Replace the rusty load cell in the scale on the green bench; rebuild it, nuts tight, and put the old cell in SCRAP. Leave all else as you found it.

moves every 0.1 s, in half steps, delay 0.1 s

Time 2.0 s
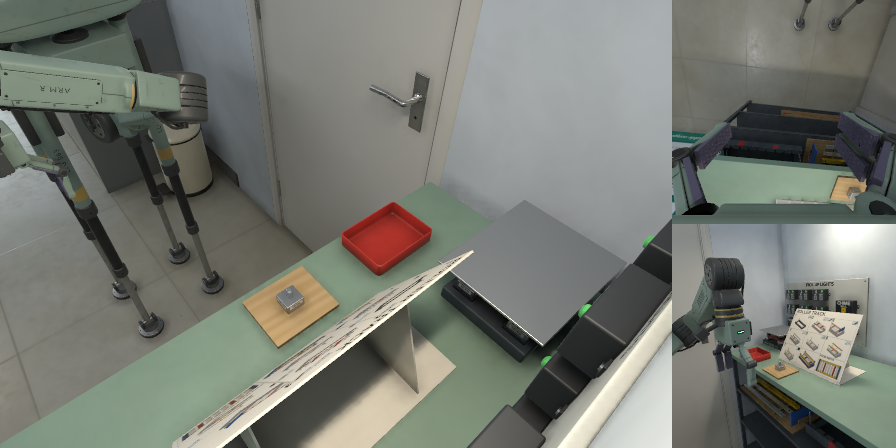C546 R371621377500600500569500573120e426601436

hold
R500494500
R500480500e500482500
R500464500e500464500
R500452500e500454500
R500450500e497452500
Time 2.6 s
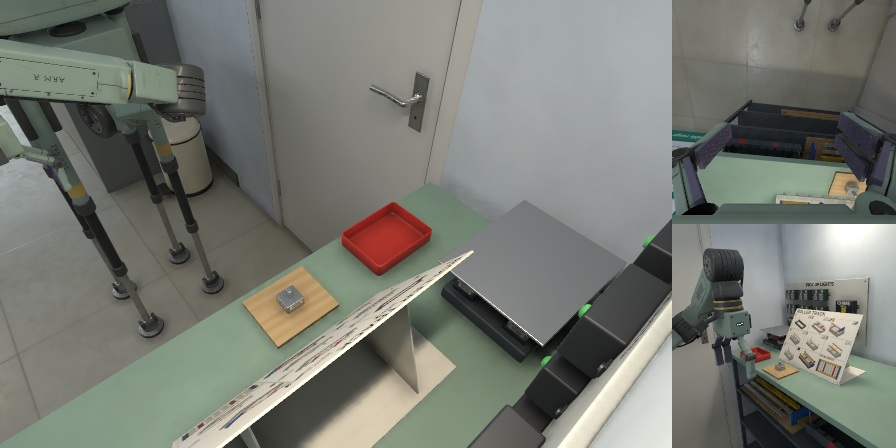C546 R371615377500600500569500573120e425597436

R500452500e497454500
R500462500e500460500
R500480500e506474500
hold
hold
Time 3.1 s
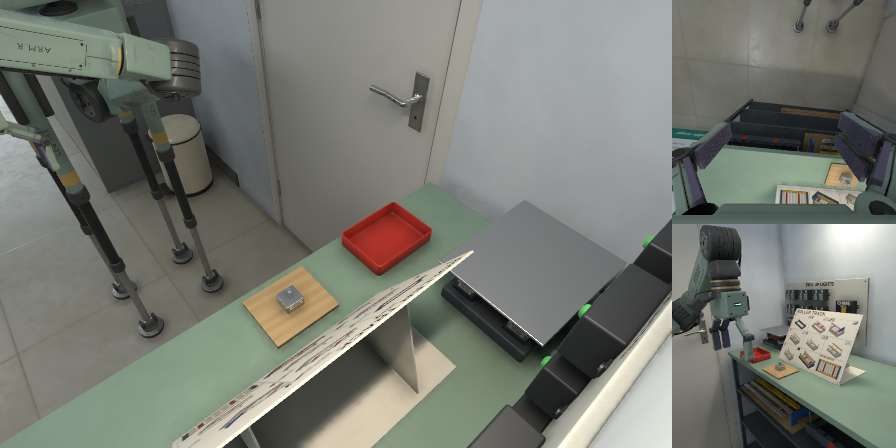C546 R371605377500600500569500573120e425587436

hold
hold
hold
B504503497
B514511489
B527520479
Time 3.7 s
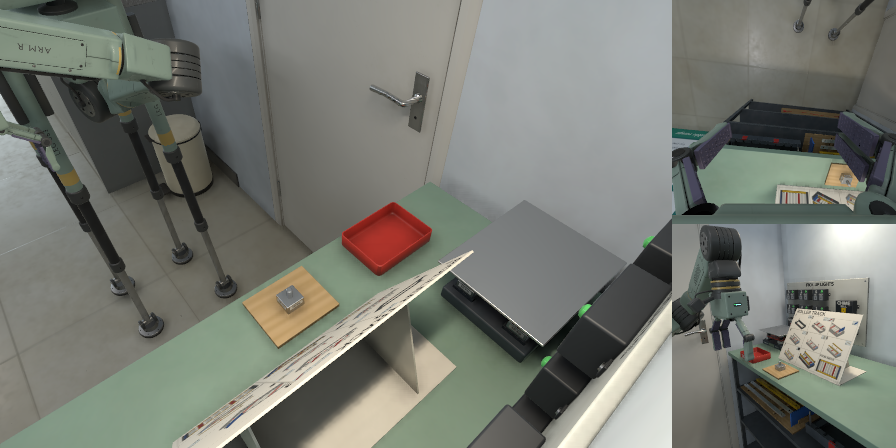C546 R371606377500600500569500572120e426587436

B536527472
B538529471
B533525475
B523517482
B511508491
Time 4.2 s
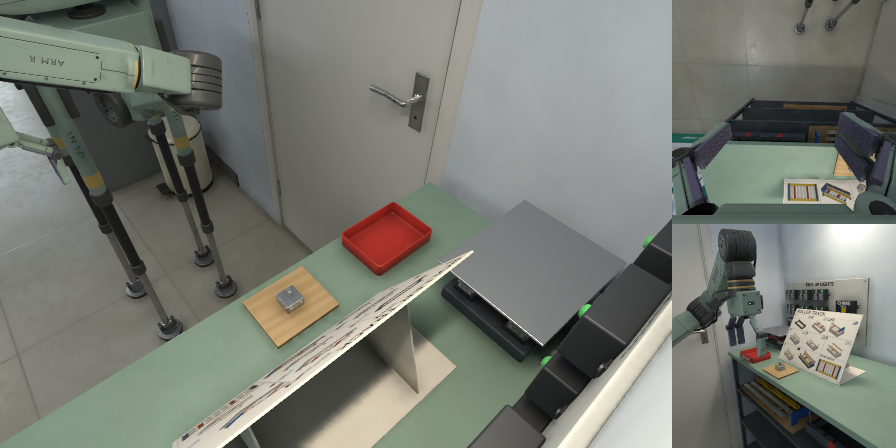C546 R379606370500600500575500566120e439587424

hold
hold
hold
hold
hold
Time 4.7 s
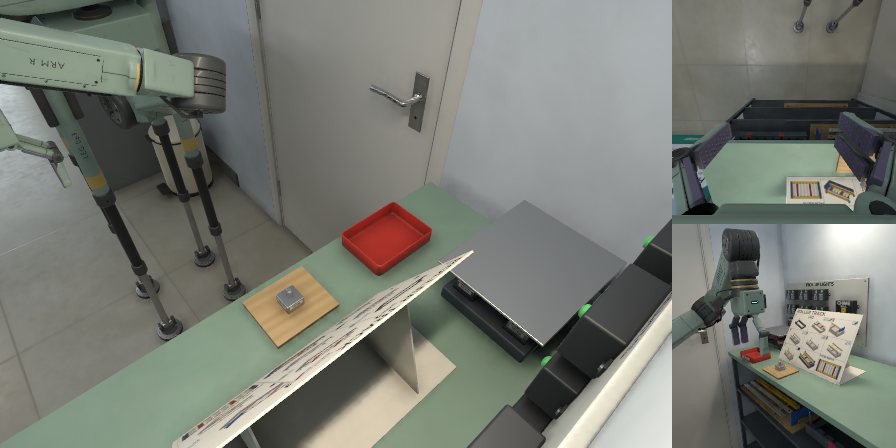C546 R380606369500600500576500565120e440587421

hold
hold
R500502500501500502500
R497504503501500504500
R495506507503500510500e511504509
R491510511507500515500e514500517
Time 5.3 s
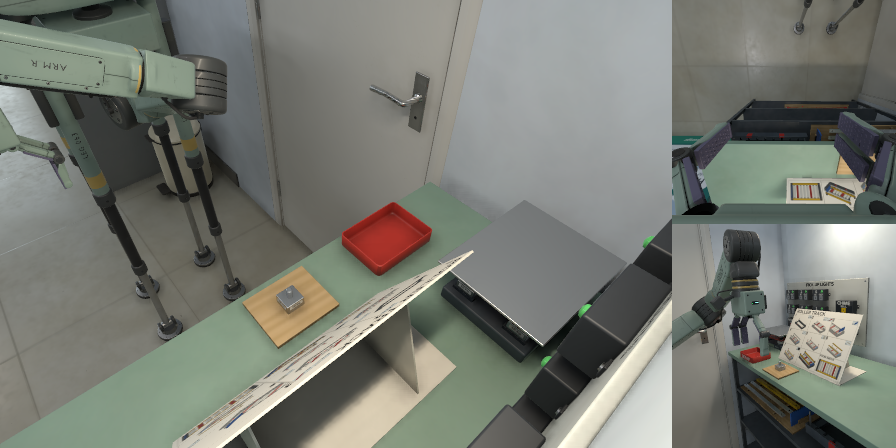C546 R380606369498600501576501565120e441587422

R488512513510498521500e518502521
R484510519511496528500e524506525
R481508521512496532500e529508531
R478504521514492538500e530508535
R475498524518488545500e535510544
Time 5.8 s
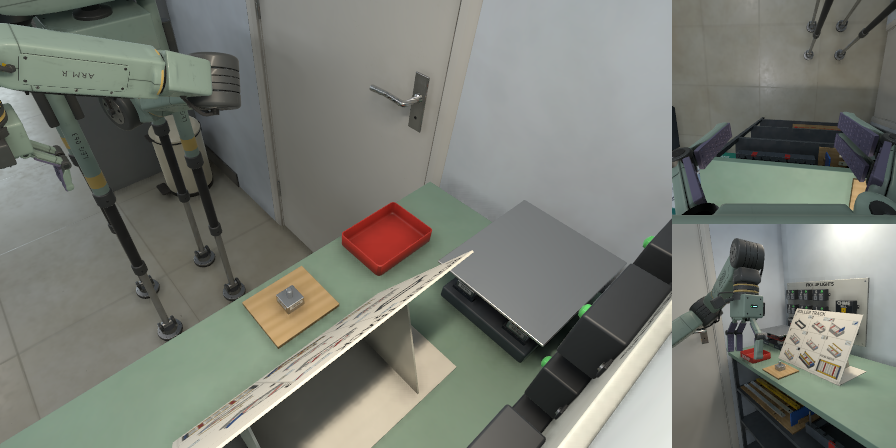C546 R376609373478597508574511567120e446588427

R474488522517486551500e537514547
R474476519518482555500e538514554
R478460511519476560500e537514558
R486446502519470563500e536518561
R498432491522464568500e537518571
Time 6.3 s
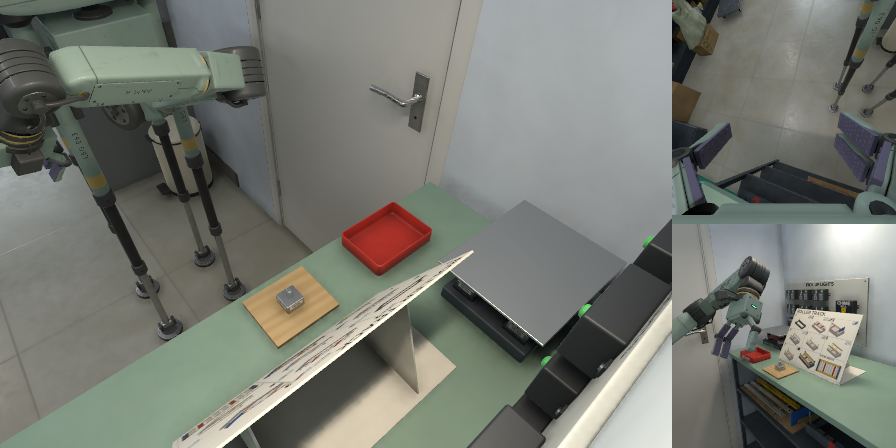C546 R369603378431571515549531582120e457591443

R513420478523456573500e535518578
R536410462524450574500e533520582
R564406448524446574500e529522583
R594408438527440574500e524522590
R626418432530436575500e518522592
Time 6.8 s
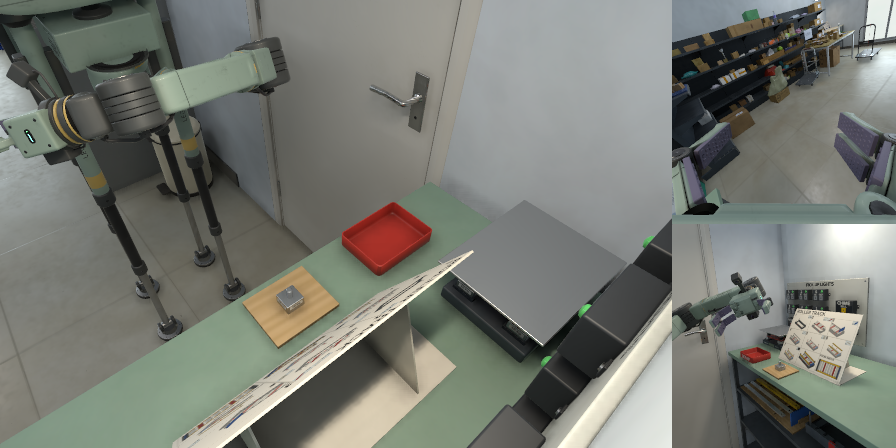C546 R378580369402513485488524596120e465595465

R654436431531434573500e513522592
R682456436534432574500e508522593
R703482451535434572500e503522592
R718510466537434571500e497520595
R728536487538434570500e491520594
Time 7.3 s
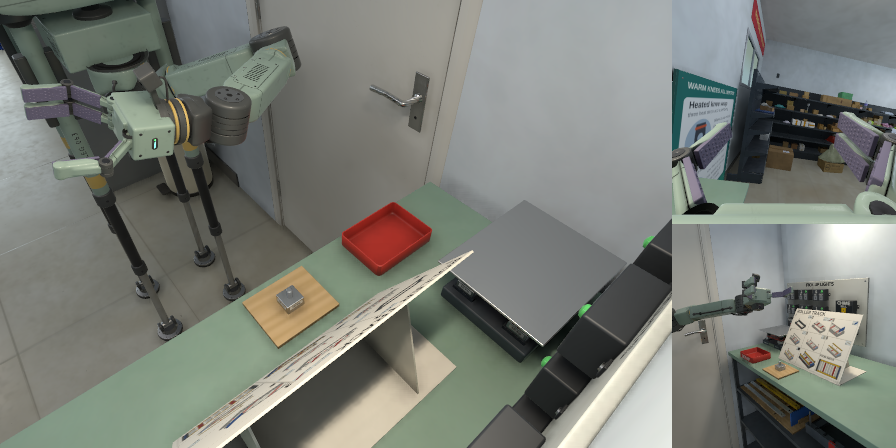C546 R418568354430472434439476575120e466599484

R743556511540432568500e485520597
R756570544539430567500e478520598
R758574580533430564500e471516596
R749576613531432561500e464514596
R717572638528440555500
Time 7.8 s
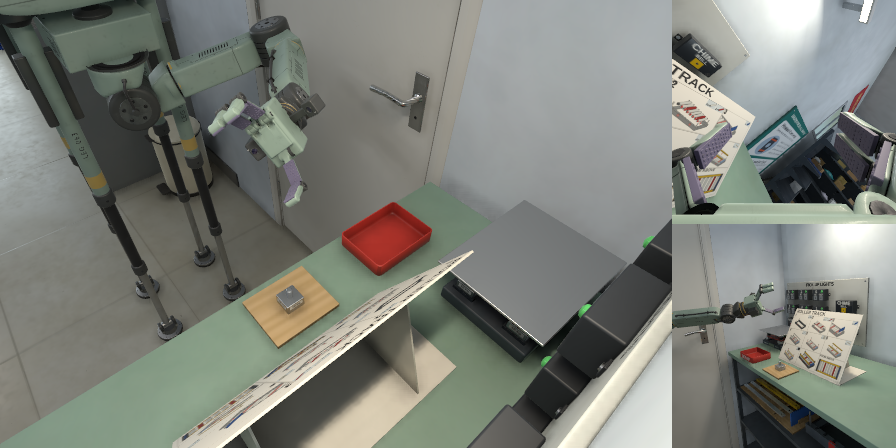C546 R489585364508481402447416512120e459602514

R688570652523446551500e461516578
R654566655517452548500e464532572
R621566651515458545500e465526561
R591554638512464539500e462502551
R563546617509472535500e467494539
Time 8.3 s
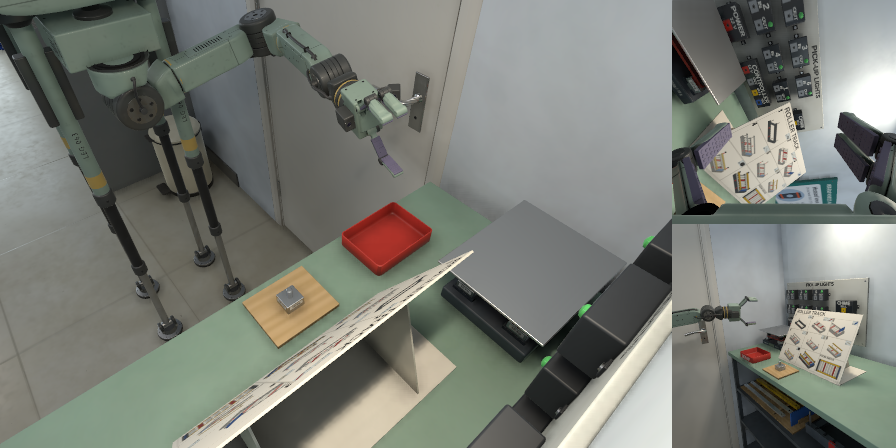C546 R529602400549510413488402482120e451606529

R546540600506478529500e470494533
R532534581505482525500e475494526
R517522557504488517500e482496518
R510514533502492512500e488494510
R506506516e495498504
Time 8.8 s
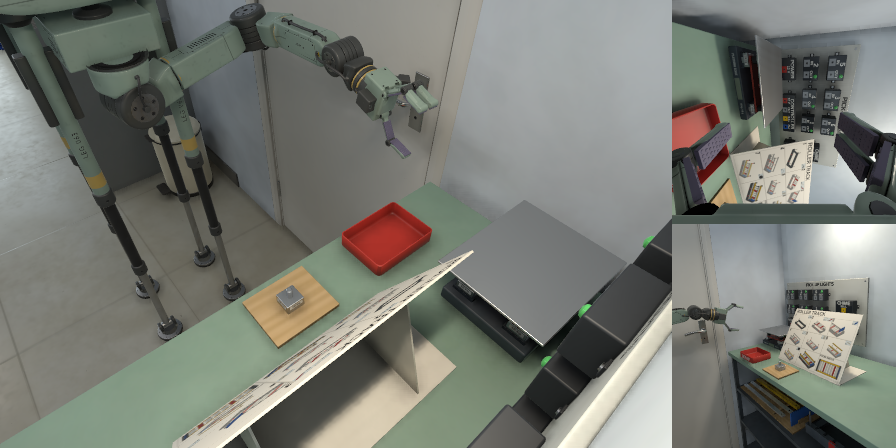C546 R540612425559529425517404477120e443606538

Re498498501
hold
hold
R519514476500500500460
R538530452500500500460e540506458
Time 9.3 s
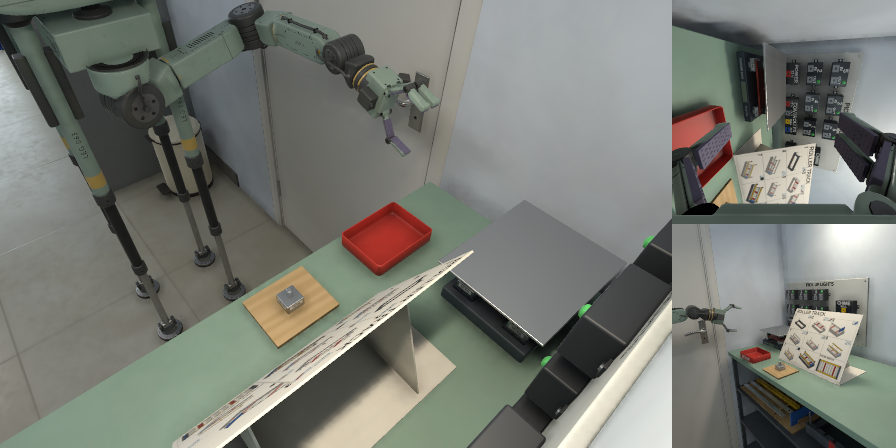C546 R541613426560530425519404477120e445606537

R552544435500500500460e553508439
R560548428500500500460e557520431
R564548427500500500460e557524422
R564548427500500497460
R555542438500498497460
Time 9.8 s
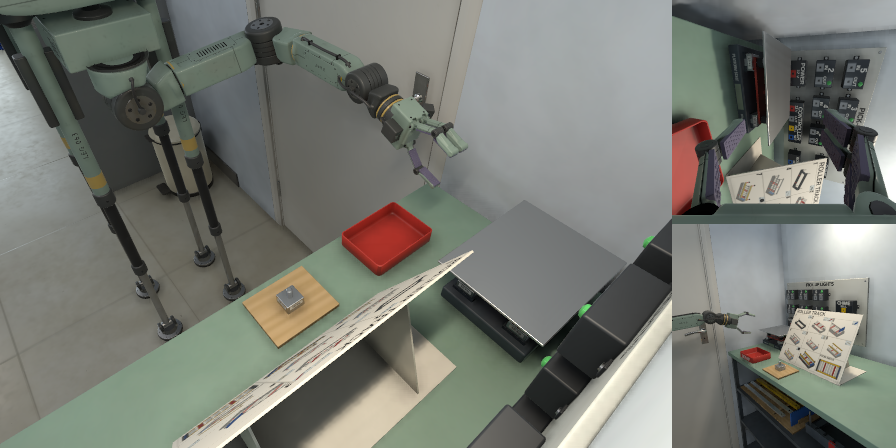C546 R554623410559530425519405477089e456610522

R542534451500498500460
R525516474500498500462
hold
R500500500
R498500501500500500500
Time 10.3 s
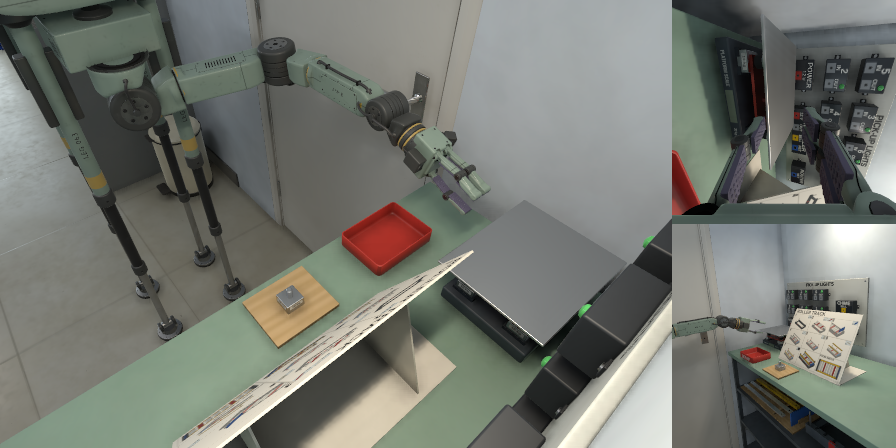C546 R563630399560530425519405477039e463616510

hold
hold
hold
R503512500492500494500
R504526499485500489500
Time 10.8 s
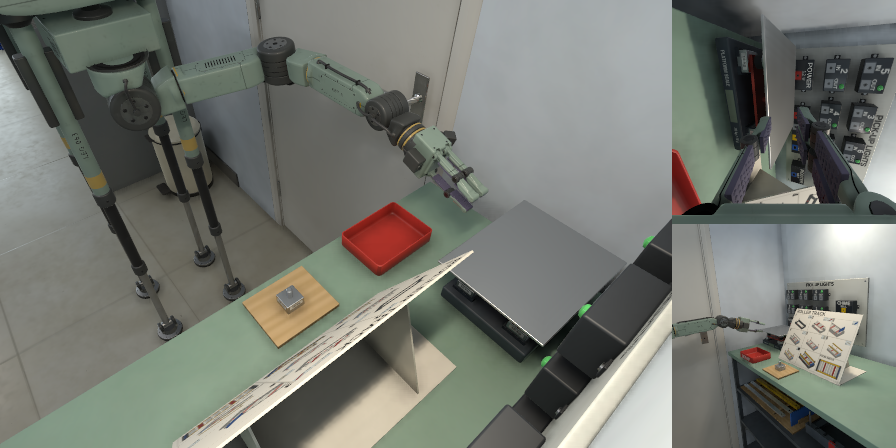C546 R563630400560527425517404479033e463617510

R504538499479500484500
R503538495476498481500
R507538489476498481500
R514534483480500483500
R523522472488500489500
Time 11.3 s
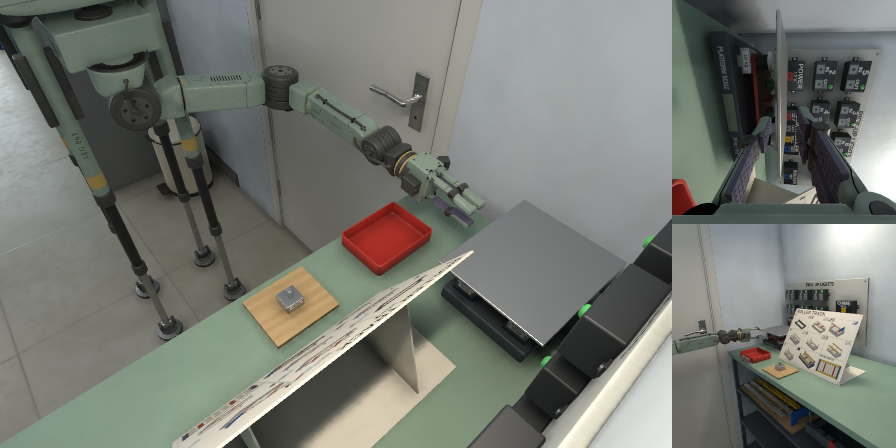C546 R564640398563505422503400496033e463634511

R530508464
R532502460
R530500467
R517500480
hold
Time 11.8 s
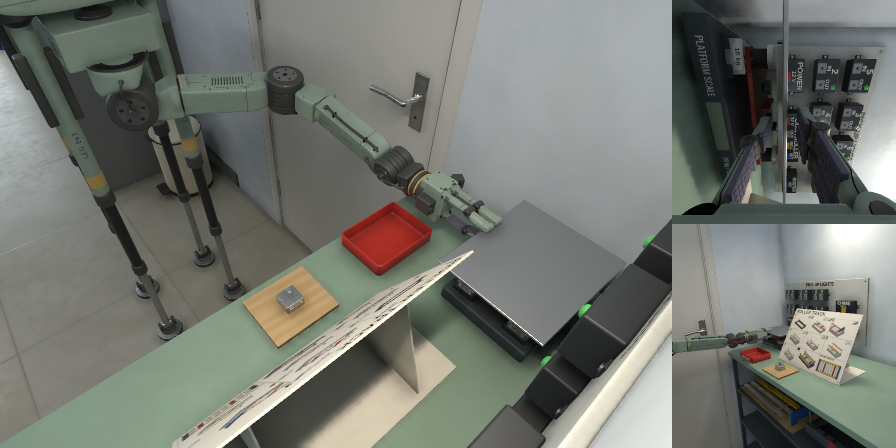C546 R572641389563500422500400500033e468629498

hold
R501502502500500500467
R500502500
hold
hold
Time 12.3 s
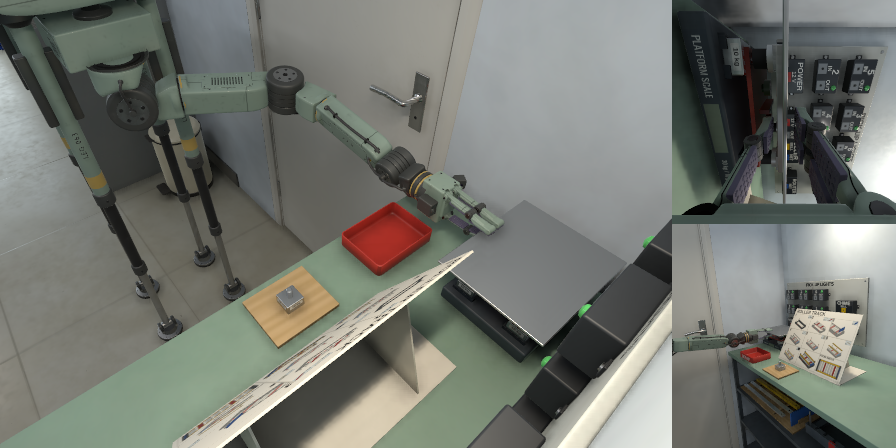C546 R572642389563500422500400500022e468629498

hold
hold
hold
hold
hold
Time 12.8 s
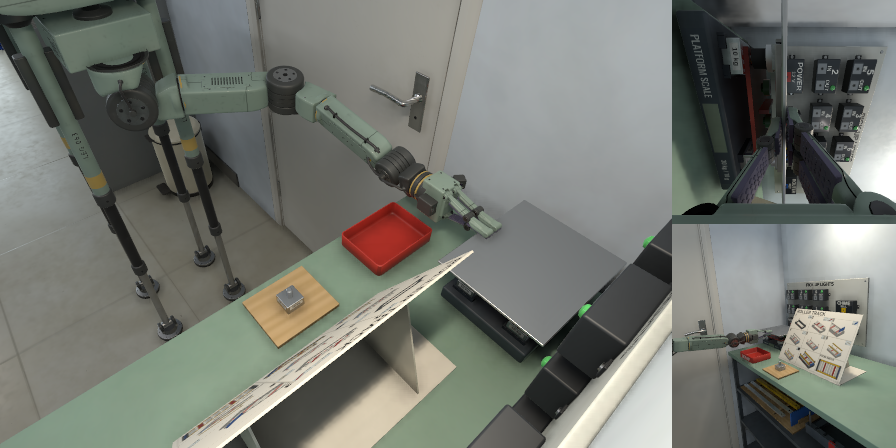C546 R572641389563500422500400500005e468629498

hold
hold
hold
R500494500496500498500
R500488500493500495500
R500476500493500495500
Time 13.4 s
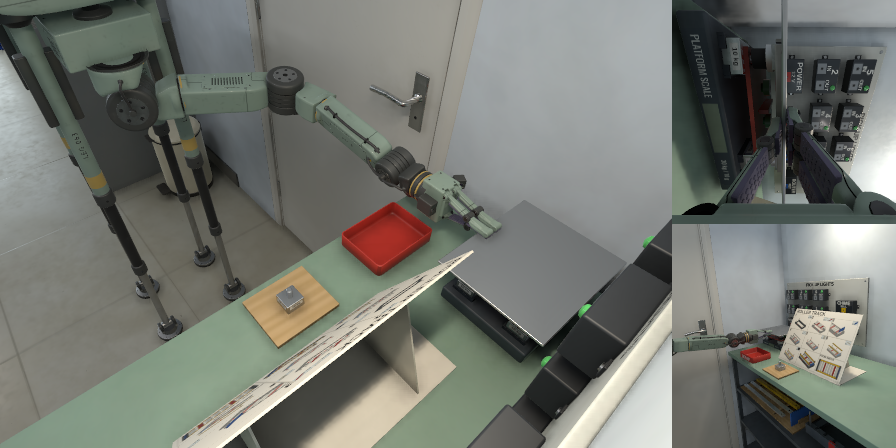C546 R572641389563500422500400500005e468630498

R500466500
R500460500
R500466500
R500480500495500494500
hold
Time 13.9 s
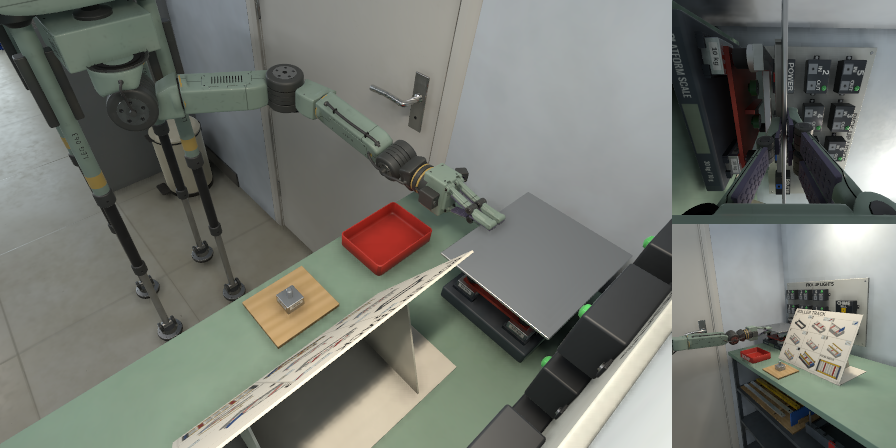C546 R572635389563498422499400501005e468628498

hold
R498494501495500497500
hold
R500496500
B499500500
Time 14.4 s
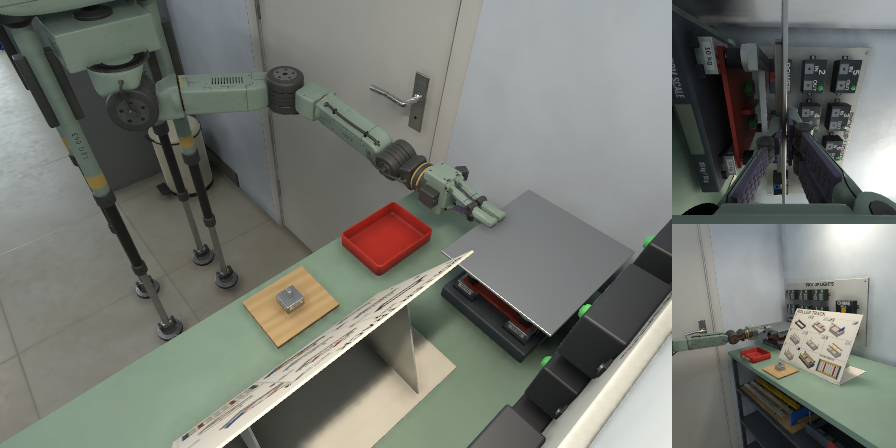C546 R572635389563497422498400503005e468630498

R500496500 B493500500
B481500500
B467500500
B455500500
B446499500
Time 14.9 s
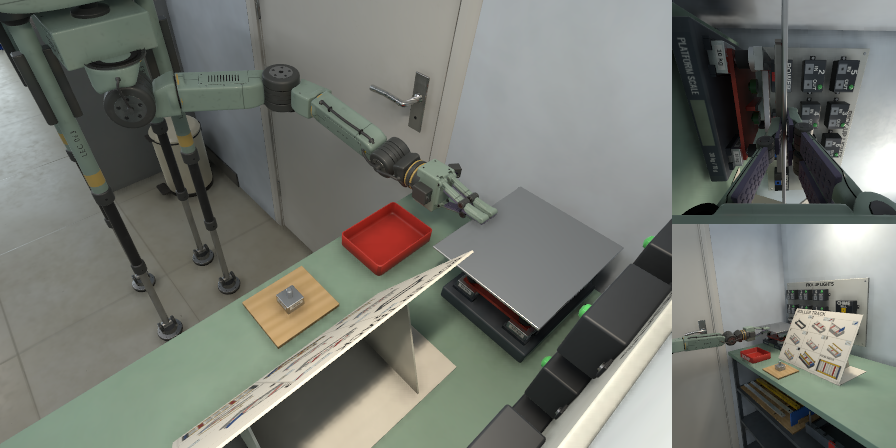C546 R566635396563497422498400503005e460629508

B440499500
B437500500
B438500501
B441500501
B446500500
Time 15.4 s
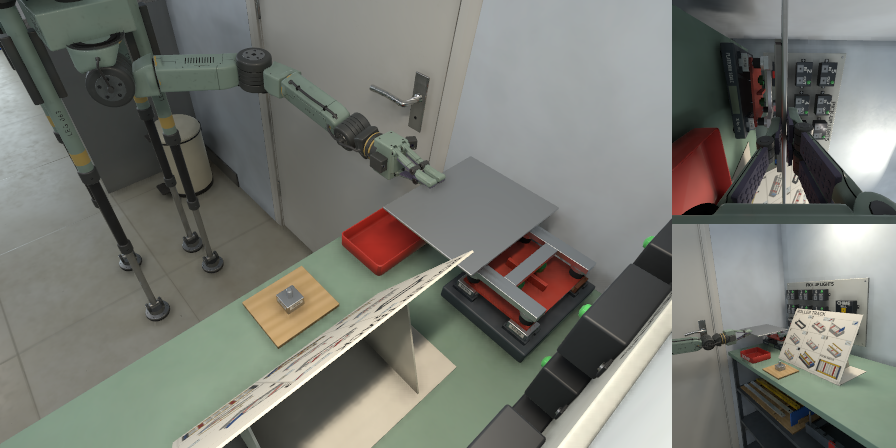C546 R545635421563497423498400503005e438630533

B455500500
B467500500
B481500500
B494499500
B500494500
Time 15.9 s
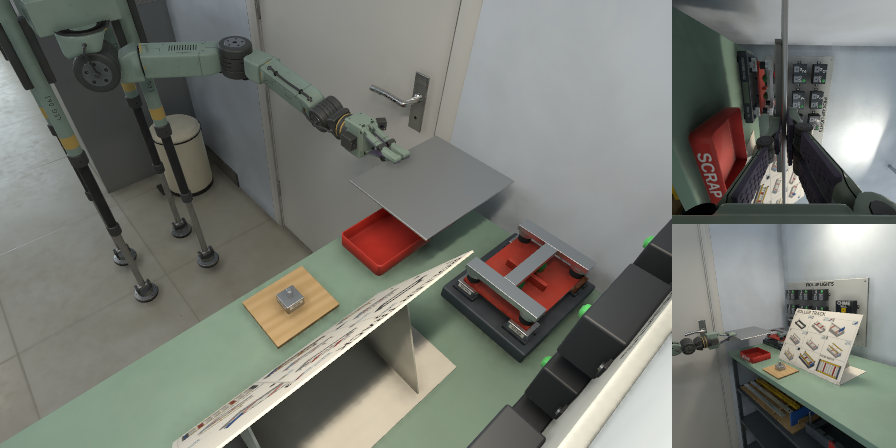C546 R533634435563496423498400503005e429630544

B502486500
B500477500
B499470500
B499465500
B500463500
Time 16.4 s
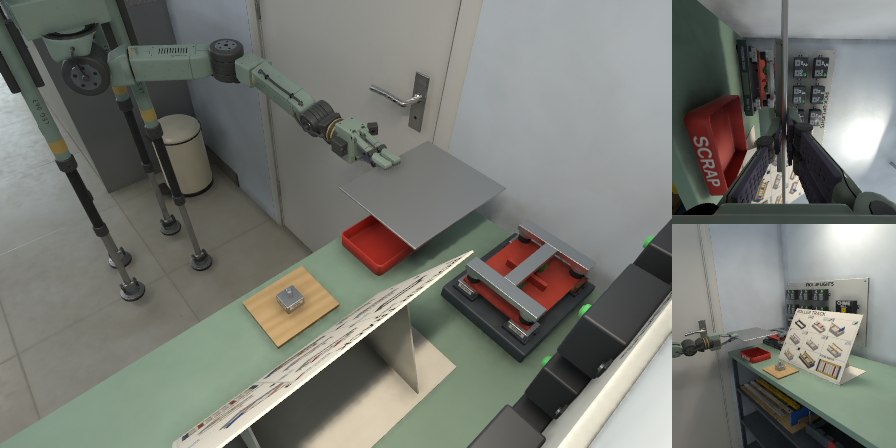C546 R525635428563497422498400503005e419629536

B500464500
B500467500
B500472500
B500480500
B500489500
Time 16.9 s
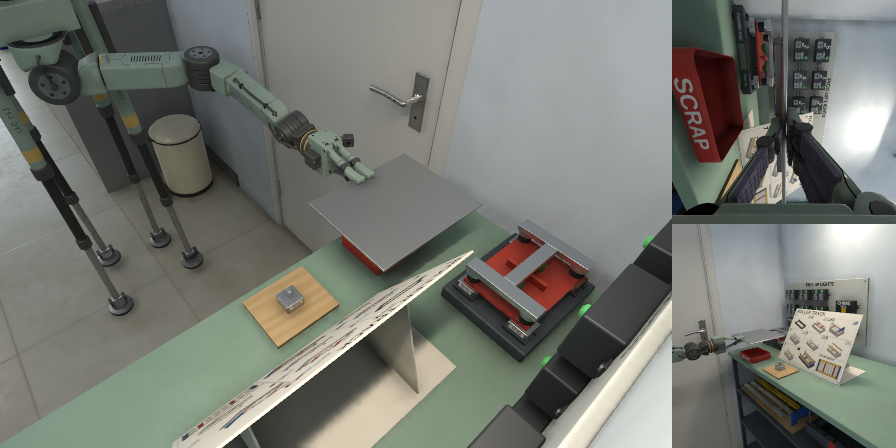C546 R511635416563497422498400503005e407630525

hold
hold
hold
hold
hold
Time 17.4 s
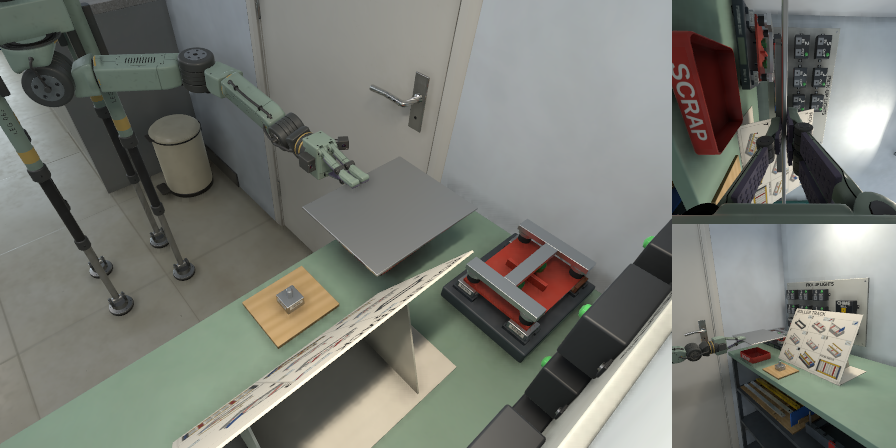C546 R510635416563497423498400503005e406629525

hold
R477492483
R453484466e484630493
R433486455e473660471
R424488454e467642455
R414490445e464612449
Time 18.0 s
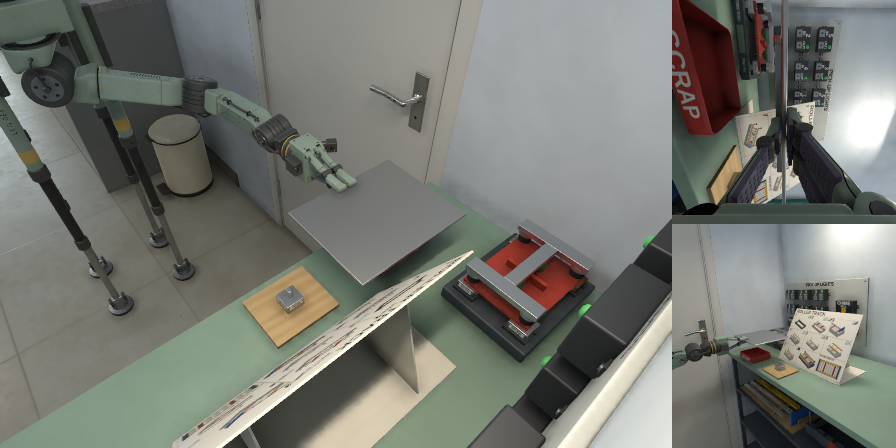C546 R502634410564498423499400501005e403651522

R407490437e465592446
R403490433493502495500
R402492431
R403492433
R402492431496502495500
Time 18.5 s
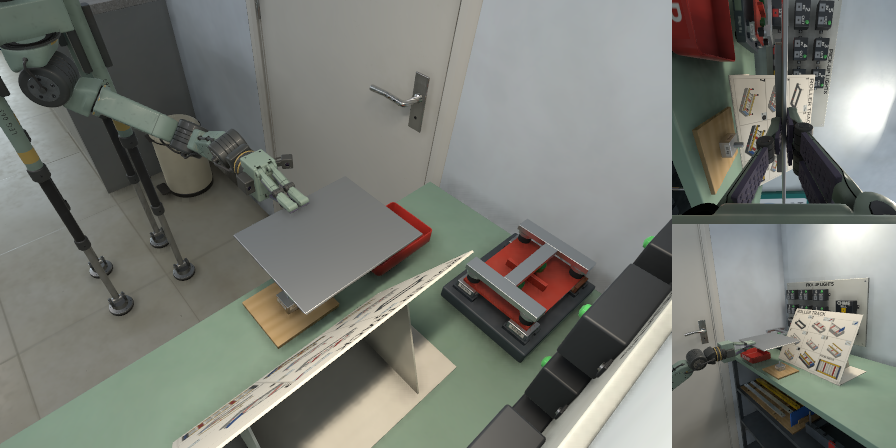C546 R479633394565497424498400503005e393676508

R403494433
R404494434
R406494436
R404494434e478516453
R407498434e479512454
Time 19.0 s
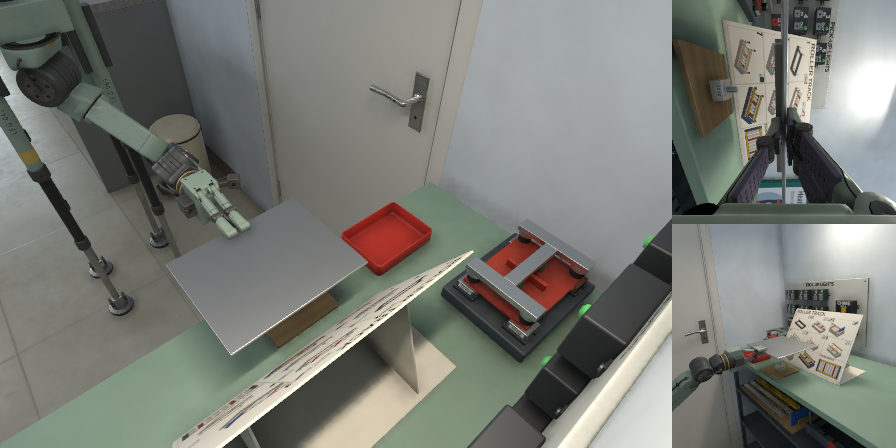C546 R453633377565497424498400503005e385686493

R404498434e474512448
R404504434e470516447
R406512436e466516448
R415530444e459522458
R423550450e453528469
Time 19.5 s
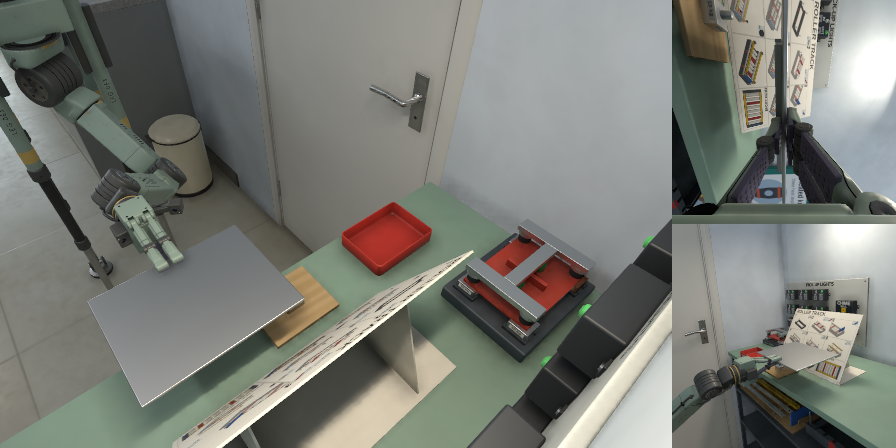C546 R426636358565496424498400503005e376690478

R445578463e447538490
R473596481e445544510
R495592497e450540519
R498576501e459530514
R498550501e472520508
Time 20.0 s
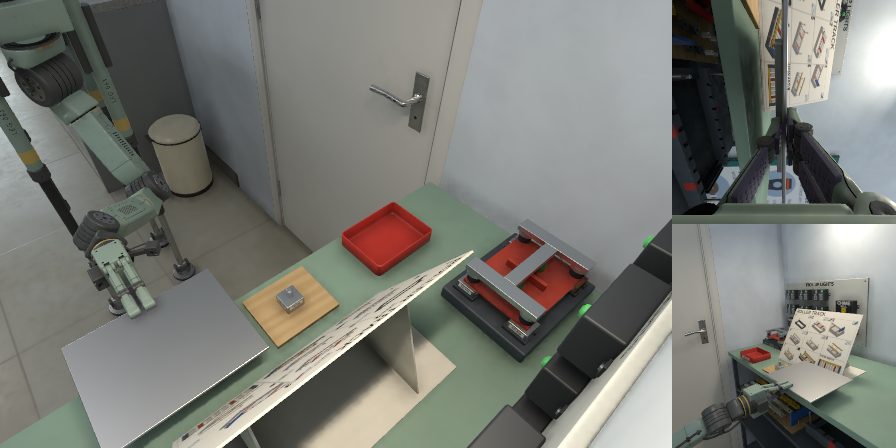C546 R417656352564496423497400503005e365699479

R498530501499500498500e483512504
R500512503499500498500e492504499
R500508503501498502526e496502498
R501504502501498502500e497500497
hold
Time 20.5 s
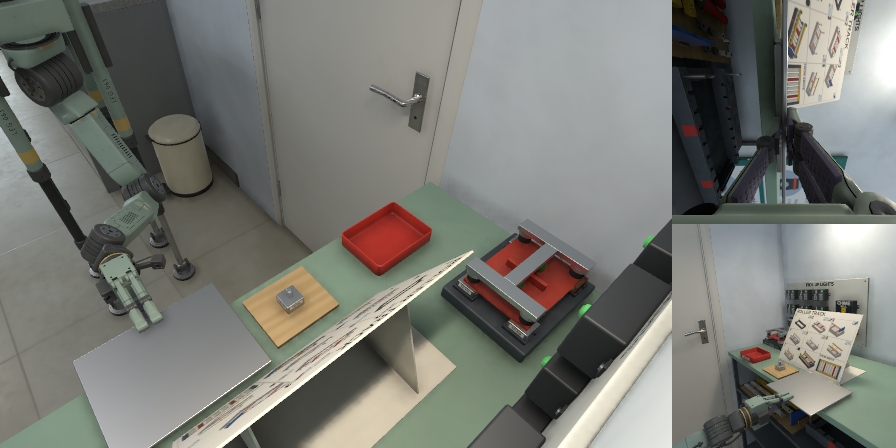C546 R417665352564498423499400501005e361702480

hold
hold
hold
hold
hold
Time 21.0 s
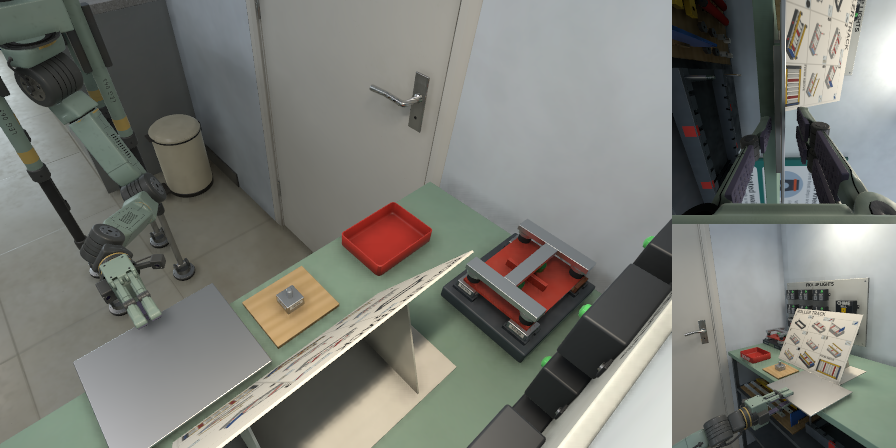C546 R417665352565498424499400501032e361702480

R480500523501500502500
R461498549503500503514
R461490568508500506500
R477482578515500511500
R504474578520500517500
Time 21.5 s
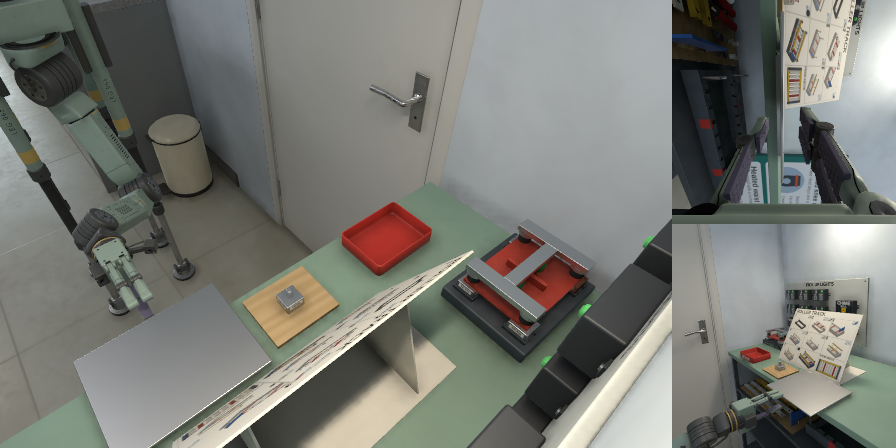C546 R410663365564506424504400496046e355707487

R527468574527500522500
R538464573531500524500
R541464573532500525500
R540466571531500527500
R540462574531500527500
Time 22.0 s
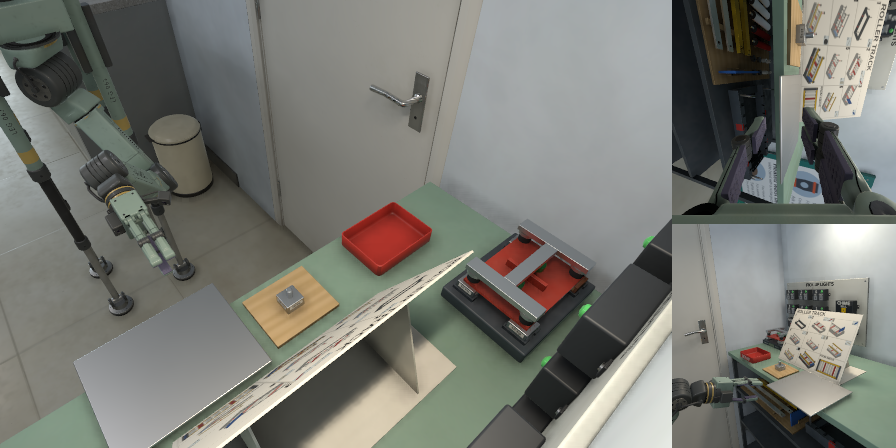C546 R419654384560538430524408471046e372696489

R538464573529502525500
R538464573529502525500e579422506
R540464574532500525500
R540464574532500525500
R538462573529500525500e567404527
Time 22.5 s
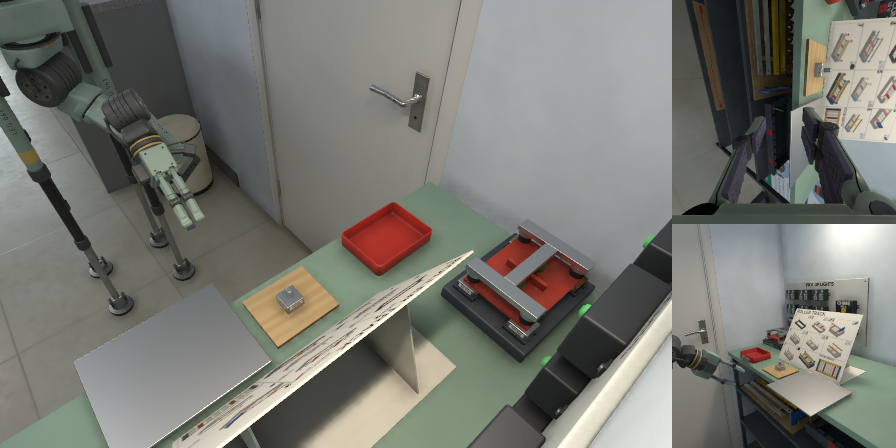C546 R428646402549566442541425449046e389681490

R537464571529500525500e568390552
R538464573529500525500e562380563
R538464575529500525500e550378565
R535466572529502525500e536378561
R538464573529502525500e524378556
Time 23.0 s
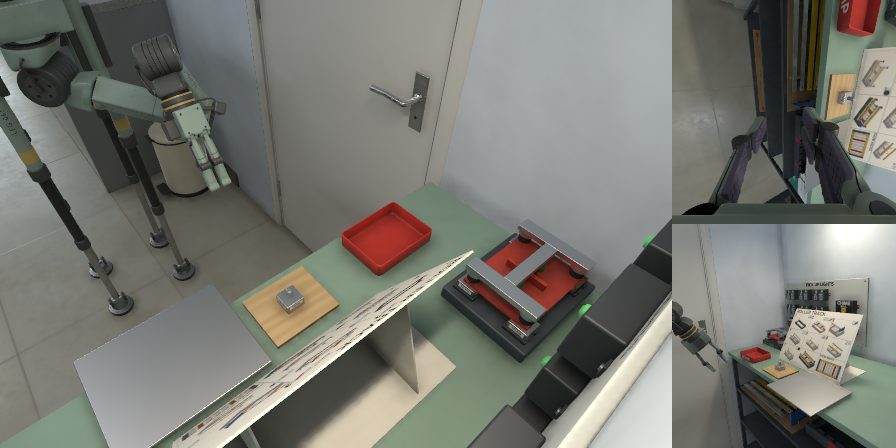C546 R438636422531588463556452432046e405652503

R540462574529500525500e513378549
R537464574529500525500
R537464574531500524500e495372534
R536464569528502523500e485366526
R531468561524500519500e481386511
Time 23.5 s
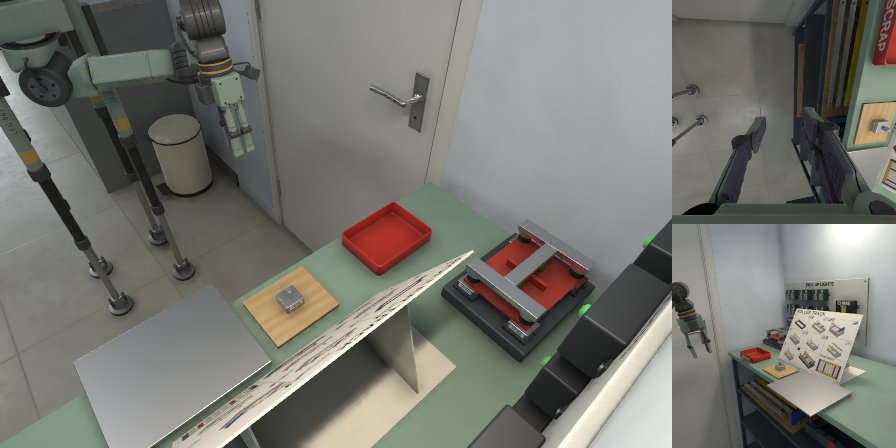C546 R448627441509599490562486423046e408619514

R523474546517500514500e483414499
R514486525509500508500e489450496
R505496509
hold
hold
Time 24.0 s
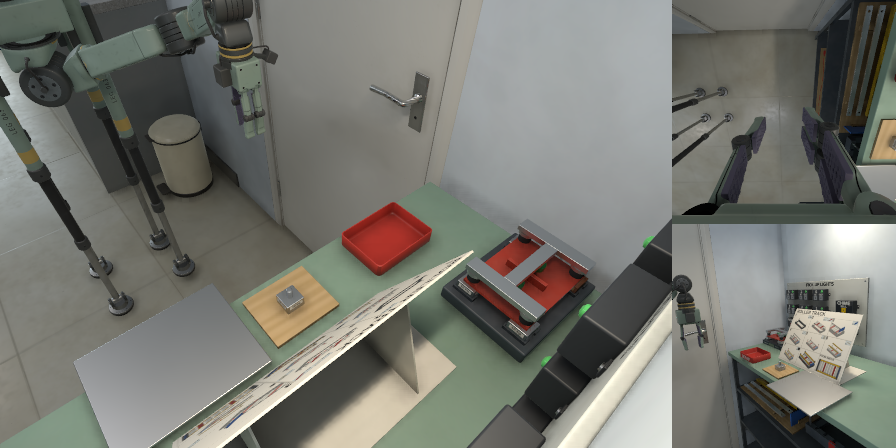C546 R452622450500600500563500422046e404600515

hold
B503502500
B509504500
B517506500
B524508500
B531510499
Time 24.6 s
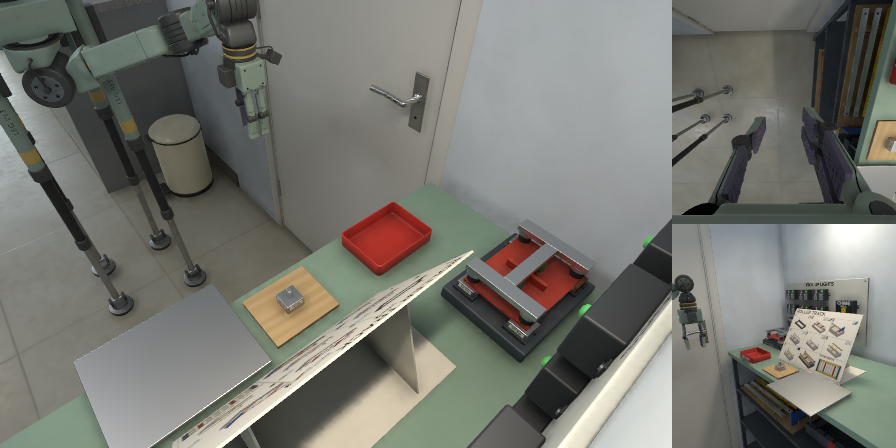C546 R457622447500600500563500422046e410600512

B536512499
B541515500
B547517500
B553518500
B556519499
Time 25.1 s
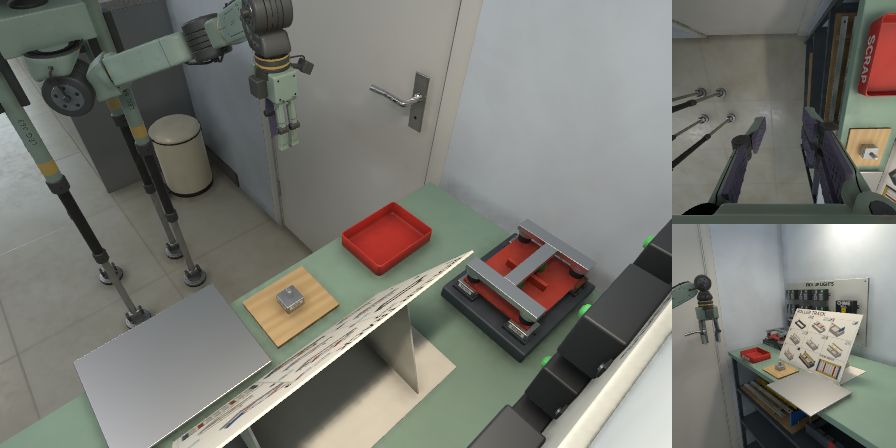C546 R476622435500600500563500422046e431600500

B560521499
B563522499
B566523500
B567524499
B569524499
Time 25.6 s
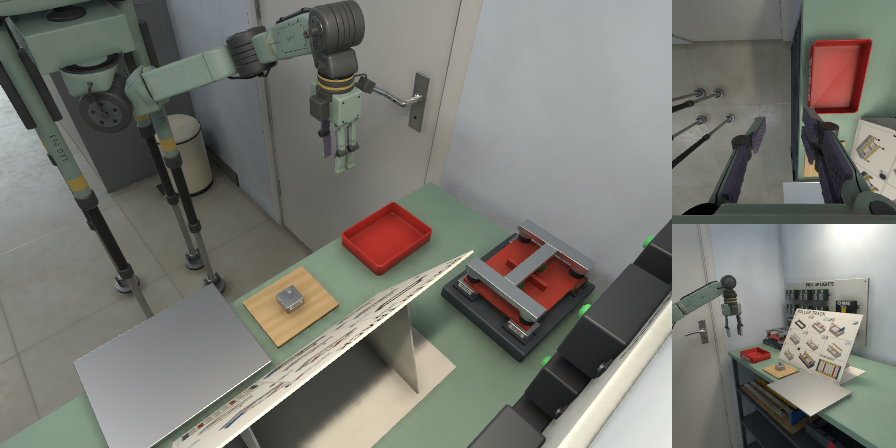C546 R503622419500600500563500422046e456600485

B570524499
B568524500
B568524499
B566523499
B564522499
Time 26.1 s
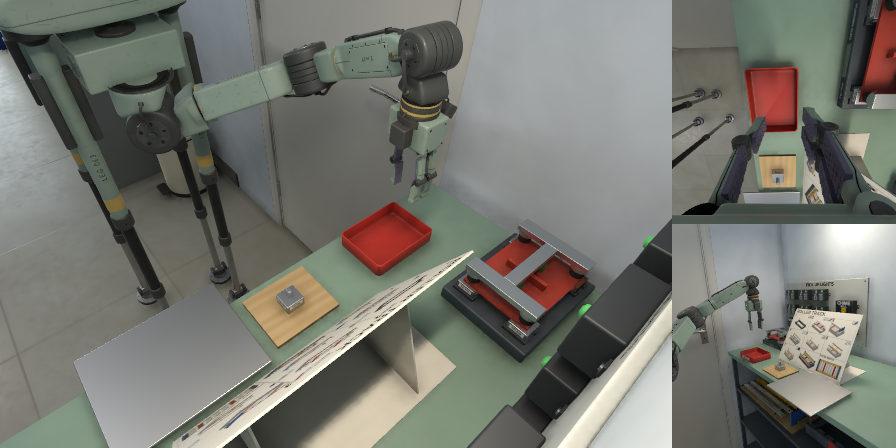C546 R540622396500600500562500422046e496600460

B561521500
B558520500
B554519500
B549517499
B543515499
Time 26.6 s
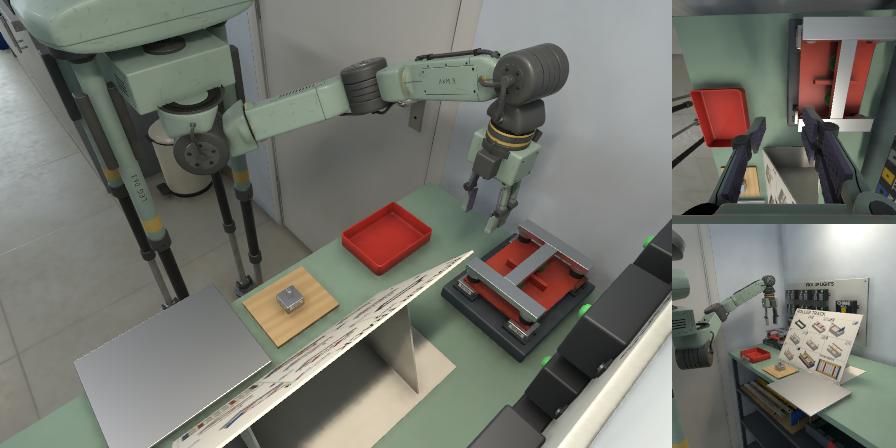C546 R566622380500600500562500422046e518600447

B538513499
B532511500
B526509500
B518507500
B511504500
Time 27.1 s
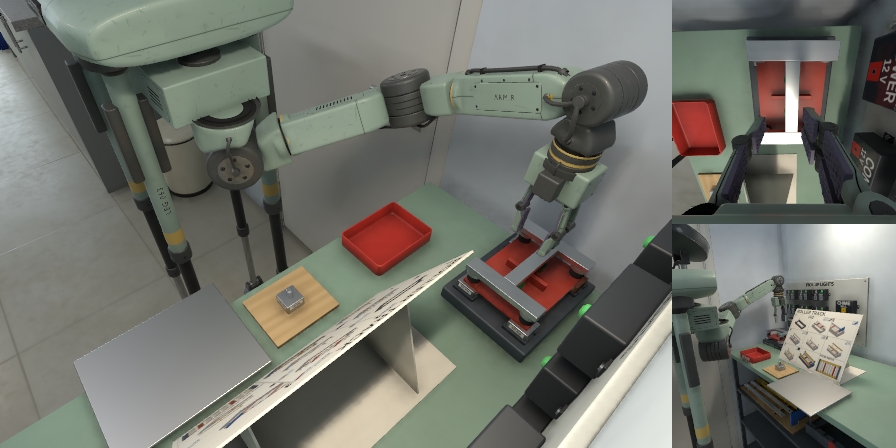C546 R583622369500600500562500422046e536600436

B505502500
hold
hold
hold
hold
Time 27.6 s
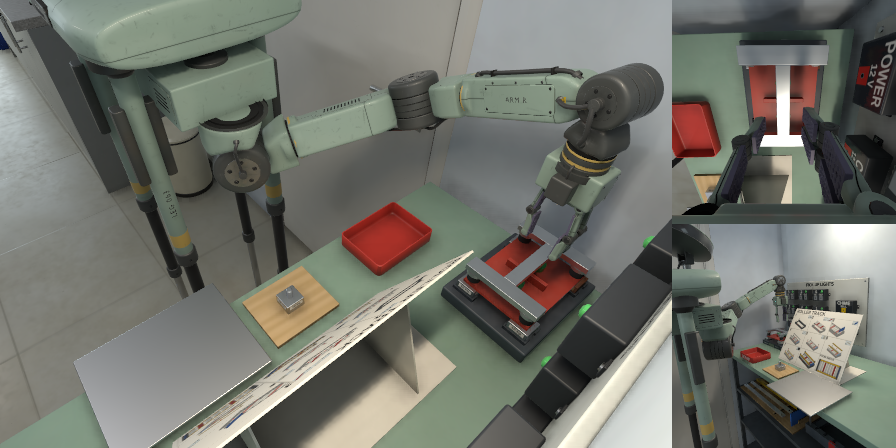C546 R586622368500600500562500422046e538600434

R504514502e498496507
R506528508e496494517
R508532509500498500500e496494520
R506526508e497498515
R504516505e498498510
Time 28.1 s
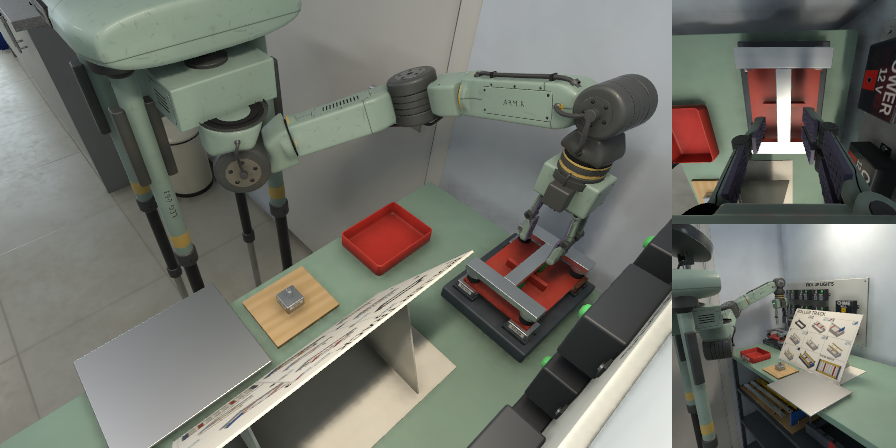C546 R587627369500600500563500422046e538599438

Re500500503
hold
hold
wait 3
R500524500e497494508
R499546498e497500515
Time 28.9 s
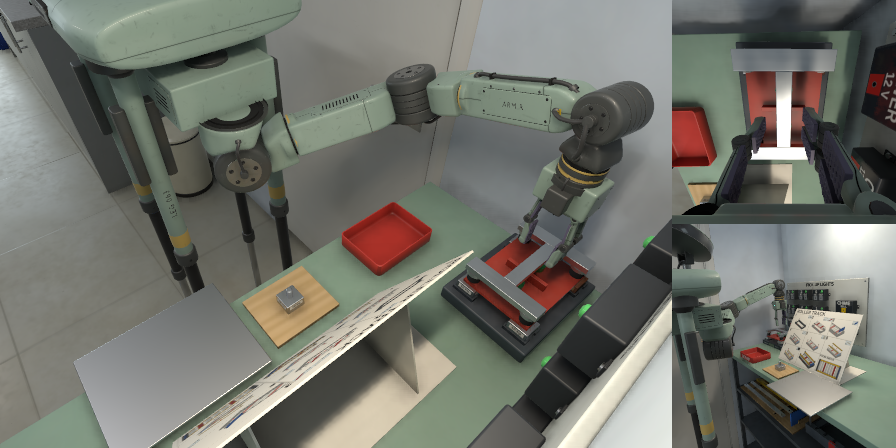C546 R587629369500600500563500422046e538599438

R500552500e502512514
R502544499e503518510
R500532500
R499520498
R500510500
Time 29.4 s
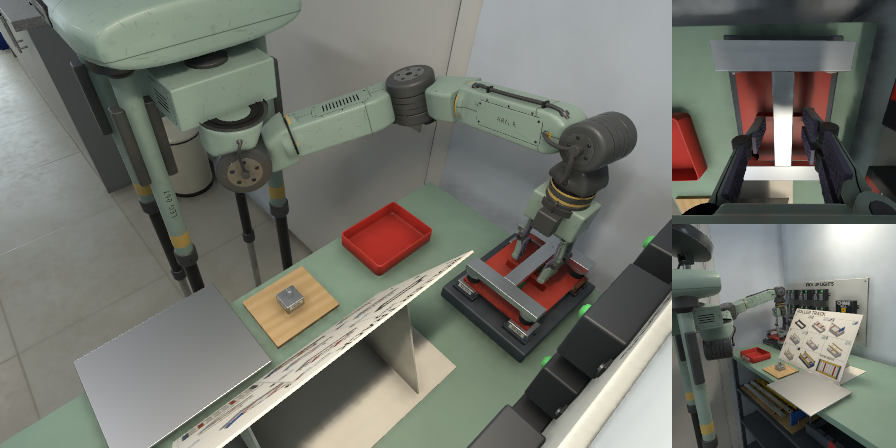C546 R587640369500600500563500422046e538602441

hold
hold
R500498500500500500464
hold
hold
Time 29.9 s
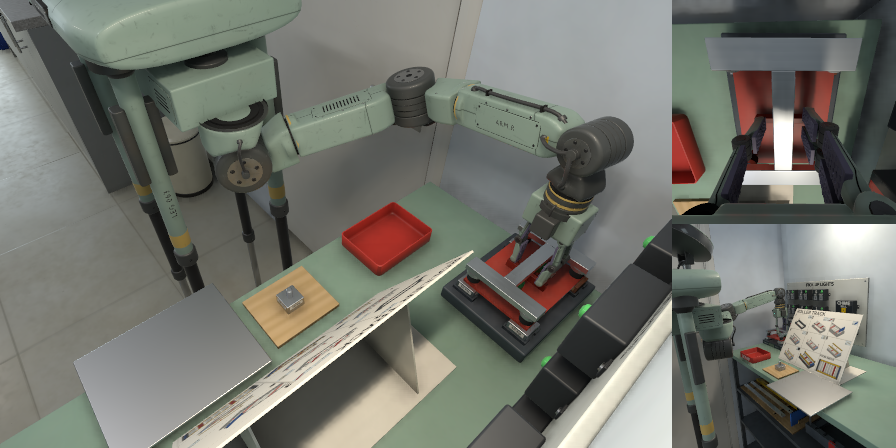C546 R587641369500600500563500422045e538602441

hold
hold
hold
hold
hold
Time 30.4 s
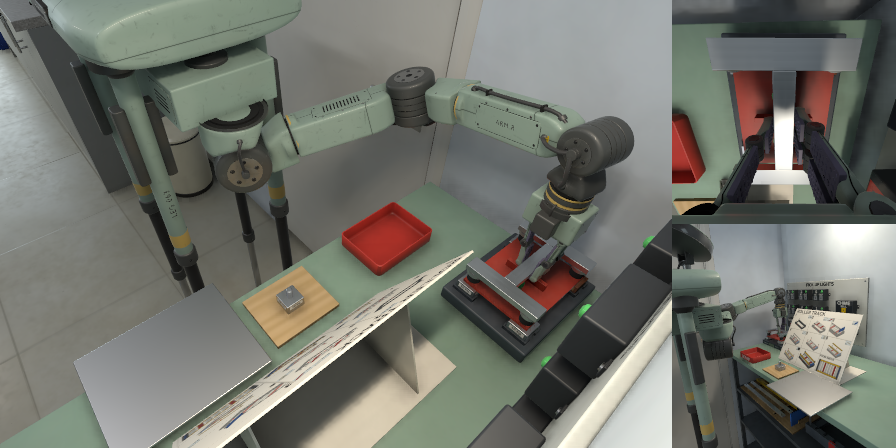C546 R587641369500600500563500422024e538602441

hold
hold
R500488500
R495476504
R467468523
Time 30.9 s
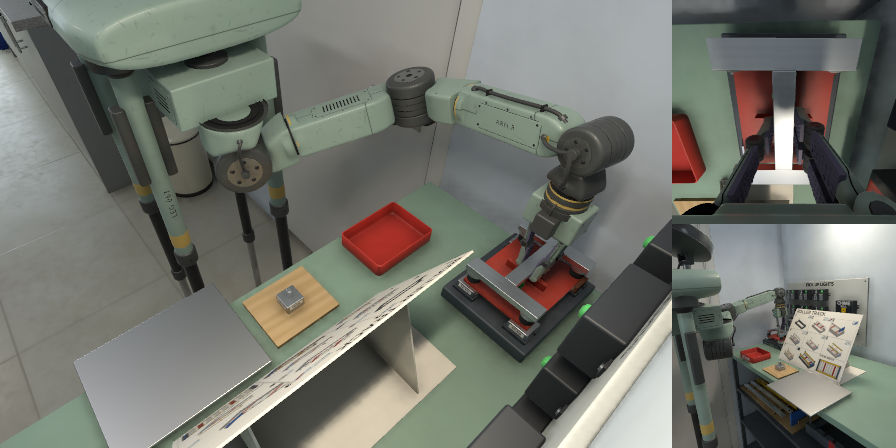C546 R587640369500600500563500422023e538601441

R435466547e476482568
R417478560500498500500e466486590
R413490564e465496588
R411496562e453484587
R411498562e442470583
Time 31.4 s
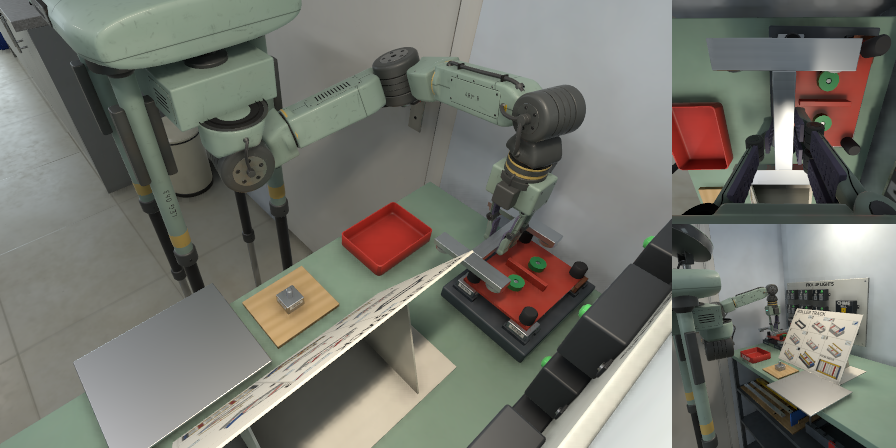C546 R569635382501600500564499423023e529598463

R409498562e441478579
R406498556e446494572
R403498543e451498560
R398498532e456498550
R395496513e465492535
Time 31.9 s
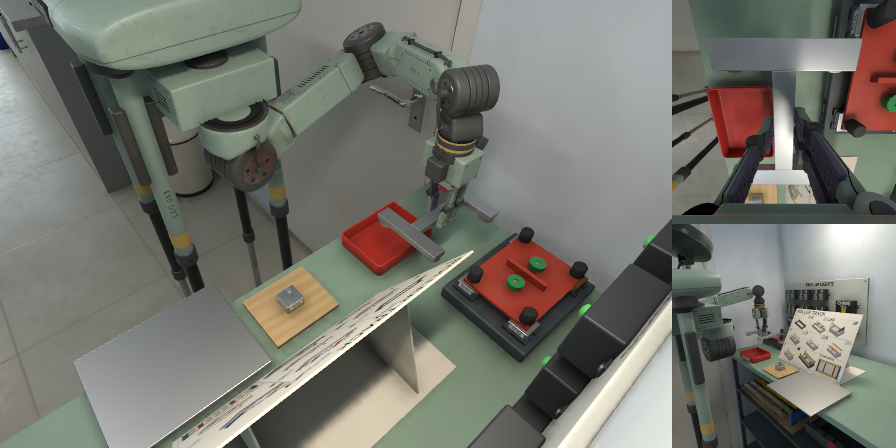C546 R544635397501600500564499423023e514595481

R392498497e474488522
R394498480e487480503
R395498469e507486486
R397498459
R399498455498500501500
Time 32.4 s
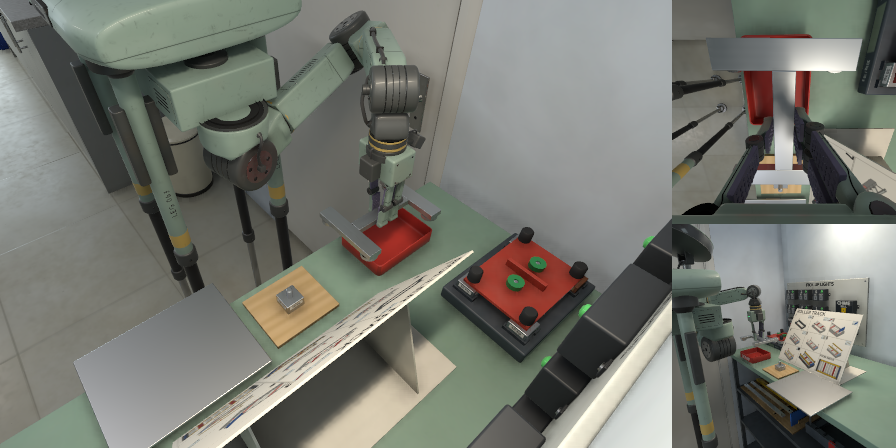C546 R519635394501600500564500423023e511592482

R397498454e530474448
R397498454e549490432
R400498454e561498414
R399498452500500503500e568502392
R399498455e567506372
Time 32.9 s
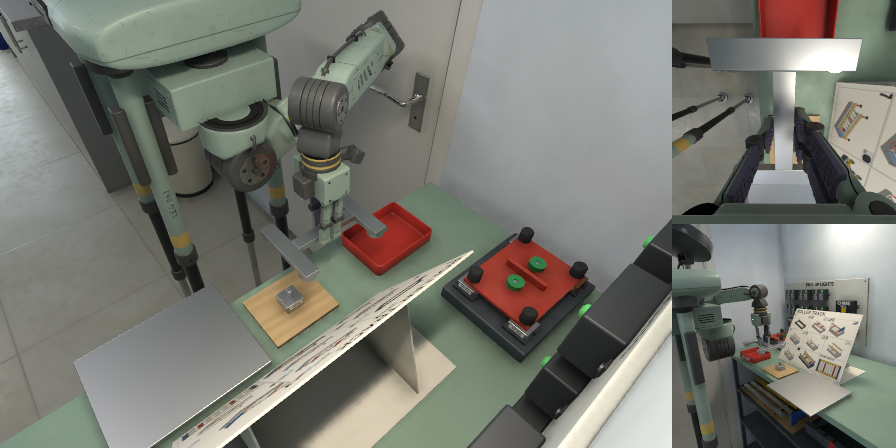C546 R492635382501600500564499423023e521587467

R400498454e557504357
R399500452e544500339
R400498451e527498332
R402498447e508502322
R408498442e491510323
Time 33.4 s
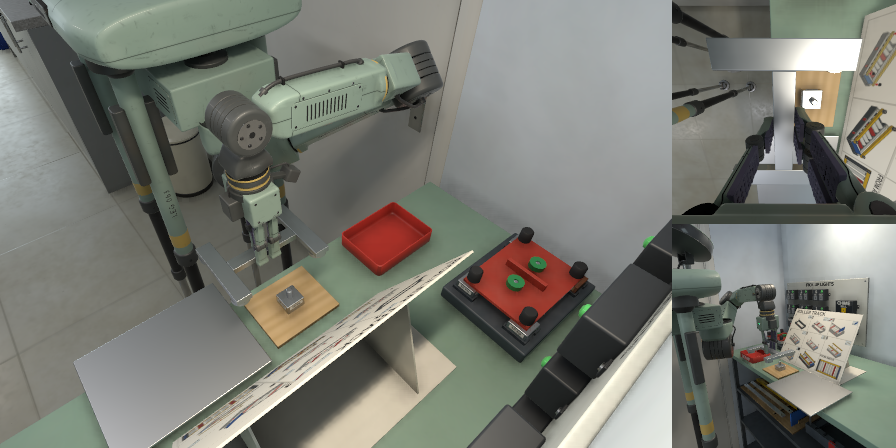C546 R463635369501600500564500423023e534586418

R410498432e475508332
R418498423498498501500e461510347
R430498415e452502376
R441500409e452512391
R451514405e454528400
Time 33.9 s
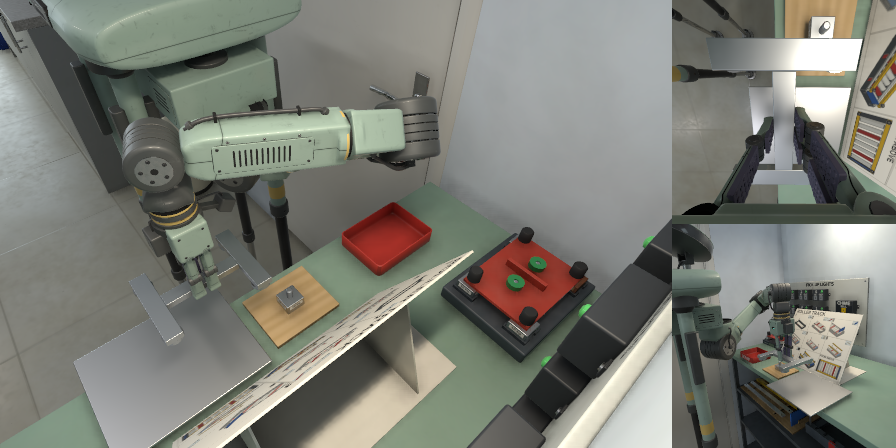C546 R442635349501600501565500424023e523588381

R456532409
R468562432
R479582457
R490584479e499534480
R499566493e505524493
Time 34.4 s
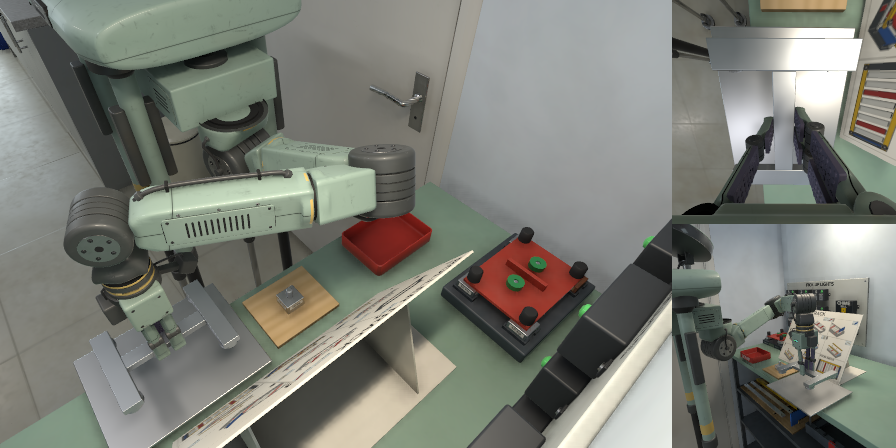C546 R434650332501600500565500424023e517597366

R500542500
R500524500500500500515
R500510500
hold
hold
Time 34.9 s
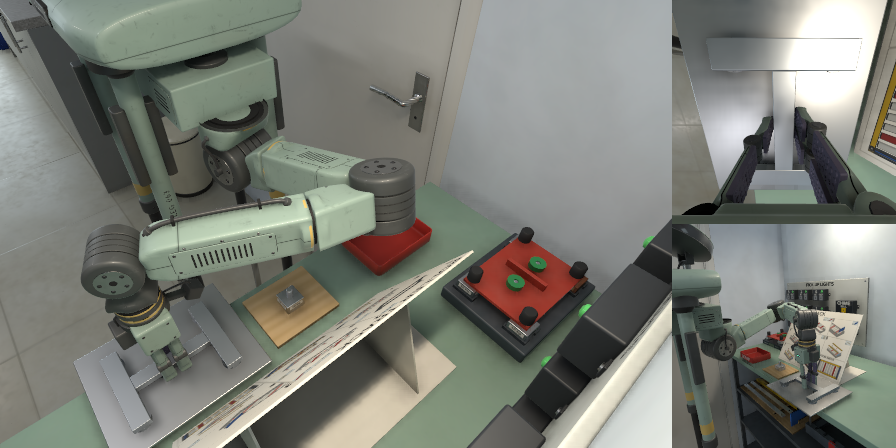C546 R434659331500600500565500424034e517600365

hold
hold
R500482500
R500460500
R501430502
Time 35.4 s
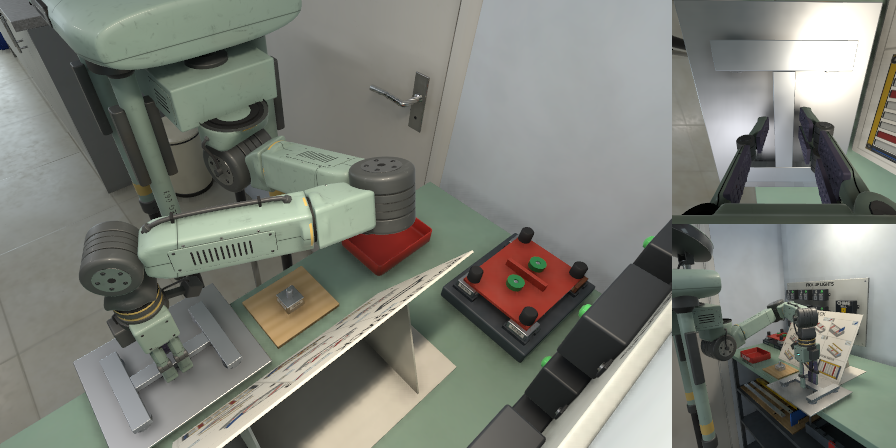C546 R434655331501600500565500424039e517598365

R508408506e498460520
R525406520e513460536
R544422539e530474553
R565452555e550498571
R579480564e560518583
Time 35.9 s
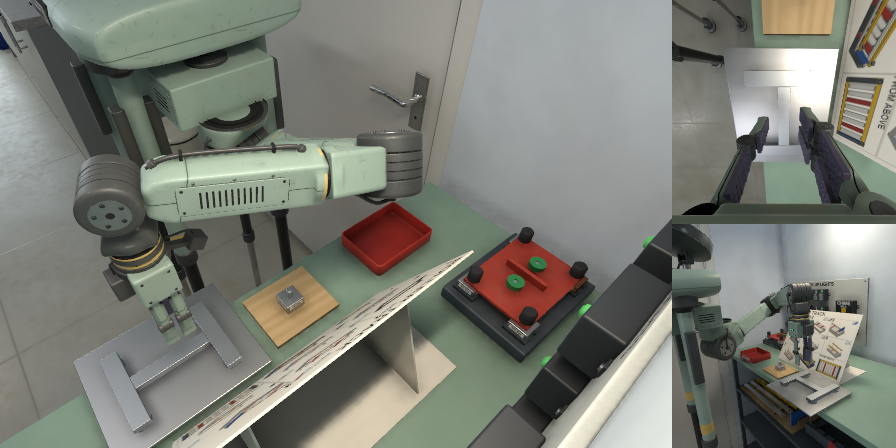C546 R442634339500600499565499424039e523591377

R587496562e562534589
R593500560e559524610
R596502554e549514622
R597502549e539508632
R600502543e525506634
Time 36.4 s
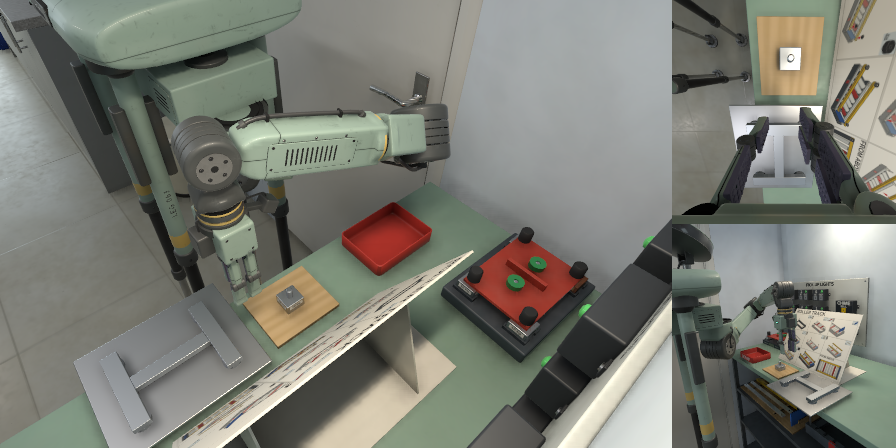C546 R467634354500600499565500424039e537597407

R603500541e512500637
R603500541e499496635
R602500539e490496627
R605502540e481496619
R602500539e472492608
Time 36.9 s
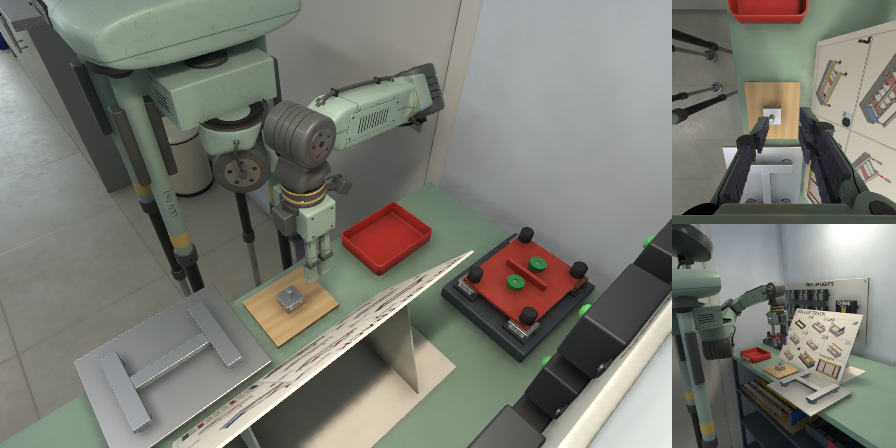C546 R494634365500600500565500424039e536597441

R601500538e470494591
R599500536e470494578
R602500536e471496567
R602500534e476500549
R603500525502502499500e477488535
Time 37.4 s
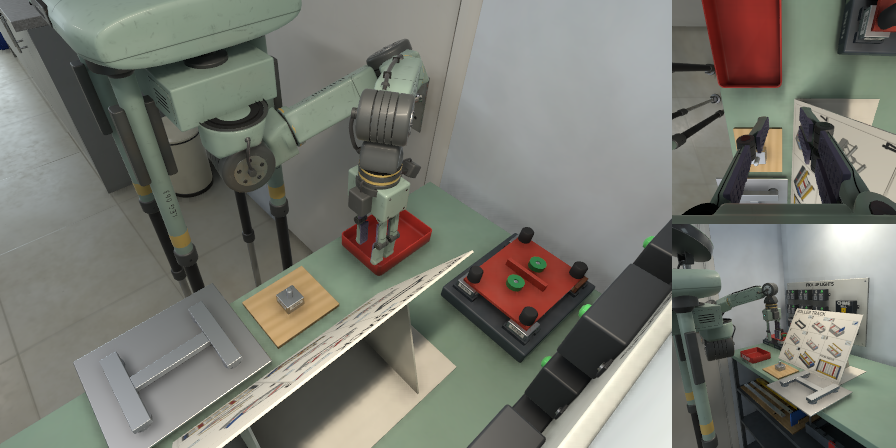C546 R519634374499600500565500424039e530597459

R608500516e486488517
R609500502e503500495
R606500486e518508474
R602502468e525504455
R596502458e526502444
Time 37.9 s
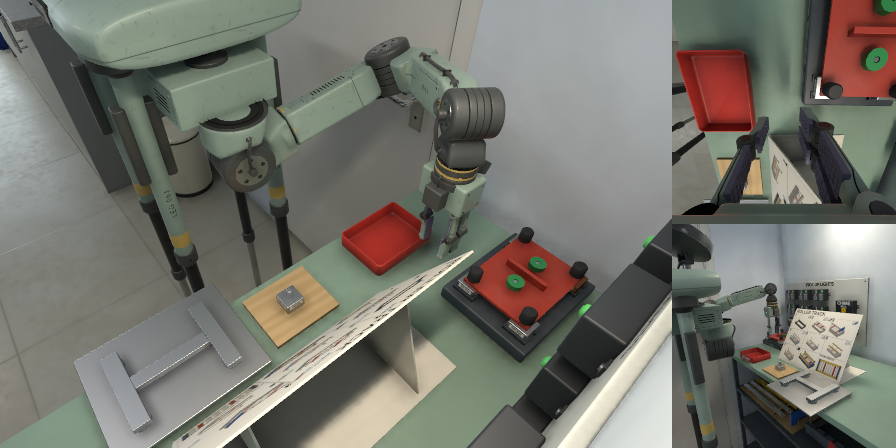C546 R550634374499600500564501423039e530597459

R581506460e523504446
R562510465e517506459
R533508480
hold
R499502496499500498500
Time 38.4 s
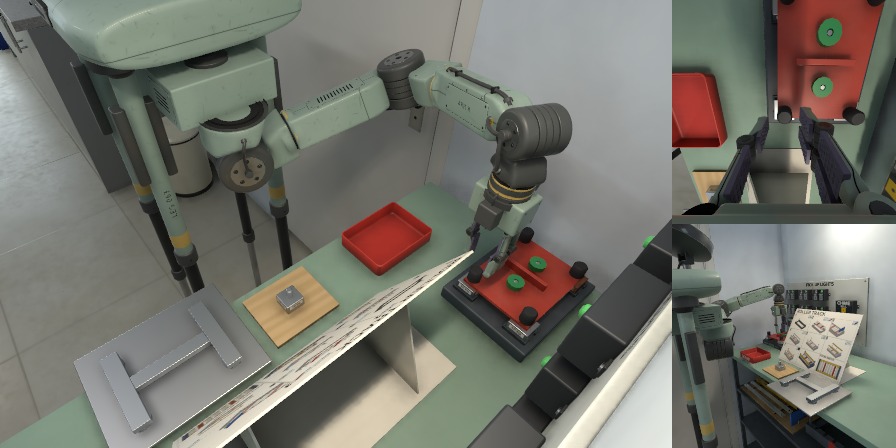C546 R564635368500600501564501423039e534597450

hold
hold
hold
hold
R499518498
R499538498
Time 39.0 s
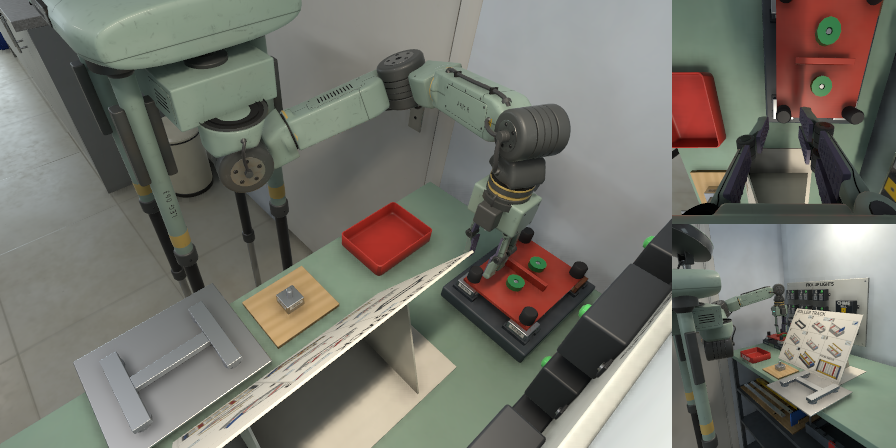C546 R564635368500600500564500423039e534598450

R500542497
R502534499
R500524500
R498516501e500502503
R500508500
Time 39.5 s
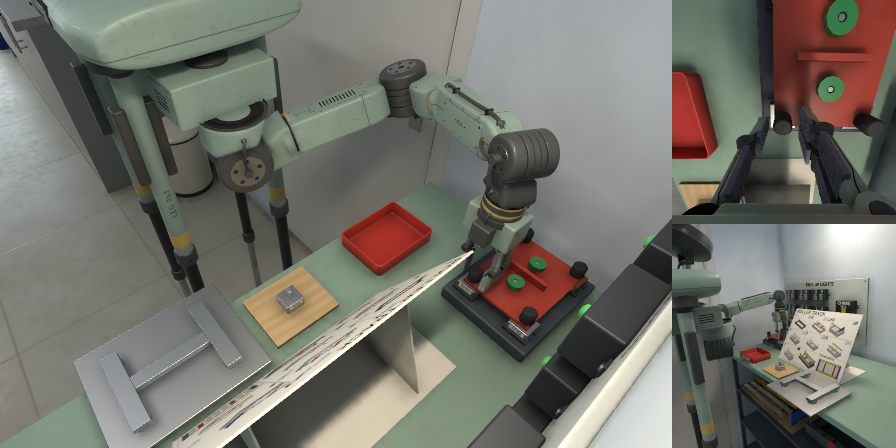C546 R563645367500600500564500423039e535603451

R500502500
hold
R500500500500500500473
hold
hold
hold
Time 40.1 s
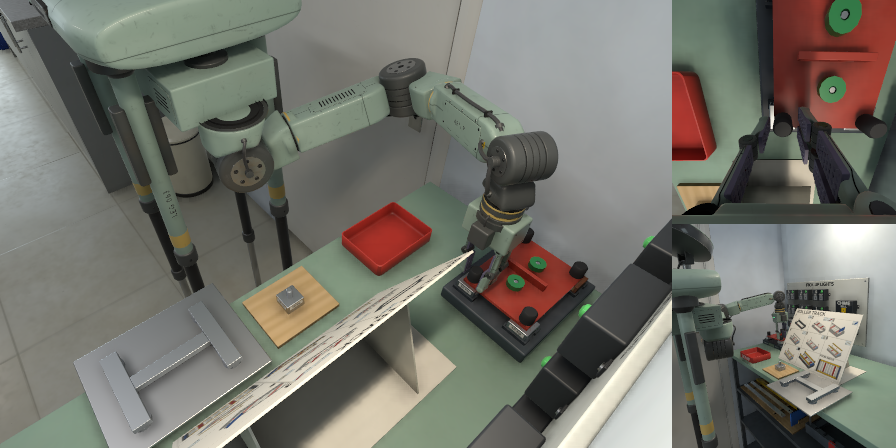C546 R563645367500600500564500423028e535602451

hold
hold
hold
hold
hold
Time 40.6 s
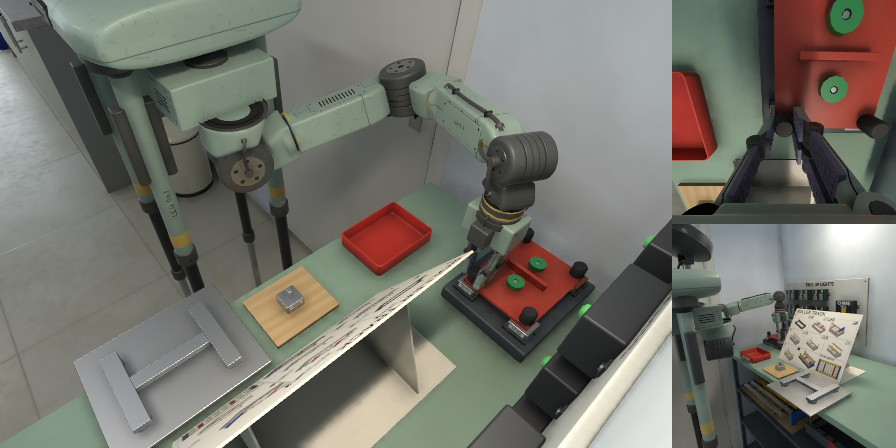C546 R563645368500600500564500423022e535603451

hold
R502484499
R497468503
R474464525
R449474551e473486557
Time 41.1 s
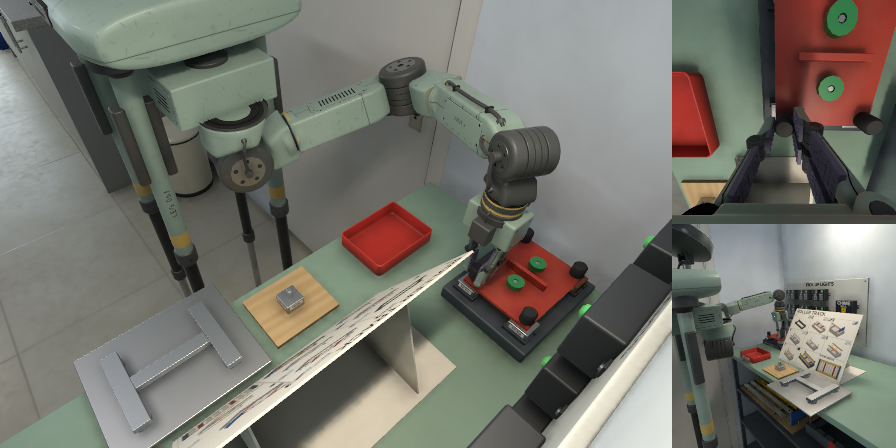C546 R563642368500600500564500423022e535601451

R438500563e467498573
R441528561e470516570
R460564542e482534552
R477584522e493544532
R489582509e500542518
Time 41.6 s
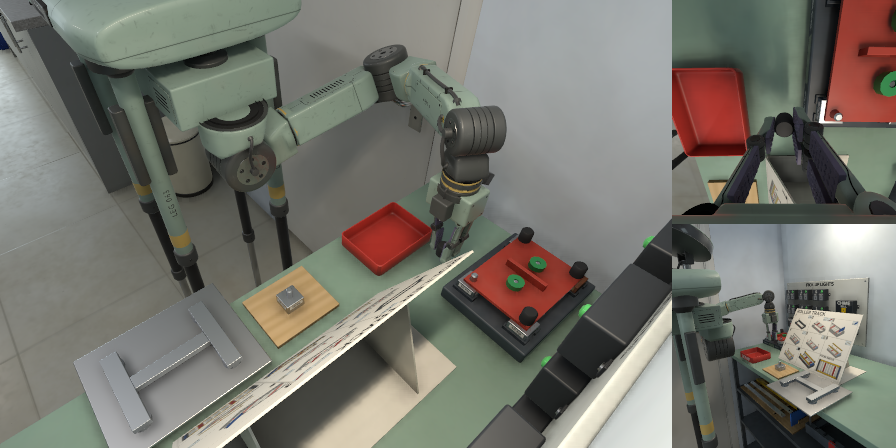C546 R550646381501600500564499423022e528603467

R494566502500502500500e501530510
R498544501
R500524500500500500515
R500510500
hold
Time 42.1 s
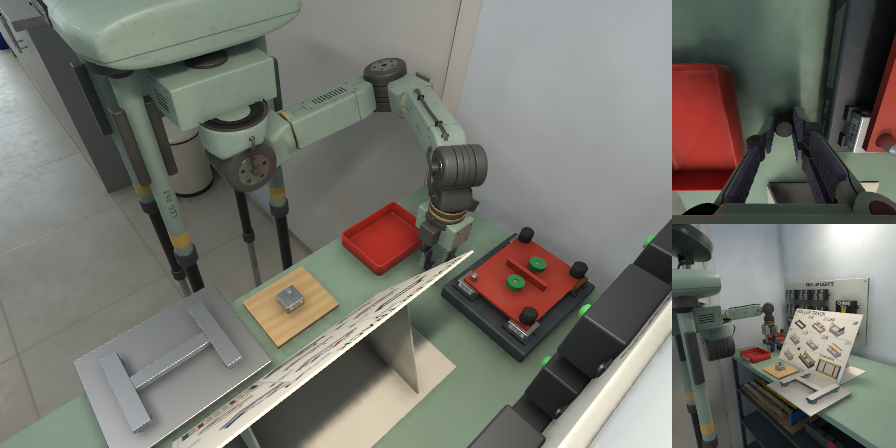C546 R548661382500600500564500423023e528611470

hold
hold
hold
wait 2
R500478500
R500454500500500500503
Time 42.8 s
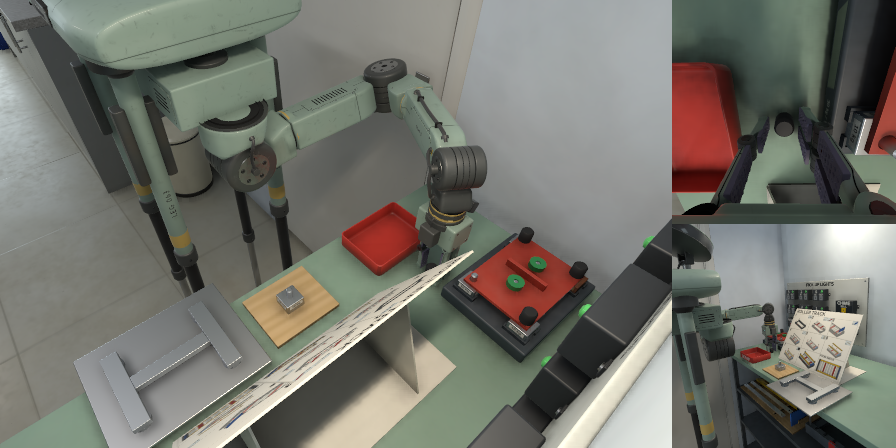C546 R548661382500600500564500423037e528611470

R502424499e496462493
R508408494e497452487
R522406476e507450465
R539420456e519458442
R555446438e527470424
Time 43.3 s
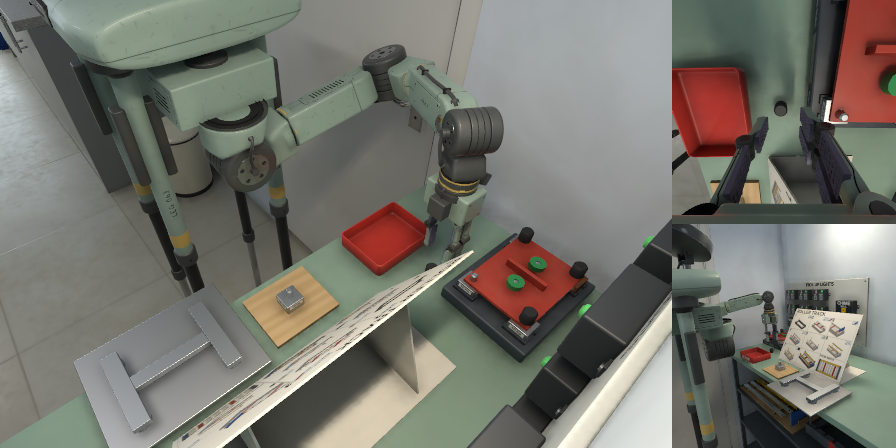C546 R550642381500600500564500423040e528601466

R564470427e531482413
R570488419e532490405
R573498416e528496403
R575502418e523500401
R573504419e516502402
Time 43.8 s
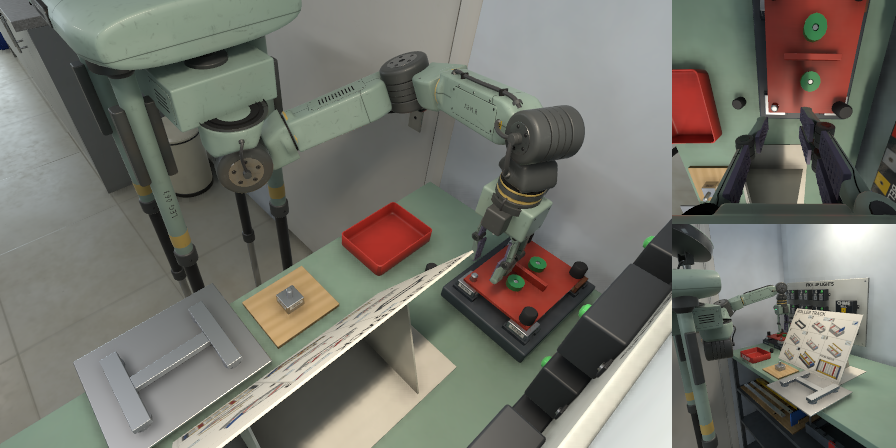C546 R569633359499600500564501423040e537596437

R561510432e511506414
R545514451e506508437
R526512472
hold
R502502499
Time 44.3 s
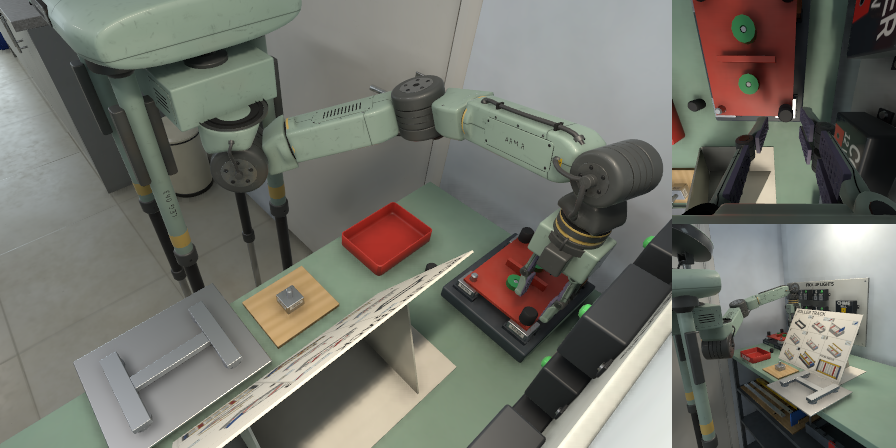C546 R581635346499600500564501423040e539598422

hold
hold
hold
hold
R500520500
R500538500
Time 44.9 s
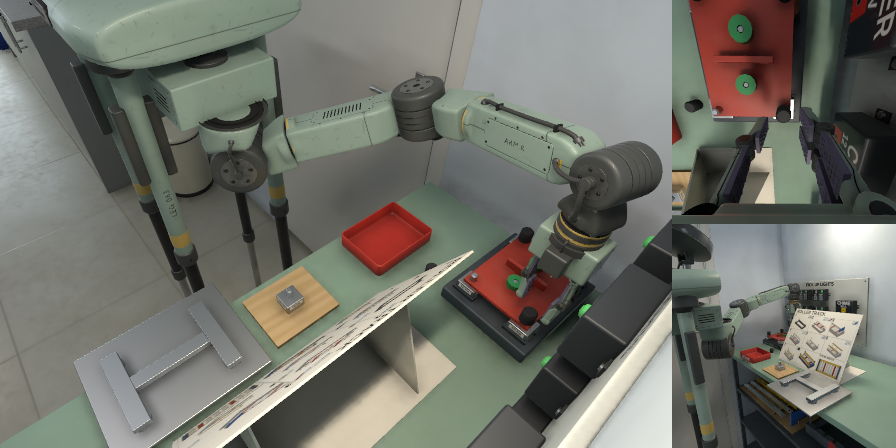C546 R581635346500600500564500423040e539598422

R500542500
R500536500
R500526500
R500518500
hold
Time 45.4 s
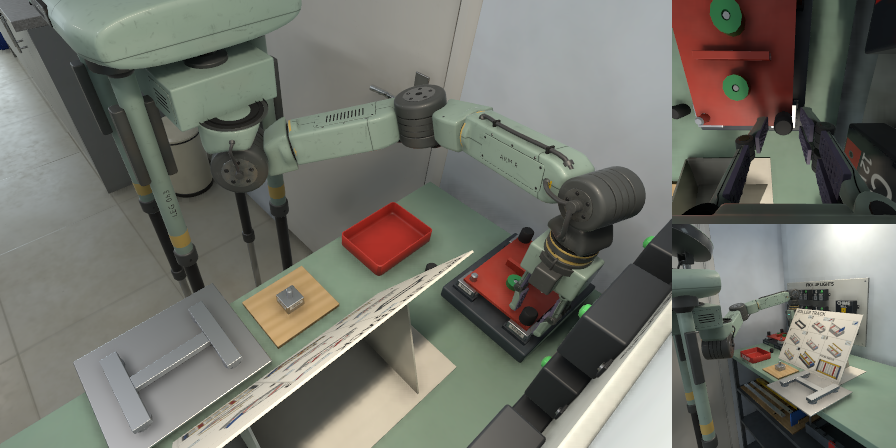C546 R581645346500600500564500423040e540603424

hold
R500500500500500500471
R500500500
hold
hold
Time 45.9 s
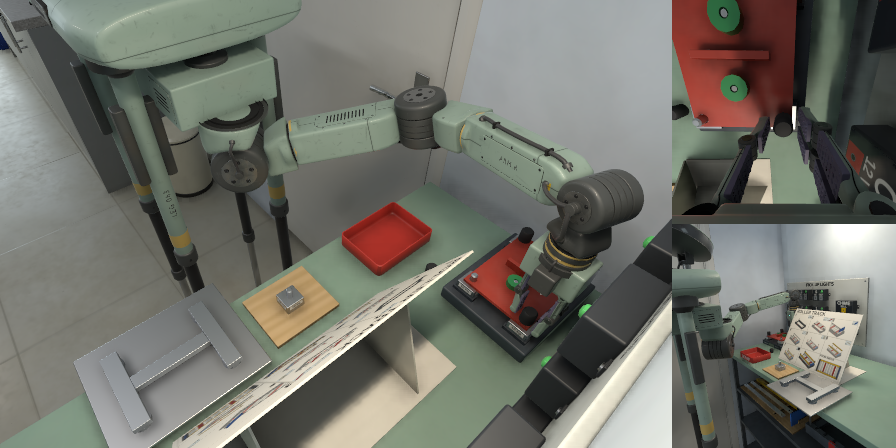C546 R581645346500600500564500423028e540603424

hold
hold
hold
hold
hold
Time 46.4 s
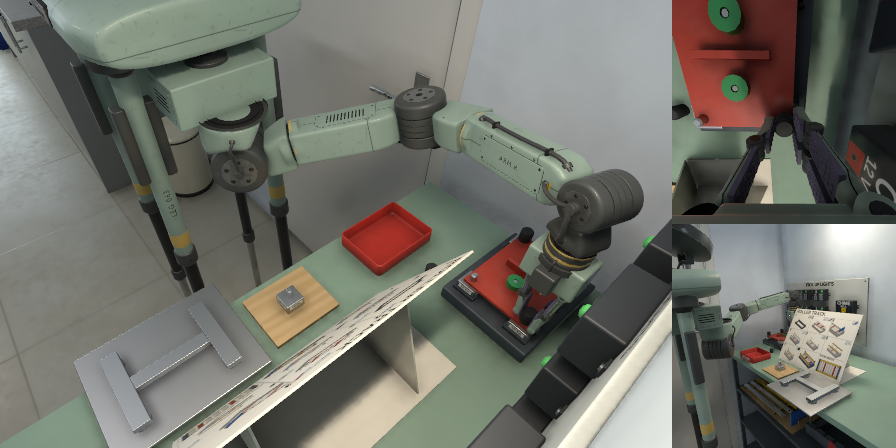C546 R581645346500600500564500423022e540603424

hold
R502484499e496486498
R497470497e493478495
R475464480e494478490
R452474462e496484480
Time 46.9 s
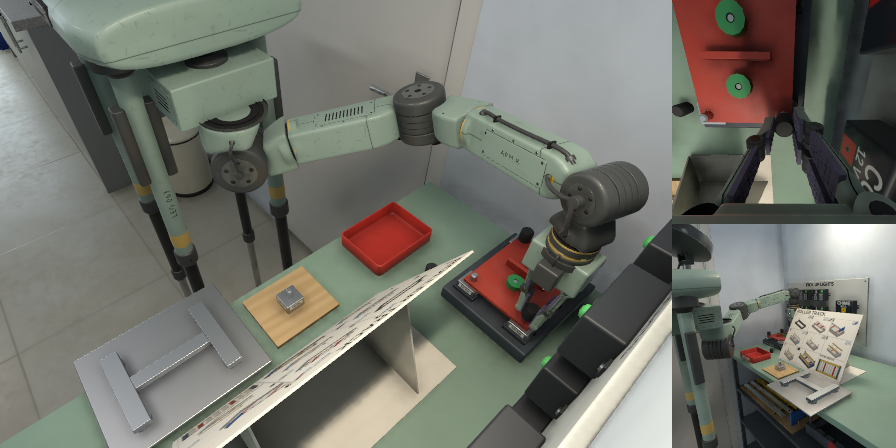C546 R580641346500600500564500423022e540601424

R444506456e499498483
R449542462e503516492
R468570475e508534501
R487580488e509540508
R495574497e509538508
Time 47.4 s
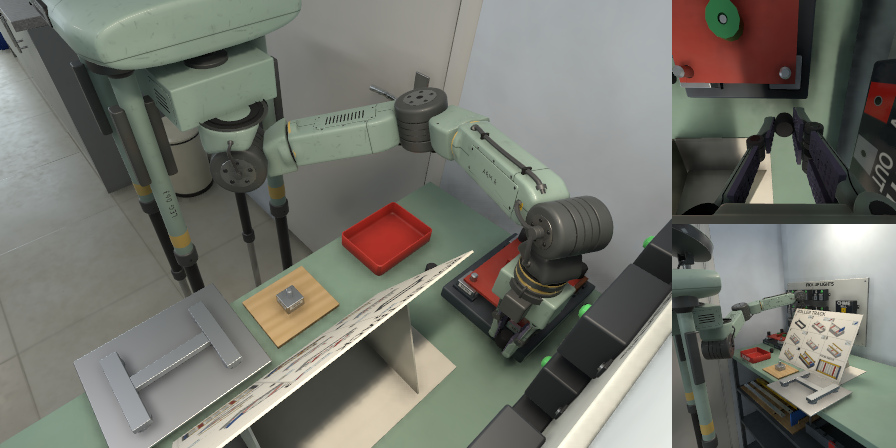C546 R568652336500600500563500423022e540605421

R497558500e506528508
R500538500
R501524502500502500515
hold
hold
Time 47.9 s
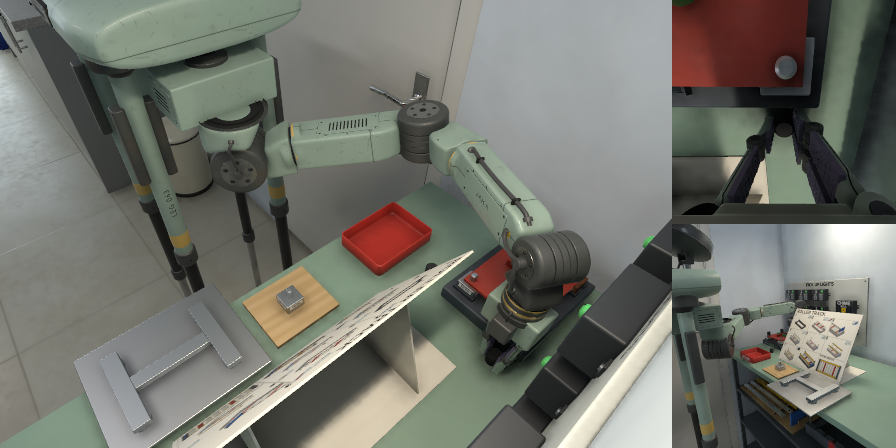C546 R568661336500600500563500422024e541609422

hold
R500500500
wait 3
R500488500
R500474500
R500464500
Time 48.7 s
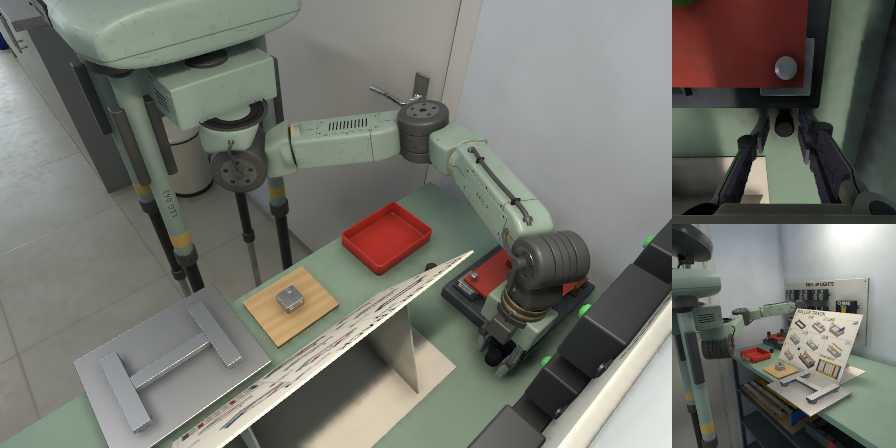C546 R568660336500600500563500422037e541608422

R500458500500496500503
R503432503500484500500e490462495
R508408509500470500500e486448496
R525406529500464500500e485450507
R544426549500462500500e489462518
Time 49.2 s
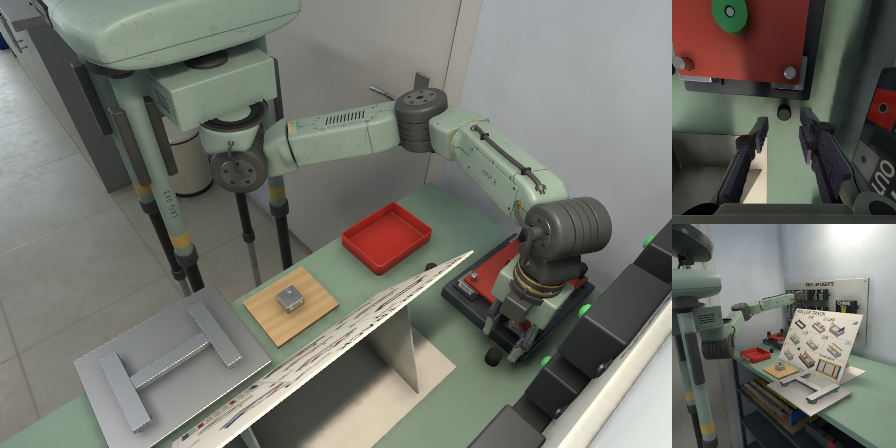C546 R569642338500600500574500433040e539598421

R561456569500462500500e493478529
R568476579500462500500e496490538
R570492582500462500500e497498539
R572498581500462500500e499498530
R572502581500464500500e500498524
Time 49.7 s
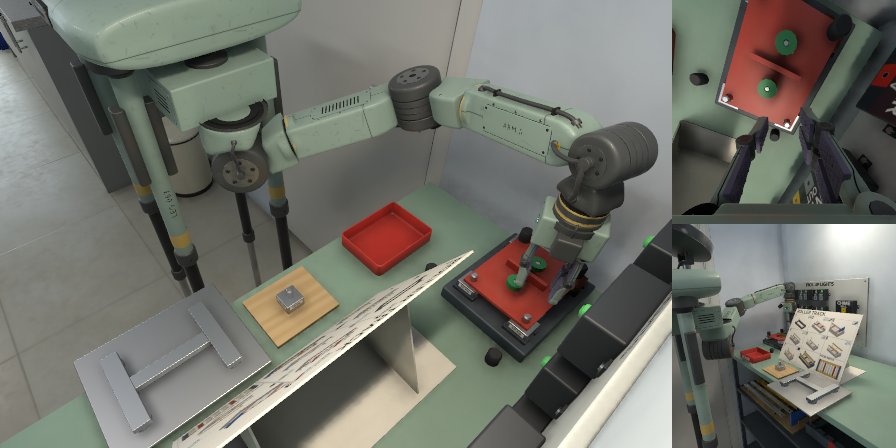C546 R586633357500600499593500462040e538596430

R570502582502464499500
R558506568502470499500
R544512552500476500500
R524510525500486500500
hold
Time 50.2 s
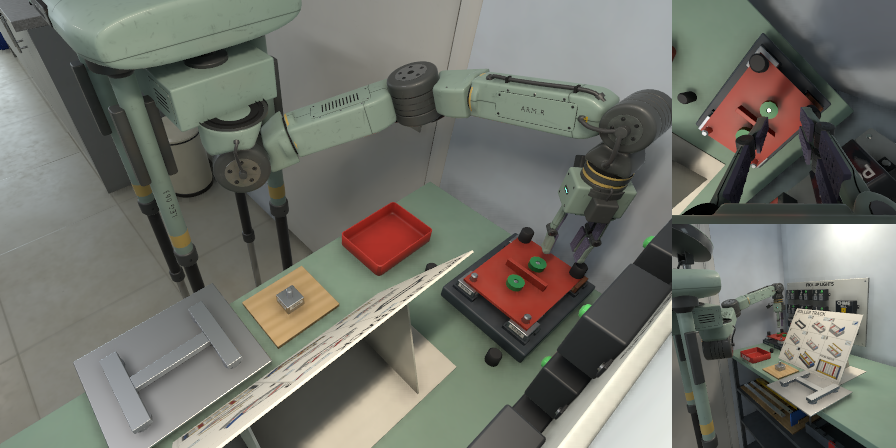C546 R601635375499600499599500489040e538597434

hold
hold
B500499500
B504494501
B511485502
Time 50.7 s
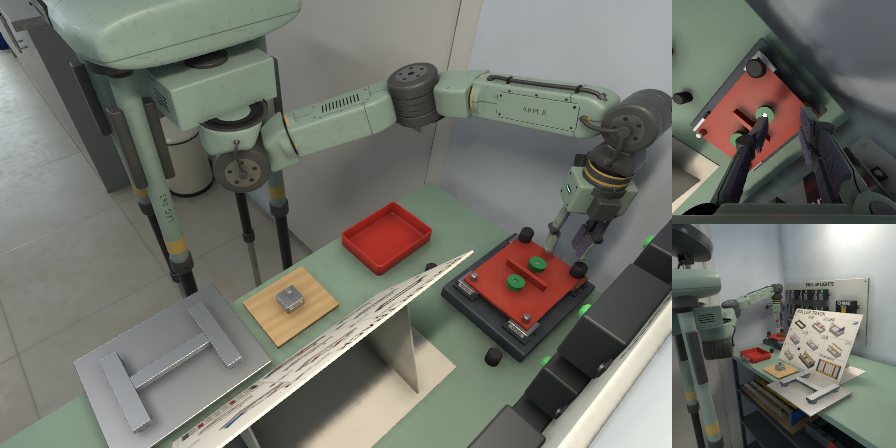C546 R602635375500600500599500490040e537597433

B517477503
B519474503
B516479503
B509489502
hold
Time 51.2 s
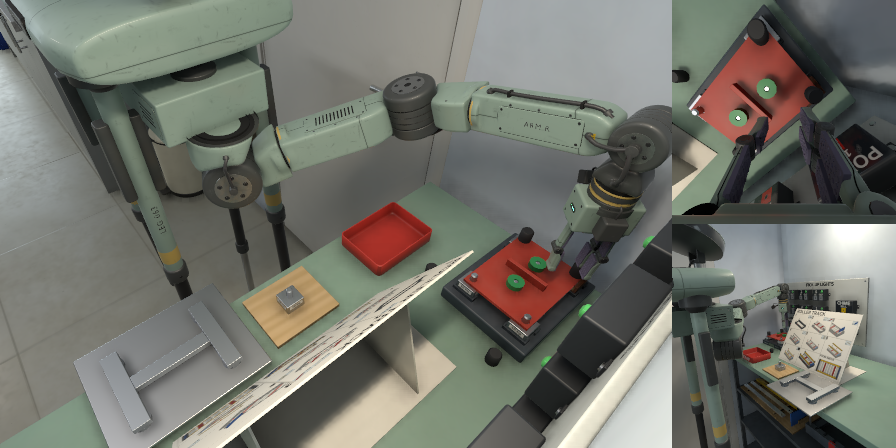C546 R599635363500600500600500491040e535597422

hold
hold
hold
R500500500
hold
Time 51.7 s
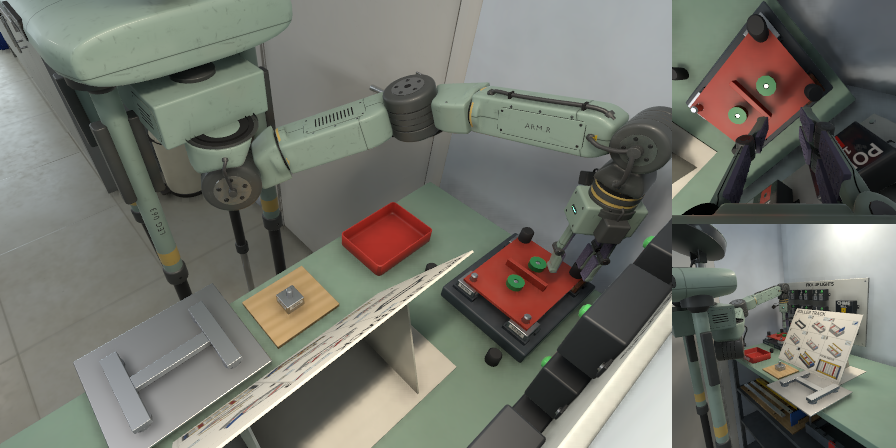C546 R599635363500600500600500491040e535597422

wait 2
R510496505500490500500
R519490513500482500500
R526492518500474500500
R532496520500470500500
R537502521500468500500
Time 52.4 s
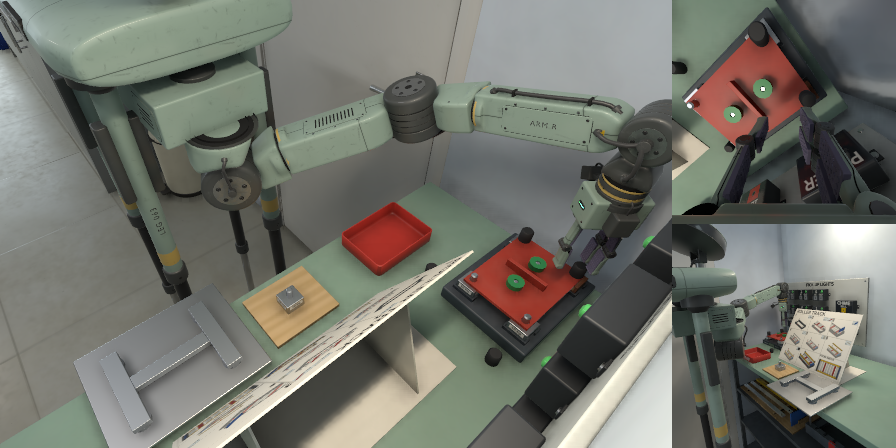C546 R604633366500600500600500506040e535597419

R534504521500470500500
R527508519502474499500
R519512513502480499500
hold
R504504502500496500500
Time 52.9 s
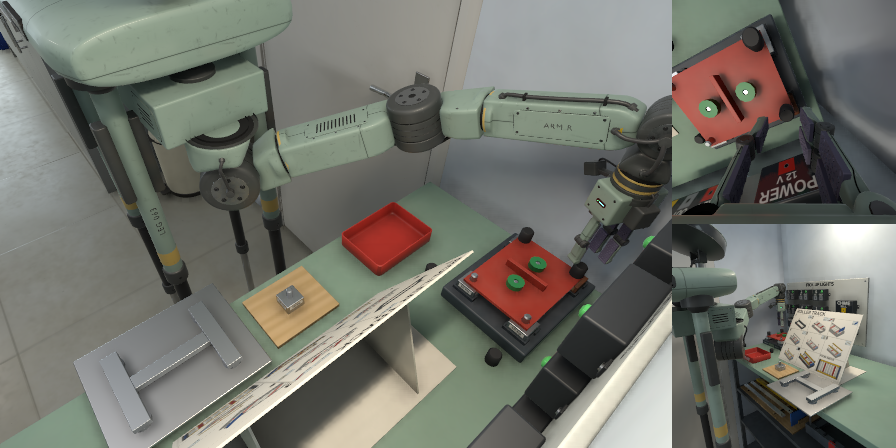C546 R610635370500600500596500528040e536598415

hold
hold
hold
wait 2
R500518500
R502536499e502512514
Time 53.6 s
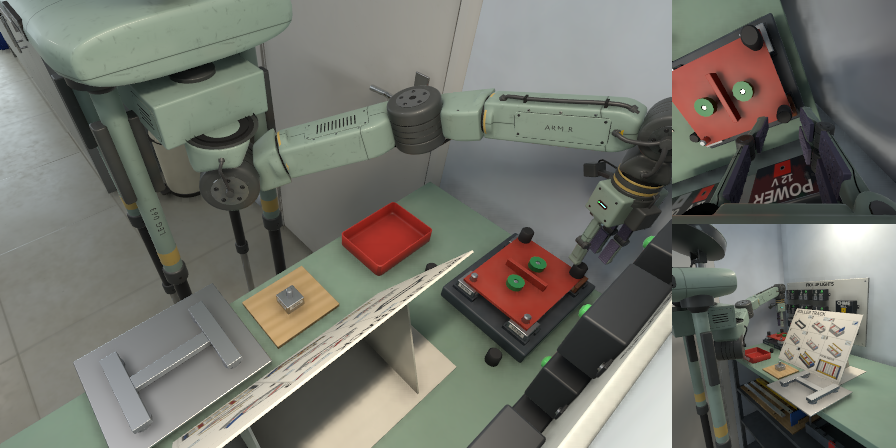C546 R611635371500600500596500529040e536599414

R502542499
R500534500
R500524500
R500516500
R500508500
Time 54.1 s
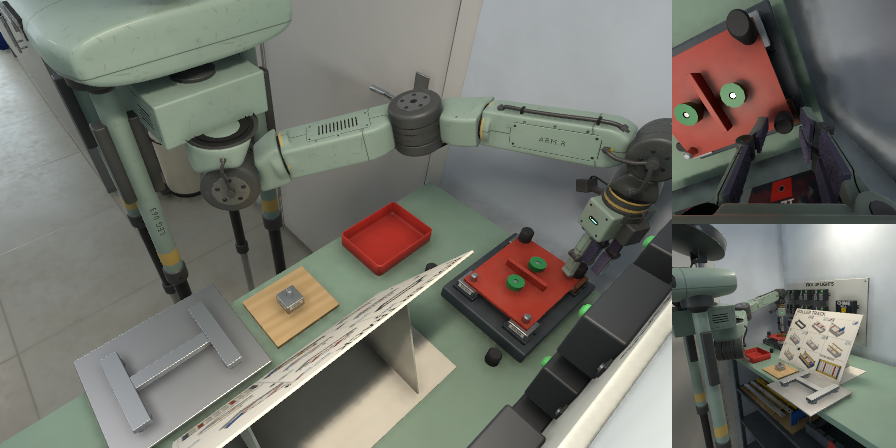C546 R611644371500600500596500529040e537603418

hold
hold
R500500500500500500471
hold
hold
hold
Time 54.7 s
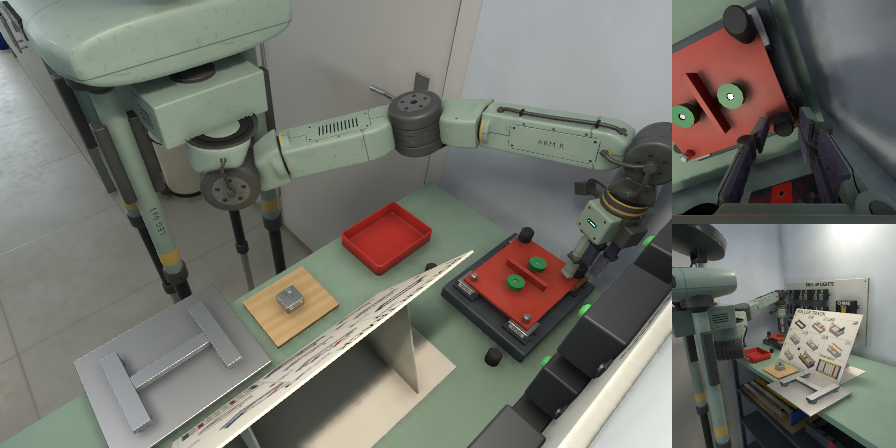C546 R611645371500600500596500529035e537603418

hold
hold
hold
hold
hold
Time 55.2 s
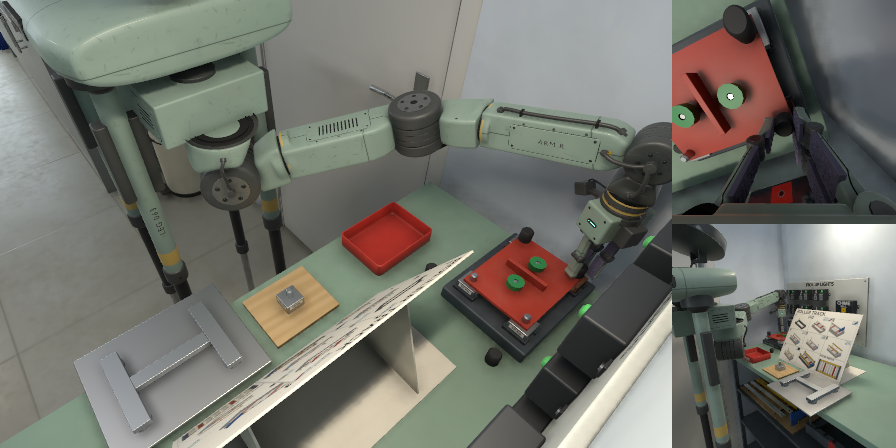C546 R611645371500600500596500529022e537603418

hold
R500484500
R497466503
R483444514500494500500
R468436527500486500500e481464542
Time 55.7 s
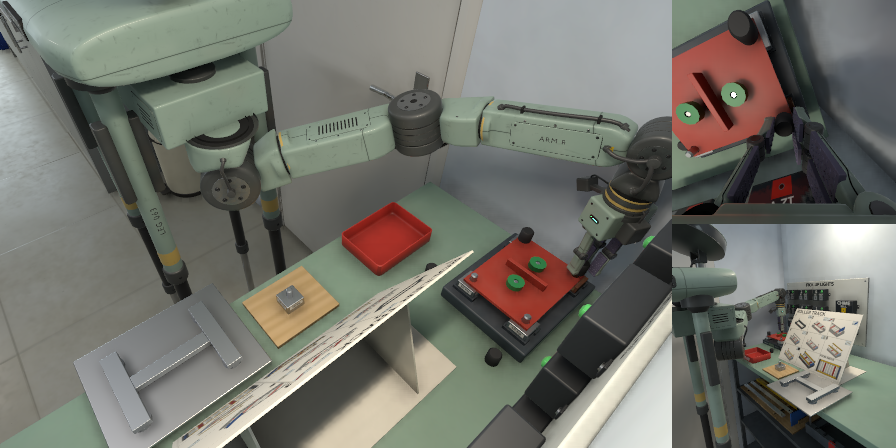C546 R610640371500600500595500530022e536600419

R448450547500484500500e475466579
R432478558500484500500e469480605
R424496565498484501500e463490613
R424502565500484503500e458494604
R424510565500484503500e454500597
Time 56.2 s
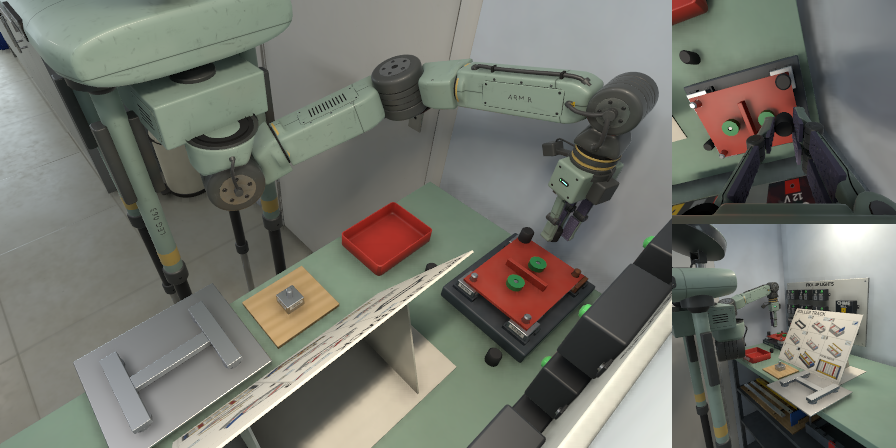C546 R595632385502600500590499543022e527594445

R426524561500484503500e453506590
R436546555500482503500e457518579
R450566543500482503500e464524565
R470586526500484503500e479538547
R485592510498486501500e495540525
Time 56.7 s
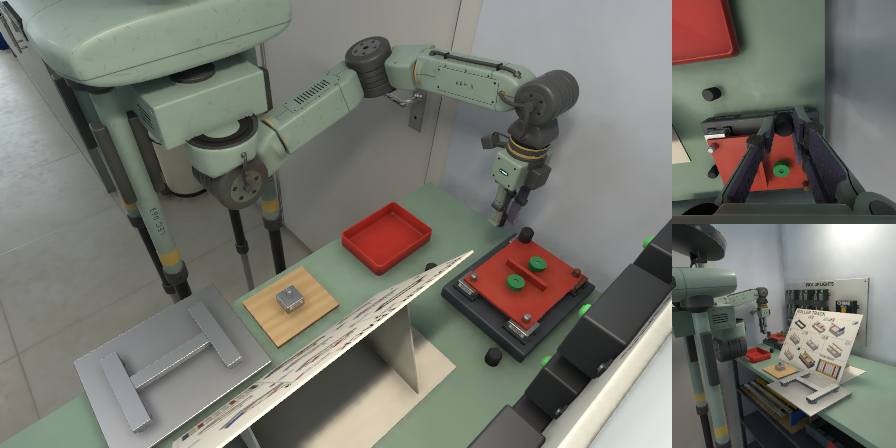C546 R578643399501600500582499557022e517599464

R496584501498486501500e502538514
R500564500500488500500e502528509
R500542500
R500522500500498500515
R500510500500500500500
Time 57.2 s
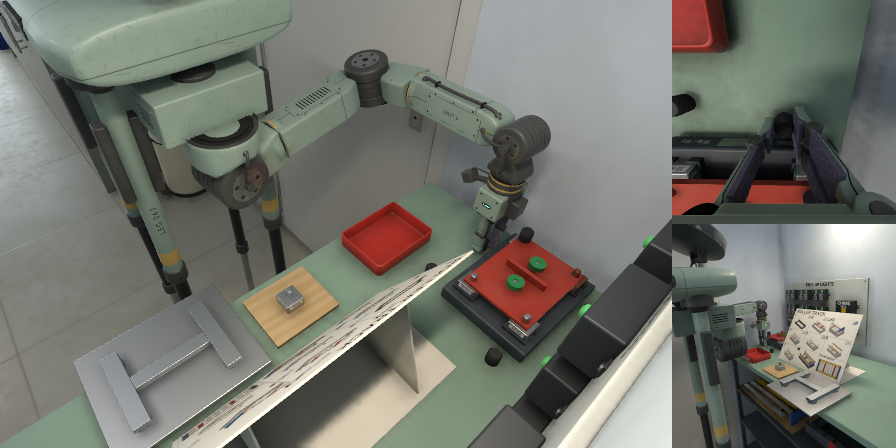C546 R577660399500600500577500564022e517606466

hold
hold
hold
hold
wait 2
R500488500
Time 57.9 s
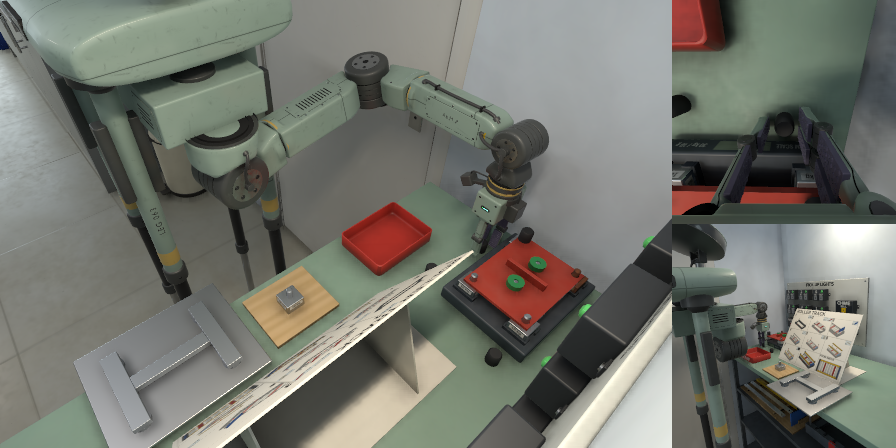C546 R577661399500600500577500564037e517606466

R500474500
R500464500
R500458500500502500503
R501442502500514500500e498472491
R504422499500528500500e498464486
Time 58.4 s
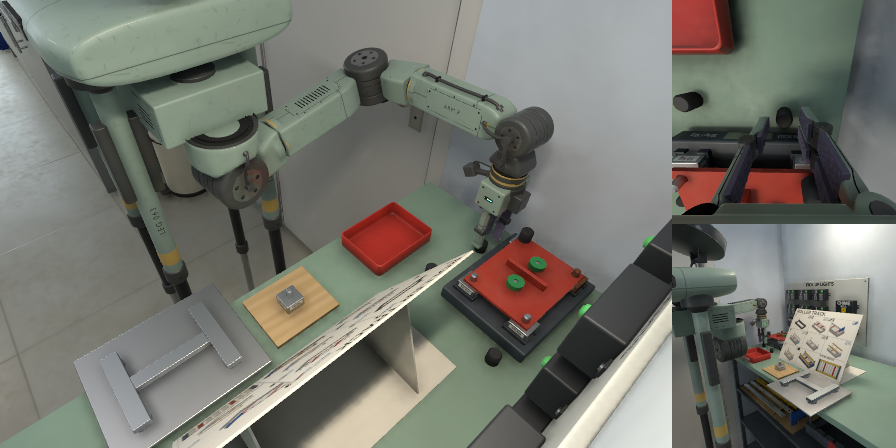C546 R577654399500600500577500564037e517604466

R513414494500536500500e506466476
R526422488500536500500e517472464
R549444477500536500500e531482447
R565472471500536500500e540494437
R562498474501530502500
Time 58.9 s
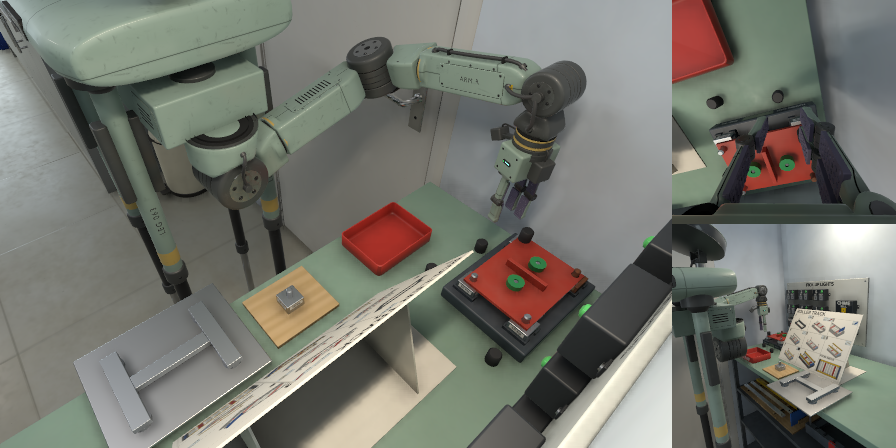C546 R585634396500600499594500535040e523596454

R548510480502522499500
R528510489500512497500
hold
R503502500
hold
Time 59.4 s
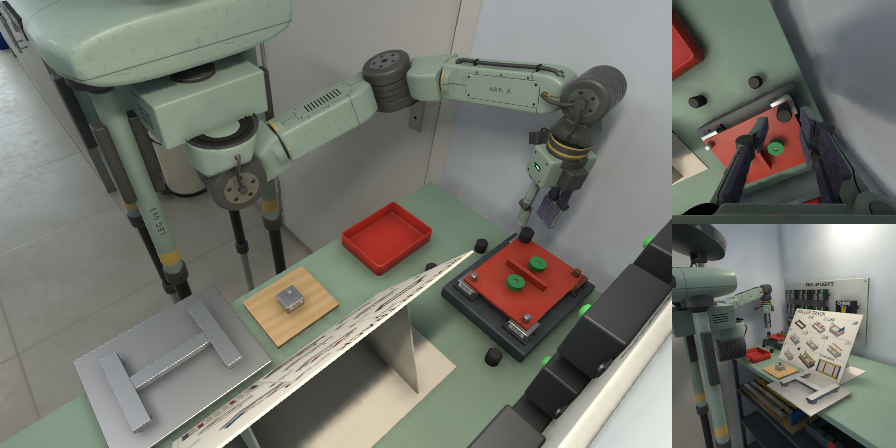C546 R594635392500600500598500522040e527597448

hold
hold
hold
R500520500
R500538500
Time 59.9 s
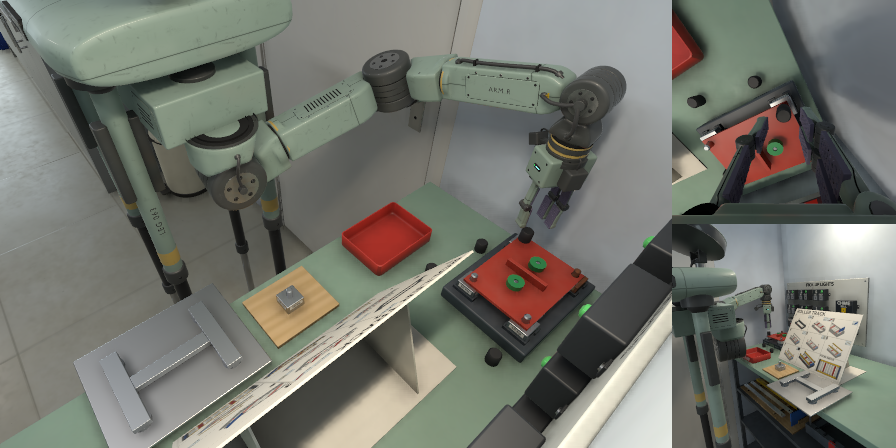C546 R594635392500600500598500522040e527598448

R500542500
R500534500e501514507
R500526500e501508504
R500518500e501504502
hold
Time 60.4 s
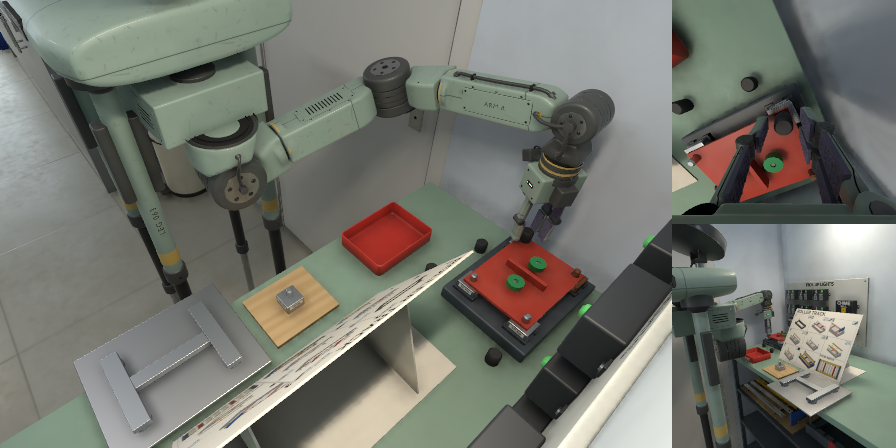C546 R594645392500600500598500522040e527602450

R500502500
hold
R500500500500500500471
hold
hold
hold
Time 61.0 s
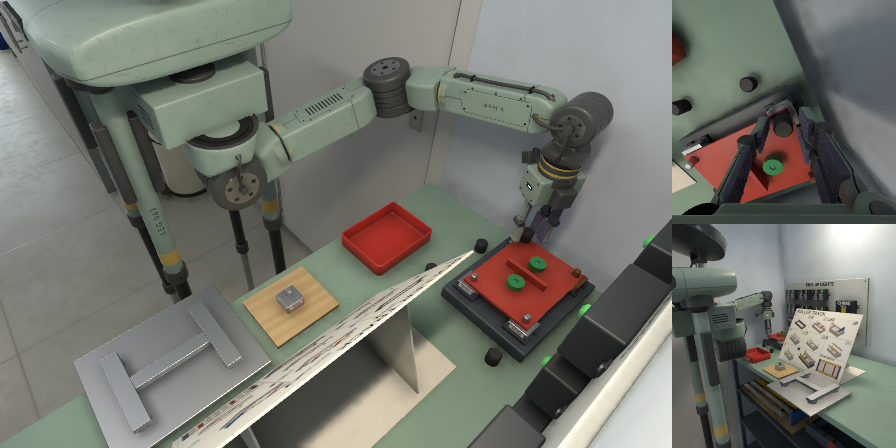C546 R594645392500600500598500522034e527602450

hold
hold
hold
hold
hold
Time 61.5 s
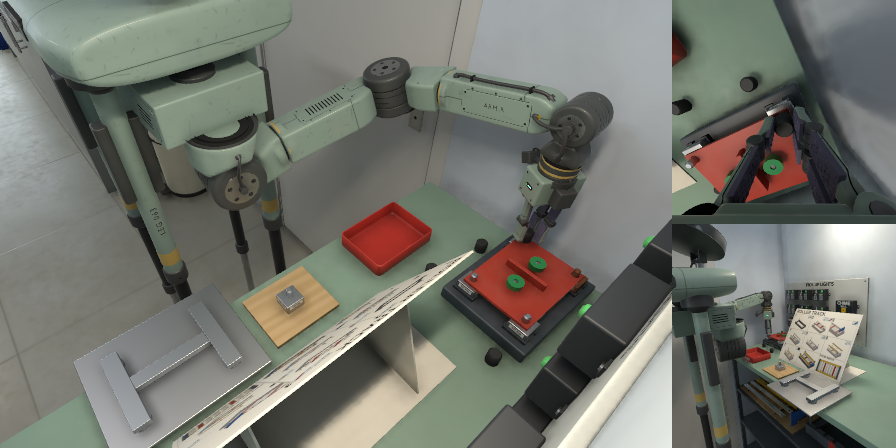C546 R594645392500600500598500522022e527602450

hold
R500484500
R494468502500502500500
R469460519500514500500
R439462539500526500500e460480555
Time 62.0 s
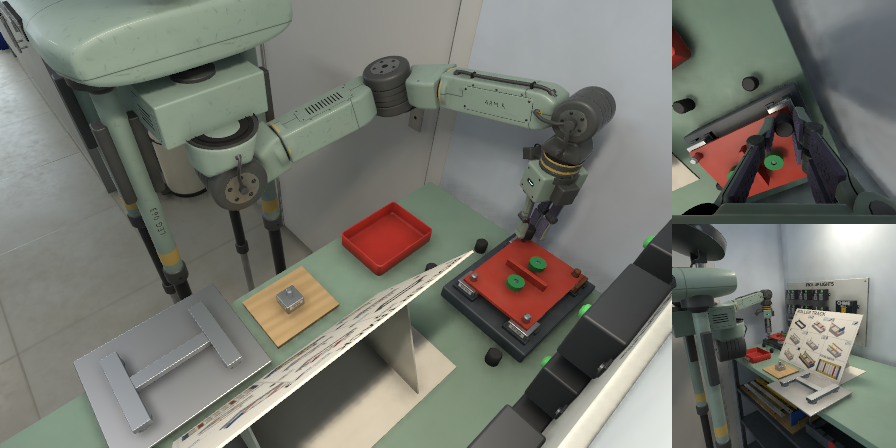C546 R593642392500600500598500521022e527601450

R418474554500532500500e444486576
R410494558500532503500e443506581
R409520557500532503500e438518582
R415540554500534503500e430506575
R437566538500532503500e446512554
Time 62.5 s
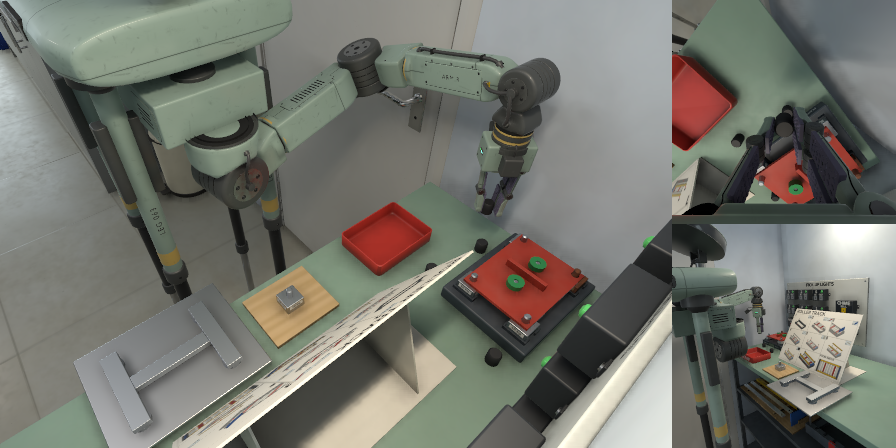C546 R573638405501600500600499494023e513600469

R461588522500532503500e468538540
R484588509501528502500e491544521
R495570504500520500500
R498546501500512500500
R499526498500504500515
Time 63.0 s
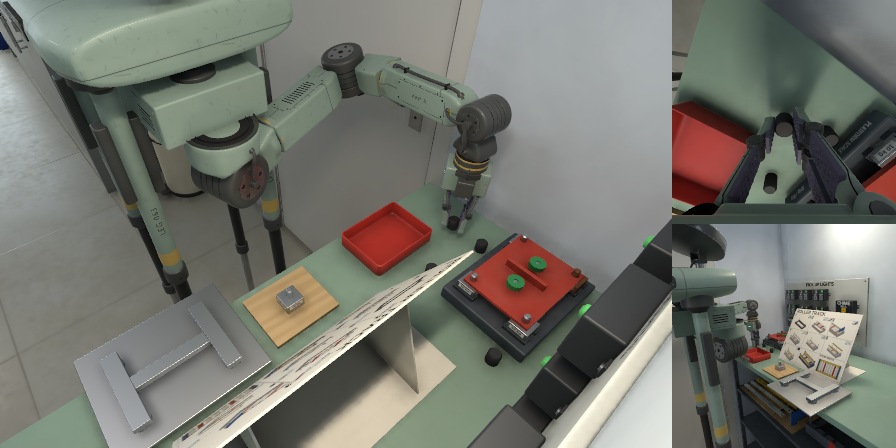C546 R564659411500600500595500468022e505609479

hold
R500502500
hold
hold
hold
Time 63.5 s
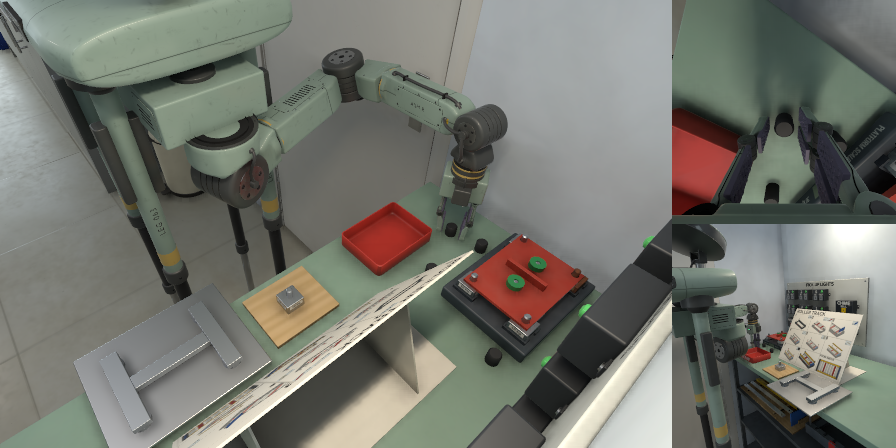C546 R564661411500600500594500467037e505610479

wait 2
R500480500
R500458500500502500503
R500440500500516500500e499468493
R500434497500530500500
R504434489500536500500
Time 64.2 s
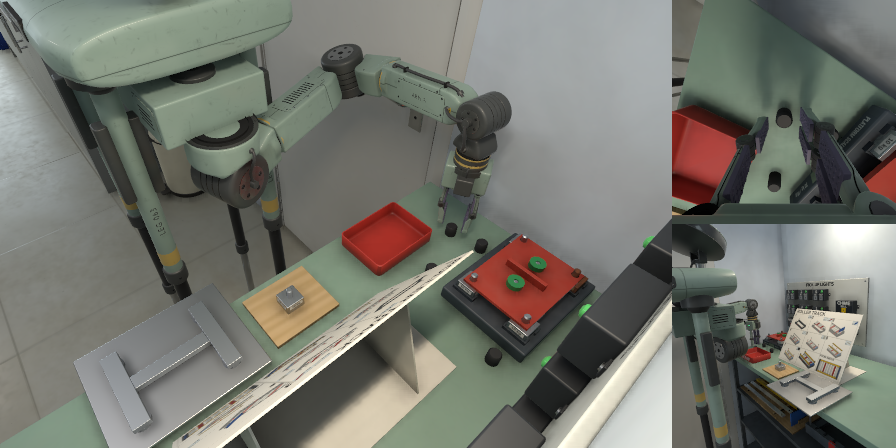C546 R564653411500600500593500463040e505606478

R509436479500538500500
R514446464500536500500
R517458452500536500500e536478459
R522472442500538500500e539482453
R523482438500536500500e542492451
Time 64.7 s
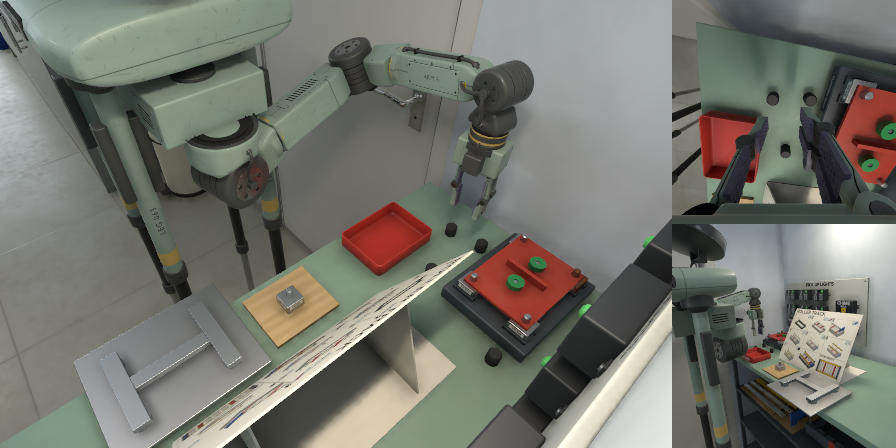C546 R567637402500600500573500431040e513600469

R524492435500536500500e544496447
R524498435500536500500
R525500434500538500500
R525500434499538498500
R524500435499536498500e533500446
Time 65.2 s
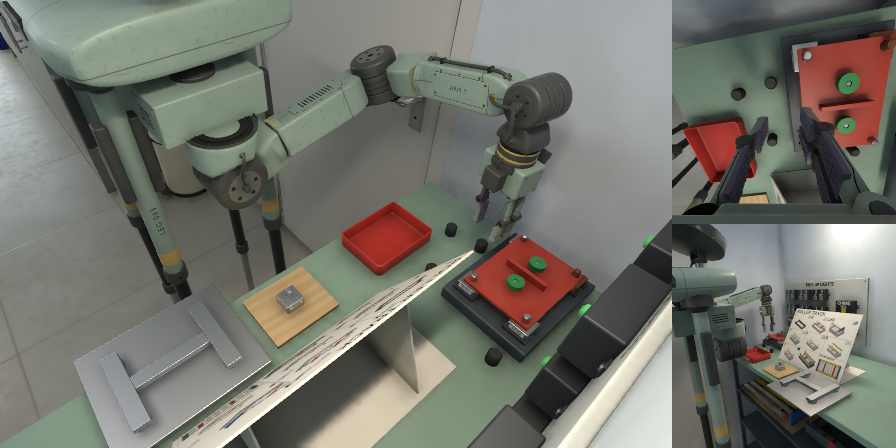C546 R573635387499600500548500412040e522600457

R524500435500536497500e530496443
R524500435500536497500e529500441
R522504436500534500500e526504441
R518508448500530500500e521506451
R513508460499524498500e516506463
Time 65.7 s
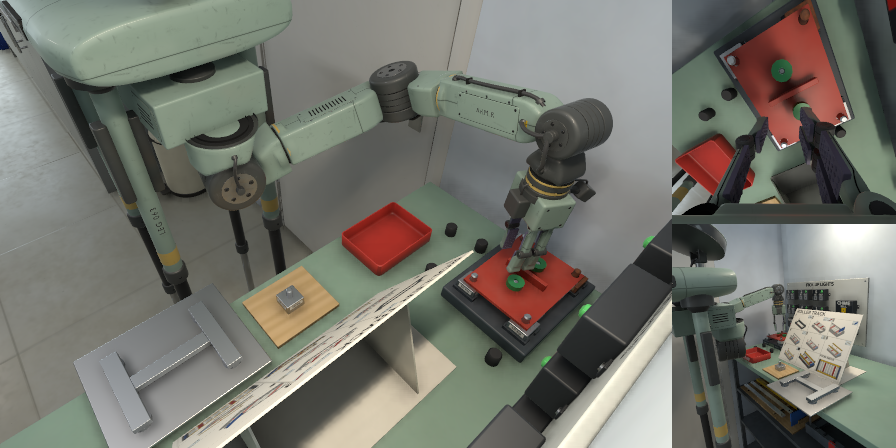C546 R579636369500600500517500401040e531600441

R507506478499512498500
hold
hold
hold
hold
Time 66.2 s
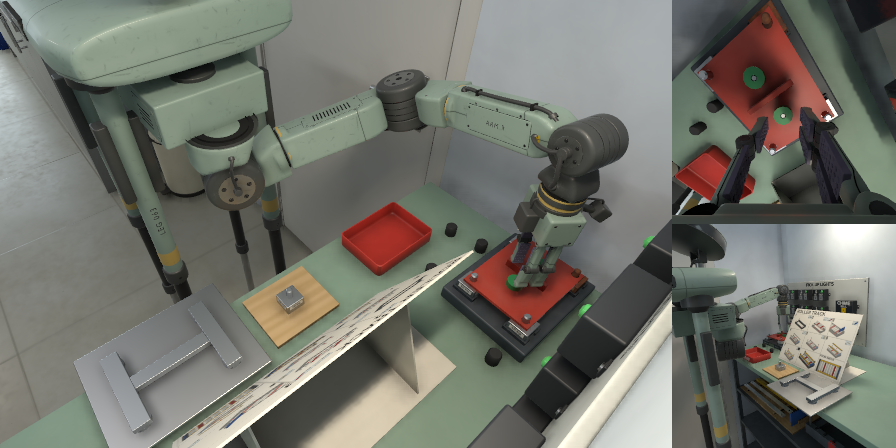C546 R581637364500600500506500400040e533601436

hold
hold
R498518501
R498534501
R500536503
R498530501
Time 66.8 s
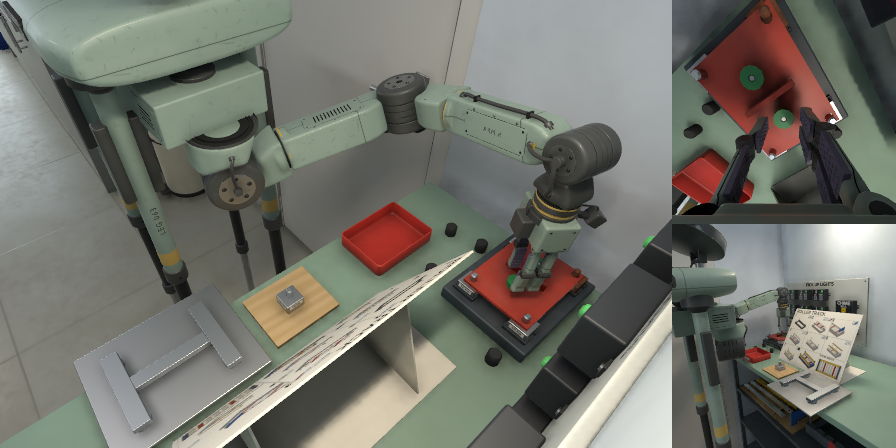C546 R581642364500600500506500400040e533604437

R498522501
R500514500500502500500
hold
hold
R500500500500500500476
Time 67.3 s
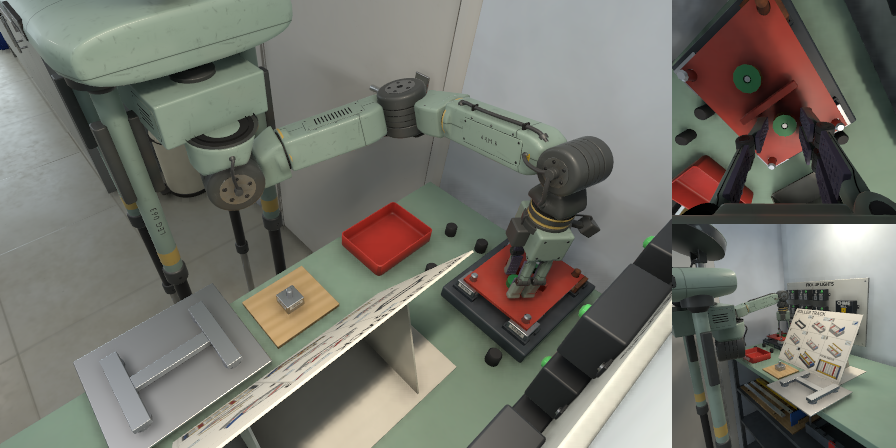C546 R580646364500600500505500400040e533606438

hold
hold
hold
hold
hold
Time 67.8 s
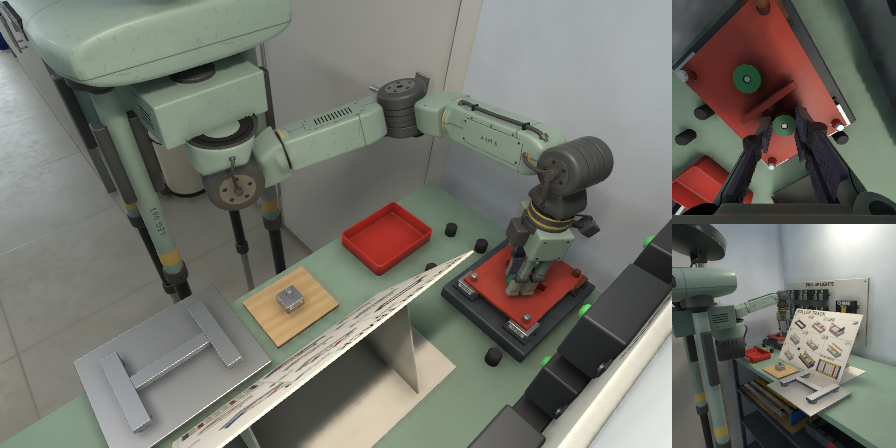C546 R581646364500600500505500400028e533606438

hold
hold
hold
hold
R500500500500454500500e497486500
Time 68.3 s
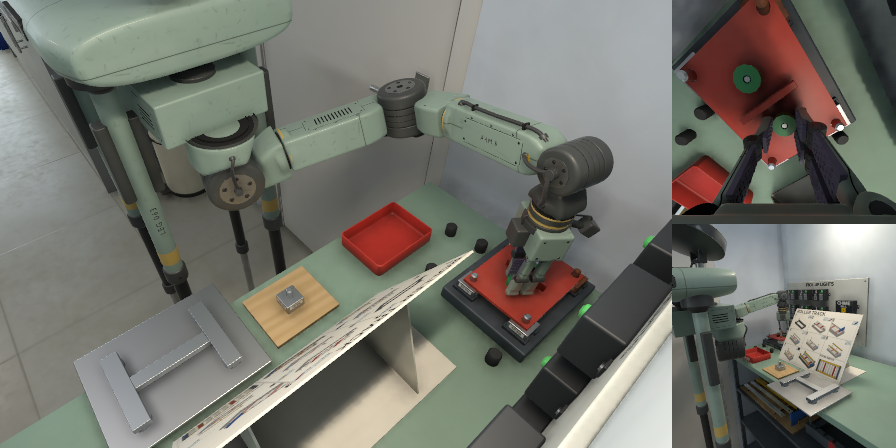C546 R581646364500600500505500400027e533606438

R500500500500410500500
R500500500500392500500e496482501
R500500500500398500510
R500500500500434500506
R500500500500476500500
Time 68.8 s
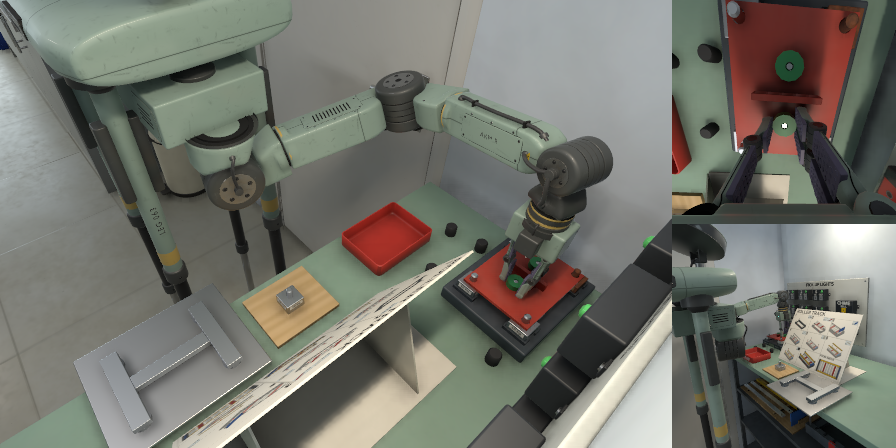C546 R580646364500600500574500433031e532603438

hold
R500500500500504500500
R500500500500528500500e500496497
R500500500500552500500
R500500500500564500500
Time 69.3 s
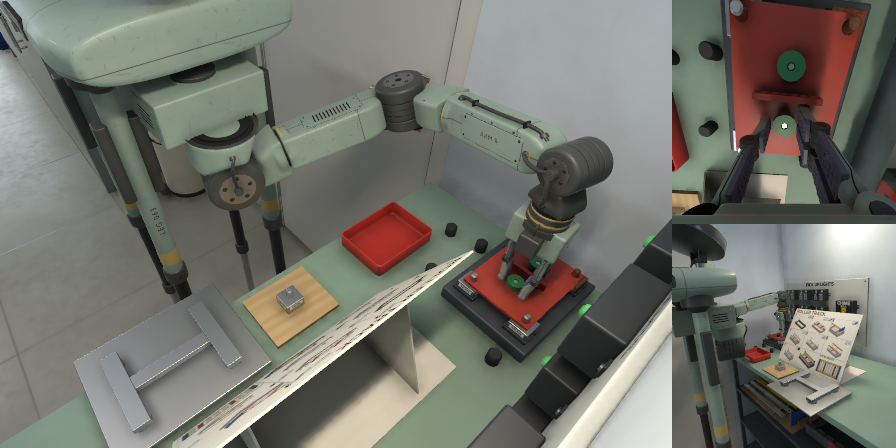C546 R580646364500600500566500425033e532603438

R499500498500560500500
R489498491500538500500e500502500
R480496486500514500500e499494498
R472496492e497494505
R472500501
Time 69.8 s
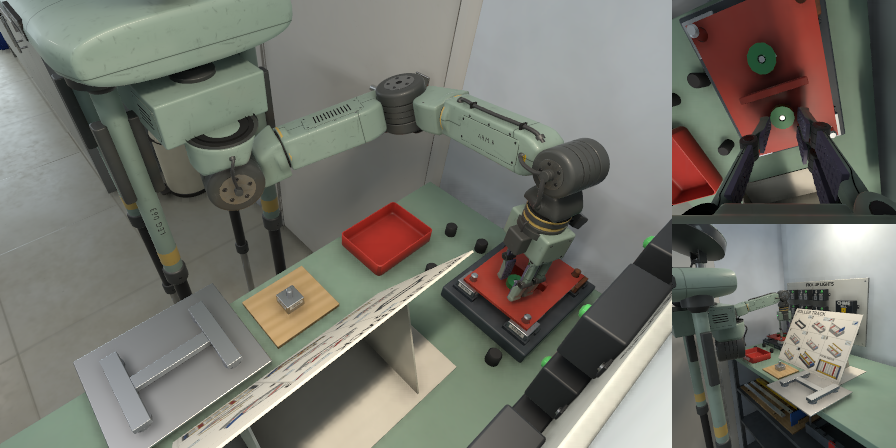C546 R577645362500600500536500407033e533604438

R496500511
R523502515
R538502517
R540502519
R528500505
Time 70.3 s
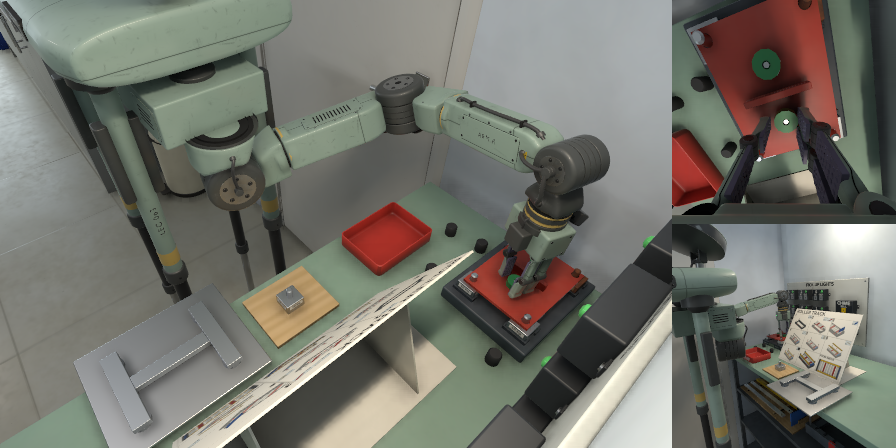C546 R580645365500600499536500407034e533605439

R512500492
R486500483e500492494
R464500483e495490507
R457498489
R465500499
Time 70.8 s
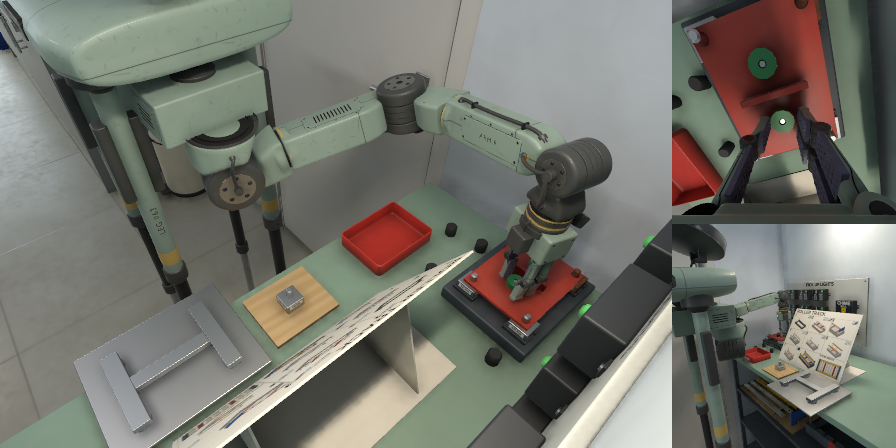C546 R577645362500600500536500407033e533604438

R495500510
R524500516
R540500519
R538500517
R528502505
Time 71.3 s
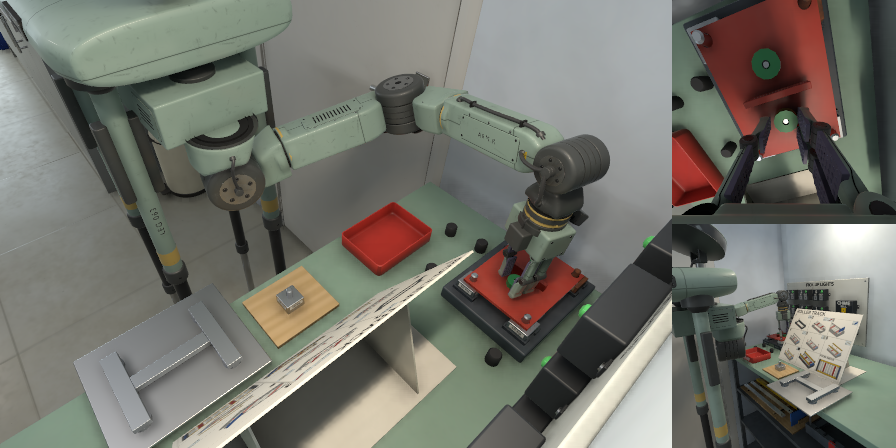C546 R581645365500600499536499407034e533605439

R512502492
R486500483e500494494
R464498483e495490507
R458498491
R465498499
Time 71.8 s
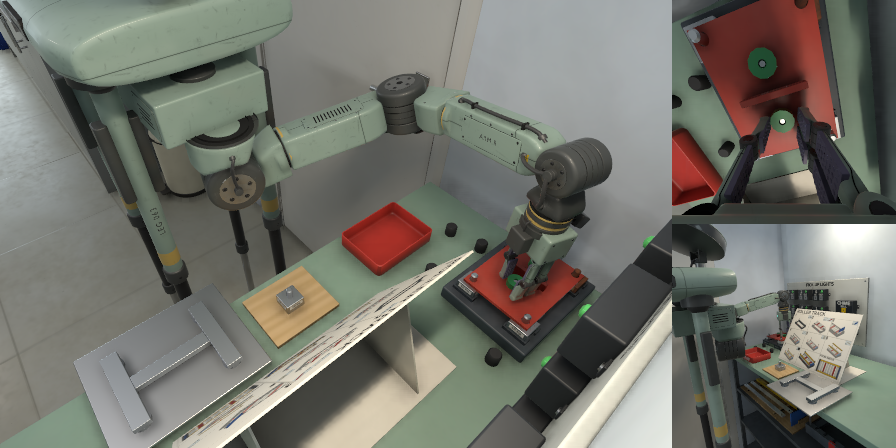C546 R577645362500600500536500407033e533604439

R495500510
R523502515
R540502519
R538502517
R528502505
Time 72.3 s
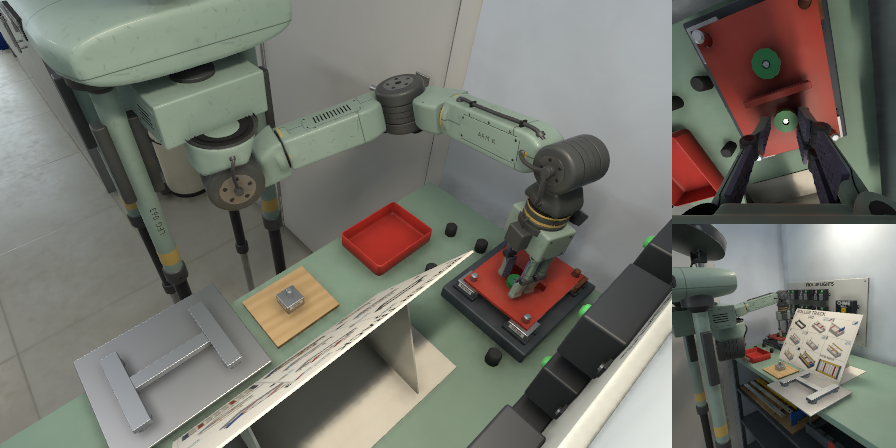C546 R580645365500600499536499407034e533605439

R512502492
R486500483e499492496
R464500483e495490507
R457498489
R466498500
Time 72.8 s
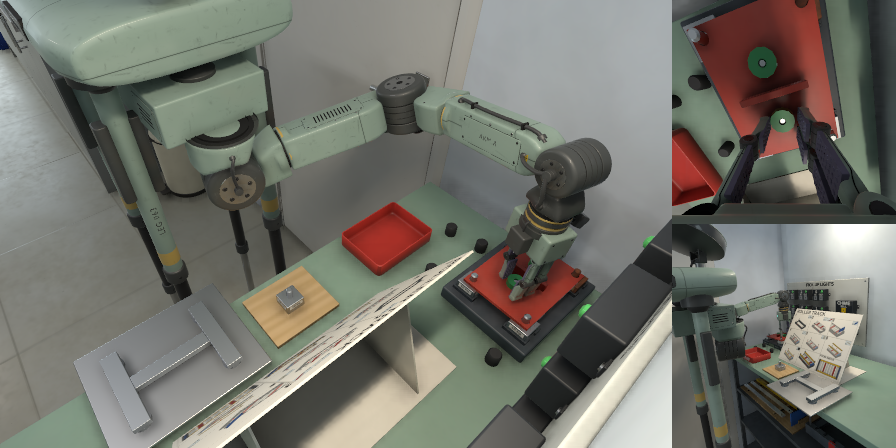C546 R578645362500600500536500407033e533604438

R495500510
R523500515
R538500517
R538502517
R526502506
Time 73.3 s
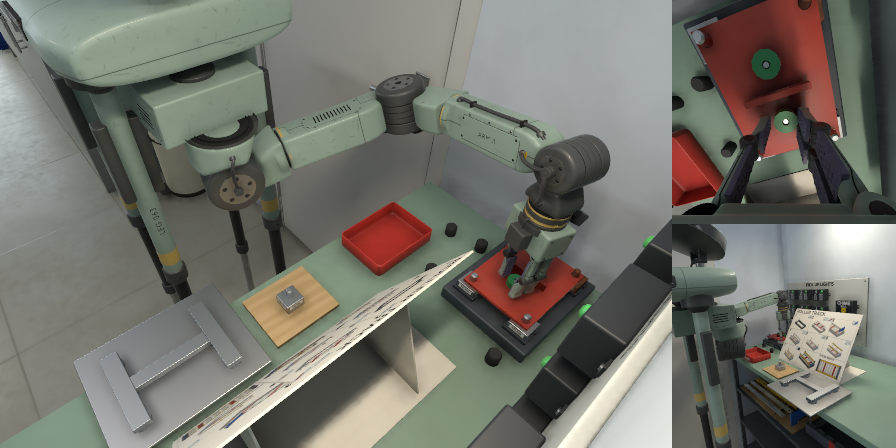C546 R580645365500600500536500407034e533605439

R512500492
R487500482e501492492
R464500483e497490503
R457500489
R465500499
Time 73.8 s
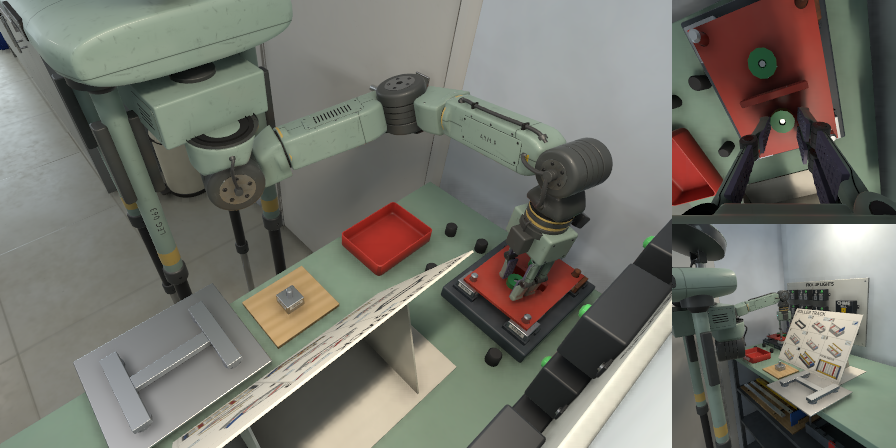C546 R577645362500600500536500407033e533604438

R495500510
R524500516
R538500520
R537500516
R526500506
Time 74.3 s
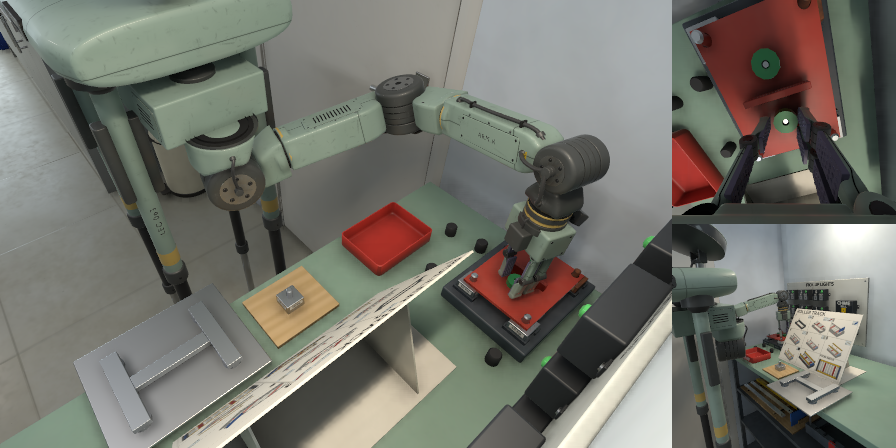C546 R581645365500600499536499407034e533605439

R512500492
R487500482e501490492
R466500482
R457500489
R464500501
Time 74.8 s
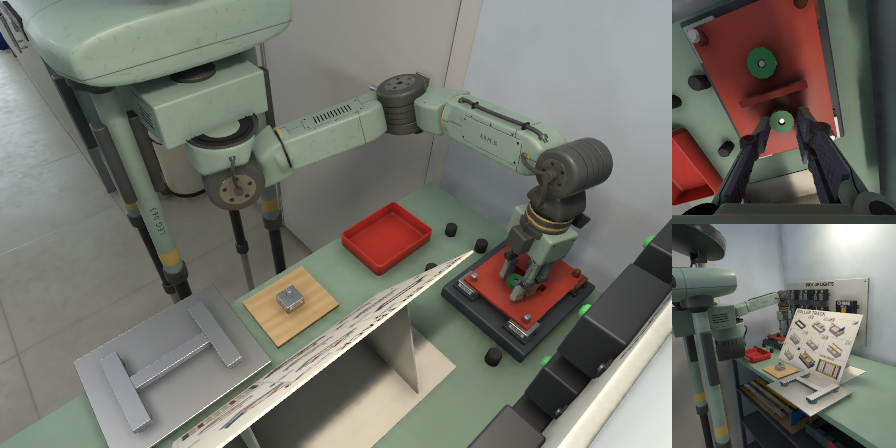C546 R577645362500600500536500407033e533604438

R493500511
R523500515
R540500519
R540500519e500496494
R528500505
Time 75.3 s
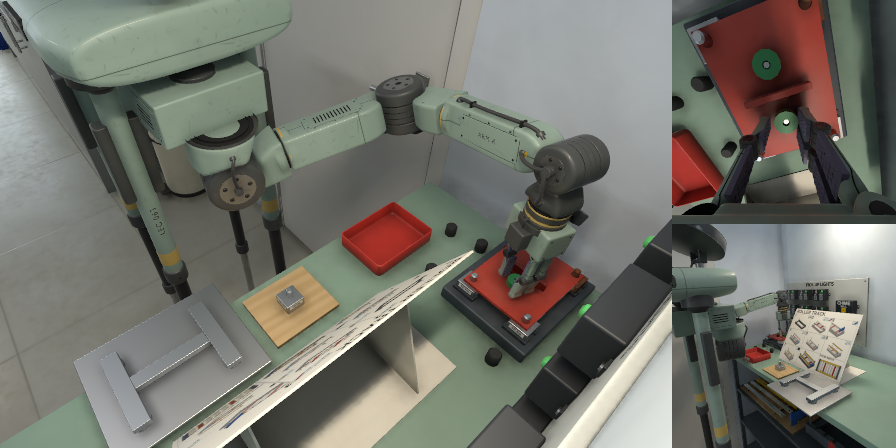C546 R581645365500600499536499407034e533605439

R515500493
R507500489
hold
hold
R481498490
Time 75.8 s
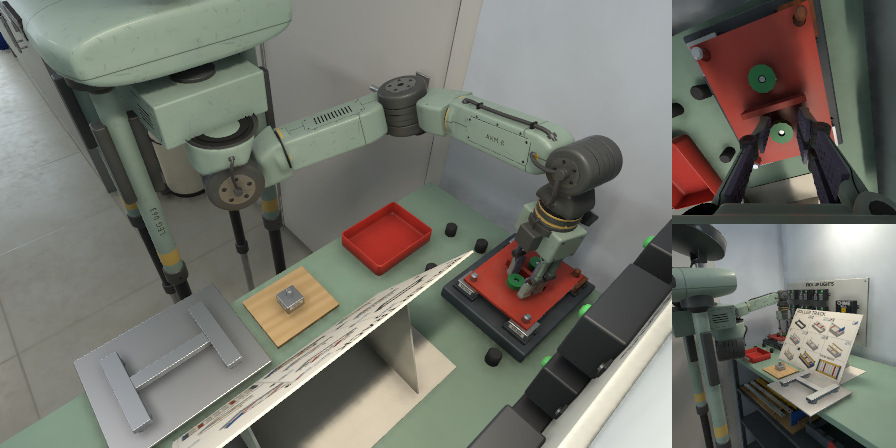C546 R583645364500600500536500407034e533605437

R461496486
R454496489
R463498500
R495500510e495498512
R524500513e498498501
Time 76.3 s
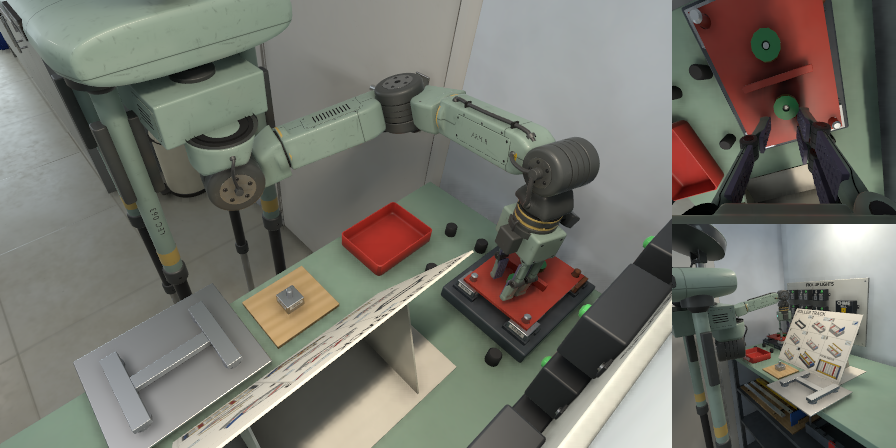C546 R575645363500600500536500407034e532604440

R538500517e502498493
R538502517e502500493
R529500507
R512500492
R487500482
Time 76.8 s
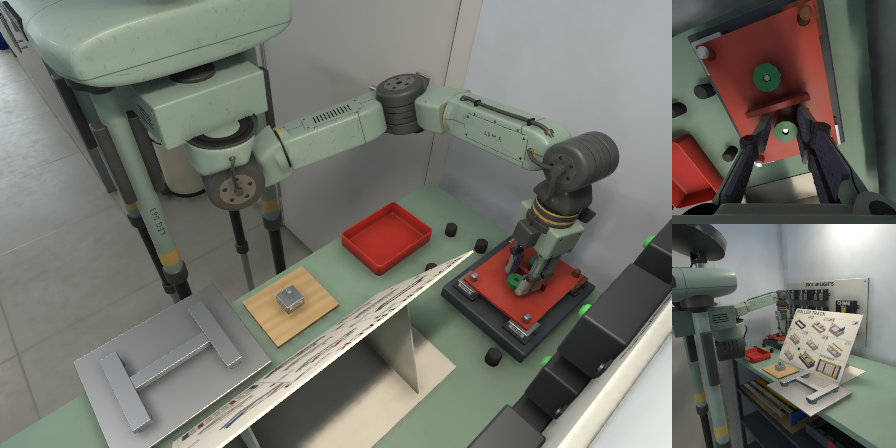C546 R583645364500600500536500407033e533604437

R463500481
R457500489
R465500499
R495500510
R524500516e498496501
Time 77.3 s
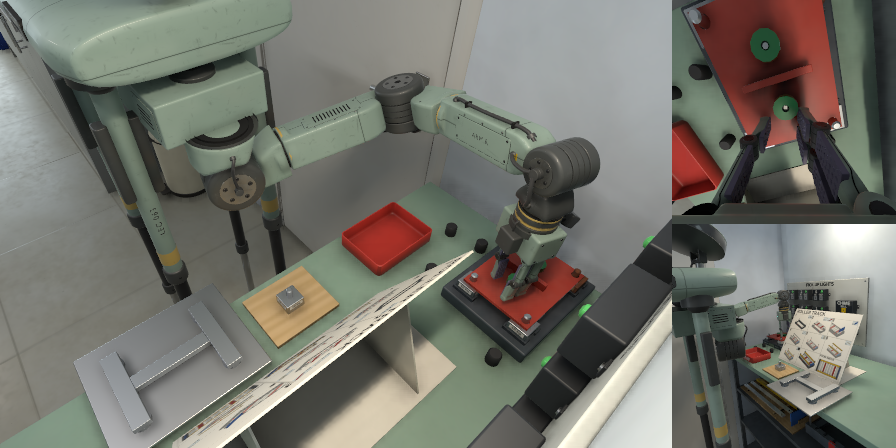C546 R575645363500600500536500407033e532605439

R540500519
R540500519
R528500505
R511500491
R484500482
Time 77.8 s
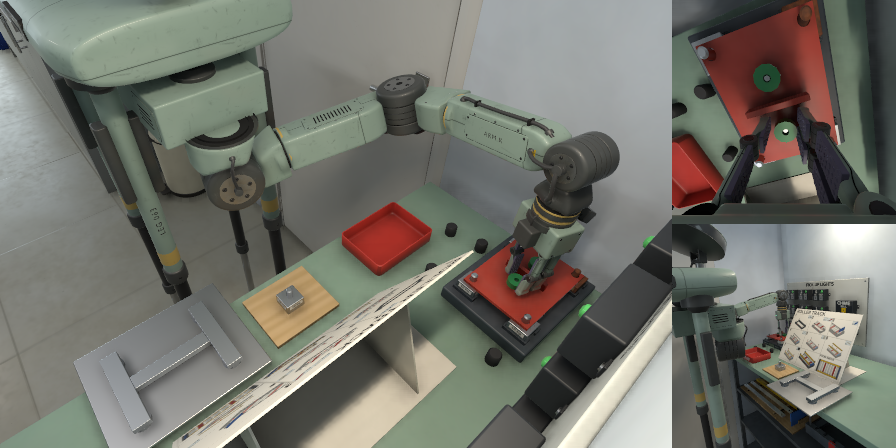C546 R583645364500600500536500407033e533605437

R464500483
R458500491e493496516
R465500499e493494516
R495500510e497496508
R524500516
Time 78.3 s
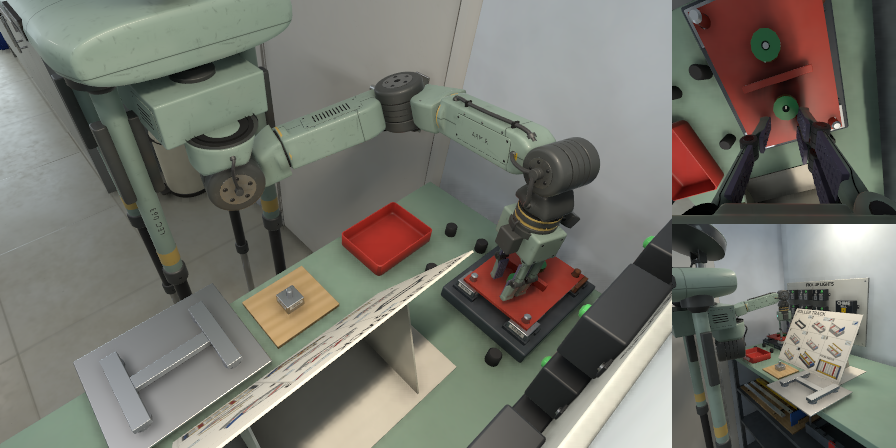C546 R575645362500600500536500407033e532604439

R540500519
R540502519
R528502505
R512502492
R486500480
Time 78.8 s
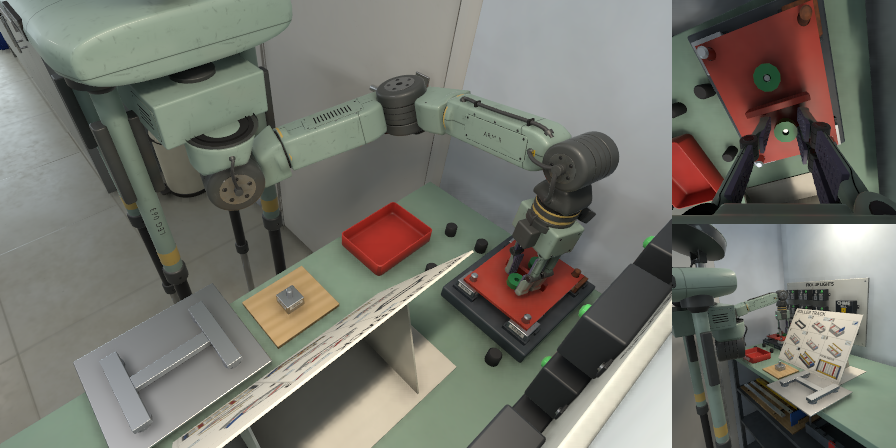C546 R583645364500600500536500407033e533605437

R463498481e495492507
R457498489
R466498500
R496500511
R523502515
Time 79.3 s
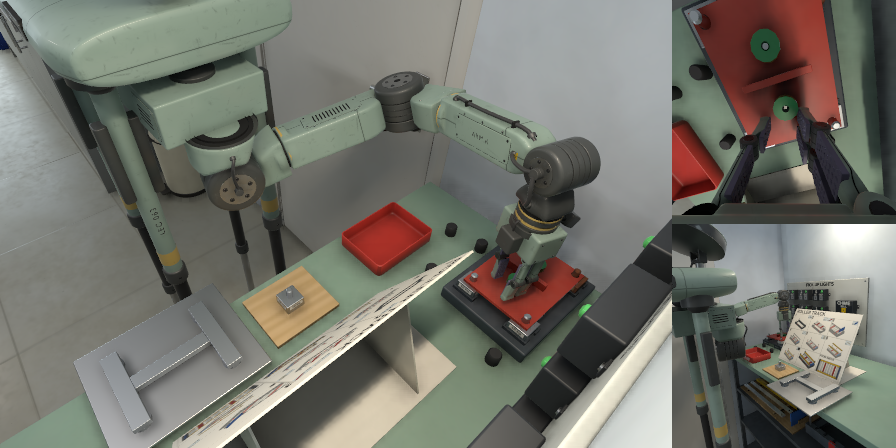C546 R575645363500600500536500407034e532604440

R538502517
R540502519
R529500507
R512500492
R486500483e500492494
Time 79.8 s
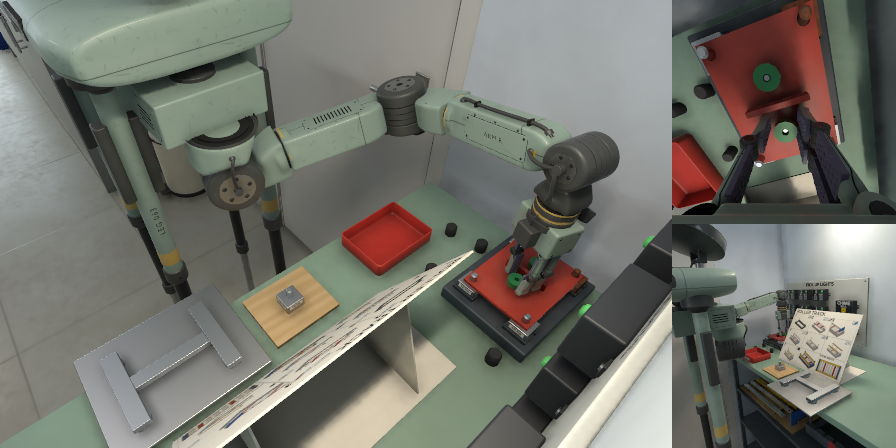C546 R583645364500600500536500407033e533605437

R463500481e497492505
R458500491e493496516
R466500500
R495500510
R523500515
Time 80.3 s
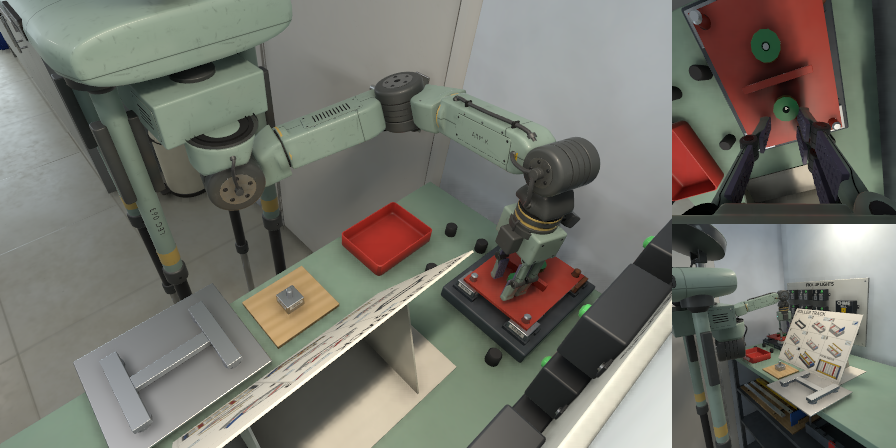C546 R575645363500600500536500407034e532604440

R538500517
R540500519
R528500505
R512500492
R486500483e499492496
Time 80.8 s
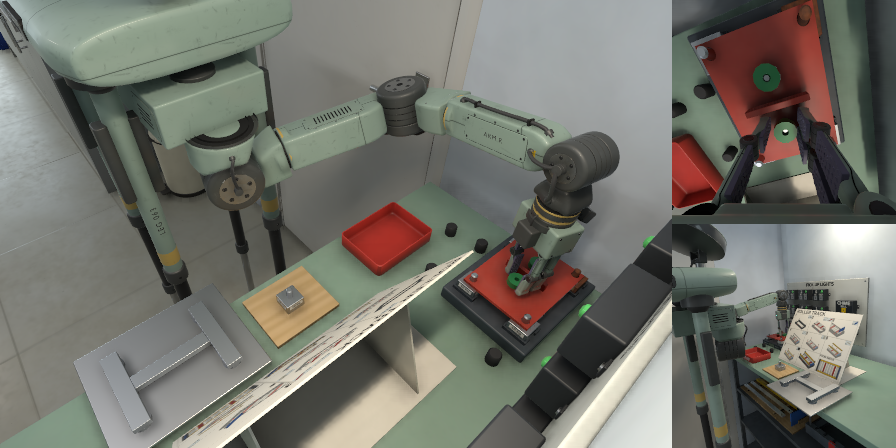C546 R583645364500600500536500407033e533605437

R463500481e495492507
R458500491e493496516
R466500500
R496500511
R523500515
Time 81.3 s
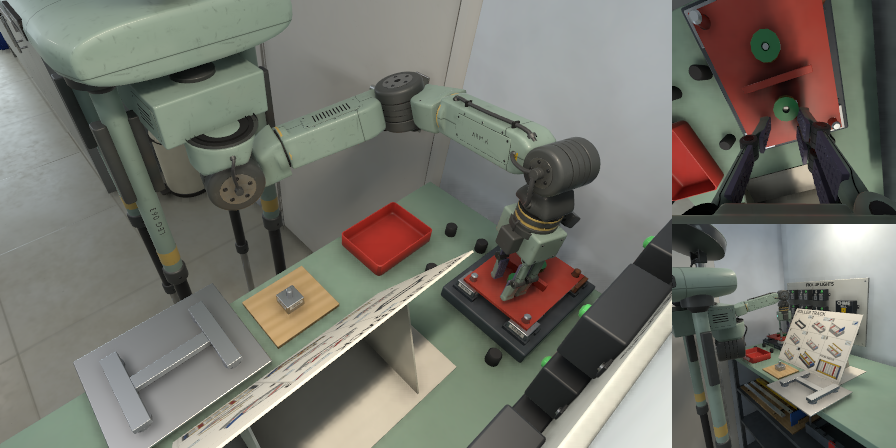C546 R576645363500600500536500407034e532604440

R536500517
R538500517
R527500504
R512500492
R495498491
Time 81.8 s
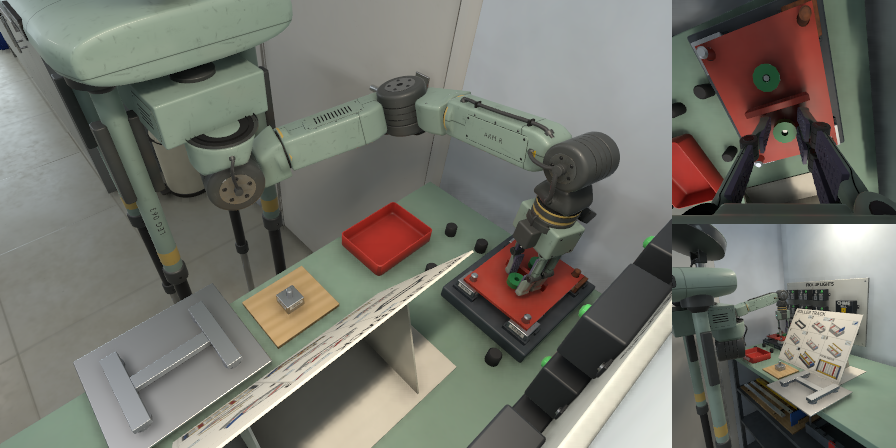C546 R583645365500600500536500407033e533605438

R485498497
R487498500
hold
hold
R500500500500500500483
Re499490498
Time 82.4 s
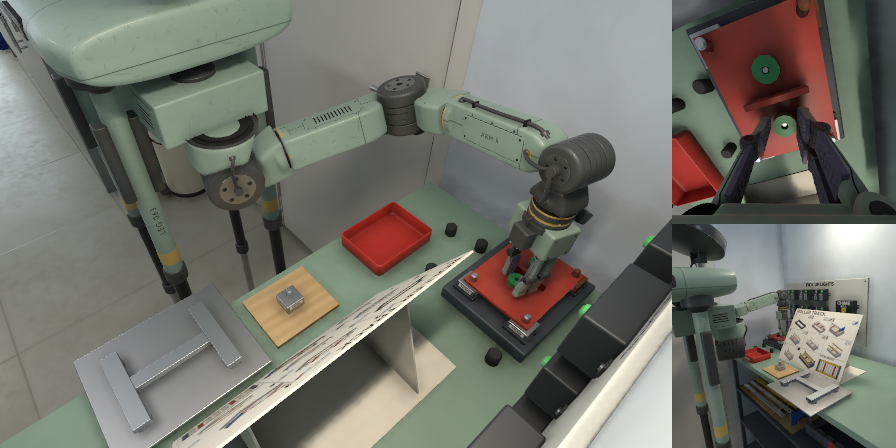C546 R581645364500600500536500407033e533605438

hold
hold
hold
hold
R500500500500496500500
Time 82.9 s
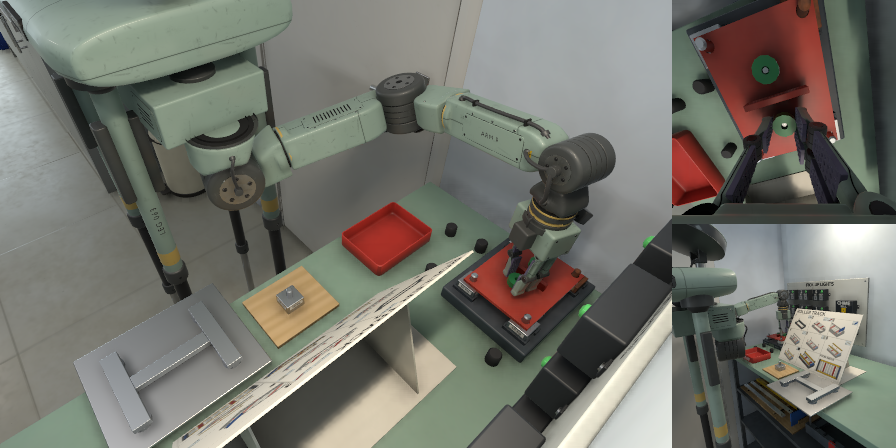C546 R581644364500600500536500407027e533604438

R500498500500474500500
R500496500500448500500
R500496500500436500500e497488500
R500496500500438500500
R500496500500462500500
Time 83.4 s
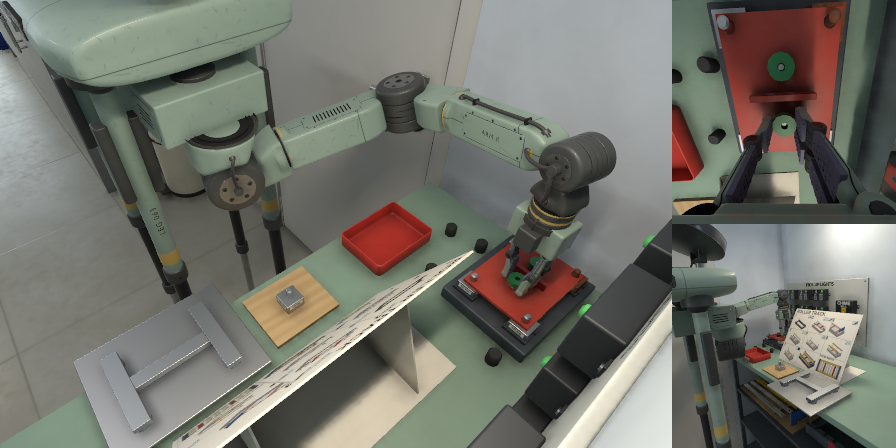C546 R581644364500600500563500423027e533603438

hold
R500500500500498500500
hold
R500498500
R500488500
R496478501500502500500
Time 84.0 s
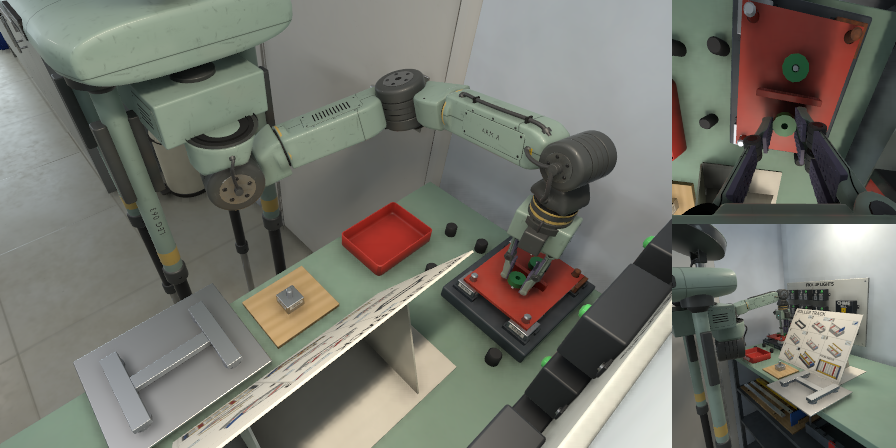C546 R581643364500600500576500435027e532602438

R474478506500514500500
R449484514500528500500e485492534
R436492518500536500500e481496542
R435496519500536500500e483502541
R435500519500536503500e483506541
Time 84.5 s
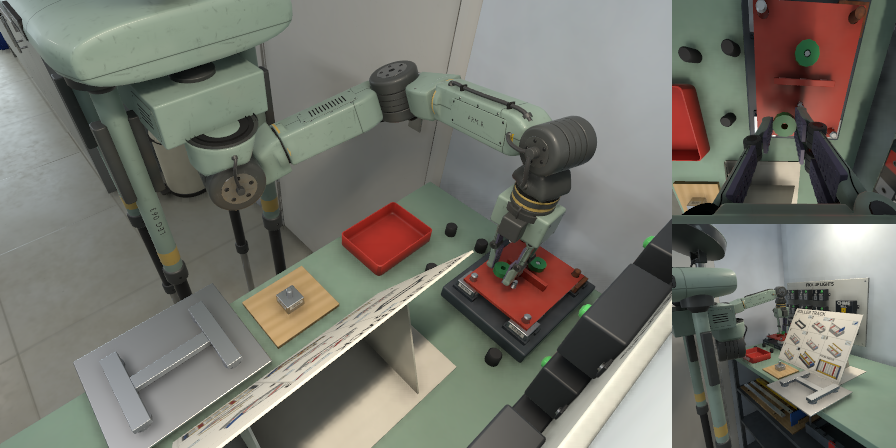C546 R572639366501600500564499423027e530600444

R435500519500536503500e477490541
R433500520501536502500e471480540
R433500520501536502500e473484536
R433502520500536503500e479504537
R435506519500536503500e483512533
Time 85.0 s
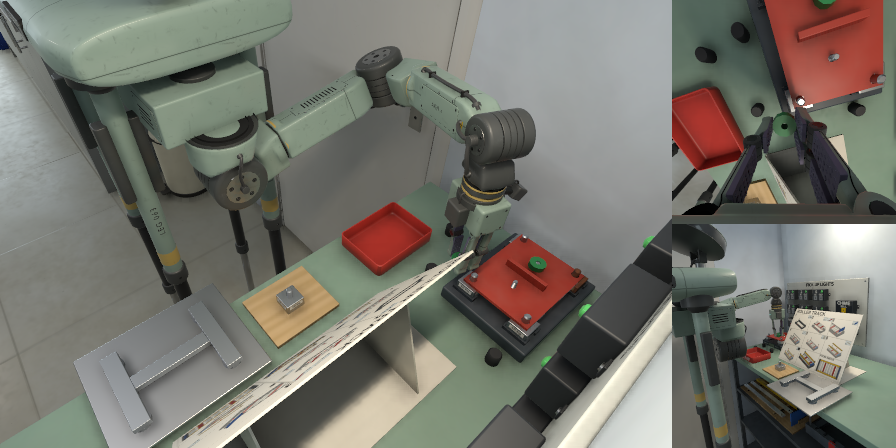C546 R554639372501600500535500406027e523598454

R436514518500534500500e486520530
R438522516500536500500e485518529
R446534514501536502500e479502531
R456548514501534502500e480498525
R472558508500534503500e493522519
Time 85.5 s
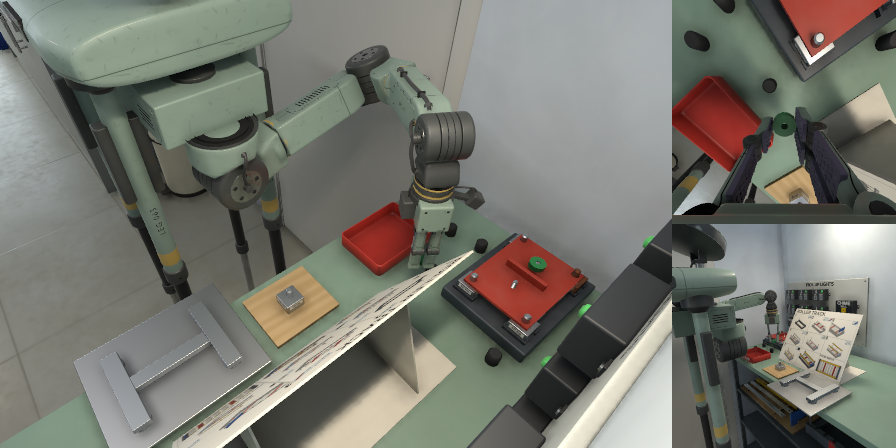C546 R537644376501600500502500400028e518601463

R484562503498534501500e503542513
R494556502500530500500e506542508
R498544501500522500500e504530505
R500530500500512500500
R502518499500504500515
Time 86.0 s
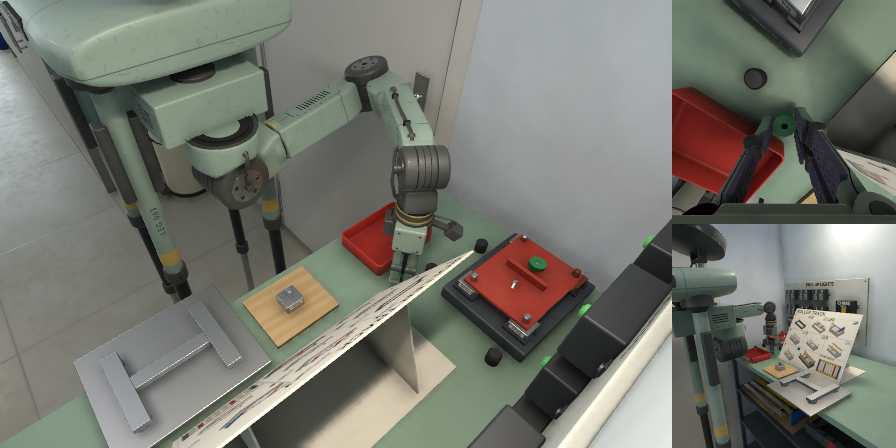C546 R533660378500600500473500404027e518609466

R500508500
R500504500
hold
hold
hold
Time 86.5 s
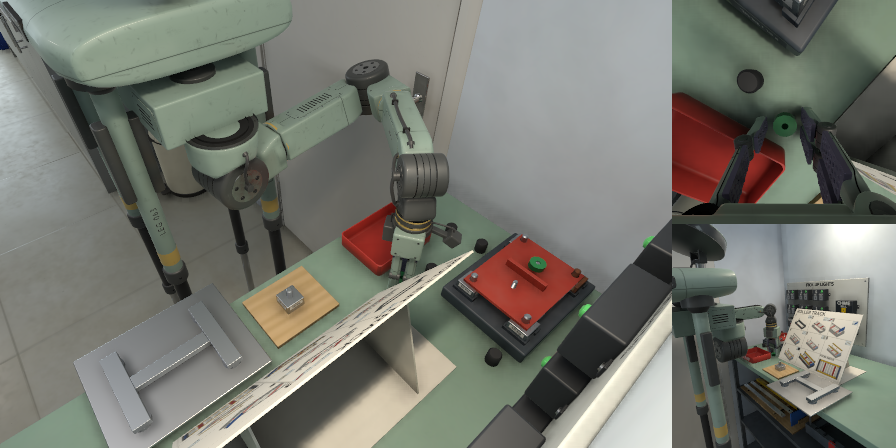C546 R533661377500600500473500404042e519610466

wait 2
R500486500
R500472500
R500464500
R500458500500498500497e496474498
R506434500500486500500e493458495
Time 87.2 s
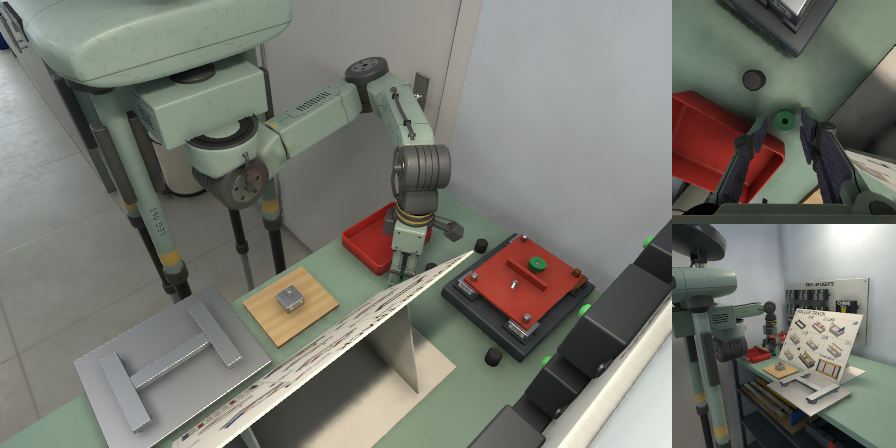C546 R533655377500600500473500404042e518607466

R518414500500472500500e491446489
R543418498500466500500e497450481
R568436497500466500500e503460476
R588460496500466500500e512472468
R600482497500464500500e519482463
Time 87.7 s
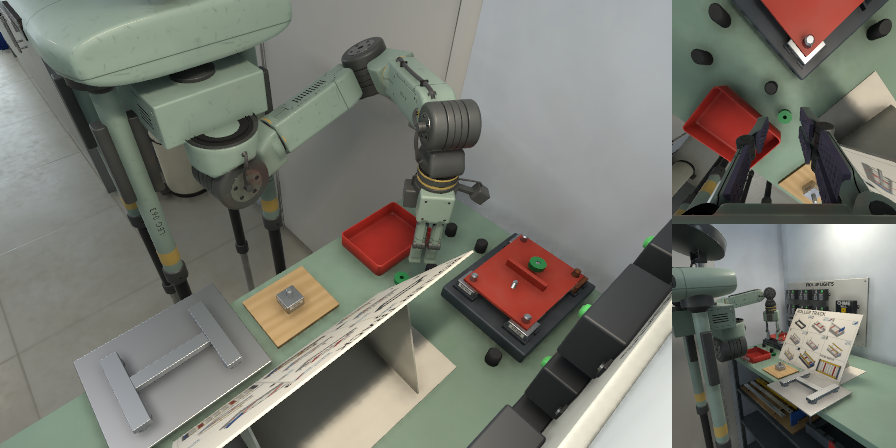C546 R544636377500600500499500400039e518595460

R601496495500464500500
R604500495502466499500
R605502494502466499500
R605504494500464497500e527496451
R604504495500464497500e526496447
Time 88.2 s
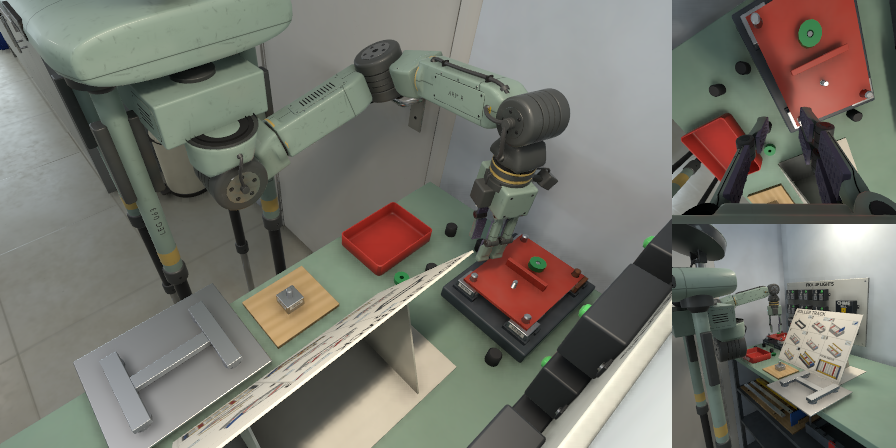C546 R571635376499600500530500405039e525594448

R602504497500466497500e527500443
R585508495500472497500
R564512498500478497500
R534510500500488497500
R513506500
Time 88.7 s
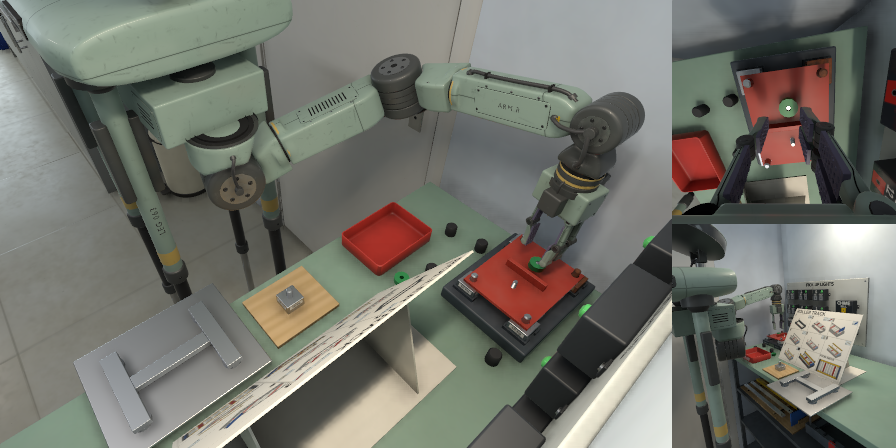C546 R592636375499600500553500415039e531595437

hold
hold
hold
hold
hold
R500518500
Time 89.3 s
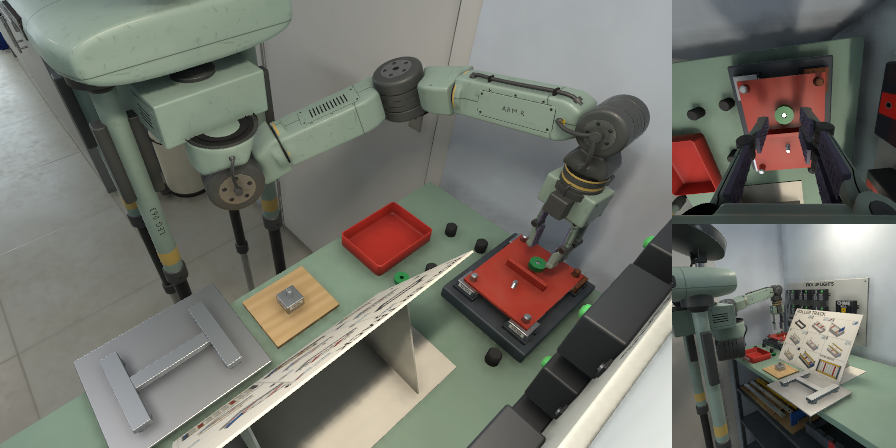C546 R594637375500600500554500416039e531596436

R500534500
R500538500
R500530500e501508504
R500522500
R500514500
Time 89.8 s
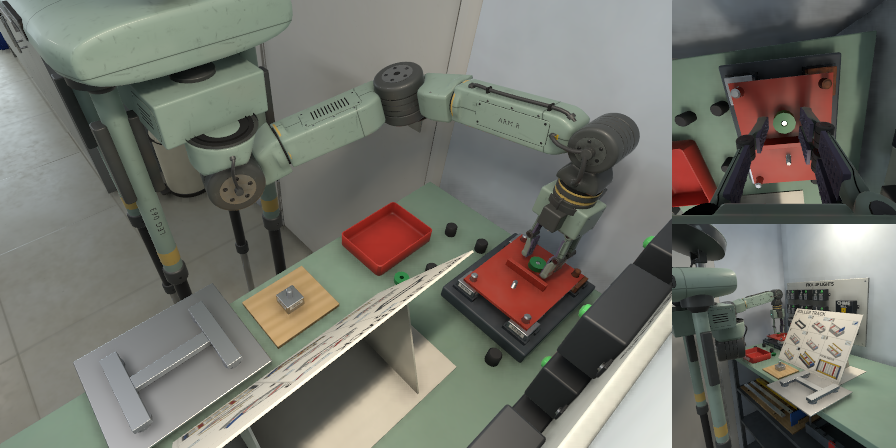C546 R594644375500600500554500416039e531599438

R500508500
hold
hold
R500500500500500500477
hold
hold
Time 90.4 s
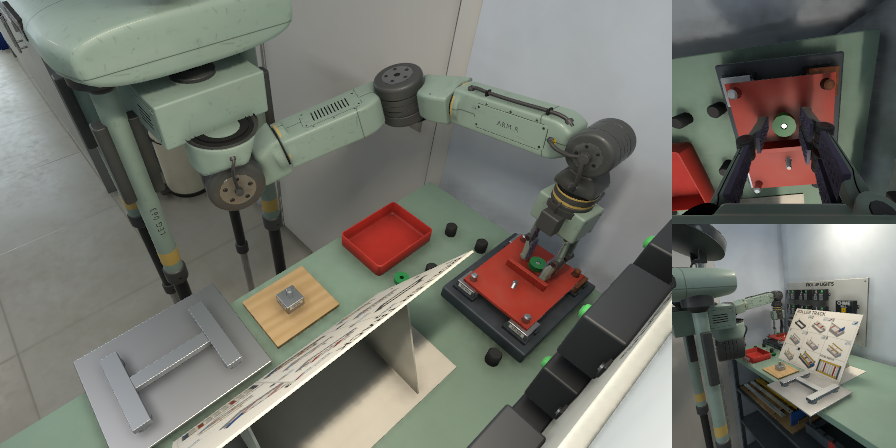C546 R594646375500600500554500416039e531600438

hold
hold
hold
hold
hold
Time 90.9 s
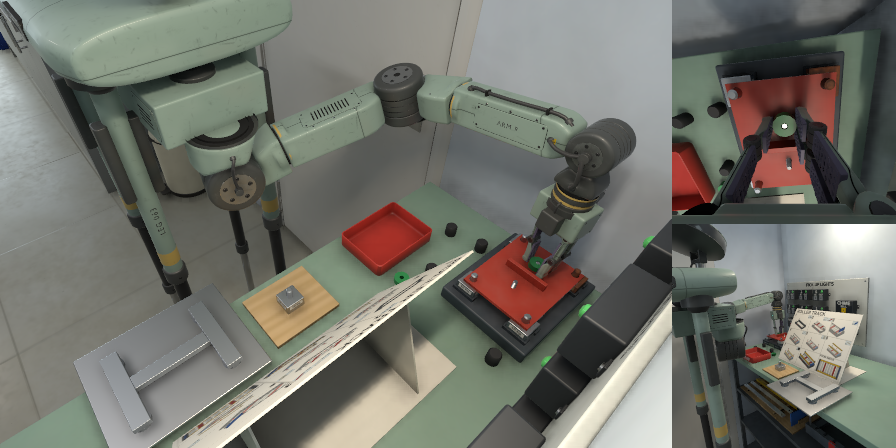C546 R594646375500600500554500416027e531600438

hold
hold
R502500499500454500500
R502500499500410500500e496486498
R502500499500392500500
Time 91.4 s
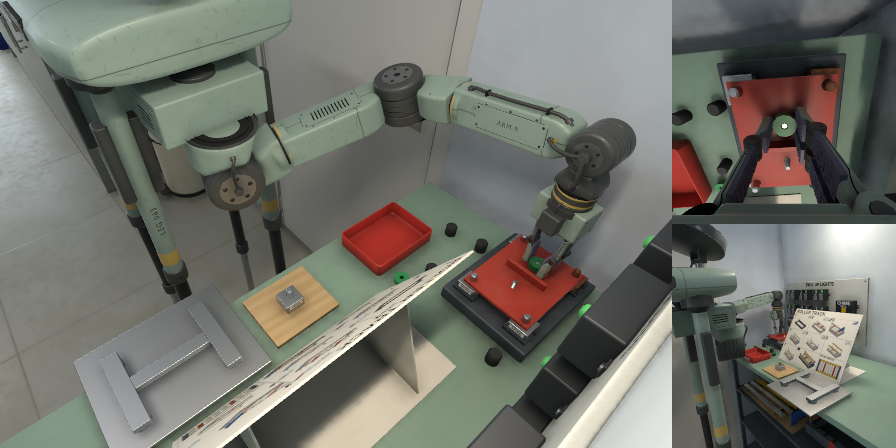C546 R594646375500600500571500429027e531599438

R502500499500396500510e496484498
R502500499500434500506
hold
R500500500
R498500501500506500500
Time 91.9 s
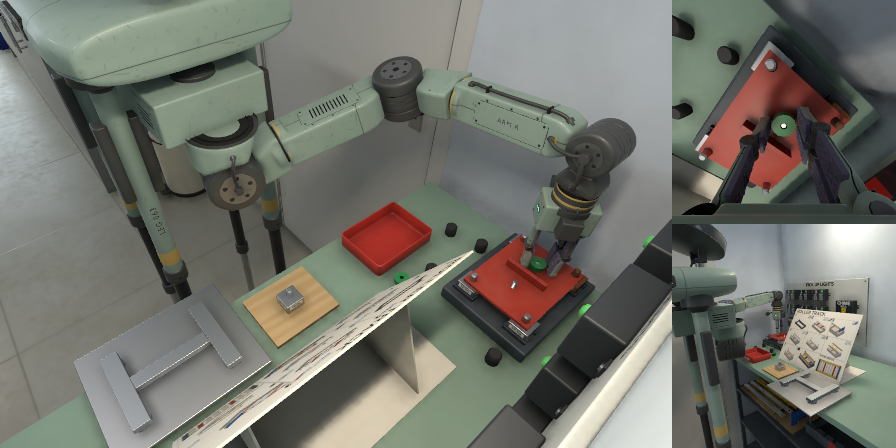C546 R594646374500600500598500481033e531597438

R500500500500542500500
R500500500500574500500e503510500
R499498490500558500500
R497496484
R491498489
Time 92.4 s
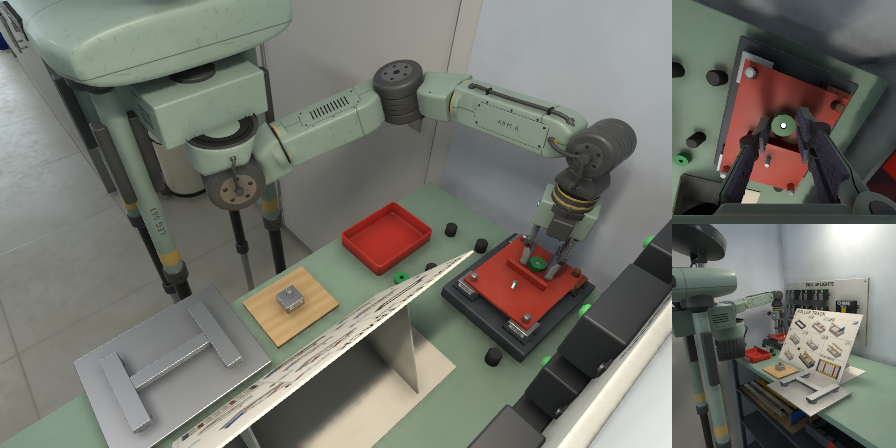C546 R594645373500600500584500446033e531598437

R488500505
R498500520500500500500
R513500531
R521500540
R523500536e497498505
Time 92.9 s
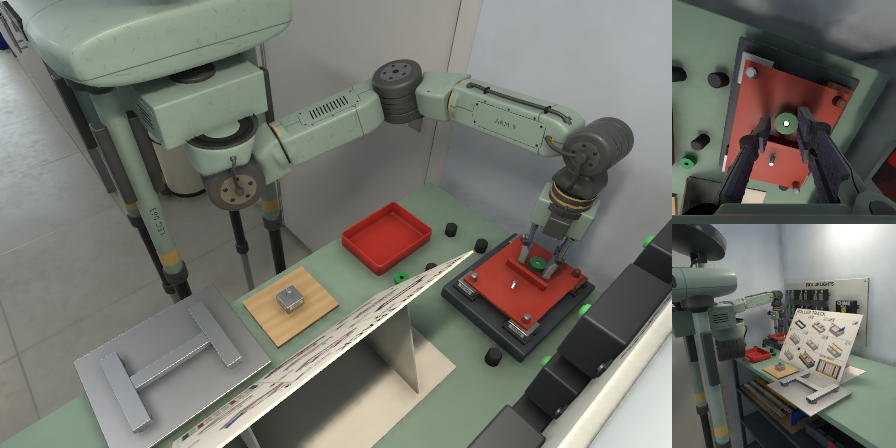C546 R594645376500600499584499445034e531599440

R513500512
R503500482
R489500459
R479500460
R478500474
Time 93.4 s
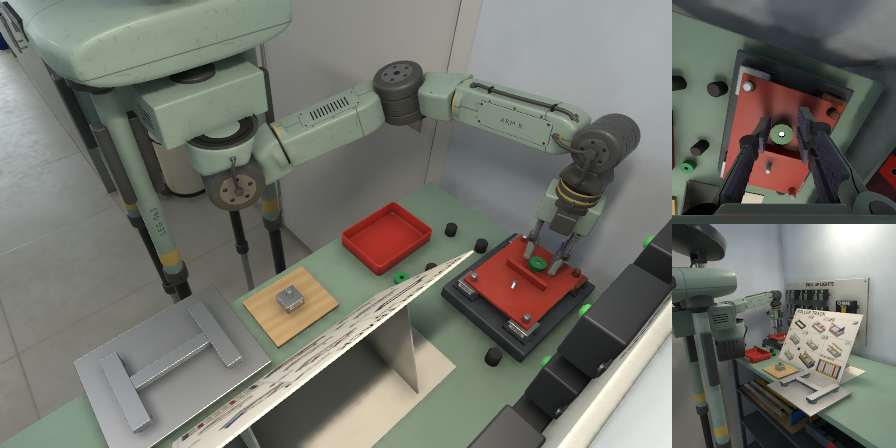C546 R595645375500600500584500446033e531598437

R483500496
R500500518
R513500531e495496512
R521500540
R521500537
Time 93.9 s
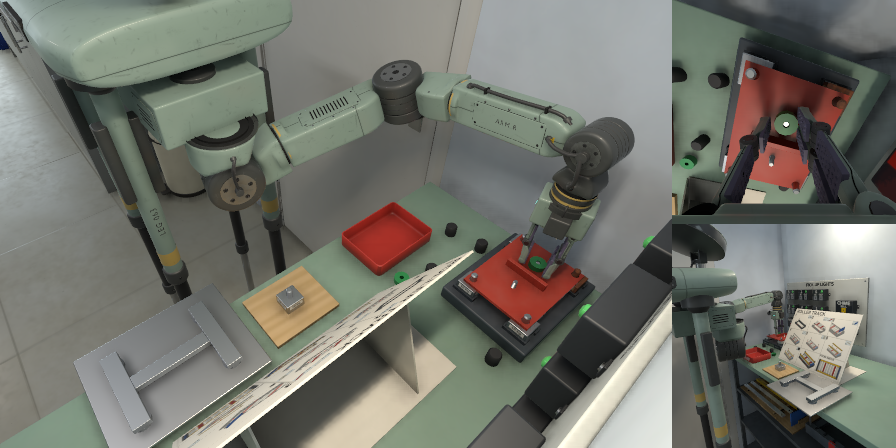C546 R594645376500600499584499445034e530598440

R513500512
R503500485
R489500462
R479500460
R476500475
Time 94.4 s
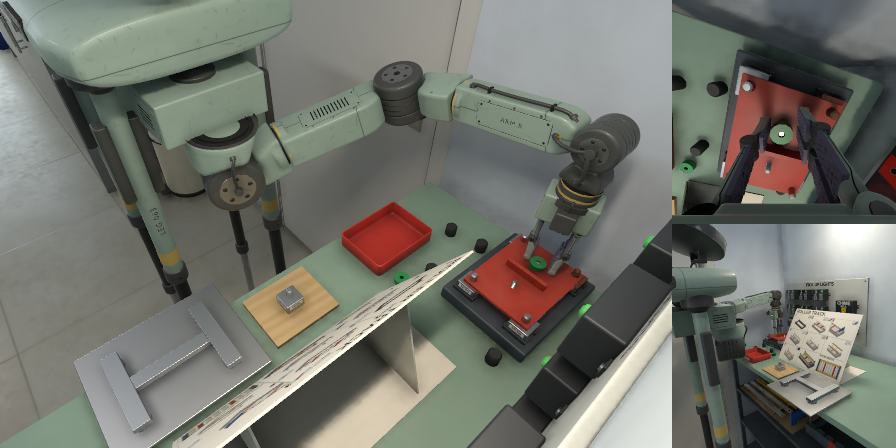C546 R595645375500600500584500446034e532599437

R482500494e493492511
R500500518e492492515
R516498531
R522500539
R520500536
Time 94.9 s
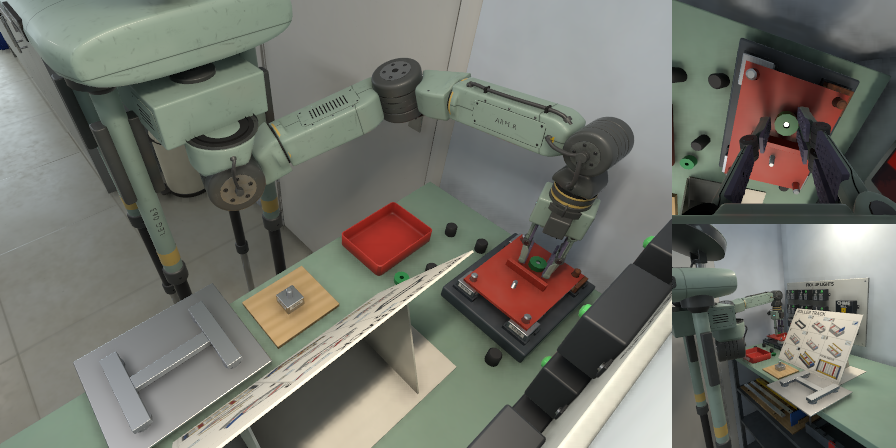C546 R594645376500600499584500445034e530598440

R512500511
R503500485
R490500461
R479500460
R476500475e499490498
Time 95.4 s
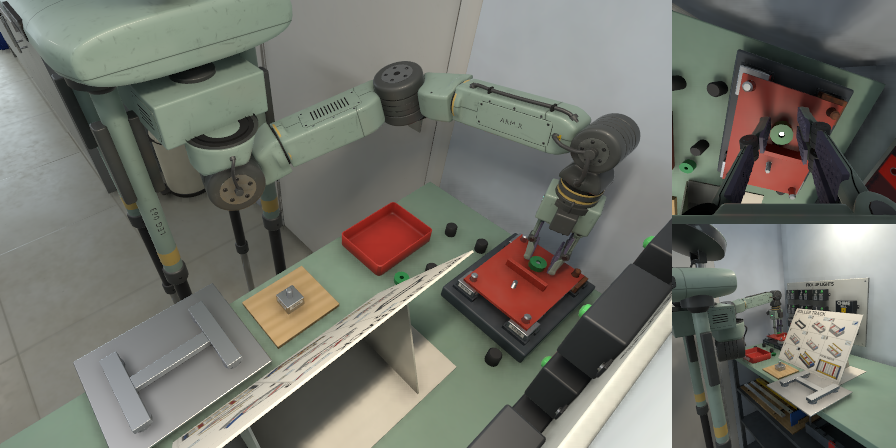C546 R595645375500600500584500446034e532599437

R483500496
R498500520
R513500531
R522500539
R523500536
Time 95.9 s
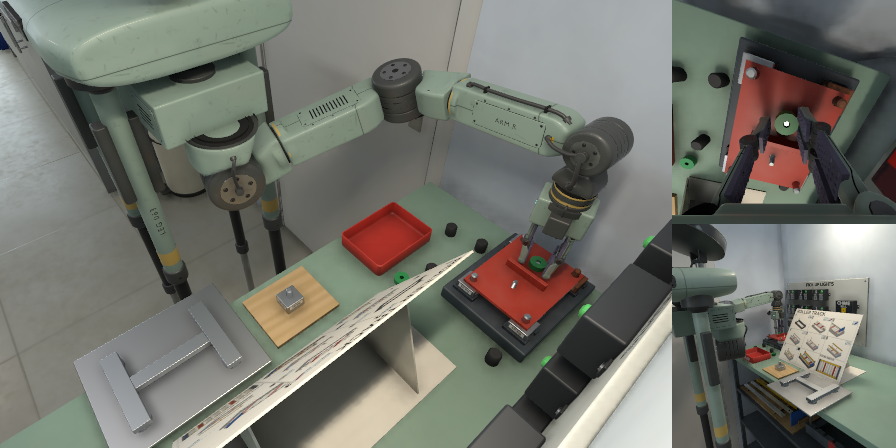C546 R594645376500600499584499445034e531598440

R513500512
R503500482
R490500461e506496479
R478502461e503488485
R477500473e497492500
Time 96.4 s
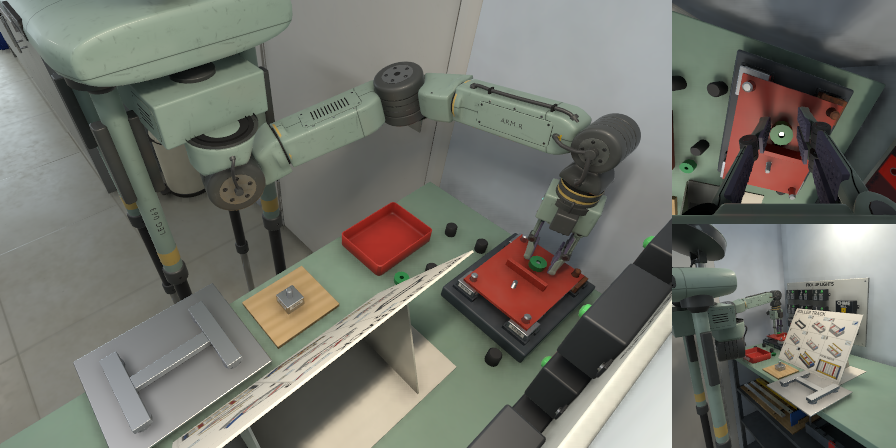C546 R595645375500600500584500446034e531598437

R483500496
R500500521
R514500532
R522500539
R521500534
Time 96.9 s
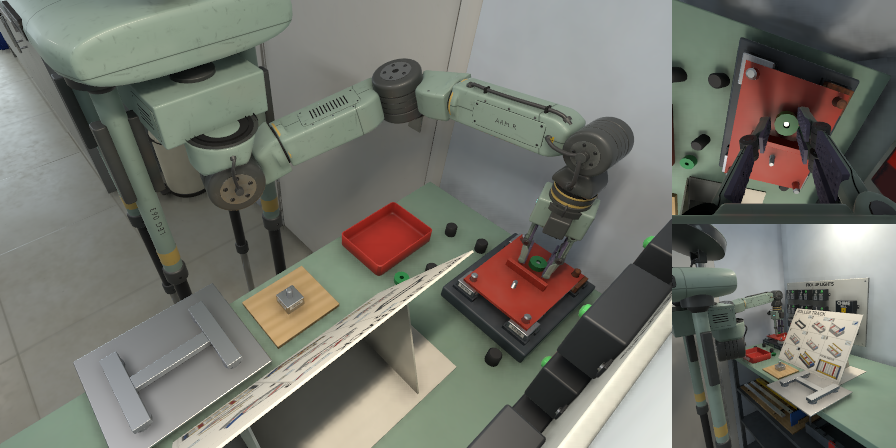C546 R594645376500600500584500445034e531598439

R513500512
R503500482
R489500459e505492478
R479502460
R478500474
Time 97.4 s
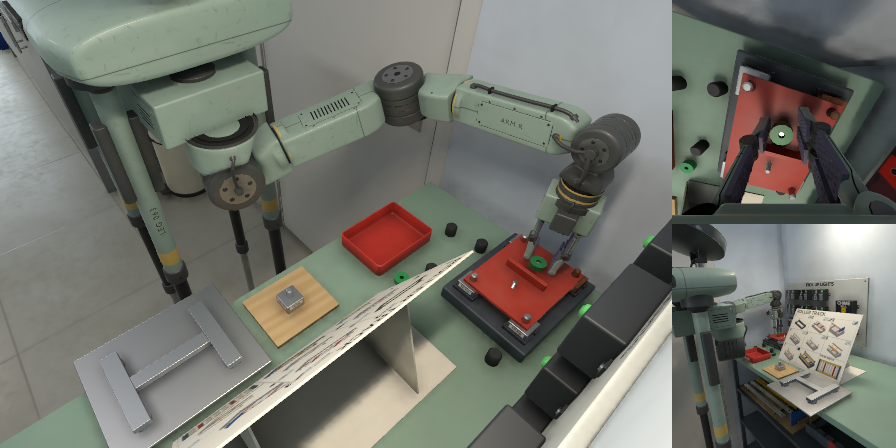C546 R596645376500600500584500446034e531599438

R482500497
R498500520
R513500531
R522500541
R521500534
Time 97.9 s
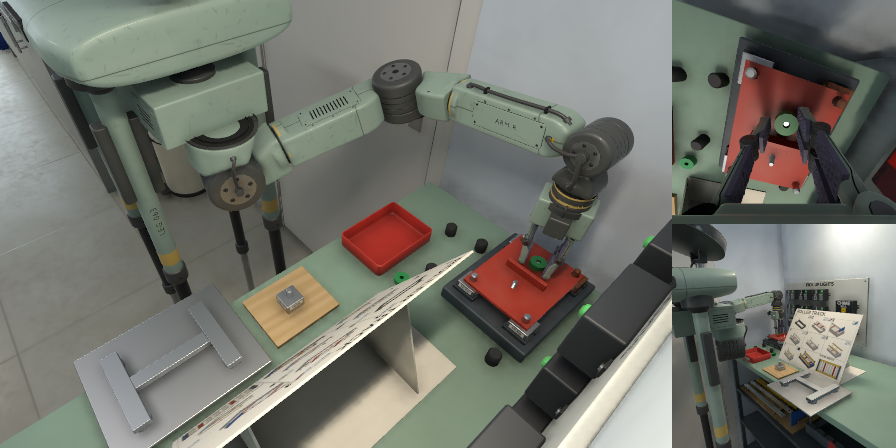C546 R594645376500600499584499445034e531599440

R513500512
R505500485e506494482
R502500480
R501500492
hold
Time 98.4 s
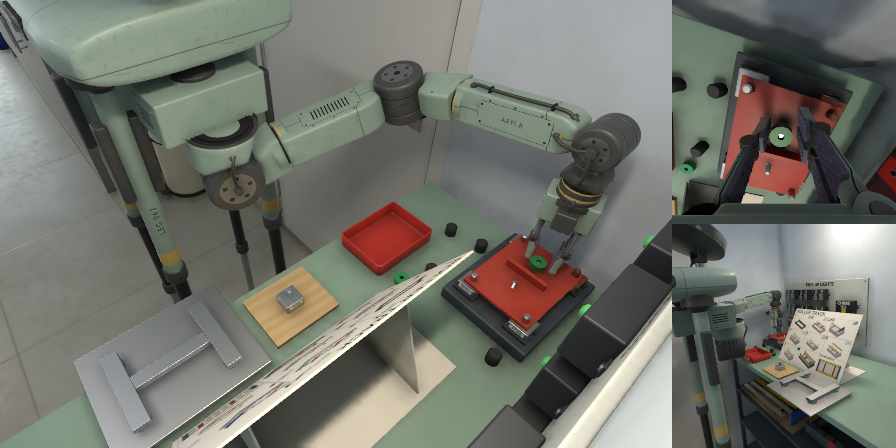C546 R597645377500600500584500446033e531598438

hold
R487498479
R477496464
R475496471
R483498496
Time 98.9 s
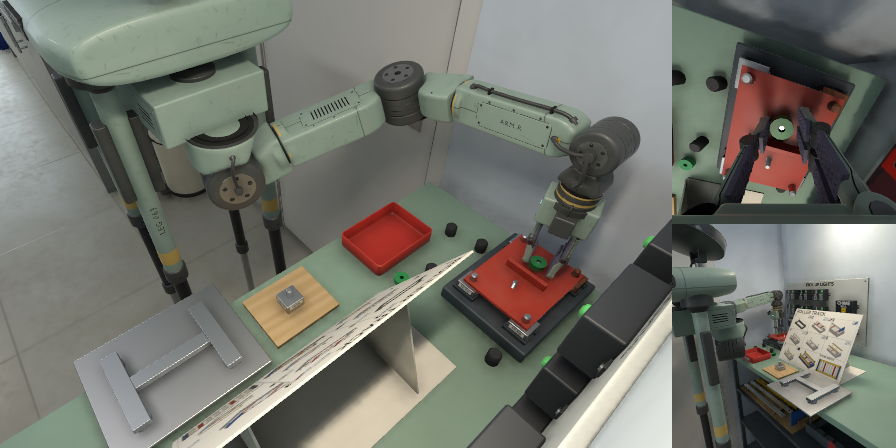C546 R593645373500600500584500446034e531598437

R498498520
R513500531
R521500537e495498510
R523500536
R513500512
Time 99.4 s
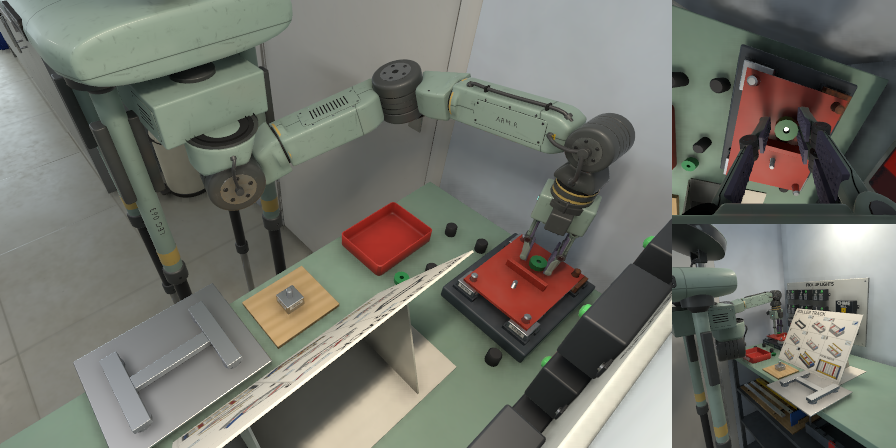C546 R595645378500600499584499445034e530598440

R504500483
R489500462
R479500460
R478500474
R483500496
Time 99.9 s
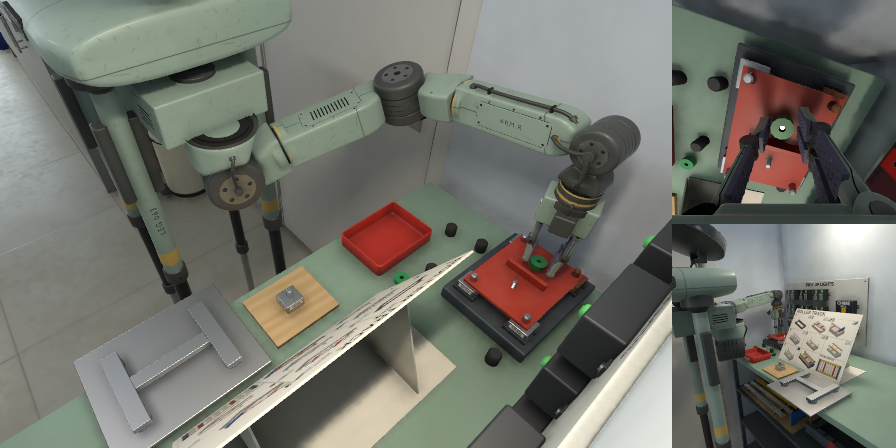C546 R594645374500600500584500446033e532599437

R498500520e493494516
R513500531e493496514
R521500540e496500511
R523500536
R513500512
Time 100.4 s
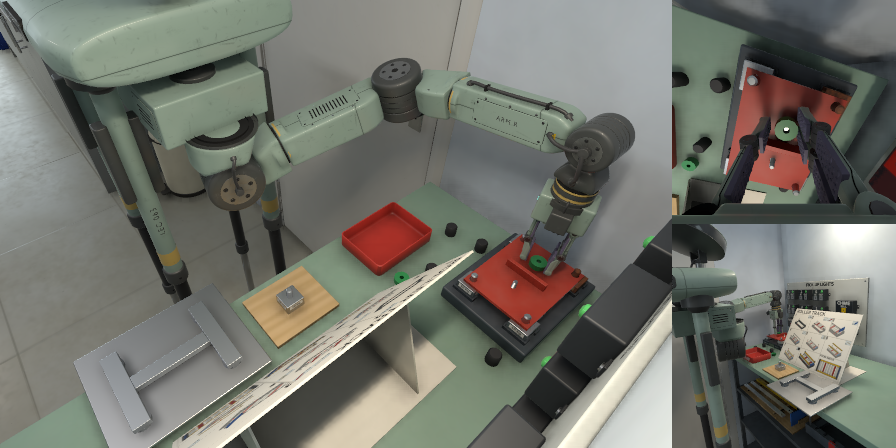C546 R595645378500600499584499445034e530598440

R503500482
R489500459
R479502460
R478500474
R483500499
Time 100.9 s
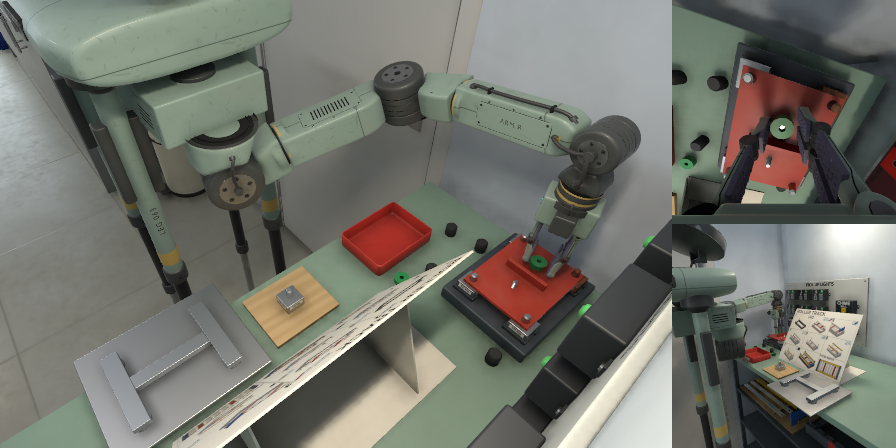C546 R593645373500600500584500446034e531598437

R498500520e493496516
R513500531e495496512
R522500541e495500512
R523500536e498502507
R513500512
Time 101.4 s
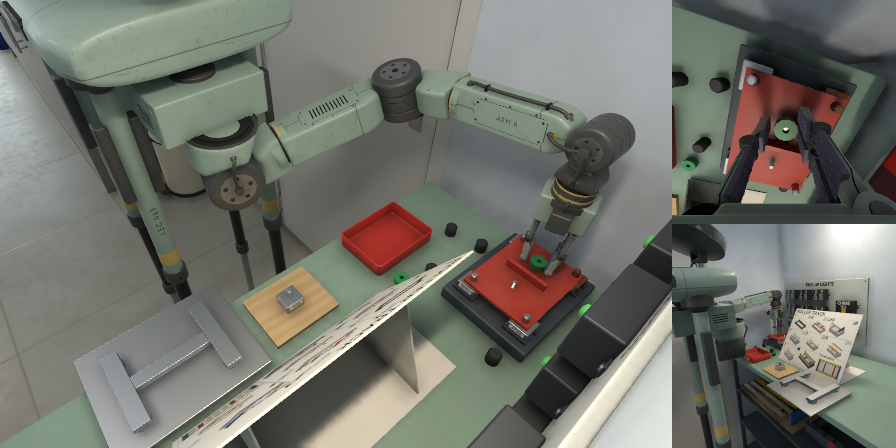C546 R595645378500600499584499445034e530598440

R503500482
R489500462
R479500460
R476500475
R483500496
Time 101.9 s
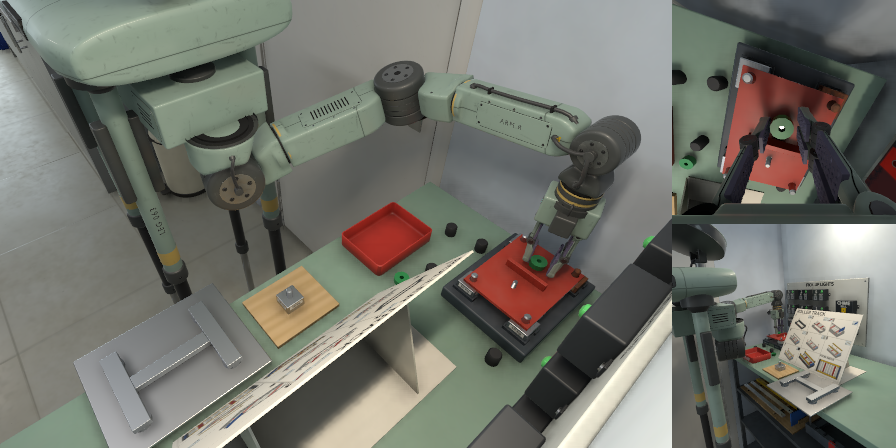C546 R594645373500600500584500446033e531598437

R498500520
R513500531e495498512
R522500539e495496510
R523500536
R515500511
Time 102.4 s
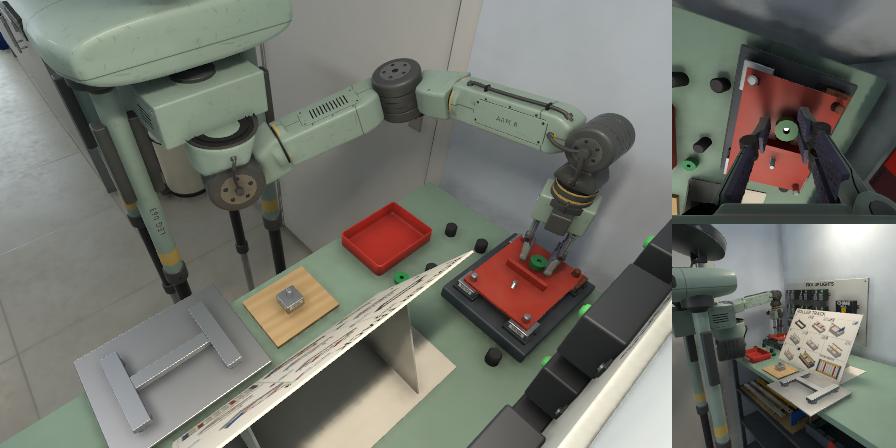C546 R595645377500600499584500445034e530598440

R503500479
R489500462
R479500463
R476500475
R485500497
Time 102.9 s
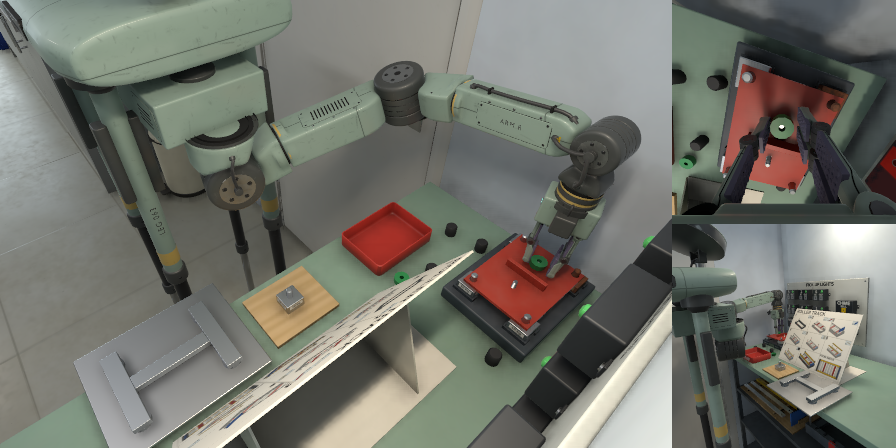C546 R593645373500600500584500446033e531598437

R500500521
R513500531e495496512
R520502536
R520500533
R513500510
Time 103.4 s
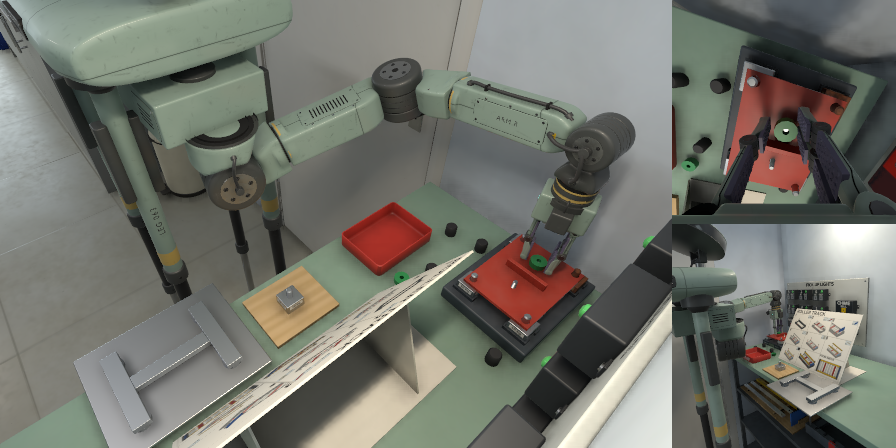C546 R595645379500600499584500446034e530598440

R503500482
R488500461
R478500461
R478500477e497492500
R483502499
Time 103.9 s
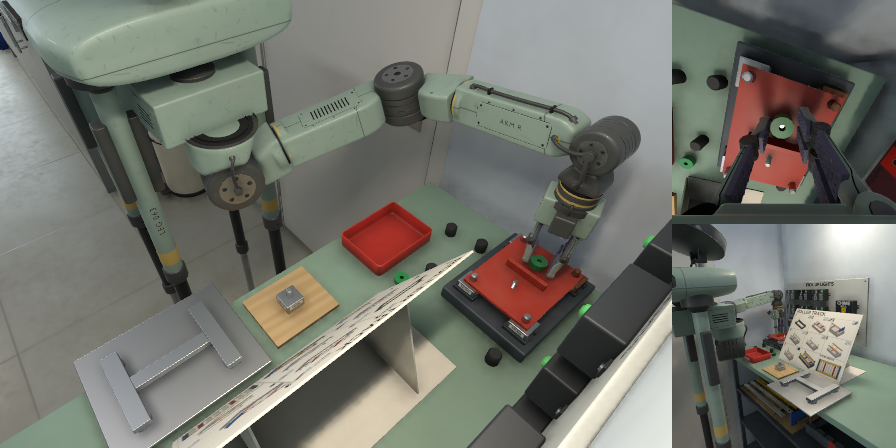C546 R593645373500600500584500446033e531598437

R498500520
R515500530
R522500539
R520500533
R512500508
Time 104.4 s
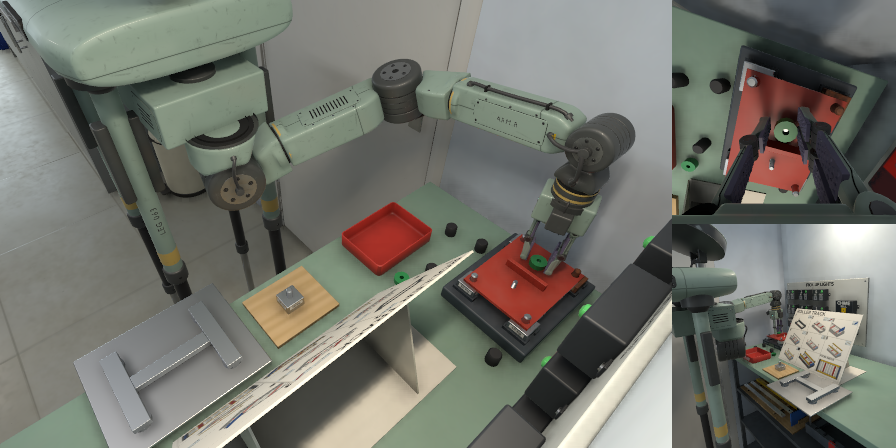C546 R596645379500600500584500446034e531599440

R503500482
R489498472e503492485
R482498479e497488497
R485496489
hold
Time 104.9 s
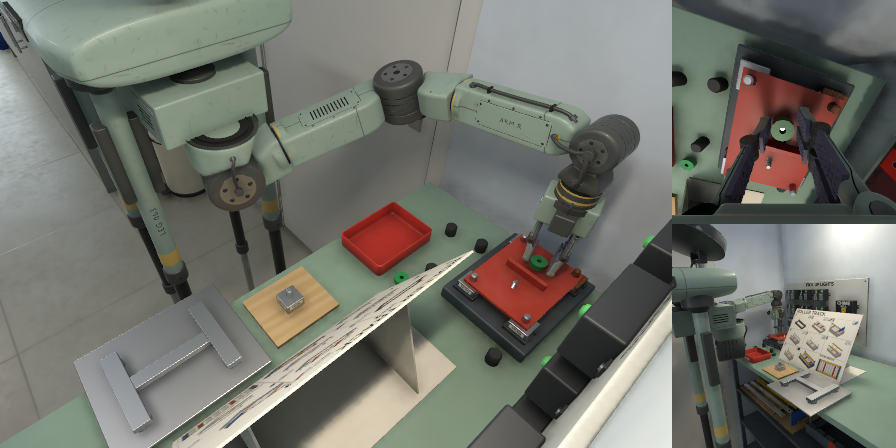C546 R594645375500600500584500446033e531598438

hold
R501500502500500500483
R500500500
hold
hold
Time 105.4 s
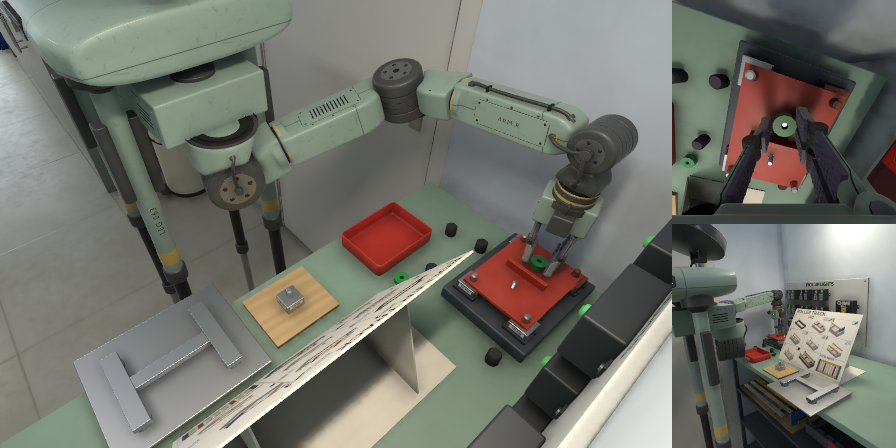C546 R594644375500600500584500446028e531597438

hold
hold
hold
hold
R500500500500496500500
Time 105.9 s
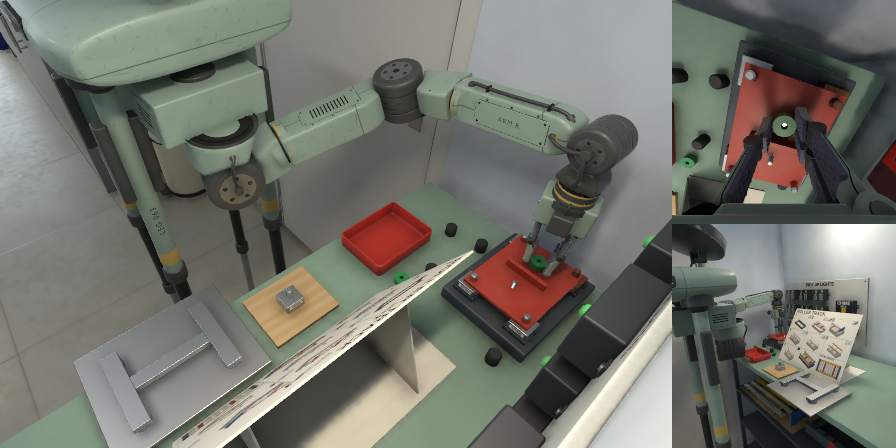C546 R594644375500600500584500446027e531597438

R500498500500472500500
R500498500500448500500
R500496500500436500500e497488497
R502496499500438500500
R500496500500460500500
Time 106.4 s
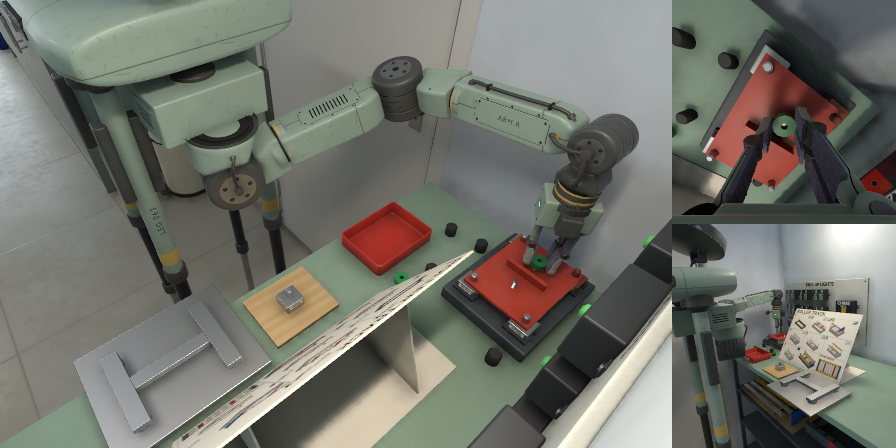C546 R594644375500600500599500485027e530596438

hold
hold
hold
R500488500
R494478502500502500500
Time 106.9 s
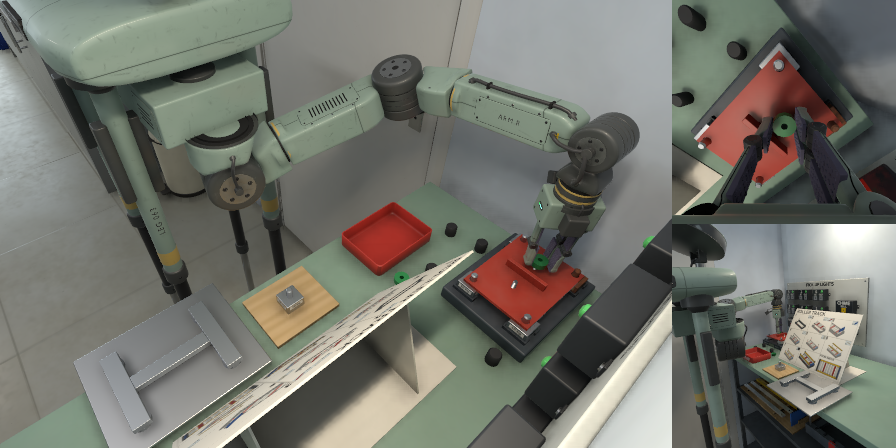C546 R594643375500600500600500491027e530595438

R466470521500510500500e479478531
R433472541500518500500e461476568
R413482556498522501500e451484587
R407498558500524503500e448494589
R410518555500524503500e448506584
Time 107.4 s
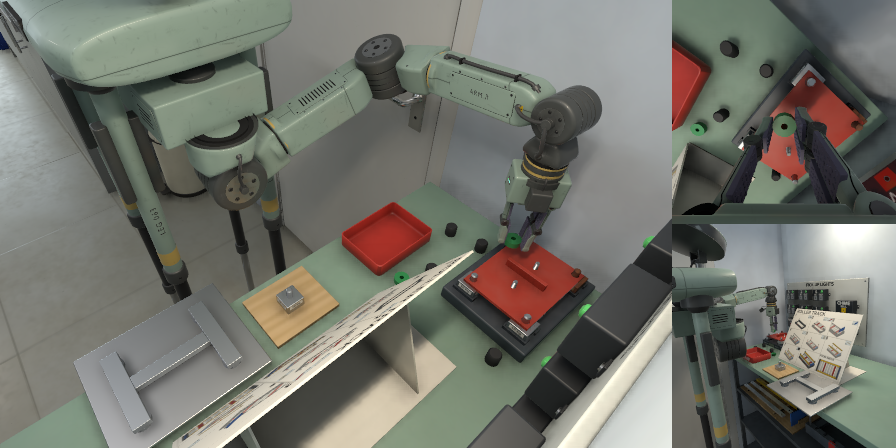C546 R577638385501600500597499476027e520591455

R415536551500524503500e450516577
R433564541500524503500e462530564
R457584526501524502500
R479586513501520502500
R493572504500516500500
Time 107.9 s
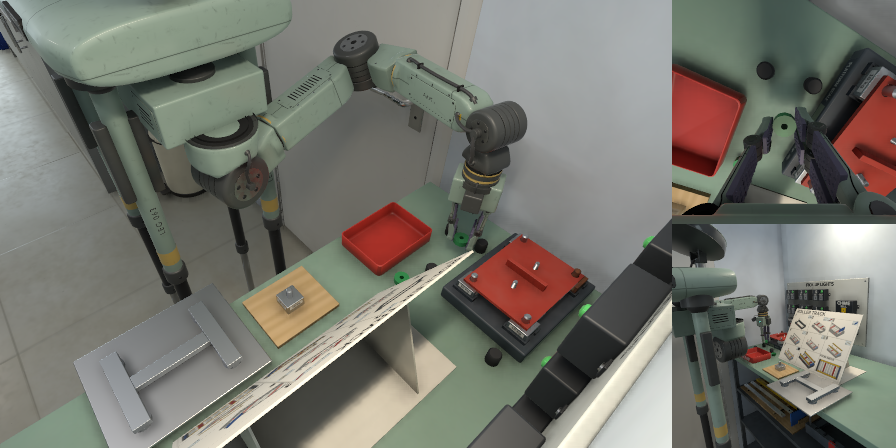C546 R562654394500600500590500457027e512599469

R498546501
R500524500500502500515e501508502
R500508500e500498500
Re500498500
R500500500
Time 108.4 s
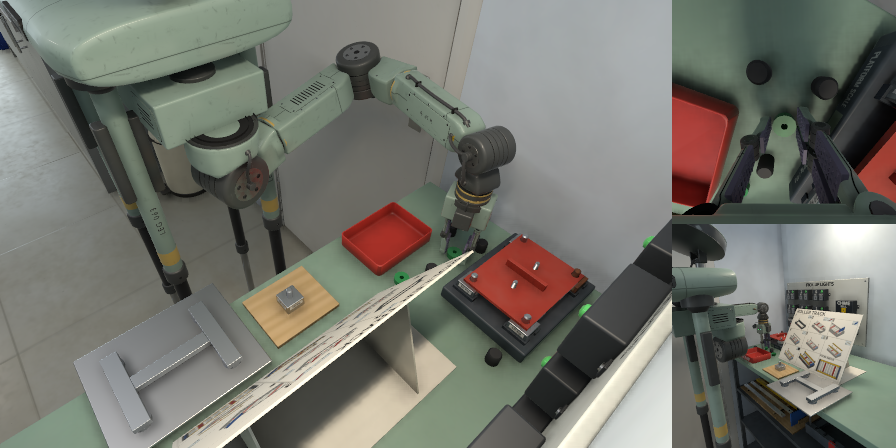C546 R562661394500600500589500453036e513603470

hold
hold
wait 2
R500472500
R500444500500498500484
R500434500500486500500e491460492
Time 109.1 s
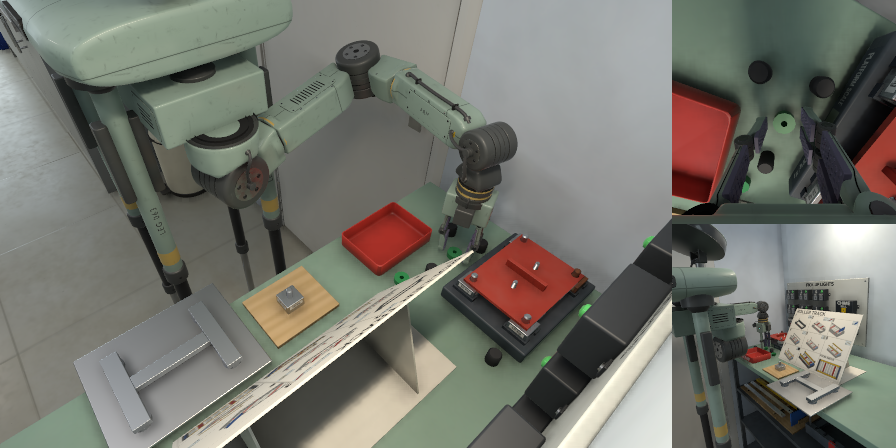C546 R562657394500600500589500454042e513602470

R502440499500472500500
R503444497500464500500
R506446495500462500500
R511450488500464500500
R517454483500464500500e513482476
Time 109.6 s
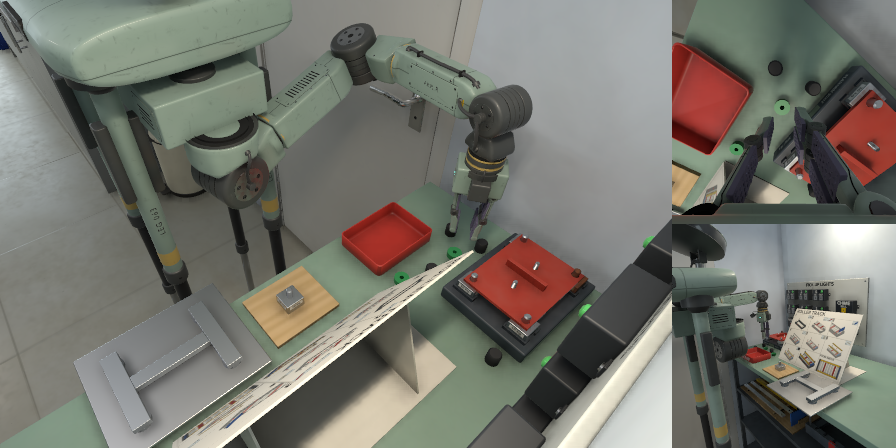C546 R563642393501600500598499480026e511593467

R525464476500464500500e525496468
R531472468498464501500
R535480465500464500500
R537486463500464500500e532498454
R538494462500464500500e538514455
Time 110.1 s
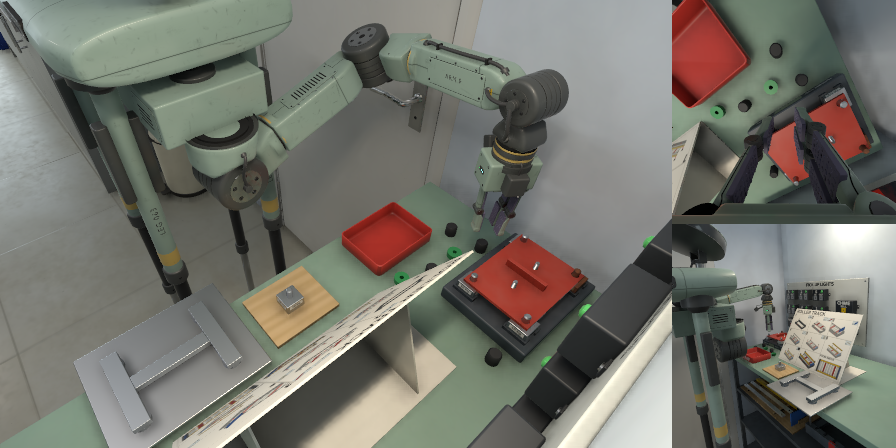C546 R572633385500600500599500517026e519590456

R538498462500464500500e535512455
R538500462500464500500e528500453
R538500462500464497500
R538502462500464497500
R537504463500466500500
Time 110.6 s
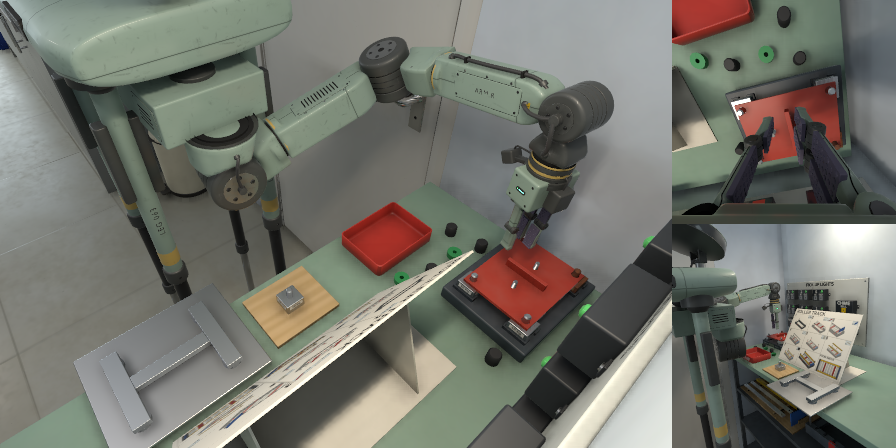C546 R581633375500600500589500546026e525591445

R531508468500470500500
R522508476499476498500
R512506487
R506502498500496500500
hold
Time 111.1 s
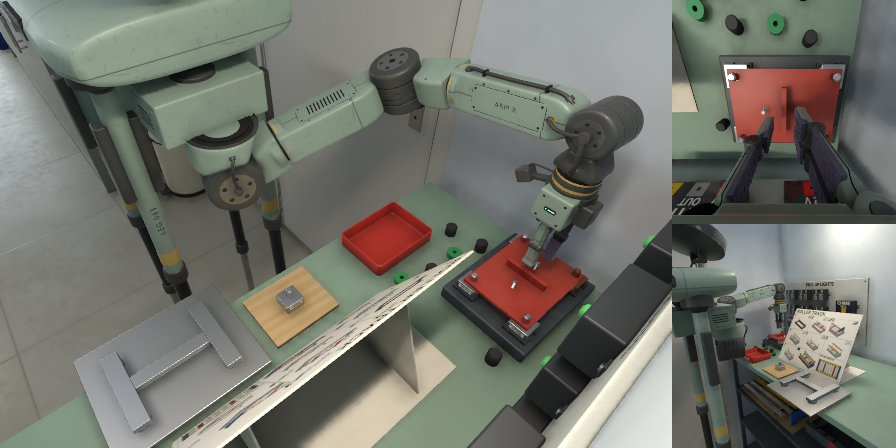C546 R587634369500600500578501563026e529592436

hold
hold
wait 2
R499524498e498502507
R499548498
R500554500
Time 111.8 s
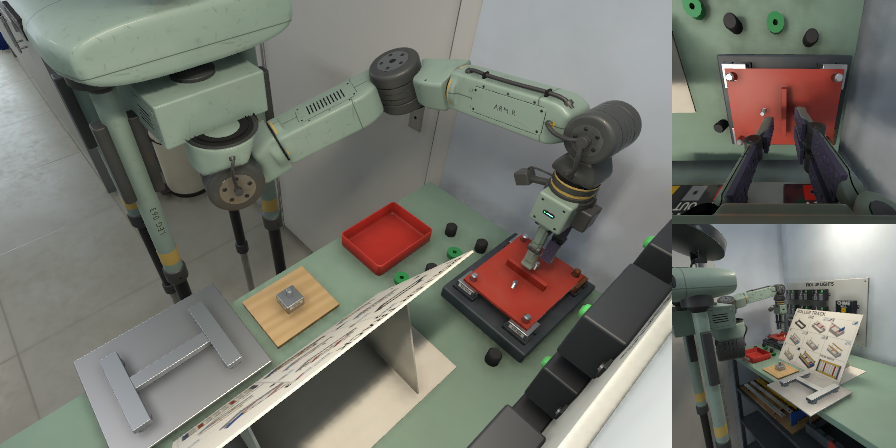C546 R587639369499600500578500563026e530593437

R500542500
R500530500
R500520500
R501510502
hold
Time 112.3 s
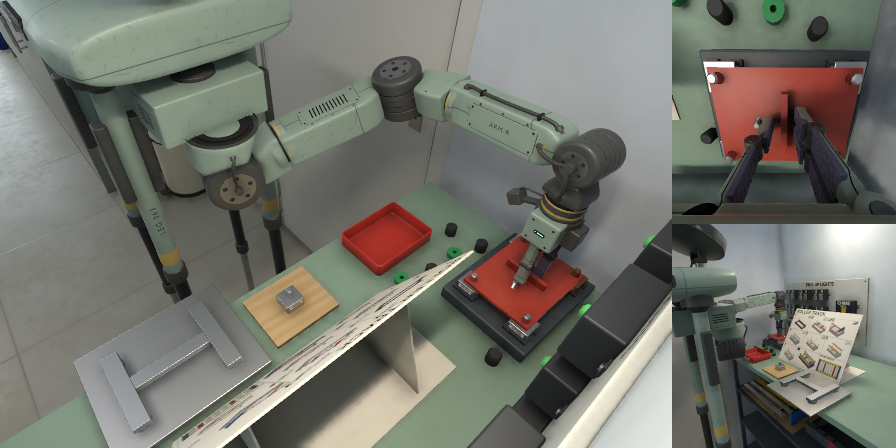C546 R587647369499600500578500563026e531597438

R500500500
R500500500500500500474
hold
R500500500
hold
hold
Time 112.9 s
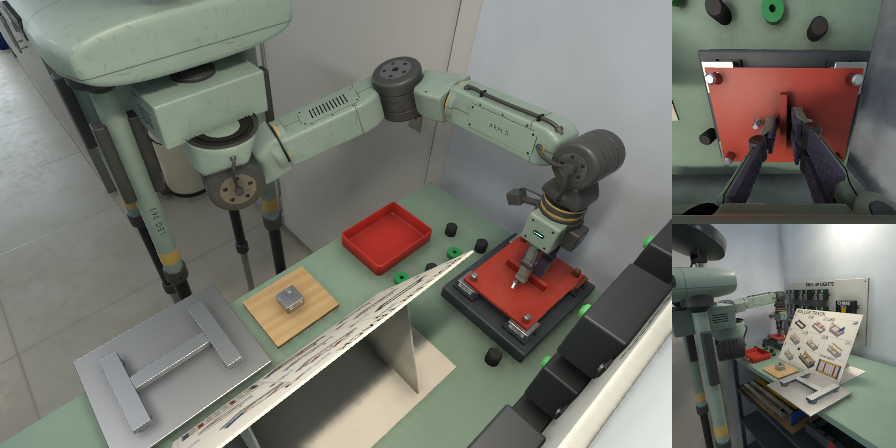C546 R587647369499600500578500563010e531597438

hold
hold
hold
hold
hold
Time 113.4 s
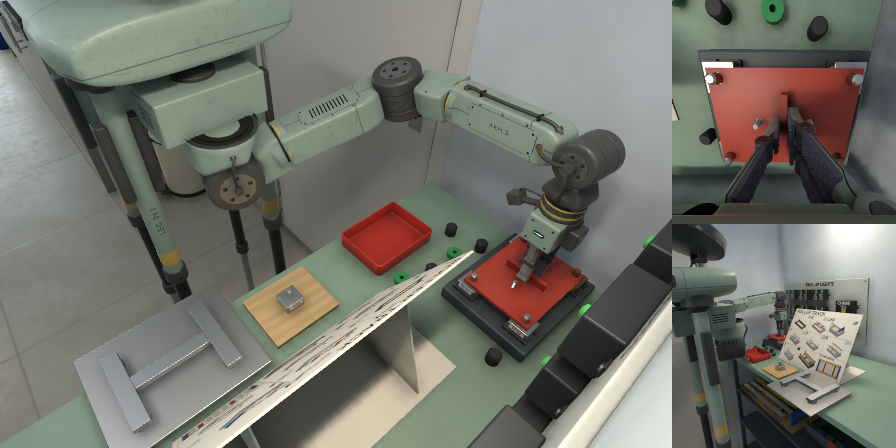C546 R587647369499600500578500563008e531597438

R500490500
R500478500
R500466500e495480494
R498458501e492474494
R488430508e484464500
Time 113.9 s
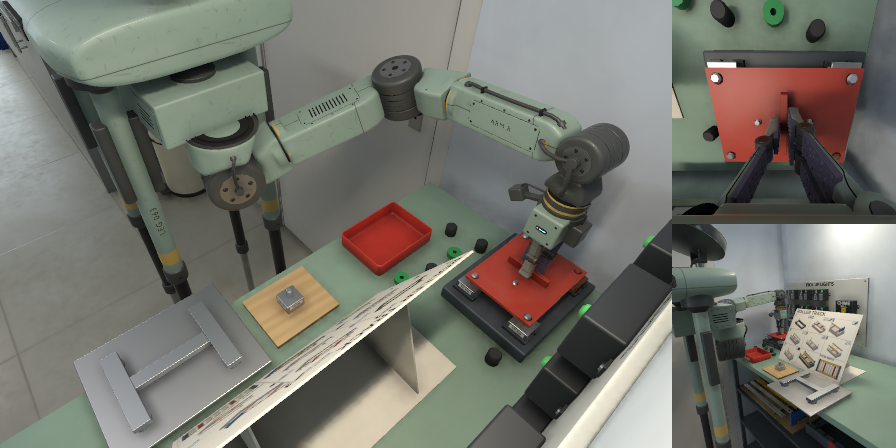C546 R587642369499600500578501563008e530594437

R473412518e476458512
R448420534e465466543
R425452548e466496568
R415478557500500500500
R412492560
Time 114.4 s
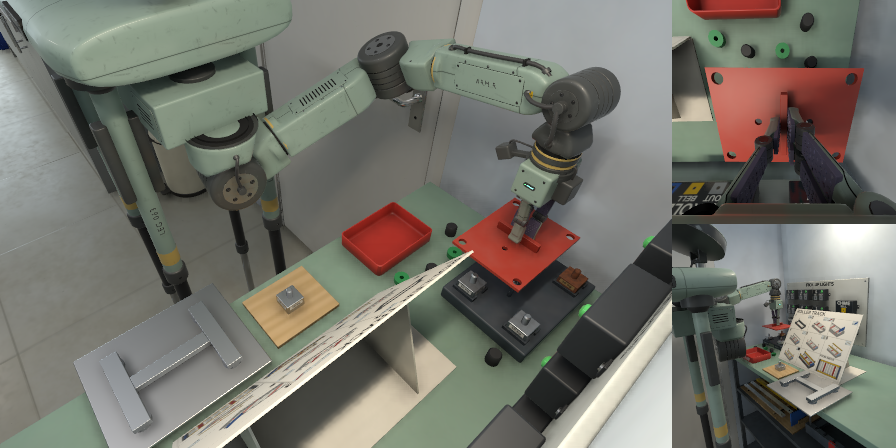C546 R575626378501600500578500563008e521588450

R405498558
R401500550e443500572
R398500537e443494562
R393498526e448496553
R392498508e466506537
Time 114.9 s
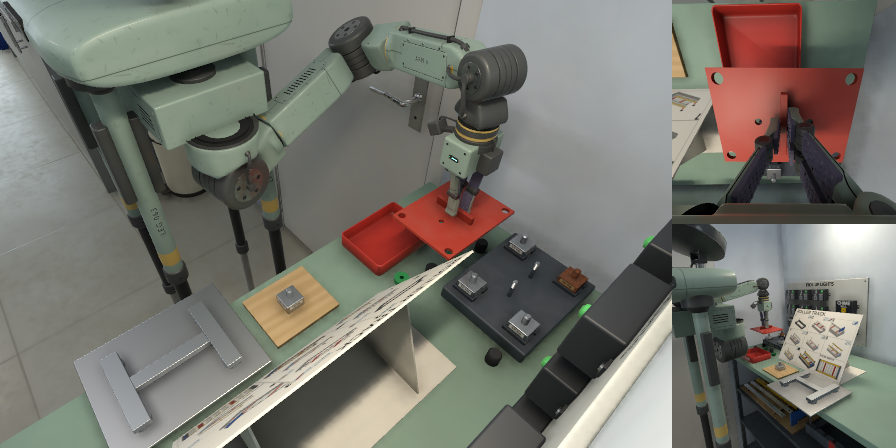C546 R551626390501600500578499563008e509588467

R390500494e475508526
R392500479501498502500e488500510
R396498468e502496499
R397498462e510490487
R397498459e526500478
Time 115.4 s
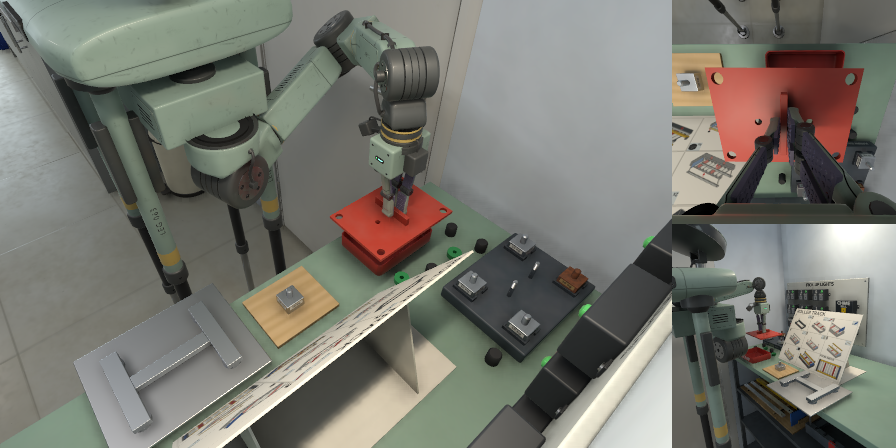C546 R520626386501600501577499564008e504588471

R398498458e534498469
R400498457e543496455
R396498455e551494443
R397500456e563502426
R394500456e561492411
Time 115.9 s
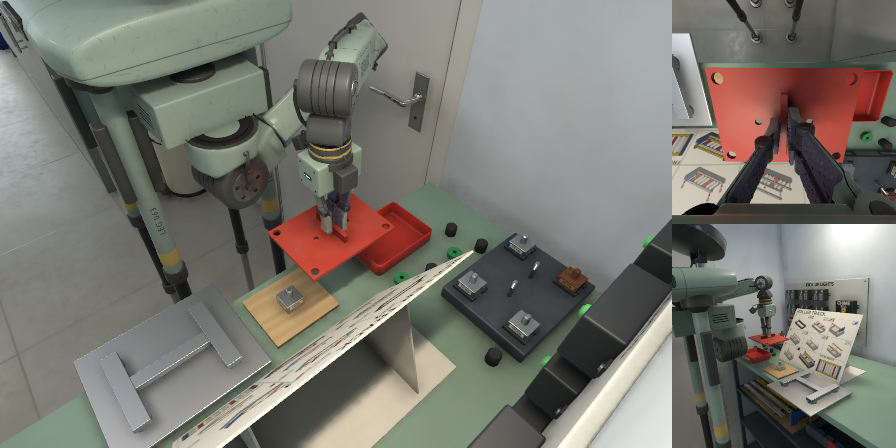C546 R496626376501600501577499564008e512586462

R394498456e555482398
R394498456e543470390
R396498455e539474370
R400498451e533478354
R402498444498500504500e521484337
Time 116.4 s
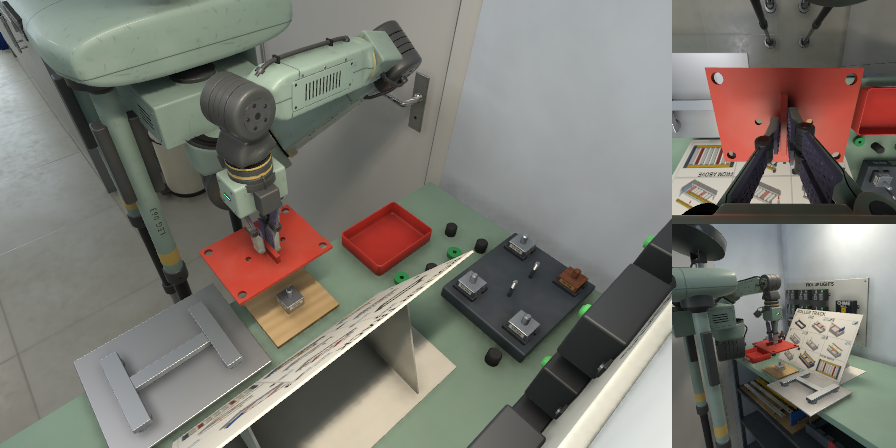C546 R466626364501600501577499564008e526579425

R407498434e506488332
R412496428e490496328
R421498420498498501500e479508331
R430504415e472528337
R437524414e471552346
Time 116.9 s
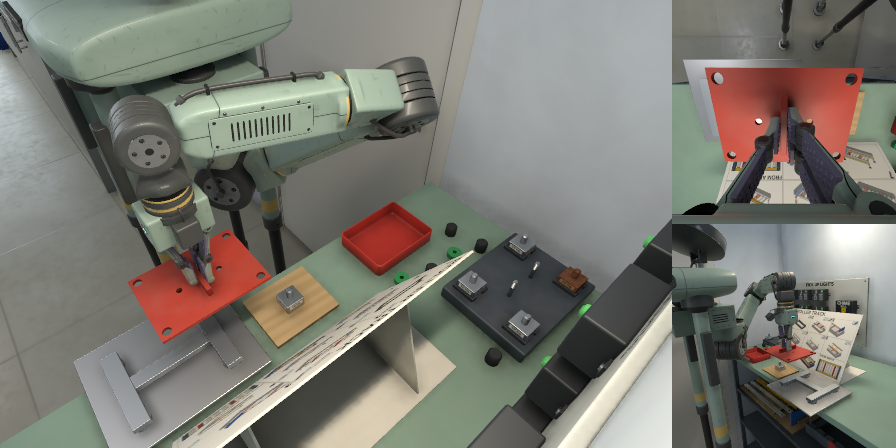C546 R443626346501600500576499565008e522579381

R445550423e472558374
R463578450
R479594473
R491588489
R497568497
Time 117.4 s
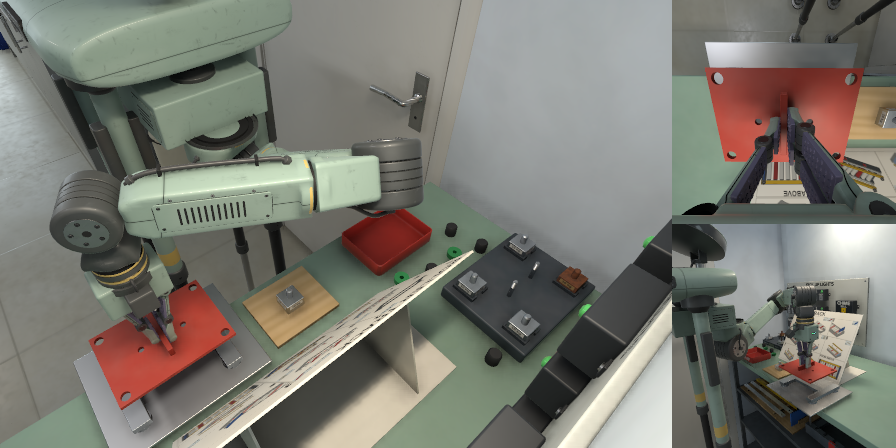C546 R434641332501600500576499565008e518589363

R498544501
R498524501501500502514
R500510500
R499504498500500500500
hold
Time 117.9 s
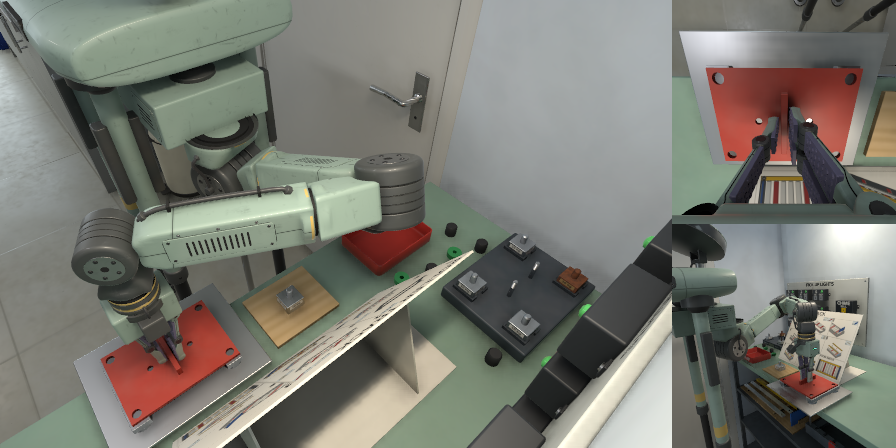C546 R434653332500600500576500565016e519594361

R500500500
hold
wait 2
R500482500
R503462503500500500532
R514436517
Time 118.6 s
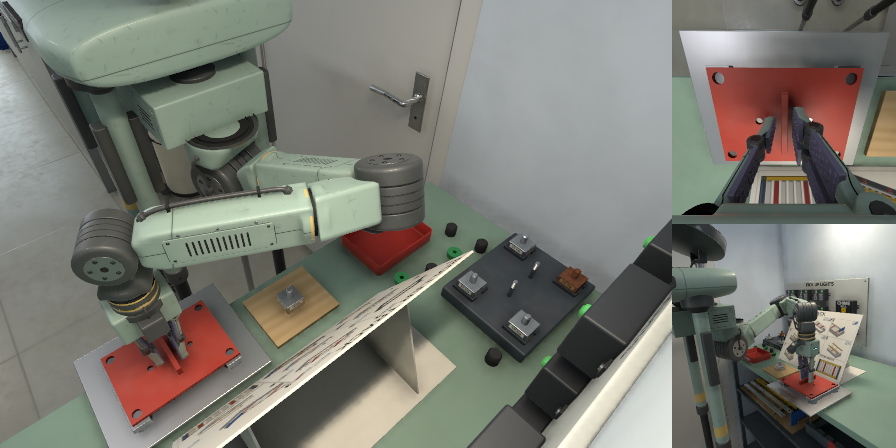C546 R434652332500600500576500565022e519593361

R527426535
R547446558
R564478575
R577494581
R584500580e556542618
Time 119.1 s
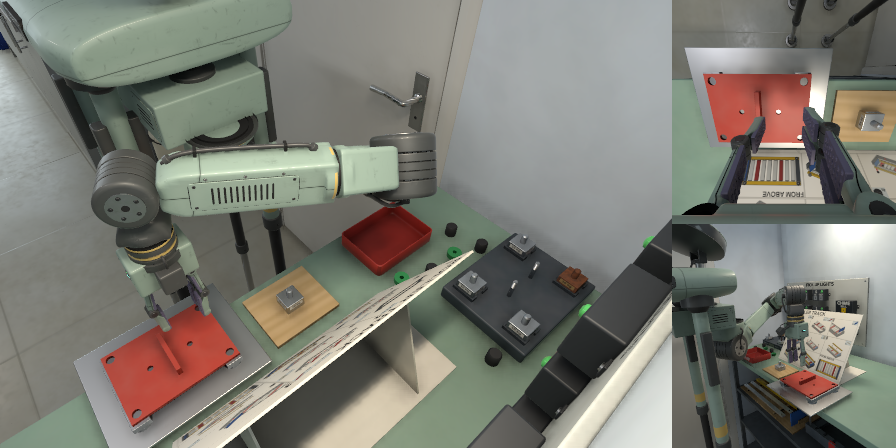C546 R443638343500600499576501565052e526592374

R588502572e545528643
R594502561e530522658
R601500551502502499500e512518671
R606502544e492512675
R605500534e473500662
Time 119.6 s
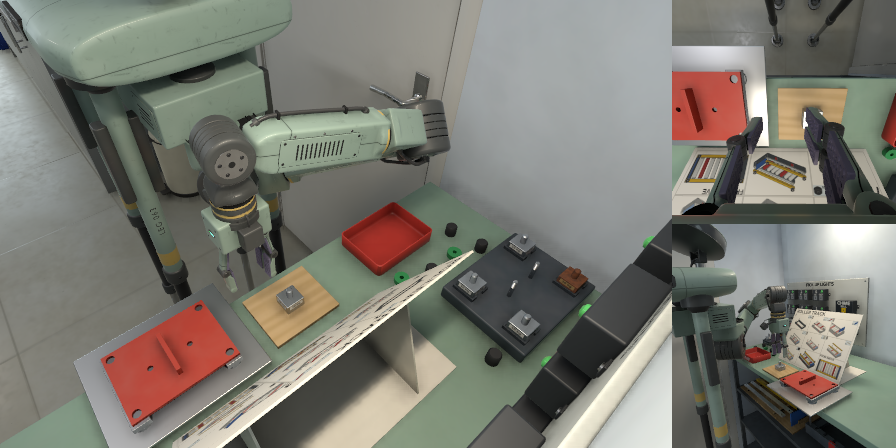C546 R467638360499600499577501564054e537601413

R610500527e457490647
R610502524e447482626
R614500526e439472613
R611500526e448482587
R613500525e457488563
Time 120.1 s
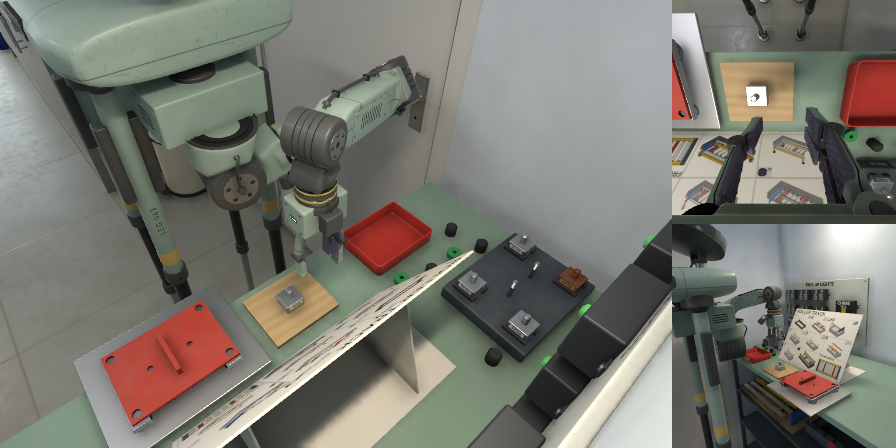C546 R495638368499600500577501564054e526599450

R613502525e466494547
R610502524e478502532
R611500526e475488524
R610500524e483488514
R613500522e498502504
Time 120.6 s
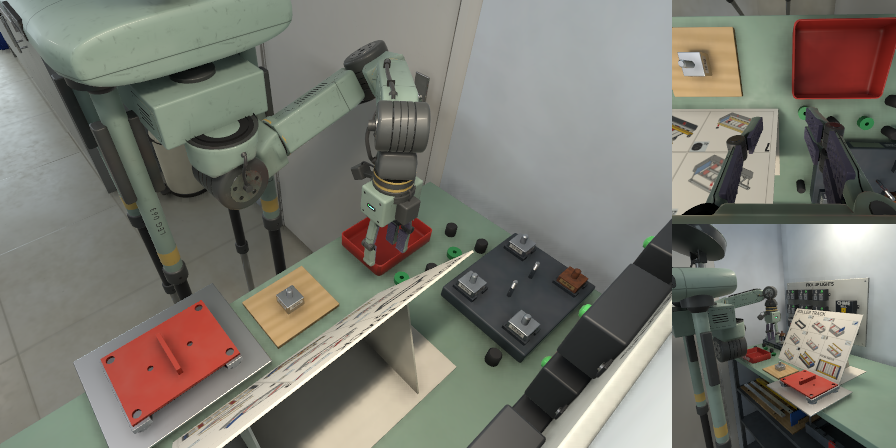C546 R528638375499600500577501564054e517597463

R611502519500502497500e512514492
R614502513e517510483
R616502509e523508472
R612502502e529506463
R612502496e532504454
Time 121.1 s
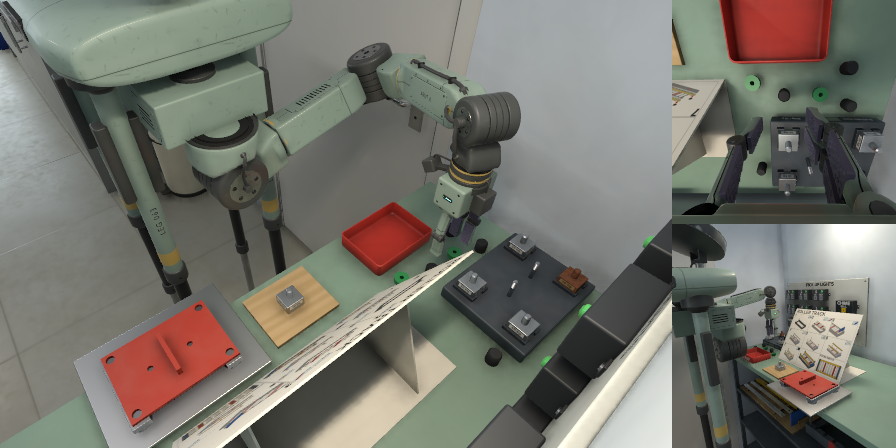C546 R555637379499600500577501563054e520599459

R614502489e534502445
R612504483e536502435
R614502479e537500424
R610502477e536500416
R612502478e534504408
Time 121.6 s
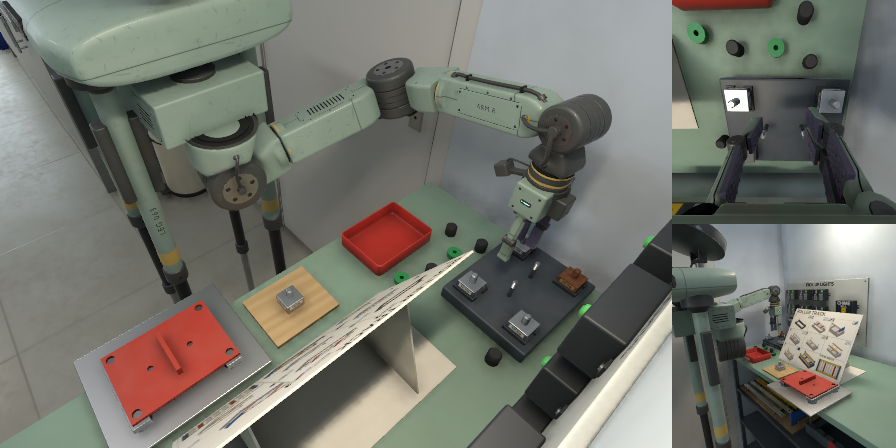C546 R587637376499600500577501563054e531600439

R611504476e531504395
R594510480e523502401
R568512484
R540508492
hold
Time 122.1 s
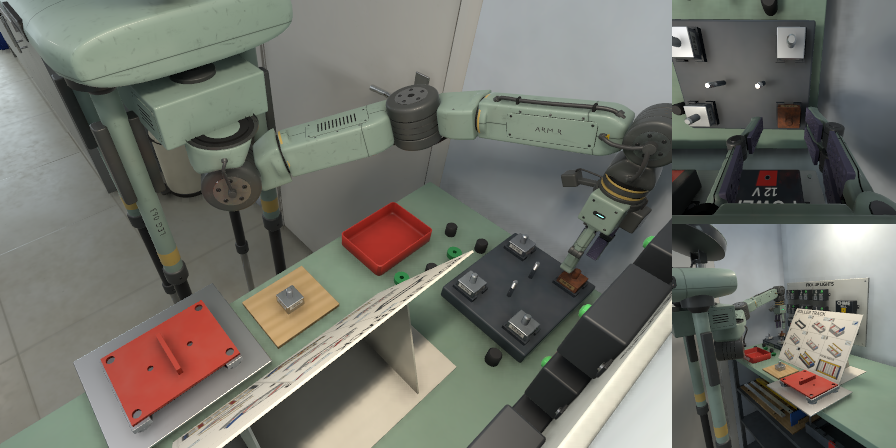C546 R610639371499600499577501563054e537601416

R504502499502502499500
hold
hold
hold
hold
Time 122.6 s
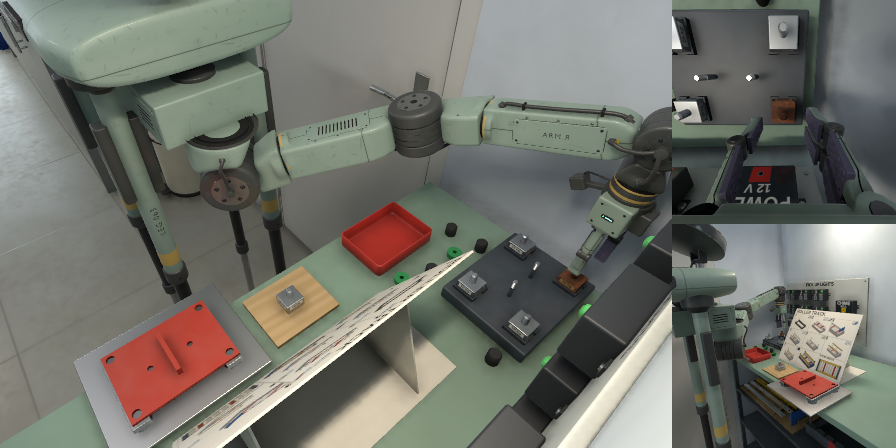C546 R611639371500600500578500563054e537601416

R499526498
R499550496
R500556497
R500544500
R498532501
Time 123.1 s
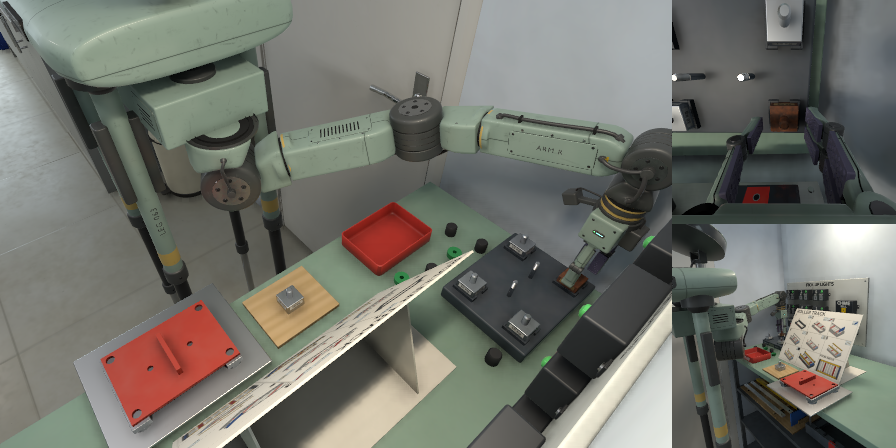C546 R611649370500600500578500563054e538607419

R500520500
R502510499
R500504500
hold
R500500500500500500470
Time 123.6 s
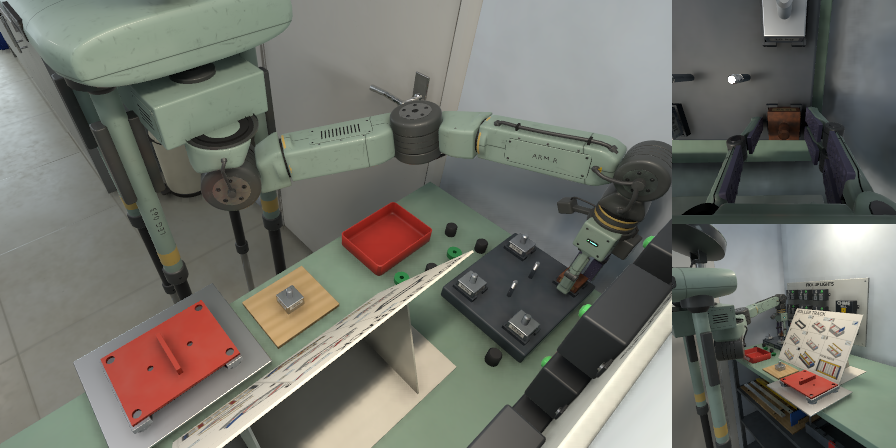C546 R611652371500600500578500563054e538609420

hold
hold
hold
hold
hold
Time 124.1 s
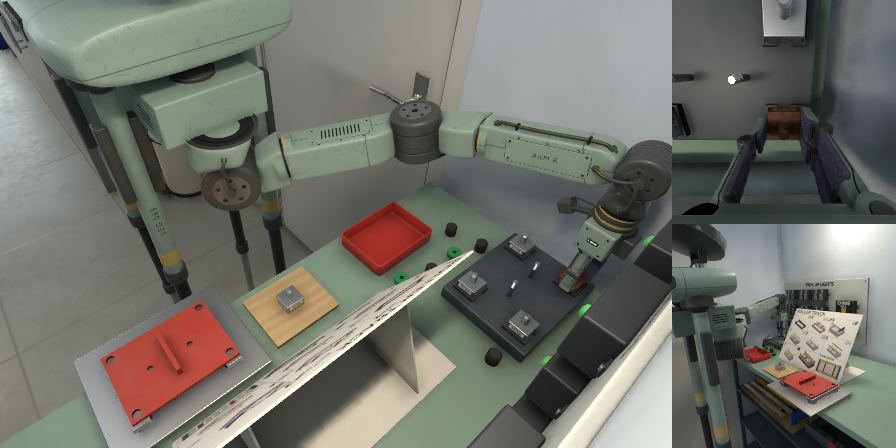C546 R611652371500600500578500563038e538609420

hold
hold
hold
hold
R500486500
R500466500
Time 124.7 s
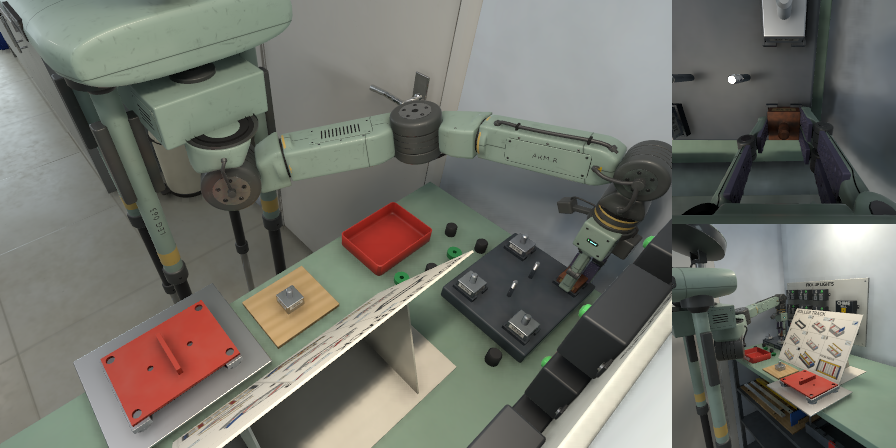C546 R611652371500600500578500563037e538609420

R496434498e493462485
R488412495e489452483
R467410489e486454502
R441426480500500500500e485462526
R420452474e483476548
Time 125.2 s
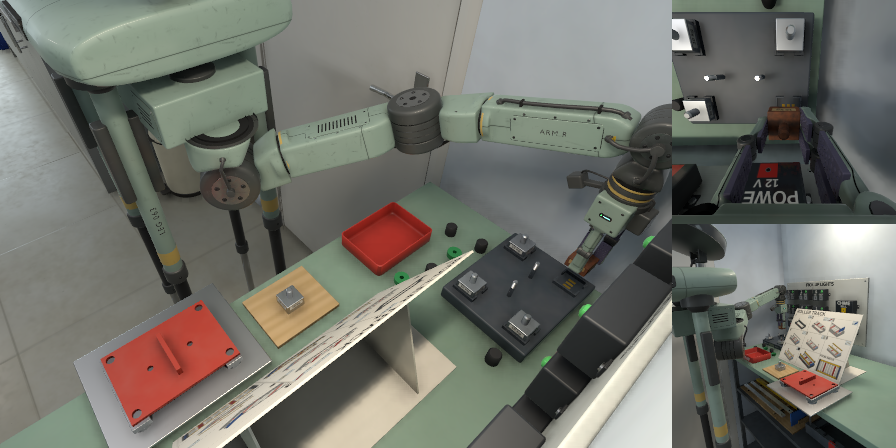C546 R608635369500600500578500563037e536600418

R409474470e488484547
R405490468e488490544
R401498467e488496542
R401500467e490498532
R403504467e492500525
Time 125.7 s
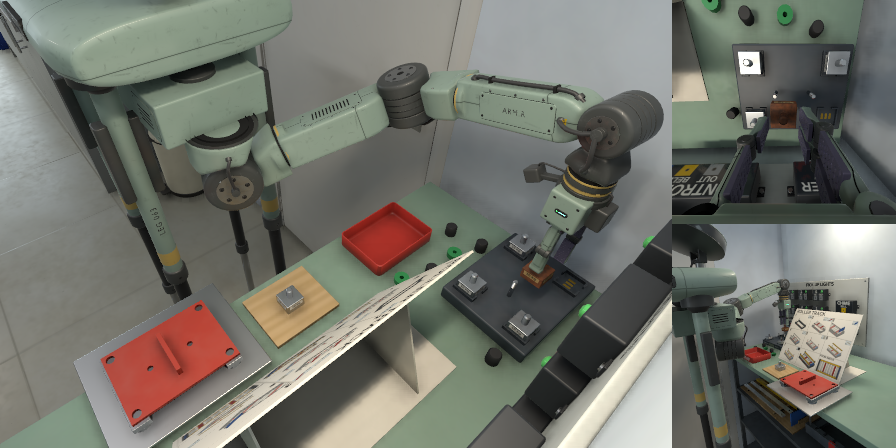C546 R581628360501600500578499563038e532595432

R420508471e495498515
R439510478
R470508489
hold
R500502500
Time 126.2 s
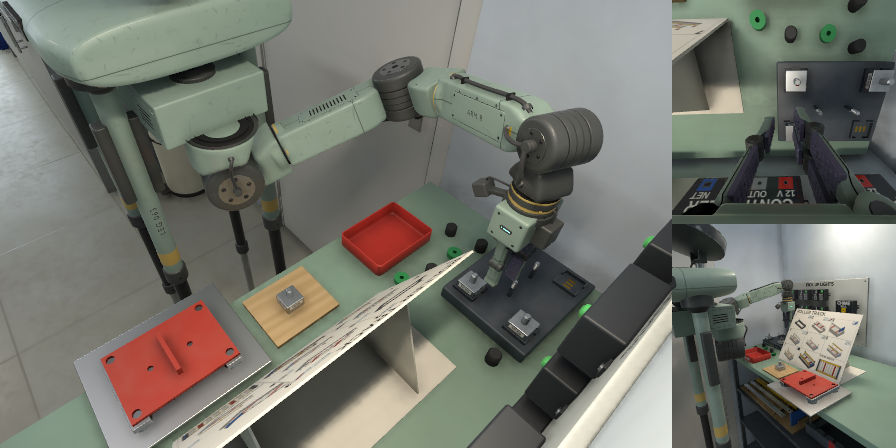C546 R566630355501600500578499563024e531595434

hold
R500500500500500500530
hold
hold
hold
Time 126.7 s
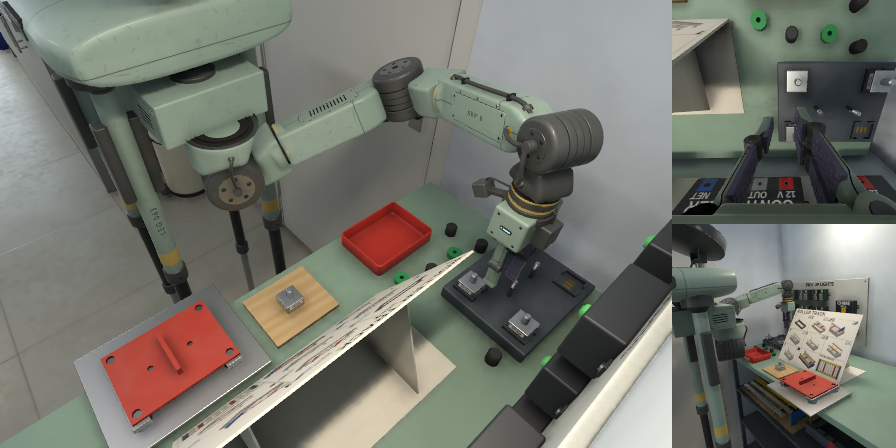C546 R566630355500600500578500563030e531595434

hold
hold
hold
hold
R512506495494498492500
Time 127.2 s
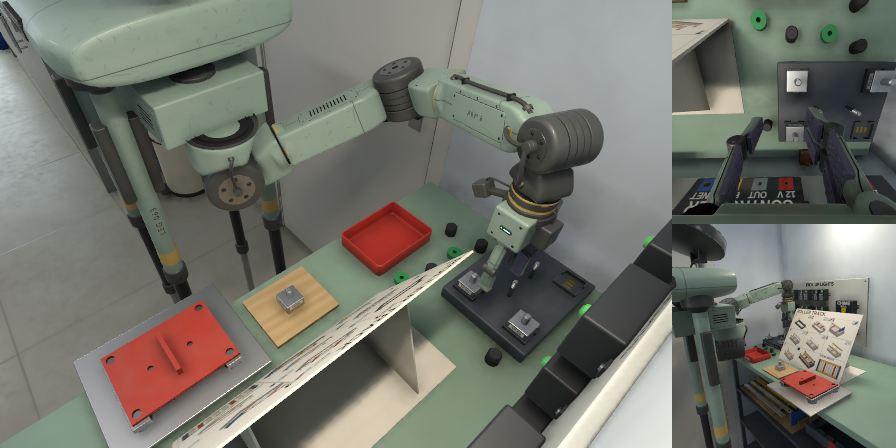C546 R566630355500600500578500563054e531595434

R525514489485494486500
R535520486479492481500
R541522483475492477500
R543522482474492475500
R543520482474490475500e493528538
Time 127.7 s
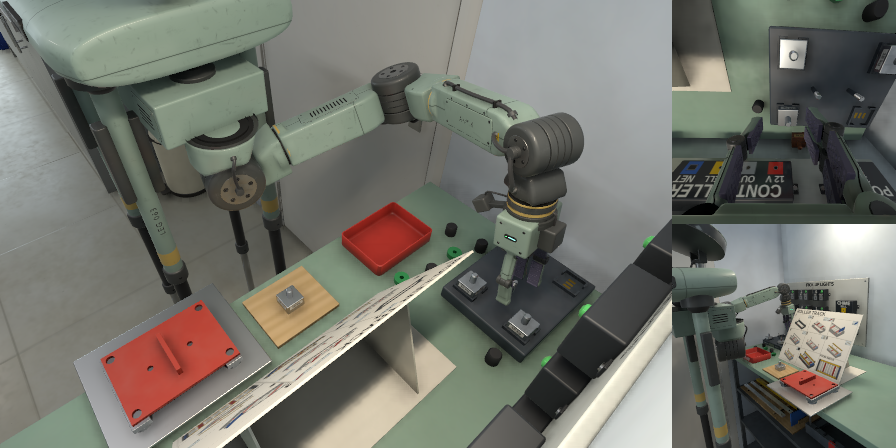C546 R574634352516597484574499567054e531600440

R543520482476490475500e491526536
R544522484476492475500e495534531
R543522482475492477500e495540531
R543522482474492475500
R540526482479492478500
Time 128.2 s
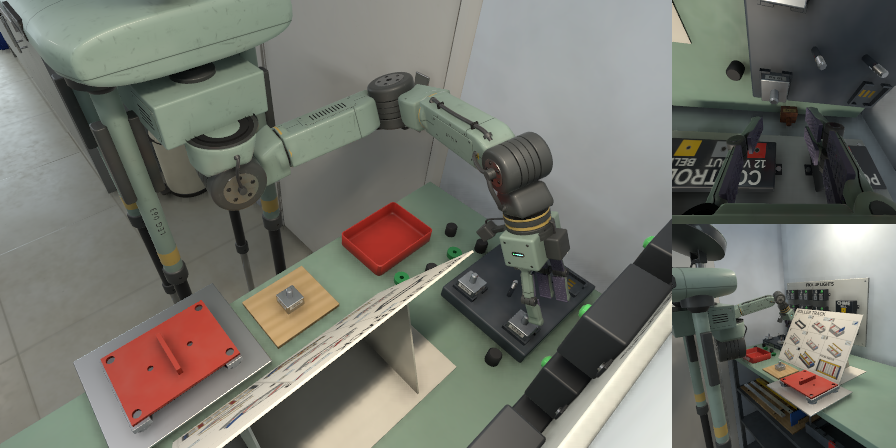C546 R587641346540584464568499574054e529611450

R537534479484494485500
R533538477489496491500
R527538479
R514522488e505504490
R505508496e502498496
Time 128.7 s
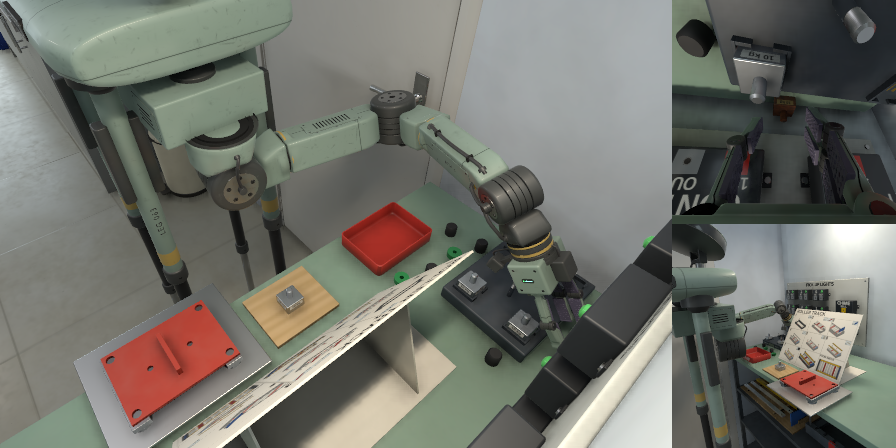C546 R594649341548578459565500576054e531618449

Re500498500
hold
hold
hold
hold
R508512494
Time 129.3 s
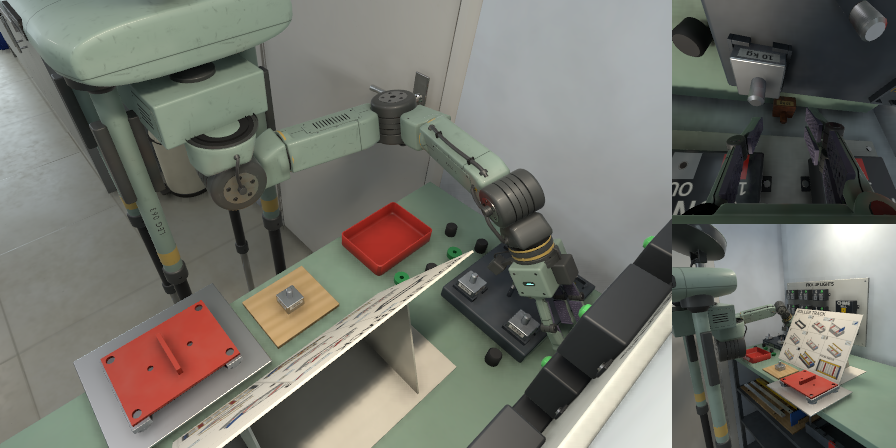C546 R594649341548578459565500576054e531618448

R515526487
R517534483
R517532483
R518530484
R517526486
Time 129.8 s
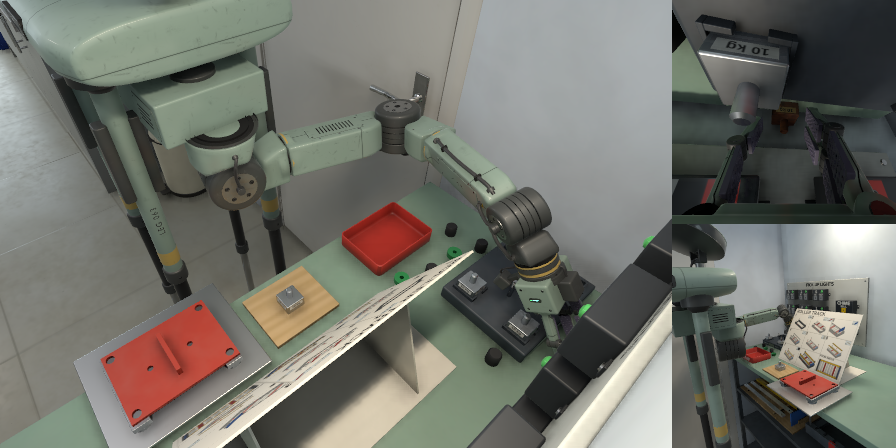C546 R598656338548578459565500576054e533621445

R512520490
R508514494
R503506497500500500500
hold
R500500500500500500470
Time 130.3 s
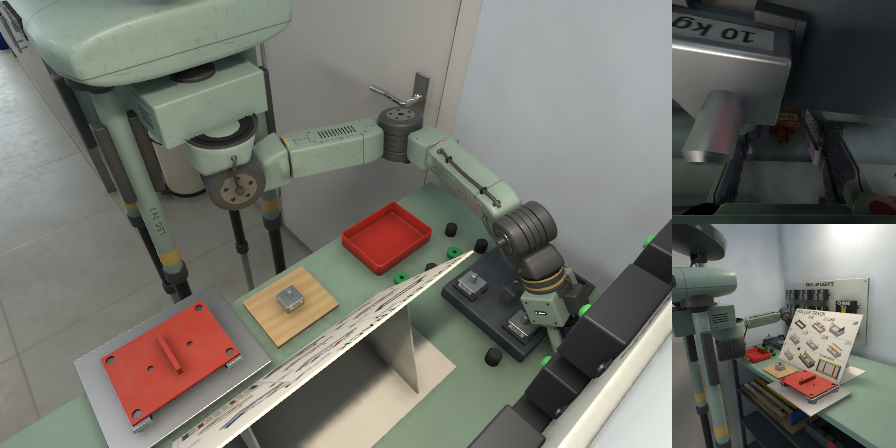C546 R601660336548578459565500576054e534624442

hold
R500500500
hold
hold
hold
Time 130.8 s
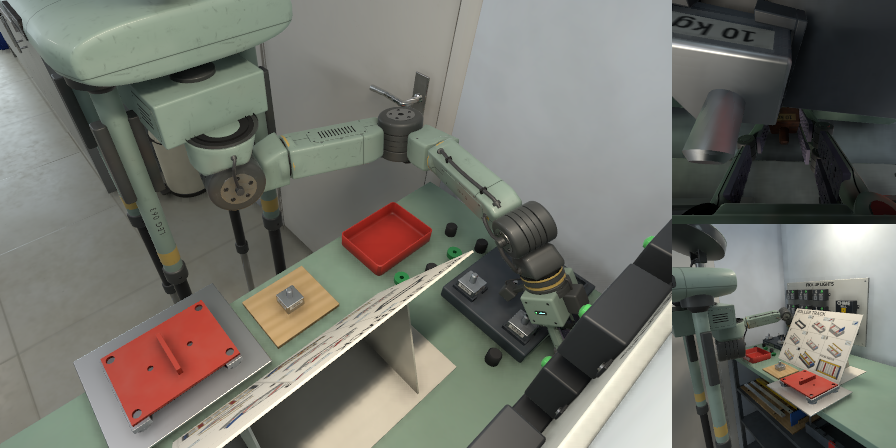C546 R601660336548578459565500576038e534624442

hold
hold
hold
hold
R492488506e497488508
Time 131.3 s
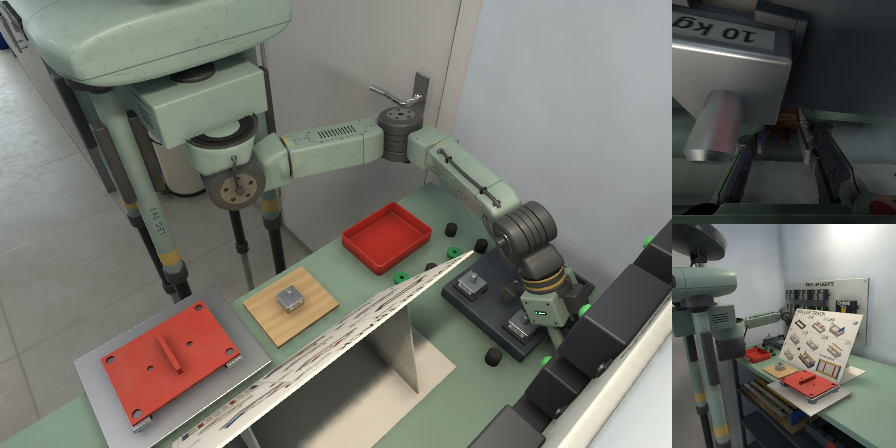C546 R601660336548578459565500576037e534624442

R486478512e495480512
R485470516
R483470517
R480464520
R475454526
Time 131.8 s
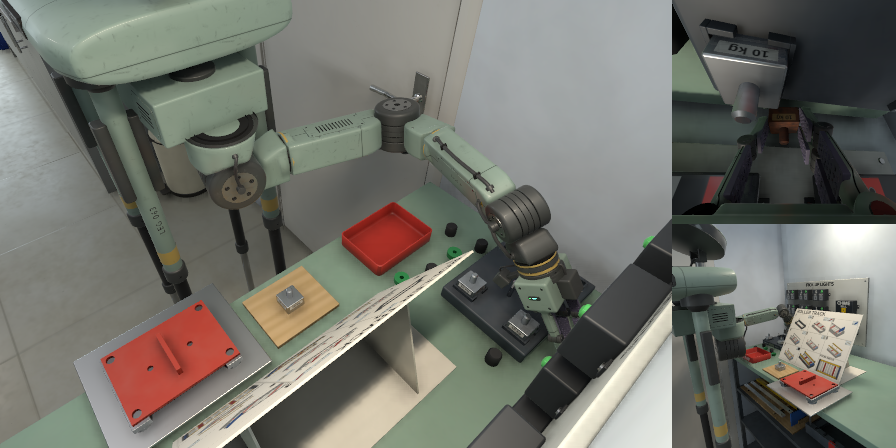C546 R597654339548578459565500576037e532621446

R473448531e482472531
R472446532500502500500e479468534
R467448536500504500500
R463450540500506500500
R454456545501512502500
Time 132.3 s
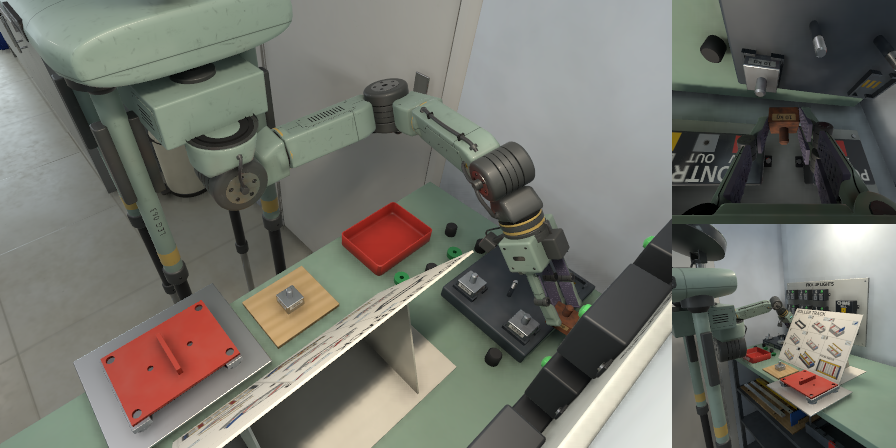C546 R588639349547577458567500574037e526614456

R449458548501518502500
R451464547500518500500e465500548
R462474538500516500500e470500539
R477486522
hold
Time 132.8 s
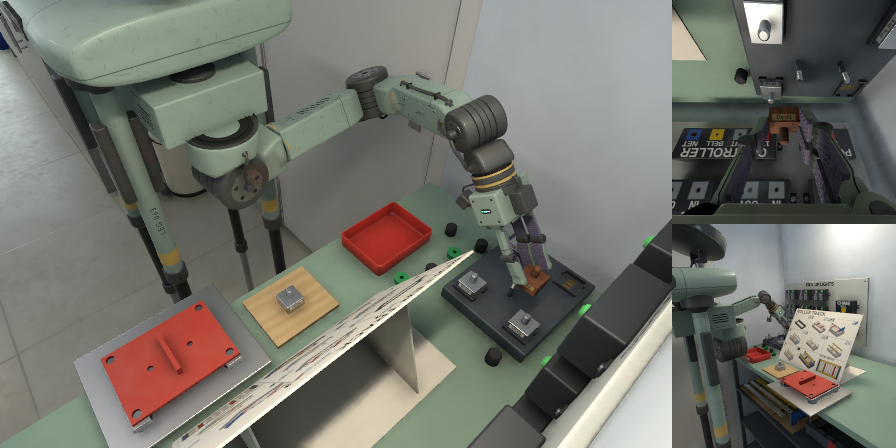C546 R577631359541578452576499565037e519614466

hold
hold
B499500500
B492500500
B480500500
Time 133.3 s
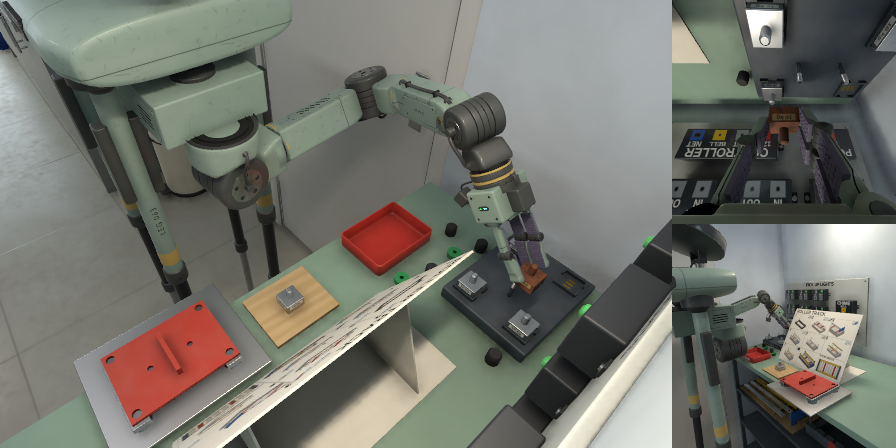C546 R577631359541578452576500565037e518614467

B466500500
B453500500
B444500500
B439500500
B439500500
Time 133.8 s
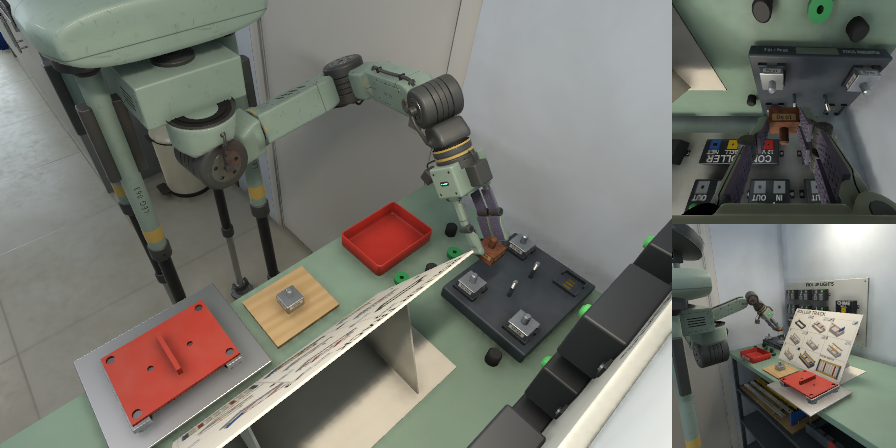C546 R562631376541578452576500565037e506614482

B441500500
B448500500
B459500500
B472500500
B485500500
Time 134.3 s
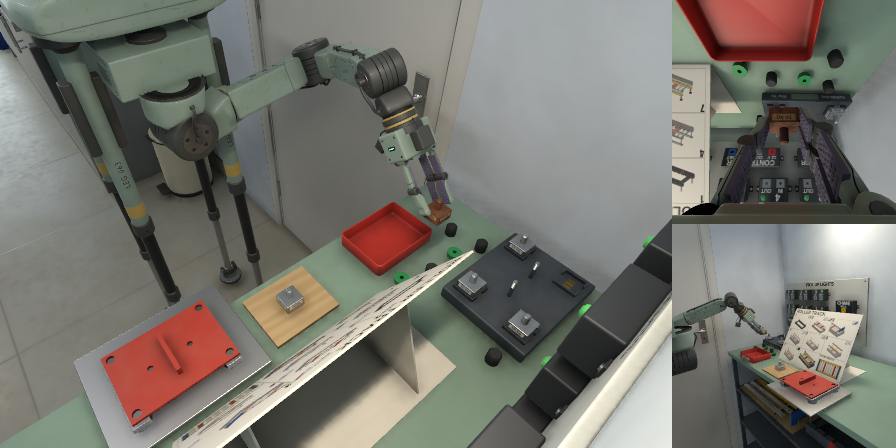C546 R544630399541578452576500565037e485614506

hold
hold
hold
hold
hold
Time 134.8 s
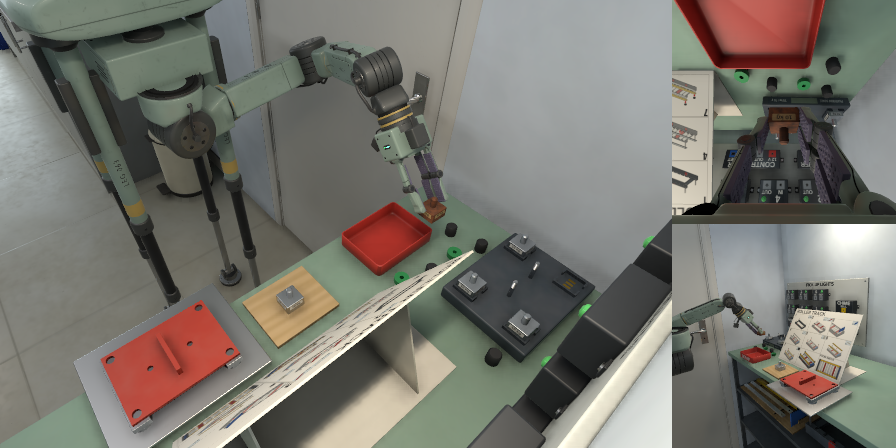C546 R543631399541578452576500565037e485614507

hold
R496502498
R473506486
R445514473
R421520463e500490497
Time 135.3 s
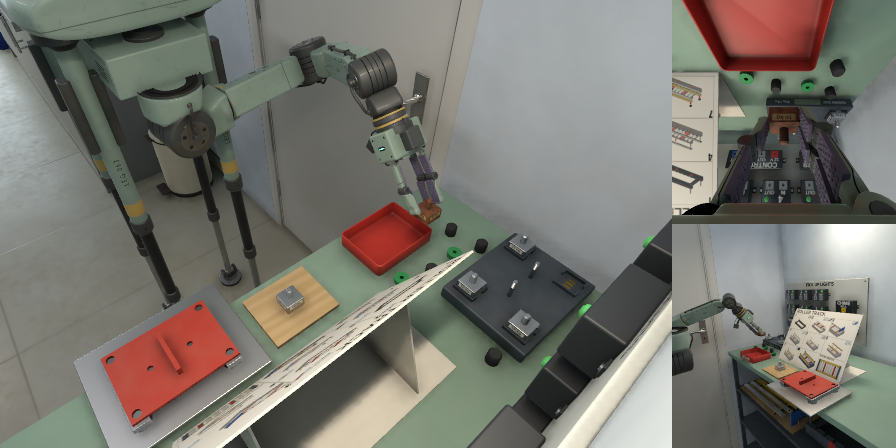C546 R537632396541578452576500565037e485614507

R411524457e503486492
R404524456e507484489
R407524456e513486481
R410528456e518484472
R414536458e521488469
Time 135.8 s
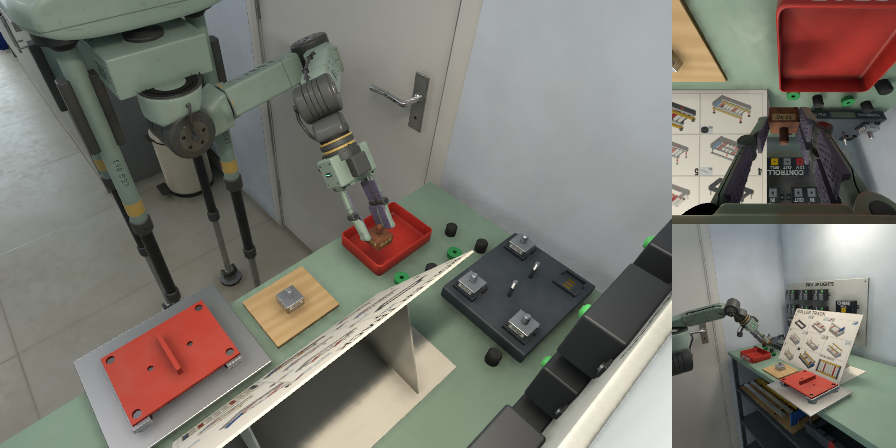C546 R515638386541578452576499565037e486610504

R438554471e517504477
R466570485e514524485
R485572495e507530496
R496562498
R498546501
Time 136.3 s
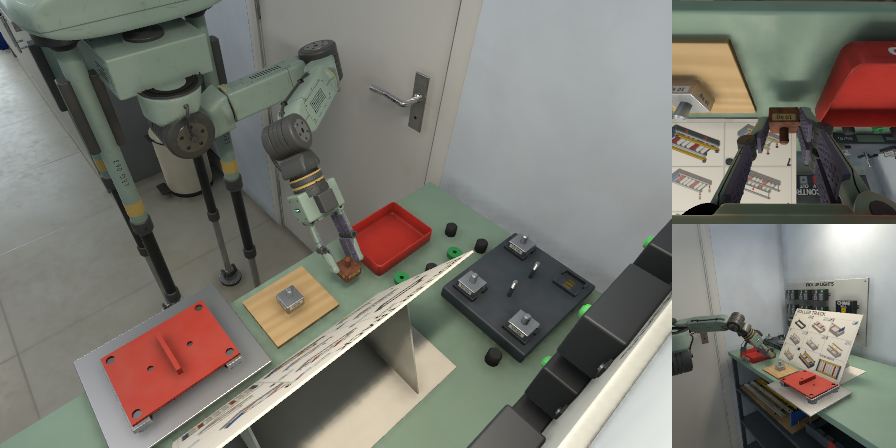C546 R504654380541578452576500565037e490613499

R500530500500500500512
R500514500
hold
hold
R500500500
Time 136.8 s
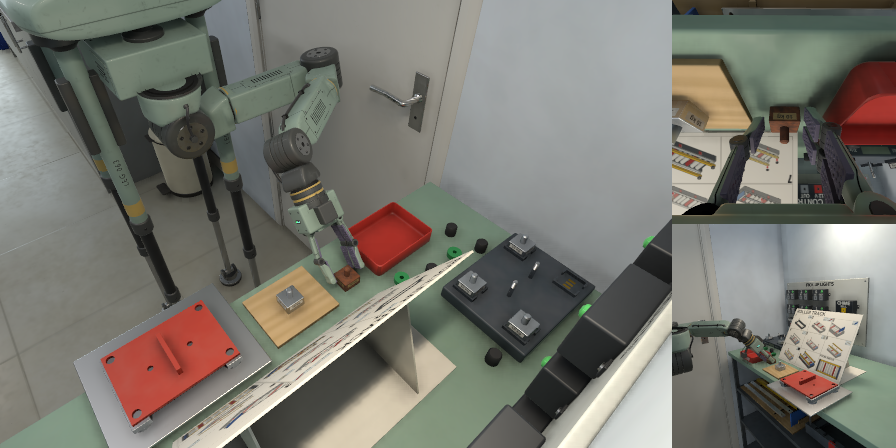C546 R503660380541578452576500565049e491617499

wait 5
R503500500
hold
R500500500
hold
R500498500
R500484500
R500470500501500502505
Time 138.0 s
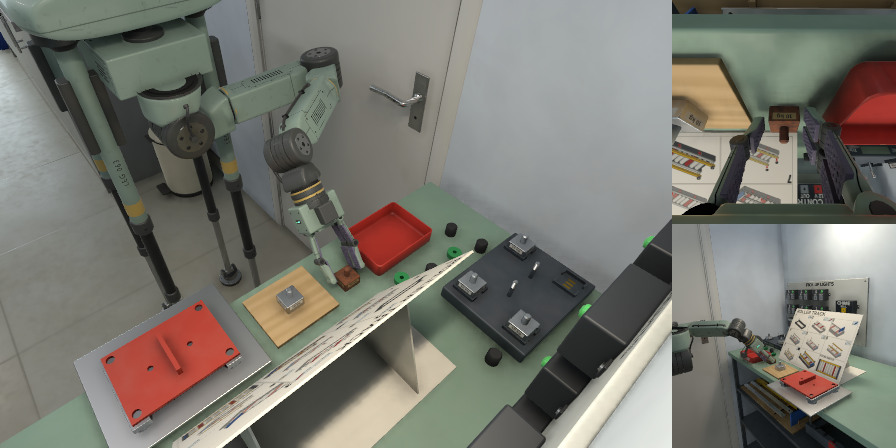C546 R504660380541578452576500565049e491617499

R496456498511500509500
R492448494520500517500e515436459
R480448486525502520500e519428442
R468456478525502520500
R458470470524502522500
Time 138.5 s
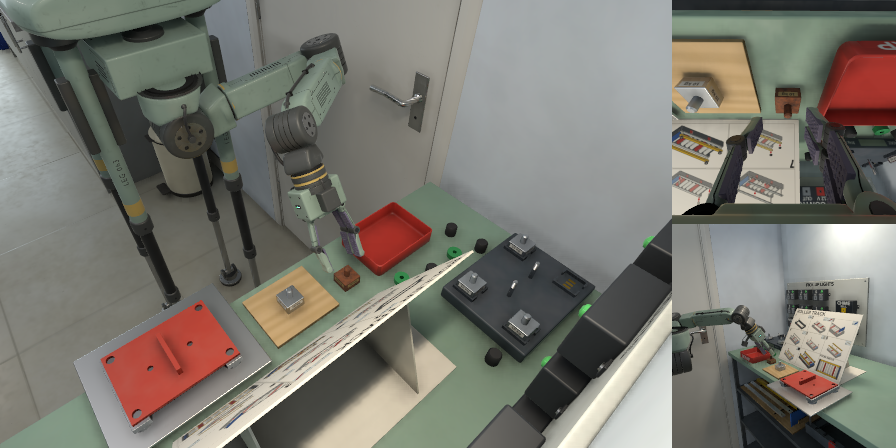C546 R501647378531588464577500564054e495602487

R455484465524502522500
R450494463527502522500
R450500463525502520500e514468409
R450502463525502520500
R450502463525500520500
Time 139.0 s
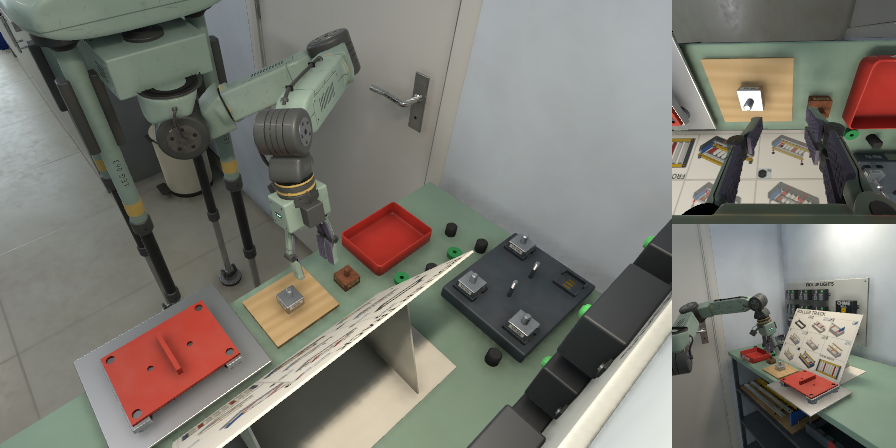C546 R489644370514598483578500563054e499595468

R458506470520500517500
R469510479516502513500
R485508489
R495502497503500503500
hold
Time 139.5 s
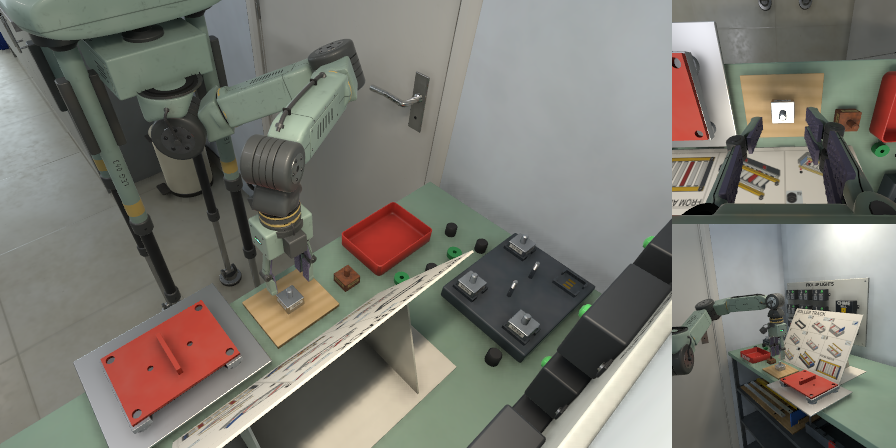C546 R480646363500600500578500562054e500593451

R500500500
hold
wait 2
R502526499500496500500e501504502
R502550499500494500500
R502556499
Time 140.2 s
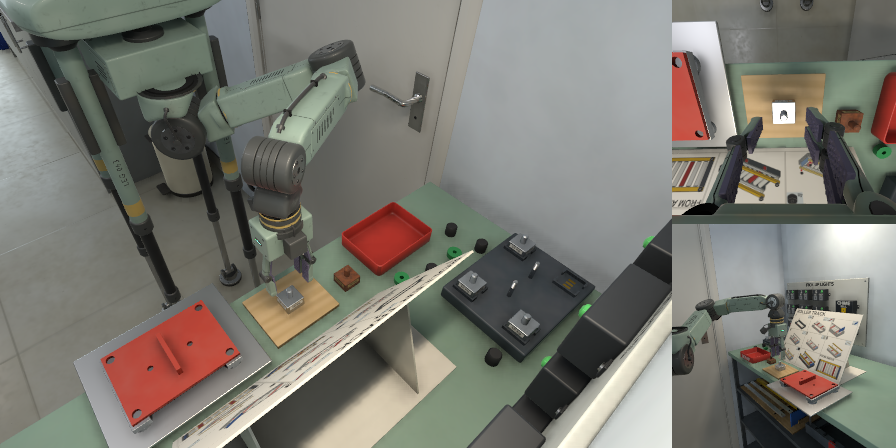C546 R480647363500600500577500563054e500594451

R500544497499498498500
R499532498
R500522500
hold
hold
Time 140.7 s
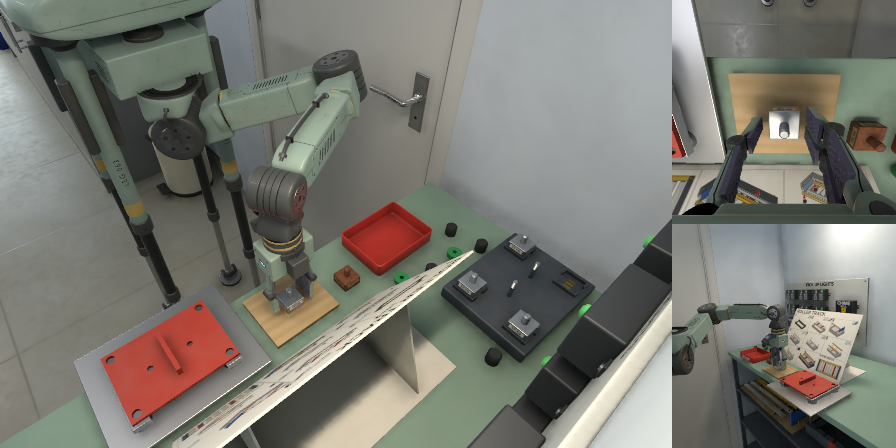C546 R480659363500600500576500565054e502599450

R500500500500500500470
hold
hold
hold
hold
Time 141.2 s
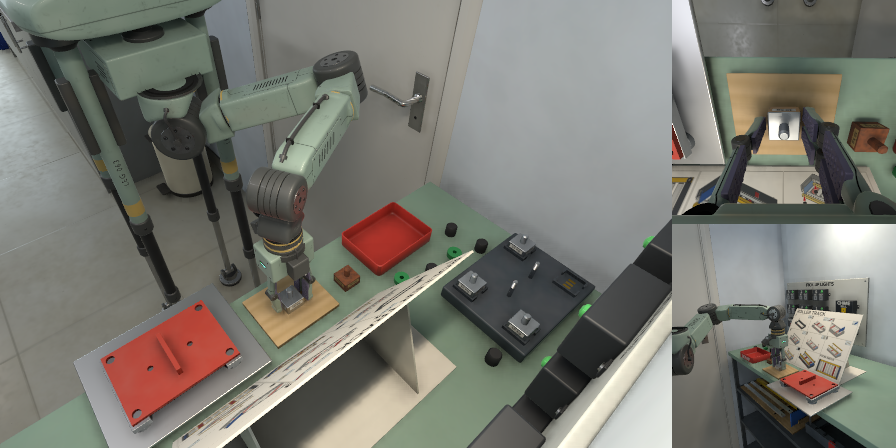C546 R480659363500600500576500565042e502599450

hold
hold
hold
hold
hold
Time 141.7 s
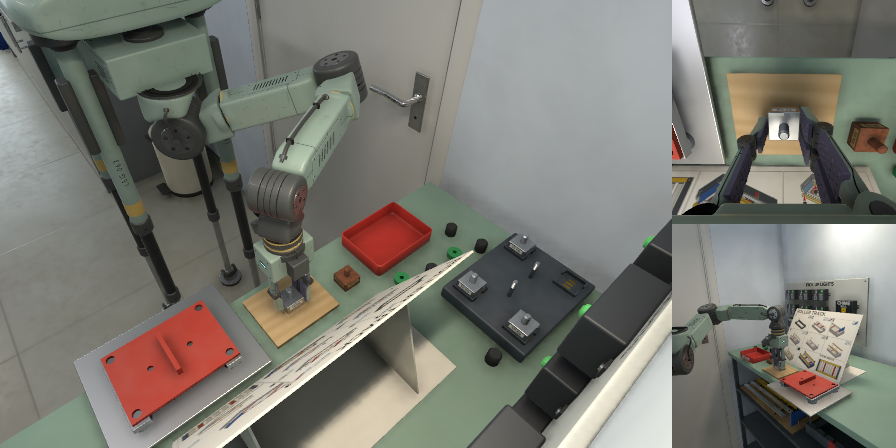C546 R480659363500600500576500565037e502599450

R500490500
R500474500
R501444502e490470501
R501416502e485458505
R510402505500502500500e484458506
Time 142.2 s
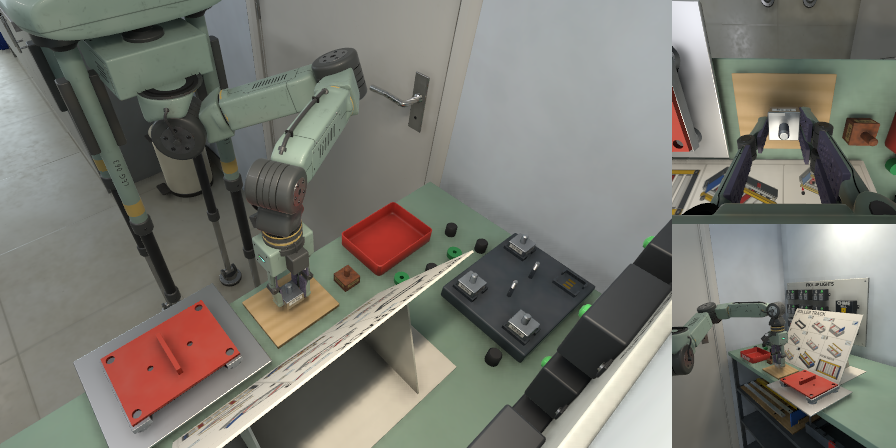C546 R480650363500600500576500565037e500593451

R522408513e486466512
R546424526e490478525
R567444538e493490538
R579468543e497502542
R584482546500502500500e499510543
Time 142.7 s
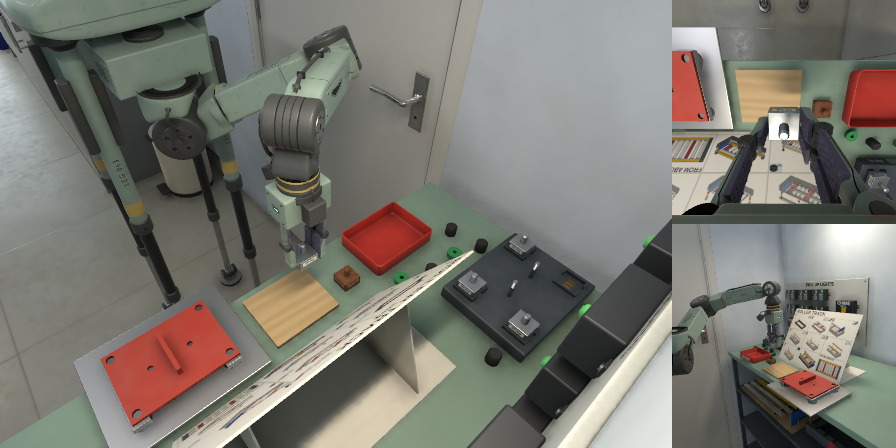C546 R491630369500600500577500564037e498589459

R586492548e500514540
R587498549e500514537
R587500549502500499500e499512533
R587500549e499512527
R590500550502502499500e500514524
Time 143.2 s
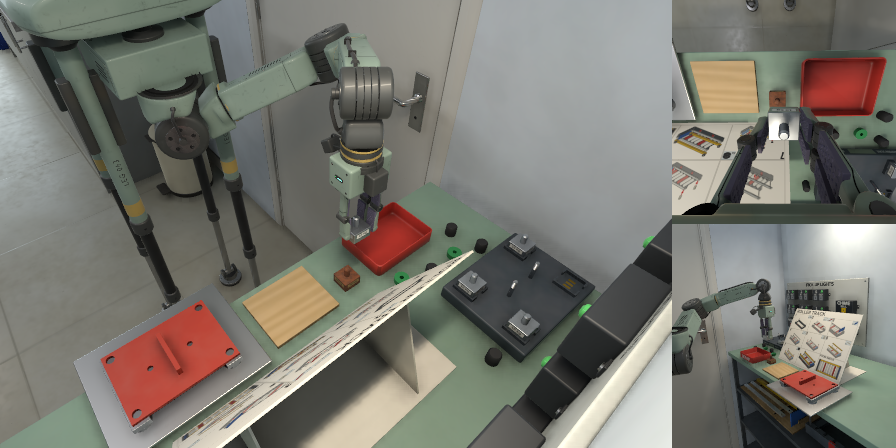C546 R514628382499600500577501563037e498593468

R586502548e500512521
R571506540e500510516
R553510531e501510510
R530508517
hold
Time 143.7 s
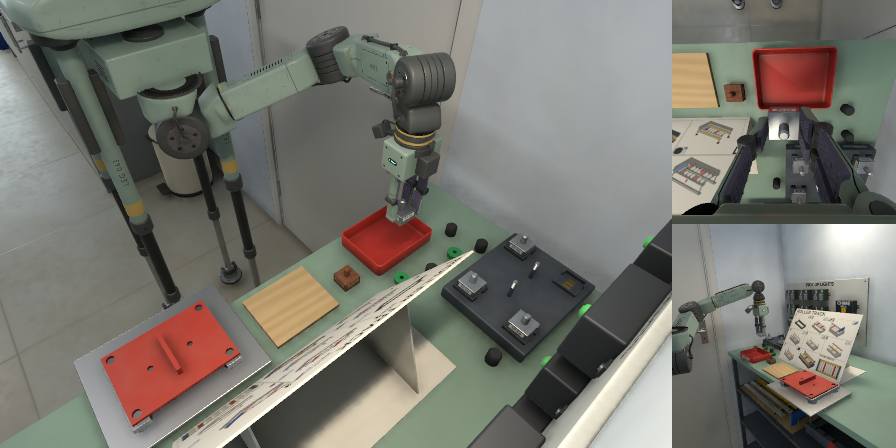C546 R532630392499600500578500563037e498595472

hold
hold
R500500500
hold
B504500500
B514500500
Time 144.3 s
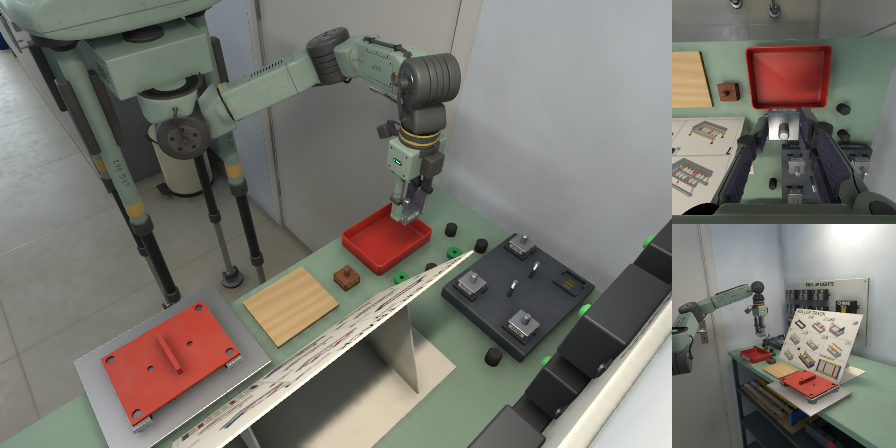C546 R533630393500600500578500563037e499596471

B528500500
B542500500
B552500500
B559500500
B561500500
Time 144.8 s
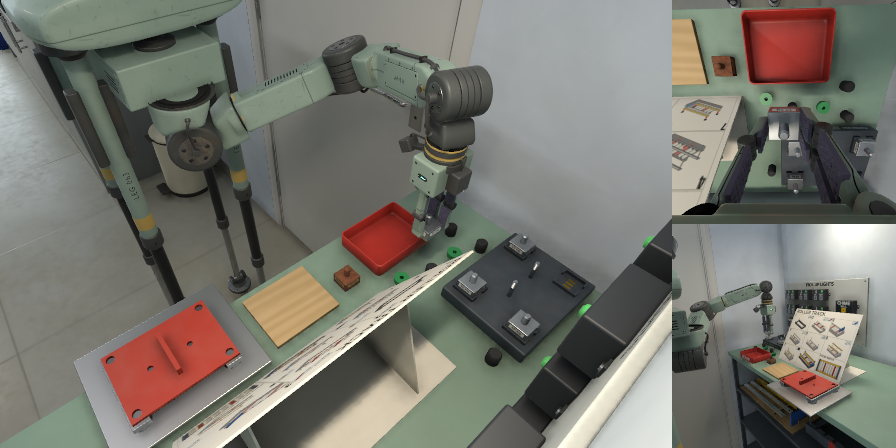C546 R546630378500600500578500563037e513596454

B559500500
B555500500
B547500500
B536500500
B520500500
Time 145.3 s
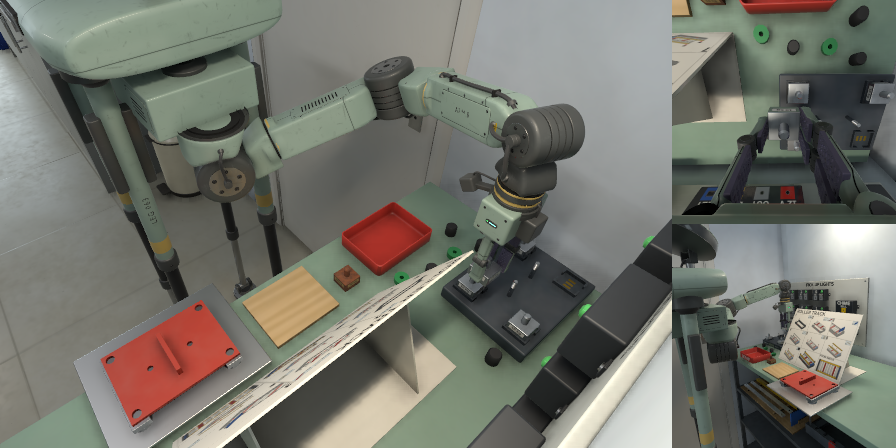C546 R564630357500600500578500563037e529596436

hold
hold
hold
hold
hold
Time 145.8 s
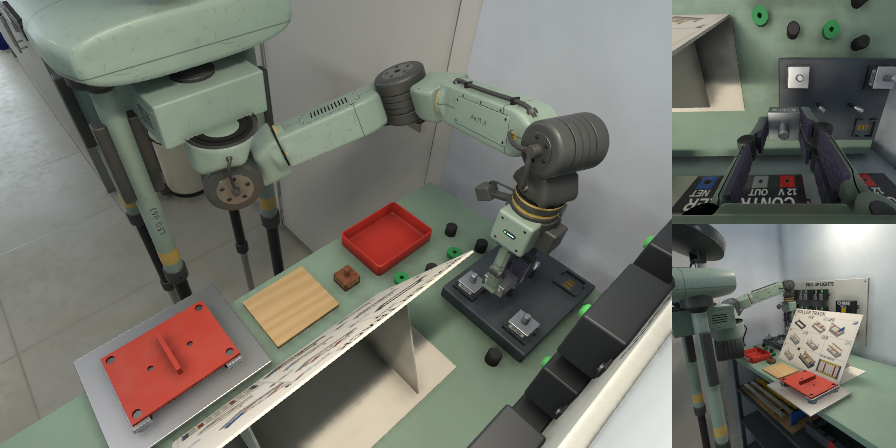C546 R567630353500600500578500563037e532596432

hold
R523494509
R551490520
R576492530
R592496537e504500480
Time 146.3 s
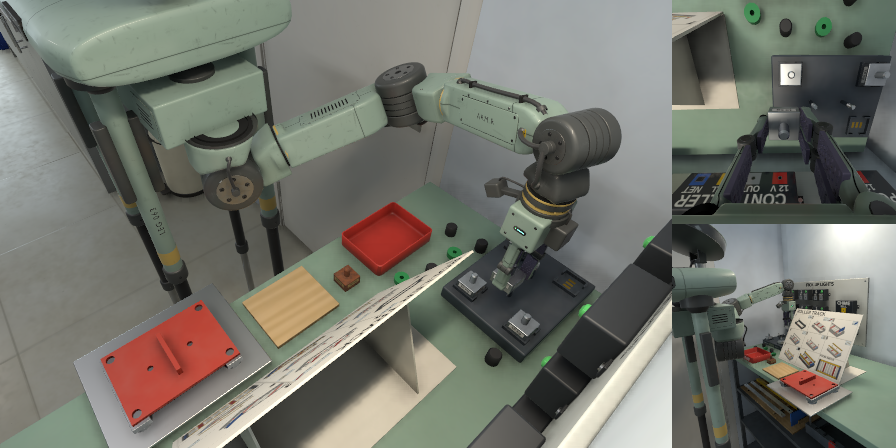C546 R572629355499600500578500563037e532596431

R600500541e506498474
R606502541e507498462
R601512538
R598526538
R581552531
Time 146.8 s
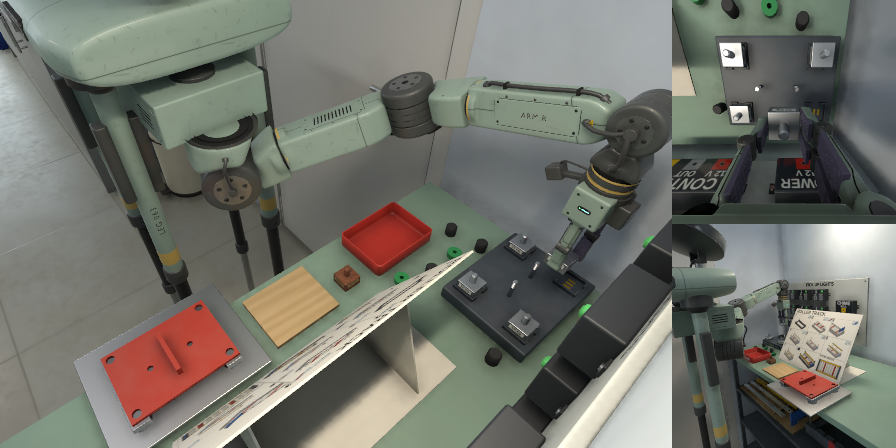C546 R598629365499600500578501563037e534597422

R559574523
R533578514
R511566504e504528520
R502536499
hold
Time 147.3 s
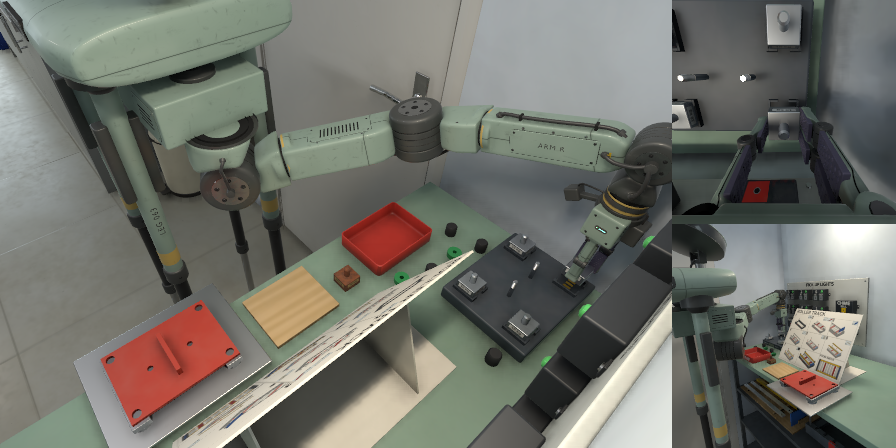C546 R611648371500600500578500563037e537606419

R500500500
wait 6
R498498501
hold
hold
hold
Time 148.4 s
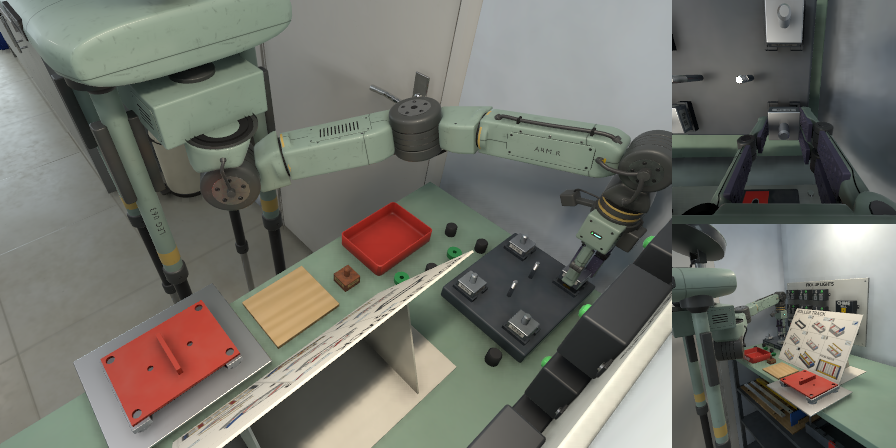C546 R611648371500600500578500563037e537606419

R500504500499500490500
R500508500499498480500
R497508500497498484500
R497506500
R494506500
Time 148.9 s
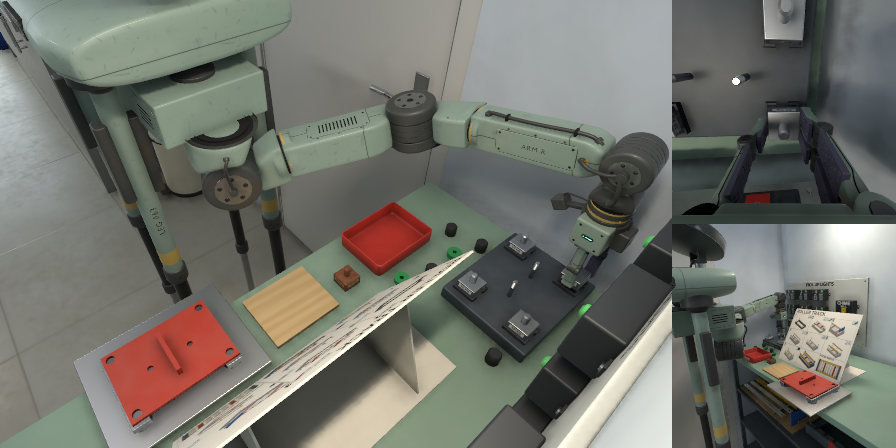C546 R611649371510600500577493564037e536607427

R493504501
R493504501500500503500
R497506500501500507500
R501512502502500514500
R504514499503500519500
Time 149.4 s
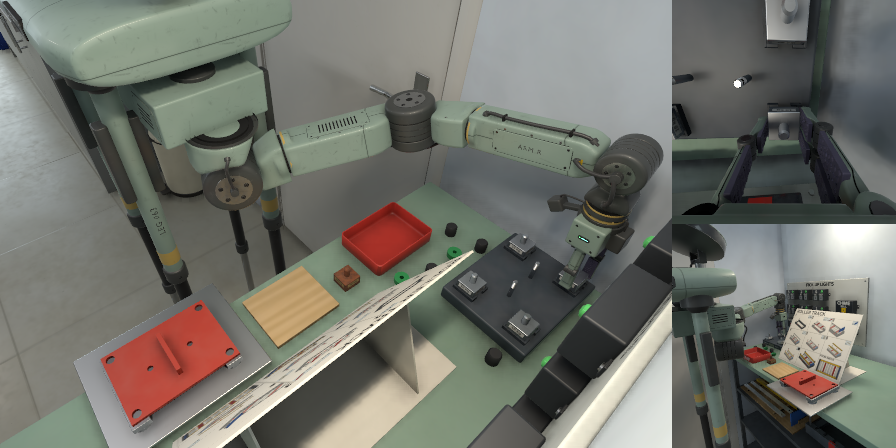C546 R610650371507600499577495563037e537608425

R503510500
R500504500501500504500
hold
hold
R500502500500500500515
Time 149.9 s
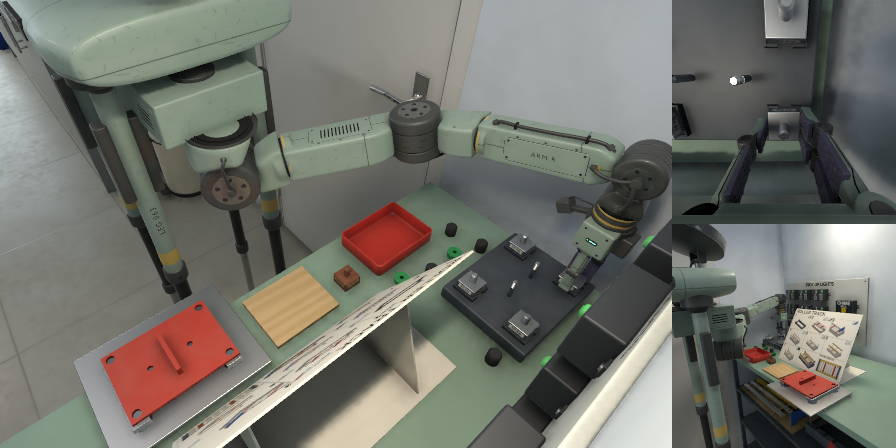C546 R611652371500600500577500563037e538609421

hold
R500500500
hold
hold
hold
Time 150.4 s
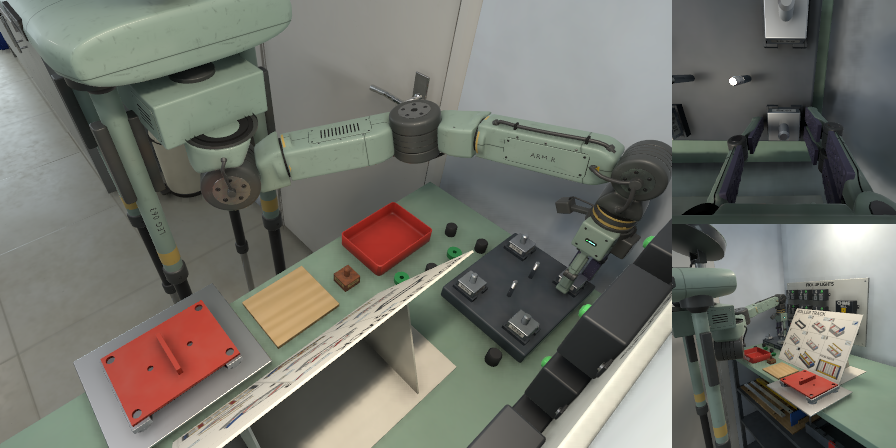C546 R611652371500600500577500563052e538609421

R500482500
R498462501500500500474
R483434504
R460420508e488454523
R429436513e479464565
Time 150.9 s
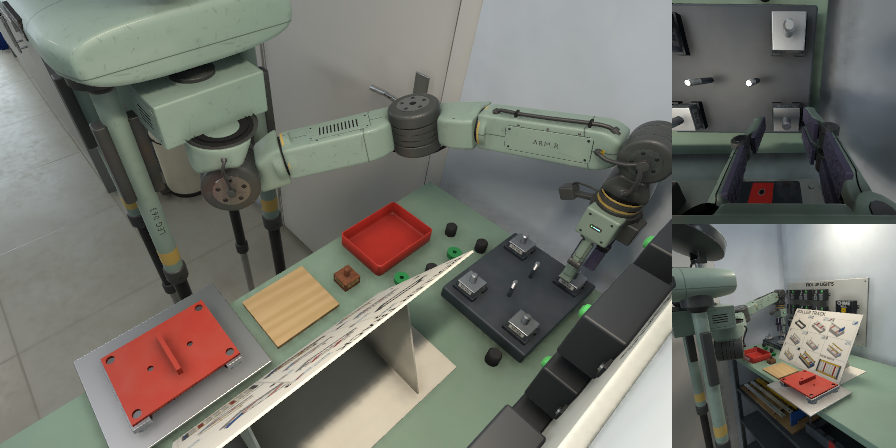C546 R608642371500600500577500563044e537605421

R405470518e474482593
R392492521e471494598
R388498522500498503500e467498591
R389498521e467500578
R386498521e459486575
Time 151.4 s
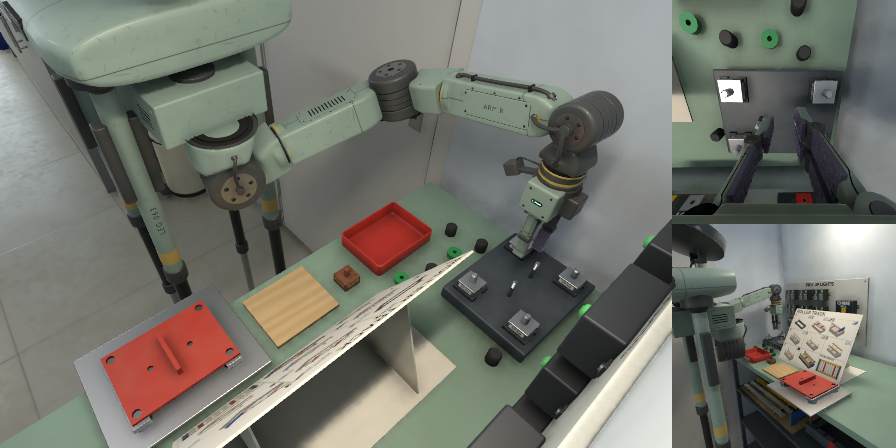C546 R579635377501600500577499564026e528600447

R387500515e452468564
R386502508e456472553
R385502501e465484543
R388500495e472490535
R389500490e477490525
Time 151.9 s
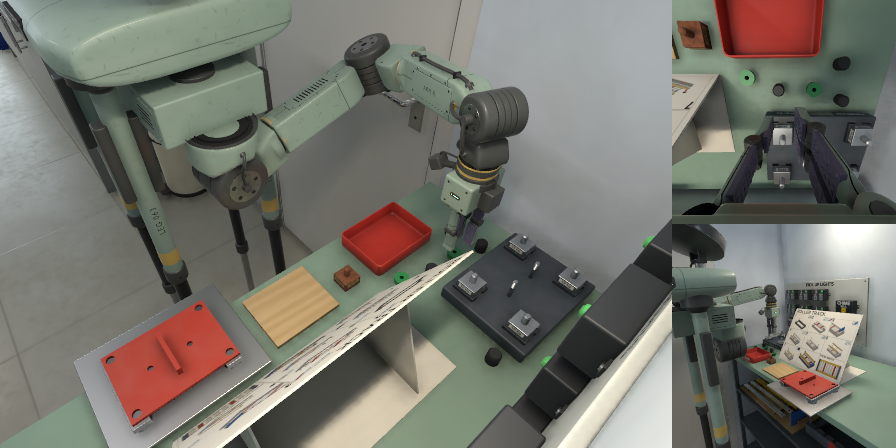C546 R552636379501600500577499564026e518594459

R386502484e485494513
R388500480e495500504
R390500476
R387500473
R389500474e499472483
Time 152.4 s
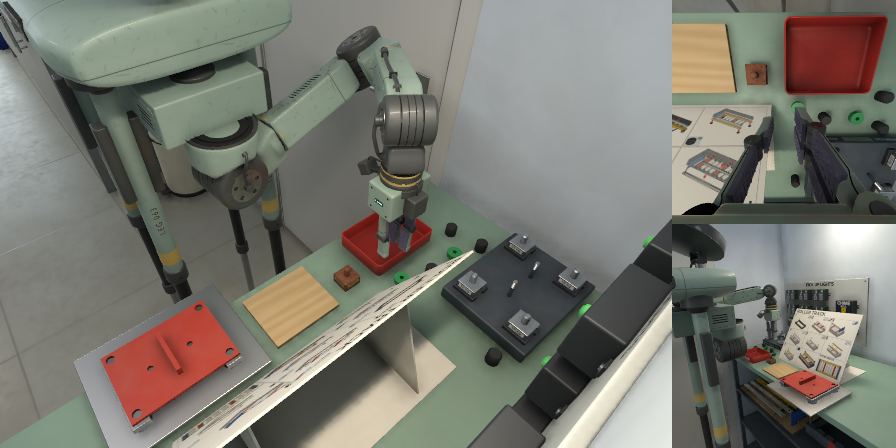C546 R522636374501600500577499564026e515592463

R389500474e508478475
R386500474e519484463
R389502474e532498449
R389500474e545504433
R390500473e546500416
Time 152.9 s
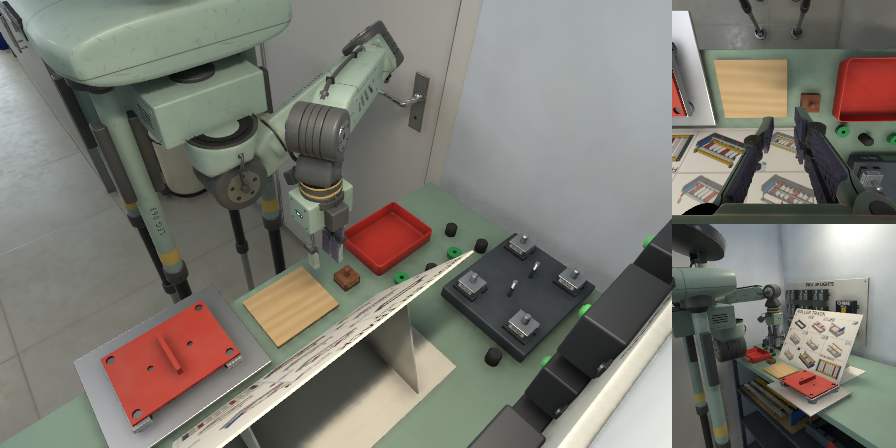C546 R489636367501600500577499564026e520587450

R390500473500498503500e546496397
R388500467e547498368
R392500460e540498347
R394500453e525496329
R399498444e507500320
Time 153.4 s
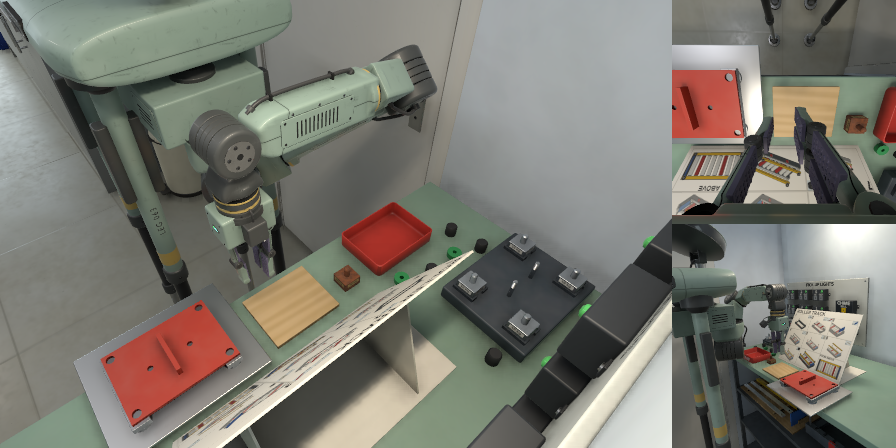C546 R464636359501600501576499565026e529585424

R405498431e489508315
R415500425e474522325
R419502417e462532332
R424506415e451516366
R442518432e457502413
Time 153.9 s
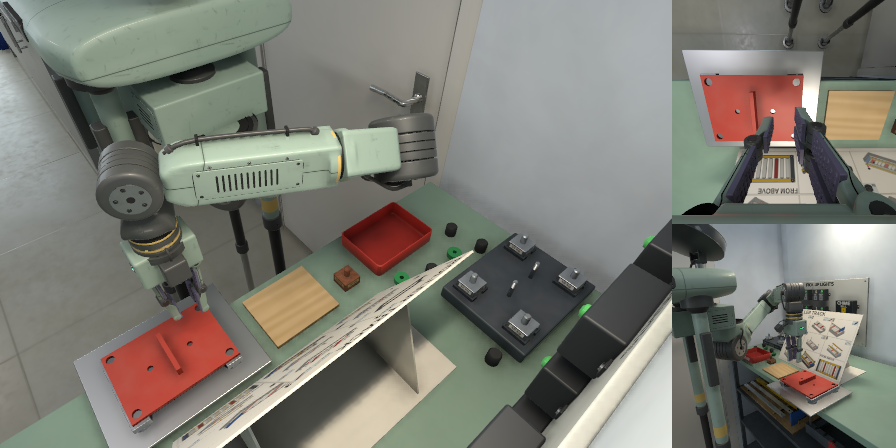C546 R439636338500600501576499565026e521588370

R461528454e473516441
R481522474e489522465
Re498512488
hold
hold
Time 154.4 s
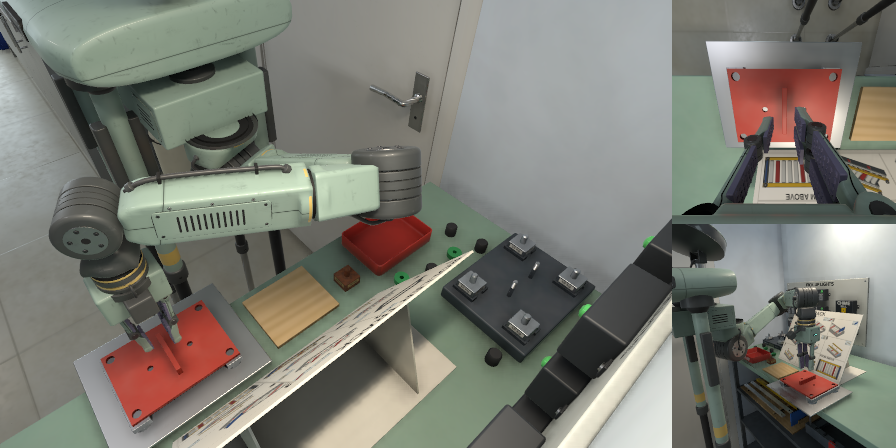C546 R433640332500600501576499565026e518590362

hold
hold
hold
R500524500
R500548500
R501554502
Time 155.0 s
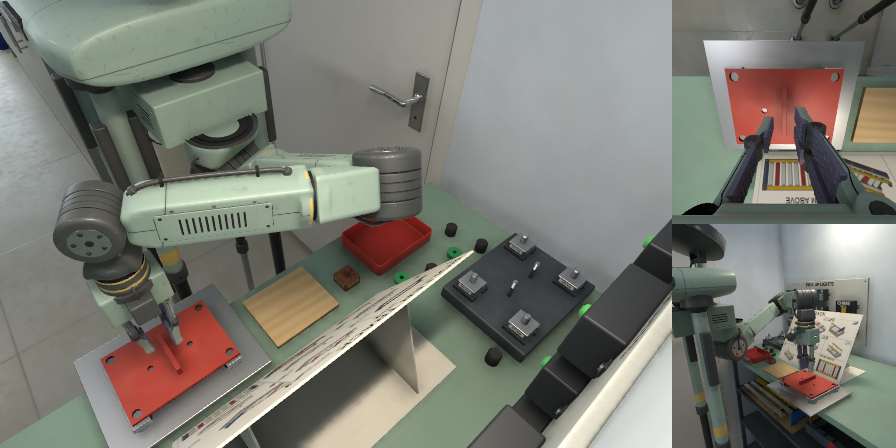C546 R433643332500600500576500565026e518591362

R501544502
R500530500
R500520500
hold
hold
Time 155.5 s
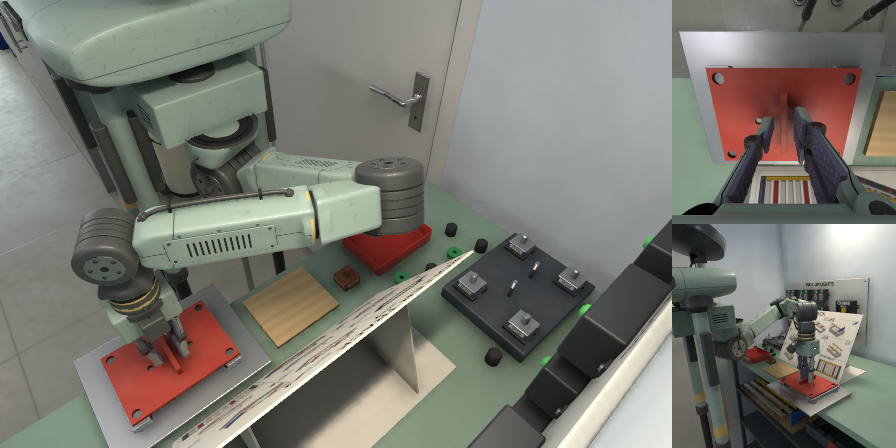C546 R434653332500600500576500565026e519595361

R499500498
R499500498500500500474
hold
hold
hold
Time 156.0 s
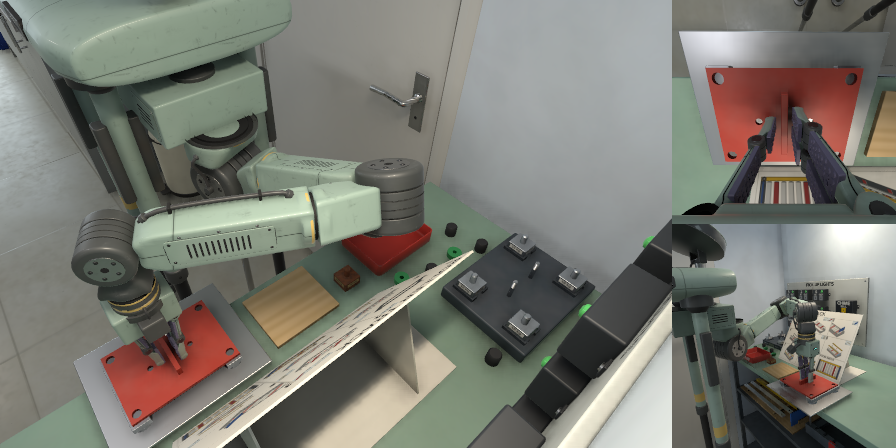C546 R434653332500600500576500565016e519595360

hold
hold
hold
hold
hold
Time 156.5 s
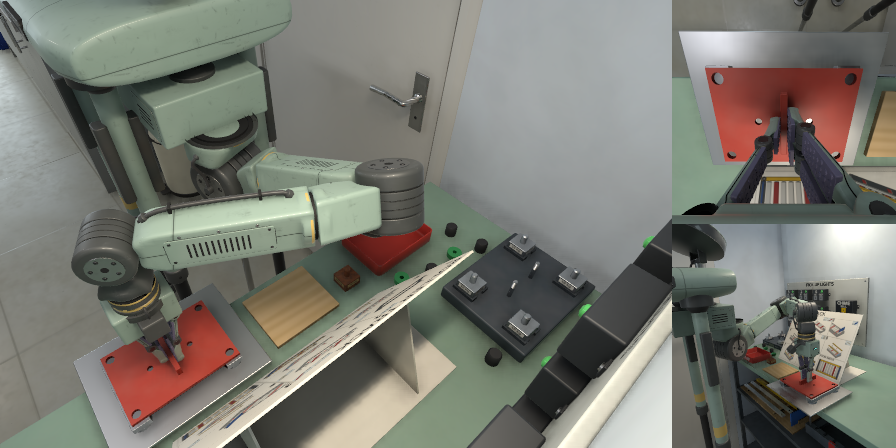C546 R434653332500600500576500565008e519595360

hold
R500490500
R500474500
R501438502
R506402508
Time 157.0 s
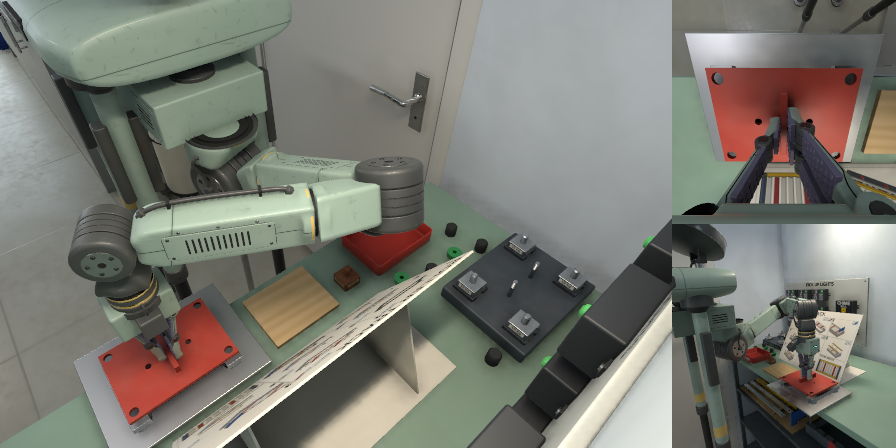C546 R434649332500600500576500565008e519595361

R518394527
R533414551
R551444572
R561474584
R571492586
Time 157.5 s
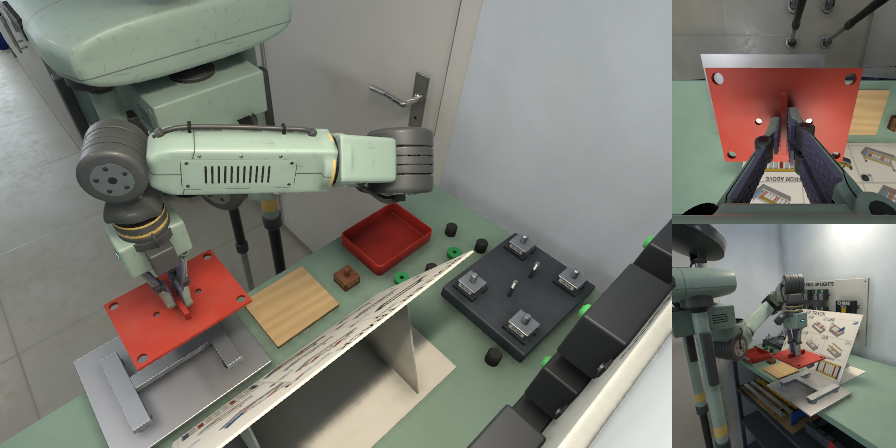C546 R442628344500600500576501565008e523589372

R580498582502500499500e552532616
R589500574e545520654
R596500566e527512679
R601498556e509514687
R604498551e490518677
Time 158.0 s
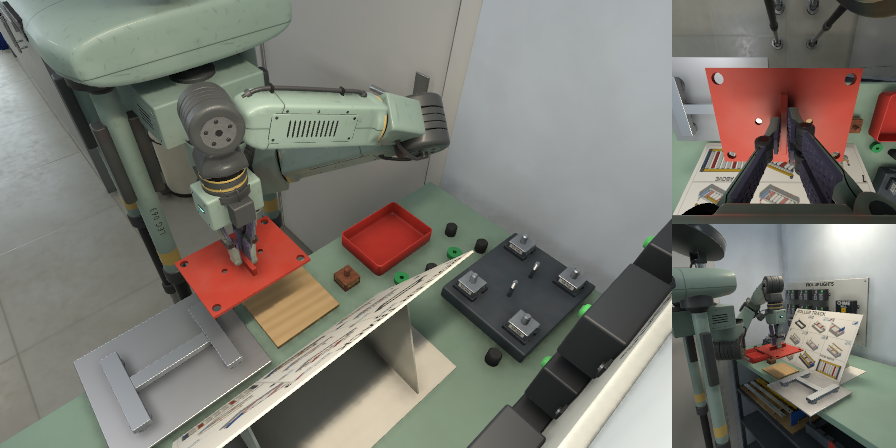C546 R467628365499600500577501564008e535598416

R606498547e474518667
R607500545e458516657
R609498544e447508638
R607498543e438498621
R606498544500502497500e432490608
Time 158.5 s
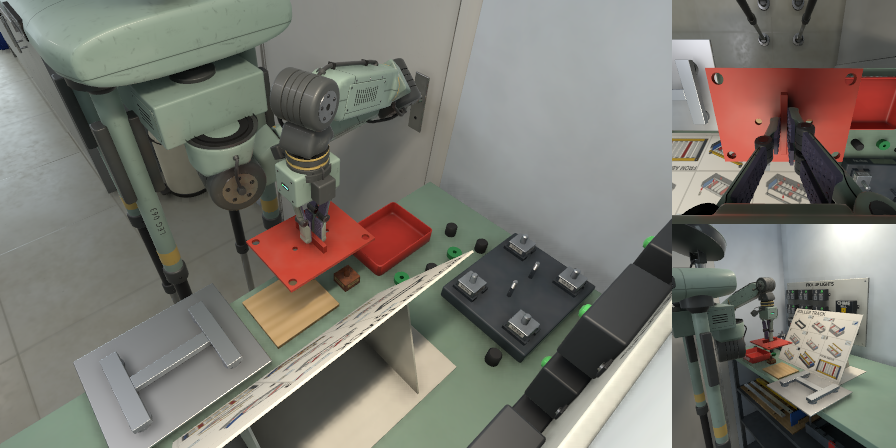C546 R495628376499600500577501564008e524602454

R607498545e428480591
R609498544e428468572
R607498543e430460557
R607498543e449468536
R609498538e466472519
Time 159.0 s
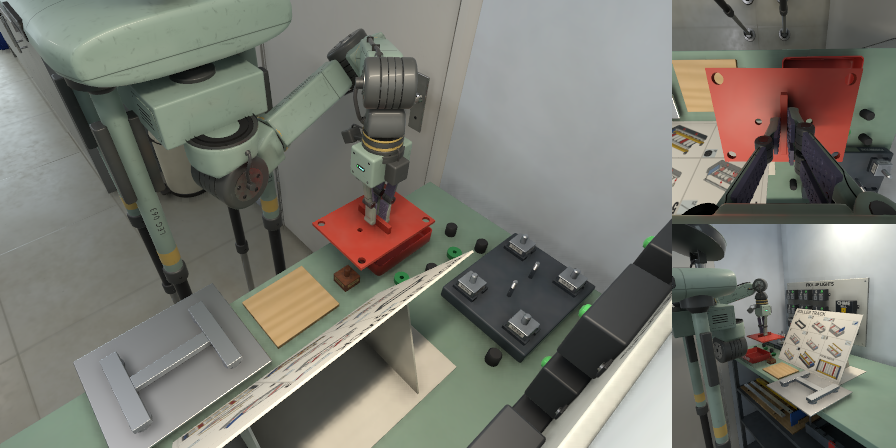C546 R523628387499600500577500564008e508595472

R616500528e487476500
R614500513e513488481
R615498496e535498465
R611498479e548500451
R611500463e555496435
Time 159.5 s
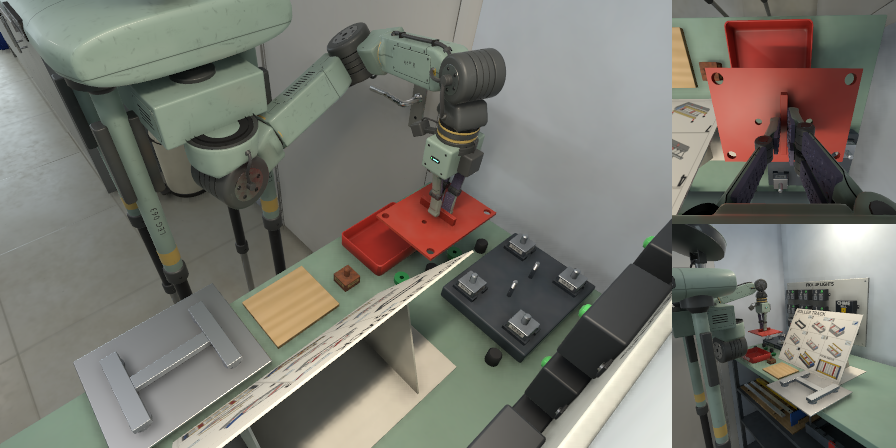C546 R553627389499600500577501564008e513593465

R603502451e555496426
R600500441500502497500e555498416
R596502439e551500412
R593516439e550508410
R582534446e542518422
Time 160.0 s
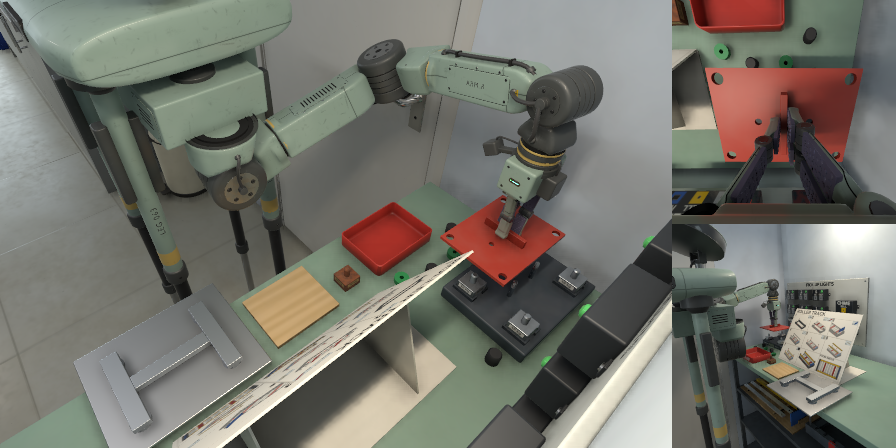C546 R577628376499600500578501563008e524593448

R555552463e528526455
R528558481e517526483
R509536495
R502512499
R500500500500500500500
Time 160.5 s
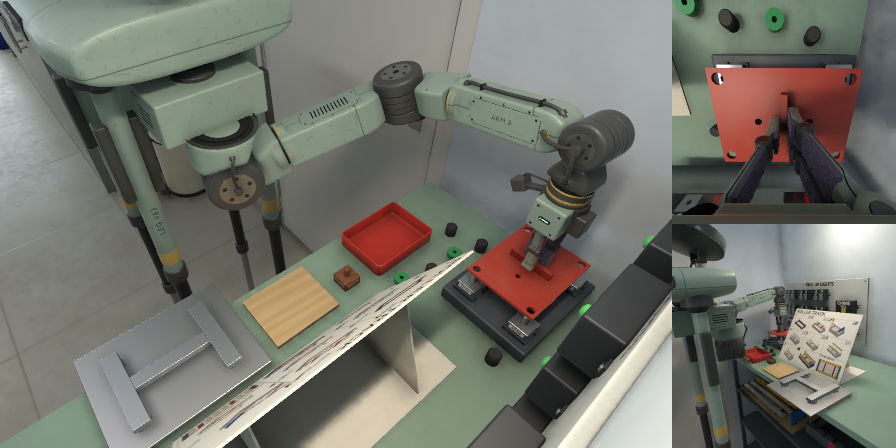C546 R587639370500600500578500563008e531598438

hold
hold
R500496500
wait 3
R500502500
R500506500
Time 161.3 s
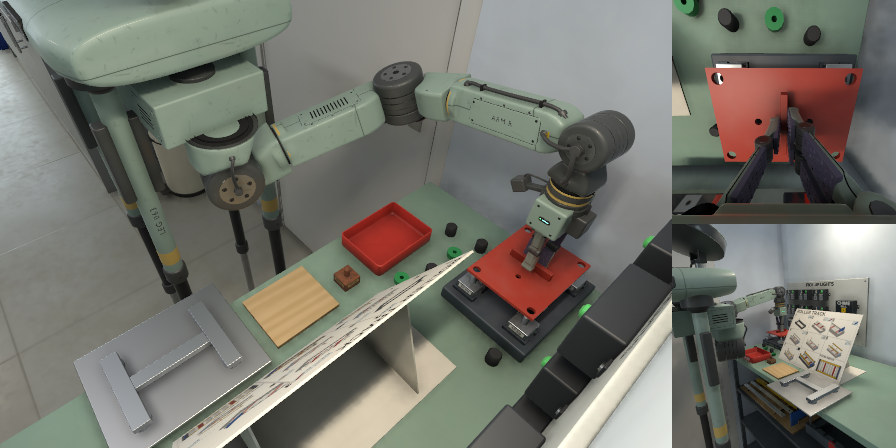C546 R587639369500600500578500563008e531598438

R500512500
R500514500
R500516500
R500516500
R500516500
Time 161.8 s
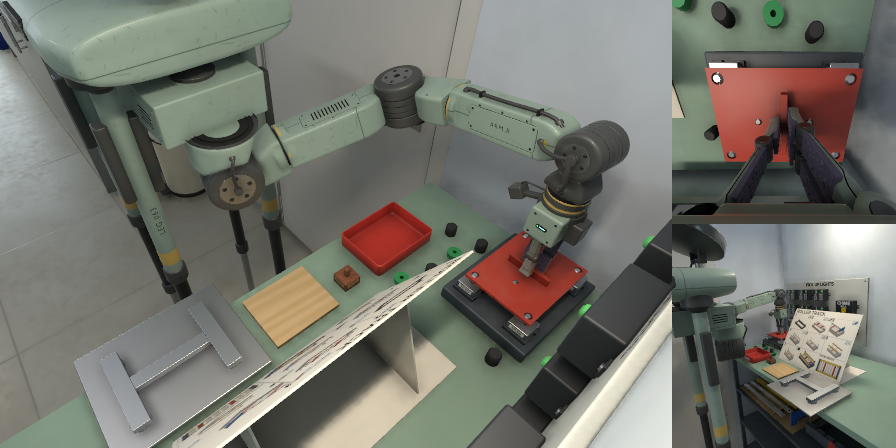C546 R587644369500600500578500563008e532600438

R500514500
R500508500
hold
hold
R500500500500500500514
hold
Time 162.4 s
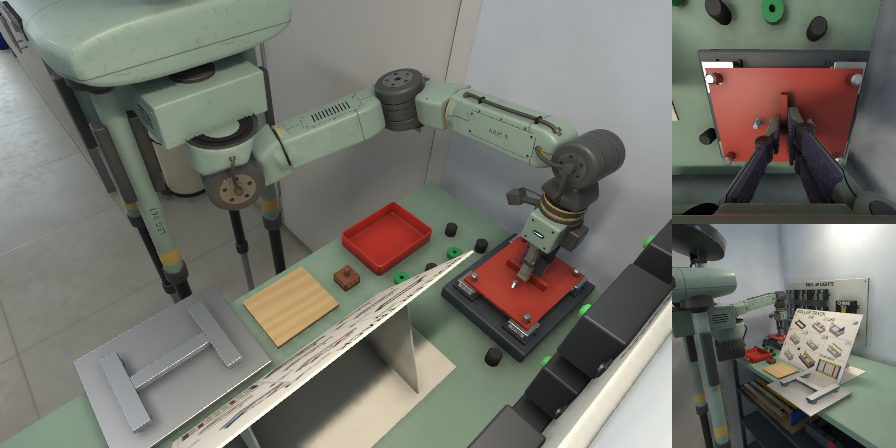C546 R587647369500600500578500563008e532602439

hold
hold
hold
hold
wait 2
R500482500
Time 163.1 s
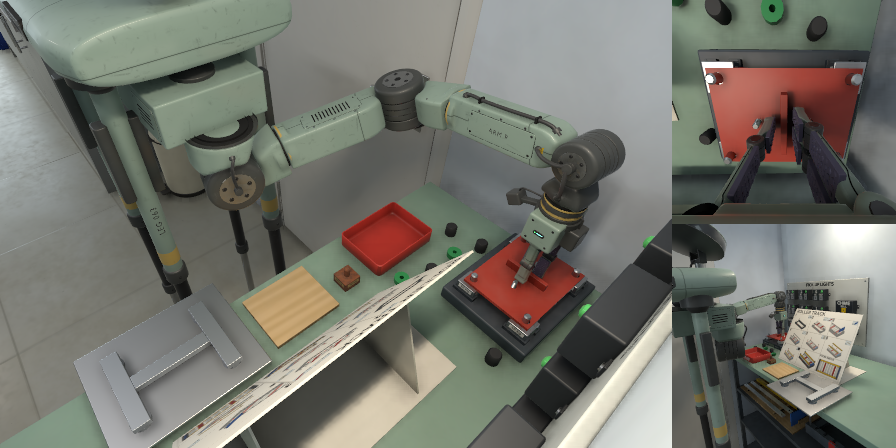C546 R587647369500600500578500563022e532602439

R494468505500502500518e493480504
R466468531500512500500e478480539
R438482560500522500500e463492579
R424490578500528500500e453500596
R421500580498530501500e447506595
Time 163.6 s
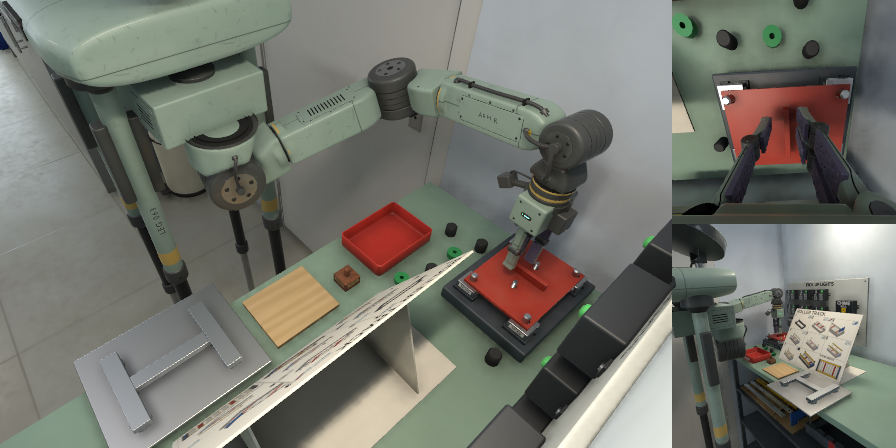C546 R579641378501600500584499554039e525599452

R425518575500530503500e448518589
R431536567501528502500e451530578
R454552545501524502500e467534554
R478556521500518503500
R492538506500510503500
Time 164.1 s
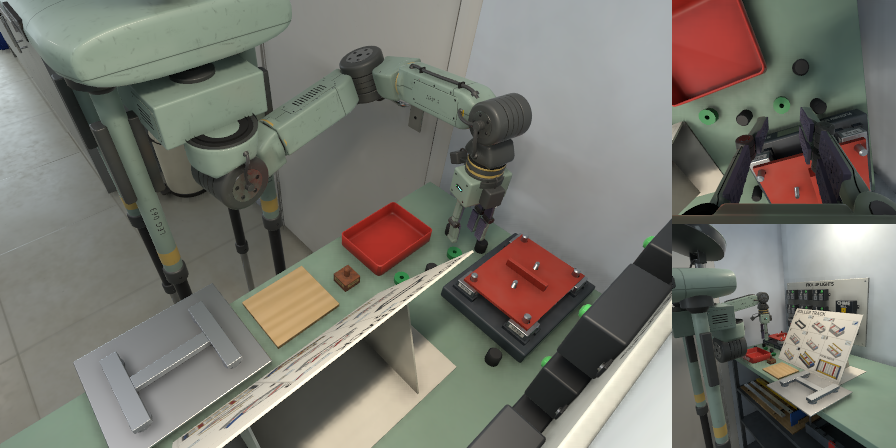C546 R563649394501600500595499532040e515606469

hold
hold
R500500500
hold
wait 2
R500518500
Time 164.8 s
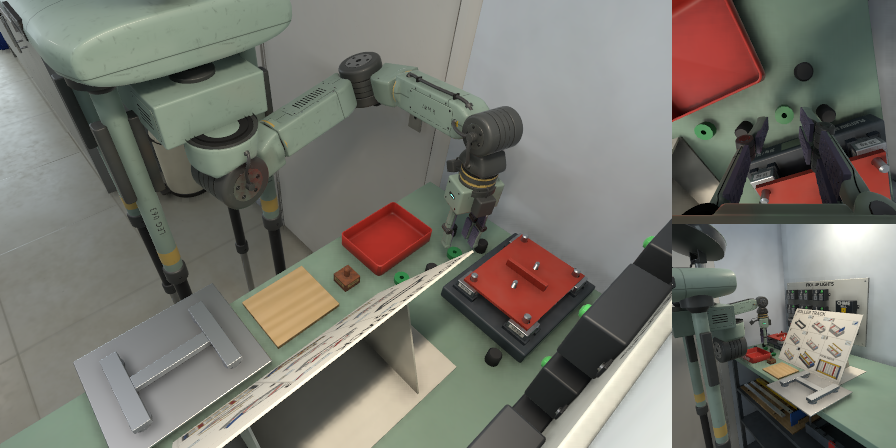C546 R562652394500600500596500530040e515608470

R500534500
R500538500
R500530500
R500522500
R500514500
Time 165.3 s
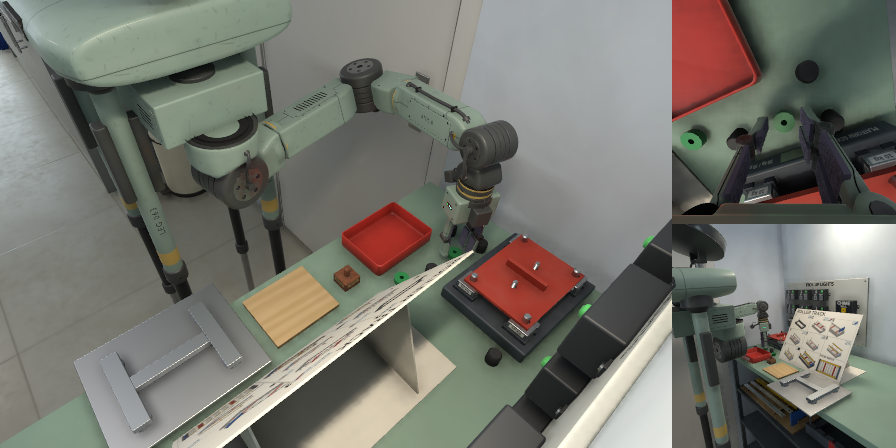C546 R562660394500600500596500530040e515612470

R500508500
hold
hold
R500498500500500500476
hold
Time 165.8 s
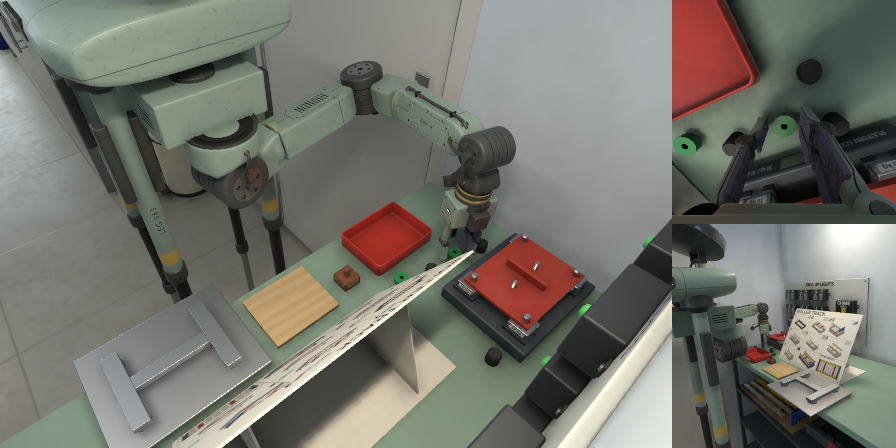C546 R562661394500600500596500530040e515613470

R500500500
hold
hold
hold
hold
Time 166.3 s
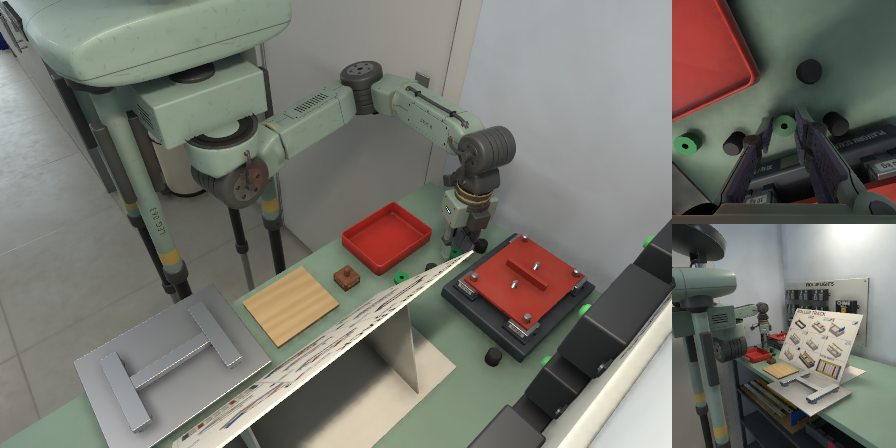C546 R562661394500600500596500530027e515613470

hold
hold
hold
R500476500500506500500e497484500
R502450499500510500500e501470492
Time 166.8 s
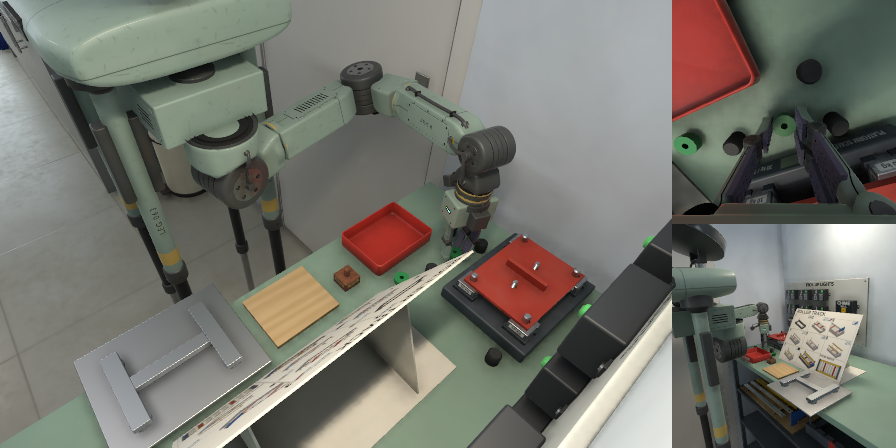C546 R562661394500600500596500529027e515613470

R507424496500514500500e503454485
R518418490500518500500e502432475
R539424478500520500500e515436459
R557444465500520500500e533464443
R573468453500520500500e545484430
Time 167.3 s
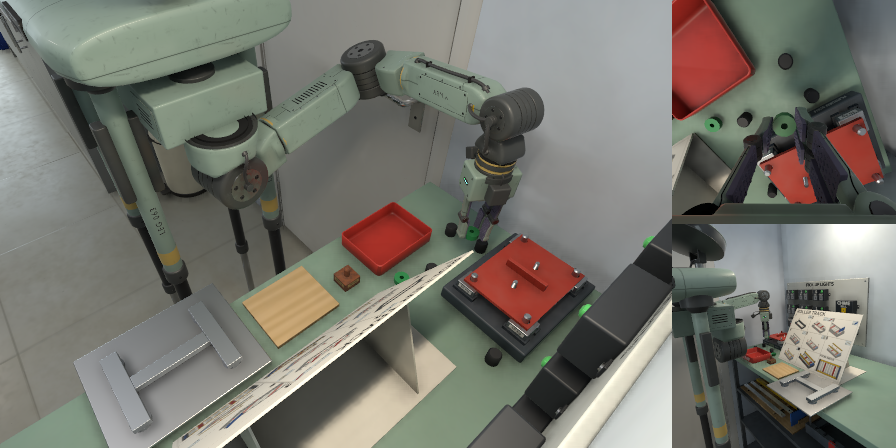C546 R570640389499600500599501512027e519599461

R579488451502520499500
R583496450500520497500
R580502452500518497500
R570508459500516497500e532506430
R551512467500512497500e521504448
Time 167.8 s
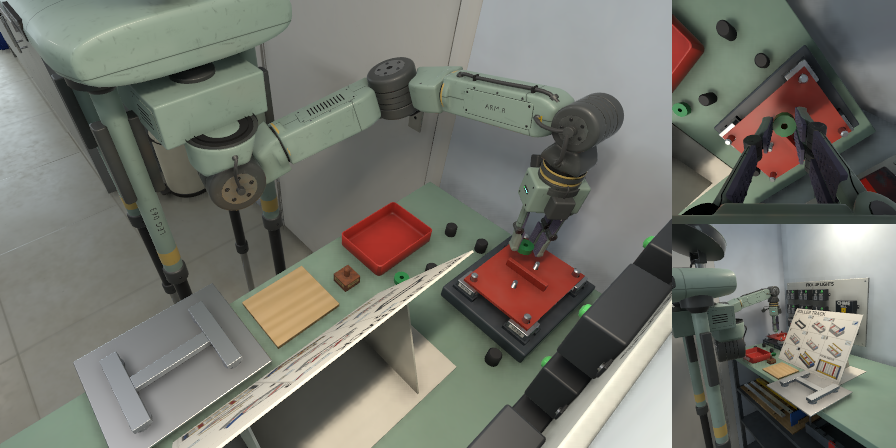C546 R590639377499600500600501495027e530599440

R528510484500508497500e509506477
Re502504496
hold
hold
hold
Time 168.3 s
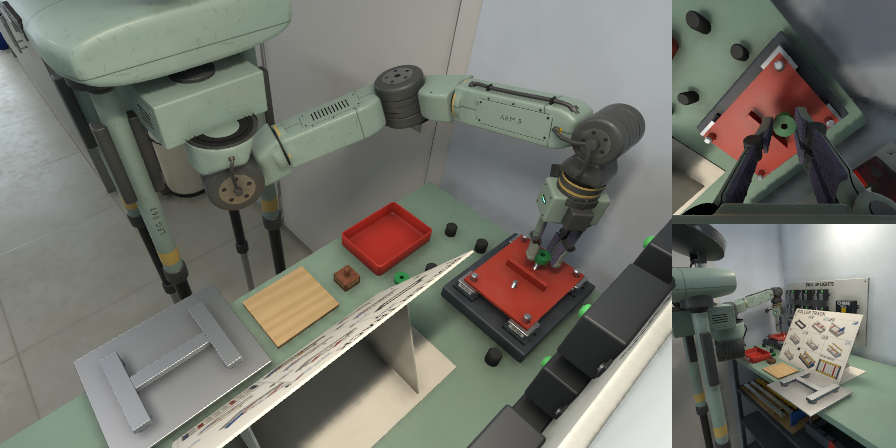C546 R594640375500600500600500491027e532600437

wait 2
R500504500
R500508500
R500512500500510500500
R500514500500524500500
R500514500500532500500
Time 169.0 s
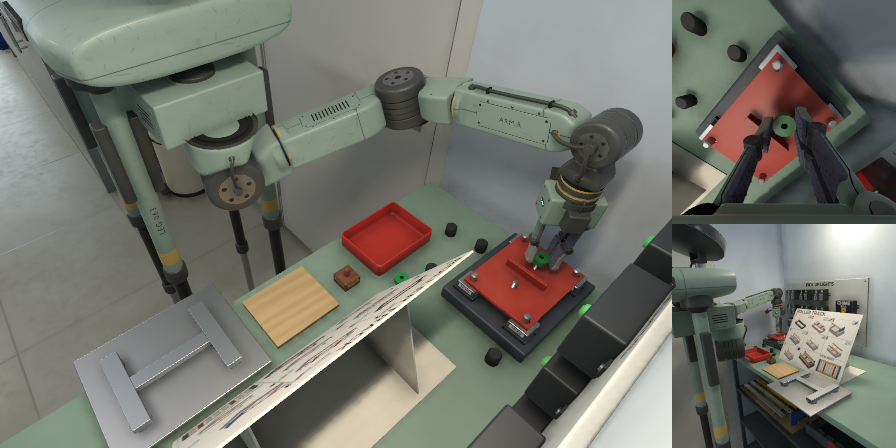C546 R594642375500600500599500483027e532601437

R500516500500536500500
R500512500500534500500e500504503
R500506500500532500500
R500504500500532500500
R500504500500532500500
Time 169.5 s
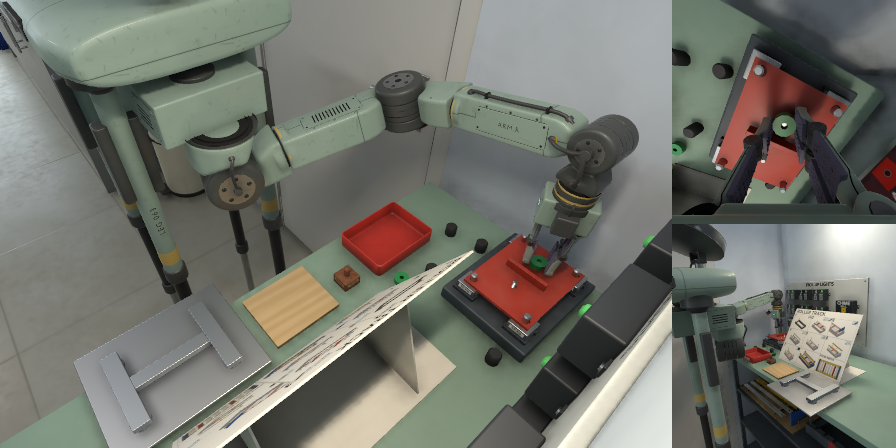C546 R594644375500600500589500454027e532603438

R500504500500520500500
hold
hold
R500504500500500500510
R500504500500500500506
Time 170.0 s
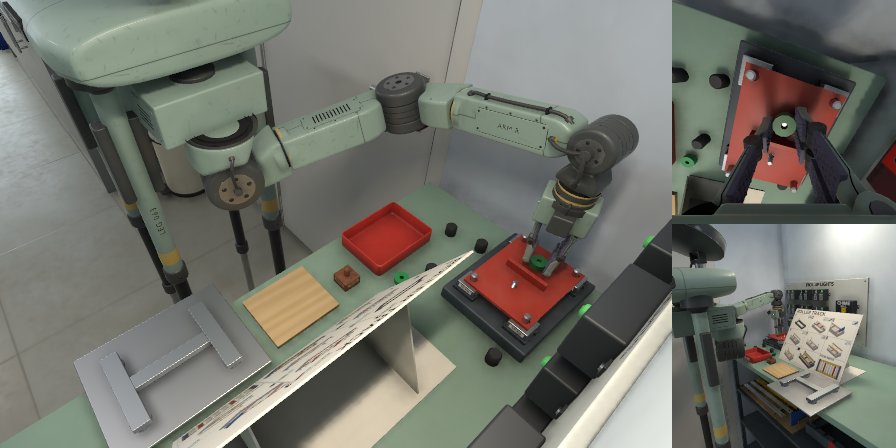C546 R594644375500600500584500446027e533604438

hold
R500500500
R501498502
R511502507
R519504516
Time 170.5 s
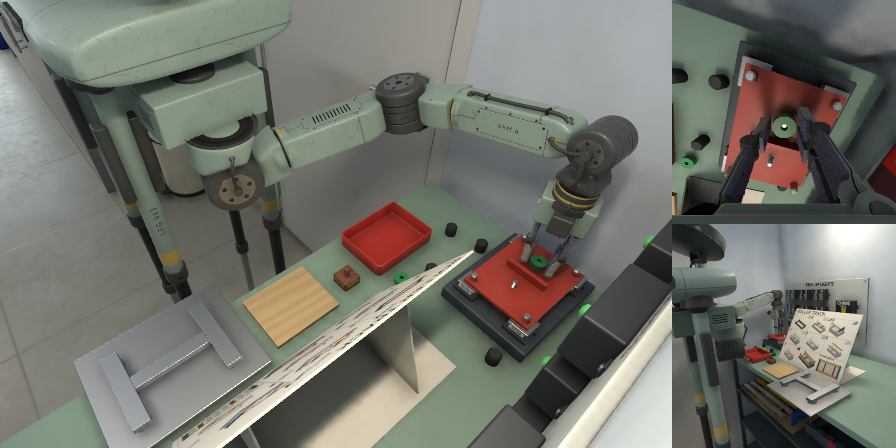C546 R595645375500600500584500446033e533604438

R514504525
R503502529
R491500508e493494514
R482500482
R474500467
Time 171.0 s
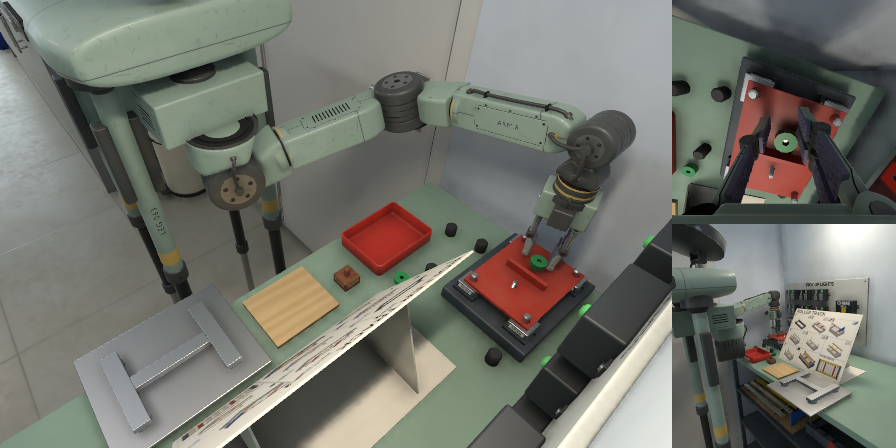C546 R596645379501600500584499446034e532604440

R476500465
R487498472
R504498486
R519500510
R524502532
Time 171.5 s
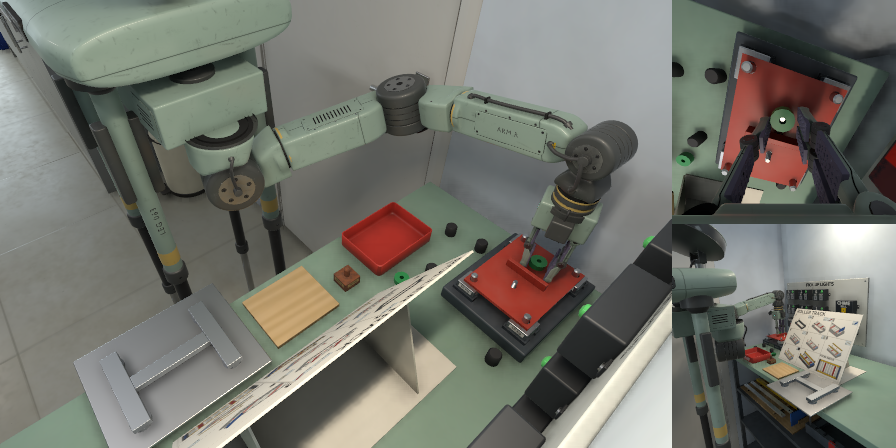C546 R594645374500600500584500446034e533604437

R519500541e493498519
R509500535e490496525
R492500506e495496512
R482500479
R476500465
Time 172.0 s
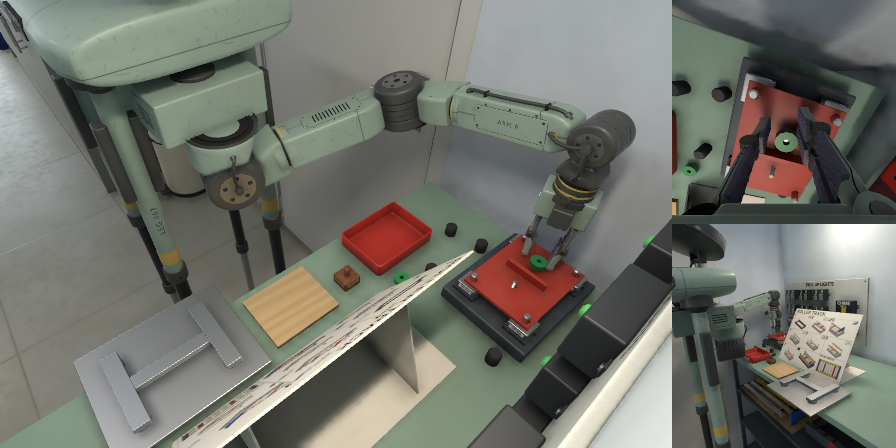C546 R596645379500600500584500446034e532604440

R474500464
R489500475
R505500485
R519500510
R524500532
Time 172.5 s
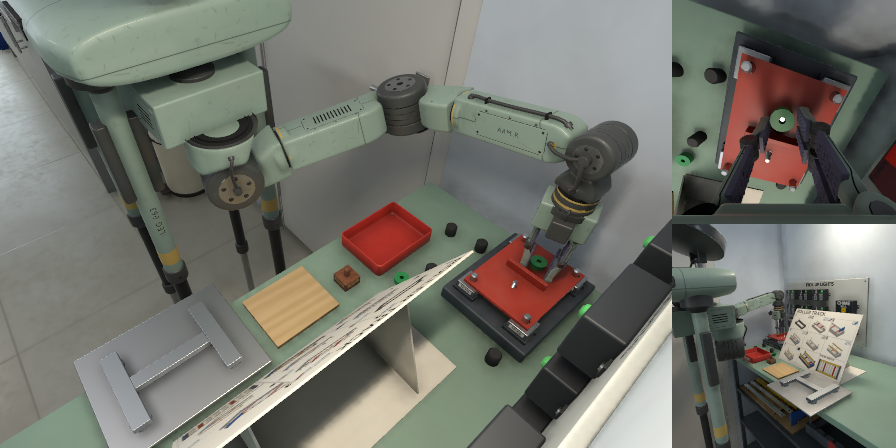C546 R594645373500600500584500446034e533604437

R519500541e491498521
R510500536e490492522
R491500508e495496512
R482500482
R476500465
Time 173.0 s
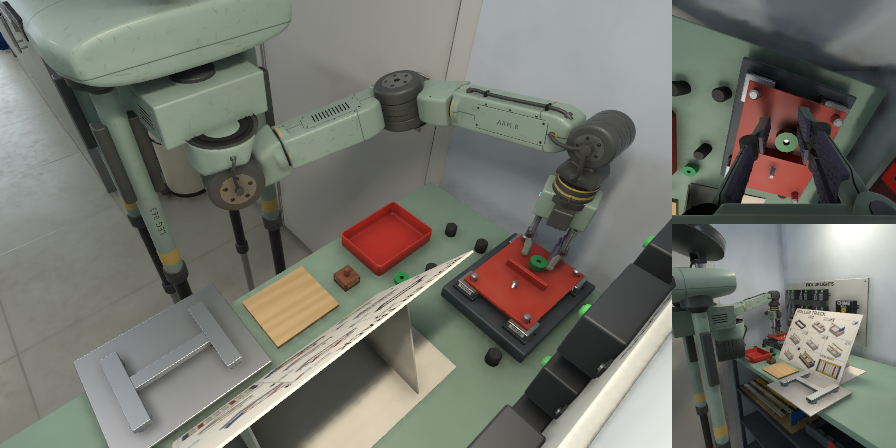C546 R596645379501600500584500446034e532604440

R474500464
R488500474
R505500485
R519500510
R524500532
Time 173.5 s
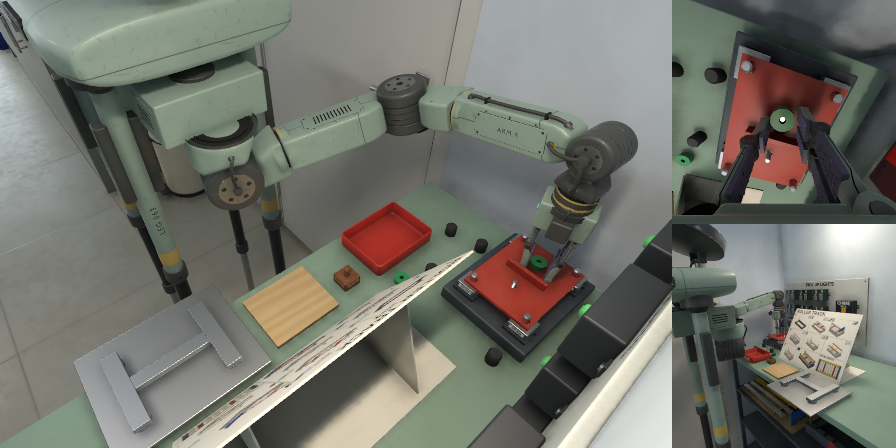C546 R593645373500600500584500446034e533604437

R521500543e491498521
R509500535
R491498508
R480500480
R476500465
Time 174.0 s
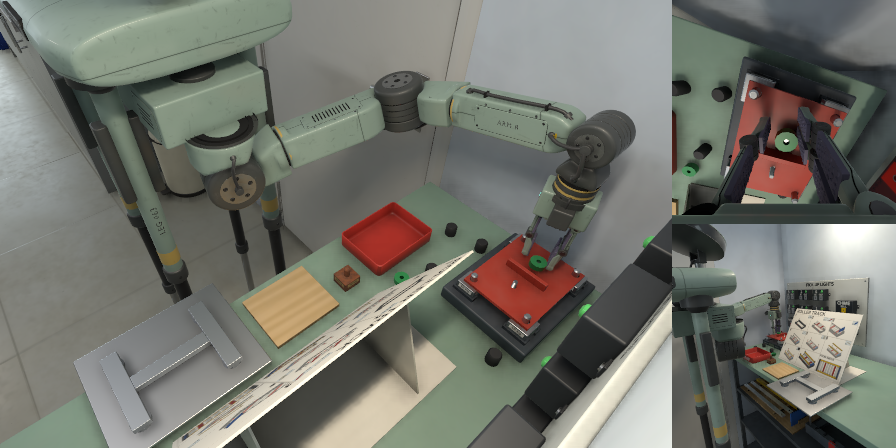C546 R595645378501600500584499446034e532604440

R474500464
R489500475
R507500486
R519500510e500496494
R524500532e497496505
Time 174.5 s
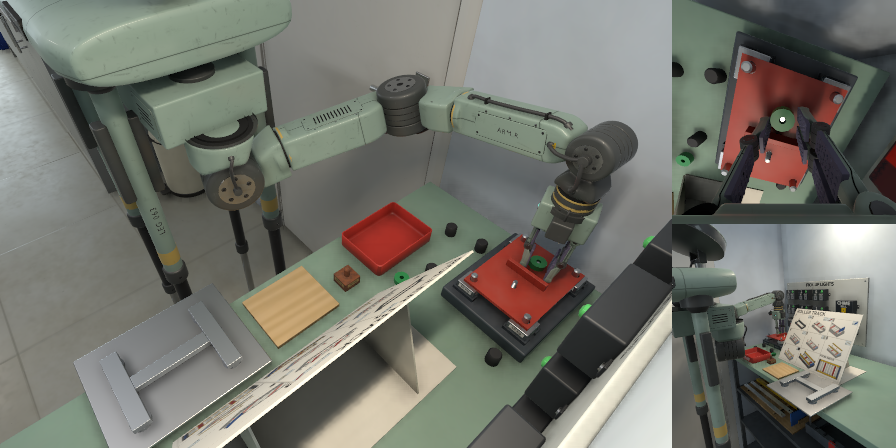C546 R593645373500600500584500446034e533605437

R521500543e493500519
R510500536e491502523
R491500508e496496511
R480500480
R474500464
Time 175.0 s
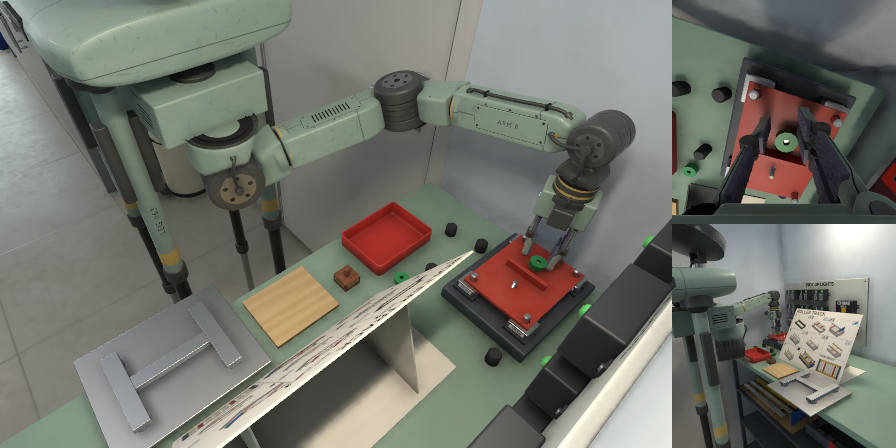C546 R595645378501600500585499447034e532604440

R473498462
R489498475
R507500486
R519500510
R524500532
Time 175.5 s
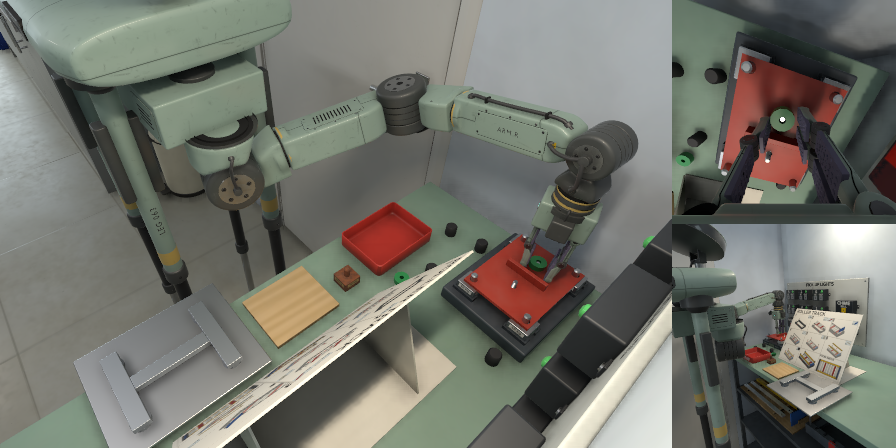C546 R593645373500600500584500446034e533604437

R521500543
R509500535
R491500508e493494514
R480500480e499490498
R474500467
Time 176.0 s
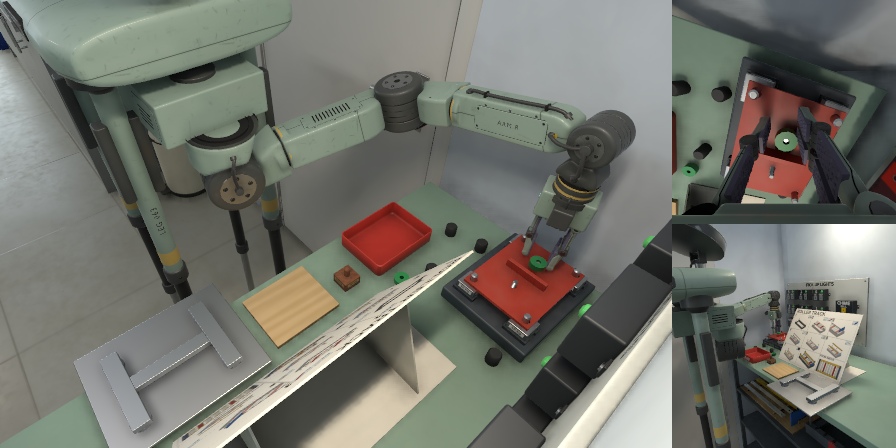C546 R595645378501600500584499447034e532604440

R474500464
R489498475
R507498486
R519500510
R524502532
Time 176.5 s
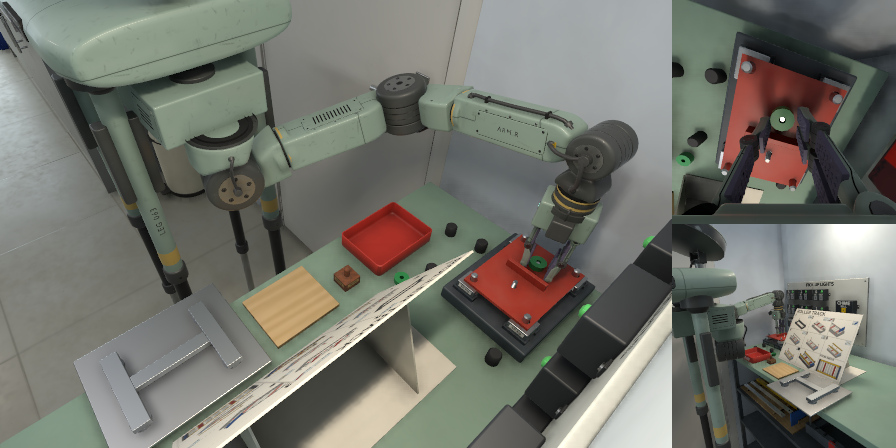C546 R593645373500600500584500446034e533604437

R521502543
R509502535
R491500508
R480498480e497494503
R474498464e501490492
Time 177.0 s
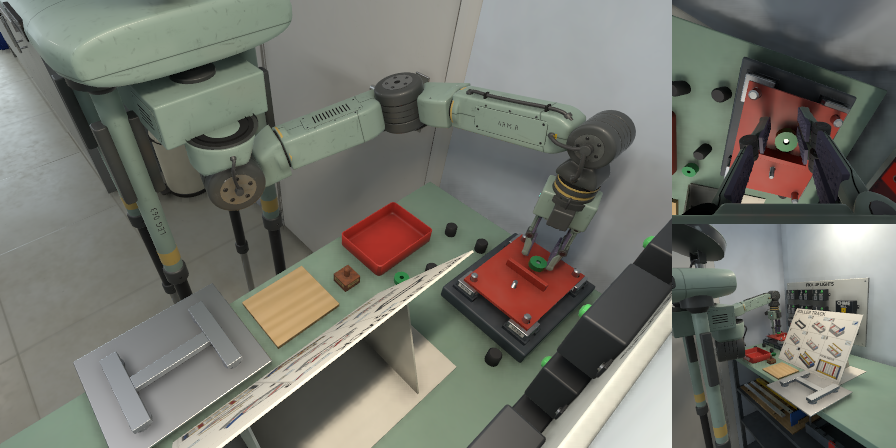C546 R595646378501600500584499446034e532604440

R474498464
R489498475
R504500483
R509500492
hold
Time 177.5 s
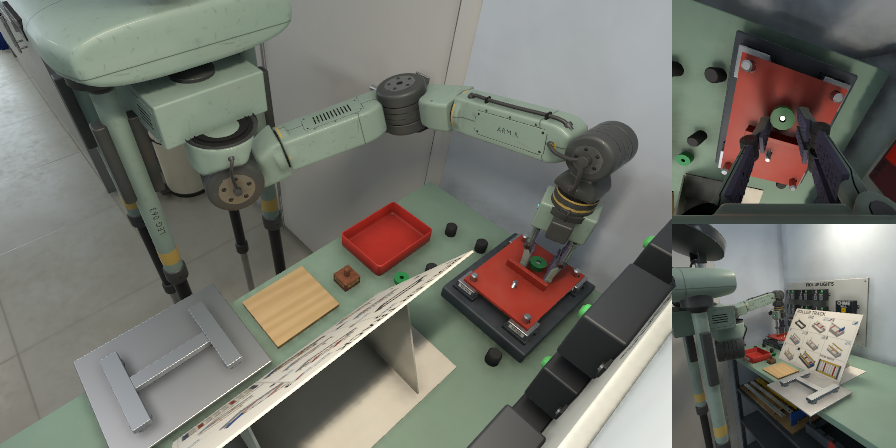C546 R593645372500600500584500446034e533604436

R502500499
hold
R504500502
R513500518
R523500536
R521500543
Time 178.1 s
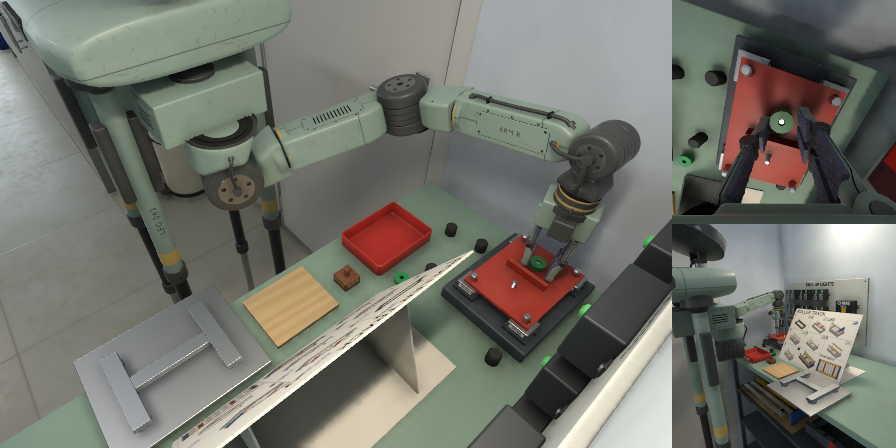C546 R595645376500600500584501446033e533604437

R509500535
R491500508
R480500480e497494503
R476500465e501492492
R474500464e504494486
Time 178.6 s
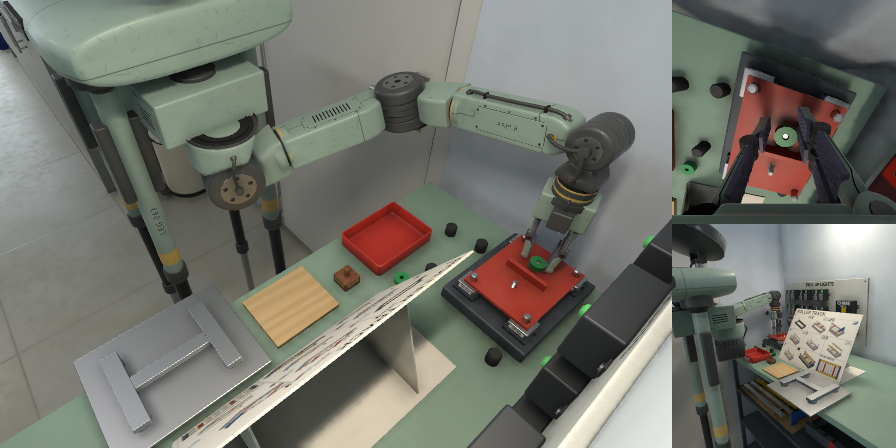C546 R594645376501600500584500446033e532604439

R489500475
R505500485
R519500510
R524500532
R521500543
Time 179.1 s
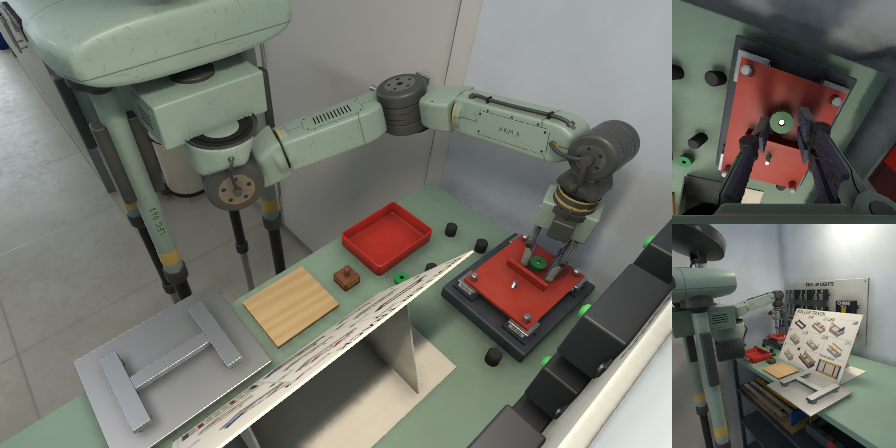C546 R594645374500600500584501446034e533604437

R510500536
R491500508
R480498480
R474500464e501492492
R473498465
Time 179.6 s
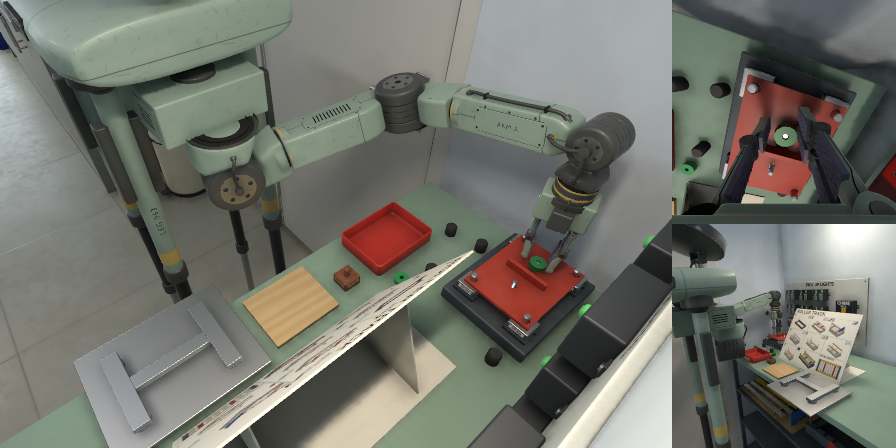C546 R594646376501600500584500446034e532604439

R489498475
R507498486
R519500510
R524502532
R519500541
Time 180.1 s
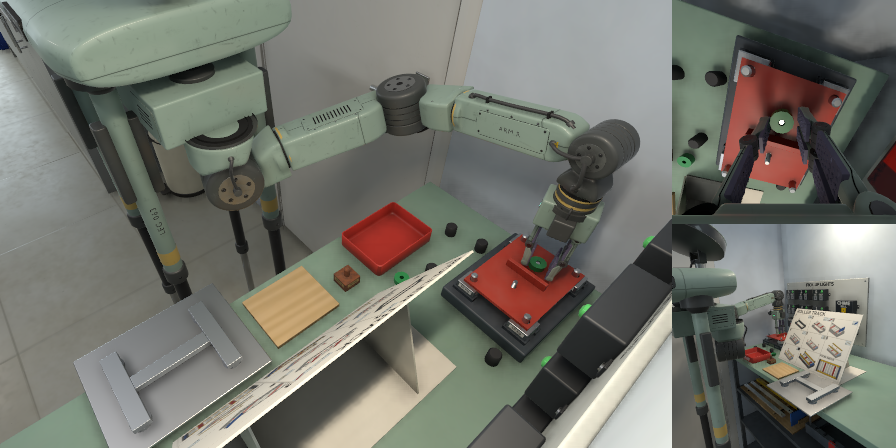C546 R595645376500600500584500446033e533604437

R509500535
R491500508
R480500480e498494501
R474500464e501492492
R474500464
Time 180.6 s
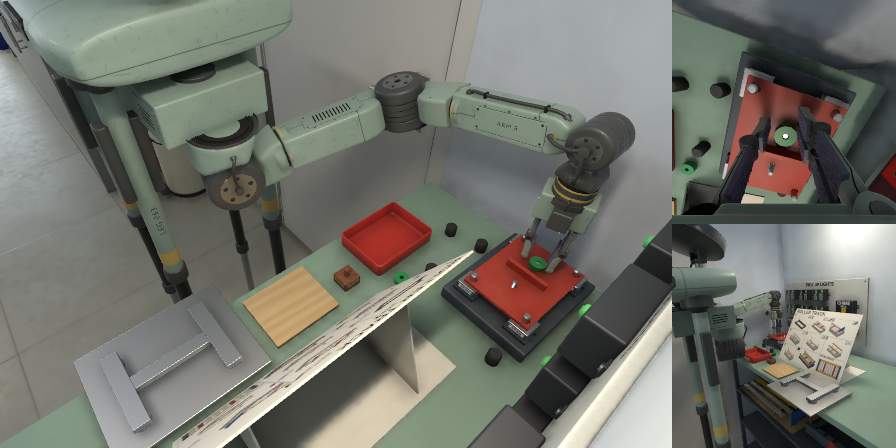C546 R594645376501600500584500446034e532604439

R489500475
R507500486
R519500510
R524500532
R521500543
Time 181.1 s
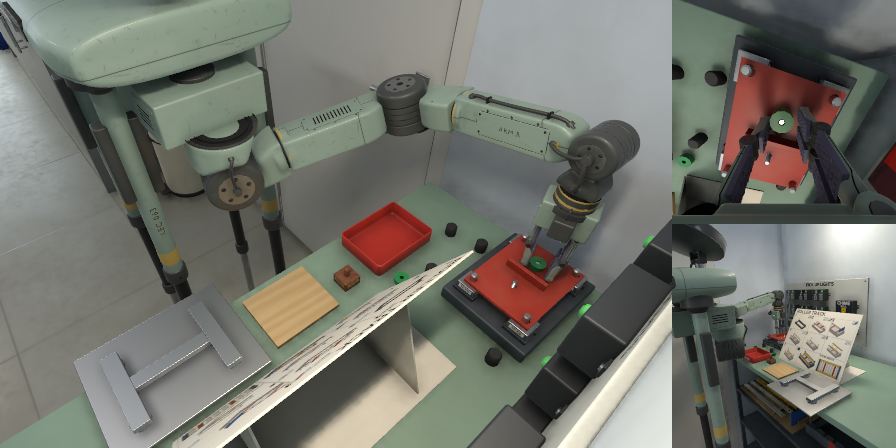C546 R594645374499600500584501446034e533604437

R509500535
R491500508
R480498480e497494503
R476500465e501492492
R474498464e504494486
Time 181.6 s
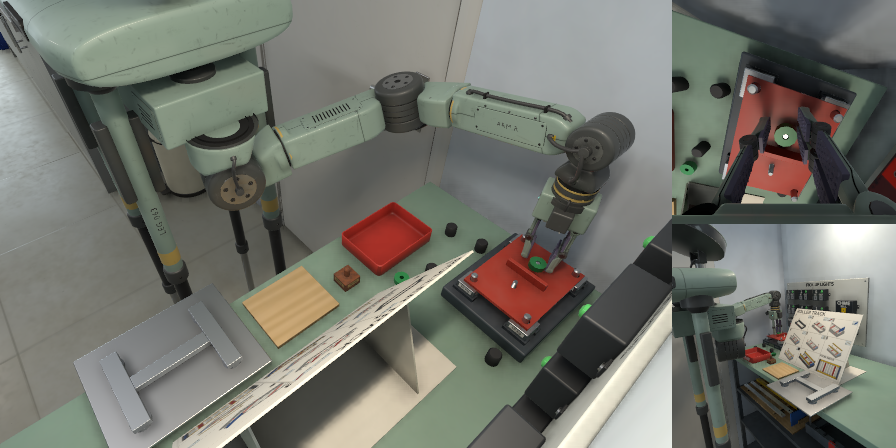C546 R594646376501600500585499447034e532604439

R487498472
R504500483
R519502510
R526500533
R522500544
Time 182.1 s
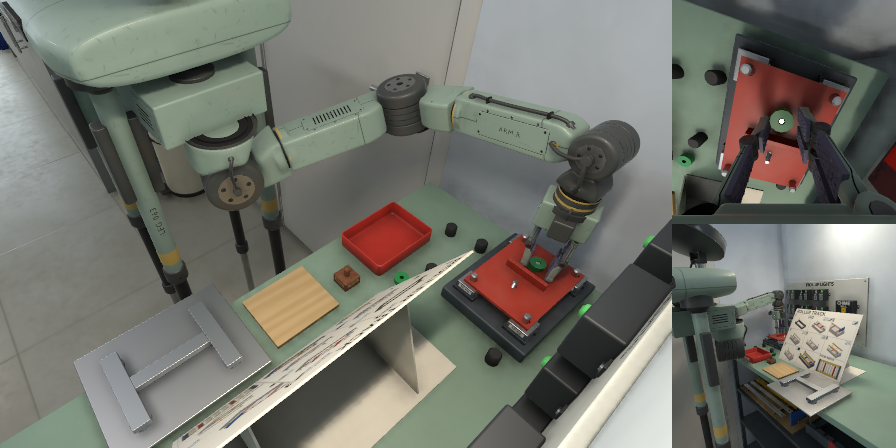C546 R595645375499600500584501446034e533604437

R510500539
R491500508
R480500480e498494501
R474500464e501492492
R473500462
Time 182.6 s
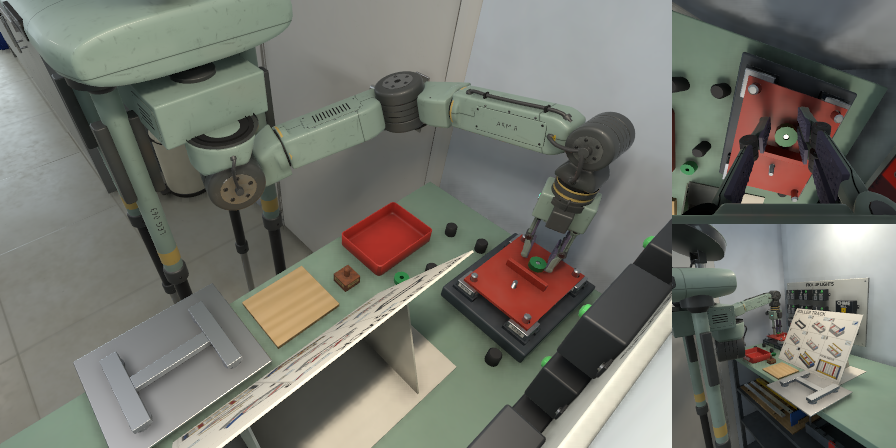C546 R594645377501600500585500447034e532604440

R488500471
R504500483498500501500
R510500502498486501500
R506502516500474500500
R502502514500478500500
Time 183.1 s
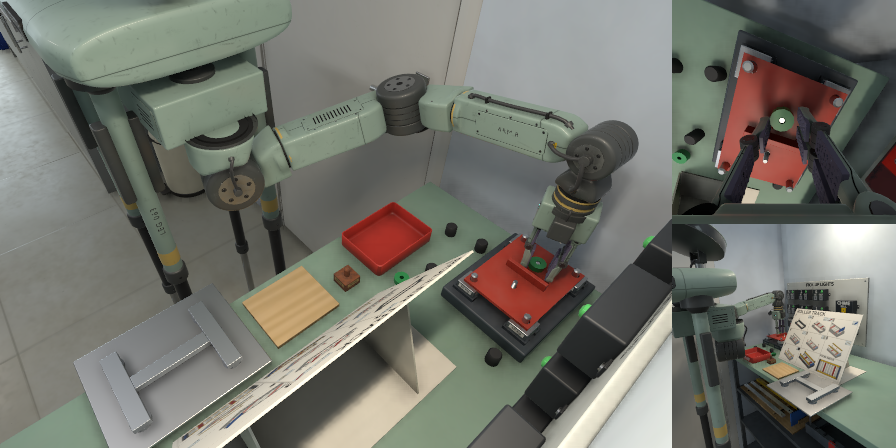C546 R594646373500600500588500452033e533604437

R501500504
hold
R500500500500500500483
hold
hold
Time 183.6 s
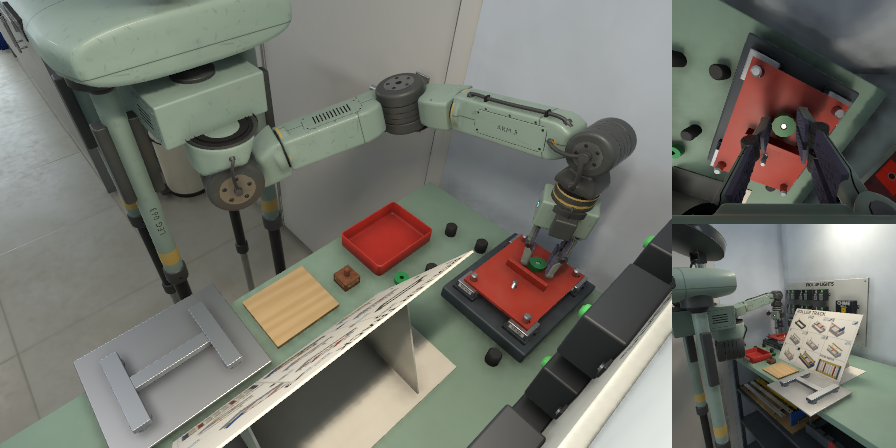C546 R594646375500600500591500458028e533604438

hold
hold
hold
R500500497500506500500
R502500499500536500500e500496497
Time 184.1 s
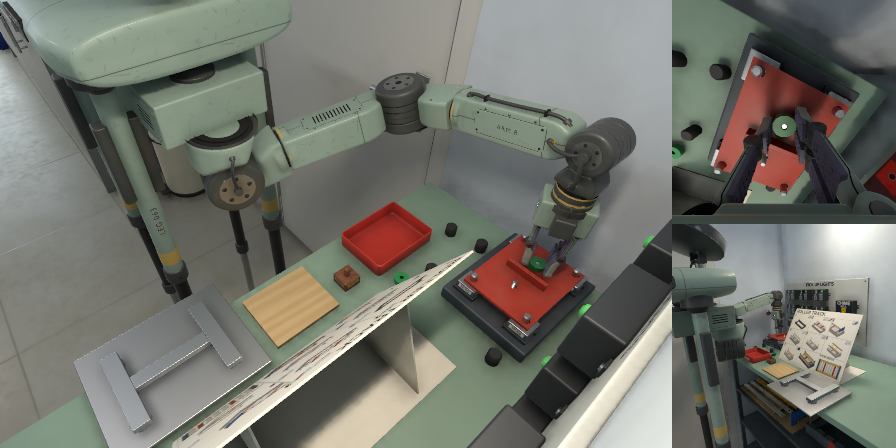C546 R594646375500600500591500458027e533604438

R502500499500568500500
R500500500500584500500
R499500498500582500500e503504497
R497500497500554500500
hold
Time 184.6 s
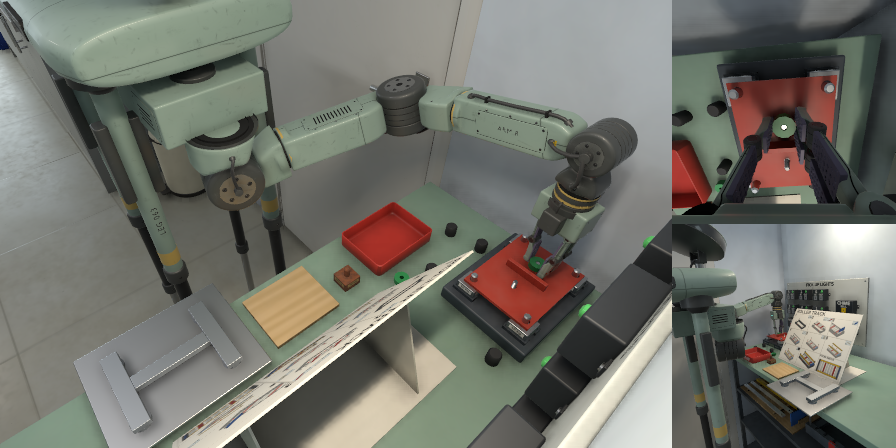C546 R594646375500600500552500414027e533605438

hold
hold
R497500500500504500510
R497500500500504500508
hold
hold
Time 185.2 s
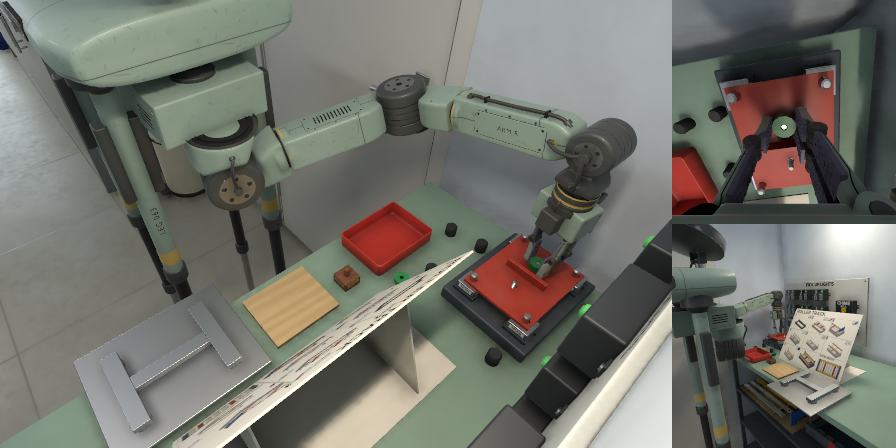C546 R594646375500600500549500413034e533605438

R500500500
hold
hold
R500486500
R494474500500502500505
R464468501500514500500
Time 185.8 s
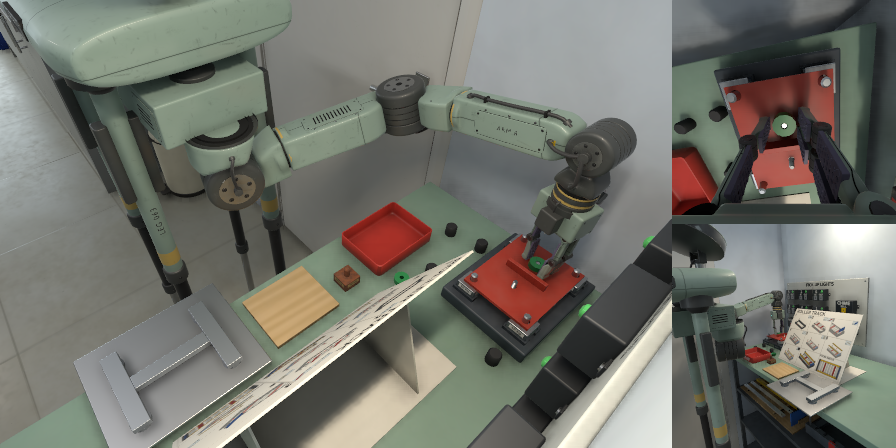C546 R594645375500600500549500413035e533605438

R430472504500526500500e480484544
R410482506500530500500e467468557
R402494505501530502500e464472557
R399502505500530503500e469488553
R399502505500532503500e474498546
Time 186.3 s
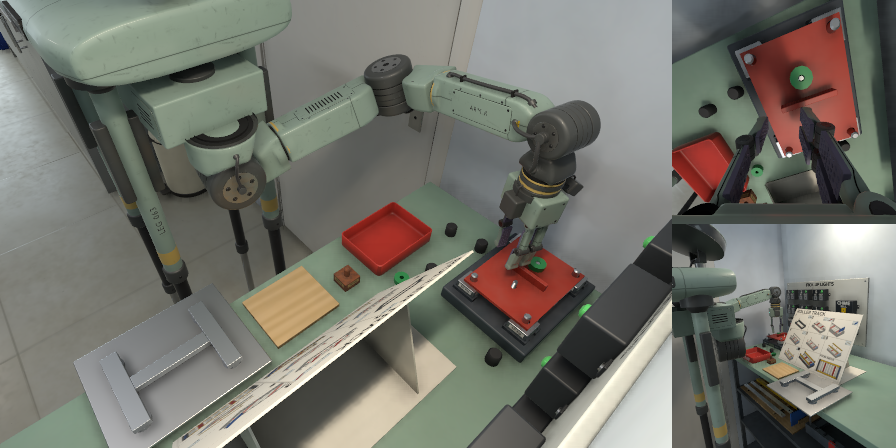C546 R573639376501600500527500404040e525599451

R402500505500532503500e475502542
R399500505500532503500e477506538
R402500505500530503500e480510535
R403506504501532502500e483510530
R410528503501532502500e486516527
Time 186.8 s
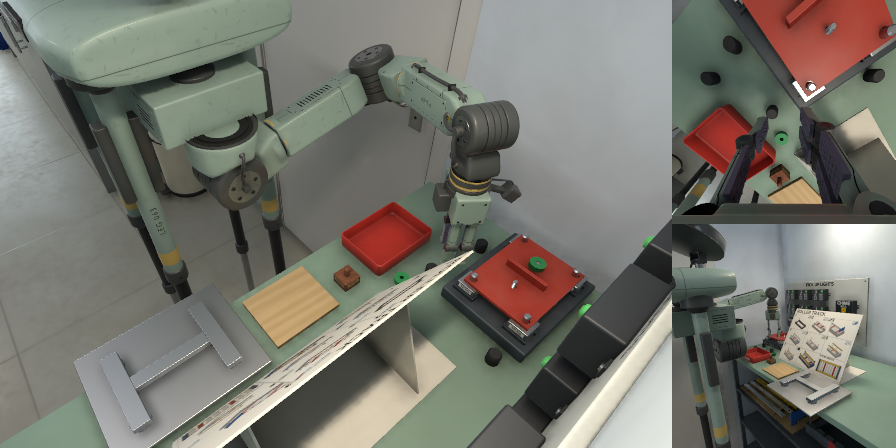C546 R547639377501600500498500400040e519600461

R423548502500530503500
R452558502500526503500
R477556501500520503500
R493534501498510501500
R498512501500504500500
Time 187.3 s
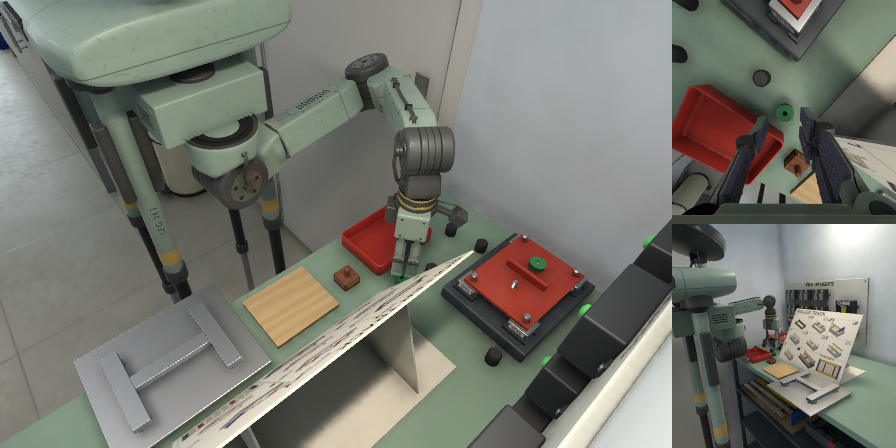C546 R533652377500600500475500403040e519608465

R500500500
hold
hold
hold
hold
R500518500e498504504
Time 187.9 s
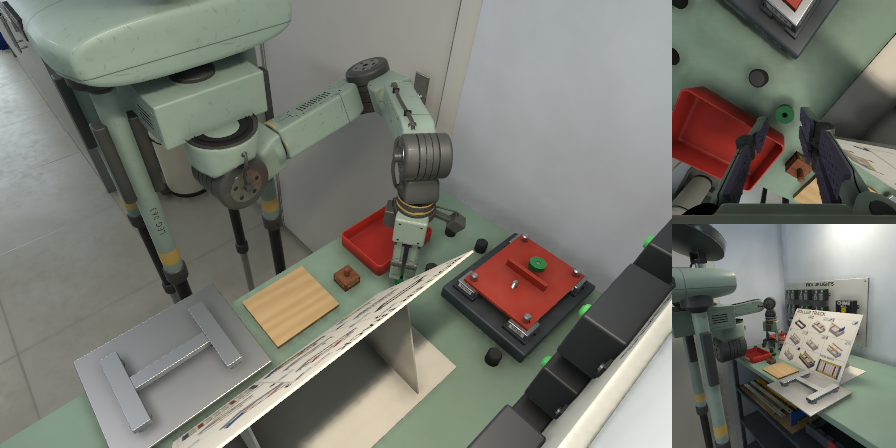C546 R533652377500600500474500403040e519608465

R499534498e500512506
R499538498e501516504
R499532498e503516500
R502522499e501510502
R500514500
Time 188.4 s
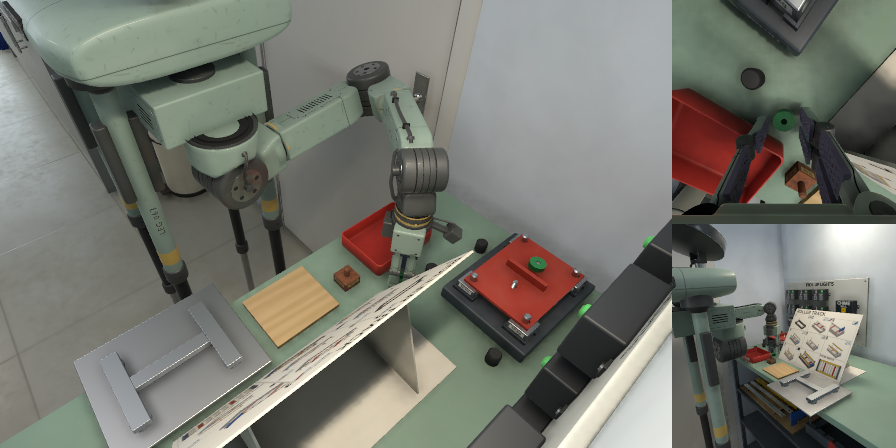C546 R533660377500600500474500403040e519611465

R500506500
hold
hold
R500500500500500500476
hold
hold
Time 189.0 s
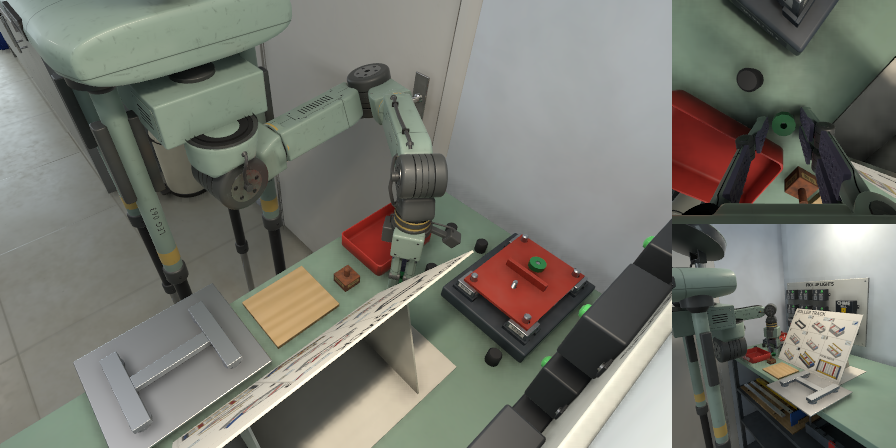C546 R533661377500600500474500403038e519612466

hold
hold
hold
hold
hold
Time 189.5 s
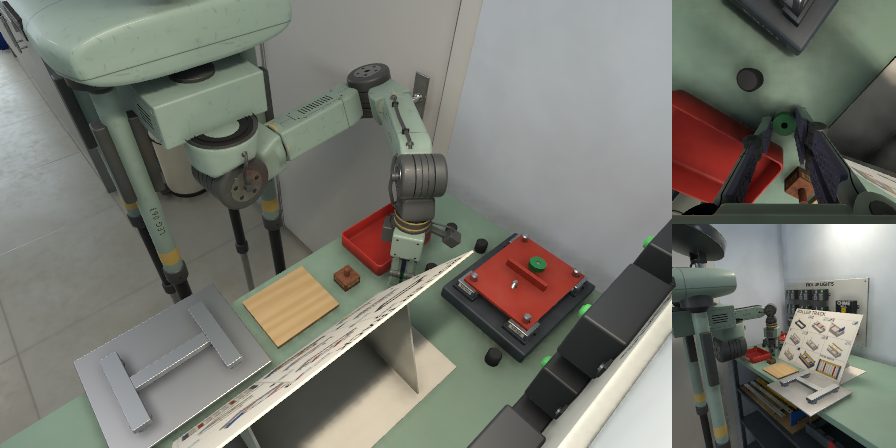C546 R533661377500600500474500403028e519612466

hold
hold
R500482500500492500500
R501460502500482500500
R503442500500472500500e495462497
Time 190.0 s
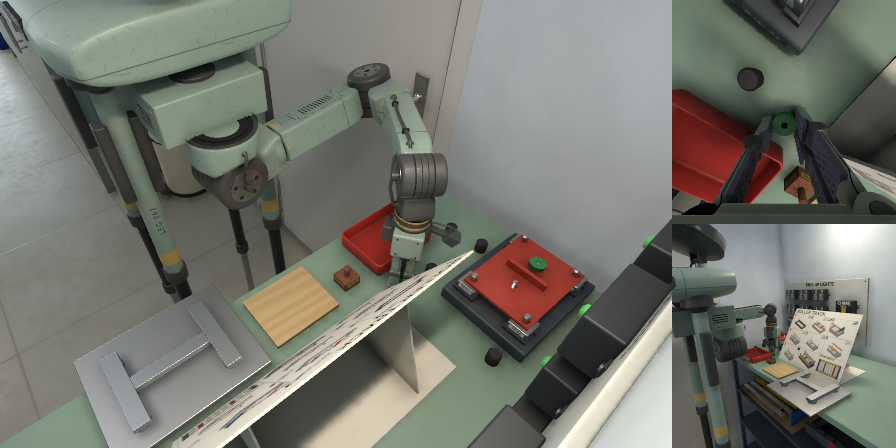C546 R533659377500600500478500402027e519610465

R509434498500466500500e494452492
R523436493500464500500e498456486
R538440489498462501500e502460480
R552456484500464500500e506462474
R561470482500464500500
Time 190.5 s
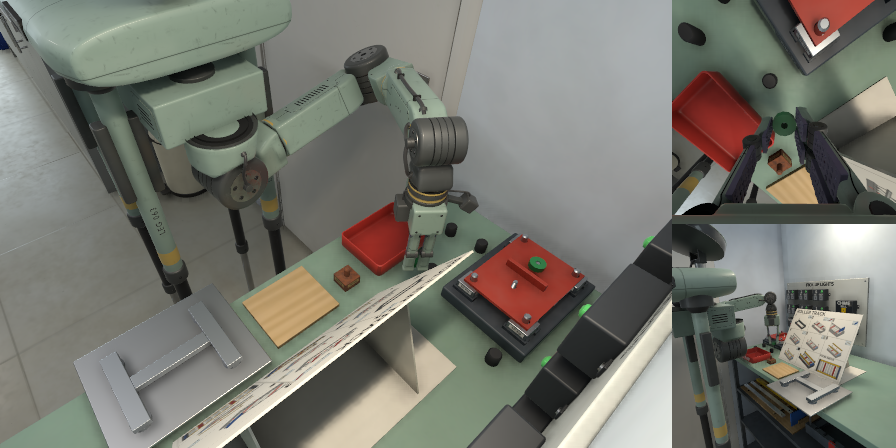C546 R538643376500600500507500400029e518600463

R570482480500464500500
R571492482500464500500
R571496482500464497500e517486464
R572498480500464497500e516484463
R572500480500464497500e517488459
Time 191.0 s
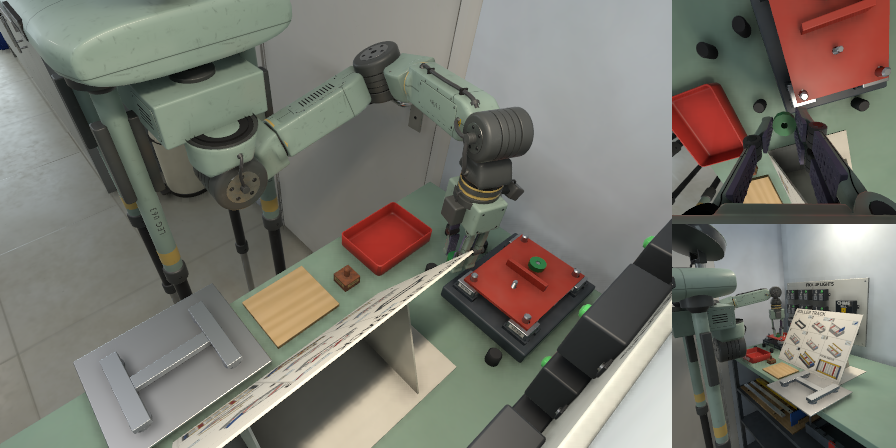C546 R556639371499600500540500408028e523595453

R572502480499464498500e519494458
R571502482499464498500
R568504481502464499500
R559508483502470499500
R544512486500478497500
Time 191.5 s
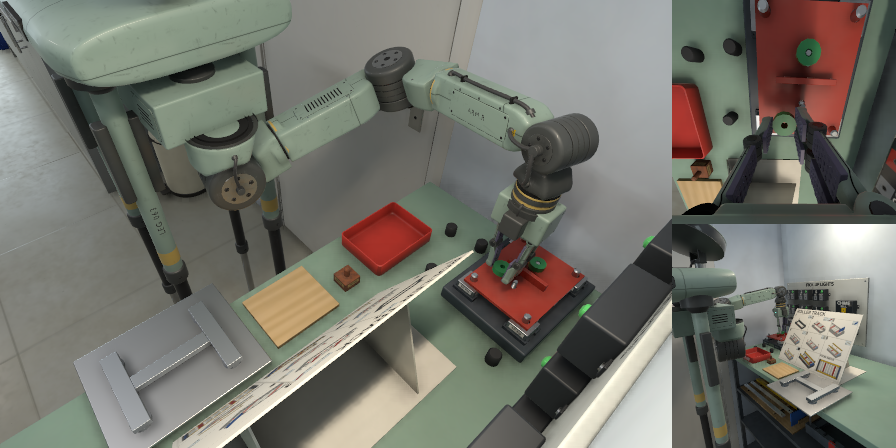C546 R575639366499600500568501427027e528594441

R523508493499488498500
hold
hold
hold
hold
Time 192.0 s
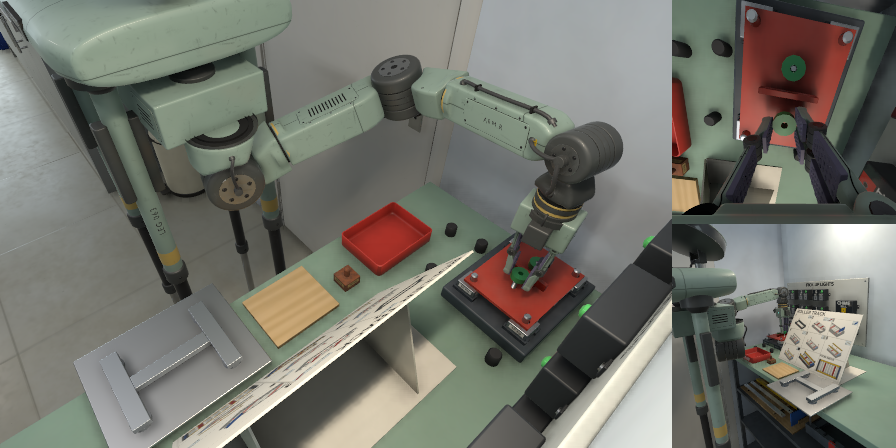C546 R581640364500600500575500434027e530595437

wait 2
R499504498
R497508500
R498512501500512500500e500500503
R500514500500524500500
R500514500500530500500
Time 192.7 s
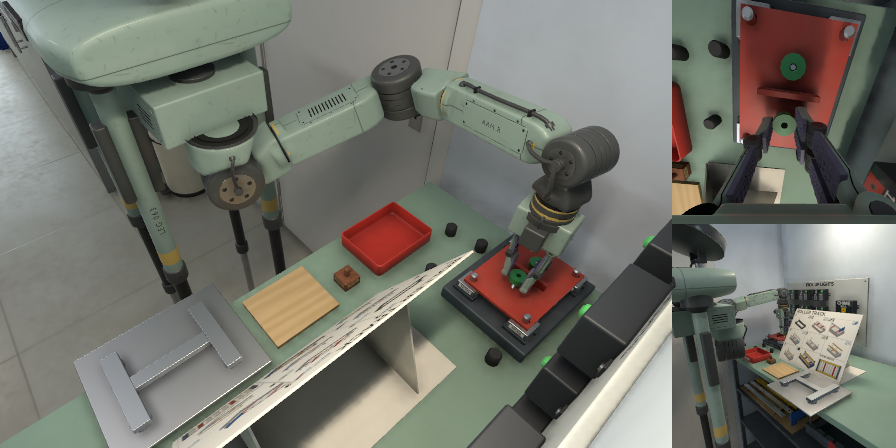C546 R580642364500600500569500428027e530596438

R500514500500534500500
R500510500500534500500
R500506500500534500500
R500502500500534500500e500502500
R500502500500532500500
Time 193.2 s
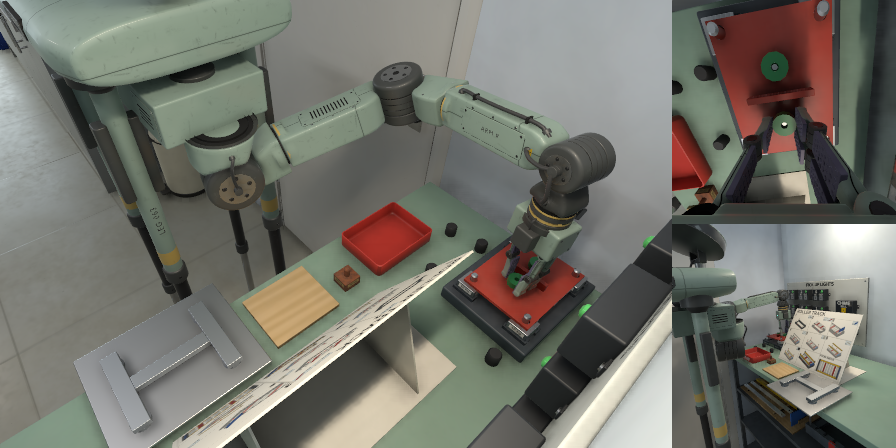C546 R580644364500600500544500410027e531599438

R500502500500520500500
hold
hold
R500502500500500500510
R500502500500500500506
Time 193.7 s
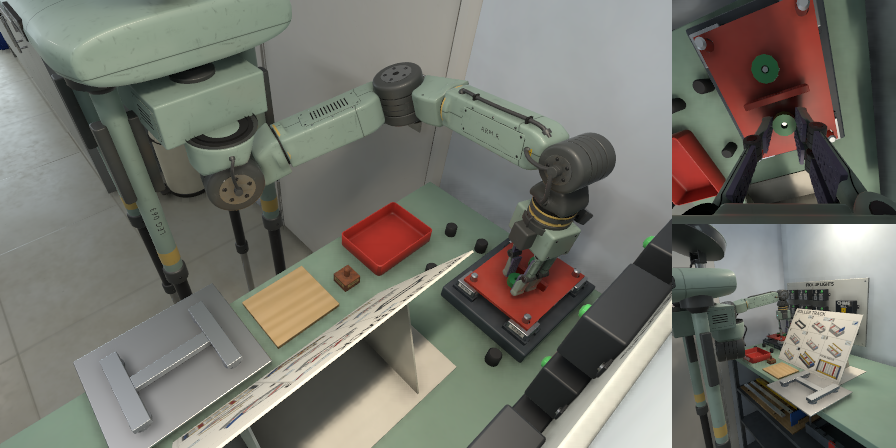C546 R580644364500600500535500407028e531599438

hold
hold
R502500499
R510502499
R518506500
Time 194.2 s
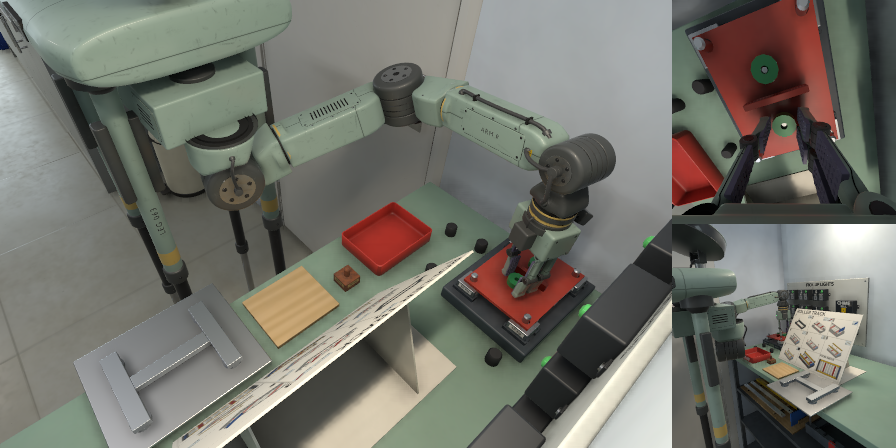C546 R581645364500600500536500407034e531599438

R511504507
R499502511
R481500506
R468500493
R460500490e493490511
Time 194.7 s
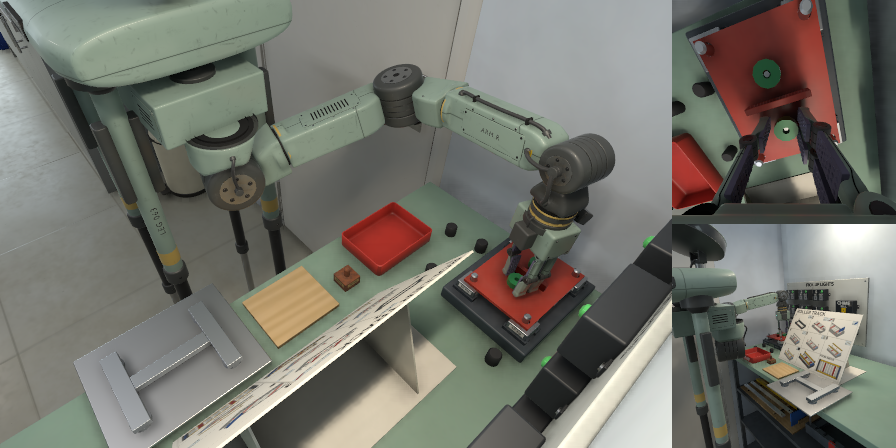C546 R580645364500600500536500407034e531600439

R463498487
R488498489
R519498494
R539502503
R543502513
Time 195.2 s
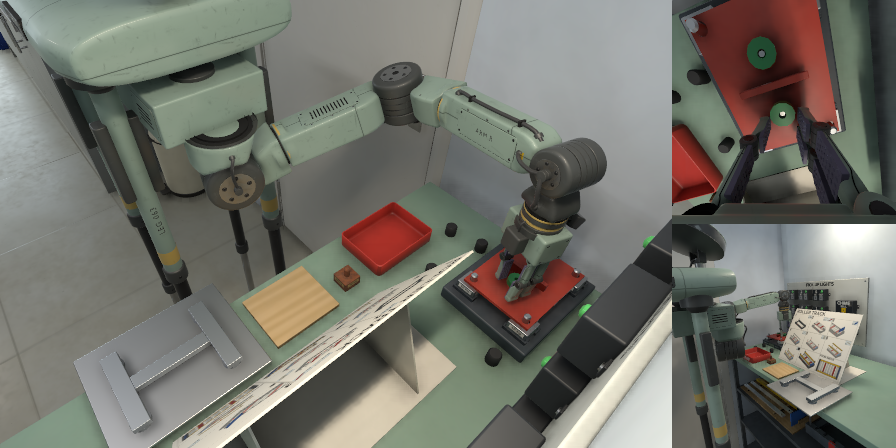C546 R579645363500600500536500407034e532600437

R527500516
R505500515
R481500506e492490515
R468498493
R460498487
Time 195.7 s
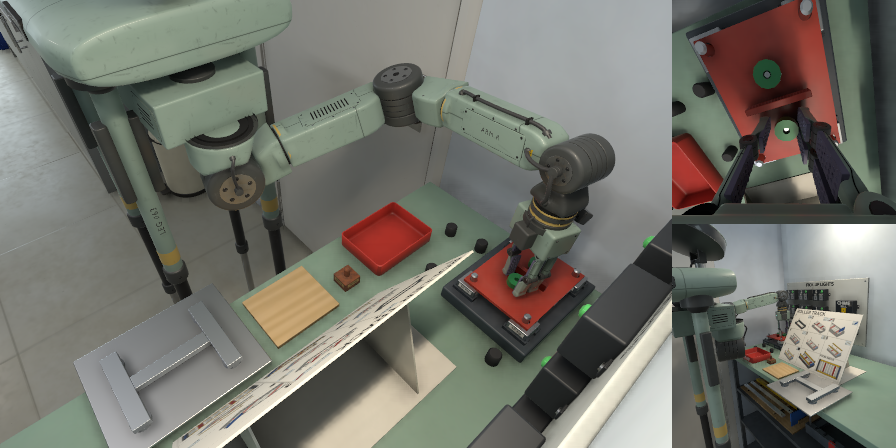C546 R580645364500600500536500407034e531599439

R463498487
R487498490
R518500493
R539502503
R543502513e504500489
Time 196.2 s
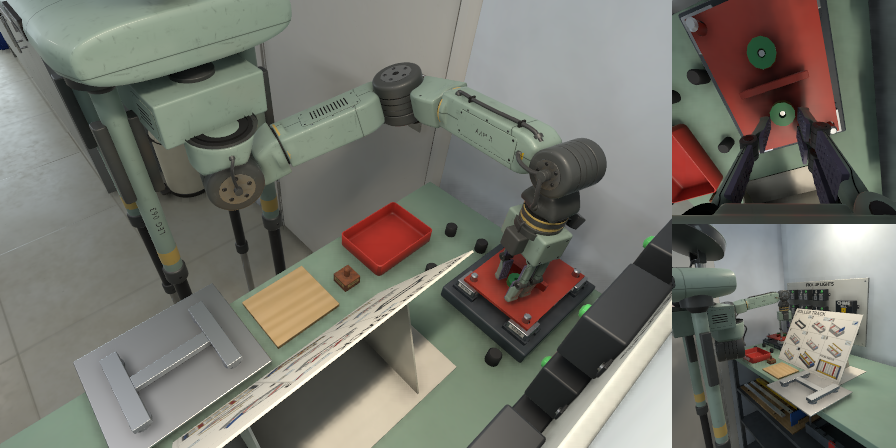C546 R579645363499600500536501407034e532600437

R527500516
R505500515
R481500506
R468500493
R460500487
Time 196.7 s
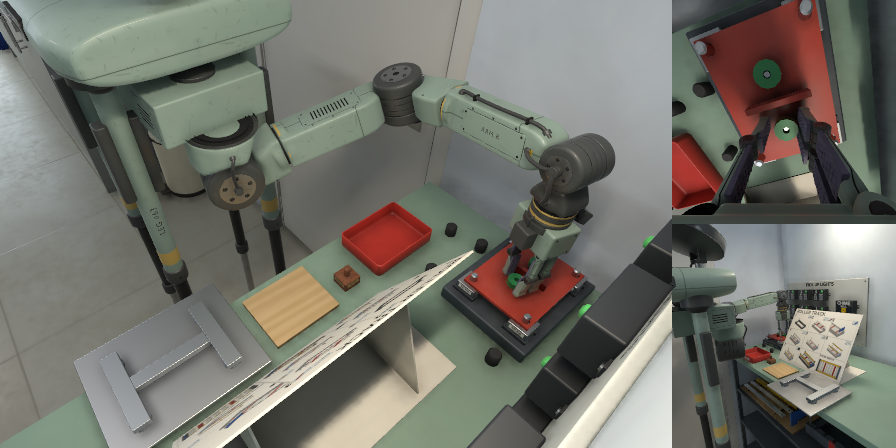C546 R580645365500600500536500407034e531600439

R463498487
R487498490
R518500493
R539502503e506498482
R543502513
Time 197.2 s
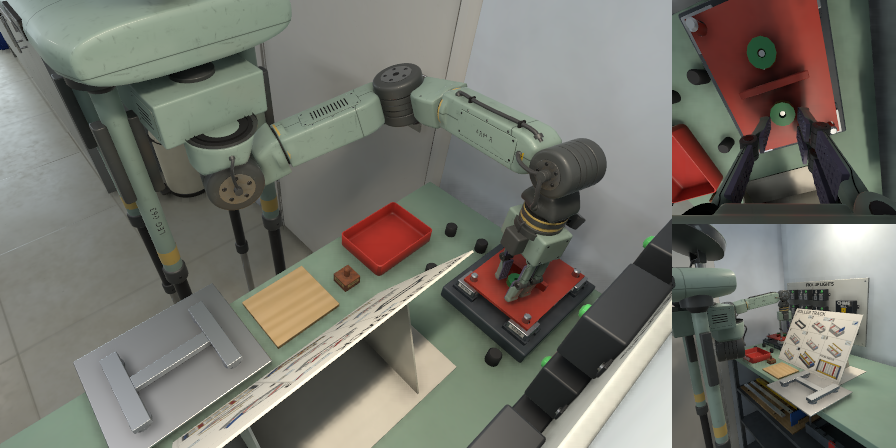C546 R579645363499600500536501407034e532599437

R529500515
R505500515
R481500506
R468500493
R461498488
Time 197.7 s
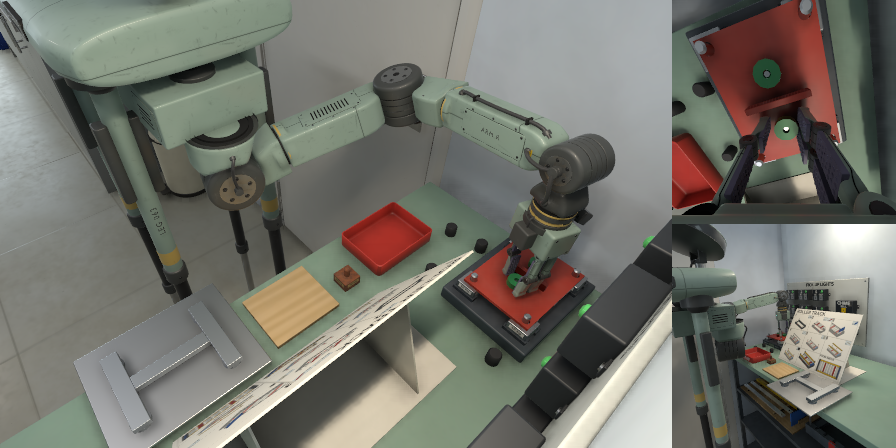C546 R580645365500600500536500407034e531600439

R463498487e495492507
R488498489e499492496
R517500496
R539502503
R544502512
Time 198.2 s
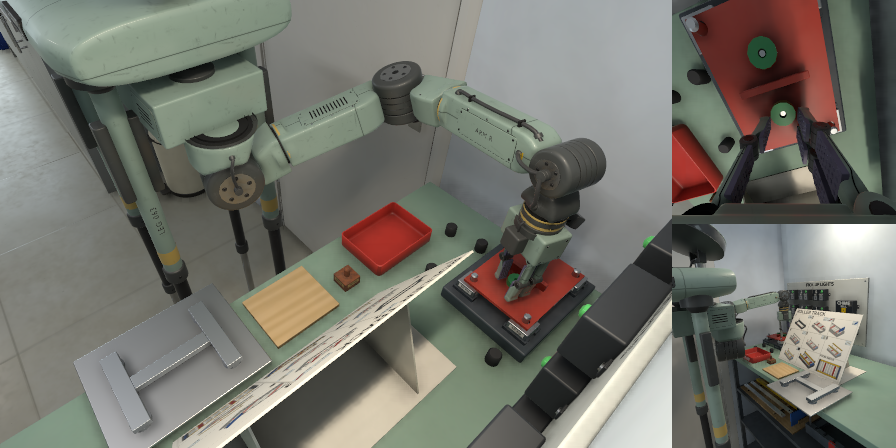C546 R578645362500600500536500407034e531599438

R527500516
R505500515
R481498506
R467498492e492490512
R460498487
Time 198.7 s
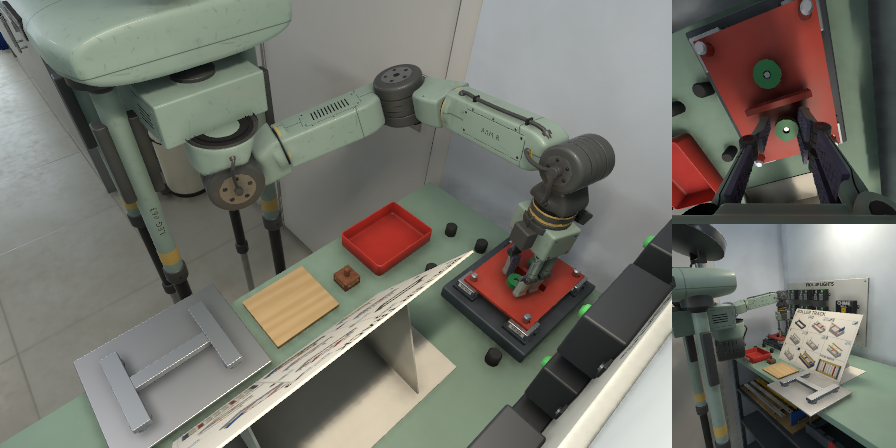C546 R579646364500600500536500407034e531600439

R463498487
R487498490
R519498494
R541502502
R543502513
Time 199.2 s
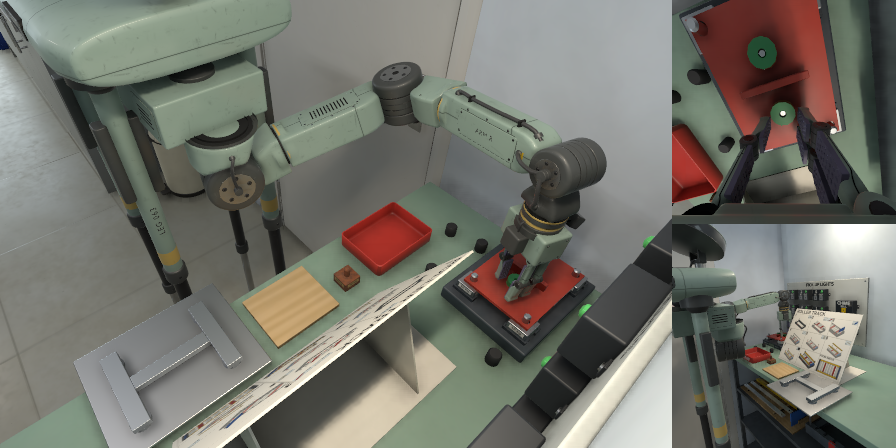C546 R579645363499600500536501407034e532600437

R527502516
R505502515e493494514
R481498506
R467498492
R460500487
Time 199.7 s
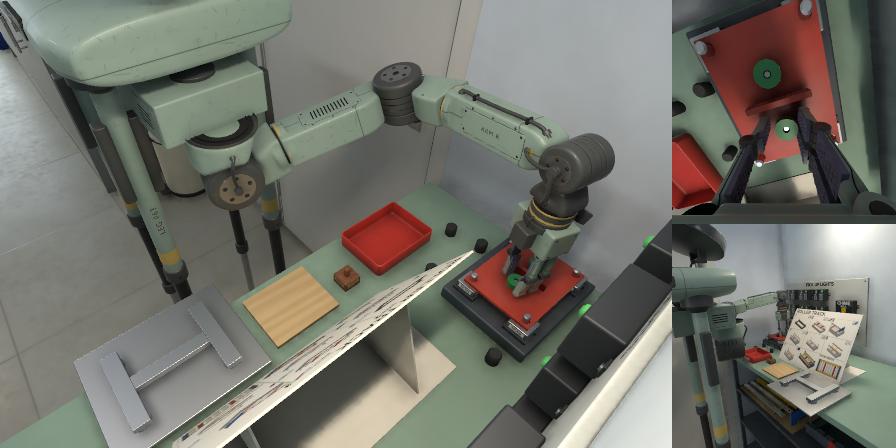C546 R580645365500600500536500407034e531599439

R463498487
R489498491
R518498493
R539502503
R543502513e504500489
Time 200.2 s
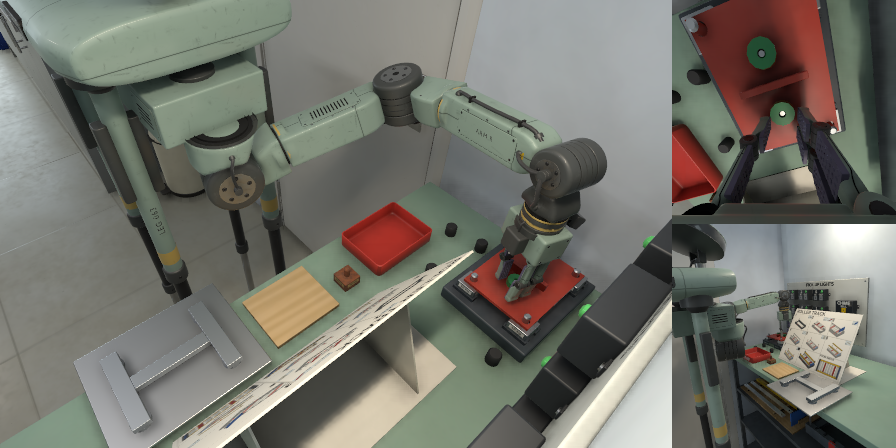C546 R578645362500600500536500407034e531599438

R527502516
R503500516
R481500506
R467498492
R458498488
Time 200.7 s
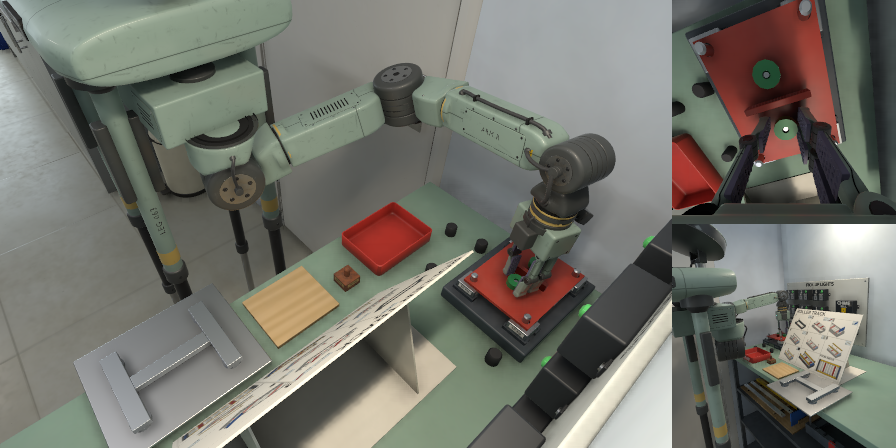C546 R580645364500600500536500407034e531600439

R463500487
R489500491e499494496
R515500493
R519500494
hold
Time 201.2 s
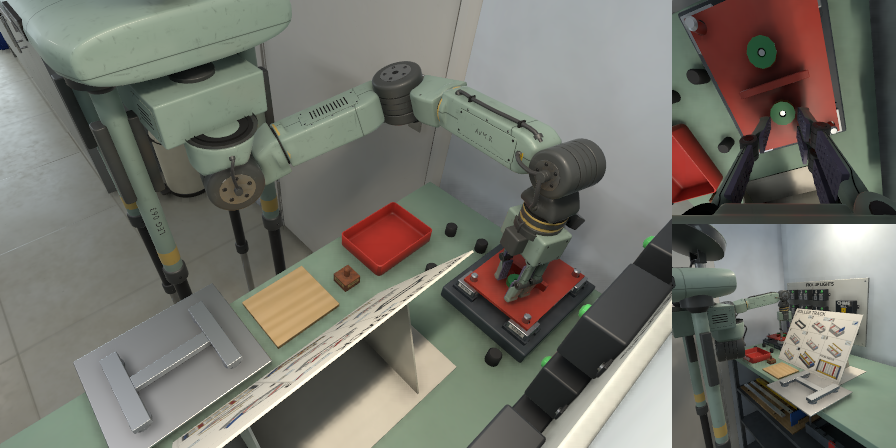C546 R578645362500600500536500407034e531599438

hold
R522500507
R539500514
R528500518
R505500515
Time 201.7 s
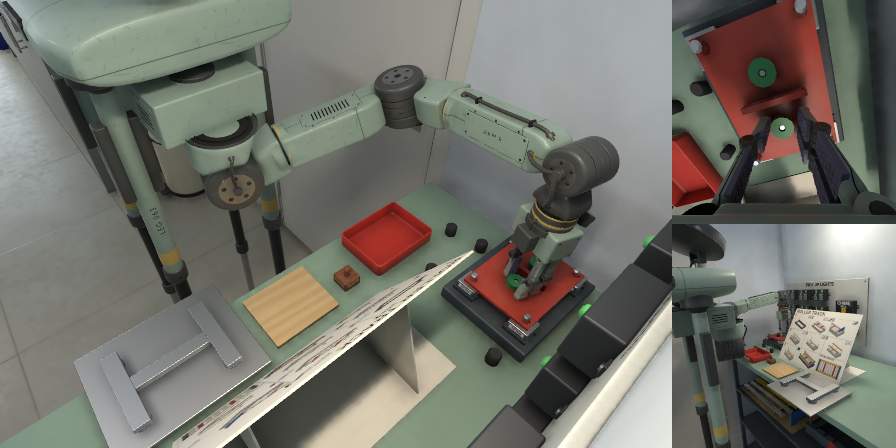C546 R582645364499600500536500407034e532600437

R481498506
R468498493e492490512
R460498487e492488509
R463498487
R489498491
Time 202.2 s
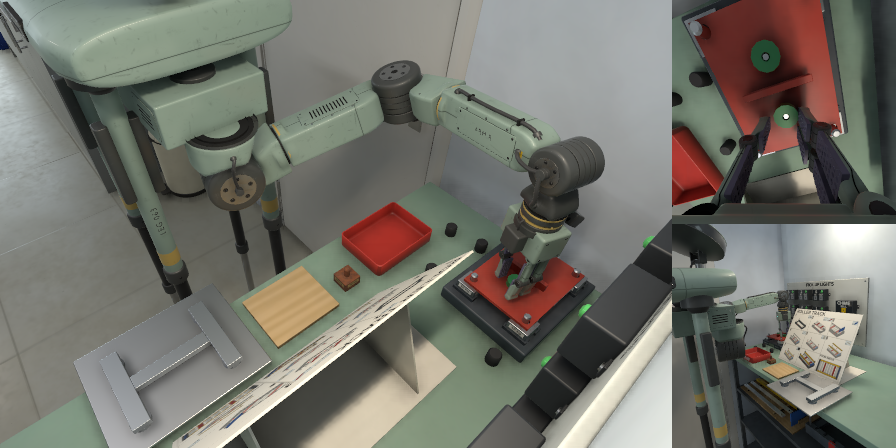C546 R576645363500600500536500407034e530599440

R519498494
R538502502
R542502512
R527500516
R506502516
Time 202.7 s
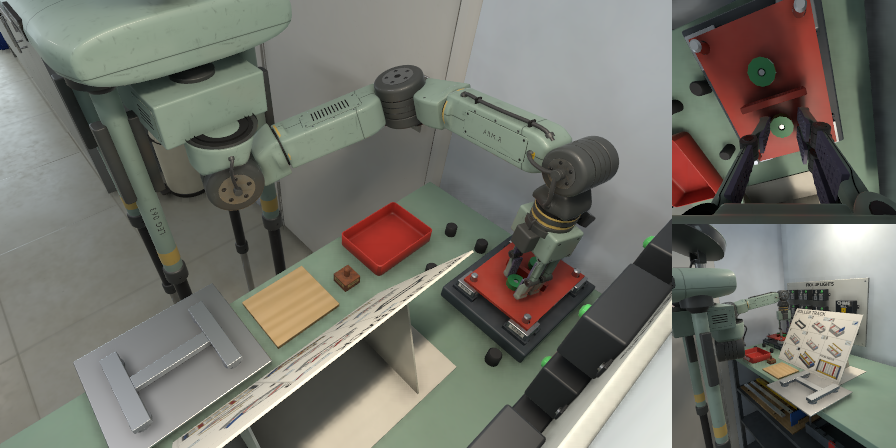C546 R583645364499600500536500407033e532600437

R482500507e491492518
R468498493e492488512
R460498487
R463498487
R487498490
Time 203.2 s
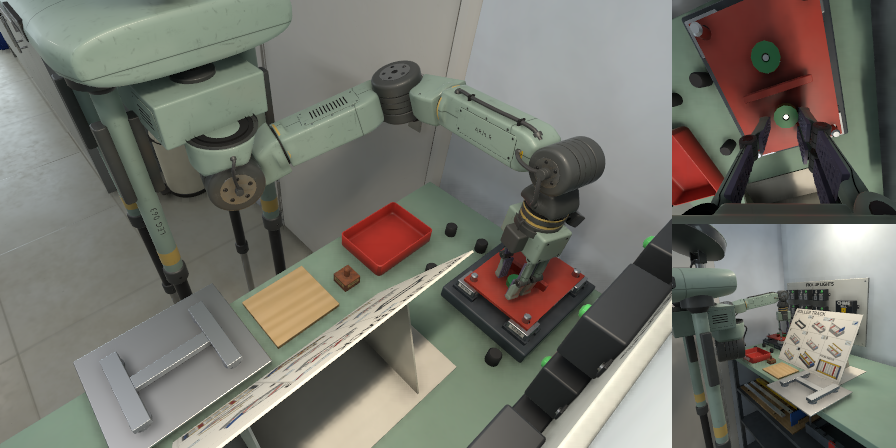C546 R576645363500600500536500407034e530599440

R518500493
R538502502
R543502513
R527500516
R505500515e493494514
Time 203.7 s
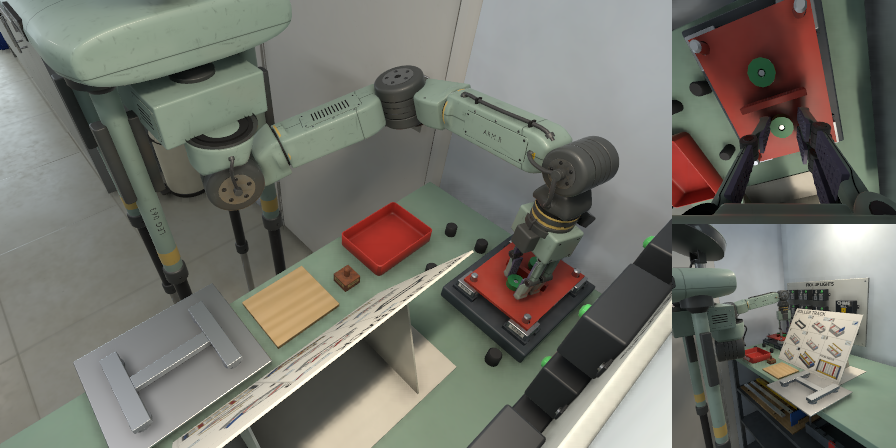C546 R583645364499600500536500407034e532600437

R481498506
R468498493
R460500487
R463500487
R487500490
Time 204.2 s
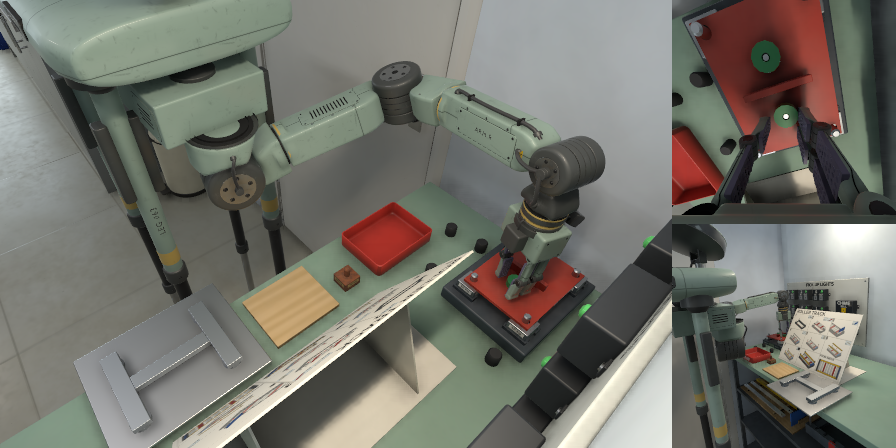C546 R577645363500600500536500407034e531599440

R519500494
R541502502e506500482
R543502513e502500490
R527500516
R507500515
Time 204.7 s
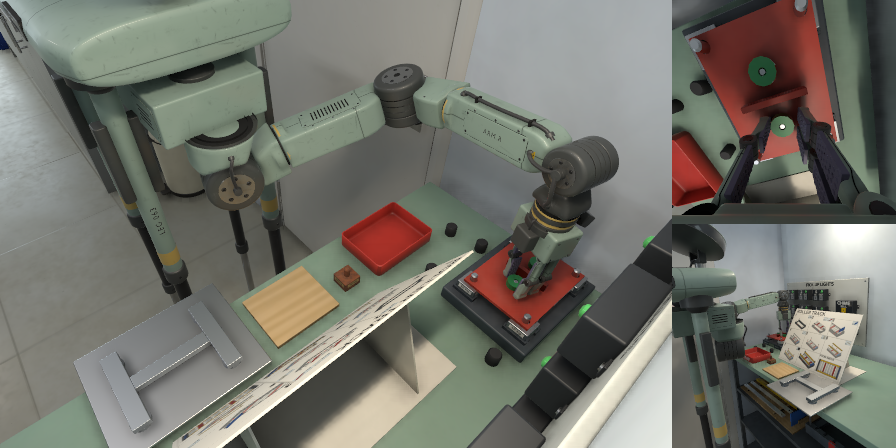C546 R583645364499600500536500407034e532600437

R483500504
R468498493
R458498488
R459498485
R482498489e499494496
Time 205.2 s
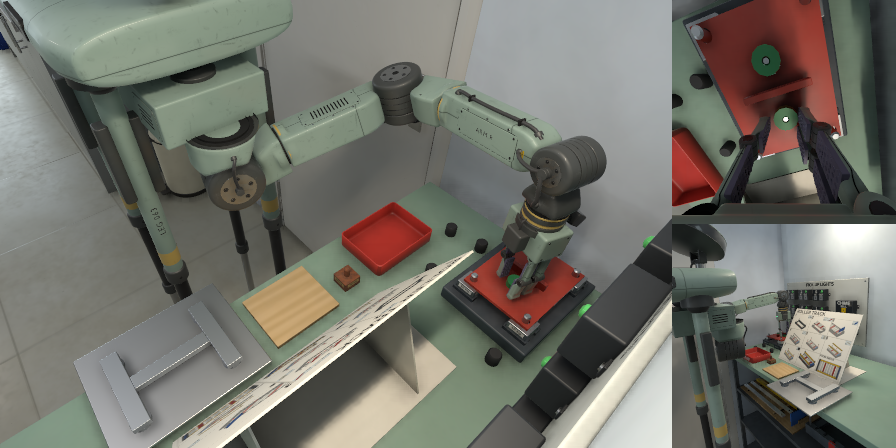C546 R577645363501600500536500407034e531600440

R516500494e504496483
R539502503e507502484
R542502512e505506490
R531500518
R509502516
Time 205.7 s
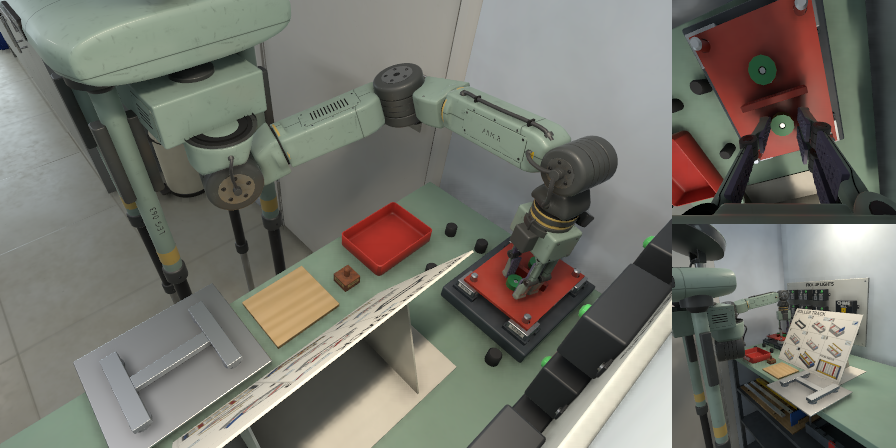C546 R582645364499600500536500407034e532599437

R483500504
R467498492
R457498489
R463498487e495492507
R482498489e499492496
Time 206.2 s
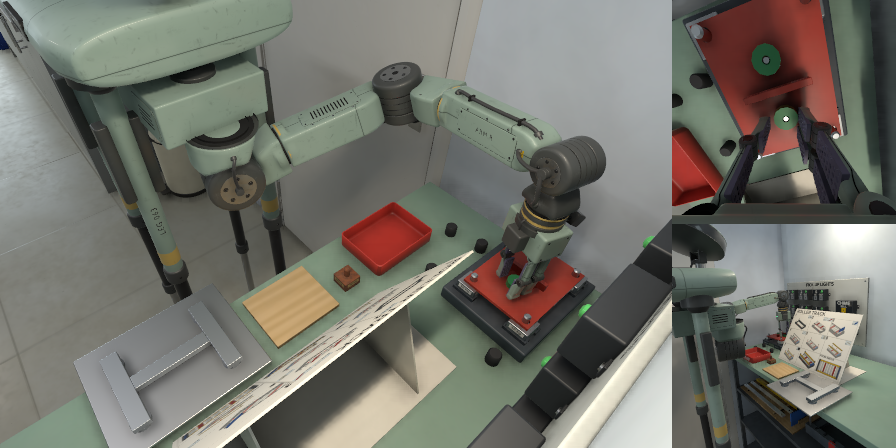C546 R576645363501600500536500407034e531599440

R512500492501498502500
R528502502500484500500
R527502514500472500500
R513500512500480500500
R504500505500492500500
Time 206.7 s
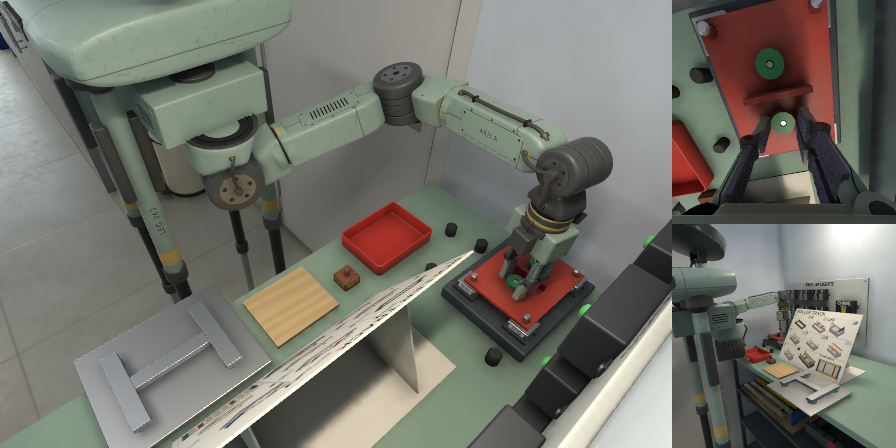C546 R580645364500600500548500412033e531599438

hold
R500500500500500500482
R500500500
hold
hold
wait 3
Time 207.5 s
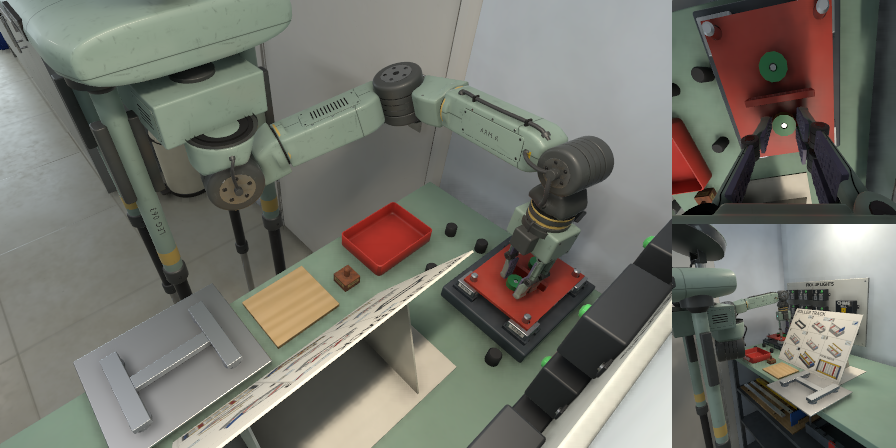C546 R581646364500600500549500413029e531599438

hold
hold
hold
R500500500500506500500
R500500500500536500500e500502500
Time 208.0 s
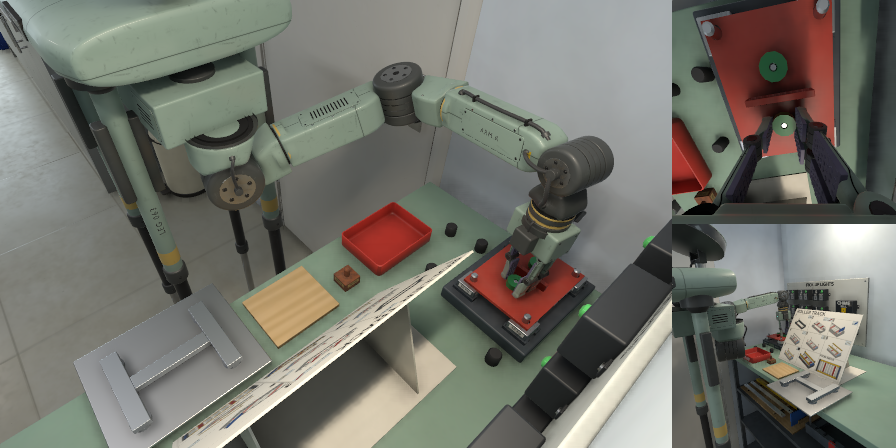C546 R580646364500600500548500412027e531599438

R500500500500568500500
R502500499500584500500e504512499
R502500499500580500500
R502500499500554500500
hold
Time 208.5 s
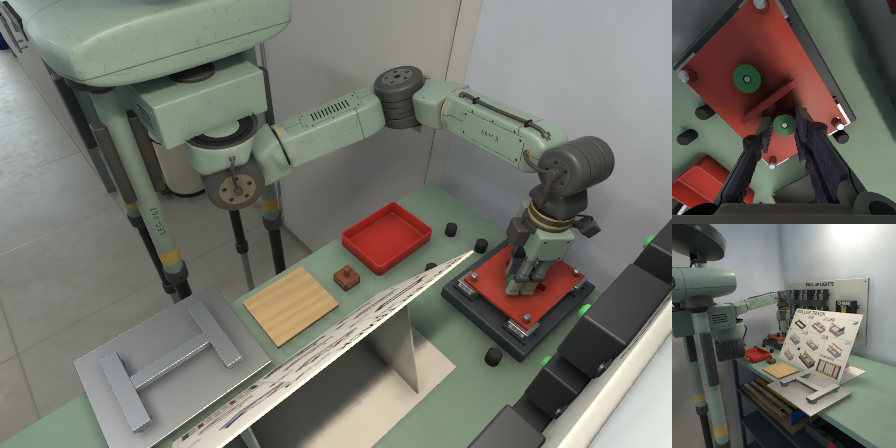C546 R581646364500600501493501400028e532602438

hold
hold
hold
R499500498499502498510
R499500498499502498508
R500500500
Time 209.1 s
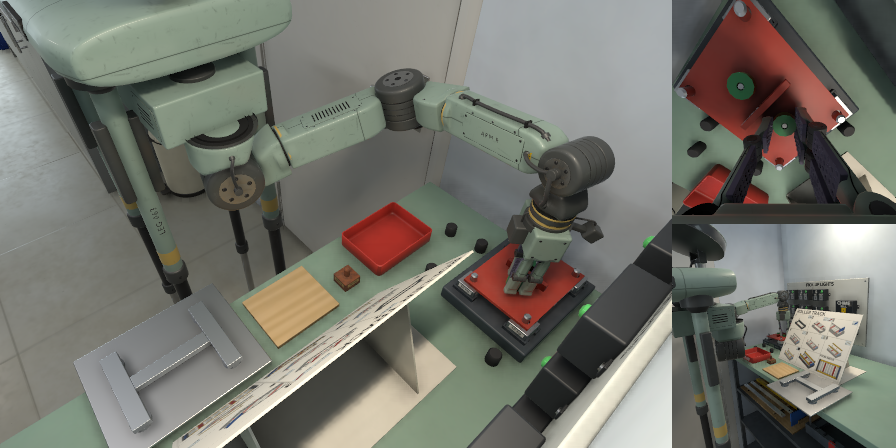C546 R580646364500600500489500401031e532602438

hold
hold
hold
R500488500
R498476507500500500505
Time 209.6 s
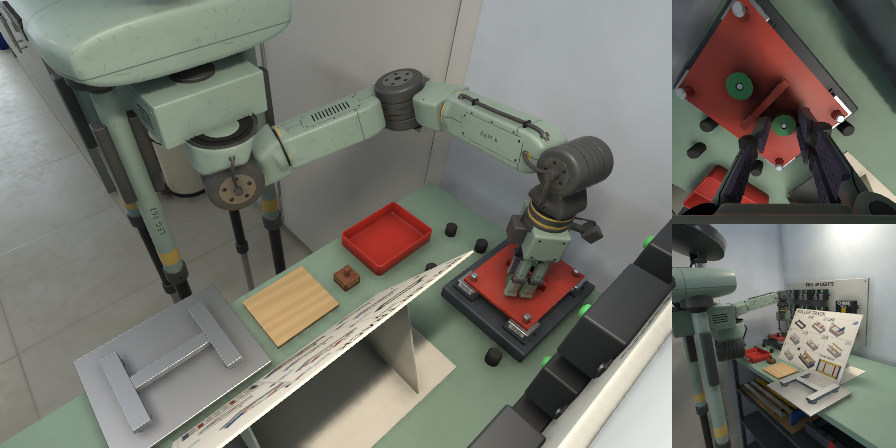C546 R581646364501600500488500401035e532602438

R486474536500492500500e483482530
R475482569500484500500e469484563
R470490588500480500500e461492581
R469496590498482501500e458500580
R467502588500482503500e454502576
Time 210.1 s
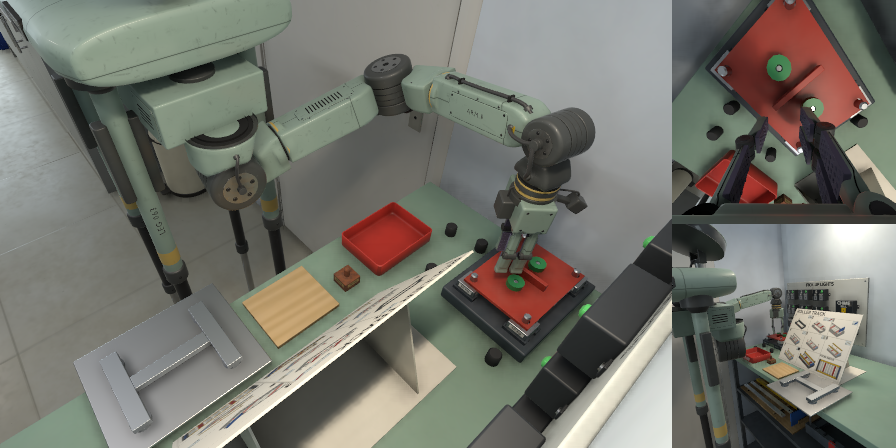C546 R576641376501600500498500400040e526599449

R467502591501480502500e450502574
R467498588501480502500e448502568
R469502587501480502500e445504565
R471518583501482502500e445512562
R474534572500482500500e450520556
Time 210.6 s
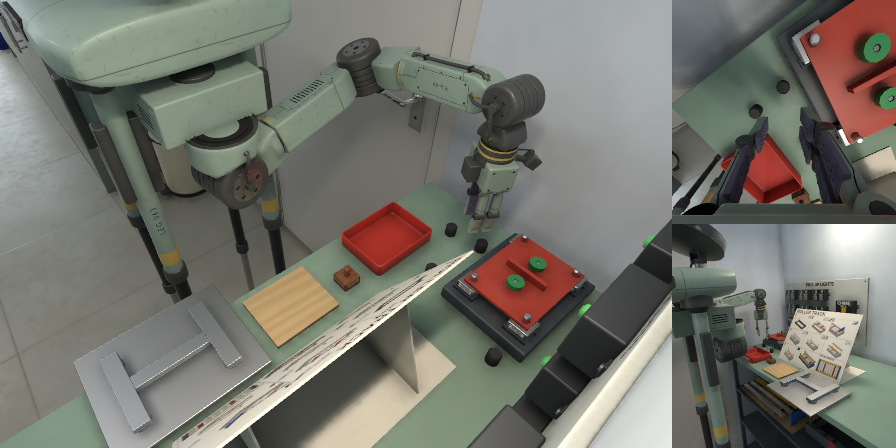C546 R567641402501600500517500401040e510601472

R483548548500484500500e464526541
R492550525500488503500e484520519
R498532507501494502500e497510505
hold
hold
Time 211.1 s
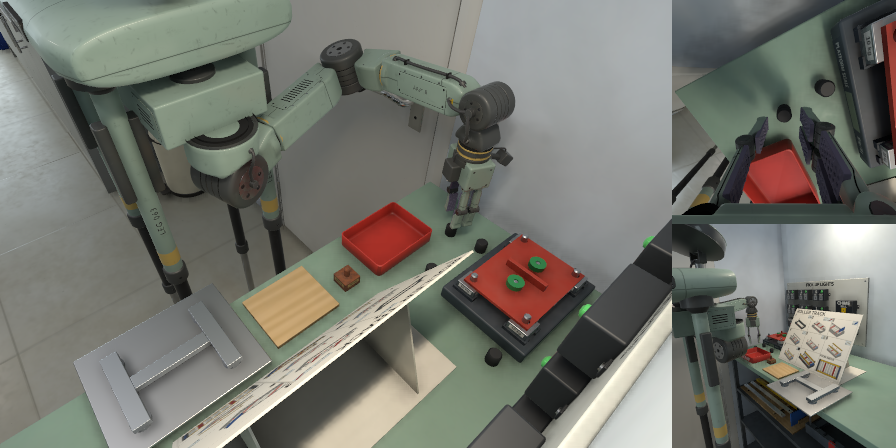C546 R564651411500600500527500404040e505605478

hold
hold
hold
hold
R500520500
R500538500
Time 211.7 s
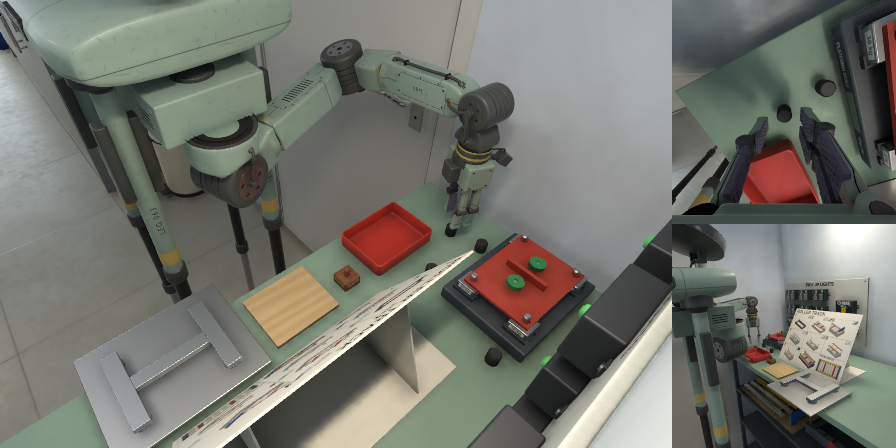C546 R564652411500600500527500404040e505606478

R502544499
R500536500
R500524500
R500516500e498502501
hold
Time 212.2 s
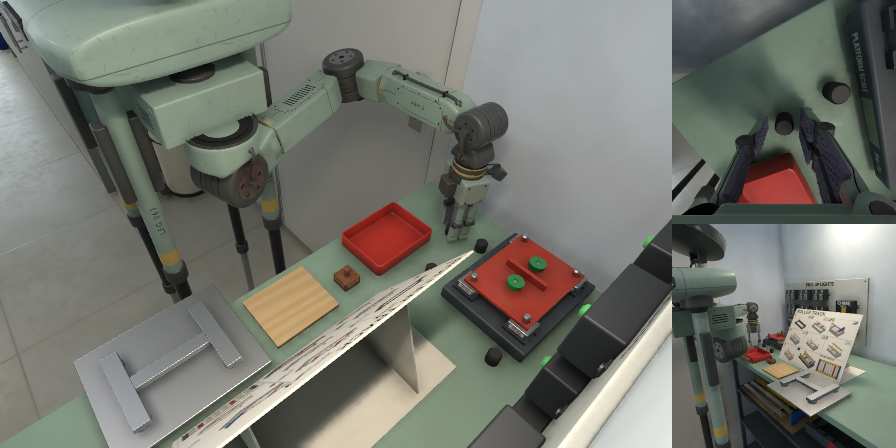C546 R564661411500600500527500404040e505610479

R500502500
hold
R500500500498500501471
hold
hold
hold
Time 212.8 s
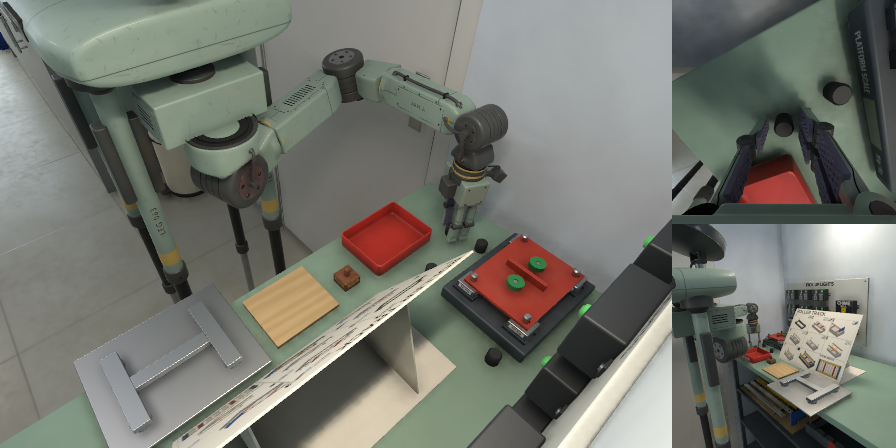C546 R564661411500600500527500404032e505610479

hold
hold
hold
hold
hold
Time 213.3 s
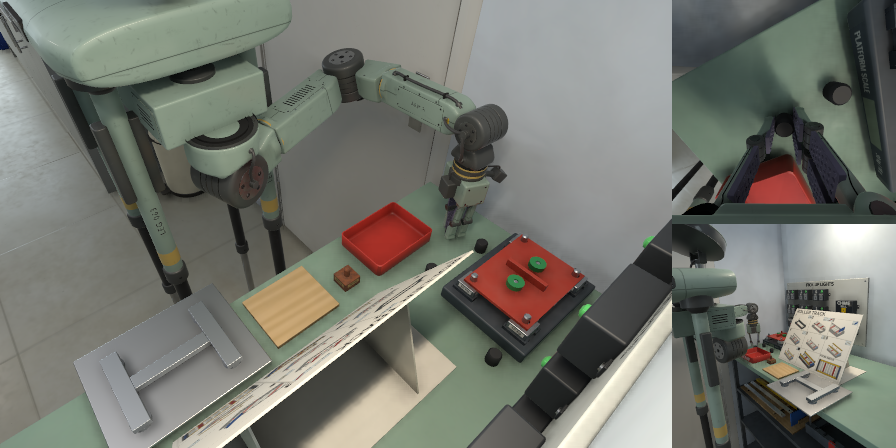C546 R564661411500600500527500404022e505610479

hold
R500490500500490500500
R500478500500480500500
R500466500500470500500
R500460500500466500500
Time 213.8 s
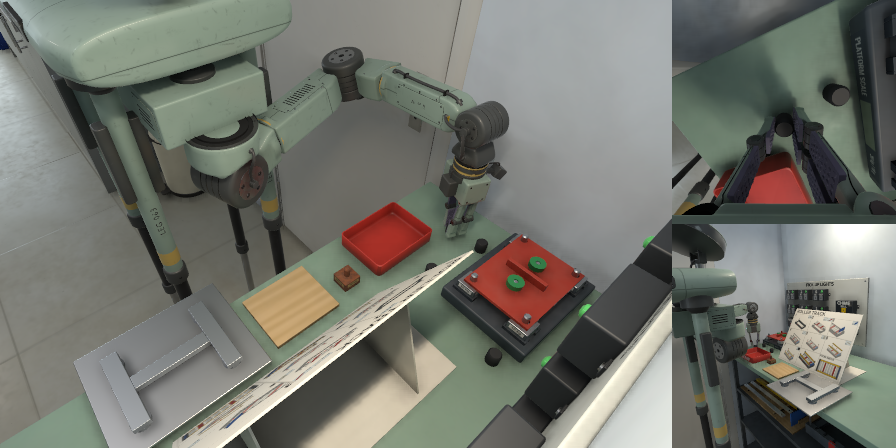C546 R564659411500600500534500406022e505609479

R502458499500464500500e496464493
R506456498500462500500
R510458494500462500500
R513462491500462500500
R521466487501462502500
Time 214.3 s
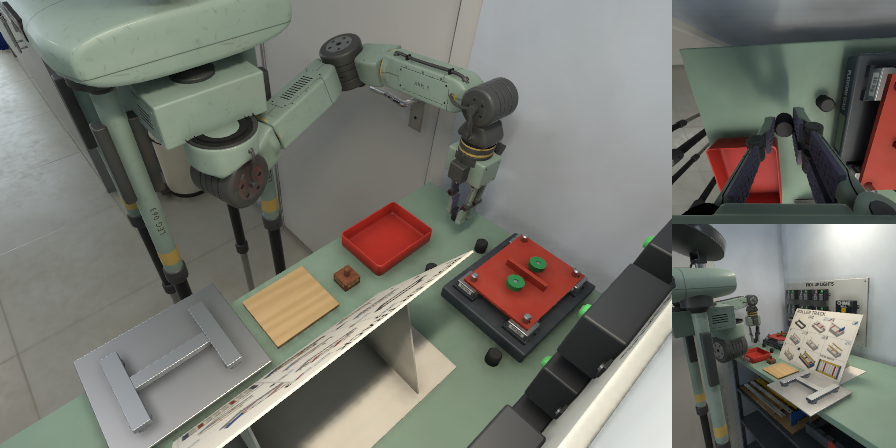C546 R565648410500600500563500423022e505601477

R525470484500464500500e516470473
R531478481500462500500e518472472
R533482480500462500500e519478470
R534488479500462500500e524486469
R536492477502464499500e524488469
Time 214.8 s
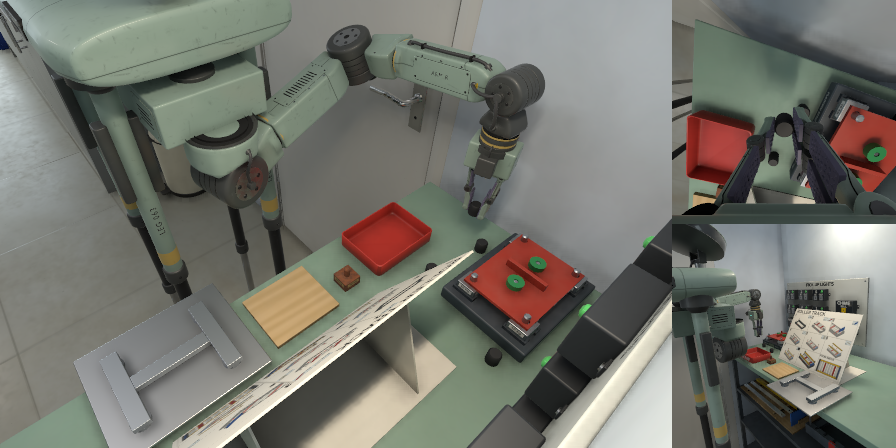C546 R573640405499600500588501453022e511593468

R536498477502464499500e522488468
R536500477499462498500
R537498479499462498500
R539498478500462500500
R537500476502462499500
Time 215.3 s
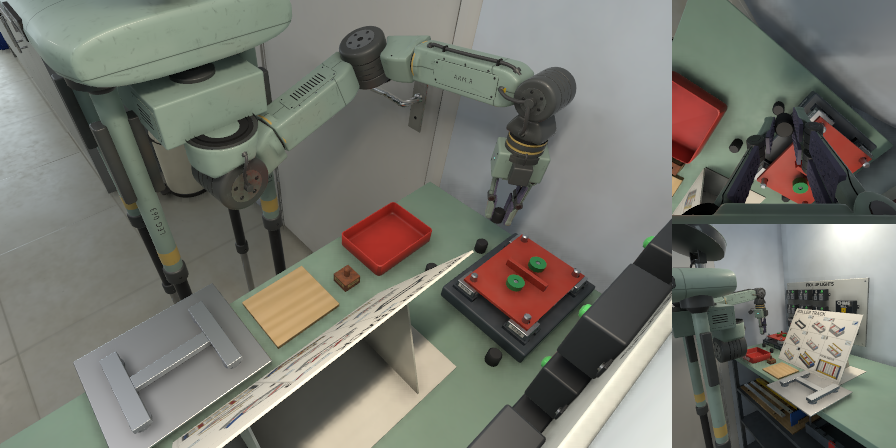C546 R583639399500600500599500486022e518592459

R536502477502464499500e520492465
R536502477500464500500e519492463
R534504479500464500500
R527508482499470498500
R518510487500478497500
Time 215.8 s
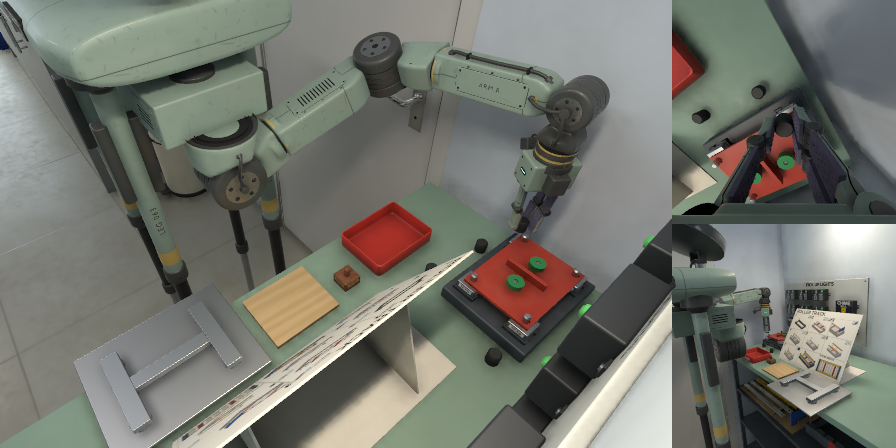C546 R591640394499600500599501517022e522591450

R509514495502488499500
R503520497500496500500
R502520499
R500516500500500500515
R500510500
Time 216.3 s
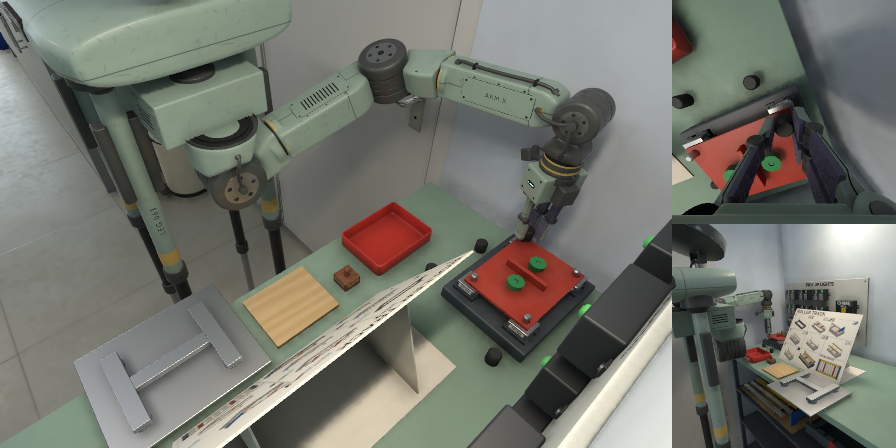C546 R594644392500600500596500527022e524593449

hold
hold
hold
hold
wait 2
R500478500
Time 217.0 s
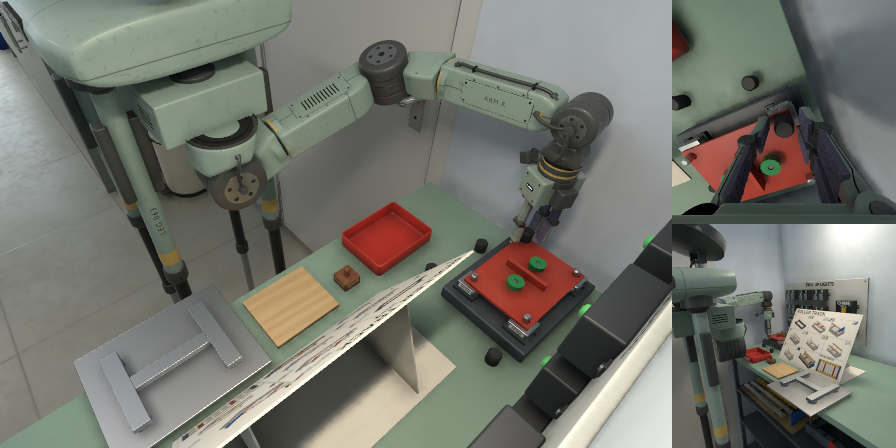C546 R594645392500600500596500527037e524594449

R497456503500498500503e492474494
R477446509500490500500e482472510
R456452519500480500500e475490535
R440478528500474500500
R435514529500472500500
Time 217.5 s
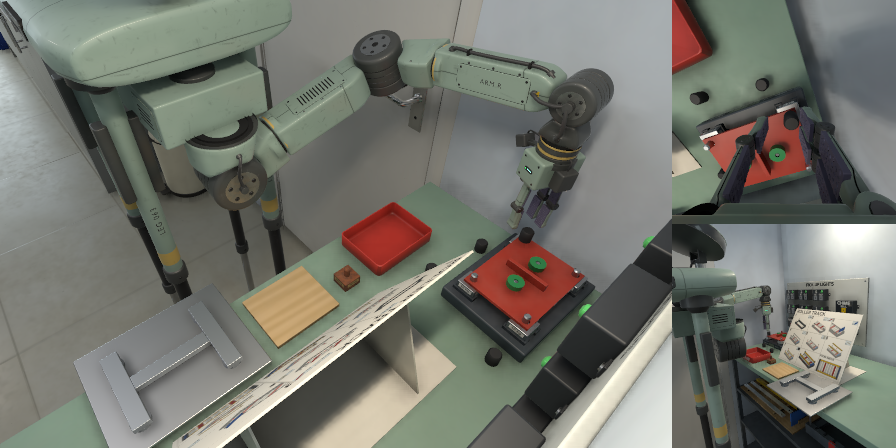C546 R589635394500600500594500534040e521590452

R447548524498472501500
R465572514498474501500e481520540
R484572506500478503500e494520521
R496556501500482503500e501518510
R498532501500490500500
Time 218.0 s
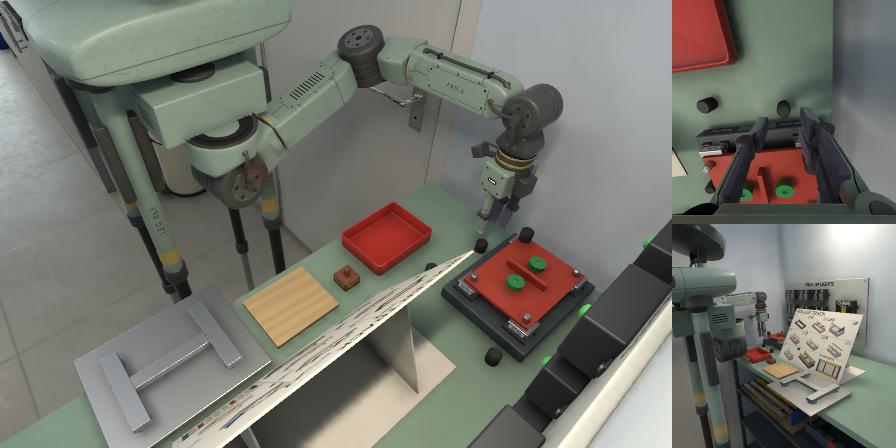C546 R578649399500600500582500557040e515594464

hold
R500500500500500500500
hold
hold
hold
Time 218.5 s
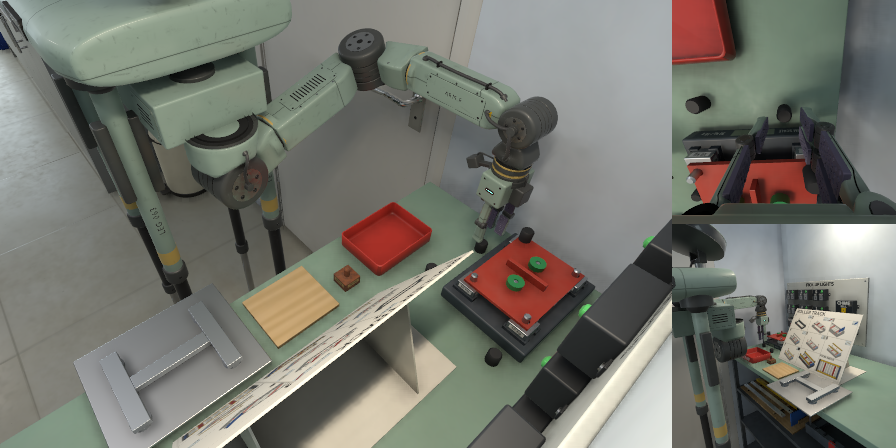C546 R577651399500600500581500559040e515594464

hold
R501520502
R501538502
R500542500
R499534498
R500526500
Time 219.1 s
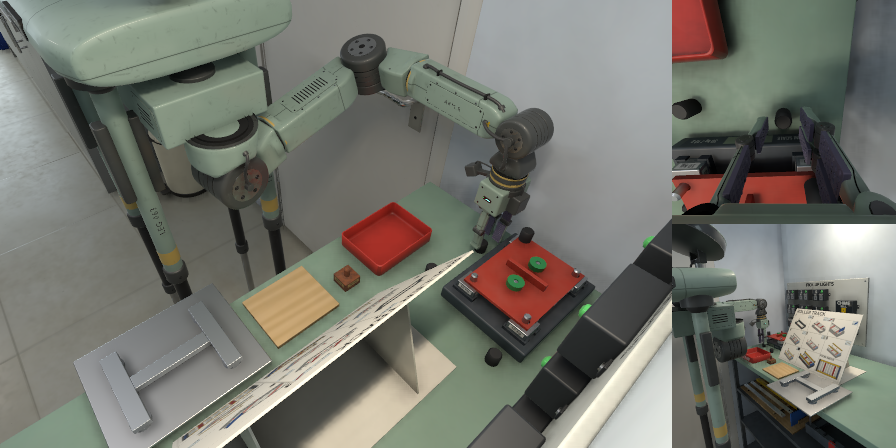C546 R578658399500600500581500559040e516598465

R500518500e500502500
hold
hold
hold
R501500502500500500471
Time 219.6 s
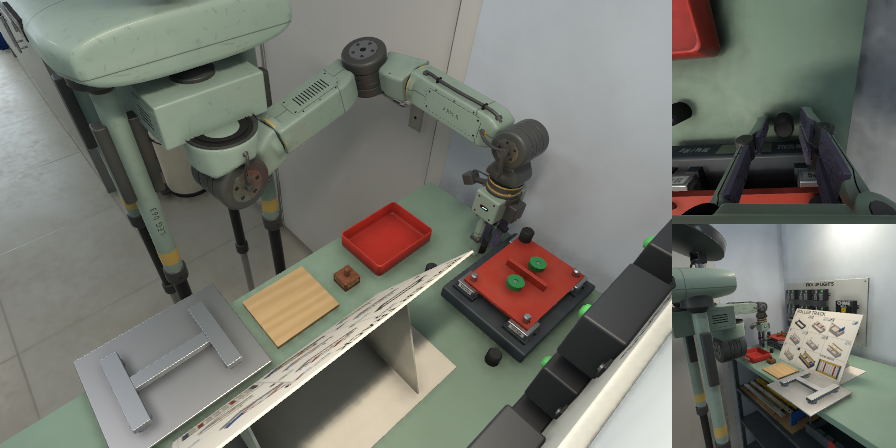C546 R577661399500600500581500559040e516599465

hold
R500500500
hold
hold
hold
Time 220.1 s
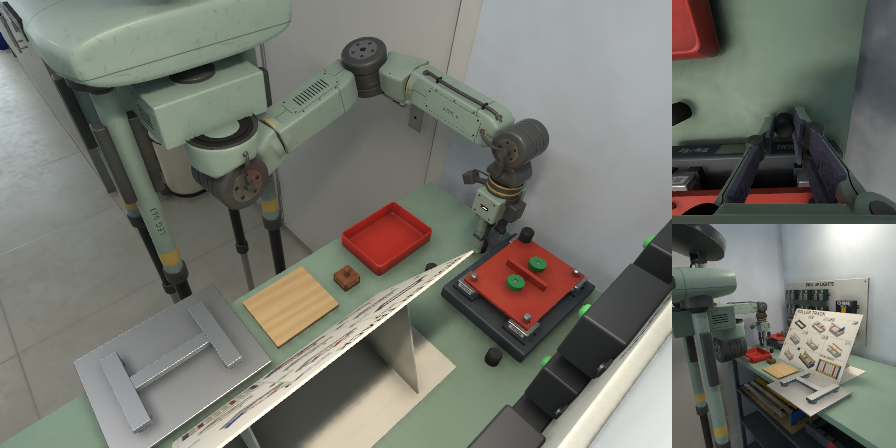C546 R578661399500600500581500559022e516599465

hold
hold
hold
hold
R500474500500504500500
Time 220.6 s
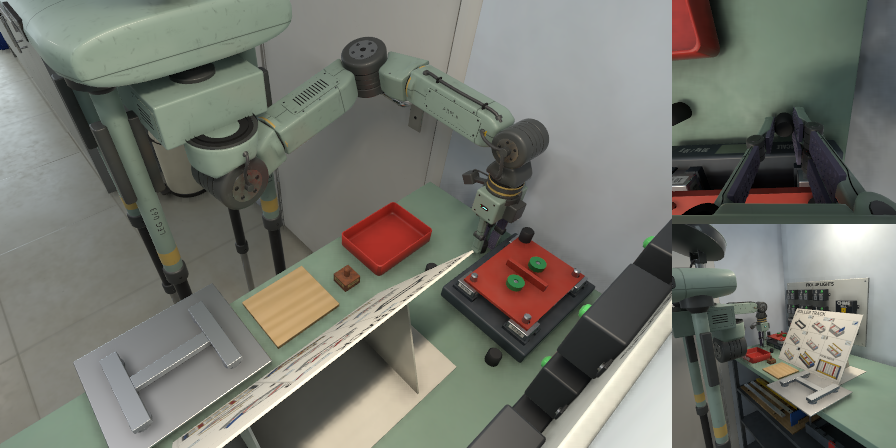C546 R578661399500600500581500559022e516599465

R500444500500510500500
R503416497500516500500e495466488
R508404494500518500500e500460479
R526410478500518500500e516464457
R548428461500520500500e535478436
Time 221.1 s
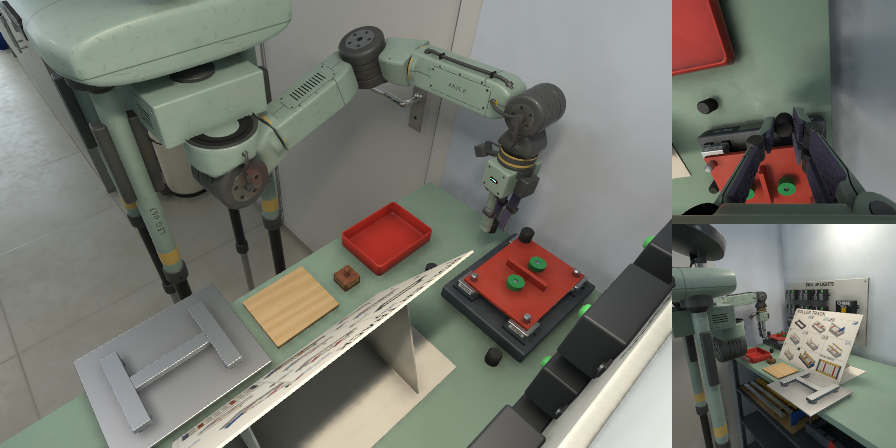C546 R580641398500600500588500548022e516591460

R567452443500520500500e552492416
R575474436502520499500e556502405
R581490431502520499500e555512395
R583500431502520499500e549518388
R581512431500520497500e545522383
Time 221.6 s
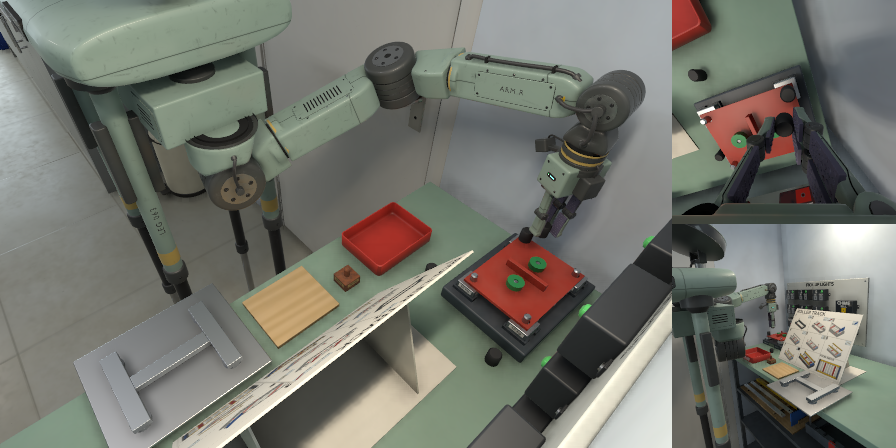C546 R599633381499600500595501530022e530592434

R576524435500518497500e536532382
R555538456500514497500e523530420
R529544478500510497500
R512540492500506497500
R503530497
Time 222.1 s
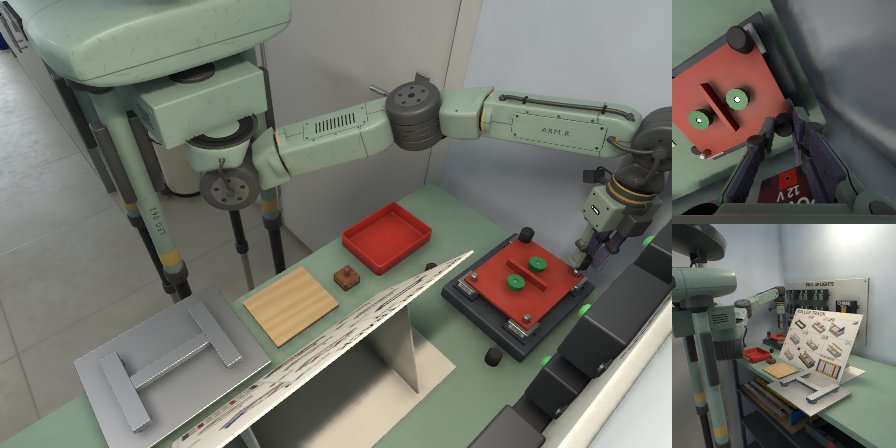C546 R611641371500600500598500519022e536599416

R500522500
R501520502500500500515
hold
hold
hold
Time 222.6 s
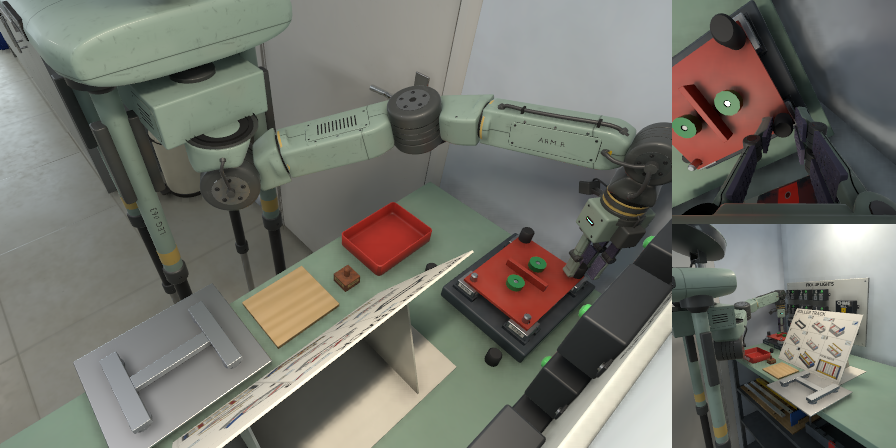C546 R611645371500600500598501518035e536601418

hold
hold
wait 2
R500480500
R496462498500502500503
R475464480500516500500
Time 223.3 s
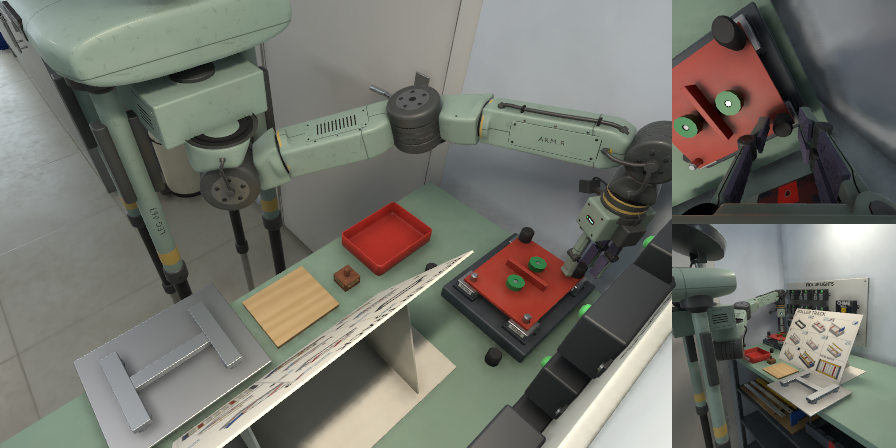C546 R611642371500600500598500518037e536599417

R453478461500530500500e492478515
R441490453502536499500
R440496454500538500500
R440500451498538501500
R440502451498538501500e498492507
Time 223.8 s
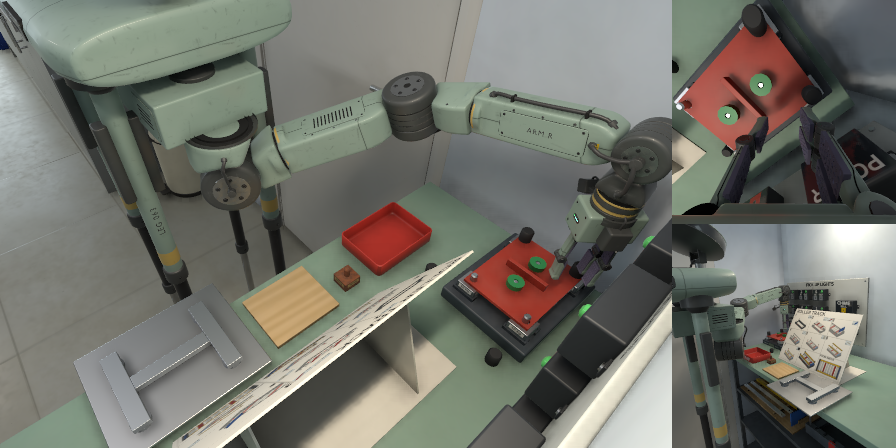C546 R598638361500600500599500490040e534596422

R439500450500538500500
R437498451500536500500
R438500453498536501500
R440502451500536503500e499498493
R440506451501538502500
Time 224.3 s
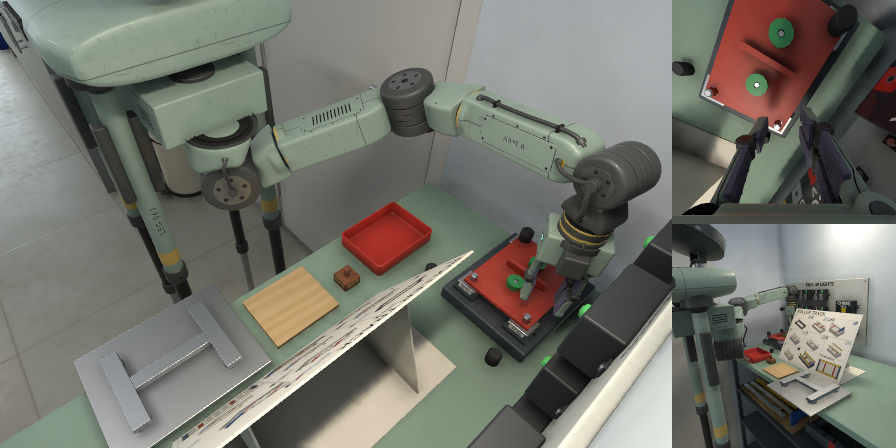C546 R583638349501600500592499460040e534595422

R441514453500538500500
R451534461498538501500
R461550467498536501500e509524495
R476556481500530500500e507524502
R489548491500524500500e507524502
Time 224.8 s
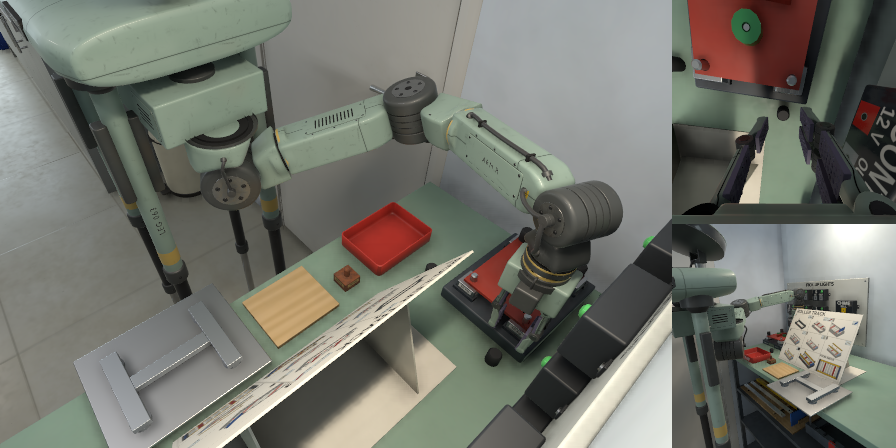C546 R569646337500600500570500429040e535599420

R499526498500514500500e504514502
hold
hold
hold
hold
hold
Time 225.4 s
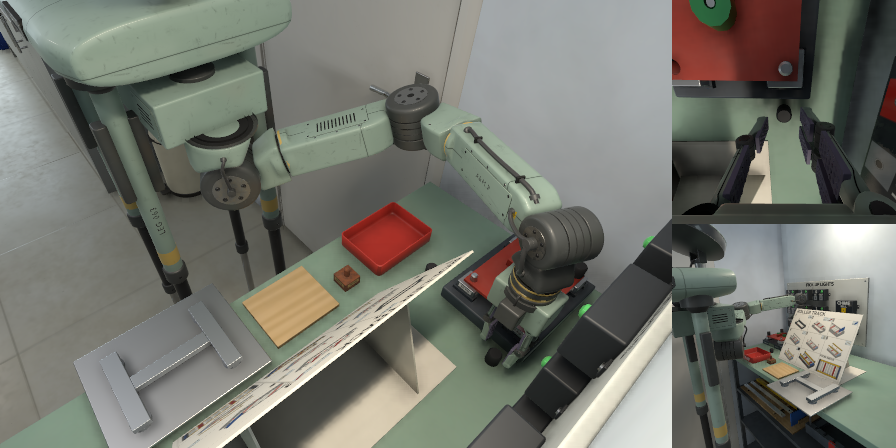C546 R568651336501600500564500423040e536601420

hold
R500520500
R500538500
R501544502
R500534500
R500524500
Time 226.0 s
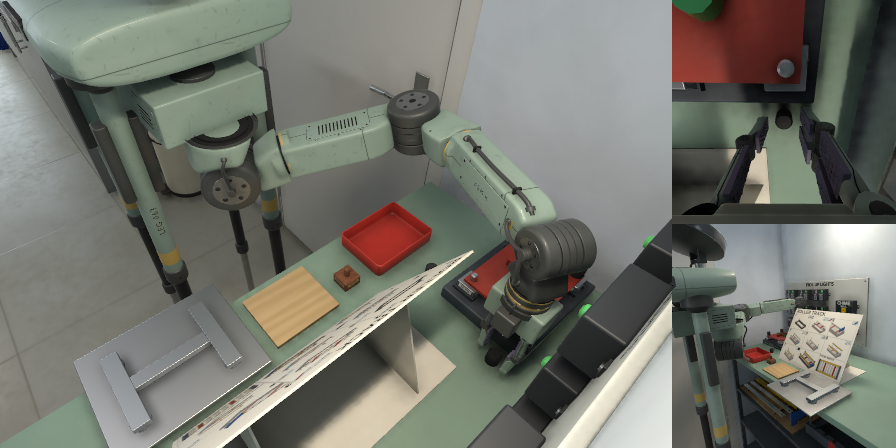C546 R568657336500600500564500423040e537604421

R500516500
R500508500
hold
R500500500500500500471
hold
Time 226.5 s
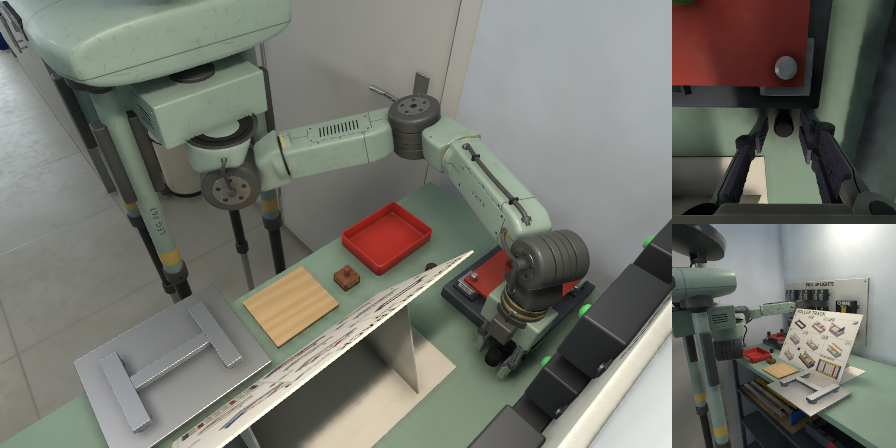C546 R568661336501600500564500423040e537606421

hold
hold
hold
hold
hold
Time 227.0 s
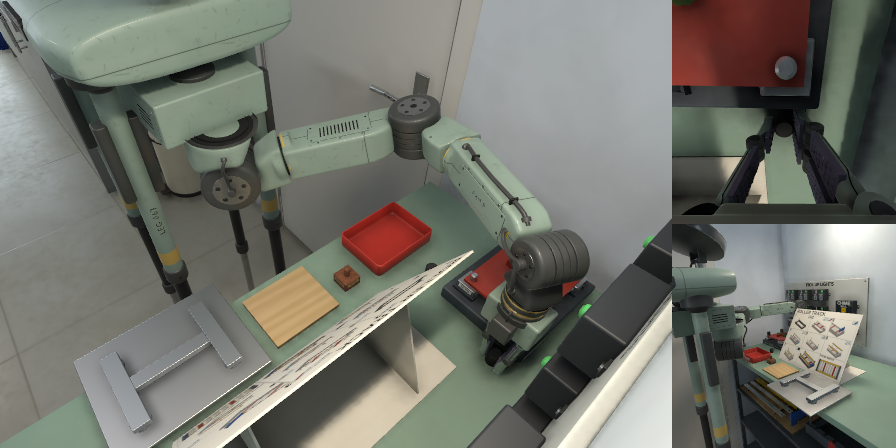C546 R568661336501600500564500423022e537606421

hold
hold
hold
R500474500e496482498
R501446502e492468499
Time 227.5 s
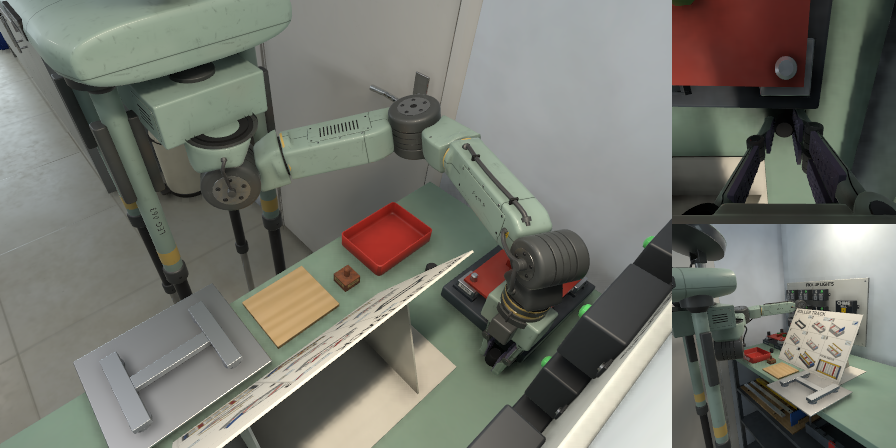C546 R568661336500600500564500423022e537605421

R504418505e490462495
R513410512e489460493
R535424528e490468501
R553450544e494480505
R556482544e498496510
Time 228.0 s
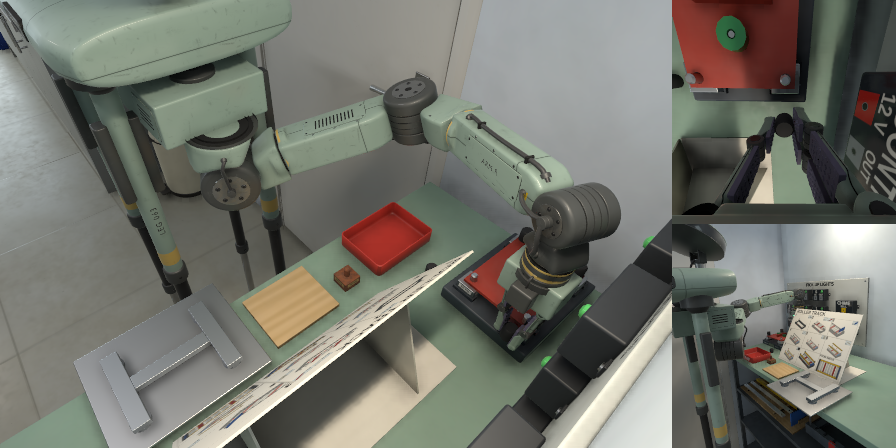C546 R573641340500600500564500423022e534596421

R543506535500502500500e500508513
R523520517e504512507
R507522505e504510502
R500520500e503508503
R500516500500500500515e501506504
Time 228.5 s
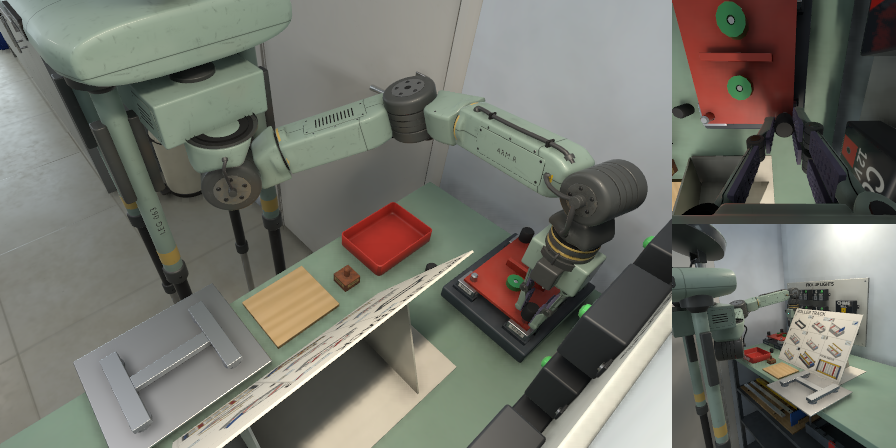C546 R581643346500600500563500422022e535599423

R500510500
hold
hold
hold
hold
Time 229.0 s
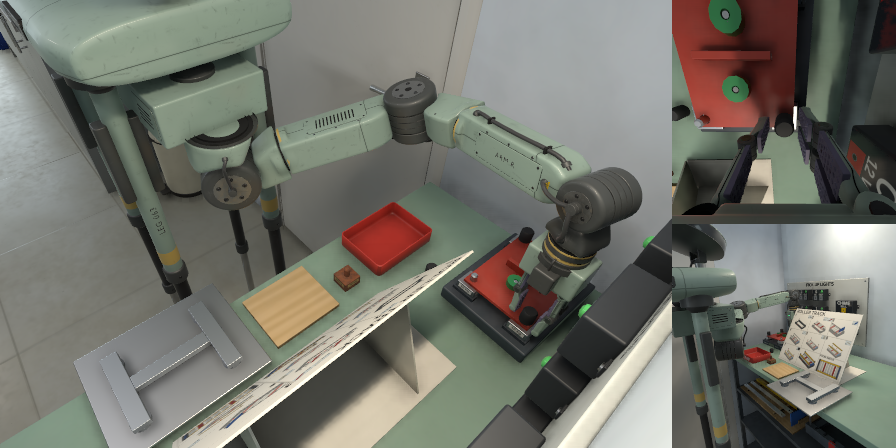C546 R581645346500600500563500422037e535599423

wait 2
R500478500
R497460505500500500503
R474462528
R452478554e479482568
R441490569e472486587
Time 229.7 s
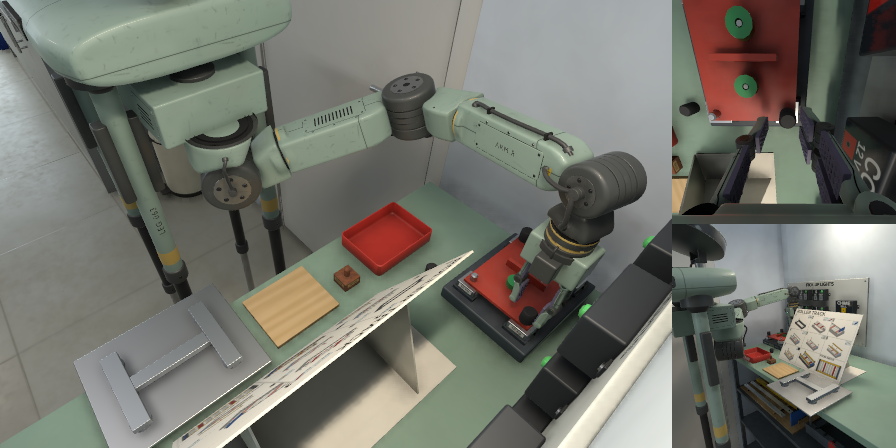C546 R577639350500600500563500422040e533596430

R436496573e469492590
R436500570e466498587
R436502570e462500582
R438504572e460504579
R438508572e456504577
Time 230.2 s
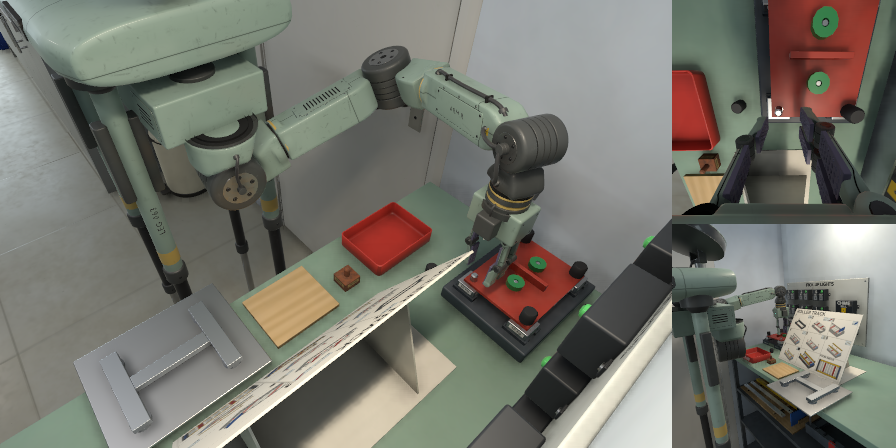C546 R562638367501600500563499423040e525595448

R441528563
R453550550
R472560532
R485556516e491522521
R495532504e498510507
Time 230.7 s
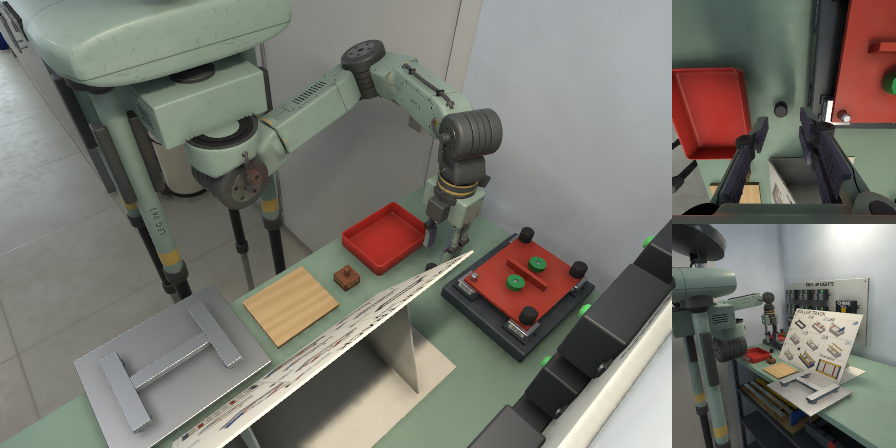C546 R549647382500600500563500422040e516600465

R498510501
hold
R500500500
hold
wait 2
R500520500
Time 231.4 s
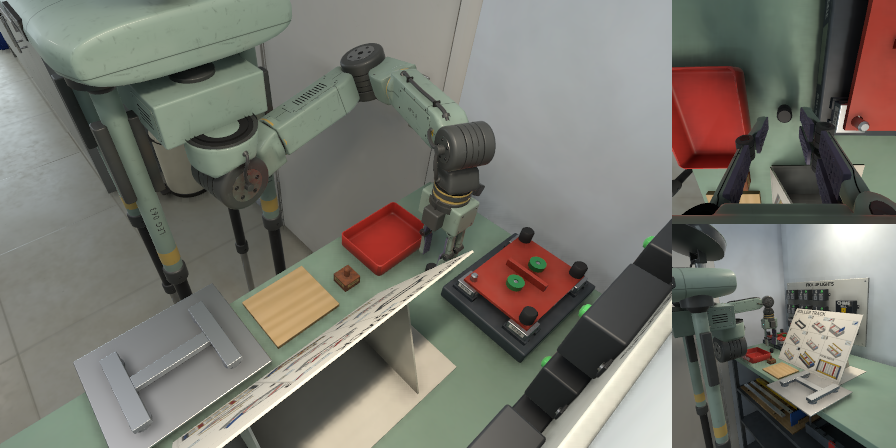C546 R548651383500600500563500422040e516602466

R502538499
R502542499
R500534500e501514504
R498524501e498506504
R500516500
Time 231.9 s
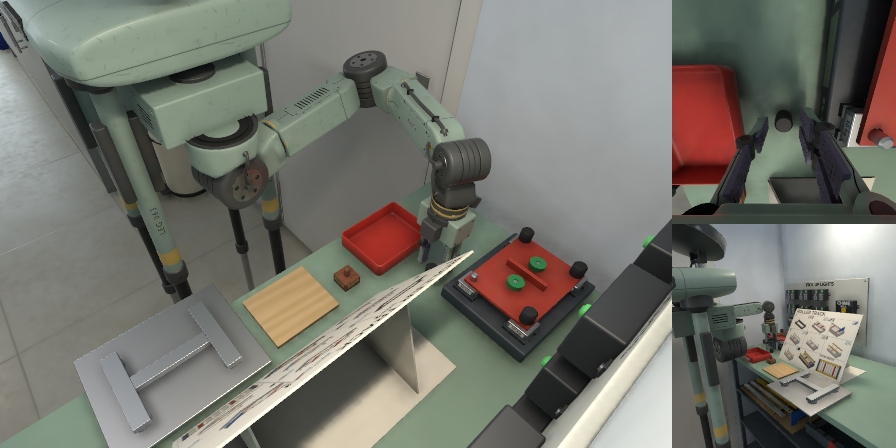C546 R549660383500600500563500423040e517606467

hold
R500502500
R500500500500500500471
hold
hold
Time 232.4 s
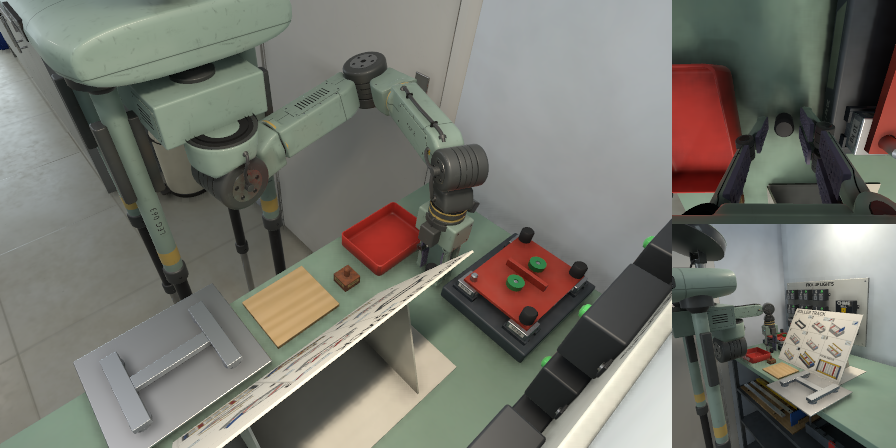C546 R549661383500600500563500423038e517607467

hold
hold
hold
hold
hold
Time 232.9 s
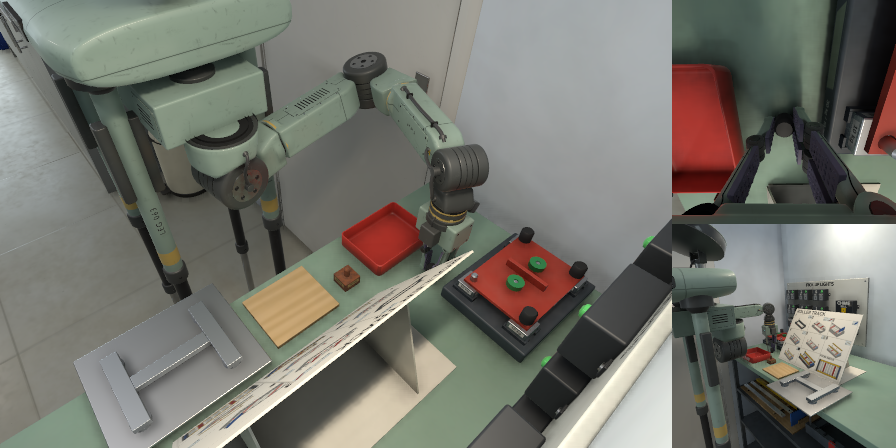C546 R549661383500600500563500423022e517607467

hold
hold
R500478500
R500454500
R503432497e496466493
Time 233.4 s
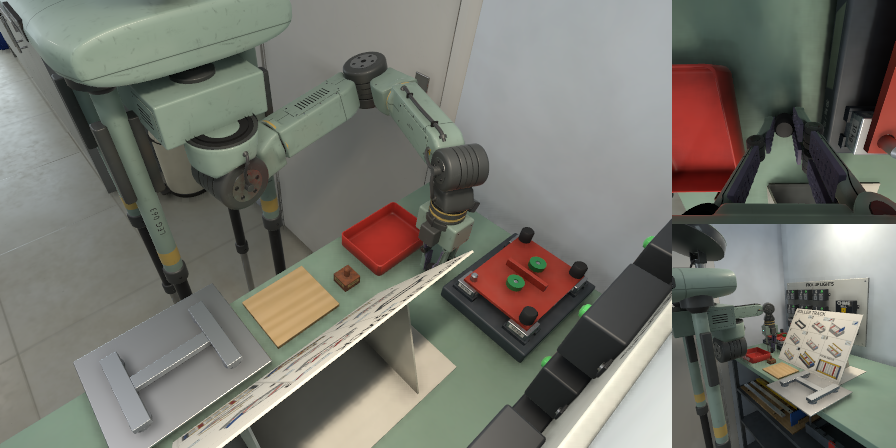C546 R549660383500600500563500423022e517606467

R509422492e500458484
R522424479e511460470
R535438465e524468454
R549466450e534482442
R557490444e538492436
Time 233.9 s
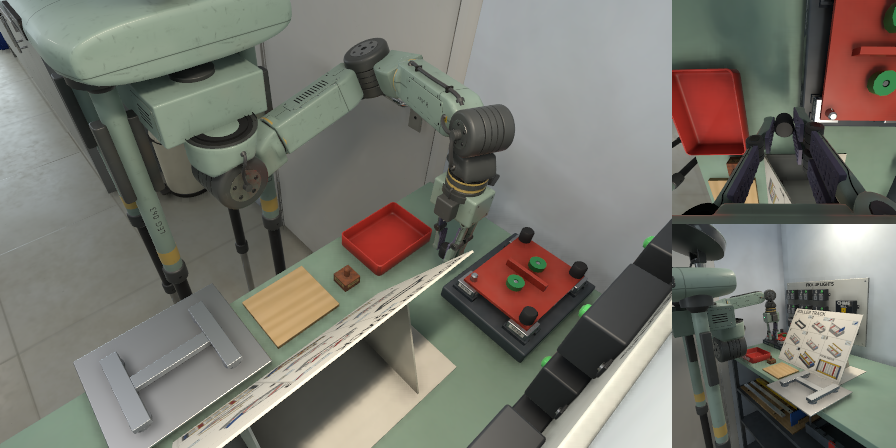C546 R553641378500600500563500422023e519597460

R548504451
R534512466
R517518483
R506522495
R500522500
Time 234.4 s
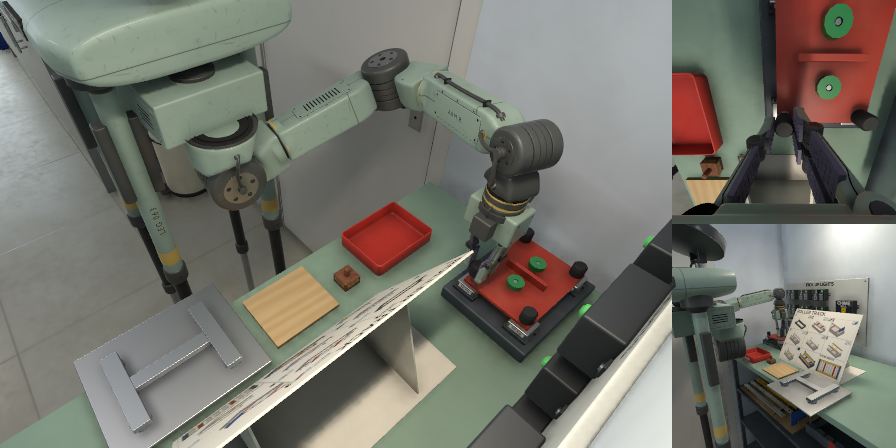C546 R563642368499600500563501422022e526597448

R500518500500500500515
R500514500
R500504500
hold
hold
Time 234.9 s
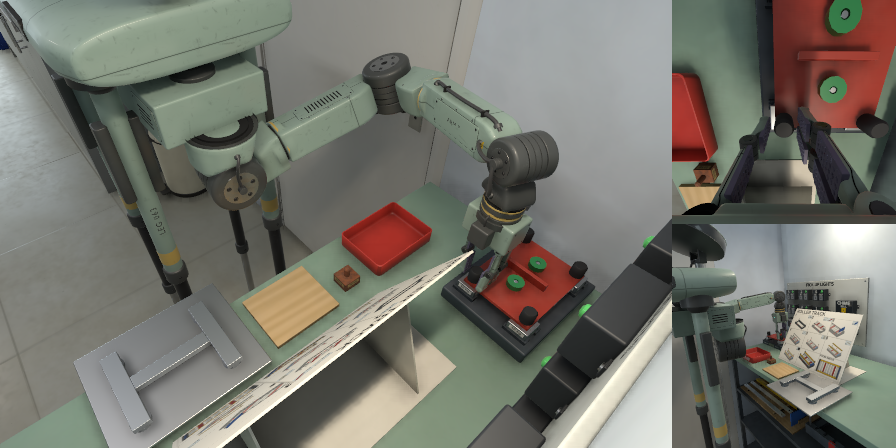C546 R563645368500600500563500423037e527599449

hold
R500478500e494484500
R494458505500500500509e492476499
R466458521e478480527
R434470540e463484552
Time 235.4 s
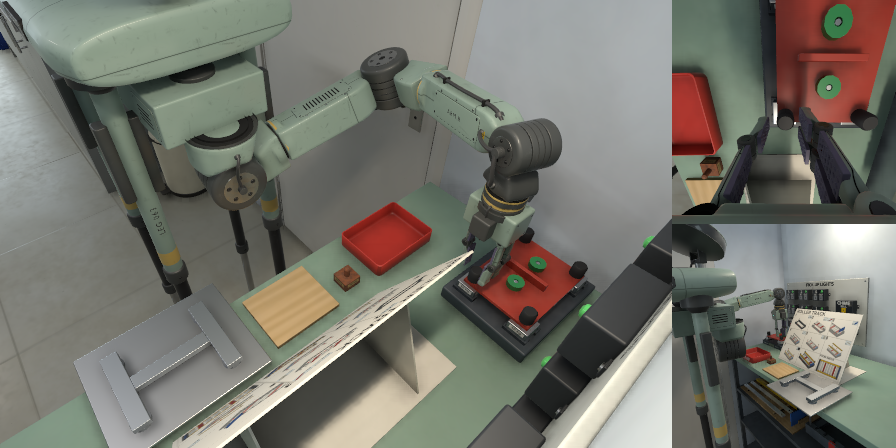C546 R561639369500600500563500423042e525595450

R415484551e455490567
R409494554500500500500e451496568
R404500548e450498564
R399500536e455500552
R396500520e463494537
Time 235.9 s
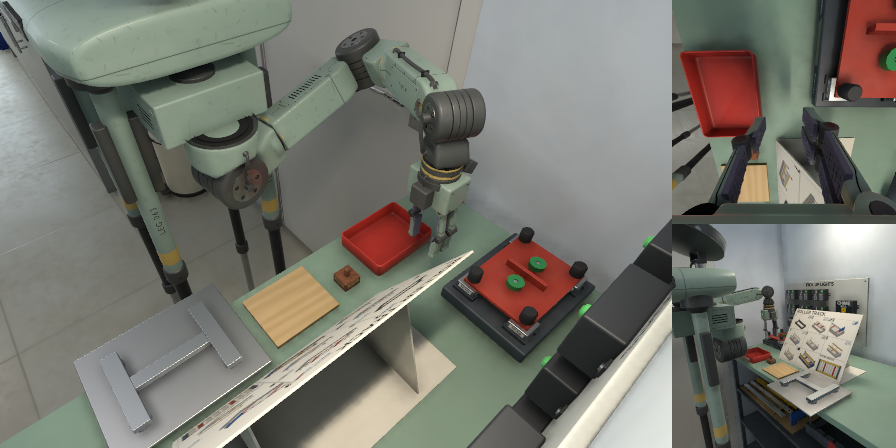C546 R539637381501600500563499422046e514594465

R395502506500498503500e473492523
R394500490e484484506
R395500476e495476491
R396500465
R397502459e533488459
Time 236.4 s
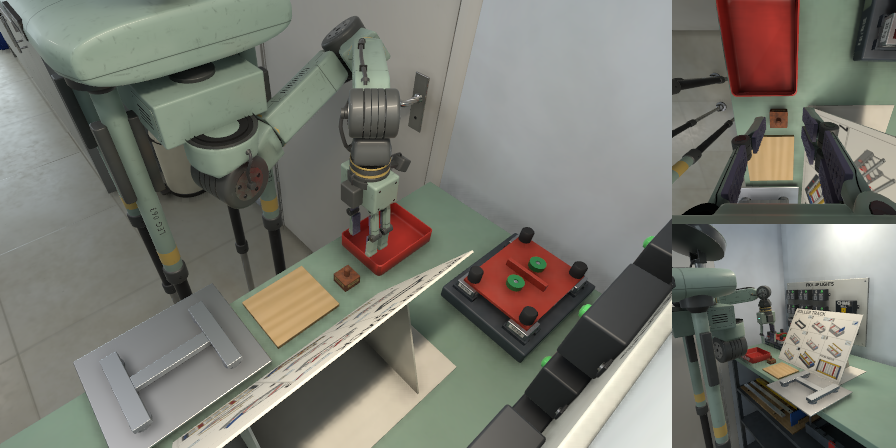C546 R508637379501600500564499423046e508589468

R398502458e543490445
R400502457e557498428
R399500455e566502407
R401500455e562498394
R399500455e560496376
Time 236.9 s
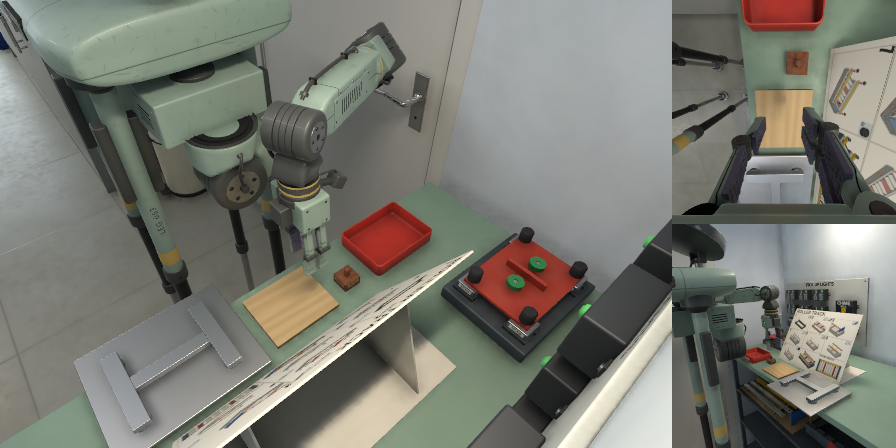C546 R485637369501600500564499423046e519587453

R397500456e554498357
R400500454e542500340
R400500451500498503500e528500326
R404500446e509504319
R408500439e490510319
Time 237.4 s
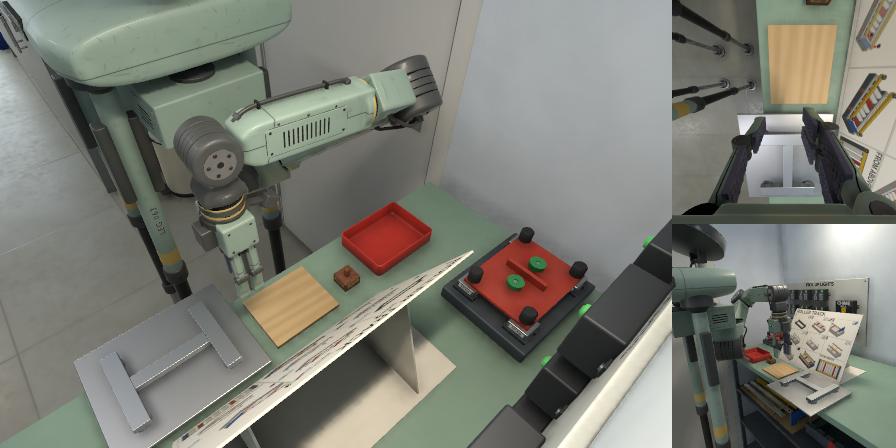C546 R456637355501600500565500424046e530585405

R418500431e475522326
R421502423e461518344
R428512419e455520367
R437524423e454526387
R460540447e472528430
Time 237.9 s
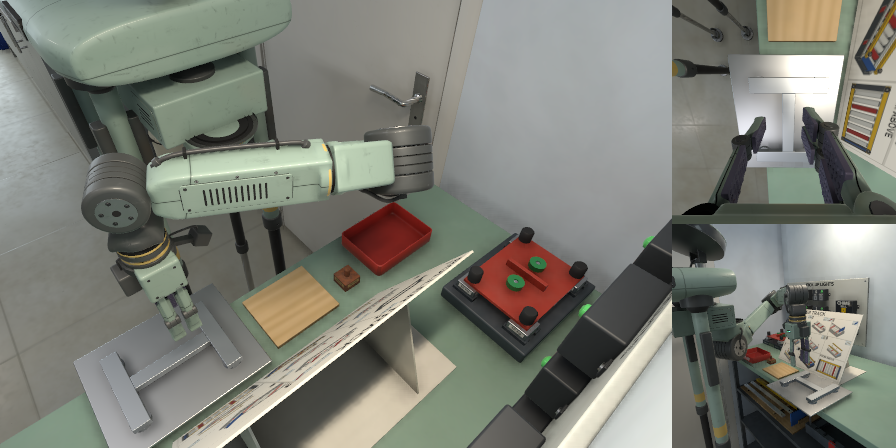C546 R436639335500600501565500424046e520590366

R478550471e487524464
R492534488e497514487
R497514497
hold
hold
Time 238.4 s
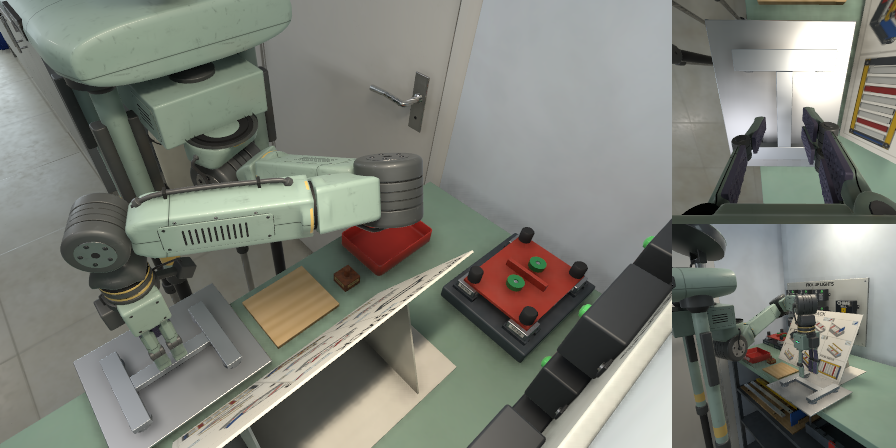C546 R434646332500600500565500424046e519593361

hold
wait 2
R500524497
R500546497
R500552497
R500544500
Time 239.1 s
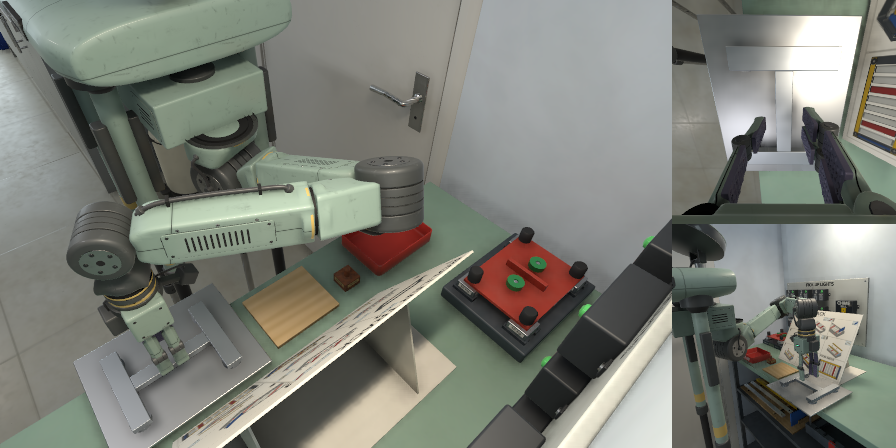C546 R434652331500600500565500424046e519597360

R500530500500498500500
R500518500
R500510500e498496501
hold
hold
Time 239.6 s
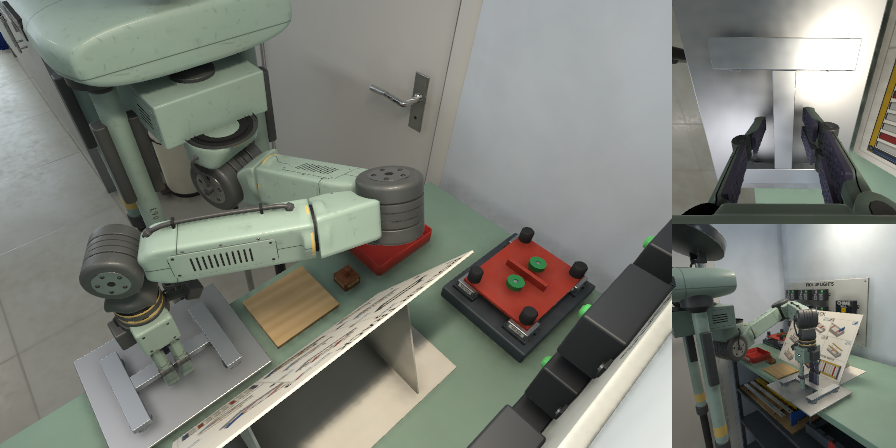C546 R434659331500600500565500424046e519598359

R500500500500500500464
hold
hold
hold
hold
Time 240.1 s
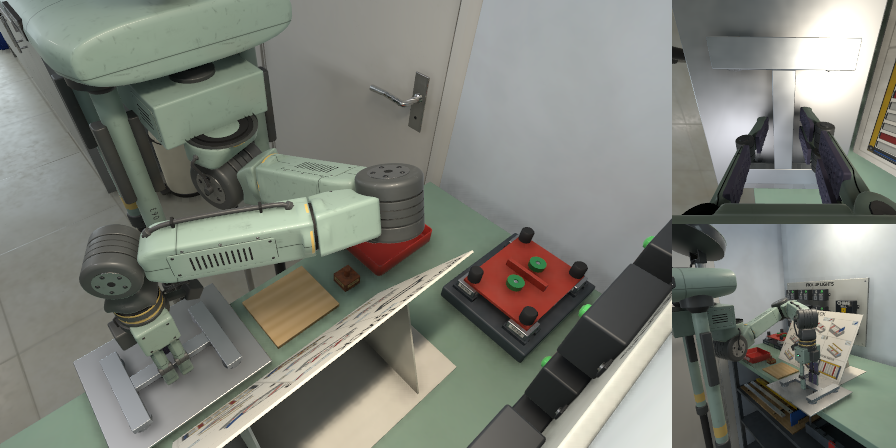C546 R434659331500600500565500424036e519598360

hold
hold
hold
hold
hold
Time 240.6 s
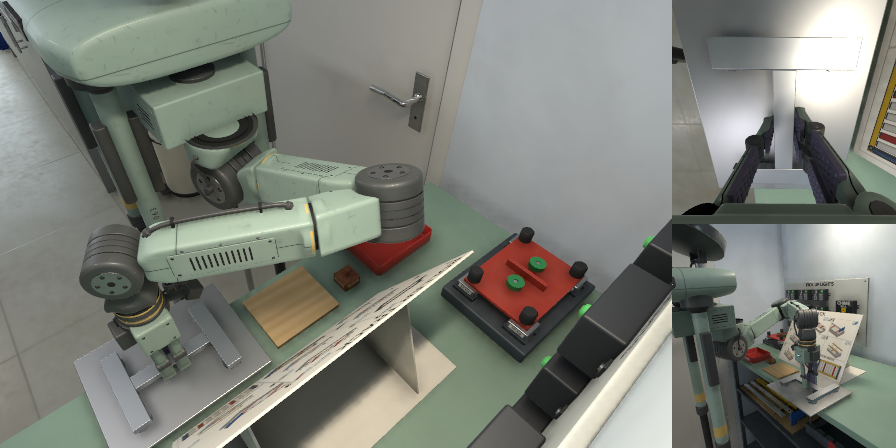C546 R434659331500600500565500424024e519598360

hold
hold
R500490500
R500474500
R500438500
R501402502
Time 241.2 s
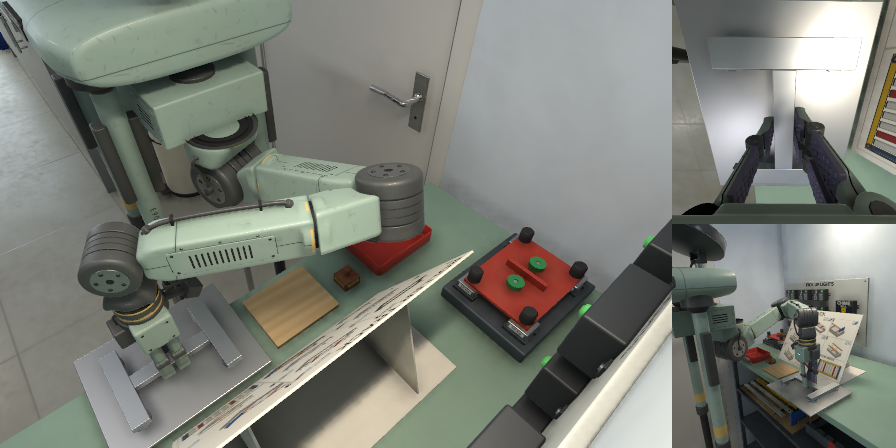C546 R434656331500600500565500424023e519597360

R505388506e493456519
R510392515e496456527
R525410539500502500500e512472542
R543434563e531494558
R559462581e547514573
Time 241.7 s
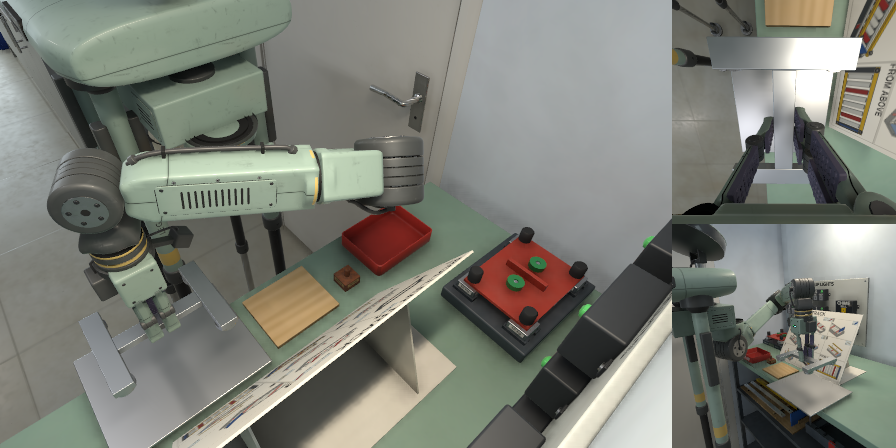C546 R437629337500600499565500424023e521588370

R567486588e552532582
R573498582e552542592
R583500576e547530626
R590500565e536514659
R596500560e520512677
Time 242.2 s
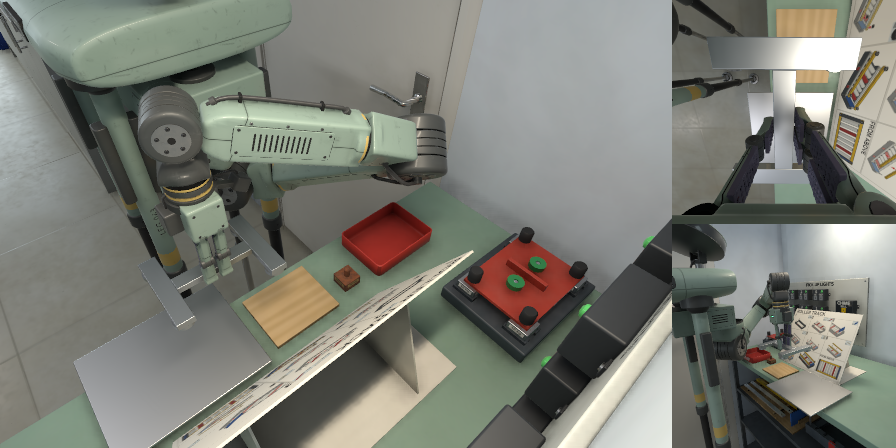C546 R457626358499600499564500423023e534596401

R601500553e500516676
R604500548e485520670
R604500545e469516661
R606498544e454510647
R607498543500500497500e443502633
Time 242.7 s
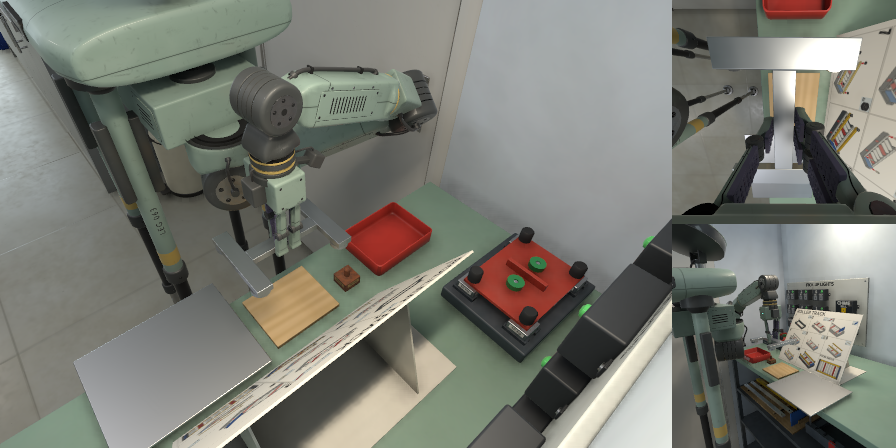C546 R481626370499600500564500423023e532600436

R607500543e436494615
R606500544e431486601
R606498544e430476584
R604498542e430466565
R606500541e437462549
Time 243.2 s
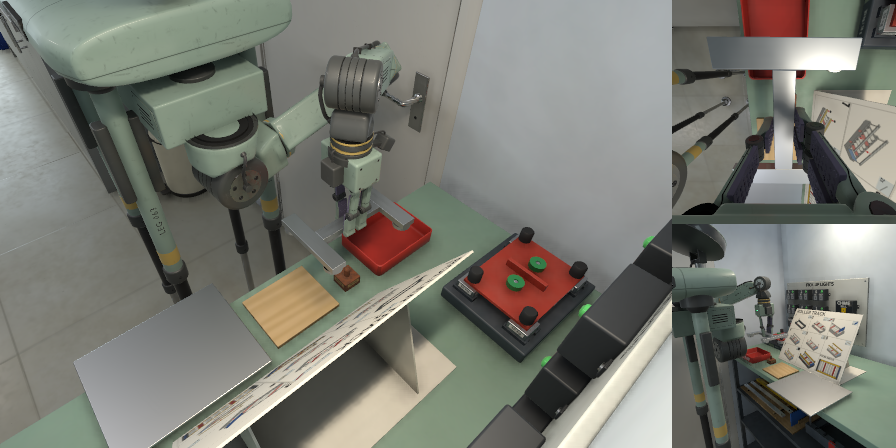C546 R511626383499600500564500423023e512597468

R605500540500502497500e461478528
R606498535e475478514
R612500523e495484497
R614500510e519494479
R613500493e538502462
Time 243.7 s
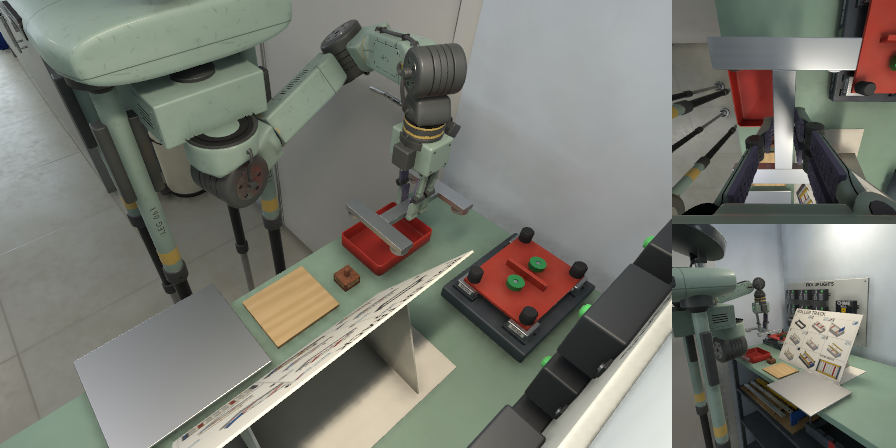C546 R539626391499600500563500423023e509593470

R611500479e547500450
R607500462502500499500e552496435
R601500448e554496425
R597500441e552498419
R597504438e549500413
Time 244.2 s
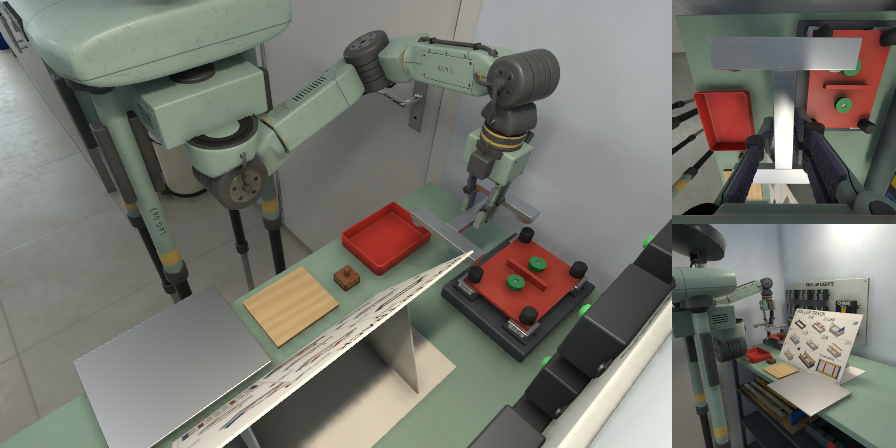C546 R567625382499600500563501423023e522592452

R593520439e545508414
R581536447e539518425
R555552463e526528457
R527558482e515528487
R510538494e506518500
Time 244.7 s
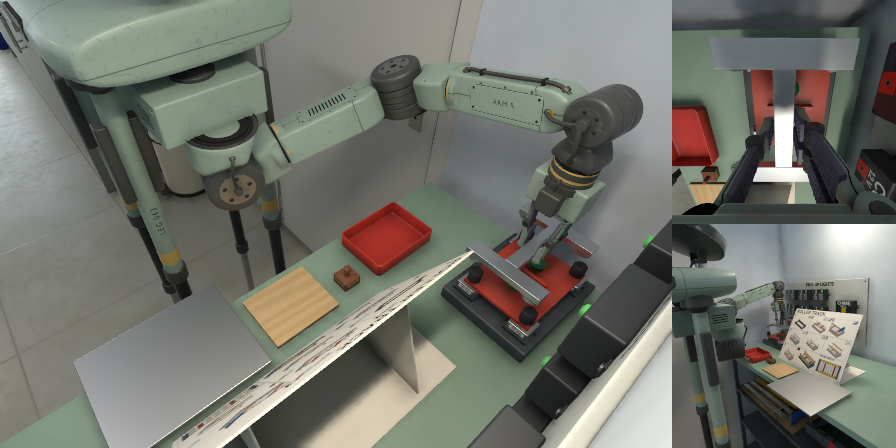C546 R586632370499600500563501423024e531596437

Re501506502
hold
hold
hold
hold
hold
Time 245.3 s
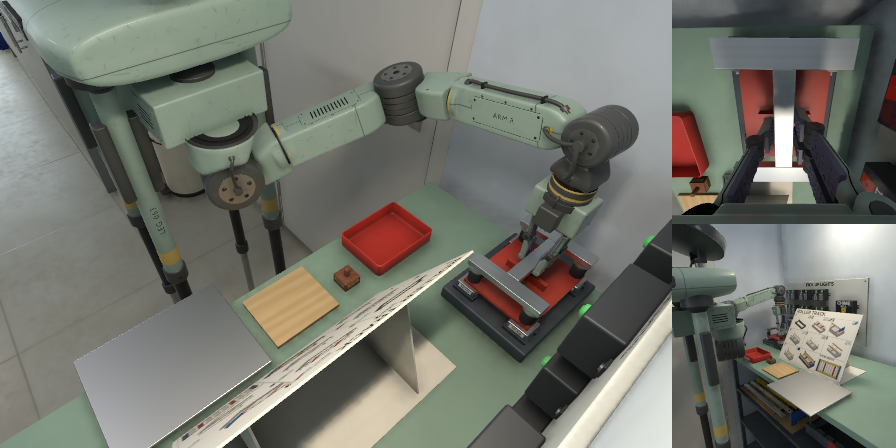C546 R587637369500600500563500423024e531598437

R499500498500502500500
R499504498500504500500
R499508498
R500508500
R500508500
R500508500
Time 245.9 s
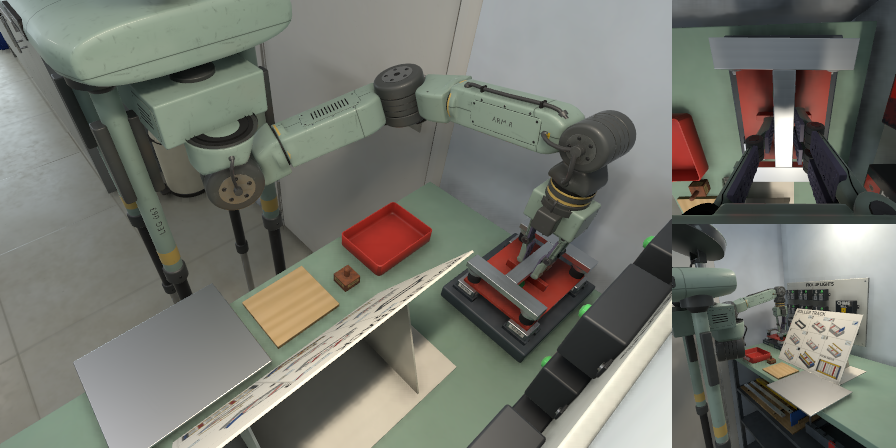C546 R587639369500600500562500422024e532599437

hold
hold
hold
R500502500498500501514
hold
hold
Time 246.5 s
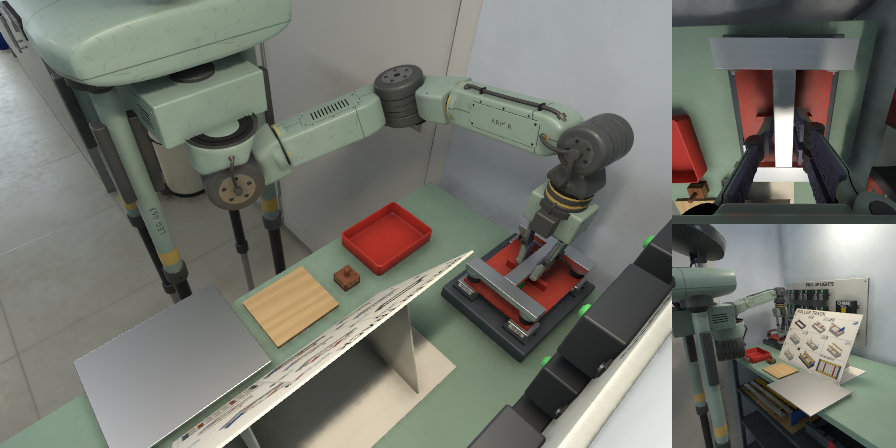C546 R587640369500600500562500422025e532600438

hold
hold
hold
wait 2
R500480500
R500460500
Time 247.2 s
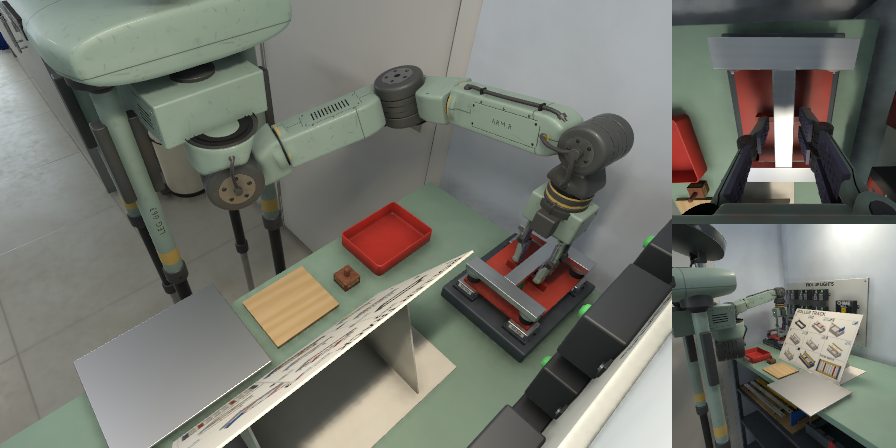C546 R587640369500600500562500422038e532600437

R500446500e494468487
R500448500
R500466500
hold
R500500500
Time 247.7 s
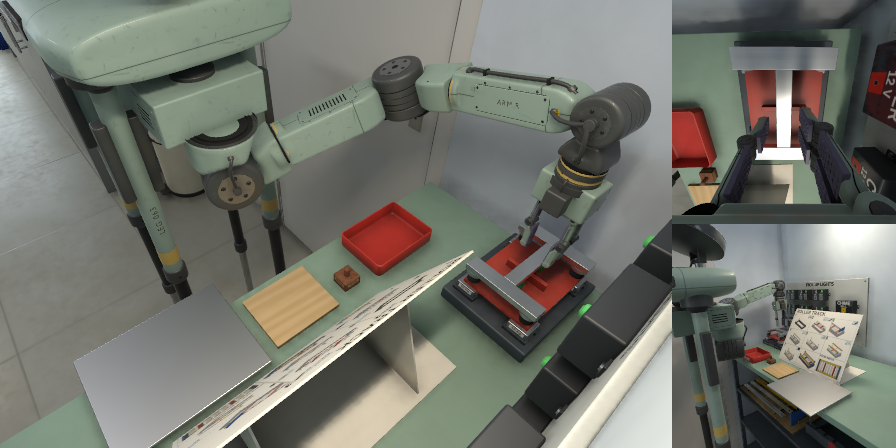C546 R587629369500600499562500422038e531594435

hold
B499500500
B496499500
B490498500
B483496500
B477494500
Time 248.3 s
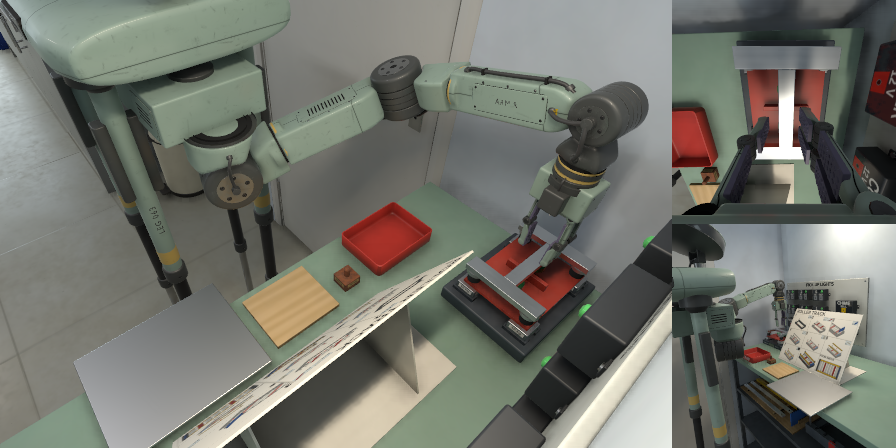C546 R585629371500600500562500422038e528594437

B470492500
B463490500
B457489501
B453488501
B447486500
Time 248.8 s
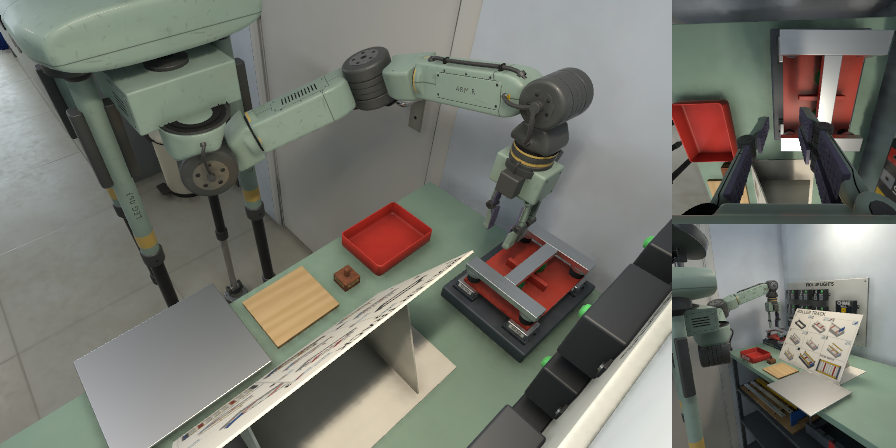C546 R569629382500600500562500422038e510594450

B444485500
B439484500
B435483501
B432482501
B430482501
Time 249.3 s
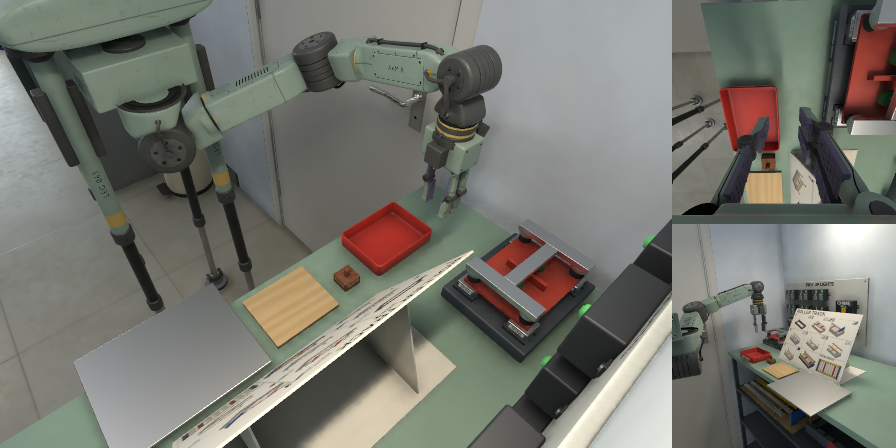C546 R542629402500600500562500422038e482594469

B430482500
B429482500
B430482500
B431482501
B432482501
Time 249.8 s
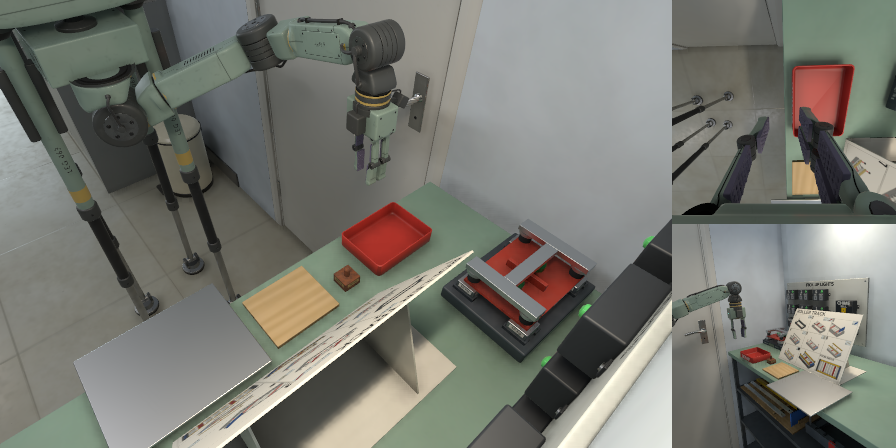C546 R510629424500600500562500422038e450594492

B433482500
B437484500
B439484500
B443485501
B449487501
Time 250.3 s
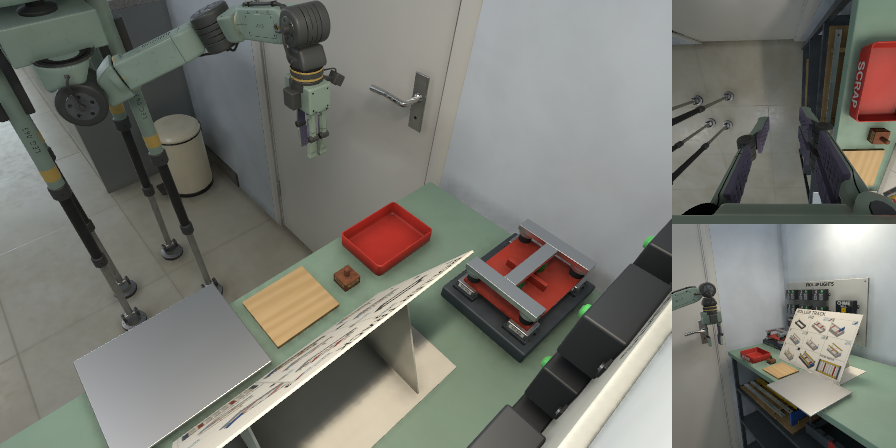C546 R481629445500600500563500422038e422594512

B453488500
B458489500
B465491500
B472493500
B478494500
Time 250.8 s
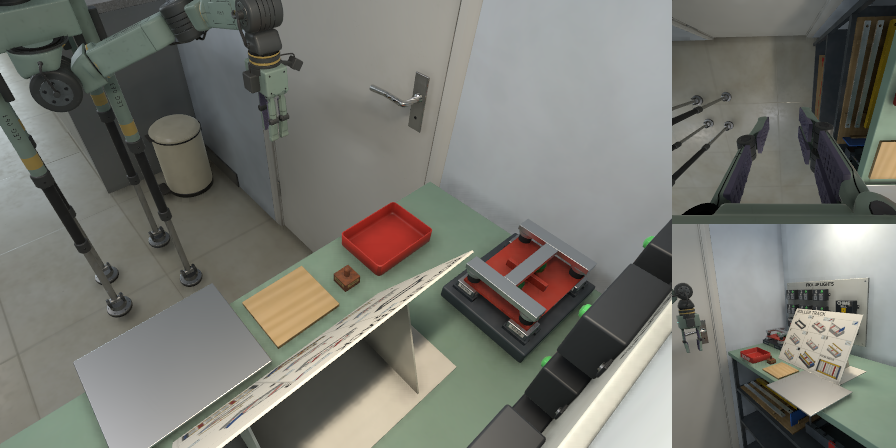C546 R463629458500600499563500422038e406594523

B485496500
B491498500
hold
hold
hold
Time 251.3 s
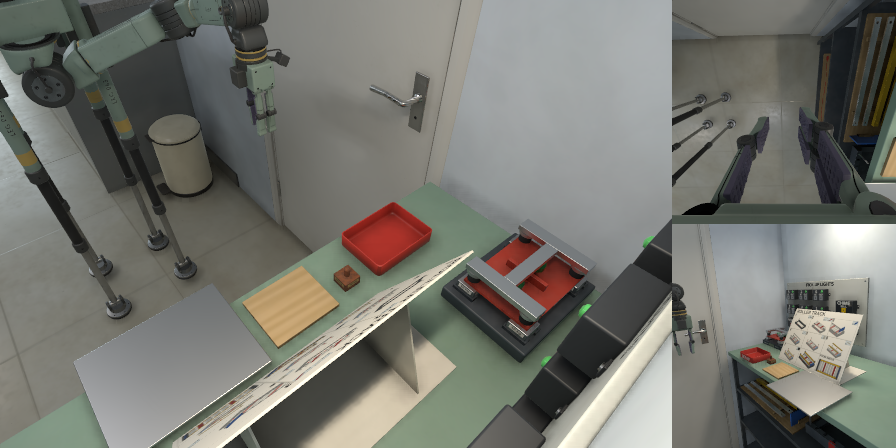C546 R457629462500600499563500422038e400594527

hold
hold
R488506474492500494494
R473514444484500487500
R462520425480500483500e497516524
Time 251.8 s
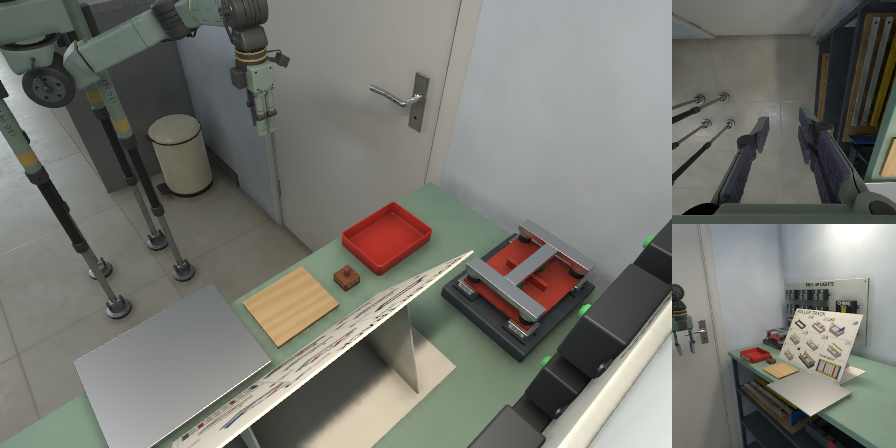C546 R456630460502600497563497422036e400595528

R457522416476498481500e497516524
R455522410473498478500e500520518
R456520409473500478500e502522514
R455522407472500479500e505524506
R455522407472500479500e507522499
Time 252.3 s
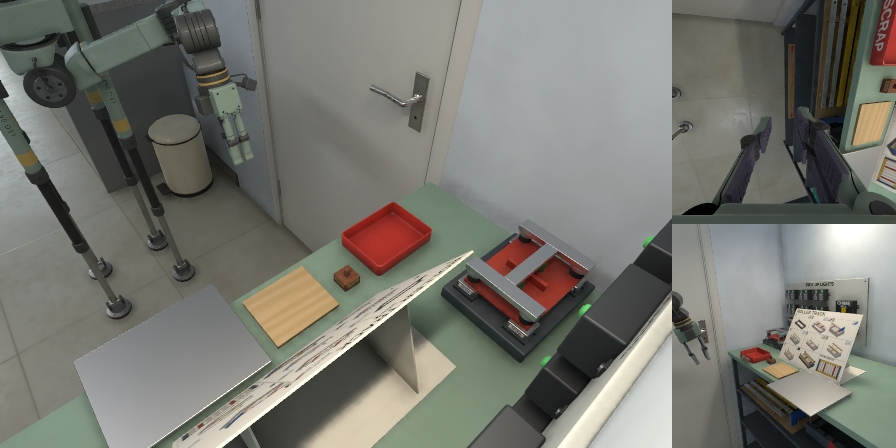C546 R445635438520595477560470426032e400600533

R455522410473500481500e509522492
R455522410475500480500e510516487
R456522409473500478500
R456522409473500478500
R455522410472500479500
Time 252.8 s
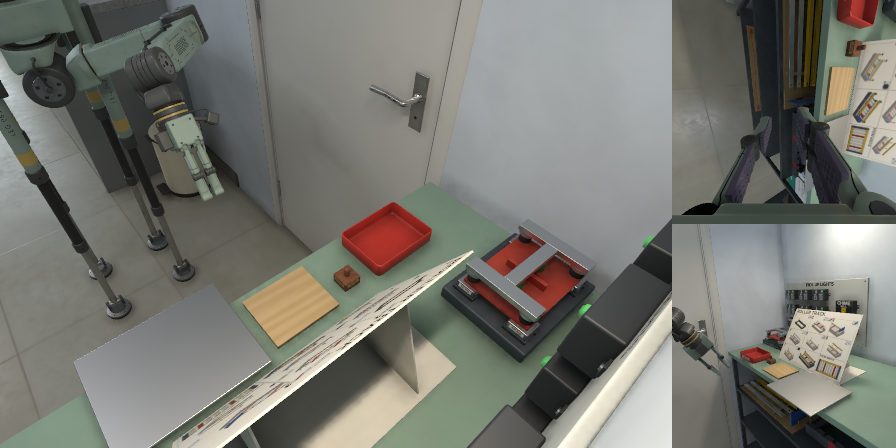C546 R433641413537582456552442437032e403605530

R455520410473498481500
R455520407473498478500e520530441
R455522407473500478500e518532432
R455522410473500478500e517546428
R455522410473500478500
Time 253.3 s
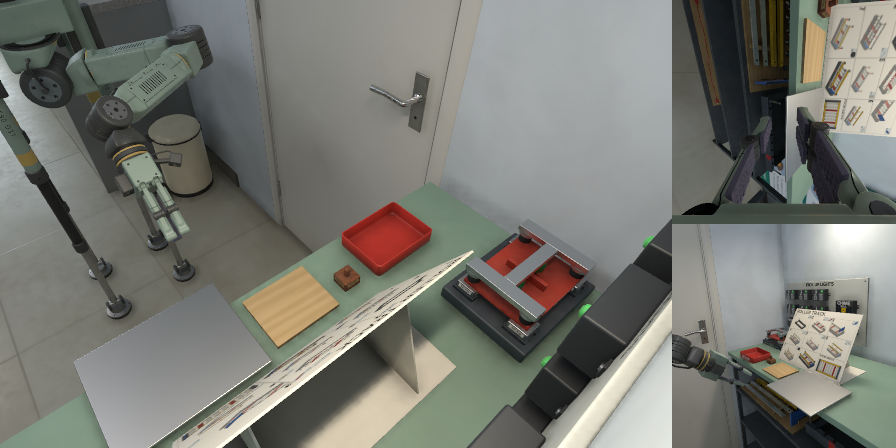C546 R420647386553557437537418456032e408615511

R456520411475498480500
R457520416475498480500
R462518427479500481500
R470514444484500485500e493536440
R487506469491500492500e496512467
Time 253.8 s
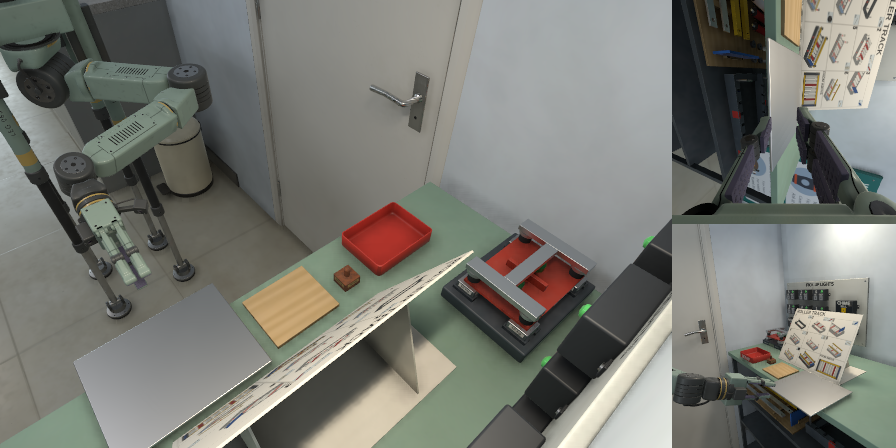C546 R409652366560535428523406474032e409628493

R495502491e497506487
R501500502499500498500e499504498
hold
hold
hold
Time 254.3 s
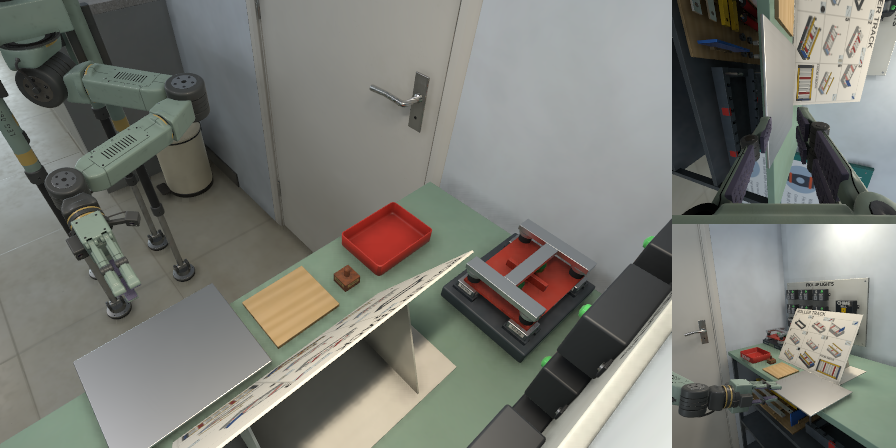C546 R407653362562529427519404478032e408630488

hold
hold
R502500499
R503500497
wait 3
R501512502493500495500
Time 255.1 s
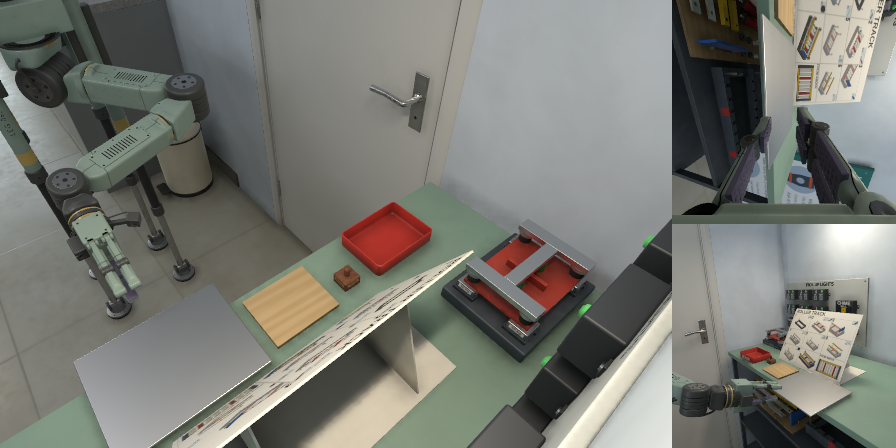C546 R408653362562529427519404478032e408630488

R503526500487500488500
R503538497480498483500
R503540495477498480500
R505538490479500481500
R513534484481502484500
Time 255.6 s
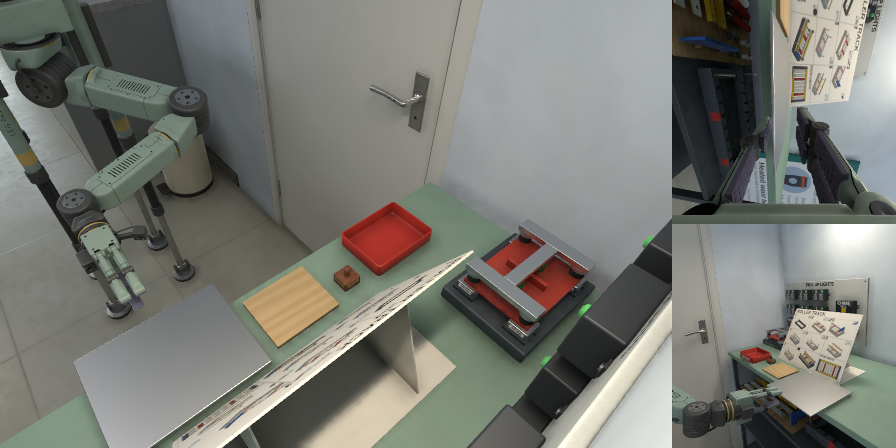C546 R408660362565513425508401491032e407641489

R522522473488502489500e493524485
R530510464e495504475
R531502463499500498500e495496470
R528500468
R516500481
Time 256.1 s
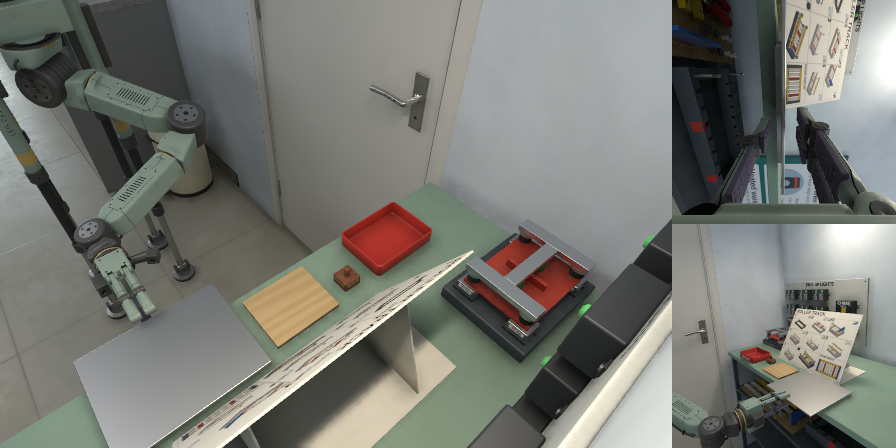C546 R415665353565500424500400500032e405647483

R508498494
hold
R500500500500500500468
hold
hold
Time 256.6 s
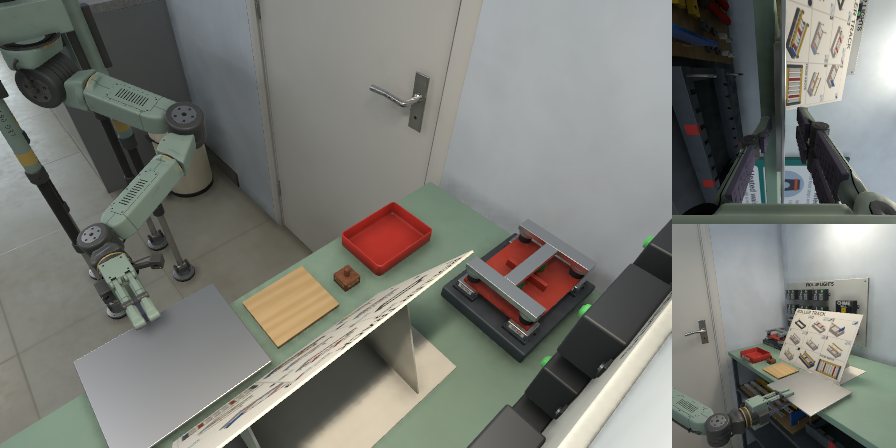C546 R417665352565500424500400500032e405647482

hold
hold
hold
hold
hold
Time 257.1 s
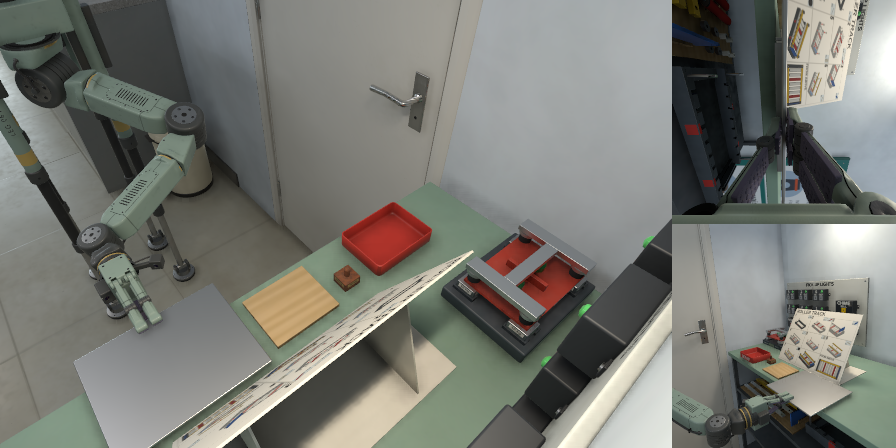C546 R417665352565500424500400500005e405647482

hold
hold
hold
hold
R500492500496500498500
R500482500493500495500
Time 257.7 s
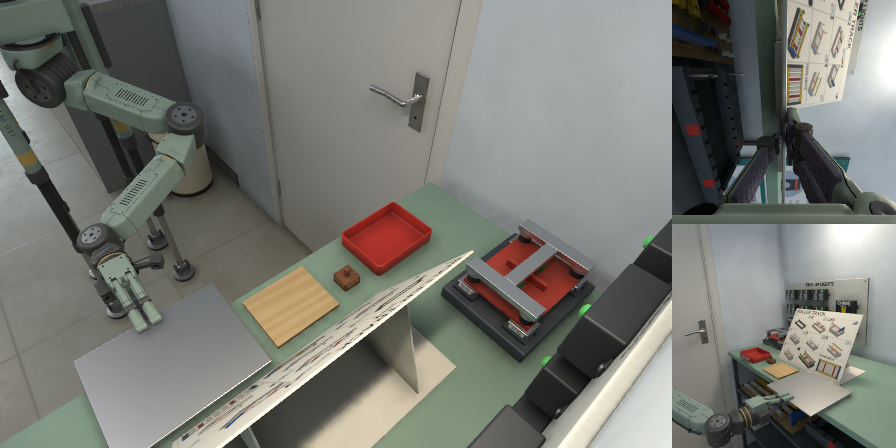C546 R417665352565500424500400500005e405647482

R500456500
R500426500e507466499
R500402500e510454502
R501394502492500494500e508450501
R501394502
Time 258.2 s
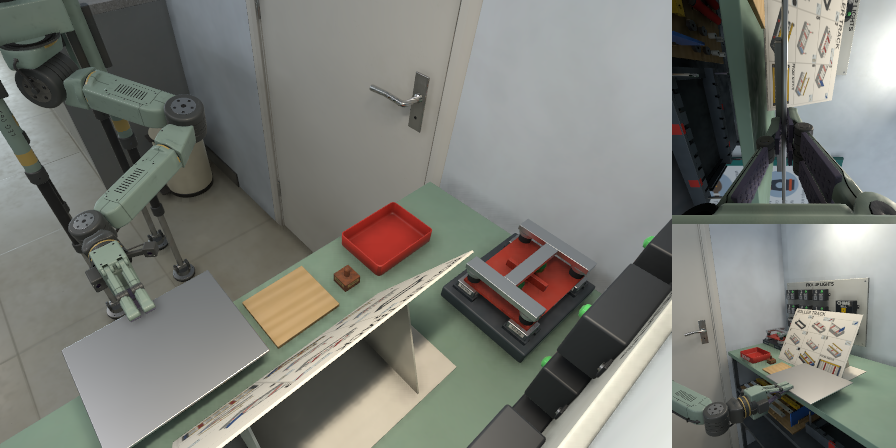C546 R417650351565499424500400501005e407637483

R501406502
R498444501
R500480500496500495500
hold
hold
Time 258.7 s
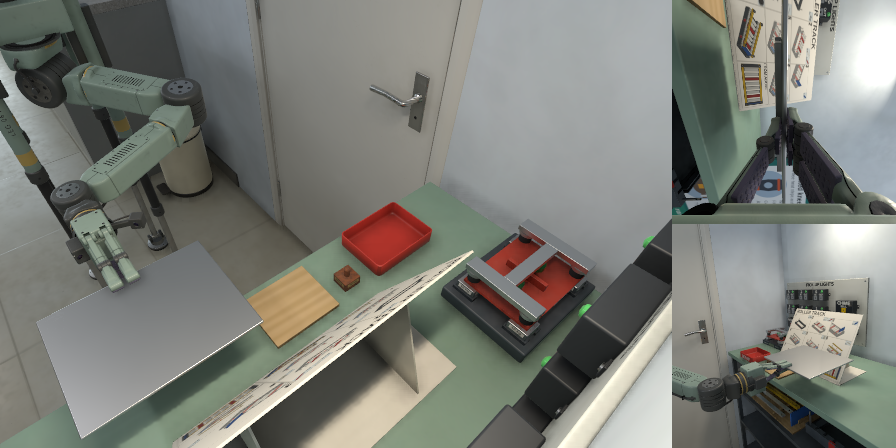C546 R417635352565497424498400502005e407631483

hold
hold
R520490514
R544484530e508492543
R569486547e510486565
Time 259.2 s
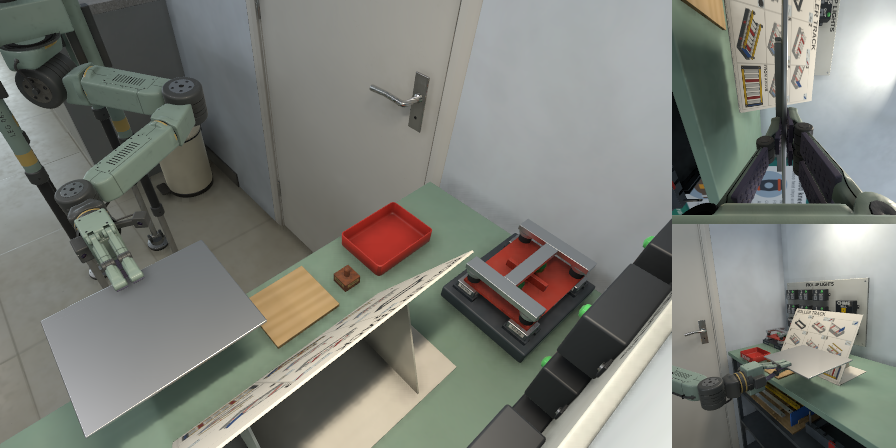C546 R421633354564497424498400502005e408629488

R579492556e508496574
R588498559e505502577
R589494561e501506572
R585496559
R588496559495498497500
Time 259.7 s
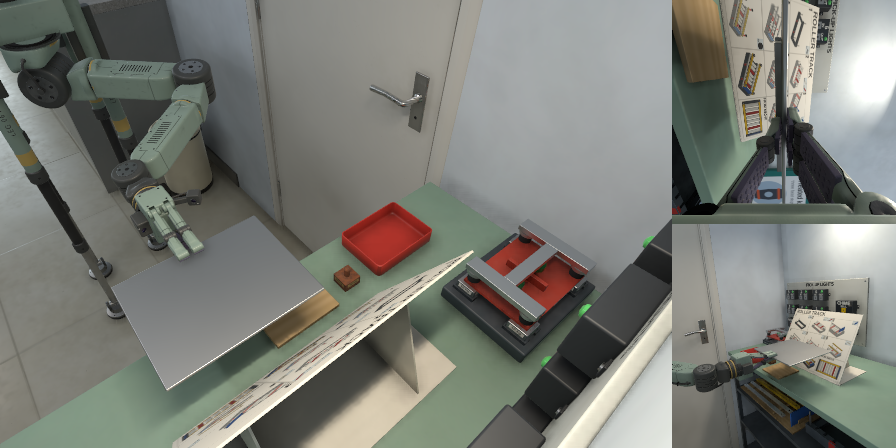C546 R441633368564497423498400502005e409627503

R589496561
R589496561
R586496561e492502549
R585496559e493502538
R588496559e491512536
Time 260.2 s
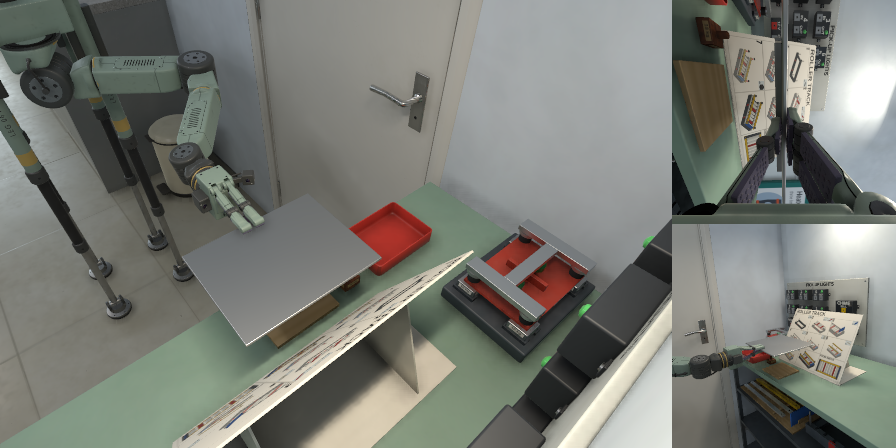C546 R467633385564496423498400503005e407628520

R589496561e492524528
R588496559e491532526
R586496561496498495500e493530519
R585498559e493532514
R588496559497498497500e495536504
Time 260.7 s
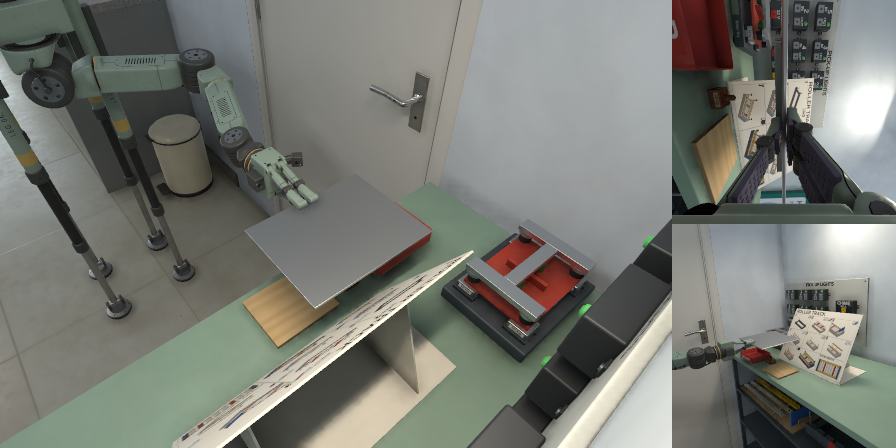C546 R491633401563496423497400503005e406631527

R583498558e496536498
R583498558e500542487
R571504550e497542484
R551508535e499536483
R531502521e500526487
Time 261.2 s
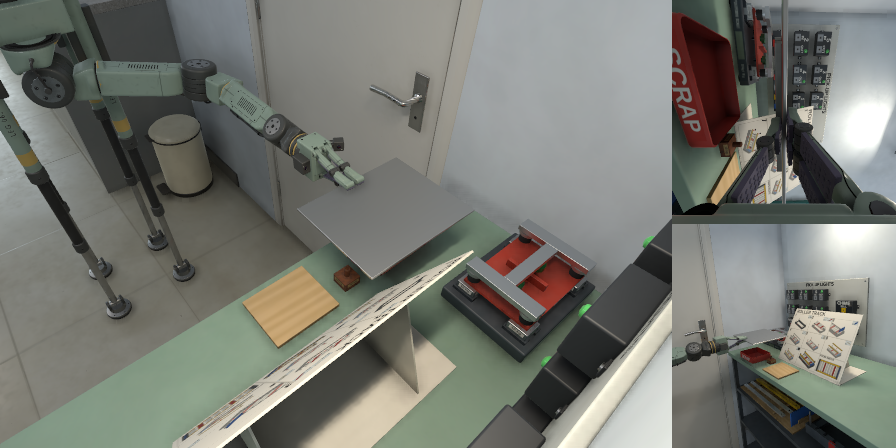C546 R510635414564498423499400502005e406638524

Re499518493
Re499520493
Re499516496
R497494500495502497500e499516496
R497496500e497518497
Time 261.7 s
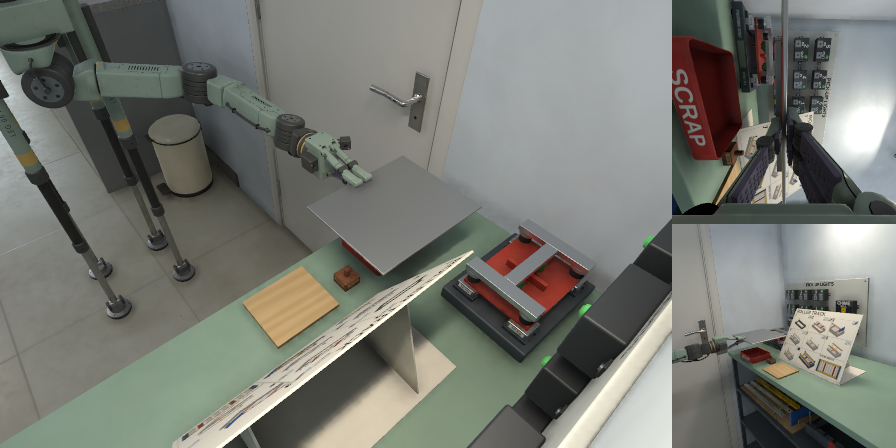C546 R512635416564496423498400503005e406638524

Re497518497
Re500516494
Re500516494
Re499516496
Re499512498
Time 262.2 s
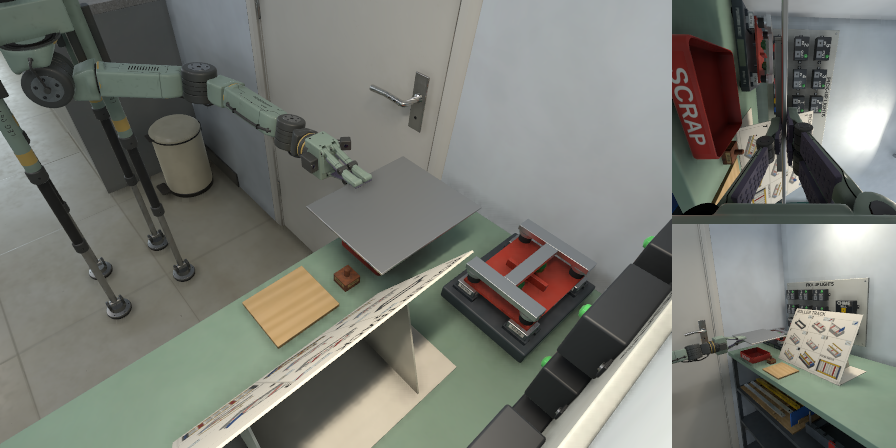C546 R512635416563496423498400503005e406638524

Re499516496
Re499518496
Re497516497
Re499518496
Re499518496
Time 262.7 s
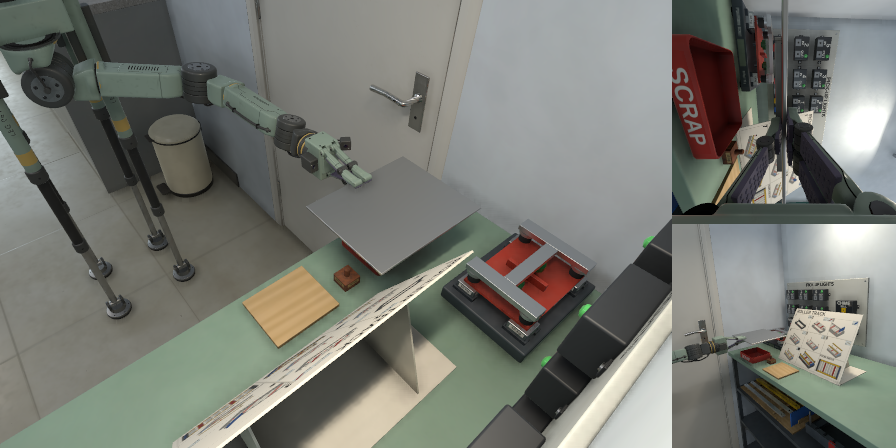C546 R512635416563496423498400503005e406638524

Re499512498
Re499516496
Re497516497
Re497516497
Re499518496
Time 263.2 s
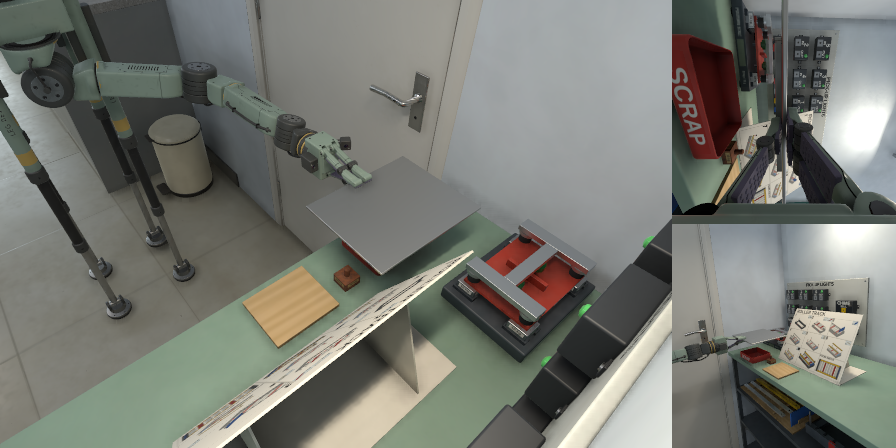C546 R512635416563496423498400503005e406638524

Re499518496
Re499512498
Re499516496
hold
hold
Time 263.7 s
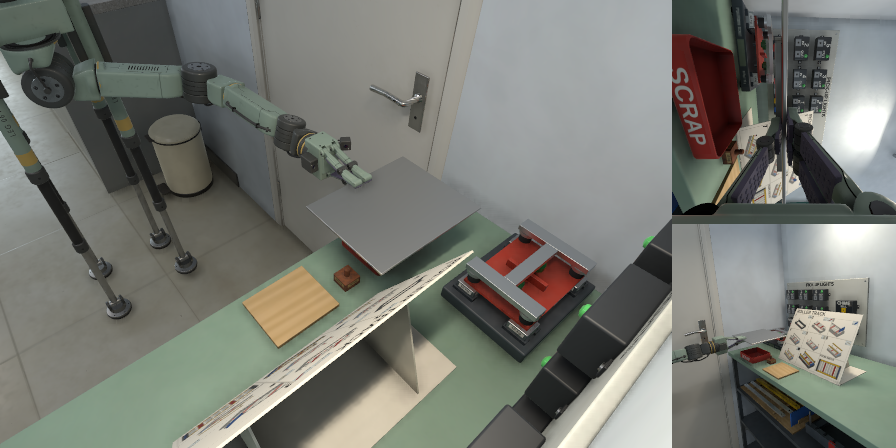C546 R512635416563496423498400503005e406638524

hold
B500505500
B500513500
B500522499
B501529499
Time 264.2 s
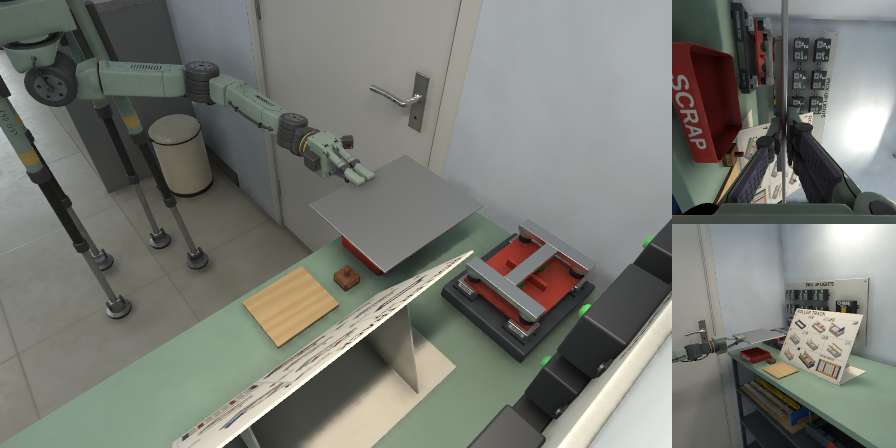C546 R514635418563496423498400503005e408638525

B501533499
B500536499
B500537498
B500536498
B500530499
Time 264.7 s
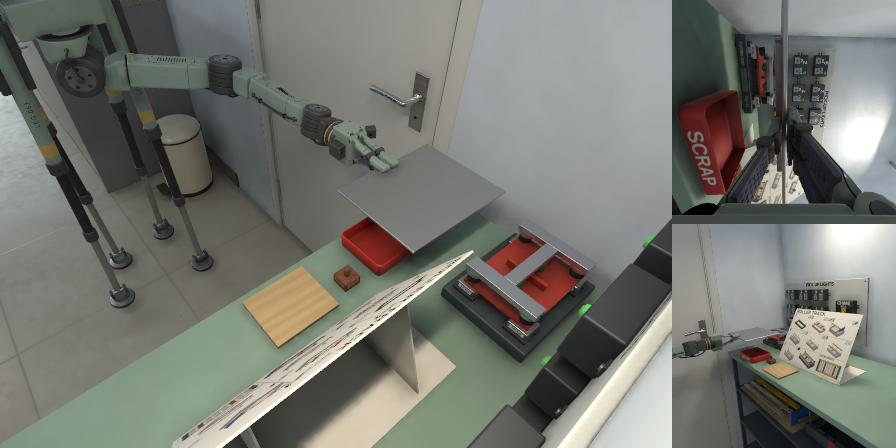C546 R529635430563496422498400503005e424638538

B500523500
B500515500
B501507499
B506501499
B517499500
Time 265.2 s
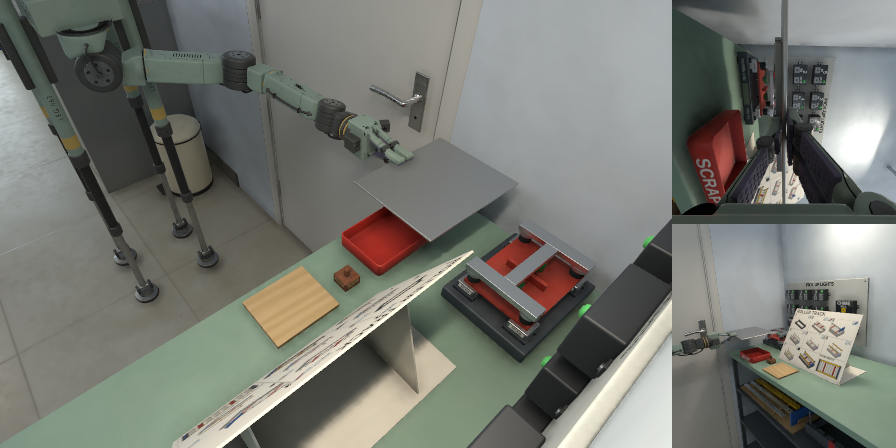C546 R535635433563496422498400503005e430638542

B532500500
B545500500
B554500500
B560500500
B562501500
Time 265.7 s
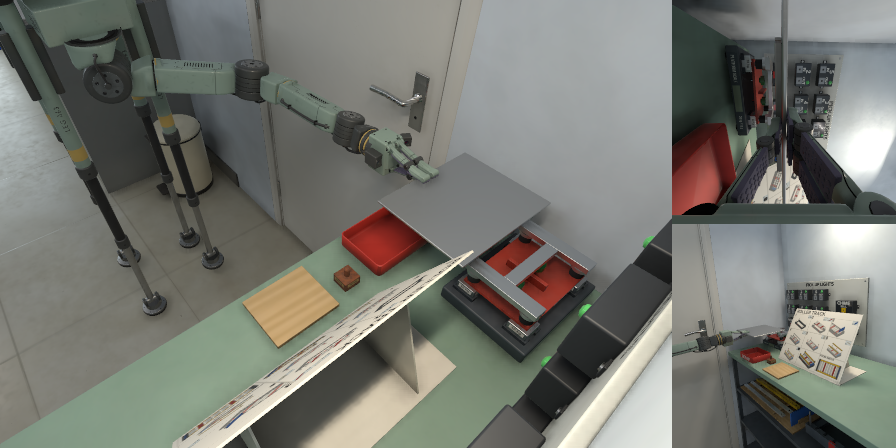C546 R548635417563496422498400503005e441638529

B562501500
B559500499
B551500499
B543500500
B530500500
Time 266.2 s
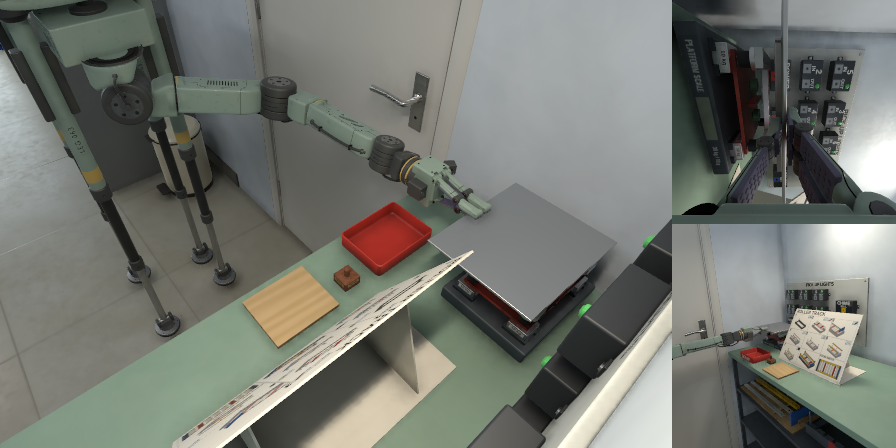C546 R570635391563496422498400503005e464638501

B517500500
hold
hold
hold
hold
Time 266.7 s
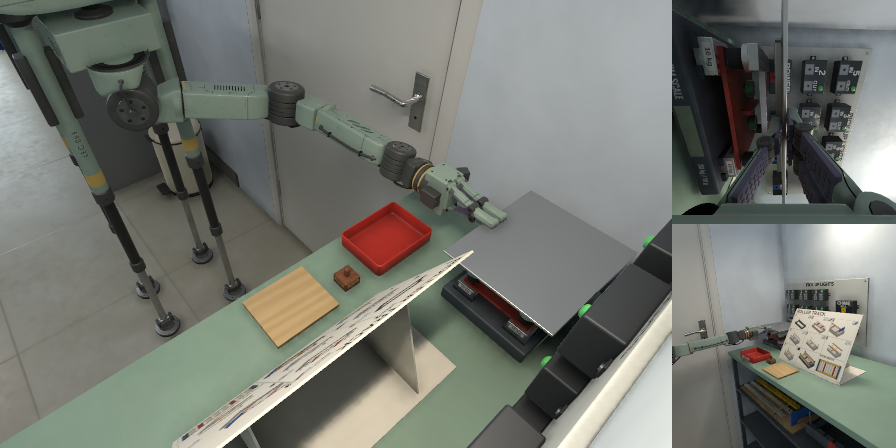C546 R572635389563496422498400503005e467638497

hold
hold
hold
R497504503
R497510503
R497508503
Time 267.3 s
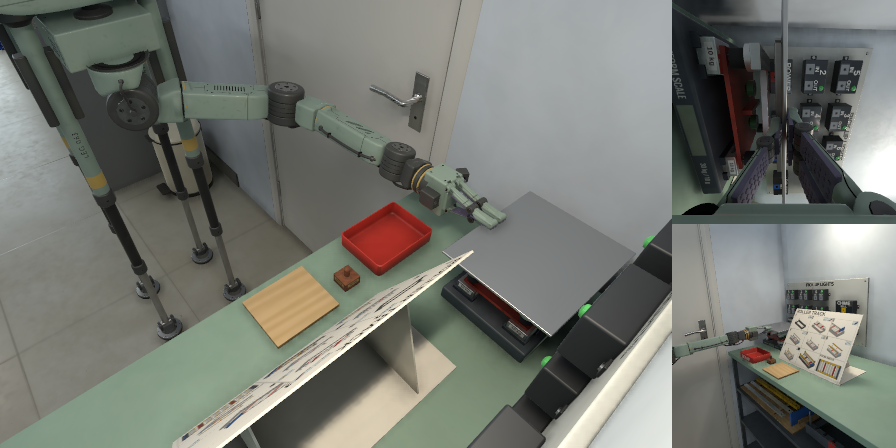C546 R572636389563496422498400503005e467639498

hold
hold
hold
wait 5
R496494501
hold
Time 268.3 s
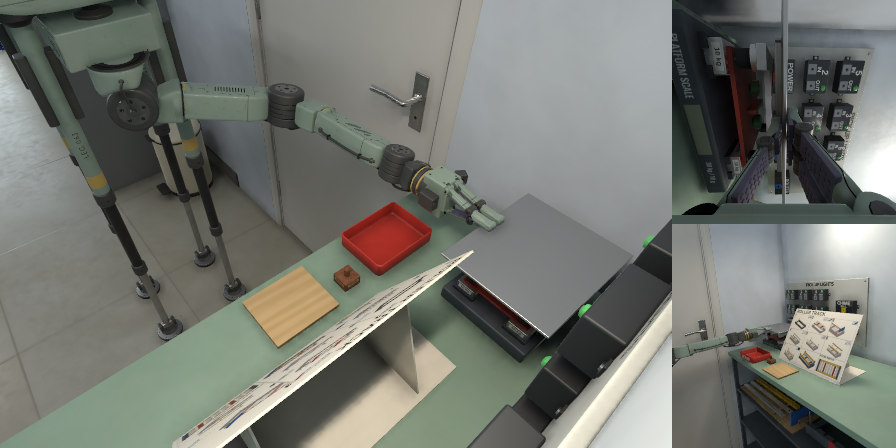C546 R572637389563496422498400503005e467640498

R497494500
hold
hold
R506494498498500501500
R512496495500500506500
R510498497501500504500
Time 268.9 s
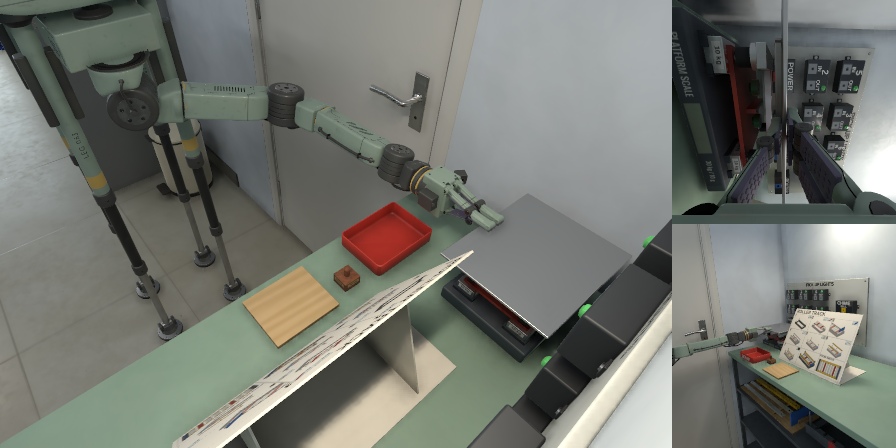C546 R572637389563497422499400503005e467638498

R502504499500500503500
R493502495
R487500490497502497500
R489496493500502494500
R494498502501500492500
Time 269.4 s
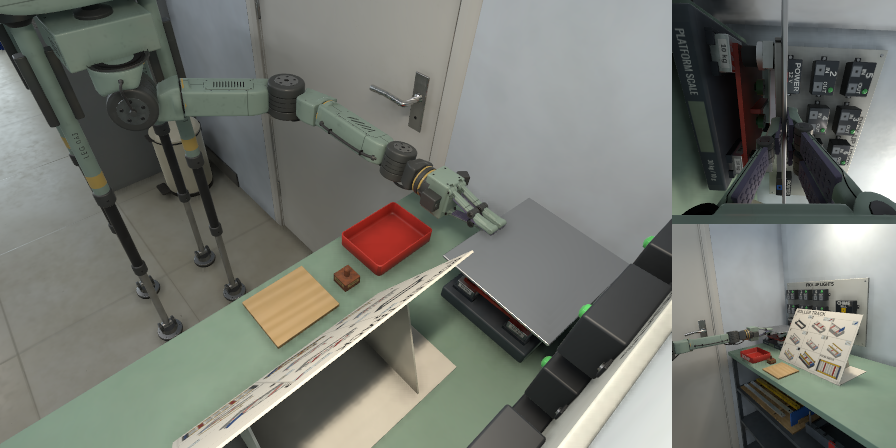C546 R572638387562502422504400500005e468633497

R495496510
R492500512
R495502510493500495500
R501508504491500492500
R504510499491500492500
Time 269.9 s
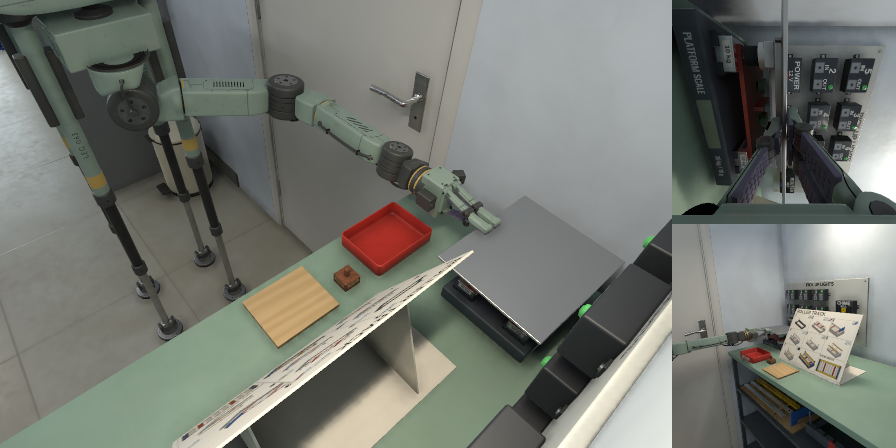C546 R571639389563501422501400499005e467636499

R509508498495500497526
hold
hold
R499504498
hold
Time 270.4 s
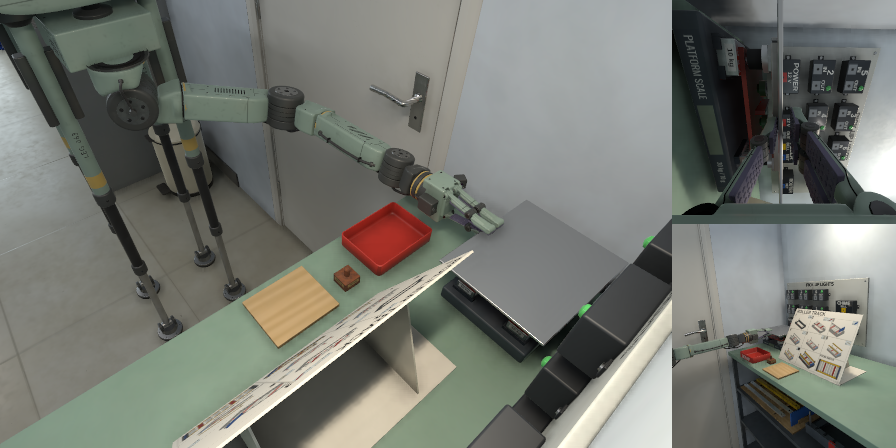C546 R572640389562497422498400503019e467642497

hold
hold
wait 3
R503502500
R503504500
hold
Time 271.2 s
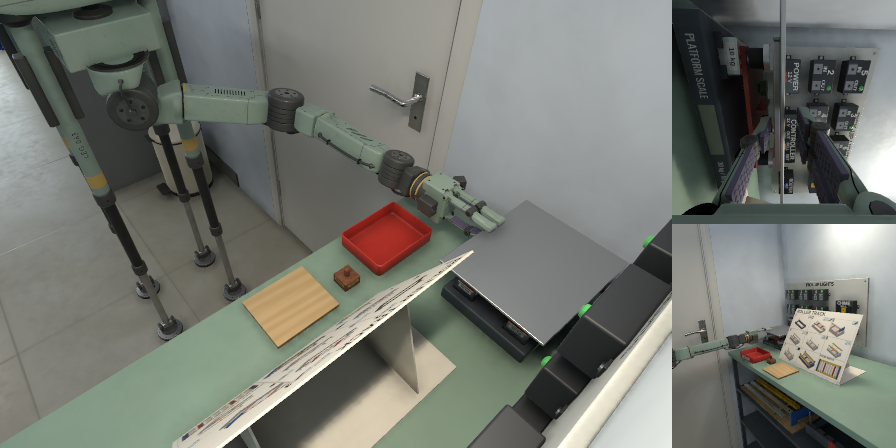C546 R572641389563496422498400503032e466643497

hold
hold
R484500519
R467498536504500502500
R461496549505500503500
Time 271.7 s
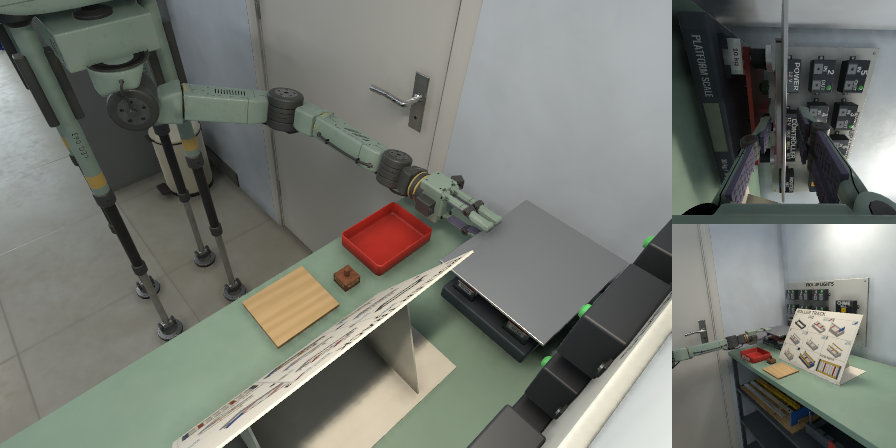C546 R569641393563498422499400502032e465642503

R463494542504500505500
R477498528503500503500
hold
R500500500
hold
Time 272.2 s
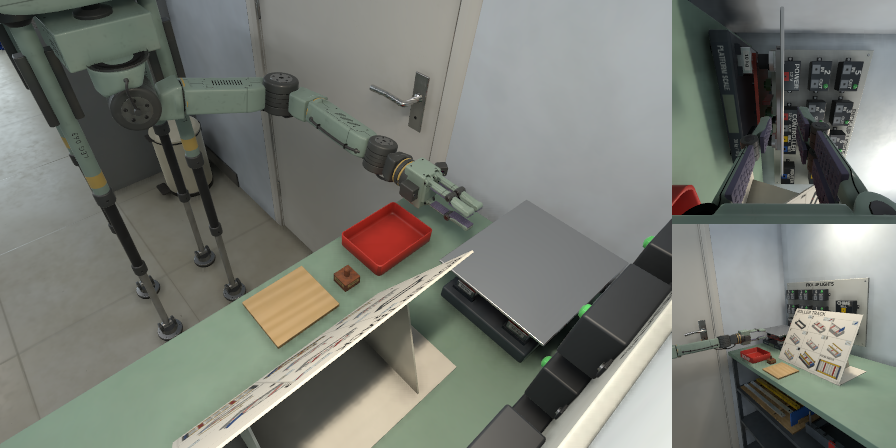C546 R564641398563500422500400500032e462639511

hold
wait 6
Re499506498
R500500500500500500540e498496501
R488486513507500505540e495454522
R470464536515500511540
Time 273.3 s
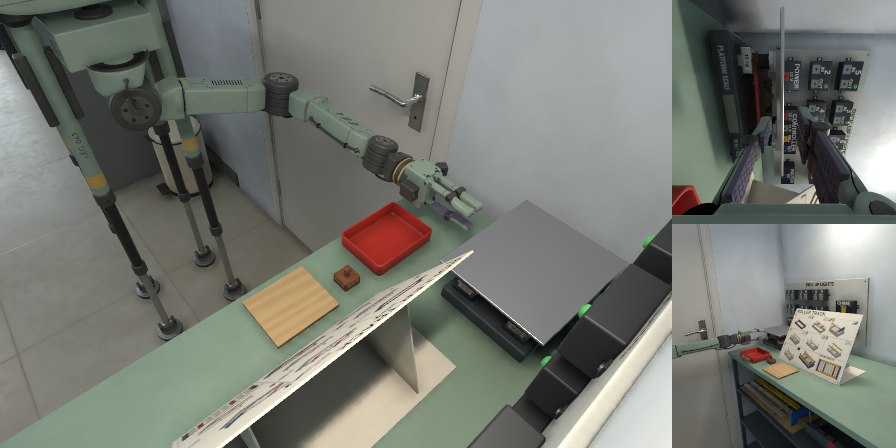C546 R564641399563501422501400499034e462636513

R459442553520500517540e474328553
R457434558525502520540e457280529
R462440548524502519540e445274494
R500500500500500500539
hold
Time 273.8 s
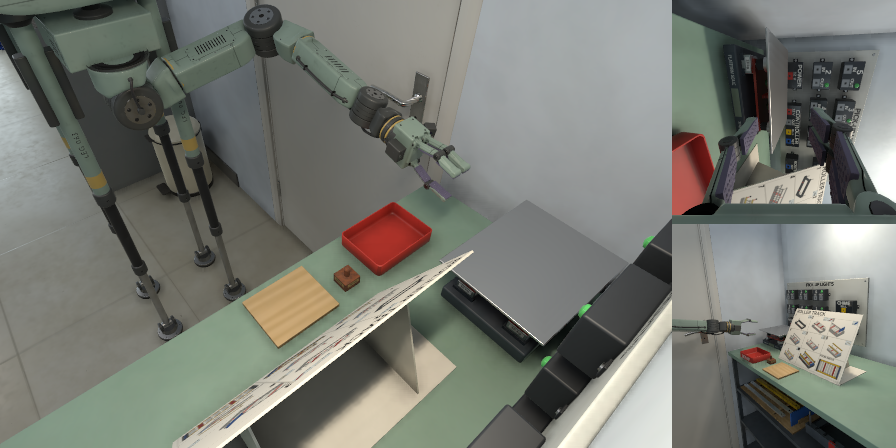C546 R554628410561522424514402483070e455598520

hold
hold
hold
R496504495500500500460
R476506478503500503460
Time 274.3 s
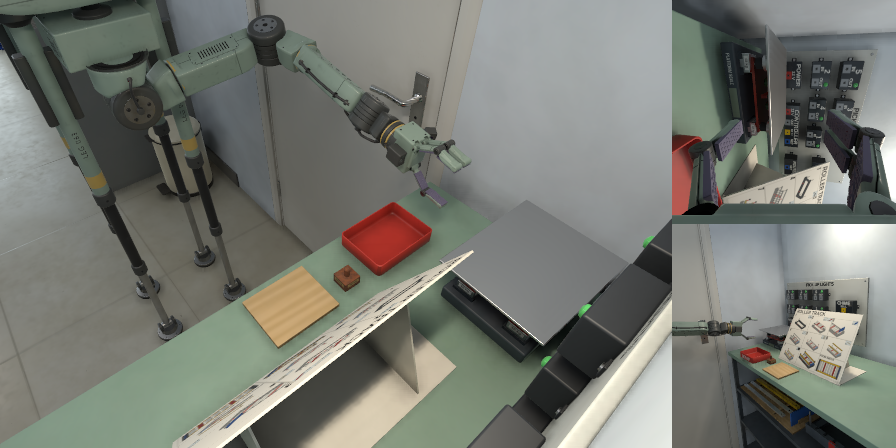C546 R556630408562517423511401487100e457608521

R451506458504500505460
R432510442507500505460
R424514436508500506465
R416512430508500506500
R416512430508500506500
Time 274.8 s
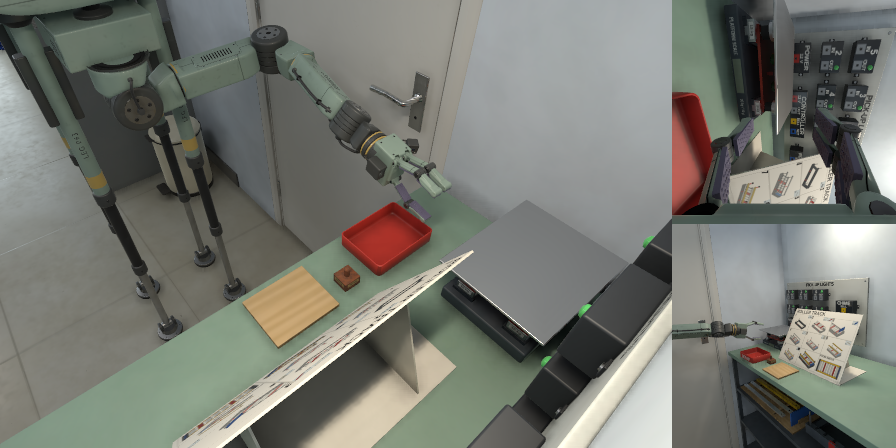C546 R541633395561524424515403481067e459616519

R419514433512500511500
R423514437517500514500
R444510459523500517500
R465508480527500522500
R478504493529500525500e495420460
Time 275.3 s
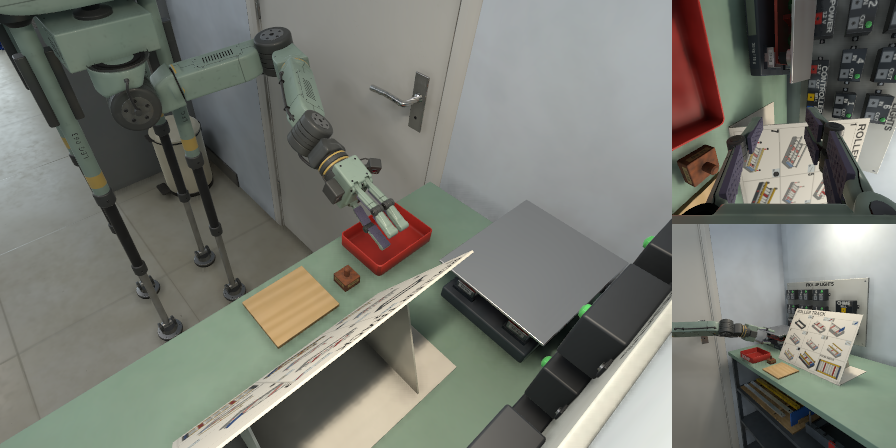C546 R523636381558539429525408469054e462608511

R479504494529500525500e500454460
R479506494529500525500e510488460
R478504495529500525500e512494456
R478506495529500525500
R479504494529500525500
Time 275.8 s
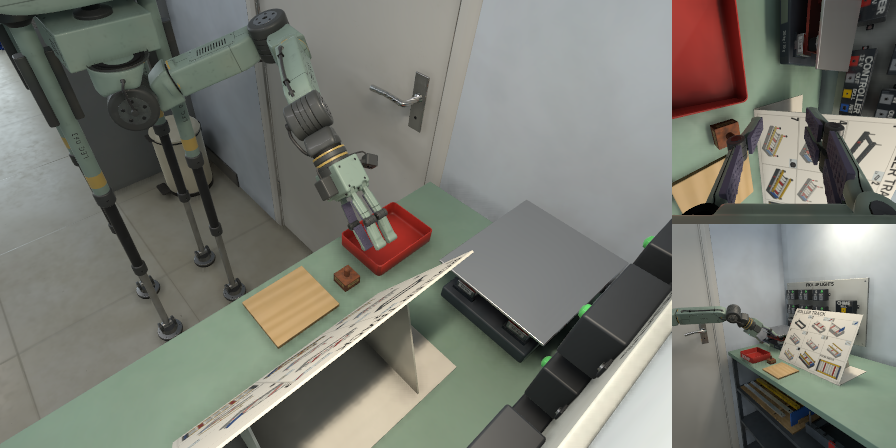C546 R516637379544571445545430445054e463596497

R480504496529500525500e513502439
R480504496531500524500e514508436
R479506497531500524500
R478506495531498524500
R479504497529498525500
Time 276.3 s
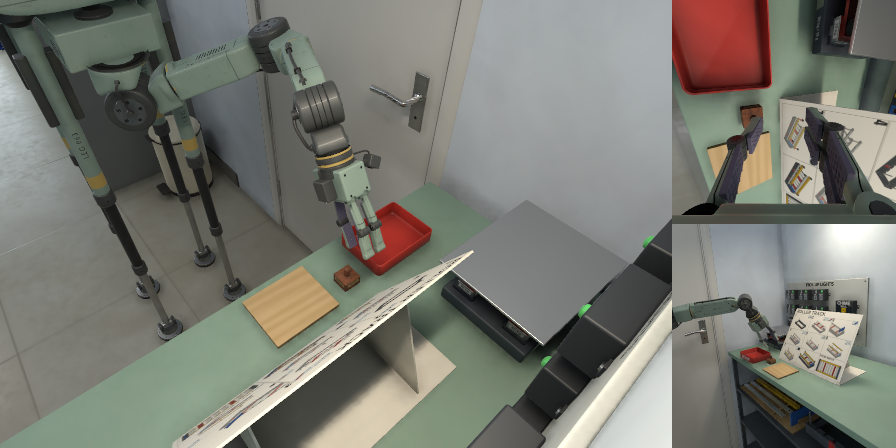C546 R511638378528589465557455431054e465596484

R480506496528500523500
R485520497529500522500
R489534499529500522500
R494542500524498519500e497516432
R498540501517498514500e497516450
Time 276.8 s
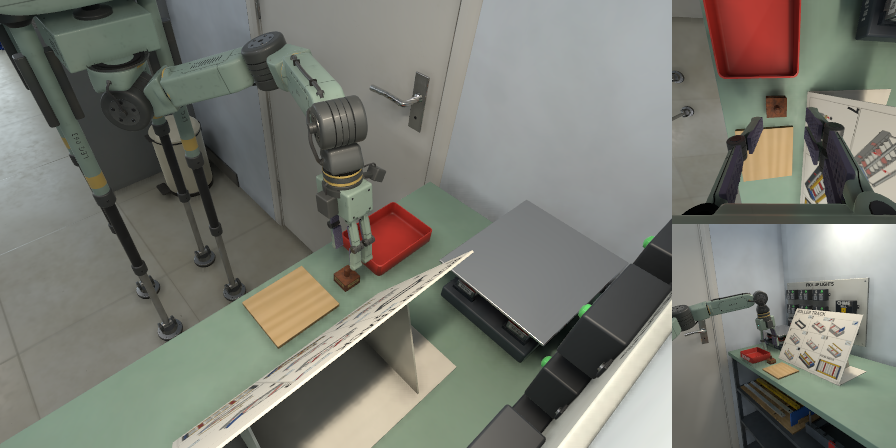C546 R506644377505600493564492424054e465597460

R498524501512500508500
hold
R500500500
hold
hold
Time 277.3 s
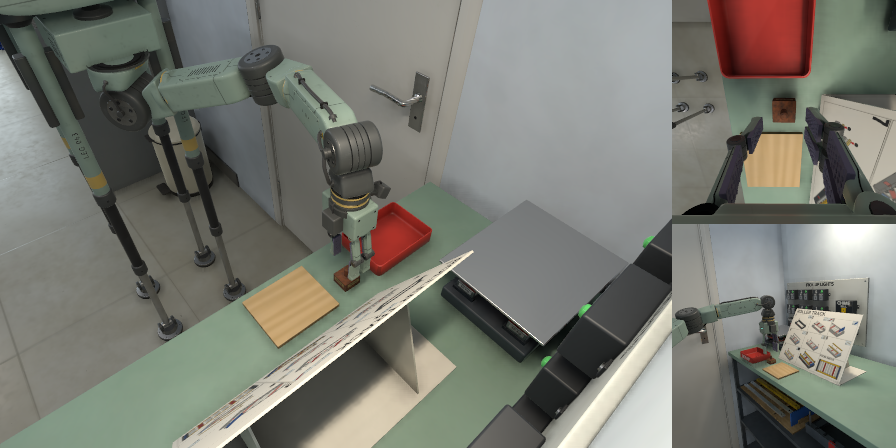C546 R506648377500600500564500423054e464599456

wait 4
R502500499
hold
hold
hold
R500524500498502501500
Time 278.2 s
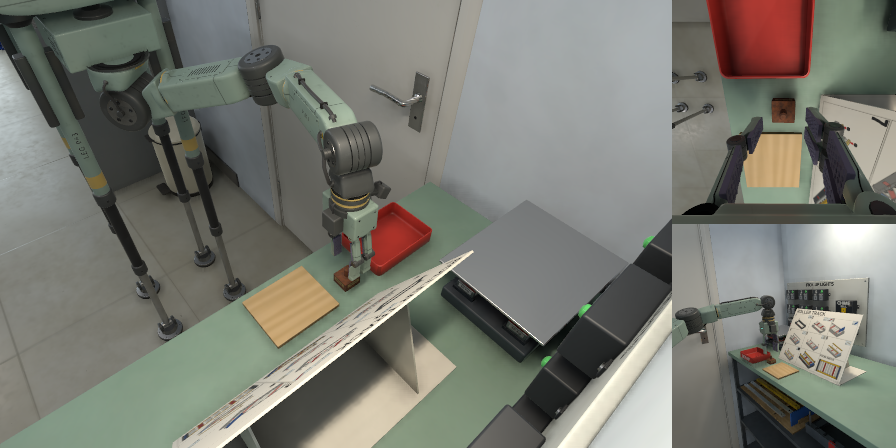C546 R506648377500600500564500423054e464599456

R501548502
R503554500500502500500
R500544500
R500532500e502508506
R500522500
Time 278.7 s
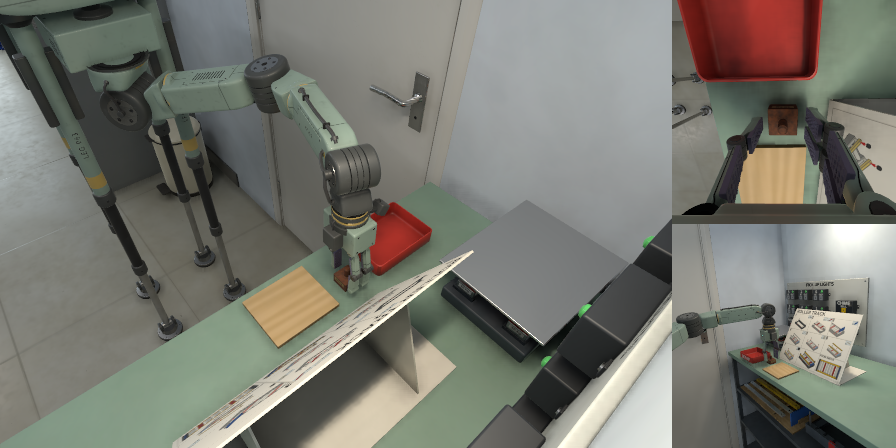C546 R506660377500600500563500423054e466604458

R500510500
hold
hold
R500498500500500500470
hold
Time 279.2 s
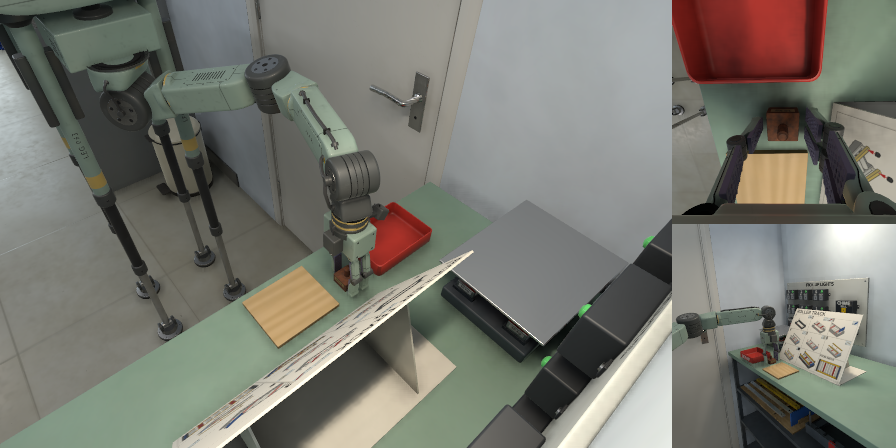C546 R506661377500600500563500423052e466605458

hold
hold
hold
hold
hold
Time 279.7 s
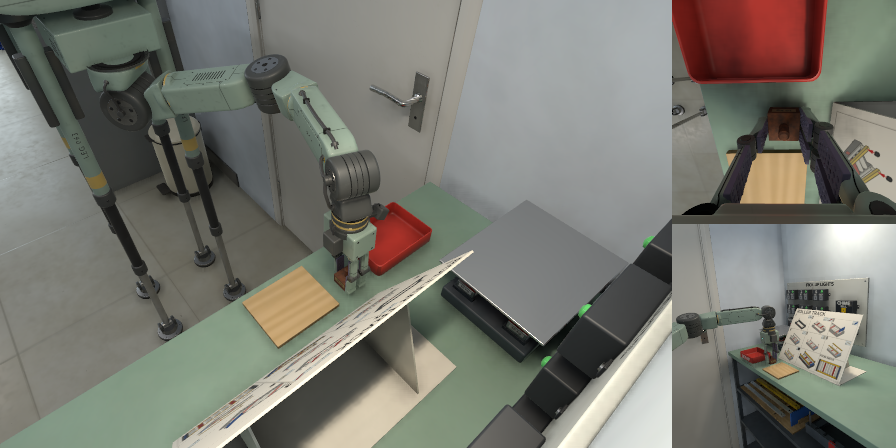C546 R506661377500600500563500423037e466605458

hold
hold
hold
R500490500
R503476503
R513448515
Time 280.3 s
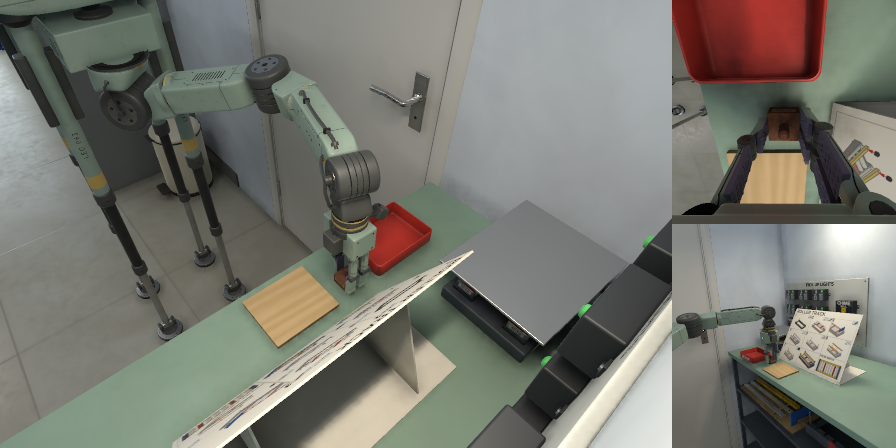C546 R506659377500600500563500423037e466604458

R526430533
R544444555e497474524
R558476571e501488536
R566496580e505502540
R565500579500502500500e506504535
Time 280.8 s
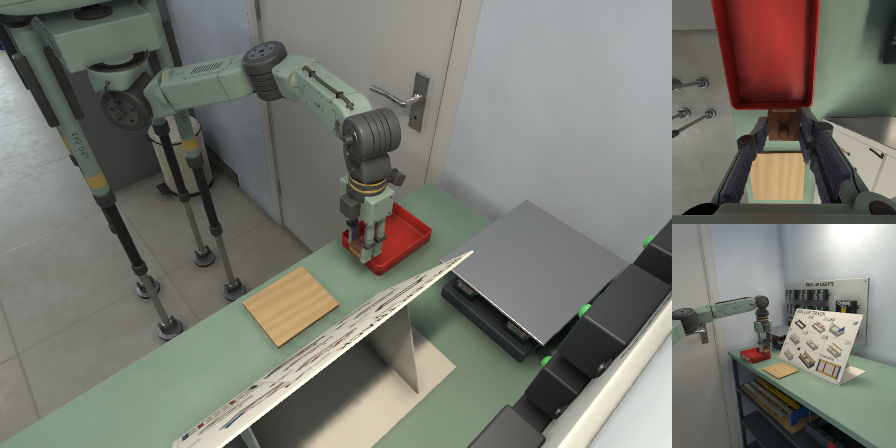C546 R517648390500600500563500423037e466600465

R553506568
R540510550
R522508526
R506502508
hold
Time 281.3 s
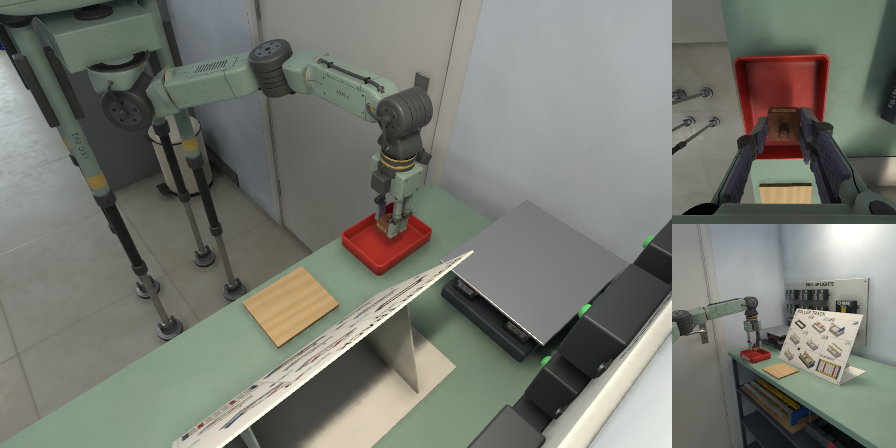C546 R528649403499600500563500422037e467601469

hold
R500500500
hold
hold
R517504517
R534512531
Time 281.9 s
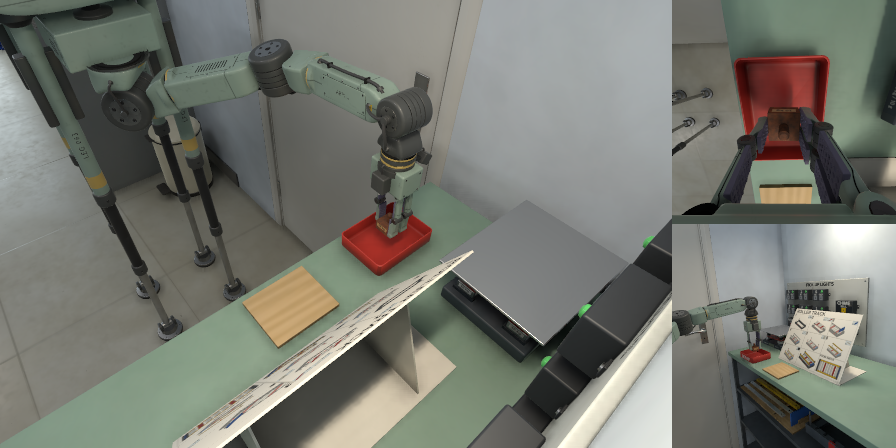C546 R528649404500600500562500422037e467601469

R529526528
R513536512
R504542505e505514509
R501540502500500500515e502510509
R500524500
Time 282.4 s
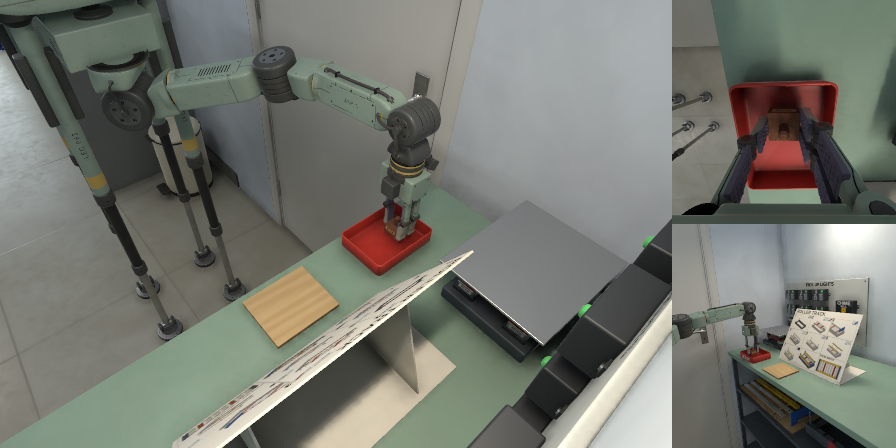C546 R533659408500600500562500422037e469606471

R500508500
hold
hold
hold
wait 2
R500476500
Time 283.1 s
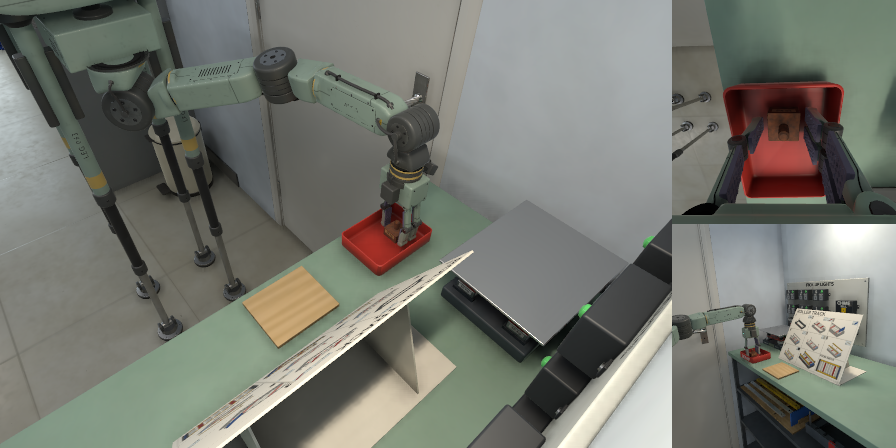C546 R533660409499600500563500422052e469606471

R500452500
R500436500
R497438503502500499528
R484438519
R470438536500500500500e489458552
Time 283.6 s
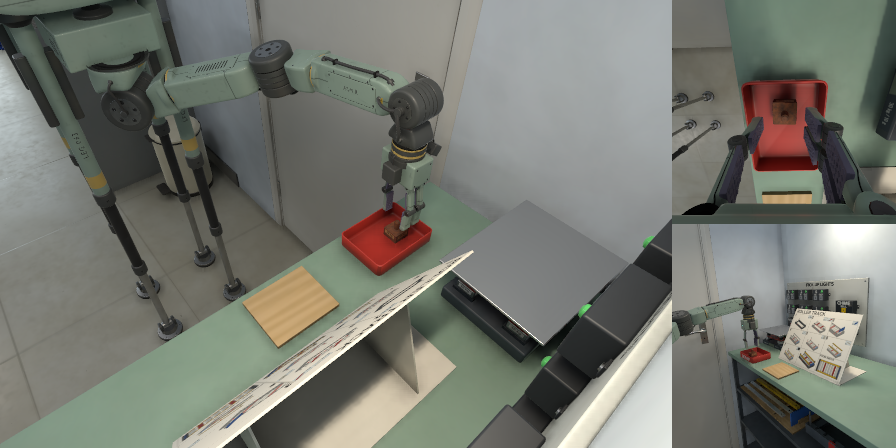C546 R533647409500600500563500422054e467602469

R457448555e487458580
R447460564e484466595
R444466566e480472596
R447470564e475474585
R453474556
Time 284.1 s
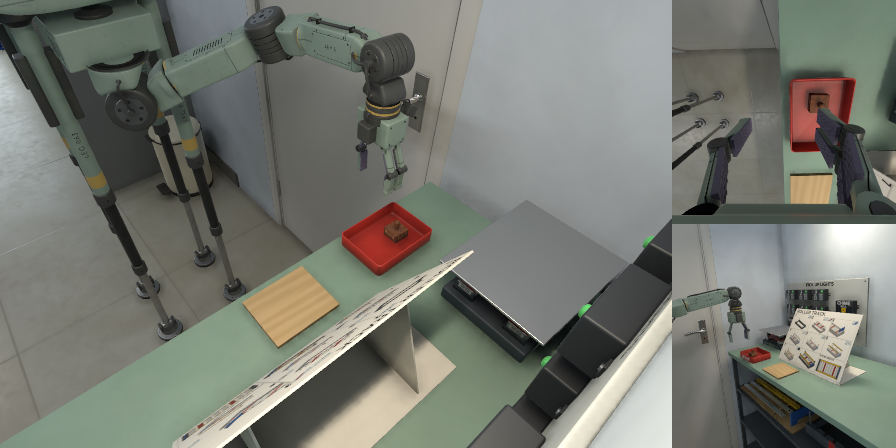C546 R519634426501600500563499422080e462590494

R464480541
R481490521
hold
hold
R500500500
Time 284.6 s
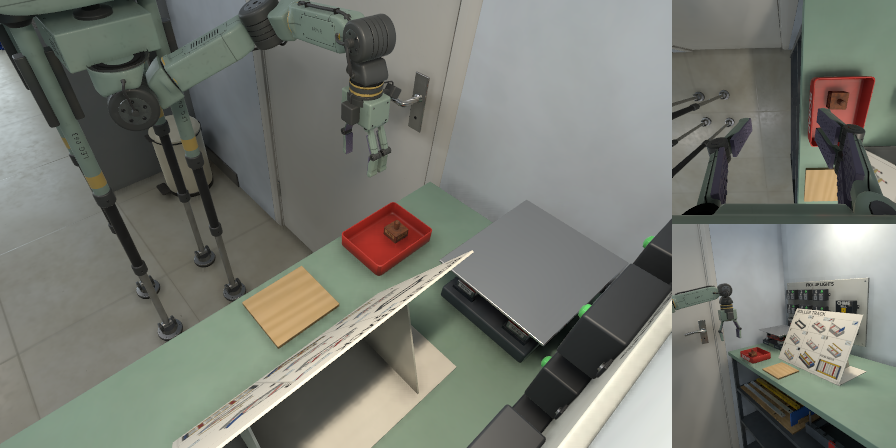C546 R514631431500600500563500422080e459589501

hold
hold
hold
hold
hold
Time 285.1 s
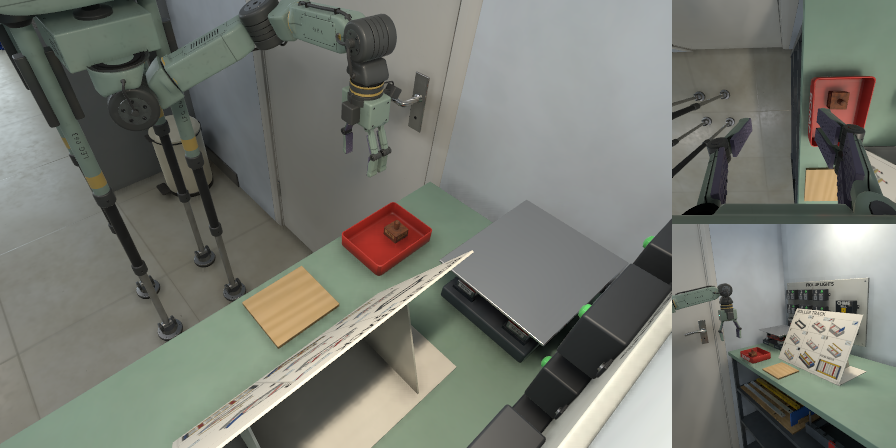C546 R514631431500600500563500422080e459589501

hold
hold
hold
hold
hold
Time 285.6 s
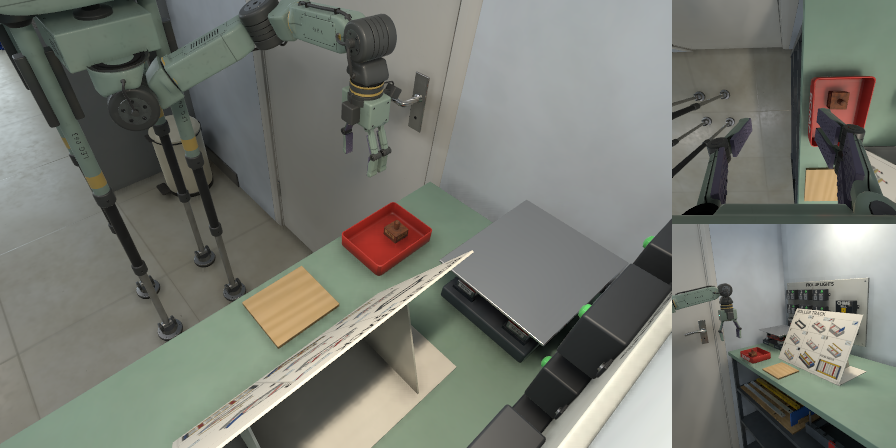C546 R514631431500600500563500422080e459589501

done
